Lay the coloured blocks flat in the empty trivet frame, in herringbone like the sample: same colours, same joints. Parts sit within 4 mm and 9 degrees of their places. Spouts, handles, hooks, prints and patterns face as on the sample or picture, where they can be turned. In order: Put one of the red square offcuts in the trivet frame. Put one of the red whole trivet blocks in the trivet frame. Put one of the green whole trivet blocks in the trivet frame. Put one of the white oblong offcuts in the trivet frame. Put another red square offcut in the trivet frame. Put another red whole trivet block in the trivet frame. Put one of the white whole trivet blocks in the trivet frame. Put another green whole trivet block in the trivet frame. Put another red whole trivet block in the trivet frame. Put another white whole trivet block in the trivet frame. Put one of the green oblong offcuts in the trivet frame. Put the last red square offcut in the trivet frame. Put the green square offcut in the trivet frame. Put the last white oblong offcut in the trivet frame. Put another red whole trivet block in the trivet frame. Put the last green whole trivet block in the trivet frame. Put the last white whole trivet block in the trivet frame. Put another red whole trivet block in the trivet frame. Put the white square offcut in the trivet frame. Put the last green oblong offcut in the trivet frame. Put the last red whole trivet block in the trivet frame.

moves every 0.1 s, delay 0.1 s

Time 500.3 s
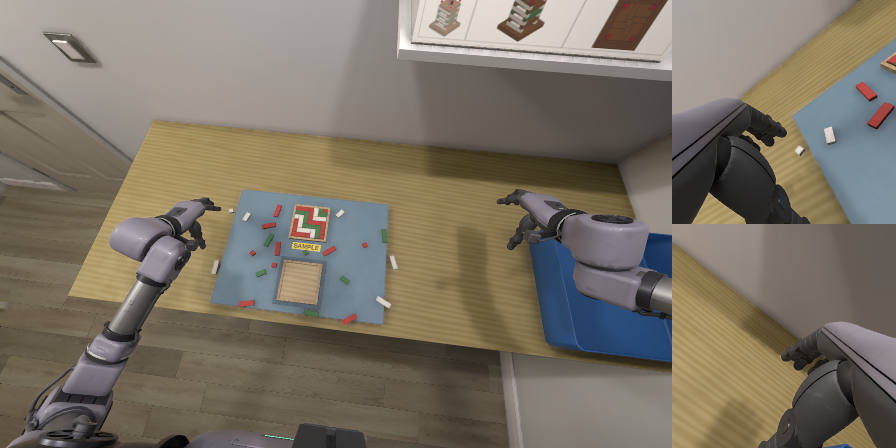C569 R605643307500600500511500599096t515488623i526605624m505606625r484606622l460602603e632544224 L407670313500600500489500401096t515512623i526395624m505394625r484394622l460398603e385633210 E507569

hold
B500503501
B499510504
B498520508
B497531512
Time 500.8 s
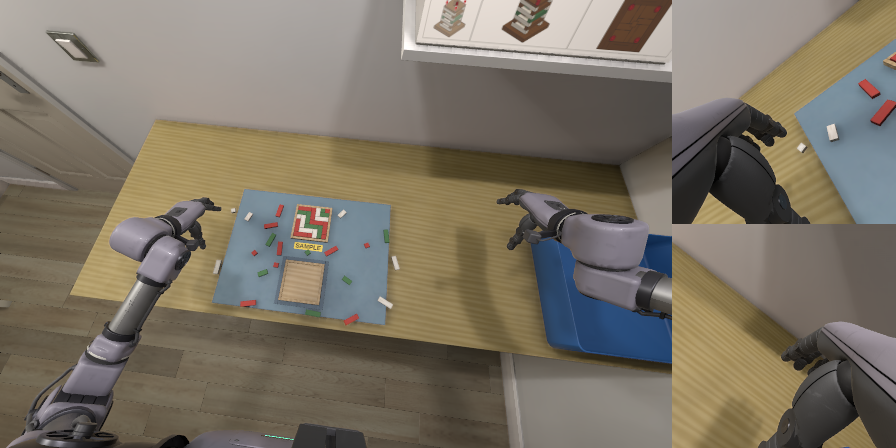C569 R605640308500600500511500599096t515488623i526605624m505606625r484606622l460602603e632541225 L408667315500600500489500401096t515512623i526395624m505394625r484394622l460398603e385630213 E507569

B496540515
B495548518
B494554521
B494561524
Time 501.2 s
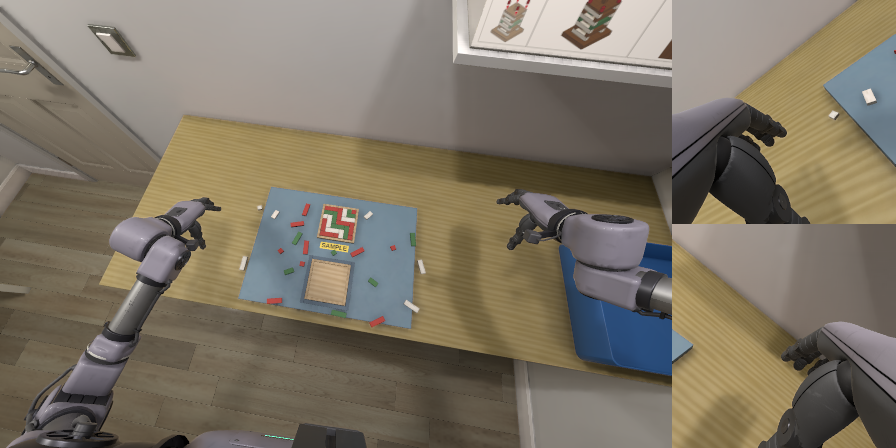C568 R602640309500600500511500599096t515488623i526605624m505606625r484606622l460602603e632542225 L405667316500600500489500401096t515512623i526395624m505394625r484394622l460398603e385630214 E507569

B493566526
B493568526
B492568526
B492569527
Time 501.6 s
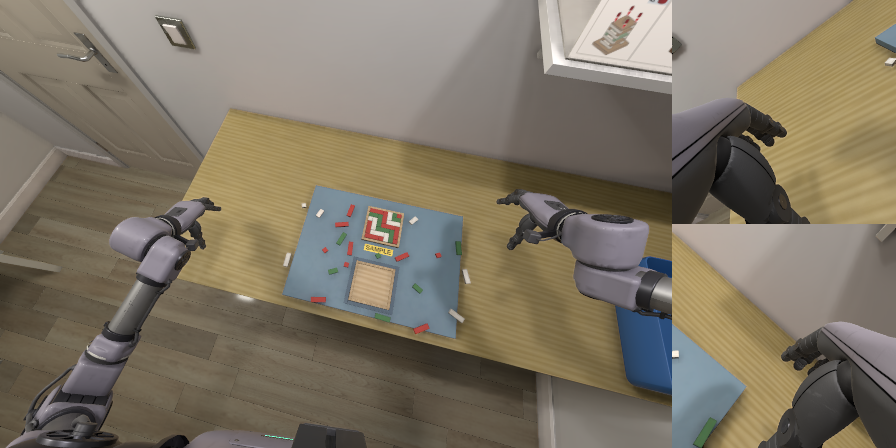C569 R603642305500600500511500599096t515488623i526605624m505606625r484606622l460602603e634544221 L406669312500600500489500401096t515512623i526395624m505394625r484394622l460398603e387632210 E507569

B493566526
B493564525
B494559523
B495552520
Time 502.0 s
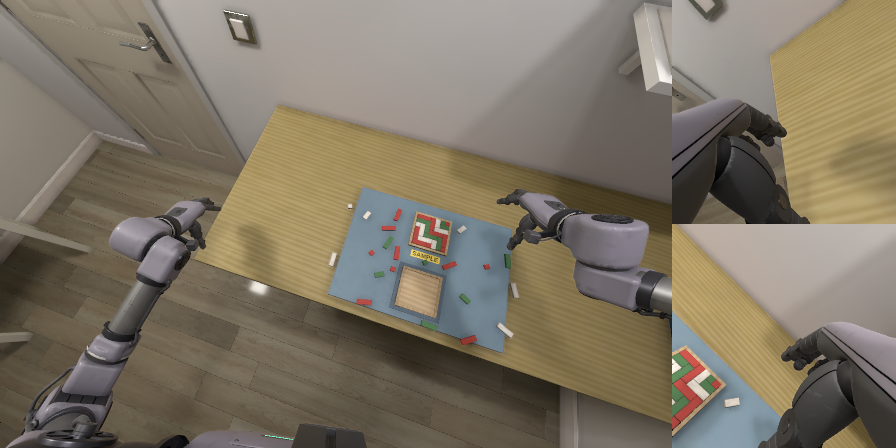C569 R600642307500600500512500599096t515488623i526605624m505606625r484606622l460602603e629544222 L403669316500600500488500401096t515512623i526395624m505394625r484394622l460398603e382632214 E507569

B496545517
B496536514
B497527511
B498517507
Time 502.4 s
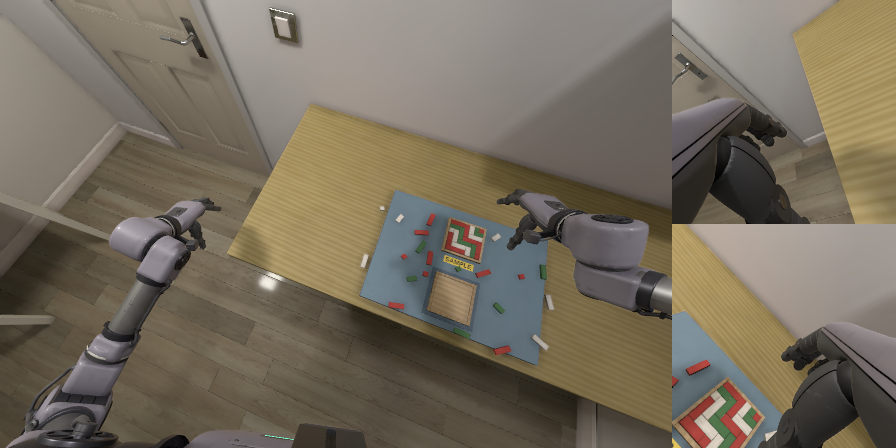C568 R604641308500600500510500599096t515488623i526605624m505606625r484606622l460602603e633543225 L407668312500600500490500401096t515512623i526395624m505394625r484394622l460398603e386631210 E507569

hold
hold
hold
hold
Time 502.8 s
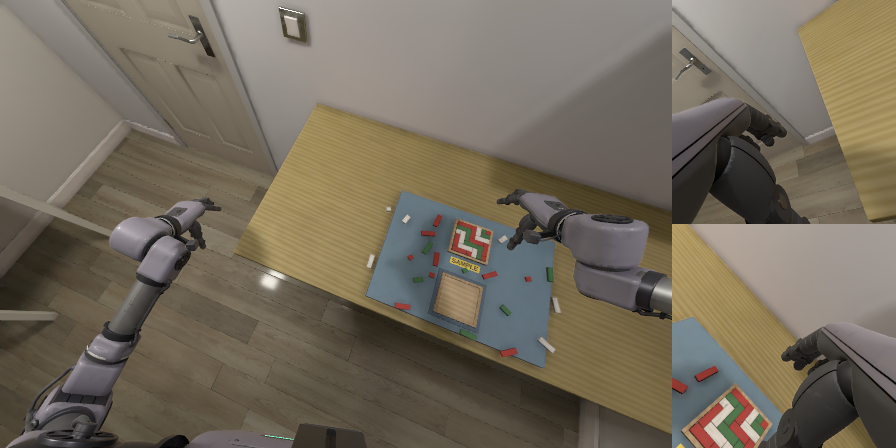C569 R611644306500600500512500599096t515488623i526605624m505606625r484606622l460602603e636545223 L413671314500600500488500401096t515512623i526395624m505394625r484394622l460398603e389634211 E507569

hold
hold
E498500
E484499
E456498
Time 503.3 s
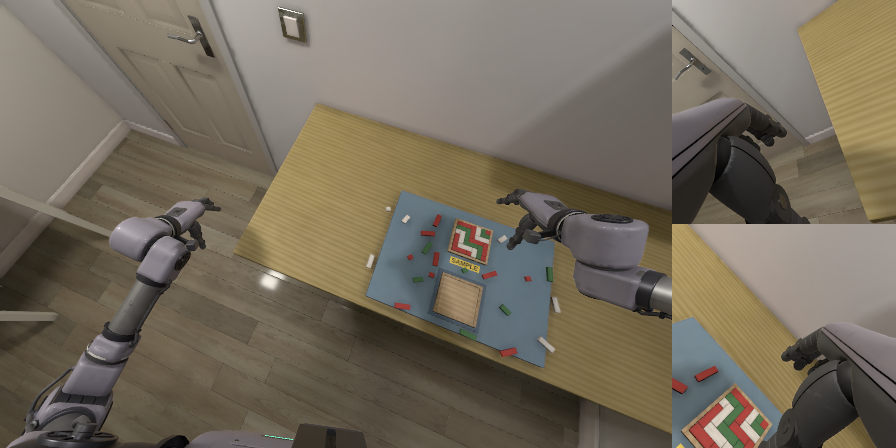C569 R610644306500600500512500599096t515488623i526605624m505606625r484606622l460602603e636545223 L413670314500600500488500401096t515512623i526395624m505394625r484394622l460398603e389634211 E506569

E422496
E390495
E368494
E357494
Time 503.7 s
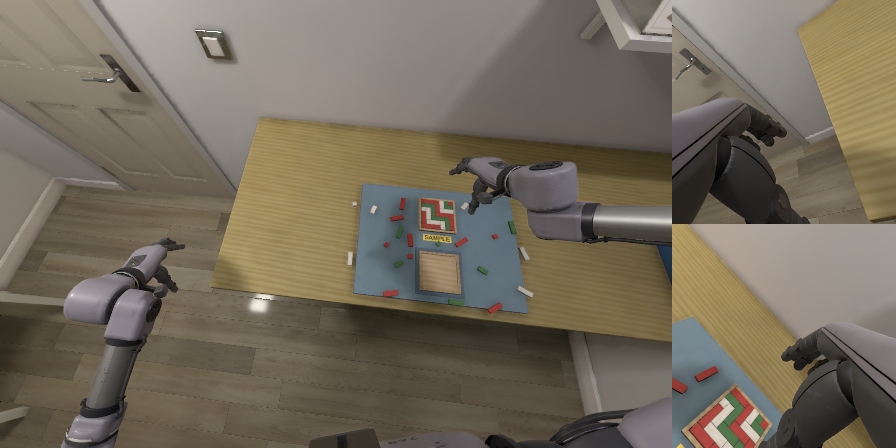C568 R583641332500600500484500599096t515488623i526605624m505606625r484606622l460602603e632543260 L392668285500600500516500401096t515512623i526395624m505394625r484394622l460398603e397632180 E487568

E359494
E375495
E403496
E439497
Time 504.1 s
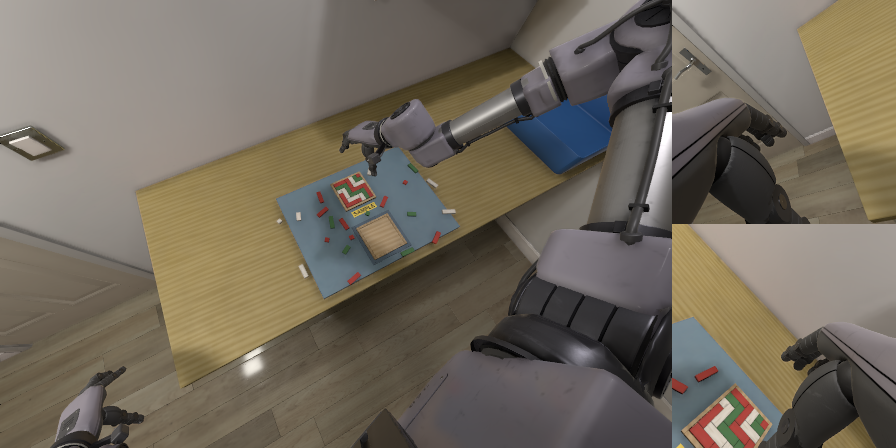C566 R514642362500600500432500573096t515488623i526605624m505606625r484606622l460602603e594543329 L381669217500600500568500427096t515512623i526395624m505394625r484394622l460398603e443632133 E454566

hold
hold
hold
hold
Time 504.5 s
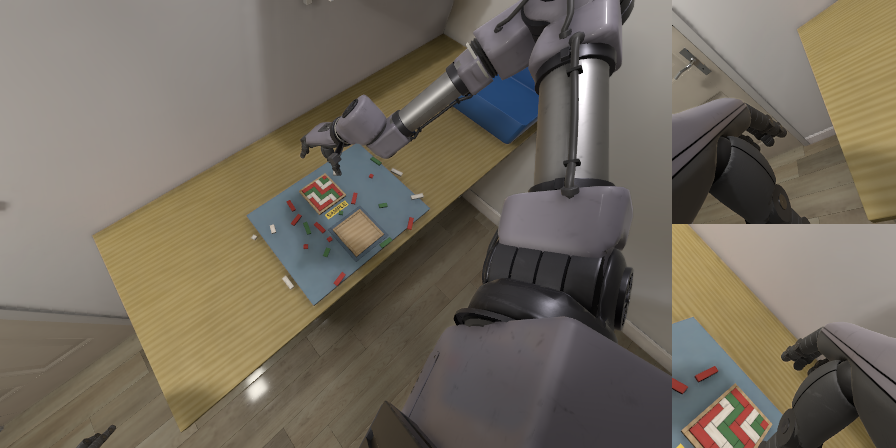C566 R489643365500600500418500558096t515488623i526605624m505606625r484606622l460602603e574544348 L388670196500600500582500442096t515512623i526395624m505394625r484394622l460398603e466633126 E445566

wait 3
Rm500495500r500499500
Rm500471496r502482501l501495503
Rm500447477r504452489l507468506
Ri500499500m500448460r505439461l512441488
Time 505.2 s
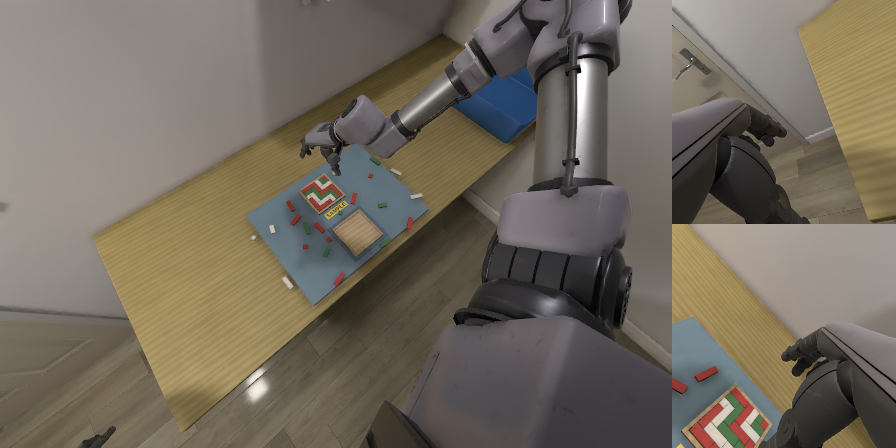C566 R489643365500600500418500558093t515488623i526605624m505586623r485594623l461598605e574544349 L388670195500600500582500442096t515512623i526395624m505394625r484394622l460398603e467633126 E445566

Rm500470456r503458450l511446461
Rm500490472r501484458l505472452
Ri500501500m500499489
Rm500499497l500499491
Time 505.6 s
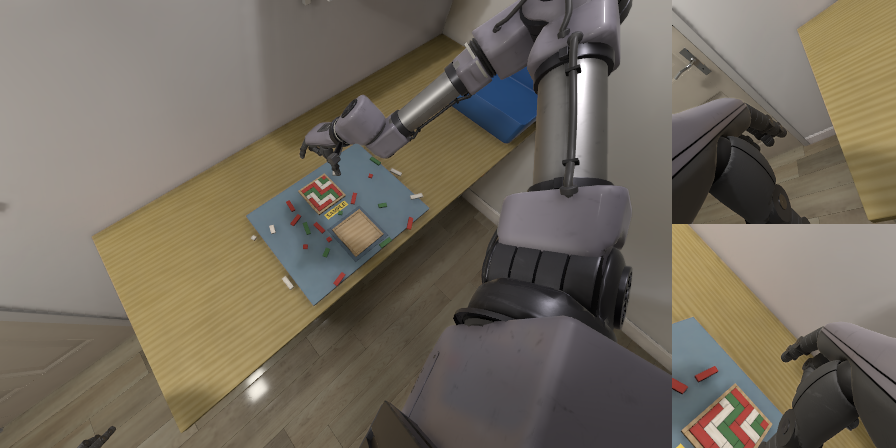C566 R489643365500600500418500558071t515488623i526605624m505544575r489540568l473538562e574544349 L388670195500600500582500442096t515512623i526395624m505394625r484394622l460398603e467633126 E445566

Rl500500497
R500495500e500495500 L500495500e500495500
R500487500e500487500 L500487500e500487500
R500480500e501480500 L500480500e500480500
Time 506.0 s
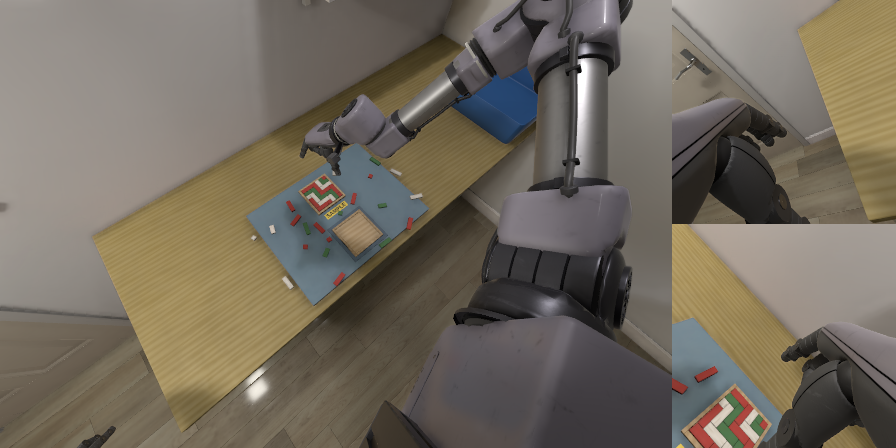C566 R489642365500600500418500558071t515488623i526605625m505543575r489540566l473537560e574544349 L388668195500600500582500442096t515512623i526395624m505394625r484394622l460398603e467633126 E445566

R500477500e501478500 L500477500e499477499
R500477500e501478500 L500477500e499477499
R500481500e499479500 L500481500e501480501
R501489500e498487501 L500489500e502488502
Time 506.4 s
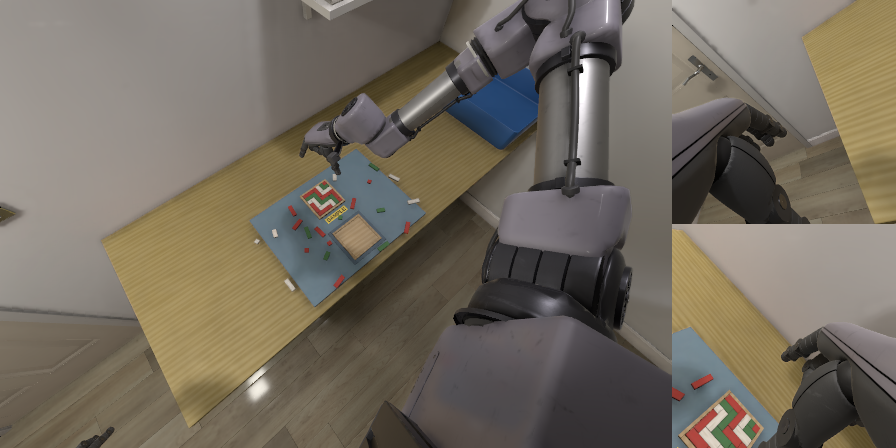C566 R489642362500600500419500558071t515488623i526605625m505543575r489540566l473538559e575545344 L387669193500600500581500442096t515512623i526395624m505394625r484394622l460398603e464634122 E445566

L500497500
hold
hold
hold
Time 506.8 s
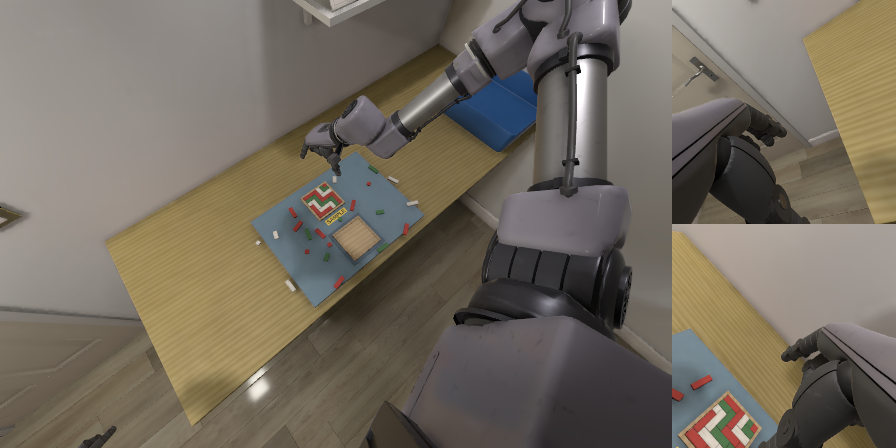C566 R490639359500600500419500559071t515488623i526605625m505543575r489540566l473538559e575541342 L387666191500600500581500441096t515512623i526395624m505394625r484394622l460398603e465630120 E445566

R499500500i500499500
R499501499t500503501i500496501
R499502498t500507501i499493501
R500502498t500510501i499491501
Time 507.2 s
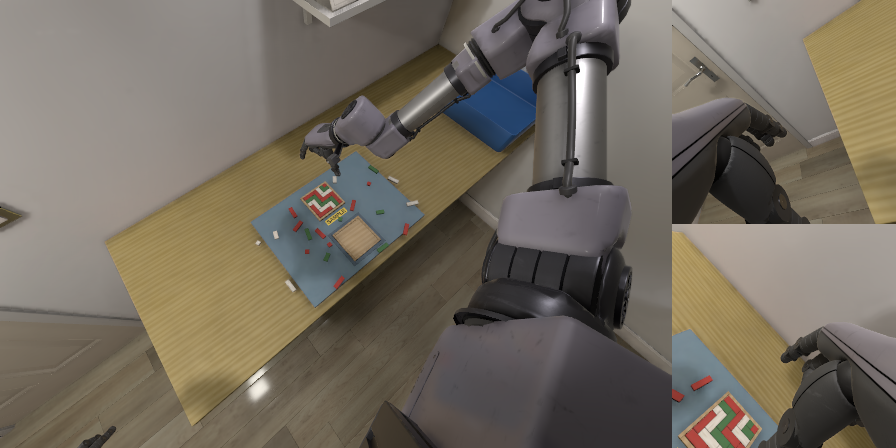C566 R490640359500600500419500559068t515489623i526602625m505543575r489540566l473538559e575541342 L387666191500600500581500441096t515512623i526395624m505394625r484394622l460398603e465629120 E445566

Rt500511500i499490500
Rt500510498i499490497
Rt500510493i499490493
Rt500510489i499491489
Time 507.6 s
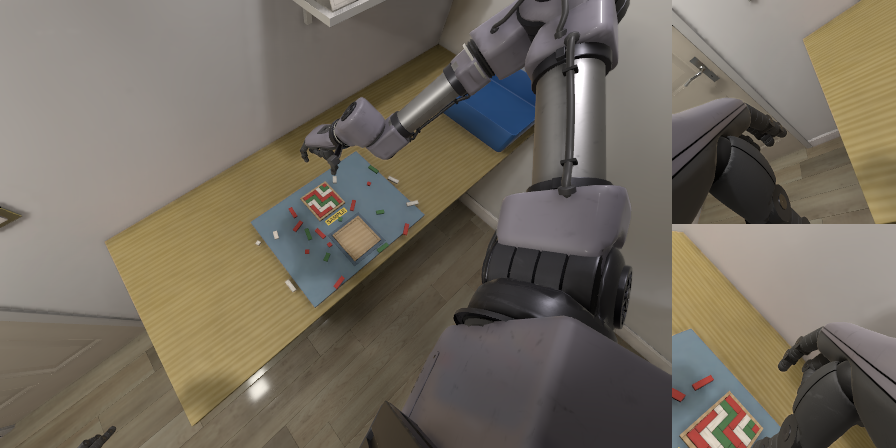C566 R490640359500600500419500559047t515504623i524588624m505543575r489540566l473538559e574541342 L387666191500600500581500441096t515512623i526395624m505394625r484394622l460398603e465629120 E445566

Rt500510486i499491487
R501500502t500510491i499491491
R503499504501500500500t500510495i499491495
R505499507502500501500t500511499i499490499
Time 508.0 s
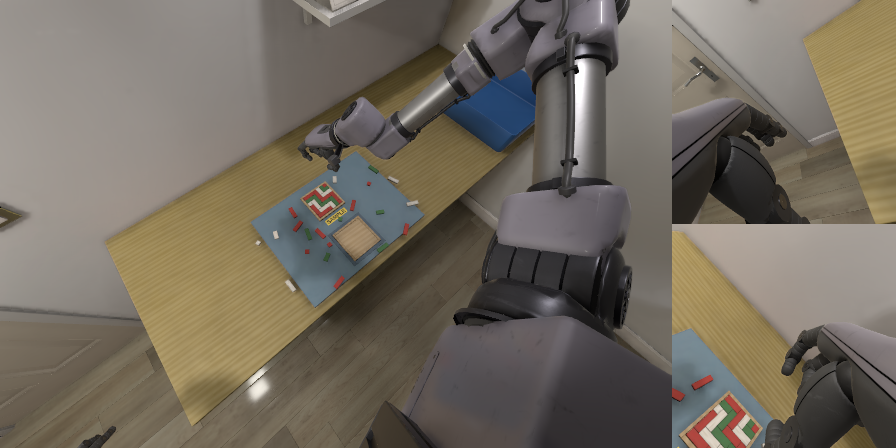C566 R490640359500600500419500558027t515517609i523575610m505543575r489540566l473538559e574541342 L387666191500600500581500441096t515512623i526395624m505394625r484394622l460398603e465629120 E445566

R507499510503501501500t500510500i499490500
R509499512504501501500t500508500i499495500
R512499514505501501500t500503500
R514500515505501502500t500496499i500498499m500500499r500500499l500500499
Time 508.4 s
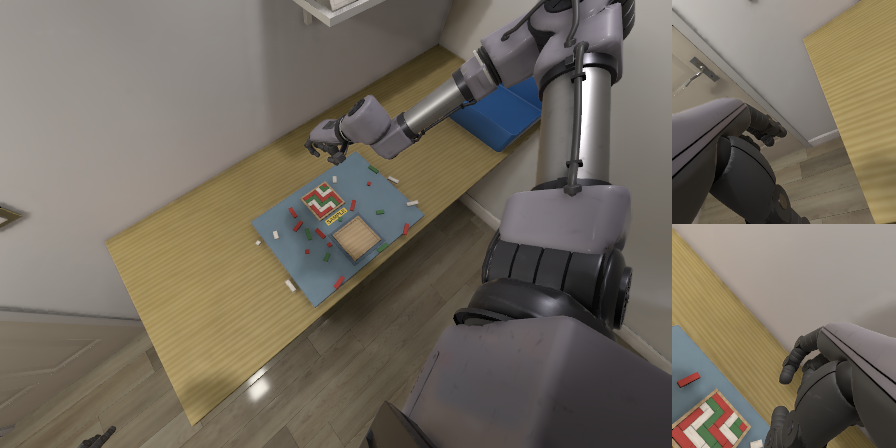C566 R493640364499600505419496559010t515529609i523565610m505543575r489540566l473538559e580545341 L387666191500600500581500441096t515512623i526395624m505394625r484394622l460398603e465629120 E445566

R516502516506501501500i500498500m500501500r500501500l500500501
R518504516506501501500t500499500r500501500l500500501
R520505516506502500500t500503500r500500501
R522508515506502500500t500504500
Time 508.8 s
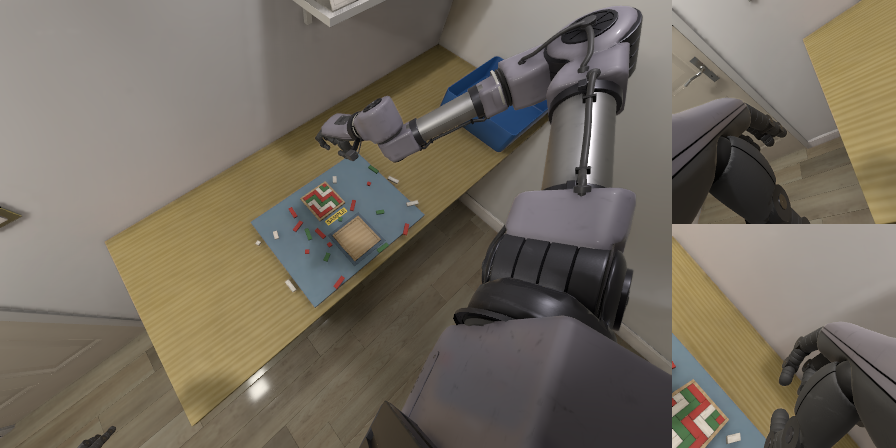C566 R500641371497599513421489560013t515526608i522563609m505544574r489541566l473538560e592555339 L387666191500600500581500441096t515512623i526395624m505394625r484394622l460398603e465629120 E445566

R522510513506502499500t500501500i500498500m500499500r500499500l500500499
R522514510505502499500t501503499i500496499m500499497r500500497l500500498
R521517507504502498500t500502500i500501500m500499500r500500499l500500499e523550478
R521521503504502497500i500502500e519554475
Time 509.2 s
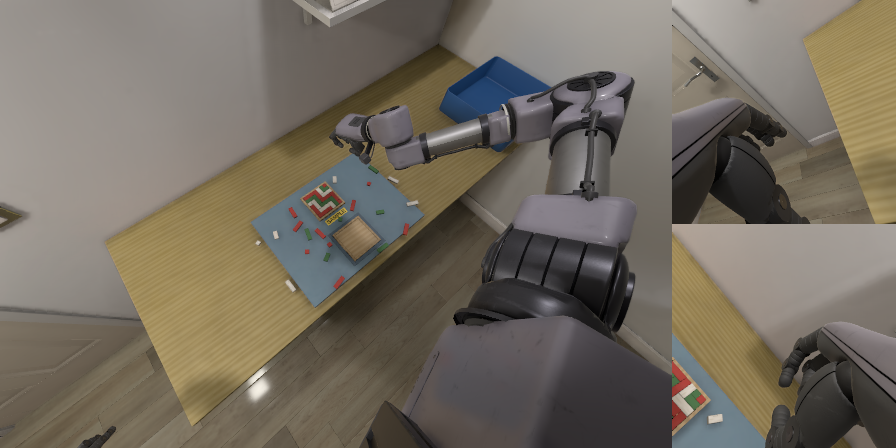C566 R510646376499598521422486561008t516529608i522561609m505543573r489540565l473538559e604572332 L387666191500600500581500441096t515512623i526395624m505394625r484394622l460398603e465629120 E445566

R518523499503502497500m500500501l500500501e514554473
R515526496501501497500r500500501e508556470
R512530491500500496500e502557467
R507532486499499496500
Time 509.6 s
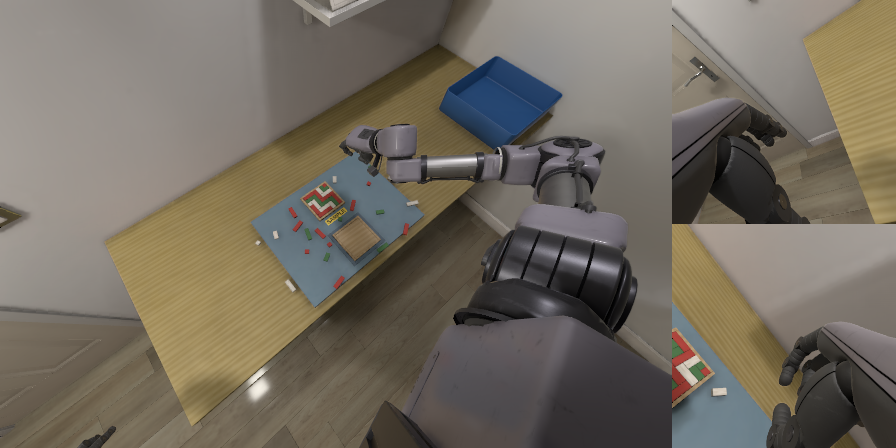C566 R517656376504597524423488562008t515530608i522563609m505543574r489540566l473538559e610596321 L387666191500600500581500441096t515512623i526395624m505394625r484394622l460398603e465629120 E445566

R502532481498498496500
R496533476497496496500
R491534472496495496500
R486533469495495497500
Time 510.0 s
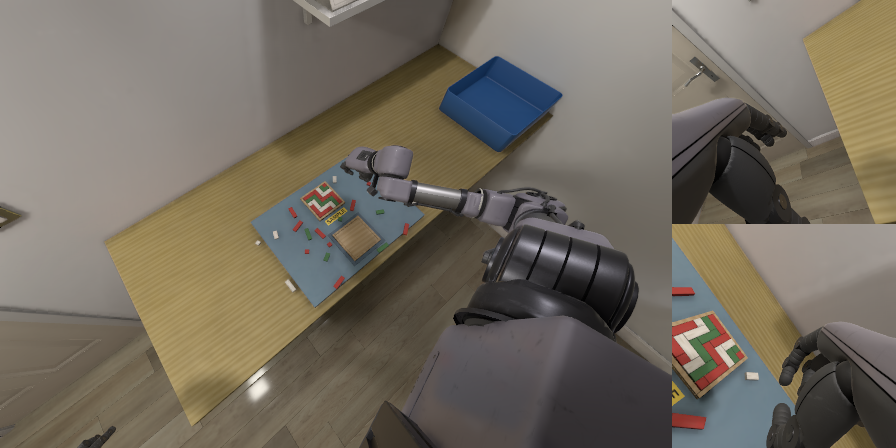C566 R518670367508598521420494559008t515530608i522563609m505543574r489540566l473538559e606619306 L387666191500600500581500441096t515512623i526395624m505394625r484394622l460398603e465629120 E445566

R481531466494494497500
R476527464494492498500
R472523463494491499500
R470520462494490500500
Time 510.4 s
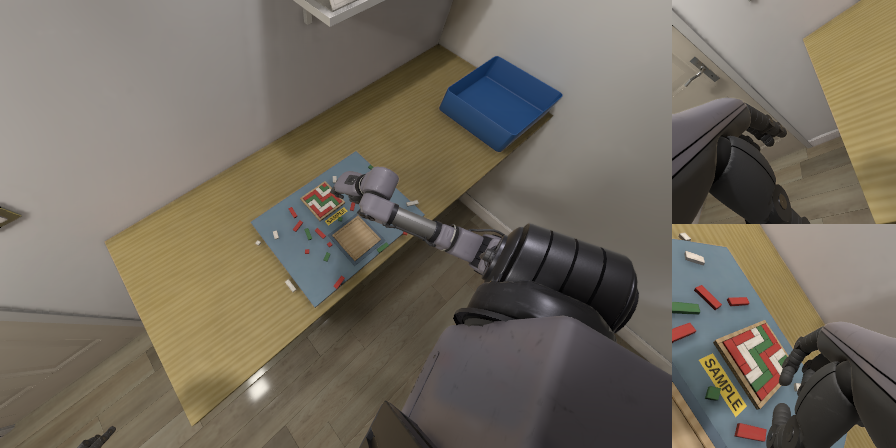C566 R509683352510599513414502551008t515530608i522563609m505543574r489540566l473538559e593638288 L387666191500600500581500441096t515512623i526395624m505394625r484394622l460398603e465629120 E445566

R468515462494490501500
R467511462494489501500
R467508464495489502500
R468505467496490502500
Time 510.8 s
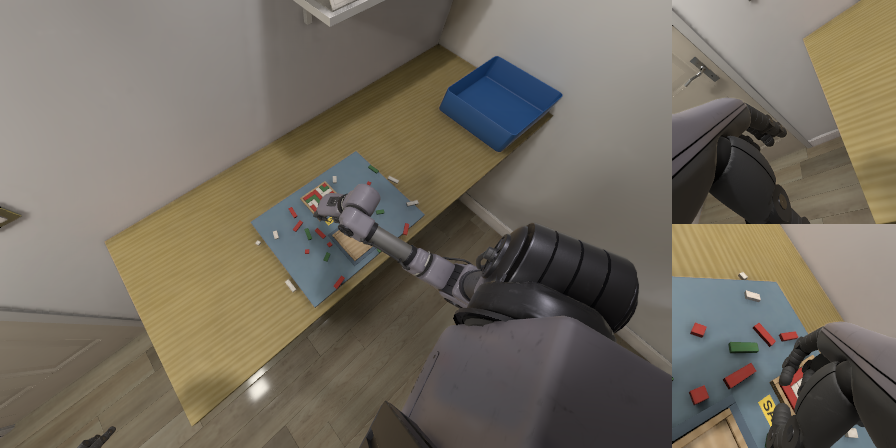C566 R495689335507599507407505537008t515530608i522563609m505543574r489540566l473538559e576647273 L387666191500600500581500441096t515512623i526395624m505394625r484394622l460398603e465629120 E445566

R470502468496491503500
R472500472496491503500
R477499476497492502500
R480498480498494502500
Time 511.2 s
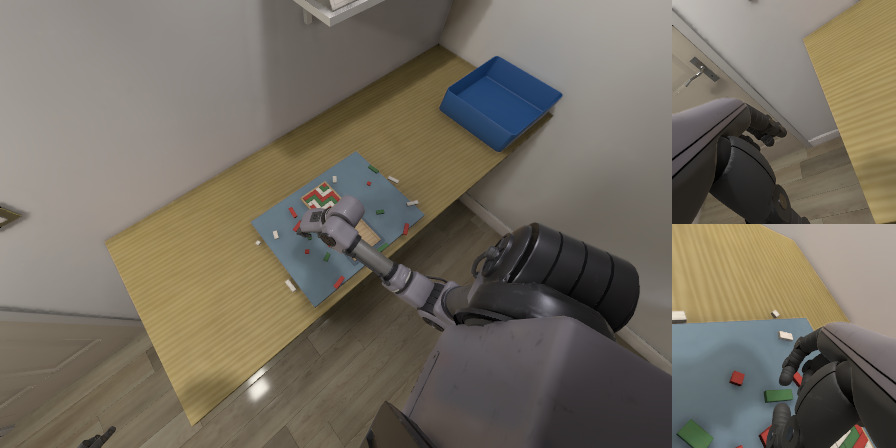C566 R482690322503600502403503523008t515530608i522563609m505543574r489540566l473538559e562650262 L387666191500600500581500441096t515512623i526395624m505394625r484394622l460398603e465629120 E445566

R484498483498495502500
R488498488499496502500
R492498493499497501500
hold
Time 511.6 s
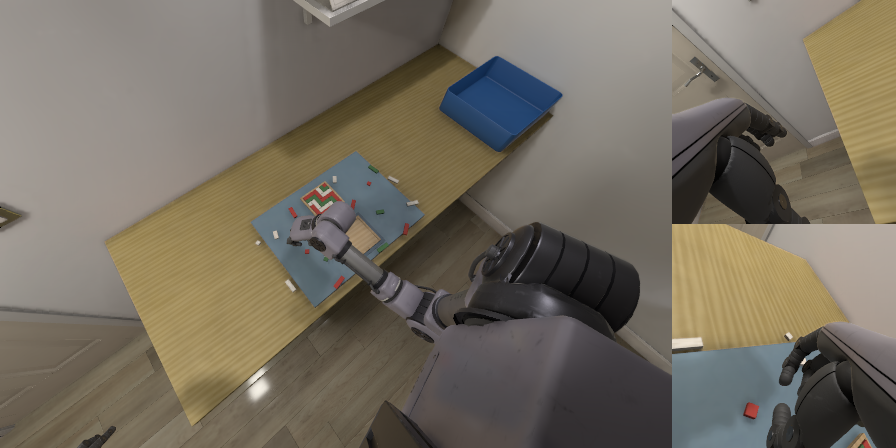C566 R475689316500600500401500516008t515530608i522563609m505543574r489540566l473538559e555650257 L387666191500600500581500441096t515512623i526395624m505394625r484394622l460398603e465629120 E445566

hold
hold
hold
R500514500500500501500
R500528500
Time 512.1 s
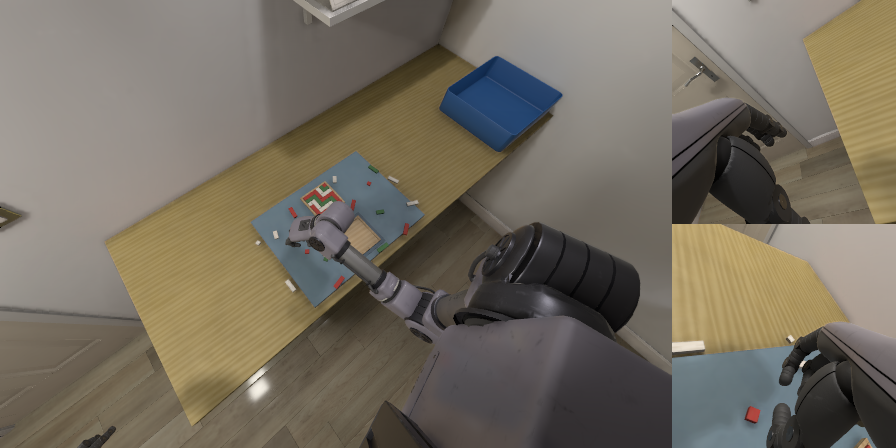C566 R475689315500600500401500516008t515530608i522563609m505543574r489540566l473538559e554650257 L387666191500600500581500441096t515512623i526395624m505394625r484394622l460398603e465629120 E445566

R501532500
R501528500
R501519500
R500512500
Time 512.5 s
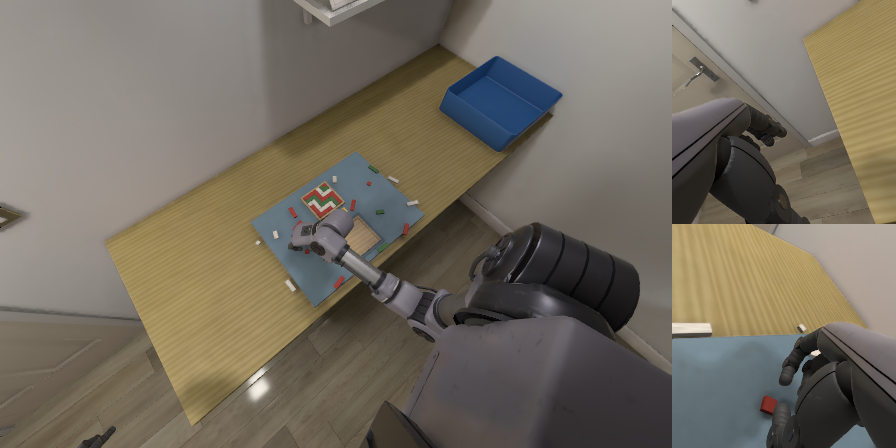C566 R475701315500600500401500515008t515530608i522563609m505543574r489540566l473538559e556650257 L387666191500600500581500441096t515512623i526395624m505394625r484394622l460398603e465629120 E445566

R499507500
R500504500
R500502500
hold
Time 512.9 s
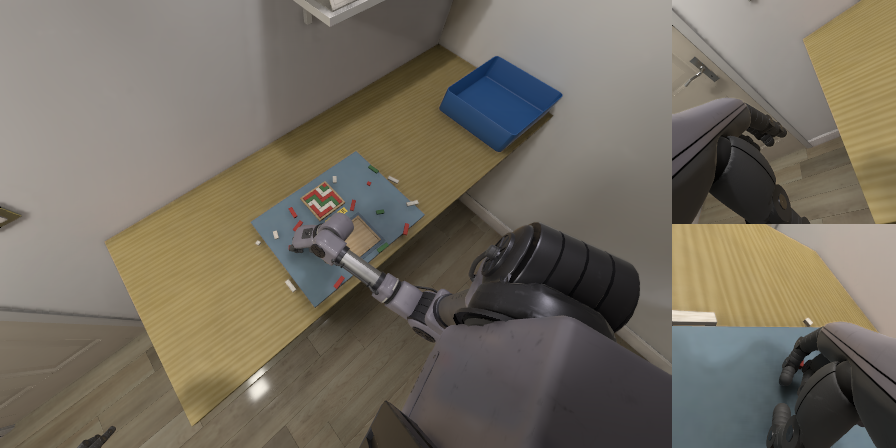C566 R475705315500600500401500515008t515530608i522563609m505543574r489540566l473538559e556650257 L387666191500600500581500441096t515512623i526395624m505394625r484394622l460398603e465629120 E445566

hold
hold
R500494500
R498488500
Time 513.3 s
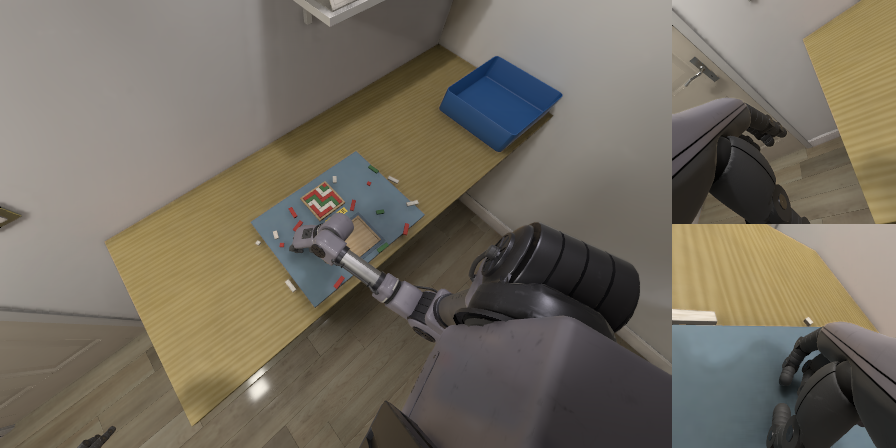C566 R475705315500600500401500515008t515530608i522563609m505543574r489540566l473538559e556650257 L387666191500600500581500441096t515512623i526395624m505394625r484394622l460398603e465629120 E445566

R487487503
R474489507
R460493511500501500500
R454497512
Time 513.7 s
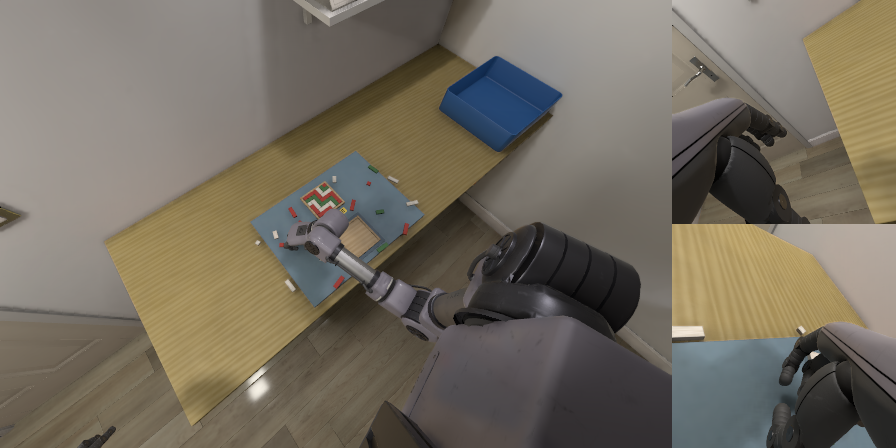C566 R469700317500600500401500516008t515530608i522563609m505543574r489540566l473538559e550650259 L387666191500600500581500441096t515512623i526395624m505394625r484394622l460398603e465629120 E445566

R460498511
R473499507
R489501503
R496500501
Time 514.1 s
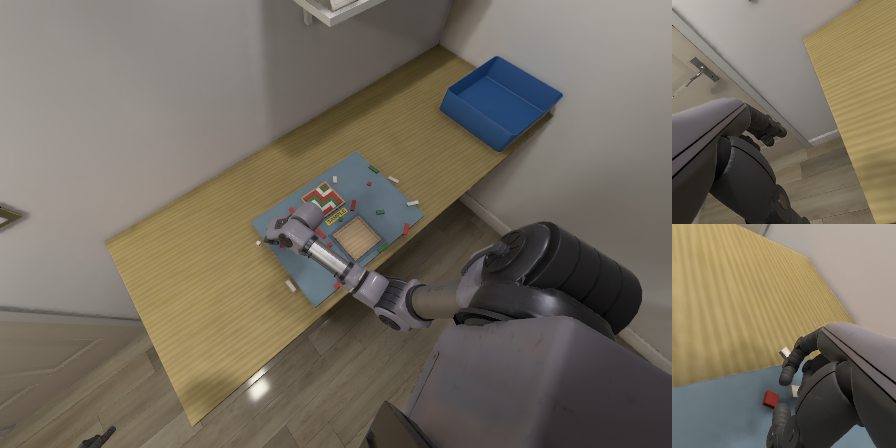C566 R454699321500600500401500516008t515530608i522563609m505543574r489540566l473538559e535648264 L387666191500600500581500441096t515512623i526395624m505394625r484394622l460398603e465629120 E445566

hold
hold
R500506499
R500511499
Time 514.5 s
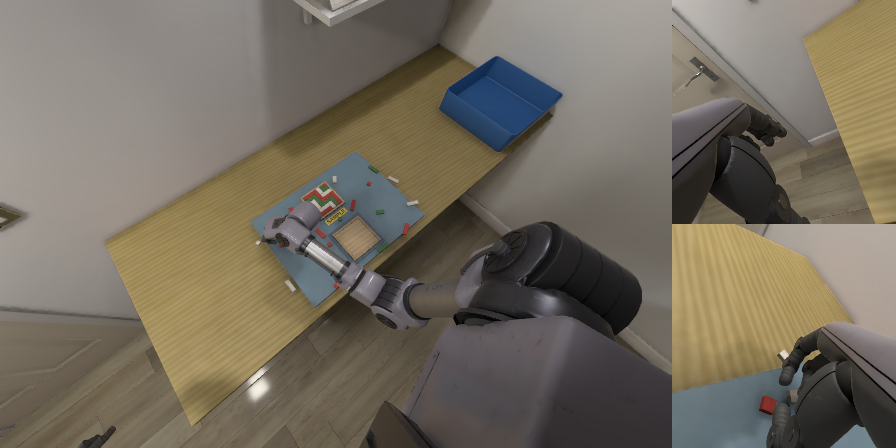C566 R452699322500600500401500516008t515530608i522563609m505543574r489540566l473538559e534648264 L387666191500600500581500441096t515512623i526395624m505394625r484394622l460398603e465629120 E445566

R500512500
R500509501
R500507500
R501505500
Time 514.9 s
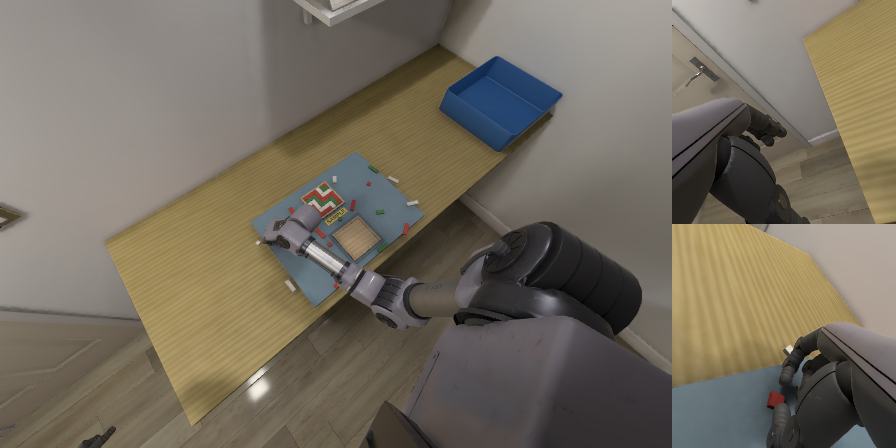C566 R452703322500600500401500516008t515530608i522563609m505543574r489540566l473538559e534647265 L387666191500600500581500441096t515512623i526395624m505394625r484394622l460398603e465629120 E445566

hold
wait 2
Rt500502500i500499500
Rt500505500i500495500
hold
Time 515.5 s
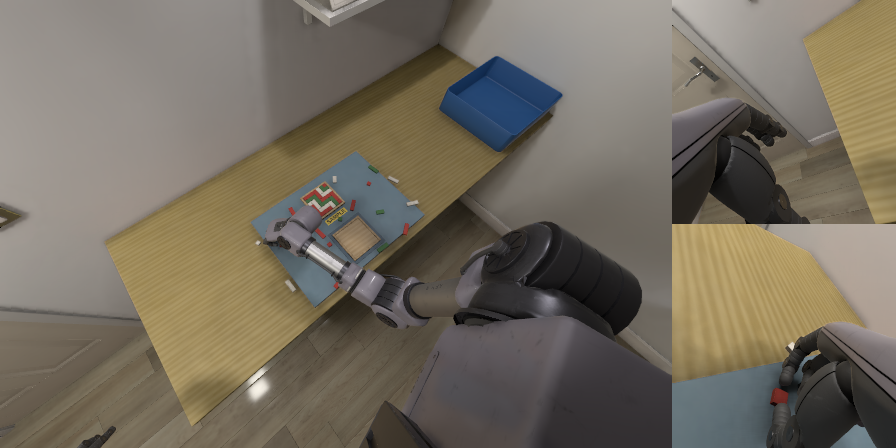C566 R453705322500600500401500516008t516530608i522563609m505543574r489540566l473538559e535648265 L387666191500600500581500441096t515512623i526395624m505394625r484394622l460398603e465629120 E445566

Ri500495500
Rt500502500i500495500
Rt500498499i500499499
Rt501502498i500497498m500500498r500500498l500500498
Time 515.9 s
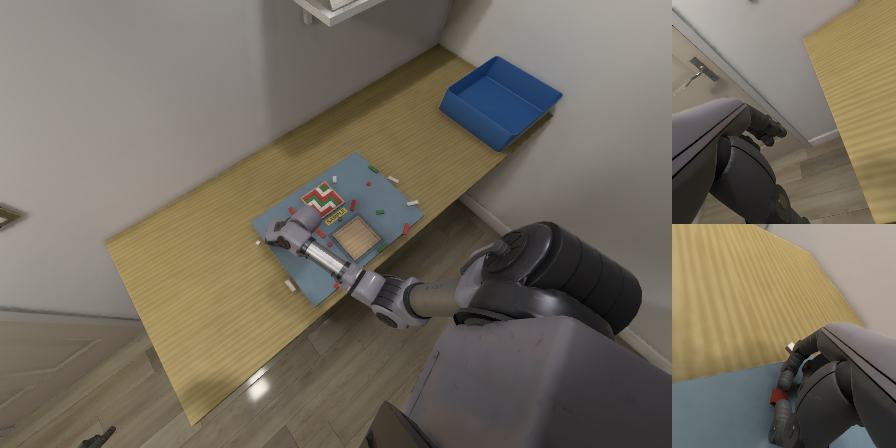C566 R452705322499600500401499516002t515534609i522558610m505543574r489540566l473538559e535648265 L387666191500600500581500441096t515512623i526395624m505394625r484394622l460398603e465629120 E445566

Rm500500497r500500497
R500499500t501505499i500497499m500500497r500500497l500500497
R500496500i500496499m500500497r500500497
R500492500m500500497r500500497l500500498
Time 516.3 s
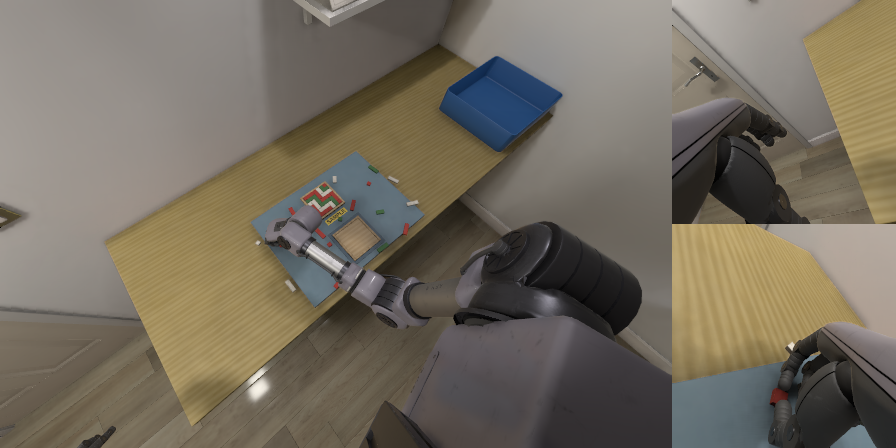C566 R453704322500600500401500516002t515534608i522558610m505543571r489540563l473538557e535648265 L387666191500600500581500441096t515512623i526395624m505394625r484394622l460398603e465629120 E445566

R503485500500499500500i500495498m500500497r500500497l500500498
R509480500500497500500m500500497r500500497l500500498
R527484502500493500500
R544493503500489500500t501505498m500501498r500501498l500501498
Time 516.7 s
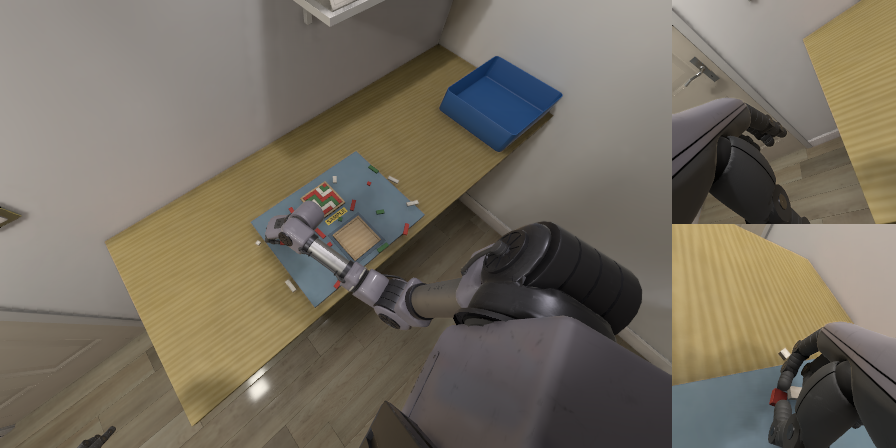C566 R455698322499600500401499513002t515534609i522558610m505543567r489540559l473538554e536648264 L387666191500600500581500441096t515512623i526395624m505394625r484394622l460398603e465629120 E445566

R553498503500488500500
R554500503500488500500
R554500503499488500500m500501499r500501499l500501499
R553500504499488500500
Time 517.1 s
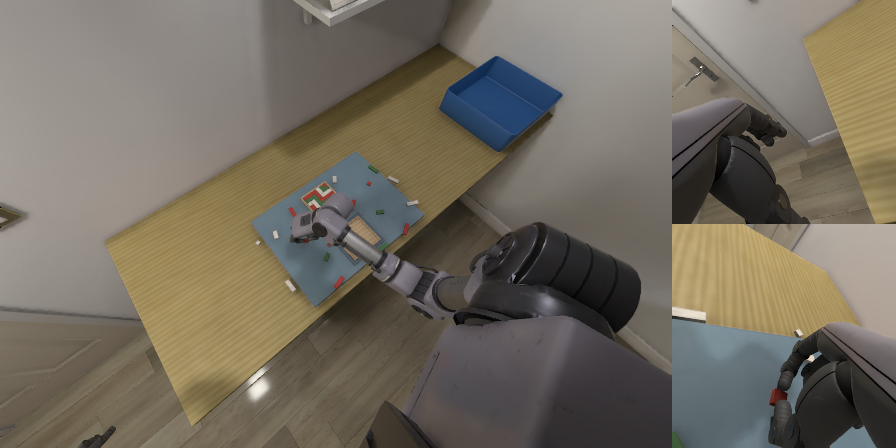C566 R480697323499600501400499494002t515534609i522558610m505544565r488541557l473539553e563650272 L387666191500600500581500441096t515512623i526395624m505394625r484394622l460398603e465629120 E445566

R553500504499488499500
R552501504500488499500
R552501504500488500500
R553500503499489500500
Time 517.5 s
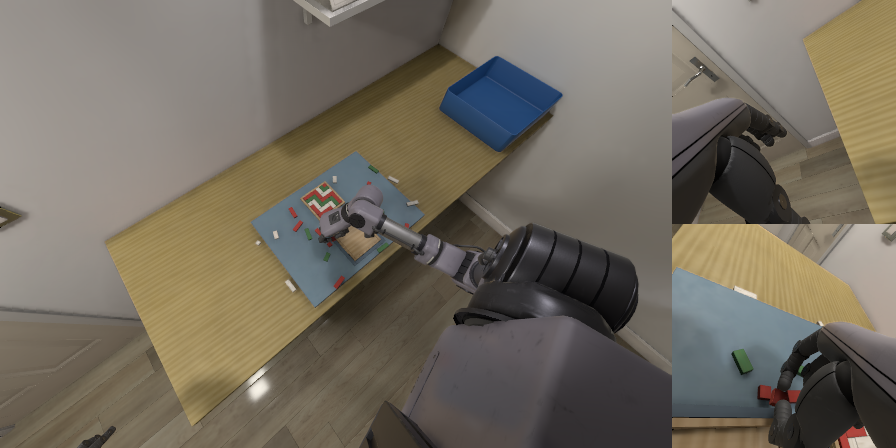C566 R500697324500600501402500478003t515534609i522558610m505545565r488542557l472539552e583644280 L387666191500600500581500441096t515512623i526395624m505394625r484394622l460398603e465629120 E445566

R554500504499488500500
R553501504499488500500
R546502503499488500500
R538503502500489500500
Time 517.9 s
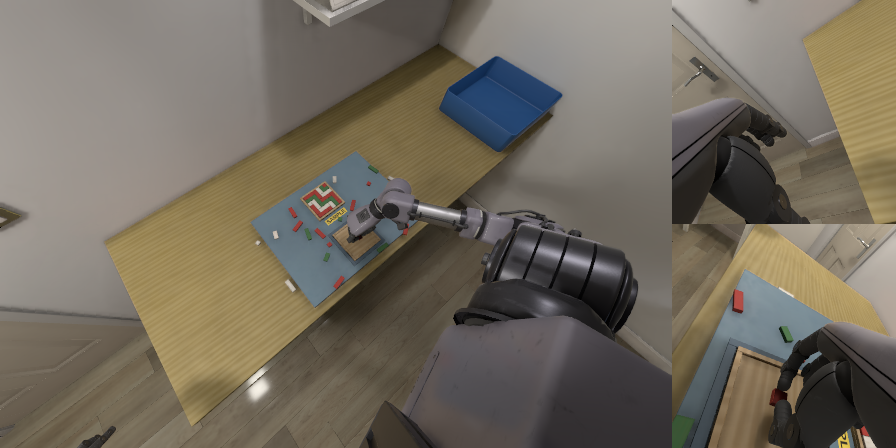C566 R525697325500600500409500459003t515534609i522558610m505545565r488542557l472539552e610620298 L387666191500600500581500441096t515512623i526395624m505394625r484394622l460398603e465629120 E445566

R526505502500491500500
R515506501499494500500
R506504500
R502502500500499500500
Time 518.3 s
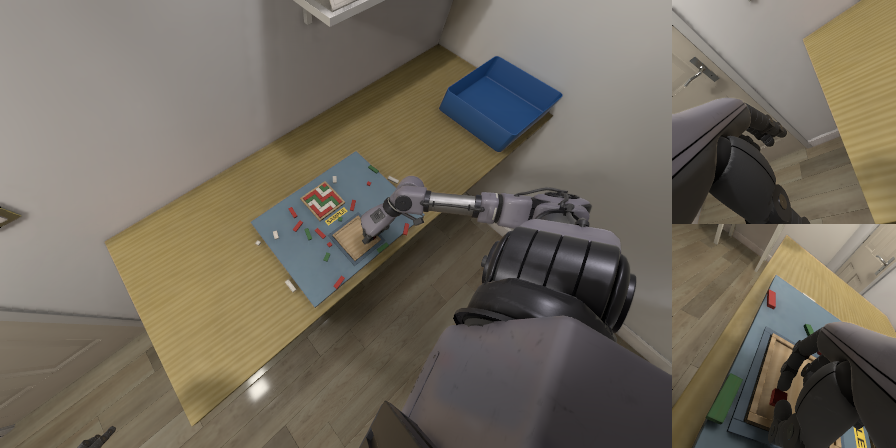C566 R532699326499600500413499451003t515534609i522558610m505545565r488542557l472539552e614614303 L387666191500600500581500441096t515512623i526395624m505394625r484394622l460398603e465629120 E445566

hold
R500500500
R500500501
R501505501
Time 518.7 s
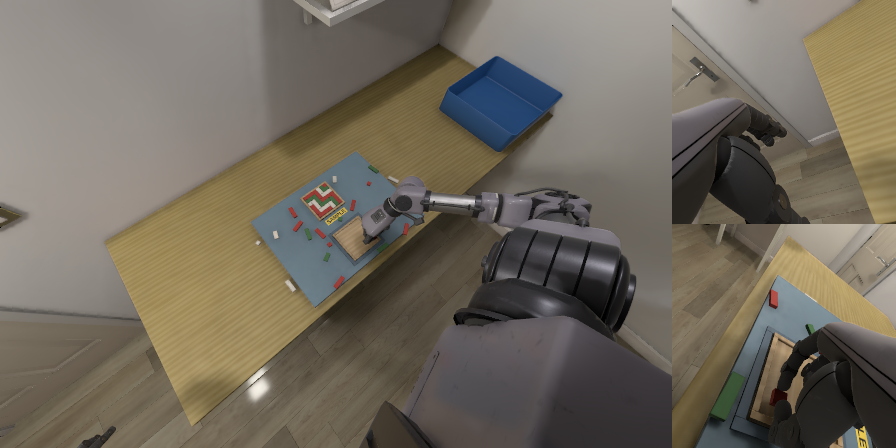C566 R533699326499600500413500451003t515534609i522558610m505545565r488542557l472539552e614614303 L387666191500600500581500441096t515512623i526395624m505394625r484394622l460398603e465629120 E445566

R501510500
R503509499
R504506499
R505504500
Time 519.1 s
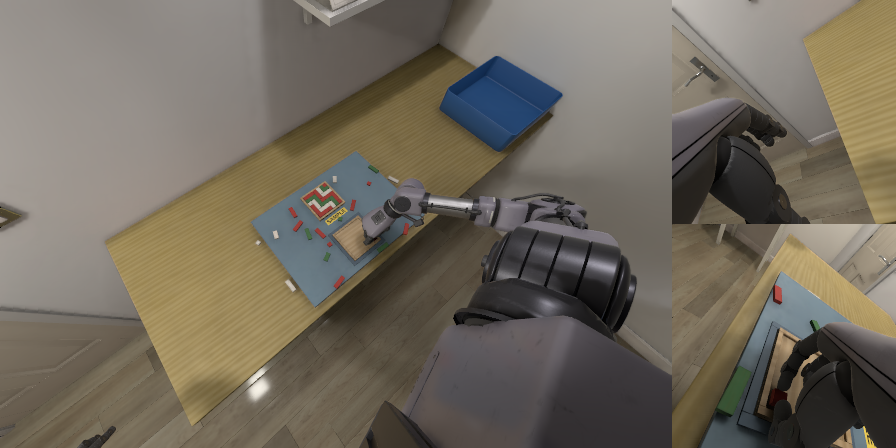C566 R534702326499600500413499451003t515534609i522558610m505545565r488542557l472539552e613616301 L387666191500600500581500441096t515512623i526395624m505394625r484394622l460398603e465629120 E445566

R503502500
hold
hold
hold
R501501500t501502499i500498499
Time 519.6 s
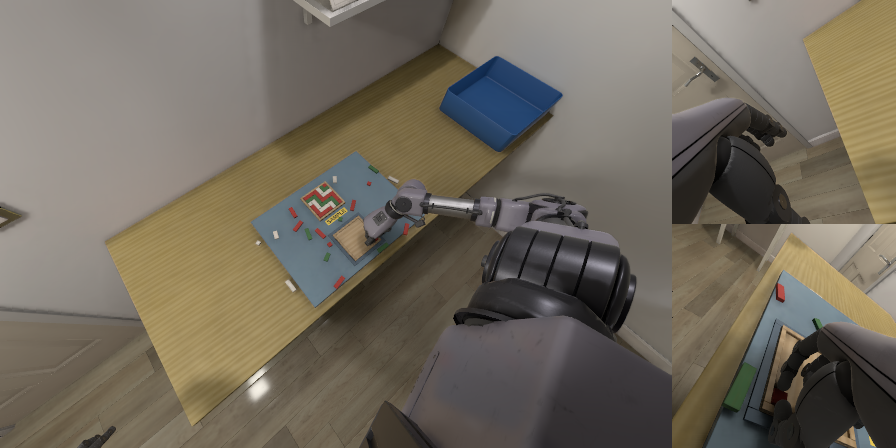C566 R534703326499600500413499451002t515534609i522558610m505545565r488542557l472539552e613616300 L387666191500600500581500441096t515512623i526395624m505394625r484394622l460398603e465629120 E445566

Rt500499500i500499500
Ri500501500
R501498500
R500494500t500498500i500502500
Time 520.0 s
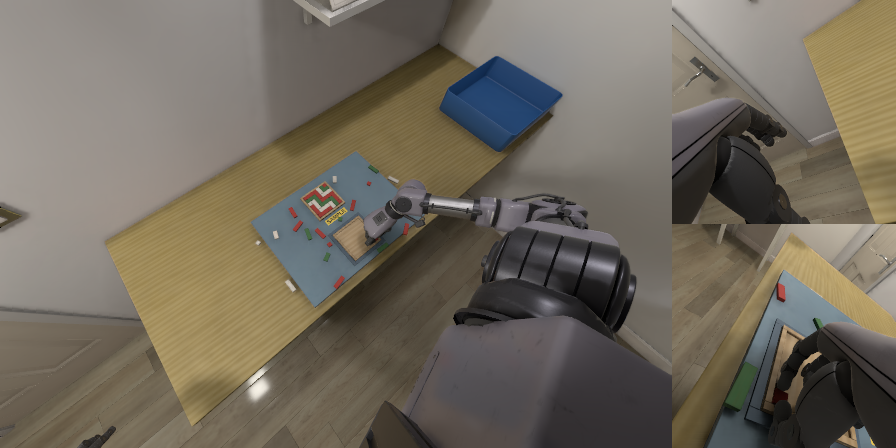C566 R535703326500600500413500451003t515533609i522558610m505545565r488542557l472539552e613616300 L387666191500600500581500441096t515512623i526395624m505394625r484394622l460398603e465629120 E445566

R497489501t500497500i500503500m500499502r500499502l500499501
R486488505500501500500t500497500i500504500m500499505r500499505l500499504
R473489510500502500500m500500506r500499505l500499505
R459493514500503500500m500500506r500499506l500499505
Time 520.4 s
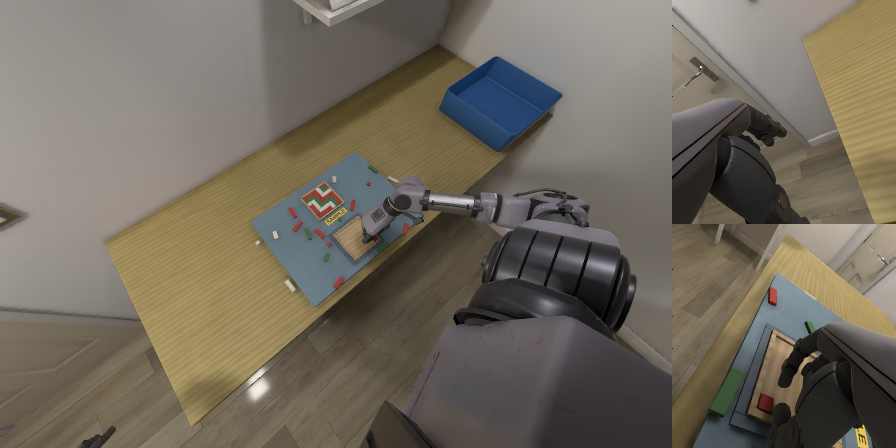C566 R531699327500600500413500451007t515530609i522562610m505544568r489541560l473538555e613614302 L387666191500600500581500441096t515512623i526395624m505394625r484394622l460398603e465629120 E445566

R450498518500503500500
R445500519500503500500m500499503r500500503l500500502
R446500519
R445499519501502500500i500500499r500500501l500500501
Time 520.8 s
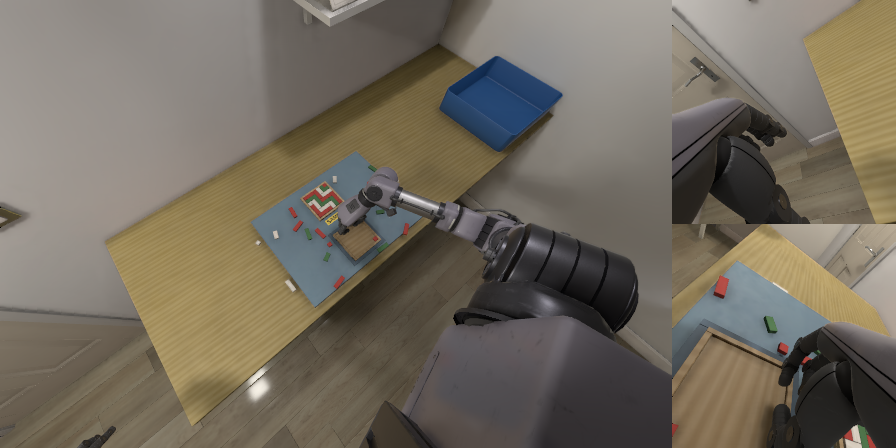C566 R510698335500600499411499455008t515530609i522563610m505544574r489540565l473538559e595632299 L387666191500600500581500441096t515512623i526395624m505394625r484394622l460398603e465629120 E445566

R444499519501503500500
R447500519500503499500
R447500519500502500500
R446499519501502500500
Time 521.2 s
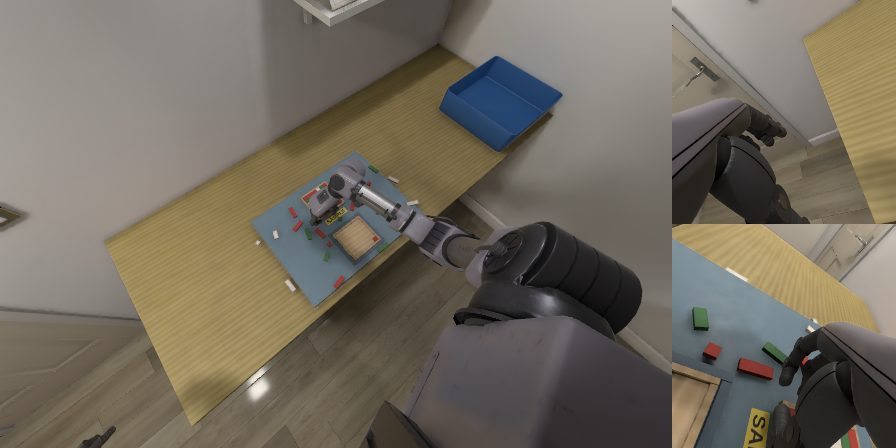C566 R484698344500600499409499459008t515530609i522563609m505543574r489540566l473538559e559642299 L387666191500600500581500441096t515512623i526395624m505394625r484394622l460398603e465629120 E445566

R448500518501503500500
R452501517
R460503515501502500500
R474504510501502500500
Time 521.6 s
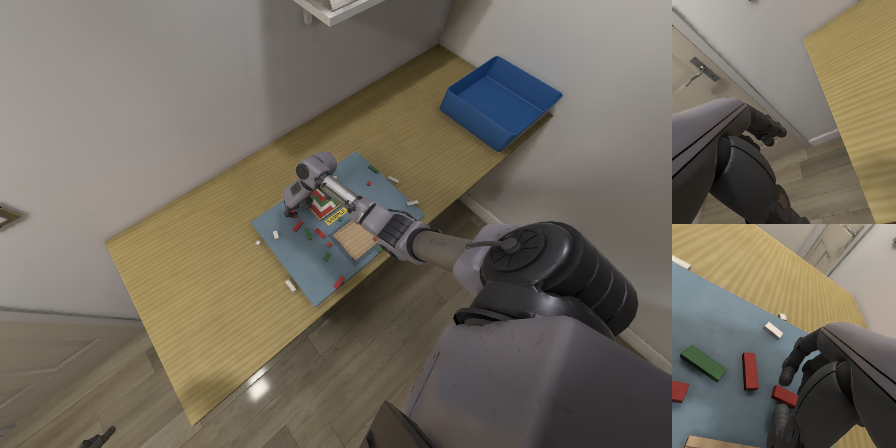C566 R465698351500600499408500461008t515530609i522563609m505543574r489540566l473538559e539638302 L387666191500600500581500441096t515512623i526395624m505394625r484394622l460398603e465629120 E445566

R486506505
R494511502
R499515501
R501513500
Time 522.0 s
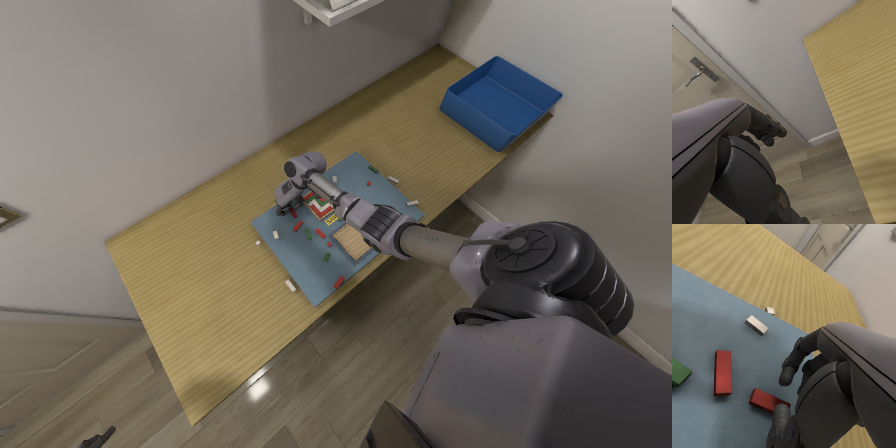C566 R460702353500600500407500462008t515530609i522563609m505543574r489540566l473538559e529634304 L387666191500600500581500441096t515512623i526395624m505394625r484394622l460398603e465629120 E445566

R500507500
hold
R500501500500501500500
hold
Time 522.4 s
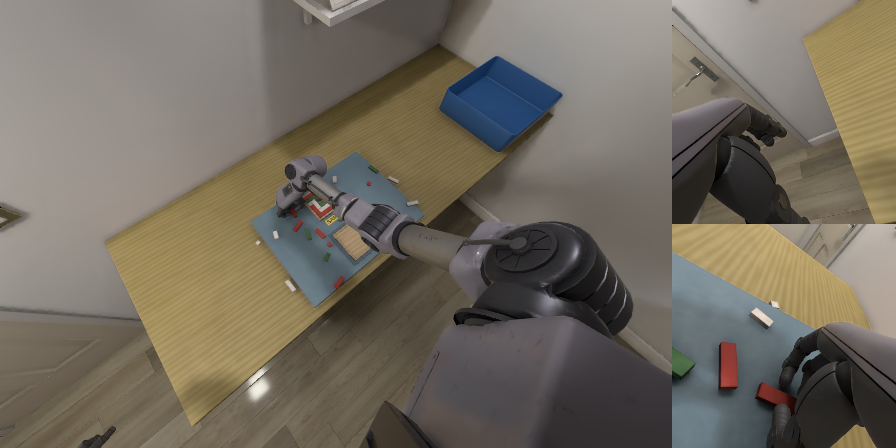C566 R460705353500600500407500463008t515530609i522563609m505543574r489540566l473538559e528633305 L387666191500600500581500441096t515512623i526395624m505394625r484394622l460398603e465629120 E445566

hold
Rt500502499i500499500
Rt500505499i499495500
Rt500505500
Ri499495500
Rt500502500i499495500
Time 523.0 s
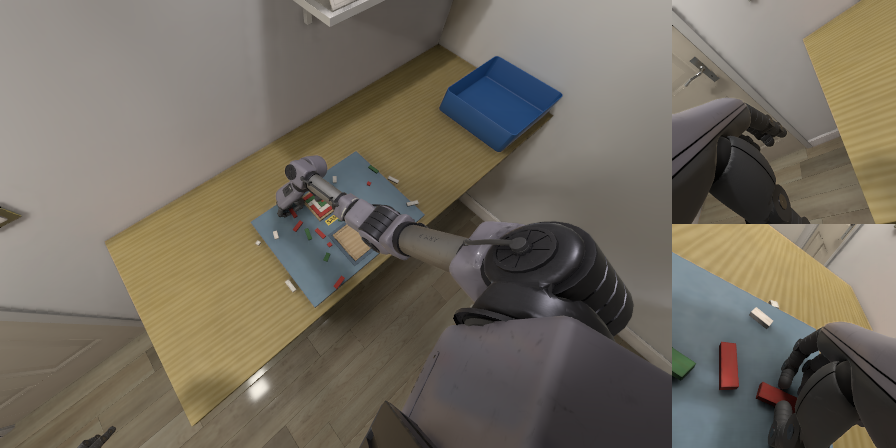C566 R460705353500600500407500463002t515534608i522559609m505543574r489540566l473538559e528633304 L387666191500600500581500441096t515512623i526395624m505394625r484394622l460398603e465629120 E445566

Rt501499499i500499499
Rt501502498i500497498m500500497r500500498l500500498
Rr500500497
Rt501505498i500496498m500500497r500500497l500500497
R500497500m500500497r500500497
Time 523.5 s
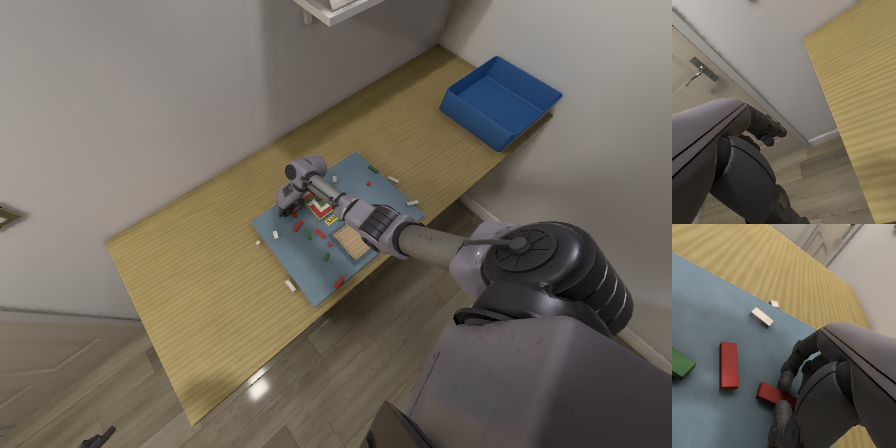C566 R460705353500600500407500463002t515533608i522557609m505543572r489540564l473538558e528633304 L387666191500600500581500441096t515512623i526395624m505394625r484394622l460398603e465629120 E445566

R500492500m500500497r500500497l500500498
R503485499500499500500m500500497r500500497l500500498
R510480497
R527485492500498500500m500500497r500501498l500501498
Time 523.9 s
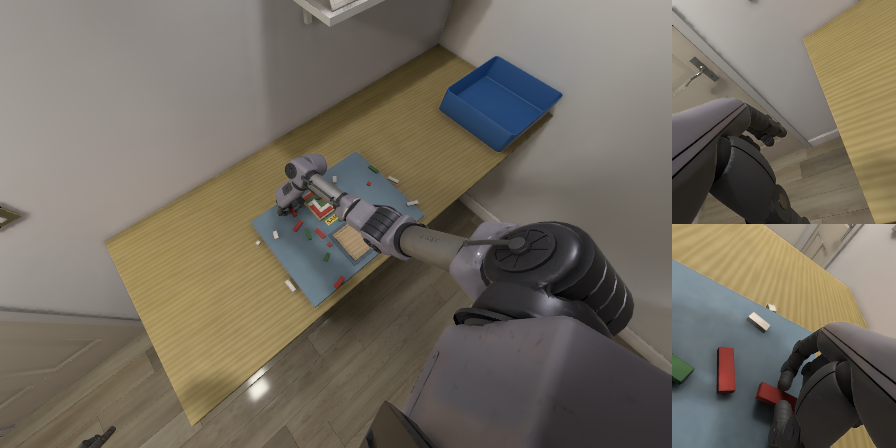C566 R460701353500600500407500463002t515533608i522557609m505543568r489540560l473538555e530634304 L387666191500600500581500441096t515512623i526395624m505394625r484394622l460398603e465629120 E445566

R544493487500498500500
R554499483499497500500
R555500483499497500500m500501499r500501499l500501499
R553500484499497500500
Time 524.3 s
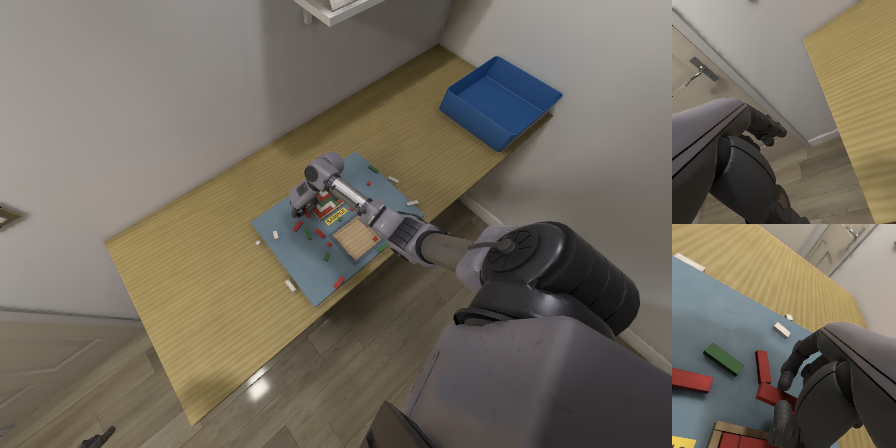C566 R476697348500600501408500460002t515533608i522557609m505543565r488541559l473539553e550641300 L387666191500600500581500441096t515512623i526395624m505394625r484394622l460398603e465629120 E445566

R554501484499497500500
R554501484499497500500
R553501484499497500500
R552500484
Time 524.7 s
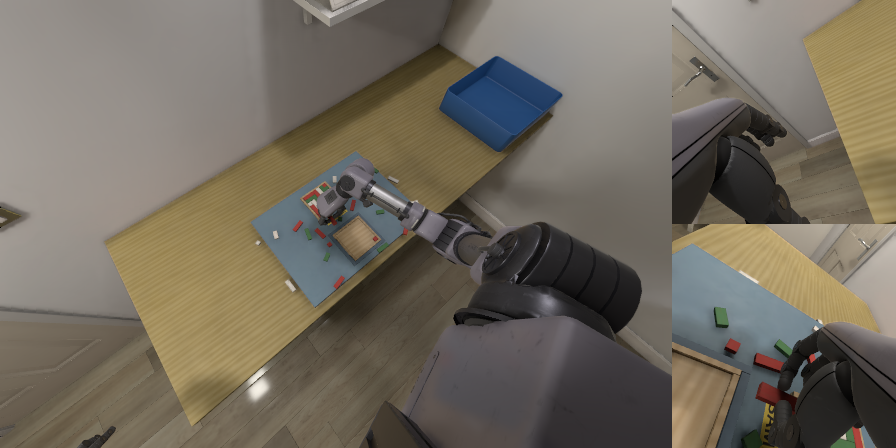C566 R499697341500600500410500456003t515533608i522557609m505544565r488542558l472539553e577639299 L387666191500600500581500441096t515512623i526395624m505394625r484394622l460398603e465629120 E445566

R552501485500498500500
R547502487500497500500
R538504489499497500500
R525505492499498500500
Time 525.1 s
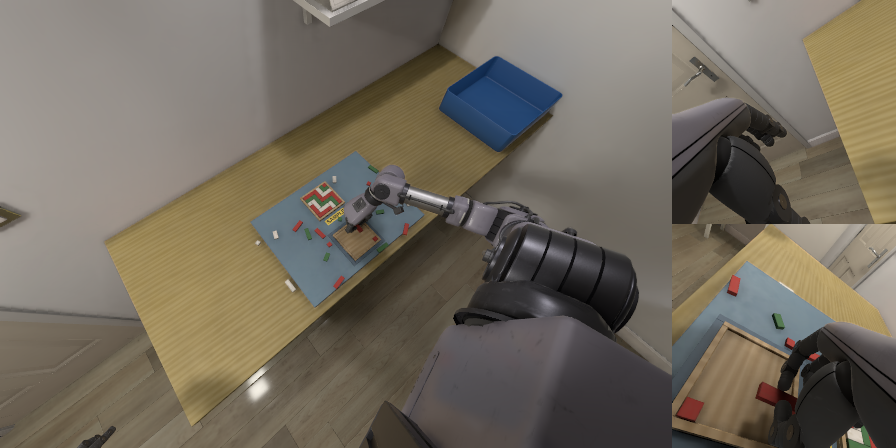C566 R521697334500600501412500453003t515533608i522557609m505544565r488542558l472539553e602625302 L387666191500600500581500441096t515512623i526395624m505394625r484394622l460398603e465629120 E445566

R515506495
R506504498500499500500
R502502500
hold
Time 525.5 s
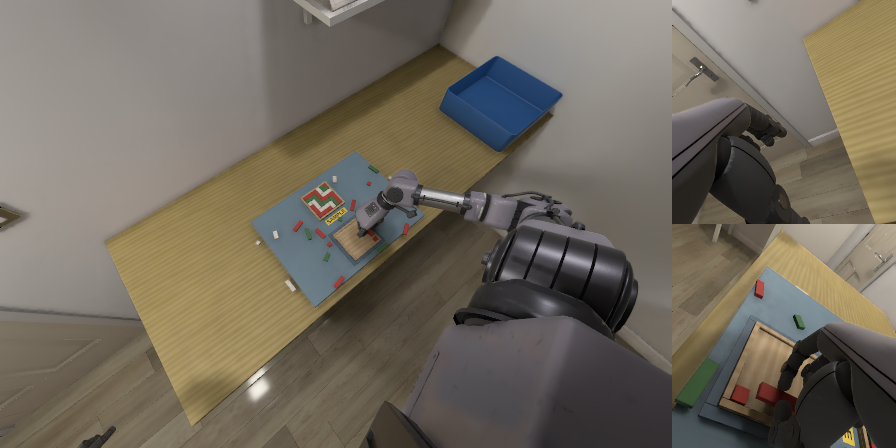C566 R528699332500600500413500451003t515533608i522557609m505544565r488542558l472539553e608619303 L387666191500600500581500441096t515512623i526395624m505394625r484394622l460398603e465629120 E445566

R500500500
R500501500
R500504500
R501508500
R502509500
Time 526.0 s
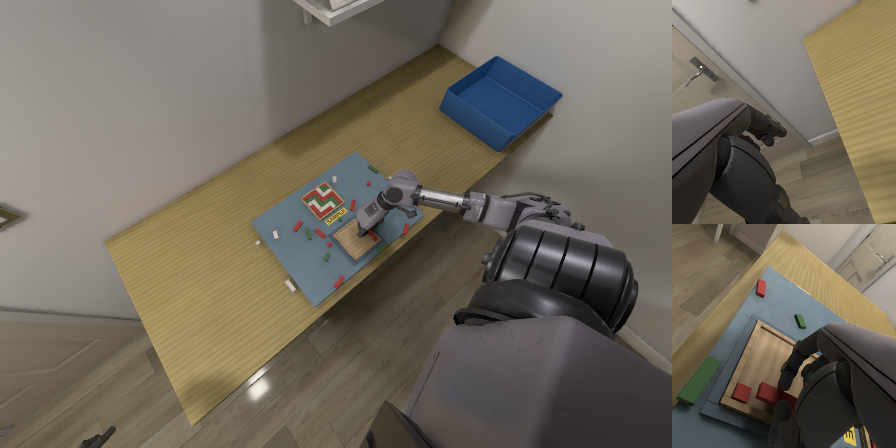C566 R528700332500600500413500451003t515533608i522557609m505544565r488542558l472539553e608620302 L387666191500600500581500441096t515512623i526395624m505394625r484394622l460398603e465629120 E445566

R503507499
R503504499
R503502500
hold
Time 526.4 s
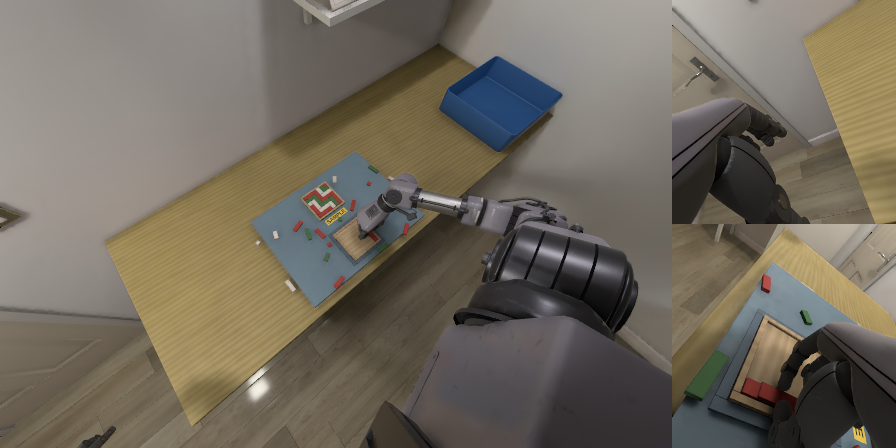C566 R529703331500600500413500451003t515533608i522557609m505544565r488542558l472539553e607621301 L387666191500600500581500441096t515512623i526395624m505394625r484394622l460398603e465629120 E445566

hold
hold
Rt500502499i500498499
R501501500t500499500i500499500
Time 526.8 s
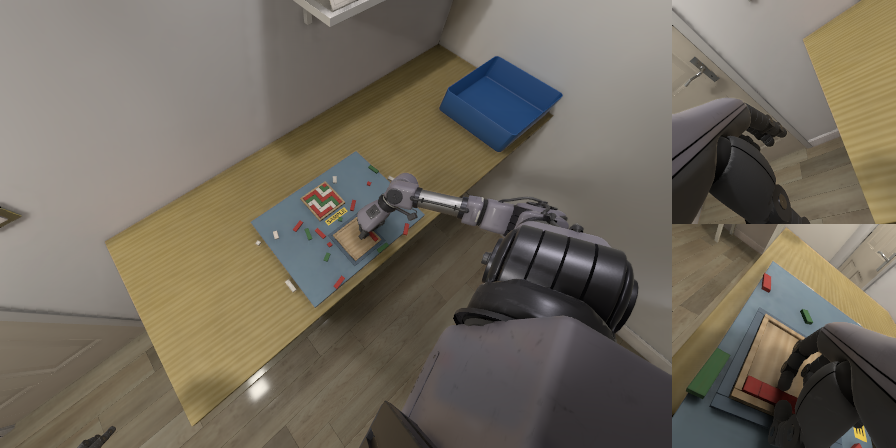C566 R530703332500600500413500451003t515533608i522557609m505544565r488542558l472539553e607621301 L387666191500600500581500441096t515512623i526395624m505394625r484394622l460398603e465629120 E445566

R501500500i500501500
R500498500i500501500
R500494500t500498500i500502500
R497489500t500497500i500504500m500500502r500499502l500499501
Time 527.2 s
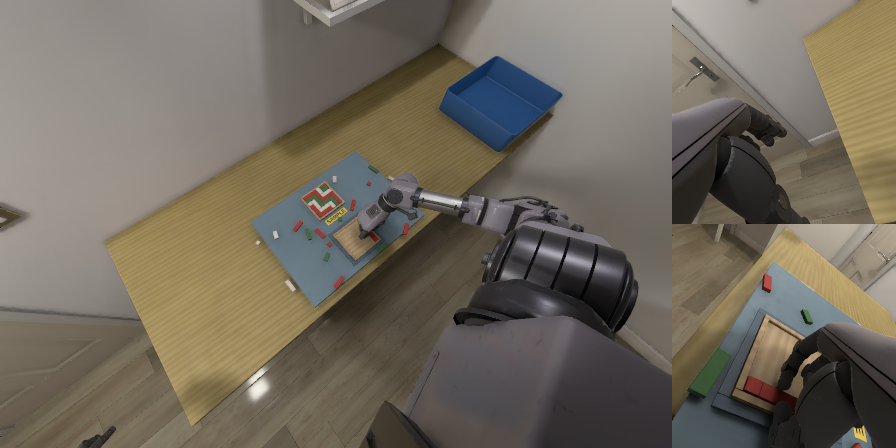C566 R530703332500600500413500451004t515532608i522558610m505544565r488542558l472539553e607621301 L387666191500600500581500441096t515512623i526395624m505394625r484394622l460398603e465629120 E445566

R486487500500503500500i500504500m500499505r500499505l500499504
R472489500500506500500m500500506r500499505l500499505
R456494499500507500500m500500506r500499505l500499505
R447498499500508500500m500500504
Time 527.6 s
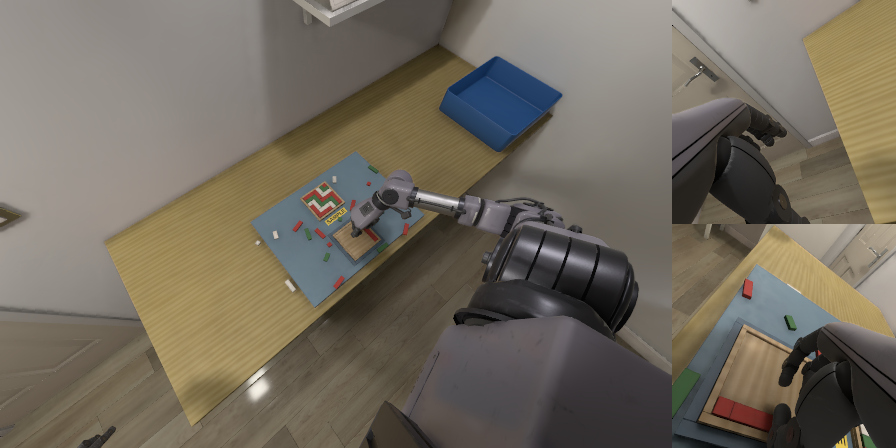C566 R522698332500600500410500456008t515530608i522562610m505544570r489541563l473538557e606622301 L387666191500600500581500441096t515512623i526395624m505394625r484394622l460398603e465629120 E445566

R441500499500508500500m500500503r500500502
R443500500500508500500r500500501
R443499500500508500500m500500501r500500501
R444500500500508500500
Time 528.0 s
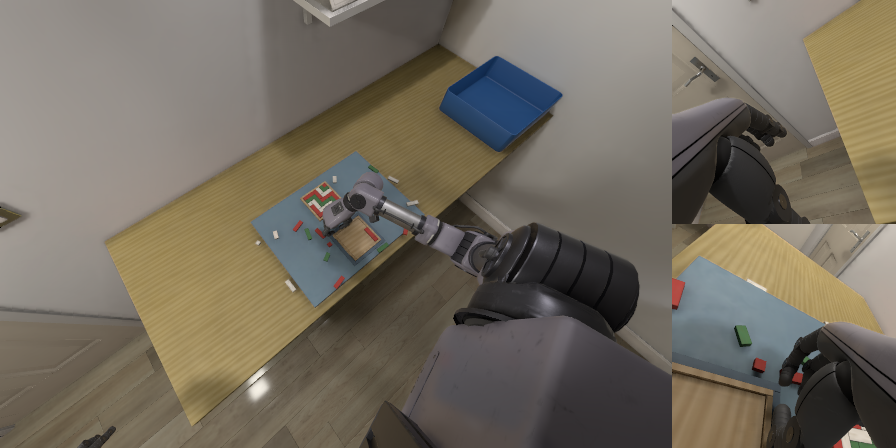C566 R494698332500600499405500468009t515529608i522563610m505544574r489540565l473538559e576643289 L387666191500600500581500441096t515512623i526395624m505394625r484394622l460398603e465629120 E445566

R450501499501508500500
R460502499501507500500
R471504499501506500500
R483506500501504500500
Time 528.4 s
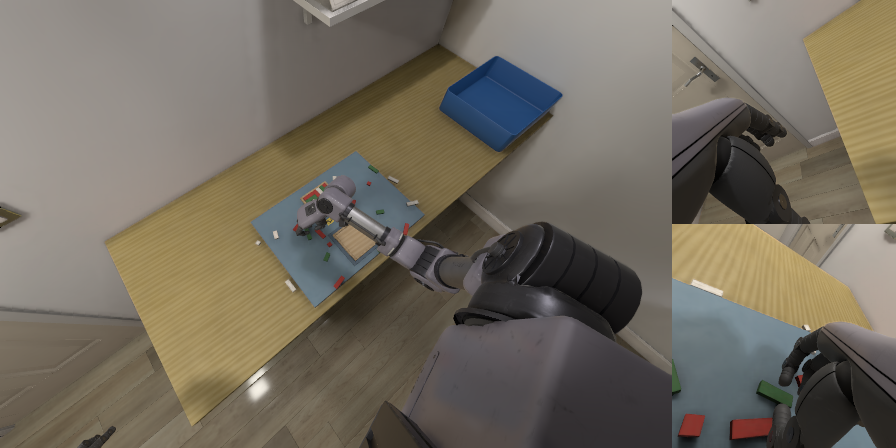C566 R478699332500600499403500477009t515529608i522563610m505544574r489540566l473538559e560647285 L387666191500600500581500441096t515512623i526395624m505394625r484394622l460398603e465629120 E445566

R494512501
R499515500
R500512500
R500507500
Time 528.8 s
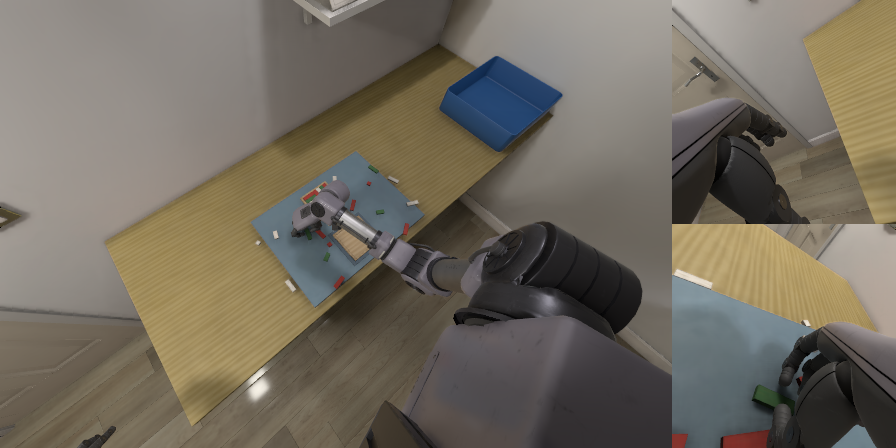C566 R475704332500600500402500479009t515529608i522563610m505544574r489540566l473538559e554648283 L387666191500600500581500441096t515512623i526395624m505394625r484394622l460398603e465629120 E445566

R500503501
hold
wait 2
Rt500504500i499496500
Rt500505500i499495500
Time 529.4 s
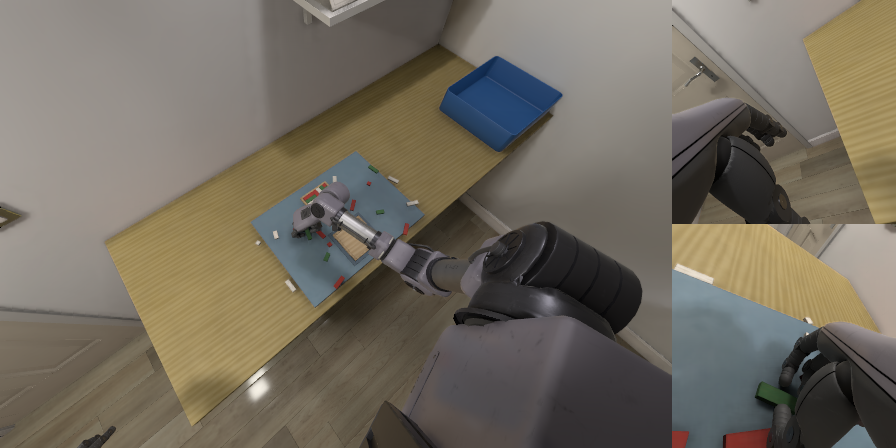C566 R475705332500600500402500479009t515529608i522563610m505544574r489540566l473538559e554648283 L387666191500600500581500441096t515512623i526395624m505394625r484394622l460398603e465629120 E445566

Ri499495500
Rt500503500i499495500
Rt500498500i500499499
Rt501501499i500497498m500500499r500500499l500500499
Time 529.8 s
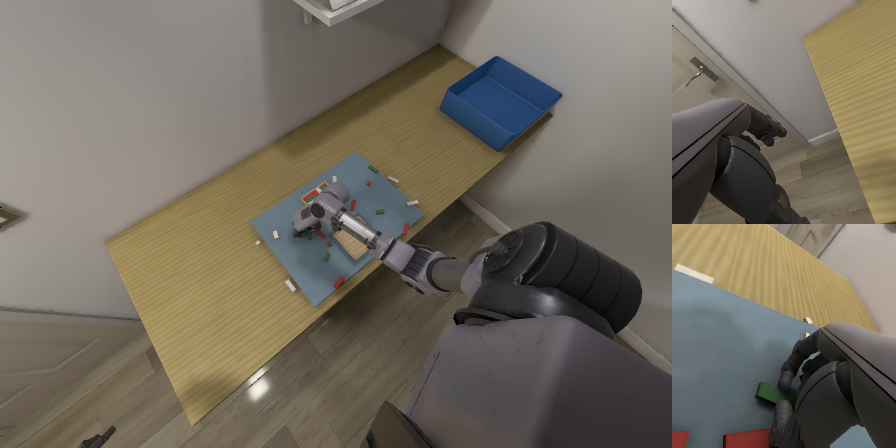C566 R475705332500600500402500479002t515533609i522558610m505544574r489540566l473538559e554648283 L387666191500600500581500441096t515512623i526395624m505394625r484394622l460398603e465629120 E445566

Rt501503498m500500497r500500497l500500497
Rt501505498i500496498
R500498499m500500497r500500497l500500498
R500495499m500500497r500500497l500500498
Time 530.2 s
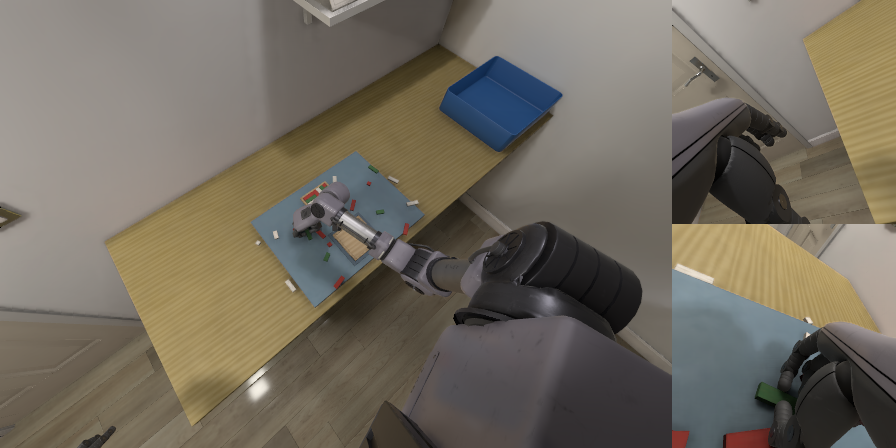C566 R475705332500600500402500479003t515533608i522557609m505544572r489540563l473538557e554648283 L387666191500600500581500441096t515512623i526395624m505394625r484394622l460398603e465629120 E445566

R502489500m500500497l500500498
R504482500500499500500m500500497r500500497l500500498
R516481499500497500500
R533488497499495500500m500500497r500501498l500501499
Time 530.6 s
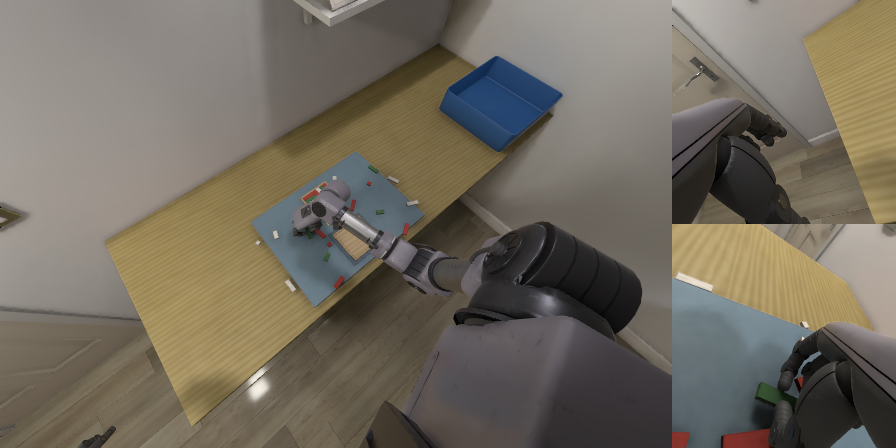C566 R476700332500600500402500479003t515533608i522557609m505544568r489540560l473538554e556648283 L387666191500600500581500441096t515512623i526395624m505394625r484394622l460398603e465629120 E445566

R547496496499493500500
R550499496500492500500
R549500496500492500500m500501499r500501499l500501499
R548500496499493500500
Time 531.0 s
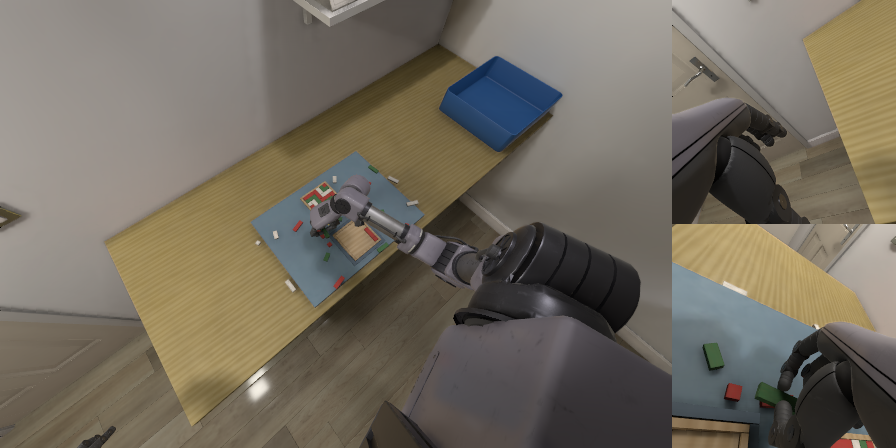C566 R493697330500600500405500470003t515533608i522557609m505544565r488541558l473538553e576644287 L387666191500600500581500441096t515512623i526395624m505394625r484394622l460398603e465629120 E445566

R549500496499493500500
R549500496499493500500
R546502496499492500500
R540503497500492500500
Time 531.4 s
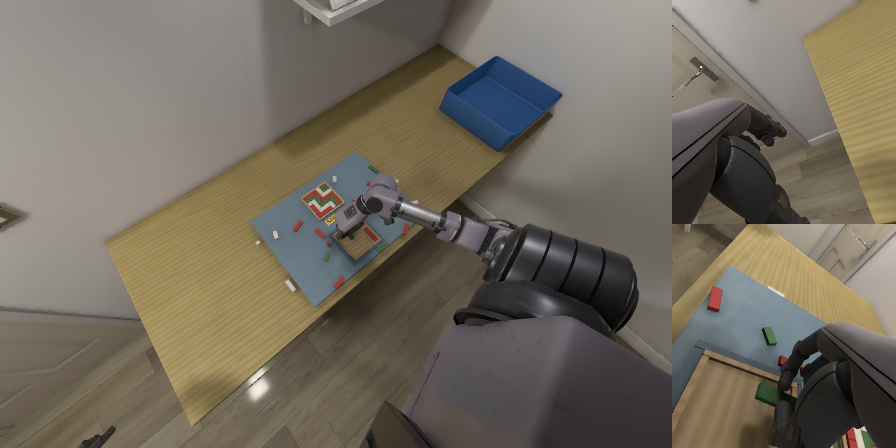C566 R513697328500600500408500460003t515533608i522557609m505545564r488542557l472539552e599631294 L387666191500600500581500441096t515512623i526395624m505394625r484394622l460398603e465629120 E445566

R530505497500494500500
R519506498500496500500
R509505500499497500500
R504503500
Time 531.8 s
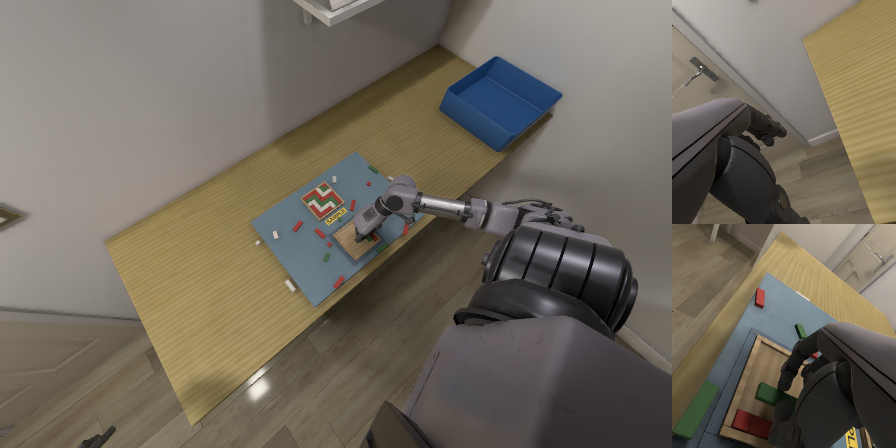C566 R526699327500600500412500452003t515533608i522557609m505545564r488542557l472539552e609620300 L387666191500600500581500441096t515512623i526395624m505394625r484394622l460398603e465629120 E445566

hold
hold
hold
R500505500
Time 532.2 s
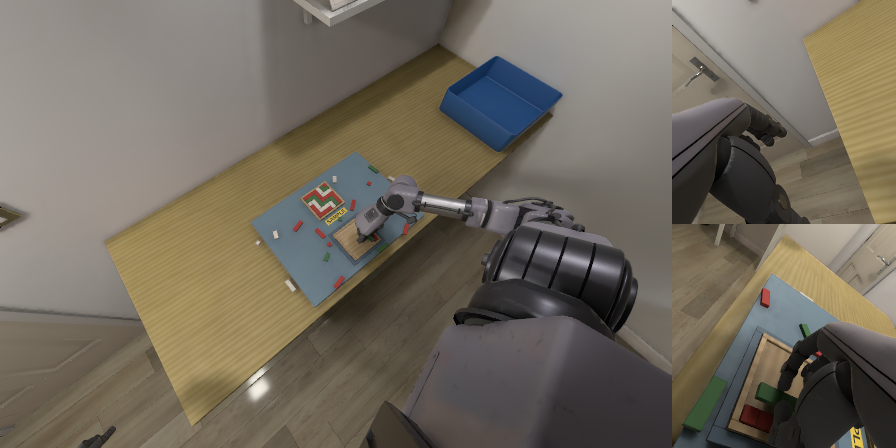C566 R528699327500600499413500451003t515533608i522557609m505545564r488542557l472539552e609620300 L387666191500600500581500441096t515512623i526395624m505394625r484394622l460398603e465629120 E445566

R500509500
R501508499
R502504500501500500500
R503502501
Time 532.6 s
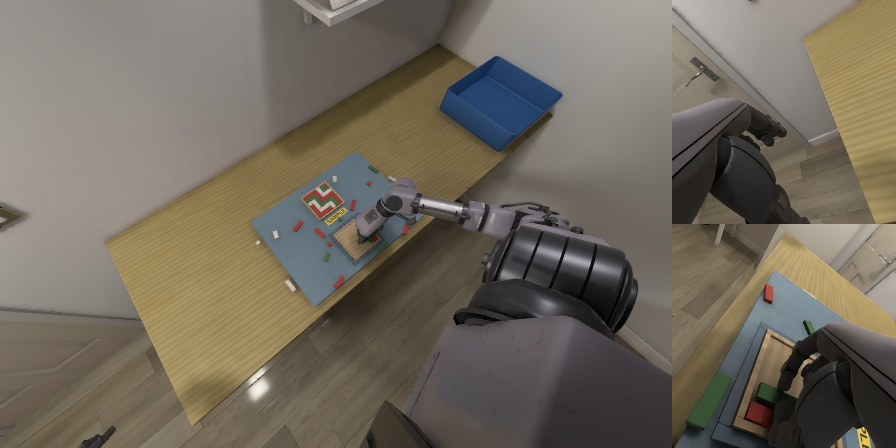C566 R528702326500600499413500451003t515533608i522557609m505545564r488542557l472539552e608622298 L387666191500600500581500441096t515512623i526395624m505394625r484394622l460398603e465629120 E445566

R503501500
hold
hold
hold
hold
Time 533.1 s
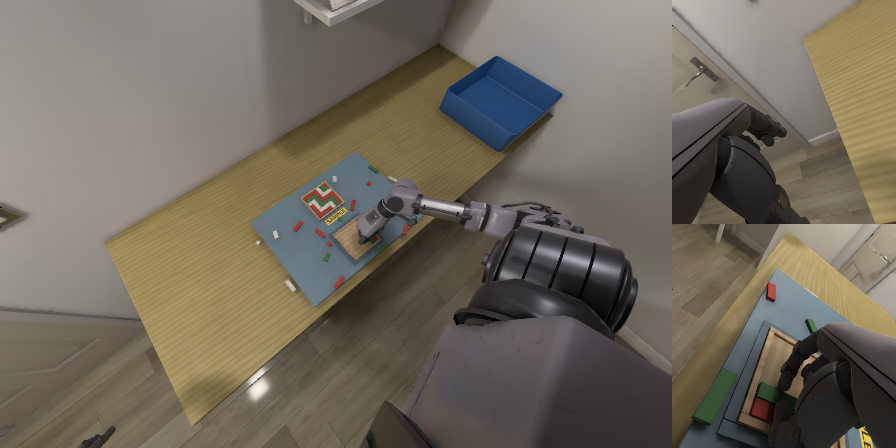C566 R529703327500600500413500451003t515533608i522557609m505545564r488542557l472539552e609622298 L387666191500600500581500441096t515512623i526395624m505394625r484394622l460398603e465629120 E445566

hold
hold
R501500501
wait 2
R501501501t501503498i500497499
Rt500501500i500499500
Rt500499500i500500499
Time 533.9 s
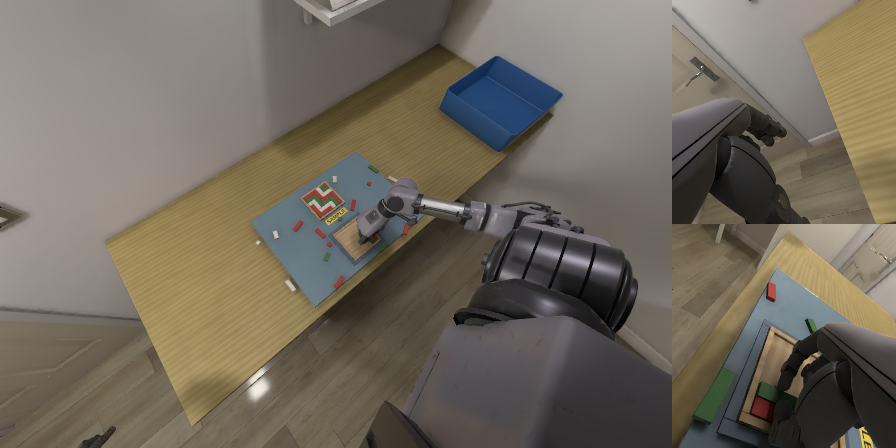C566 R529703327500600500413500451003t515534608i522558610m505545564r488542557l472539552e609622298 L387666191500600500581500441096t515512623i526395624m505394625r484394622l460398603e465629120 E445566

R500498500i500500499
R500494500t500498500i500501499
R498490500500501500500t500498500i500502500
R487488501500503500500t500496500i500505500m500499503r500499503l500499502
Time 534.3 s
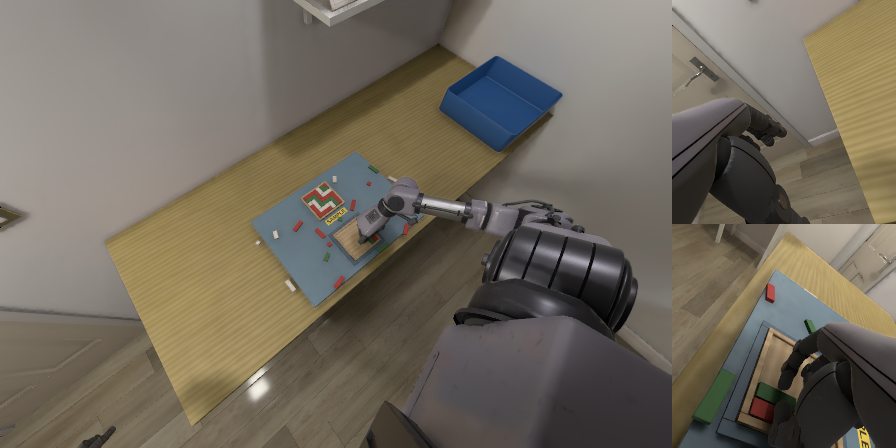C566 R529701327500600500413500451005t515532608i522559609m505545564r488542557l472539552e610620300 L387666191500600500581500441096t515512623i526395624m505394625r484394622l460398603e465629120 E445566

R474490501500505500500t500498500m500499505r500499505l500499504
R460494501500505500500m500500506r500499506l500499505
R451498502500505500500m500500506r500499505l500499504
R447500502500506500500l500499503
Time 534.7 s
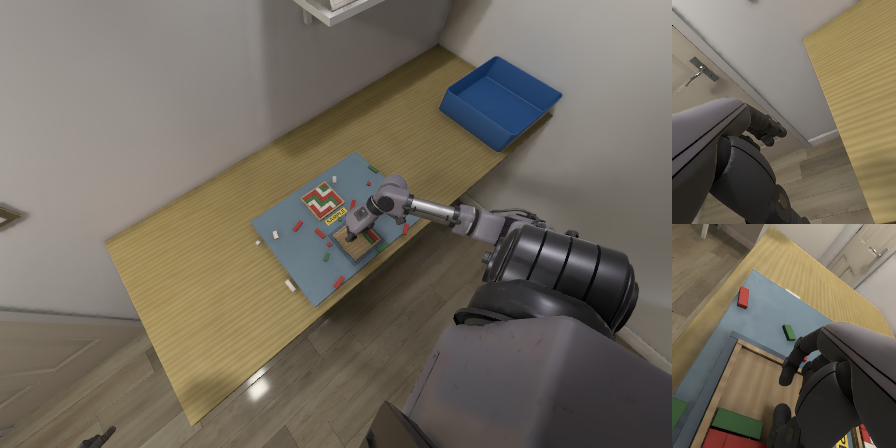C566 R517698327500600500410500456009t515530608i522563609m505544570r489541563l473538557e604627297 L387666191500600500581500441096t515512623i526395624m505394625r484394622l460398603e465629120 E445566

R449500502500506500500m500500503r500500502
R449500503500506500500l500500501
R449500503501505500500m500500501r500500501
R447500502501505500500
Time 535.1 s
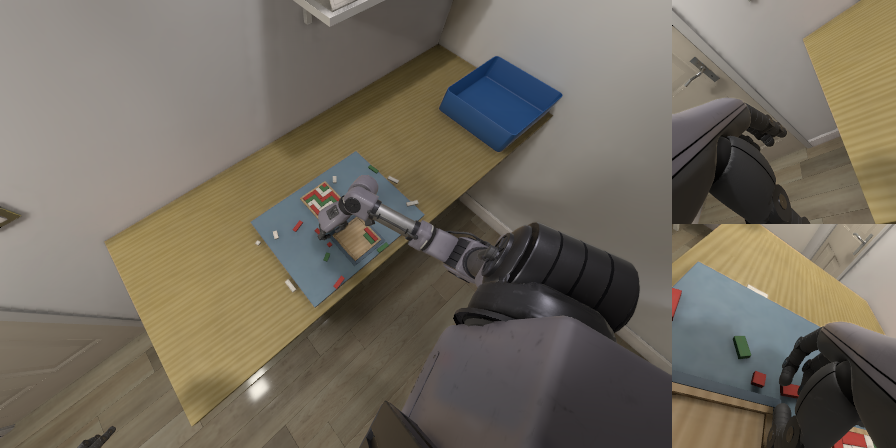C566 R491698329500600499406500465009t515530608i522563609m505544574r489540566l473537559e573645287 L387666191500600500581500441096t515512623i526395624m505394625r484394622l460398603e465629120 E445566

R449500502501506500500
R448499503500506500500
R450499502500506500500
R449499502501506501500
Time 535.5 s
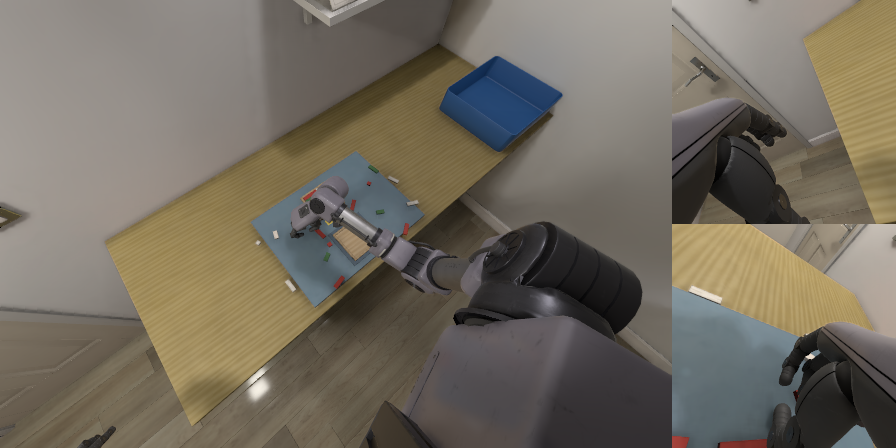C566 R470698330500600499404500473008t515530608i522563609m505544574r489540566l473537559e549647283 L387666191500600500581500441096t515512623i526395624m505394625r484394622l460398603e465629120 E445566

R448500502501505501500
R456501502501505500500
R463503502501506500500
R475505501500505500500
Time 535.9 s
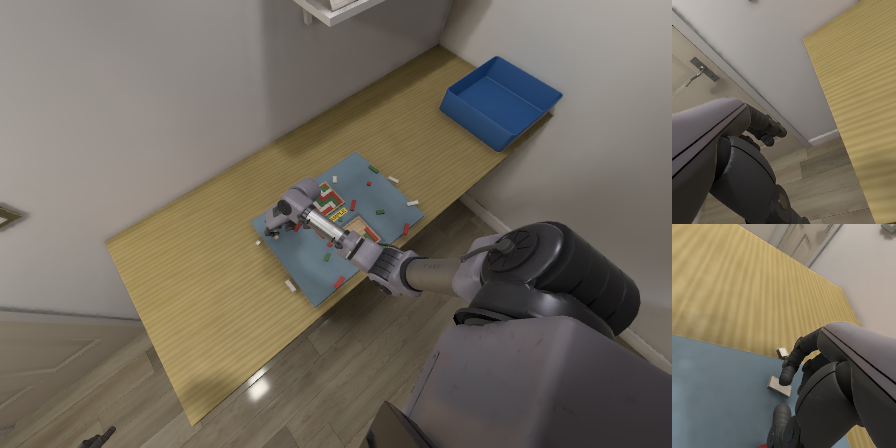C566 R452698331500600500402500480008t515530608i522563609m505544574r489540566l473537559e533644282 L387666191500600500581500441096t515512623i526395624m505394625r484394622l460398603e465629120 E445566

R486506501
R495510501501501500500
R499515499
R500513499
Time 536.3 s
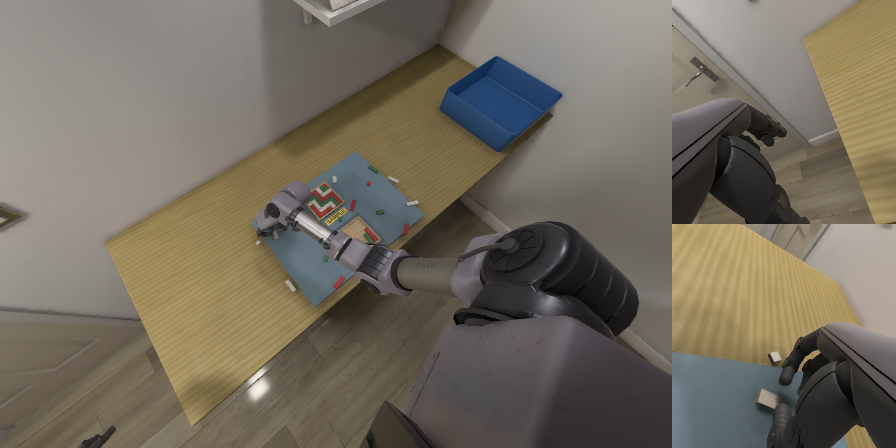C566 R446702331500600500401500484008t515530608i522563609m505544574r489540566l473537559e526642283 L387666191500600500581500441096t515512623i526395624m505394625r484394622l460398603e465629120 E445566

R500507500
R500502501
R500501500
hold
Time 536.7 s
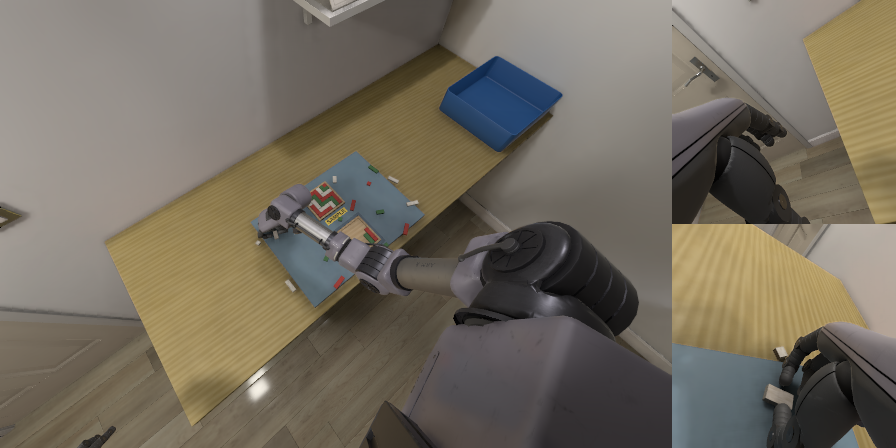C566 R446705331500600500401500484008t515530608i522563609m505544574r489540566l473537559e526642283 L387666191500600500581500441096t515512623i526395624m505394625r484394622l460398603e465629120 E445566

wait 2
Rt500501500i500499500
Rt500505500i499496500
hold
Ri499496500
Rt500502500i499496500
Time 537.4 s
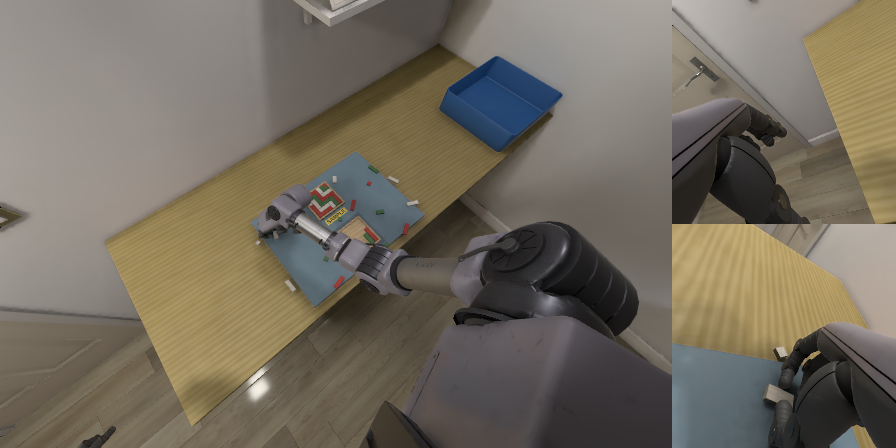C566 R446705331500600500401500484002t515534608i522559609m505544574r489540566l473537559e526642283 L387666191500600500581500441096t515512623i526395624m505394625r484394622l460398603e465629120 E445566

Rt500499500i500498500
Rt501500499i500499499m500500499r500500499
Rt501502498i500497498m500500497r500500497l500500498
hold
R500497500t501504499i500496499m500500497r500500497l500500497
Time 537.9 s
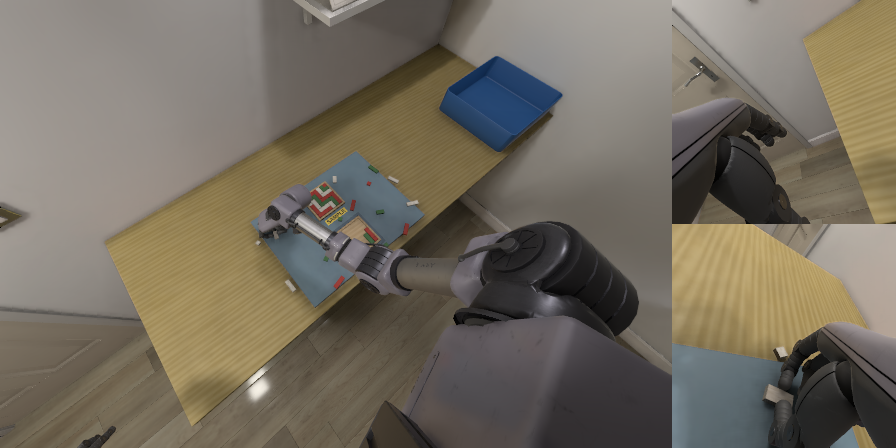C566 R446705331500600500401500484002t516533608i522558609m505544573r489540565l473537559e526642283 L387666191500600500581500441096t515512623i526395624m505394625r484394622l460398603e465629120 E445566

R501492500m500500497r500500497
R503485500m500500497l500500498
R509480499500498500500t500505498m500500497r500500497l500500498
R527484498500496500500m500500497l500500498
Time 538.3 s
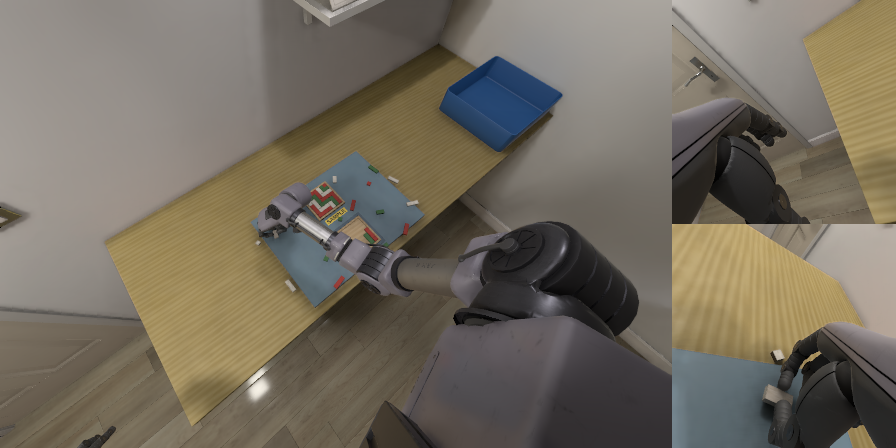C566 R447701331500600500401500484002t516533608i522558610m505544569r489540561l473537556e527642282 L387666191500600500581500441096t515512623i526395624m505394625r484394622l460398603e465629120 E445566

R544493496499495500500
R553499495499494500500m500500497r500501499l500501498
R553500495500493500500
R554500495500493500500
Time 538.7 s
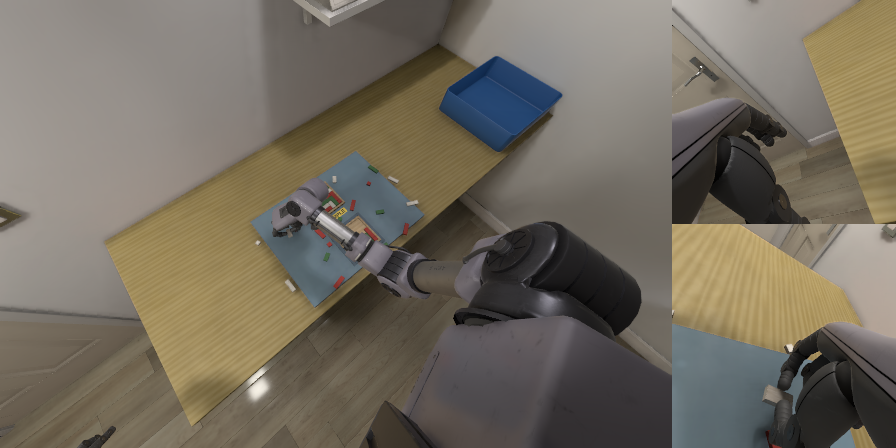C566 R462697330500600500403500477002t515534608i522558610m505544566r489540559l473538554e542647281 L387666191500600500581500441096t515512623i526395624m505394625r484394622l460398603e465629120 E445566

R554501495499494500500i500495497m500501500r500501499l500501499
R554501495499494500500
R554501495499494500500
R553500495499494500500
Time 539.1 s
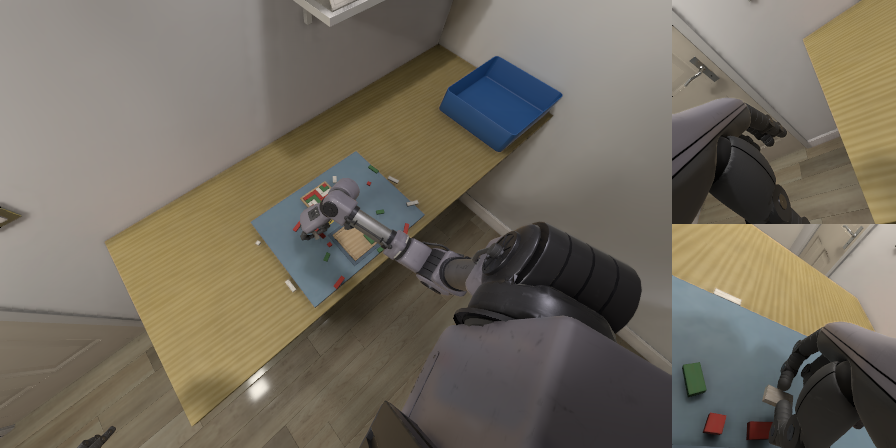C566 R485697327500600500405500468002t515534608i522558610m505545564r488542558l473539552e567647283 L387666191500600500581500441096t515512623i526395624m505394625r484394622l460398603e465629120 E445566

R553500495499494499500
R553500495500494500500
R551501496500494500500
R546502496499493500500
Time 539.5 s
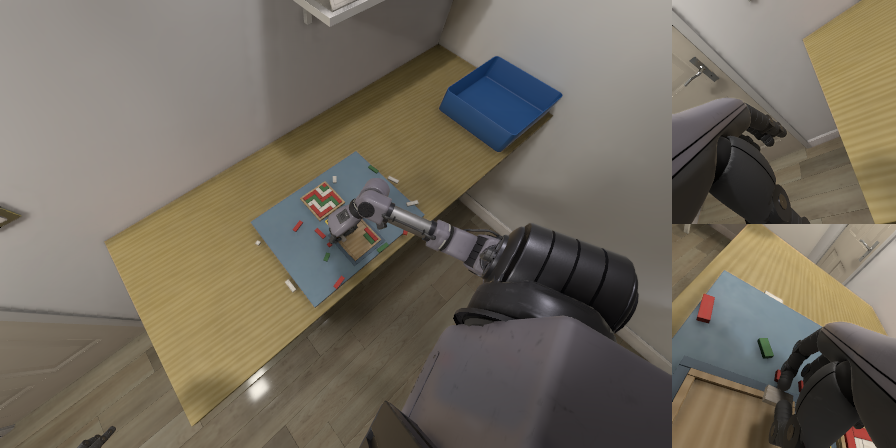C566 R508697325500600500408500460003t515534608i522558610m505545565r488542557l472539552e593637290 L387666191500600500581500441096t515512623i526395624m505394625r484394622l460398603e465629120 E445566

R537503497499494500500
R526505498500495500500
R515506499500497500500
R507505499
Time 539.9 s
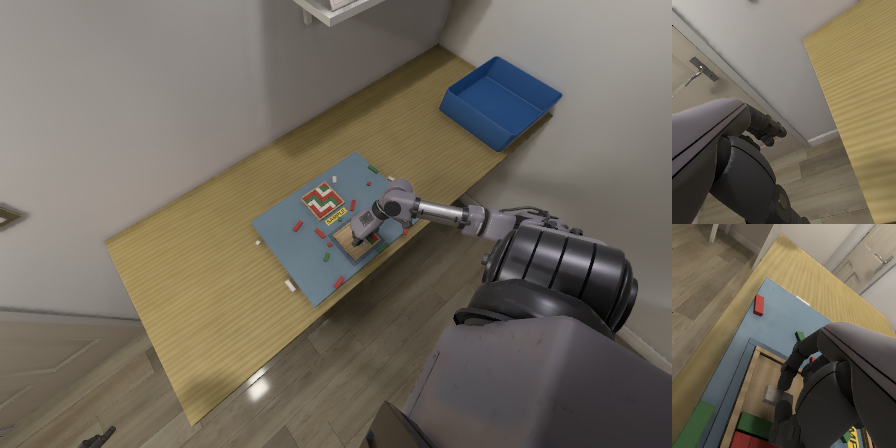C566 R524698323500600500412500452003t515534608i522558610m505545565r488542557l472539552e609623297 L387666191500600500581500441096t515512623i526395624m505394625r484394622l460398603e465629120 E445566

hold
hold
hold
hold
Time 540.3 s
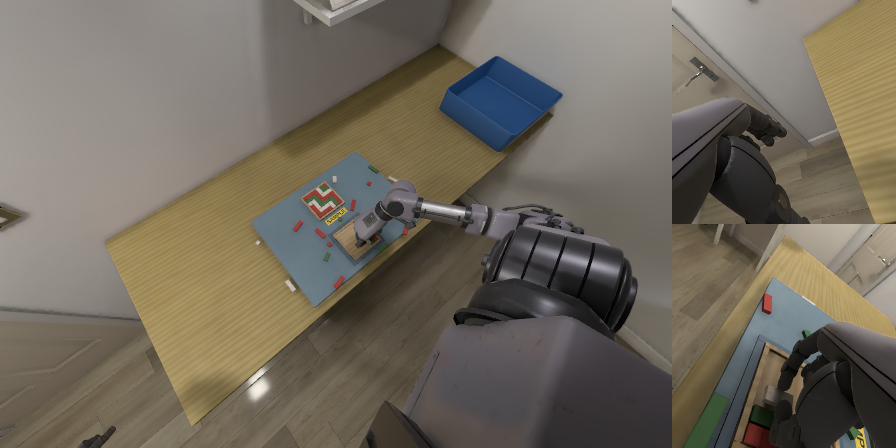C566 R526699323500600500413500451003t515534608i522558610m505545565r488542557l472539552e610622297 L387666191500600500581500441096t515512623i526395624m505394625r484394622l460398603e465629120 E445566

hold
R499504500
R500509500
R501508500
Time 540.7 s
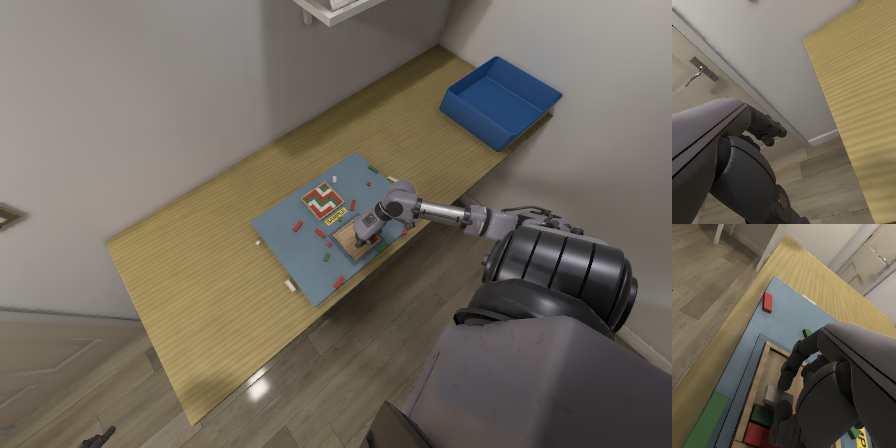C566 R526701323500600500413500451003t515534608i522558610m505545565r488542557l472539552e609623296 L387666191500600500581500441096t515512623i526395624m505394625r484394622l460398603e465629120 E445566

R503505500
R503502500
R503502500
hold
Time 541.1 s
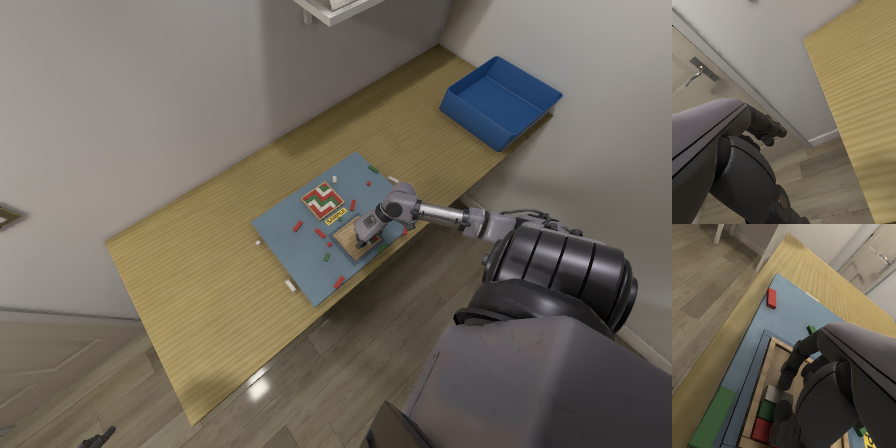C566 R527703323500600500413500451002t515534608i522558610m505545565r488542557l472539552e608624295 L387666191500600500581500441096t515512623i526395624m505394625r484394622l460398603e465629120 E445566

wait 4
Rt501502500i500498499
Rt500499500i500499500
Ri500501500
R500499500
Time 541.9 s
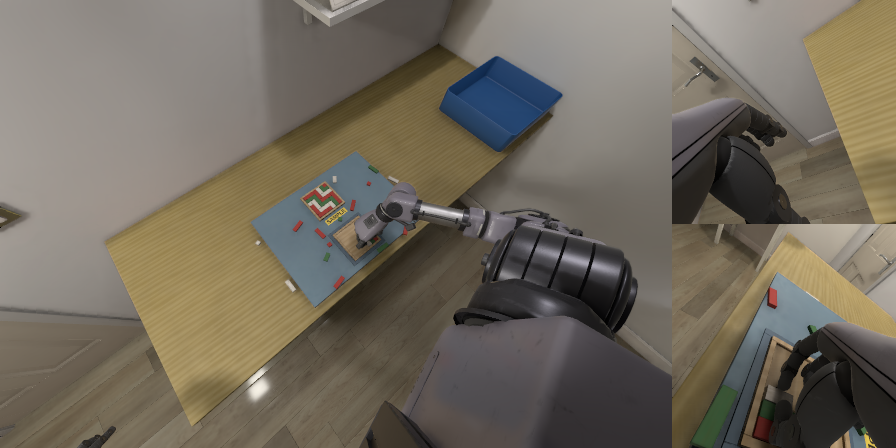C566 R527703323500600500413500451003t515534608i522558610m505545565r488542557l472539552e609624295 L387666191500600500581500441096t515512623i526395624m505394625r484394622l460398603e465629120 E445566

R500494500t500498500i500502500
R498490500t500497500i500504500m500499503r500499502l500499502
R489488500500501499500i500504500m500499505r500499505l500499504
R478490499501501499500m500500506r500499506l500499505
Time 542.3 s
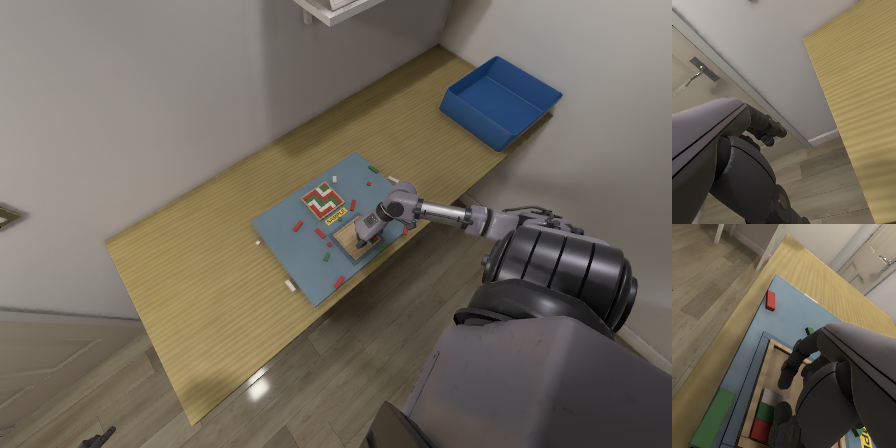C566 R527701323500600500413500451006t515532608i522560610m505545565r488542558l473539552e610622296 L387666191500600500581500441096t515512623i526395624m505394625r484394622l460398603e465629120 E445566

R465494498501501499500m500500506r500499505l500499505
R458499497501501499500t501500500r500499504
R456500497501501499500l500500502
R456500498501501498500m500500501
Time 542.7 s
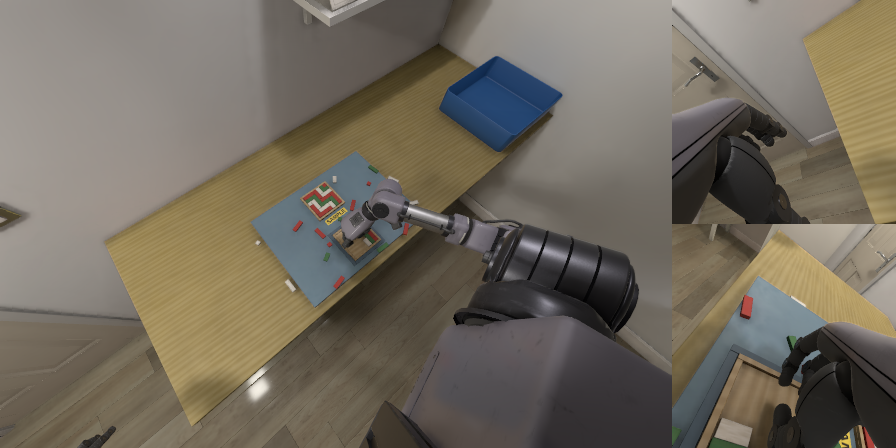C566 R514698322501600501412502452008t515530608i522563610m505544573r489540565l473537558e598634291 L387666191500600500581500441096t515512623i526395624m505394625r484394622l460398603e465629120 E445566

R460501498501501498500
R467502498501501499500
R479504499501501499500m500500501
R488506499501501499500
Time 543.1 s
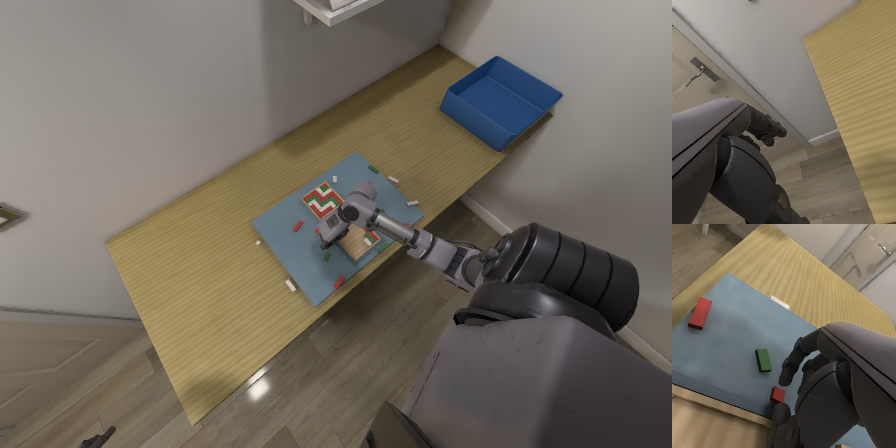C566 R497698322503600502411504454008t516530608i522563610m505544574r489540566l473538559e577645283 L387666191500600500581500441096t515512623i526395624m505394625r484394622l460398603e465629120 E445566

R495511499
R498515500
R500513501
R500507500
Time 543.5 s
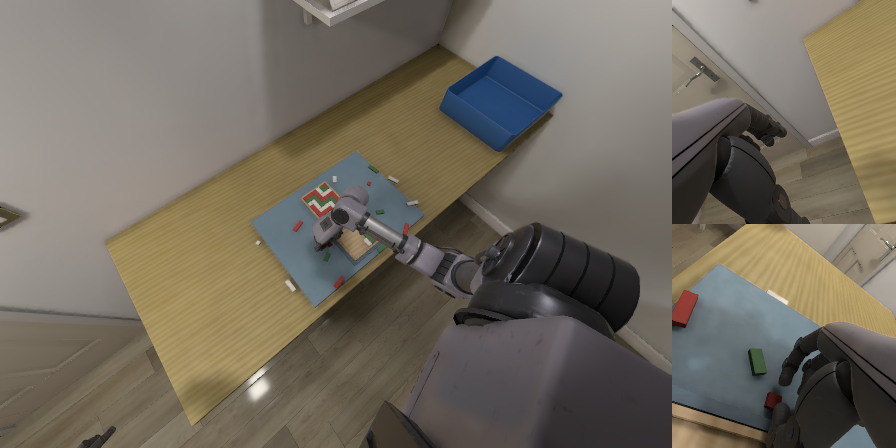C566 R494704322504600503411505455008t516530608i522563610m505544574r489540566l473538559e571647280 L387666191500600500581500441096t515512623i526395624m505394625r484394622l460398603e465629120 E445566

R501503500
hold
R500500500
hold
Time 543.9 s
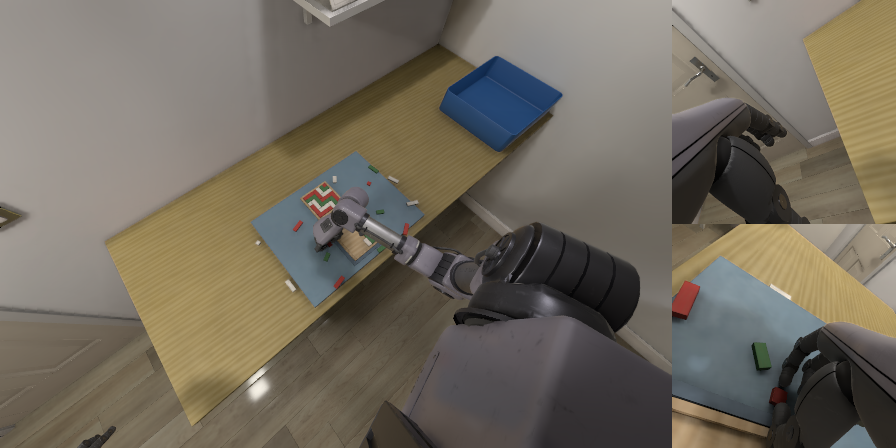C566 R494705322504600503411505455008t516530608i522563610m505544574r489540566l473538559e571647280 L387666191500600500581500441096t515512623i526395624m505394625r484394622l460398603e465629120 E445566

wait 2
Rt500503500i500496500
Rt500505500i500495500
Ri500495499
Ri500495499
Rt500498500i500499500
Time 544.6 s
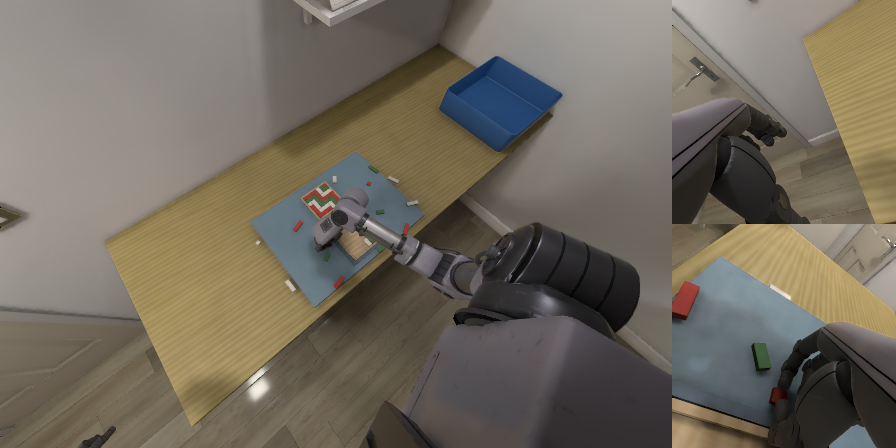C566 R494705322504600503411505455002t516534608i522558610m505544574r489540566l473538559e571647280 L387666191500600500581500441096t515512623i526395624m505394625r484394622l460398603e465629120 E445566

Rt501501498i500497498m500500498r500501499l500500499
Rt501503498i500497498m500500497r500500497l500500497
Rt500504498i499496498m500500497
R500499500m500500497r500500497l500500498
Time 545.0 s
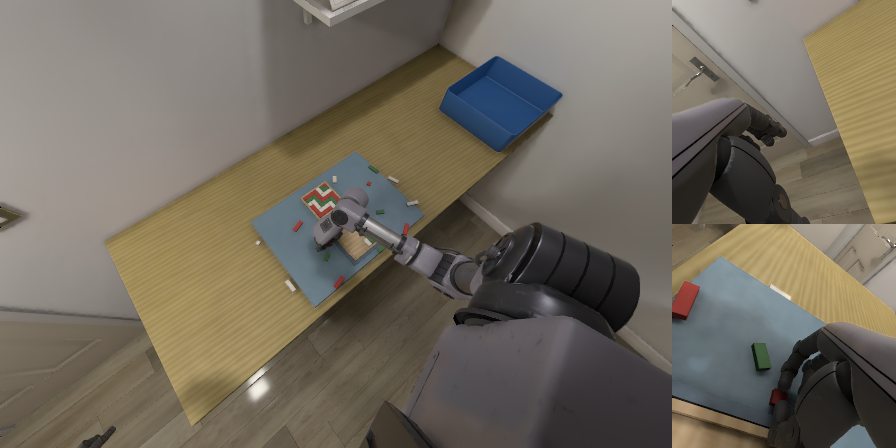C566 R494705322504600503411505455003t516533608i522557609m505544573r489540565l473538558e571647280 L387666191500600500581500441096t515512623i526395624m505394625r484394622l460398603e465629120 E445566

R500495500m500500497r500500497l500500498
R502489500m500500497r500500497l500500498
R505482500m500500497r500500497l500500498
R516482499500499501500
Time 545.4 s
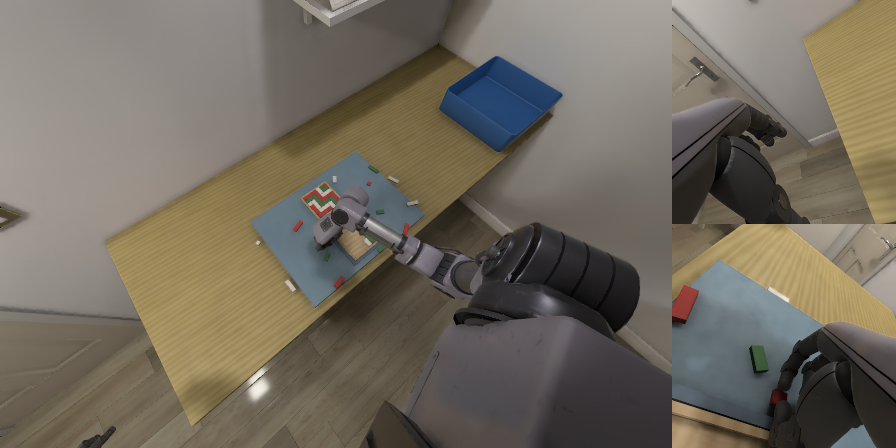C566 R494703322504600503411505455003t515533608i522557609m505544569r489540561l473538555e572647280 L387666191500600500581500441096t515512623i526395624m505394625r484394622l460398603e465629120 E445566

R531488498499499502500m500500497r500501498l500501498
R544496497498499501500
R548499497498498501500
R543501497499498502500t501504499r500501499l500501499
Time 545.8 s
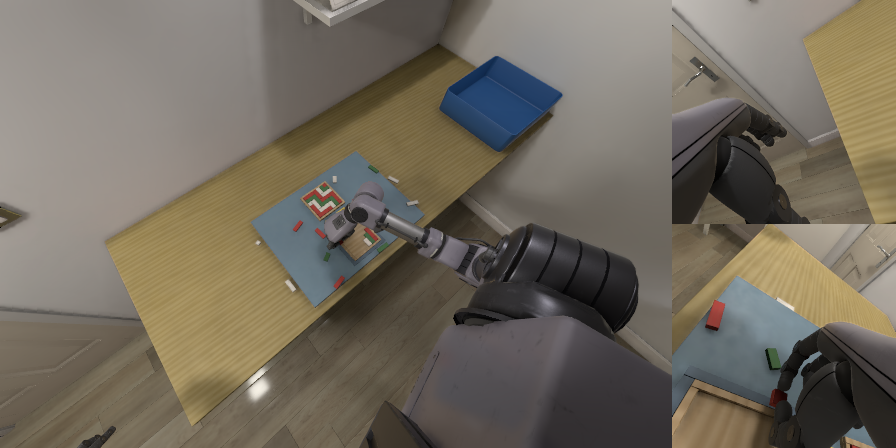C566 R506697321503600502412503453003t515533608i522557609m505544565r488541558l473539553e588641285 L387666191500600500581500441096t515512623i526395624m505394625r484394622l460398603e465629120 E445566

R537503497499498502500
R529505498
R518506499498499501500
R509505500
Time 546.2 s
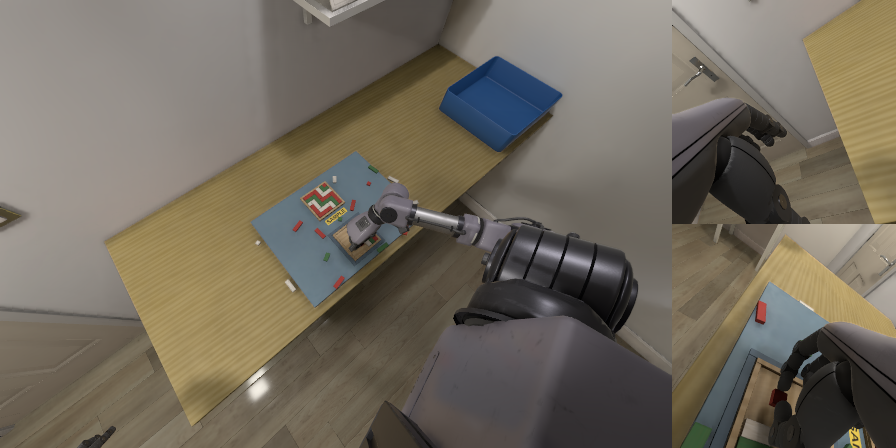C566 R522698319501600501413501451003t515533608i522557609m505544565r488542557l472539552e607627292 L387666191500600500581500441096t515512623i526395624m505394625r484394622l460398603e465629120 E445566

hold
hold
hold
hold
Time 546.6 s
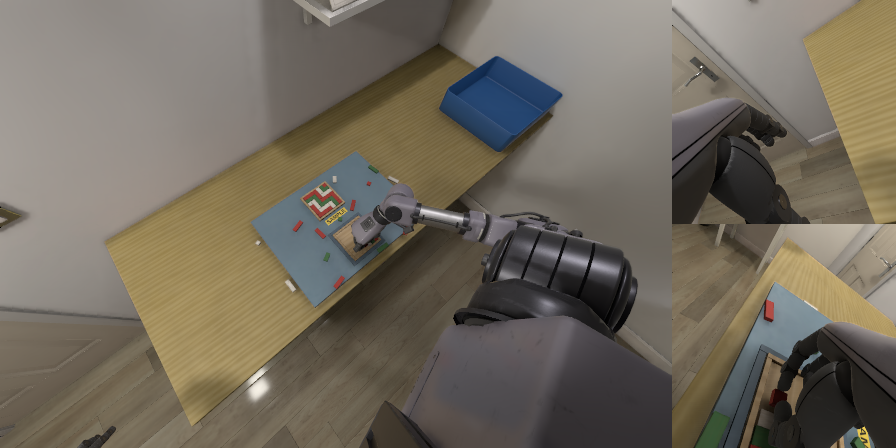C566 R524699319500600499413500451003t515533608i522557609m505544565r488542557l472539552e609625293 L387666191500600500581500441096t515512623i526395624m505394625r484394622l460398603e465629120 E445566

hold
R500504499
R500508498
R501508498
R503505500
R503503501
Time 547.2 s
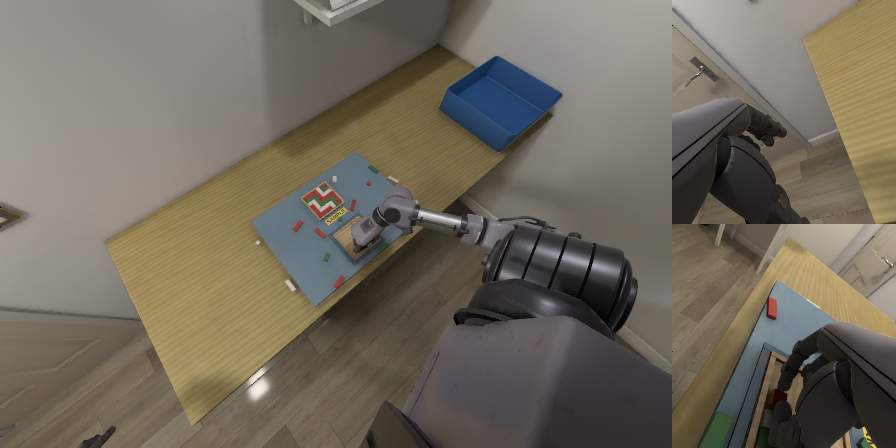C566 R524702319500600499413500451003t515533608i522557609m505544565r488542557l472539552e608627292 L387666191500600500581500441096t515512623i526395624m505394625r484394622l460398603e465629120 E445566

R503502500
hold
hold
hold
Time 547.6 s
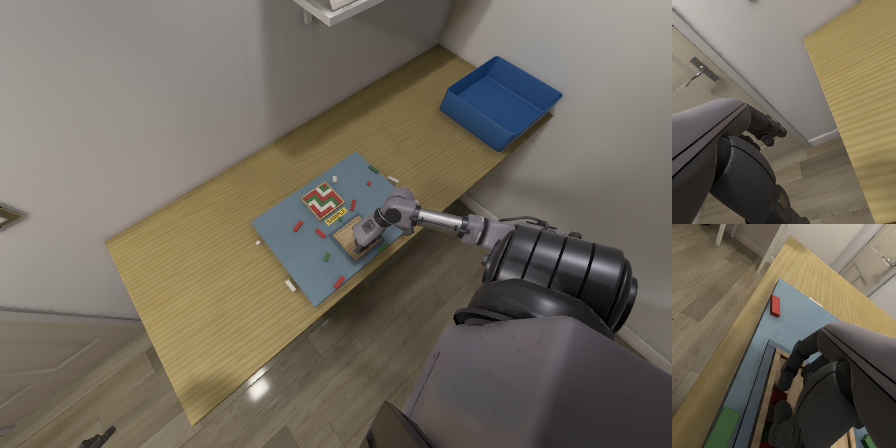C566 R525703319500600499413500451002t515533608i522557609m505544565r488542557l472539552e608626292 L387666191500600500581500441096t515512623i526395624m505394625r484394622l460398603e465629120 E445566

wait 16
Rt502504498
Rt501502499i500498499
Rt500499500i500501500
R500499500
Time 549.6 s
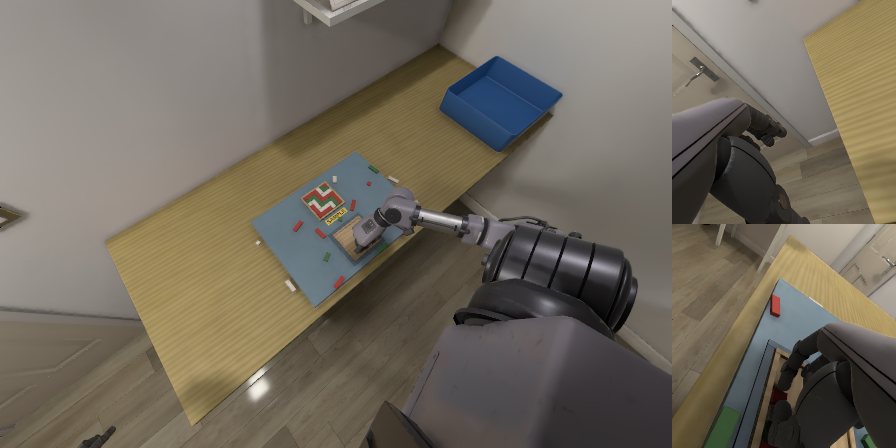C566 R525703319500600499413500451003t516533608i522557610m505544565r488542557l472539552e608626292 L387666191500600500581500441096t515512623i526395624m505394625r484394622l460398603e465629120 E445566

R500494501i500501500
R500490502500502500500t500497500i501504500m500500502r500499502l500499502
R498488510500508501500t500497500i501505500m500499505r500499505l500499504
R496490518500515501500t500498500m500500506r500499506l500499505
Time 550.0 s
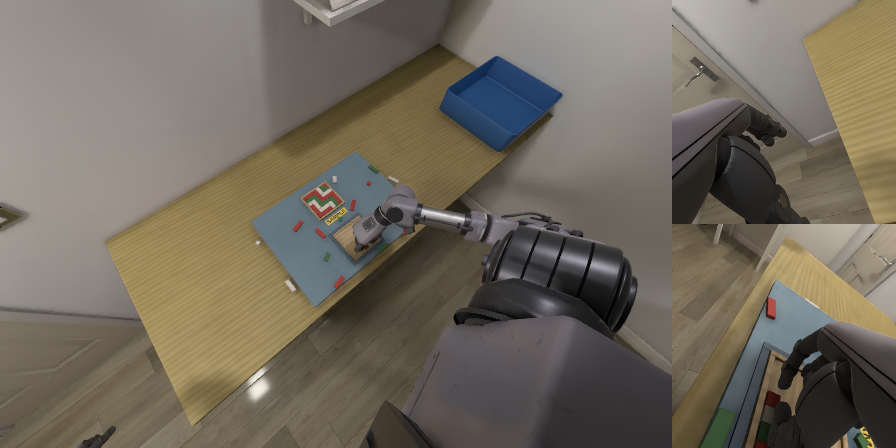C566 R525699320500600499411499455007t515530608i522561609m505544567r488541559l473539554e610623294 L387666191500600500581500441096t515512623i526395624m505394625r484394622l460398603e465629120 E445566

R495494528500519501500m500500506r500499506l500499505
R493499534500520501500
R492500536500519501500m500500503
R492500537500519501500r500500501l500500501
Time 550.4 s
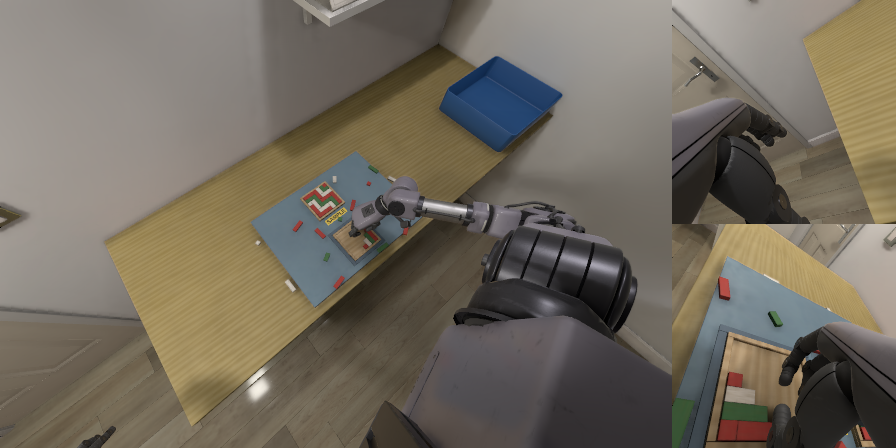C566 R523698332498600499402498478009t515530608i522563610m505543573r489540565l473538558e610621298 L387666191500600500581500441096t515512623i526395624m505394625r484394622l460398603e465629120 E445566

R493500537500519501500
R493500536500519501500
R493500537500520501500
R493501535501519501500
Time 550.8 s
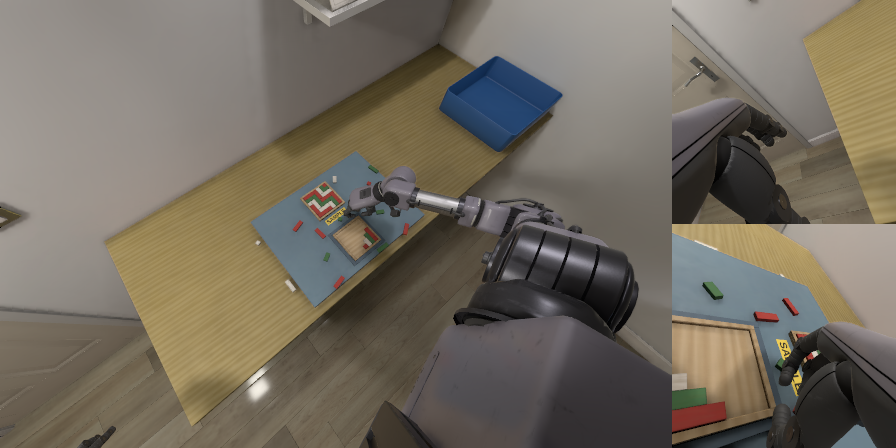C566 R520698348497600499400497507009t515530608i522563610m505544574r489540566l473538559e606623301 L387666191500600500581500441096t515512623i526395624m505394625r484394622l460398603e465629120 E445566

R493502531501519501500
R494503526501519501500
R496505518501515501500
R498507510501510500500
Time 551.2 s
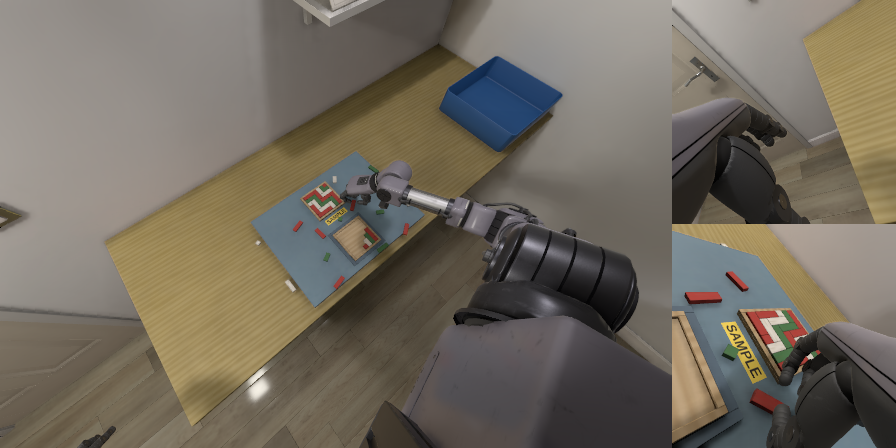C566 R517698361495600500406495534009t515530608i522563610m505544574r489540566l473538559e600627300 L387666191500600500581500441096t515512623i526395624m505394625r484394622l460398603e465629120 E445566

R499512504
R500515501
R500512499
R500507500
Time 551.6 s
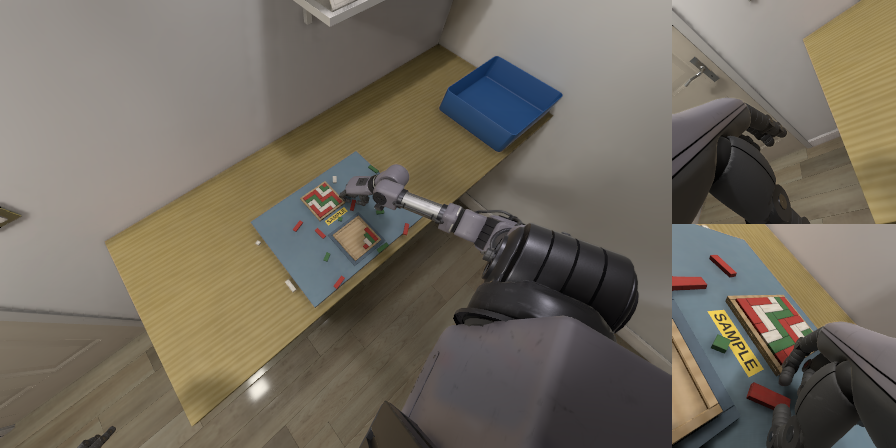C566 R517704362495600501408495539009t515530608i522563610m505544574r489540566l473538559e595632297 L387666191500600500581500441096t515512623i526395624m505394625r484394622l460398603e465629120 E445566

hold
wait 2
Rt500503500i500497500
Rt500505500i499495500
hold
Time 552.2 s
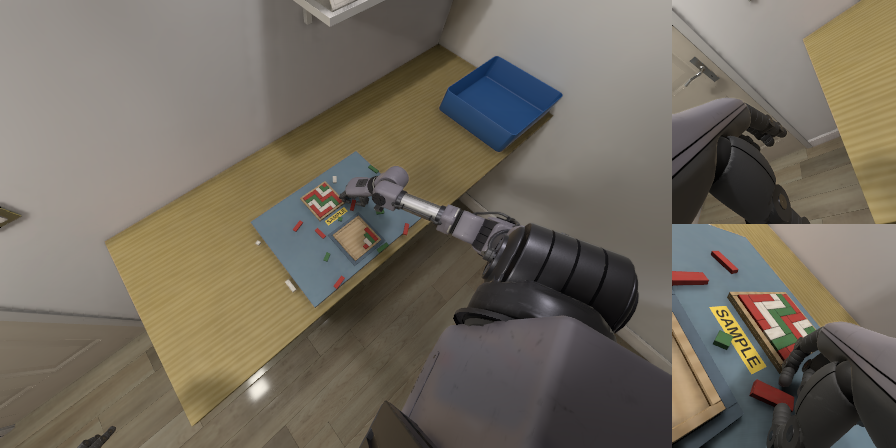C566 R517705362495600501408495539006t515531608i522561610m505544574r489540566l473538559e595633297 L387666191500600500581500441096t515512623i526395624m505394625r484394622l460398603e465629120 E445566

Rt500503500i499495500
Rt500502500i499495500
Rt500499499i500498499
Rt501502498i500497497m500500497r500500498l500500498
Rt501503498r500500497
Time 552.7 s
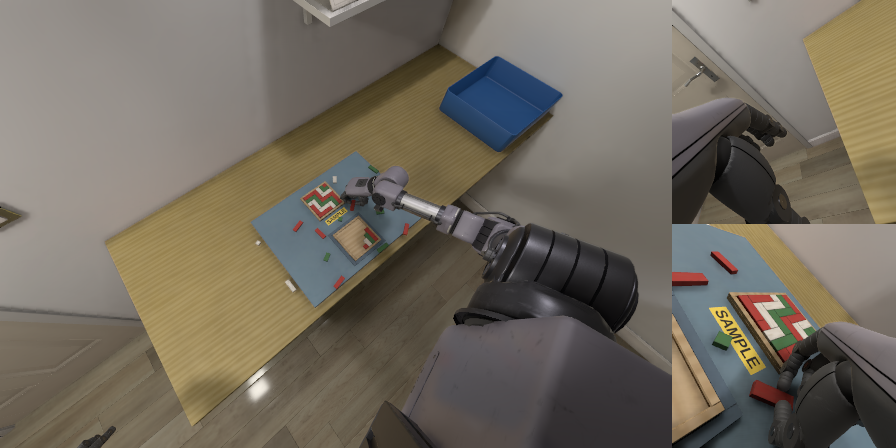C566 R517705362495600501408495539002t515533609i522557610m505544574r489540566l473538559e595632297 L387666191500600500581500441096t515512623i526395624m505394625r484394622l460398603e465629120 E445566

R500499500t501505498i500496498m500500497r500500497l500500497
R500495500m500500497r500500497
R500487498500502500500m500500497r500500497l500500498
R500478495500504500500m500500497r500500497l500500498
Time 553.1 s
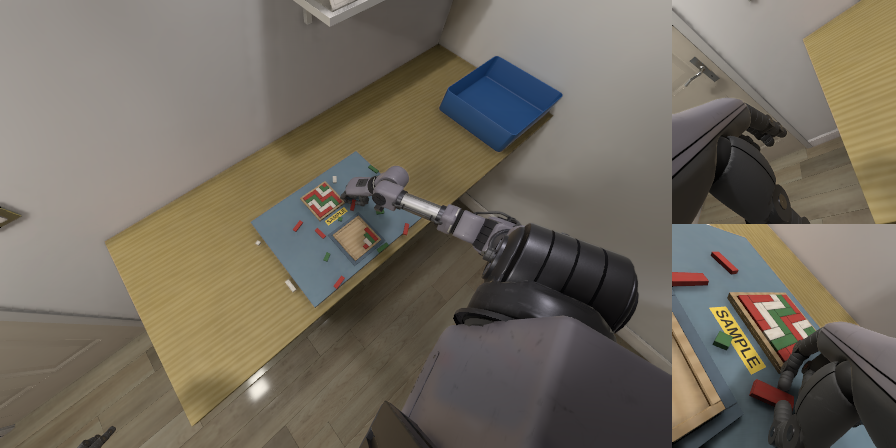C566 R517704362495600501408495539002t515533608i522557609m505544570r489540562l473538556e595632297 L387666191500600500581500441096t515512623i526395624m505394625r484394622l460398603e465629120 E445566

R501479483500508500500
R503487464499513499500m500500497r500501498l500501498
R505497449499517499500
R505499444499519499500
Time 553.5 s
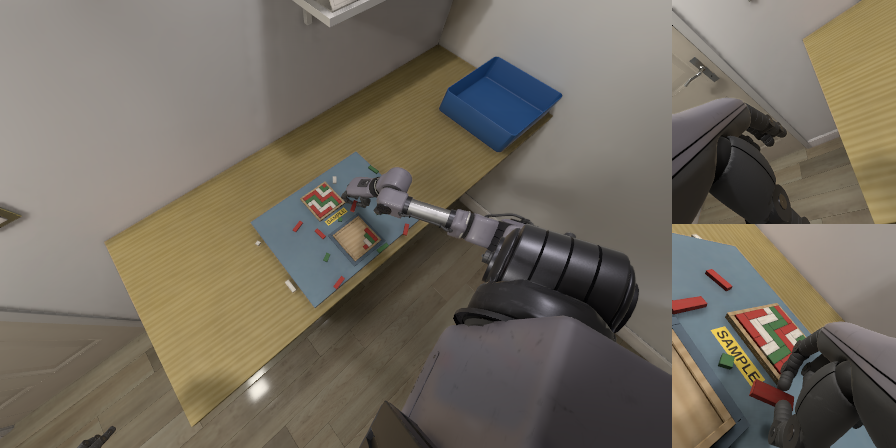C566 R518696355496600501413496550002t515533608i522557610m505544567r489540559l473538554e602630293 L387666191500600500581500441096t515512623i526395624m505394625r484394622l460398603e465629120 E445566

R505500446499518499500m500501498r500501499l500501499
R505500446499519499500
R505502449499519498500
R505504456499519498500
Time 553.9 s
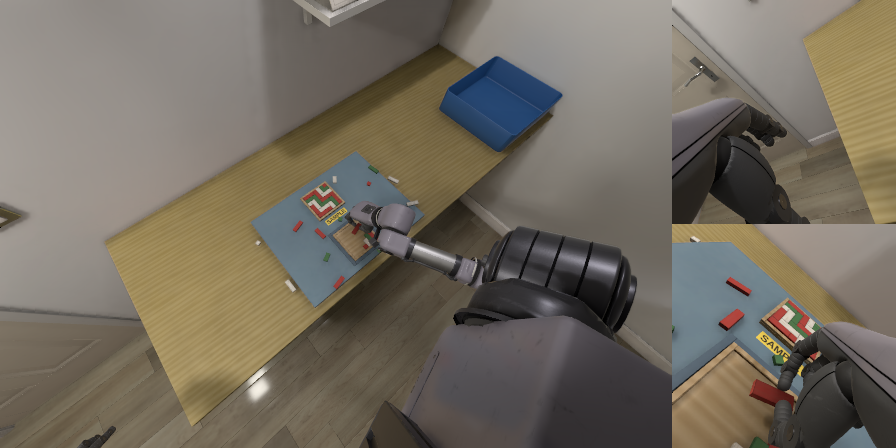C566 R520696331498600501430498572003t515533608i522557610m505545564r488542558l472539553e602637265 L387666191500600500581500441096t515512623i526395624m505394625r484394622l460398603e465629120 E445566

R503507468499515499500
R502510479499511499500
R501508490500506499500
hold
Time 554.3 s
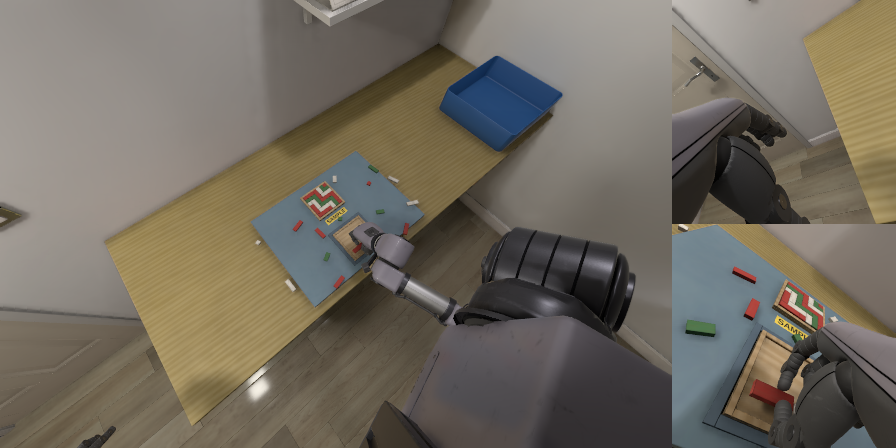C566 R521698317499600500448500586003t515533608i522557610m505545564r488542558l472539552e593640241 L387666191500600500581500441096t515512623i526395624m505394625r484394622l460398603e465629120 E445566

hold
R500500501500500500500
hold
hold
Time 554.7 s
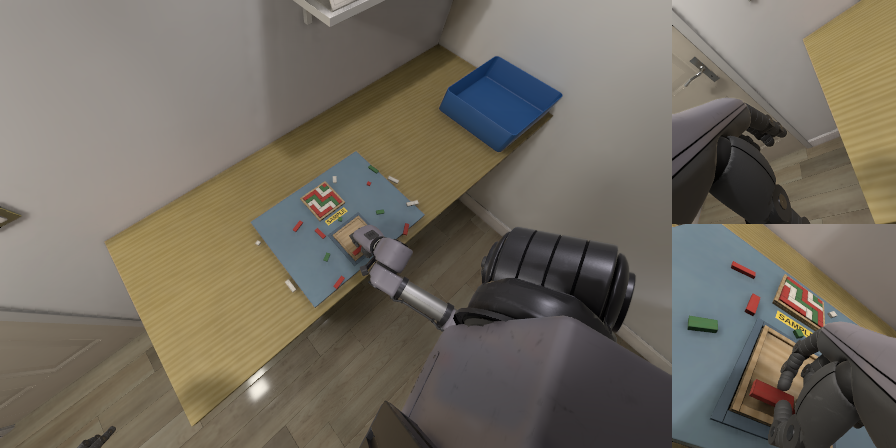C566 R521699316500600500451500587003t515533608i522557610m505545564r488542558l472539552e592640239 L387666191500600500581500441096t515512623i526395624m505394625r484394622l460398603e465629120 E445566

R500505500
R500509500
R501509499
R502507499
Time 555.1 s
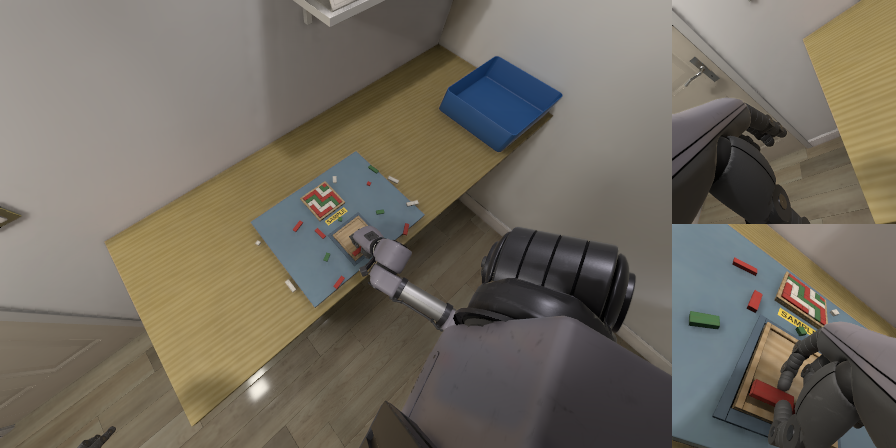C566 R521702316500600500451500587003t515533608i522557610m505545564r488542558l472539552e591640239 L387666191500600500581500441096t515512623i526395624m505394625r484394622l460398603e465629120 E445566

R502504499
R502502499
hold
hold
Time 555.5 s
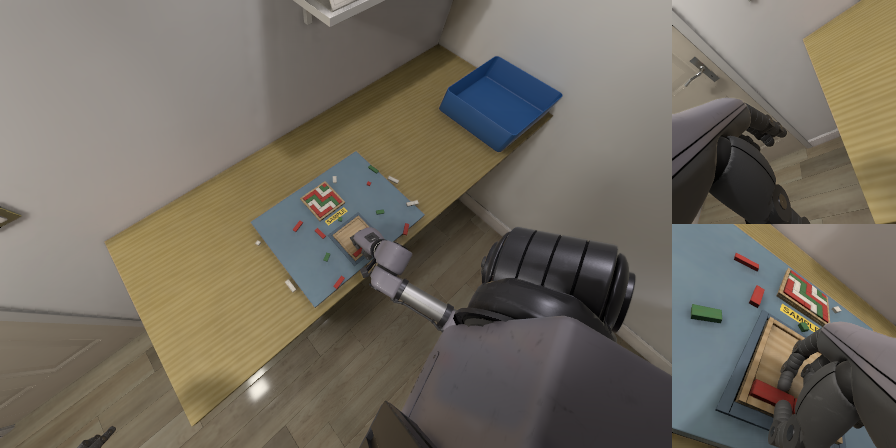C566 R522703315500600500451500587003t515533608i522557610m505545564r488542558l472539552e592640239 L387666191500600500581500441096t515512623i526395624m505394625r484394622l460398603e465629120 E445566

hold
R501501500t500502499i500498499
Rt499500500i500499500
Rt500499500i500501500
R500499500
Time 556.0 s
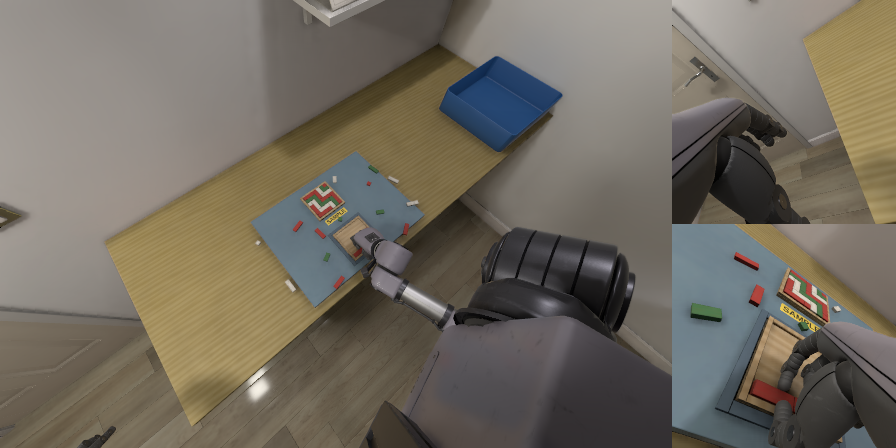C566 R522703315500600500451500587003t515533608i522557609m505545564r488542558l472539552e592640239 L387666191500600500581500441096t515512623i526395624m505394625r484394622l460398603e465629120 E445566

R500494500t500498500i500502500
R501489501500501500500t500497500i500504500m500499502r500499502l500499501
R509487508500504500500i500505500m500499505r500499505l500499504
R518488517500507500500m500499507r500499506l500499505
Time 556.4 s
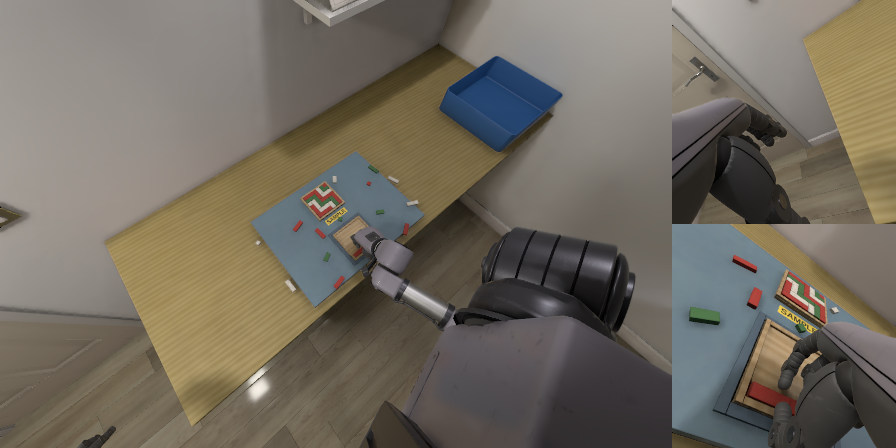C566 R523700316500600500452500588007t515530608i522560609m505544565r488541559l473539553e594639240 L387666191500600500581500441096t515512623i526395624m505394625r484394622l460398603e465629120 E445566

R528493526500508500500m500500506r500499505l500499505
R533498531500508500500m500500505r500500503
R537500535500508500500r500500502
R536500534500508500500t500501500l500500501
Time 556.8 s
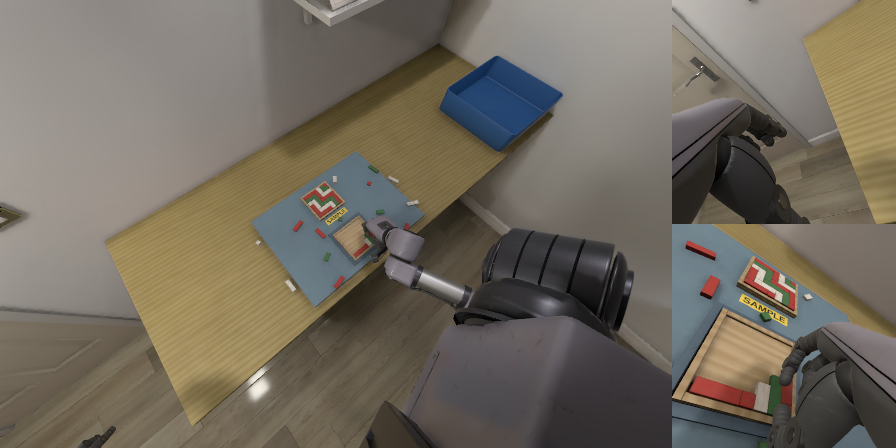C566 R533698325500600500461500592009t515529608i522563610m505543572r489540565l473538558e606634253 L387666191500600500581500441096t515512623i526395624m505394625r484394622l460398603e465629120 E445566

R536500533500508500500m500500501
R536500533500508500500
R538500535501508500500
R537500534501508500500
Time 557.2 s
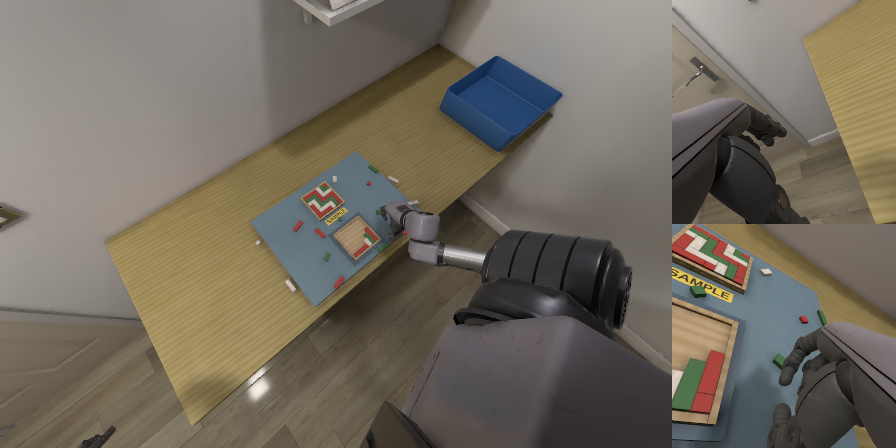C566 R549698340500600499472500596008t515530608i522563610m505543574r489540566l473538559e621620275 L387666191500600500581500441096t515512623i526395624m505394625r484394622l460398603e465629120 E445566

R537500534500508500500
R536500533500509500500
R531501529500509500500
R527503525500508499500
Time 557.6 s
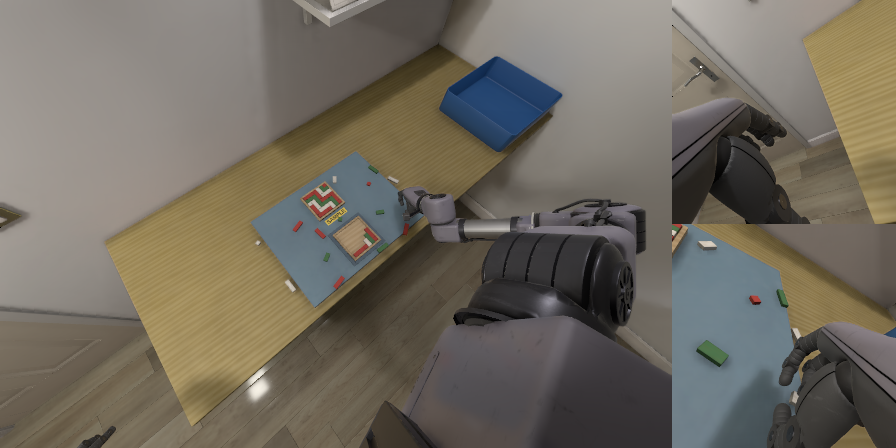C566 R565698354499600500483500599008t515530608i522563610m505543574r489540566l473538559e626603294 L387666191500600500581500441096t515512623i526395624m505394625r484394622l460398603e465629120 E445566

R518504517501506499500
R511506509501504500500
R504511503
R501515501500501500500
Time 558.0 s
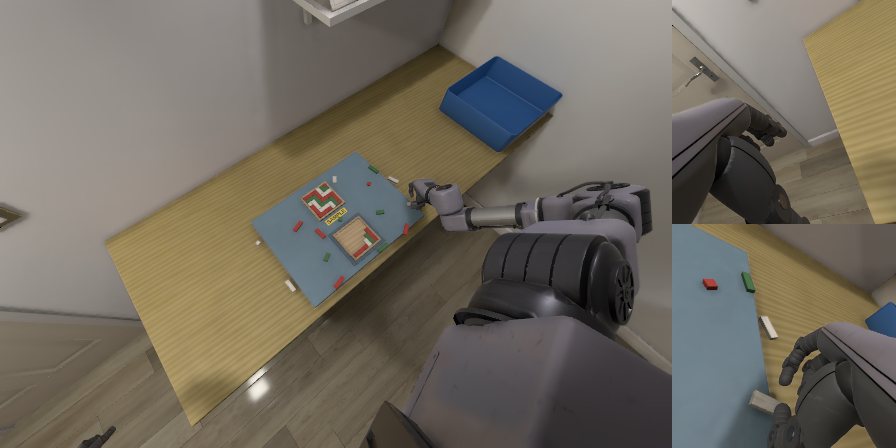C566 R574700362500600500493500600008t515530608i522563610m505543574r489540566l473538559e626600298 L387666191500600500581500441096t515512623i526395624m505394625r484394622l460398603e465629120 E445566

R499513499
R500507499
R500502500
R500501501
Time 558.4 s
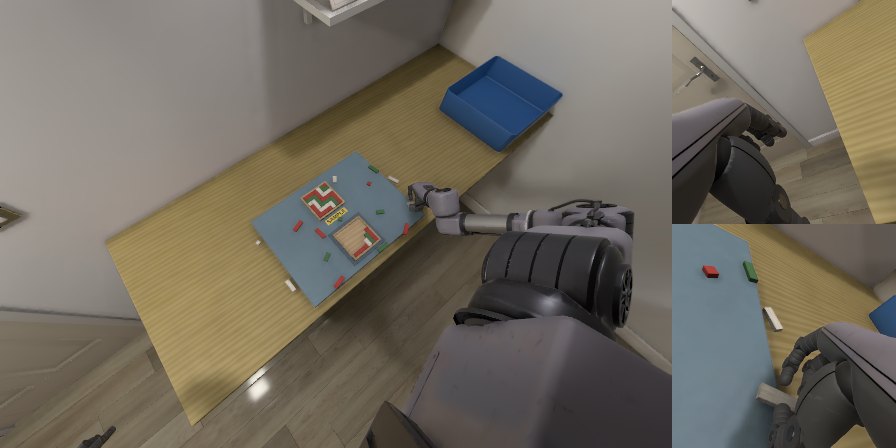C566 R574705362500600500494500600008t515530608i522563610m505543574r489540566l473538559e624608292 L387666191500600500581500441096t515512623i526395624m505394625r484394622l460398603e465629120 E445566

hold
R500500500
Rt500501500i500498500
Rt500504500i499495500
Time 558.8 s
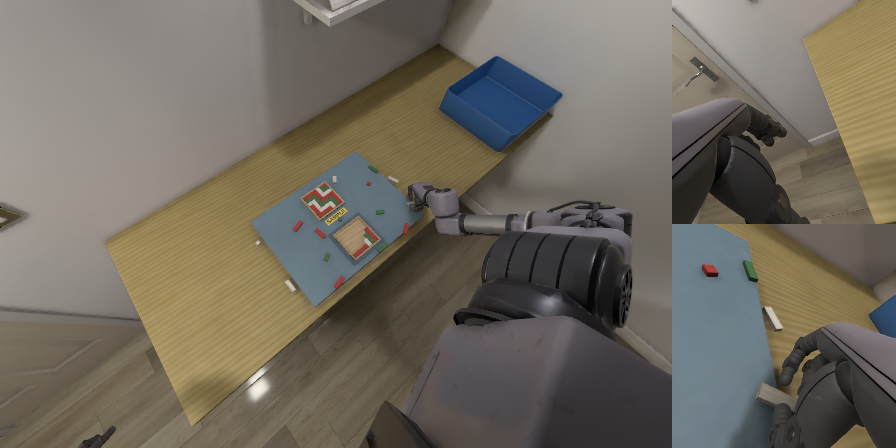C566 R574705362500600500493500600008t515530608i522563610m505543574r489540566l473538559e624608292 L387666191500600500581500441096t515512623i526395624m505394625r484394622l460398603e465629120 E445566

hold
Rt500504500i499495500
Ri499495500
Rt501498500i500499500
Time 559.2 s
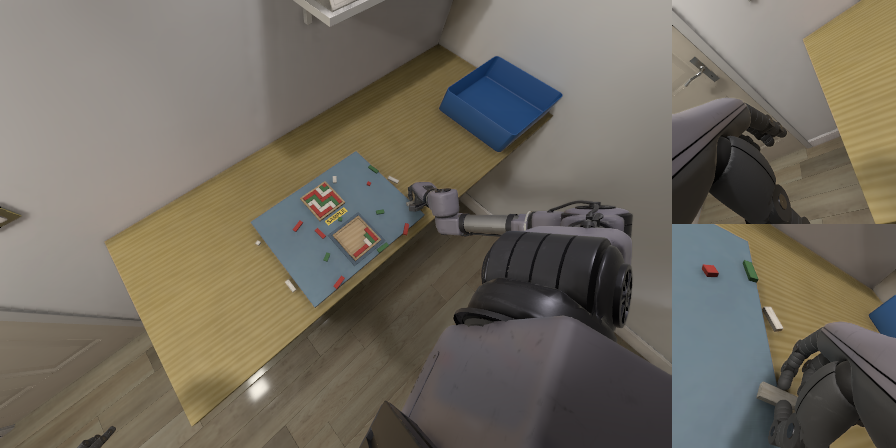C566 R574705362500600500493500600002t515534608i522558610m505543574r489540566l473538559e624608292 L387666191500600500581500441096t515512623i526395624m505394625r484394622l460398603e465629120 E445566

Rt501501498i500497497m500500498r500500499l500500499
Rt501503498i500497497m500500497r500500497l500500497
R500500500t501505498i500496498m500500497
R500496500m500500497r500500497l500500498
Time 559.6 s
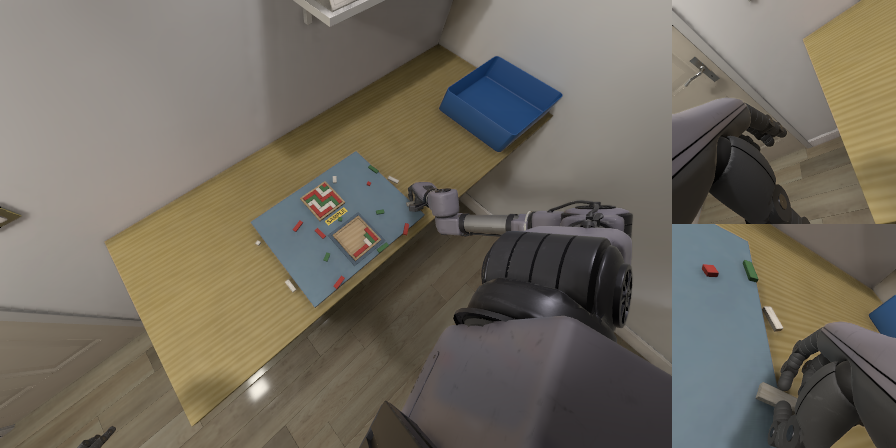C566 R574705362500600500493500600003t516533608i522557609m505543572r489540564l473538557e624608292 L387666191500600500581500441096t515512623i526395624m505394625r484394622l460398603e465629120 E445566

R500492500t500505499m500500497r500500497l500500498
R498485499500499500500m500500497l500500498
R493481494500497500500m500500497r500500497l500500498
R479484484500494500500
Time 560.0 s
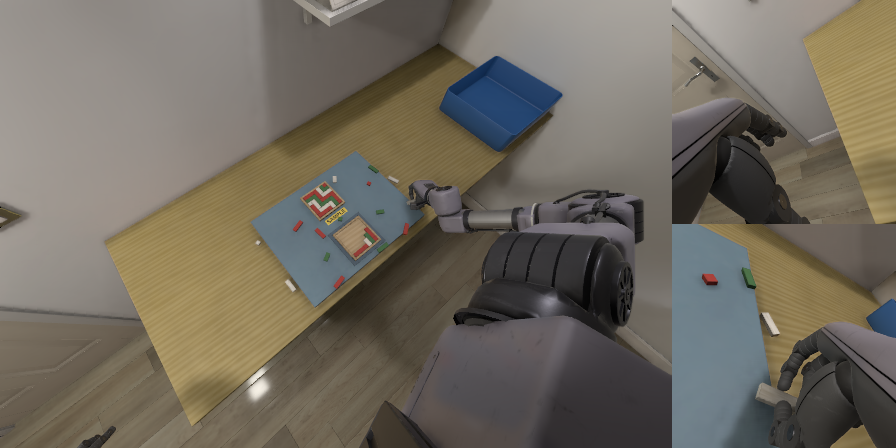C566 R573700361500600500492500600002t515533609i522557610m505543568r489540560l473538555e625603296 L387666191500600500581500441096t515512623i526395624m505394625r484394622l460398603e465629120 E445566

R466492473500492500500m500500497r500501498l500501498
R459499466500492500500
R459500467500491500500
R458500467499491500500
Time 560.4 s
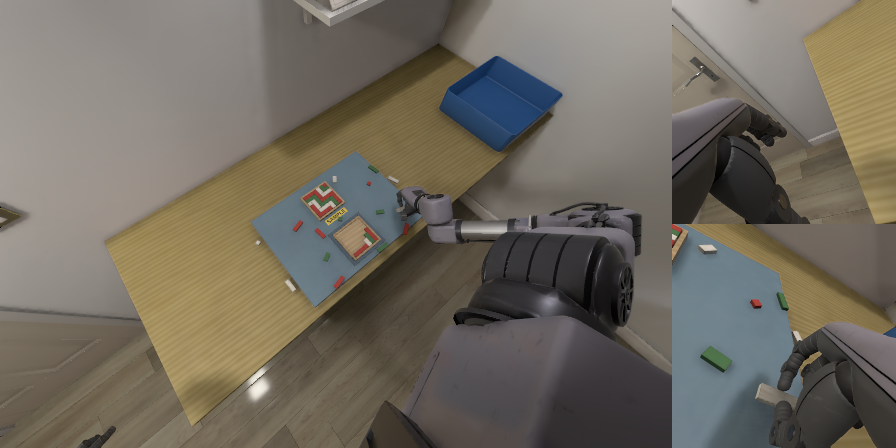C566 R559697350500600501481499598002t515533609i522557610m505544565r488541558l473539553e626606291 L387666191500600500581500441096t515512623i526395624m505394625r484394622l460398603e465629120 E445566

R459500467499491500500
R459500467500491500500
R459500467500490500500
R459500468500490500500
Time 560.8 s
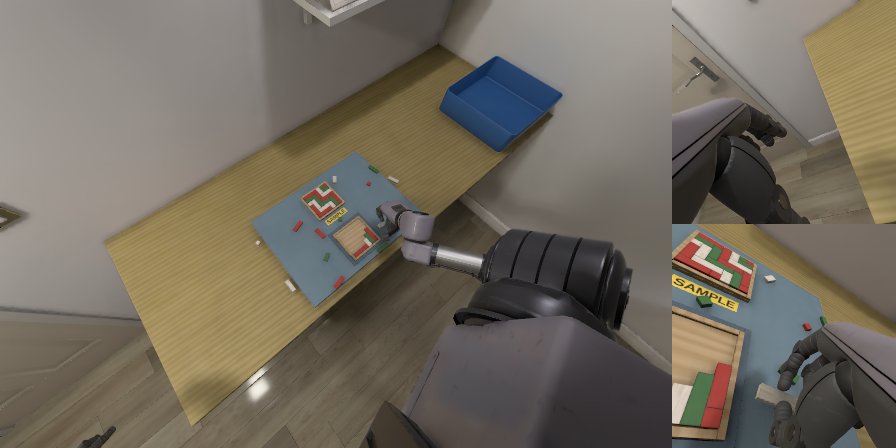C566 R539697334500600500467500594002t515533609i522557610m505543565r488541558l473539553e612630265 L387666191500600500581500441096t515512623i526395624m505394625r484394622l460398603e465629120 E445566

R460501468500491500500
R464502471500491500500
R470504476500491500500
R481505485499493500500
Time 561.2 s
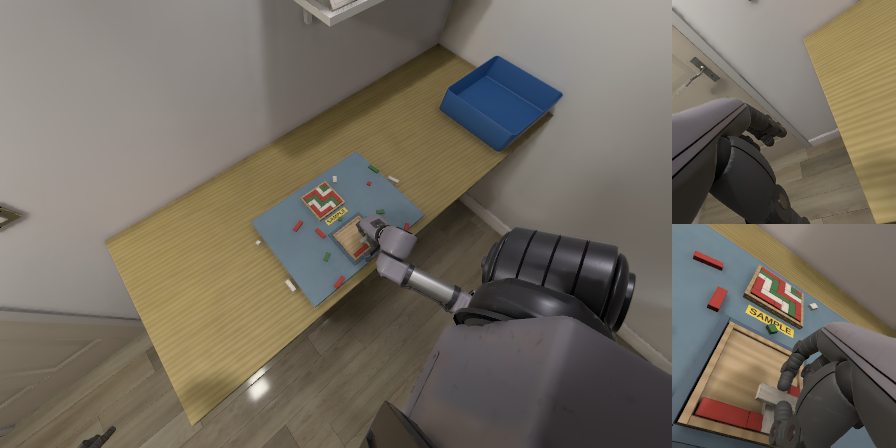C566 R525698323500600501456499590002t515533609i522557610m505543565r488541558l473539553e598639250 L387666191500600500581500441096t515512623i526395624m505394625r484394622l460398603e465629120 E445566

R489506491499496501500
R496504496500498501500
hold
hold
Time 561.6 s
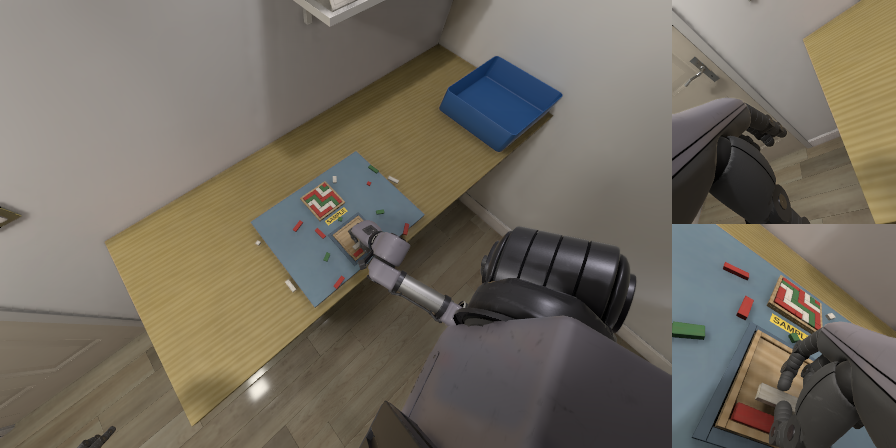C566 R520699320500600500451499587002t515533609i522557610m505543565r488541558l473539553e592641243 L387666191500600500581500441096t515512623i526395624m505394625r484394622l460398603e465629120 E445566

hold
R501505501498500501500
R503509501497500502500
R504507501
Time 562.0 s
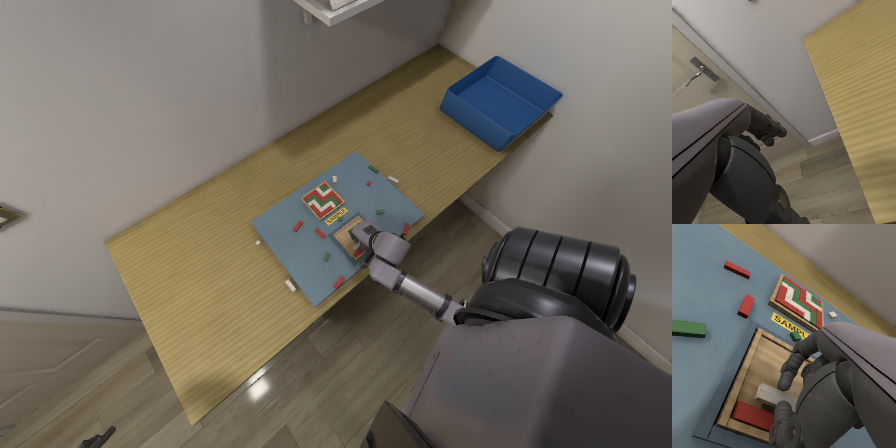C566 R521701320498600498451501587002t515533609i522557610m505543565r488541558l473539553e593641245 L387666191500600500581500441096t515512623i526395624m505394625r484394622l460398603e465629120 E445566

R504505500
R503503500
R503502500
hold
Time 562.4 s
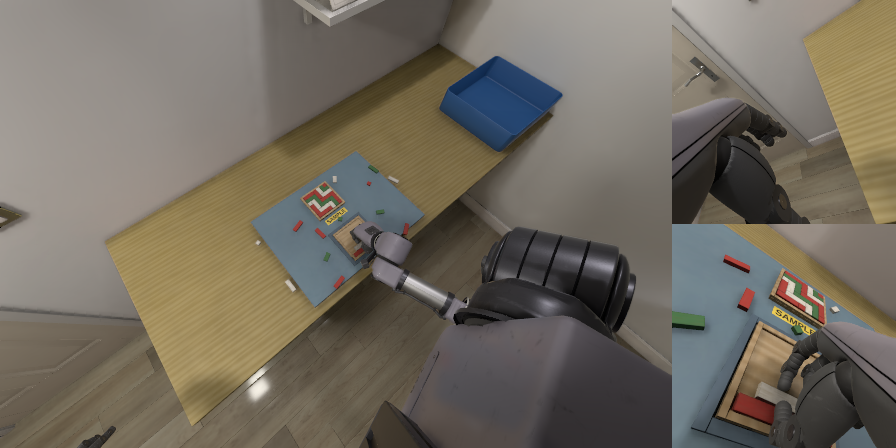C566 R522703320498600498451501587002t515533609i522557610m505543565r488541558l473539553e594640246 L387666191500600500581500441096t515512623i526395624m505394625r484394622l460398603e465629120 E445566

hold
hold
Rt501503498i500497499m500501500r500501499l500501500
R501501500t500501500i500499500m500501500r500501500
R501500500t500499500i500501500m500499500r500499500l500499500
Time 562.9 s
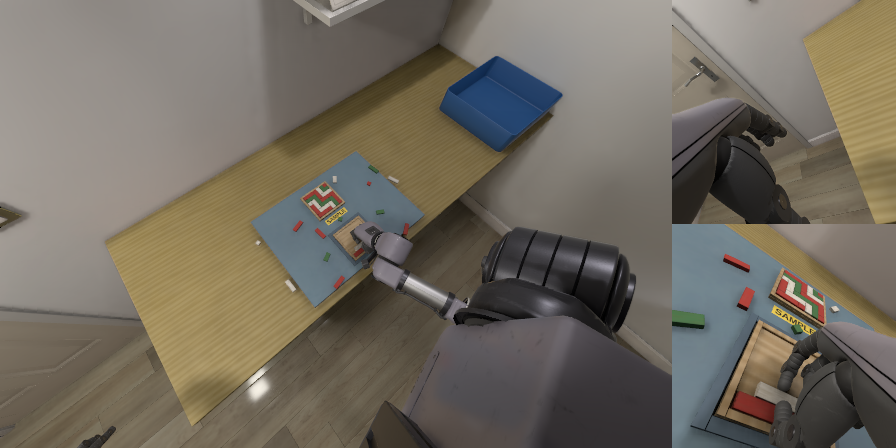C566 R522703320498600498451501587002t515533609i522557610m505544565r488542558l473539553e594640246 L387666191500600500581500441096t515512623i526395624m505394625r484394622l460398603e465629120 E445566

R500498500m500499500r500499501l500499500
R500494500t500498500i500501499
R503490500501500501500t500497500i500504500m500500502r500500502l500500502
R519489499504502502500t500497500i500505500m500500506r500499505l500499504
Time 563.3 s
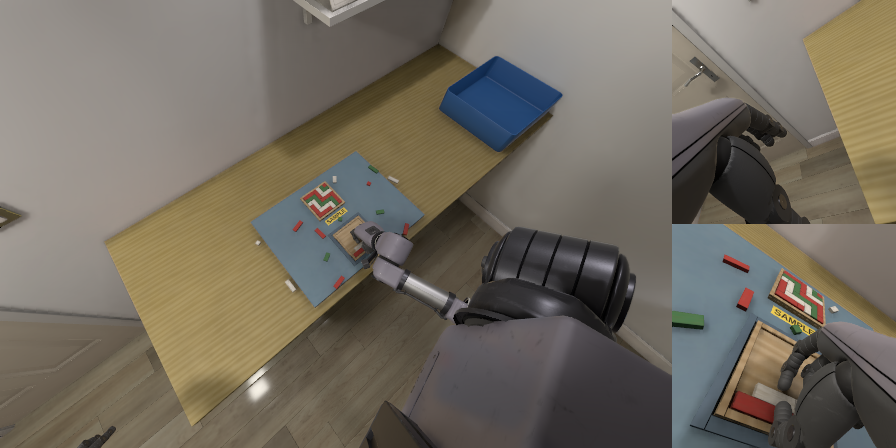C566 R522702320498600498451501587003t515532608i522558610m505543565r488541558l473538553e595640246 L387666191500600500581500441096t515512623i526395624m505394625r484394622l460398603e465629120 E445566

R536490497508503504500m500500506r500499506l500499505
R544495496510504505500m500500506l500500504
R540499496509503505500r500500503l500500503
R526502497506502504500t501500500
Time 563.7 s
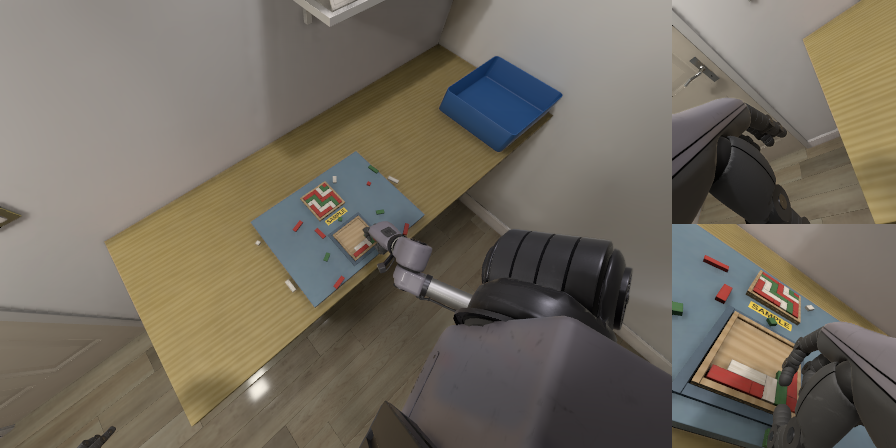C566 R537698319493599509455488589008t515529608i522563610m505543572r489540564l473538558e614627245 L387666191500600500581500441096t515512623i526395624m505394625r484394622l460398603e465629120 E445566

R514504498504501502500m500501501
R504507499
R501510500
R500512500
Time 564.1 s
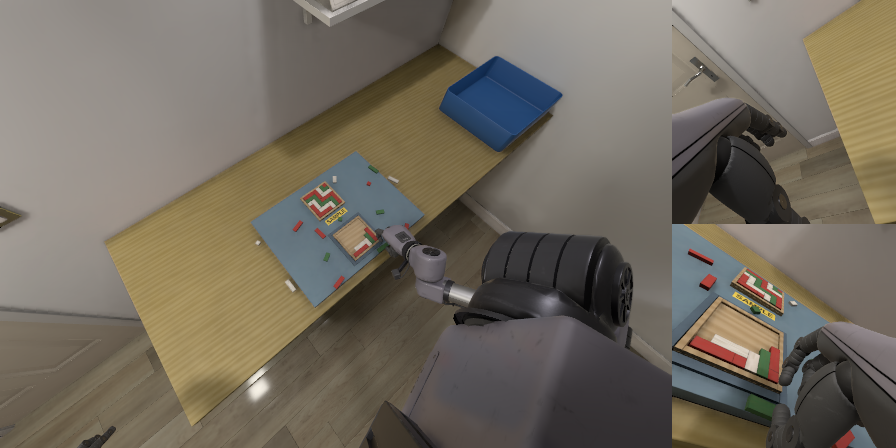C566 R542699319490598514457483588009t516529608i522563610m505544574r489540566l473538559e617624246 L387666191500600500581500441096t515512623i526395624m505394625r484394622l460398603e465629120 E445566

R500513500
R500510500
R500505500
R500502500
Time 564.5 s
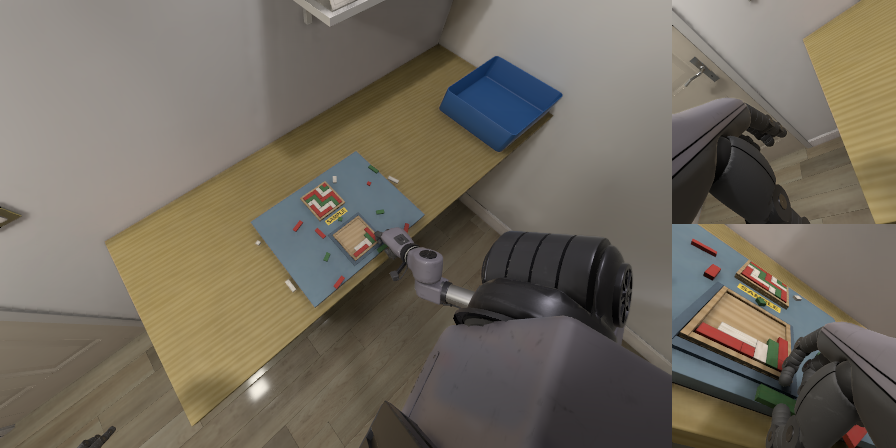C566 R542704319490598514457483588009t516529608i522563610m505544574r489540566l473538559e615626246 L387666191500600500581500441096t515512623i526395624m505394625r484394622l460398603e465629120 E445566

hold
hold
Rt500502500i500498500
Rt500505500i500495500
hold
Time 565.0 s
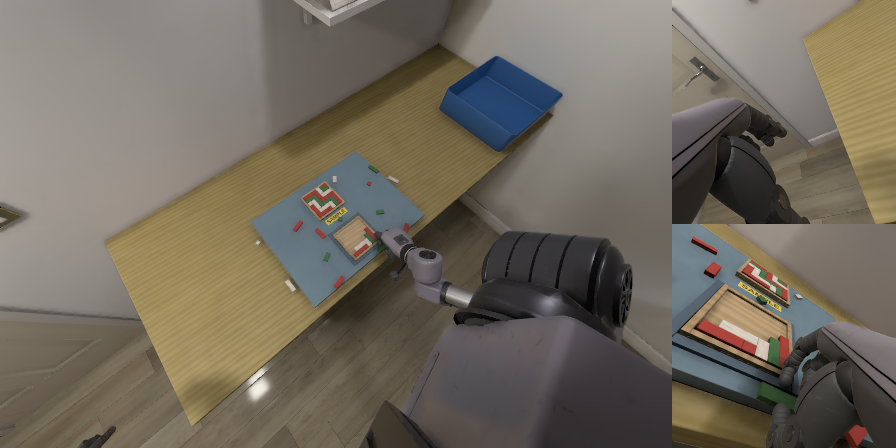C566 R542705319490598514457483588006t516531608i522561610m505544574r489540566l473538559e615626246 L387666191500600500581500441096t515512623i526395624m505394625r484394622l460398603e465629120 E445566

Rt500504500i500495500
Ri500495500
Rt500499499i500498499
Rt501502498i500496497m500500498r500500498l500500498
Rm500500497r500500497
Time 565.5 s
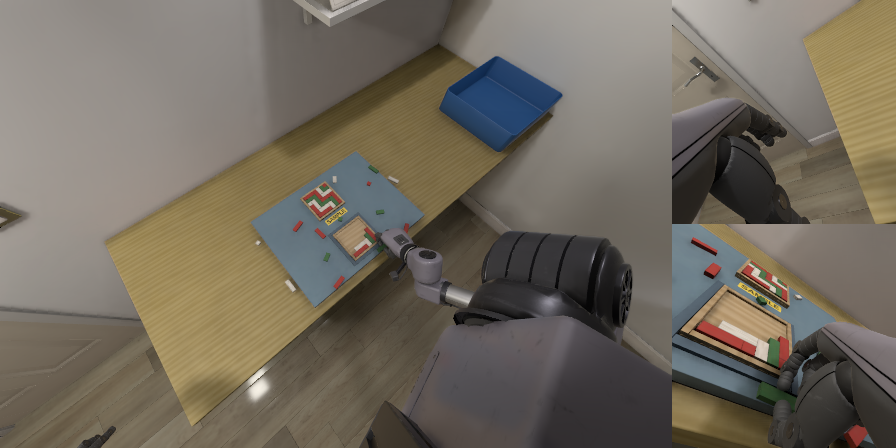C566 R542705319490598514457483588003t516533608i522557610m505544574r489540566l473538559e615626246 L387666191500600500581500441096t515512623i526395624m505394625r484394622l460398603e465629120 E445566

Rt501505498i500496498m500500497l500500497
R500496500t500505498m500500497r500500497
R500491500m500500497r500500497l500500498
R500485500m500500497l500500498
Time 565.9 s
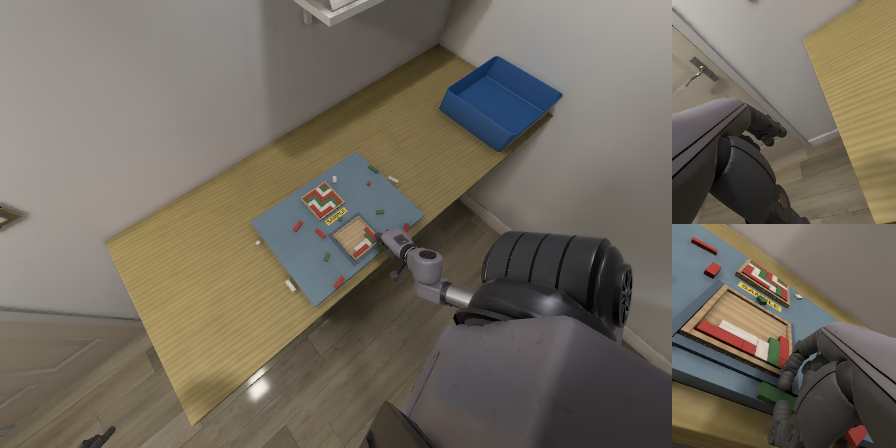C566 R542704319490598514457483588003t516533608i522557610m505544570r489540562l473538556e615626246 L387666191500600500581500441096t515512623i526395624m505394625r484394622l460398603e465629120 E445566

R498482501499500500500i500495498m500500497r500501497l500500498
R488484505497499498500
R475491510495498496500m500500497l500501498
R459499513493497495500i500495497r500501499
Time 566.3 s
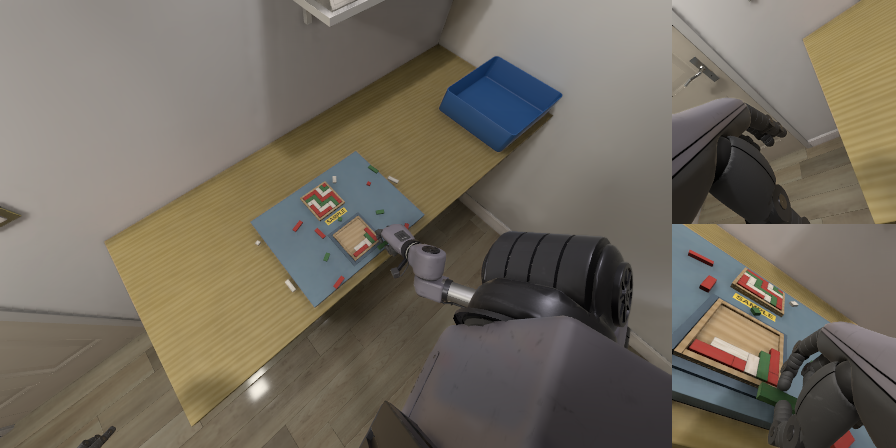C566 R540698319491599512456485589003t515533608i522557610m505544566r488541559l473538554e616625246 L387666191500600500581500441096t515512623i526395624m505394625r484394622l460398603e465629120 E445566

R453504514492497494500
R462506511493497494500
R477506506496497496500l500501499
R491504503498499498500
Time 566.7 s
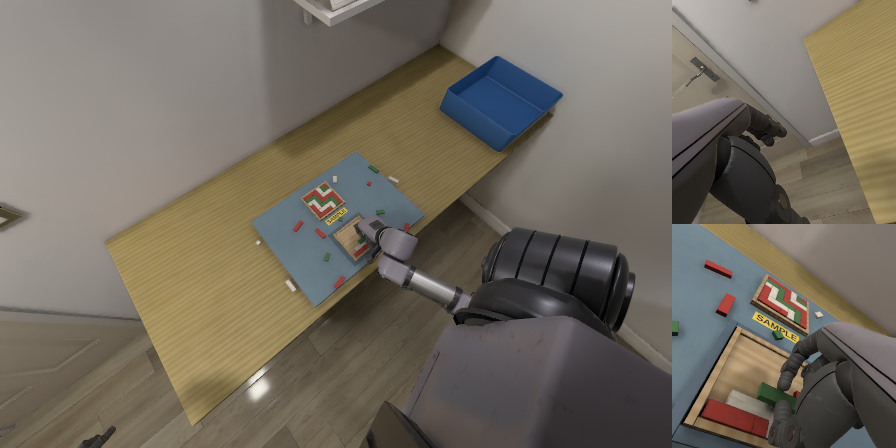C566 R523699325498600502452498588003t515533608i522557610m505544564r488542558l473538553e597639249 L387666191500600500581500441096t515512623i526395624m505394625r484394622l460398603e465629120 E445566

hold
R501500500500500500500
R501500500
R500500500501500500500
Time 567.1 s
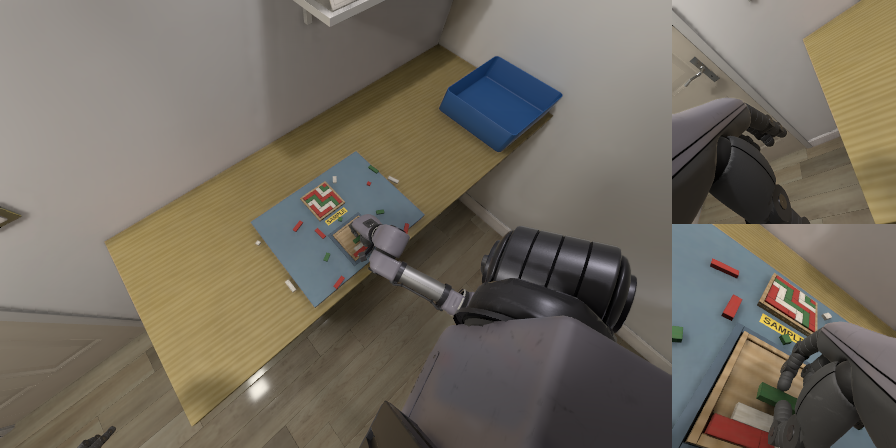C566 R521700325500600500451500587003t515533608i522557610m505544564r488542558l472539552e594641250 L387666191500600500581500441096t515512623i526395624m505394625r484394622l460398603e465629120 E445566

R500501500505500503500
R501504498508500506500
R502507498507500506500
R501507499505500505500
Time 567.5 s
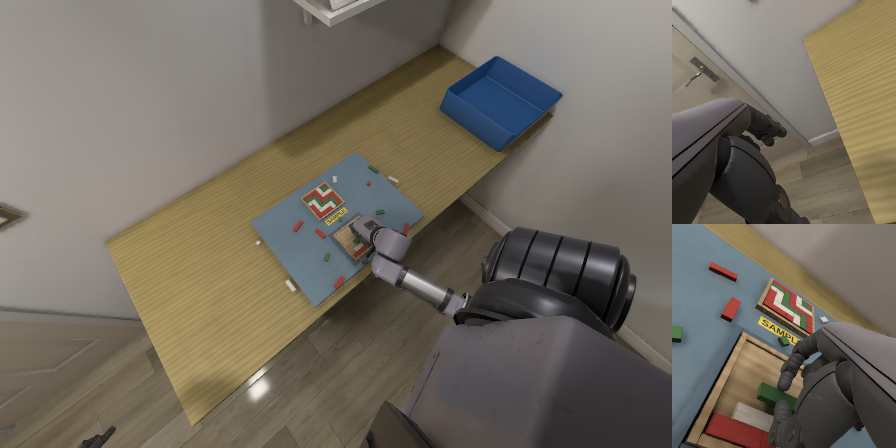C566 R521701325495600507451491587003t515533608i522557610m505544564r488542558l472539552e595640247 L387666191500600500581500441096t515512623i526395624m505394625r484394622l460398603e465629120 E445566

R502504500
R503502500
R503500500
R503501500
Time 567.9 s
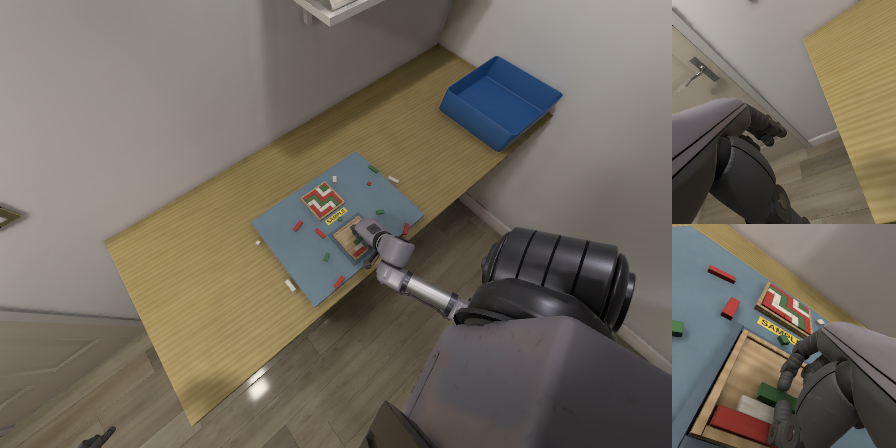C566 R522702325492599510451487586003t515533608i522557610m505544564r488542558l472539552e597639246 L387666191500600500581500441096t515512623i526395624m505394625r484394622l460398603e465629120 E445566

hold
R501500500
Rt501504499
hold
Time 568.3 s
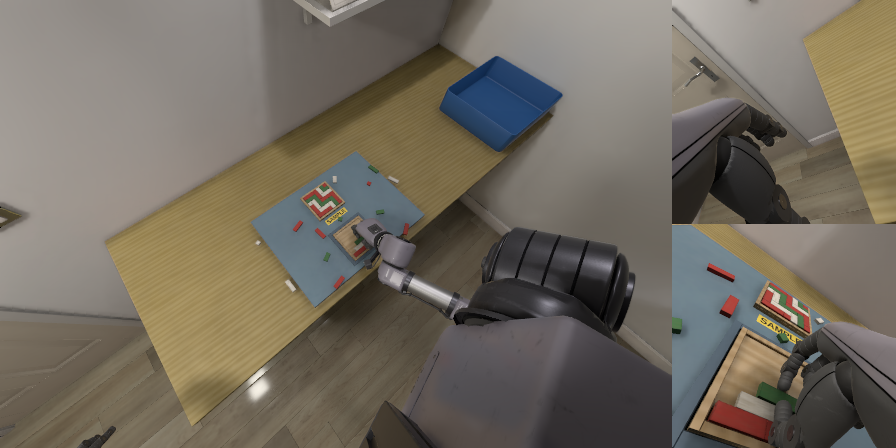C566 R522702325492599510451487586002t515533608i522557610m505544564r488542558l472539552e597639246 L387666191500600500581500441096t515512623i526395624m505394625r484394622l460398603e465629120 E445566

R500500500
hold
Rt501502500i500498499
Rt500500499i500501500
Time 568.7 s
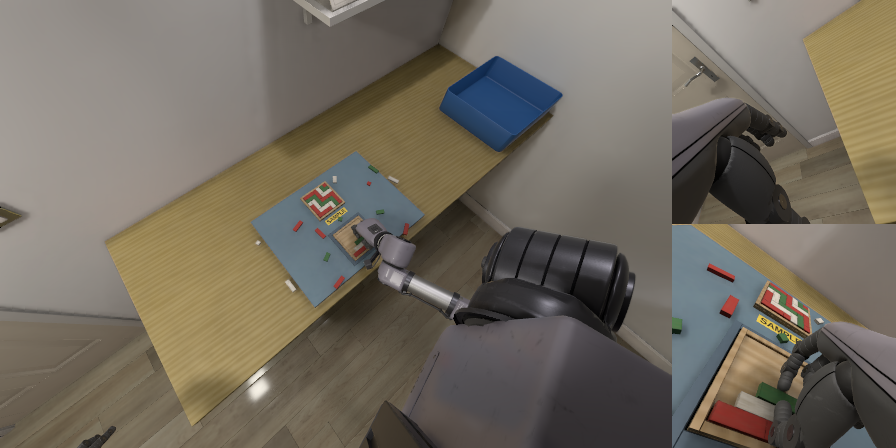C566 R522702325492599510451487586002t515533609i522557610m505544564r488542558l472539552e597639246 L387666191500600500581500441096t515512623i526395624m505394625r484394622l460398603e465629120 E445566

Rt500499500
Ri500501500
Rt500498500i500503500m500500502r500499502l500499502
Rt500499500m500499506r500499505l500499504
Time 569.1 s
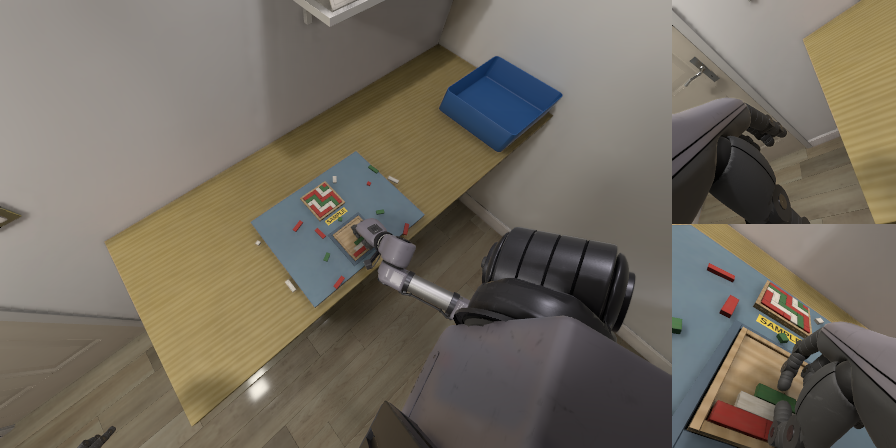C566 R522702325492599510451487586003t515532608i522558610m505544564r488542558l472539552e597639246 L387666191500600500581500441096t515512623i526395624m505394625r484394622l460398603e465629120 E445566

Rm500500506r500499505l500499505
Rt500501500m500500506r500499505l500499505
Rm500500504
hold
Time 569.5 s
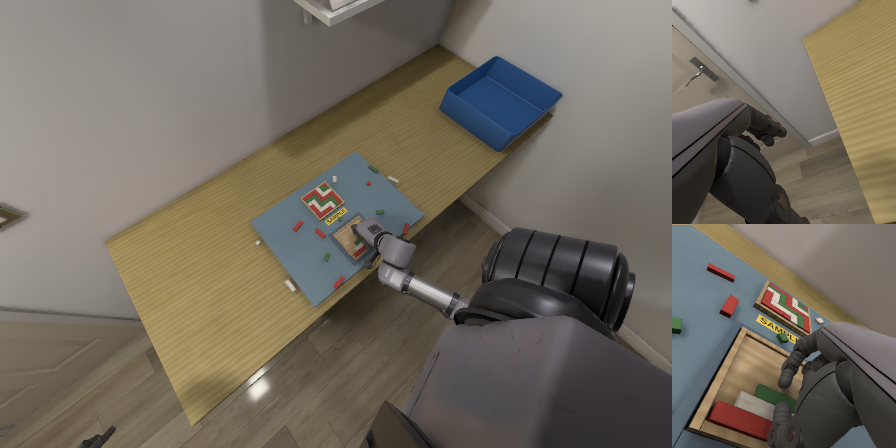C566 R522702325492599510451487586005t515532608i522560610m505544571r489540563l473538557e597639246 L387666191500600500581500441096t515512623i526395624m505394625r484394622l460398603e465629120 E445566

Rr500500501l500500501
Rm500500501r500500501
Rt500499500i500501500r500500501
R500496500t500498500i500502500
R500491500i500502500
R492489502499498499500
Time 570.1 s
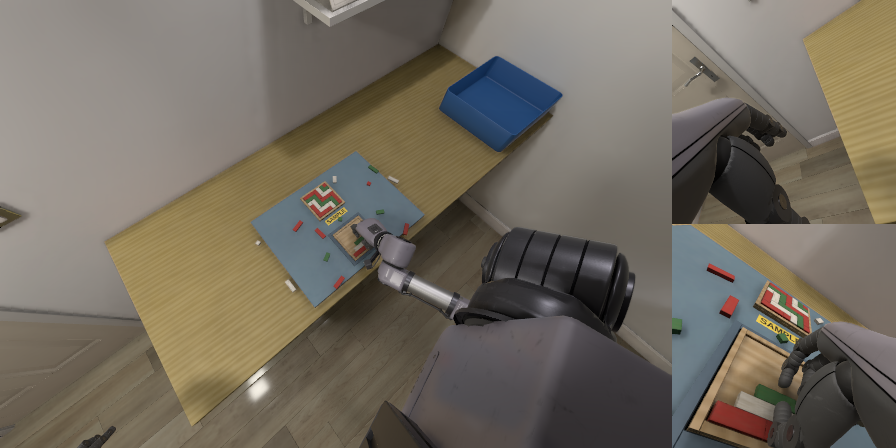C566 R522702325492599510451487586006t515531608i522561610m505543574r489540566l473538559e598639246 L387666191500600500581500441096t515512623i526395624m505394625r484394622l460398603e465629120 E445566

R480489505498495498500t500499500
R466493509498494498500
R457499512498494498500
R452501512498494499500
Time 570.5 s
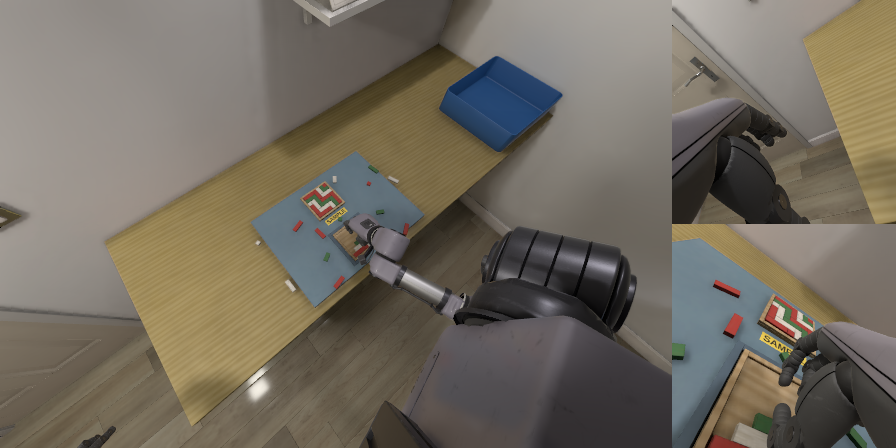C566 R515698327493599508446490584008t515530608i522563610m505543574r489540566l473538559e591642249 L387666191500600500581500441096t515512623i526395624m505394625r484394622l460398603e465629120 E445566

R452500512498493499500
R452500513498493498500
R452500513498494498500
R451499512498494498500
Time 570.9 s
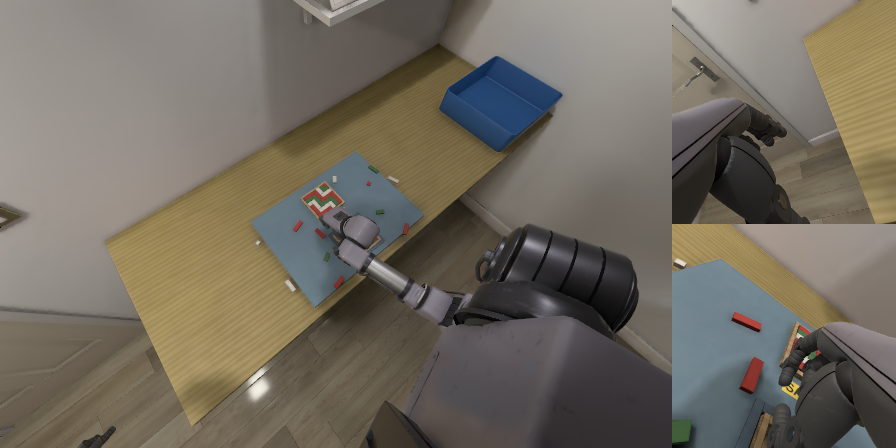C566 R494698333495600504438493578008t515530608i522563610m505543574r489540566l473538559e570649255 L387666191500600500581500441096t515512623i526395624m505394625r484394622l460398603e465629120 E445566

R453499512499494498500
R456501512499493498500
R463502510498493498500
R473504507499495498500
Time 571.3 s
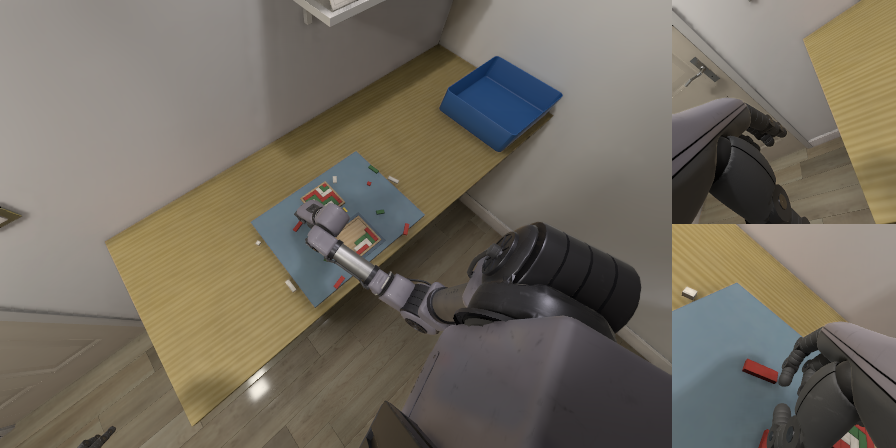C566 R474698338498600502431497572008t515530608i522563610m505543574r489540566l473538559e550650263 L387666191500600500581500441096t515512623i526395624m505394625r484394622l460398603e465629120 E445566

R484505504500497499500
R493510501
R498514501500499500500
R500514500
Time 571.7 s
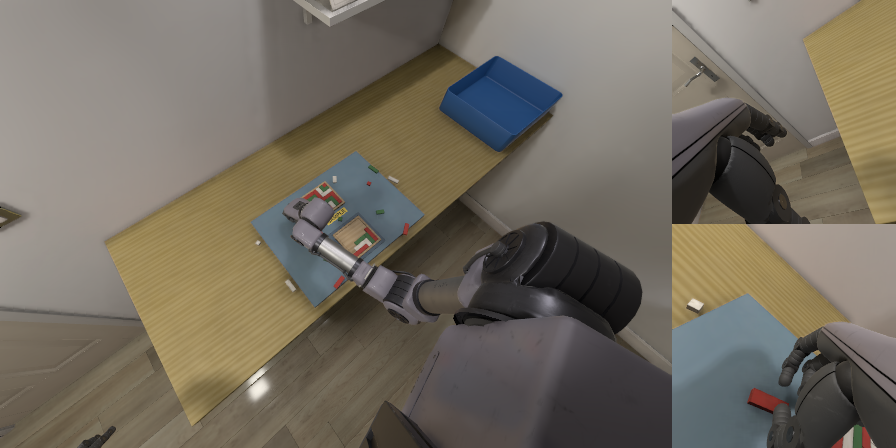C566 R466702340500600500427500568008t515530608i522563610m505543574r489540566l473538559e542649267 L387666191500600500581500441096t515512623i526395624m505394625r484394622l460398603e465629120 E445566

R501509500
hold
hold
R500500500
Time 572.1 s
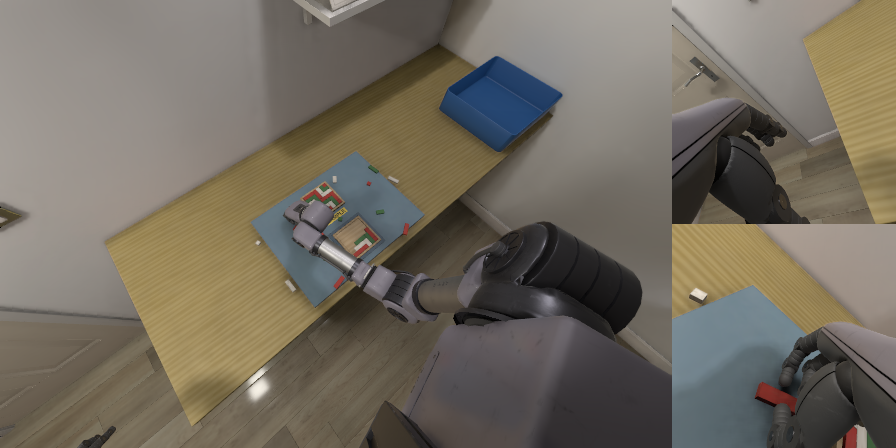C566 R466705340500600500426500568008t515530608i522563610m505543574r489540566l473538559e542649268 L387666191500600500581500441096t515512623i526395624m505394625r484394622l460398603e465629120 E445566

hold
Rt500501500i500499500
Rt500505500i499495500
hold
Rt500504500i499495500
Rt500499500i499495500
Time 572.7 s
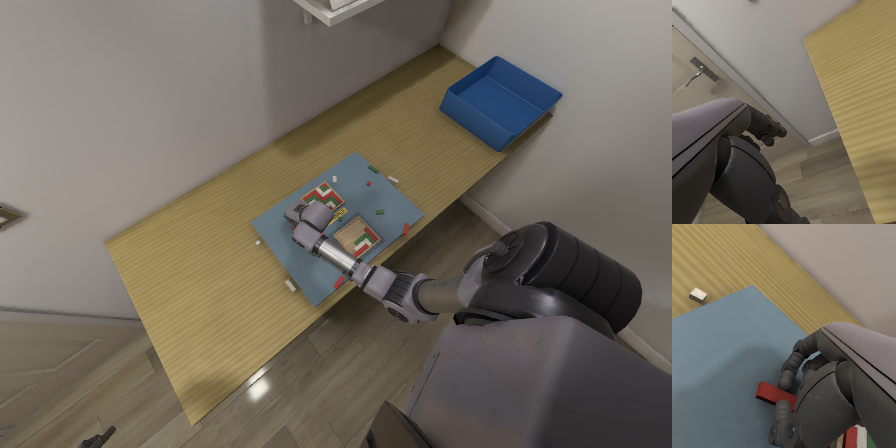C566 R466705340500600500426500568002t515534608i522558610m505543574r489540566l473538559e542649268 L387666191500600500581500441096t515512623i526395624m505394625r484394622l460398603e465629120 E445566

R500501500t501500499i500498498
Rt501503498i500497497m500500497r500500497l500500498
R500499499t501504498
R500494499t501505498i500496498m500500497r500500497l500500497
R502487500500501500500m500500497r500500497
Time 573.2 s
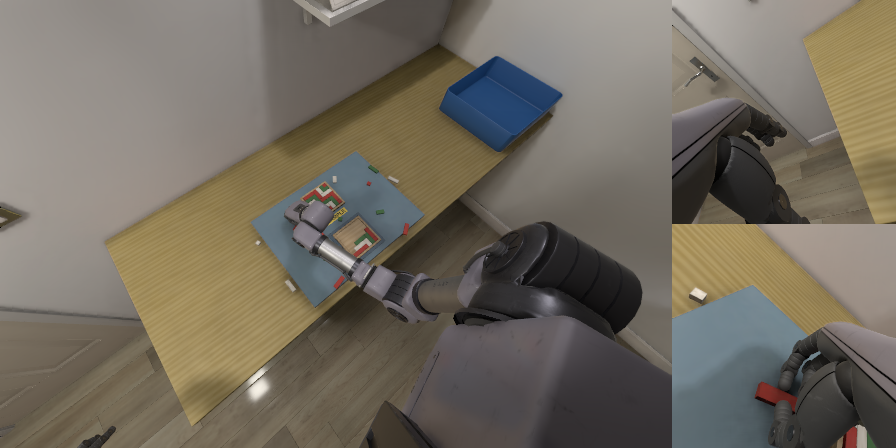C566 R466705340500600500426500568002t515533608i522557609m505543572r489540563l473538558e542649267 L387666191500600500581500441096t515512623i526395624m505394625r484394622l460398603e465629120 E445566

R506481500500502500500m500500497l500500498
R521483497500504500500m500500497r500500497l500500498
R539490494500506500500
R550497492499507500500m500500497r500501498l500501498
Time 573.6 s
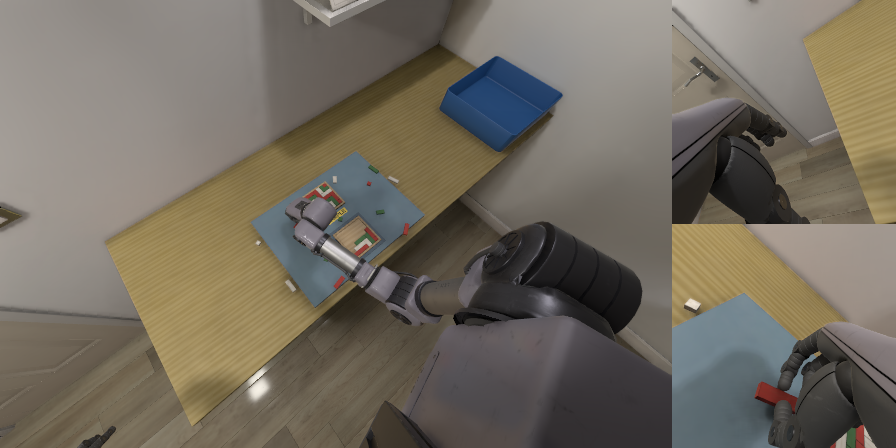C566 R470698339500600500429499570002t515533608i522557609m505543568r489540560l473538555e545650266 L387666191500600500581500441096t515512623i526395624m505394625r484394622l460398603e465629120 E445566

R551499492500507500500
R551500492500507500500
R552501491500507500500m500501499r500501499l500501499
R552500492500507499500
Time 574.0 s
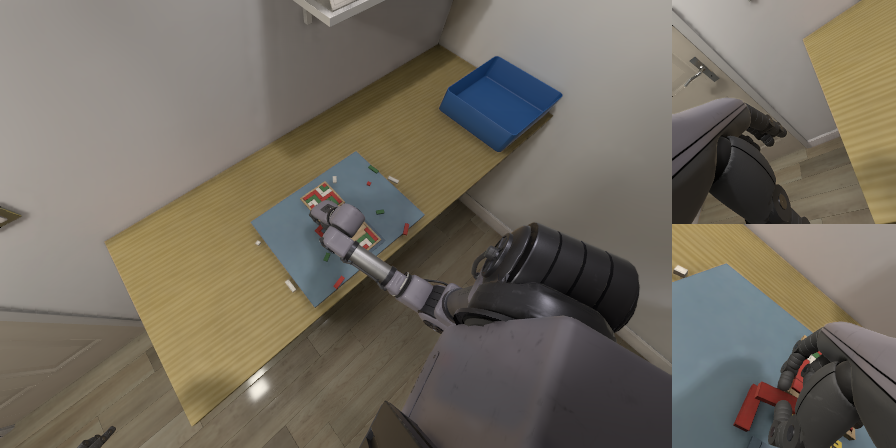C566 R494697335499600500437499578002t515533608i522557609m505543565r488541558l473539553e571649259 L387666191500600500581500441096t515512623i526395624m505394625r484394622l460398603e465629120 E445566

R550500492500507499500
R546501493500507500500
R540504494499507500500
R529505496500506500500
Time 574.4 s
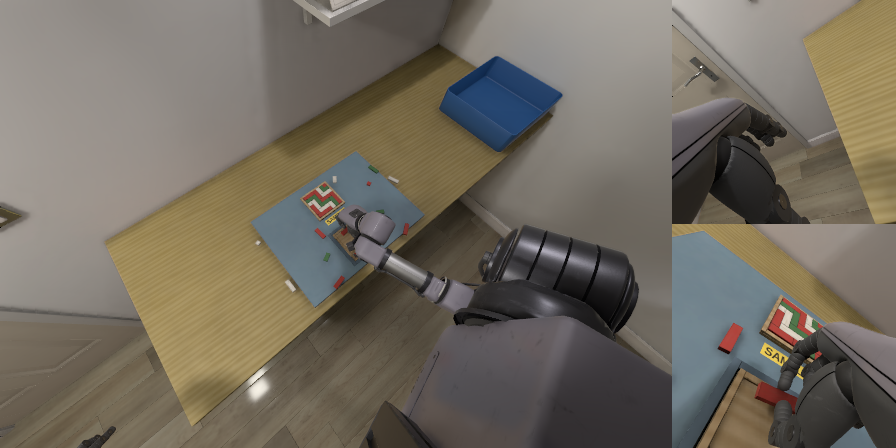C566 R513697332500600500445500583003t515533608i522557609m505544565r488542558l472539552e587645258 L387666191500600500581500441096t515512623i526395624m505394625r484394622l460398603e465629120 E445566

R517506497500504500500
R508505498
R503503500500501499500
hold
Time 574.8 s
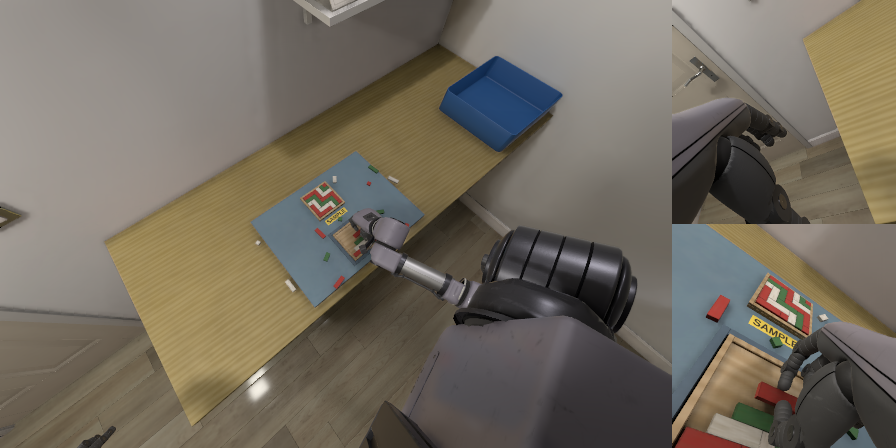C566 R521699330499600500450500587003t515533608i522557609m505544565r488542558l472539552e596641257 L387666191500600500581500441096t515512623i526395624m505394625r484394622l460398603e465629120 E445566

hold
R501504500
R501509499500501500500
R502508499
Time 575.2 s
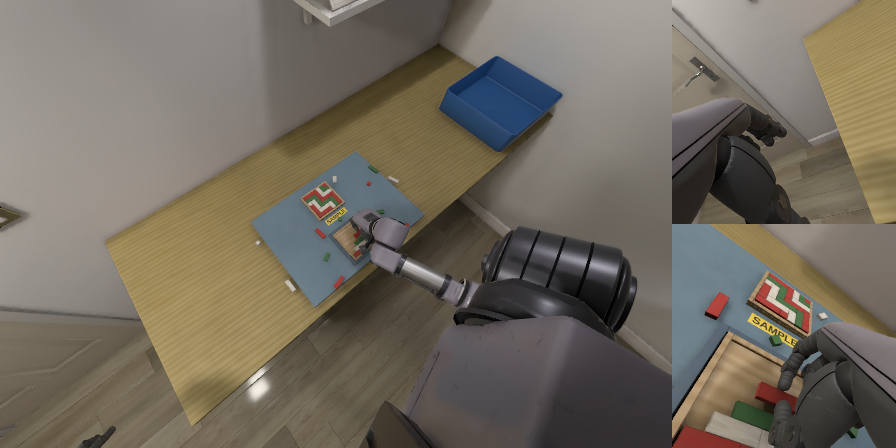C566 R522700331500600500450500587003t515533608i522557609m505544565r488542558l472539552e595641257 L387666191500600500581500441096t515512623i526395624m505394625r484394622l460398603e465629120 E445566

R503505500
R504502501
R503501500
hold
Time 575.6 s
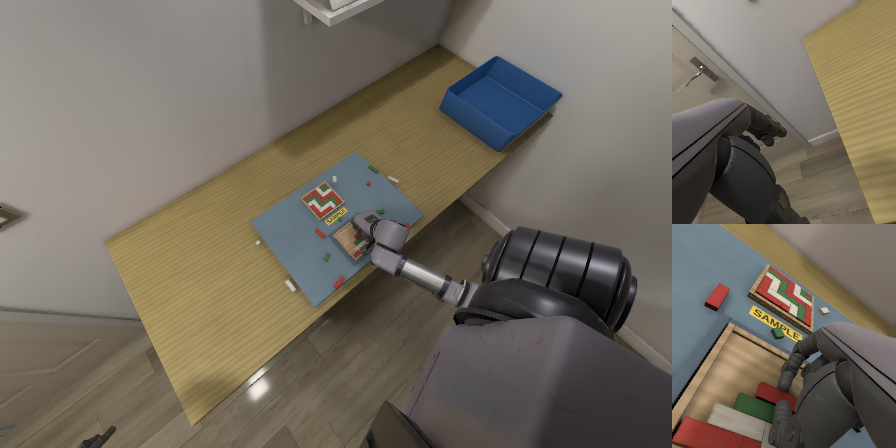C566 R523703331500600500451500587003t515533608i522557609m505544565r488542558l472539552e596641256 L387666191500600500581500441096t515512623i526395624m505394625r484394622l460398603e465629120 E445566

hold
R500500500
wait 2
R500501500t500503499i500498499
Rt500501500i500499500
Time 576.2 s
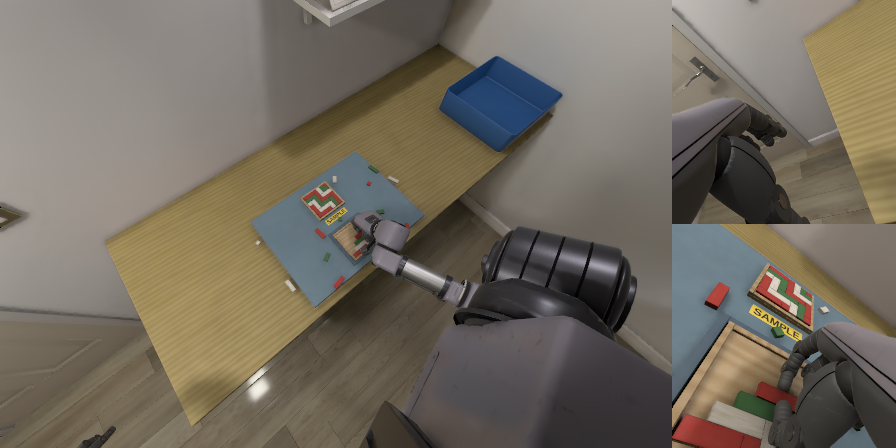C566 R523703330500600500451500587003t515533608i522557609m505544565r488542558l472539552e596641256 L387666191500600500581500441096t515512623i526395624m505394625r484394622l460398603e465629120 E445566

R500500500t500499500i500501500
R500498500
R500493500t500498500i500502500
R501488501t500496500i500505500m500499503r500499503l500499502
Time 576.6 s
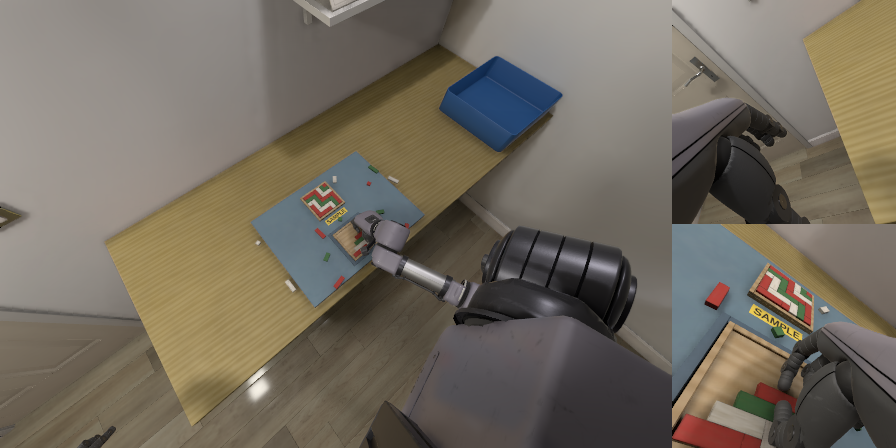C566 R523703330500600500451500587003t515533608i522558609m505544565r488542558l472539552e596641256 L387666191500600500581500441096t515512623i526395624m505394625r484394622l460398603e465629120 E445566

R503486505499498501500t500496500i500506500m500500506r500499505l500499504
R507489512499497502500m500500506r500499506l500499505
R515493526499496502500m500500506r500499505l500499504
R522498537498495502500l500499503
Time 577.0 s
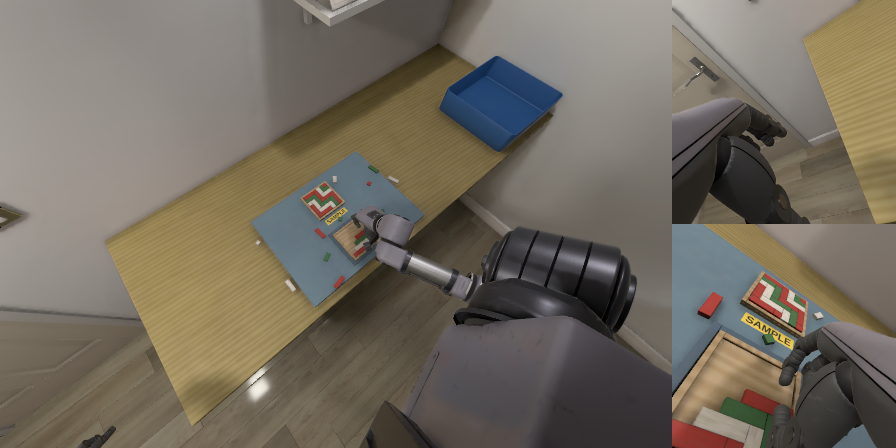C566 R524698333499600499449500586010t515529608i522564610m505544570r489541562l473538556e601638262 L387666191500600500581500441096t515512623i526395624m505394625r484394622l460398603e465629120 E445566

R525499544498494502500r500500502
R525500544498494502500m500500501l500500501
R524500543498494503500
R524500542498494502500
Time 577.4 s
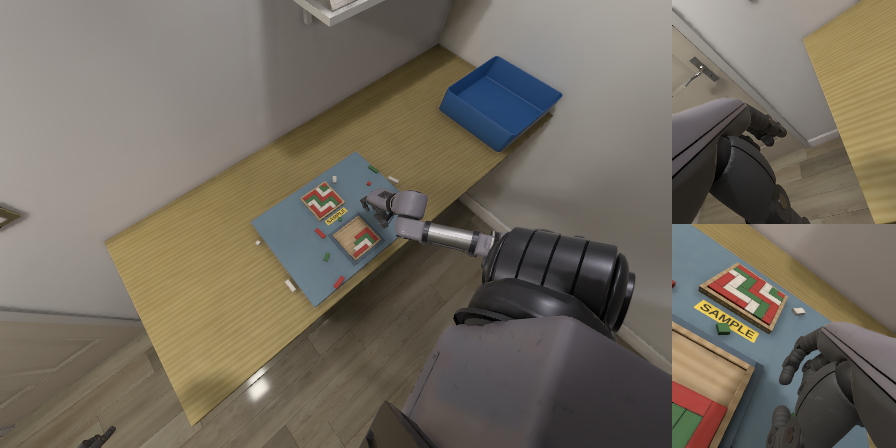C566 R534697350496600496442501582011t515528608i522564610m505544574r489540566l473537559e614623287 L387666191500600500581500441096t515512623i526395624m505394625r484394622l460398603e465629120 E445566

R524500543498495502500
R525500543497495502500
R524500542497495502500
R523500542498495502500
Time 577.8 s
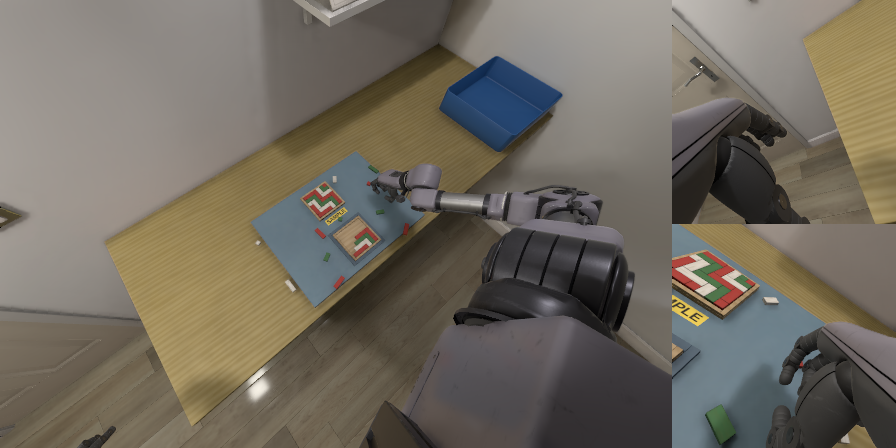C566 R545697368493599492435502576011t515528608i522564610m505544574r489540566l473538559e616609304 L387666191500600500581500441096t515512623i526395624m505394625r484394622l460398603e465629120 E445566

R523500540498495501500
R523500539498495501500
R518500533498495502500
R511500522498495502500
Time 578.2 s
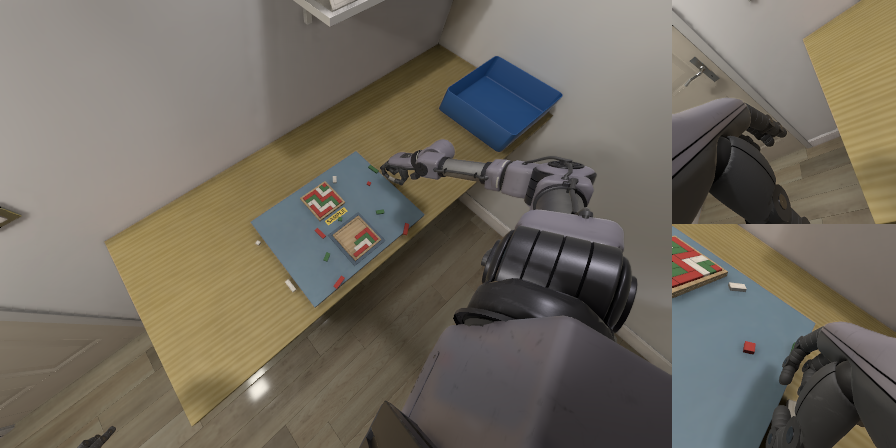C566 R555697386492599488430503571011t515528608i522564610m505544574r489540566l473538559e610604315 L387666191500600500581500441096t515512623i526395624m505394625r484394622l460398603e465629120 E445566

R507505512498496501500
R503512506
R501520501500499500500
R500524500
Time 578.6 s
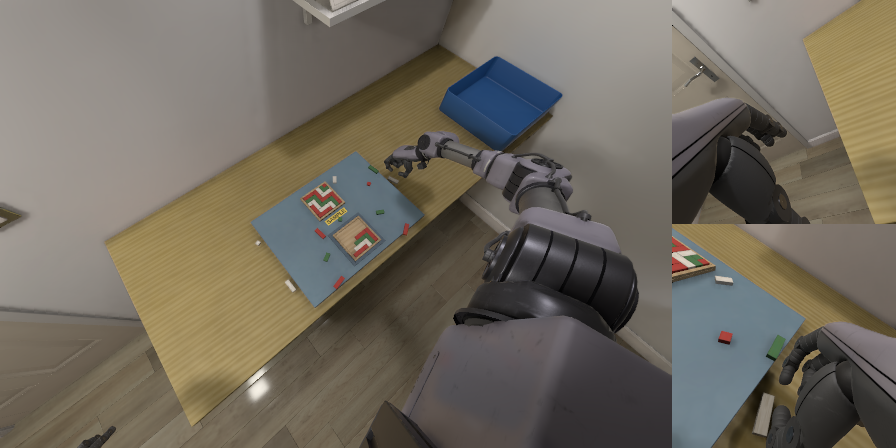C566 R559699392490598485426503568011t515528608i522564610m505544574r489540566l473538559e603609318 L387666191500600500581500441096t515512623i526395624m505394625r484394622l460398603e465629120 E445566

R500518500
hold
R501501500
hold
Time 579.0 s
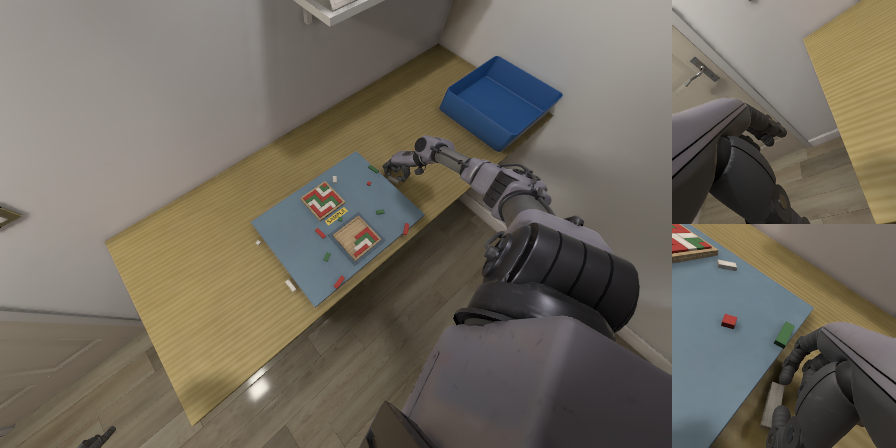C566 R559706392490598485426502567011t515528608i522564610m505544574r489540566l473538559e597615318 L387666191500600500581500441096t515512623i526395624m505394625r484394622l460398603e465629120 E445566

hold
hold
Rt500498500i500503500
Rt500494500i500506500
Rt500491501i501509500
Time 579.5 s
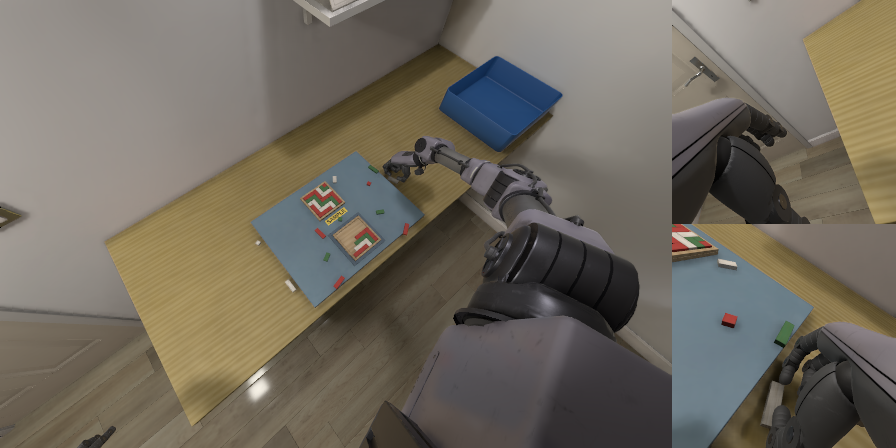C566 R559706392490598486426502567011t515528608i523565610m505544574r489540566l473538559e597615317 L387666191500600500581500441096t515512623i526395624m505394625r484394622l460398603e465629120 E445566

Rt500489501i501510500
hold
Rt500496500
hold
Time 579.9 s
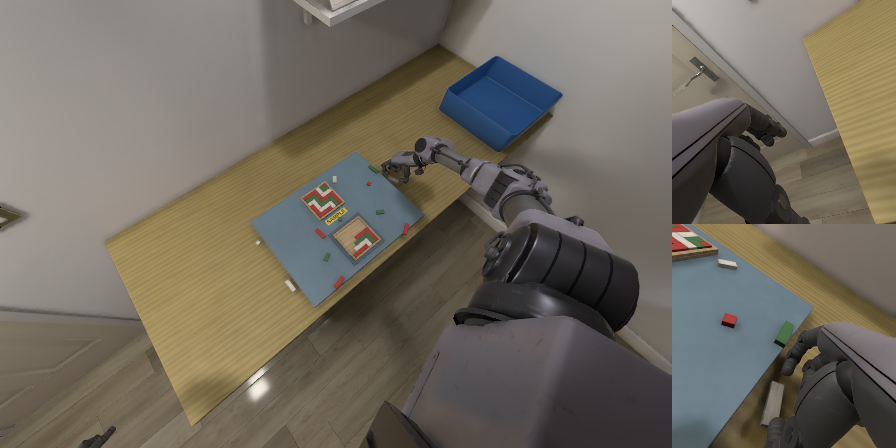C566 R559706392490598486426502567028t515516609i524576610m505544574r489540566l473538559e597615317 L387666191500600500581500441096t515512623i526395624m505394625r484394622l460398603e465629120 E445566

hold
R500501500
hold
R499502500
R500503500
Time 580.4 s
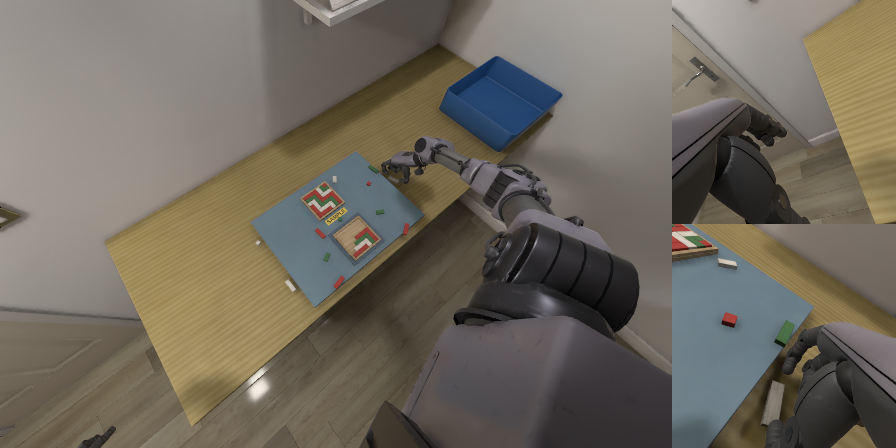C566 R559707392490598486426502567030t515515609i524577610m505544574r489540566l473538559e597615317 L387666191500600500581500441096t515512623i526395624m505394625r484394622l460398603e465629120 E445566

R500504500
R500504500
R499505500
R500504500
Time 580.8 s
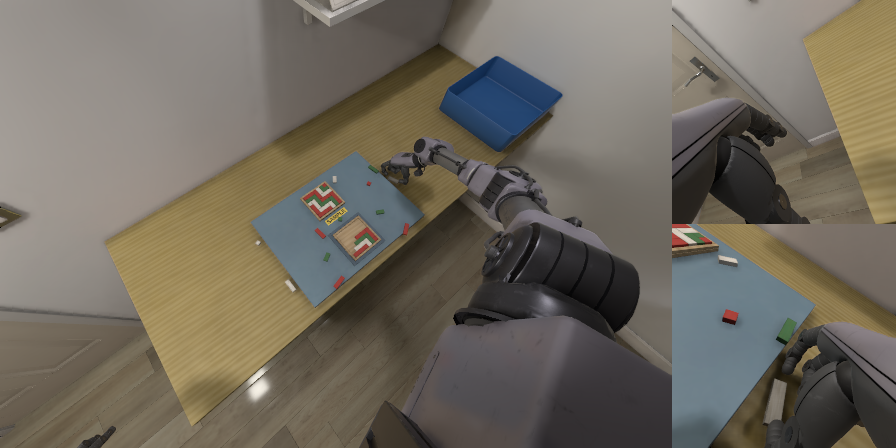C566 R559709392490598485426502567030t515515609i524577610m505544574r489540566l473538559e595617317 L387666191500600500581500441096t515512623i526395624m505394625r484394622l460398603e465629120 E445566

R500503500
hold
hold
hold
Rt501502499i500498500
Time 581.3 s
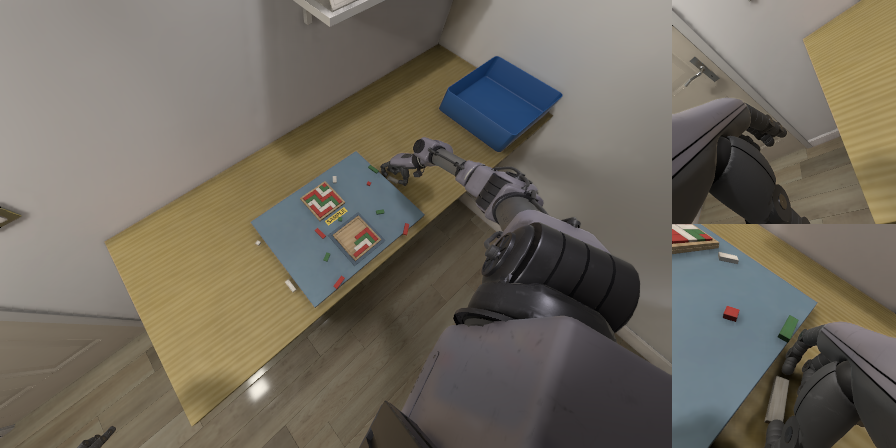C566 R559709392490598486426502567030t515515609i524577610m505544574r489540566l473538559e594617317 L387666191500600500581500441096t515512623i526395624m505394625r484394622l460398603e465629120 E445566

Rt500505500i499495500
R500500501t500504500
Rt500505500i500495500
Rt500501500i500499500
Rt501504499i500497499m500500498r500500498l500500499
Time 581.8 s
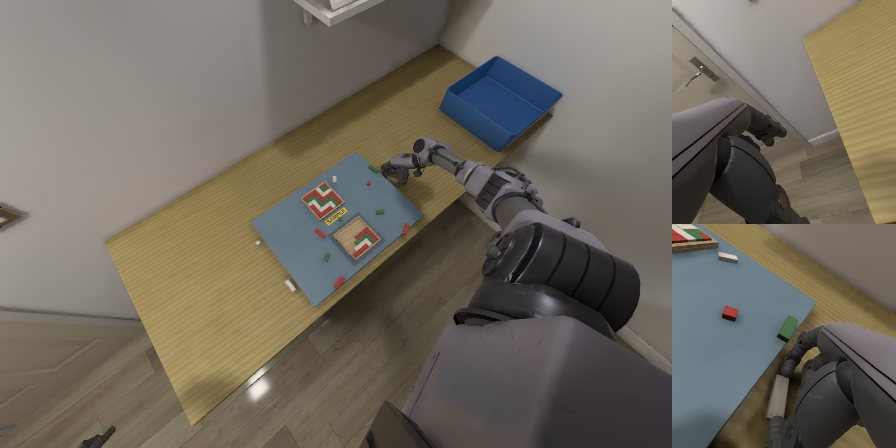C566 R559709392490598486426502567024t515519609i523573610m505544574r489540566l473538559e594617318 L387666191500600500581500441096t515512623i526395624m505394625r484394622l460398603e465629120 E445566

R500500499m500500497r500500497l500500497
R500497499t501505499i500495499m500500497
R500494500t500505499m500500497r500500497l500500498
R500490501m500500497r500500497l500500498
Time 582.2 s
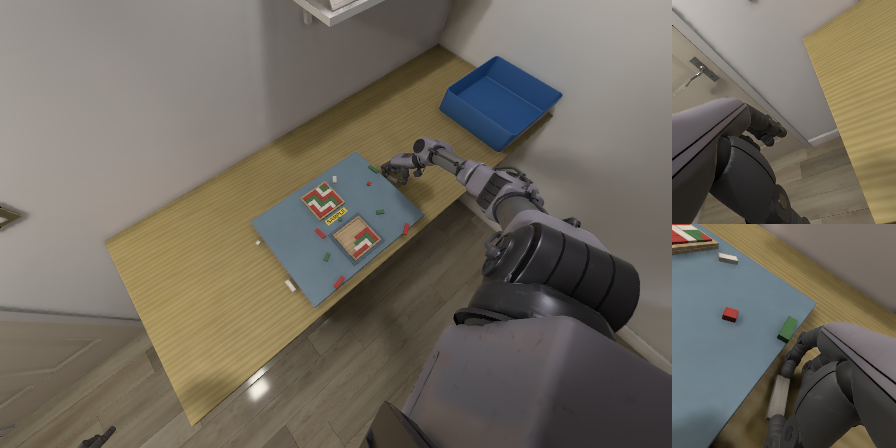C566 R559709392490598485426502567023t516520609i523573610m505544571r489540563l473538557e595617317 L387666191500600500581500441096t515512623i526395624m505394625r484394622l460398603e465629120 E445566

R501486501m500500497l500500498
R501477500i500495498m500500497r500500497l500500498
R499473498500499500500
R495481494500494500500m500500497r500501498l500501498
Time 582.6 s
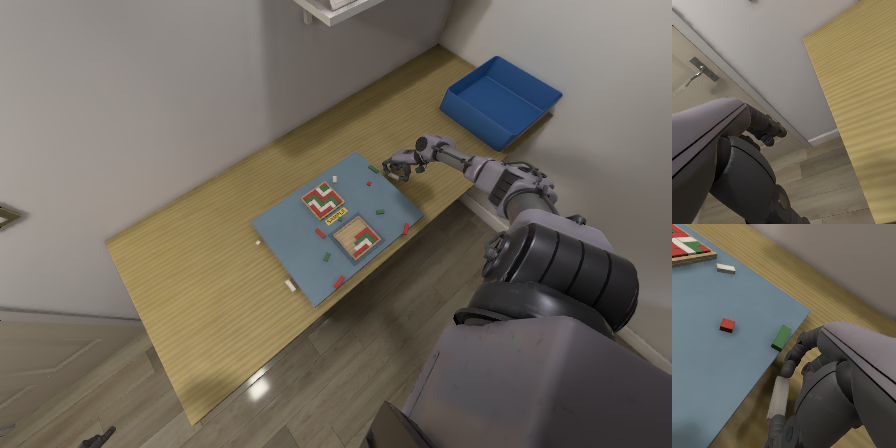C566 R559702392490598486426502567023t515520609i523573610m505544567r489540560l473538554e601611318 L387666191500600500581500441096t515512623i526395624m505394625r484394622l460398603e465629120 E445566

R490492487499489500500
R482498475499485500500
R478500469500483500500
R481500471500482500500m500501500r500501499l500501499
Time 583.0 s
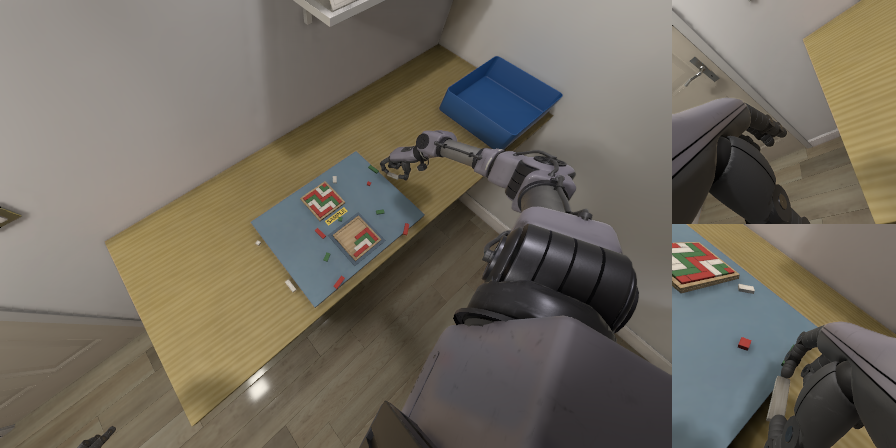C566 R555697387493598484417503556023t515520609i523573610m505544565r488541558l473538553e605606319 L387666191500600500581500441096t515512623i526395624m505394625r484394622l460398603e465629120 E445566

R486502479500483500500
R492511489499489500500
R495516494499495501500
R498511498
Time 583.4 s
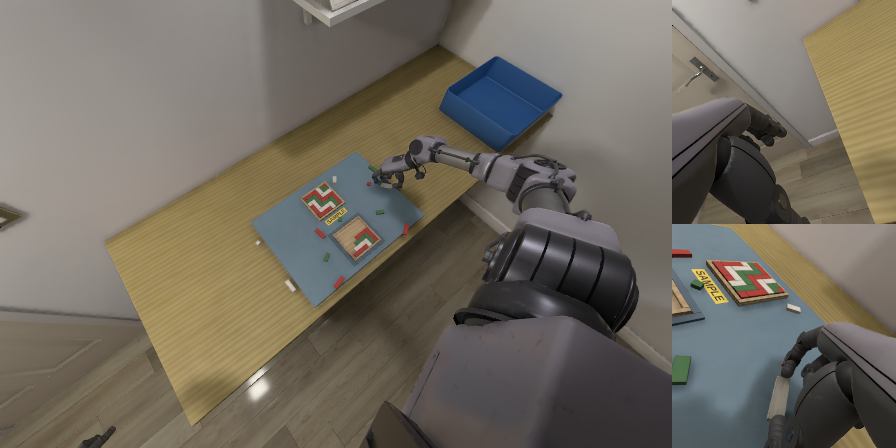C566 R549699377497599483407503536024t515520609i523573610m505545565r488542557l472539552e604609317 L387666191500600500581500441096t515512623i526395624m505394625r484394622l460398603e465629120 E445566

R500503500500499500500
hold
R500500500
R501502500
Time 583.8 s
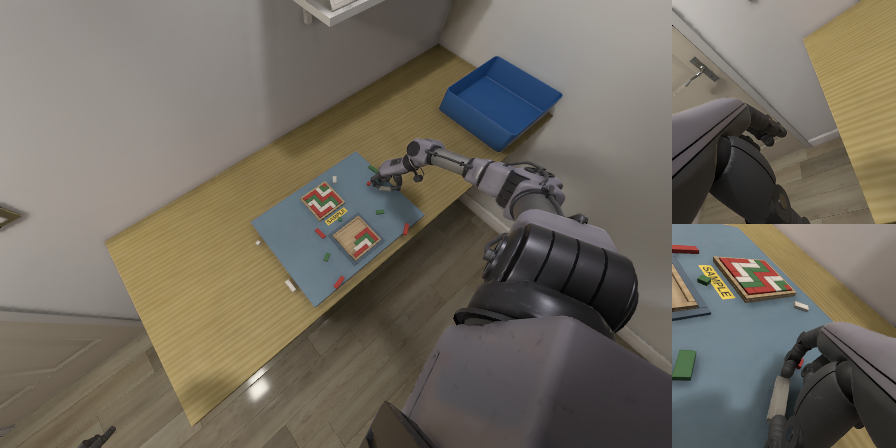C566 R548702377497598483406503534024t515520609i523573610m505545565r488542557l472539552e602612316 L387666191500600500581500441096t515512623i526395624m505394625r484394622l460398603e465629120 E445566

R501506500
R500509500
R499507500
R500503500
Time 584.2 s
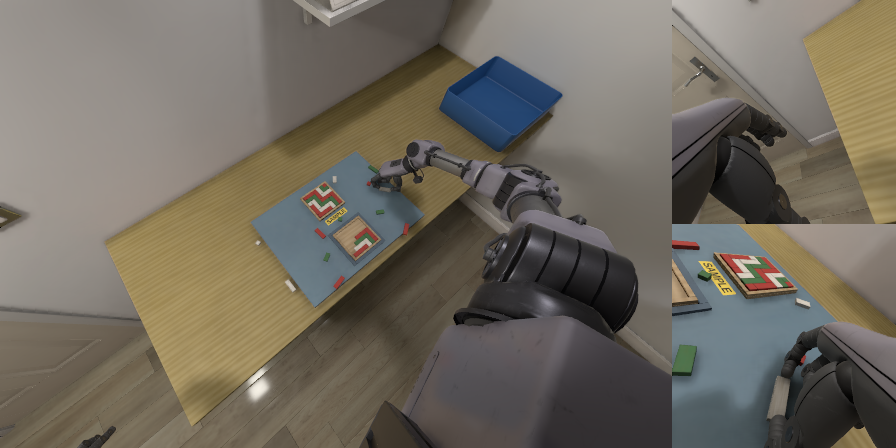C566 R548704377497598483406503534024t515520609i523573610m505545565r488542557l472539552e601614316 L387666191500600500581500441096t515512623i526395624m505394625r484394622l460398603e465629120 E445566

R501501500
hold
hold
Rt501503499i500497499
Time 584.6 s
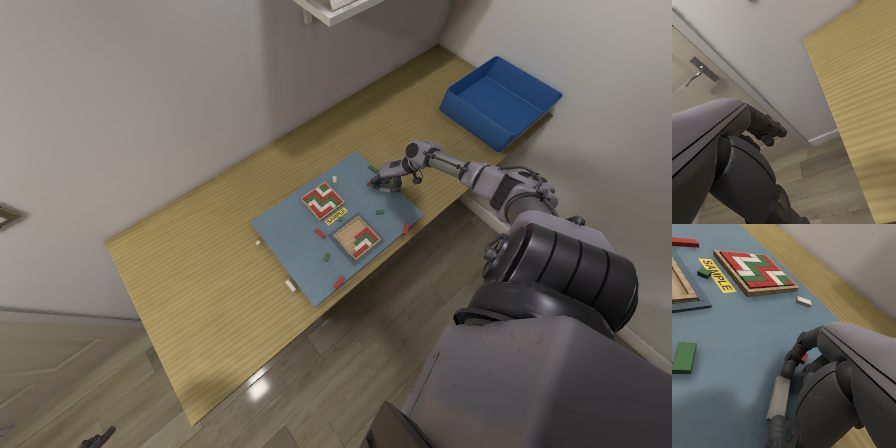C566 R548705377496598483406503534024t515519609i523573610m505545565r488542557l472539552e600615316 L387666191500600500581500441096t515512623i526395624m505394625r484394622l460398603e465629120 E445566

Rt500501500i500499500
Rt500499500i500501500
hold
Rt500498500i500502500
Rt500497500i500503500m500499502r500499502l500499502
Rt500496501i500505501m500499505r500499505l500499504
Rm500499507r500499505l500498505
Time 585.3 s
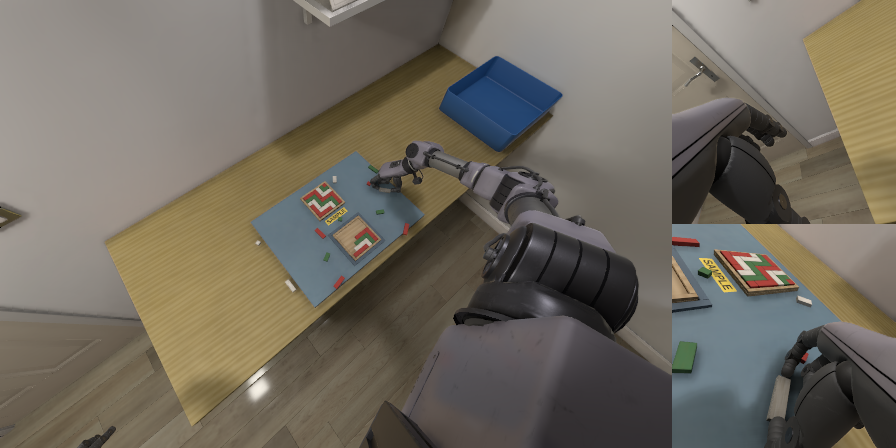C566 R548705377497598483406503534027t515518609i523575610m505544565r488542557l473539552e600615316 L387666191500600500581500441096t515512623i526395624m505394625r484394622l460398603e465629120 E445566

Ri500502501m500500506r500499505l500499505
Rt501499500m500500504r500499504
R500499500l500500502
R500495500m500500501r500500502
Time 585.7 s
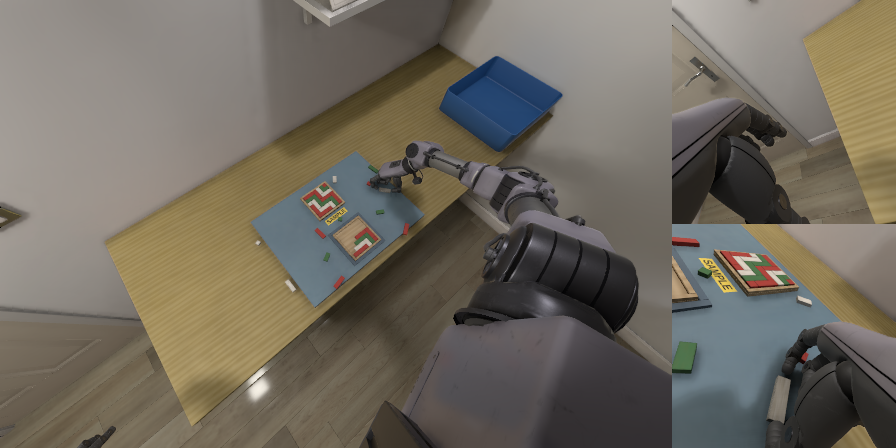C566 R548705377497598483406503534031t515515610i524578611m505543573r489540564l473537558e600615316 L387666191500600500581500441096t515512623i526395624m505394625r484394622l460398603e465629120 E445566

R500490501m500500501l500500501
R500484501
R500483500
R500490500
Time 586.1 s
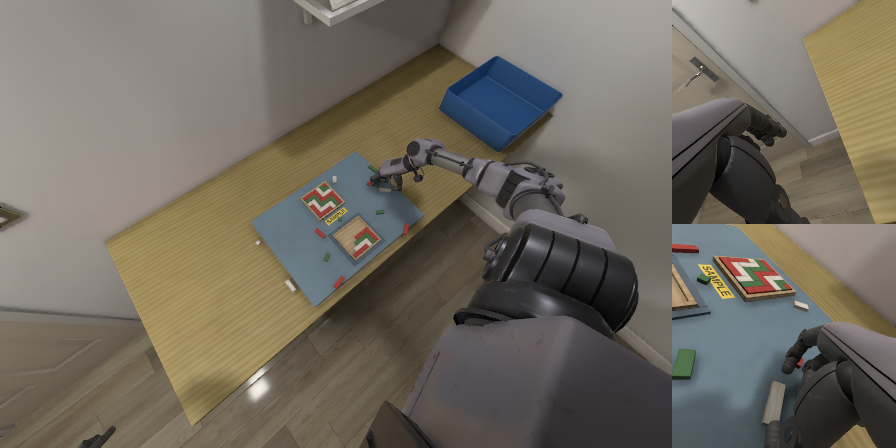C566 R548701377497598483406503534031t516514609i524578611m505543574r489540566l473537559e603611317 L387666191500600500581500441096t515512623i526395624m505394625r484394622l460398603e465629120 E445566

R499497500
hold
hold
R501500500501508499500t500503499i500498499
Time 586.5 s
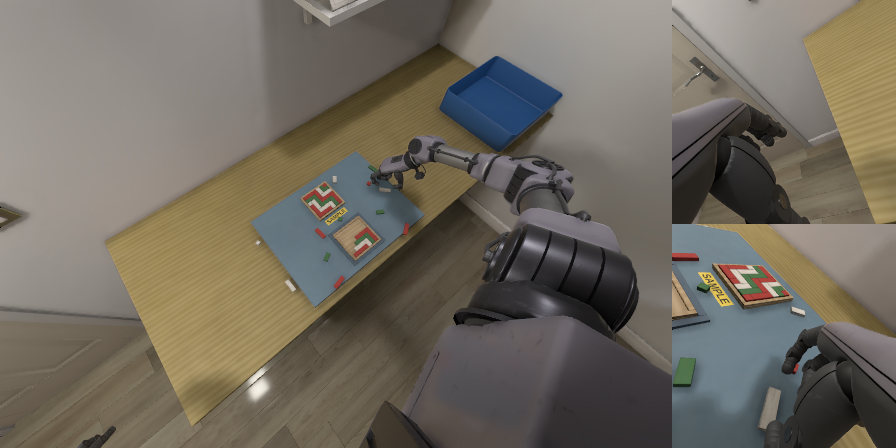C566 R548698377497598483406503534031t516514609i524578611m505543574r489540566l473537559e605608318 L387666191500600500581500441096t515512623i526395624m505394625r484394622l460398603e465629120 E445566

R501500499502516499500t500506499i500494499
R502500498502519499500t500509499i499491499
R501500499502519500500t500510500i499490500
R500500500502519500500i500495500
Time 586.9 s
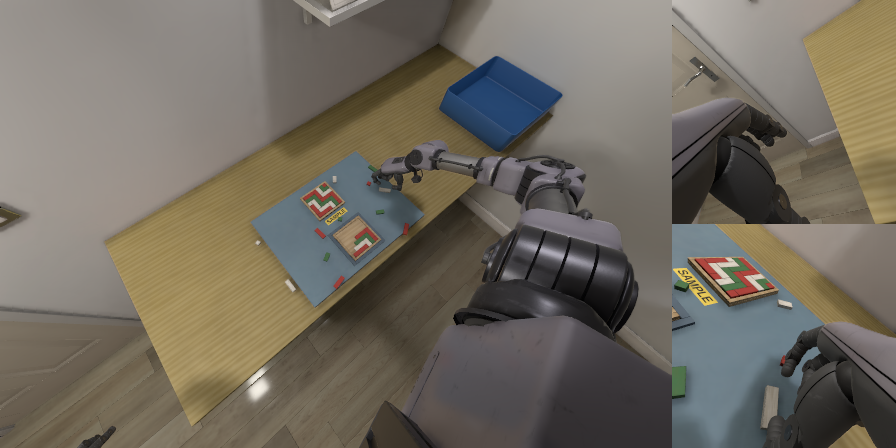C566 R548698377495599485414504551023t516520609i523573610m505543574r489540566l473537559e609605316 L387666191500600500581500441096t515512623i526395624m505394625r484394622l460398603e465629120 E445566

R500501499502519499500t500501499i500498499m500500499r500500499l500500499
R500500499502519499500t500495500i500498500m500501500r500499500l500500501
R500500499502519499500t500498500i500496500m500500501l500500501
R500500500502520499500t500503500m500500501r500500501
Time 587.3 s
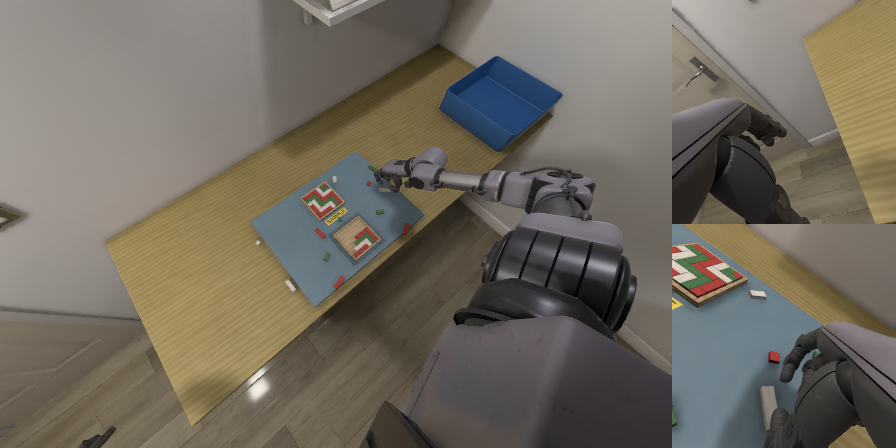C566 R548698377493599489431503573016t516524608i523567609m505544574r489540566l473537559e613608310 L387666191500600500581500441096t515512623i526395624m505394625r484394622l460398603e465629120 E445566

R500500500502520499500
R501500500502519498500t500505500i500499500l500500499
R501500500502519498500
R500500500502519498500t500500499i500498499m500500499r500500499
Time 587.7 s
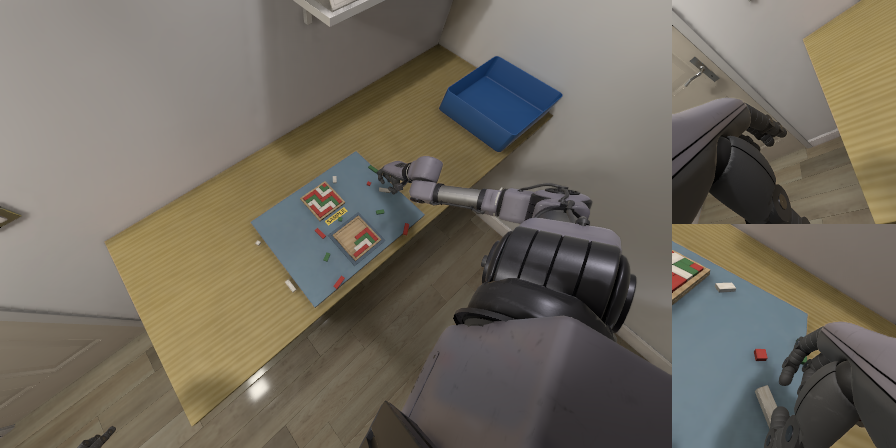C566 R549698376493600494455502589011t516527608i522563610m505544575r489540566l473538560e613613304 L387666191500600500581500441096t515512623i526395624m505394625r484394622l460398603e465629120 E445566

R500500499502520498500t500499500i500499500
R500500499501520498500
R500500500501519498500t500502499i500498499m500500499r500500499l500500499
R500500500501519498500t500502500i500501500m500500501r500500501l500500501
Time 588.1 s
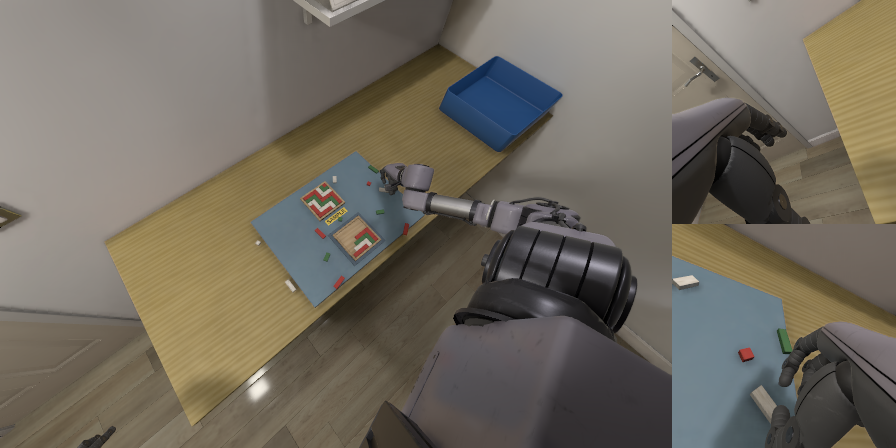C566 R549698376494600498482501598010t516528608i522562609m505544574r489540566l473537559e611620299 L387666191500600500581500441096t515512623i526395624m505394625r484394622l460398603e465629120 E445566

R500500499500519498500m500500501r500500501l500500501
R500501499500519498500
R500501500500518497500
R500506500500519497500
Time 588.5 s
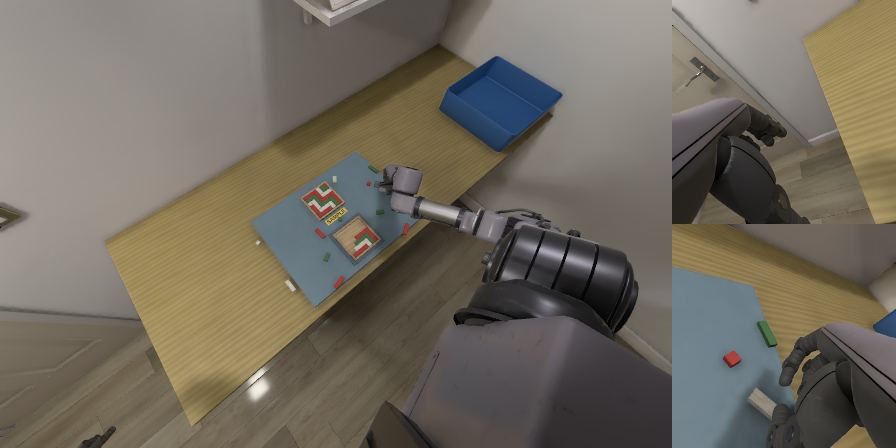C566 R549698376497600500510501599009t516530608i522563609m505544574r489540566l473537560e605627296 L387666191500600500581500441096t515512623i526395624m505394625r484394622l460398603e465629120 E445566

R499510500500518498500
R499514499500512499500
R500514500500506499500
R500511500
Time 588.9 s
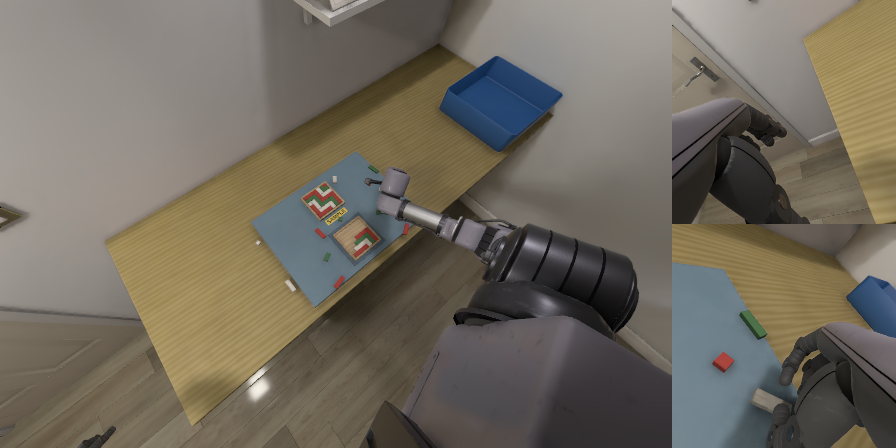C566 R549702376499600500534500594009t516530608i522563609m505544574r489540566l473537560e595635293 L387666191500600500581500441096t515512623i526395624m505394625r484394622l460398603e465629120 E445566

R500506500
hold
hold
R500500500
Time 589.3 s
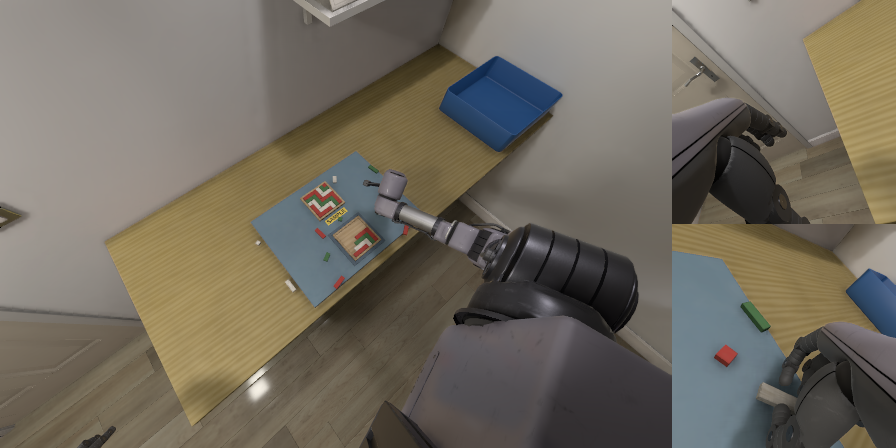C566 R549705376500600500536500593009t516530608i522563609m505544574r489540566l473537560e592636292 L387666191500600500581500441096t515512623i526395624m505394625r484394622l460398603e465629120 E445566

hold
Rt500501500i500499500
R500501500t500505500i500495500
hold
Ri500495500
Rt500498500
Rt500500499i500498499m500500499r500500499l500500499
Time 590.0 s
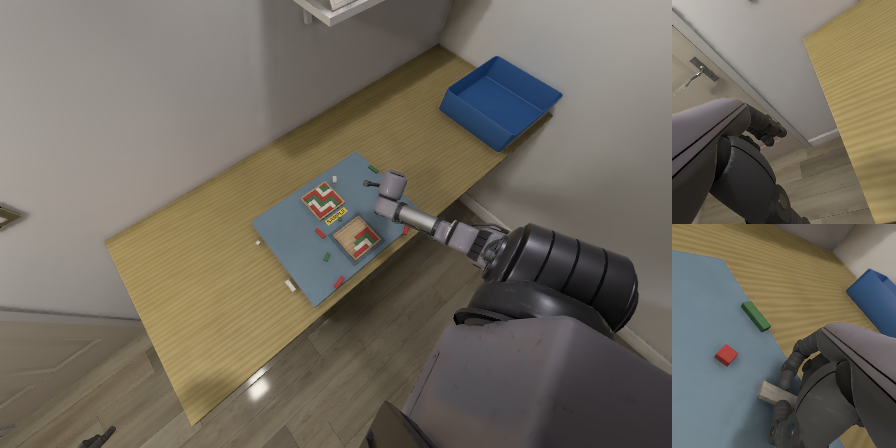C566 R549705376500600500536500593003t516533609i522558610m505544574r489540566l473537560e592636292 L387666191500600500581500441096t515512623i526395624m505394625r484394622l460398603e465629120 E445566

R500500500t501503498i500497498m500500497r500500497l500500497
R500497500
R500492500t501505499i500497499m500500497r500500497l500500497
R499485498500498500500t500504499m500500497r500500497l500500498
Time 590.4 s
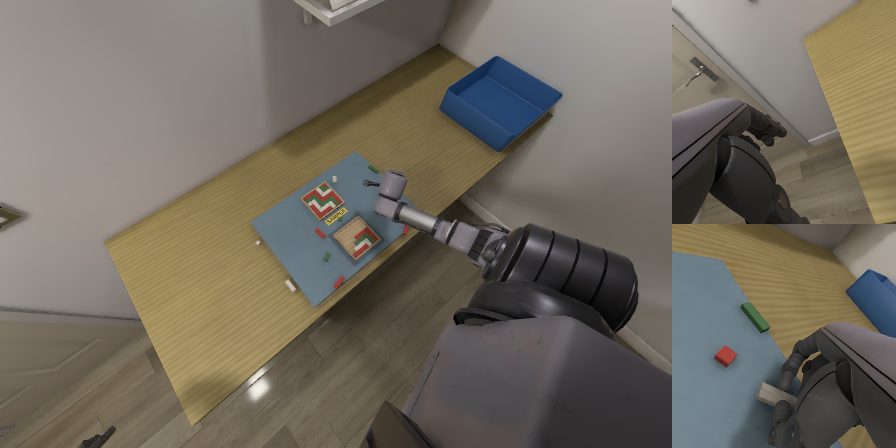C566 R549704376500600500536500593003t516533608i522557609m505544572r489540564l473538557e593636292 L387666191500600500581500441096t515512623i526395624m505394625r484394622l460398603e465629120 E445566

R496480495500495500500t500504499m500500497r500500497l500500498
R490484485500490500500i499495498m500500497r500500497l500500498
R483492474500485500500t501504499m500500497r500501497l500501498
R480498468500482500500
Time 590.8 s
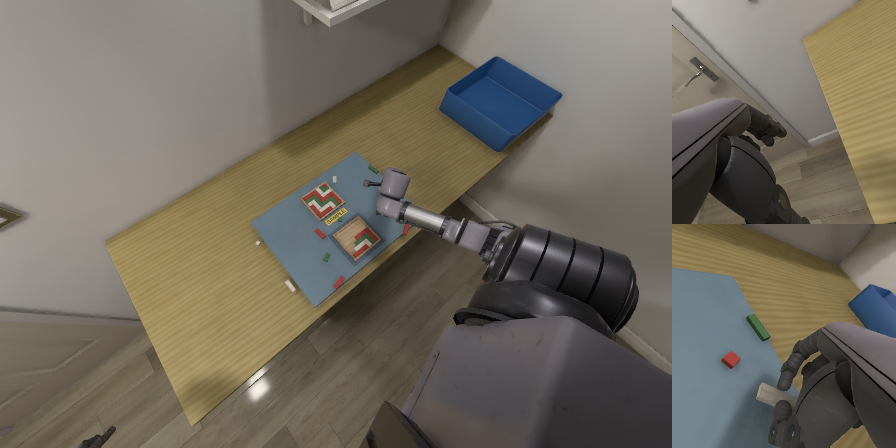C566 R546697372500600500526500597002t516533608i522557610m505544568r489540560l473538554e598633292 L387666191500600500581500441096t515512623i526395624m505394625r484394622l460398603e465629120 E445566

R479500468499482500500t501505498m500500497l500501498
R479500469499482500500m500501498r500501499
R479500468500482500500
R480500468500482500500
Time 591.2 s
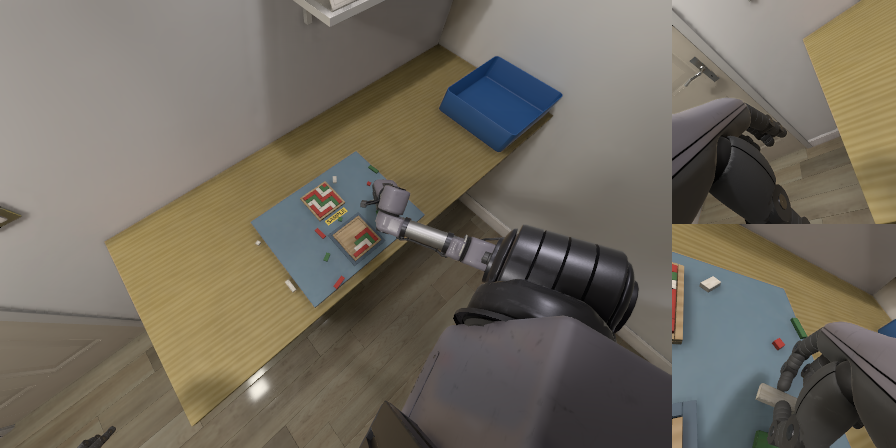C566 R536697356501600500496500600003t516533609i522557610m505544565r488542558l473539552e600637280 L387666191500600500581500441096t515512623i526395624m505394625r484394622l460398603e465629120 E445566

R480501469500483501500
R479500469500483501500
R480501469499482500500
R482502474499482500500
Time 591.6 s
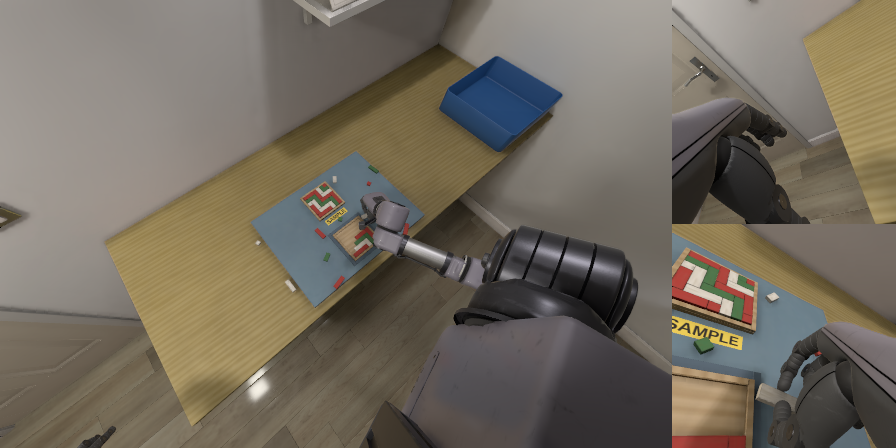C566 R528697345500600501473499596003t516533609i522557610m505545565r488542558l473539552e598639271 L387666191500600500581500441096t515512623i526395624m505394625r484394622l460398603e465629120 E445566

R486504478500483501500
R491506484500487501500
R494506491500491500500
R497503497
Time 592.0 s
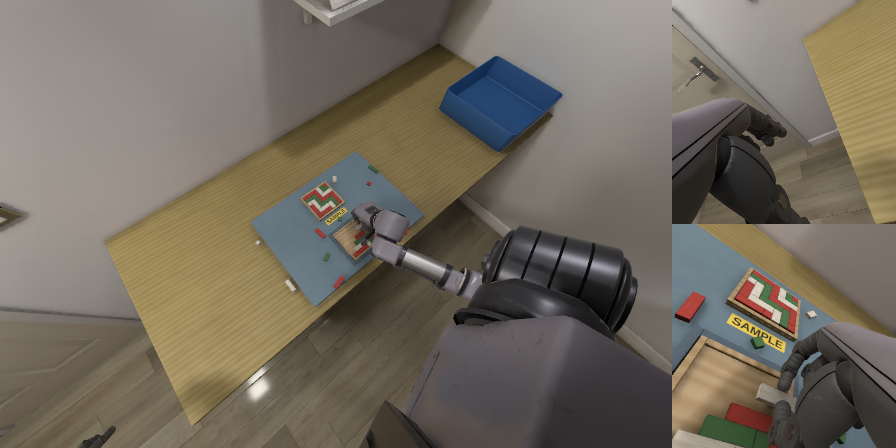C566 R523699336500600501453499588003t516533609i522557610m505545565r488542558l473539552e597640263 L387666191500600500581500441096t515512623i526395624m505394625r484394622l460398603e465629120 E445566

hold
hold
hold
R500505501499500500500
R501509501
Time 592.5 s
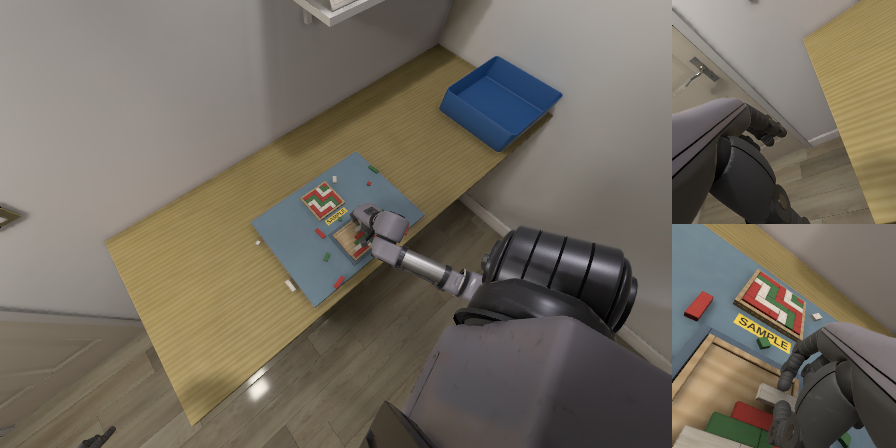C566 R522700336500600501451500587003t516533609i522557610m505545565r488542558l473539552e597641262 L387666191500600500581500441096t515512623i526395624m505394625r484394622l460398603e465629120 E445566

R502508500
R503505499
R503503499
R502501500
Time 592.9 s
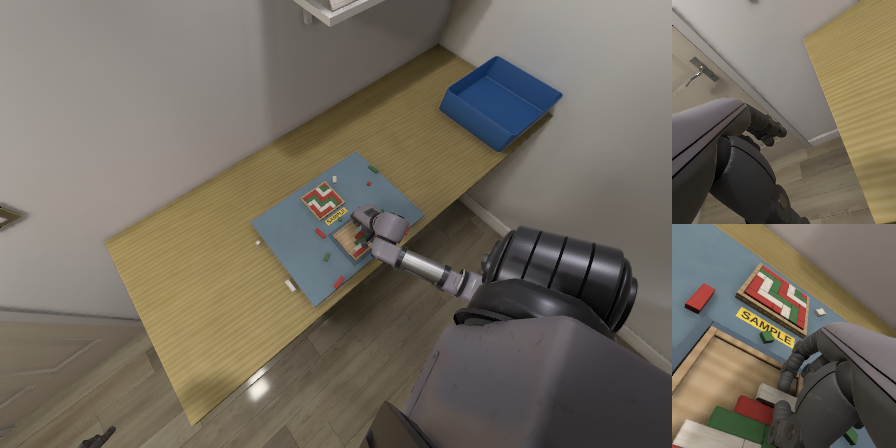C566 R523703336500600500451500587003t516533609i522557610m505545565r488542558l473539552e596641262 L387666191500600500581500441096t515512623i526395624m505394625r484394622l460398603e465629120 E445566

R502501500
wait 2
Rt500502499i500498499
Rt500500501i500499500
Rt500499500i500501500
R501500500
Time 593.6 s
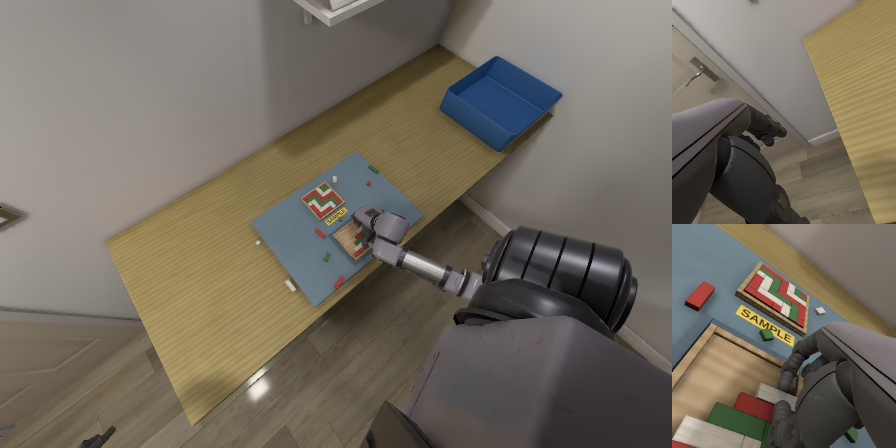C566 R523703336500600500451500587003t516533609i522557610m505545565r488542558l473539552e597640262 L387666191500600500581500441096t515512623i526395624m505394625r484394622l460398603e465629120 E445566

R501495500t500498500i500502500
R501490501500501500500t500497500i500502500
R505488506500507500500t500496500i501505500m500499504r500499503l500499503
R512490511500513500500t500498500m500500506r500499505l500499505
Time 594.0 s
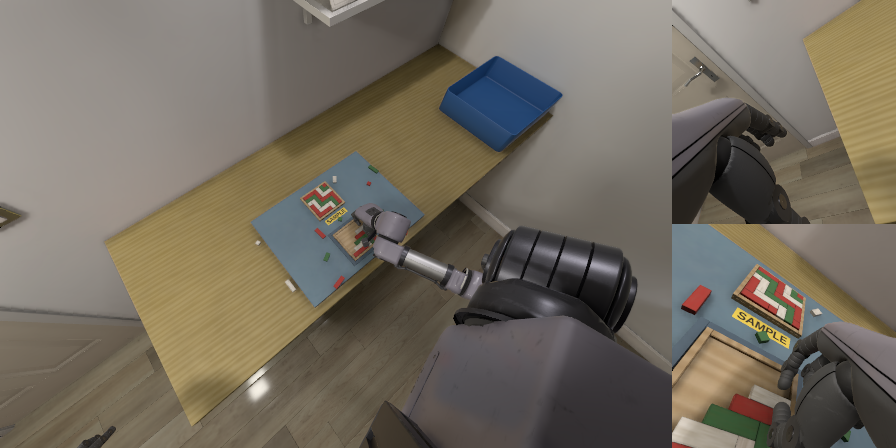C566 R524700336500600500452500588006t516531609i522559610m505545565r488542558l473539552e598640263 L387666191500600500581500441096t515512623i526395624m505394625r484394622l460398603e465629120 E445566

R519494518500515500500m500499507r500499506l500499505
R524498522500515500500t500501500m500500505r500499505l500500504
R526500524501515500500m500500503
R524500522501515500500m500500502r500500502
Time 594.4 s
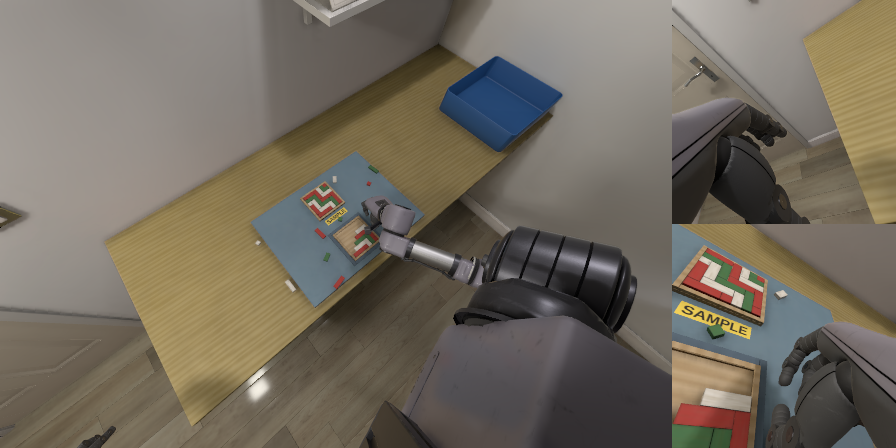C566 R533698344500600499473500596009t516529609i522563610m505544572r489540565l473538558e603637270 L387666191500600500581500441096t515512623i526395624m505394625r484394622l460398603e465629120 E445566

R521501520500516500500r500500501l500500501
R519503518500515500500
R513505512500512500500
R507507506500508499500
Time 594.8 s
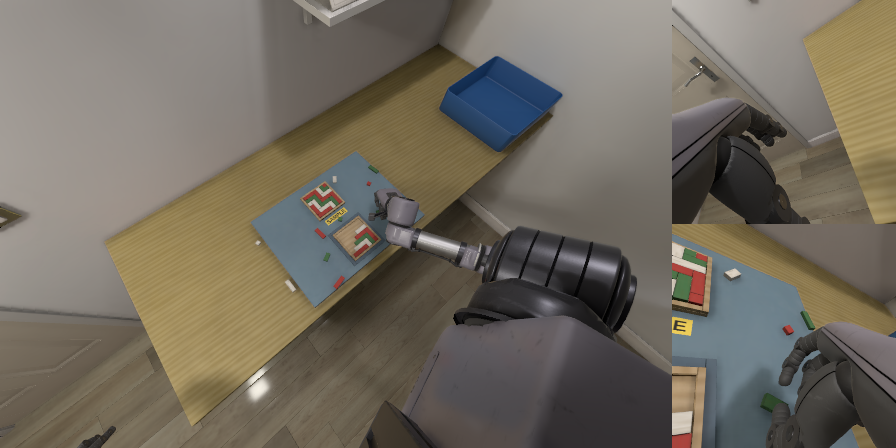C566 R541699352499600500494500600008t516530609i522563610m505543574r489540566l473538559e606633277 L387666191500600500581500441096t515512623i526395624m505394625r484394622l460398603e465629120 E445566

R502511502
R501515501
R500513500
R500507500
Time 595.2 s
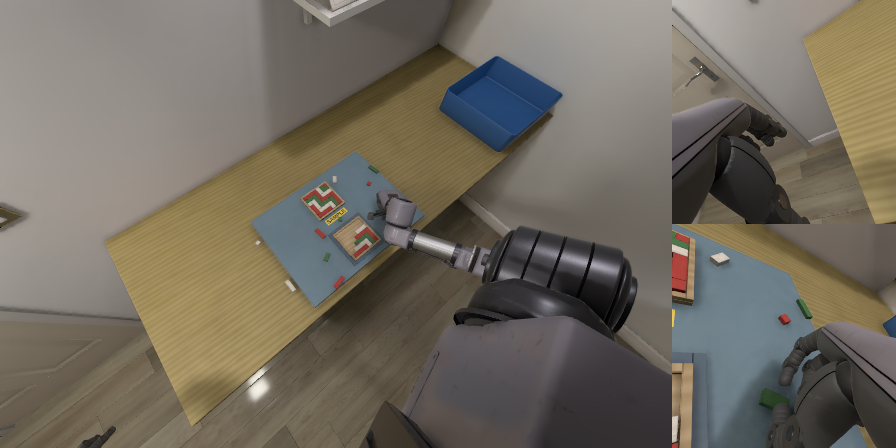C566 R543704353500600499499501600008t516530609i522563610m505543574r489540566l473538559e604635277 L387666191500600500581500441096t515512623i526395624m505394625r484394622l460398603e465629120 E445566

R500502500
hold
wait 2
Rt500501500i500498500
Rt500505500i500495500
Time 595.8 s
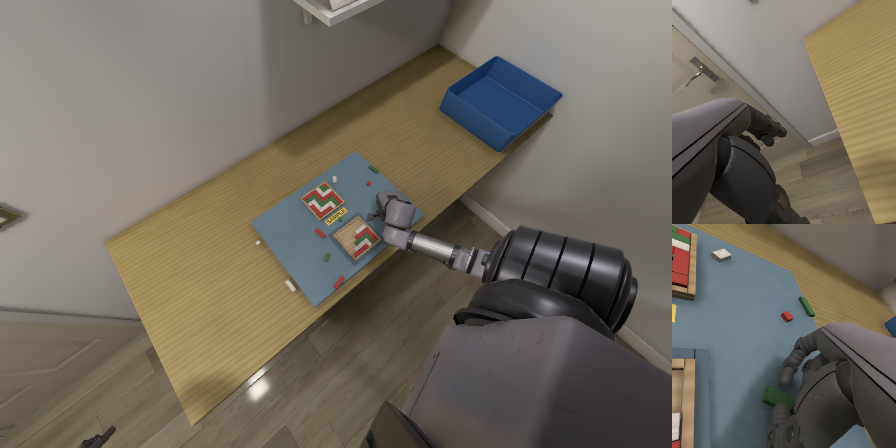C566 R543705353500600500499500600008t516530609i522563610m505543574r489540566l473538559e603636276 L387666191500600500581500441096t515512623i526395624m505394625r484394622l460398603e465629120 E445566

Ri500495500
Ri500494500
Rt500498500i500499500
Rt500500499i500497498m500500499r500500499l500500499
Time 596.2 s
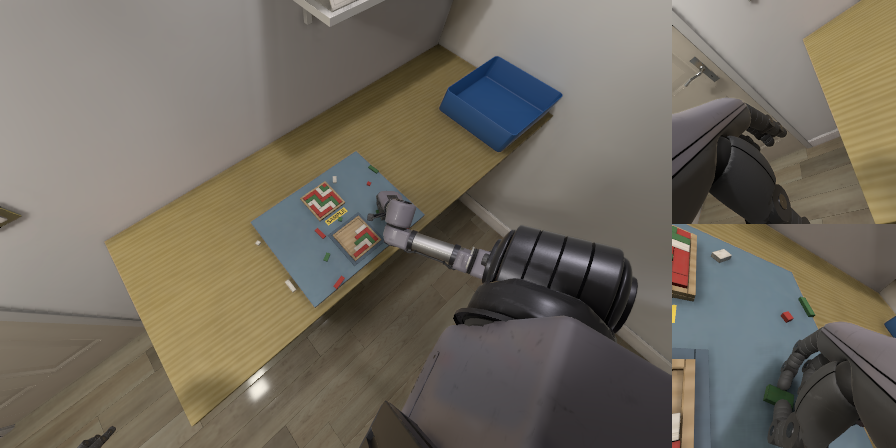C566 R543705353500600500499500600002t516534609i522558611m505543574r489540566l473538559e603636276 L387666191500600500581500441096t515512623i526395624m505394625r484394622l460398603e465629120 E445566

Rt501503498i500496497m500500497r500500497l500500497
R500497500t500503498
R499493500t500504498i499496498m500500497r500500497l500500498
R498485499500498500500m500500497r500500497l500500498
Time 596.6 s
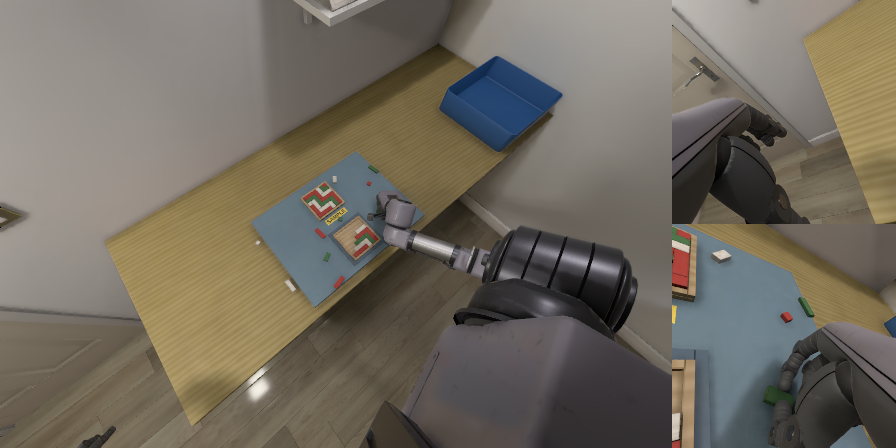C566 R543704353500600500499500600002t516533608i522557609m505544571r489540563l473538557e603635276 L387666191500600500581500441096t515512623i526395624m505394625r484394622l460398603e465629120 E445566

R495480496500495500500m500500497l500500498
R484484490500489500500t501504499m500500497r500500497l500500498
R473492483500484500500
R467497480500482500500m500500497r500501498l500501498
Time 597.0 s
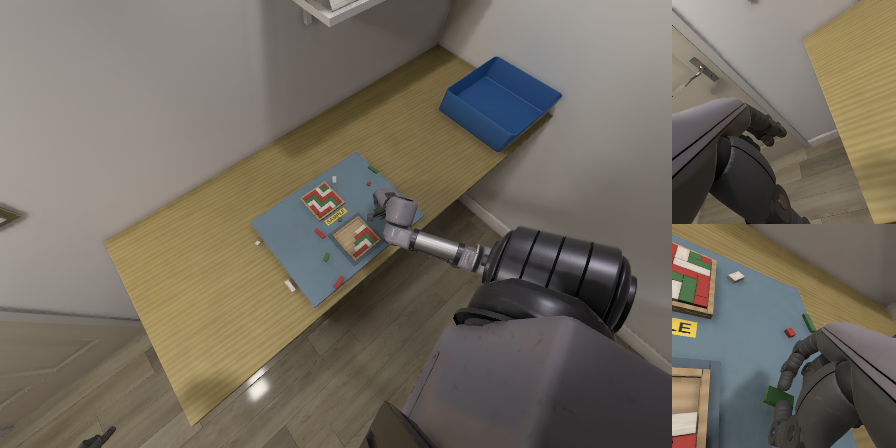C566 R536697349500600500484500599002t515533608i522557609m505544567r489540559l473538554e604635275 L387666191500600500581500441096t515512623i526395624m505394625r484394622l460398603e465629120 E445566

R468500480500481500500
R472502482500481501500
R476504485500482501500m500501499r500501499l500501499
R484506490500486500500
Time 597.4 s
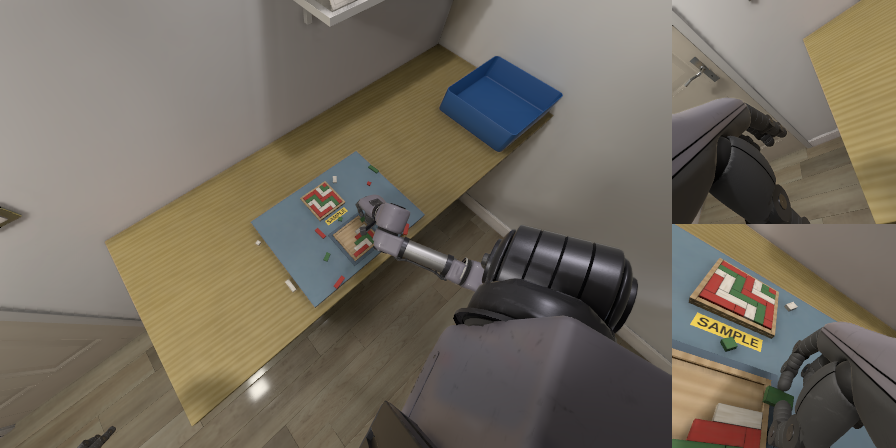C566 R524698342500600500458500591003t515533608i522557609m505544565r488541558l473539553e597640268 L387666191500600500581500441096t515512623i526395624m505394625r484394622l460398603e465629120 E445566

R490506495500491500500
R496504498
hold
hold
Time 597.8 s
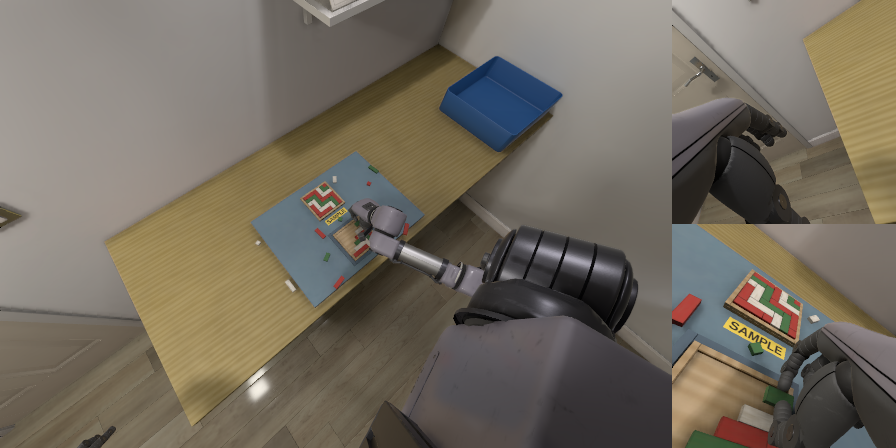C566 R521700340500600500451500587003t515533608i522557609m505545564r488542557l472539552e595641267 L387666191500600500581500441096t515512623i526395624m505394625r484394622l460398603e465629120 E445566

hold
R500504500
R500508499
R501508499
R502505499
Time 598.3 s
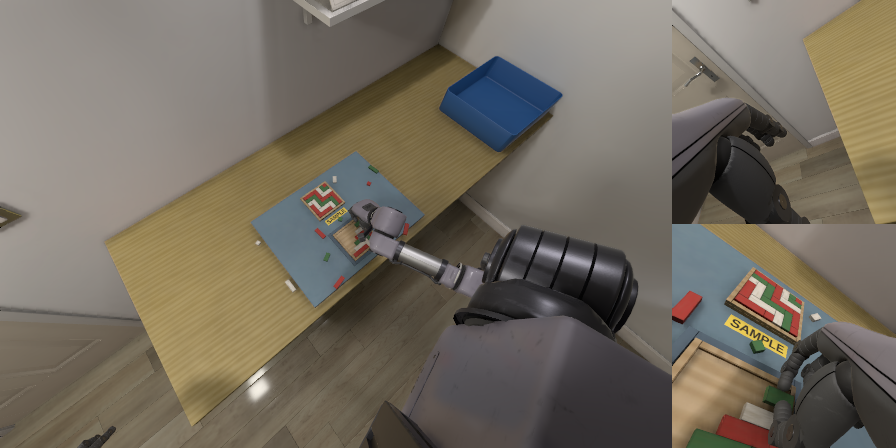C566 R521702340500600500451500587003t515533608i522557609m505545564r488542557l472539552e595641266 L387666191500600500581500441096t515512623i526395624m505394625r484394622l460398603e465629120 E445566

R503502499
R503501499499500500500
hold
hold
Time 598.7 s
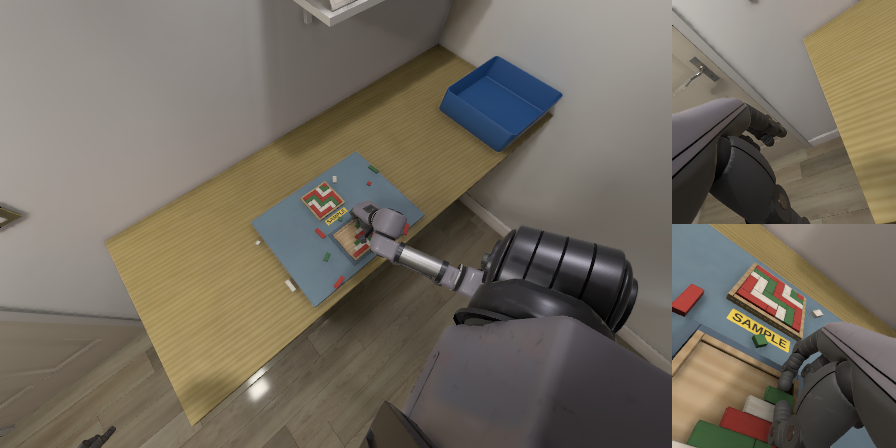C566 R522703339500600500451500587003t516533608i522557609m505545564r488542557l472539552e596641266 L387666191500600500581500441096t515512623i526395624m505394625r484394622l460398603e465629120 E445566

hold
R500501500i500497499
Rt500501500i500499500
Rt500499500i500501500
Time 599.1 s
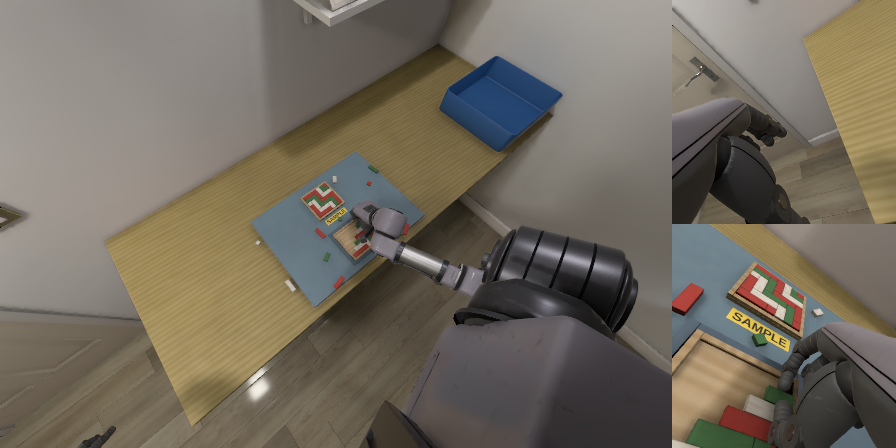C566 R522703340500600500451500587003t516533608i522557610m505545564r488542557l472539552e596641266 L387666191500600500581500441096t515512623i526395624m505394625r484394622l460398603e465629120 E445566

R500499500
R500494500t500498500
R501490502500499500500t500497500i500504500m500500502r500499502l500499501
R503488512500495500500t500497500i500505500m500499505r500499505l500499504
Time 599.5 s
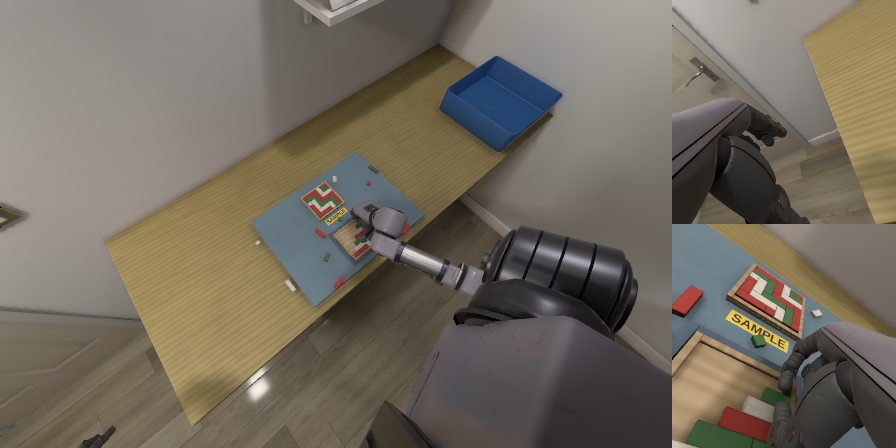C566 R522701340500600500451500587005t516531608i522559610m505545565r488542558l472539552e597640267 L387666191500600500581500441096t515512623i526395624m505394625r484394622l460398603e465629120 E445566

R506490525500490500500t500499500m500499507r500499506l500499505
R509494538500487500500m500500506r500499505l500499505
R511498547500487500500m500500504r500499504
R511500551500487500500m500500503l500500502
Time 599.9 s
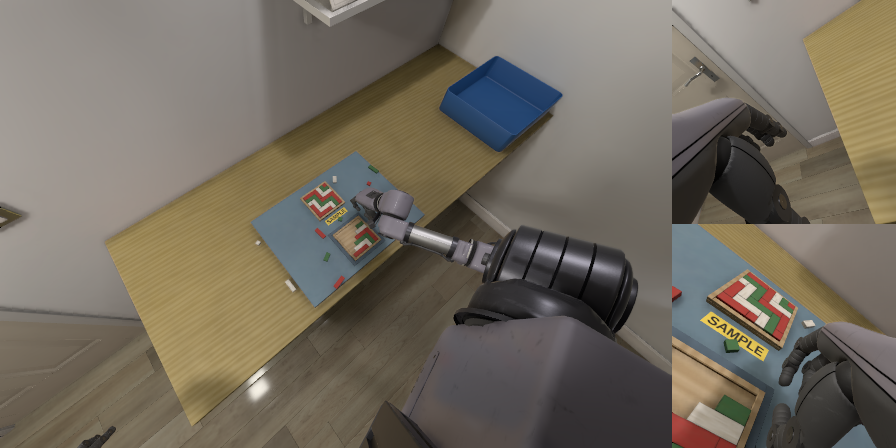C566 R526698354500600499437501578008t516530608i522563610m505544572r489540565l473538558e604632286 L387666191500600500581500441096t515512623i526395624m505394625r484394622l460398603e465629120 E445566

R511500550500487500500l500500501
R512500551500487500500
R512500548500488500500
R509504540500488501500
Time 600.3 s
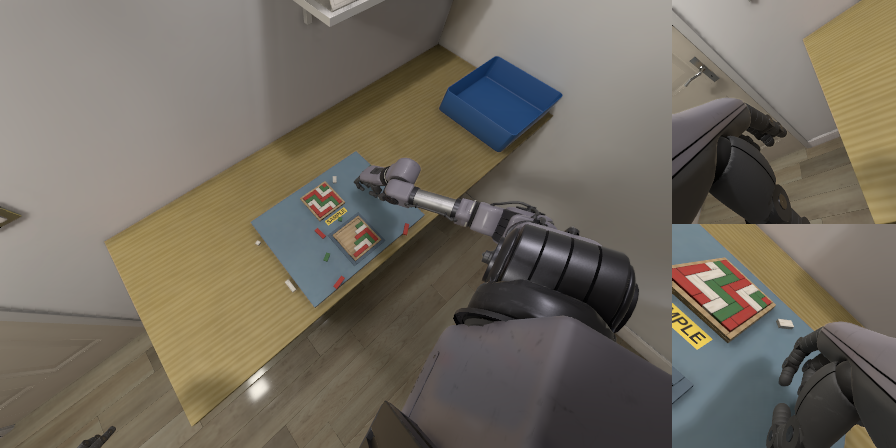C566 R531698373501600499425501566008t516530608i522563610m505544574r489540566l473538559e603625300 L387666191500600500581500441096t515512623i526395624m505394625r484394622l460398603e465629120 E445566

R507510531501488501500
R504514516501492500500
R501514506500496500500
R500511502
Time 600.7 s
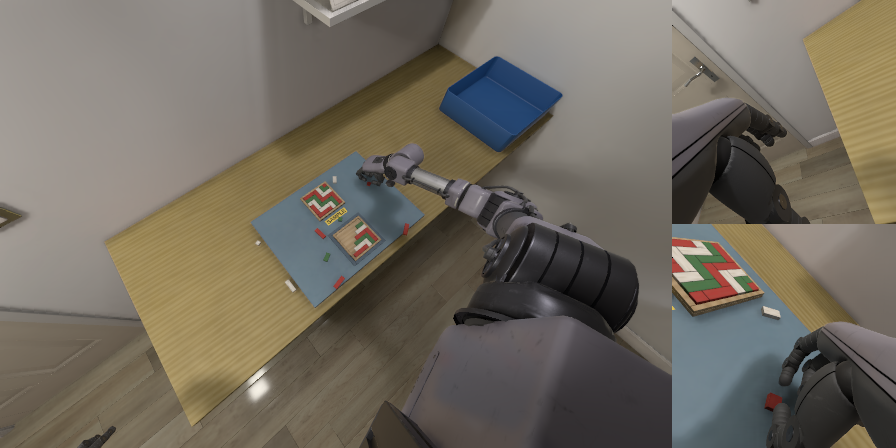C566 R533702384500600500416500555008t516530608i522563610m505544574r489540566l473538559e596624309 L387666191500600500581500441096t515512623i526395624m505394625r484394622l460398603e465629120 E445566

R501507501
hold
R500501499
hold
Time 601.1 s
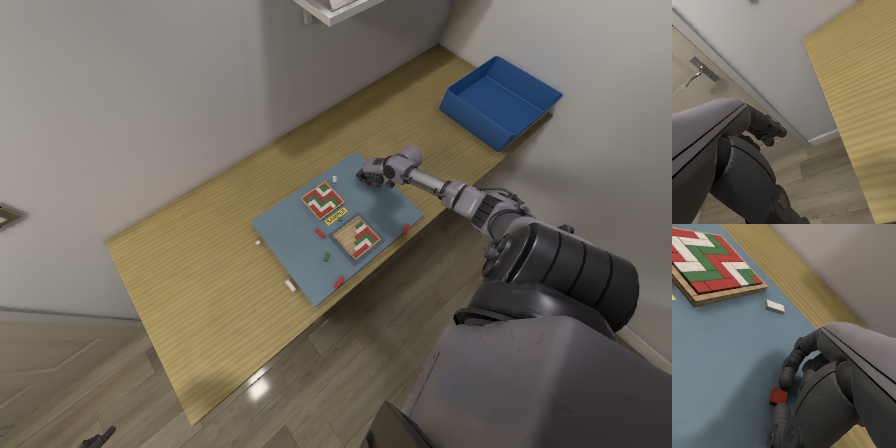C566 R533705385500600500416500554008t516530608i522563610m505544574r489540566l473538559e593625309 L387666191500600500581500441096t515512623i526395624m505394625r484394622l460398603e465629120 E445566

hold
Rt500503500i500497500
Rt500505500i500495500
Ri500495500
Rt500503500i500495500
Rt500498500i500499500
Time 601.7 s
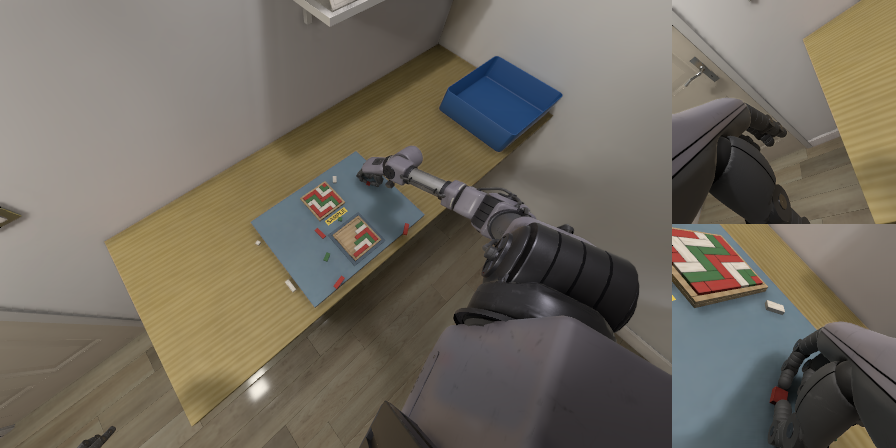C566 R533705385500600500416500554002t516534608i522559610m505544574r489540566l473538559e593626309 L387666191500600500581500441096t515512623i526395624m505394625r484394622l460398603e465629120 E445566

Rt501501499i500497498m500500498r500501499l500500499
Rt501503498i500497497m500500497r500500497l500500497
Rt501505498i500496498m500500497
R500499500m500500497r500500497l500500498
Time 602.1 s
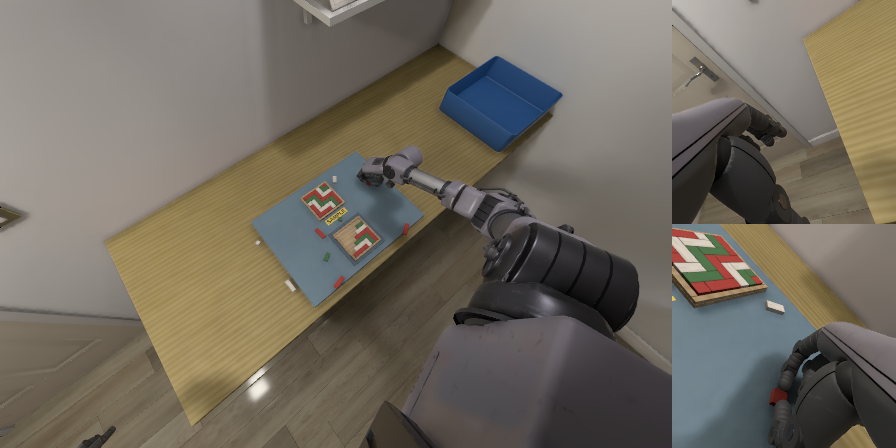C566 R533705385500600500416500554002t516533608i522558609m505544572r489540565l473538558e594625309 L387666191500600500581500441096t515512623i526395624m505394625r484394622l460398603e465629120 E445566

R500495500m500500497r500500497l500500498
R500489499m500500497r500500497l500500498
R499482496500502500500m500500497r500500497l500500498
R495482485500506499500
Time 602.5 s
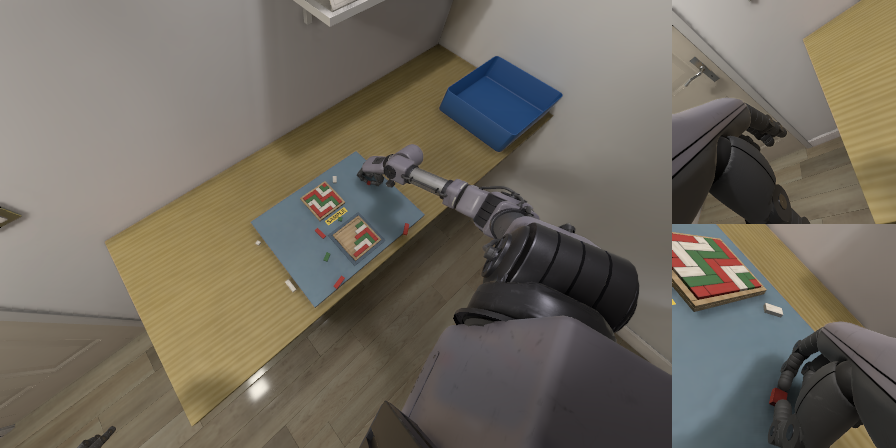C566 R533703385500600500416500554002t516533608i522558610m505544569r489540561l473538555e595624309 L387666191500600500581500441096t515512623i526395624m505394625r484394622l460398603e465629120 E445566

R490489467500510500500t500504498m500500497r500501498l500501498
R486496455500513500500
R485499451500514500500
R485500452500514501500m500501499r500502499l500501499
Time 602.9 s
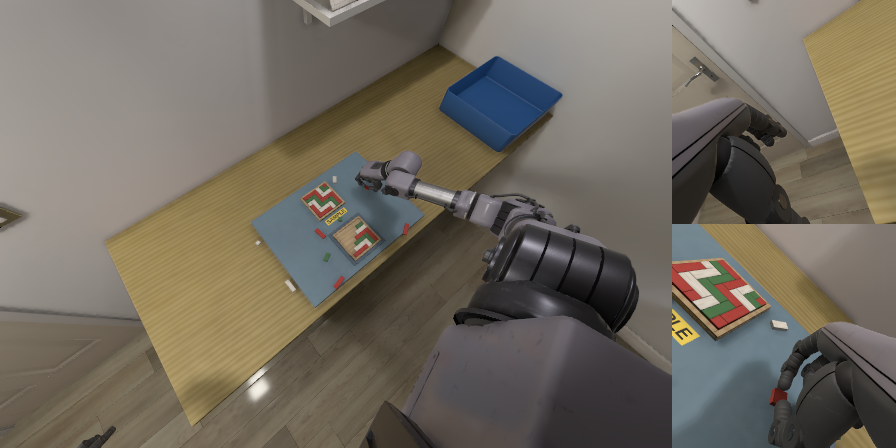C566 R530697373501600500424501565002t515533608i522558610m505544565r488541558l473539553e603624302 L387666191500600500581500441096t515512623i526395624m505394625r484394622l460398603e465629120 E445566

R485501452500514501500
R486501456500514500500
R488502463500514500500
R491504472500512500500
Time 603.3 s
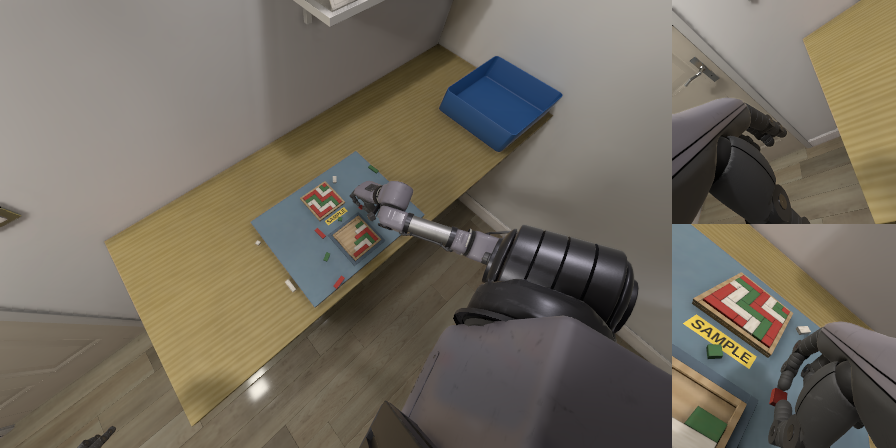C566 R523697353500600500439500579003t515533608i522558610m505545564r488543557l472539552e601635283 L387666191500600500581500441096t515512623i526395624m505394625r484394622l460398603e465629120 E445566

R494507481500508500500
R497505490500505500500
R499503497
hold
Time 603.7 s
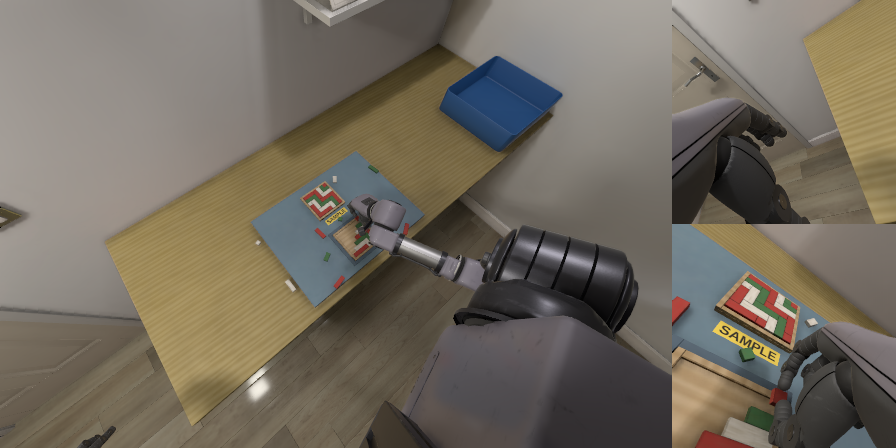C566 R520699344500600500451500587003t515533608i522558610m505545564r488543557l472539552e595641270 L387666191500600500581500441096t515512623i526395624m505394625r484394622l460398603e465629120 E445566

hold
hold
R501504500
R501508499
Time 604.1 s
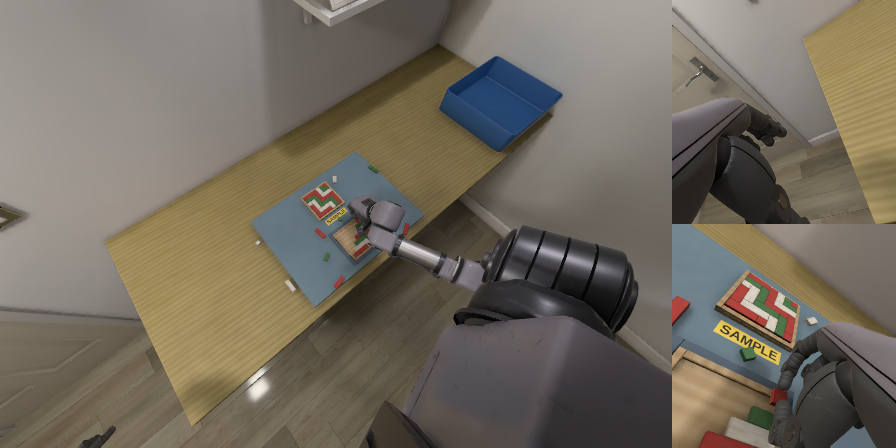C566 R520700344500600500451500587003t515533608i522558610m505545564r488543557l472539552e595641270 L387666191500600500581500441096t515512623i526395624m505394625r484394622l460398603e465629120 E445566

R501508499
R502505500
R502503501
hold
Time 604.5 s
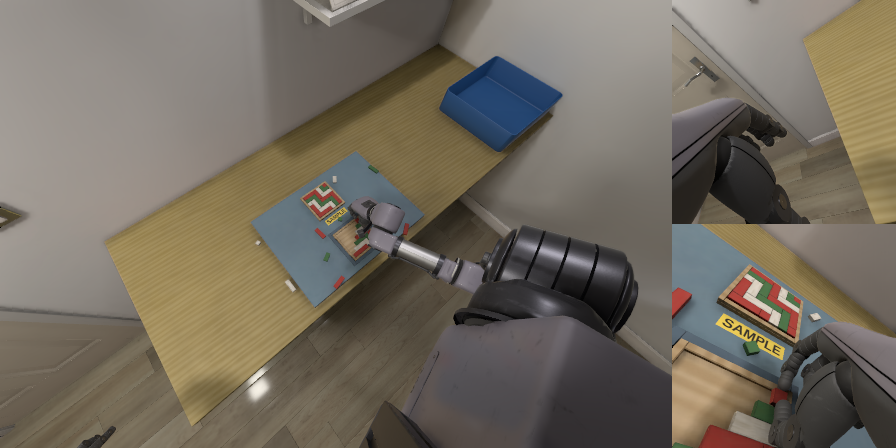C566 R521703344500600500451500587003t515533608i522558610m505545564r488543557l472539552e594641270 L387666191500600500581500441096t515512623i526395624m505394625r484394622l460398603e465629120 E445566

R501500500
hold
hold
hold
R500501500t501503499i500497499
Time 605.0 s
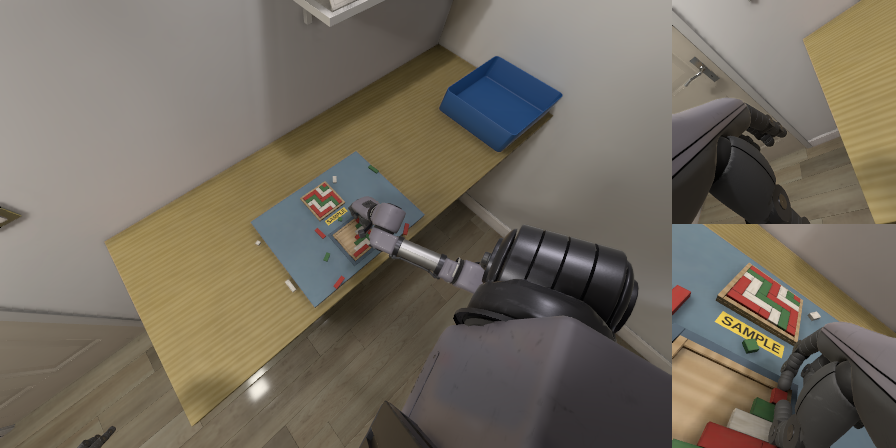C566 R521703344500600500451500587003t515533608i522558610m505545564r488543557l472539552e595641270 L387666191500600500581500441096t515512623i526395624m505394625r484394622l460398603e465629120 E445566

Rt500501500i500499500
Rt500499500i500501500
R500499500
R500494500t500498500i500501500
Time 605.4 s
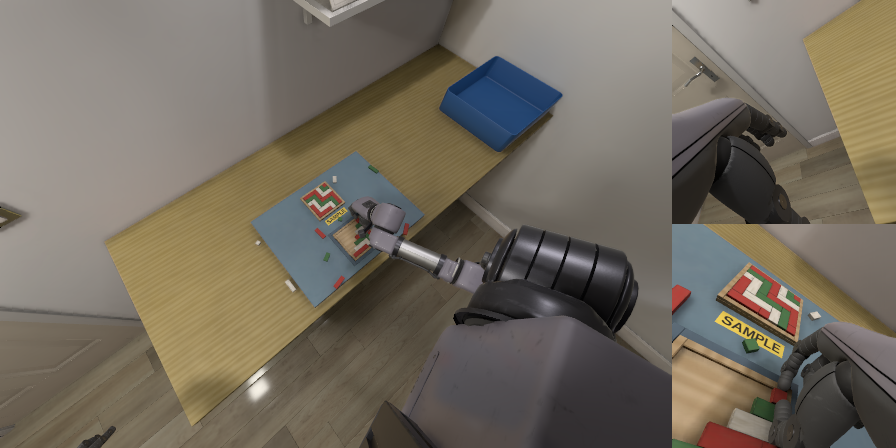C566 R521703344500600500451500587003t515533608i522558610m505545564r488543557l472539552e595641270 L387666191500600500581500441096t515512623i526395624m505394625r484394622l460398603e465629120 E445566

R499490500500499500500t500497500i500504500m500499503r500499502l500499502
R495488501500492500500i500504500m500499505r500499505l500499504
R490490502500484500500m500499507r500498506l500498505
R486494503500481500500m500500506r500499505l500499505
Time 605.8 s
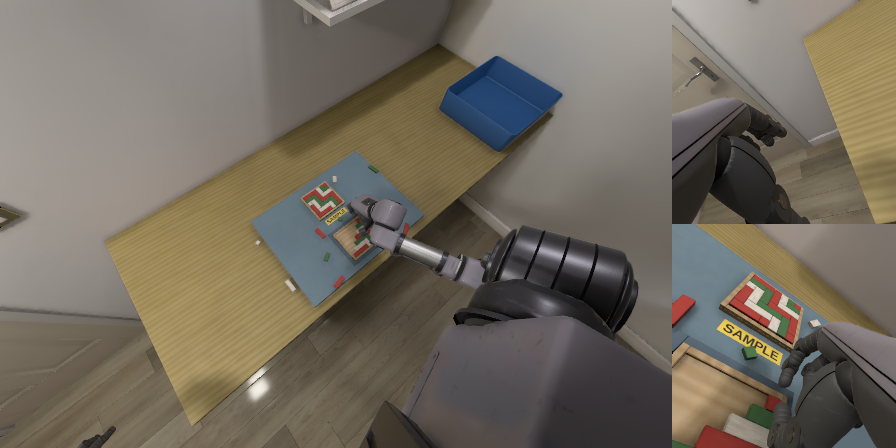C566 R520699344500600500444500583007t515530608i522562610m505544568r488542560l473538555e596640271 L387666191500600500581500441096t515512623i526395624m505394625r484394622l460398603e465629120 E445566

R483498503500481500500m500500504r500499504
R481500503499480500500m500500503l500500502
R481500503499480500500
R481500503500481500500r500500501l500500501
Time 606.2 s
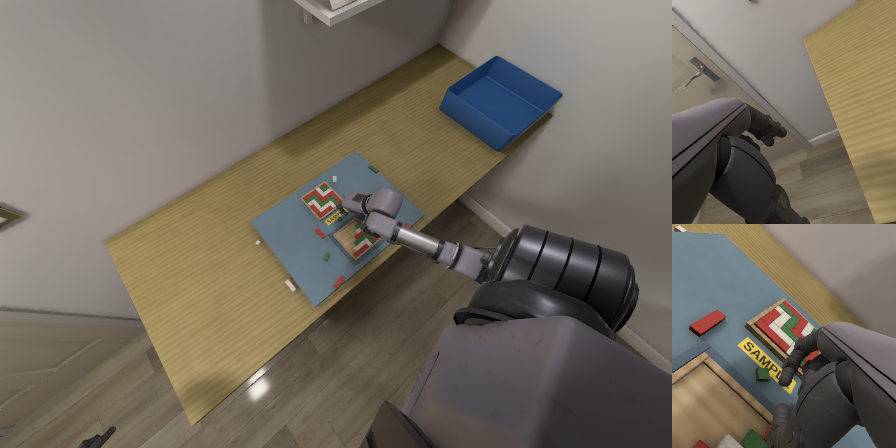C566 R513698345500600500422500563008t515530608i522563610m505543574r489540565l473538559e595640278 L387666191500600500581500441096t515512623i526395624m505394625r484394622l460398603e465629120 E445566

R481501502500481500500
R485505502500481500500
R489509502500481500500
R494513501500487500500
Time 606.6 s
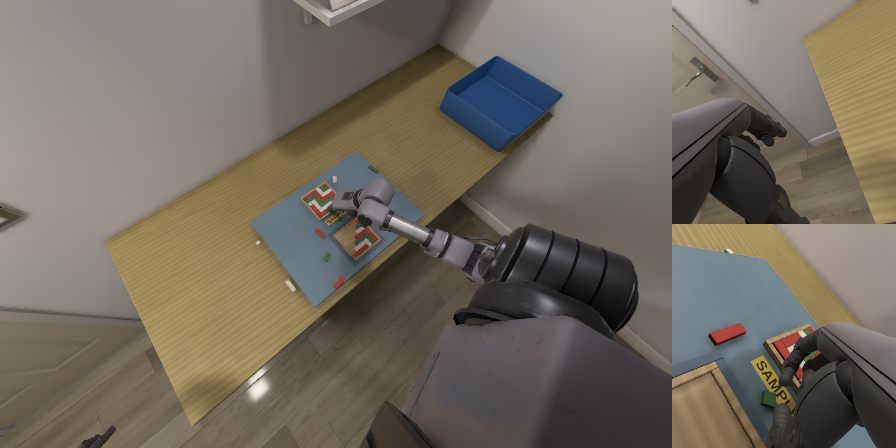C566 R506700346500600500408500539008t515530608i522563610m505543574r489540566l473538560e589641284 L387666191500600500581500441096t515512623i526395624m505394625r484394622l460398603e465629120 E445566

R497514501500493500500
R499510500
R500506500
R500503500
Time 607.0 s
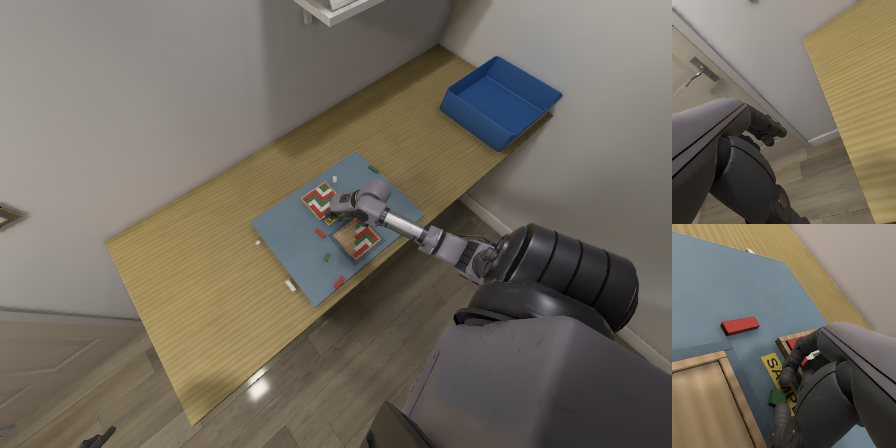C566 R504705347501600500404500530008t515530608i522563610m505543574r489540566l473538560e585642286 L387666191500600500581500441096t515512623i526395624m505394625r484394622l460398603e465629120 E445566

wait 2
Rt500502501i500498500
Rt500505501i499495500
Rt500505500
Ri499495500
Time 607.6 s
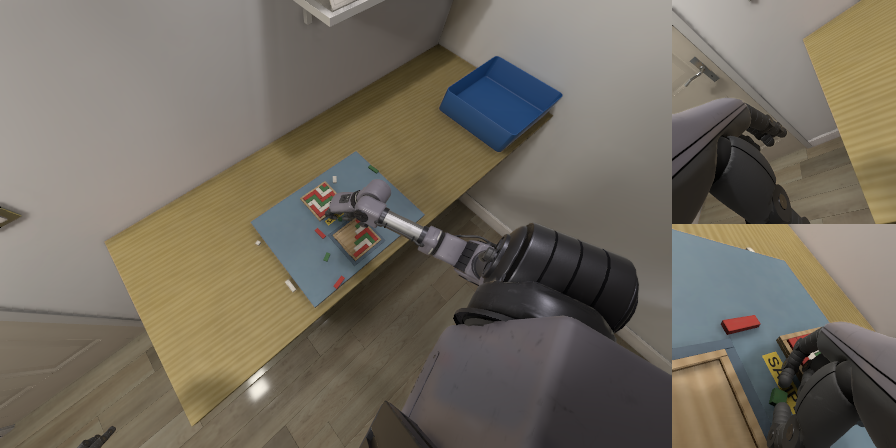C566 R504705347500600500405500530005t515532609i522560610m505543574r489540566l473538560e585642286 L387666191500600500581500441096t515512623i526395624m505394625r484394622l460398603e465629120 E445566

Rt500499499i500499499
Rt501502498i500497497m500500498r500500499l500500499
Rt501503498i500496497m500500497r500500497l500500497
R500497500t501504499m500500497
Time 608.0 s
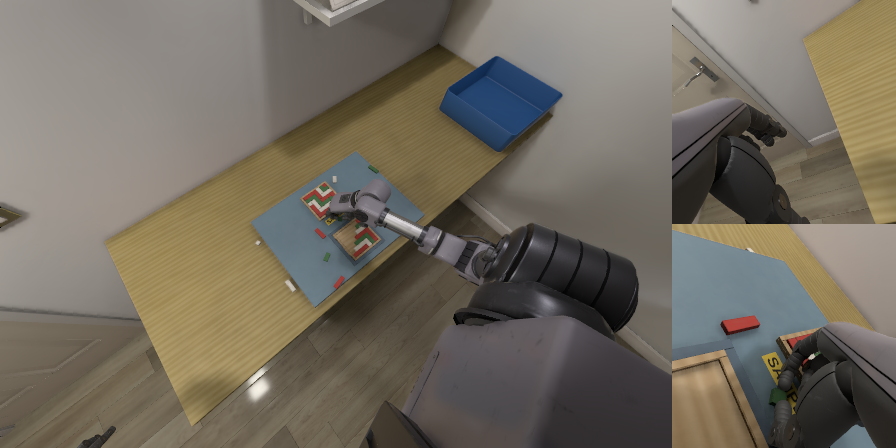C566 R504705347500600500405500530002t515533608i522558609m505543574r489540566l473538559e585642286 L387666191500600500581500441096t515512623i526395624m505394625r484394622l460398603e465629120 E445566

R500492500i500496499m500500497r500500497l500500497
R501485500500498500500m500500497r500500497l500500498
R502481499500494500500m500500497l500500498
R506484498500488500500m500500497r500500497l500500498
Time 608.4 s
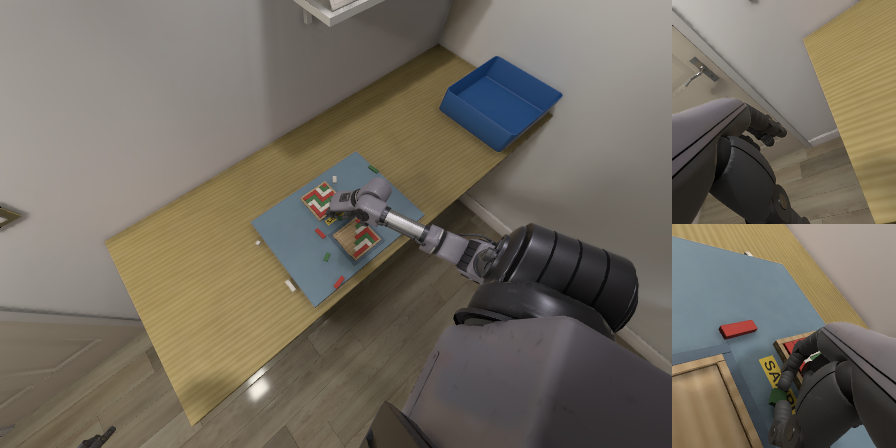C566 R504702346501600500404500529002t515533608i522557610m505543570r489540562l473538556e587641287 L387666191500600500581500441096t515512623i526395624m505394625r484394622l460398603e465629120 E445566

R509492496499483500500
R511498495499481500500m500500497r500501498l500501498
R511499495500481501500
R511500495500481500500
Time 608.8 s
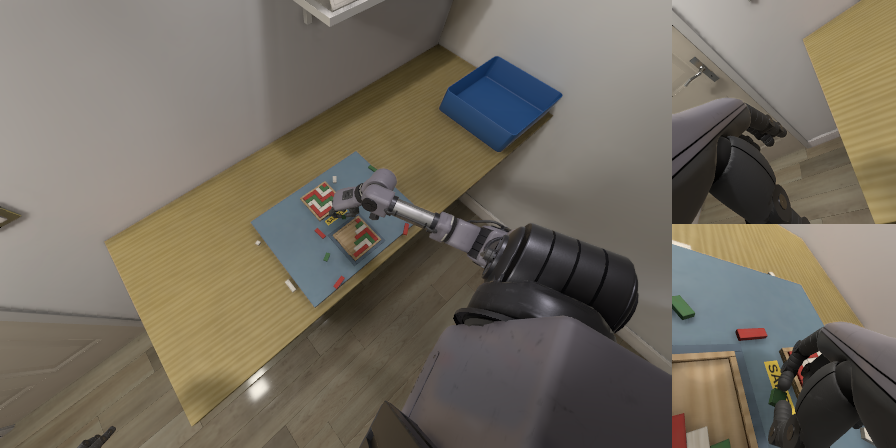C566 R508697345501600500400500507002t515533609i522557610m505543566r488541559l473538553e593635294 L387666191500600500581500441096t515512623i526395624m505394625r484394622l460398603e465629120 E445566

R511500496499481500500m500501499r500501499l500501499
R511500496499481500500
R511500495499481500500
R510502495500480500500
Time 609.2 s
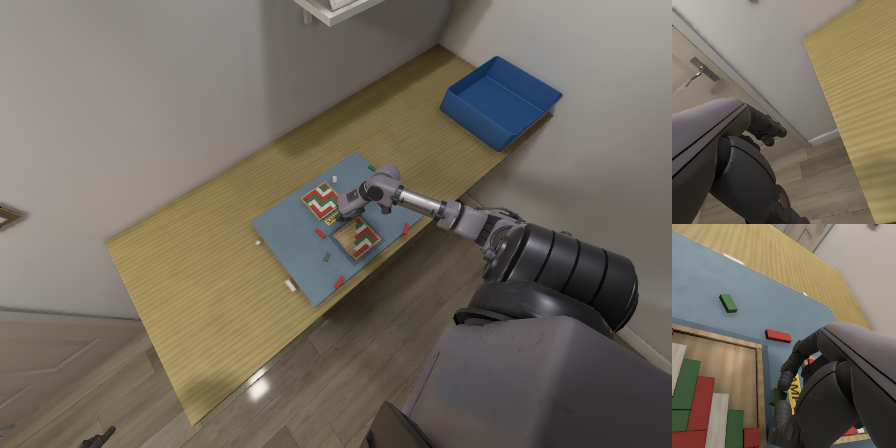C566 R512697343500600500402500479002t515533609i522557610m505544564r488542558l472539552e596630300 L387666191500600500581500441096t515512623i526395624m505394625r484394622l460398603e465629120 E445566

R508504497500481500500
R505505498499486500500
R502505498499490500500
R501503499
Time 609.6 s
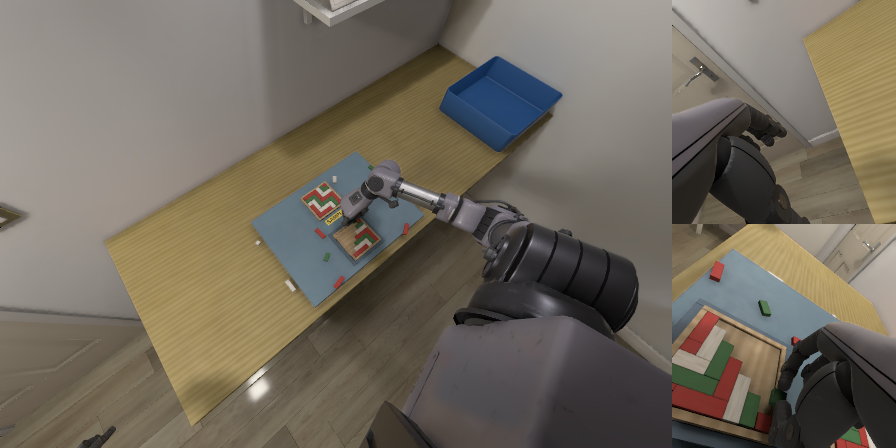C566 R516699341500600500411500454003t515533609i522557610m505544564r488542558l472539552e594629303 L387666191500600500581500441096t515512623i526395624m505394625r484394622l460398603e465629120 E445566

hold
hold
R500505500
R500509500
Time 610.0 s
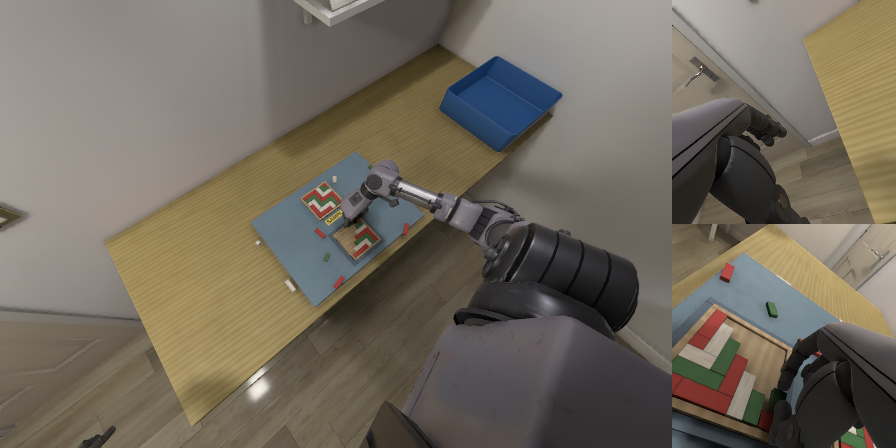C566 R516699341500600500413500451003t515533609i522557610m505544564r488542558l472539552e593630303 L387666191500600500581500441096t515512623i526395624m505394625r484394622l460398603e465629120 E445566

R501508500
R502505501
R502503501
R502501501
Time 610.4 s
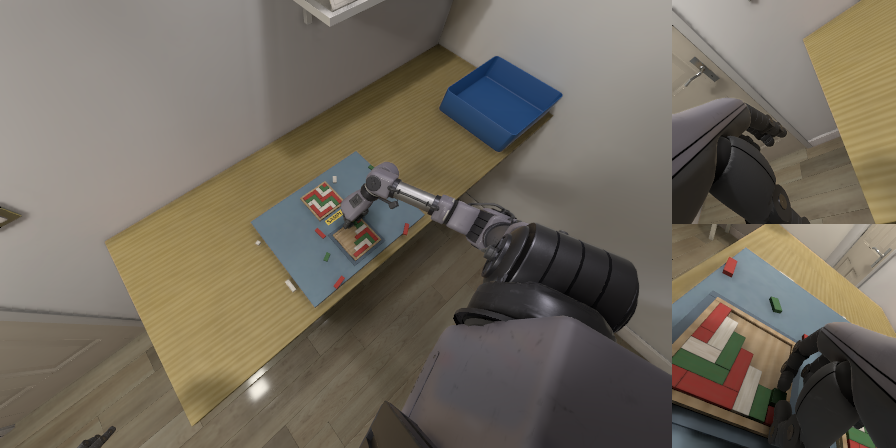C566 R517703341500600500413500451003t515533609i522557610m505544564r488542558l472539552e591631302 L387666191500600500581500441096t515512623i526395624m505394625r484394622l460398603e465629120 E445566

hold
hold
R500501500
hold
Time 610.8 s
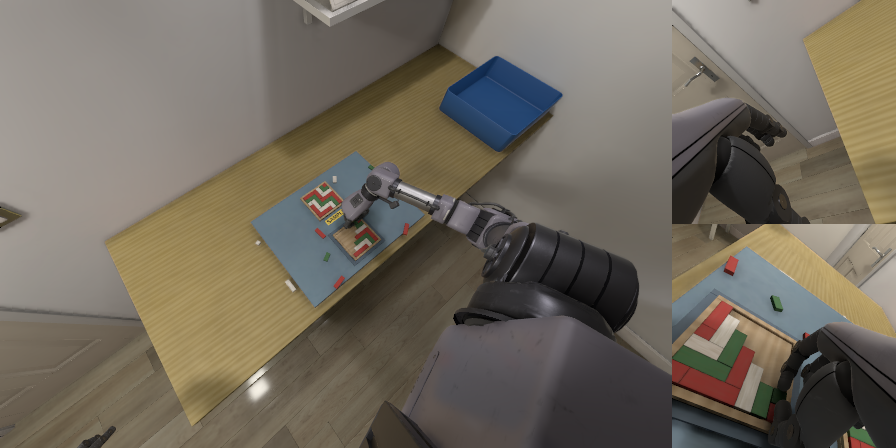C566 R517703341500600500413500451002t515533608i522557610m505544564r488542558l472539552e592631302 L387666191500600500581500441096t515512623i526395624m505394625r484394622l460398603e465629120 E445566

Rt500503499i500497498
R500501500500499500500t500501500i500499500
Rt500499500i500501500
hold
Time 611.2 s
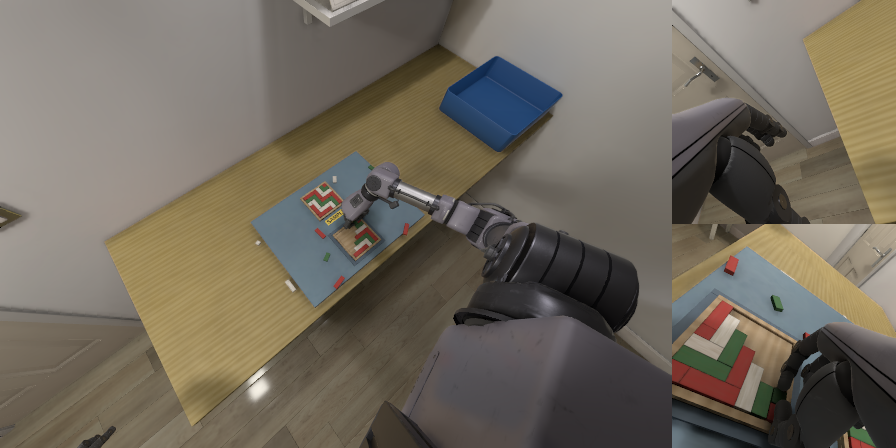C566 R517703341500600500413500450002t515534608i522558610m505544564r488542558l472539552e591631302 L387666191500600500581500441096t515512623i526395624m505394625r484394622l460398603e465629120 E445566

R500499500t500498501i500501500
R500494500t500497501i500502500
R500490502500501500500t500496500i500504500m500500502r500499501l500500501
R496489513500507500500t500498500i500504500m500499505r500499504l500499504
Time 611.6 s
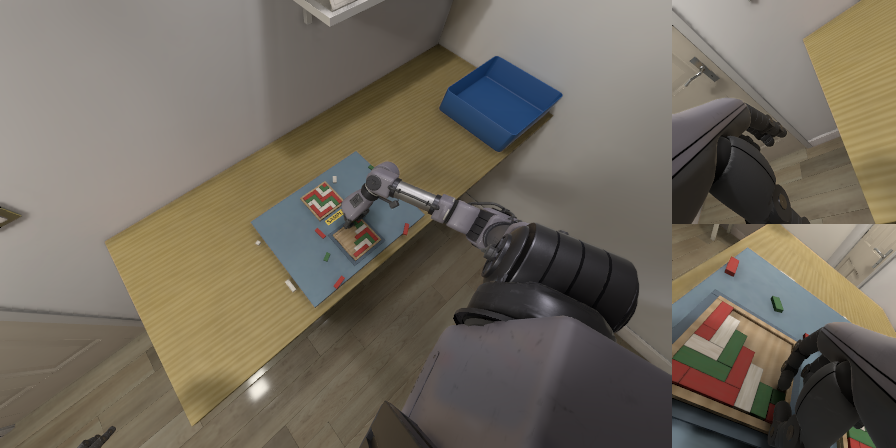C566 R517702341500600500413500450005t515532609i522559610m505544564r488542558l472539552e592631303 L387666191500600500581500441096t515512623i526395624m505394625r484394622l460398603e465629120 E445566

R490490526500514500500m500500506r500499505l500499505
R485494539500517500500m500500506r500499506l500499505
R482498547500517500500m500500505l500499504
R481500552501517500500r500499503
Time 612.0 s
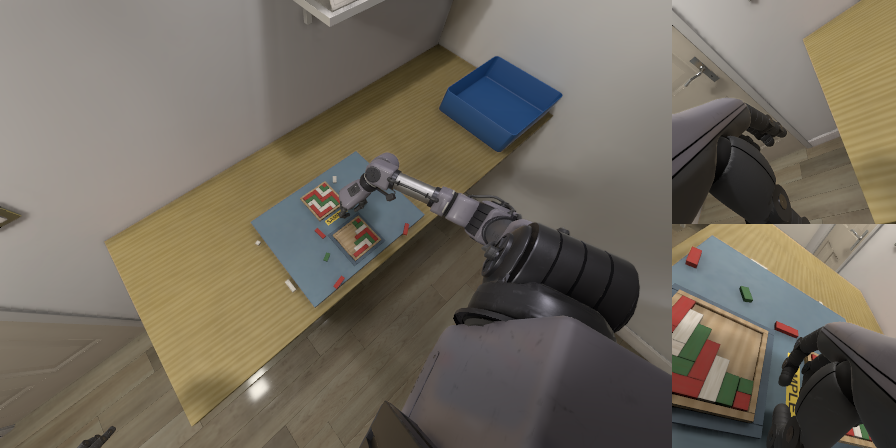C566 R514698351500600499406500465009t515530609i522563610m505544571r489541563l473538557e589630307 L387666191500600500581500441096t515512623i526395624m505394625r484394622l460398603e465629120 E445566

R481500551501516500500
R481500551501517500500m500500501r500500501
R481500551501517500500
R483501545501517500500
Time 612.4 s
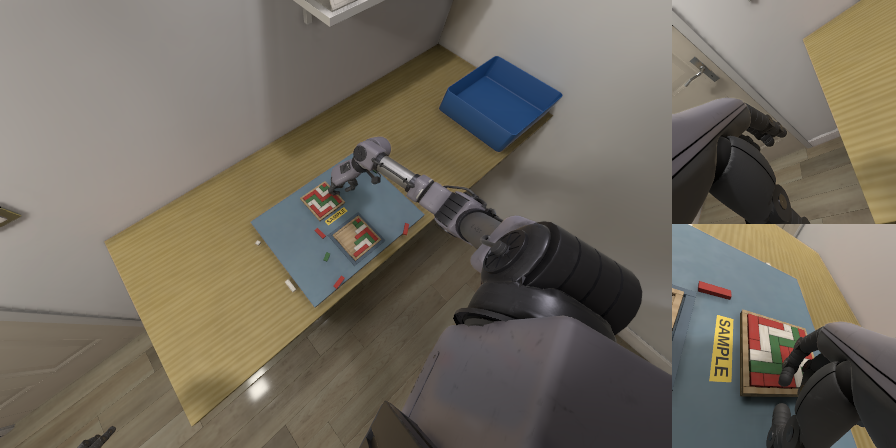C566 R506698374500600499401500490008t515530609i522563610m505544574r489540566l473538559e572631314 L387666191500600500581500441096t515512623i526395624m505394625r484394622l460398603e465629120 E445566

R486503537501516499500
R491505526501513499500
R494507516501509500500
R498512506
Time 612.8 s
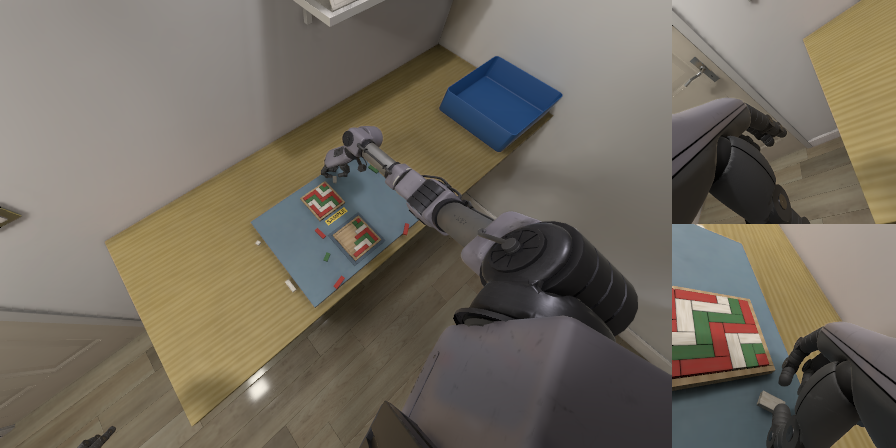C566 R500699390500600499401500514008t515530609i522563610m505544574r489540566l473538559e555627320 L387666191500600500581500441096t515512623i526395624m505394625r484394622l460398603e465629120 E445566

R499515501
R500512500
R500507500
R500503500
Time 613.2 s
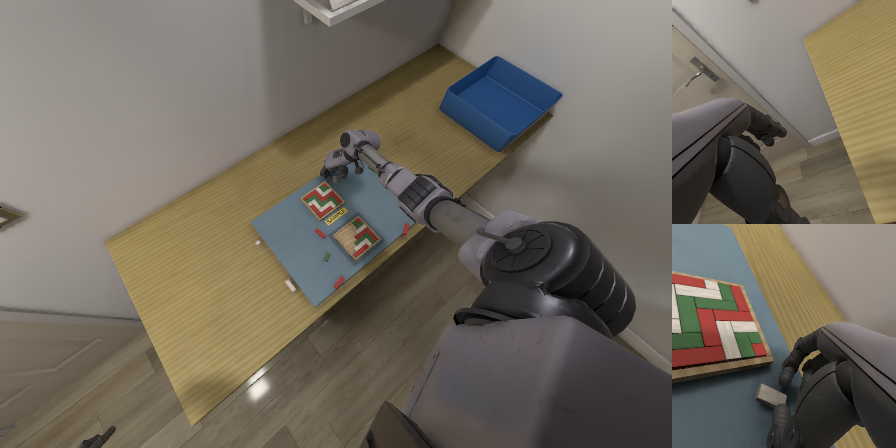C566 R499704391500600500401500516008t515530609i522563610m505544574r489540566l473538559e551626321 L387666191500600500581500441096t515512623i526395624m505394625r484394622l460398603e465629120 E445566

hold
hold
hold
Rt500504500i500496500
Rt500505500i499494500
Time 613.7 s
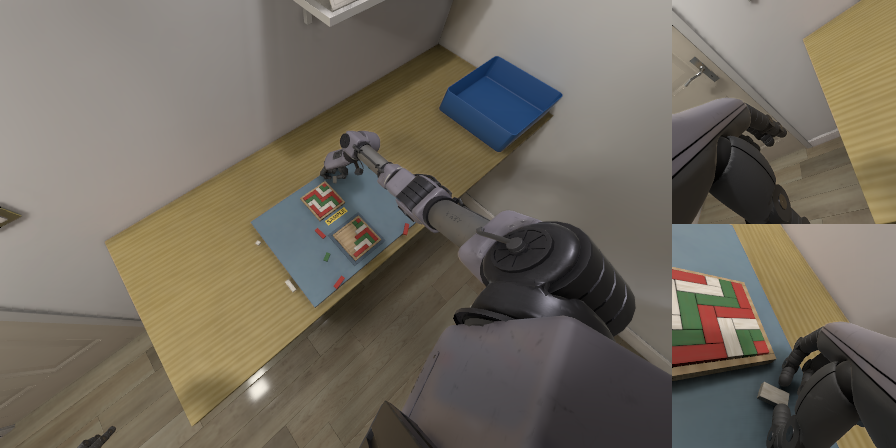C566 R499705391500600500401500516008t515530609i522563610m505544574r489540566l473538559e550626321 L387666191500600500581500441096t515512623i526395624m505394625r484394622l460398603e465629120 E445566

hold
Rt500503500i499494500
Rt501500498i500498498
Rt501503498i500496497m500500497r500500497l500500498
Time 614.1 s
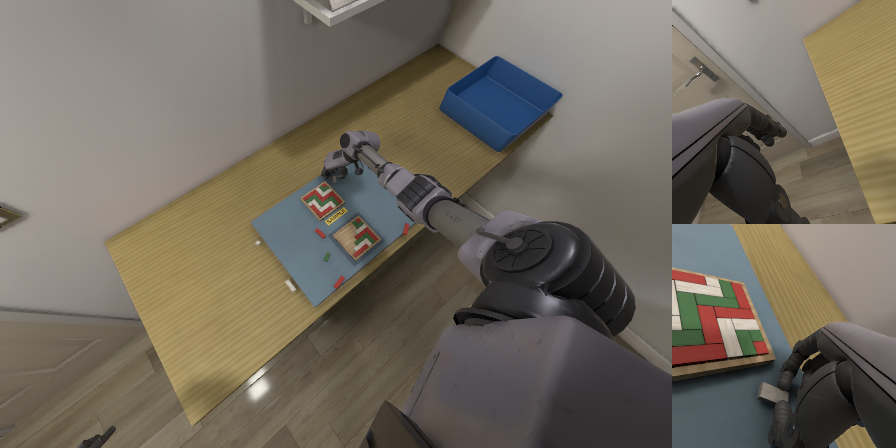C566 R499705391500600500401500516002t515533609i522558611m505544574r489540566l473538559e550626321 L387666191500600500581500441096t515512623i526395624m505394625r484394622l460398603e465629120 E445566

R501499500t501503498
R500495500t501505498i500496498m500500497r500500497l500500497
R500488499500499500500m500500497r500500497
R501478496500497500500m500500497r500500497l500500498
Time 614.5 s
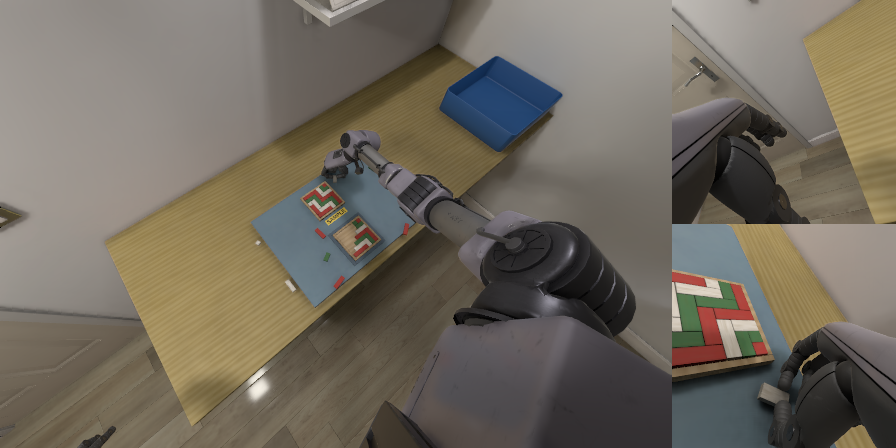C566 R499702391500600500401500515002t516533608i522557610m505544570r489540562l473538556e553627320 L387666191500600500581500441096t515512623i526395624m505394625r484394622l460398603e465629120 E445566

R505478484500493500500t500504498m500500497r500500497l500500498
R509487467500489500500
R513496454499485500500m500500497r500501498l500501498
R514500450499484500500
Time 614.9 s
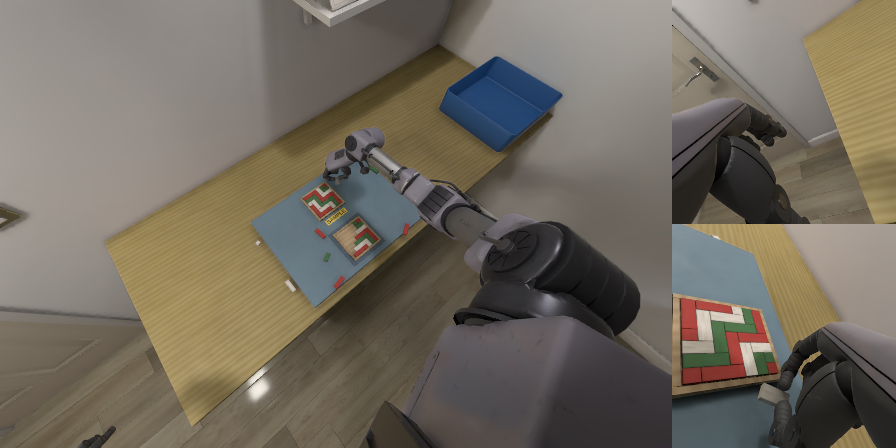C566 R503696379500600500400500500002t515533608i522557610m505544567r489540559l473538554e569630315 L387666191500600500581500441096t515512623i526395624m505394625r484394622l460398603e465629120 E445566

R514500451499484500500
R514501450499484500500m500501498r500501499l500501499
R514501450499483501500
R514501451499483501500
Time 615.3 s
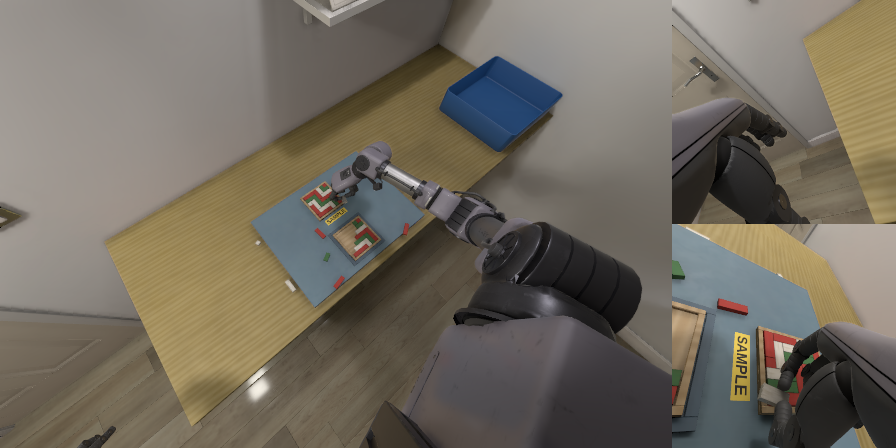C566 R508696360501600500402501480003t515533608i522557610m505544565r488542558l473539553e581631309 L387666191500600500581500441096t515512623i526395624m505394625r484394622l460398603e465629120 E445566

R513502454499484500500
R511504460499484500500
R508507470499486500500
R505509481500490500500
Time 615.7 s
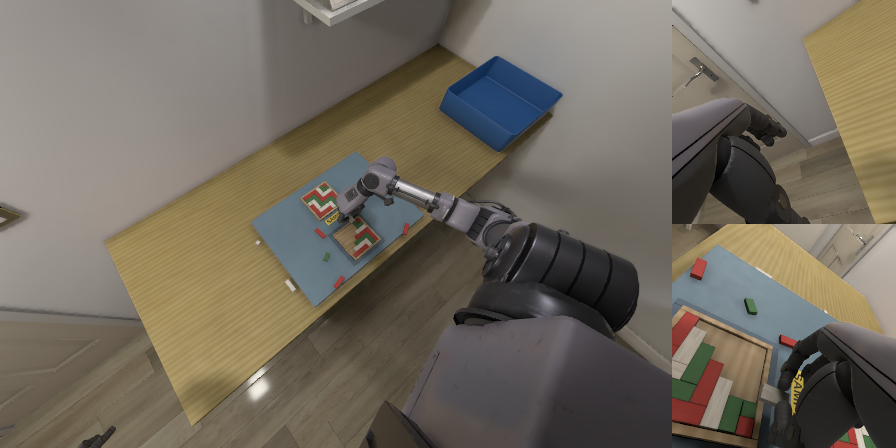C566 R513697342500600500410500457003t515533608i522557610m505545564r488542558l472539553e591631303 L387666191500600500581500441096t515512623i526395624m505394625r484394622l460398603e465629120 E445566

R502507490500494500500
R501504496499497500500
hold
hold
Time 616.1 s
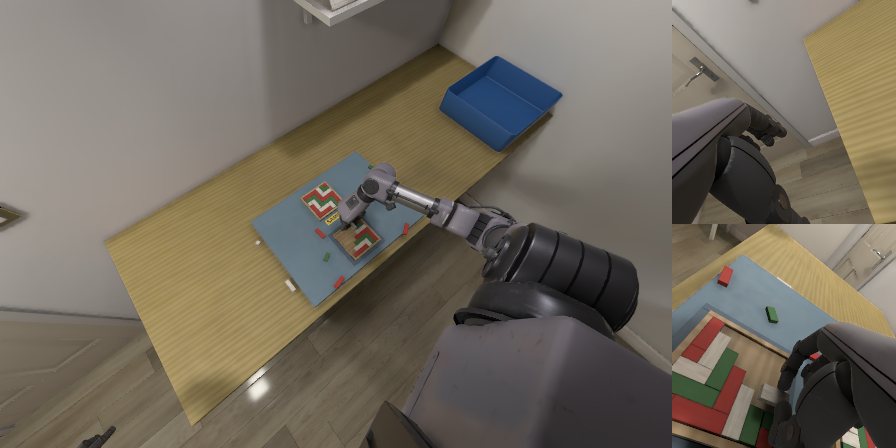C566 R513700338500600500413500450003t515533608i522557610m505545564r488542558l472539553e591632301 L387666191500600500581500441096t515512623i526395624m505394625r484394622l460398603e465629120 E445566

hold
R500504500500501500500
R501508500
R501508500500501500500
R502505501
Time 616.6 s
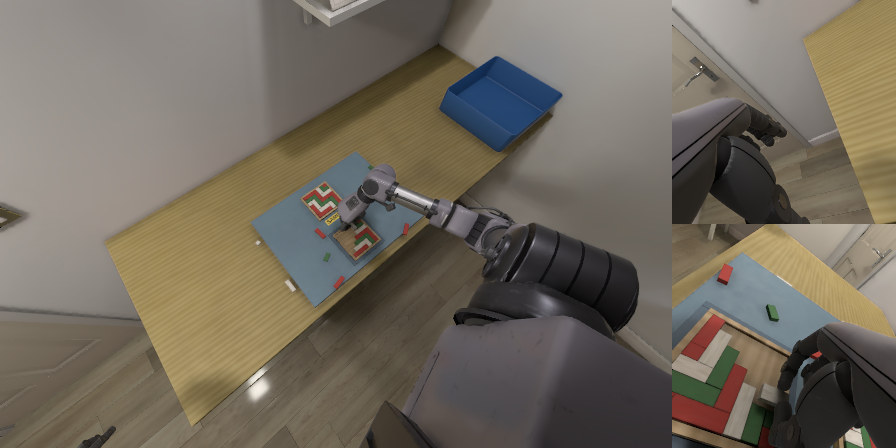C566 R514701338500600500413500451003t515533608i522557610m505545564r488542558l472539553e591633300 L387666191500600500581500441096t515512623i526395624m505394625r484394622l460398603e465629120 E445566

R502503501
R503502500
hold
hold
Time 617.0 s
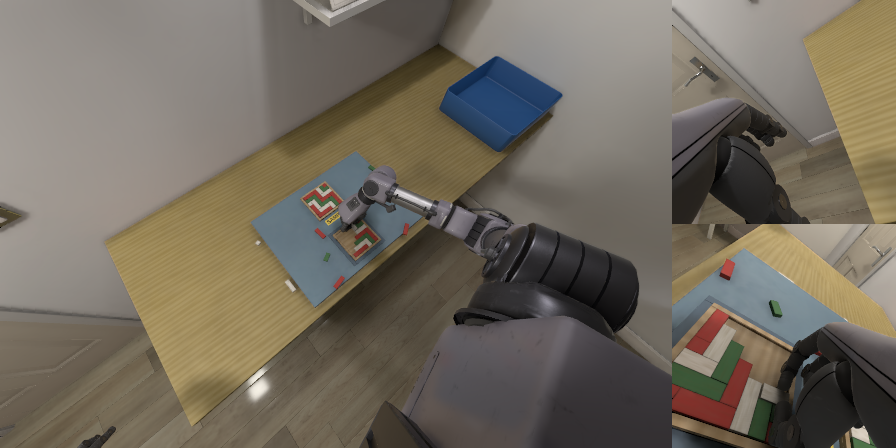C566 R514703338500600500413500451003t515533608i522557610m505545564r488542558l472539553e591633300 L387666191500600500581500441096t515512623i526395624m505394625r484394622l460398603e465629120 E445566

R500500501
hold
hold
hold
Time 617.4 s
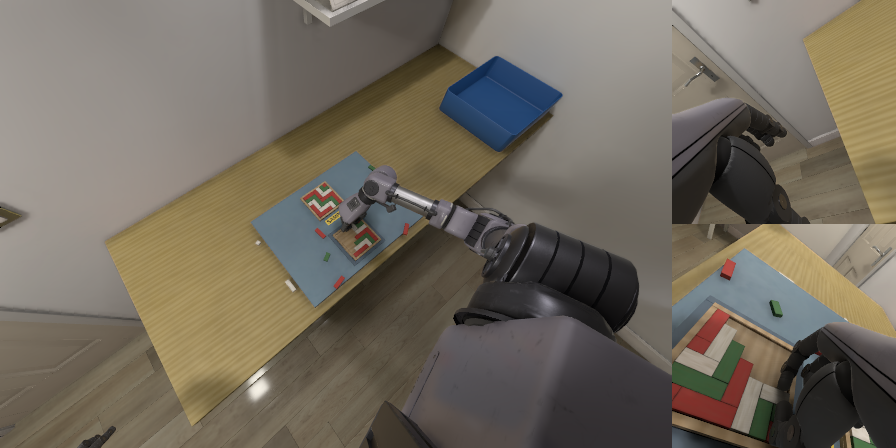C566 R514703338500600500413500451003t515533608i522557610m505545564r488542558l472539553e591633300 L387666191500600500581500441096t515512623i526395624m505394625r484394622l460398603e465629120 E445566

Rt501502499i500498499
Rt500499500i500499500
Ri500501500
R500499500
R500494500t500498500i500502500
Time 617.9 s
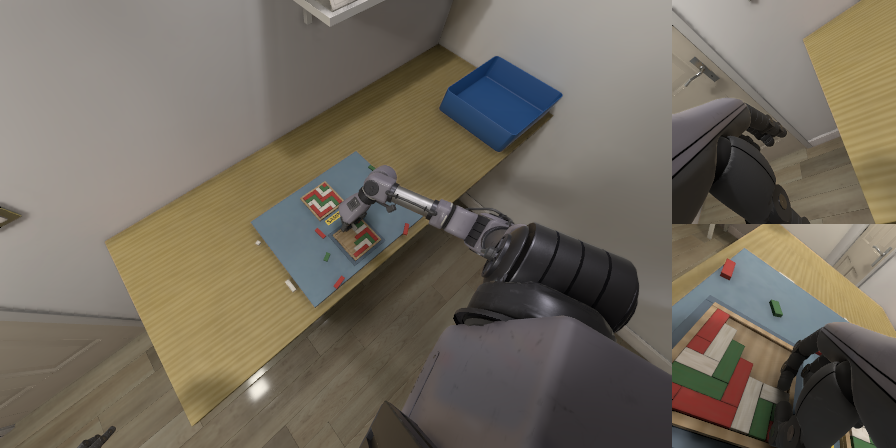C566 R515703338500600500413500451004t515533608i522558610m505545564r488542558l472539553e591633300 L387666191500600500581500441096t515512623i526395624m505394625r484394622l460398603e465629120 E445566

R498490499t500497500i500504500m500499503r500499502l500499502
R487489497500498500500i500504500m500499505r500499505l500499504
R473490494500497500500m500500506r500499506l500499505
R457494491500496500500m500500506r500499505l500499504
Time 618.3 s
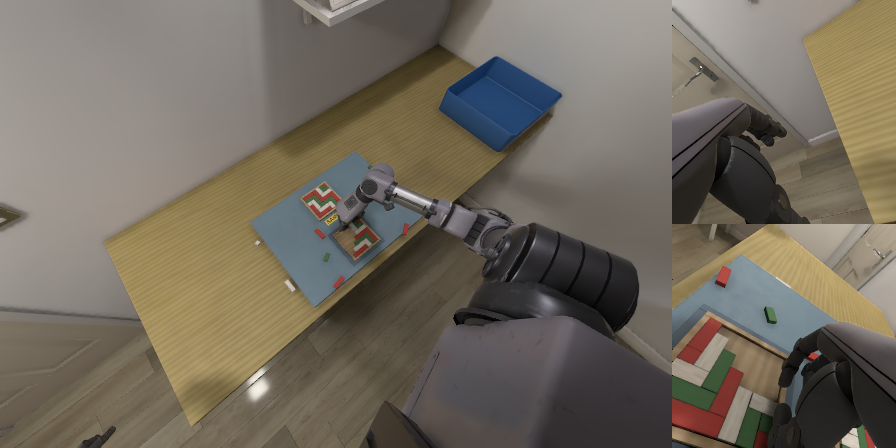C566 R511699338500600500413500450008t515530608i522562610m505544568r489541561l473538555e590633300 L387666191500600500581500441096t515512623i526395624m505394625r484394622l460398603e465629120 E445566

R451498489500496500500m500500505r500499503
R451501488500496500500r500500502l500500502
R460503491500496500500
R472505494500497500500m500500501r500500501
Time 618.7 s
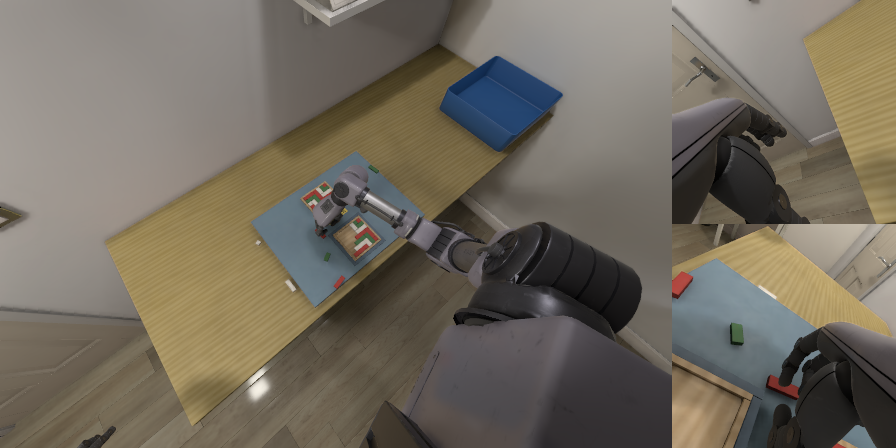C566 R492698333500600500417500445009t515529608i522563610m505544573r489540565l473538559e570642295 L387666191500600500581500441096t515512623i526395624m505394625r484394622l460398603e465629120 E445566

R484506497
R495511498
R499515499
R500512500
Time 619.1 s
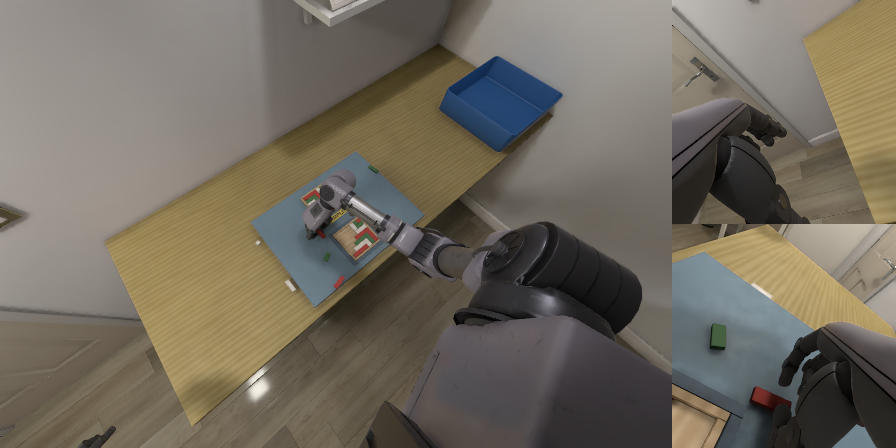C566 R485702332500600500418500443009t515529608i522563610m505544574r489540566l473538560e559645292 L387666191500600500581500441096t515512623i526395624m505394625r484394622l460398603e465629120 E445566

R500507501
hold
hold
hold
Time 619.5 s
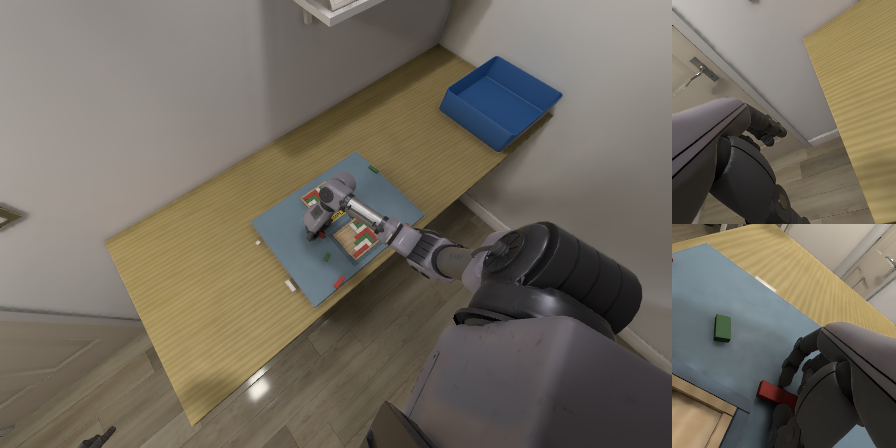C566 R485705332500600500418500443009t515529608i522563610m505544574r489540566l473538560e558645291 L387666191500600500581500441096t515512623i526395624m505394625r484394622l460398603e465629120 E445566

Rt501503501i500496500
R500500500t501505501i500495500
Ri499495500
Rt500504500i499495500
Rt500499499i500499499
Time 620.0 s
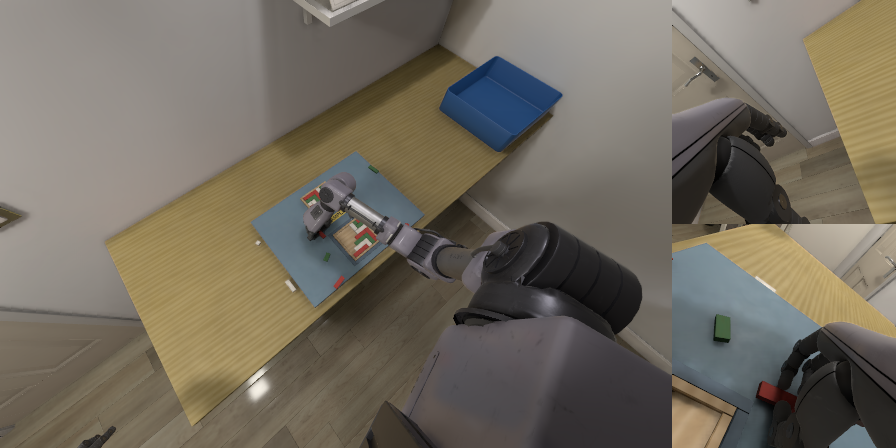C566 R485705332500600500418500443003t516533609i522558610m505544574r489540566l473538560e558645291 L387666191500600500581500441096t515512623i526395624m505394625r484394622l460398603e465629120 E445566

R500500500500499500500t501502498i500497498m500500498r500500498l500500498
R500499500t501503497i500496497m500500497r500500497
R500495500t501504498i500496498m500500497r500500497l500500497
R501489500m500500497r500500497
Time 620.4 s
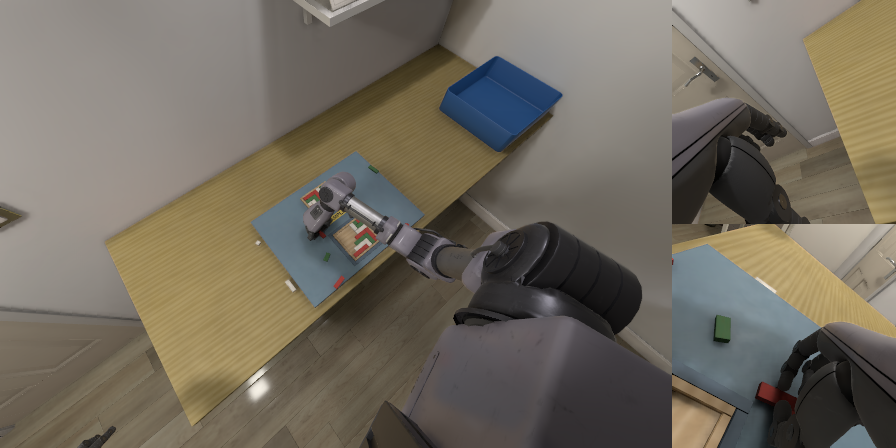C566 R485704332500600500418500443003t516533608i522557609m505544572r489540564l473538558e558645292 L387666191500600500581500441096t515512623i526395624m505394625r484394622l460398603e465629120 E445566

R504482500500501500500t500504499m500500497r500500497l500500498
R514482501500502500500m500500497r500500497l500500498
R529489502500503500500m500500497r500500497l500500498
R539496502500503500500
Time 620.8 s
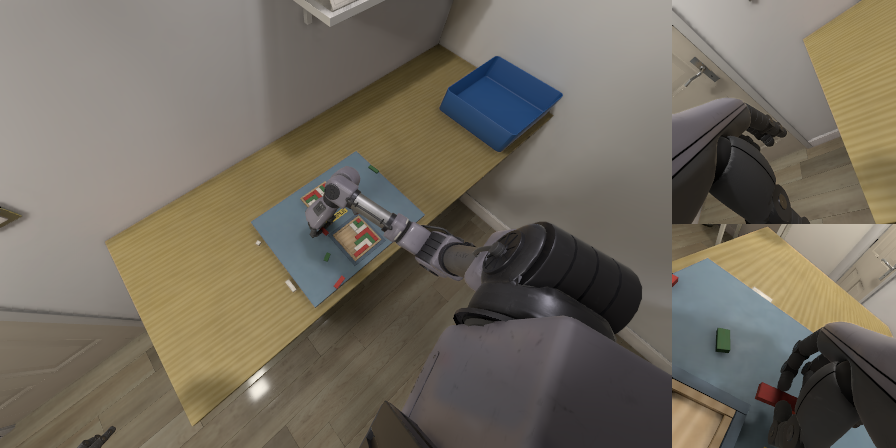C566 R489698332500600500417500444003t515533608i522557609m505544568r489540560l473538555e563644293 L387666191500600500581500441096t515512623i526395624m505394625r484394622l460398603e465629120 E445566

R542499502500503500500m500500497r500501498l500501498
R539501502500503500500
R534503502499503500500
R526504501499503500500m500501499r500502500l500501499
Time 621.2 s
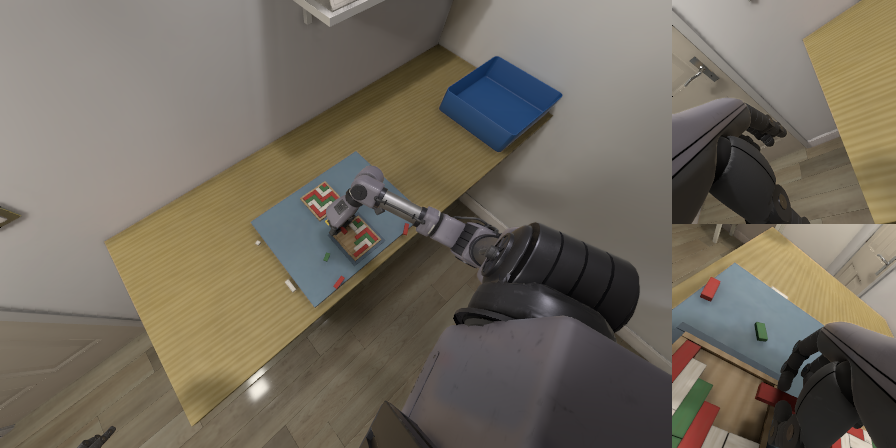C566 R506697333500600500414501448003t515533608i522557609m505544565r488541558l473539553e584638296 L387666191500600500581500441096t515512623i526395624m505394625r484394622l460398603e465629120 E445566

R516506501
R508505500500501500500
hold
hold
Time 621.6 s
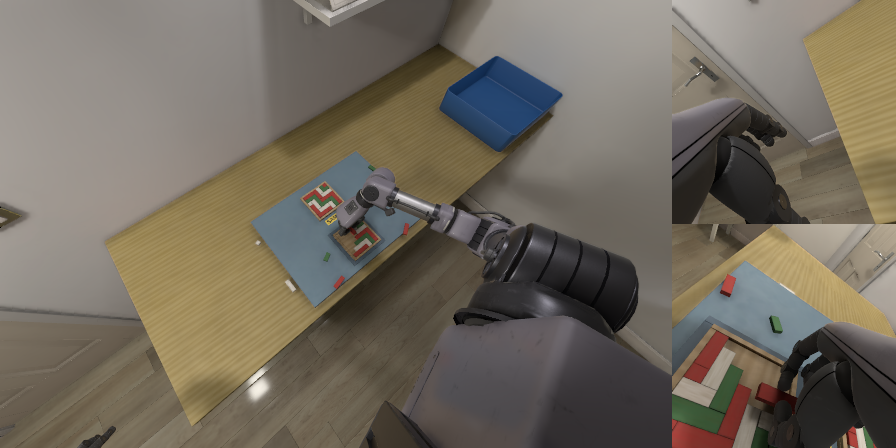C566 R513699333500600500413500451003t515533608i522557609m505545564r488543558l472540552e592633298 L387666191500600500581500441096t515512623i526395624m505394625r484394622l460398603e465629120 E445566

hold
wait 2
R500505500
R500509499500501500500
R501509499
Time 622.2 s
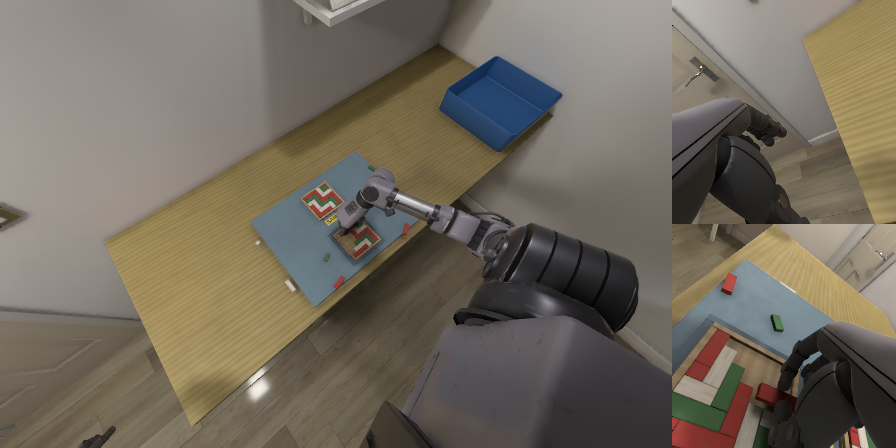C566 R513701333500600500413500451003t515533608i522557609m505545564r488543558l472540552e591634297 L387666191500600500581500441096t515512623i526395624m505394625r484394622l460398603e465629120 E445566

R502505501
R502502502
R502501501
hold
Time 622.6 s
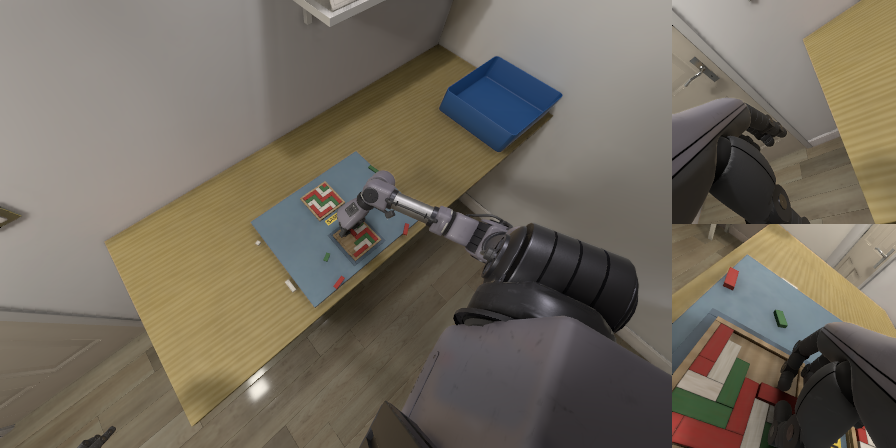C566 R513703333500600500413500451003t515533608i522557609m505545564r488543558l472540552e591635297 L387666191500600500581500441096t515512623i526395624m505394625r484394622l460398603e465629120 E445566

hold
hold
Ri500497499
R500501500t500501500i500499500
Rt500499500i500501500
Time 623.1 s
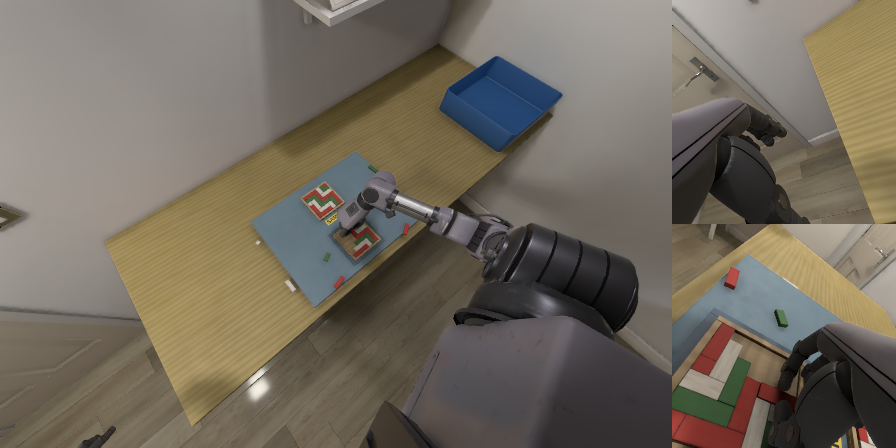C566 R513703333501600500413500451003t515533608i522557610m505545564r488543558l472540552e592634297 L387666191500600500581500441096t515512623i526395624m505394625r484394622l460398603e465629120 E445566

R500499500
R500494500t500498500
R501490501500501501500t500497500i500504500m500499502r500499502l500499501
R502489504500508501500t500497500i500505500m500499505r500498504l500499504
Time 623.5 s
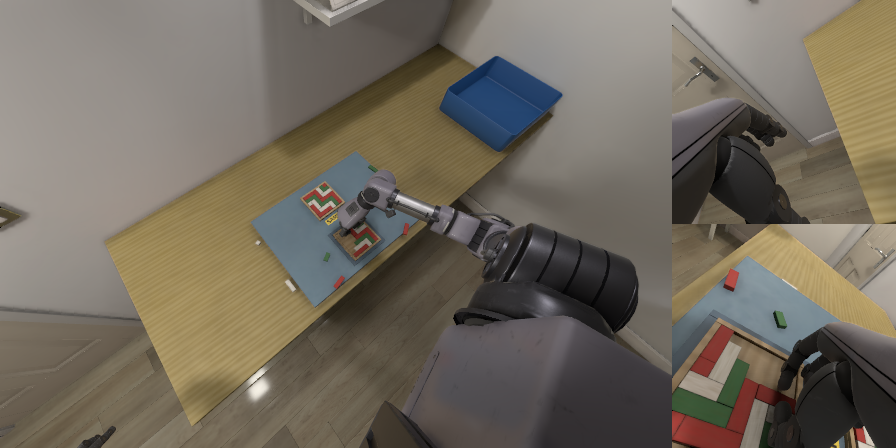C566 R513701334500600500413500451005t515532608i522558610m505545564r488543558l472540552e592634297 L387666191500600500581500441096t515512623i526395624m505394625r484394622l460398603e465629120 E445566

R503490508500516500500t500499500m500499507r500499505l500499505
R504494512500519500500m500500506r500499505l500499505
R505498515500520500500m500500505r500499504
R506500516500520500500l500499502
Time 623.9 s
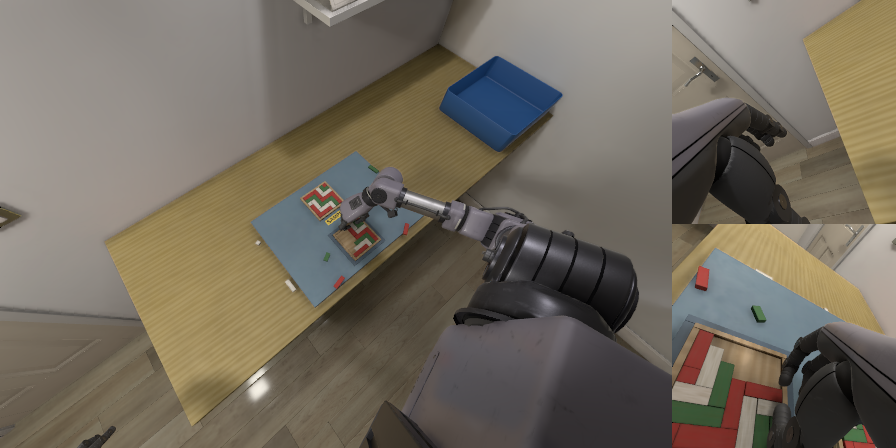C566 R515698338500600500403500476008t515530608i522563610m505544572r489540564l473538558e600629299 L387666191500600500581500441096t515512623i526395624m505394625r484394622l460398603e465629120 E445566

R506500516501519500500
R507500516501519500500r500500501l500500501
R506501515500519500500
R506501516500520500500
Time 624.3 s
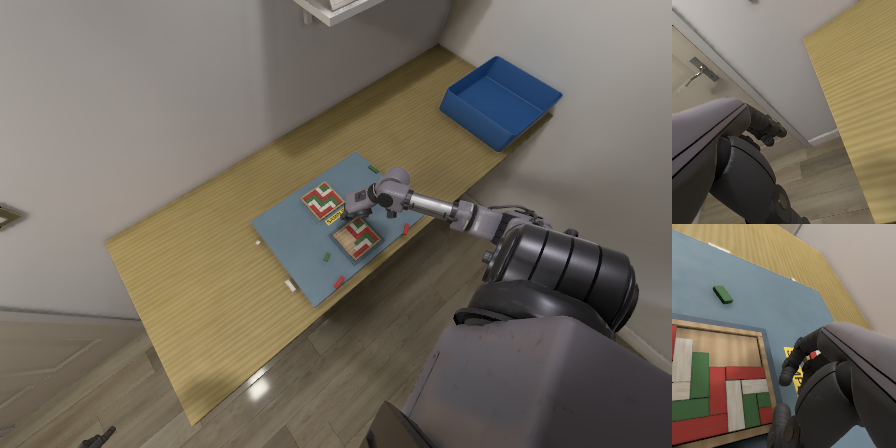C566 R518698344500600500400500501008t515530608i522563610m505544574r489540566l473537559e603627299 L387666191500600500581500441096t515512623i526395624m505394625r484394622l460398603e465629120 E445566

R506500516501520500500
R507500516501520500500
R506500516500519500500
R505500516500519500500
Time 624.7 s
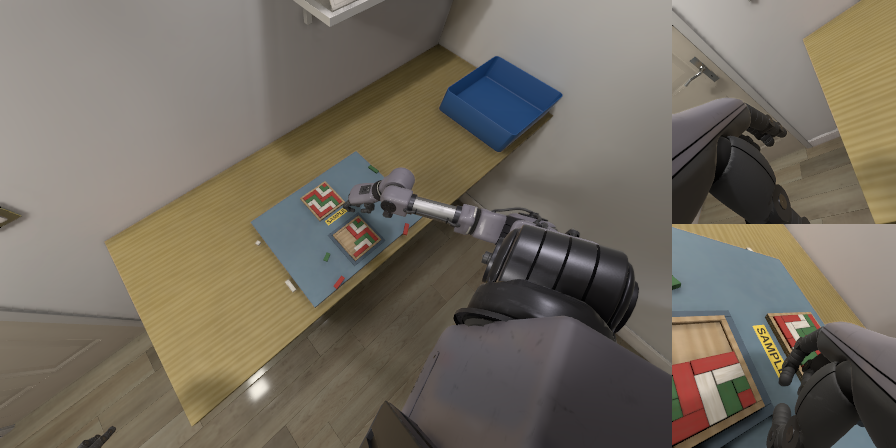C566 R521698351500600500405500530008t515530608i522563610m505544574r489540566l473538560e604626297 L387666191500600500581500441096t515512623i526395624m505394625r484394622l460398603e465629120 E445566

R505500515501520500500
R506500515501520500500
R507501516500519500500
R506500517500519500500
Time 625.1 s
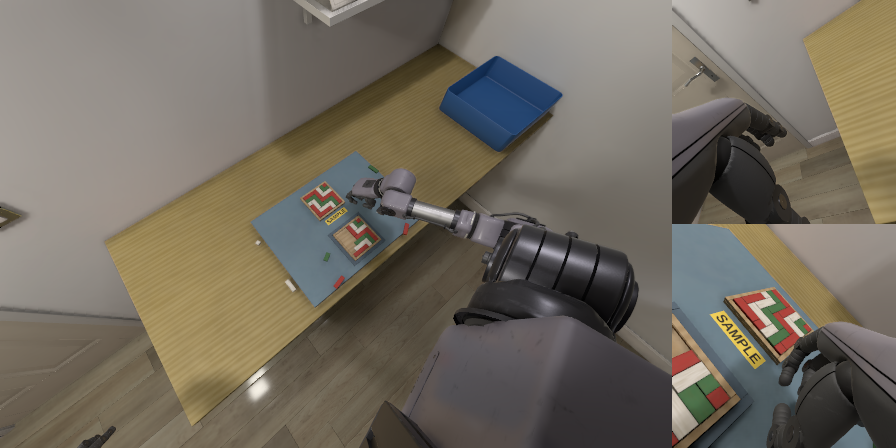C566 R523698358500600500417500556008t515530608i522563610m505544574r489540566l473538560e604628295 L387666191500600500581500441096t515512623i526395624m505394625r484394622l460398603e465629120 E445566

R505500515501520500500
R506500516501520500500
R506500516500520500500
R506500516500519500500
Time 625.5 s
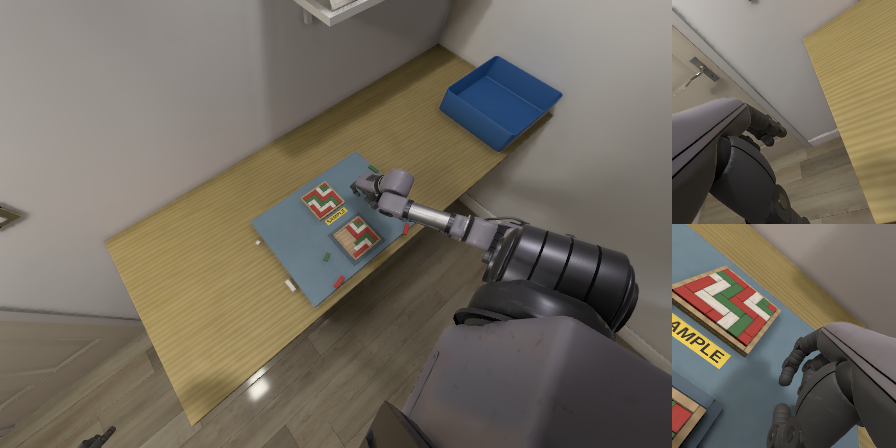C566 R526698365500600500437500578008t515530608i522563610m505544574r489540566l473538560e601631293 L387666191500600500581500441096t515512623i526395624m505394625r484394622l460398603e465629120 E445566

R506500515501519500500
R507501516501520499500
R506500516500520499500
R506500516500520500500
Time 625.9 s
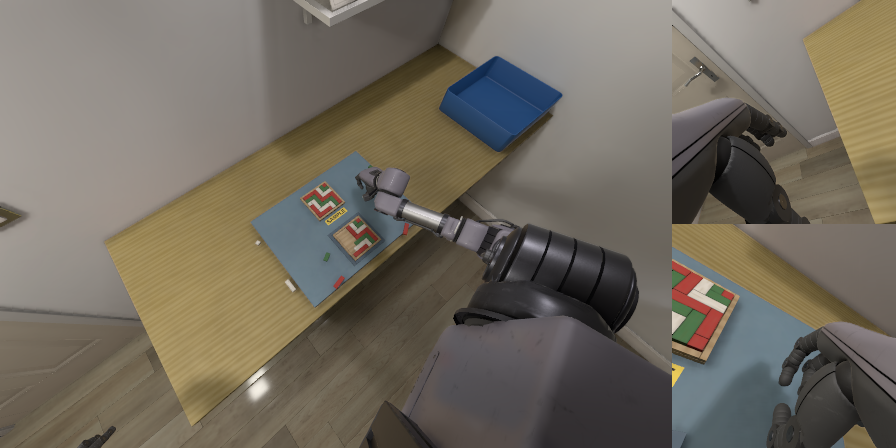C566 R529698372500600500462500592008t515530608i522563610m505544574r489540566l473538560e597633293 L387666191500600500581500441096t515512623i526395624m505394625r484394622l460398603e465629120 E445566

R506500516500519500500
R506500516500520500500
R506500516500520499500
R506500516501520499500
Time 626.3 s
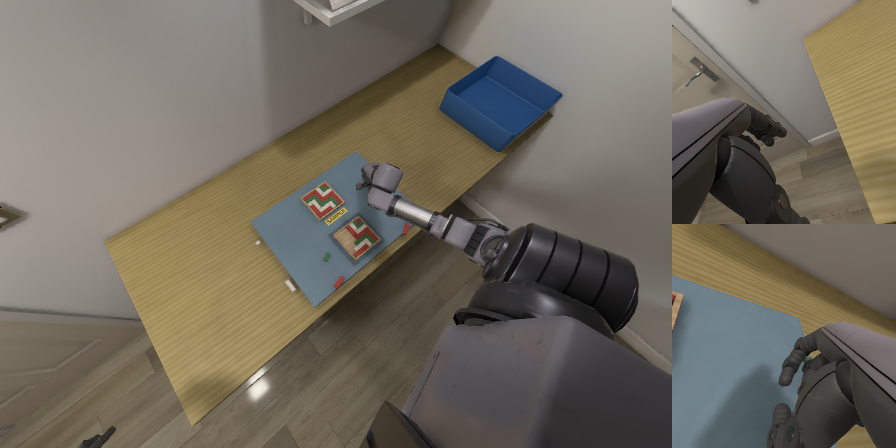C566 R531698379499600499490500600008t515530608i522563610m505544574r489540566l473538560e591636294 L387666191500600500581500441096t515512623i526395624m505394625r484394622l460398603e465629120 E445566

R505500516501519500500
R506500516500519500500
R506500516500519499500
R506500516500519499500
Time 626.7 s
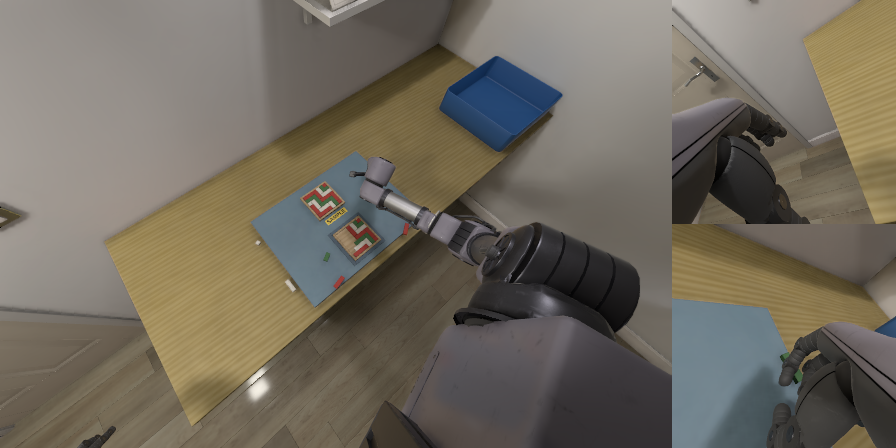C566 R534698386499600500519500598008t515530608i522563610m505544574r489540566l473538560e582638297 L387666191500600500581500441096t515512623i526395624m505394625r484394622l460398603e465629120 E445566

R506500516500520500500
R506499516500520500500
R505500516500519499500
R505500516501519499500
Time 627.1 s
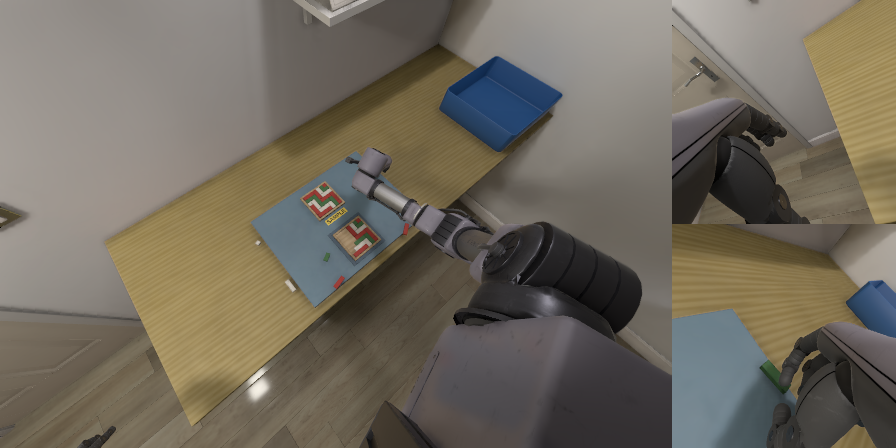C566 R537698392499600499547501588008t515530608i522563610m505544574r489540566l473538560e573638302 L387666191500600500581500441096t515512623i526395624m505394625r484394622l460398603e465629120 E445566

R506500516501520500500
R506501514500520500500
R504503512500519499500
R502504508500514499500
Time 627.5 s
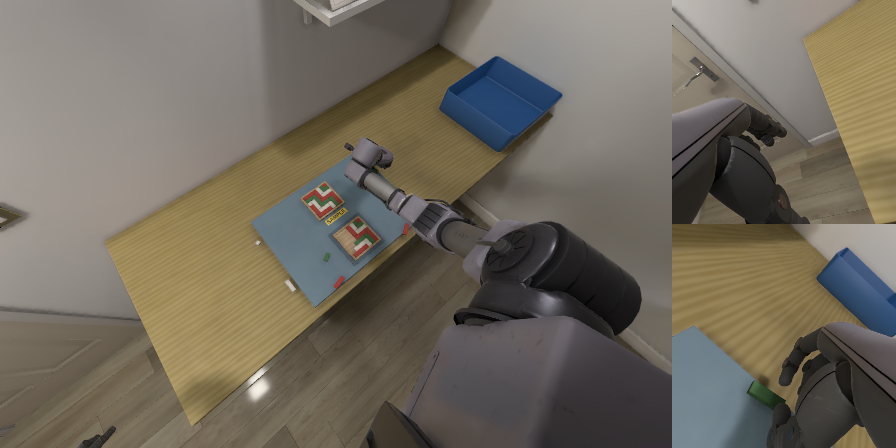C566 R539698399499600500570500571008t515530608i522563610m505544574r489540566l473538560e562636308 L387666191500600500581500441096t515512623i526395624m505394625r484394622l460398603e465629120 E445566

R502506504500509500500
R502511501500505500500
R500515500
R499512500
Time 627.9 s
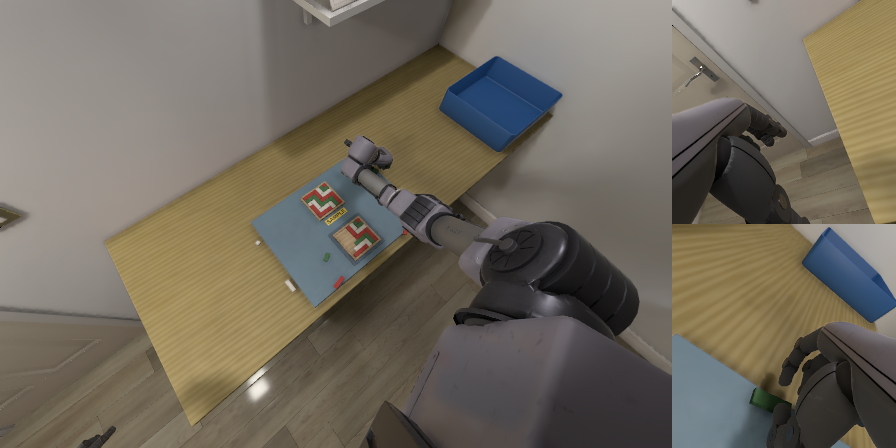C566 R540702400500600500579500562008t515530608i522563610m505544574r489540566l473538560e553634312 L387666191500600500581500441096t515512623i526395624m505394625r484394622l460398603e465629120 E445566

R500507500
hold
R500501500
hold
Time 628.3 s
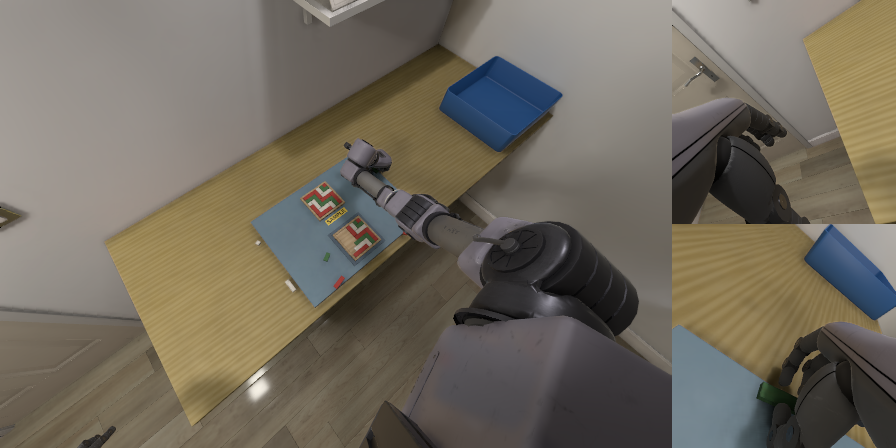C566 R540705401500600500579500562008t515530608i522563610m505544574r489540566l473538560e551633312 L387666191500600500581500441096t515512623i526395624m505394625r484394622l460398603e465629120 E445566

hold
Rt500501500i500498500
Rt500505500i499495500
hold
Ri499495500
Rt500498500i500499500
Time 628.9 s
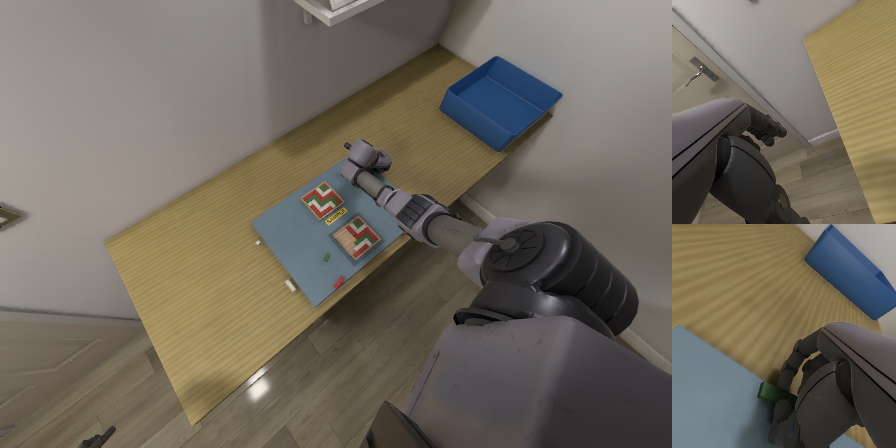C566 R540705401500600500579500562002t515534608i522559610m505544574r489540566l473538560e551633312 L387666191500600500581500441096t515512623i526395624m505394625r484394622l460398603e465629120 E445566

Rt501500499i500497498m500500499r500500499l500500499
R500500500t501503498i500497497m500500497r500500497l500500497
R500497500t501503499i500497498
R500493500t500504499i499496499m500500497r500500497l500500497
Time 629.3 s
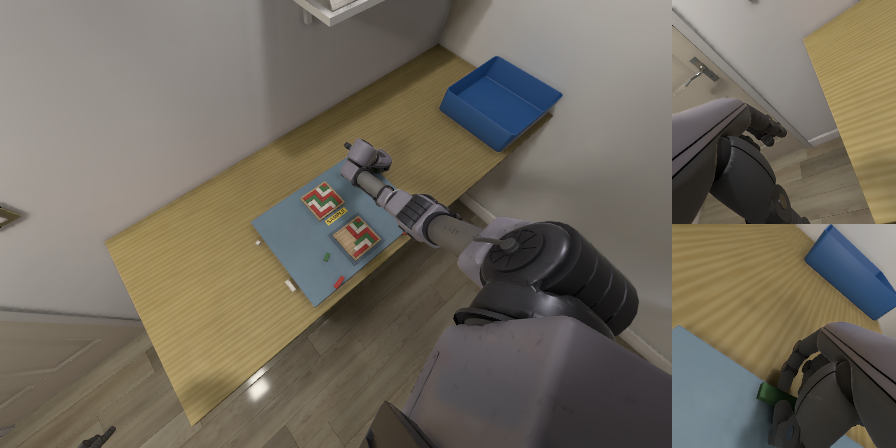C566 R540705401500600500579500562003t516533608i522557609m505544572r489540564l473538558e551633312 L387666191500600500581500441096t515512623i526395624m505394625r484394622l460398603e465629120 E445566

R500486500m500500497r500500497l500500498
R500481500m500500497l500500498
R500483500t501505498m500500497r500500497l500500498
R500487500
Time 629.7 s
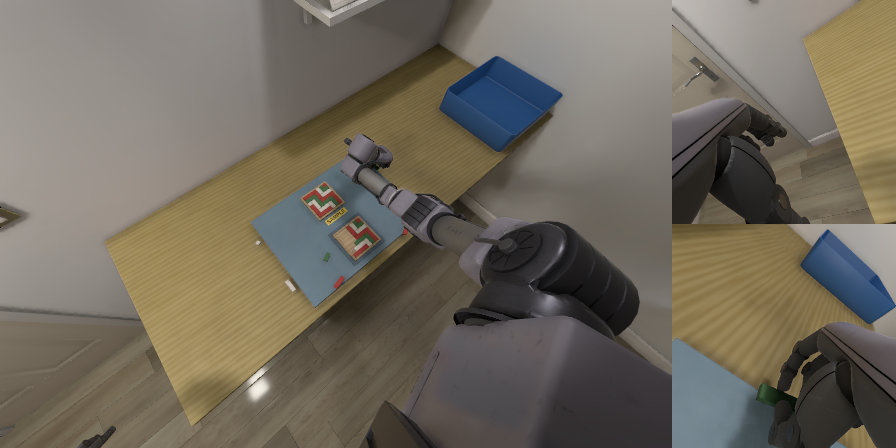C566 R540698401500600500579500562002t515533608i522557610m505544568r489540561l473538555e554634312 L387666191500600500581500441096t515512623i526395624m505394625r484394622l460398603e465629120 E445566

R500493500i500496498m500500497r500501498l500501498
hold
hold
Rm500501499r500501499l500501499
B499507500
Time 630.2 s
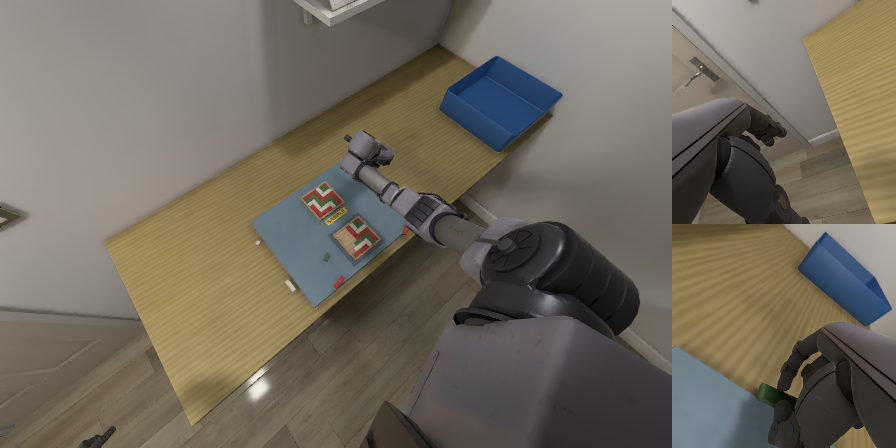C566 R540696401500600500579500562002t515533608i522557610m505544565r488541558l473539553e556634312 L387666191500600500581500441096t515512623i526395624m505394625r484394622l460398603e465629120 E445566

B498519500
B497534500
B495546500
B494555500
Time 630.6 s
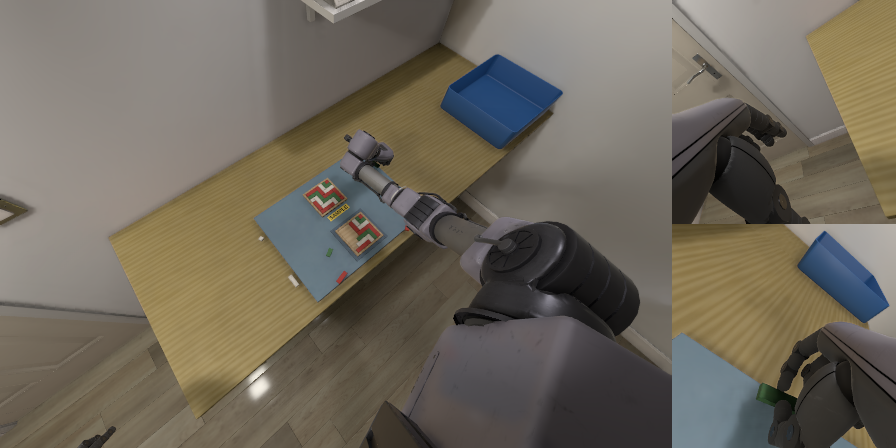C565 R538698404500600500578500562003t515533608i522557610m505545564r488542558l472539552e554636315 L386669193500600500581500442096t515512623i526395624m505394625r484394622l460398603e464632123 E445566

B493560500
B494561499
B494559499
R500500500 B494554500
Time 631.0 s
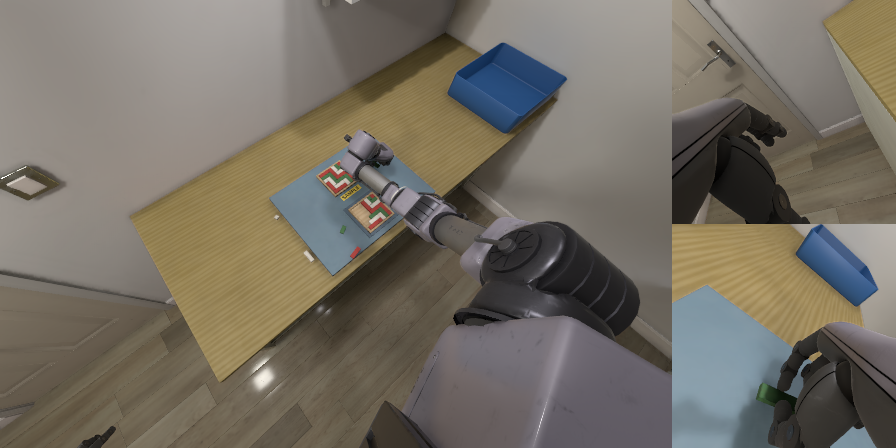C567 R536704395500600500578500563003t515533608i522557610m505545564r488542558l472539552e554641307 L387674183500600500582500442096t515512623i526395624m505394625r484394622l460398603e466637114 E445566

B495547500
B496536500
B498522500
hold
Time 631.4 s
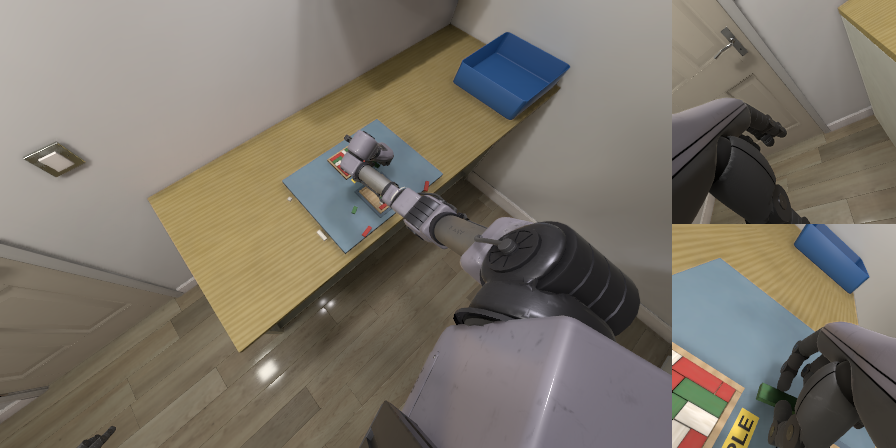C565 R536697406500600500579500562003t515533608i522557610m505545564r488542558l472539552e553635318 L384667196500600500581500442096t515512623i526395624m505394625r484394622l460398603e462630126 E445566

hold
hold
hold
hold
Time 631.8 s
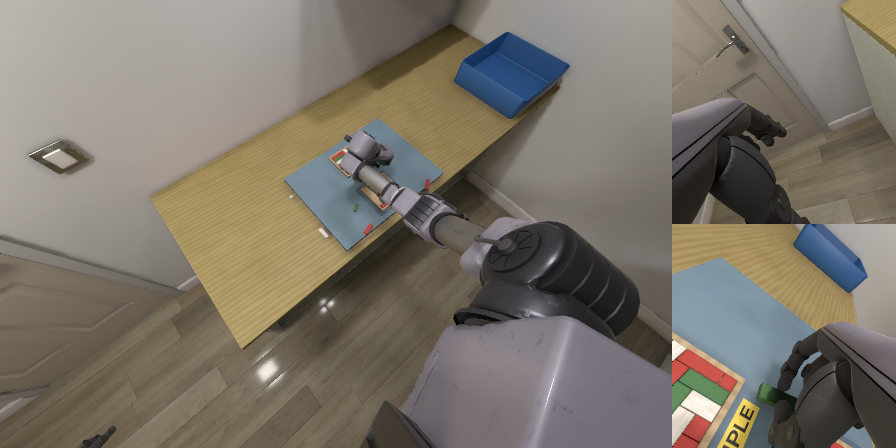C566 R539699404500600500578500563003t515533608i522557610m505545564r488542558l472539552e556637315 L388669193500600500582500442096t515512623i526395624m505394625r484394622l460398603e467633123 E445566

hold
R501500489500502500500
R501500477500505500500
R502503463500506500500
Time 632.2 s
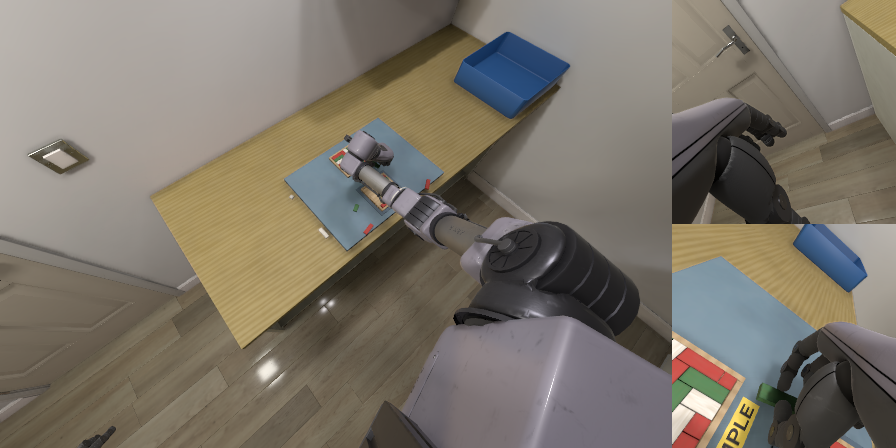C566 R539699402500600500579500562003t515533608i522557610m505545564r488542558l472539552e557638314 L388669192500600500582500442096t515512623i526395624m505394625r484394622l460398603e467633123 E445566

R502505456500506500500
R503506457500506500500
R502506463500506500500
R501506475499505500500
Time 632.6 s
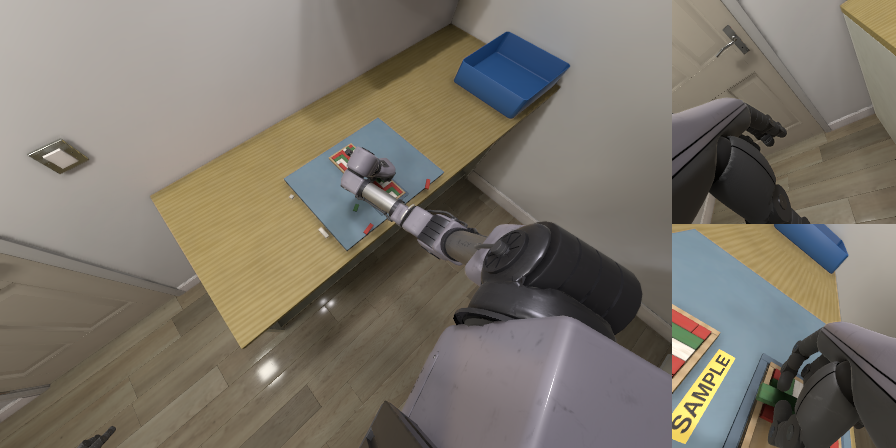C566 R540701385500600501584500555003t515533608i522557610m505545564r488542558l472539552e566643304 L388669192500600500582500442096t515512623i526395624m505394625r484394622l460398603e467633123 E445566

R501506486
R500503494
R500501498500501499500
hold
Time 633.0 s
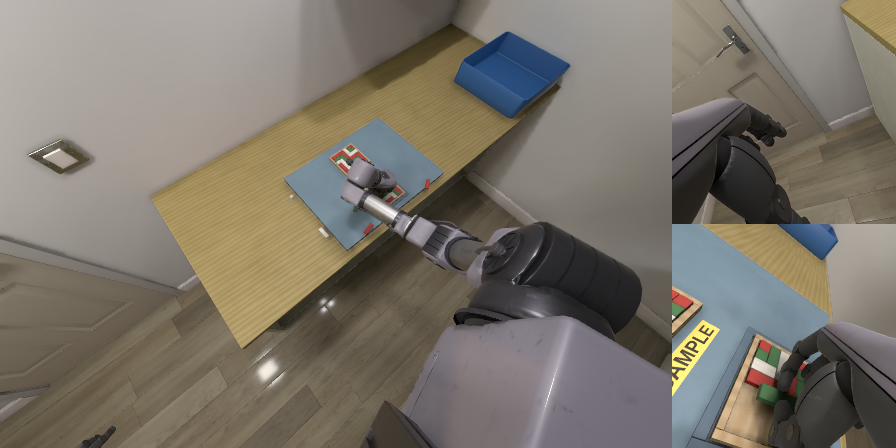C566 R540703378500600500586500551003t515533608i522557610m505545564r488542558l472539552e568645300 L388669192500600500582500442096t515512623i526395624m505394625r484394622l460398603e467633123 E445566

R500500500500500500500
hold
hold
R500504501
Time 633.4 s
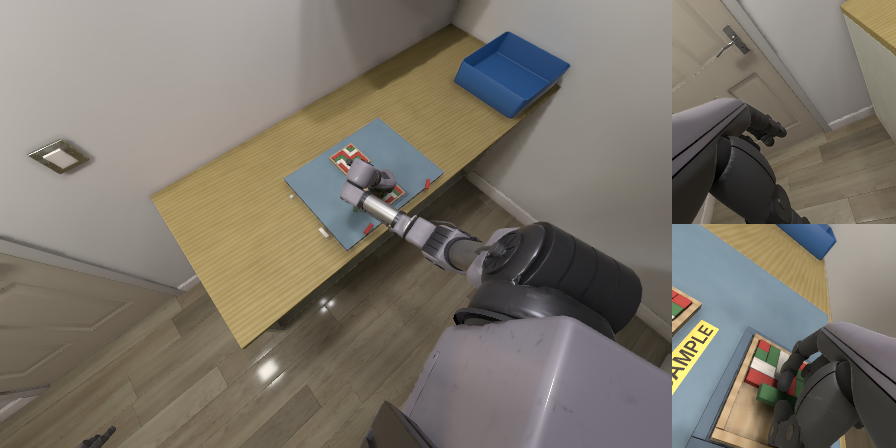C566 R540703378500600500586500550003t515533608i522557610m505545564r488542558l472539552e568645299 L388669192500600500582500442096t515512623i526395624m505394625r484394622l460398603e467633123 E445566

R500508501
R501508499
R503506499
R504503499
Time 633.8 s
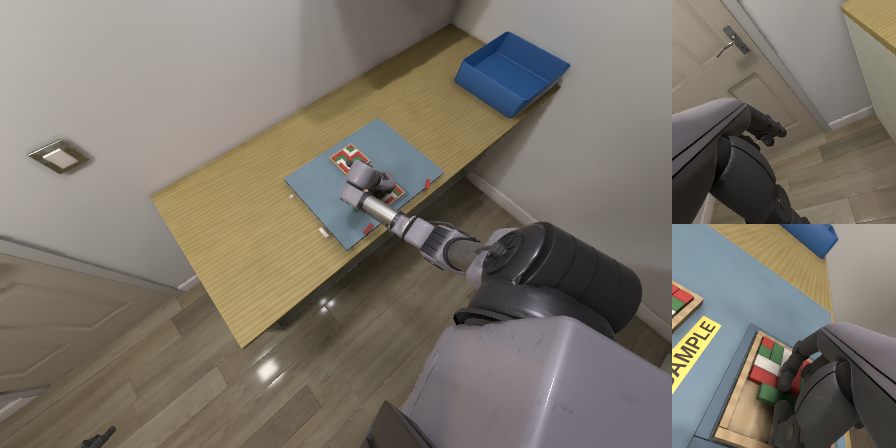C566 R540705378500600500586500550003t515533608i522557610m505545564r488542558l472539552e567646299 L388669192500600500582500442096t515512623i526395624m505394625r484394622l460398603e467633123 E445566

R503501500
hold
hold
hold
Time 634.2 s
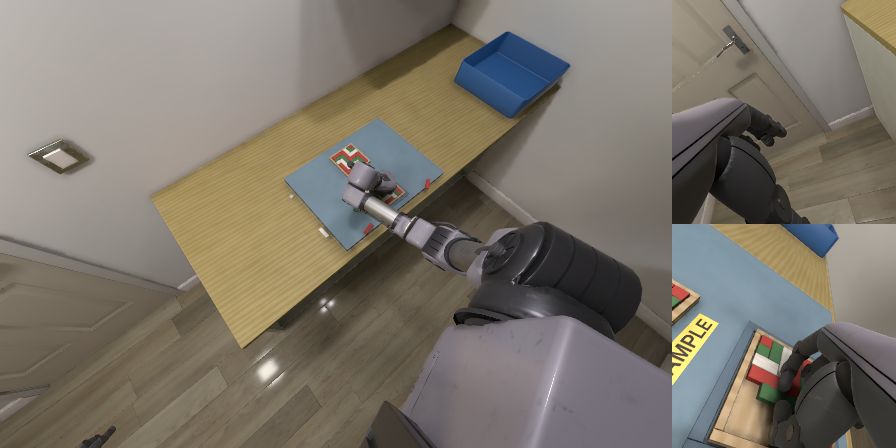C566 R541706378500600500586500550003t516533608i522557610m505545564r488542558l472539552e568646299 L388669192500600500582500442096t515512623i526395624m505394625r484394622l460398603e467633123 E445566

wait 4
Rt500503499i500497499
R501501500t500501500i500499500
Rt500499500i500501500
R500499500
R500493500t500499500i500502500
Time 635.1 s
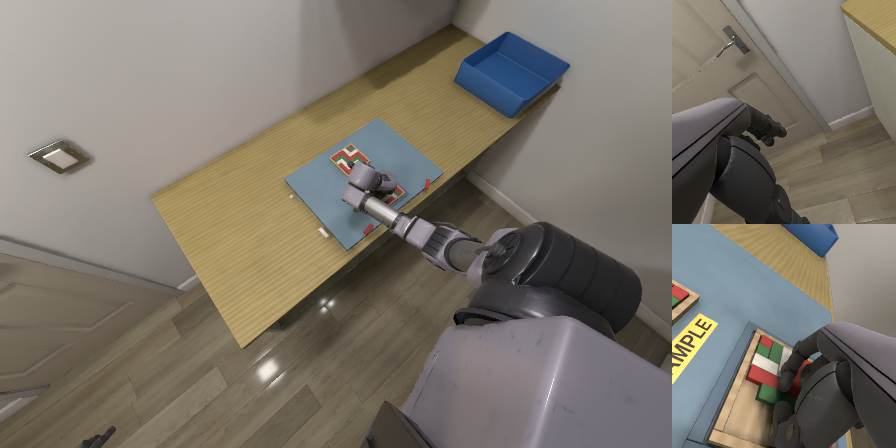C566 R542706378500600500586500550003t515532609i522557610m505545564r488542558l472539552e568646299 L388669192500600500582500442096t515512623i526395624m505394625r484394622l460398603e467633123 E445566

R499487500t500498500i500503500m500500501r500500501l500500501
R497486498500496500500t500495500i501507500m500499505r500499504l500499504
R494489495500490500500t500496500m500500506r500499505l500498505
R487494489500486500500t500498500m500500506r500499505l500499505
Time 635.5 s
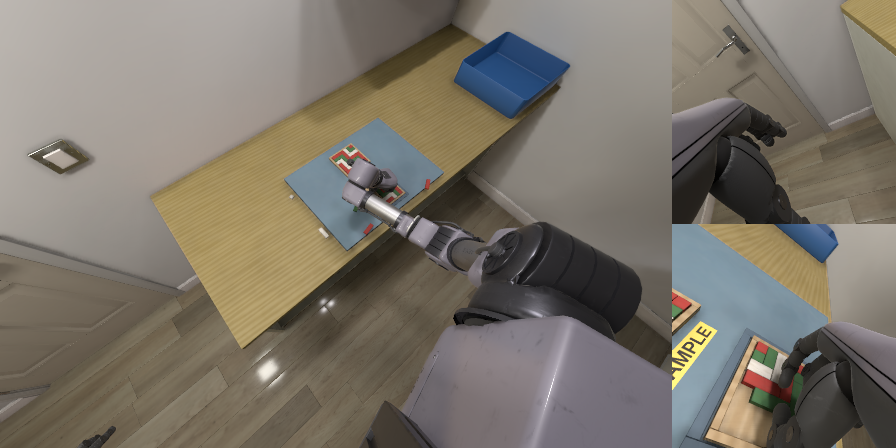C566 R541701377500600500584500554009t515529608i522563610m505544567r488541560l473539554e570645299 L388669192500600500582500442096t515512623i526395624m505394625r484394622l460398603e467633123 E445566

R480498485500483500500i500501500m500500505r500499504l500499504
R477500483500482500500r500499503
R478500482500481500500
R477500482500481500500m500500501r500500501
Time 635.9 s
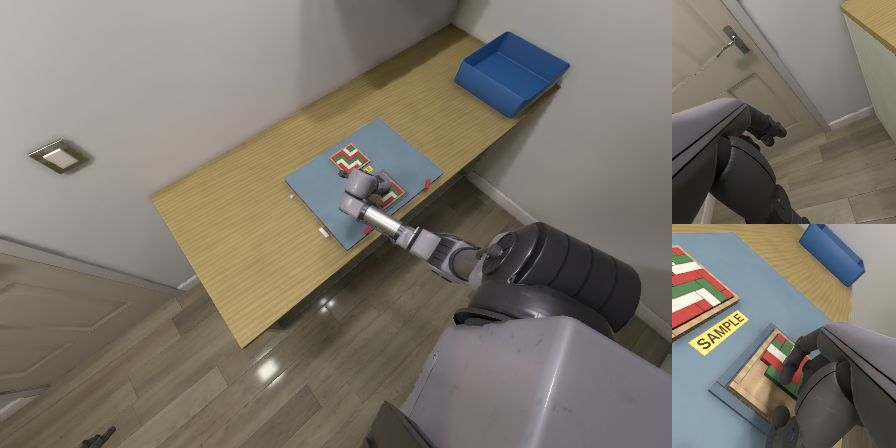C566 R531700370501600500566499576011t515528608i522565610m505544573r489540565l473537559e571649290 L388669192500600500582500442096t515512623i526395624m505394625r484394622l460398603e467633123 E445566

R477501482500481500500
R477500483500481501500
R478500483500482501500
R477500483500482500500
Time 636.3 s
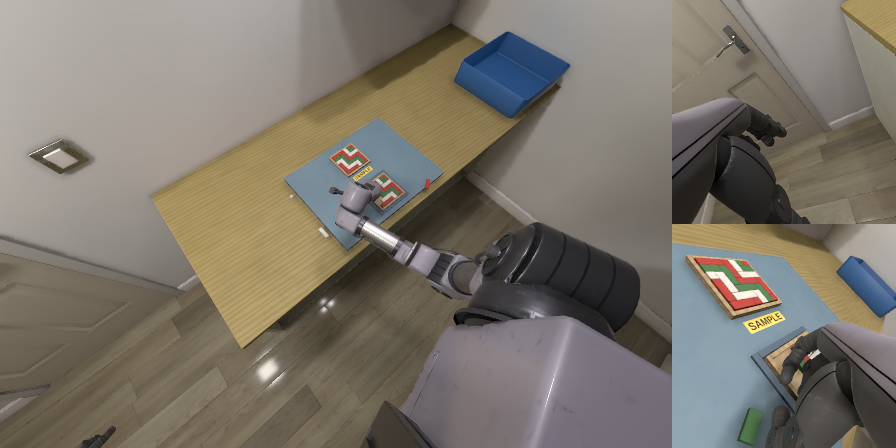C566 R523700363500600501545499589011t515528608i522565610m505544574r489540566l473537559e570650284 L388669192500600500582500442096t515512623i526395624m505394625r484394622l460398603e467633123 E445566

R477501482500481500500
R477500482500481501500
R477500482500481501500
R477500483500482500500
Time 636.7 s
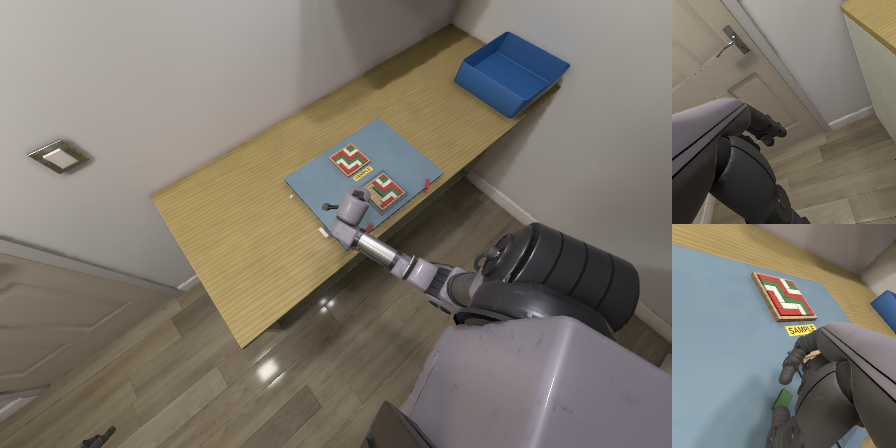C566 R513700356500600501519499598011t515528608i522565610m505544574r489540566l473537559e568652275 L388669192500600500582500442096t515512623i526395624m505394625r484394622l460398603e467633123 E445566

R478501483500482500500
R478500483499482500500
R478500483499482500500
R477500483500482501500
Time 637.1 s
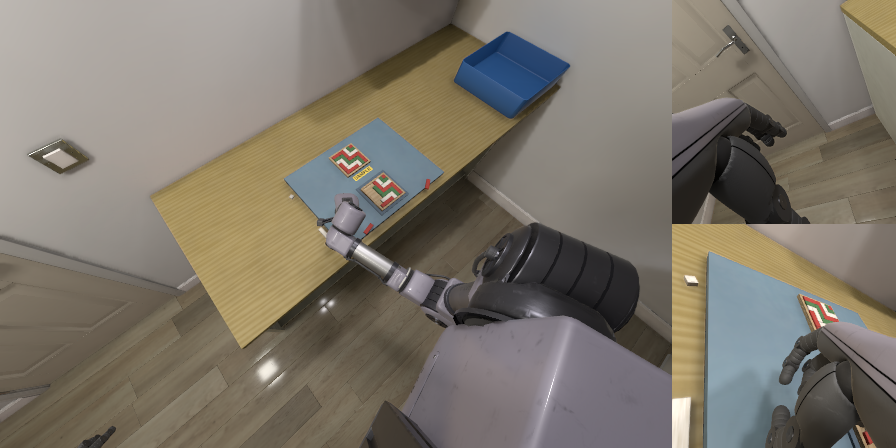C566 R503700348501600500492500600011t515528608i522565610m505544574r489540566l473537559e565653268 L388669192500600500582500442096t515512623i526395624m505394625r484394622l460398603e467633123 E445566

R477500483500481501500
R478500482500481501500
R479500484500482500500
R483500487500483500500
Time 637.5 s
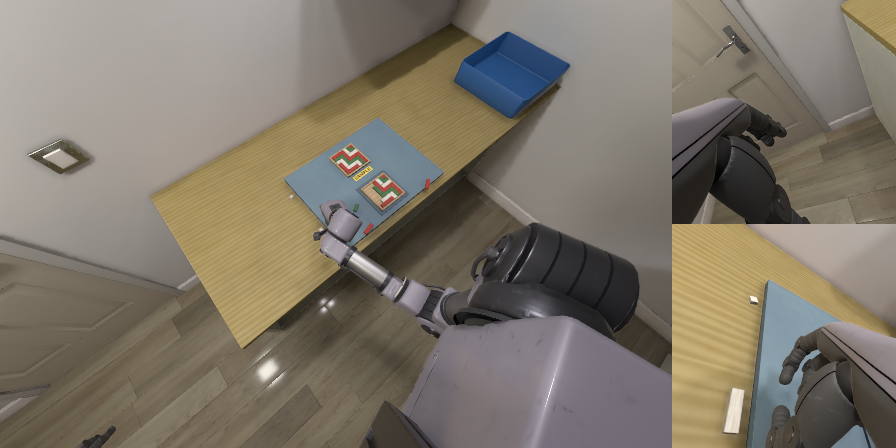C566 R494700341500600501465499594011t515528608i522565610m505544574r489540566l473537559e561654262 L388669192500600500582500442096t515512623i526395624m505394625r484394622l460398603e467633123 E445566

R488501491500485501500
R495507495499491501500
R498514498499496500500
R499520500
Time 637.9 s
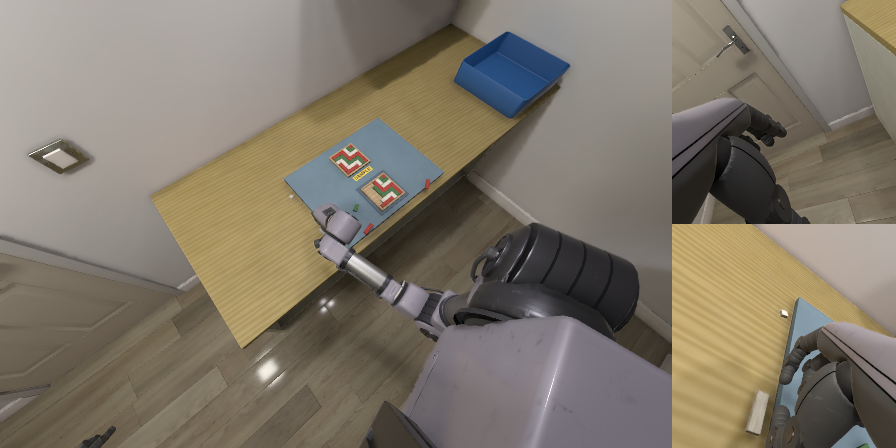C566 R489702337500600500449500586011t515528608i522565610m505544574r489540566l473537559e560654260 L388669192500600500582500442096t515512623i526395624m505394625r484394622l460398603e467633123 E445566

R500522500
R501515500
hold
hold
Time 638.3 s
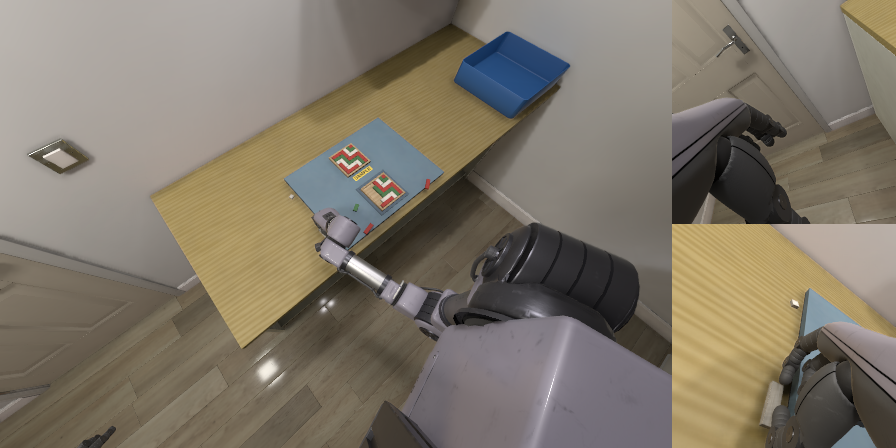C566 R489709337500600500448500585011t515528608i522565610m505544574r489540566l473537559e560654260 L388669192500600500582500442096t515512623i526395624m505394625r484394622l460398603e467633123 E445566

R500500500
Rt500498500i500502500
Rt500495500i500505500
R500501500t500492500i501508500
Rt500490501i501510500
R500500500t500492501i501508500
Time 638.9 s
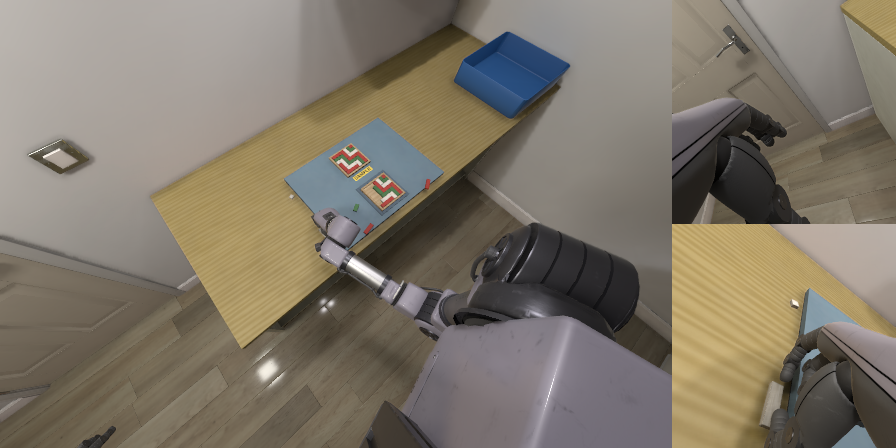C566 R489709337500600500448500585018t515523608i523570610m505544574r489540566l473537559e560654260 L388669192500600500582500442096t515512623i526395624m505394625r484394622l460398603e467633123 E445566

Rt500495500
hold
hold
hold
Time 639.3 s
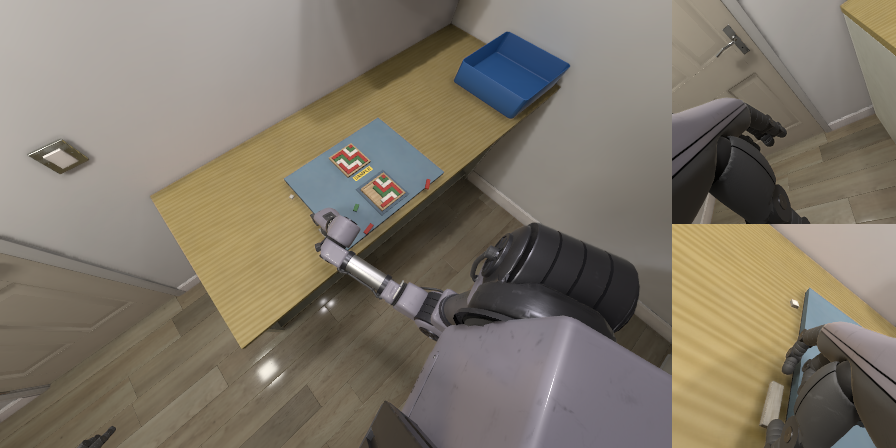C566 R489709337500600500448500585030t515515609i524578610m505544574r489540566l473537559e560654260 L388669192500600500582500442096t515512623i526395624m505394625r484394622l460398603e467633123 E445566

R500501500
R500502500
R500502500
R500503500
R500504500
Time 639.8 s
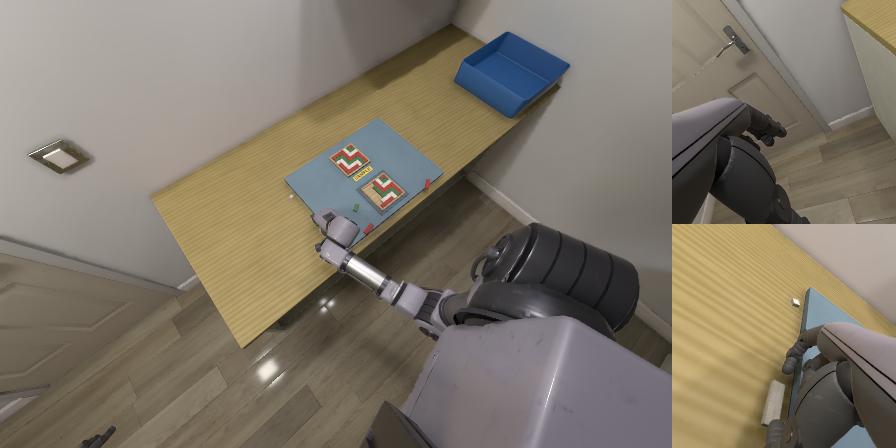C566 R489710337500600500448500585030t515515609i524578610m505544574r489540566l473537559e560654260 L388669192500600500582500442096t515512623i526395624m505394625r484394622l460398603e467633123 E445566

R500505500
R500504500
R500503500
hold
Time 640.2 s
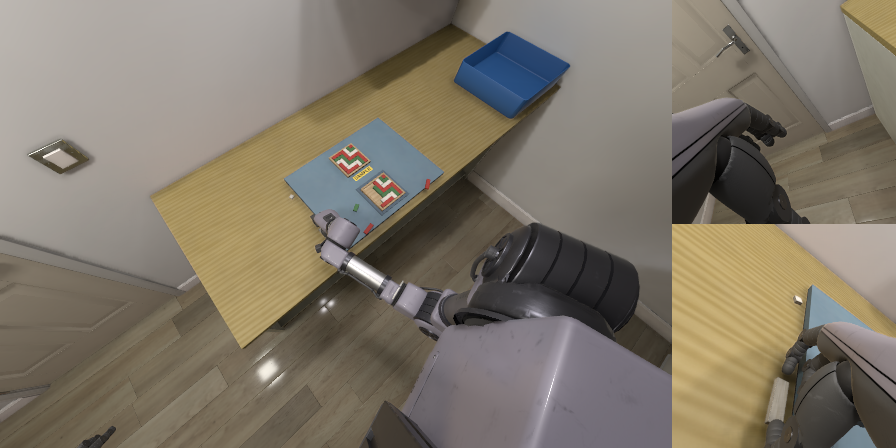C566 R489712337500600500448500585030t515515609i524578610m505544574r489540566l473537559e560654261 L388669192500600500582500442096t515512623i526395624m505394625r484394622l460398603e467633123 E445566

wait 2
Rt500503500i500497500
Rt500505500i499495500
hold
Rt500505500i499495500
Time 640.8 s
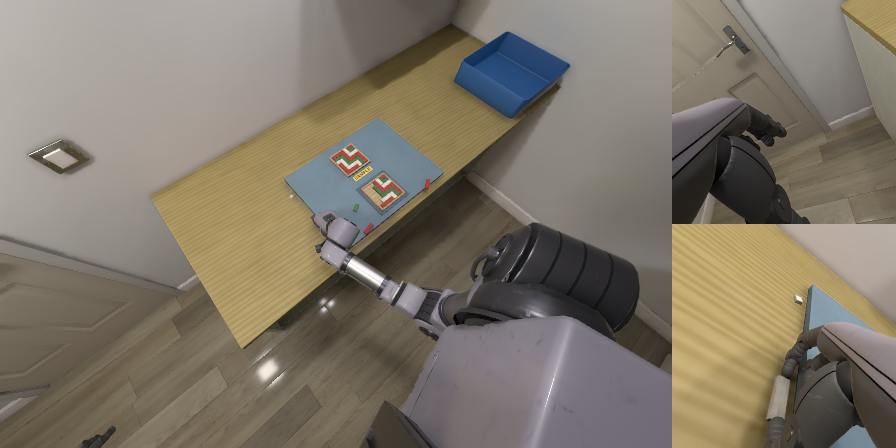C566 R489712337500600500448500585025t515519609i523574610m505544574r489540566l473537559e560654261 L388669192500600500582500442096t515512623i526395624m505394625r484394622l460398603e467633123 E445566

Rt500500499i500499499
R500501500t501503499i500497499m500500499r500500499l500501499
Rt501504499i500496499m500500497r500500497l500500497
hold
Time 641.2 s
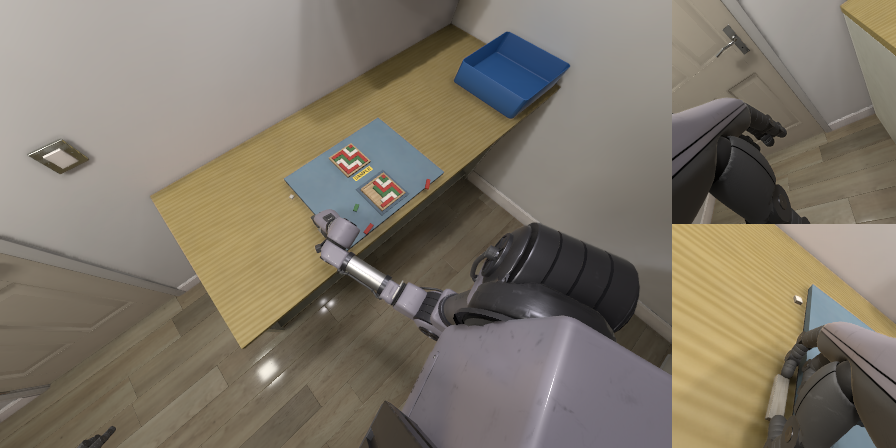C566 R489712338500600500448500585024t515519608i523573609m505544573r489540565l473538559e560654261 L388669192500600500582500442096t515512623i526395624m505394625r484394622l460398603e467633123 E445566

R500499500i500495499m500500497r500500497l500500498
R501497500m500500497r500500497l500500498
R500493500m500500497l500500498
R500490500m500500497r500500497l500500498
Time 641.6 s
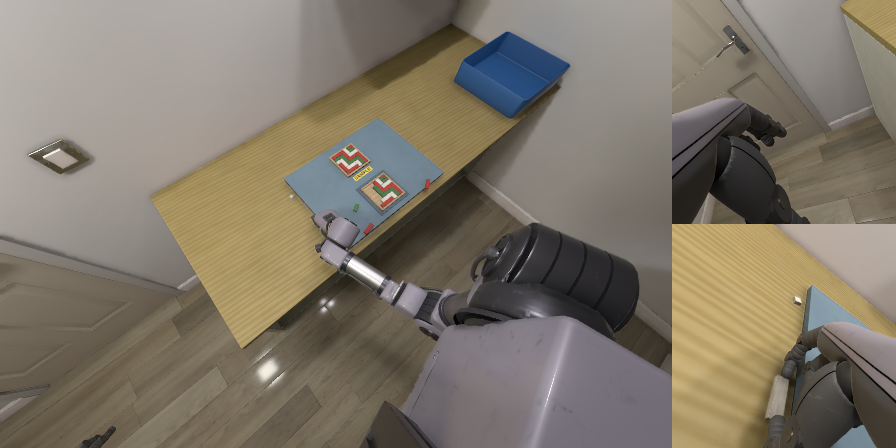C566 R489711337500600500448500585024t515519609i523572610m505544569r489540561l473538555e560654261 L388669192500600500582500442096t515512623i526395624m505394625r484394622l460398603e467633123 E445566

R499484500
R500476500m500500497r500501498l500501498
R505475504
R513484511
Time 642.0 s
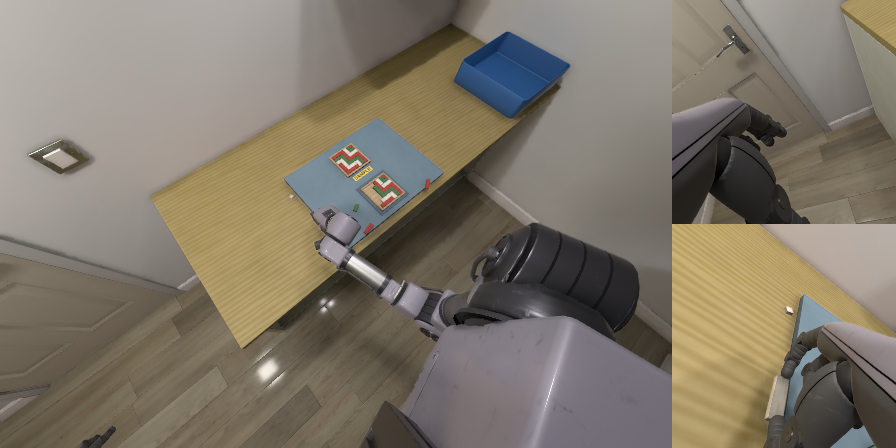C566 R489703338500600500448500585024t515519609i523572610m505544566r488541558l473538553e560654260 L388669192500600500582500442096t515512623i526395624m505394625r484394622l460398603e467633123 E445566

R523494518r500501499l500501499
R531499524
R528504523
R518513515
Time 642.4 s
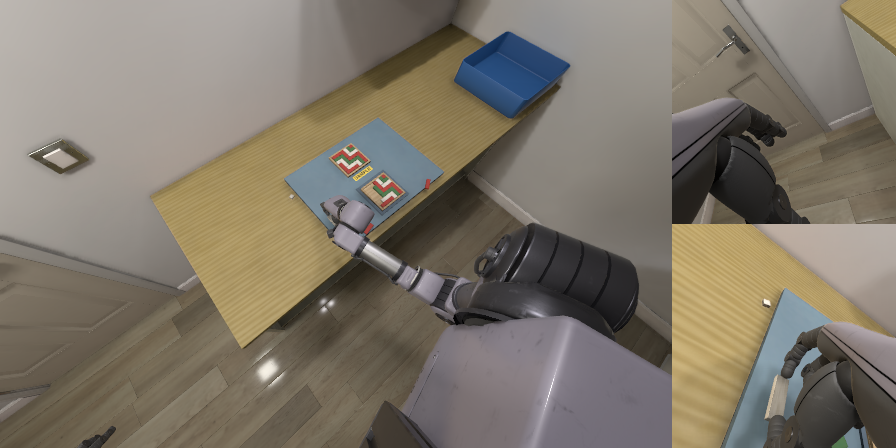C566 R501701347500600500448500585024t515519609i523572610m505544565r488542557l472539552e574652271 L388669193500600500582500442096t515512623i526395624m505394625r484394622l460398603e467632123 E445566

R508515506
R502508501
hold
hold
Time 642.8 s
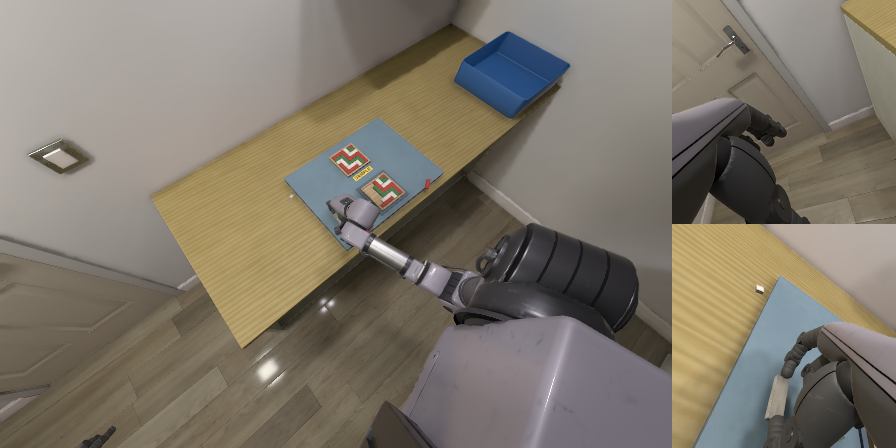C566 R503705349500600500448500585024t515519609i523572610m505544565r488542557l472539552e575651272 L388669192500600500582500442096t515512623i526395624m505394625r484394622l460398603e467633123 E445566

hold
R500505500
R500509500
R500509500
R499505500
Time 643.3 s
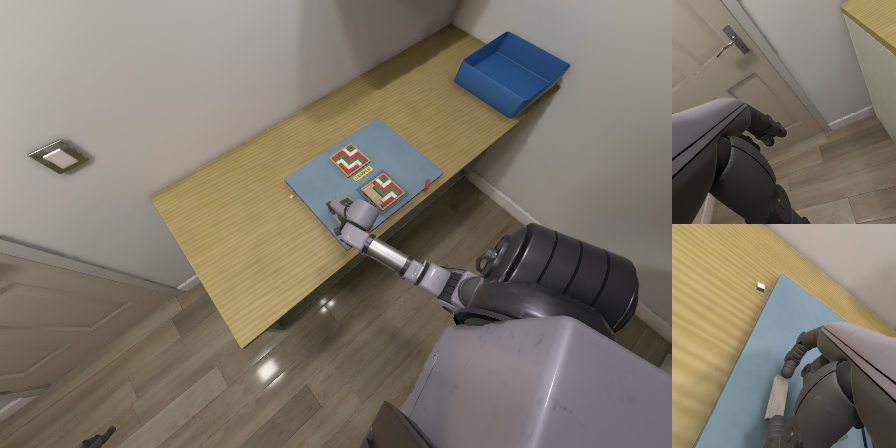C566 R503707349500600500448500585024t515519609i523572610m505544565r488542557l472539552e575651272 L388669192500600500582500442096t515512623i526395624m505394625r484394622l460398603e467633123 E445566

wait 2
Rt500504499i500497499
Rt500501500i500499500
Rt500499500i500501500
hold
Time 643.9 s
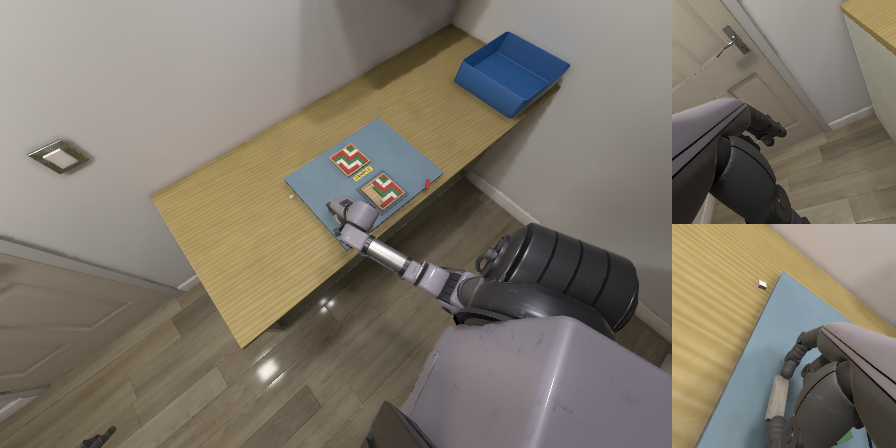C566 R503708349500600500448500585024t515519609i523572610m505544565r488542557l472539552e574652272 L388669192500600500582500442096t515512623i526395624m505394625r484394622l460398603e467633123 E445566

Rt500498500i500502500
hold
Rt500496500i500504500
Rt500496501i500505501m500500503r500499503l500499502
Rt500498501m500499506r500499505l500499504
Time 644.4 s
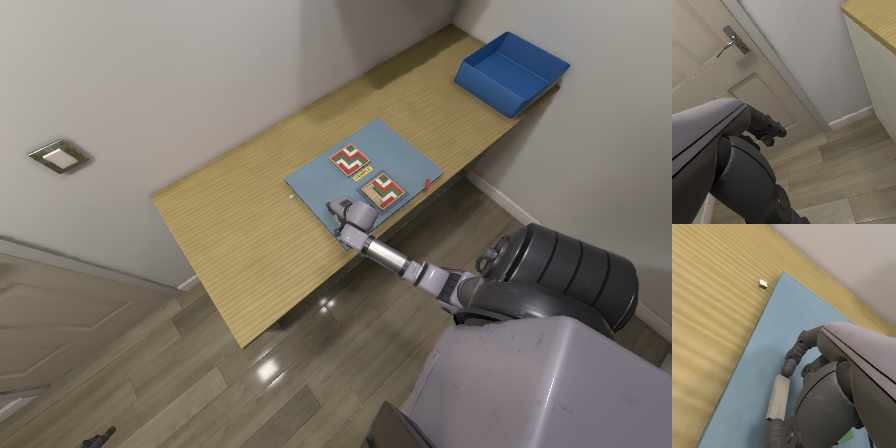C566 R503708348500600500448500585029t515515609i524576610m505544565r488542557l472539552e574652272 L388669192500600500582500442096t515512623i526395624m505394625r484394622l460398603e467633123 E445566

Rm500500506r500499506l500499505
R500499500m500500505r500499505l500499505
R500496500m500500503
R501492500m500500502r500500502l500500502
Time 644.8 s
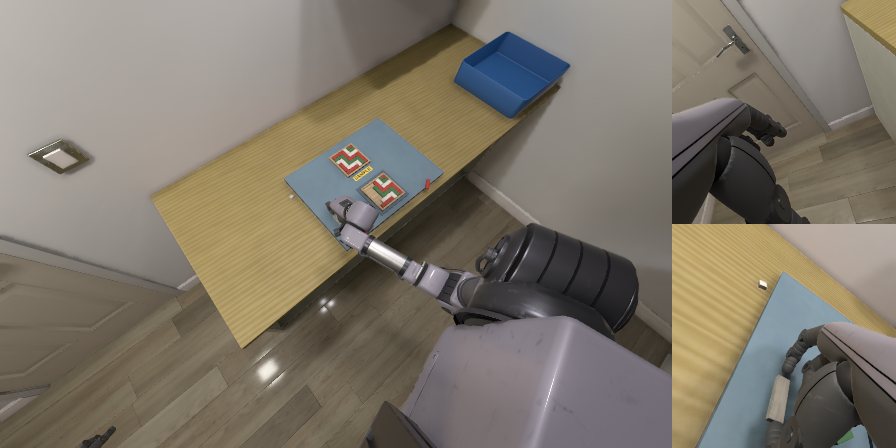C566 R503707348500600500448500585032t515514610i524579611m505543573r489540565l473537558e574652272 L388669192500600500582500442096t515512623i526395624m505394625r484394622l460398603e467633123 E445566

R501486500
R500482500m500500501r500500501
R500487500
hold
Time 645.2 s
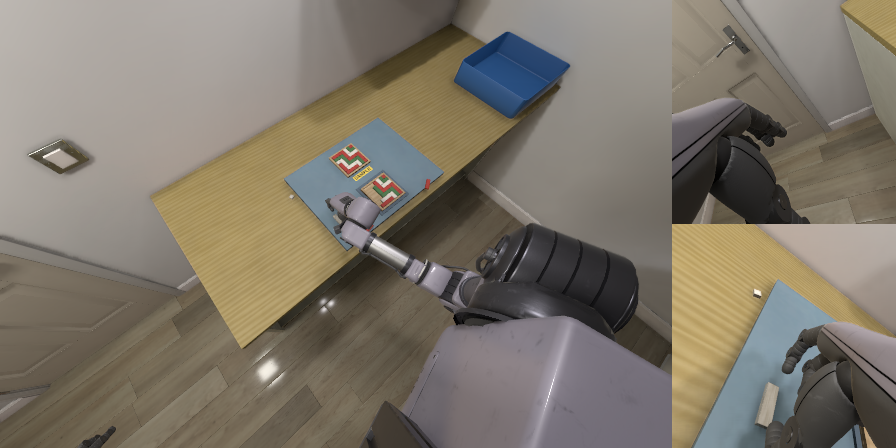C566 R503702349500600500448500585032t515514610i524579611m505543574r489540566l473538559e576651272 L388669192500600500582500442096t515512623i526395624m505394625r484394622l460398603e467633123 E445566

hold
hold
R499500500500492500500t501502499i500498499
R499499500500484500500t501505499i500494499
R500499501500481500500t500508499i499491499
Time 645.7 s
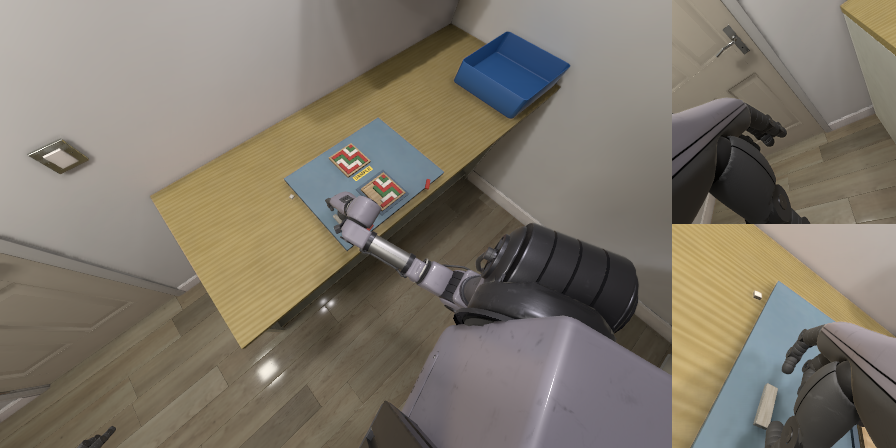C566 R503701348500600500445500583031t515515609i524578610m505543574r489540566l473538559e577651273 L388669192500600500582500442096t515512623i526395624m505394625r484394622l460398603e467633123 E445566

R500500500500482500500t500510500i499490500
R499500500500481500500t500511500i499490500
R499500500500481500500t500501499i500499499m500500499r500500499
R499499501500482501500t500495500i500499500m500500501r500500501
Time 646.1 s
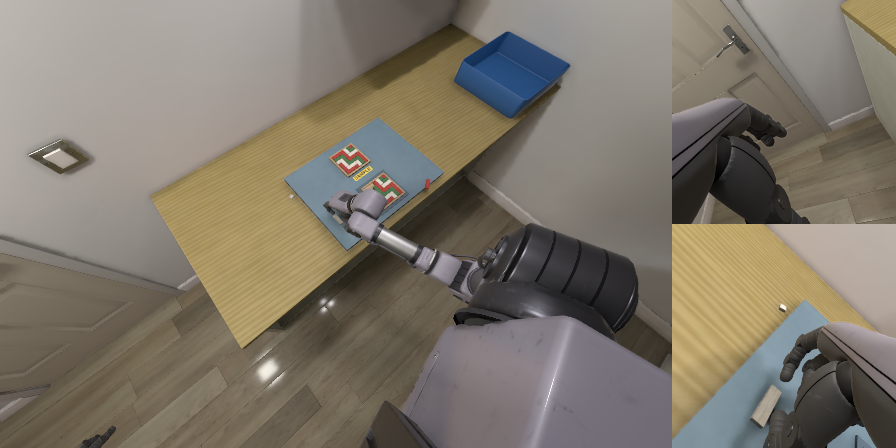C566 R502701348500600501422500562012t516527609i523565610m505543574r489540566l473538559e583648281 L388669192500600500582500442096t515512623i526395624m505394625r484394622l460398603e467633123 E445566

R499500500499481501500t500497500i500498500m500500501r500500501
R500500500499481500500t500502500
R499500500500482500500t500505500
R499500500500482500500t500505500i500499500r500500499
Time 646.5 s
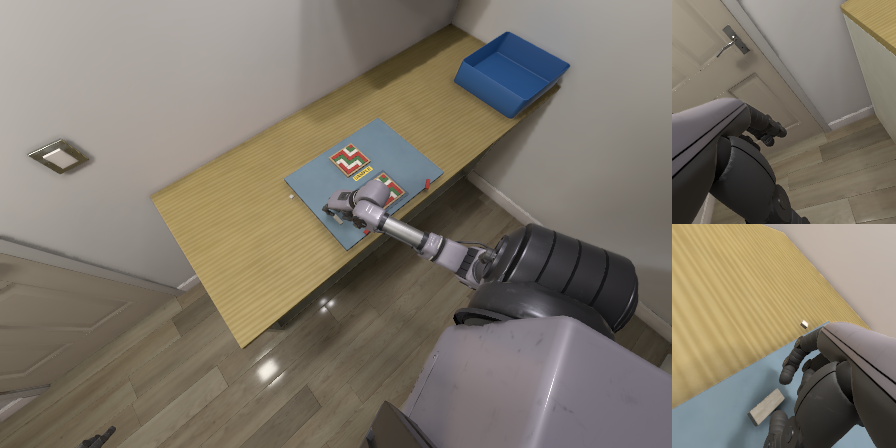C566 R502701348500600500409500541015t516524609i522564610m505543575r489540567l473538559e586645287 L388669192500600500582500442096t515512623i526395624m505394625r484394622l460398603e467633123 E445566

R499500500500482500500t500504500
R500499501500481500500t500500499i500499499m500500499
R499500500499481500500t500502498i499496498m500500497r500500498l500500499
R499500500499481500500t500501500i500500501m500500499r500500501l500500501
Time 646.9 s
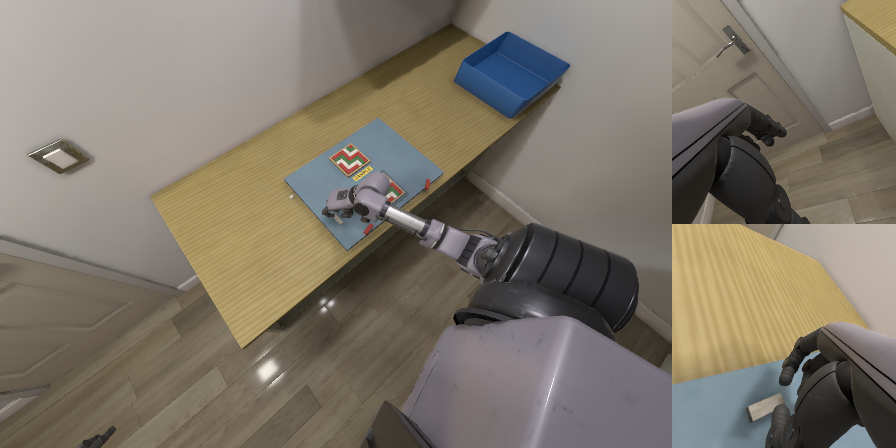C566 R502701348500600501401500515009t516529608i522563609m505543575r489540566l473538559e587643294 L388669192500600500582500442096t515512623i526395624m505394625r484394622l460398603e467633123 E445566

R499500500500482500500t500501500i500499500r500500501l500499500
R499500500500482500500t500500501i500502501m500500502l500500501
R499500500500482500500m500500501
R499499501499481500500
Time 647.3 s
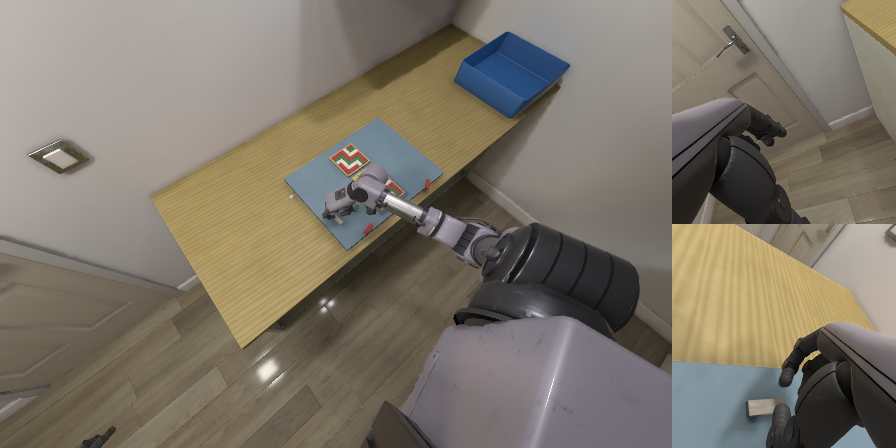C566 R501701348500600500401500487008t516530608i522562609m505543574r489540566l473537559e584641300 L388669192500600500582500442096t515512623i526395624m505394625r484394622l460398603e467633123 E445566

R500501501499481500500
R500505500500481500500
R500510499500483500500
R499513499500488500500
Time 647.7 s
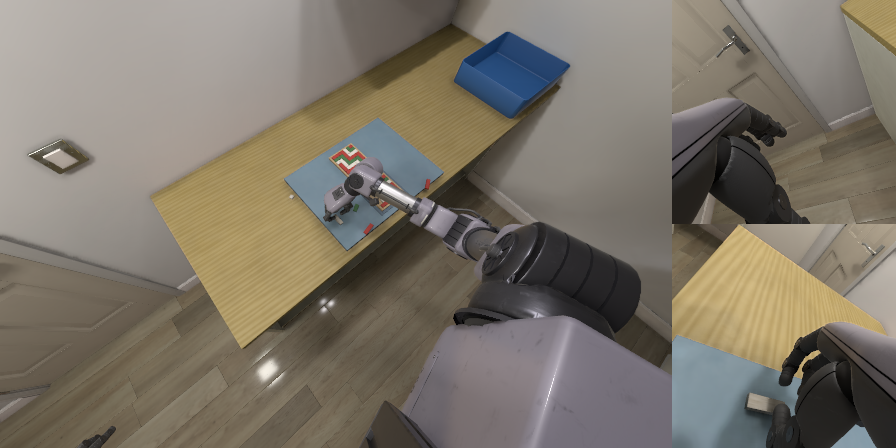C566 R501702349499600500408500460008t516530608i522563609m505543574r489540566l473538560e579640305 L388669192500600500582500442096t515512623i526395624m505394625r484394622l460398603e467633123 E445566

R499514500500494500500
R500511500
R500507500
R500503501500500499500
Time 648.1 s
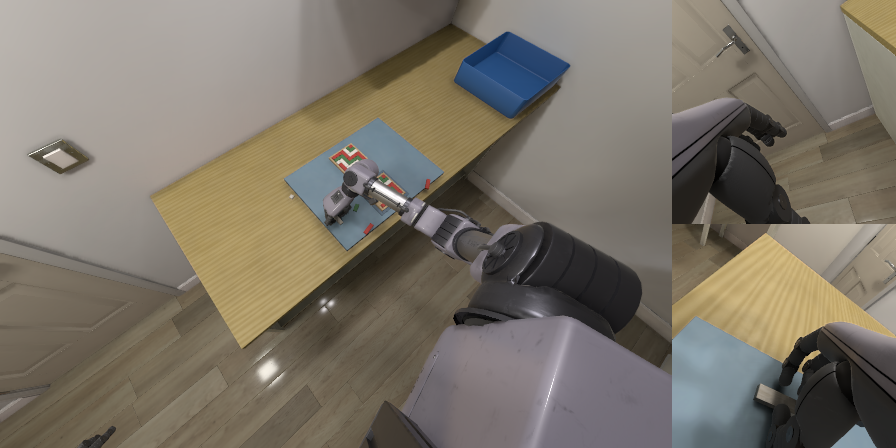C566 R501707348499600500414499449008t516530608i522563609m505543574r489540566l473538560e573642305 L388669192500600500582500442096t515512623i526395624m505394625r484394622l460398603e467633123 E445566

hold
hold
hold
Rt500502500i500498500
Rt500505500i500495500
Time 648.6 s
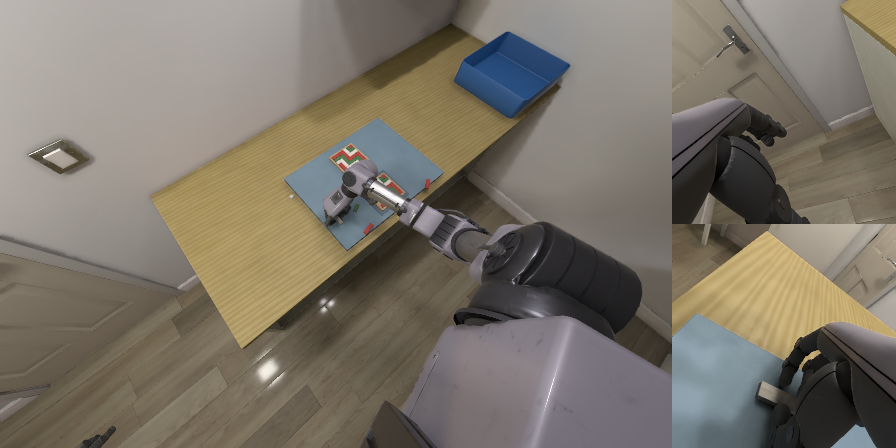C566 R501708349500600500414500449008t516530608i522563609m505543574r489540566l473538560e572642305 L388669192500600500582500442096t515512623i526395624m505394625r484394622l460398603e467633123 E445566

Rt500505500
Ri500495500
Rt500498500i500499500
Rt500500499i500498499m500500499r500500499l500500499
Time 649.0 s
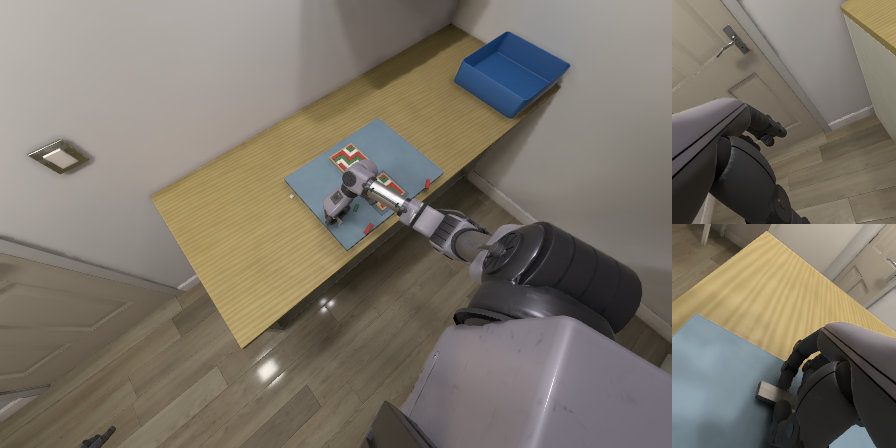C566 R501708348500600500414500449003t515533609i522558610m505543574r489540566l473538560e572642305 L388669192500600500582500442096t515512623i526395624m505394625r484394622l460398603e467633123 E445566

R501500500t501503498i500497498m500500497r500500497l500500497
R501497500i500497498
R501492500i500496498m500500497r500500497l500500497
R502485502t500504499m500500497r500500497l500500498
R507480505m500500497r500500497l500500498
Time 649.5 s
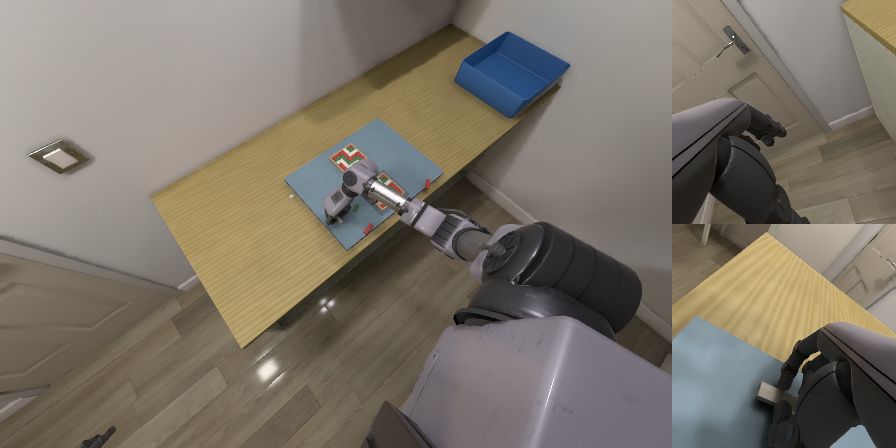C566 R501707349500600500414500449002t516533608i522557609m505543571r489540563l473538557e573641305 L388669192500600500582500442096t515512623i526395624m505394625r484394622l460398603e467633123 E445566

R522485515m500500497r500500497l500500498
R536493524m500500497r500501497l500500498
R542498529
R542499529m500501498l500501499
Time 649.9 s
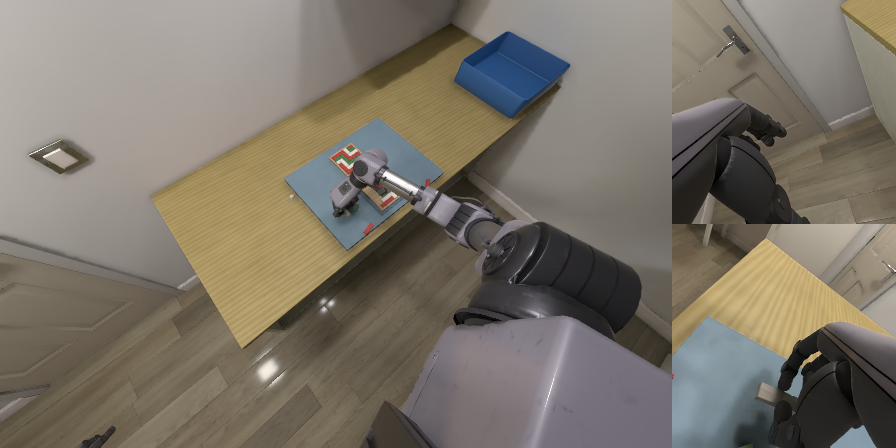C566 R510701354500600500414500449002t515533608i522557609m505543567r489540559l473538554e582635311 L388669192500600500582500442096t515512623i526395624m505394625r484394622l460398603e467632123 E445566

R541500529m500501498r500501499l500501499
R541501528
R537502525
R531503522
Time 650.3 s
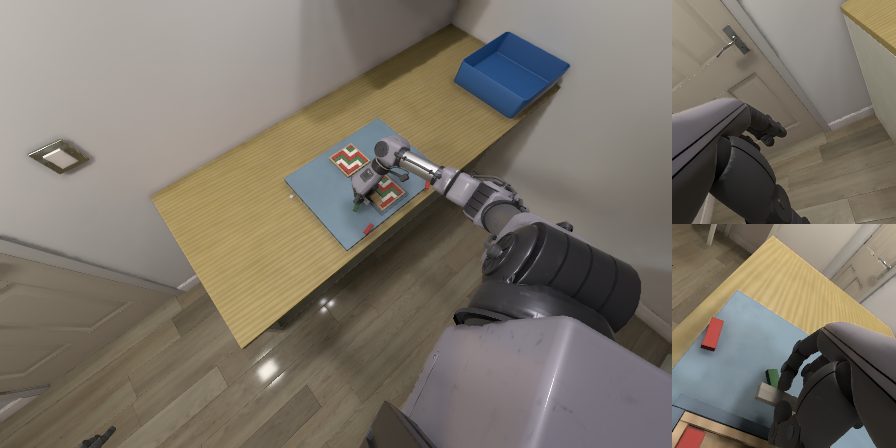C566 R527701367500600500414500449003t515533608i522557609m505544565r488542558l473539553e589625319 L388669192500600500582500442096t515512623i526395624m505394625r484394622l460398603e467632122 E445566

R520505515500500500500
R511506508
R505505503
hold
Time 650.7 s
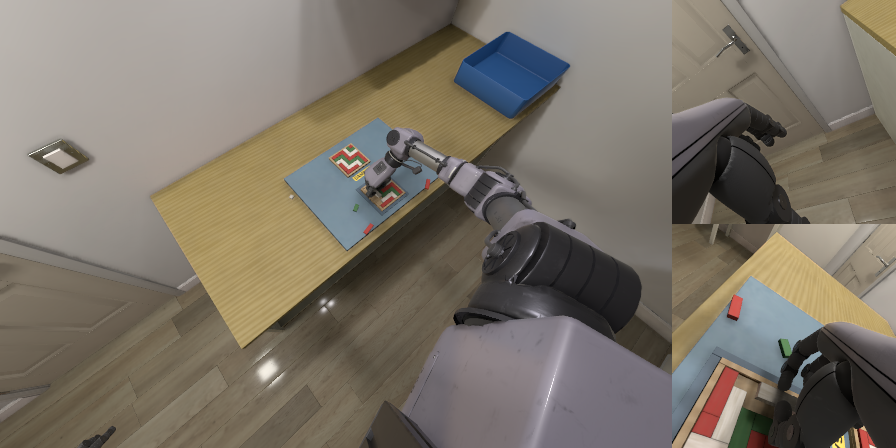C566 R537702374499600500414499450003t515533608i522557609m505544565r488542557l473539553e589623322 L388669192500600500582500442096t515512623i526395624m505394625r484394622l460398603e467633123 E445566

hold
hold
R500504499500501500500
R500508499
R502508499500501500500
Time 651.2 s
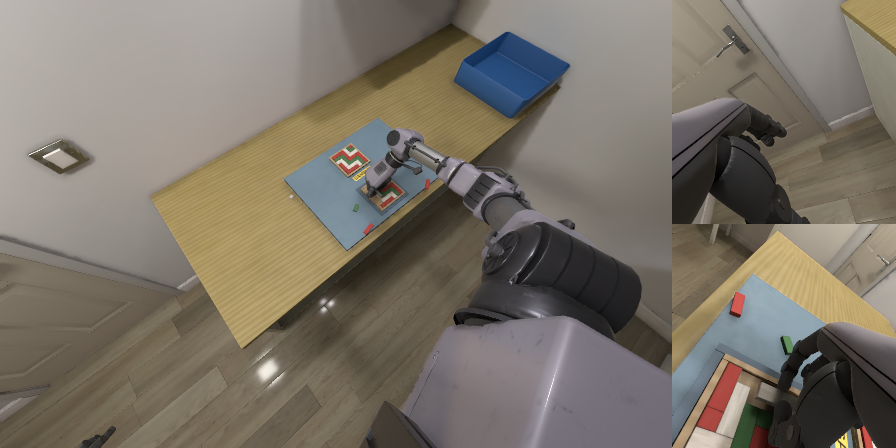C566 R538703374500600500413500450003t515533608i522557609m505544565r488542557l473539553e588623322 L388669192500600500582500442096t515512623i526395624m505394625r484394622l460398603e467633123 E445566

R503505499
R503503499
R502502500
hold
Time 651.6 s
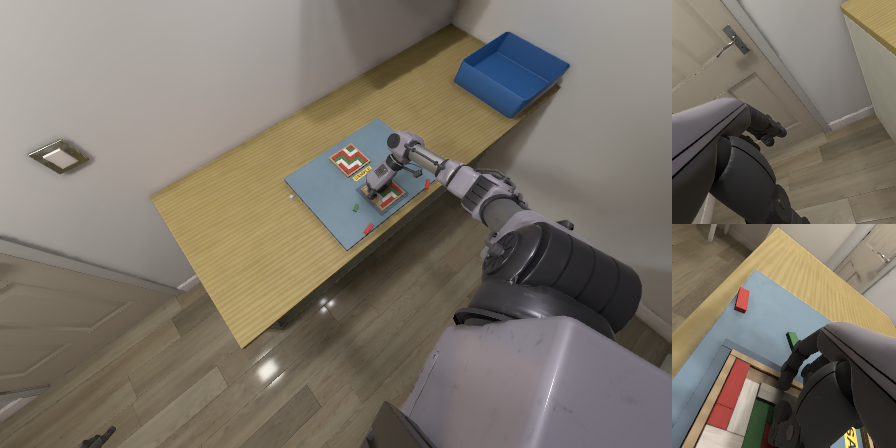C566 R539706373500600500413500451003t515533608i522557609m505544565r488542557l473539553e587624322 L388669192500600500582500442096t515512623i526395624m505394625r484394622l460398603e467633123 E445566

R501500500
hold
hold
R500501500t501503499i500497499l500501499
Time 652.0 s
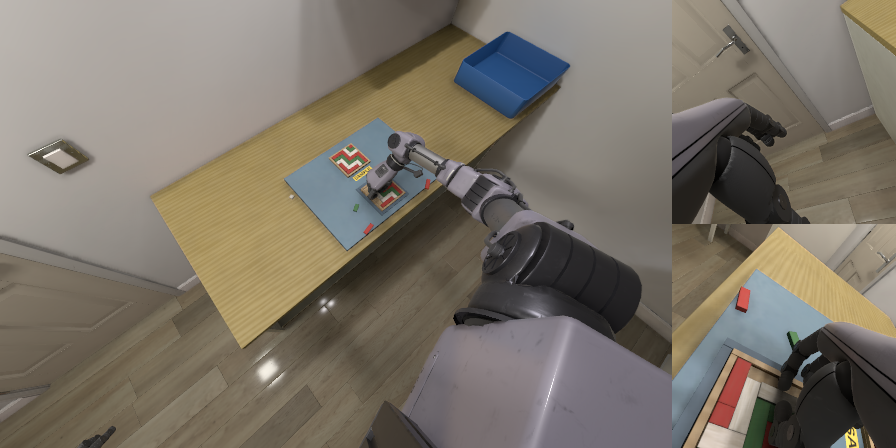C566 R539706373500600500413500451003t515533608i522557609m505544565r488542557l473539553e588624322 L388669192500600500582500442096t515512623i526395624m505394625r484394622l460398603e467633123 E445566

Rt500501500i500499500l500501500
Rt500499500i500501500l500499500
R500499500l500499501
R500494500t500498500
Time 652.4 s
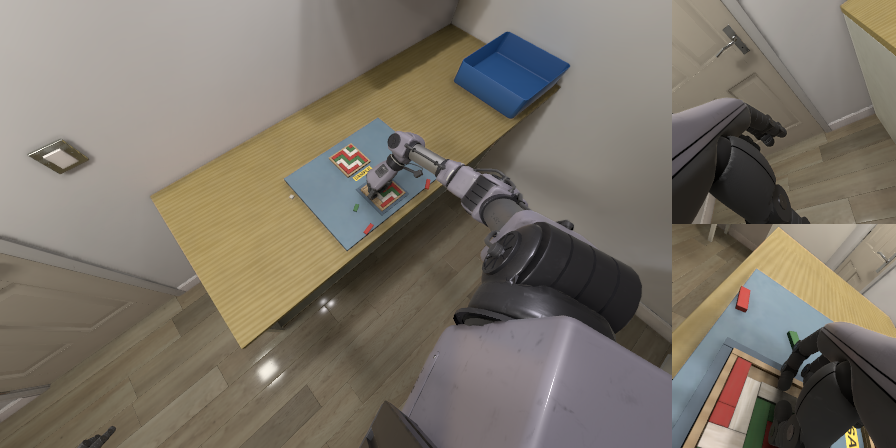C566 R539706374500600500413500451003t515533608i522558610m505544565r488542557l473539553e587624322 L388669192500600500582500442096t515512623i526395624m505394625r484394622l460398603e467633123 E445566

R502490501500501500500t500497500i500503500m500500502r500500501l500500501
R510488503500507500500t500497500i500504500m500499505r500499505l500499503
R519490505500514500500i500504500m500499507r500499505l500499505
R528494507500517500500m500500506r500499505
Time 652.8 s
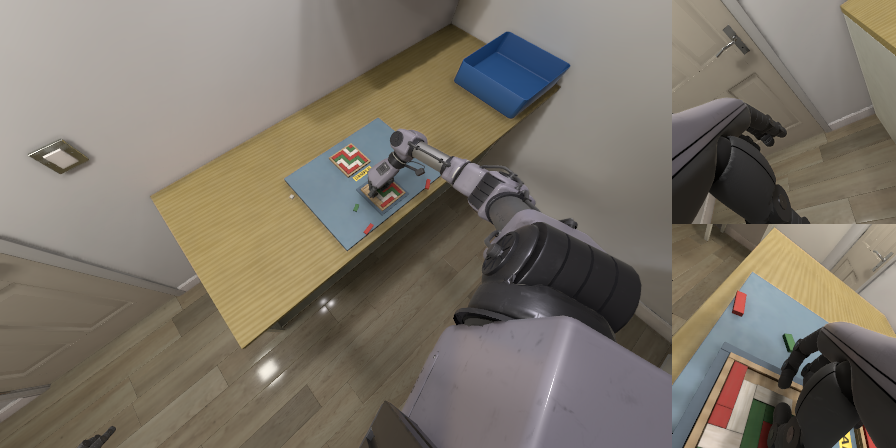C566 R540703374500600500411500454007t515530608i522561609m505544567r488542559l473538554e592621322 L388669192500600500582500442096t515512623i526395624m505394625r484394622l460398603e467633123 E445566

R534498509500518500500m500500504r500499504l500500503
R536500510500518500500
R536500510500518500500t500501500m500500502l500500501
R536500510500517501500m500500501r500500501
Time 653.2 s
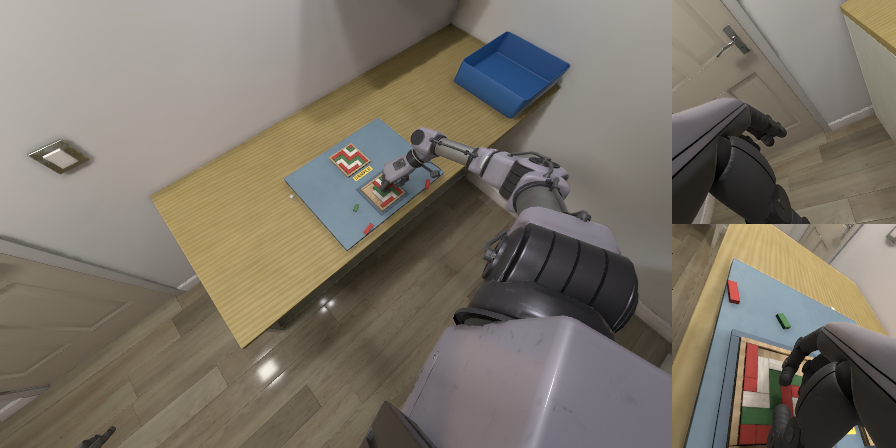C566 R554701378500600500402500479009t515529608i522563609m505543573r489540565l473537559e604610323 L388669192500600500582500442096t515512623i526395624m505394625r484394622l460398603e467632122 E445566

R537500510500517500500
R537500510500518500500
R537500510500518500500
R538500510500518500500
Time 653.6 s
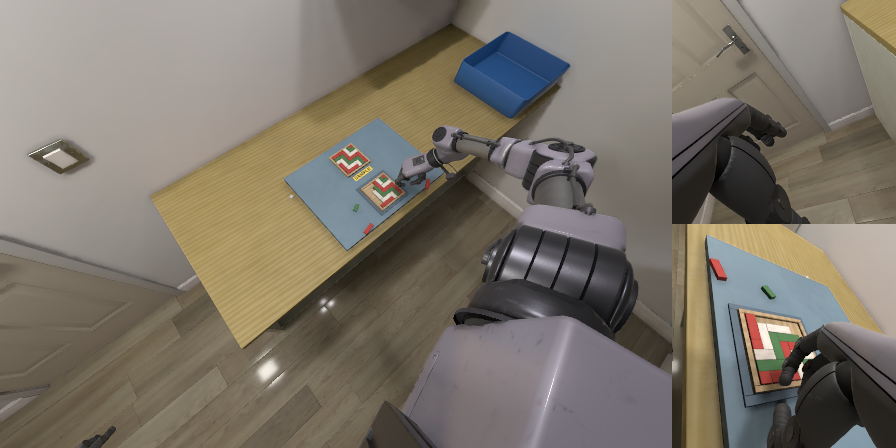C566 R569701382500600500400500505008t515530608i522563609m505544574r489540566l473537559e609601324 L388669192500600500582500442096t515512623i526395624m505394625r484394622l460398603e467632122 E445566

R536500510500518500500
R532502508500517500500
R526503507500516500500
R518505504500513500500
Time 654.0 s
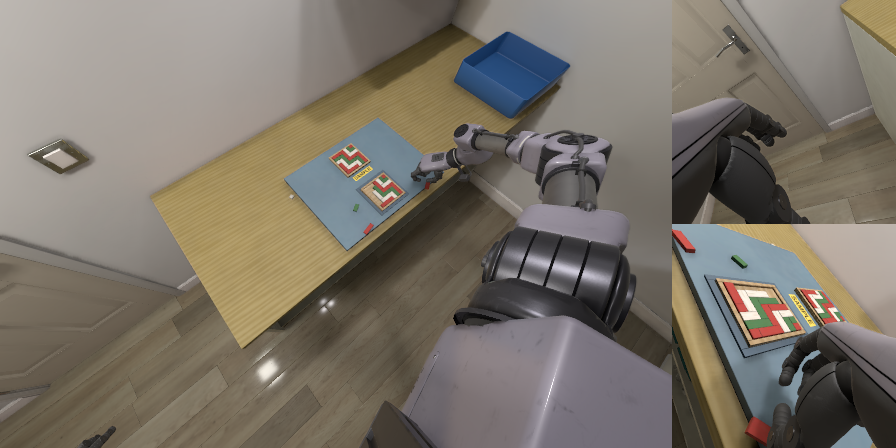C566 R584701386500600500405500531008t515530608i522563609m505544574r489540566l473537559e611597325 L388669192500600500582500442096t515512623i526395624m505394625r484394622l460398603e467632123 E445566

R510507502500509500500
R504511501
R501515501
R500513500
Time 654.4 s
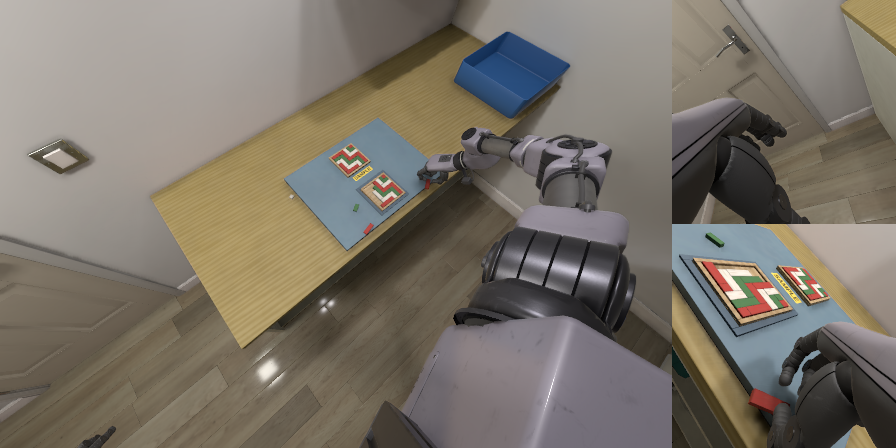C566 R590704387499600500410500544008t515530608i522563609m505544574r489540566l473537559e612599323 L388669192500600500582500442096t515512623i526395624m505394625r484394622l460398603e467633123 E445566

R499507499
R500503500
R500501500
R500500500
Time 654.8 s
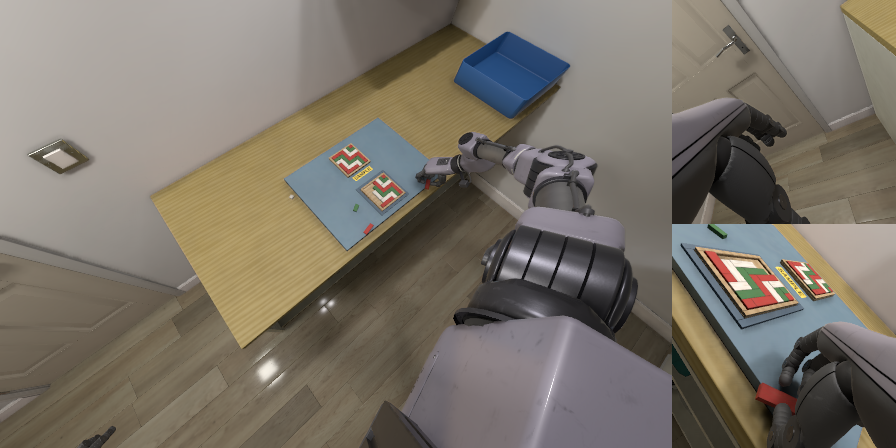C566 R590708387499600500410500544008t515530608i522563609m505544574r489540566l473537559e610604322 L388669192500600500582500442096t515512623i526395624m505394625r484394622l460398603e467633123 E445566

hold
Rt500501500i500498500
Rt500504500i499495500
hold
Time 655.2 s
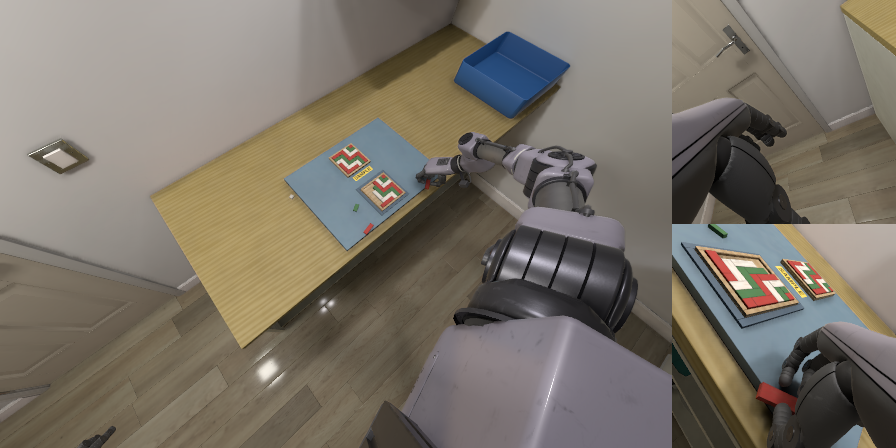C566 R590708387500600500410500544007t515531608i522562609m505544574r489540566l473537559e610604322 L388669192500600500582500442096t515512623i526395624m505394625r484394622l460398603e467633123 E445566

Rt500504500i499495500
Ri499495500
Rt501500499i500498499
Rt501502498i500497497m500500497r500500497l500500498
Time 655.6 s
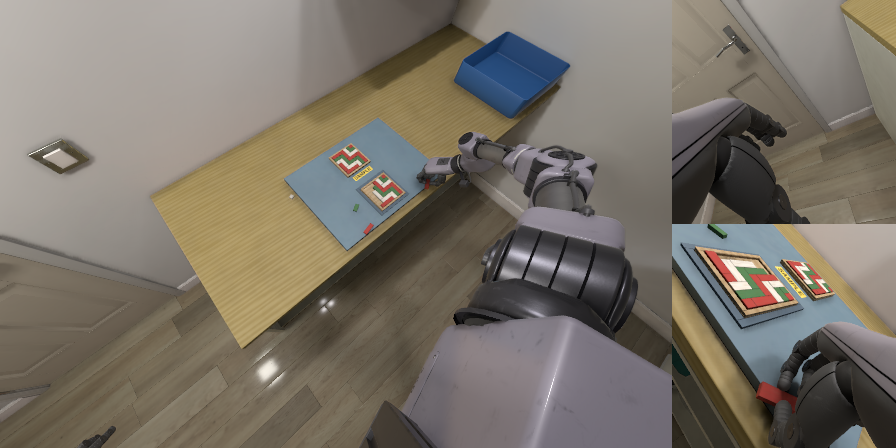C566 R590708387500600500410500544002t515533609i522557610m505544574r489540566l473537559e610604322 L388669192500600500582500442096t515512623i526395624m505394625r484394622l460398603e467633123 E445566

Rt501503498
R500500500t501505498i500496498m500500497r500500497l500500497
R500497500m500500497r500500497
R500492500m500500497l500500498
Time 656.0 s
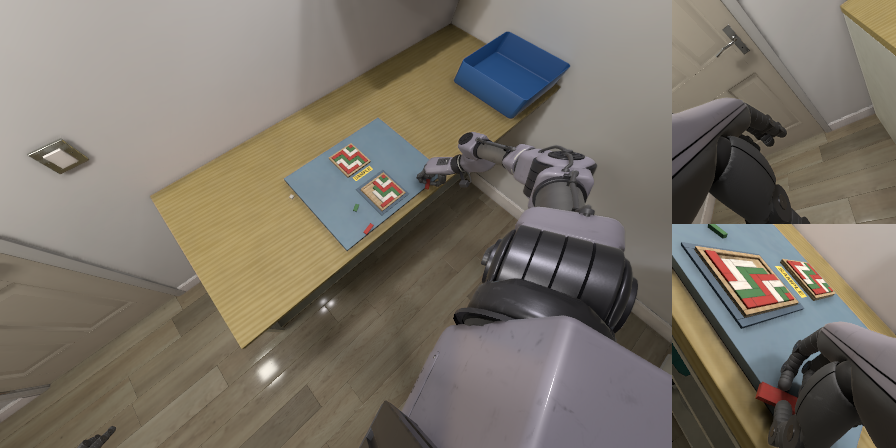C566 R590708387499600500410500544002t515533608i522557609m505544570r489540562l473537556e610604322 L388669192500600500582500442096t515512623i526395624m505394625r484394622l460398603e467633123 E445566

R498484500500498500500m500500497r500500497l500500498
R493479498500495500500
R479485493500488500500m500500497r500501498l500501498
R466493487500483500500
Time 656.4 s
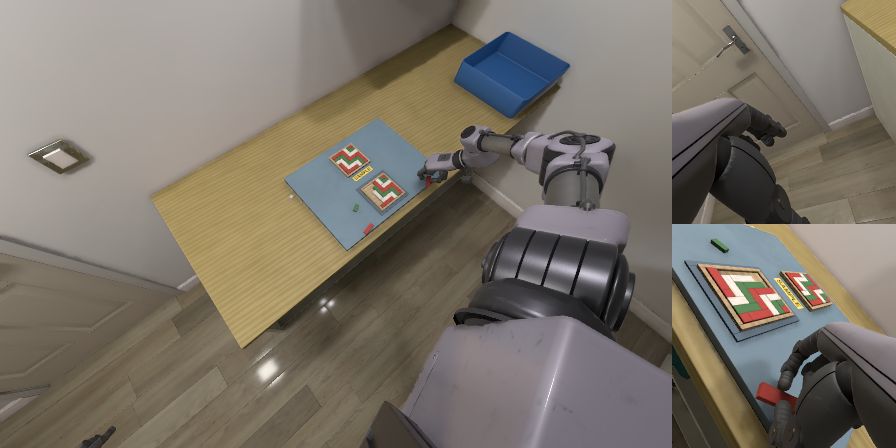C566 R588701387500600500408500539002t515533608i522557609m505544567r489540559l473538554e612596324 L388669192500600500582500442096t515512623i526395624m505394625r484394622l460398603e467633123 E445566

R459498485500480500500
R460499486500480500500m500501499r500501499l500501499
R459500485500480500500
R460500485500481500500
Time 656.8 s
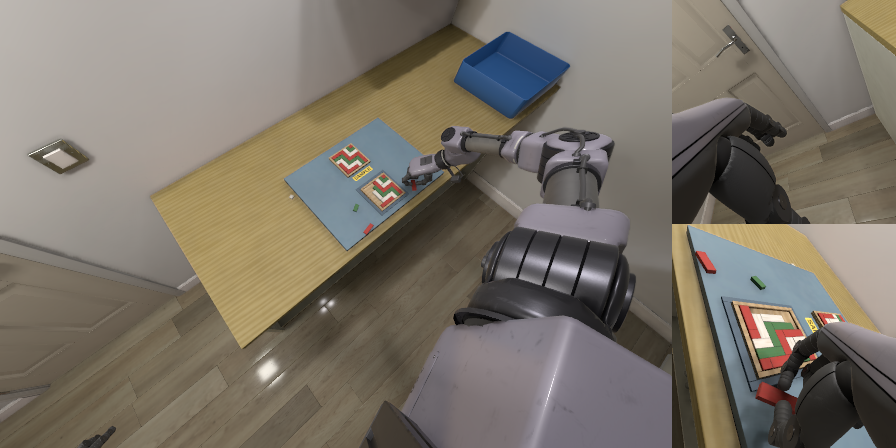C566 R571700381500600500401500511003t515533608i522557609m505544565r488542558l473539553e611595325 L388669192500600500582500442096t515512623i526395624m505394625r484394622l460398603e467633123 E445566

R460500486500481500500
R460500486500481500500
R459500486499480500500
R461500486499481500500
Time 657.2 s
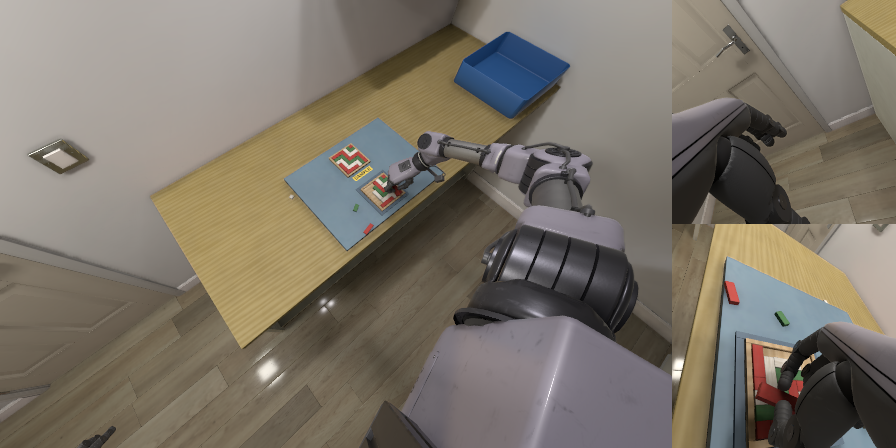C566 R554700374500600500402500482003t515533608i522557609m505545565r488542558l472539552e608604323 L388669192500600500582500442096t515512623i526395624m505394625r484394622l460398603e467633123 E445566

R464502487500481501500
R471504489500481501500
R480506493500485500500
R488506496500490500500
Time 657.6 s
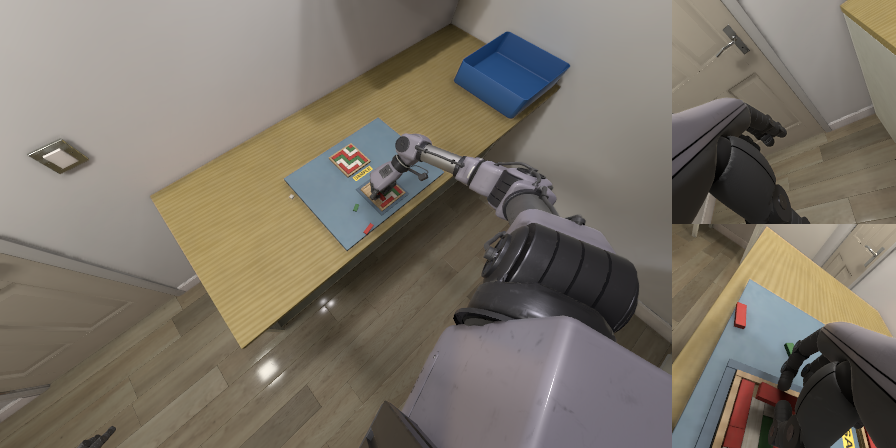C566 R539701369499600500411499455003t515533608i522557609m505545565r488542558l472539552e599617321 L388669192500600500582500442096t515512623i526395624m505394625r484394622l460398603e467633123 E445566

R496504498500495500500
hold
hold
R500500500
R500501500
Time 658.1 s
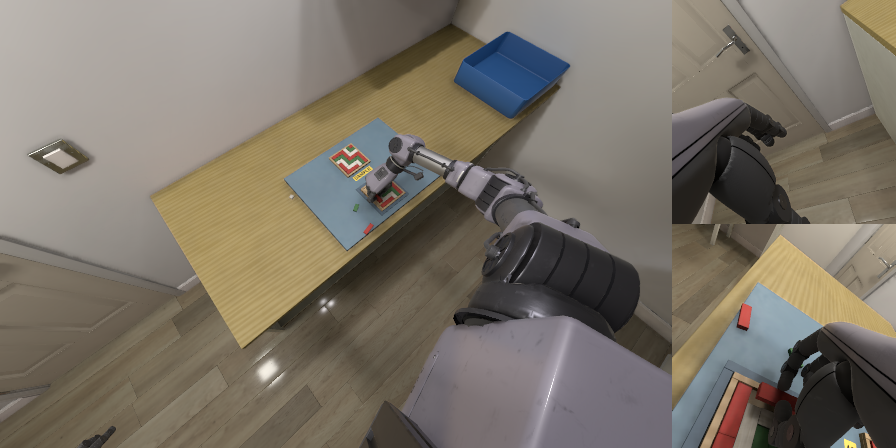C566 R538703368500600500414500450003t515533608i522557609m505545565r488542558l472539552e594621320 L388669192500600500582500442096t515512623i526395624m505394625r484394622l460398603e467633123 E445566

R500505500
R499508500
R501507499
R503505499
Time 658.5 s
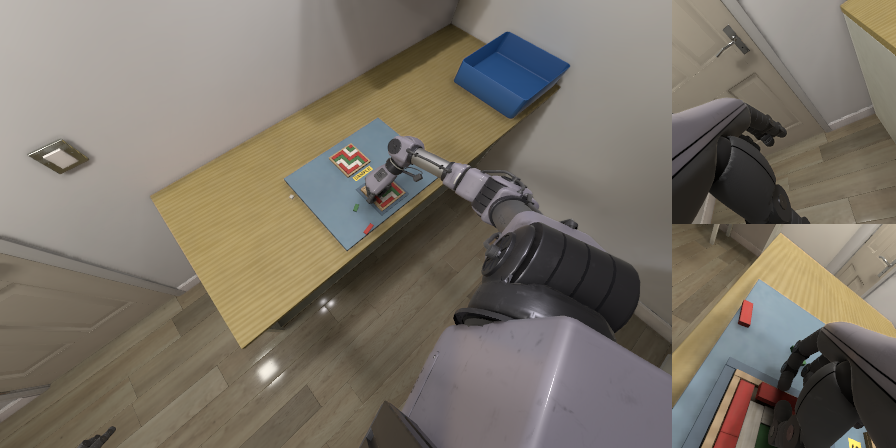C566 R537705368499600500413499450003t515533608i522557609m505545565r488542558l472539552e593623320 L388669192500600500582500442096t515512623i526395624m505394625r484394622l460398603e467633123 E445566

R503503499
R502502499
hold
R501500500500500499500
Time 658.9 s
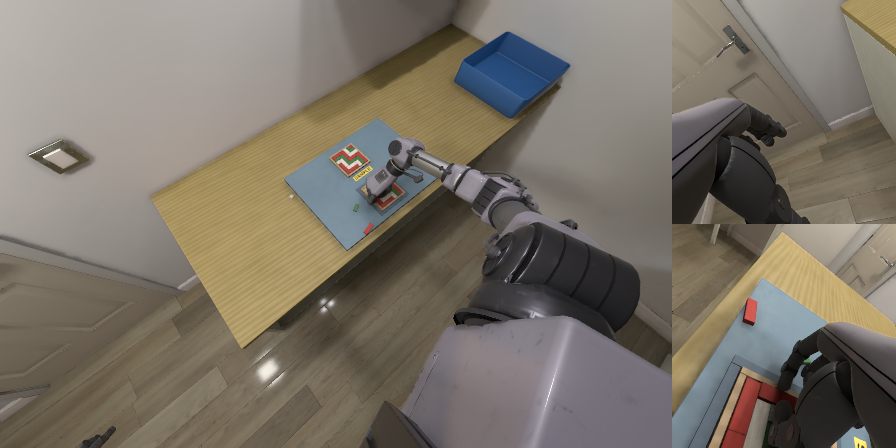C566 R538706368499600500414499450003t515533608i522557609m505545565r488542558l472539552e593623319 L388669192500600500582500442096t515512623i526395624m505394625r484394622l460398603e467633123 E445566

hold
hold
Rt500503499i500496498
R500501500t500501500i500499500
R500500500t500499500i500501500
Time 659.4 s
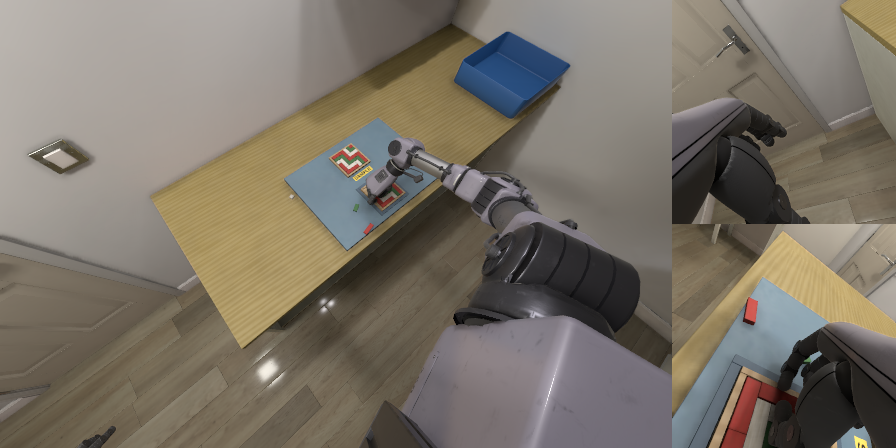C566 R539706368500600500414500450003t515533608i522557609m505545565r488542558l472539552e593623319 L388669192500600500582500442096t515512623i526395624m505394625r484394622l460398603e467633123 E445566

R500499500
R500494500t500498500i500502500
R498490500500501500500t500496500i500505500m500499504r500499503l500499503
R488489501501507500500t500498500m500500506r500499505l500499505
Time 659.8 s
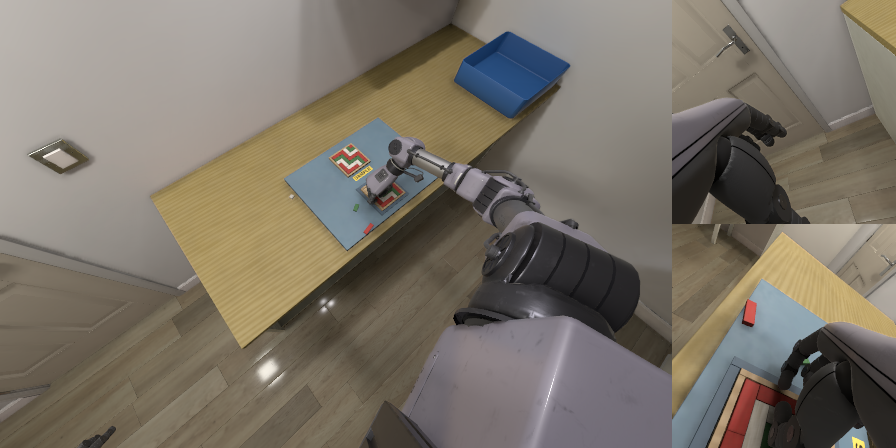C566 R538704368500600500413500450005t515532608i522559610m505545565r488542558l472539552e593623320 L388669192500600500582500442096t515512623i526395624m505394625r484394622l460398603e467633123 E445566

R474490502503515500500m500499507r500499506
R461494503503519499500m500500505r500499505l500499504
R453498503503519499500m500500503
R447500504503519499500m500500502
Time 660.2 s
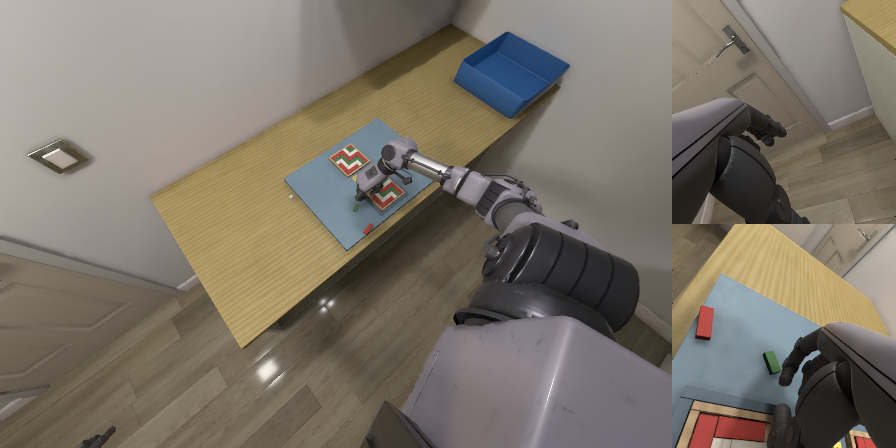C566 R526701369502600503405503469008t515530608i522563610m505544573r489540565l473538558e594623318 L388669192500600500582500442096t515512623i526395624m505394625r484394622l460398603e467633123 E445566

R448500504503518498500r500500501
R447500504503518498500
R448500504503518498500
R448500504503519497500
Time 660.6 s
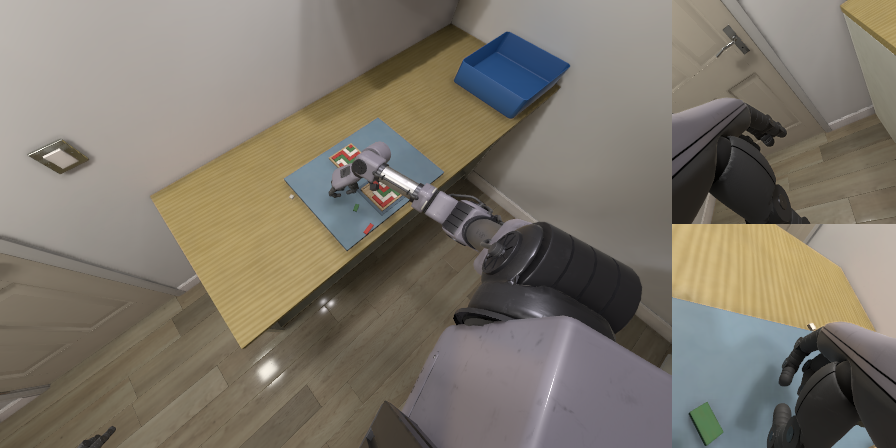C566 R504701371506600505400506496008t515530608i522563610m505543574r489540566l473537559e579636312 L388669192500600500582500442096t515512623i526395624m505394625r484394622l460398603e467633123 E445566

R449500504503519497500
R449501505503519497500
R448501505503519497500
R447500504502518497500
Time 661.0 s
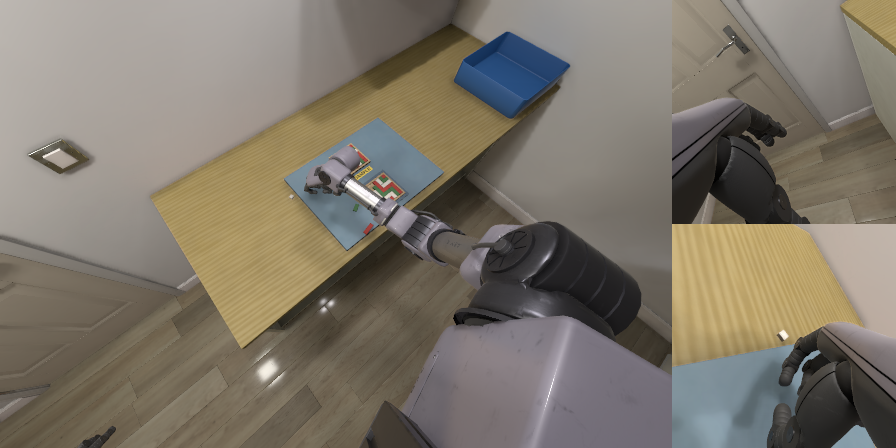C566 R483701373511599506403509524008t515530608i522563610m505543574r489540566l473537559e555643305 L388669192500600500582500442096t515512623i526395624m505394625r484394622l460398603e467633123 E445566

R449501504502518497500
R454502504502518496500
R462503503501518496500
R474505502501514497500
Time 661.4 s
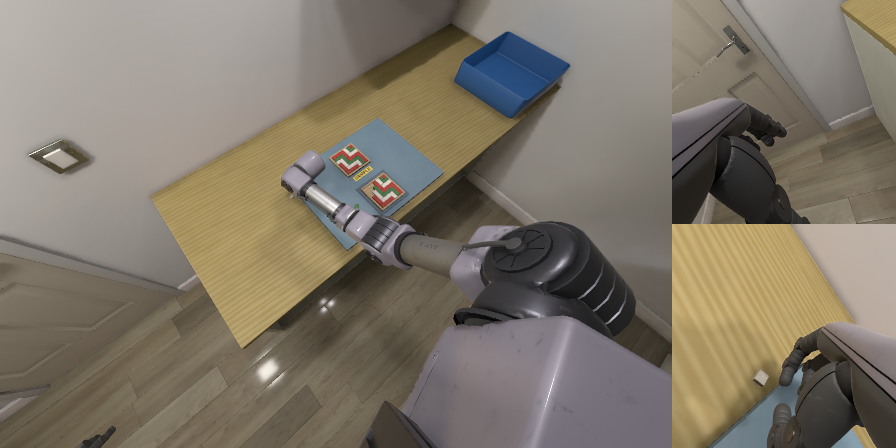C566 R462702375517598504414513550008t515530608i522563610m505543574r489540566l473537559e529640302 L388669192500600500582500442096t515512623i526395624m505394625r484394622l460398603e467633123 E445566

R485508501501509498500
R494520499501504499500
R499529500
R501524499
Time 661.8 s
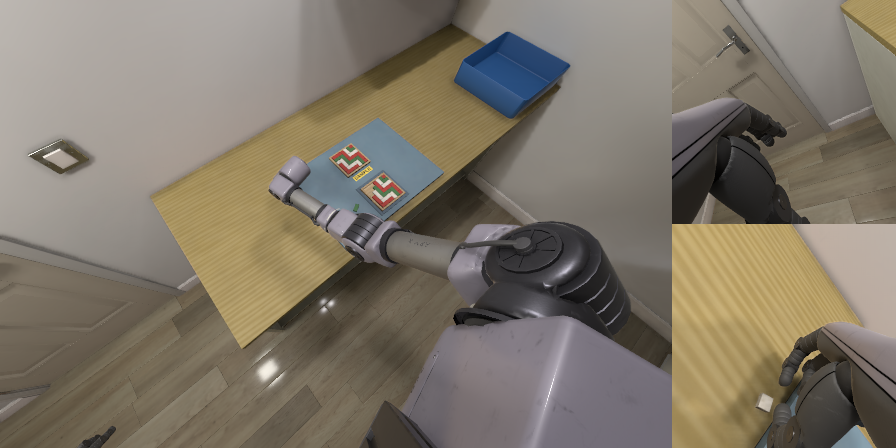C566 R457707375520598502421515559008t515530608i522563610m505543574r489540566l473537559e518634302 L388669192500600500582500442096t515512623i526395624m505394625r484394622l460398603e467633123 E445566

R500512500
hold
hold
hold
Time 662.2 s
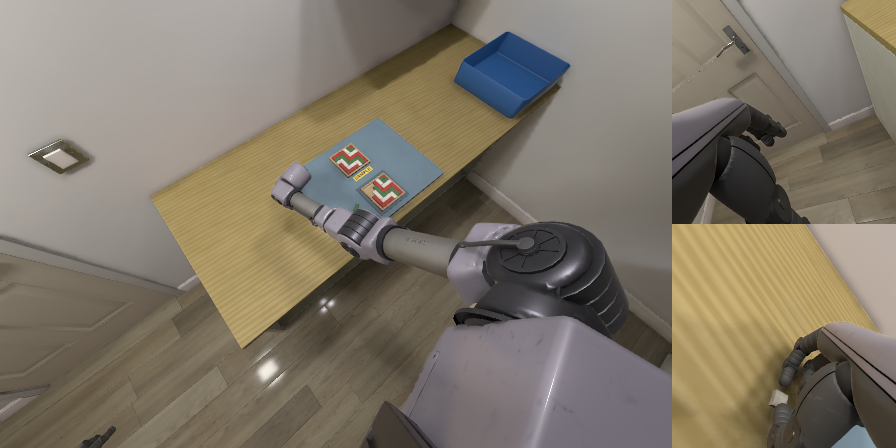C566 R457712375520598503421514559008t515530608i522563610m505543574r489540566l473537559e515632303 L388669192500600500582500442096t515512623i526395624m505394625r484394622l460398603e467633123 E445566

Rt500503500i499497500
R500501500t500505500i499495500
hold
Ri499495500
Rt501498500i500499499
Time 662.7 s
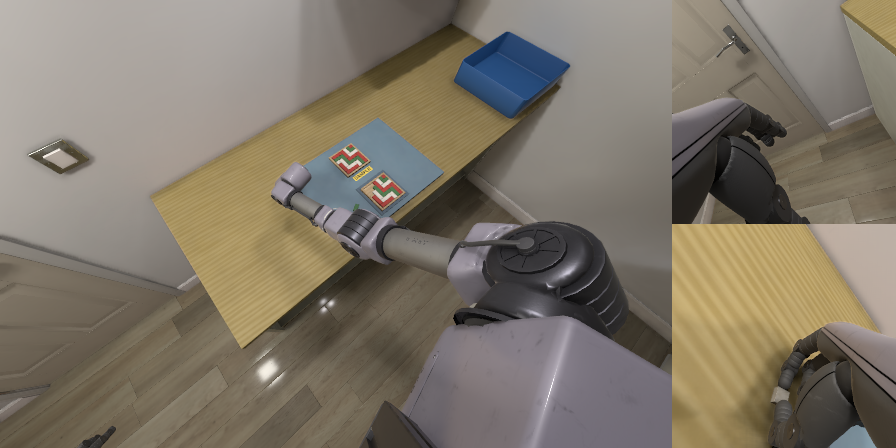C566 R457712375520598503421514559002t515534608i522559610m505543574r489540566l473537559e515632303 L388669192500600500582500442096t515512623i526395624m505394625r484394622l460398603e467633123 E445566

Rt501501499i500497498m500500498r500500498l500500499
Rt501503498m500500497r500500497l500500497
Rt501505498i500496498m500500497r500500497
R501498500m500500497r500500497l500500498
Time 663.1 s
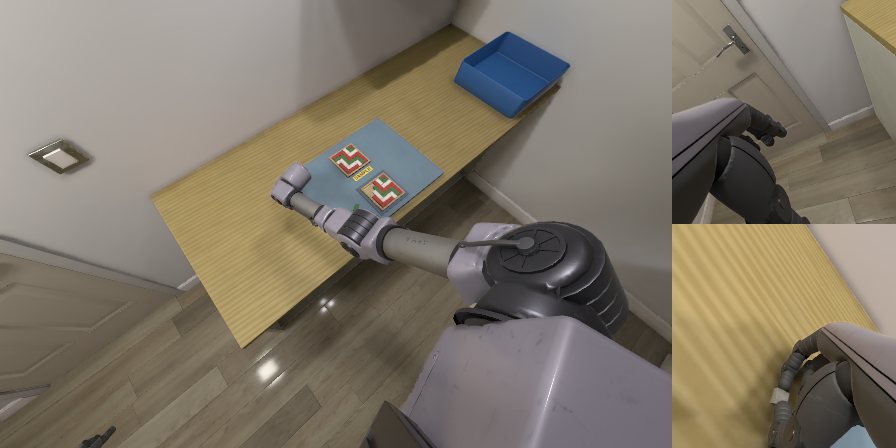C566 R457712375520598503421514559003t515533608i522558609m505544572r489540564l473537558e515632303 L388669192500600500582500442096t515512623i526395624m505394625r484394622l460398603e467633123 E445566

R501495500m500500497r500500497l500500498
R502485500500501500500m500500497r500500497l500500498
R504469500m500500497r500500497l500501498
R517467500500503501500
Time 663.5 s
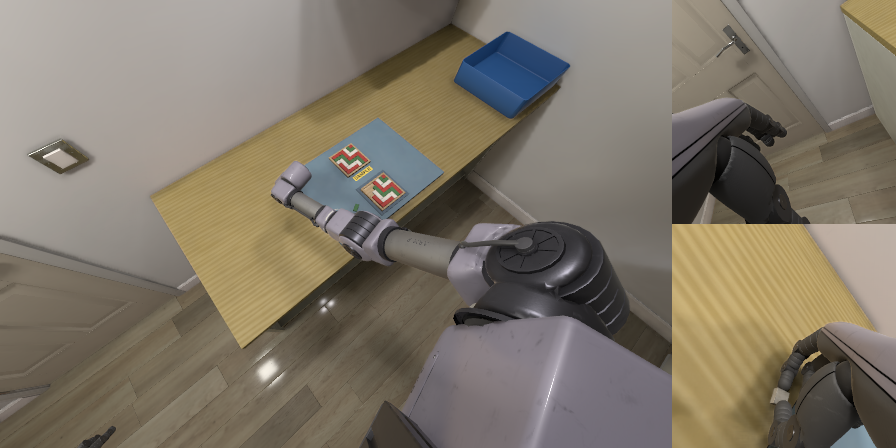C566 R457710375520598503421514560003t515533608i522558609m505544569r489540560l473537555e517634302 L388669192500600500582500442096t515512623i526395624m505394625r484394622l460398603e467633123 E445566

R535481500499505503500m500500497r500501498l500501499
R550494500499507503500
R553499500499507503500
R553500500500507504500i500496499m500501499r500501499l500501499
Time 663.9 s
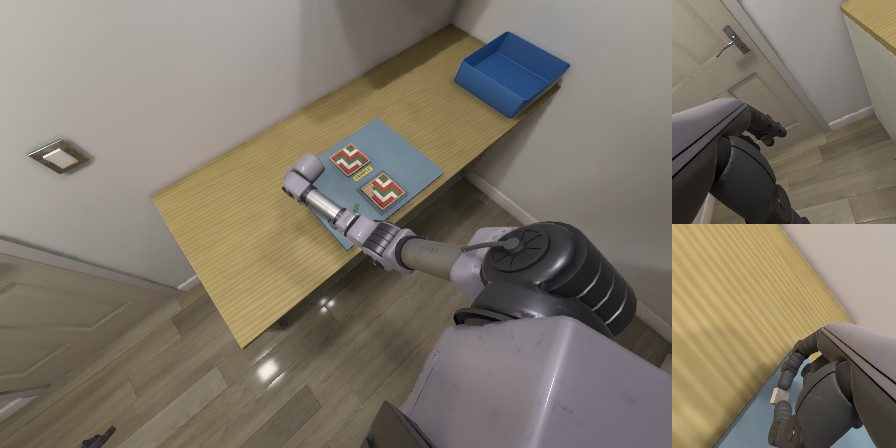C566 R470700375517599501425512565003t515533608i522558609m505544565r488541558l473539553e533643299 L388669192500600500582500442096t515512623i526395624m505394625r484394622l460398603e467632123 E445566

R552501500500507504500
R552501500500508503500
R551500500500507503500
R551500500500507503500
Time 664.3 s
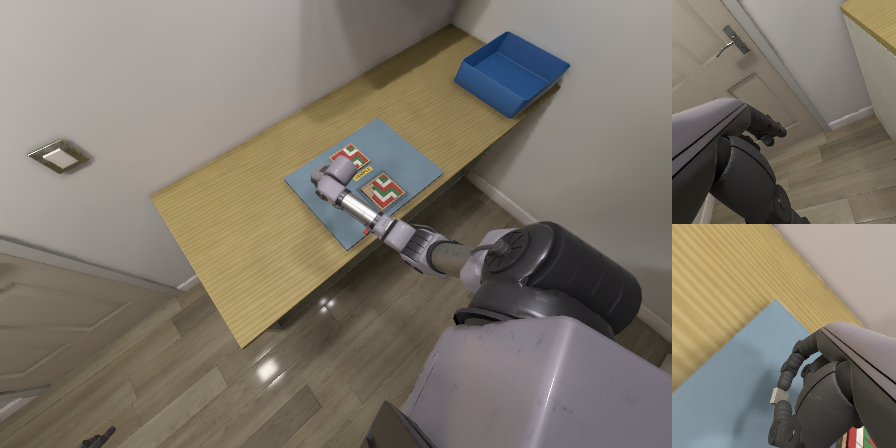C566 R495700375511599500433507574003t515533608i522558610m505545564r488542557l472539552e564647297 L388669192500600500582500442096t515512623i526395624m505394625r484394622l460398603e467632122 E445566

R551500500500507503500
R551500500500507504500
R552501500500507504500
R548502500500507503500
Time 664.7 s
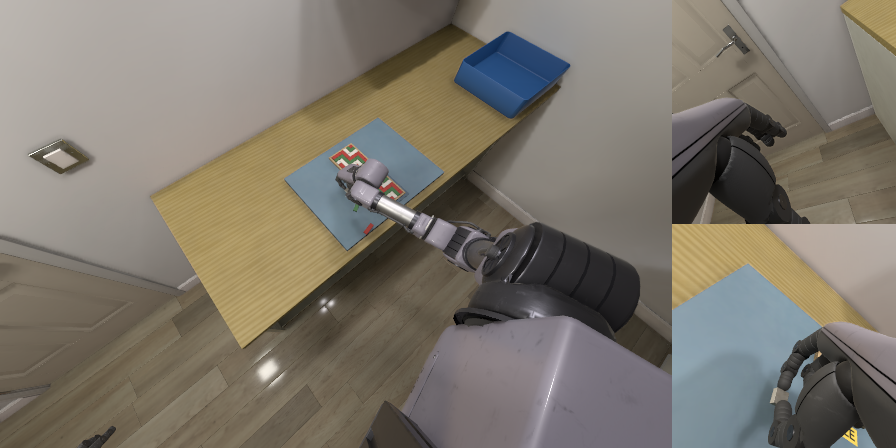C566 R514700375506600500439504579003t515533608i522558610m505545564r488542557l472539552e583642298 L388669192500600500582500442096t515512623i526395624m505394625r484394622l460398603e467632122 E445566

R541503499500507503500
R531505499501506503500
R520506500501505502500
R510505500500503501500
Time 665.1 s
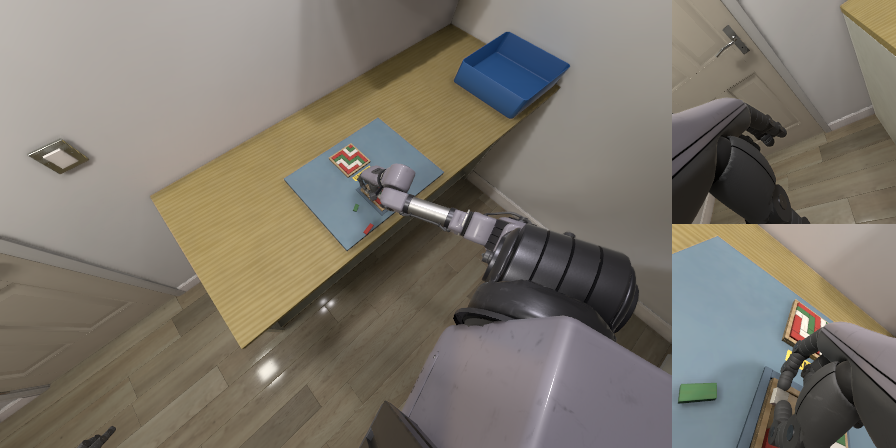C566 R531701375501600500447501585003t515533608i522558610m505545564r488542557l472539552e601632300 L388669192500600500582500442096t515512623i526395624m505394625r484394622l460398603e467632122 E445566

R504503500
hold
hold
hold
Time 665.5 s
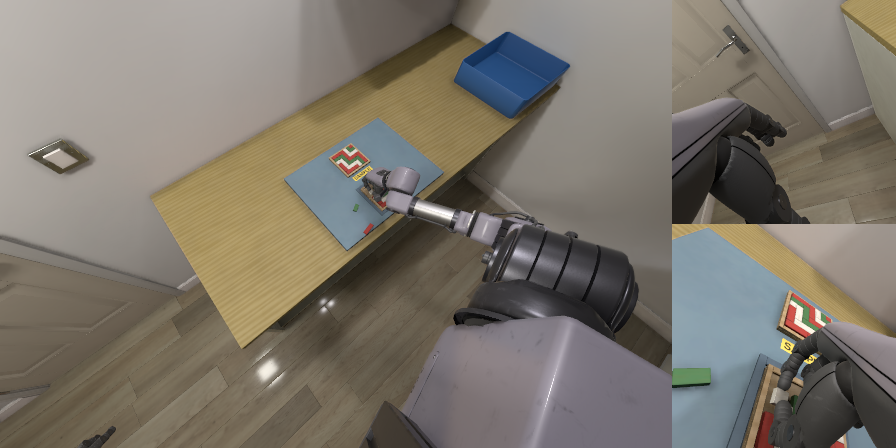C566 R534703375500600500450500586003t515533608i522558610m505545564r488542557l472539552e603631299 L388669192500600500582500442096t515512623i526395624m505394625r484394622l460398603e467633123 E445566

hold
R500501500500500495500
R500503500500501491500
R499506500500501492500
R500508500500500495500
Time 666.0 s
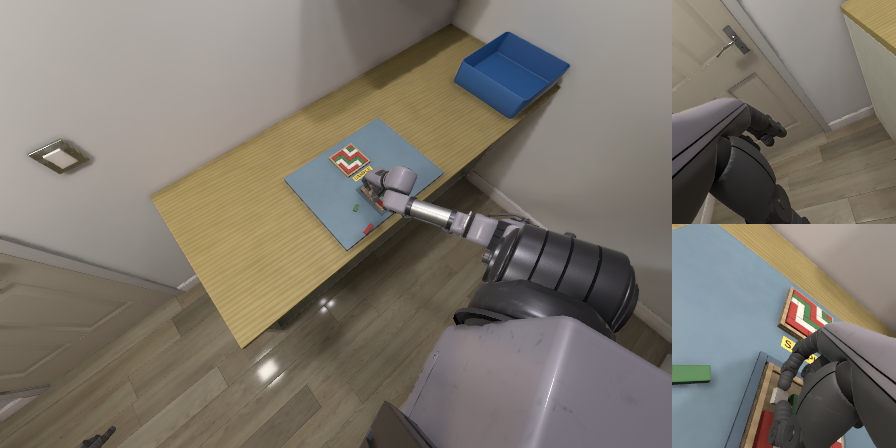C566 R534703375507600500450503587003t515533608i522558610m505545564r488542557l472539552e600633299 L388669192500600500582500442096t515512623i526395624m505394625r484394622l460398603e467633123 E445566

R501506499500500497500t500504499i500496497
R501503499
R502502499
R502501499
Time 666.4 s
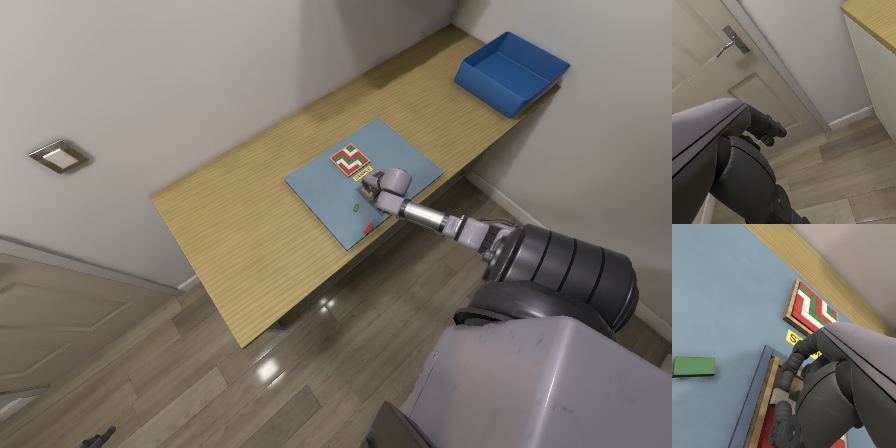C566 R535706374512599500451506587003t515533608i522557609m505545564r488542557l472539552e597636297 L388669192500600500582500442096t515512623i526395624m505394625r484394622l460398603e467633123 E445566

hold
hold
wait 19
Rt501505497i500497499
hold
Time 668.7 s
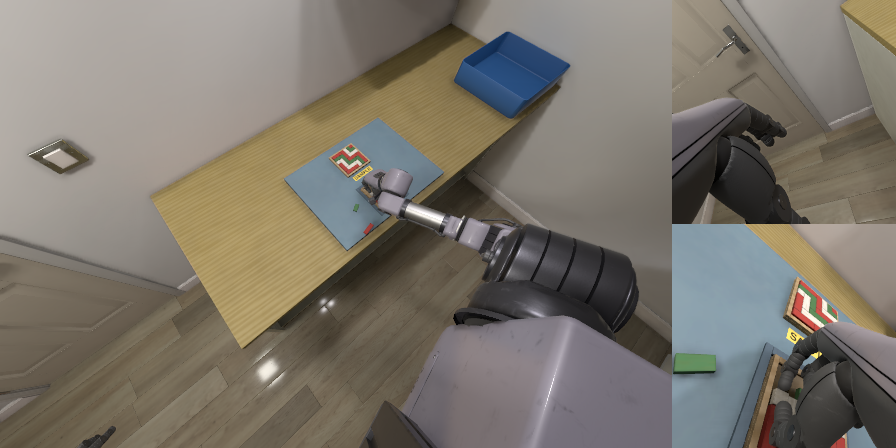C566 R535706374512599500451506587003t515533609i522557609m505545564r488542557l472539552e598636297 L388669192500600500582500442096t515512623i526395624m505394625r484394622l460398603e467633123 E445566

hold
hold
Rt501503499i500497499
R500501500t500501500i500499500
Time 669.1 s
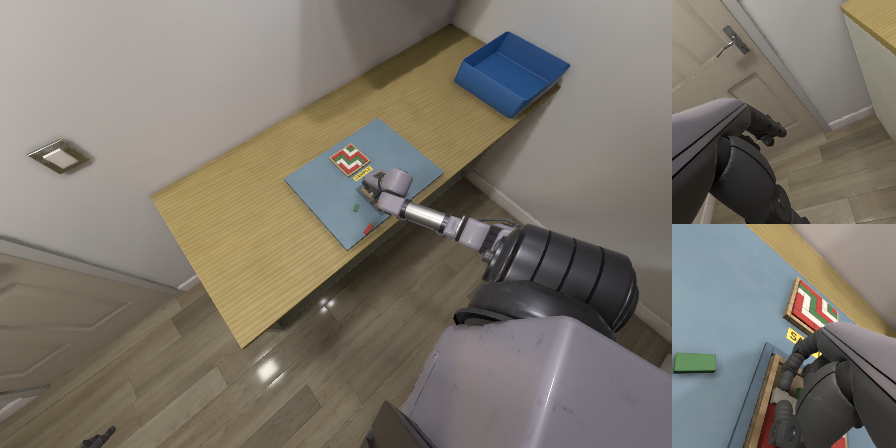C566 R535706374512599500451506587002t515534608i522558610m505545564r488542557l472539552e598636297 L388669192500600500582500442096t515512623i526395624m505394625r484394622l460398603e467633123 E445566

R500500500t500499500i500501500
R500498500
R501494500t500498500i500502500
R499490499500499501500t500496500i500505500m500499504r500499504l500499503
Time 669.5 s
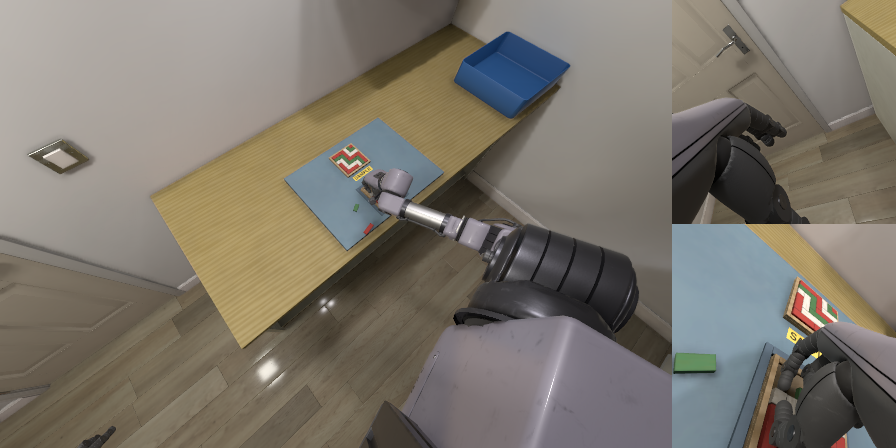C566 R535706374512599500451506587003t515533608i522558610m505545564r488542557l472539552e598636297 L388669192500600500582500442096t515512623i526395624m505394625r484394622l460398603e467633123 E445566

R495489496500493502500t500497501m500500506r500499505l500499504
R490490492500488503500m500500506r500498506l500499505
R484494487499485503500m500500506r500499505l500499504
R480498484499484503500t501500500
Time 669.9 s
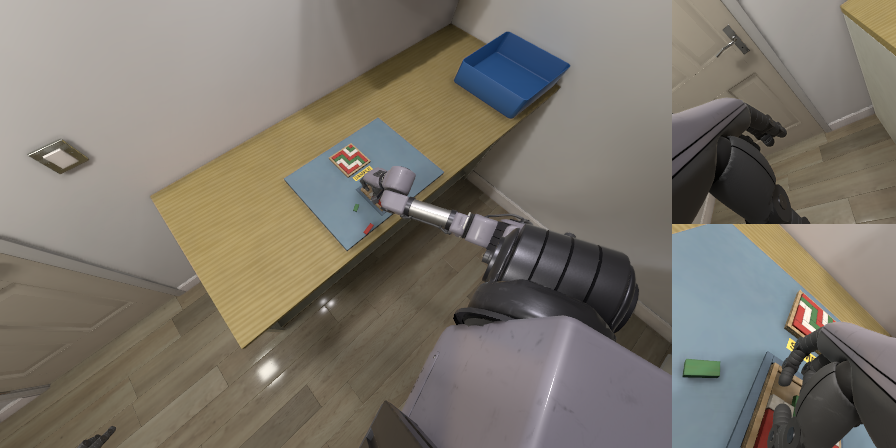C566 R533702372509600501443505582009t515530609i522563610m505544570r489540562l473538556e602633299 L388669192500600500582500442096t515512623i526395624m505394625r484394622l460398603e467633123 E445566

R478500482499484504500r500500502
R479500483499485504500m500500501l500500501
R482501486499485504500r500500501
R484503488499485504500
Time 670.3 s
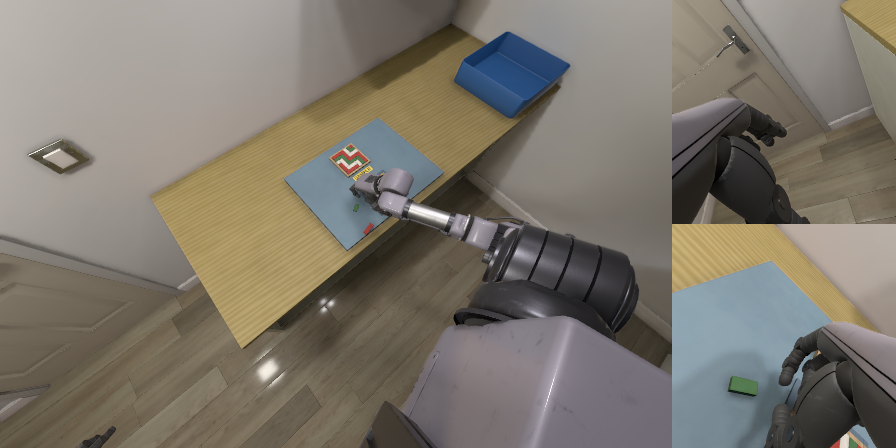C566 R524701365504600501426502567009t516530609i522563610m505544574r489540565l473538559e601634297 L388669192500600500582500442096t515512623i526395624m505394625r484394622l460398603e467633123 E445566

R489504491499488503500
R494506495499492502500
R498511498499496500500
R500515499
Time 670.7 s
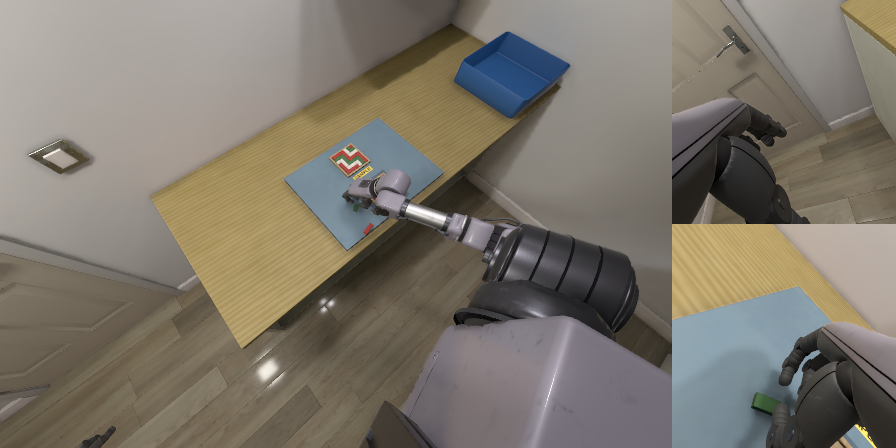C566 R519703361500600501415499552009t516530609i522563610m505544574r489540566l473538560e599635297 L388669192500600500582500442096t515512623i526395624m505394625r484394622l460398603e467633123 E445566

R500513499
R500508500
hold
hold
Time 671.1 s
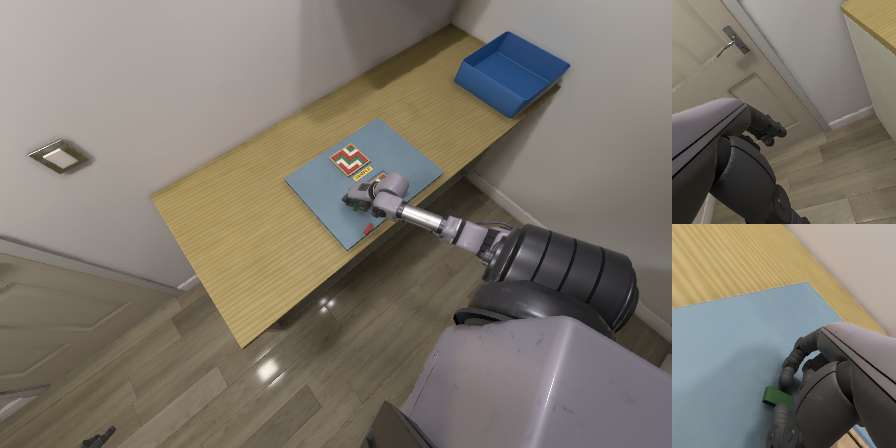C566 R519708361500600500414500552009t516530609i522563610m505544574r489540566l473538560e596638295 L388669192500600500582500442096t515512623i526395624m505394625r484394622l460398603e467633123 E445566

hold
Rt500502500i500498500
Rt500505500i500495500
Ri500495500
Ri500494500
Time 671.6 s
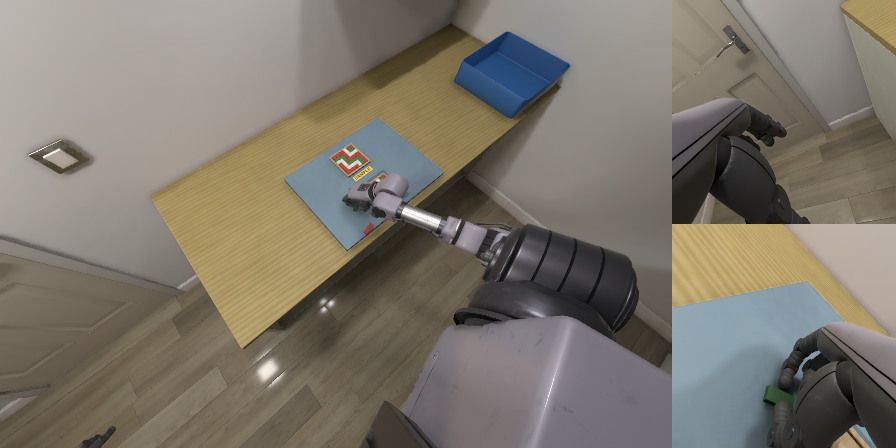C566 R519708361500600500414500552003t516533609i522559610m505544574r489540566l473538560e596638295 L388669192500600500582500442096t515512623i526395624m505394625r484394622l460398603e467633123 E445566

Rt500498500i500497500
Rt500500499i500498498r500500499l500500499
R501500500t501503498i500497497m500500497r500500497l500500497
R501497500
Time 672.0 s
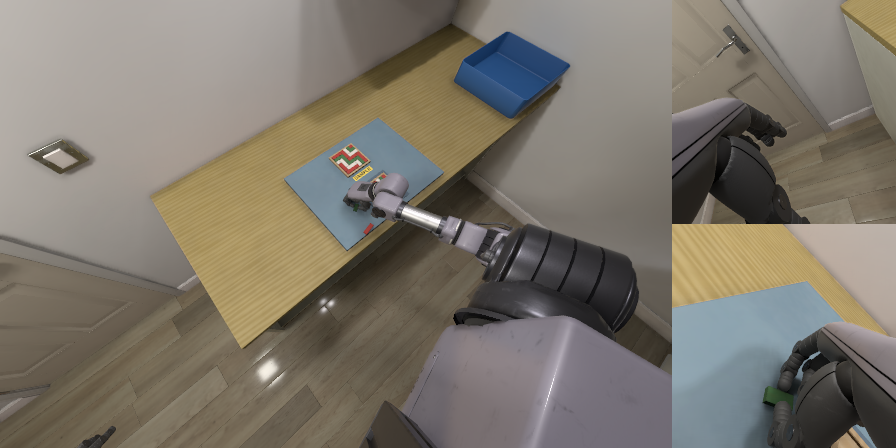C566 R519708361500600500414500552003t516532608i522557609m505544574r489540565l473538559e596638295 L388669192500600500582500442096t515512623i526395624m505394625r484394622l460398603e467633123 E445566

R500493500t501505499i500496499m500500497r500500497l500500497
R501485502500502500500m500500497r500500497l500500498
R504480505500505500500m500500497l500500498
R511484514500511500500m500500497r500500497l500500498
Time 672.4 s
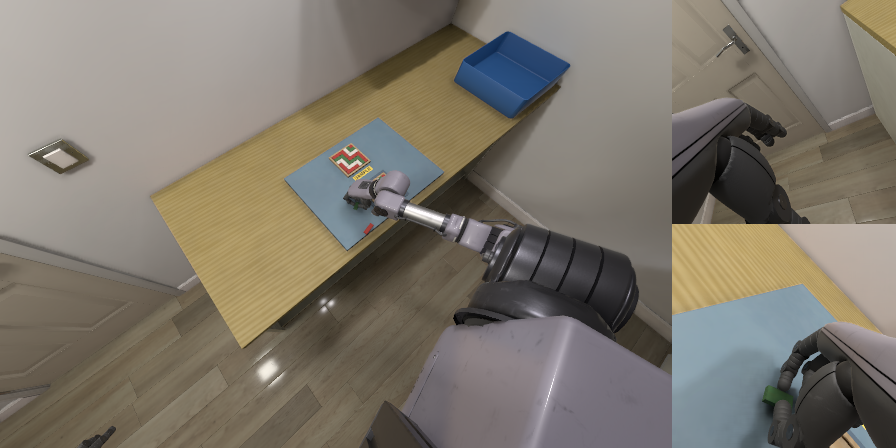C566 R519704362500600500416500554002t516533609i522557610m505544569r489540561l473538555e598636296 L388669192500600500582500442096t515512623i526395624m505394625r484394622l460398603e467633123 E445566

R518493522500516500500
R521498527500518500500m500500497r500501498l500501498
R521499527500518500500
R519501524501518500500
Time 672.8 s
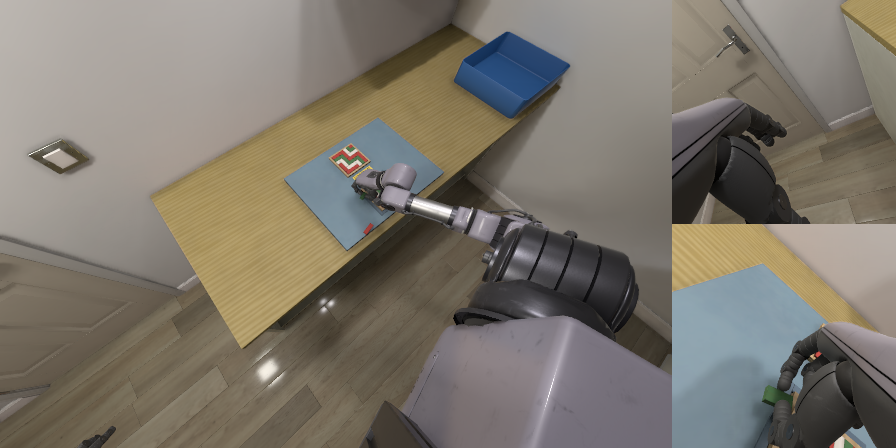C566 R528700373500600499433500574002t516533609i522557610m505544566r488541558l473538553e603630302 L388669192500600500582500442096t515512623i526395624m505394625r484394622l460398603e467633123 E445566

R516504519501517500500t500504498m500501499r500501499l500501499
R511506513500513500500
R506506508500509500500
R502504503
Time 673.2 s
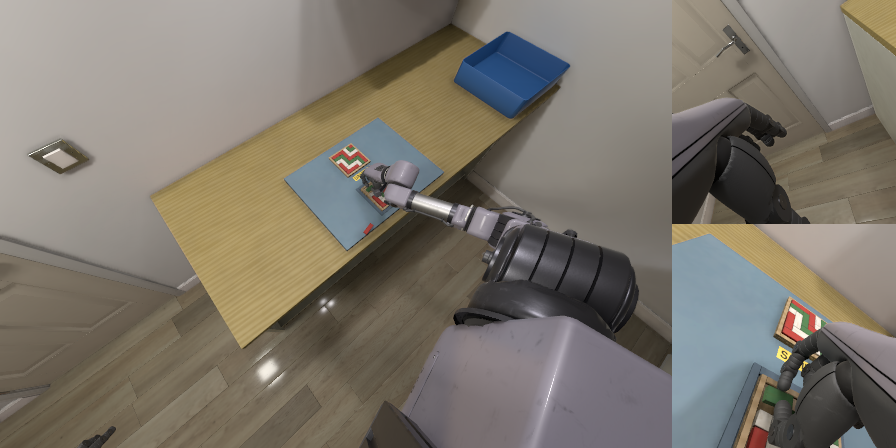C566 R533702379500600500447500585003t515533609i522557610m505545565r488542558l472539552e602631302 L388669192500600500582500442096t515512623i526395624m505394625r484394622l460398603e467633123 E445566

hold
hold
hold
hold
R500505500500501500500
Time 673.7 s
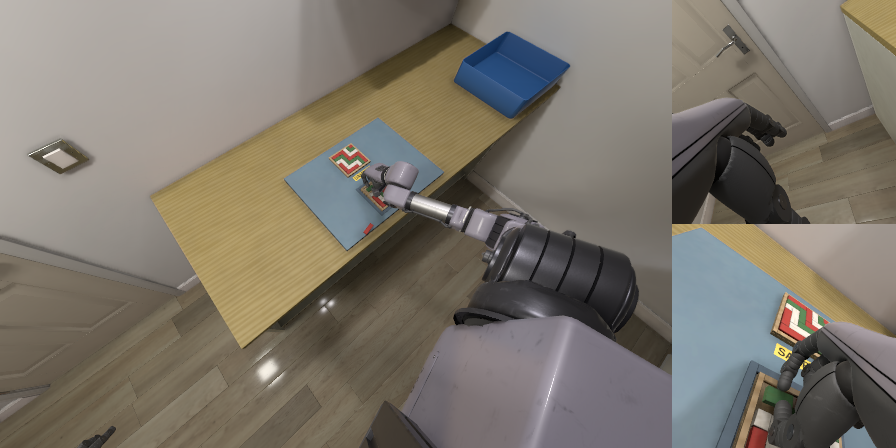C566 R533703379500600500449500586003t515533609i522557610m505545564r488542558l472539552e601632301 L388669192500600500582500442096t515512623i526395624m505394625r484394622l460398603e467633123 E445566

R501509500
R501508499500501500500
R502505499
R502502499
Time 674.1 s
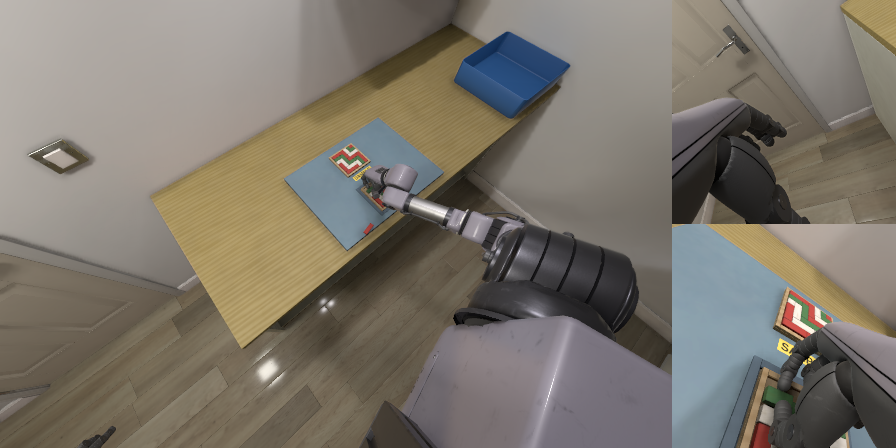C566 R534706379500600500450500587003t515533609i522557610m505545564r488542558l472539552e599634300 L388669192500600500582500442096t515512623i526395624m505394625r484394622l460398603e467633123 E445566

R502501499
hold
hold
hold
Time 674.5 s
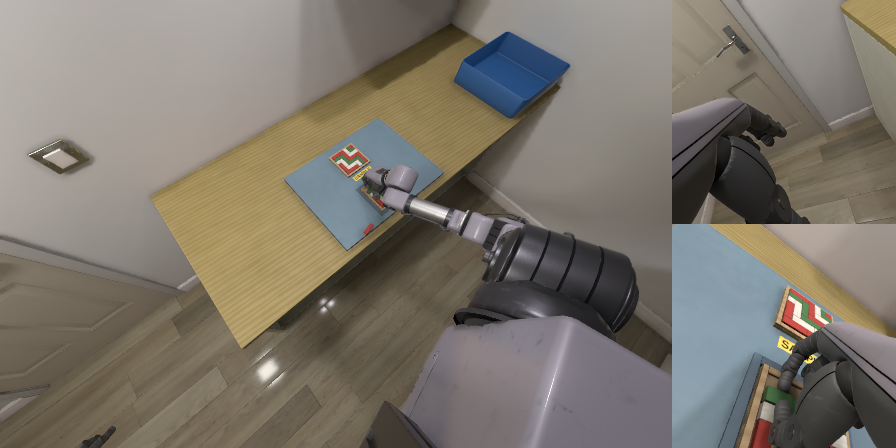C566 R534706378500600500450500587003t515533608i522557610m505545564r488542558l472539552e599634300 L388669192500600500582500442096t515512623i526395624m505394625r484394622l460398603e467633123 E445566

R500501500t501502499i500498499
Rt501500500i500499500
Rt500499500i500501500
R500499500
R500495500t499498501i500502500
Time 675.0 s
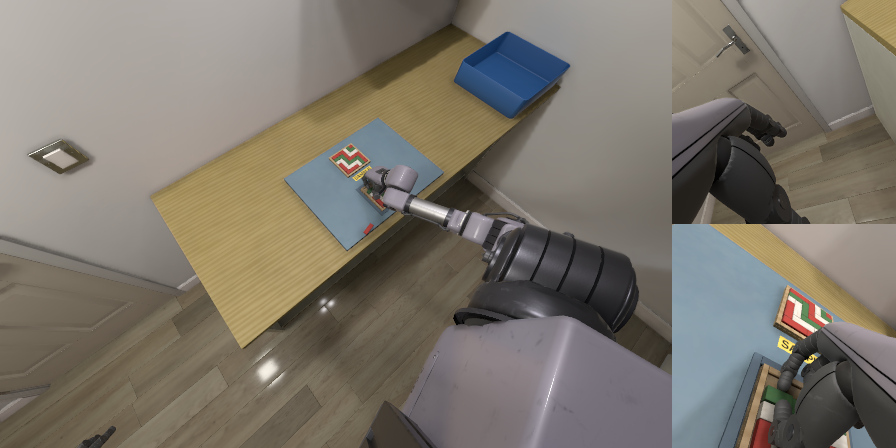C566 R534706379500600500450500587003t516533608i522558610m505545564r488542558l472539552e599633300 L388669192500600500582500442096t515512623i526395624m505394625r484394622l460398603e467633123 E445566

R500490498t500497500i501504500m500500502r500500501l500500501
R499488487500497500500t500496500i500505500m500499505r500499505l500499504
R498490474500494500500t500498500m500499507r500499506l500498505
R496495461500493500500i500501499r500499505l500499505
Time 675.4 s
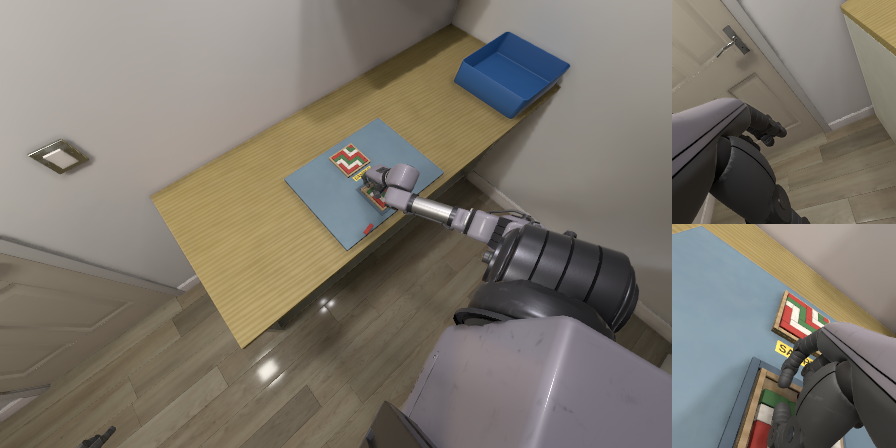C566 R534703376500600500449500586008t515530608i522562610m505544567r488541559l473539553e603631300 L388669192500600500582500442096t515512623i526395624m505394625r484394622l460398603e467633123 E445566

R494498452500493500500m500500504r500499504l500499504
R494501447499493500500m500500503
R494501448499493500500
R495502456500493500500
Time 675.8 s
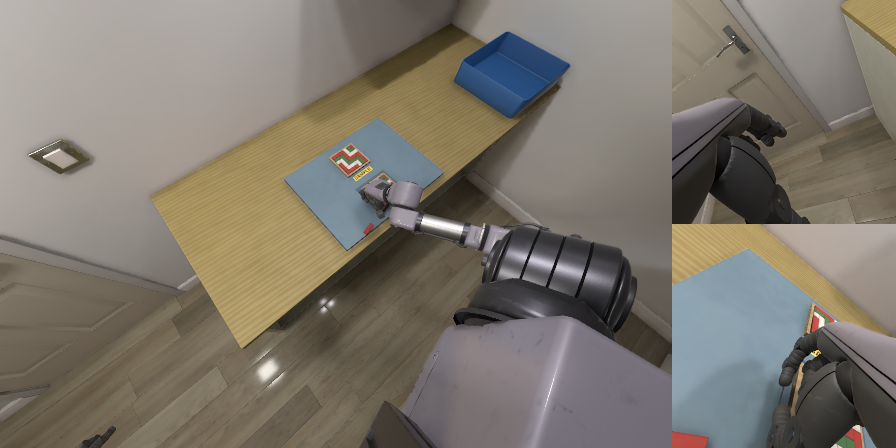C566 R532701357500600500440500580009t515529609i522563609m505544573r489540565l473537559e610631290 L388669192500600500582500442096t515512623i526395624m505394625r484394622l460398603e467633123 E445566

R496503463500493501500
R497504475499494501500
R498506486499496500500
R499511494
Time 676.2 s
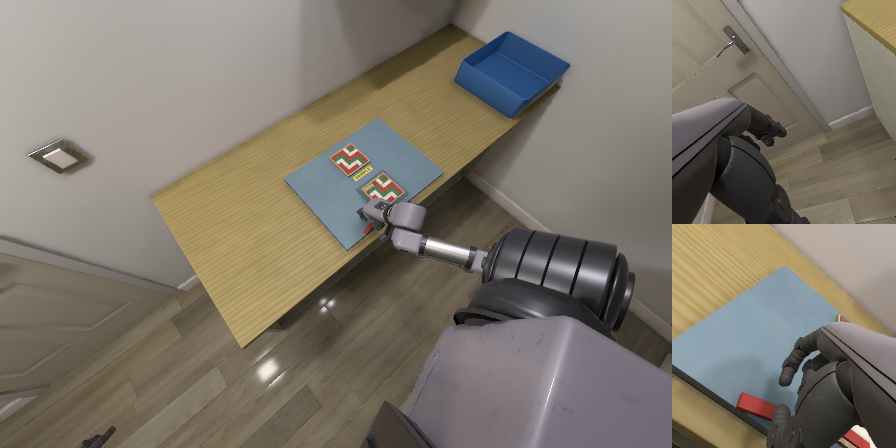C566 R530702341500600500433500574009t515529609i522563609m505544574r489540566l473537559e611633278 L388669192500600500582500442096t515512623i526395624m505394625r484394622l460398603e467633123 E445566

R500515498
R500513500
R500507500
R500503500
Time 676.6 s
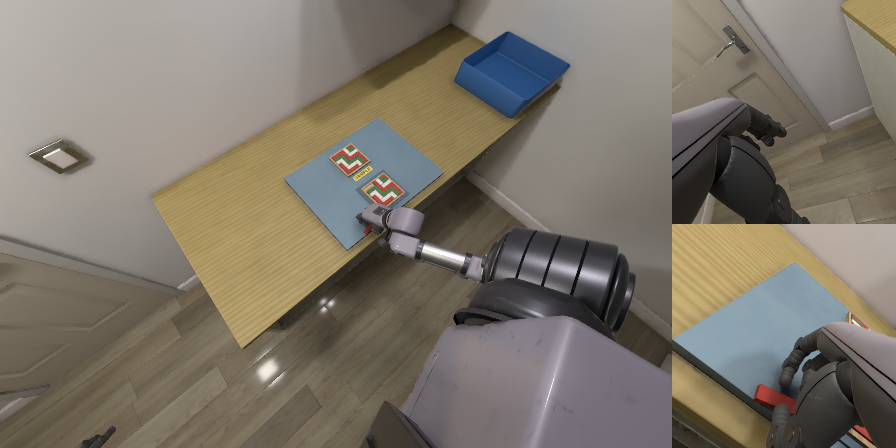C566 R530708340500600500432500573009t515529609i522563609m505544574r489540566l473537559e608636274 L388669192500600500582500442096t515512623i526395624m505394625r484394622l460398603e467633123 E445566

hold
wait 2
Rt500504500i500497500
Rt500505500i499495500
hold
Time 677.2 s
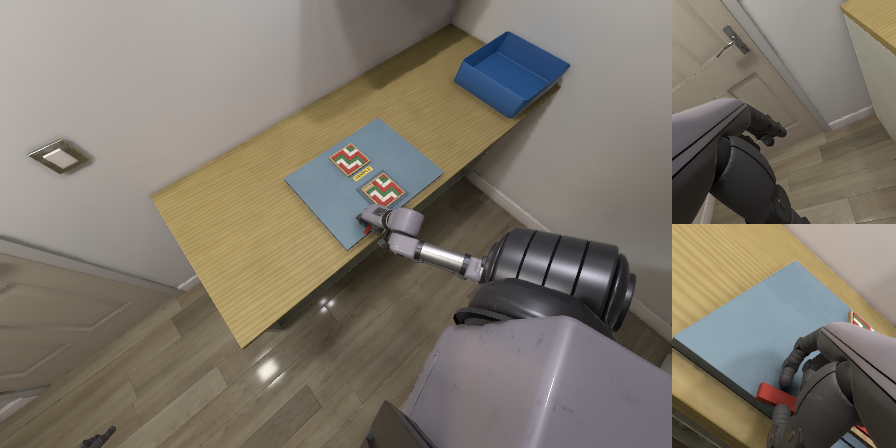C566 R530708340500600500432500573007t515530609i522562609m505544574r489540566l473537559e608636274 L388669192500600500582500442096t515512623i526395624m505394625r484394622l460398603e467633123 E445566

Rt500503500i499495500
Rt500499499i500499499
Rt501501498i500497498m500500498r500501499l500500499
Rt501503498m500500497r500500497l500500497
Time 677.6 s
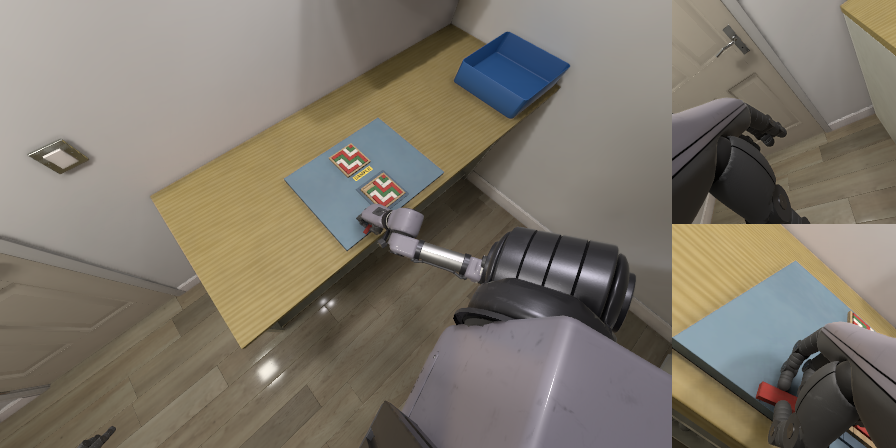C566 R530708340500600500432500573002t515533609i522558610m505544574r489540566l473537559e608636274 L388669192500600500582500442096t515512623i526395624m505394625r484394622l460398603e467633123 E445566

Rt501504499i500496499m500500497
R500498500m500500497r500500497l500500497
R500495500m500500497r500500497l500500498
R500490502t501505498i500496498m500500497l500500498
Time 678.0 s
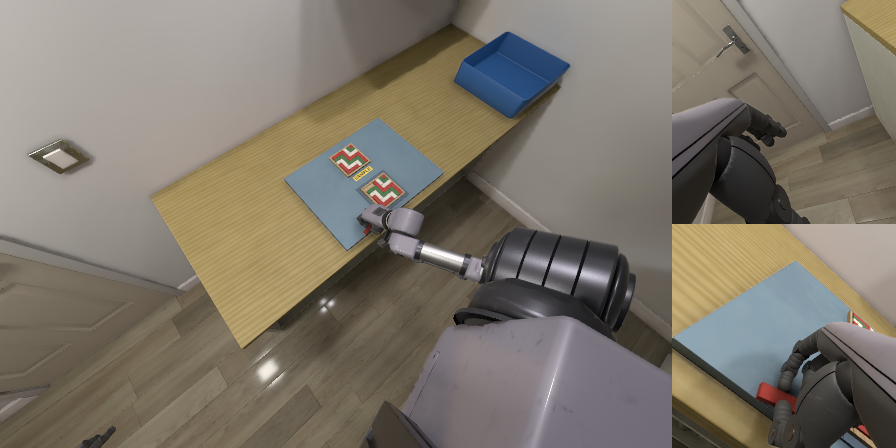C566 R530708340500600500432500573002t515533608i522557610m505544571r489540563l473537556e608636274 L388669192500600500582500442096t515512623i526395624m505394625r484394622l460398603e467633123 E445566

R501482505500501500500m500500497r500500497l500501498
R501482516500503500500
R502488534500505500500m500500497r500501498
R502495547500506500500m500501498l500501499
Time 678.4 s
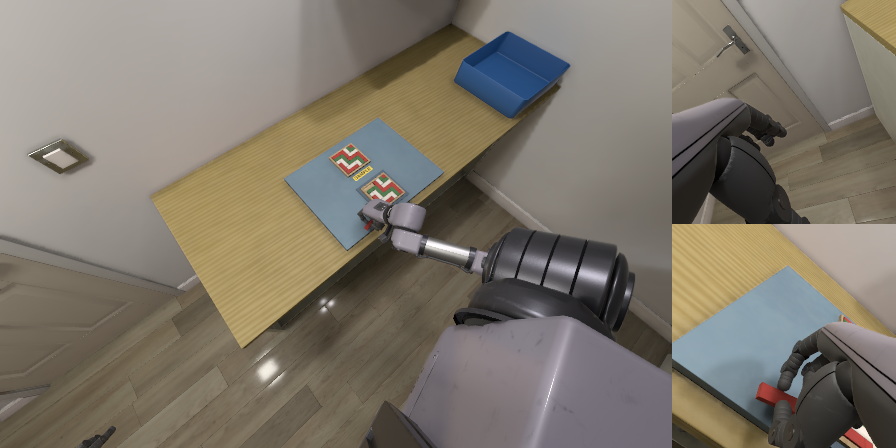C566 R530701345500600500434500575002t515533608i522557610m505544567r489540559l473538554e611632284 L388669192500600500582500442096t515512623i526395624m505394625r484394622l460398603e467633123 E445566

R503498551500506500500
R503500550500506500500r500501499l500501499
R503500550501507500500
R502500547501507500500
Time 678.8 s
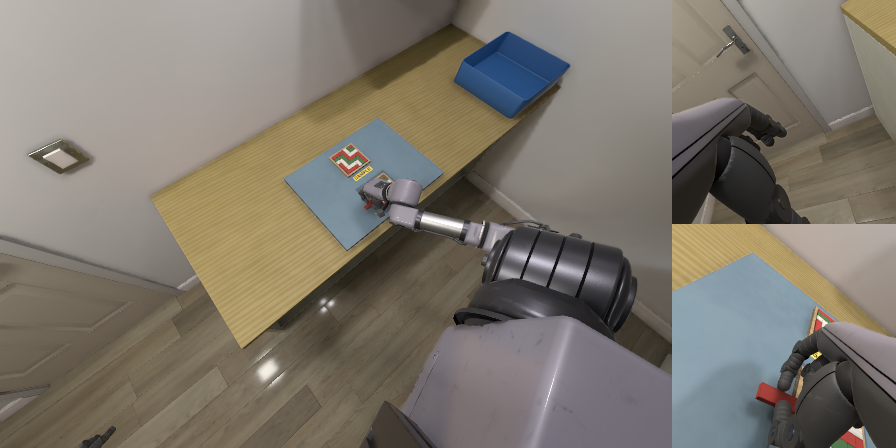C566 R531701366500600499441500581003t515533608i522557610m505545565r488541558l472539552e606630298 L388669192500600500582500442096t515512623i526395624m505394625r484394622l460398603e467633123 E445566

R502502541501506500500
R502505530500505500500
R501506518500504499500
R500505509501503499500
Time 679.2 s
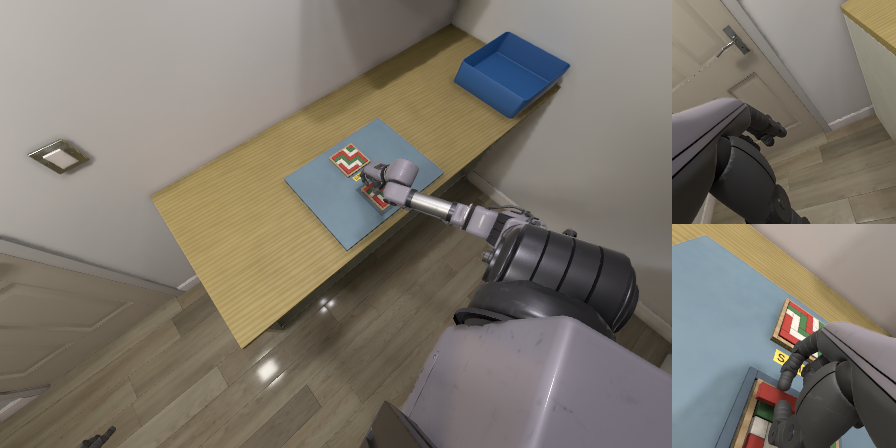C566 R532701381499600500447500585003t515533608i522557610m505545565r488542557l472539552e600631303 L388669192500600500582500442096t515512623i526395624m505394625r484394622l460398603e467633123 E445566

R500503503
hold
R500500500500500500500
hold
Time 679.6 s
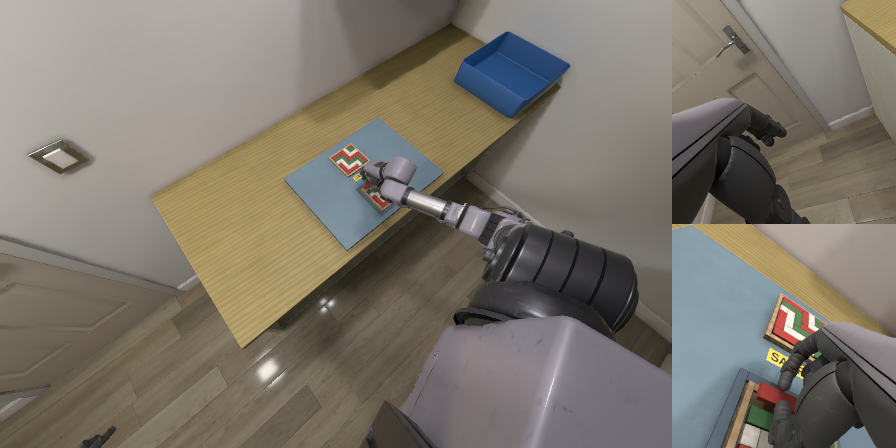C566 R532703383500600500450500586003t515533608i522557610m505545565r488542557l472539552e598633303 L388669192500600500582500442096t515512623i526395624m505394625r484394622l460398603e467633123 E445566

hold
R500505500
R501509499
hold
R502502499
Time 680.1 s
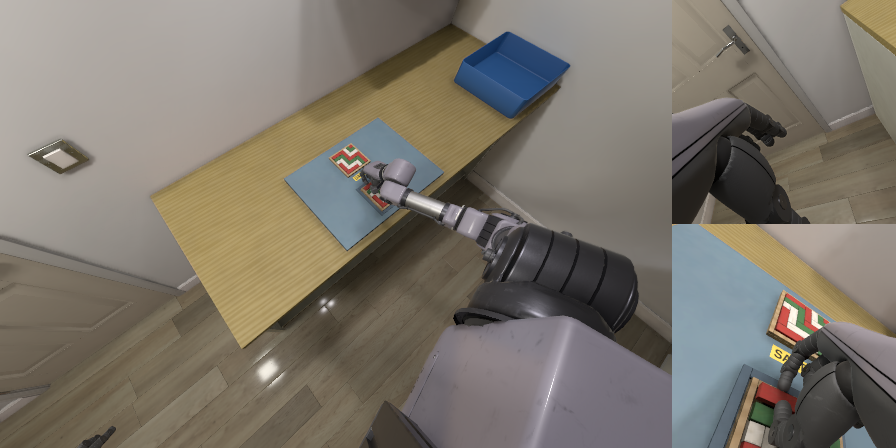C566 R532705383500600500450500586003t515533608i522557610m505545565r488542557l472539552e597634302 L388669192500600500582500442096t515512623i526395624m505394625r484394622l460398603e467633123 E445566

R502501500
R501503500
hold
R500501500
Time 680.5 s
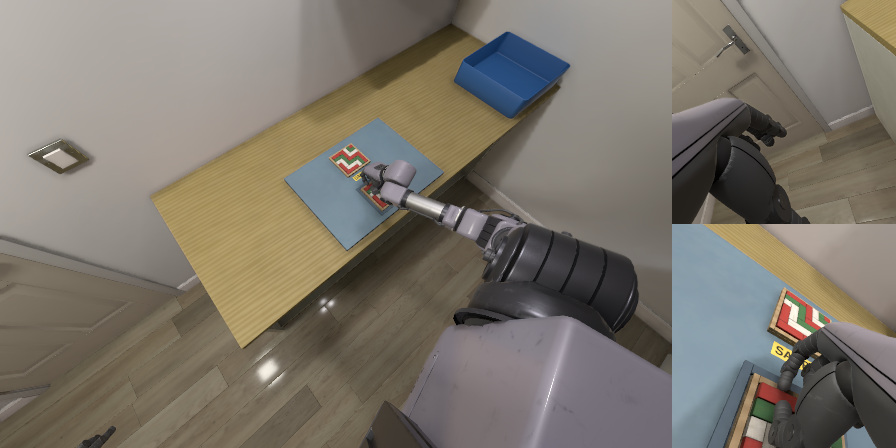C566 R533706383500600500450500586003t515533608i522557610m505545565r488542557l472539552e596634302 L388669192500600500582500442096t515512623i526395624m505394625r484394622l460398603e467633123 E445566

hold
hold
Rt500503499
Rt500501500i500499500
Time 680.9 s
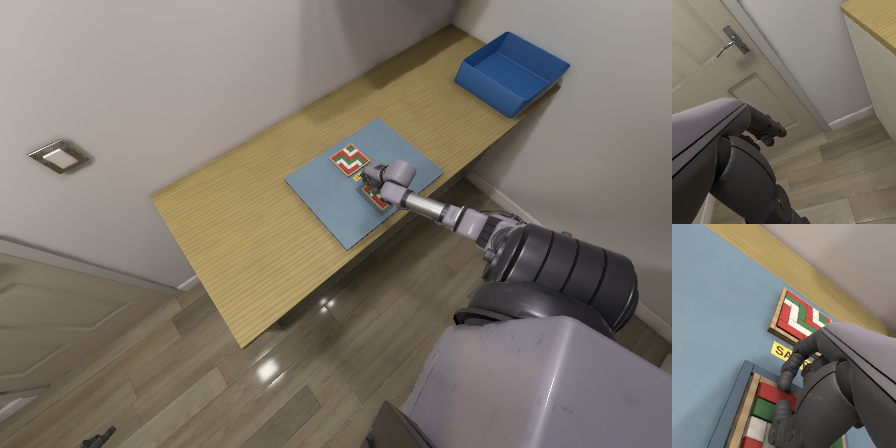C566 R533706383500600500450500586003t515533608i522557610m505545565r488542557l472539552e596634302 L388669192500600500582500442096t515512623i526395624m505394625r484394622l460398603e467633123 E445566

Rt500499500i500501500
hold
Rt500498500i500501500
Rt500498500i500502500
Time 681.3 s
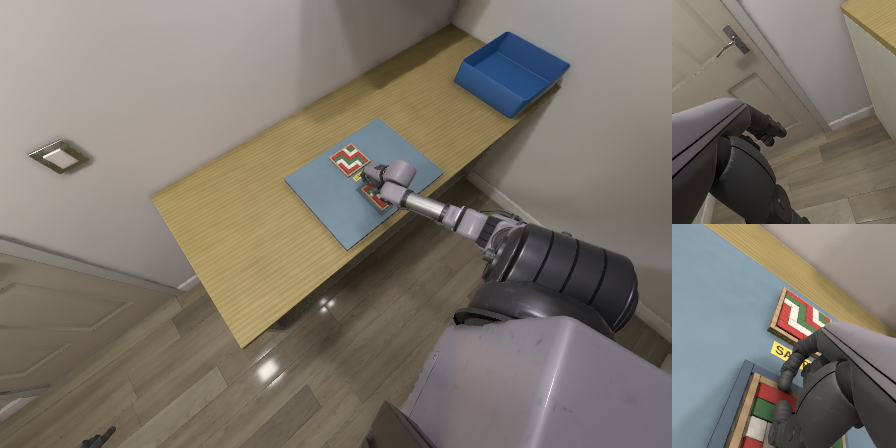C566 R533706383500600500450500586004t515533608i522558610m505545565r488542557l472539552e596634302 L388669192500600500582500442096t515512623i526395624m505394625r484394622l460398603e467633123 E445566

Rt500498500
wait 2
Rt500499501
hold
Rt500499501
hold
R501499500t500497500i500501500
R500494500t500493500i500506500m500499502r500499502l500499502
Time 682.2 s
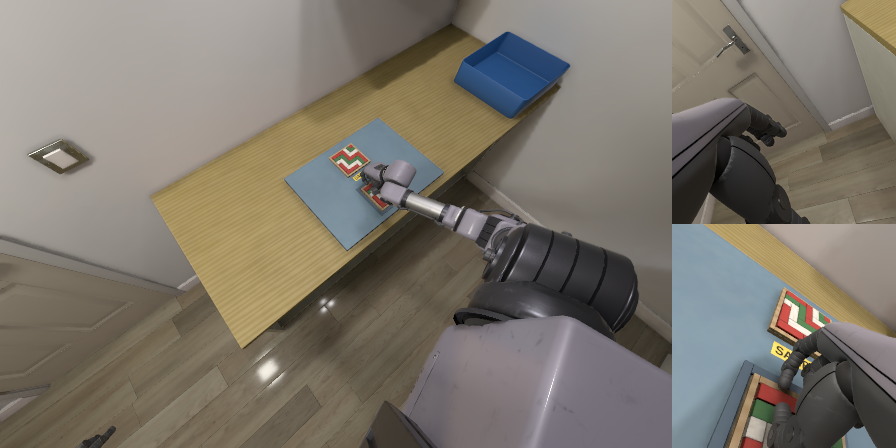C566 R533706383500600500450500586006t515531608i522560610m505545565r488542557l472539552e596634302 L388669192500600500582500442096t515512623i526395624m505394625r484394622l460398603e467633123 E445566

R499487500t500491501i501509500m500499505r500499505l500499504
R496478502500498500500t500491500i501511500m500500506r500499506l500499505
R493470503500497500500t500491501i501511500m500500506r500499505l500499504
R488466506500495500500t500495500m500500504r500500504l500499503
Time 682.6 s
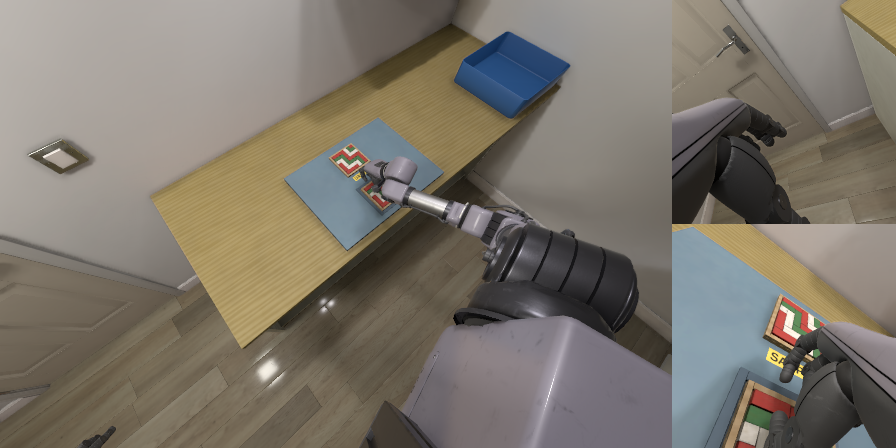C566 R532701383500600500449500586019t515522609i523569610m505544569r489541562l473538556e599631304 L388669192500600500582500442096t515512623i526395624m505394625r484394622l460398603e467633123 E445566

R484465507500494500500
R481467509500493500500t500500499m500500501l500500501
R479468509499493500500m500500501
R479472509499492500500
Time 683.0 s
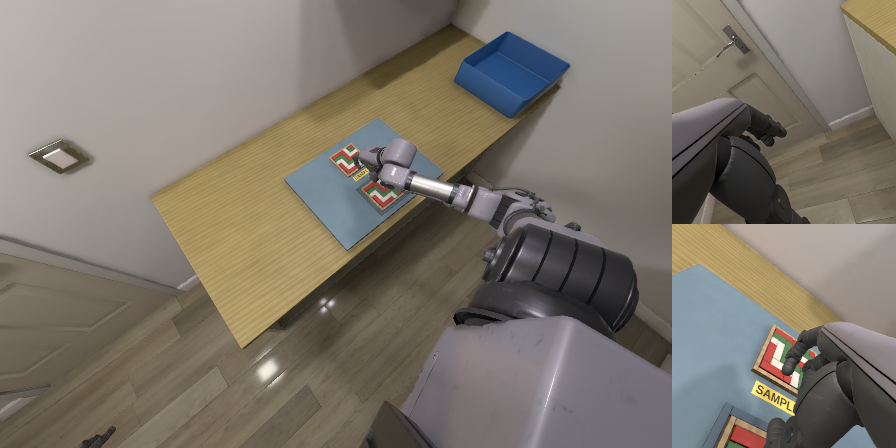C566 R526686386500600501442500581028t515517609i524576610m505544573r489541566l473537559e601624312 L388669192500600500582500442096t515512623i526395624m505394625r484394622l460398603e467633123 E445566

R479476509500492500500
R480482509500493500500
R481487508500494500500
R485491506500495500500
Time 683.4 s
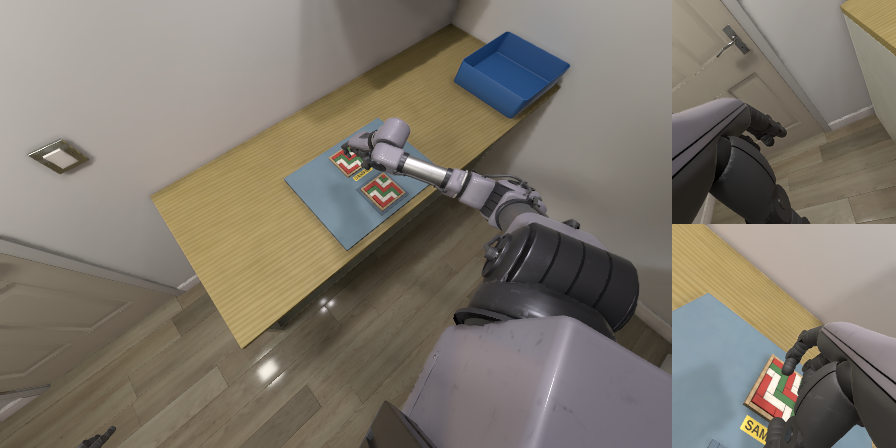C566 R517676390500600500433500574028t515517608i524576610m505544574r489541566l473538559e595623318 L388669192500600500582500442096t515512623i526395624m505394625r484394622l460398603e467633123 E445566

R490495504500496500500
hold
R498500501
hold
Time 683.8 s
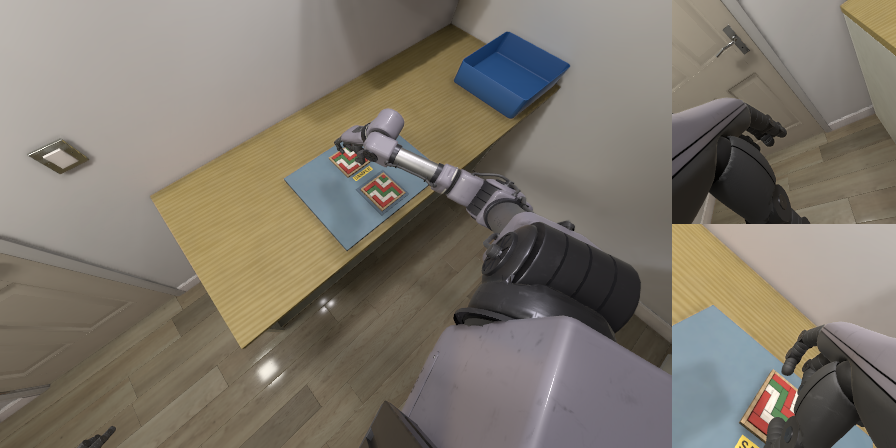C566 R513673392500600500429500570028t515517608i524576610m505544574r489541566l473538559e590625319 L388669192500600500582500442096t515512623i526395624m505394625r484394622l460398603e467633123 E445566

R500500500
hold
hold
hold
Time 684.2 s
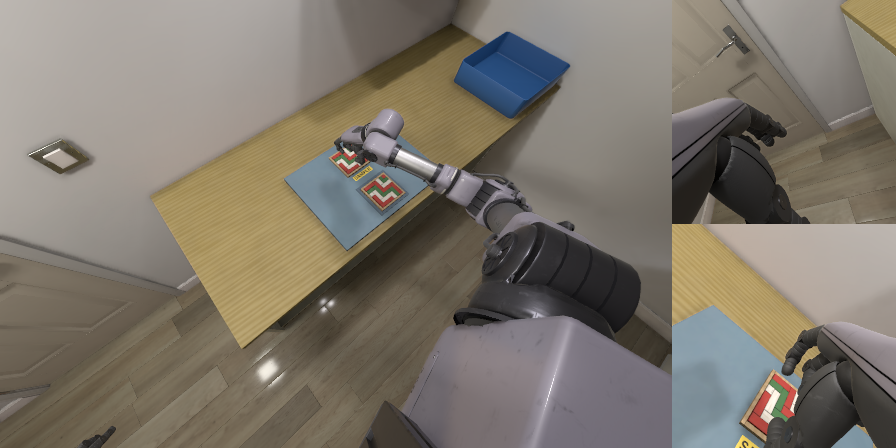C566 R513673392500600500429500570028t515517608i524576610m505544574r489541566l473538559e590625319 L388669192500600500582500442096t515512623i526395624m505394625r484394622l460398603e467633123 E445566

hold
hold
hold
hold
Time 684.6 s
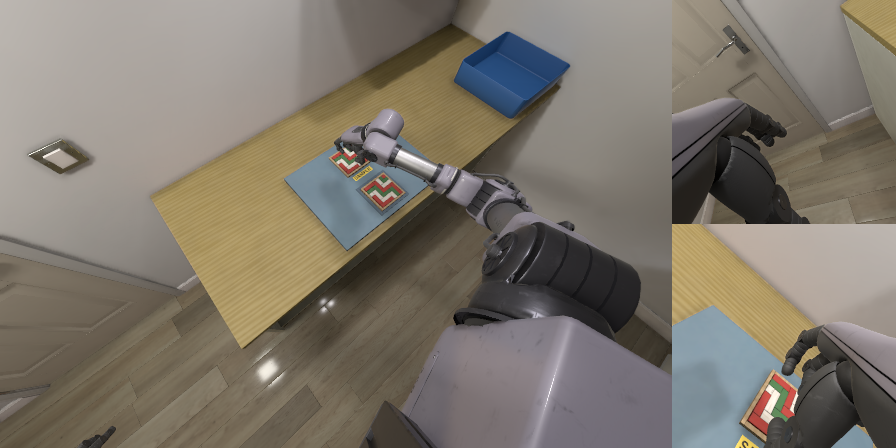C566 R512673392500600500429500570028t515517608i524576610m505544574r489541566l473538559e590625319 L388669192500600500582500442096t515512623i526395624m505394625r484394622l460398603e467633123 E445566

done
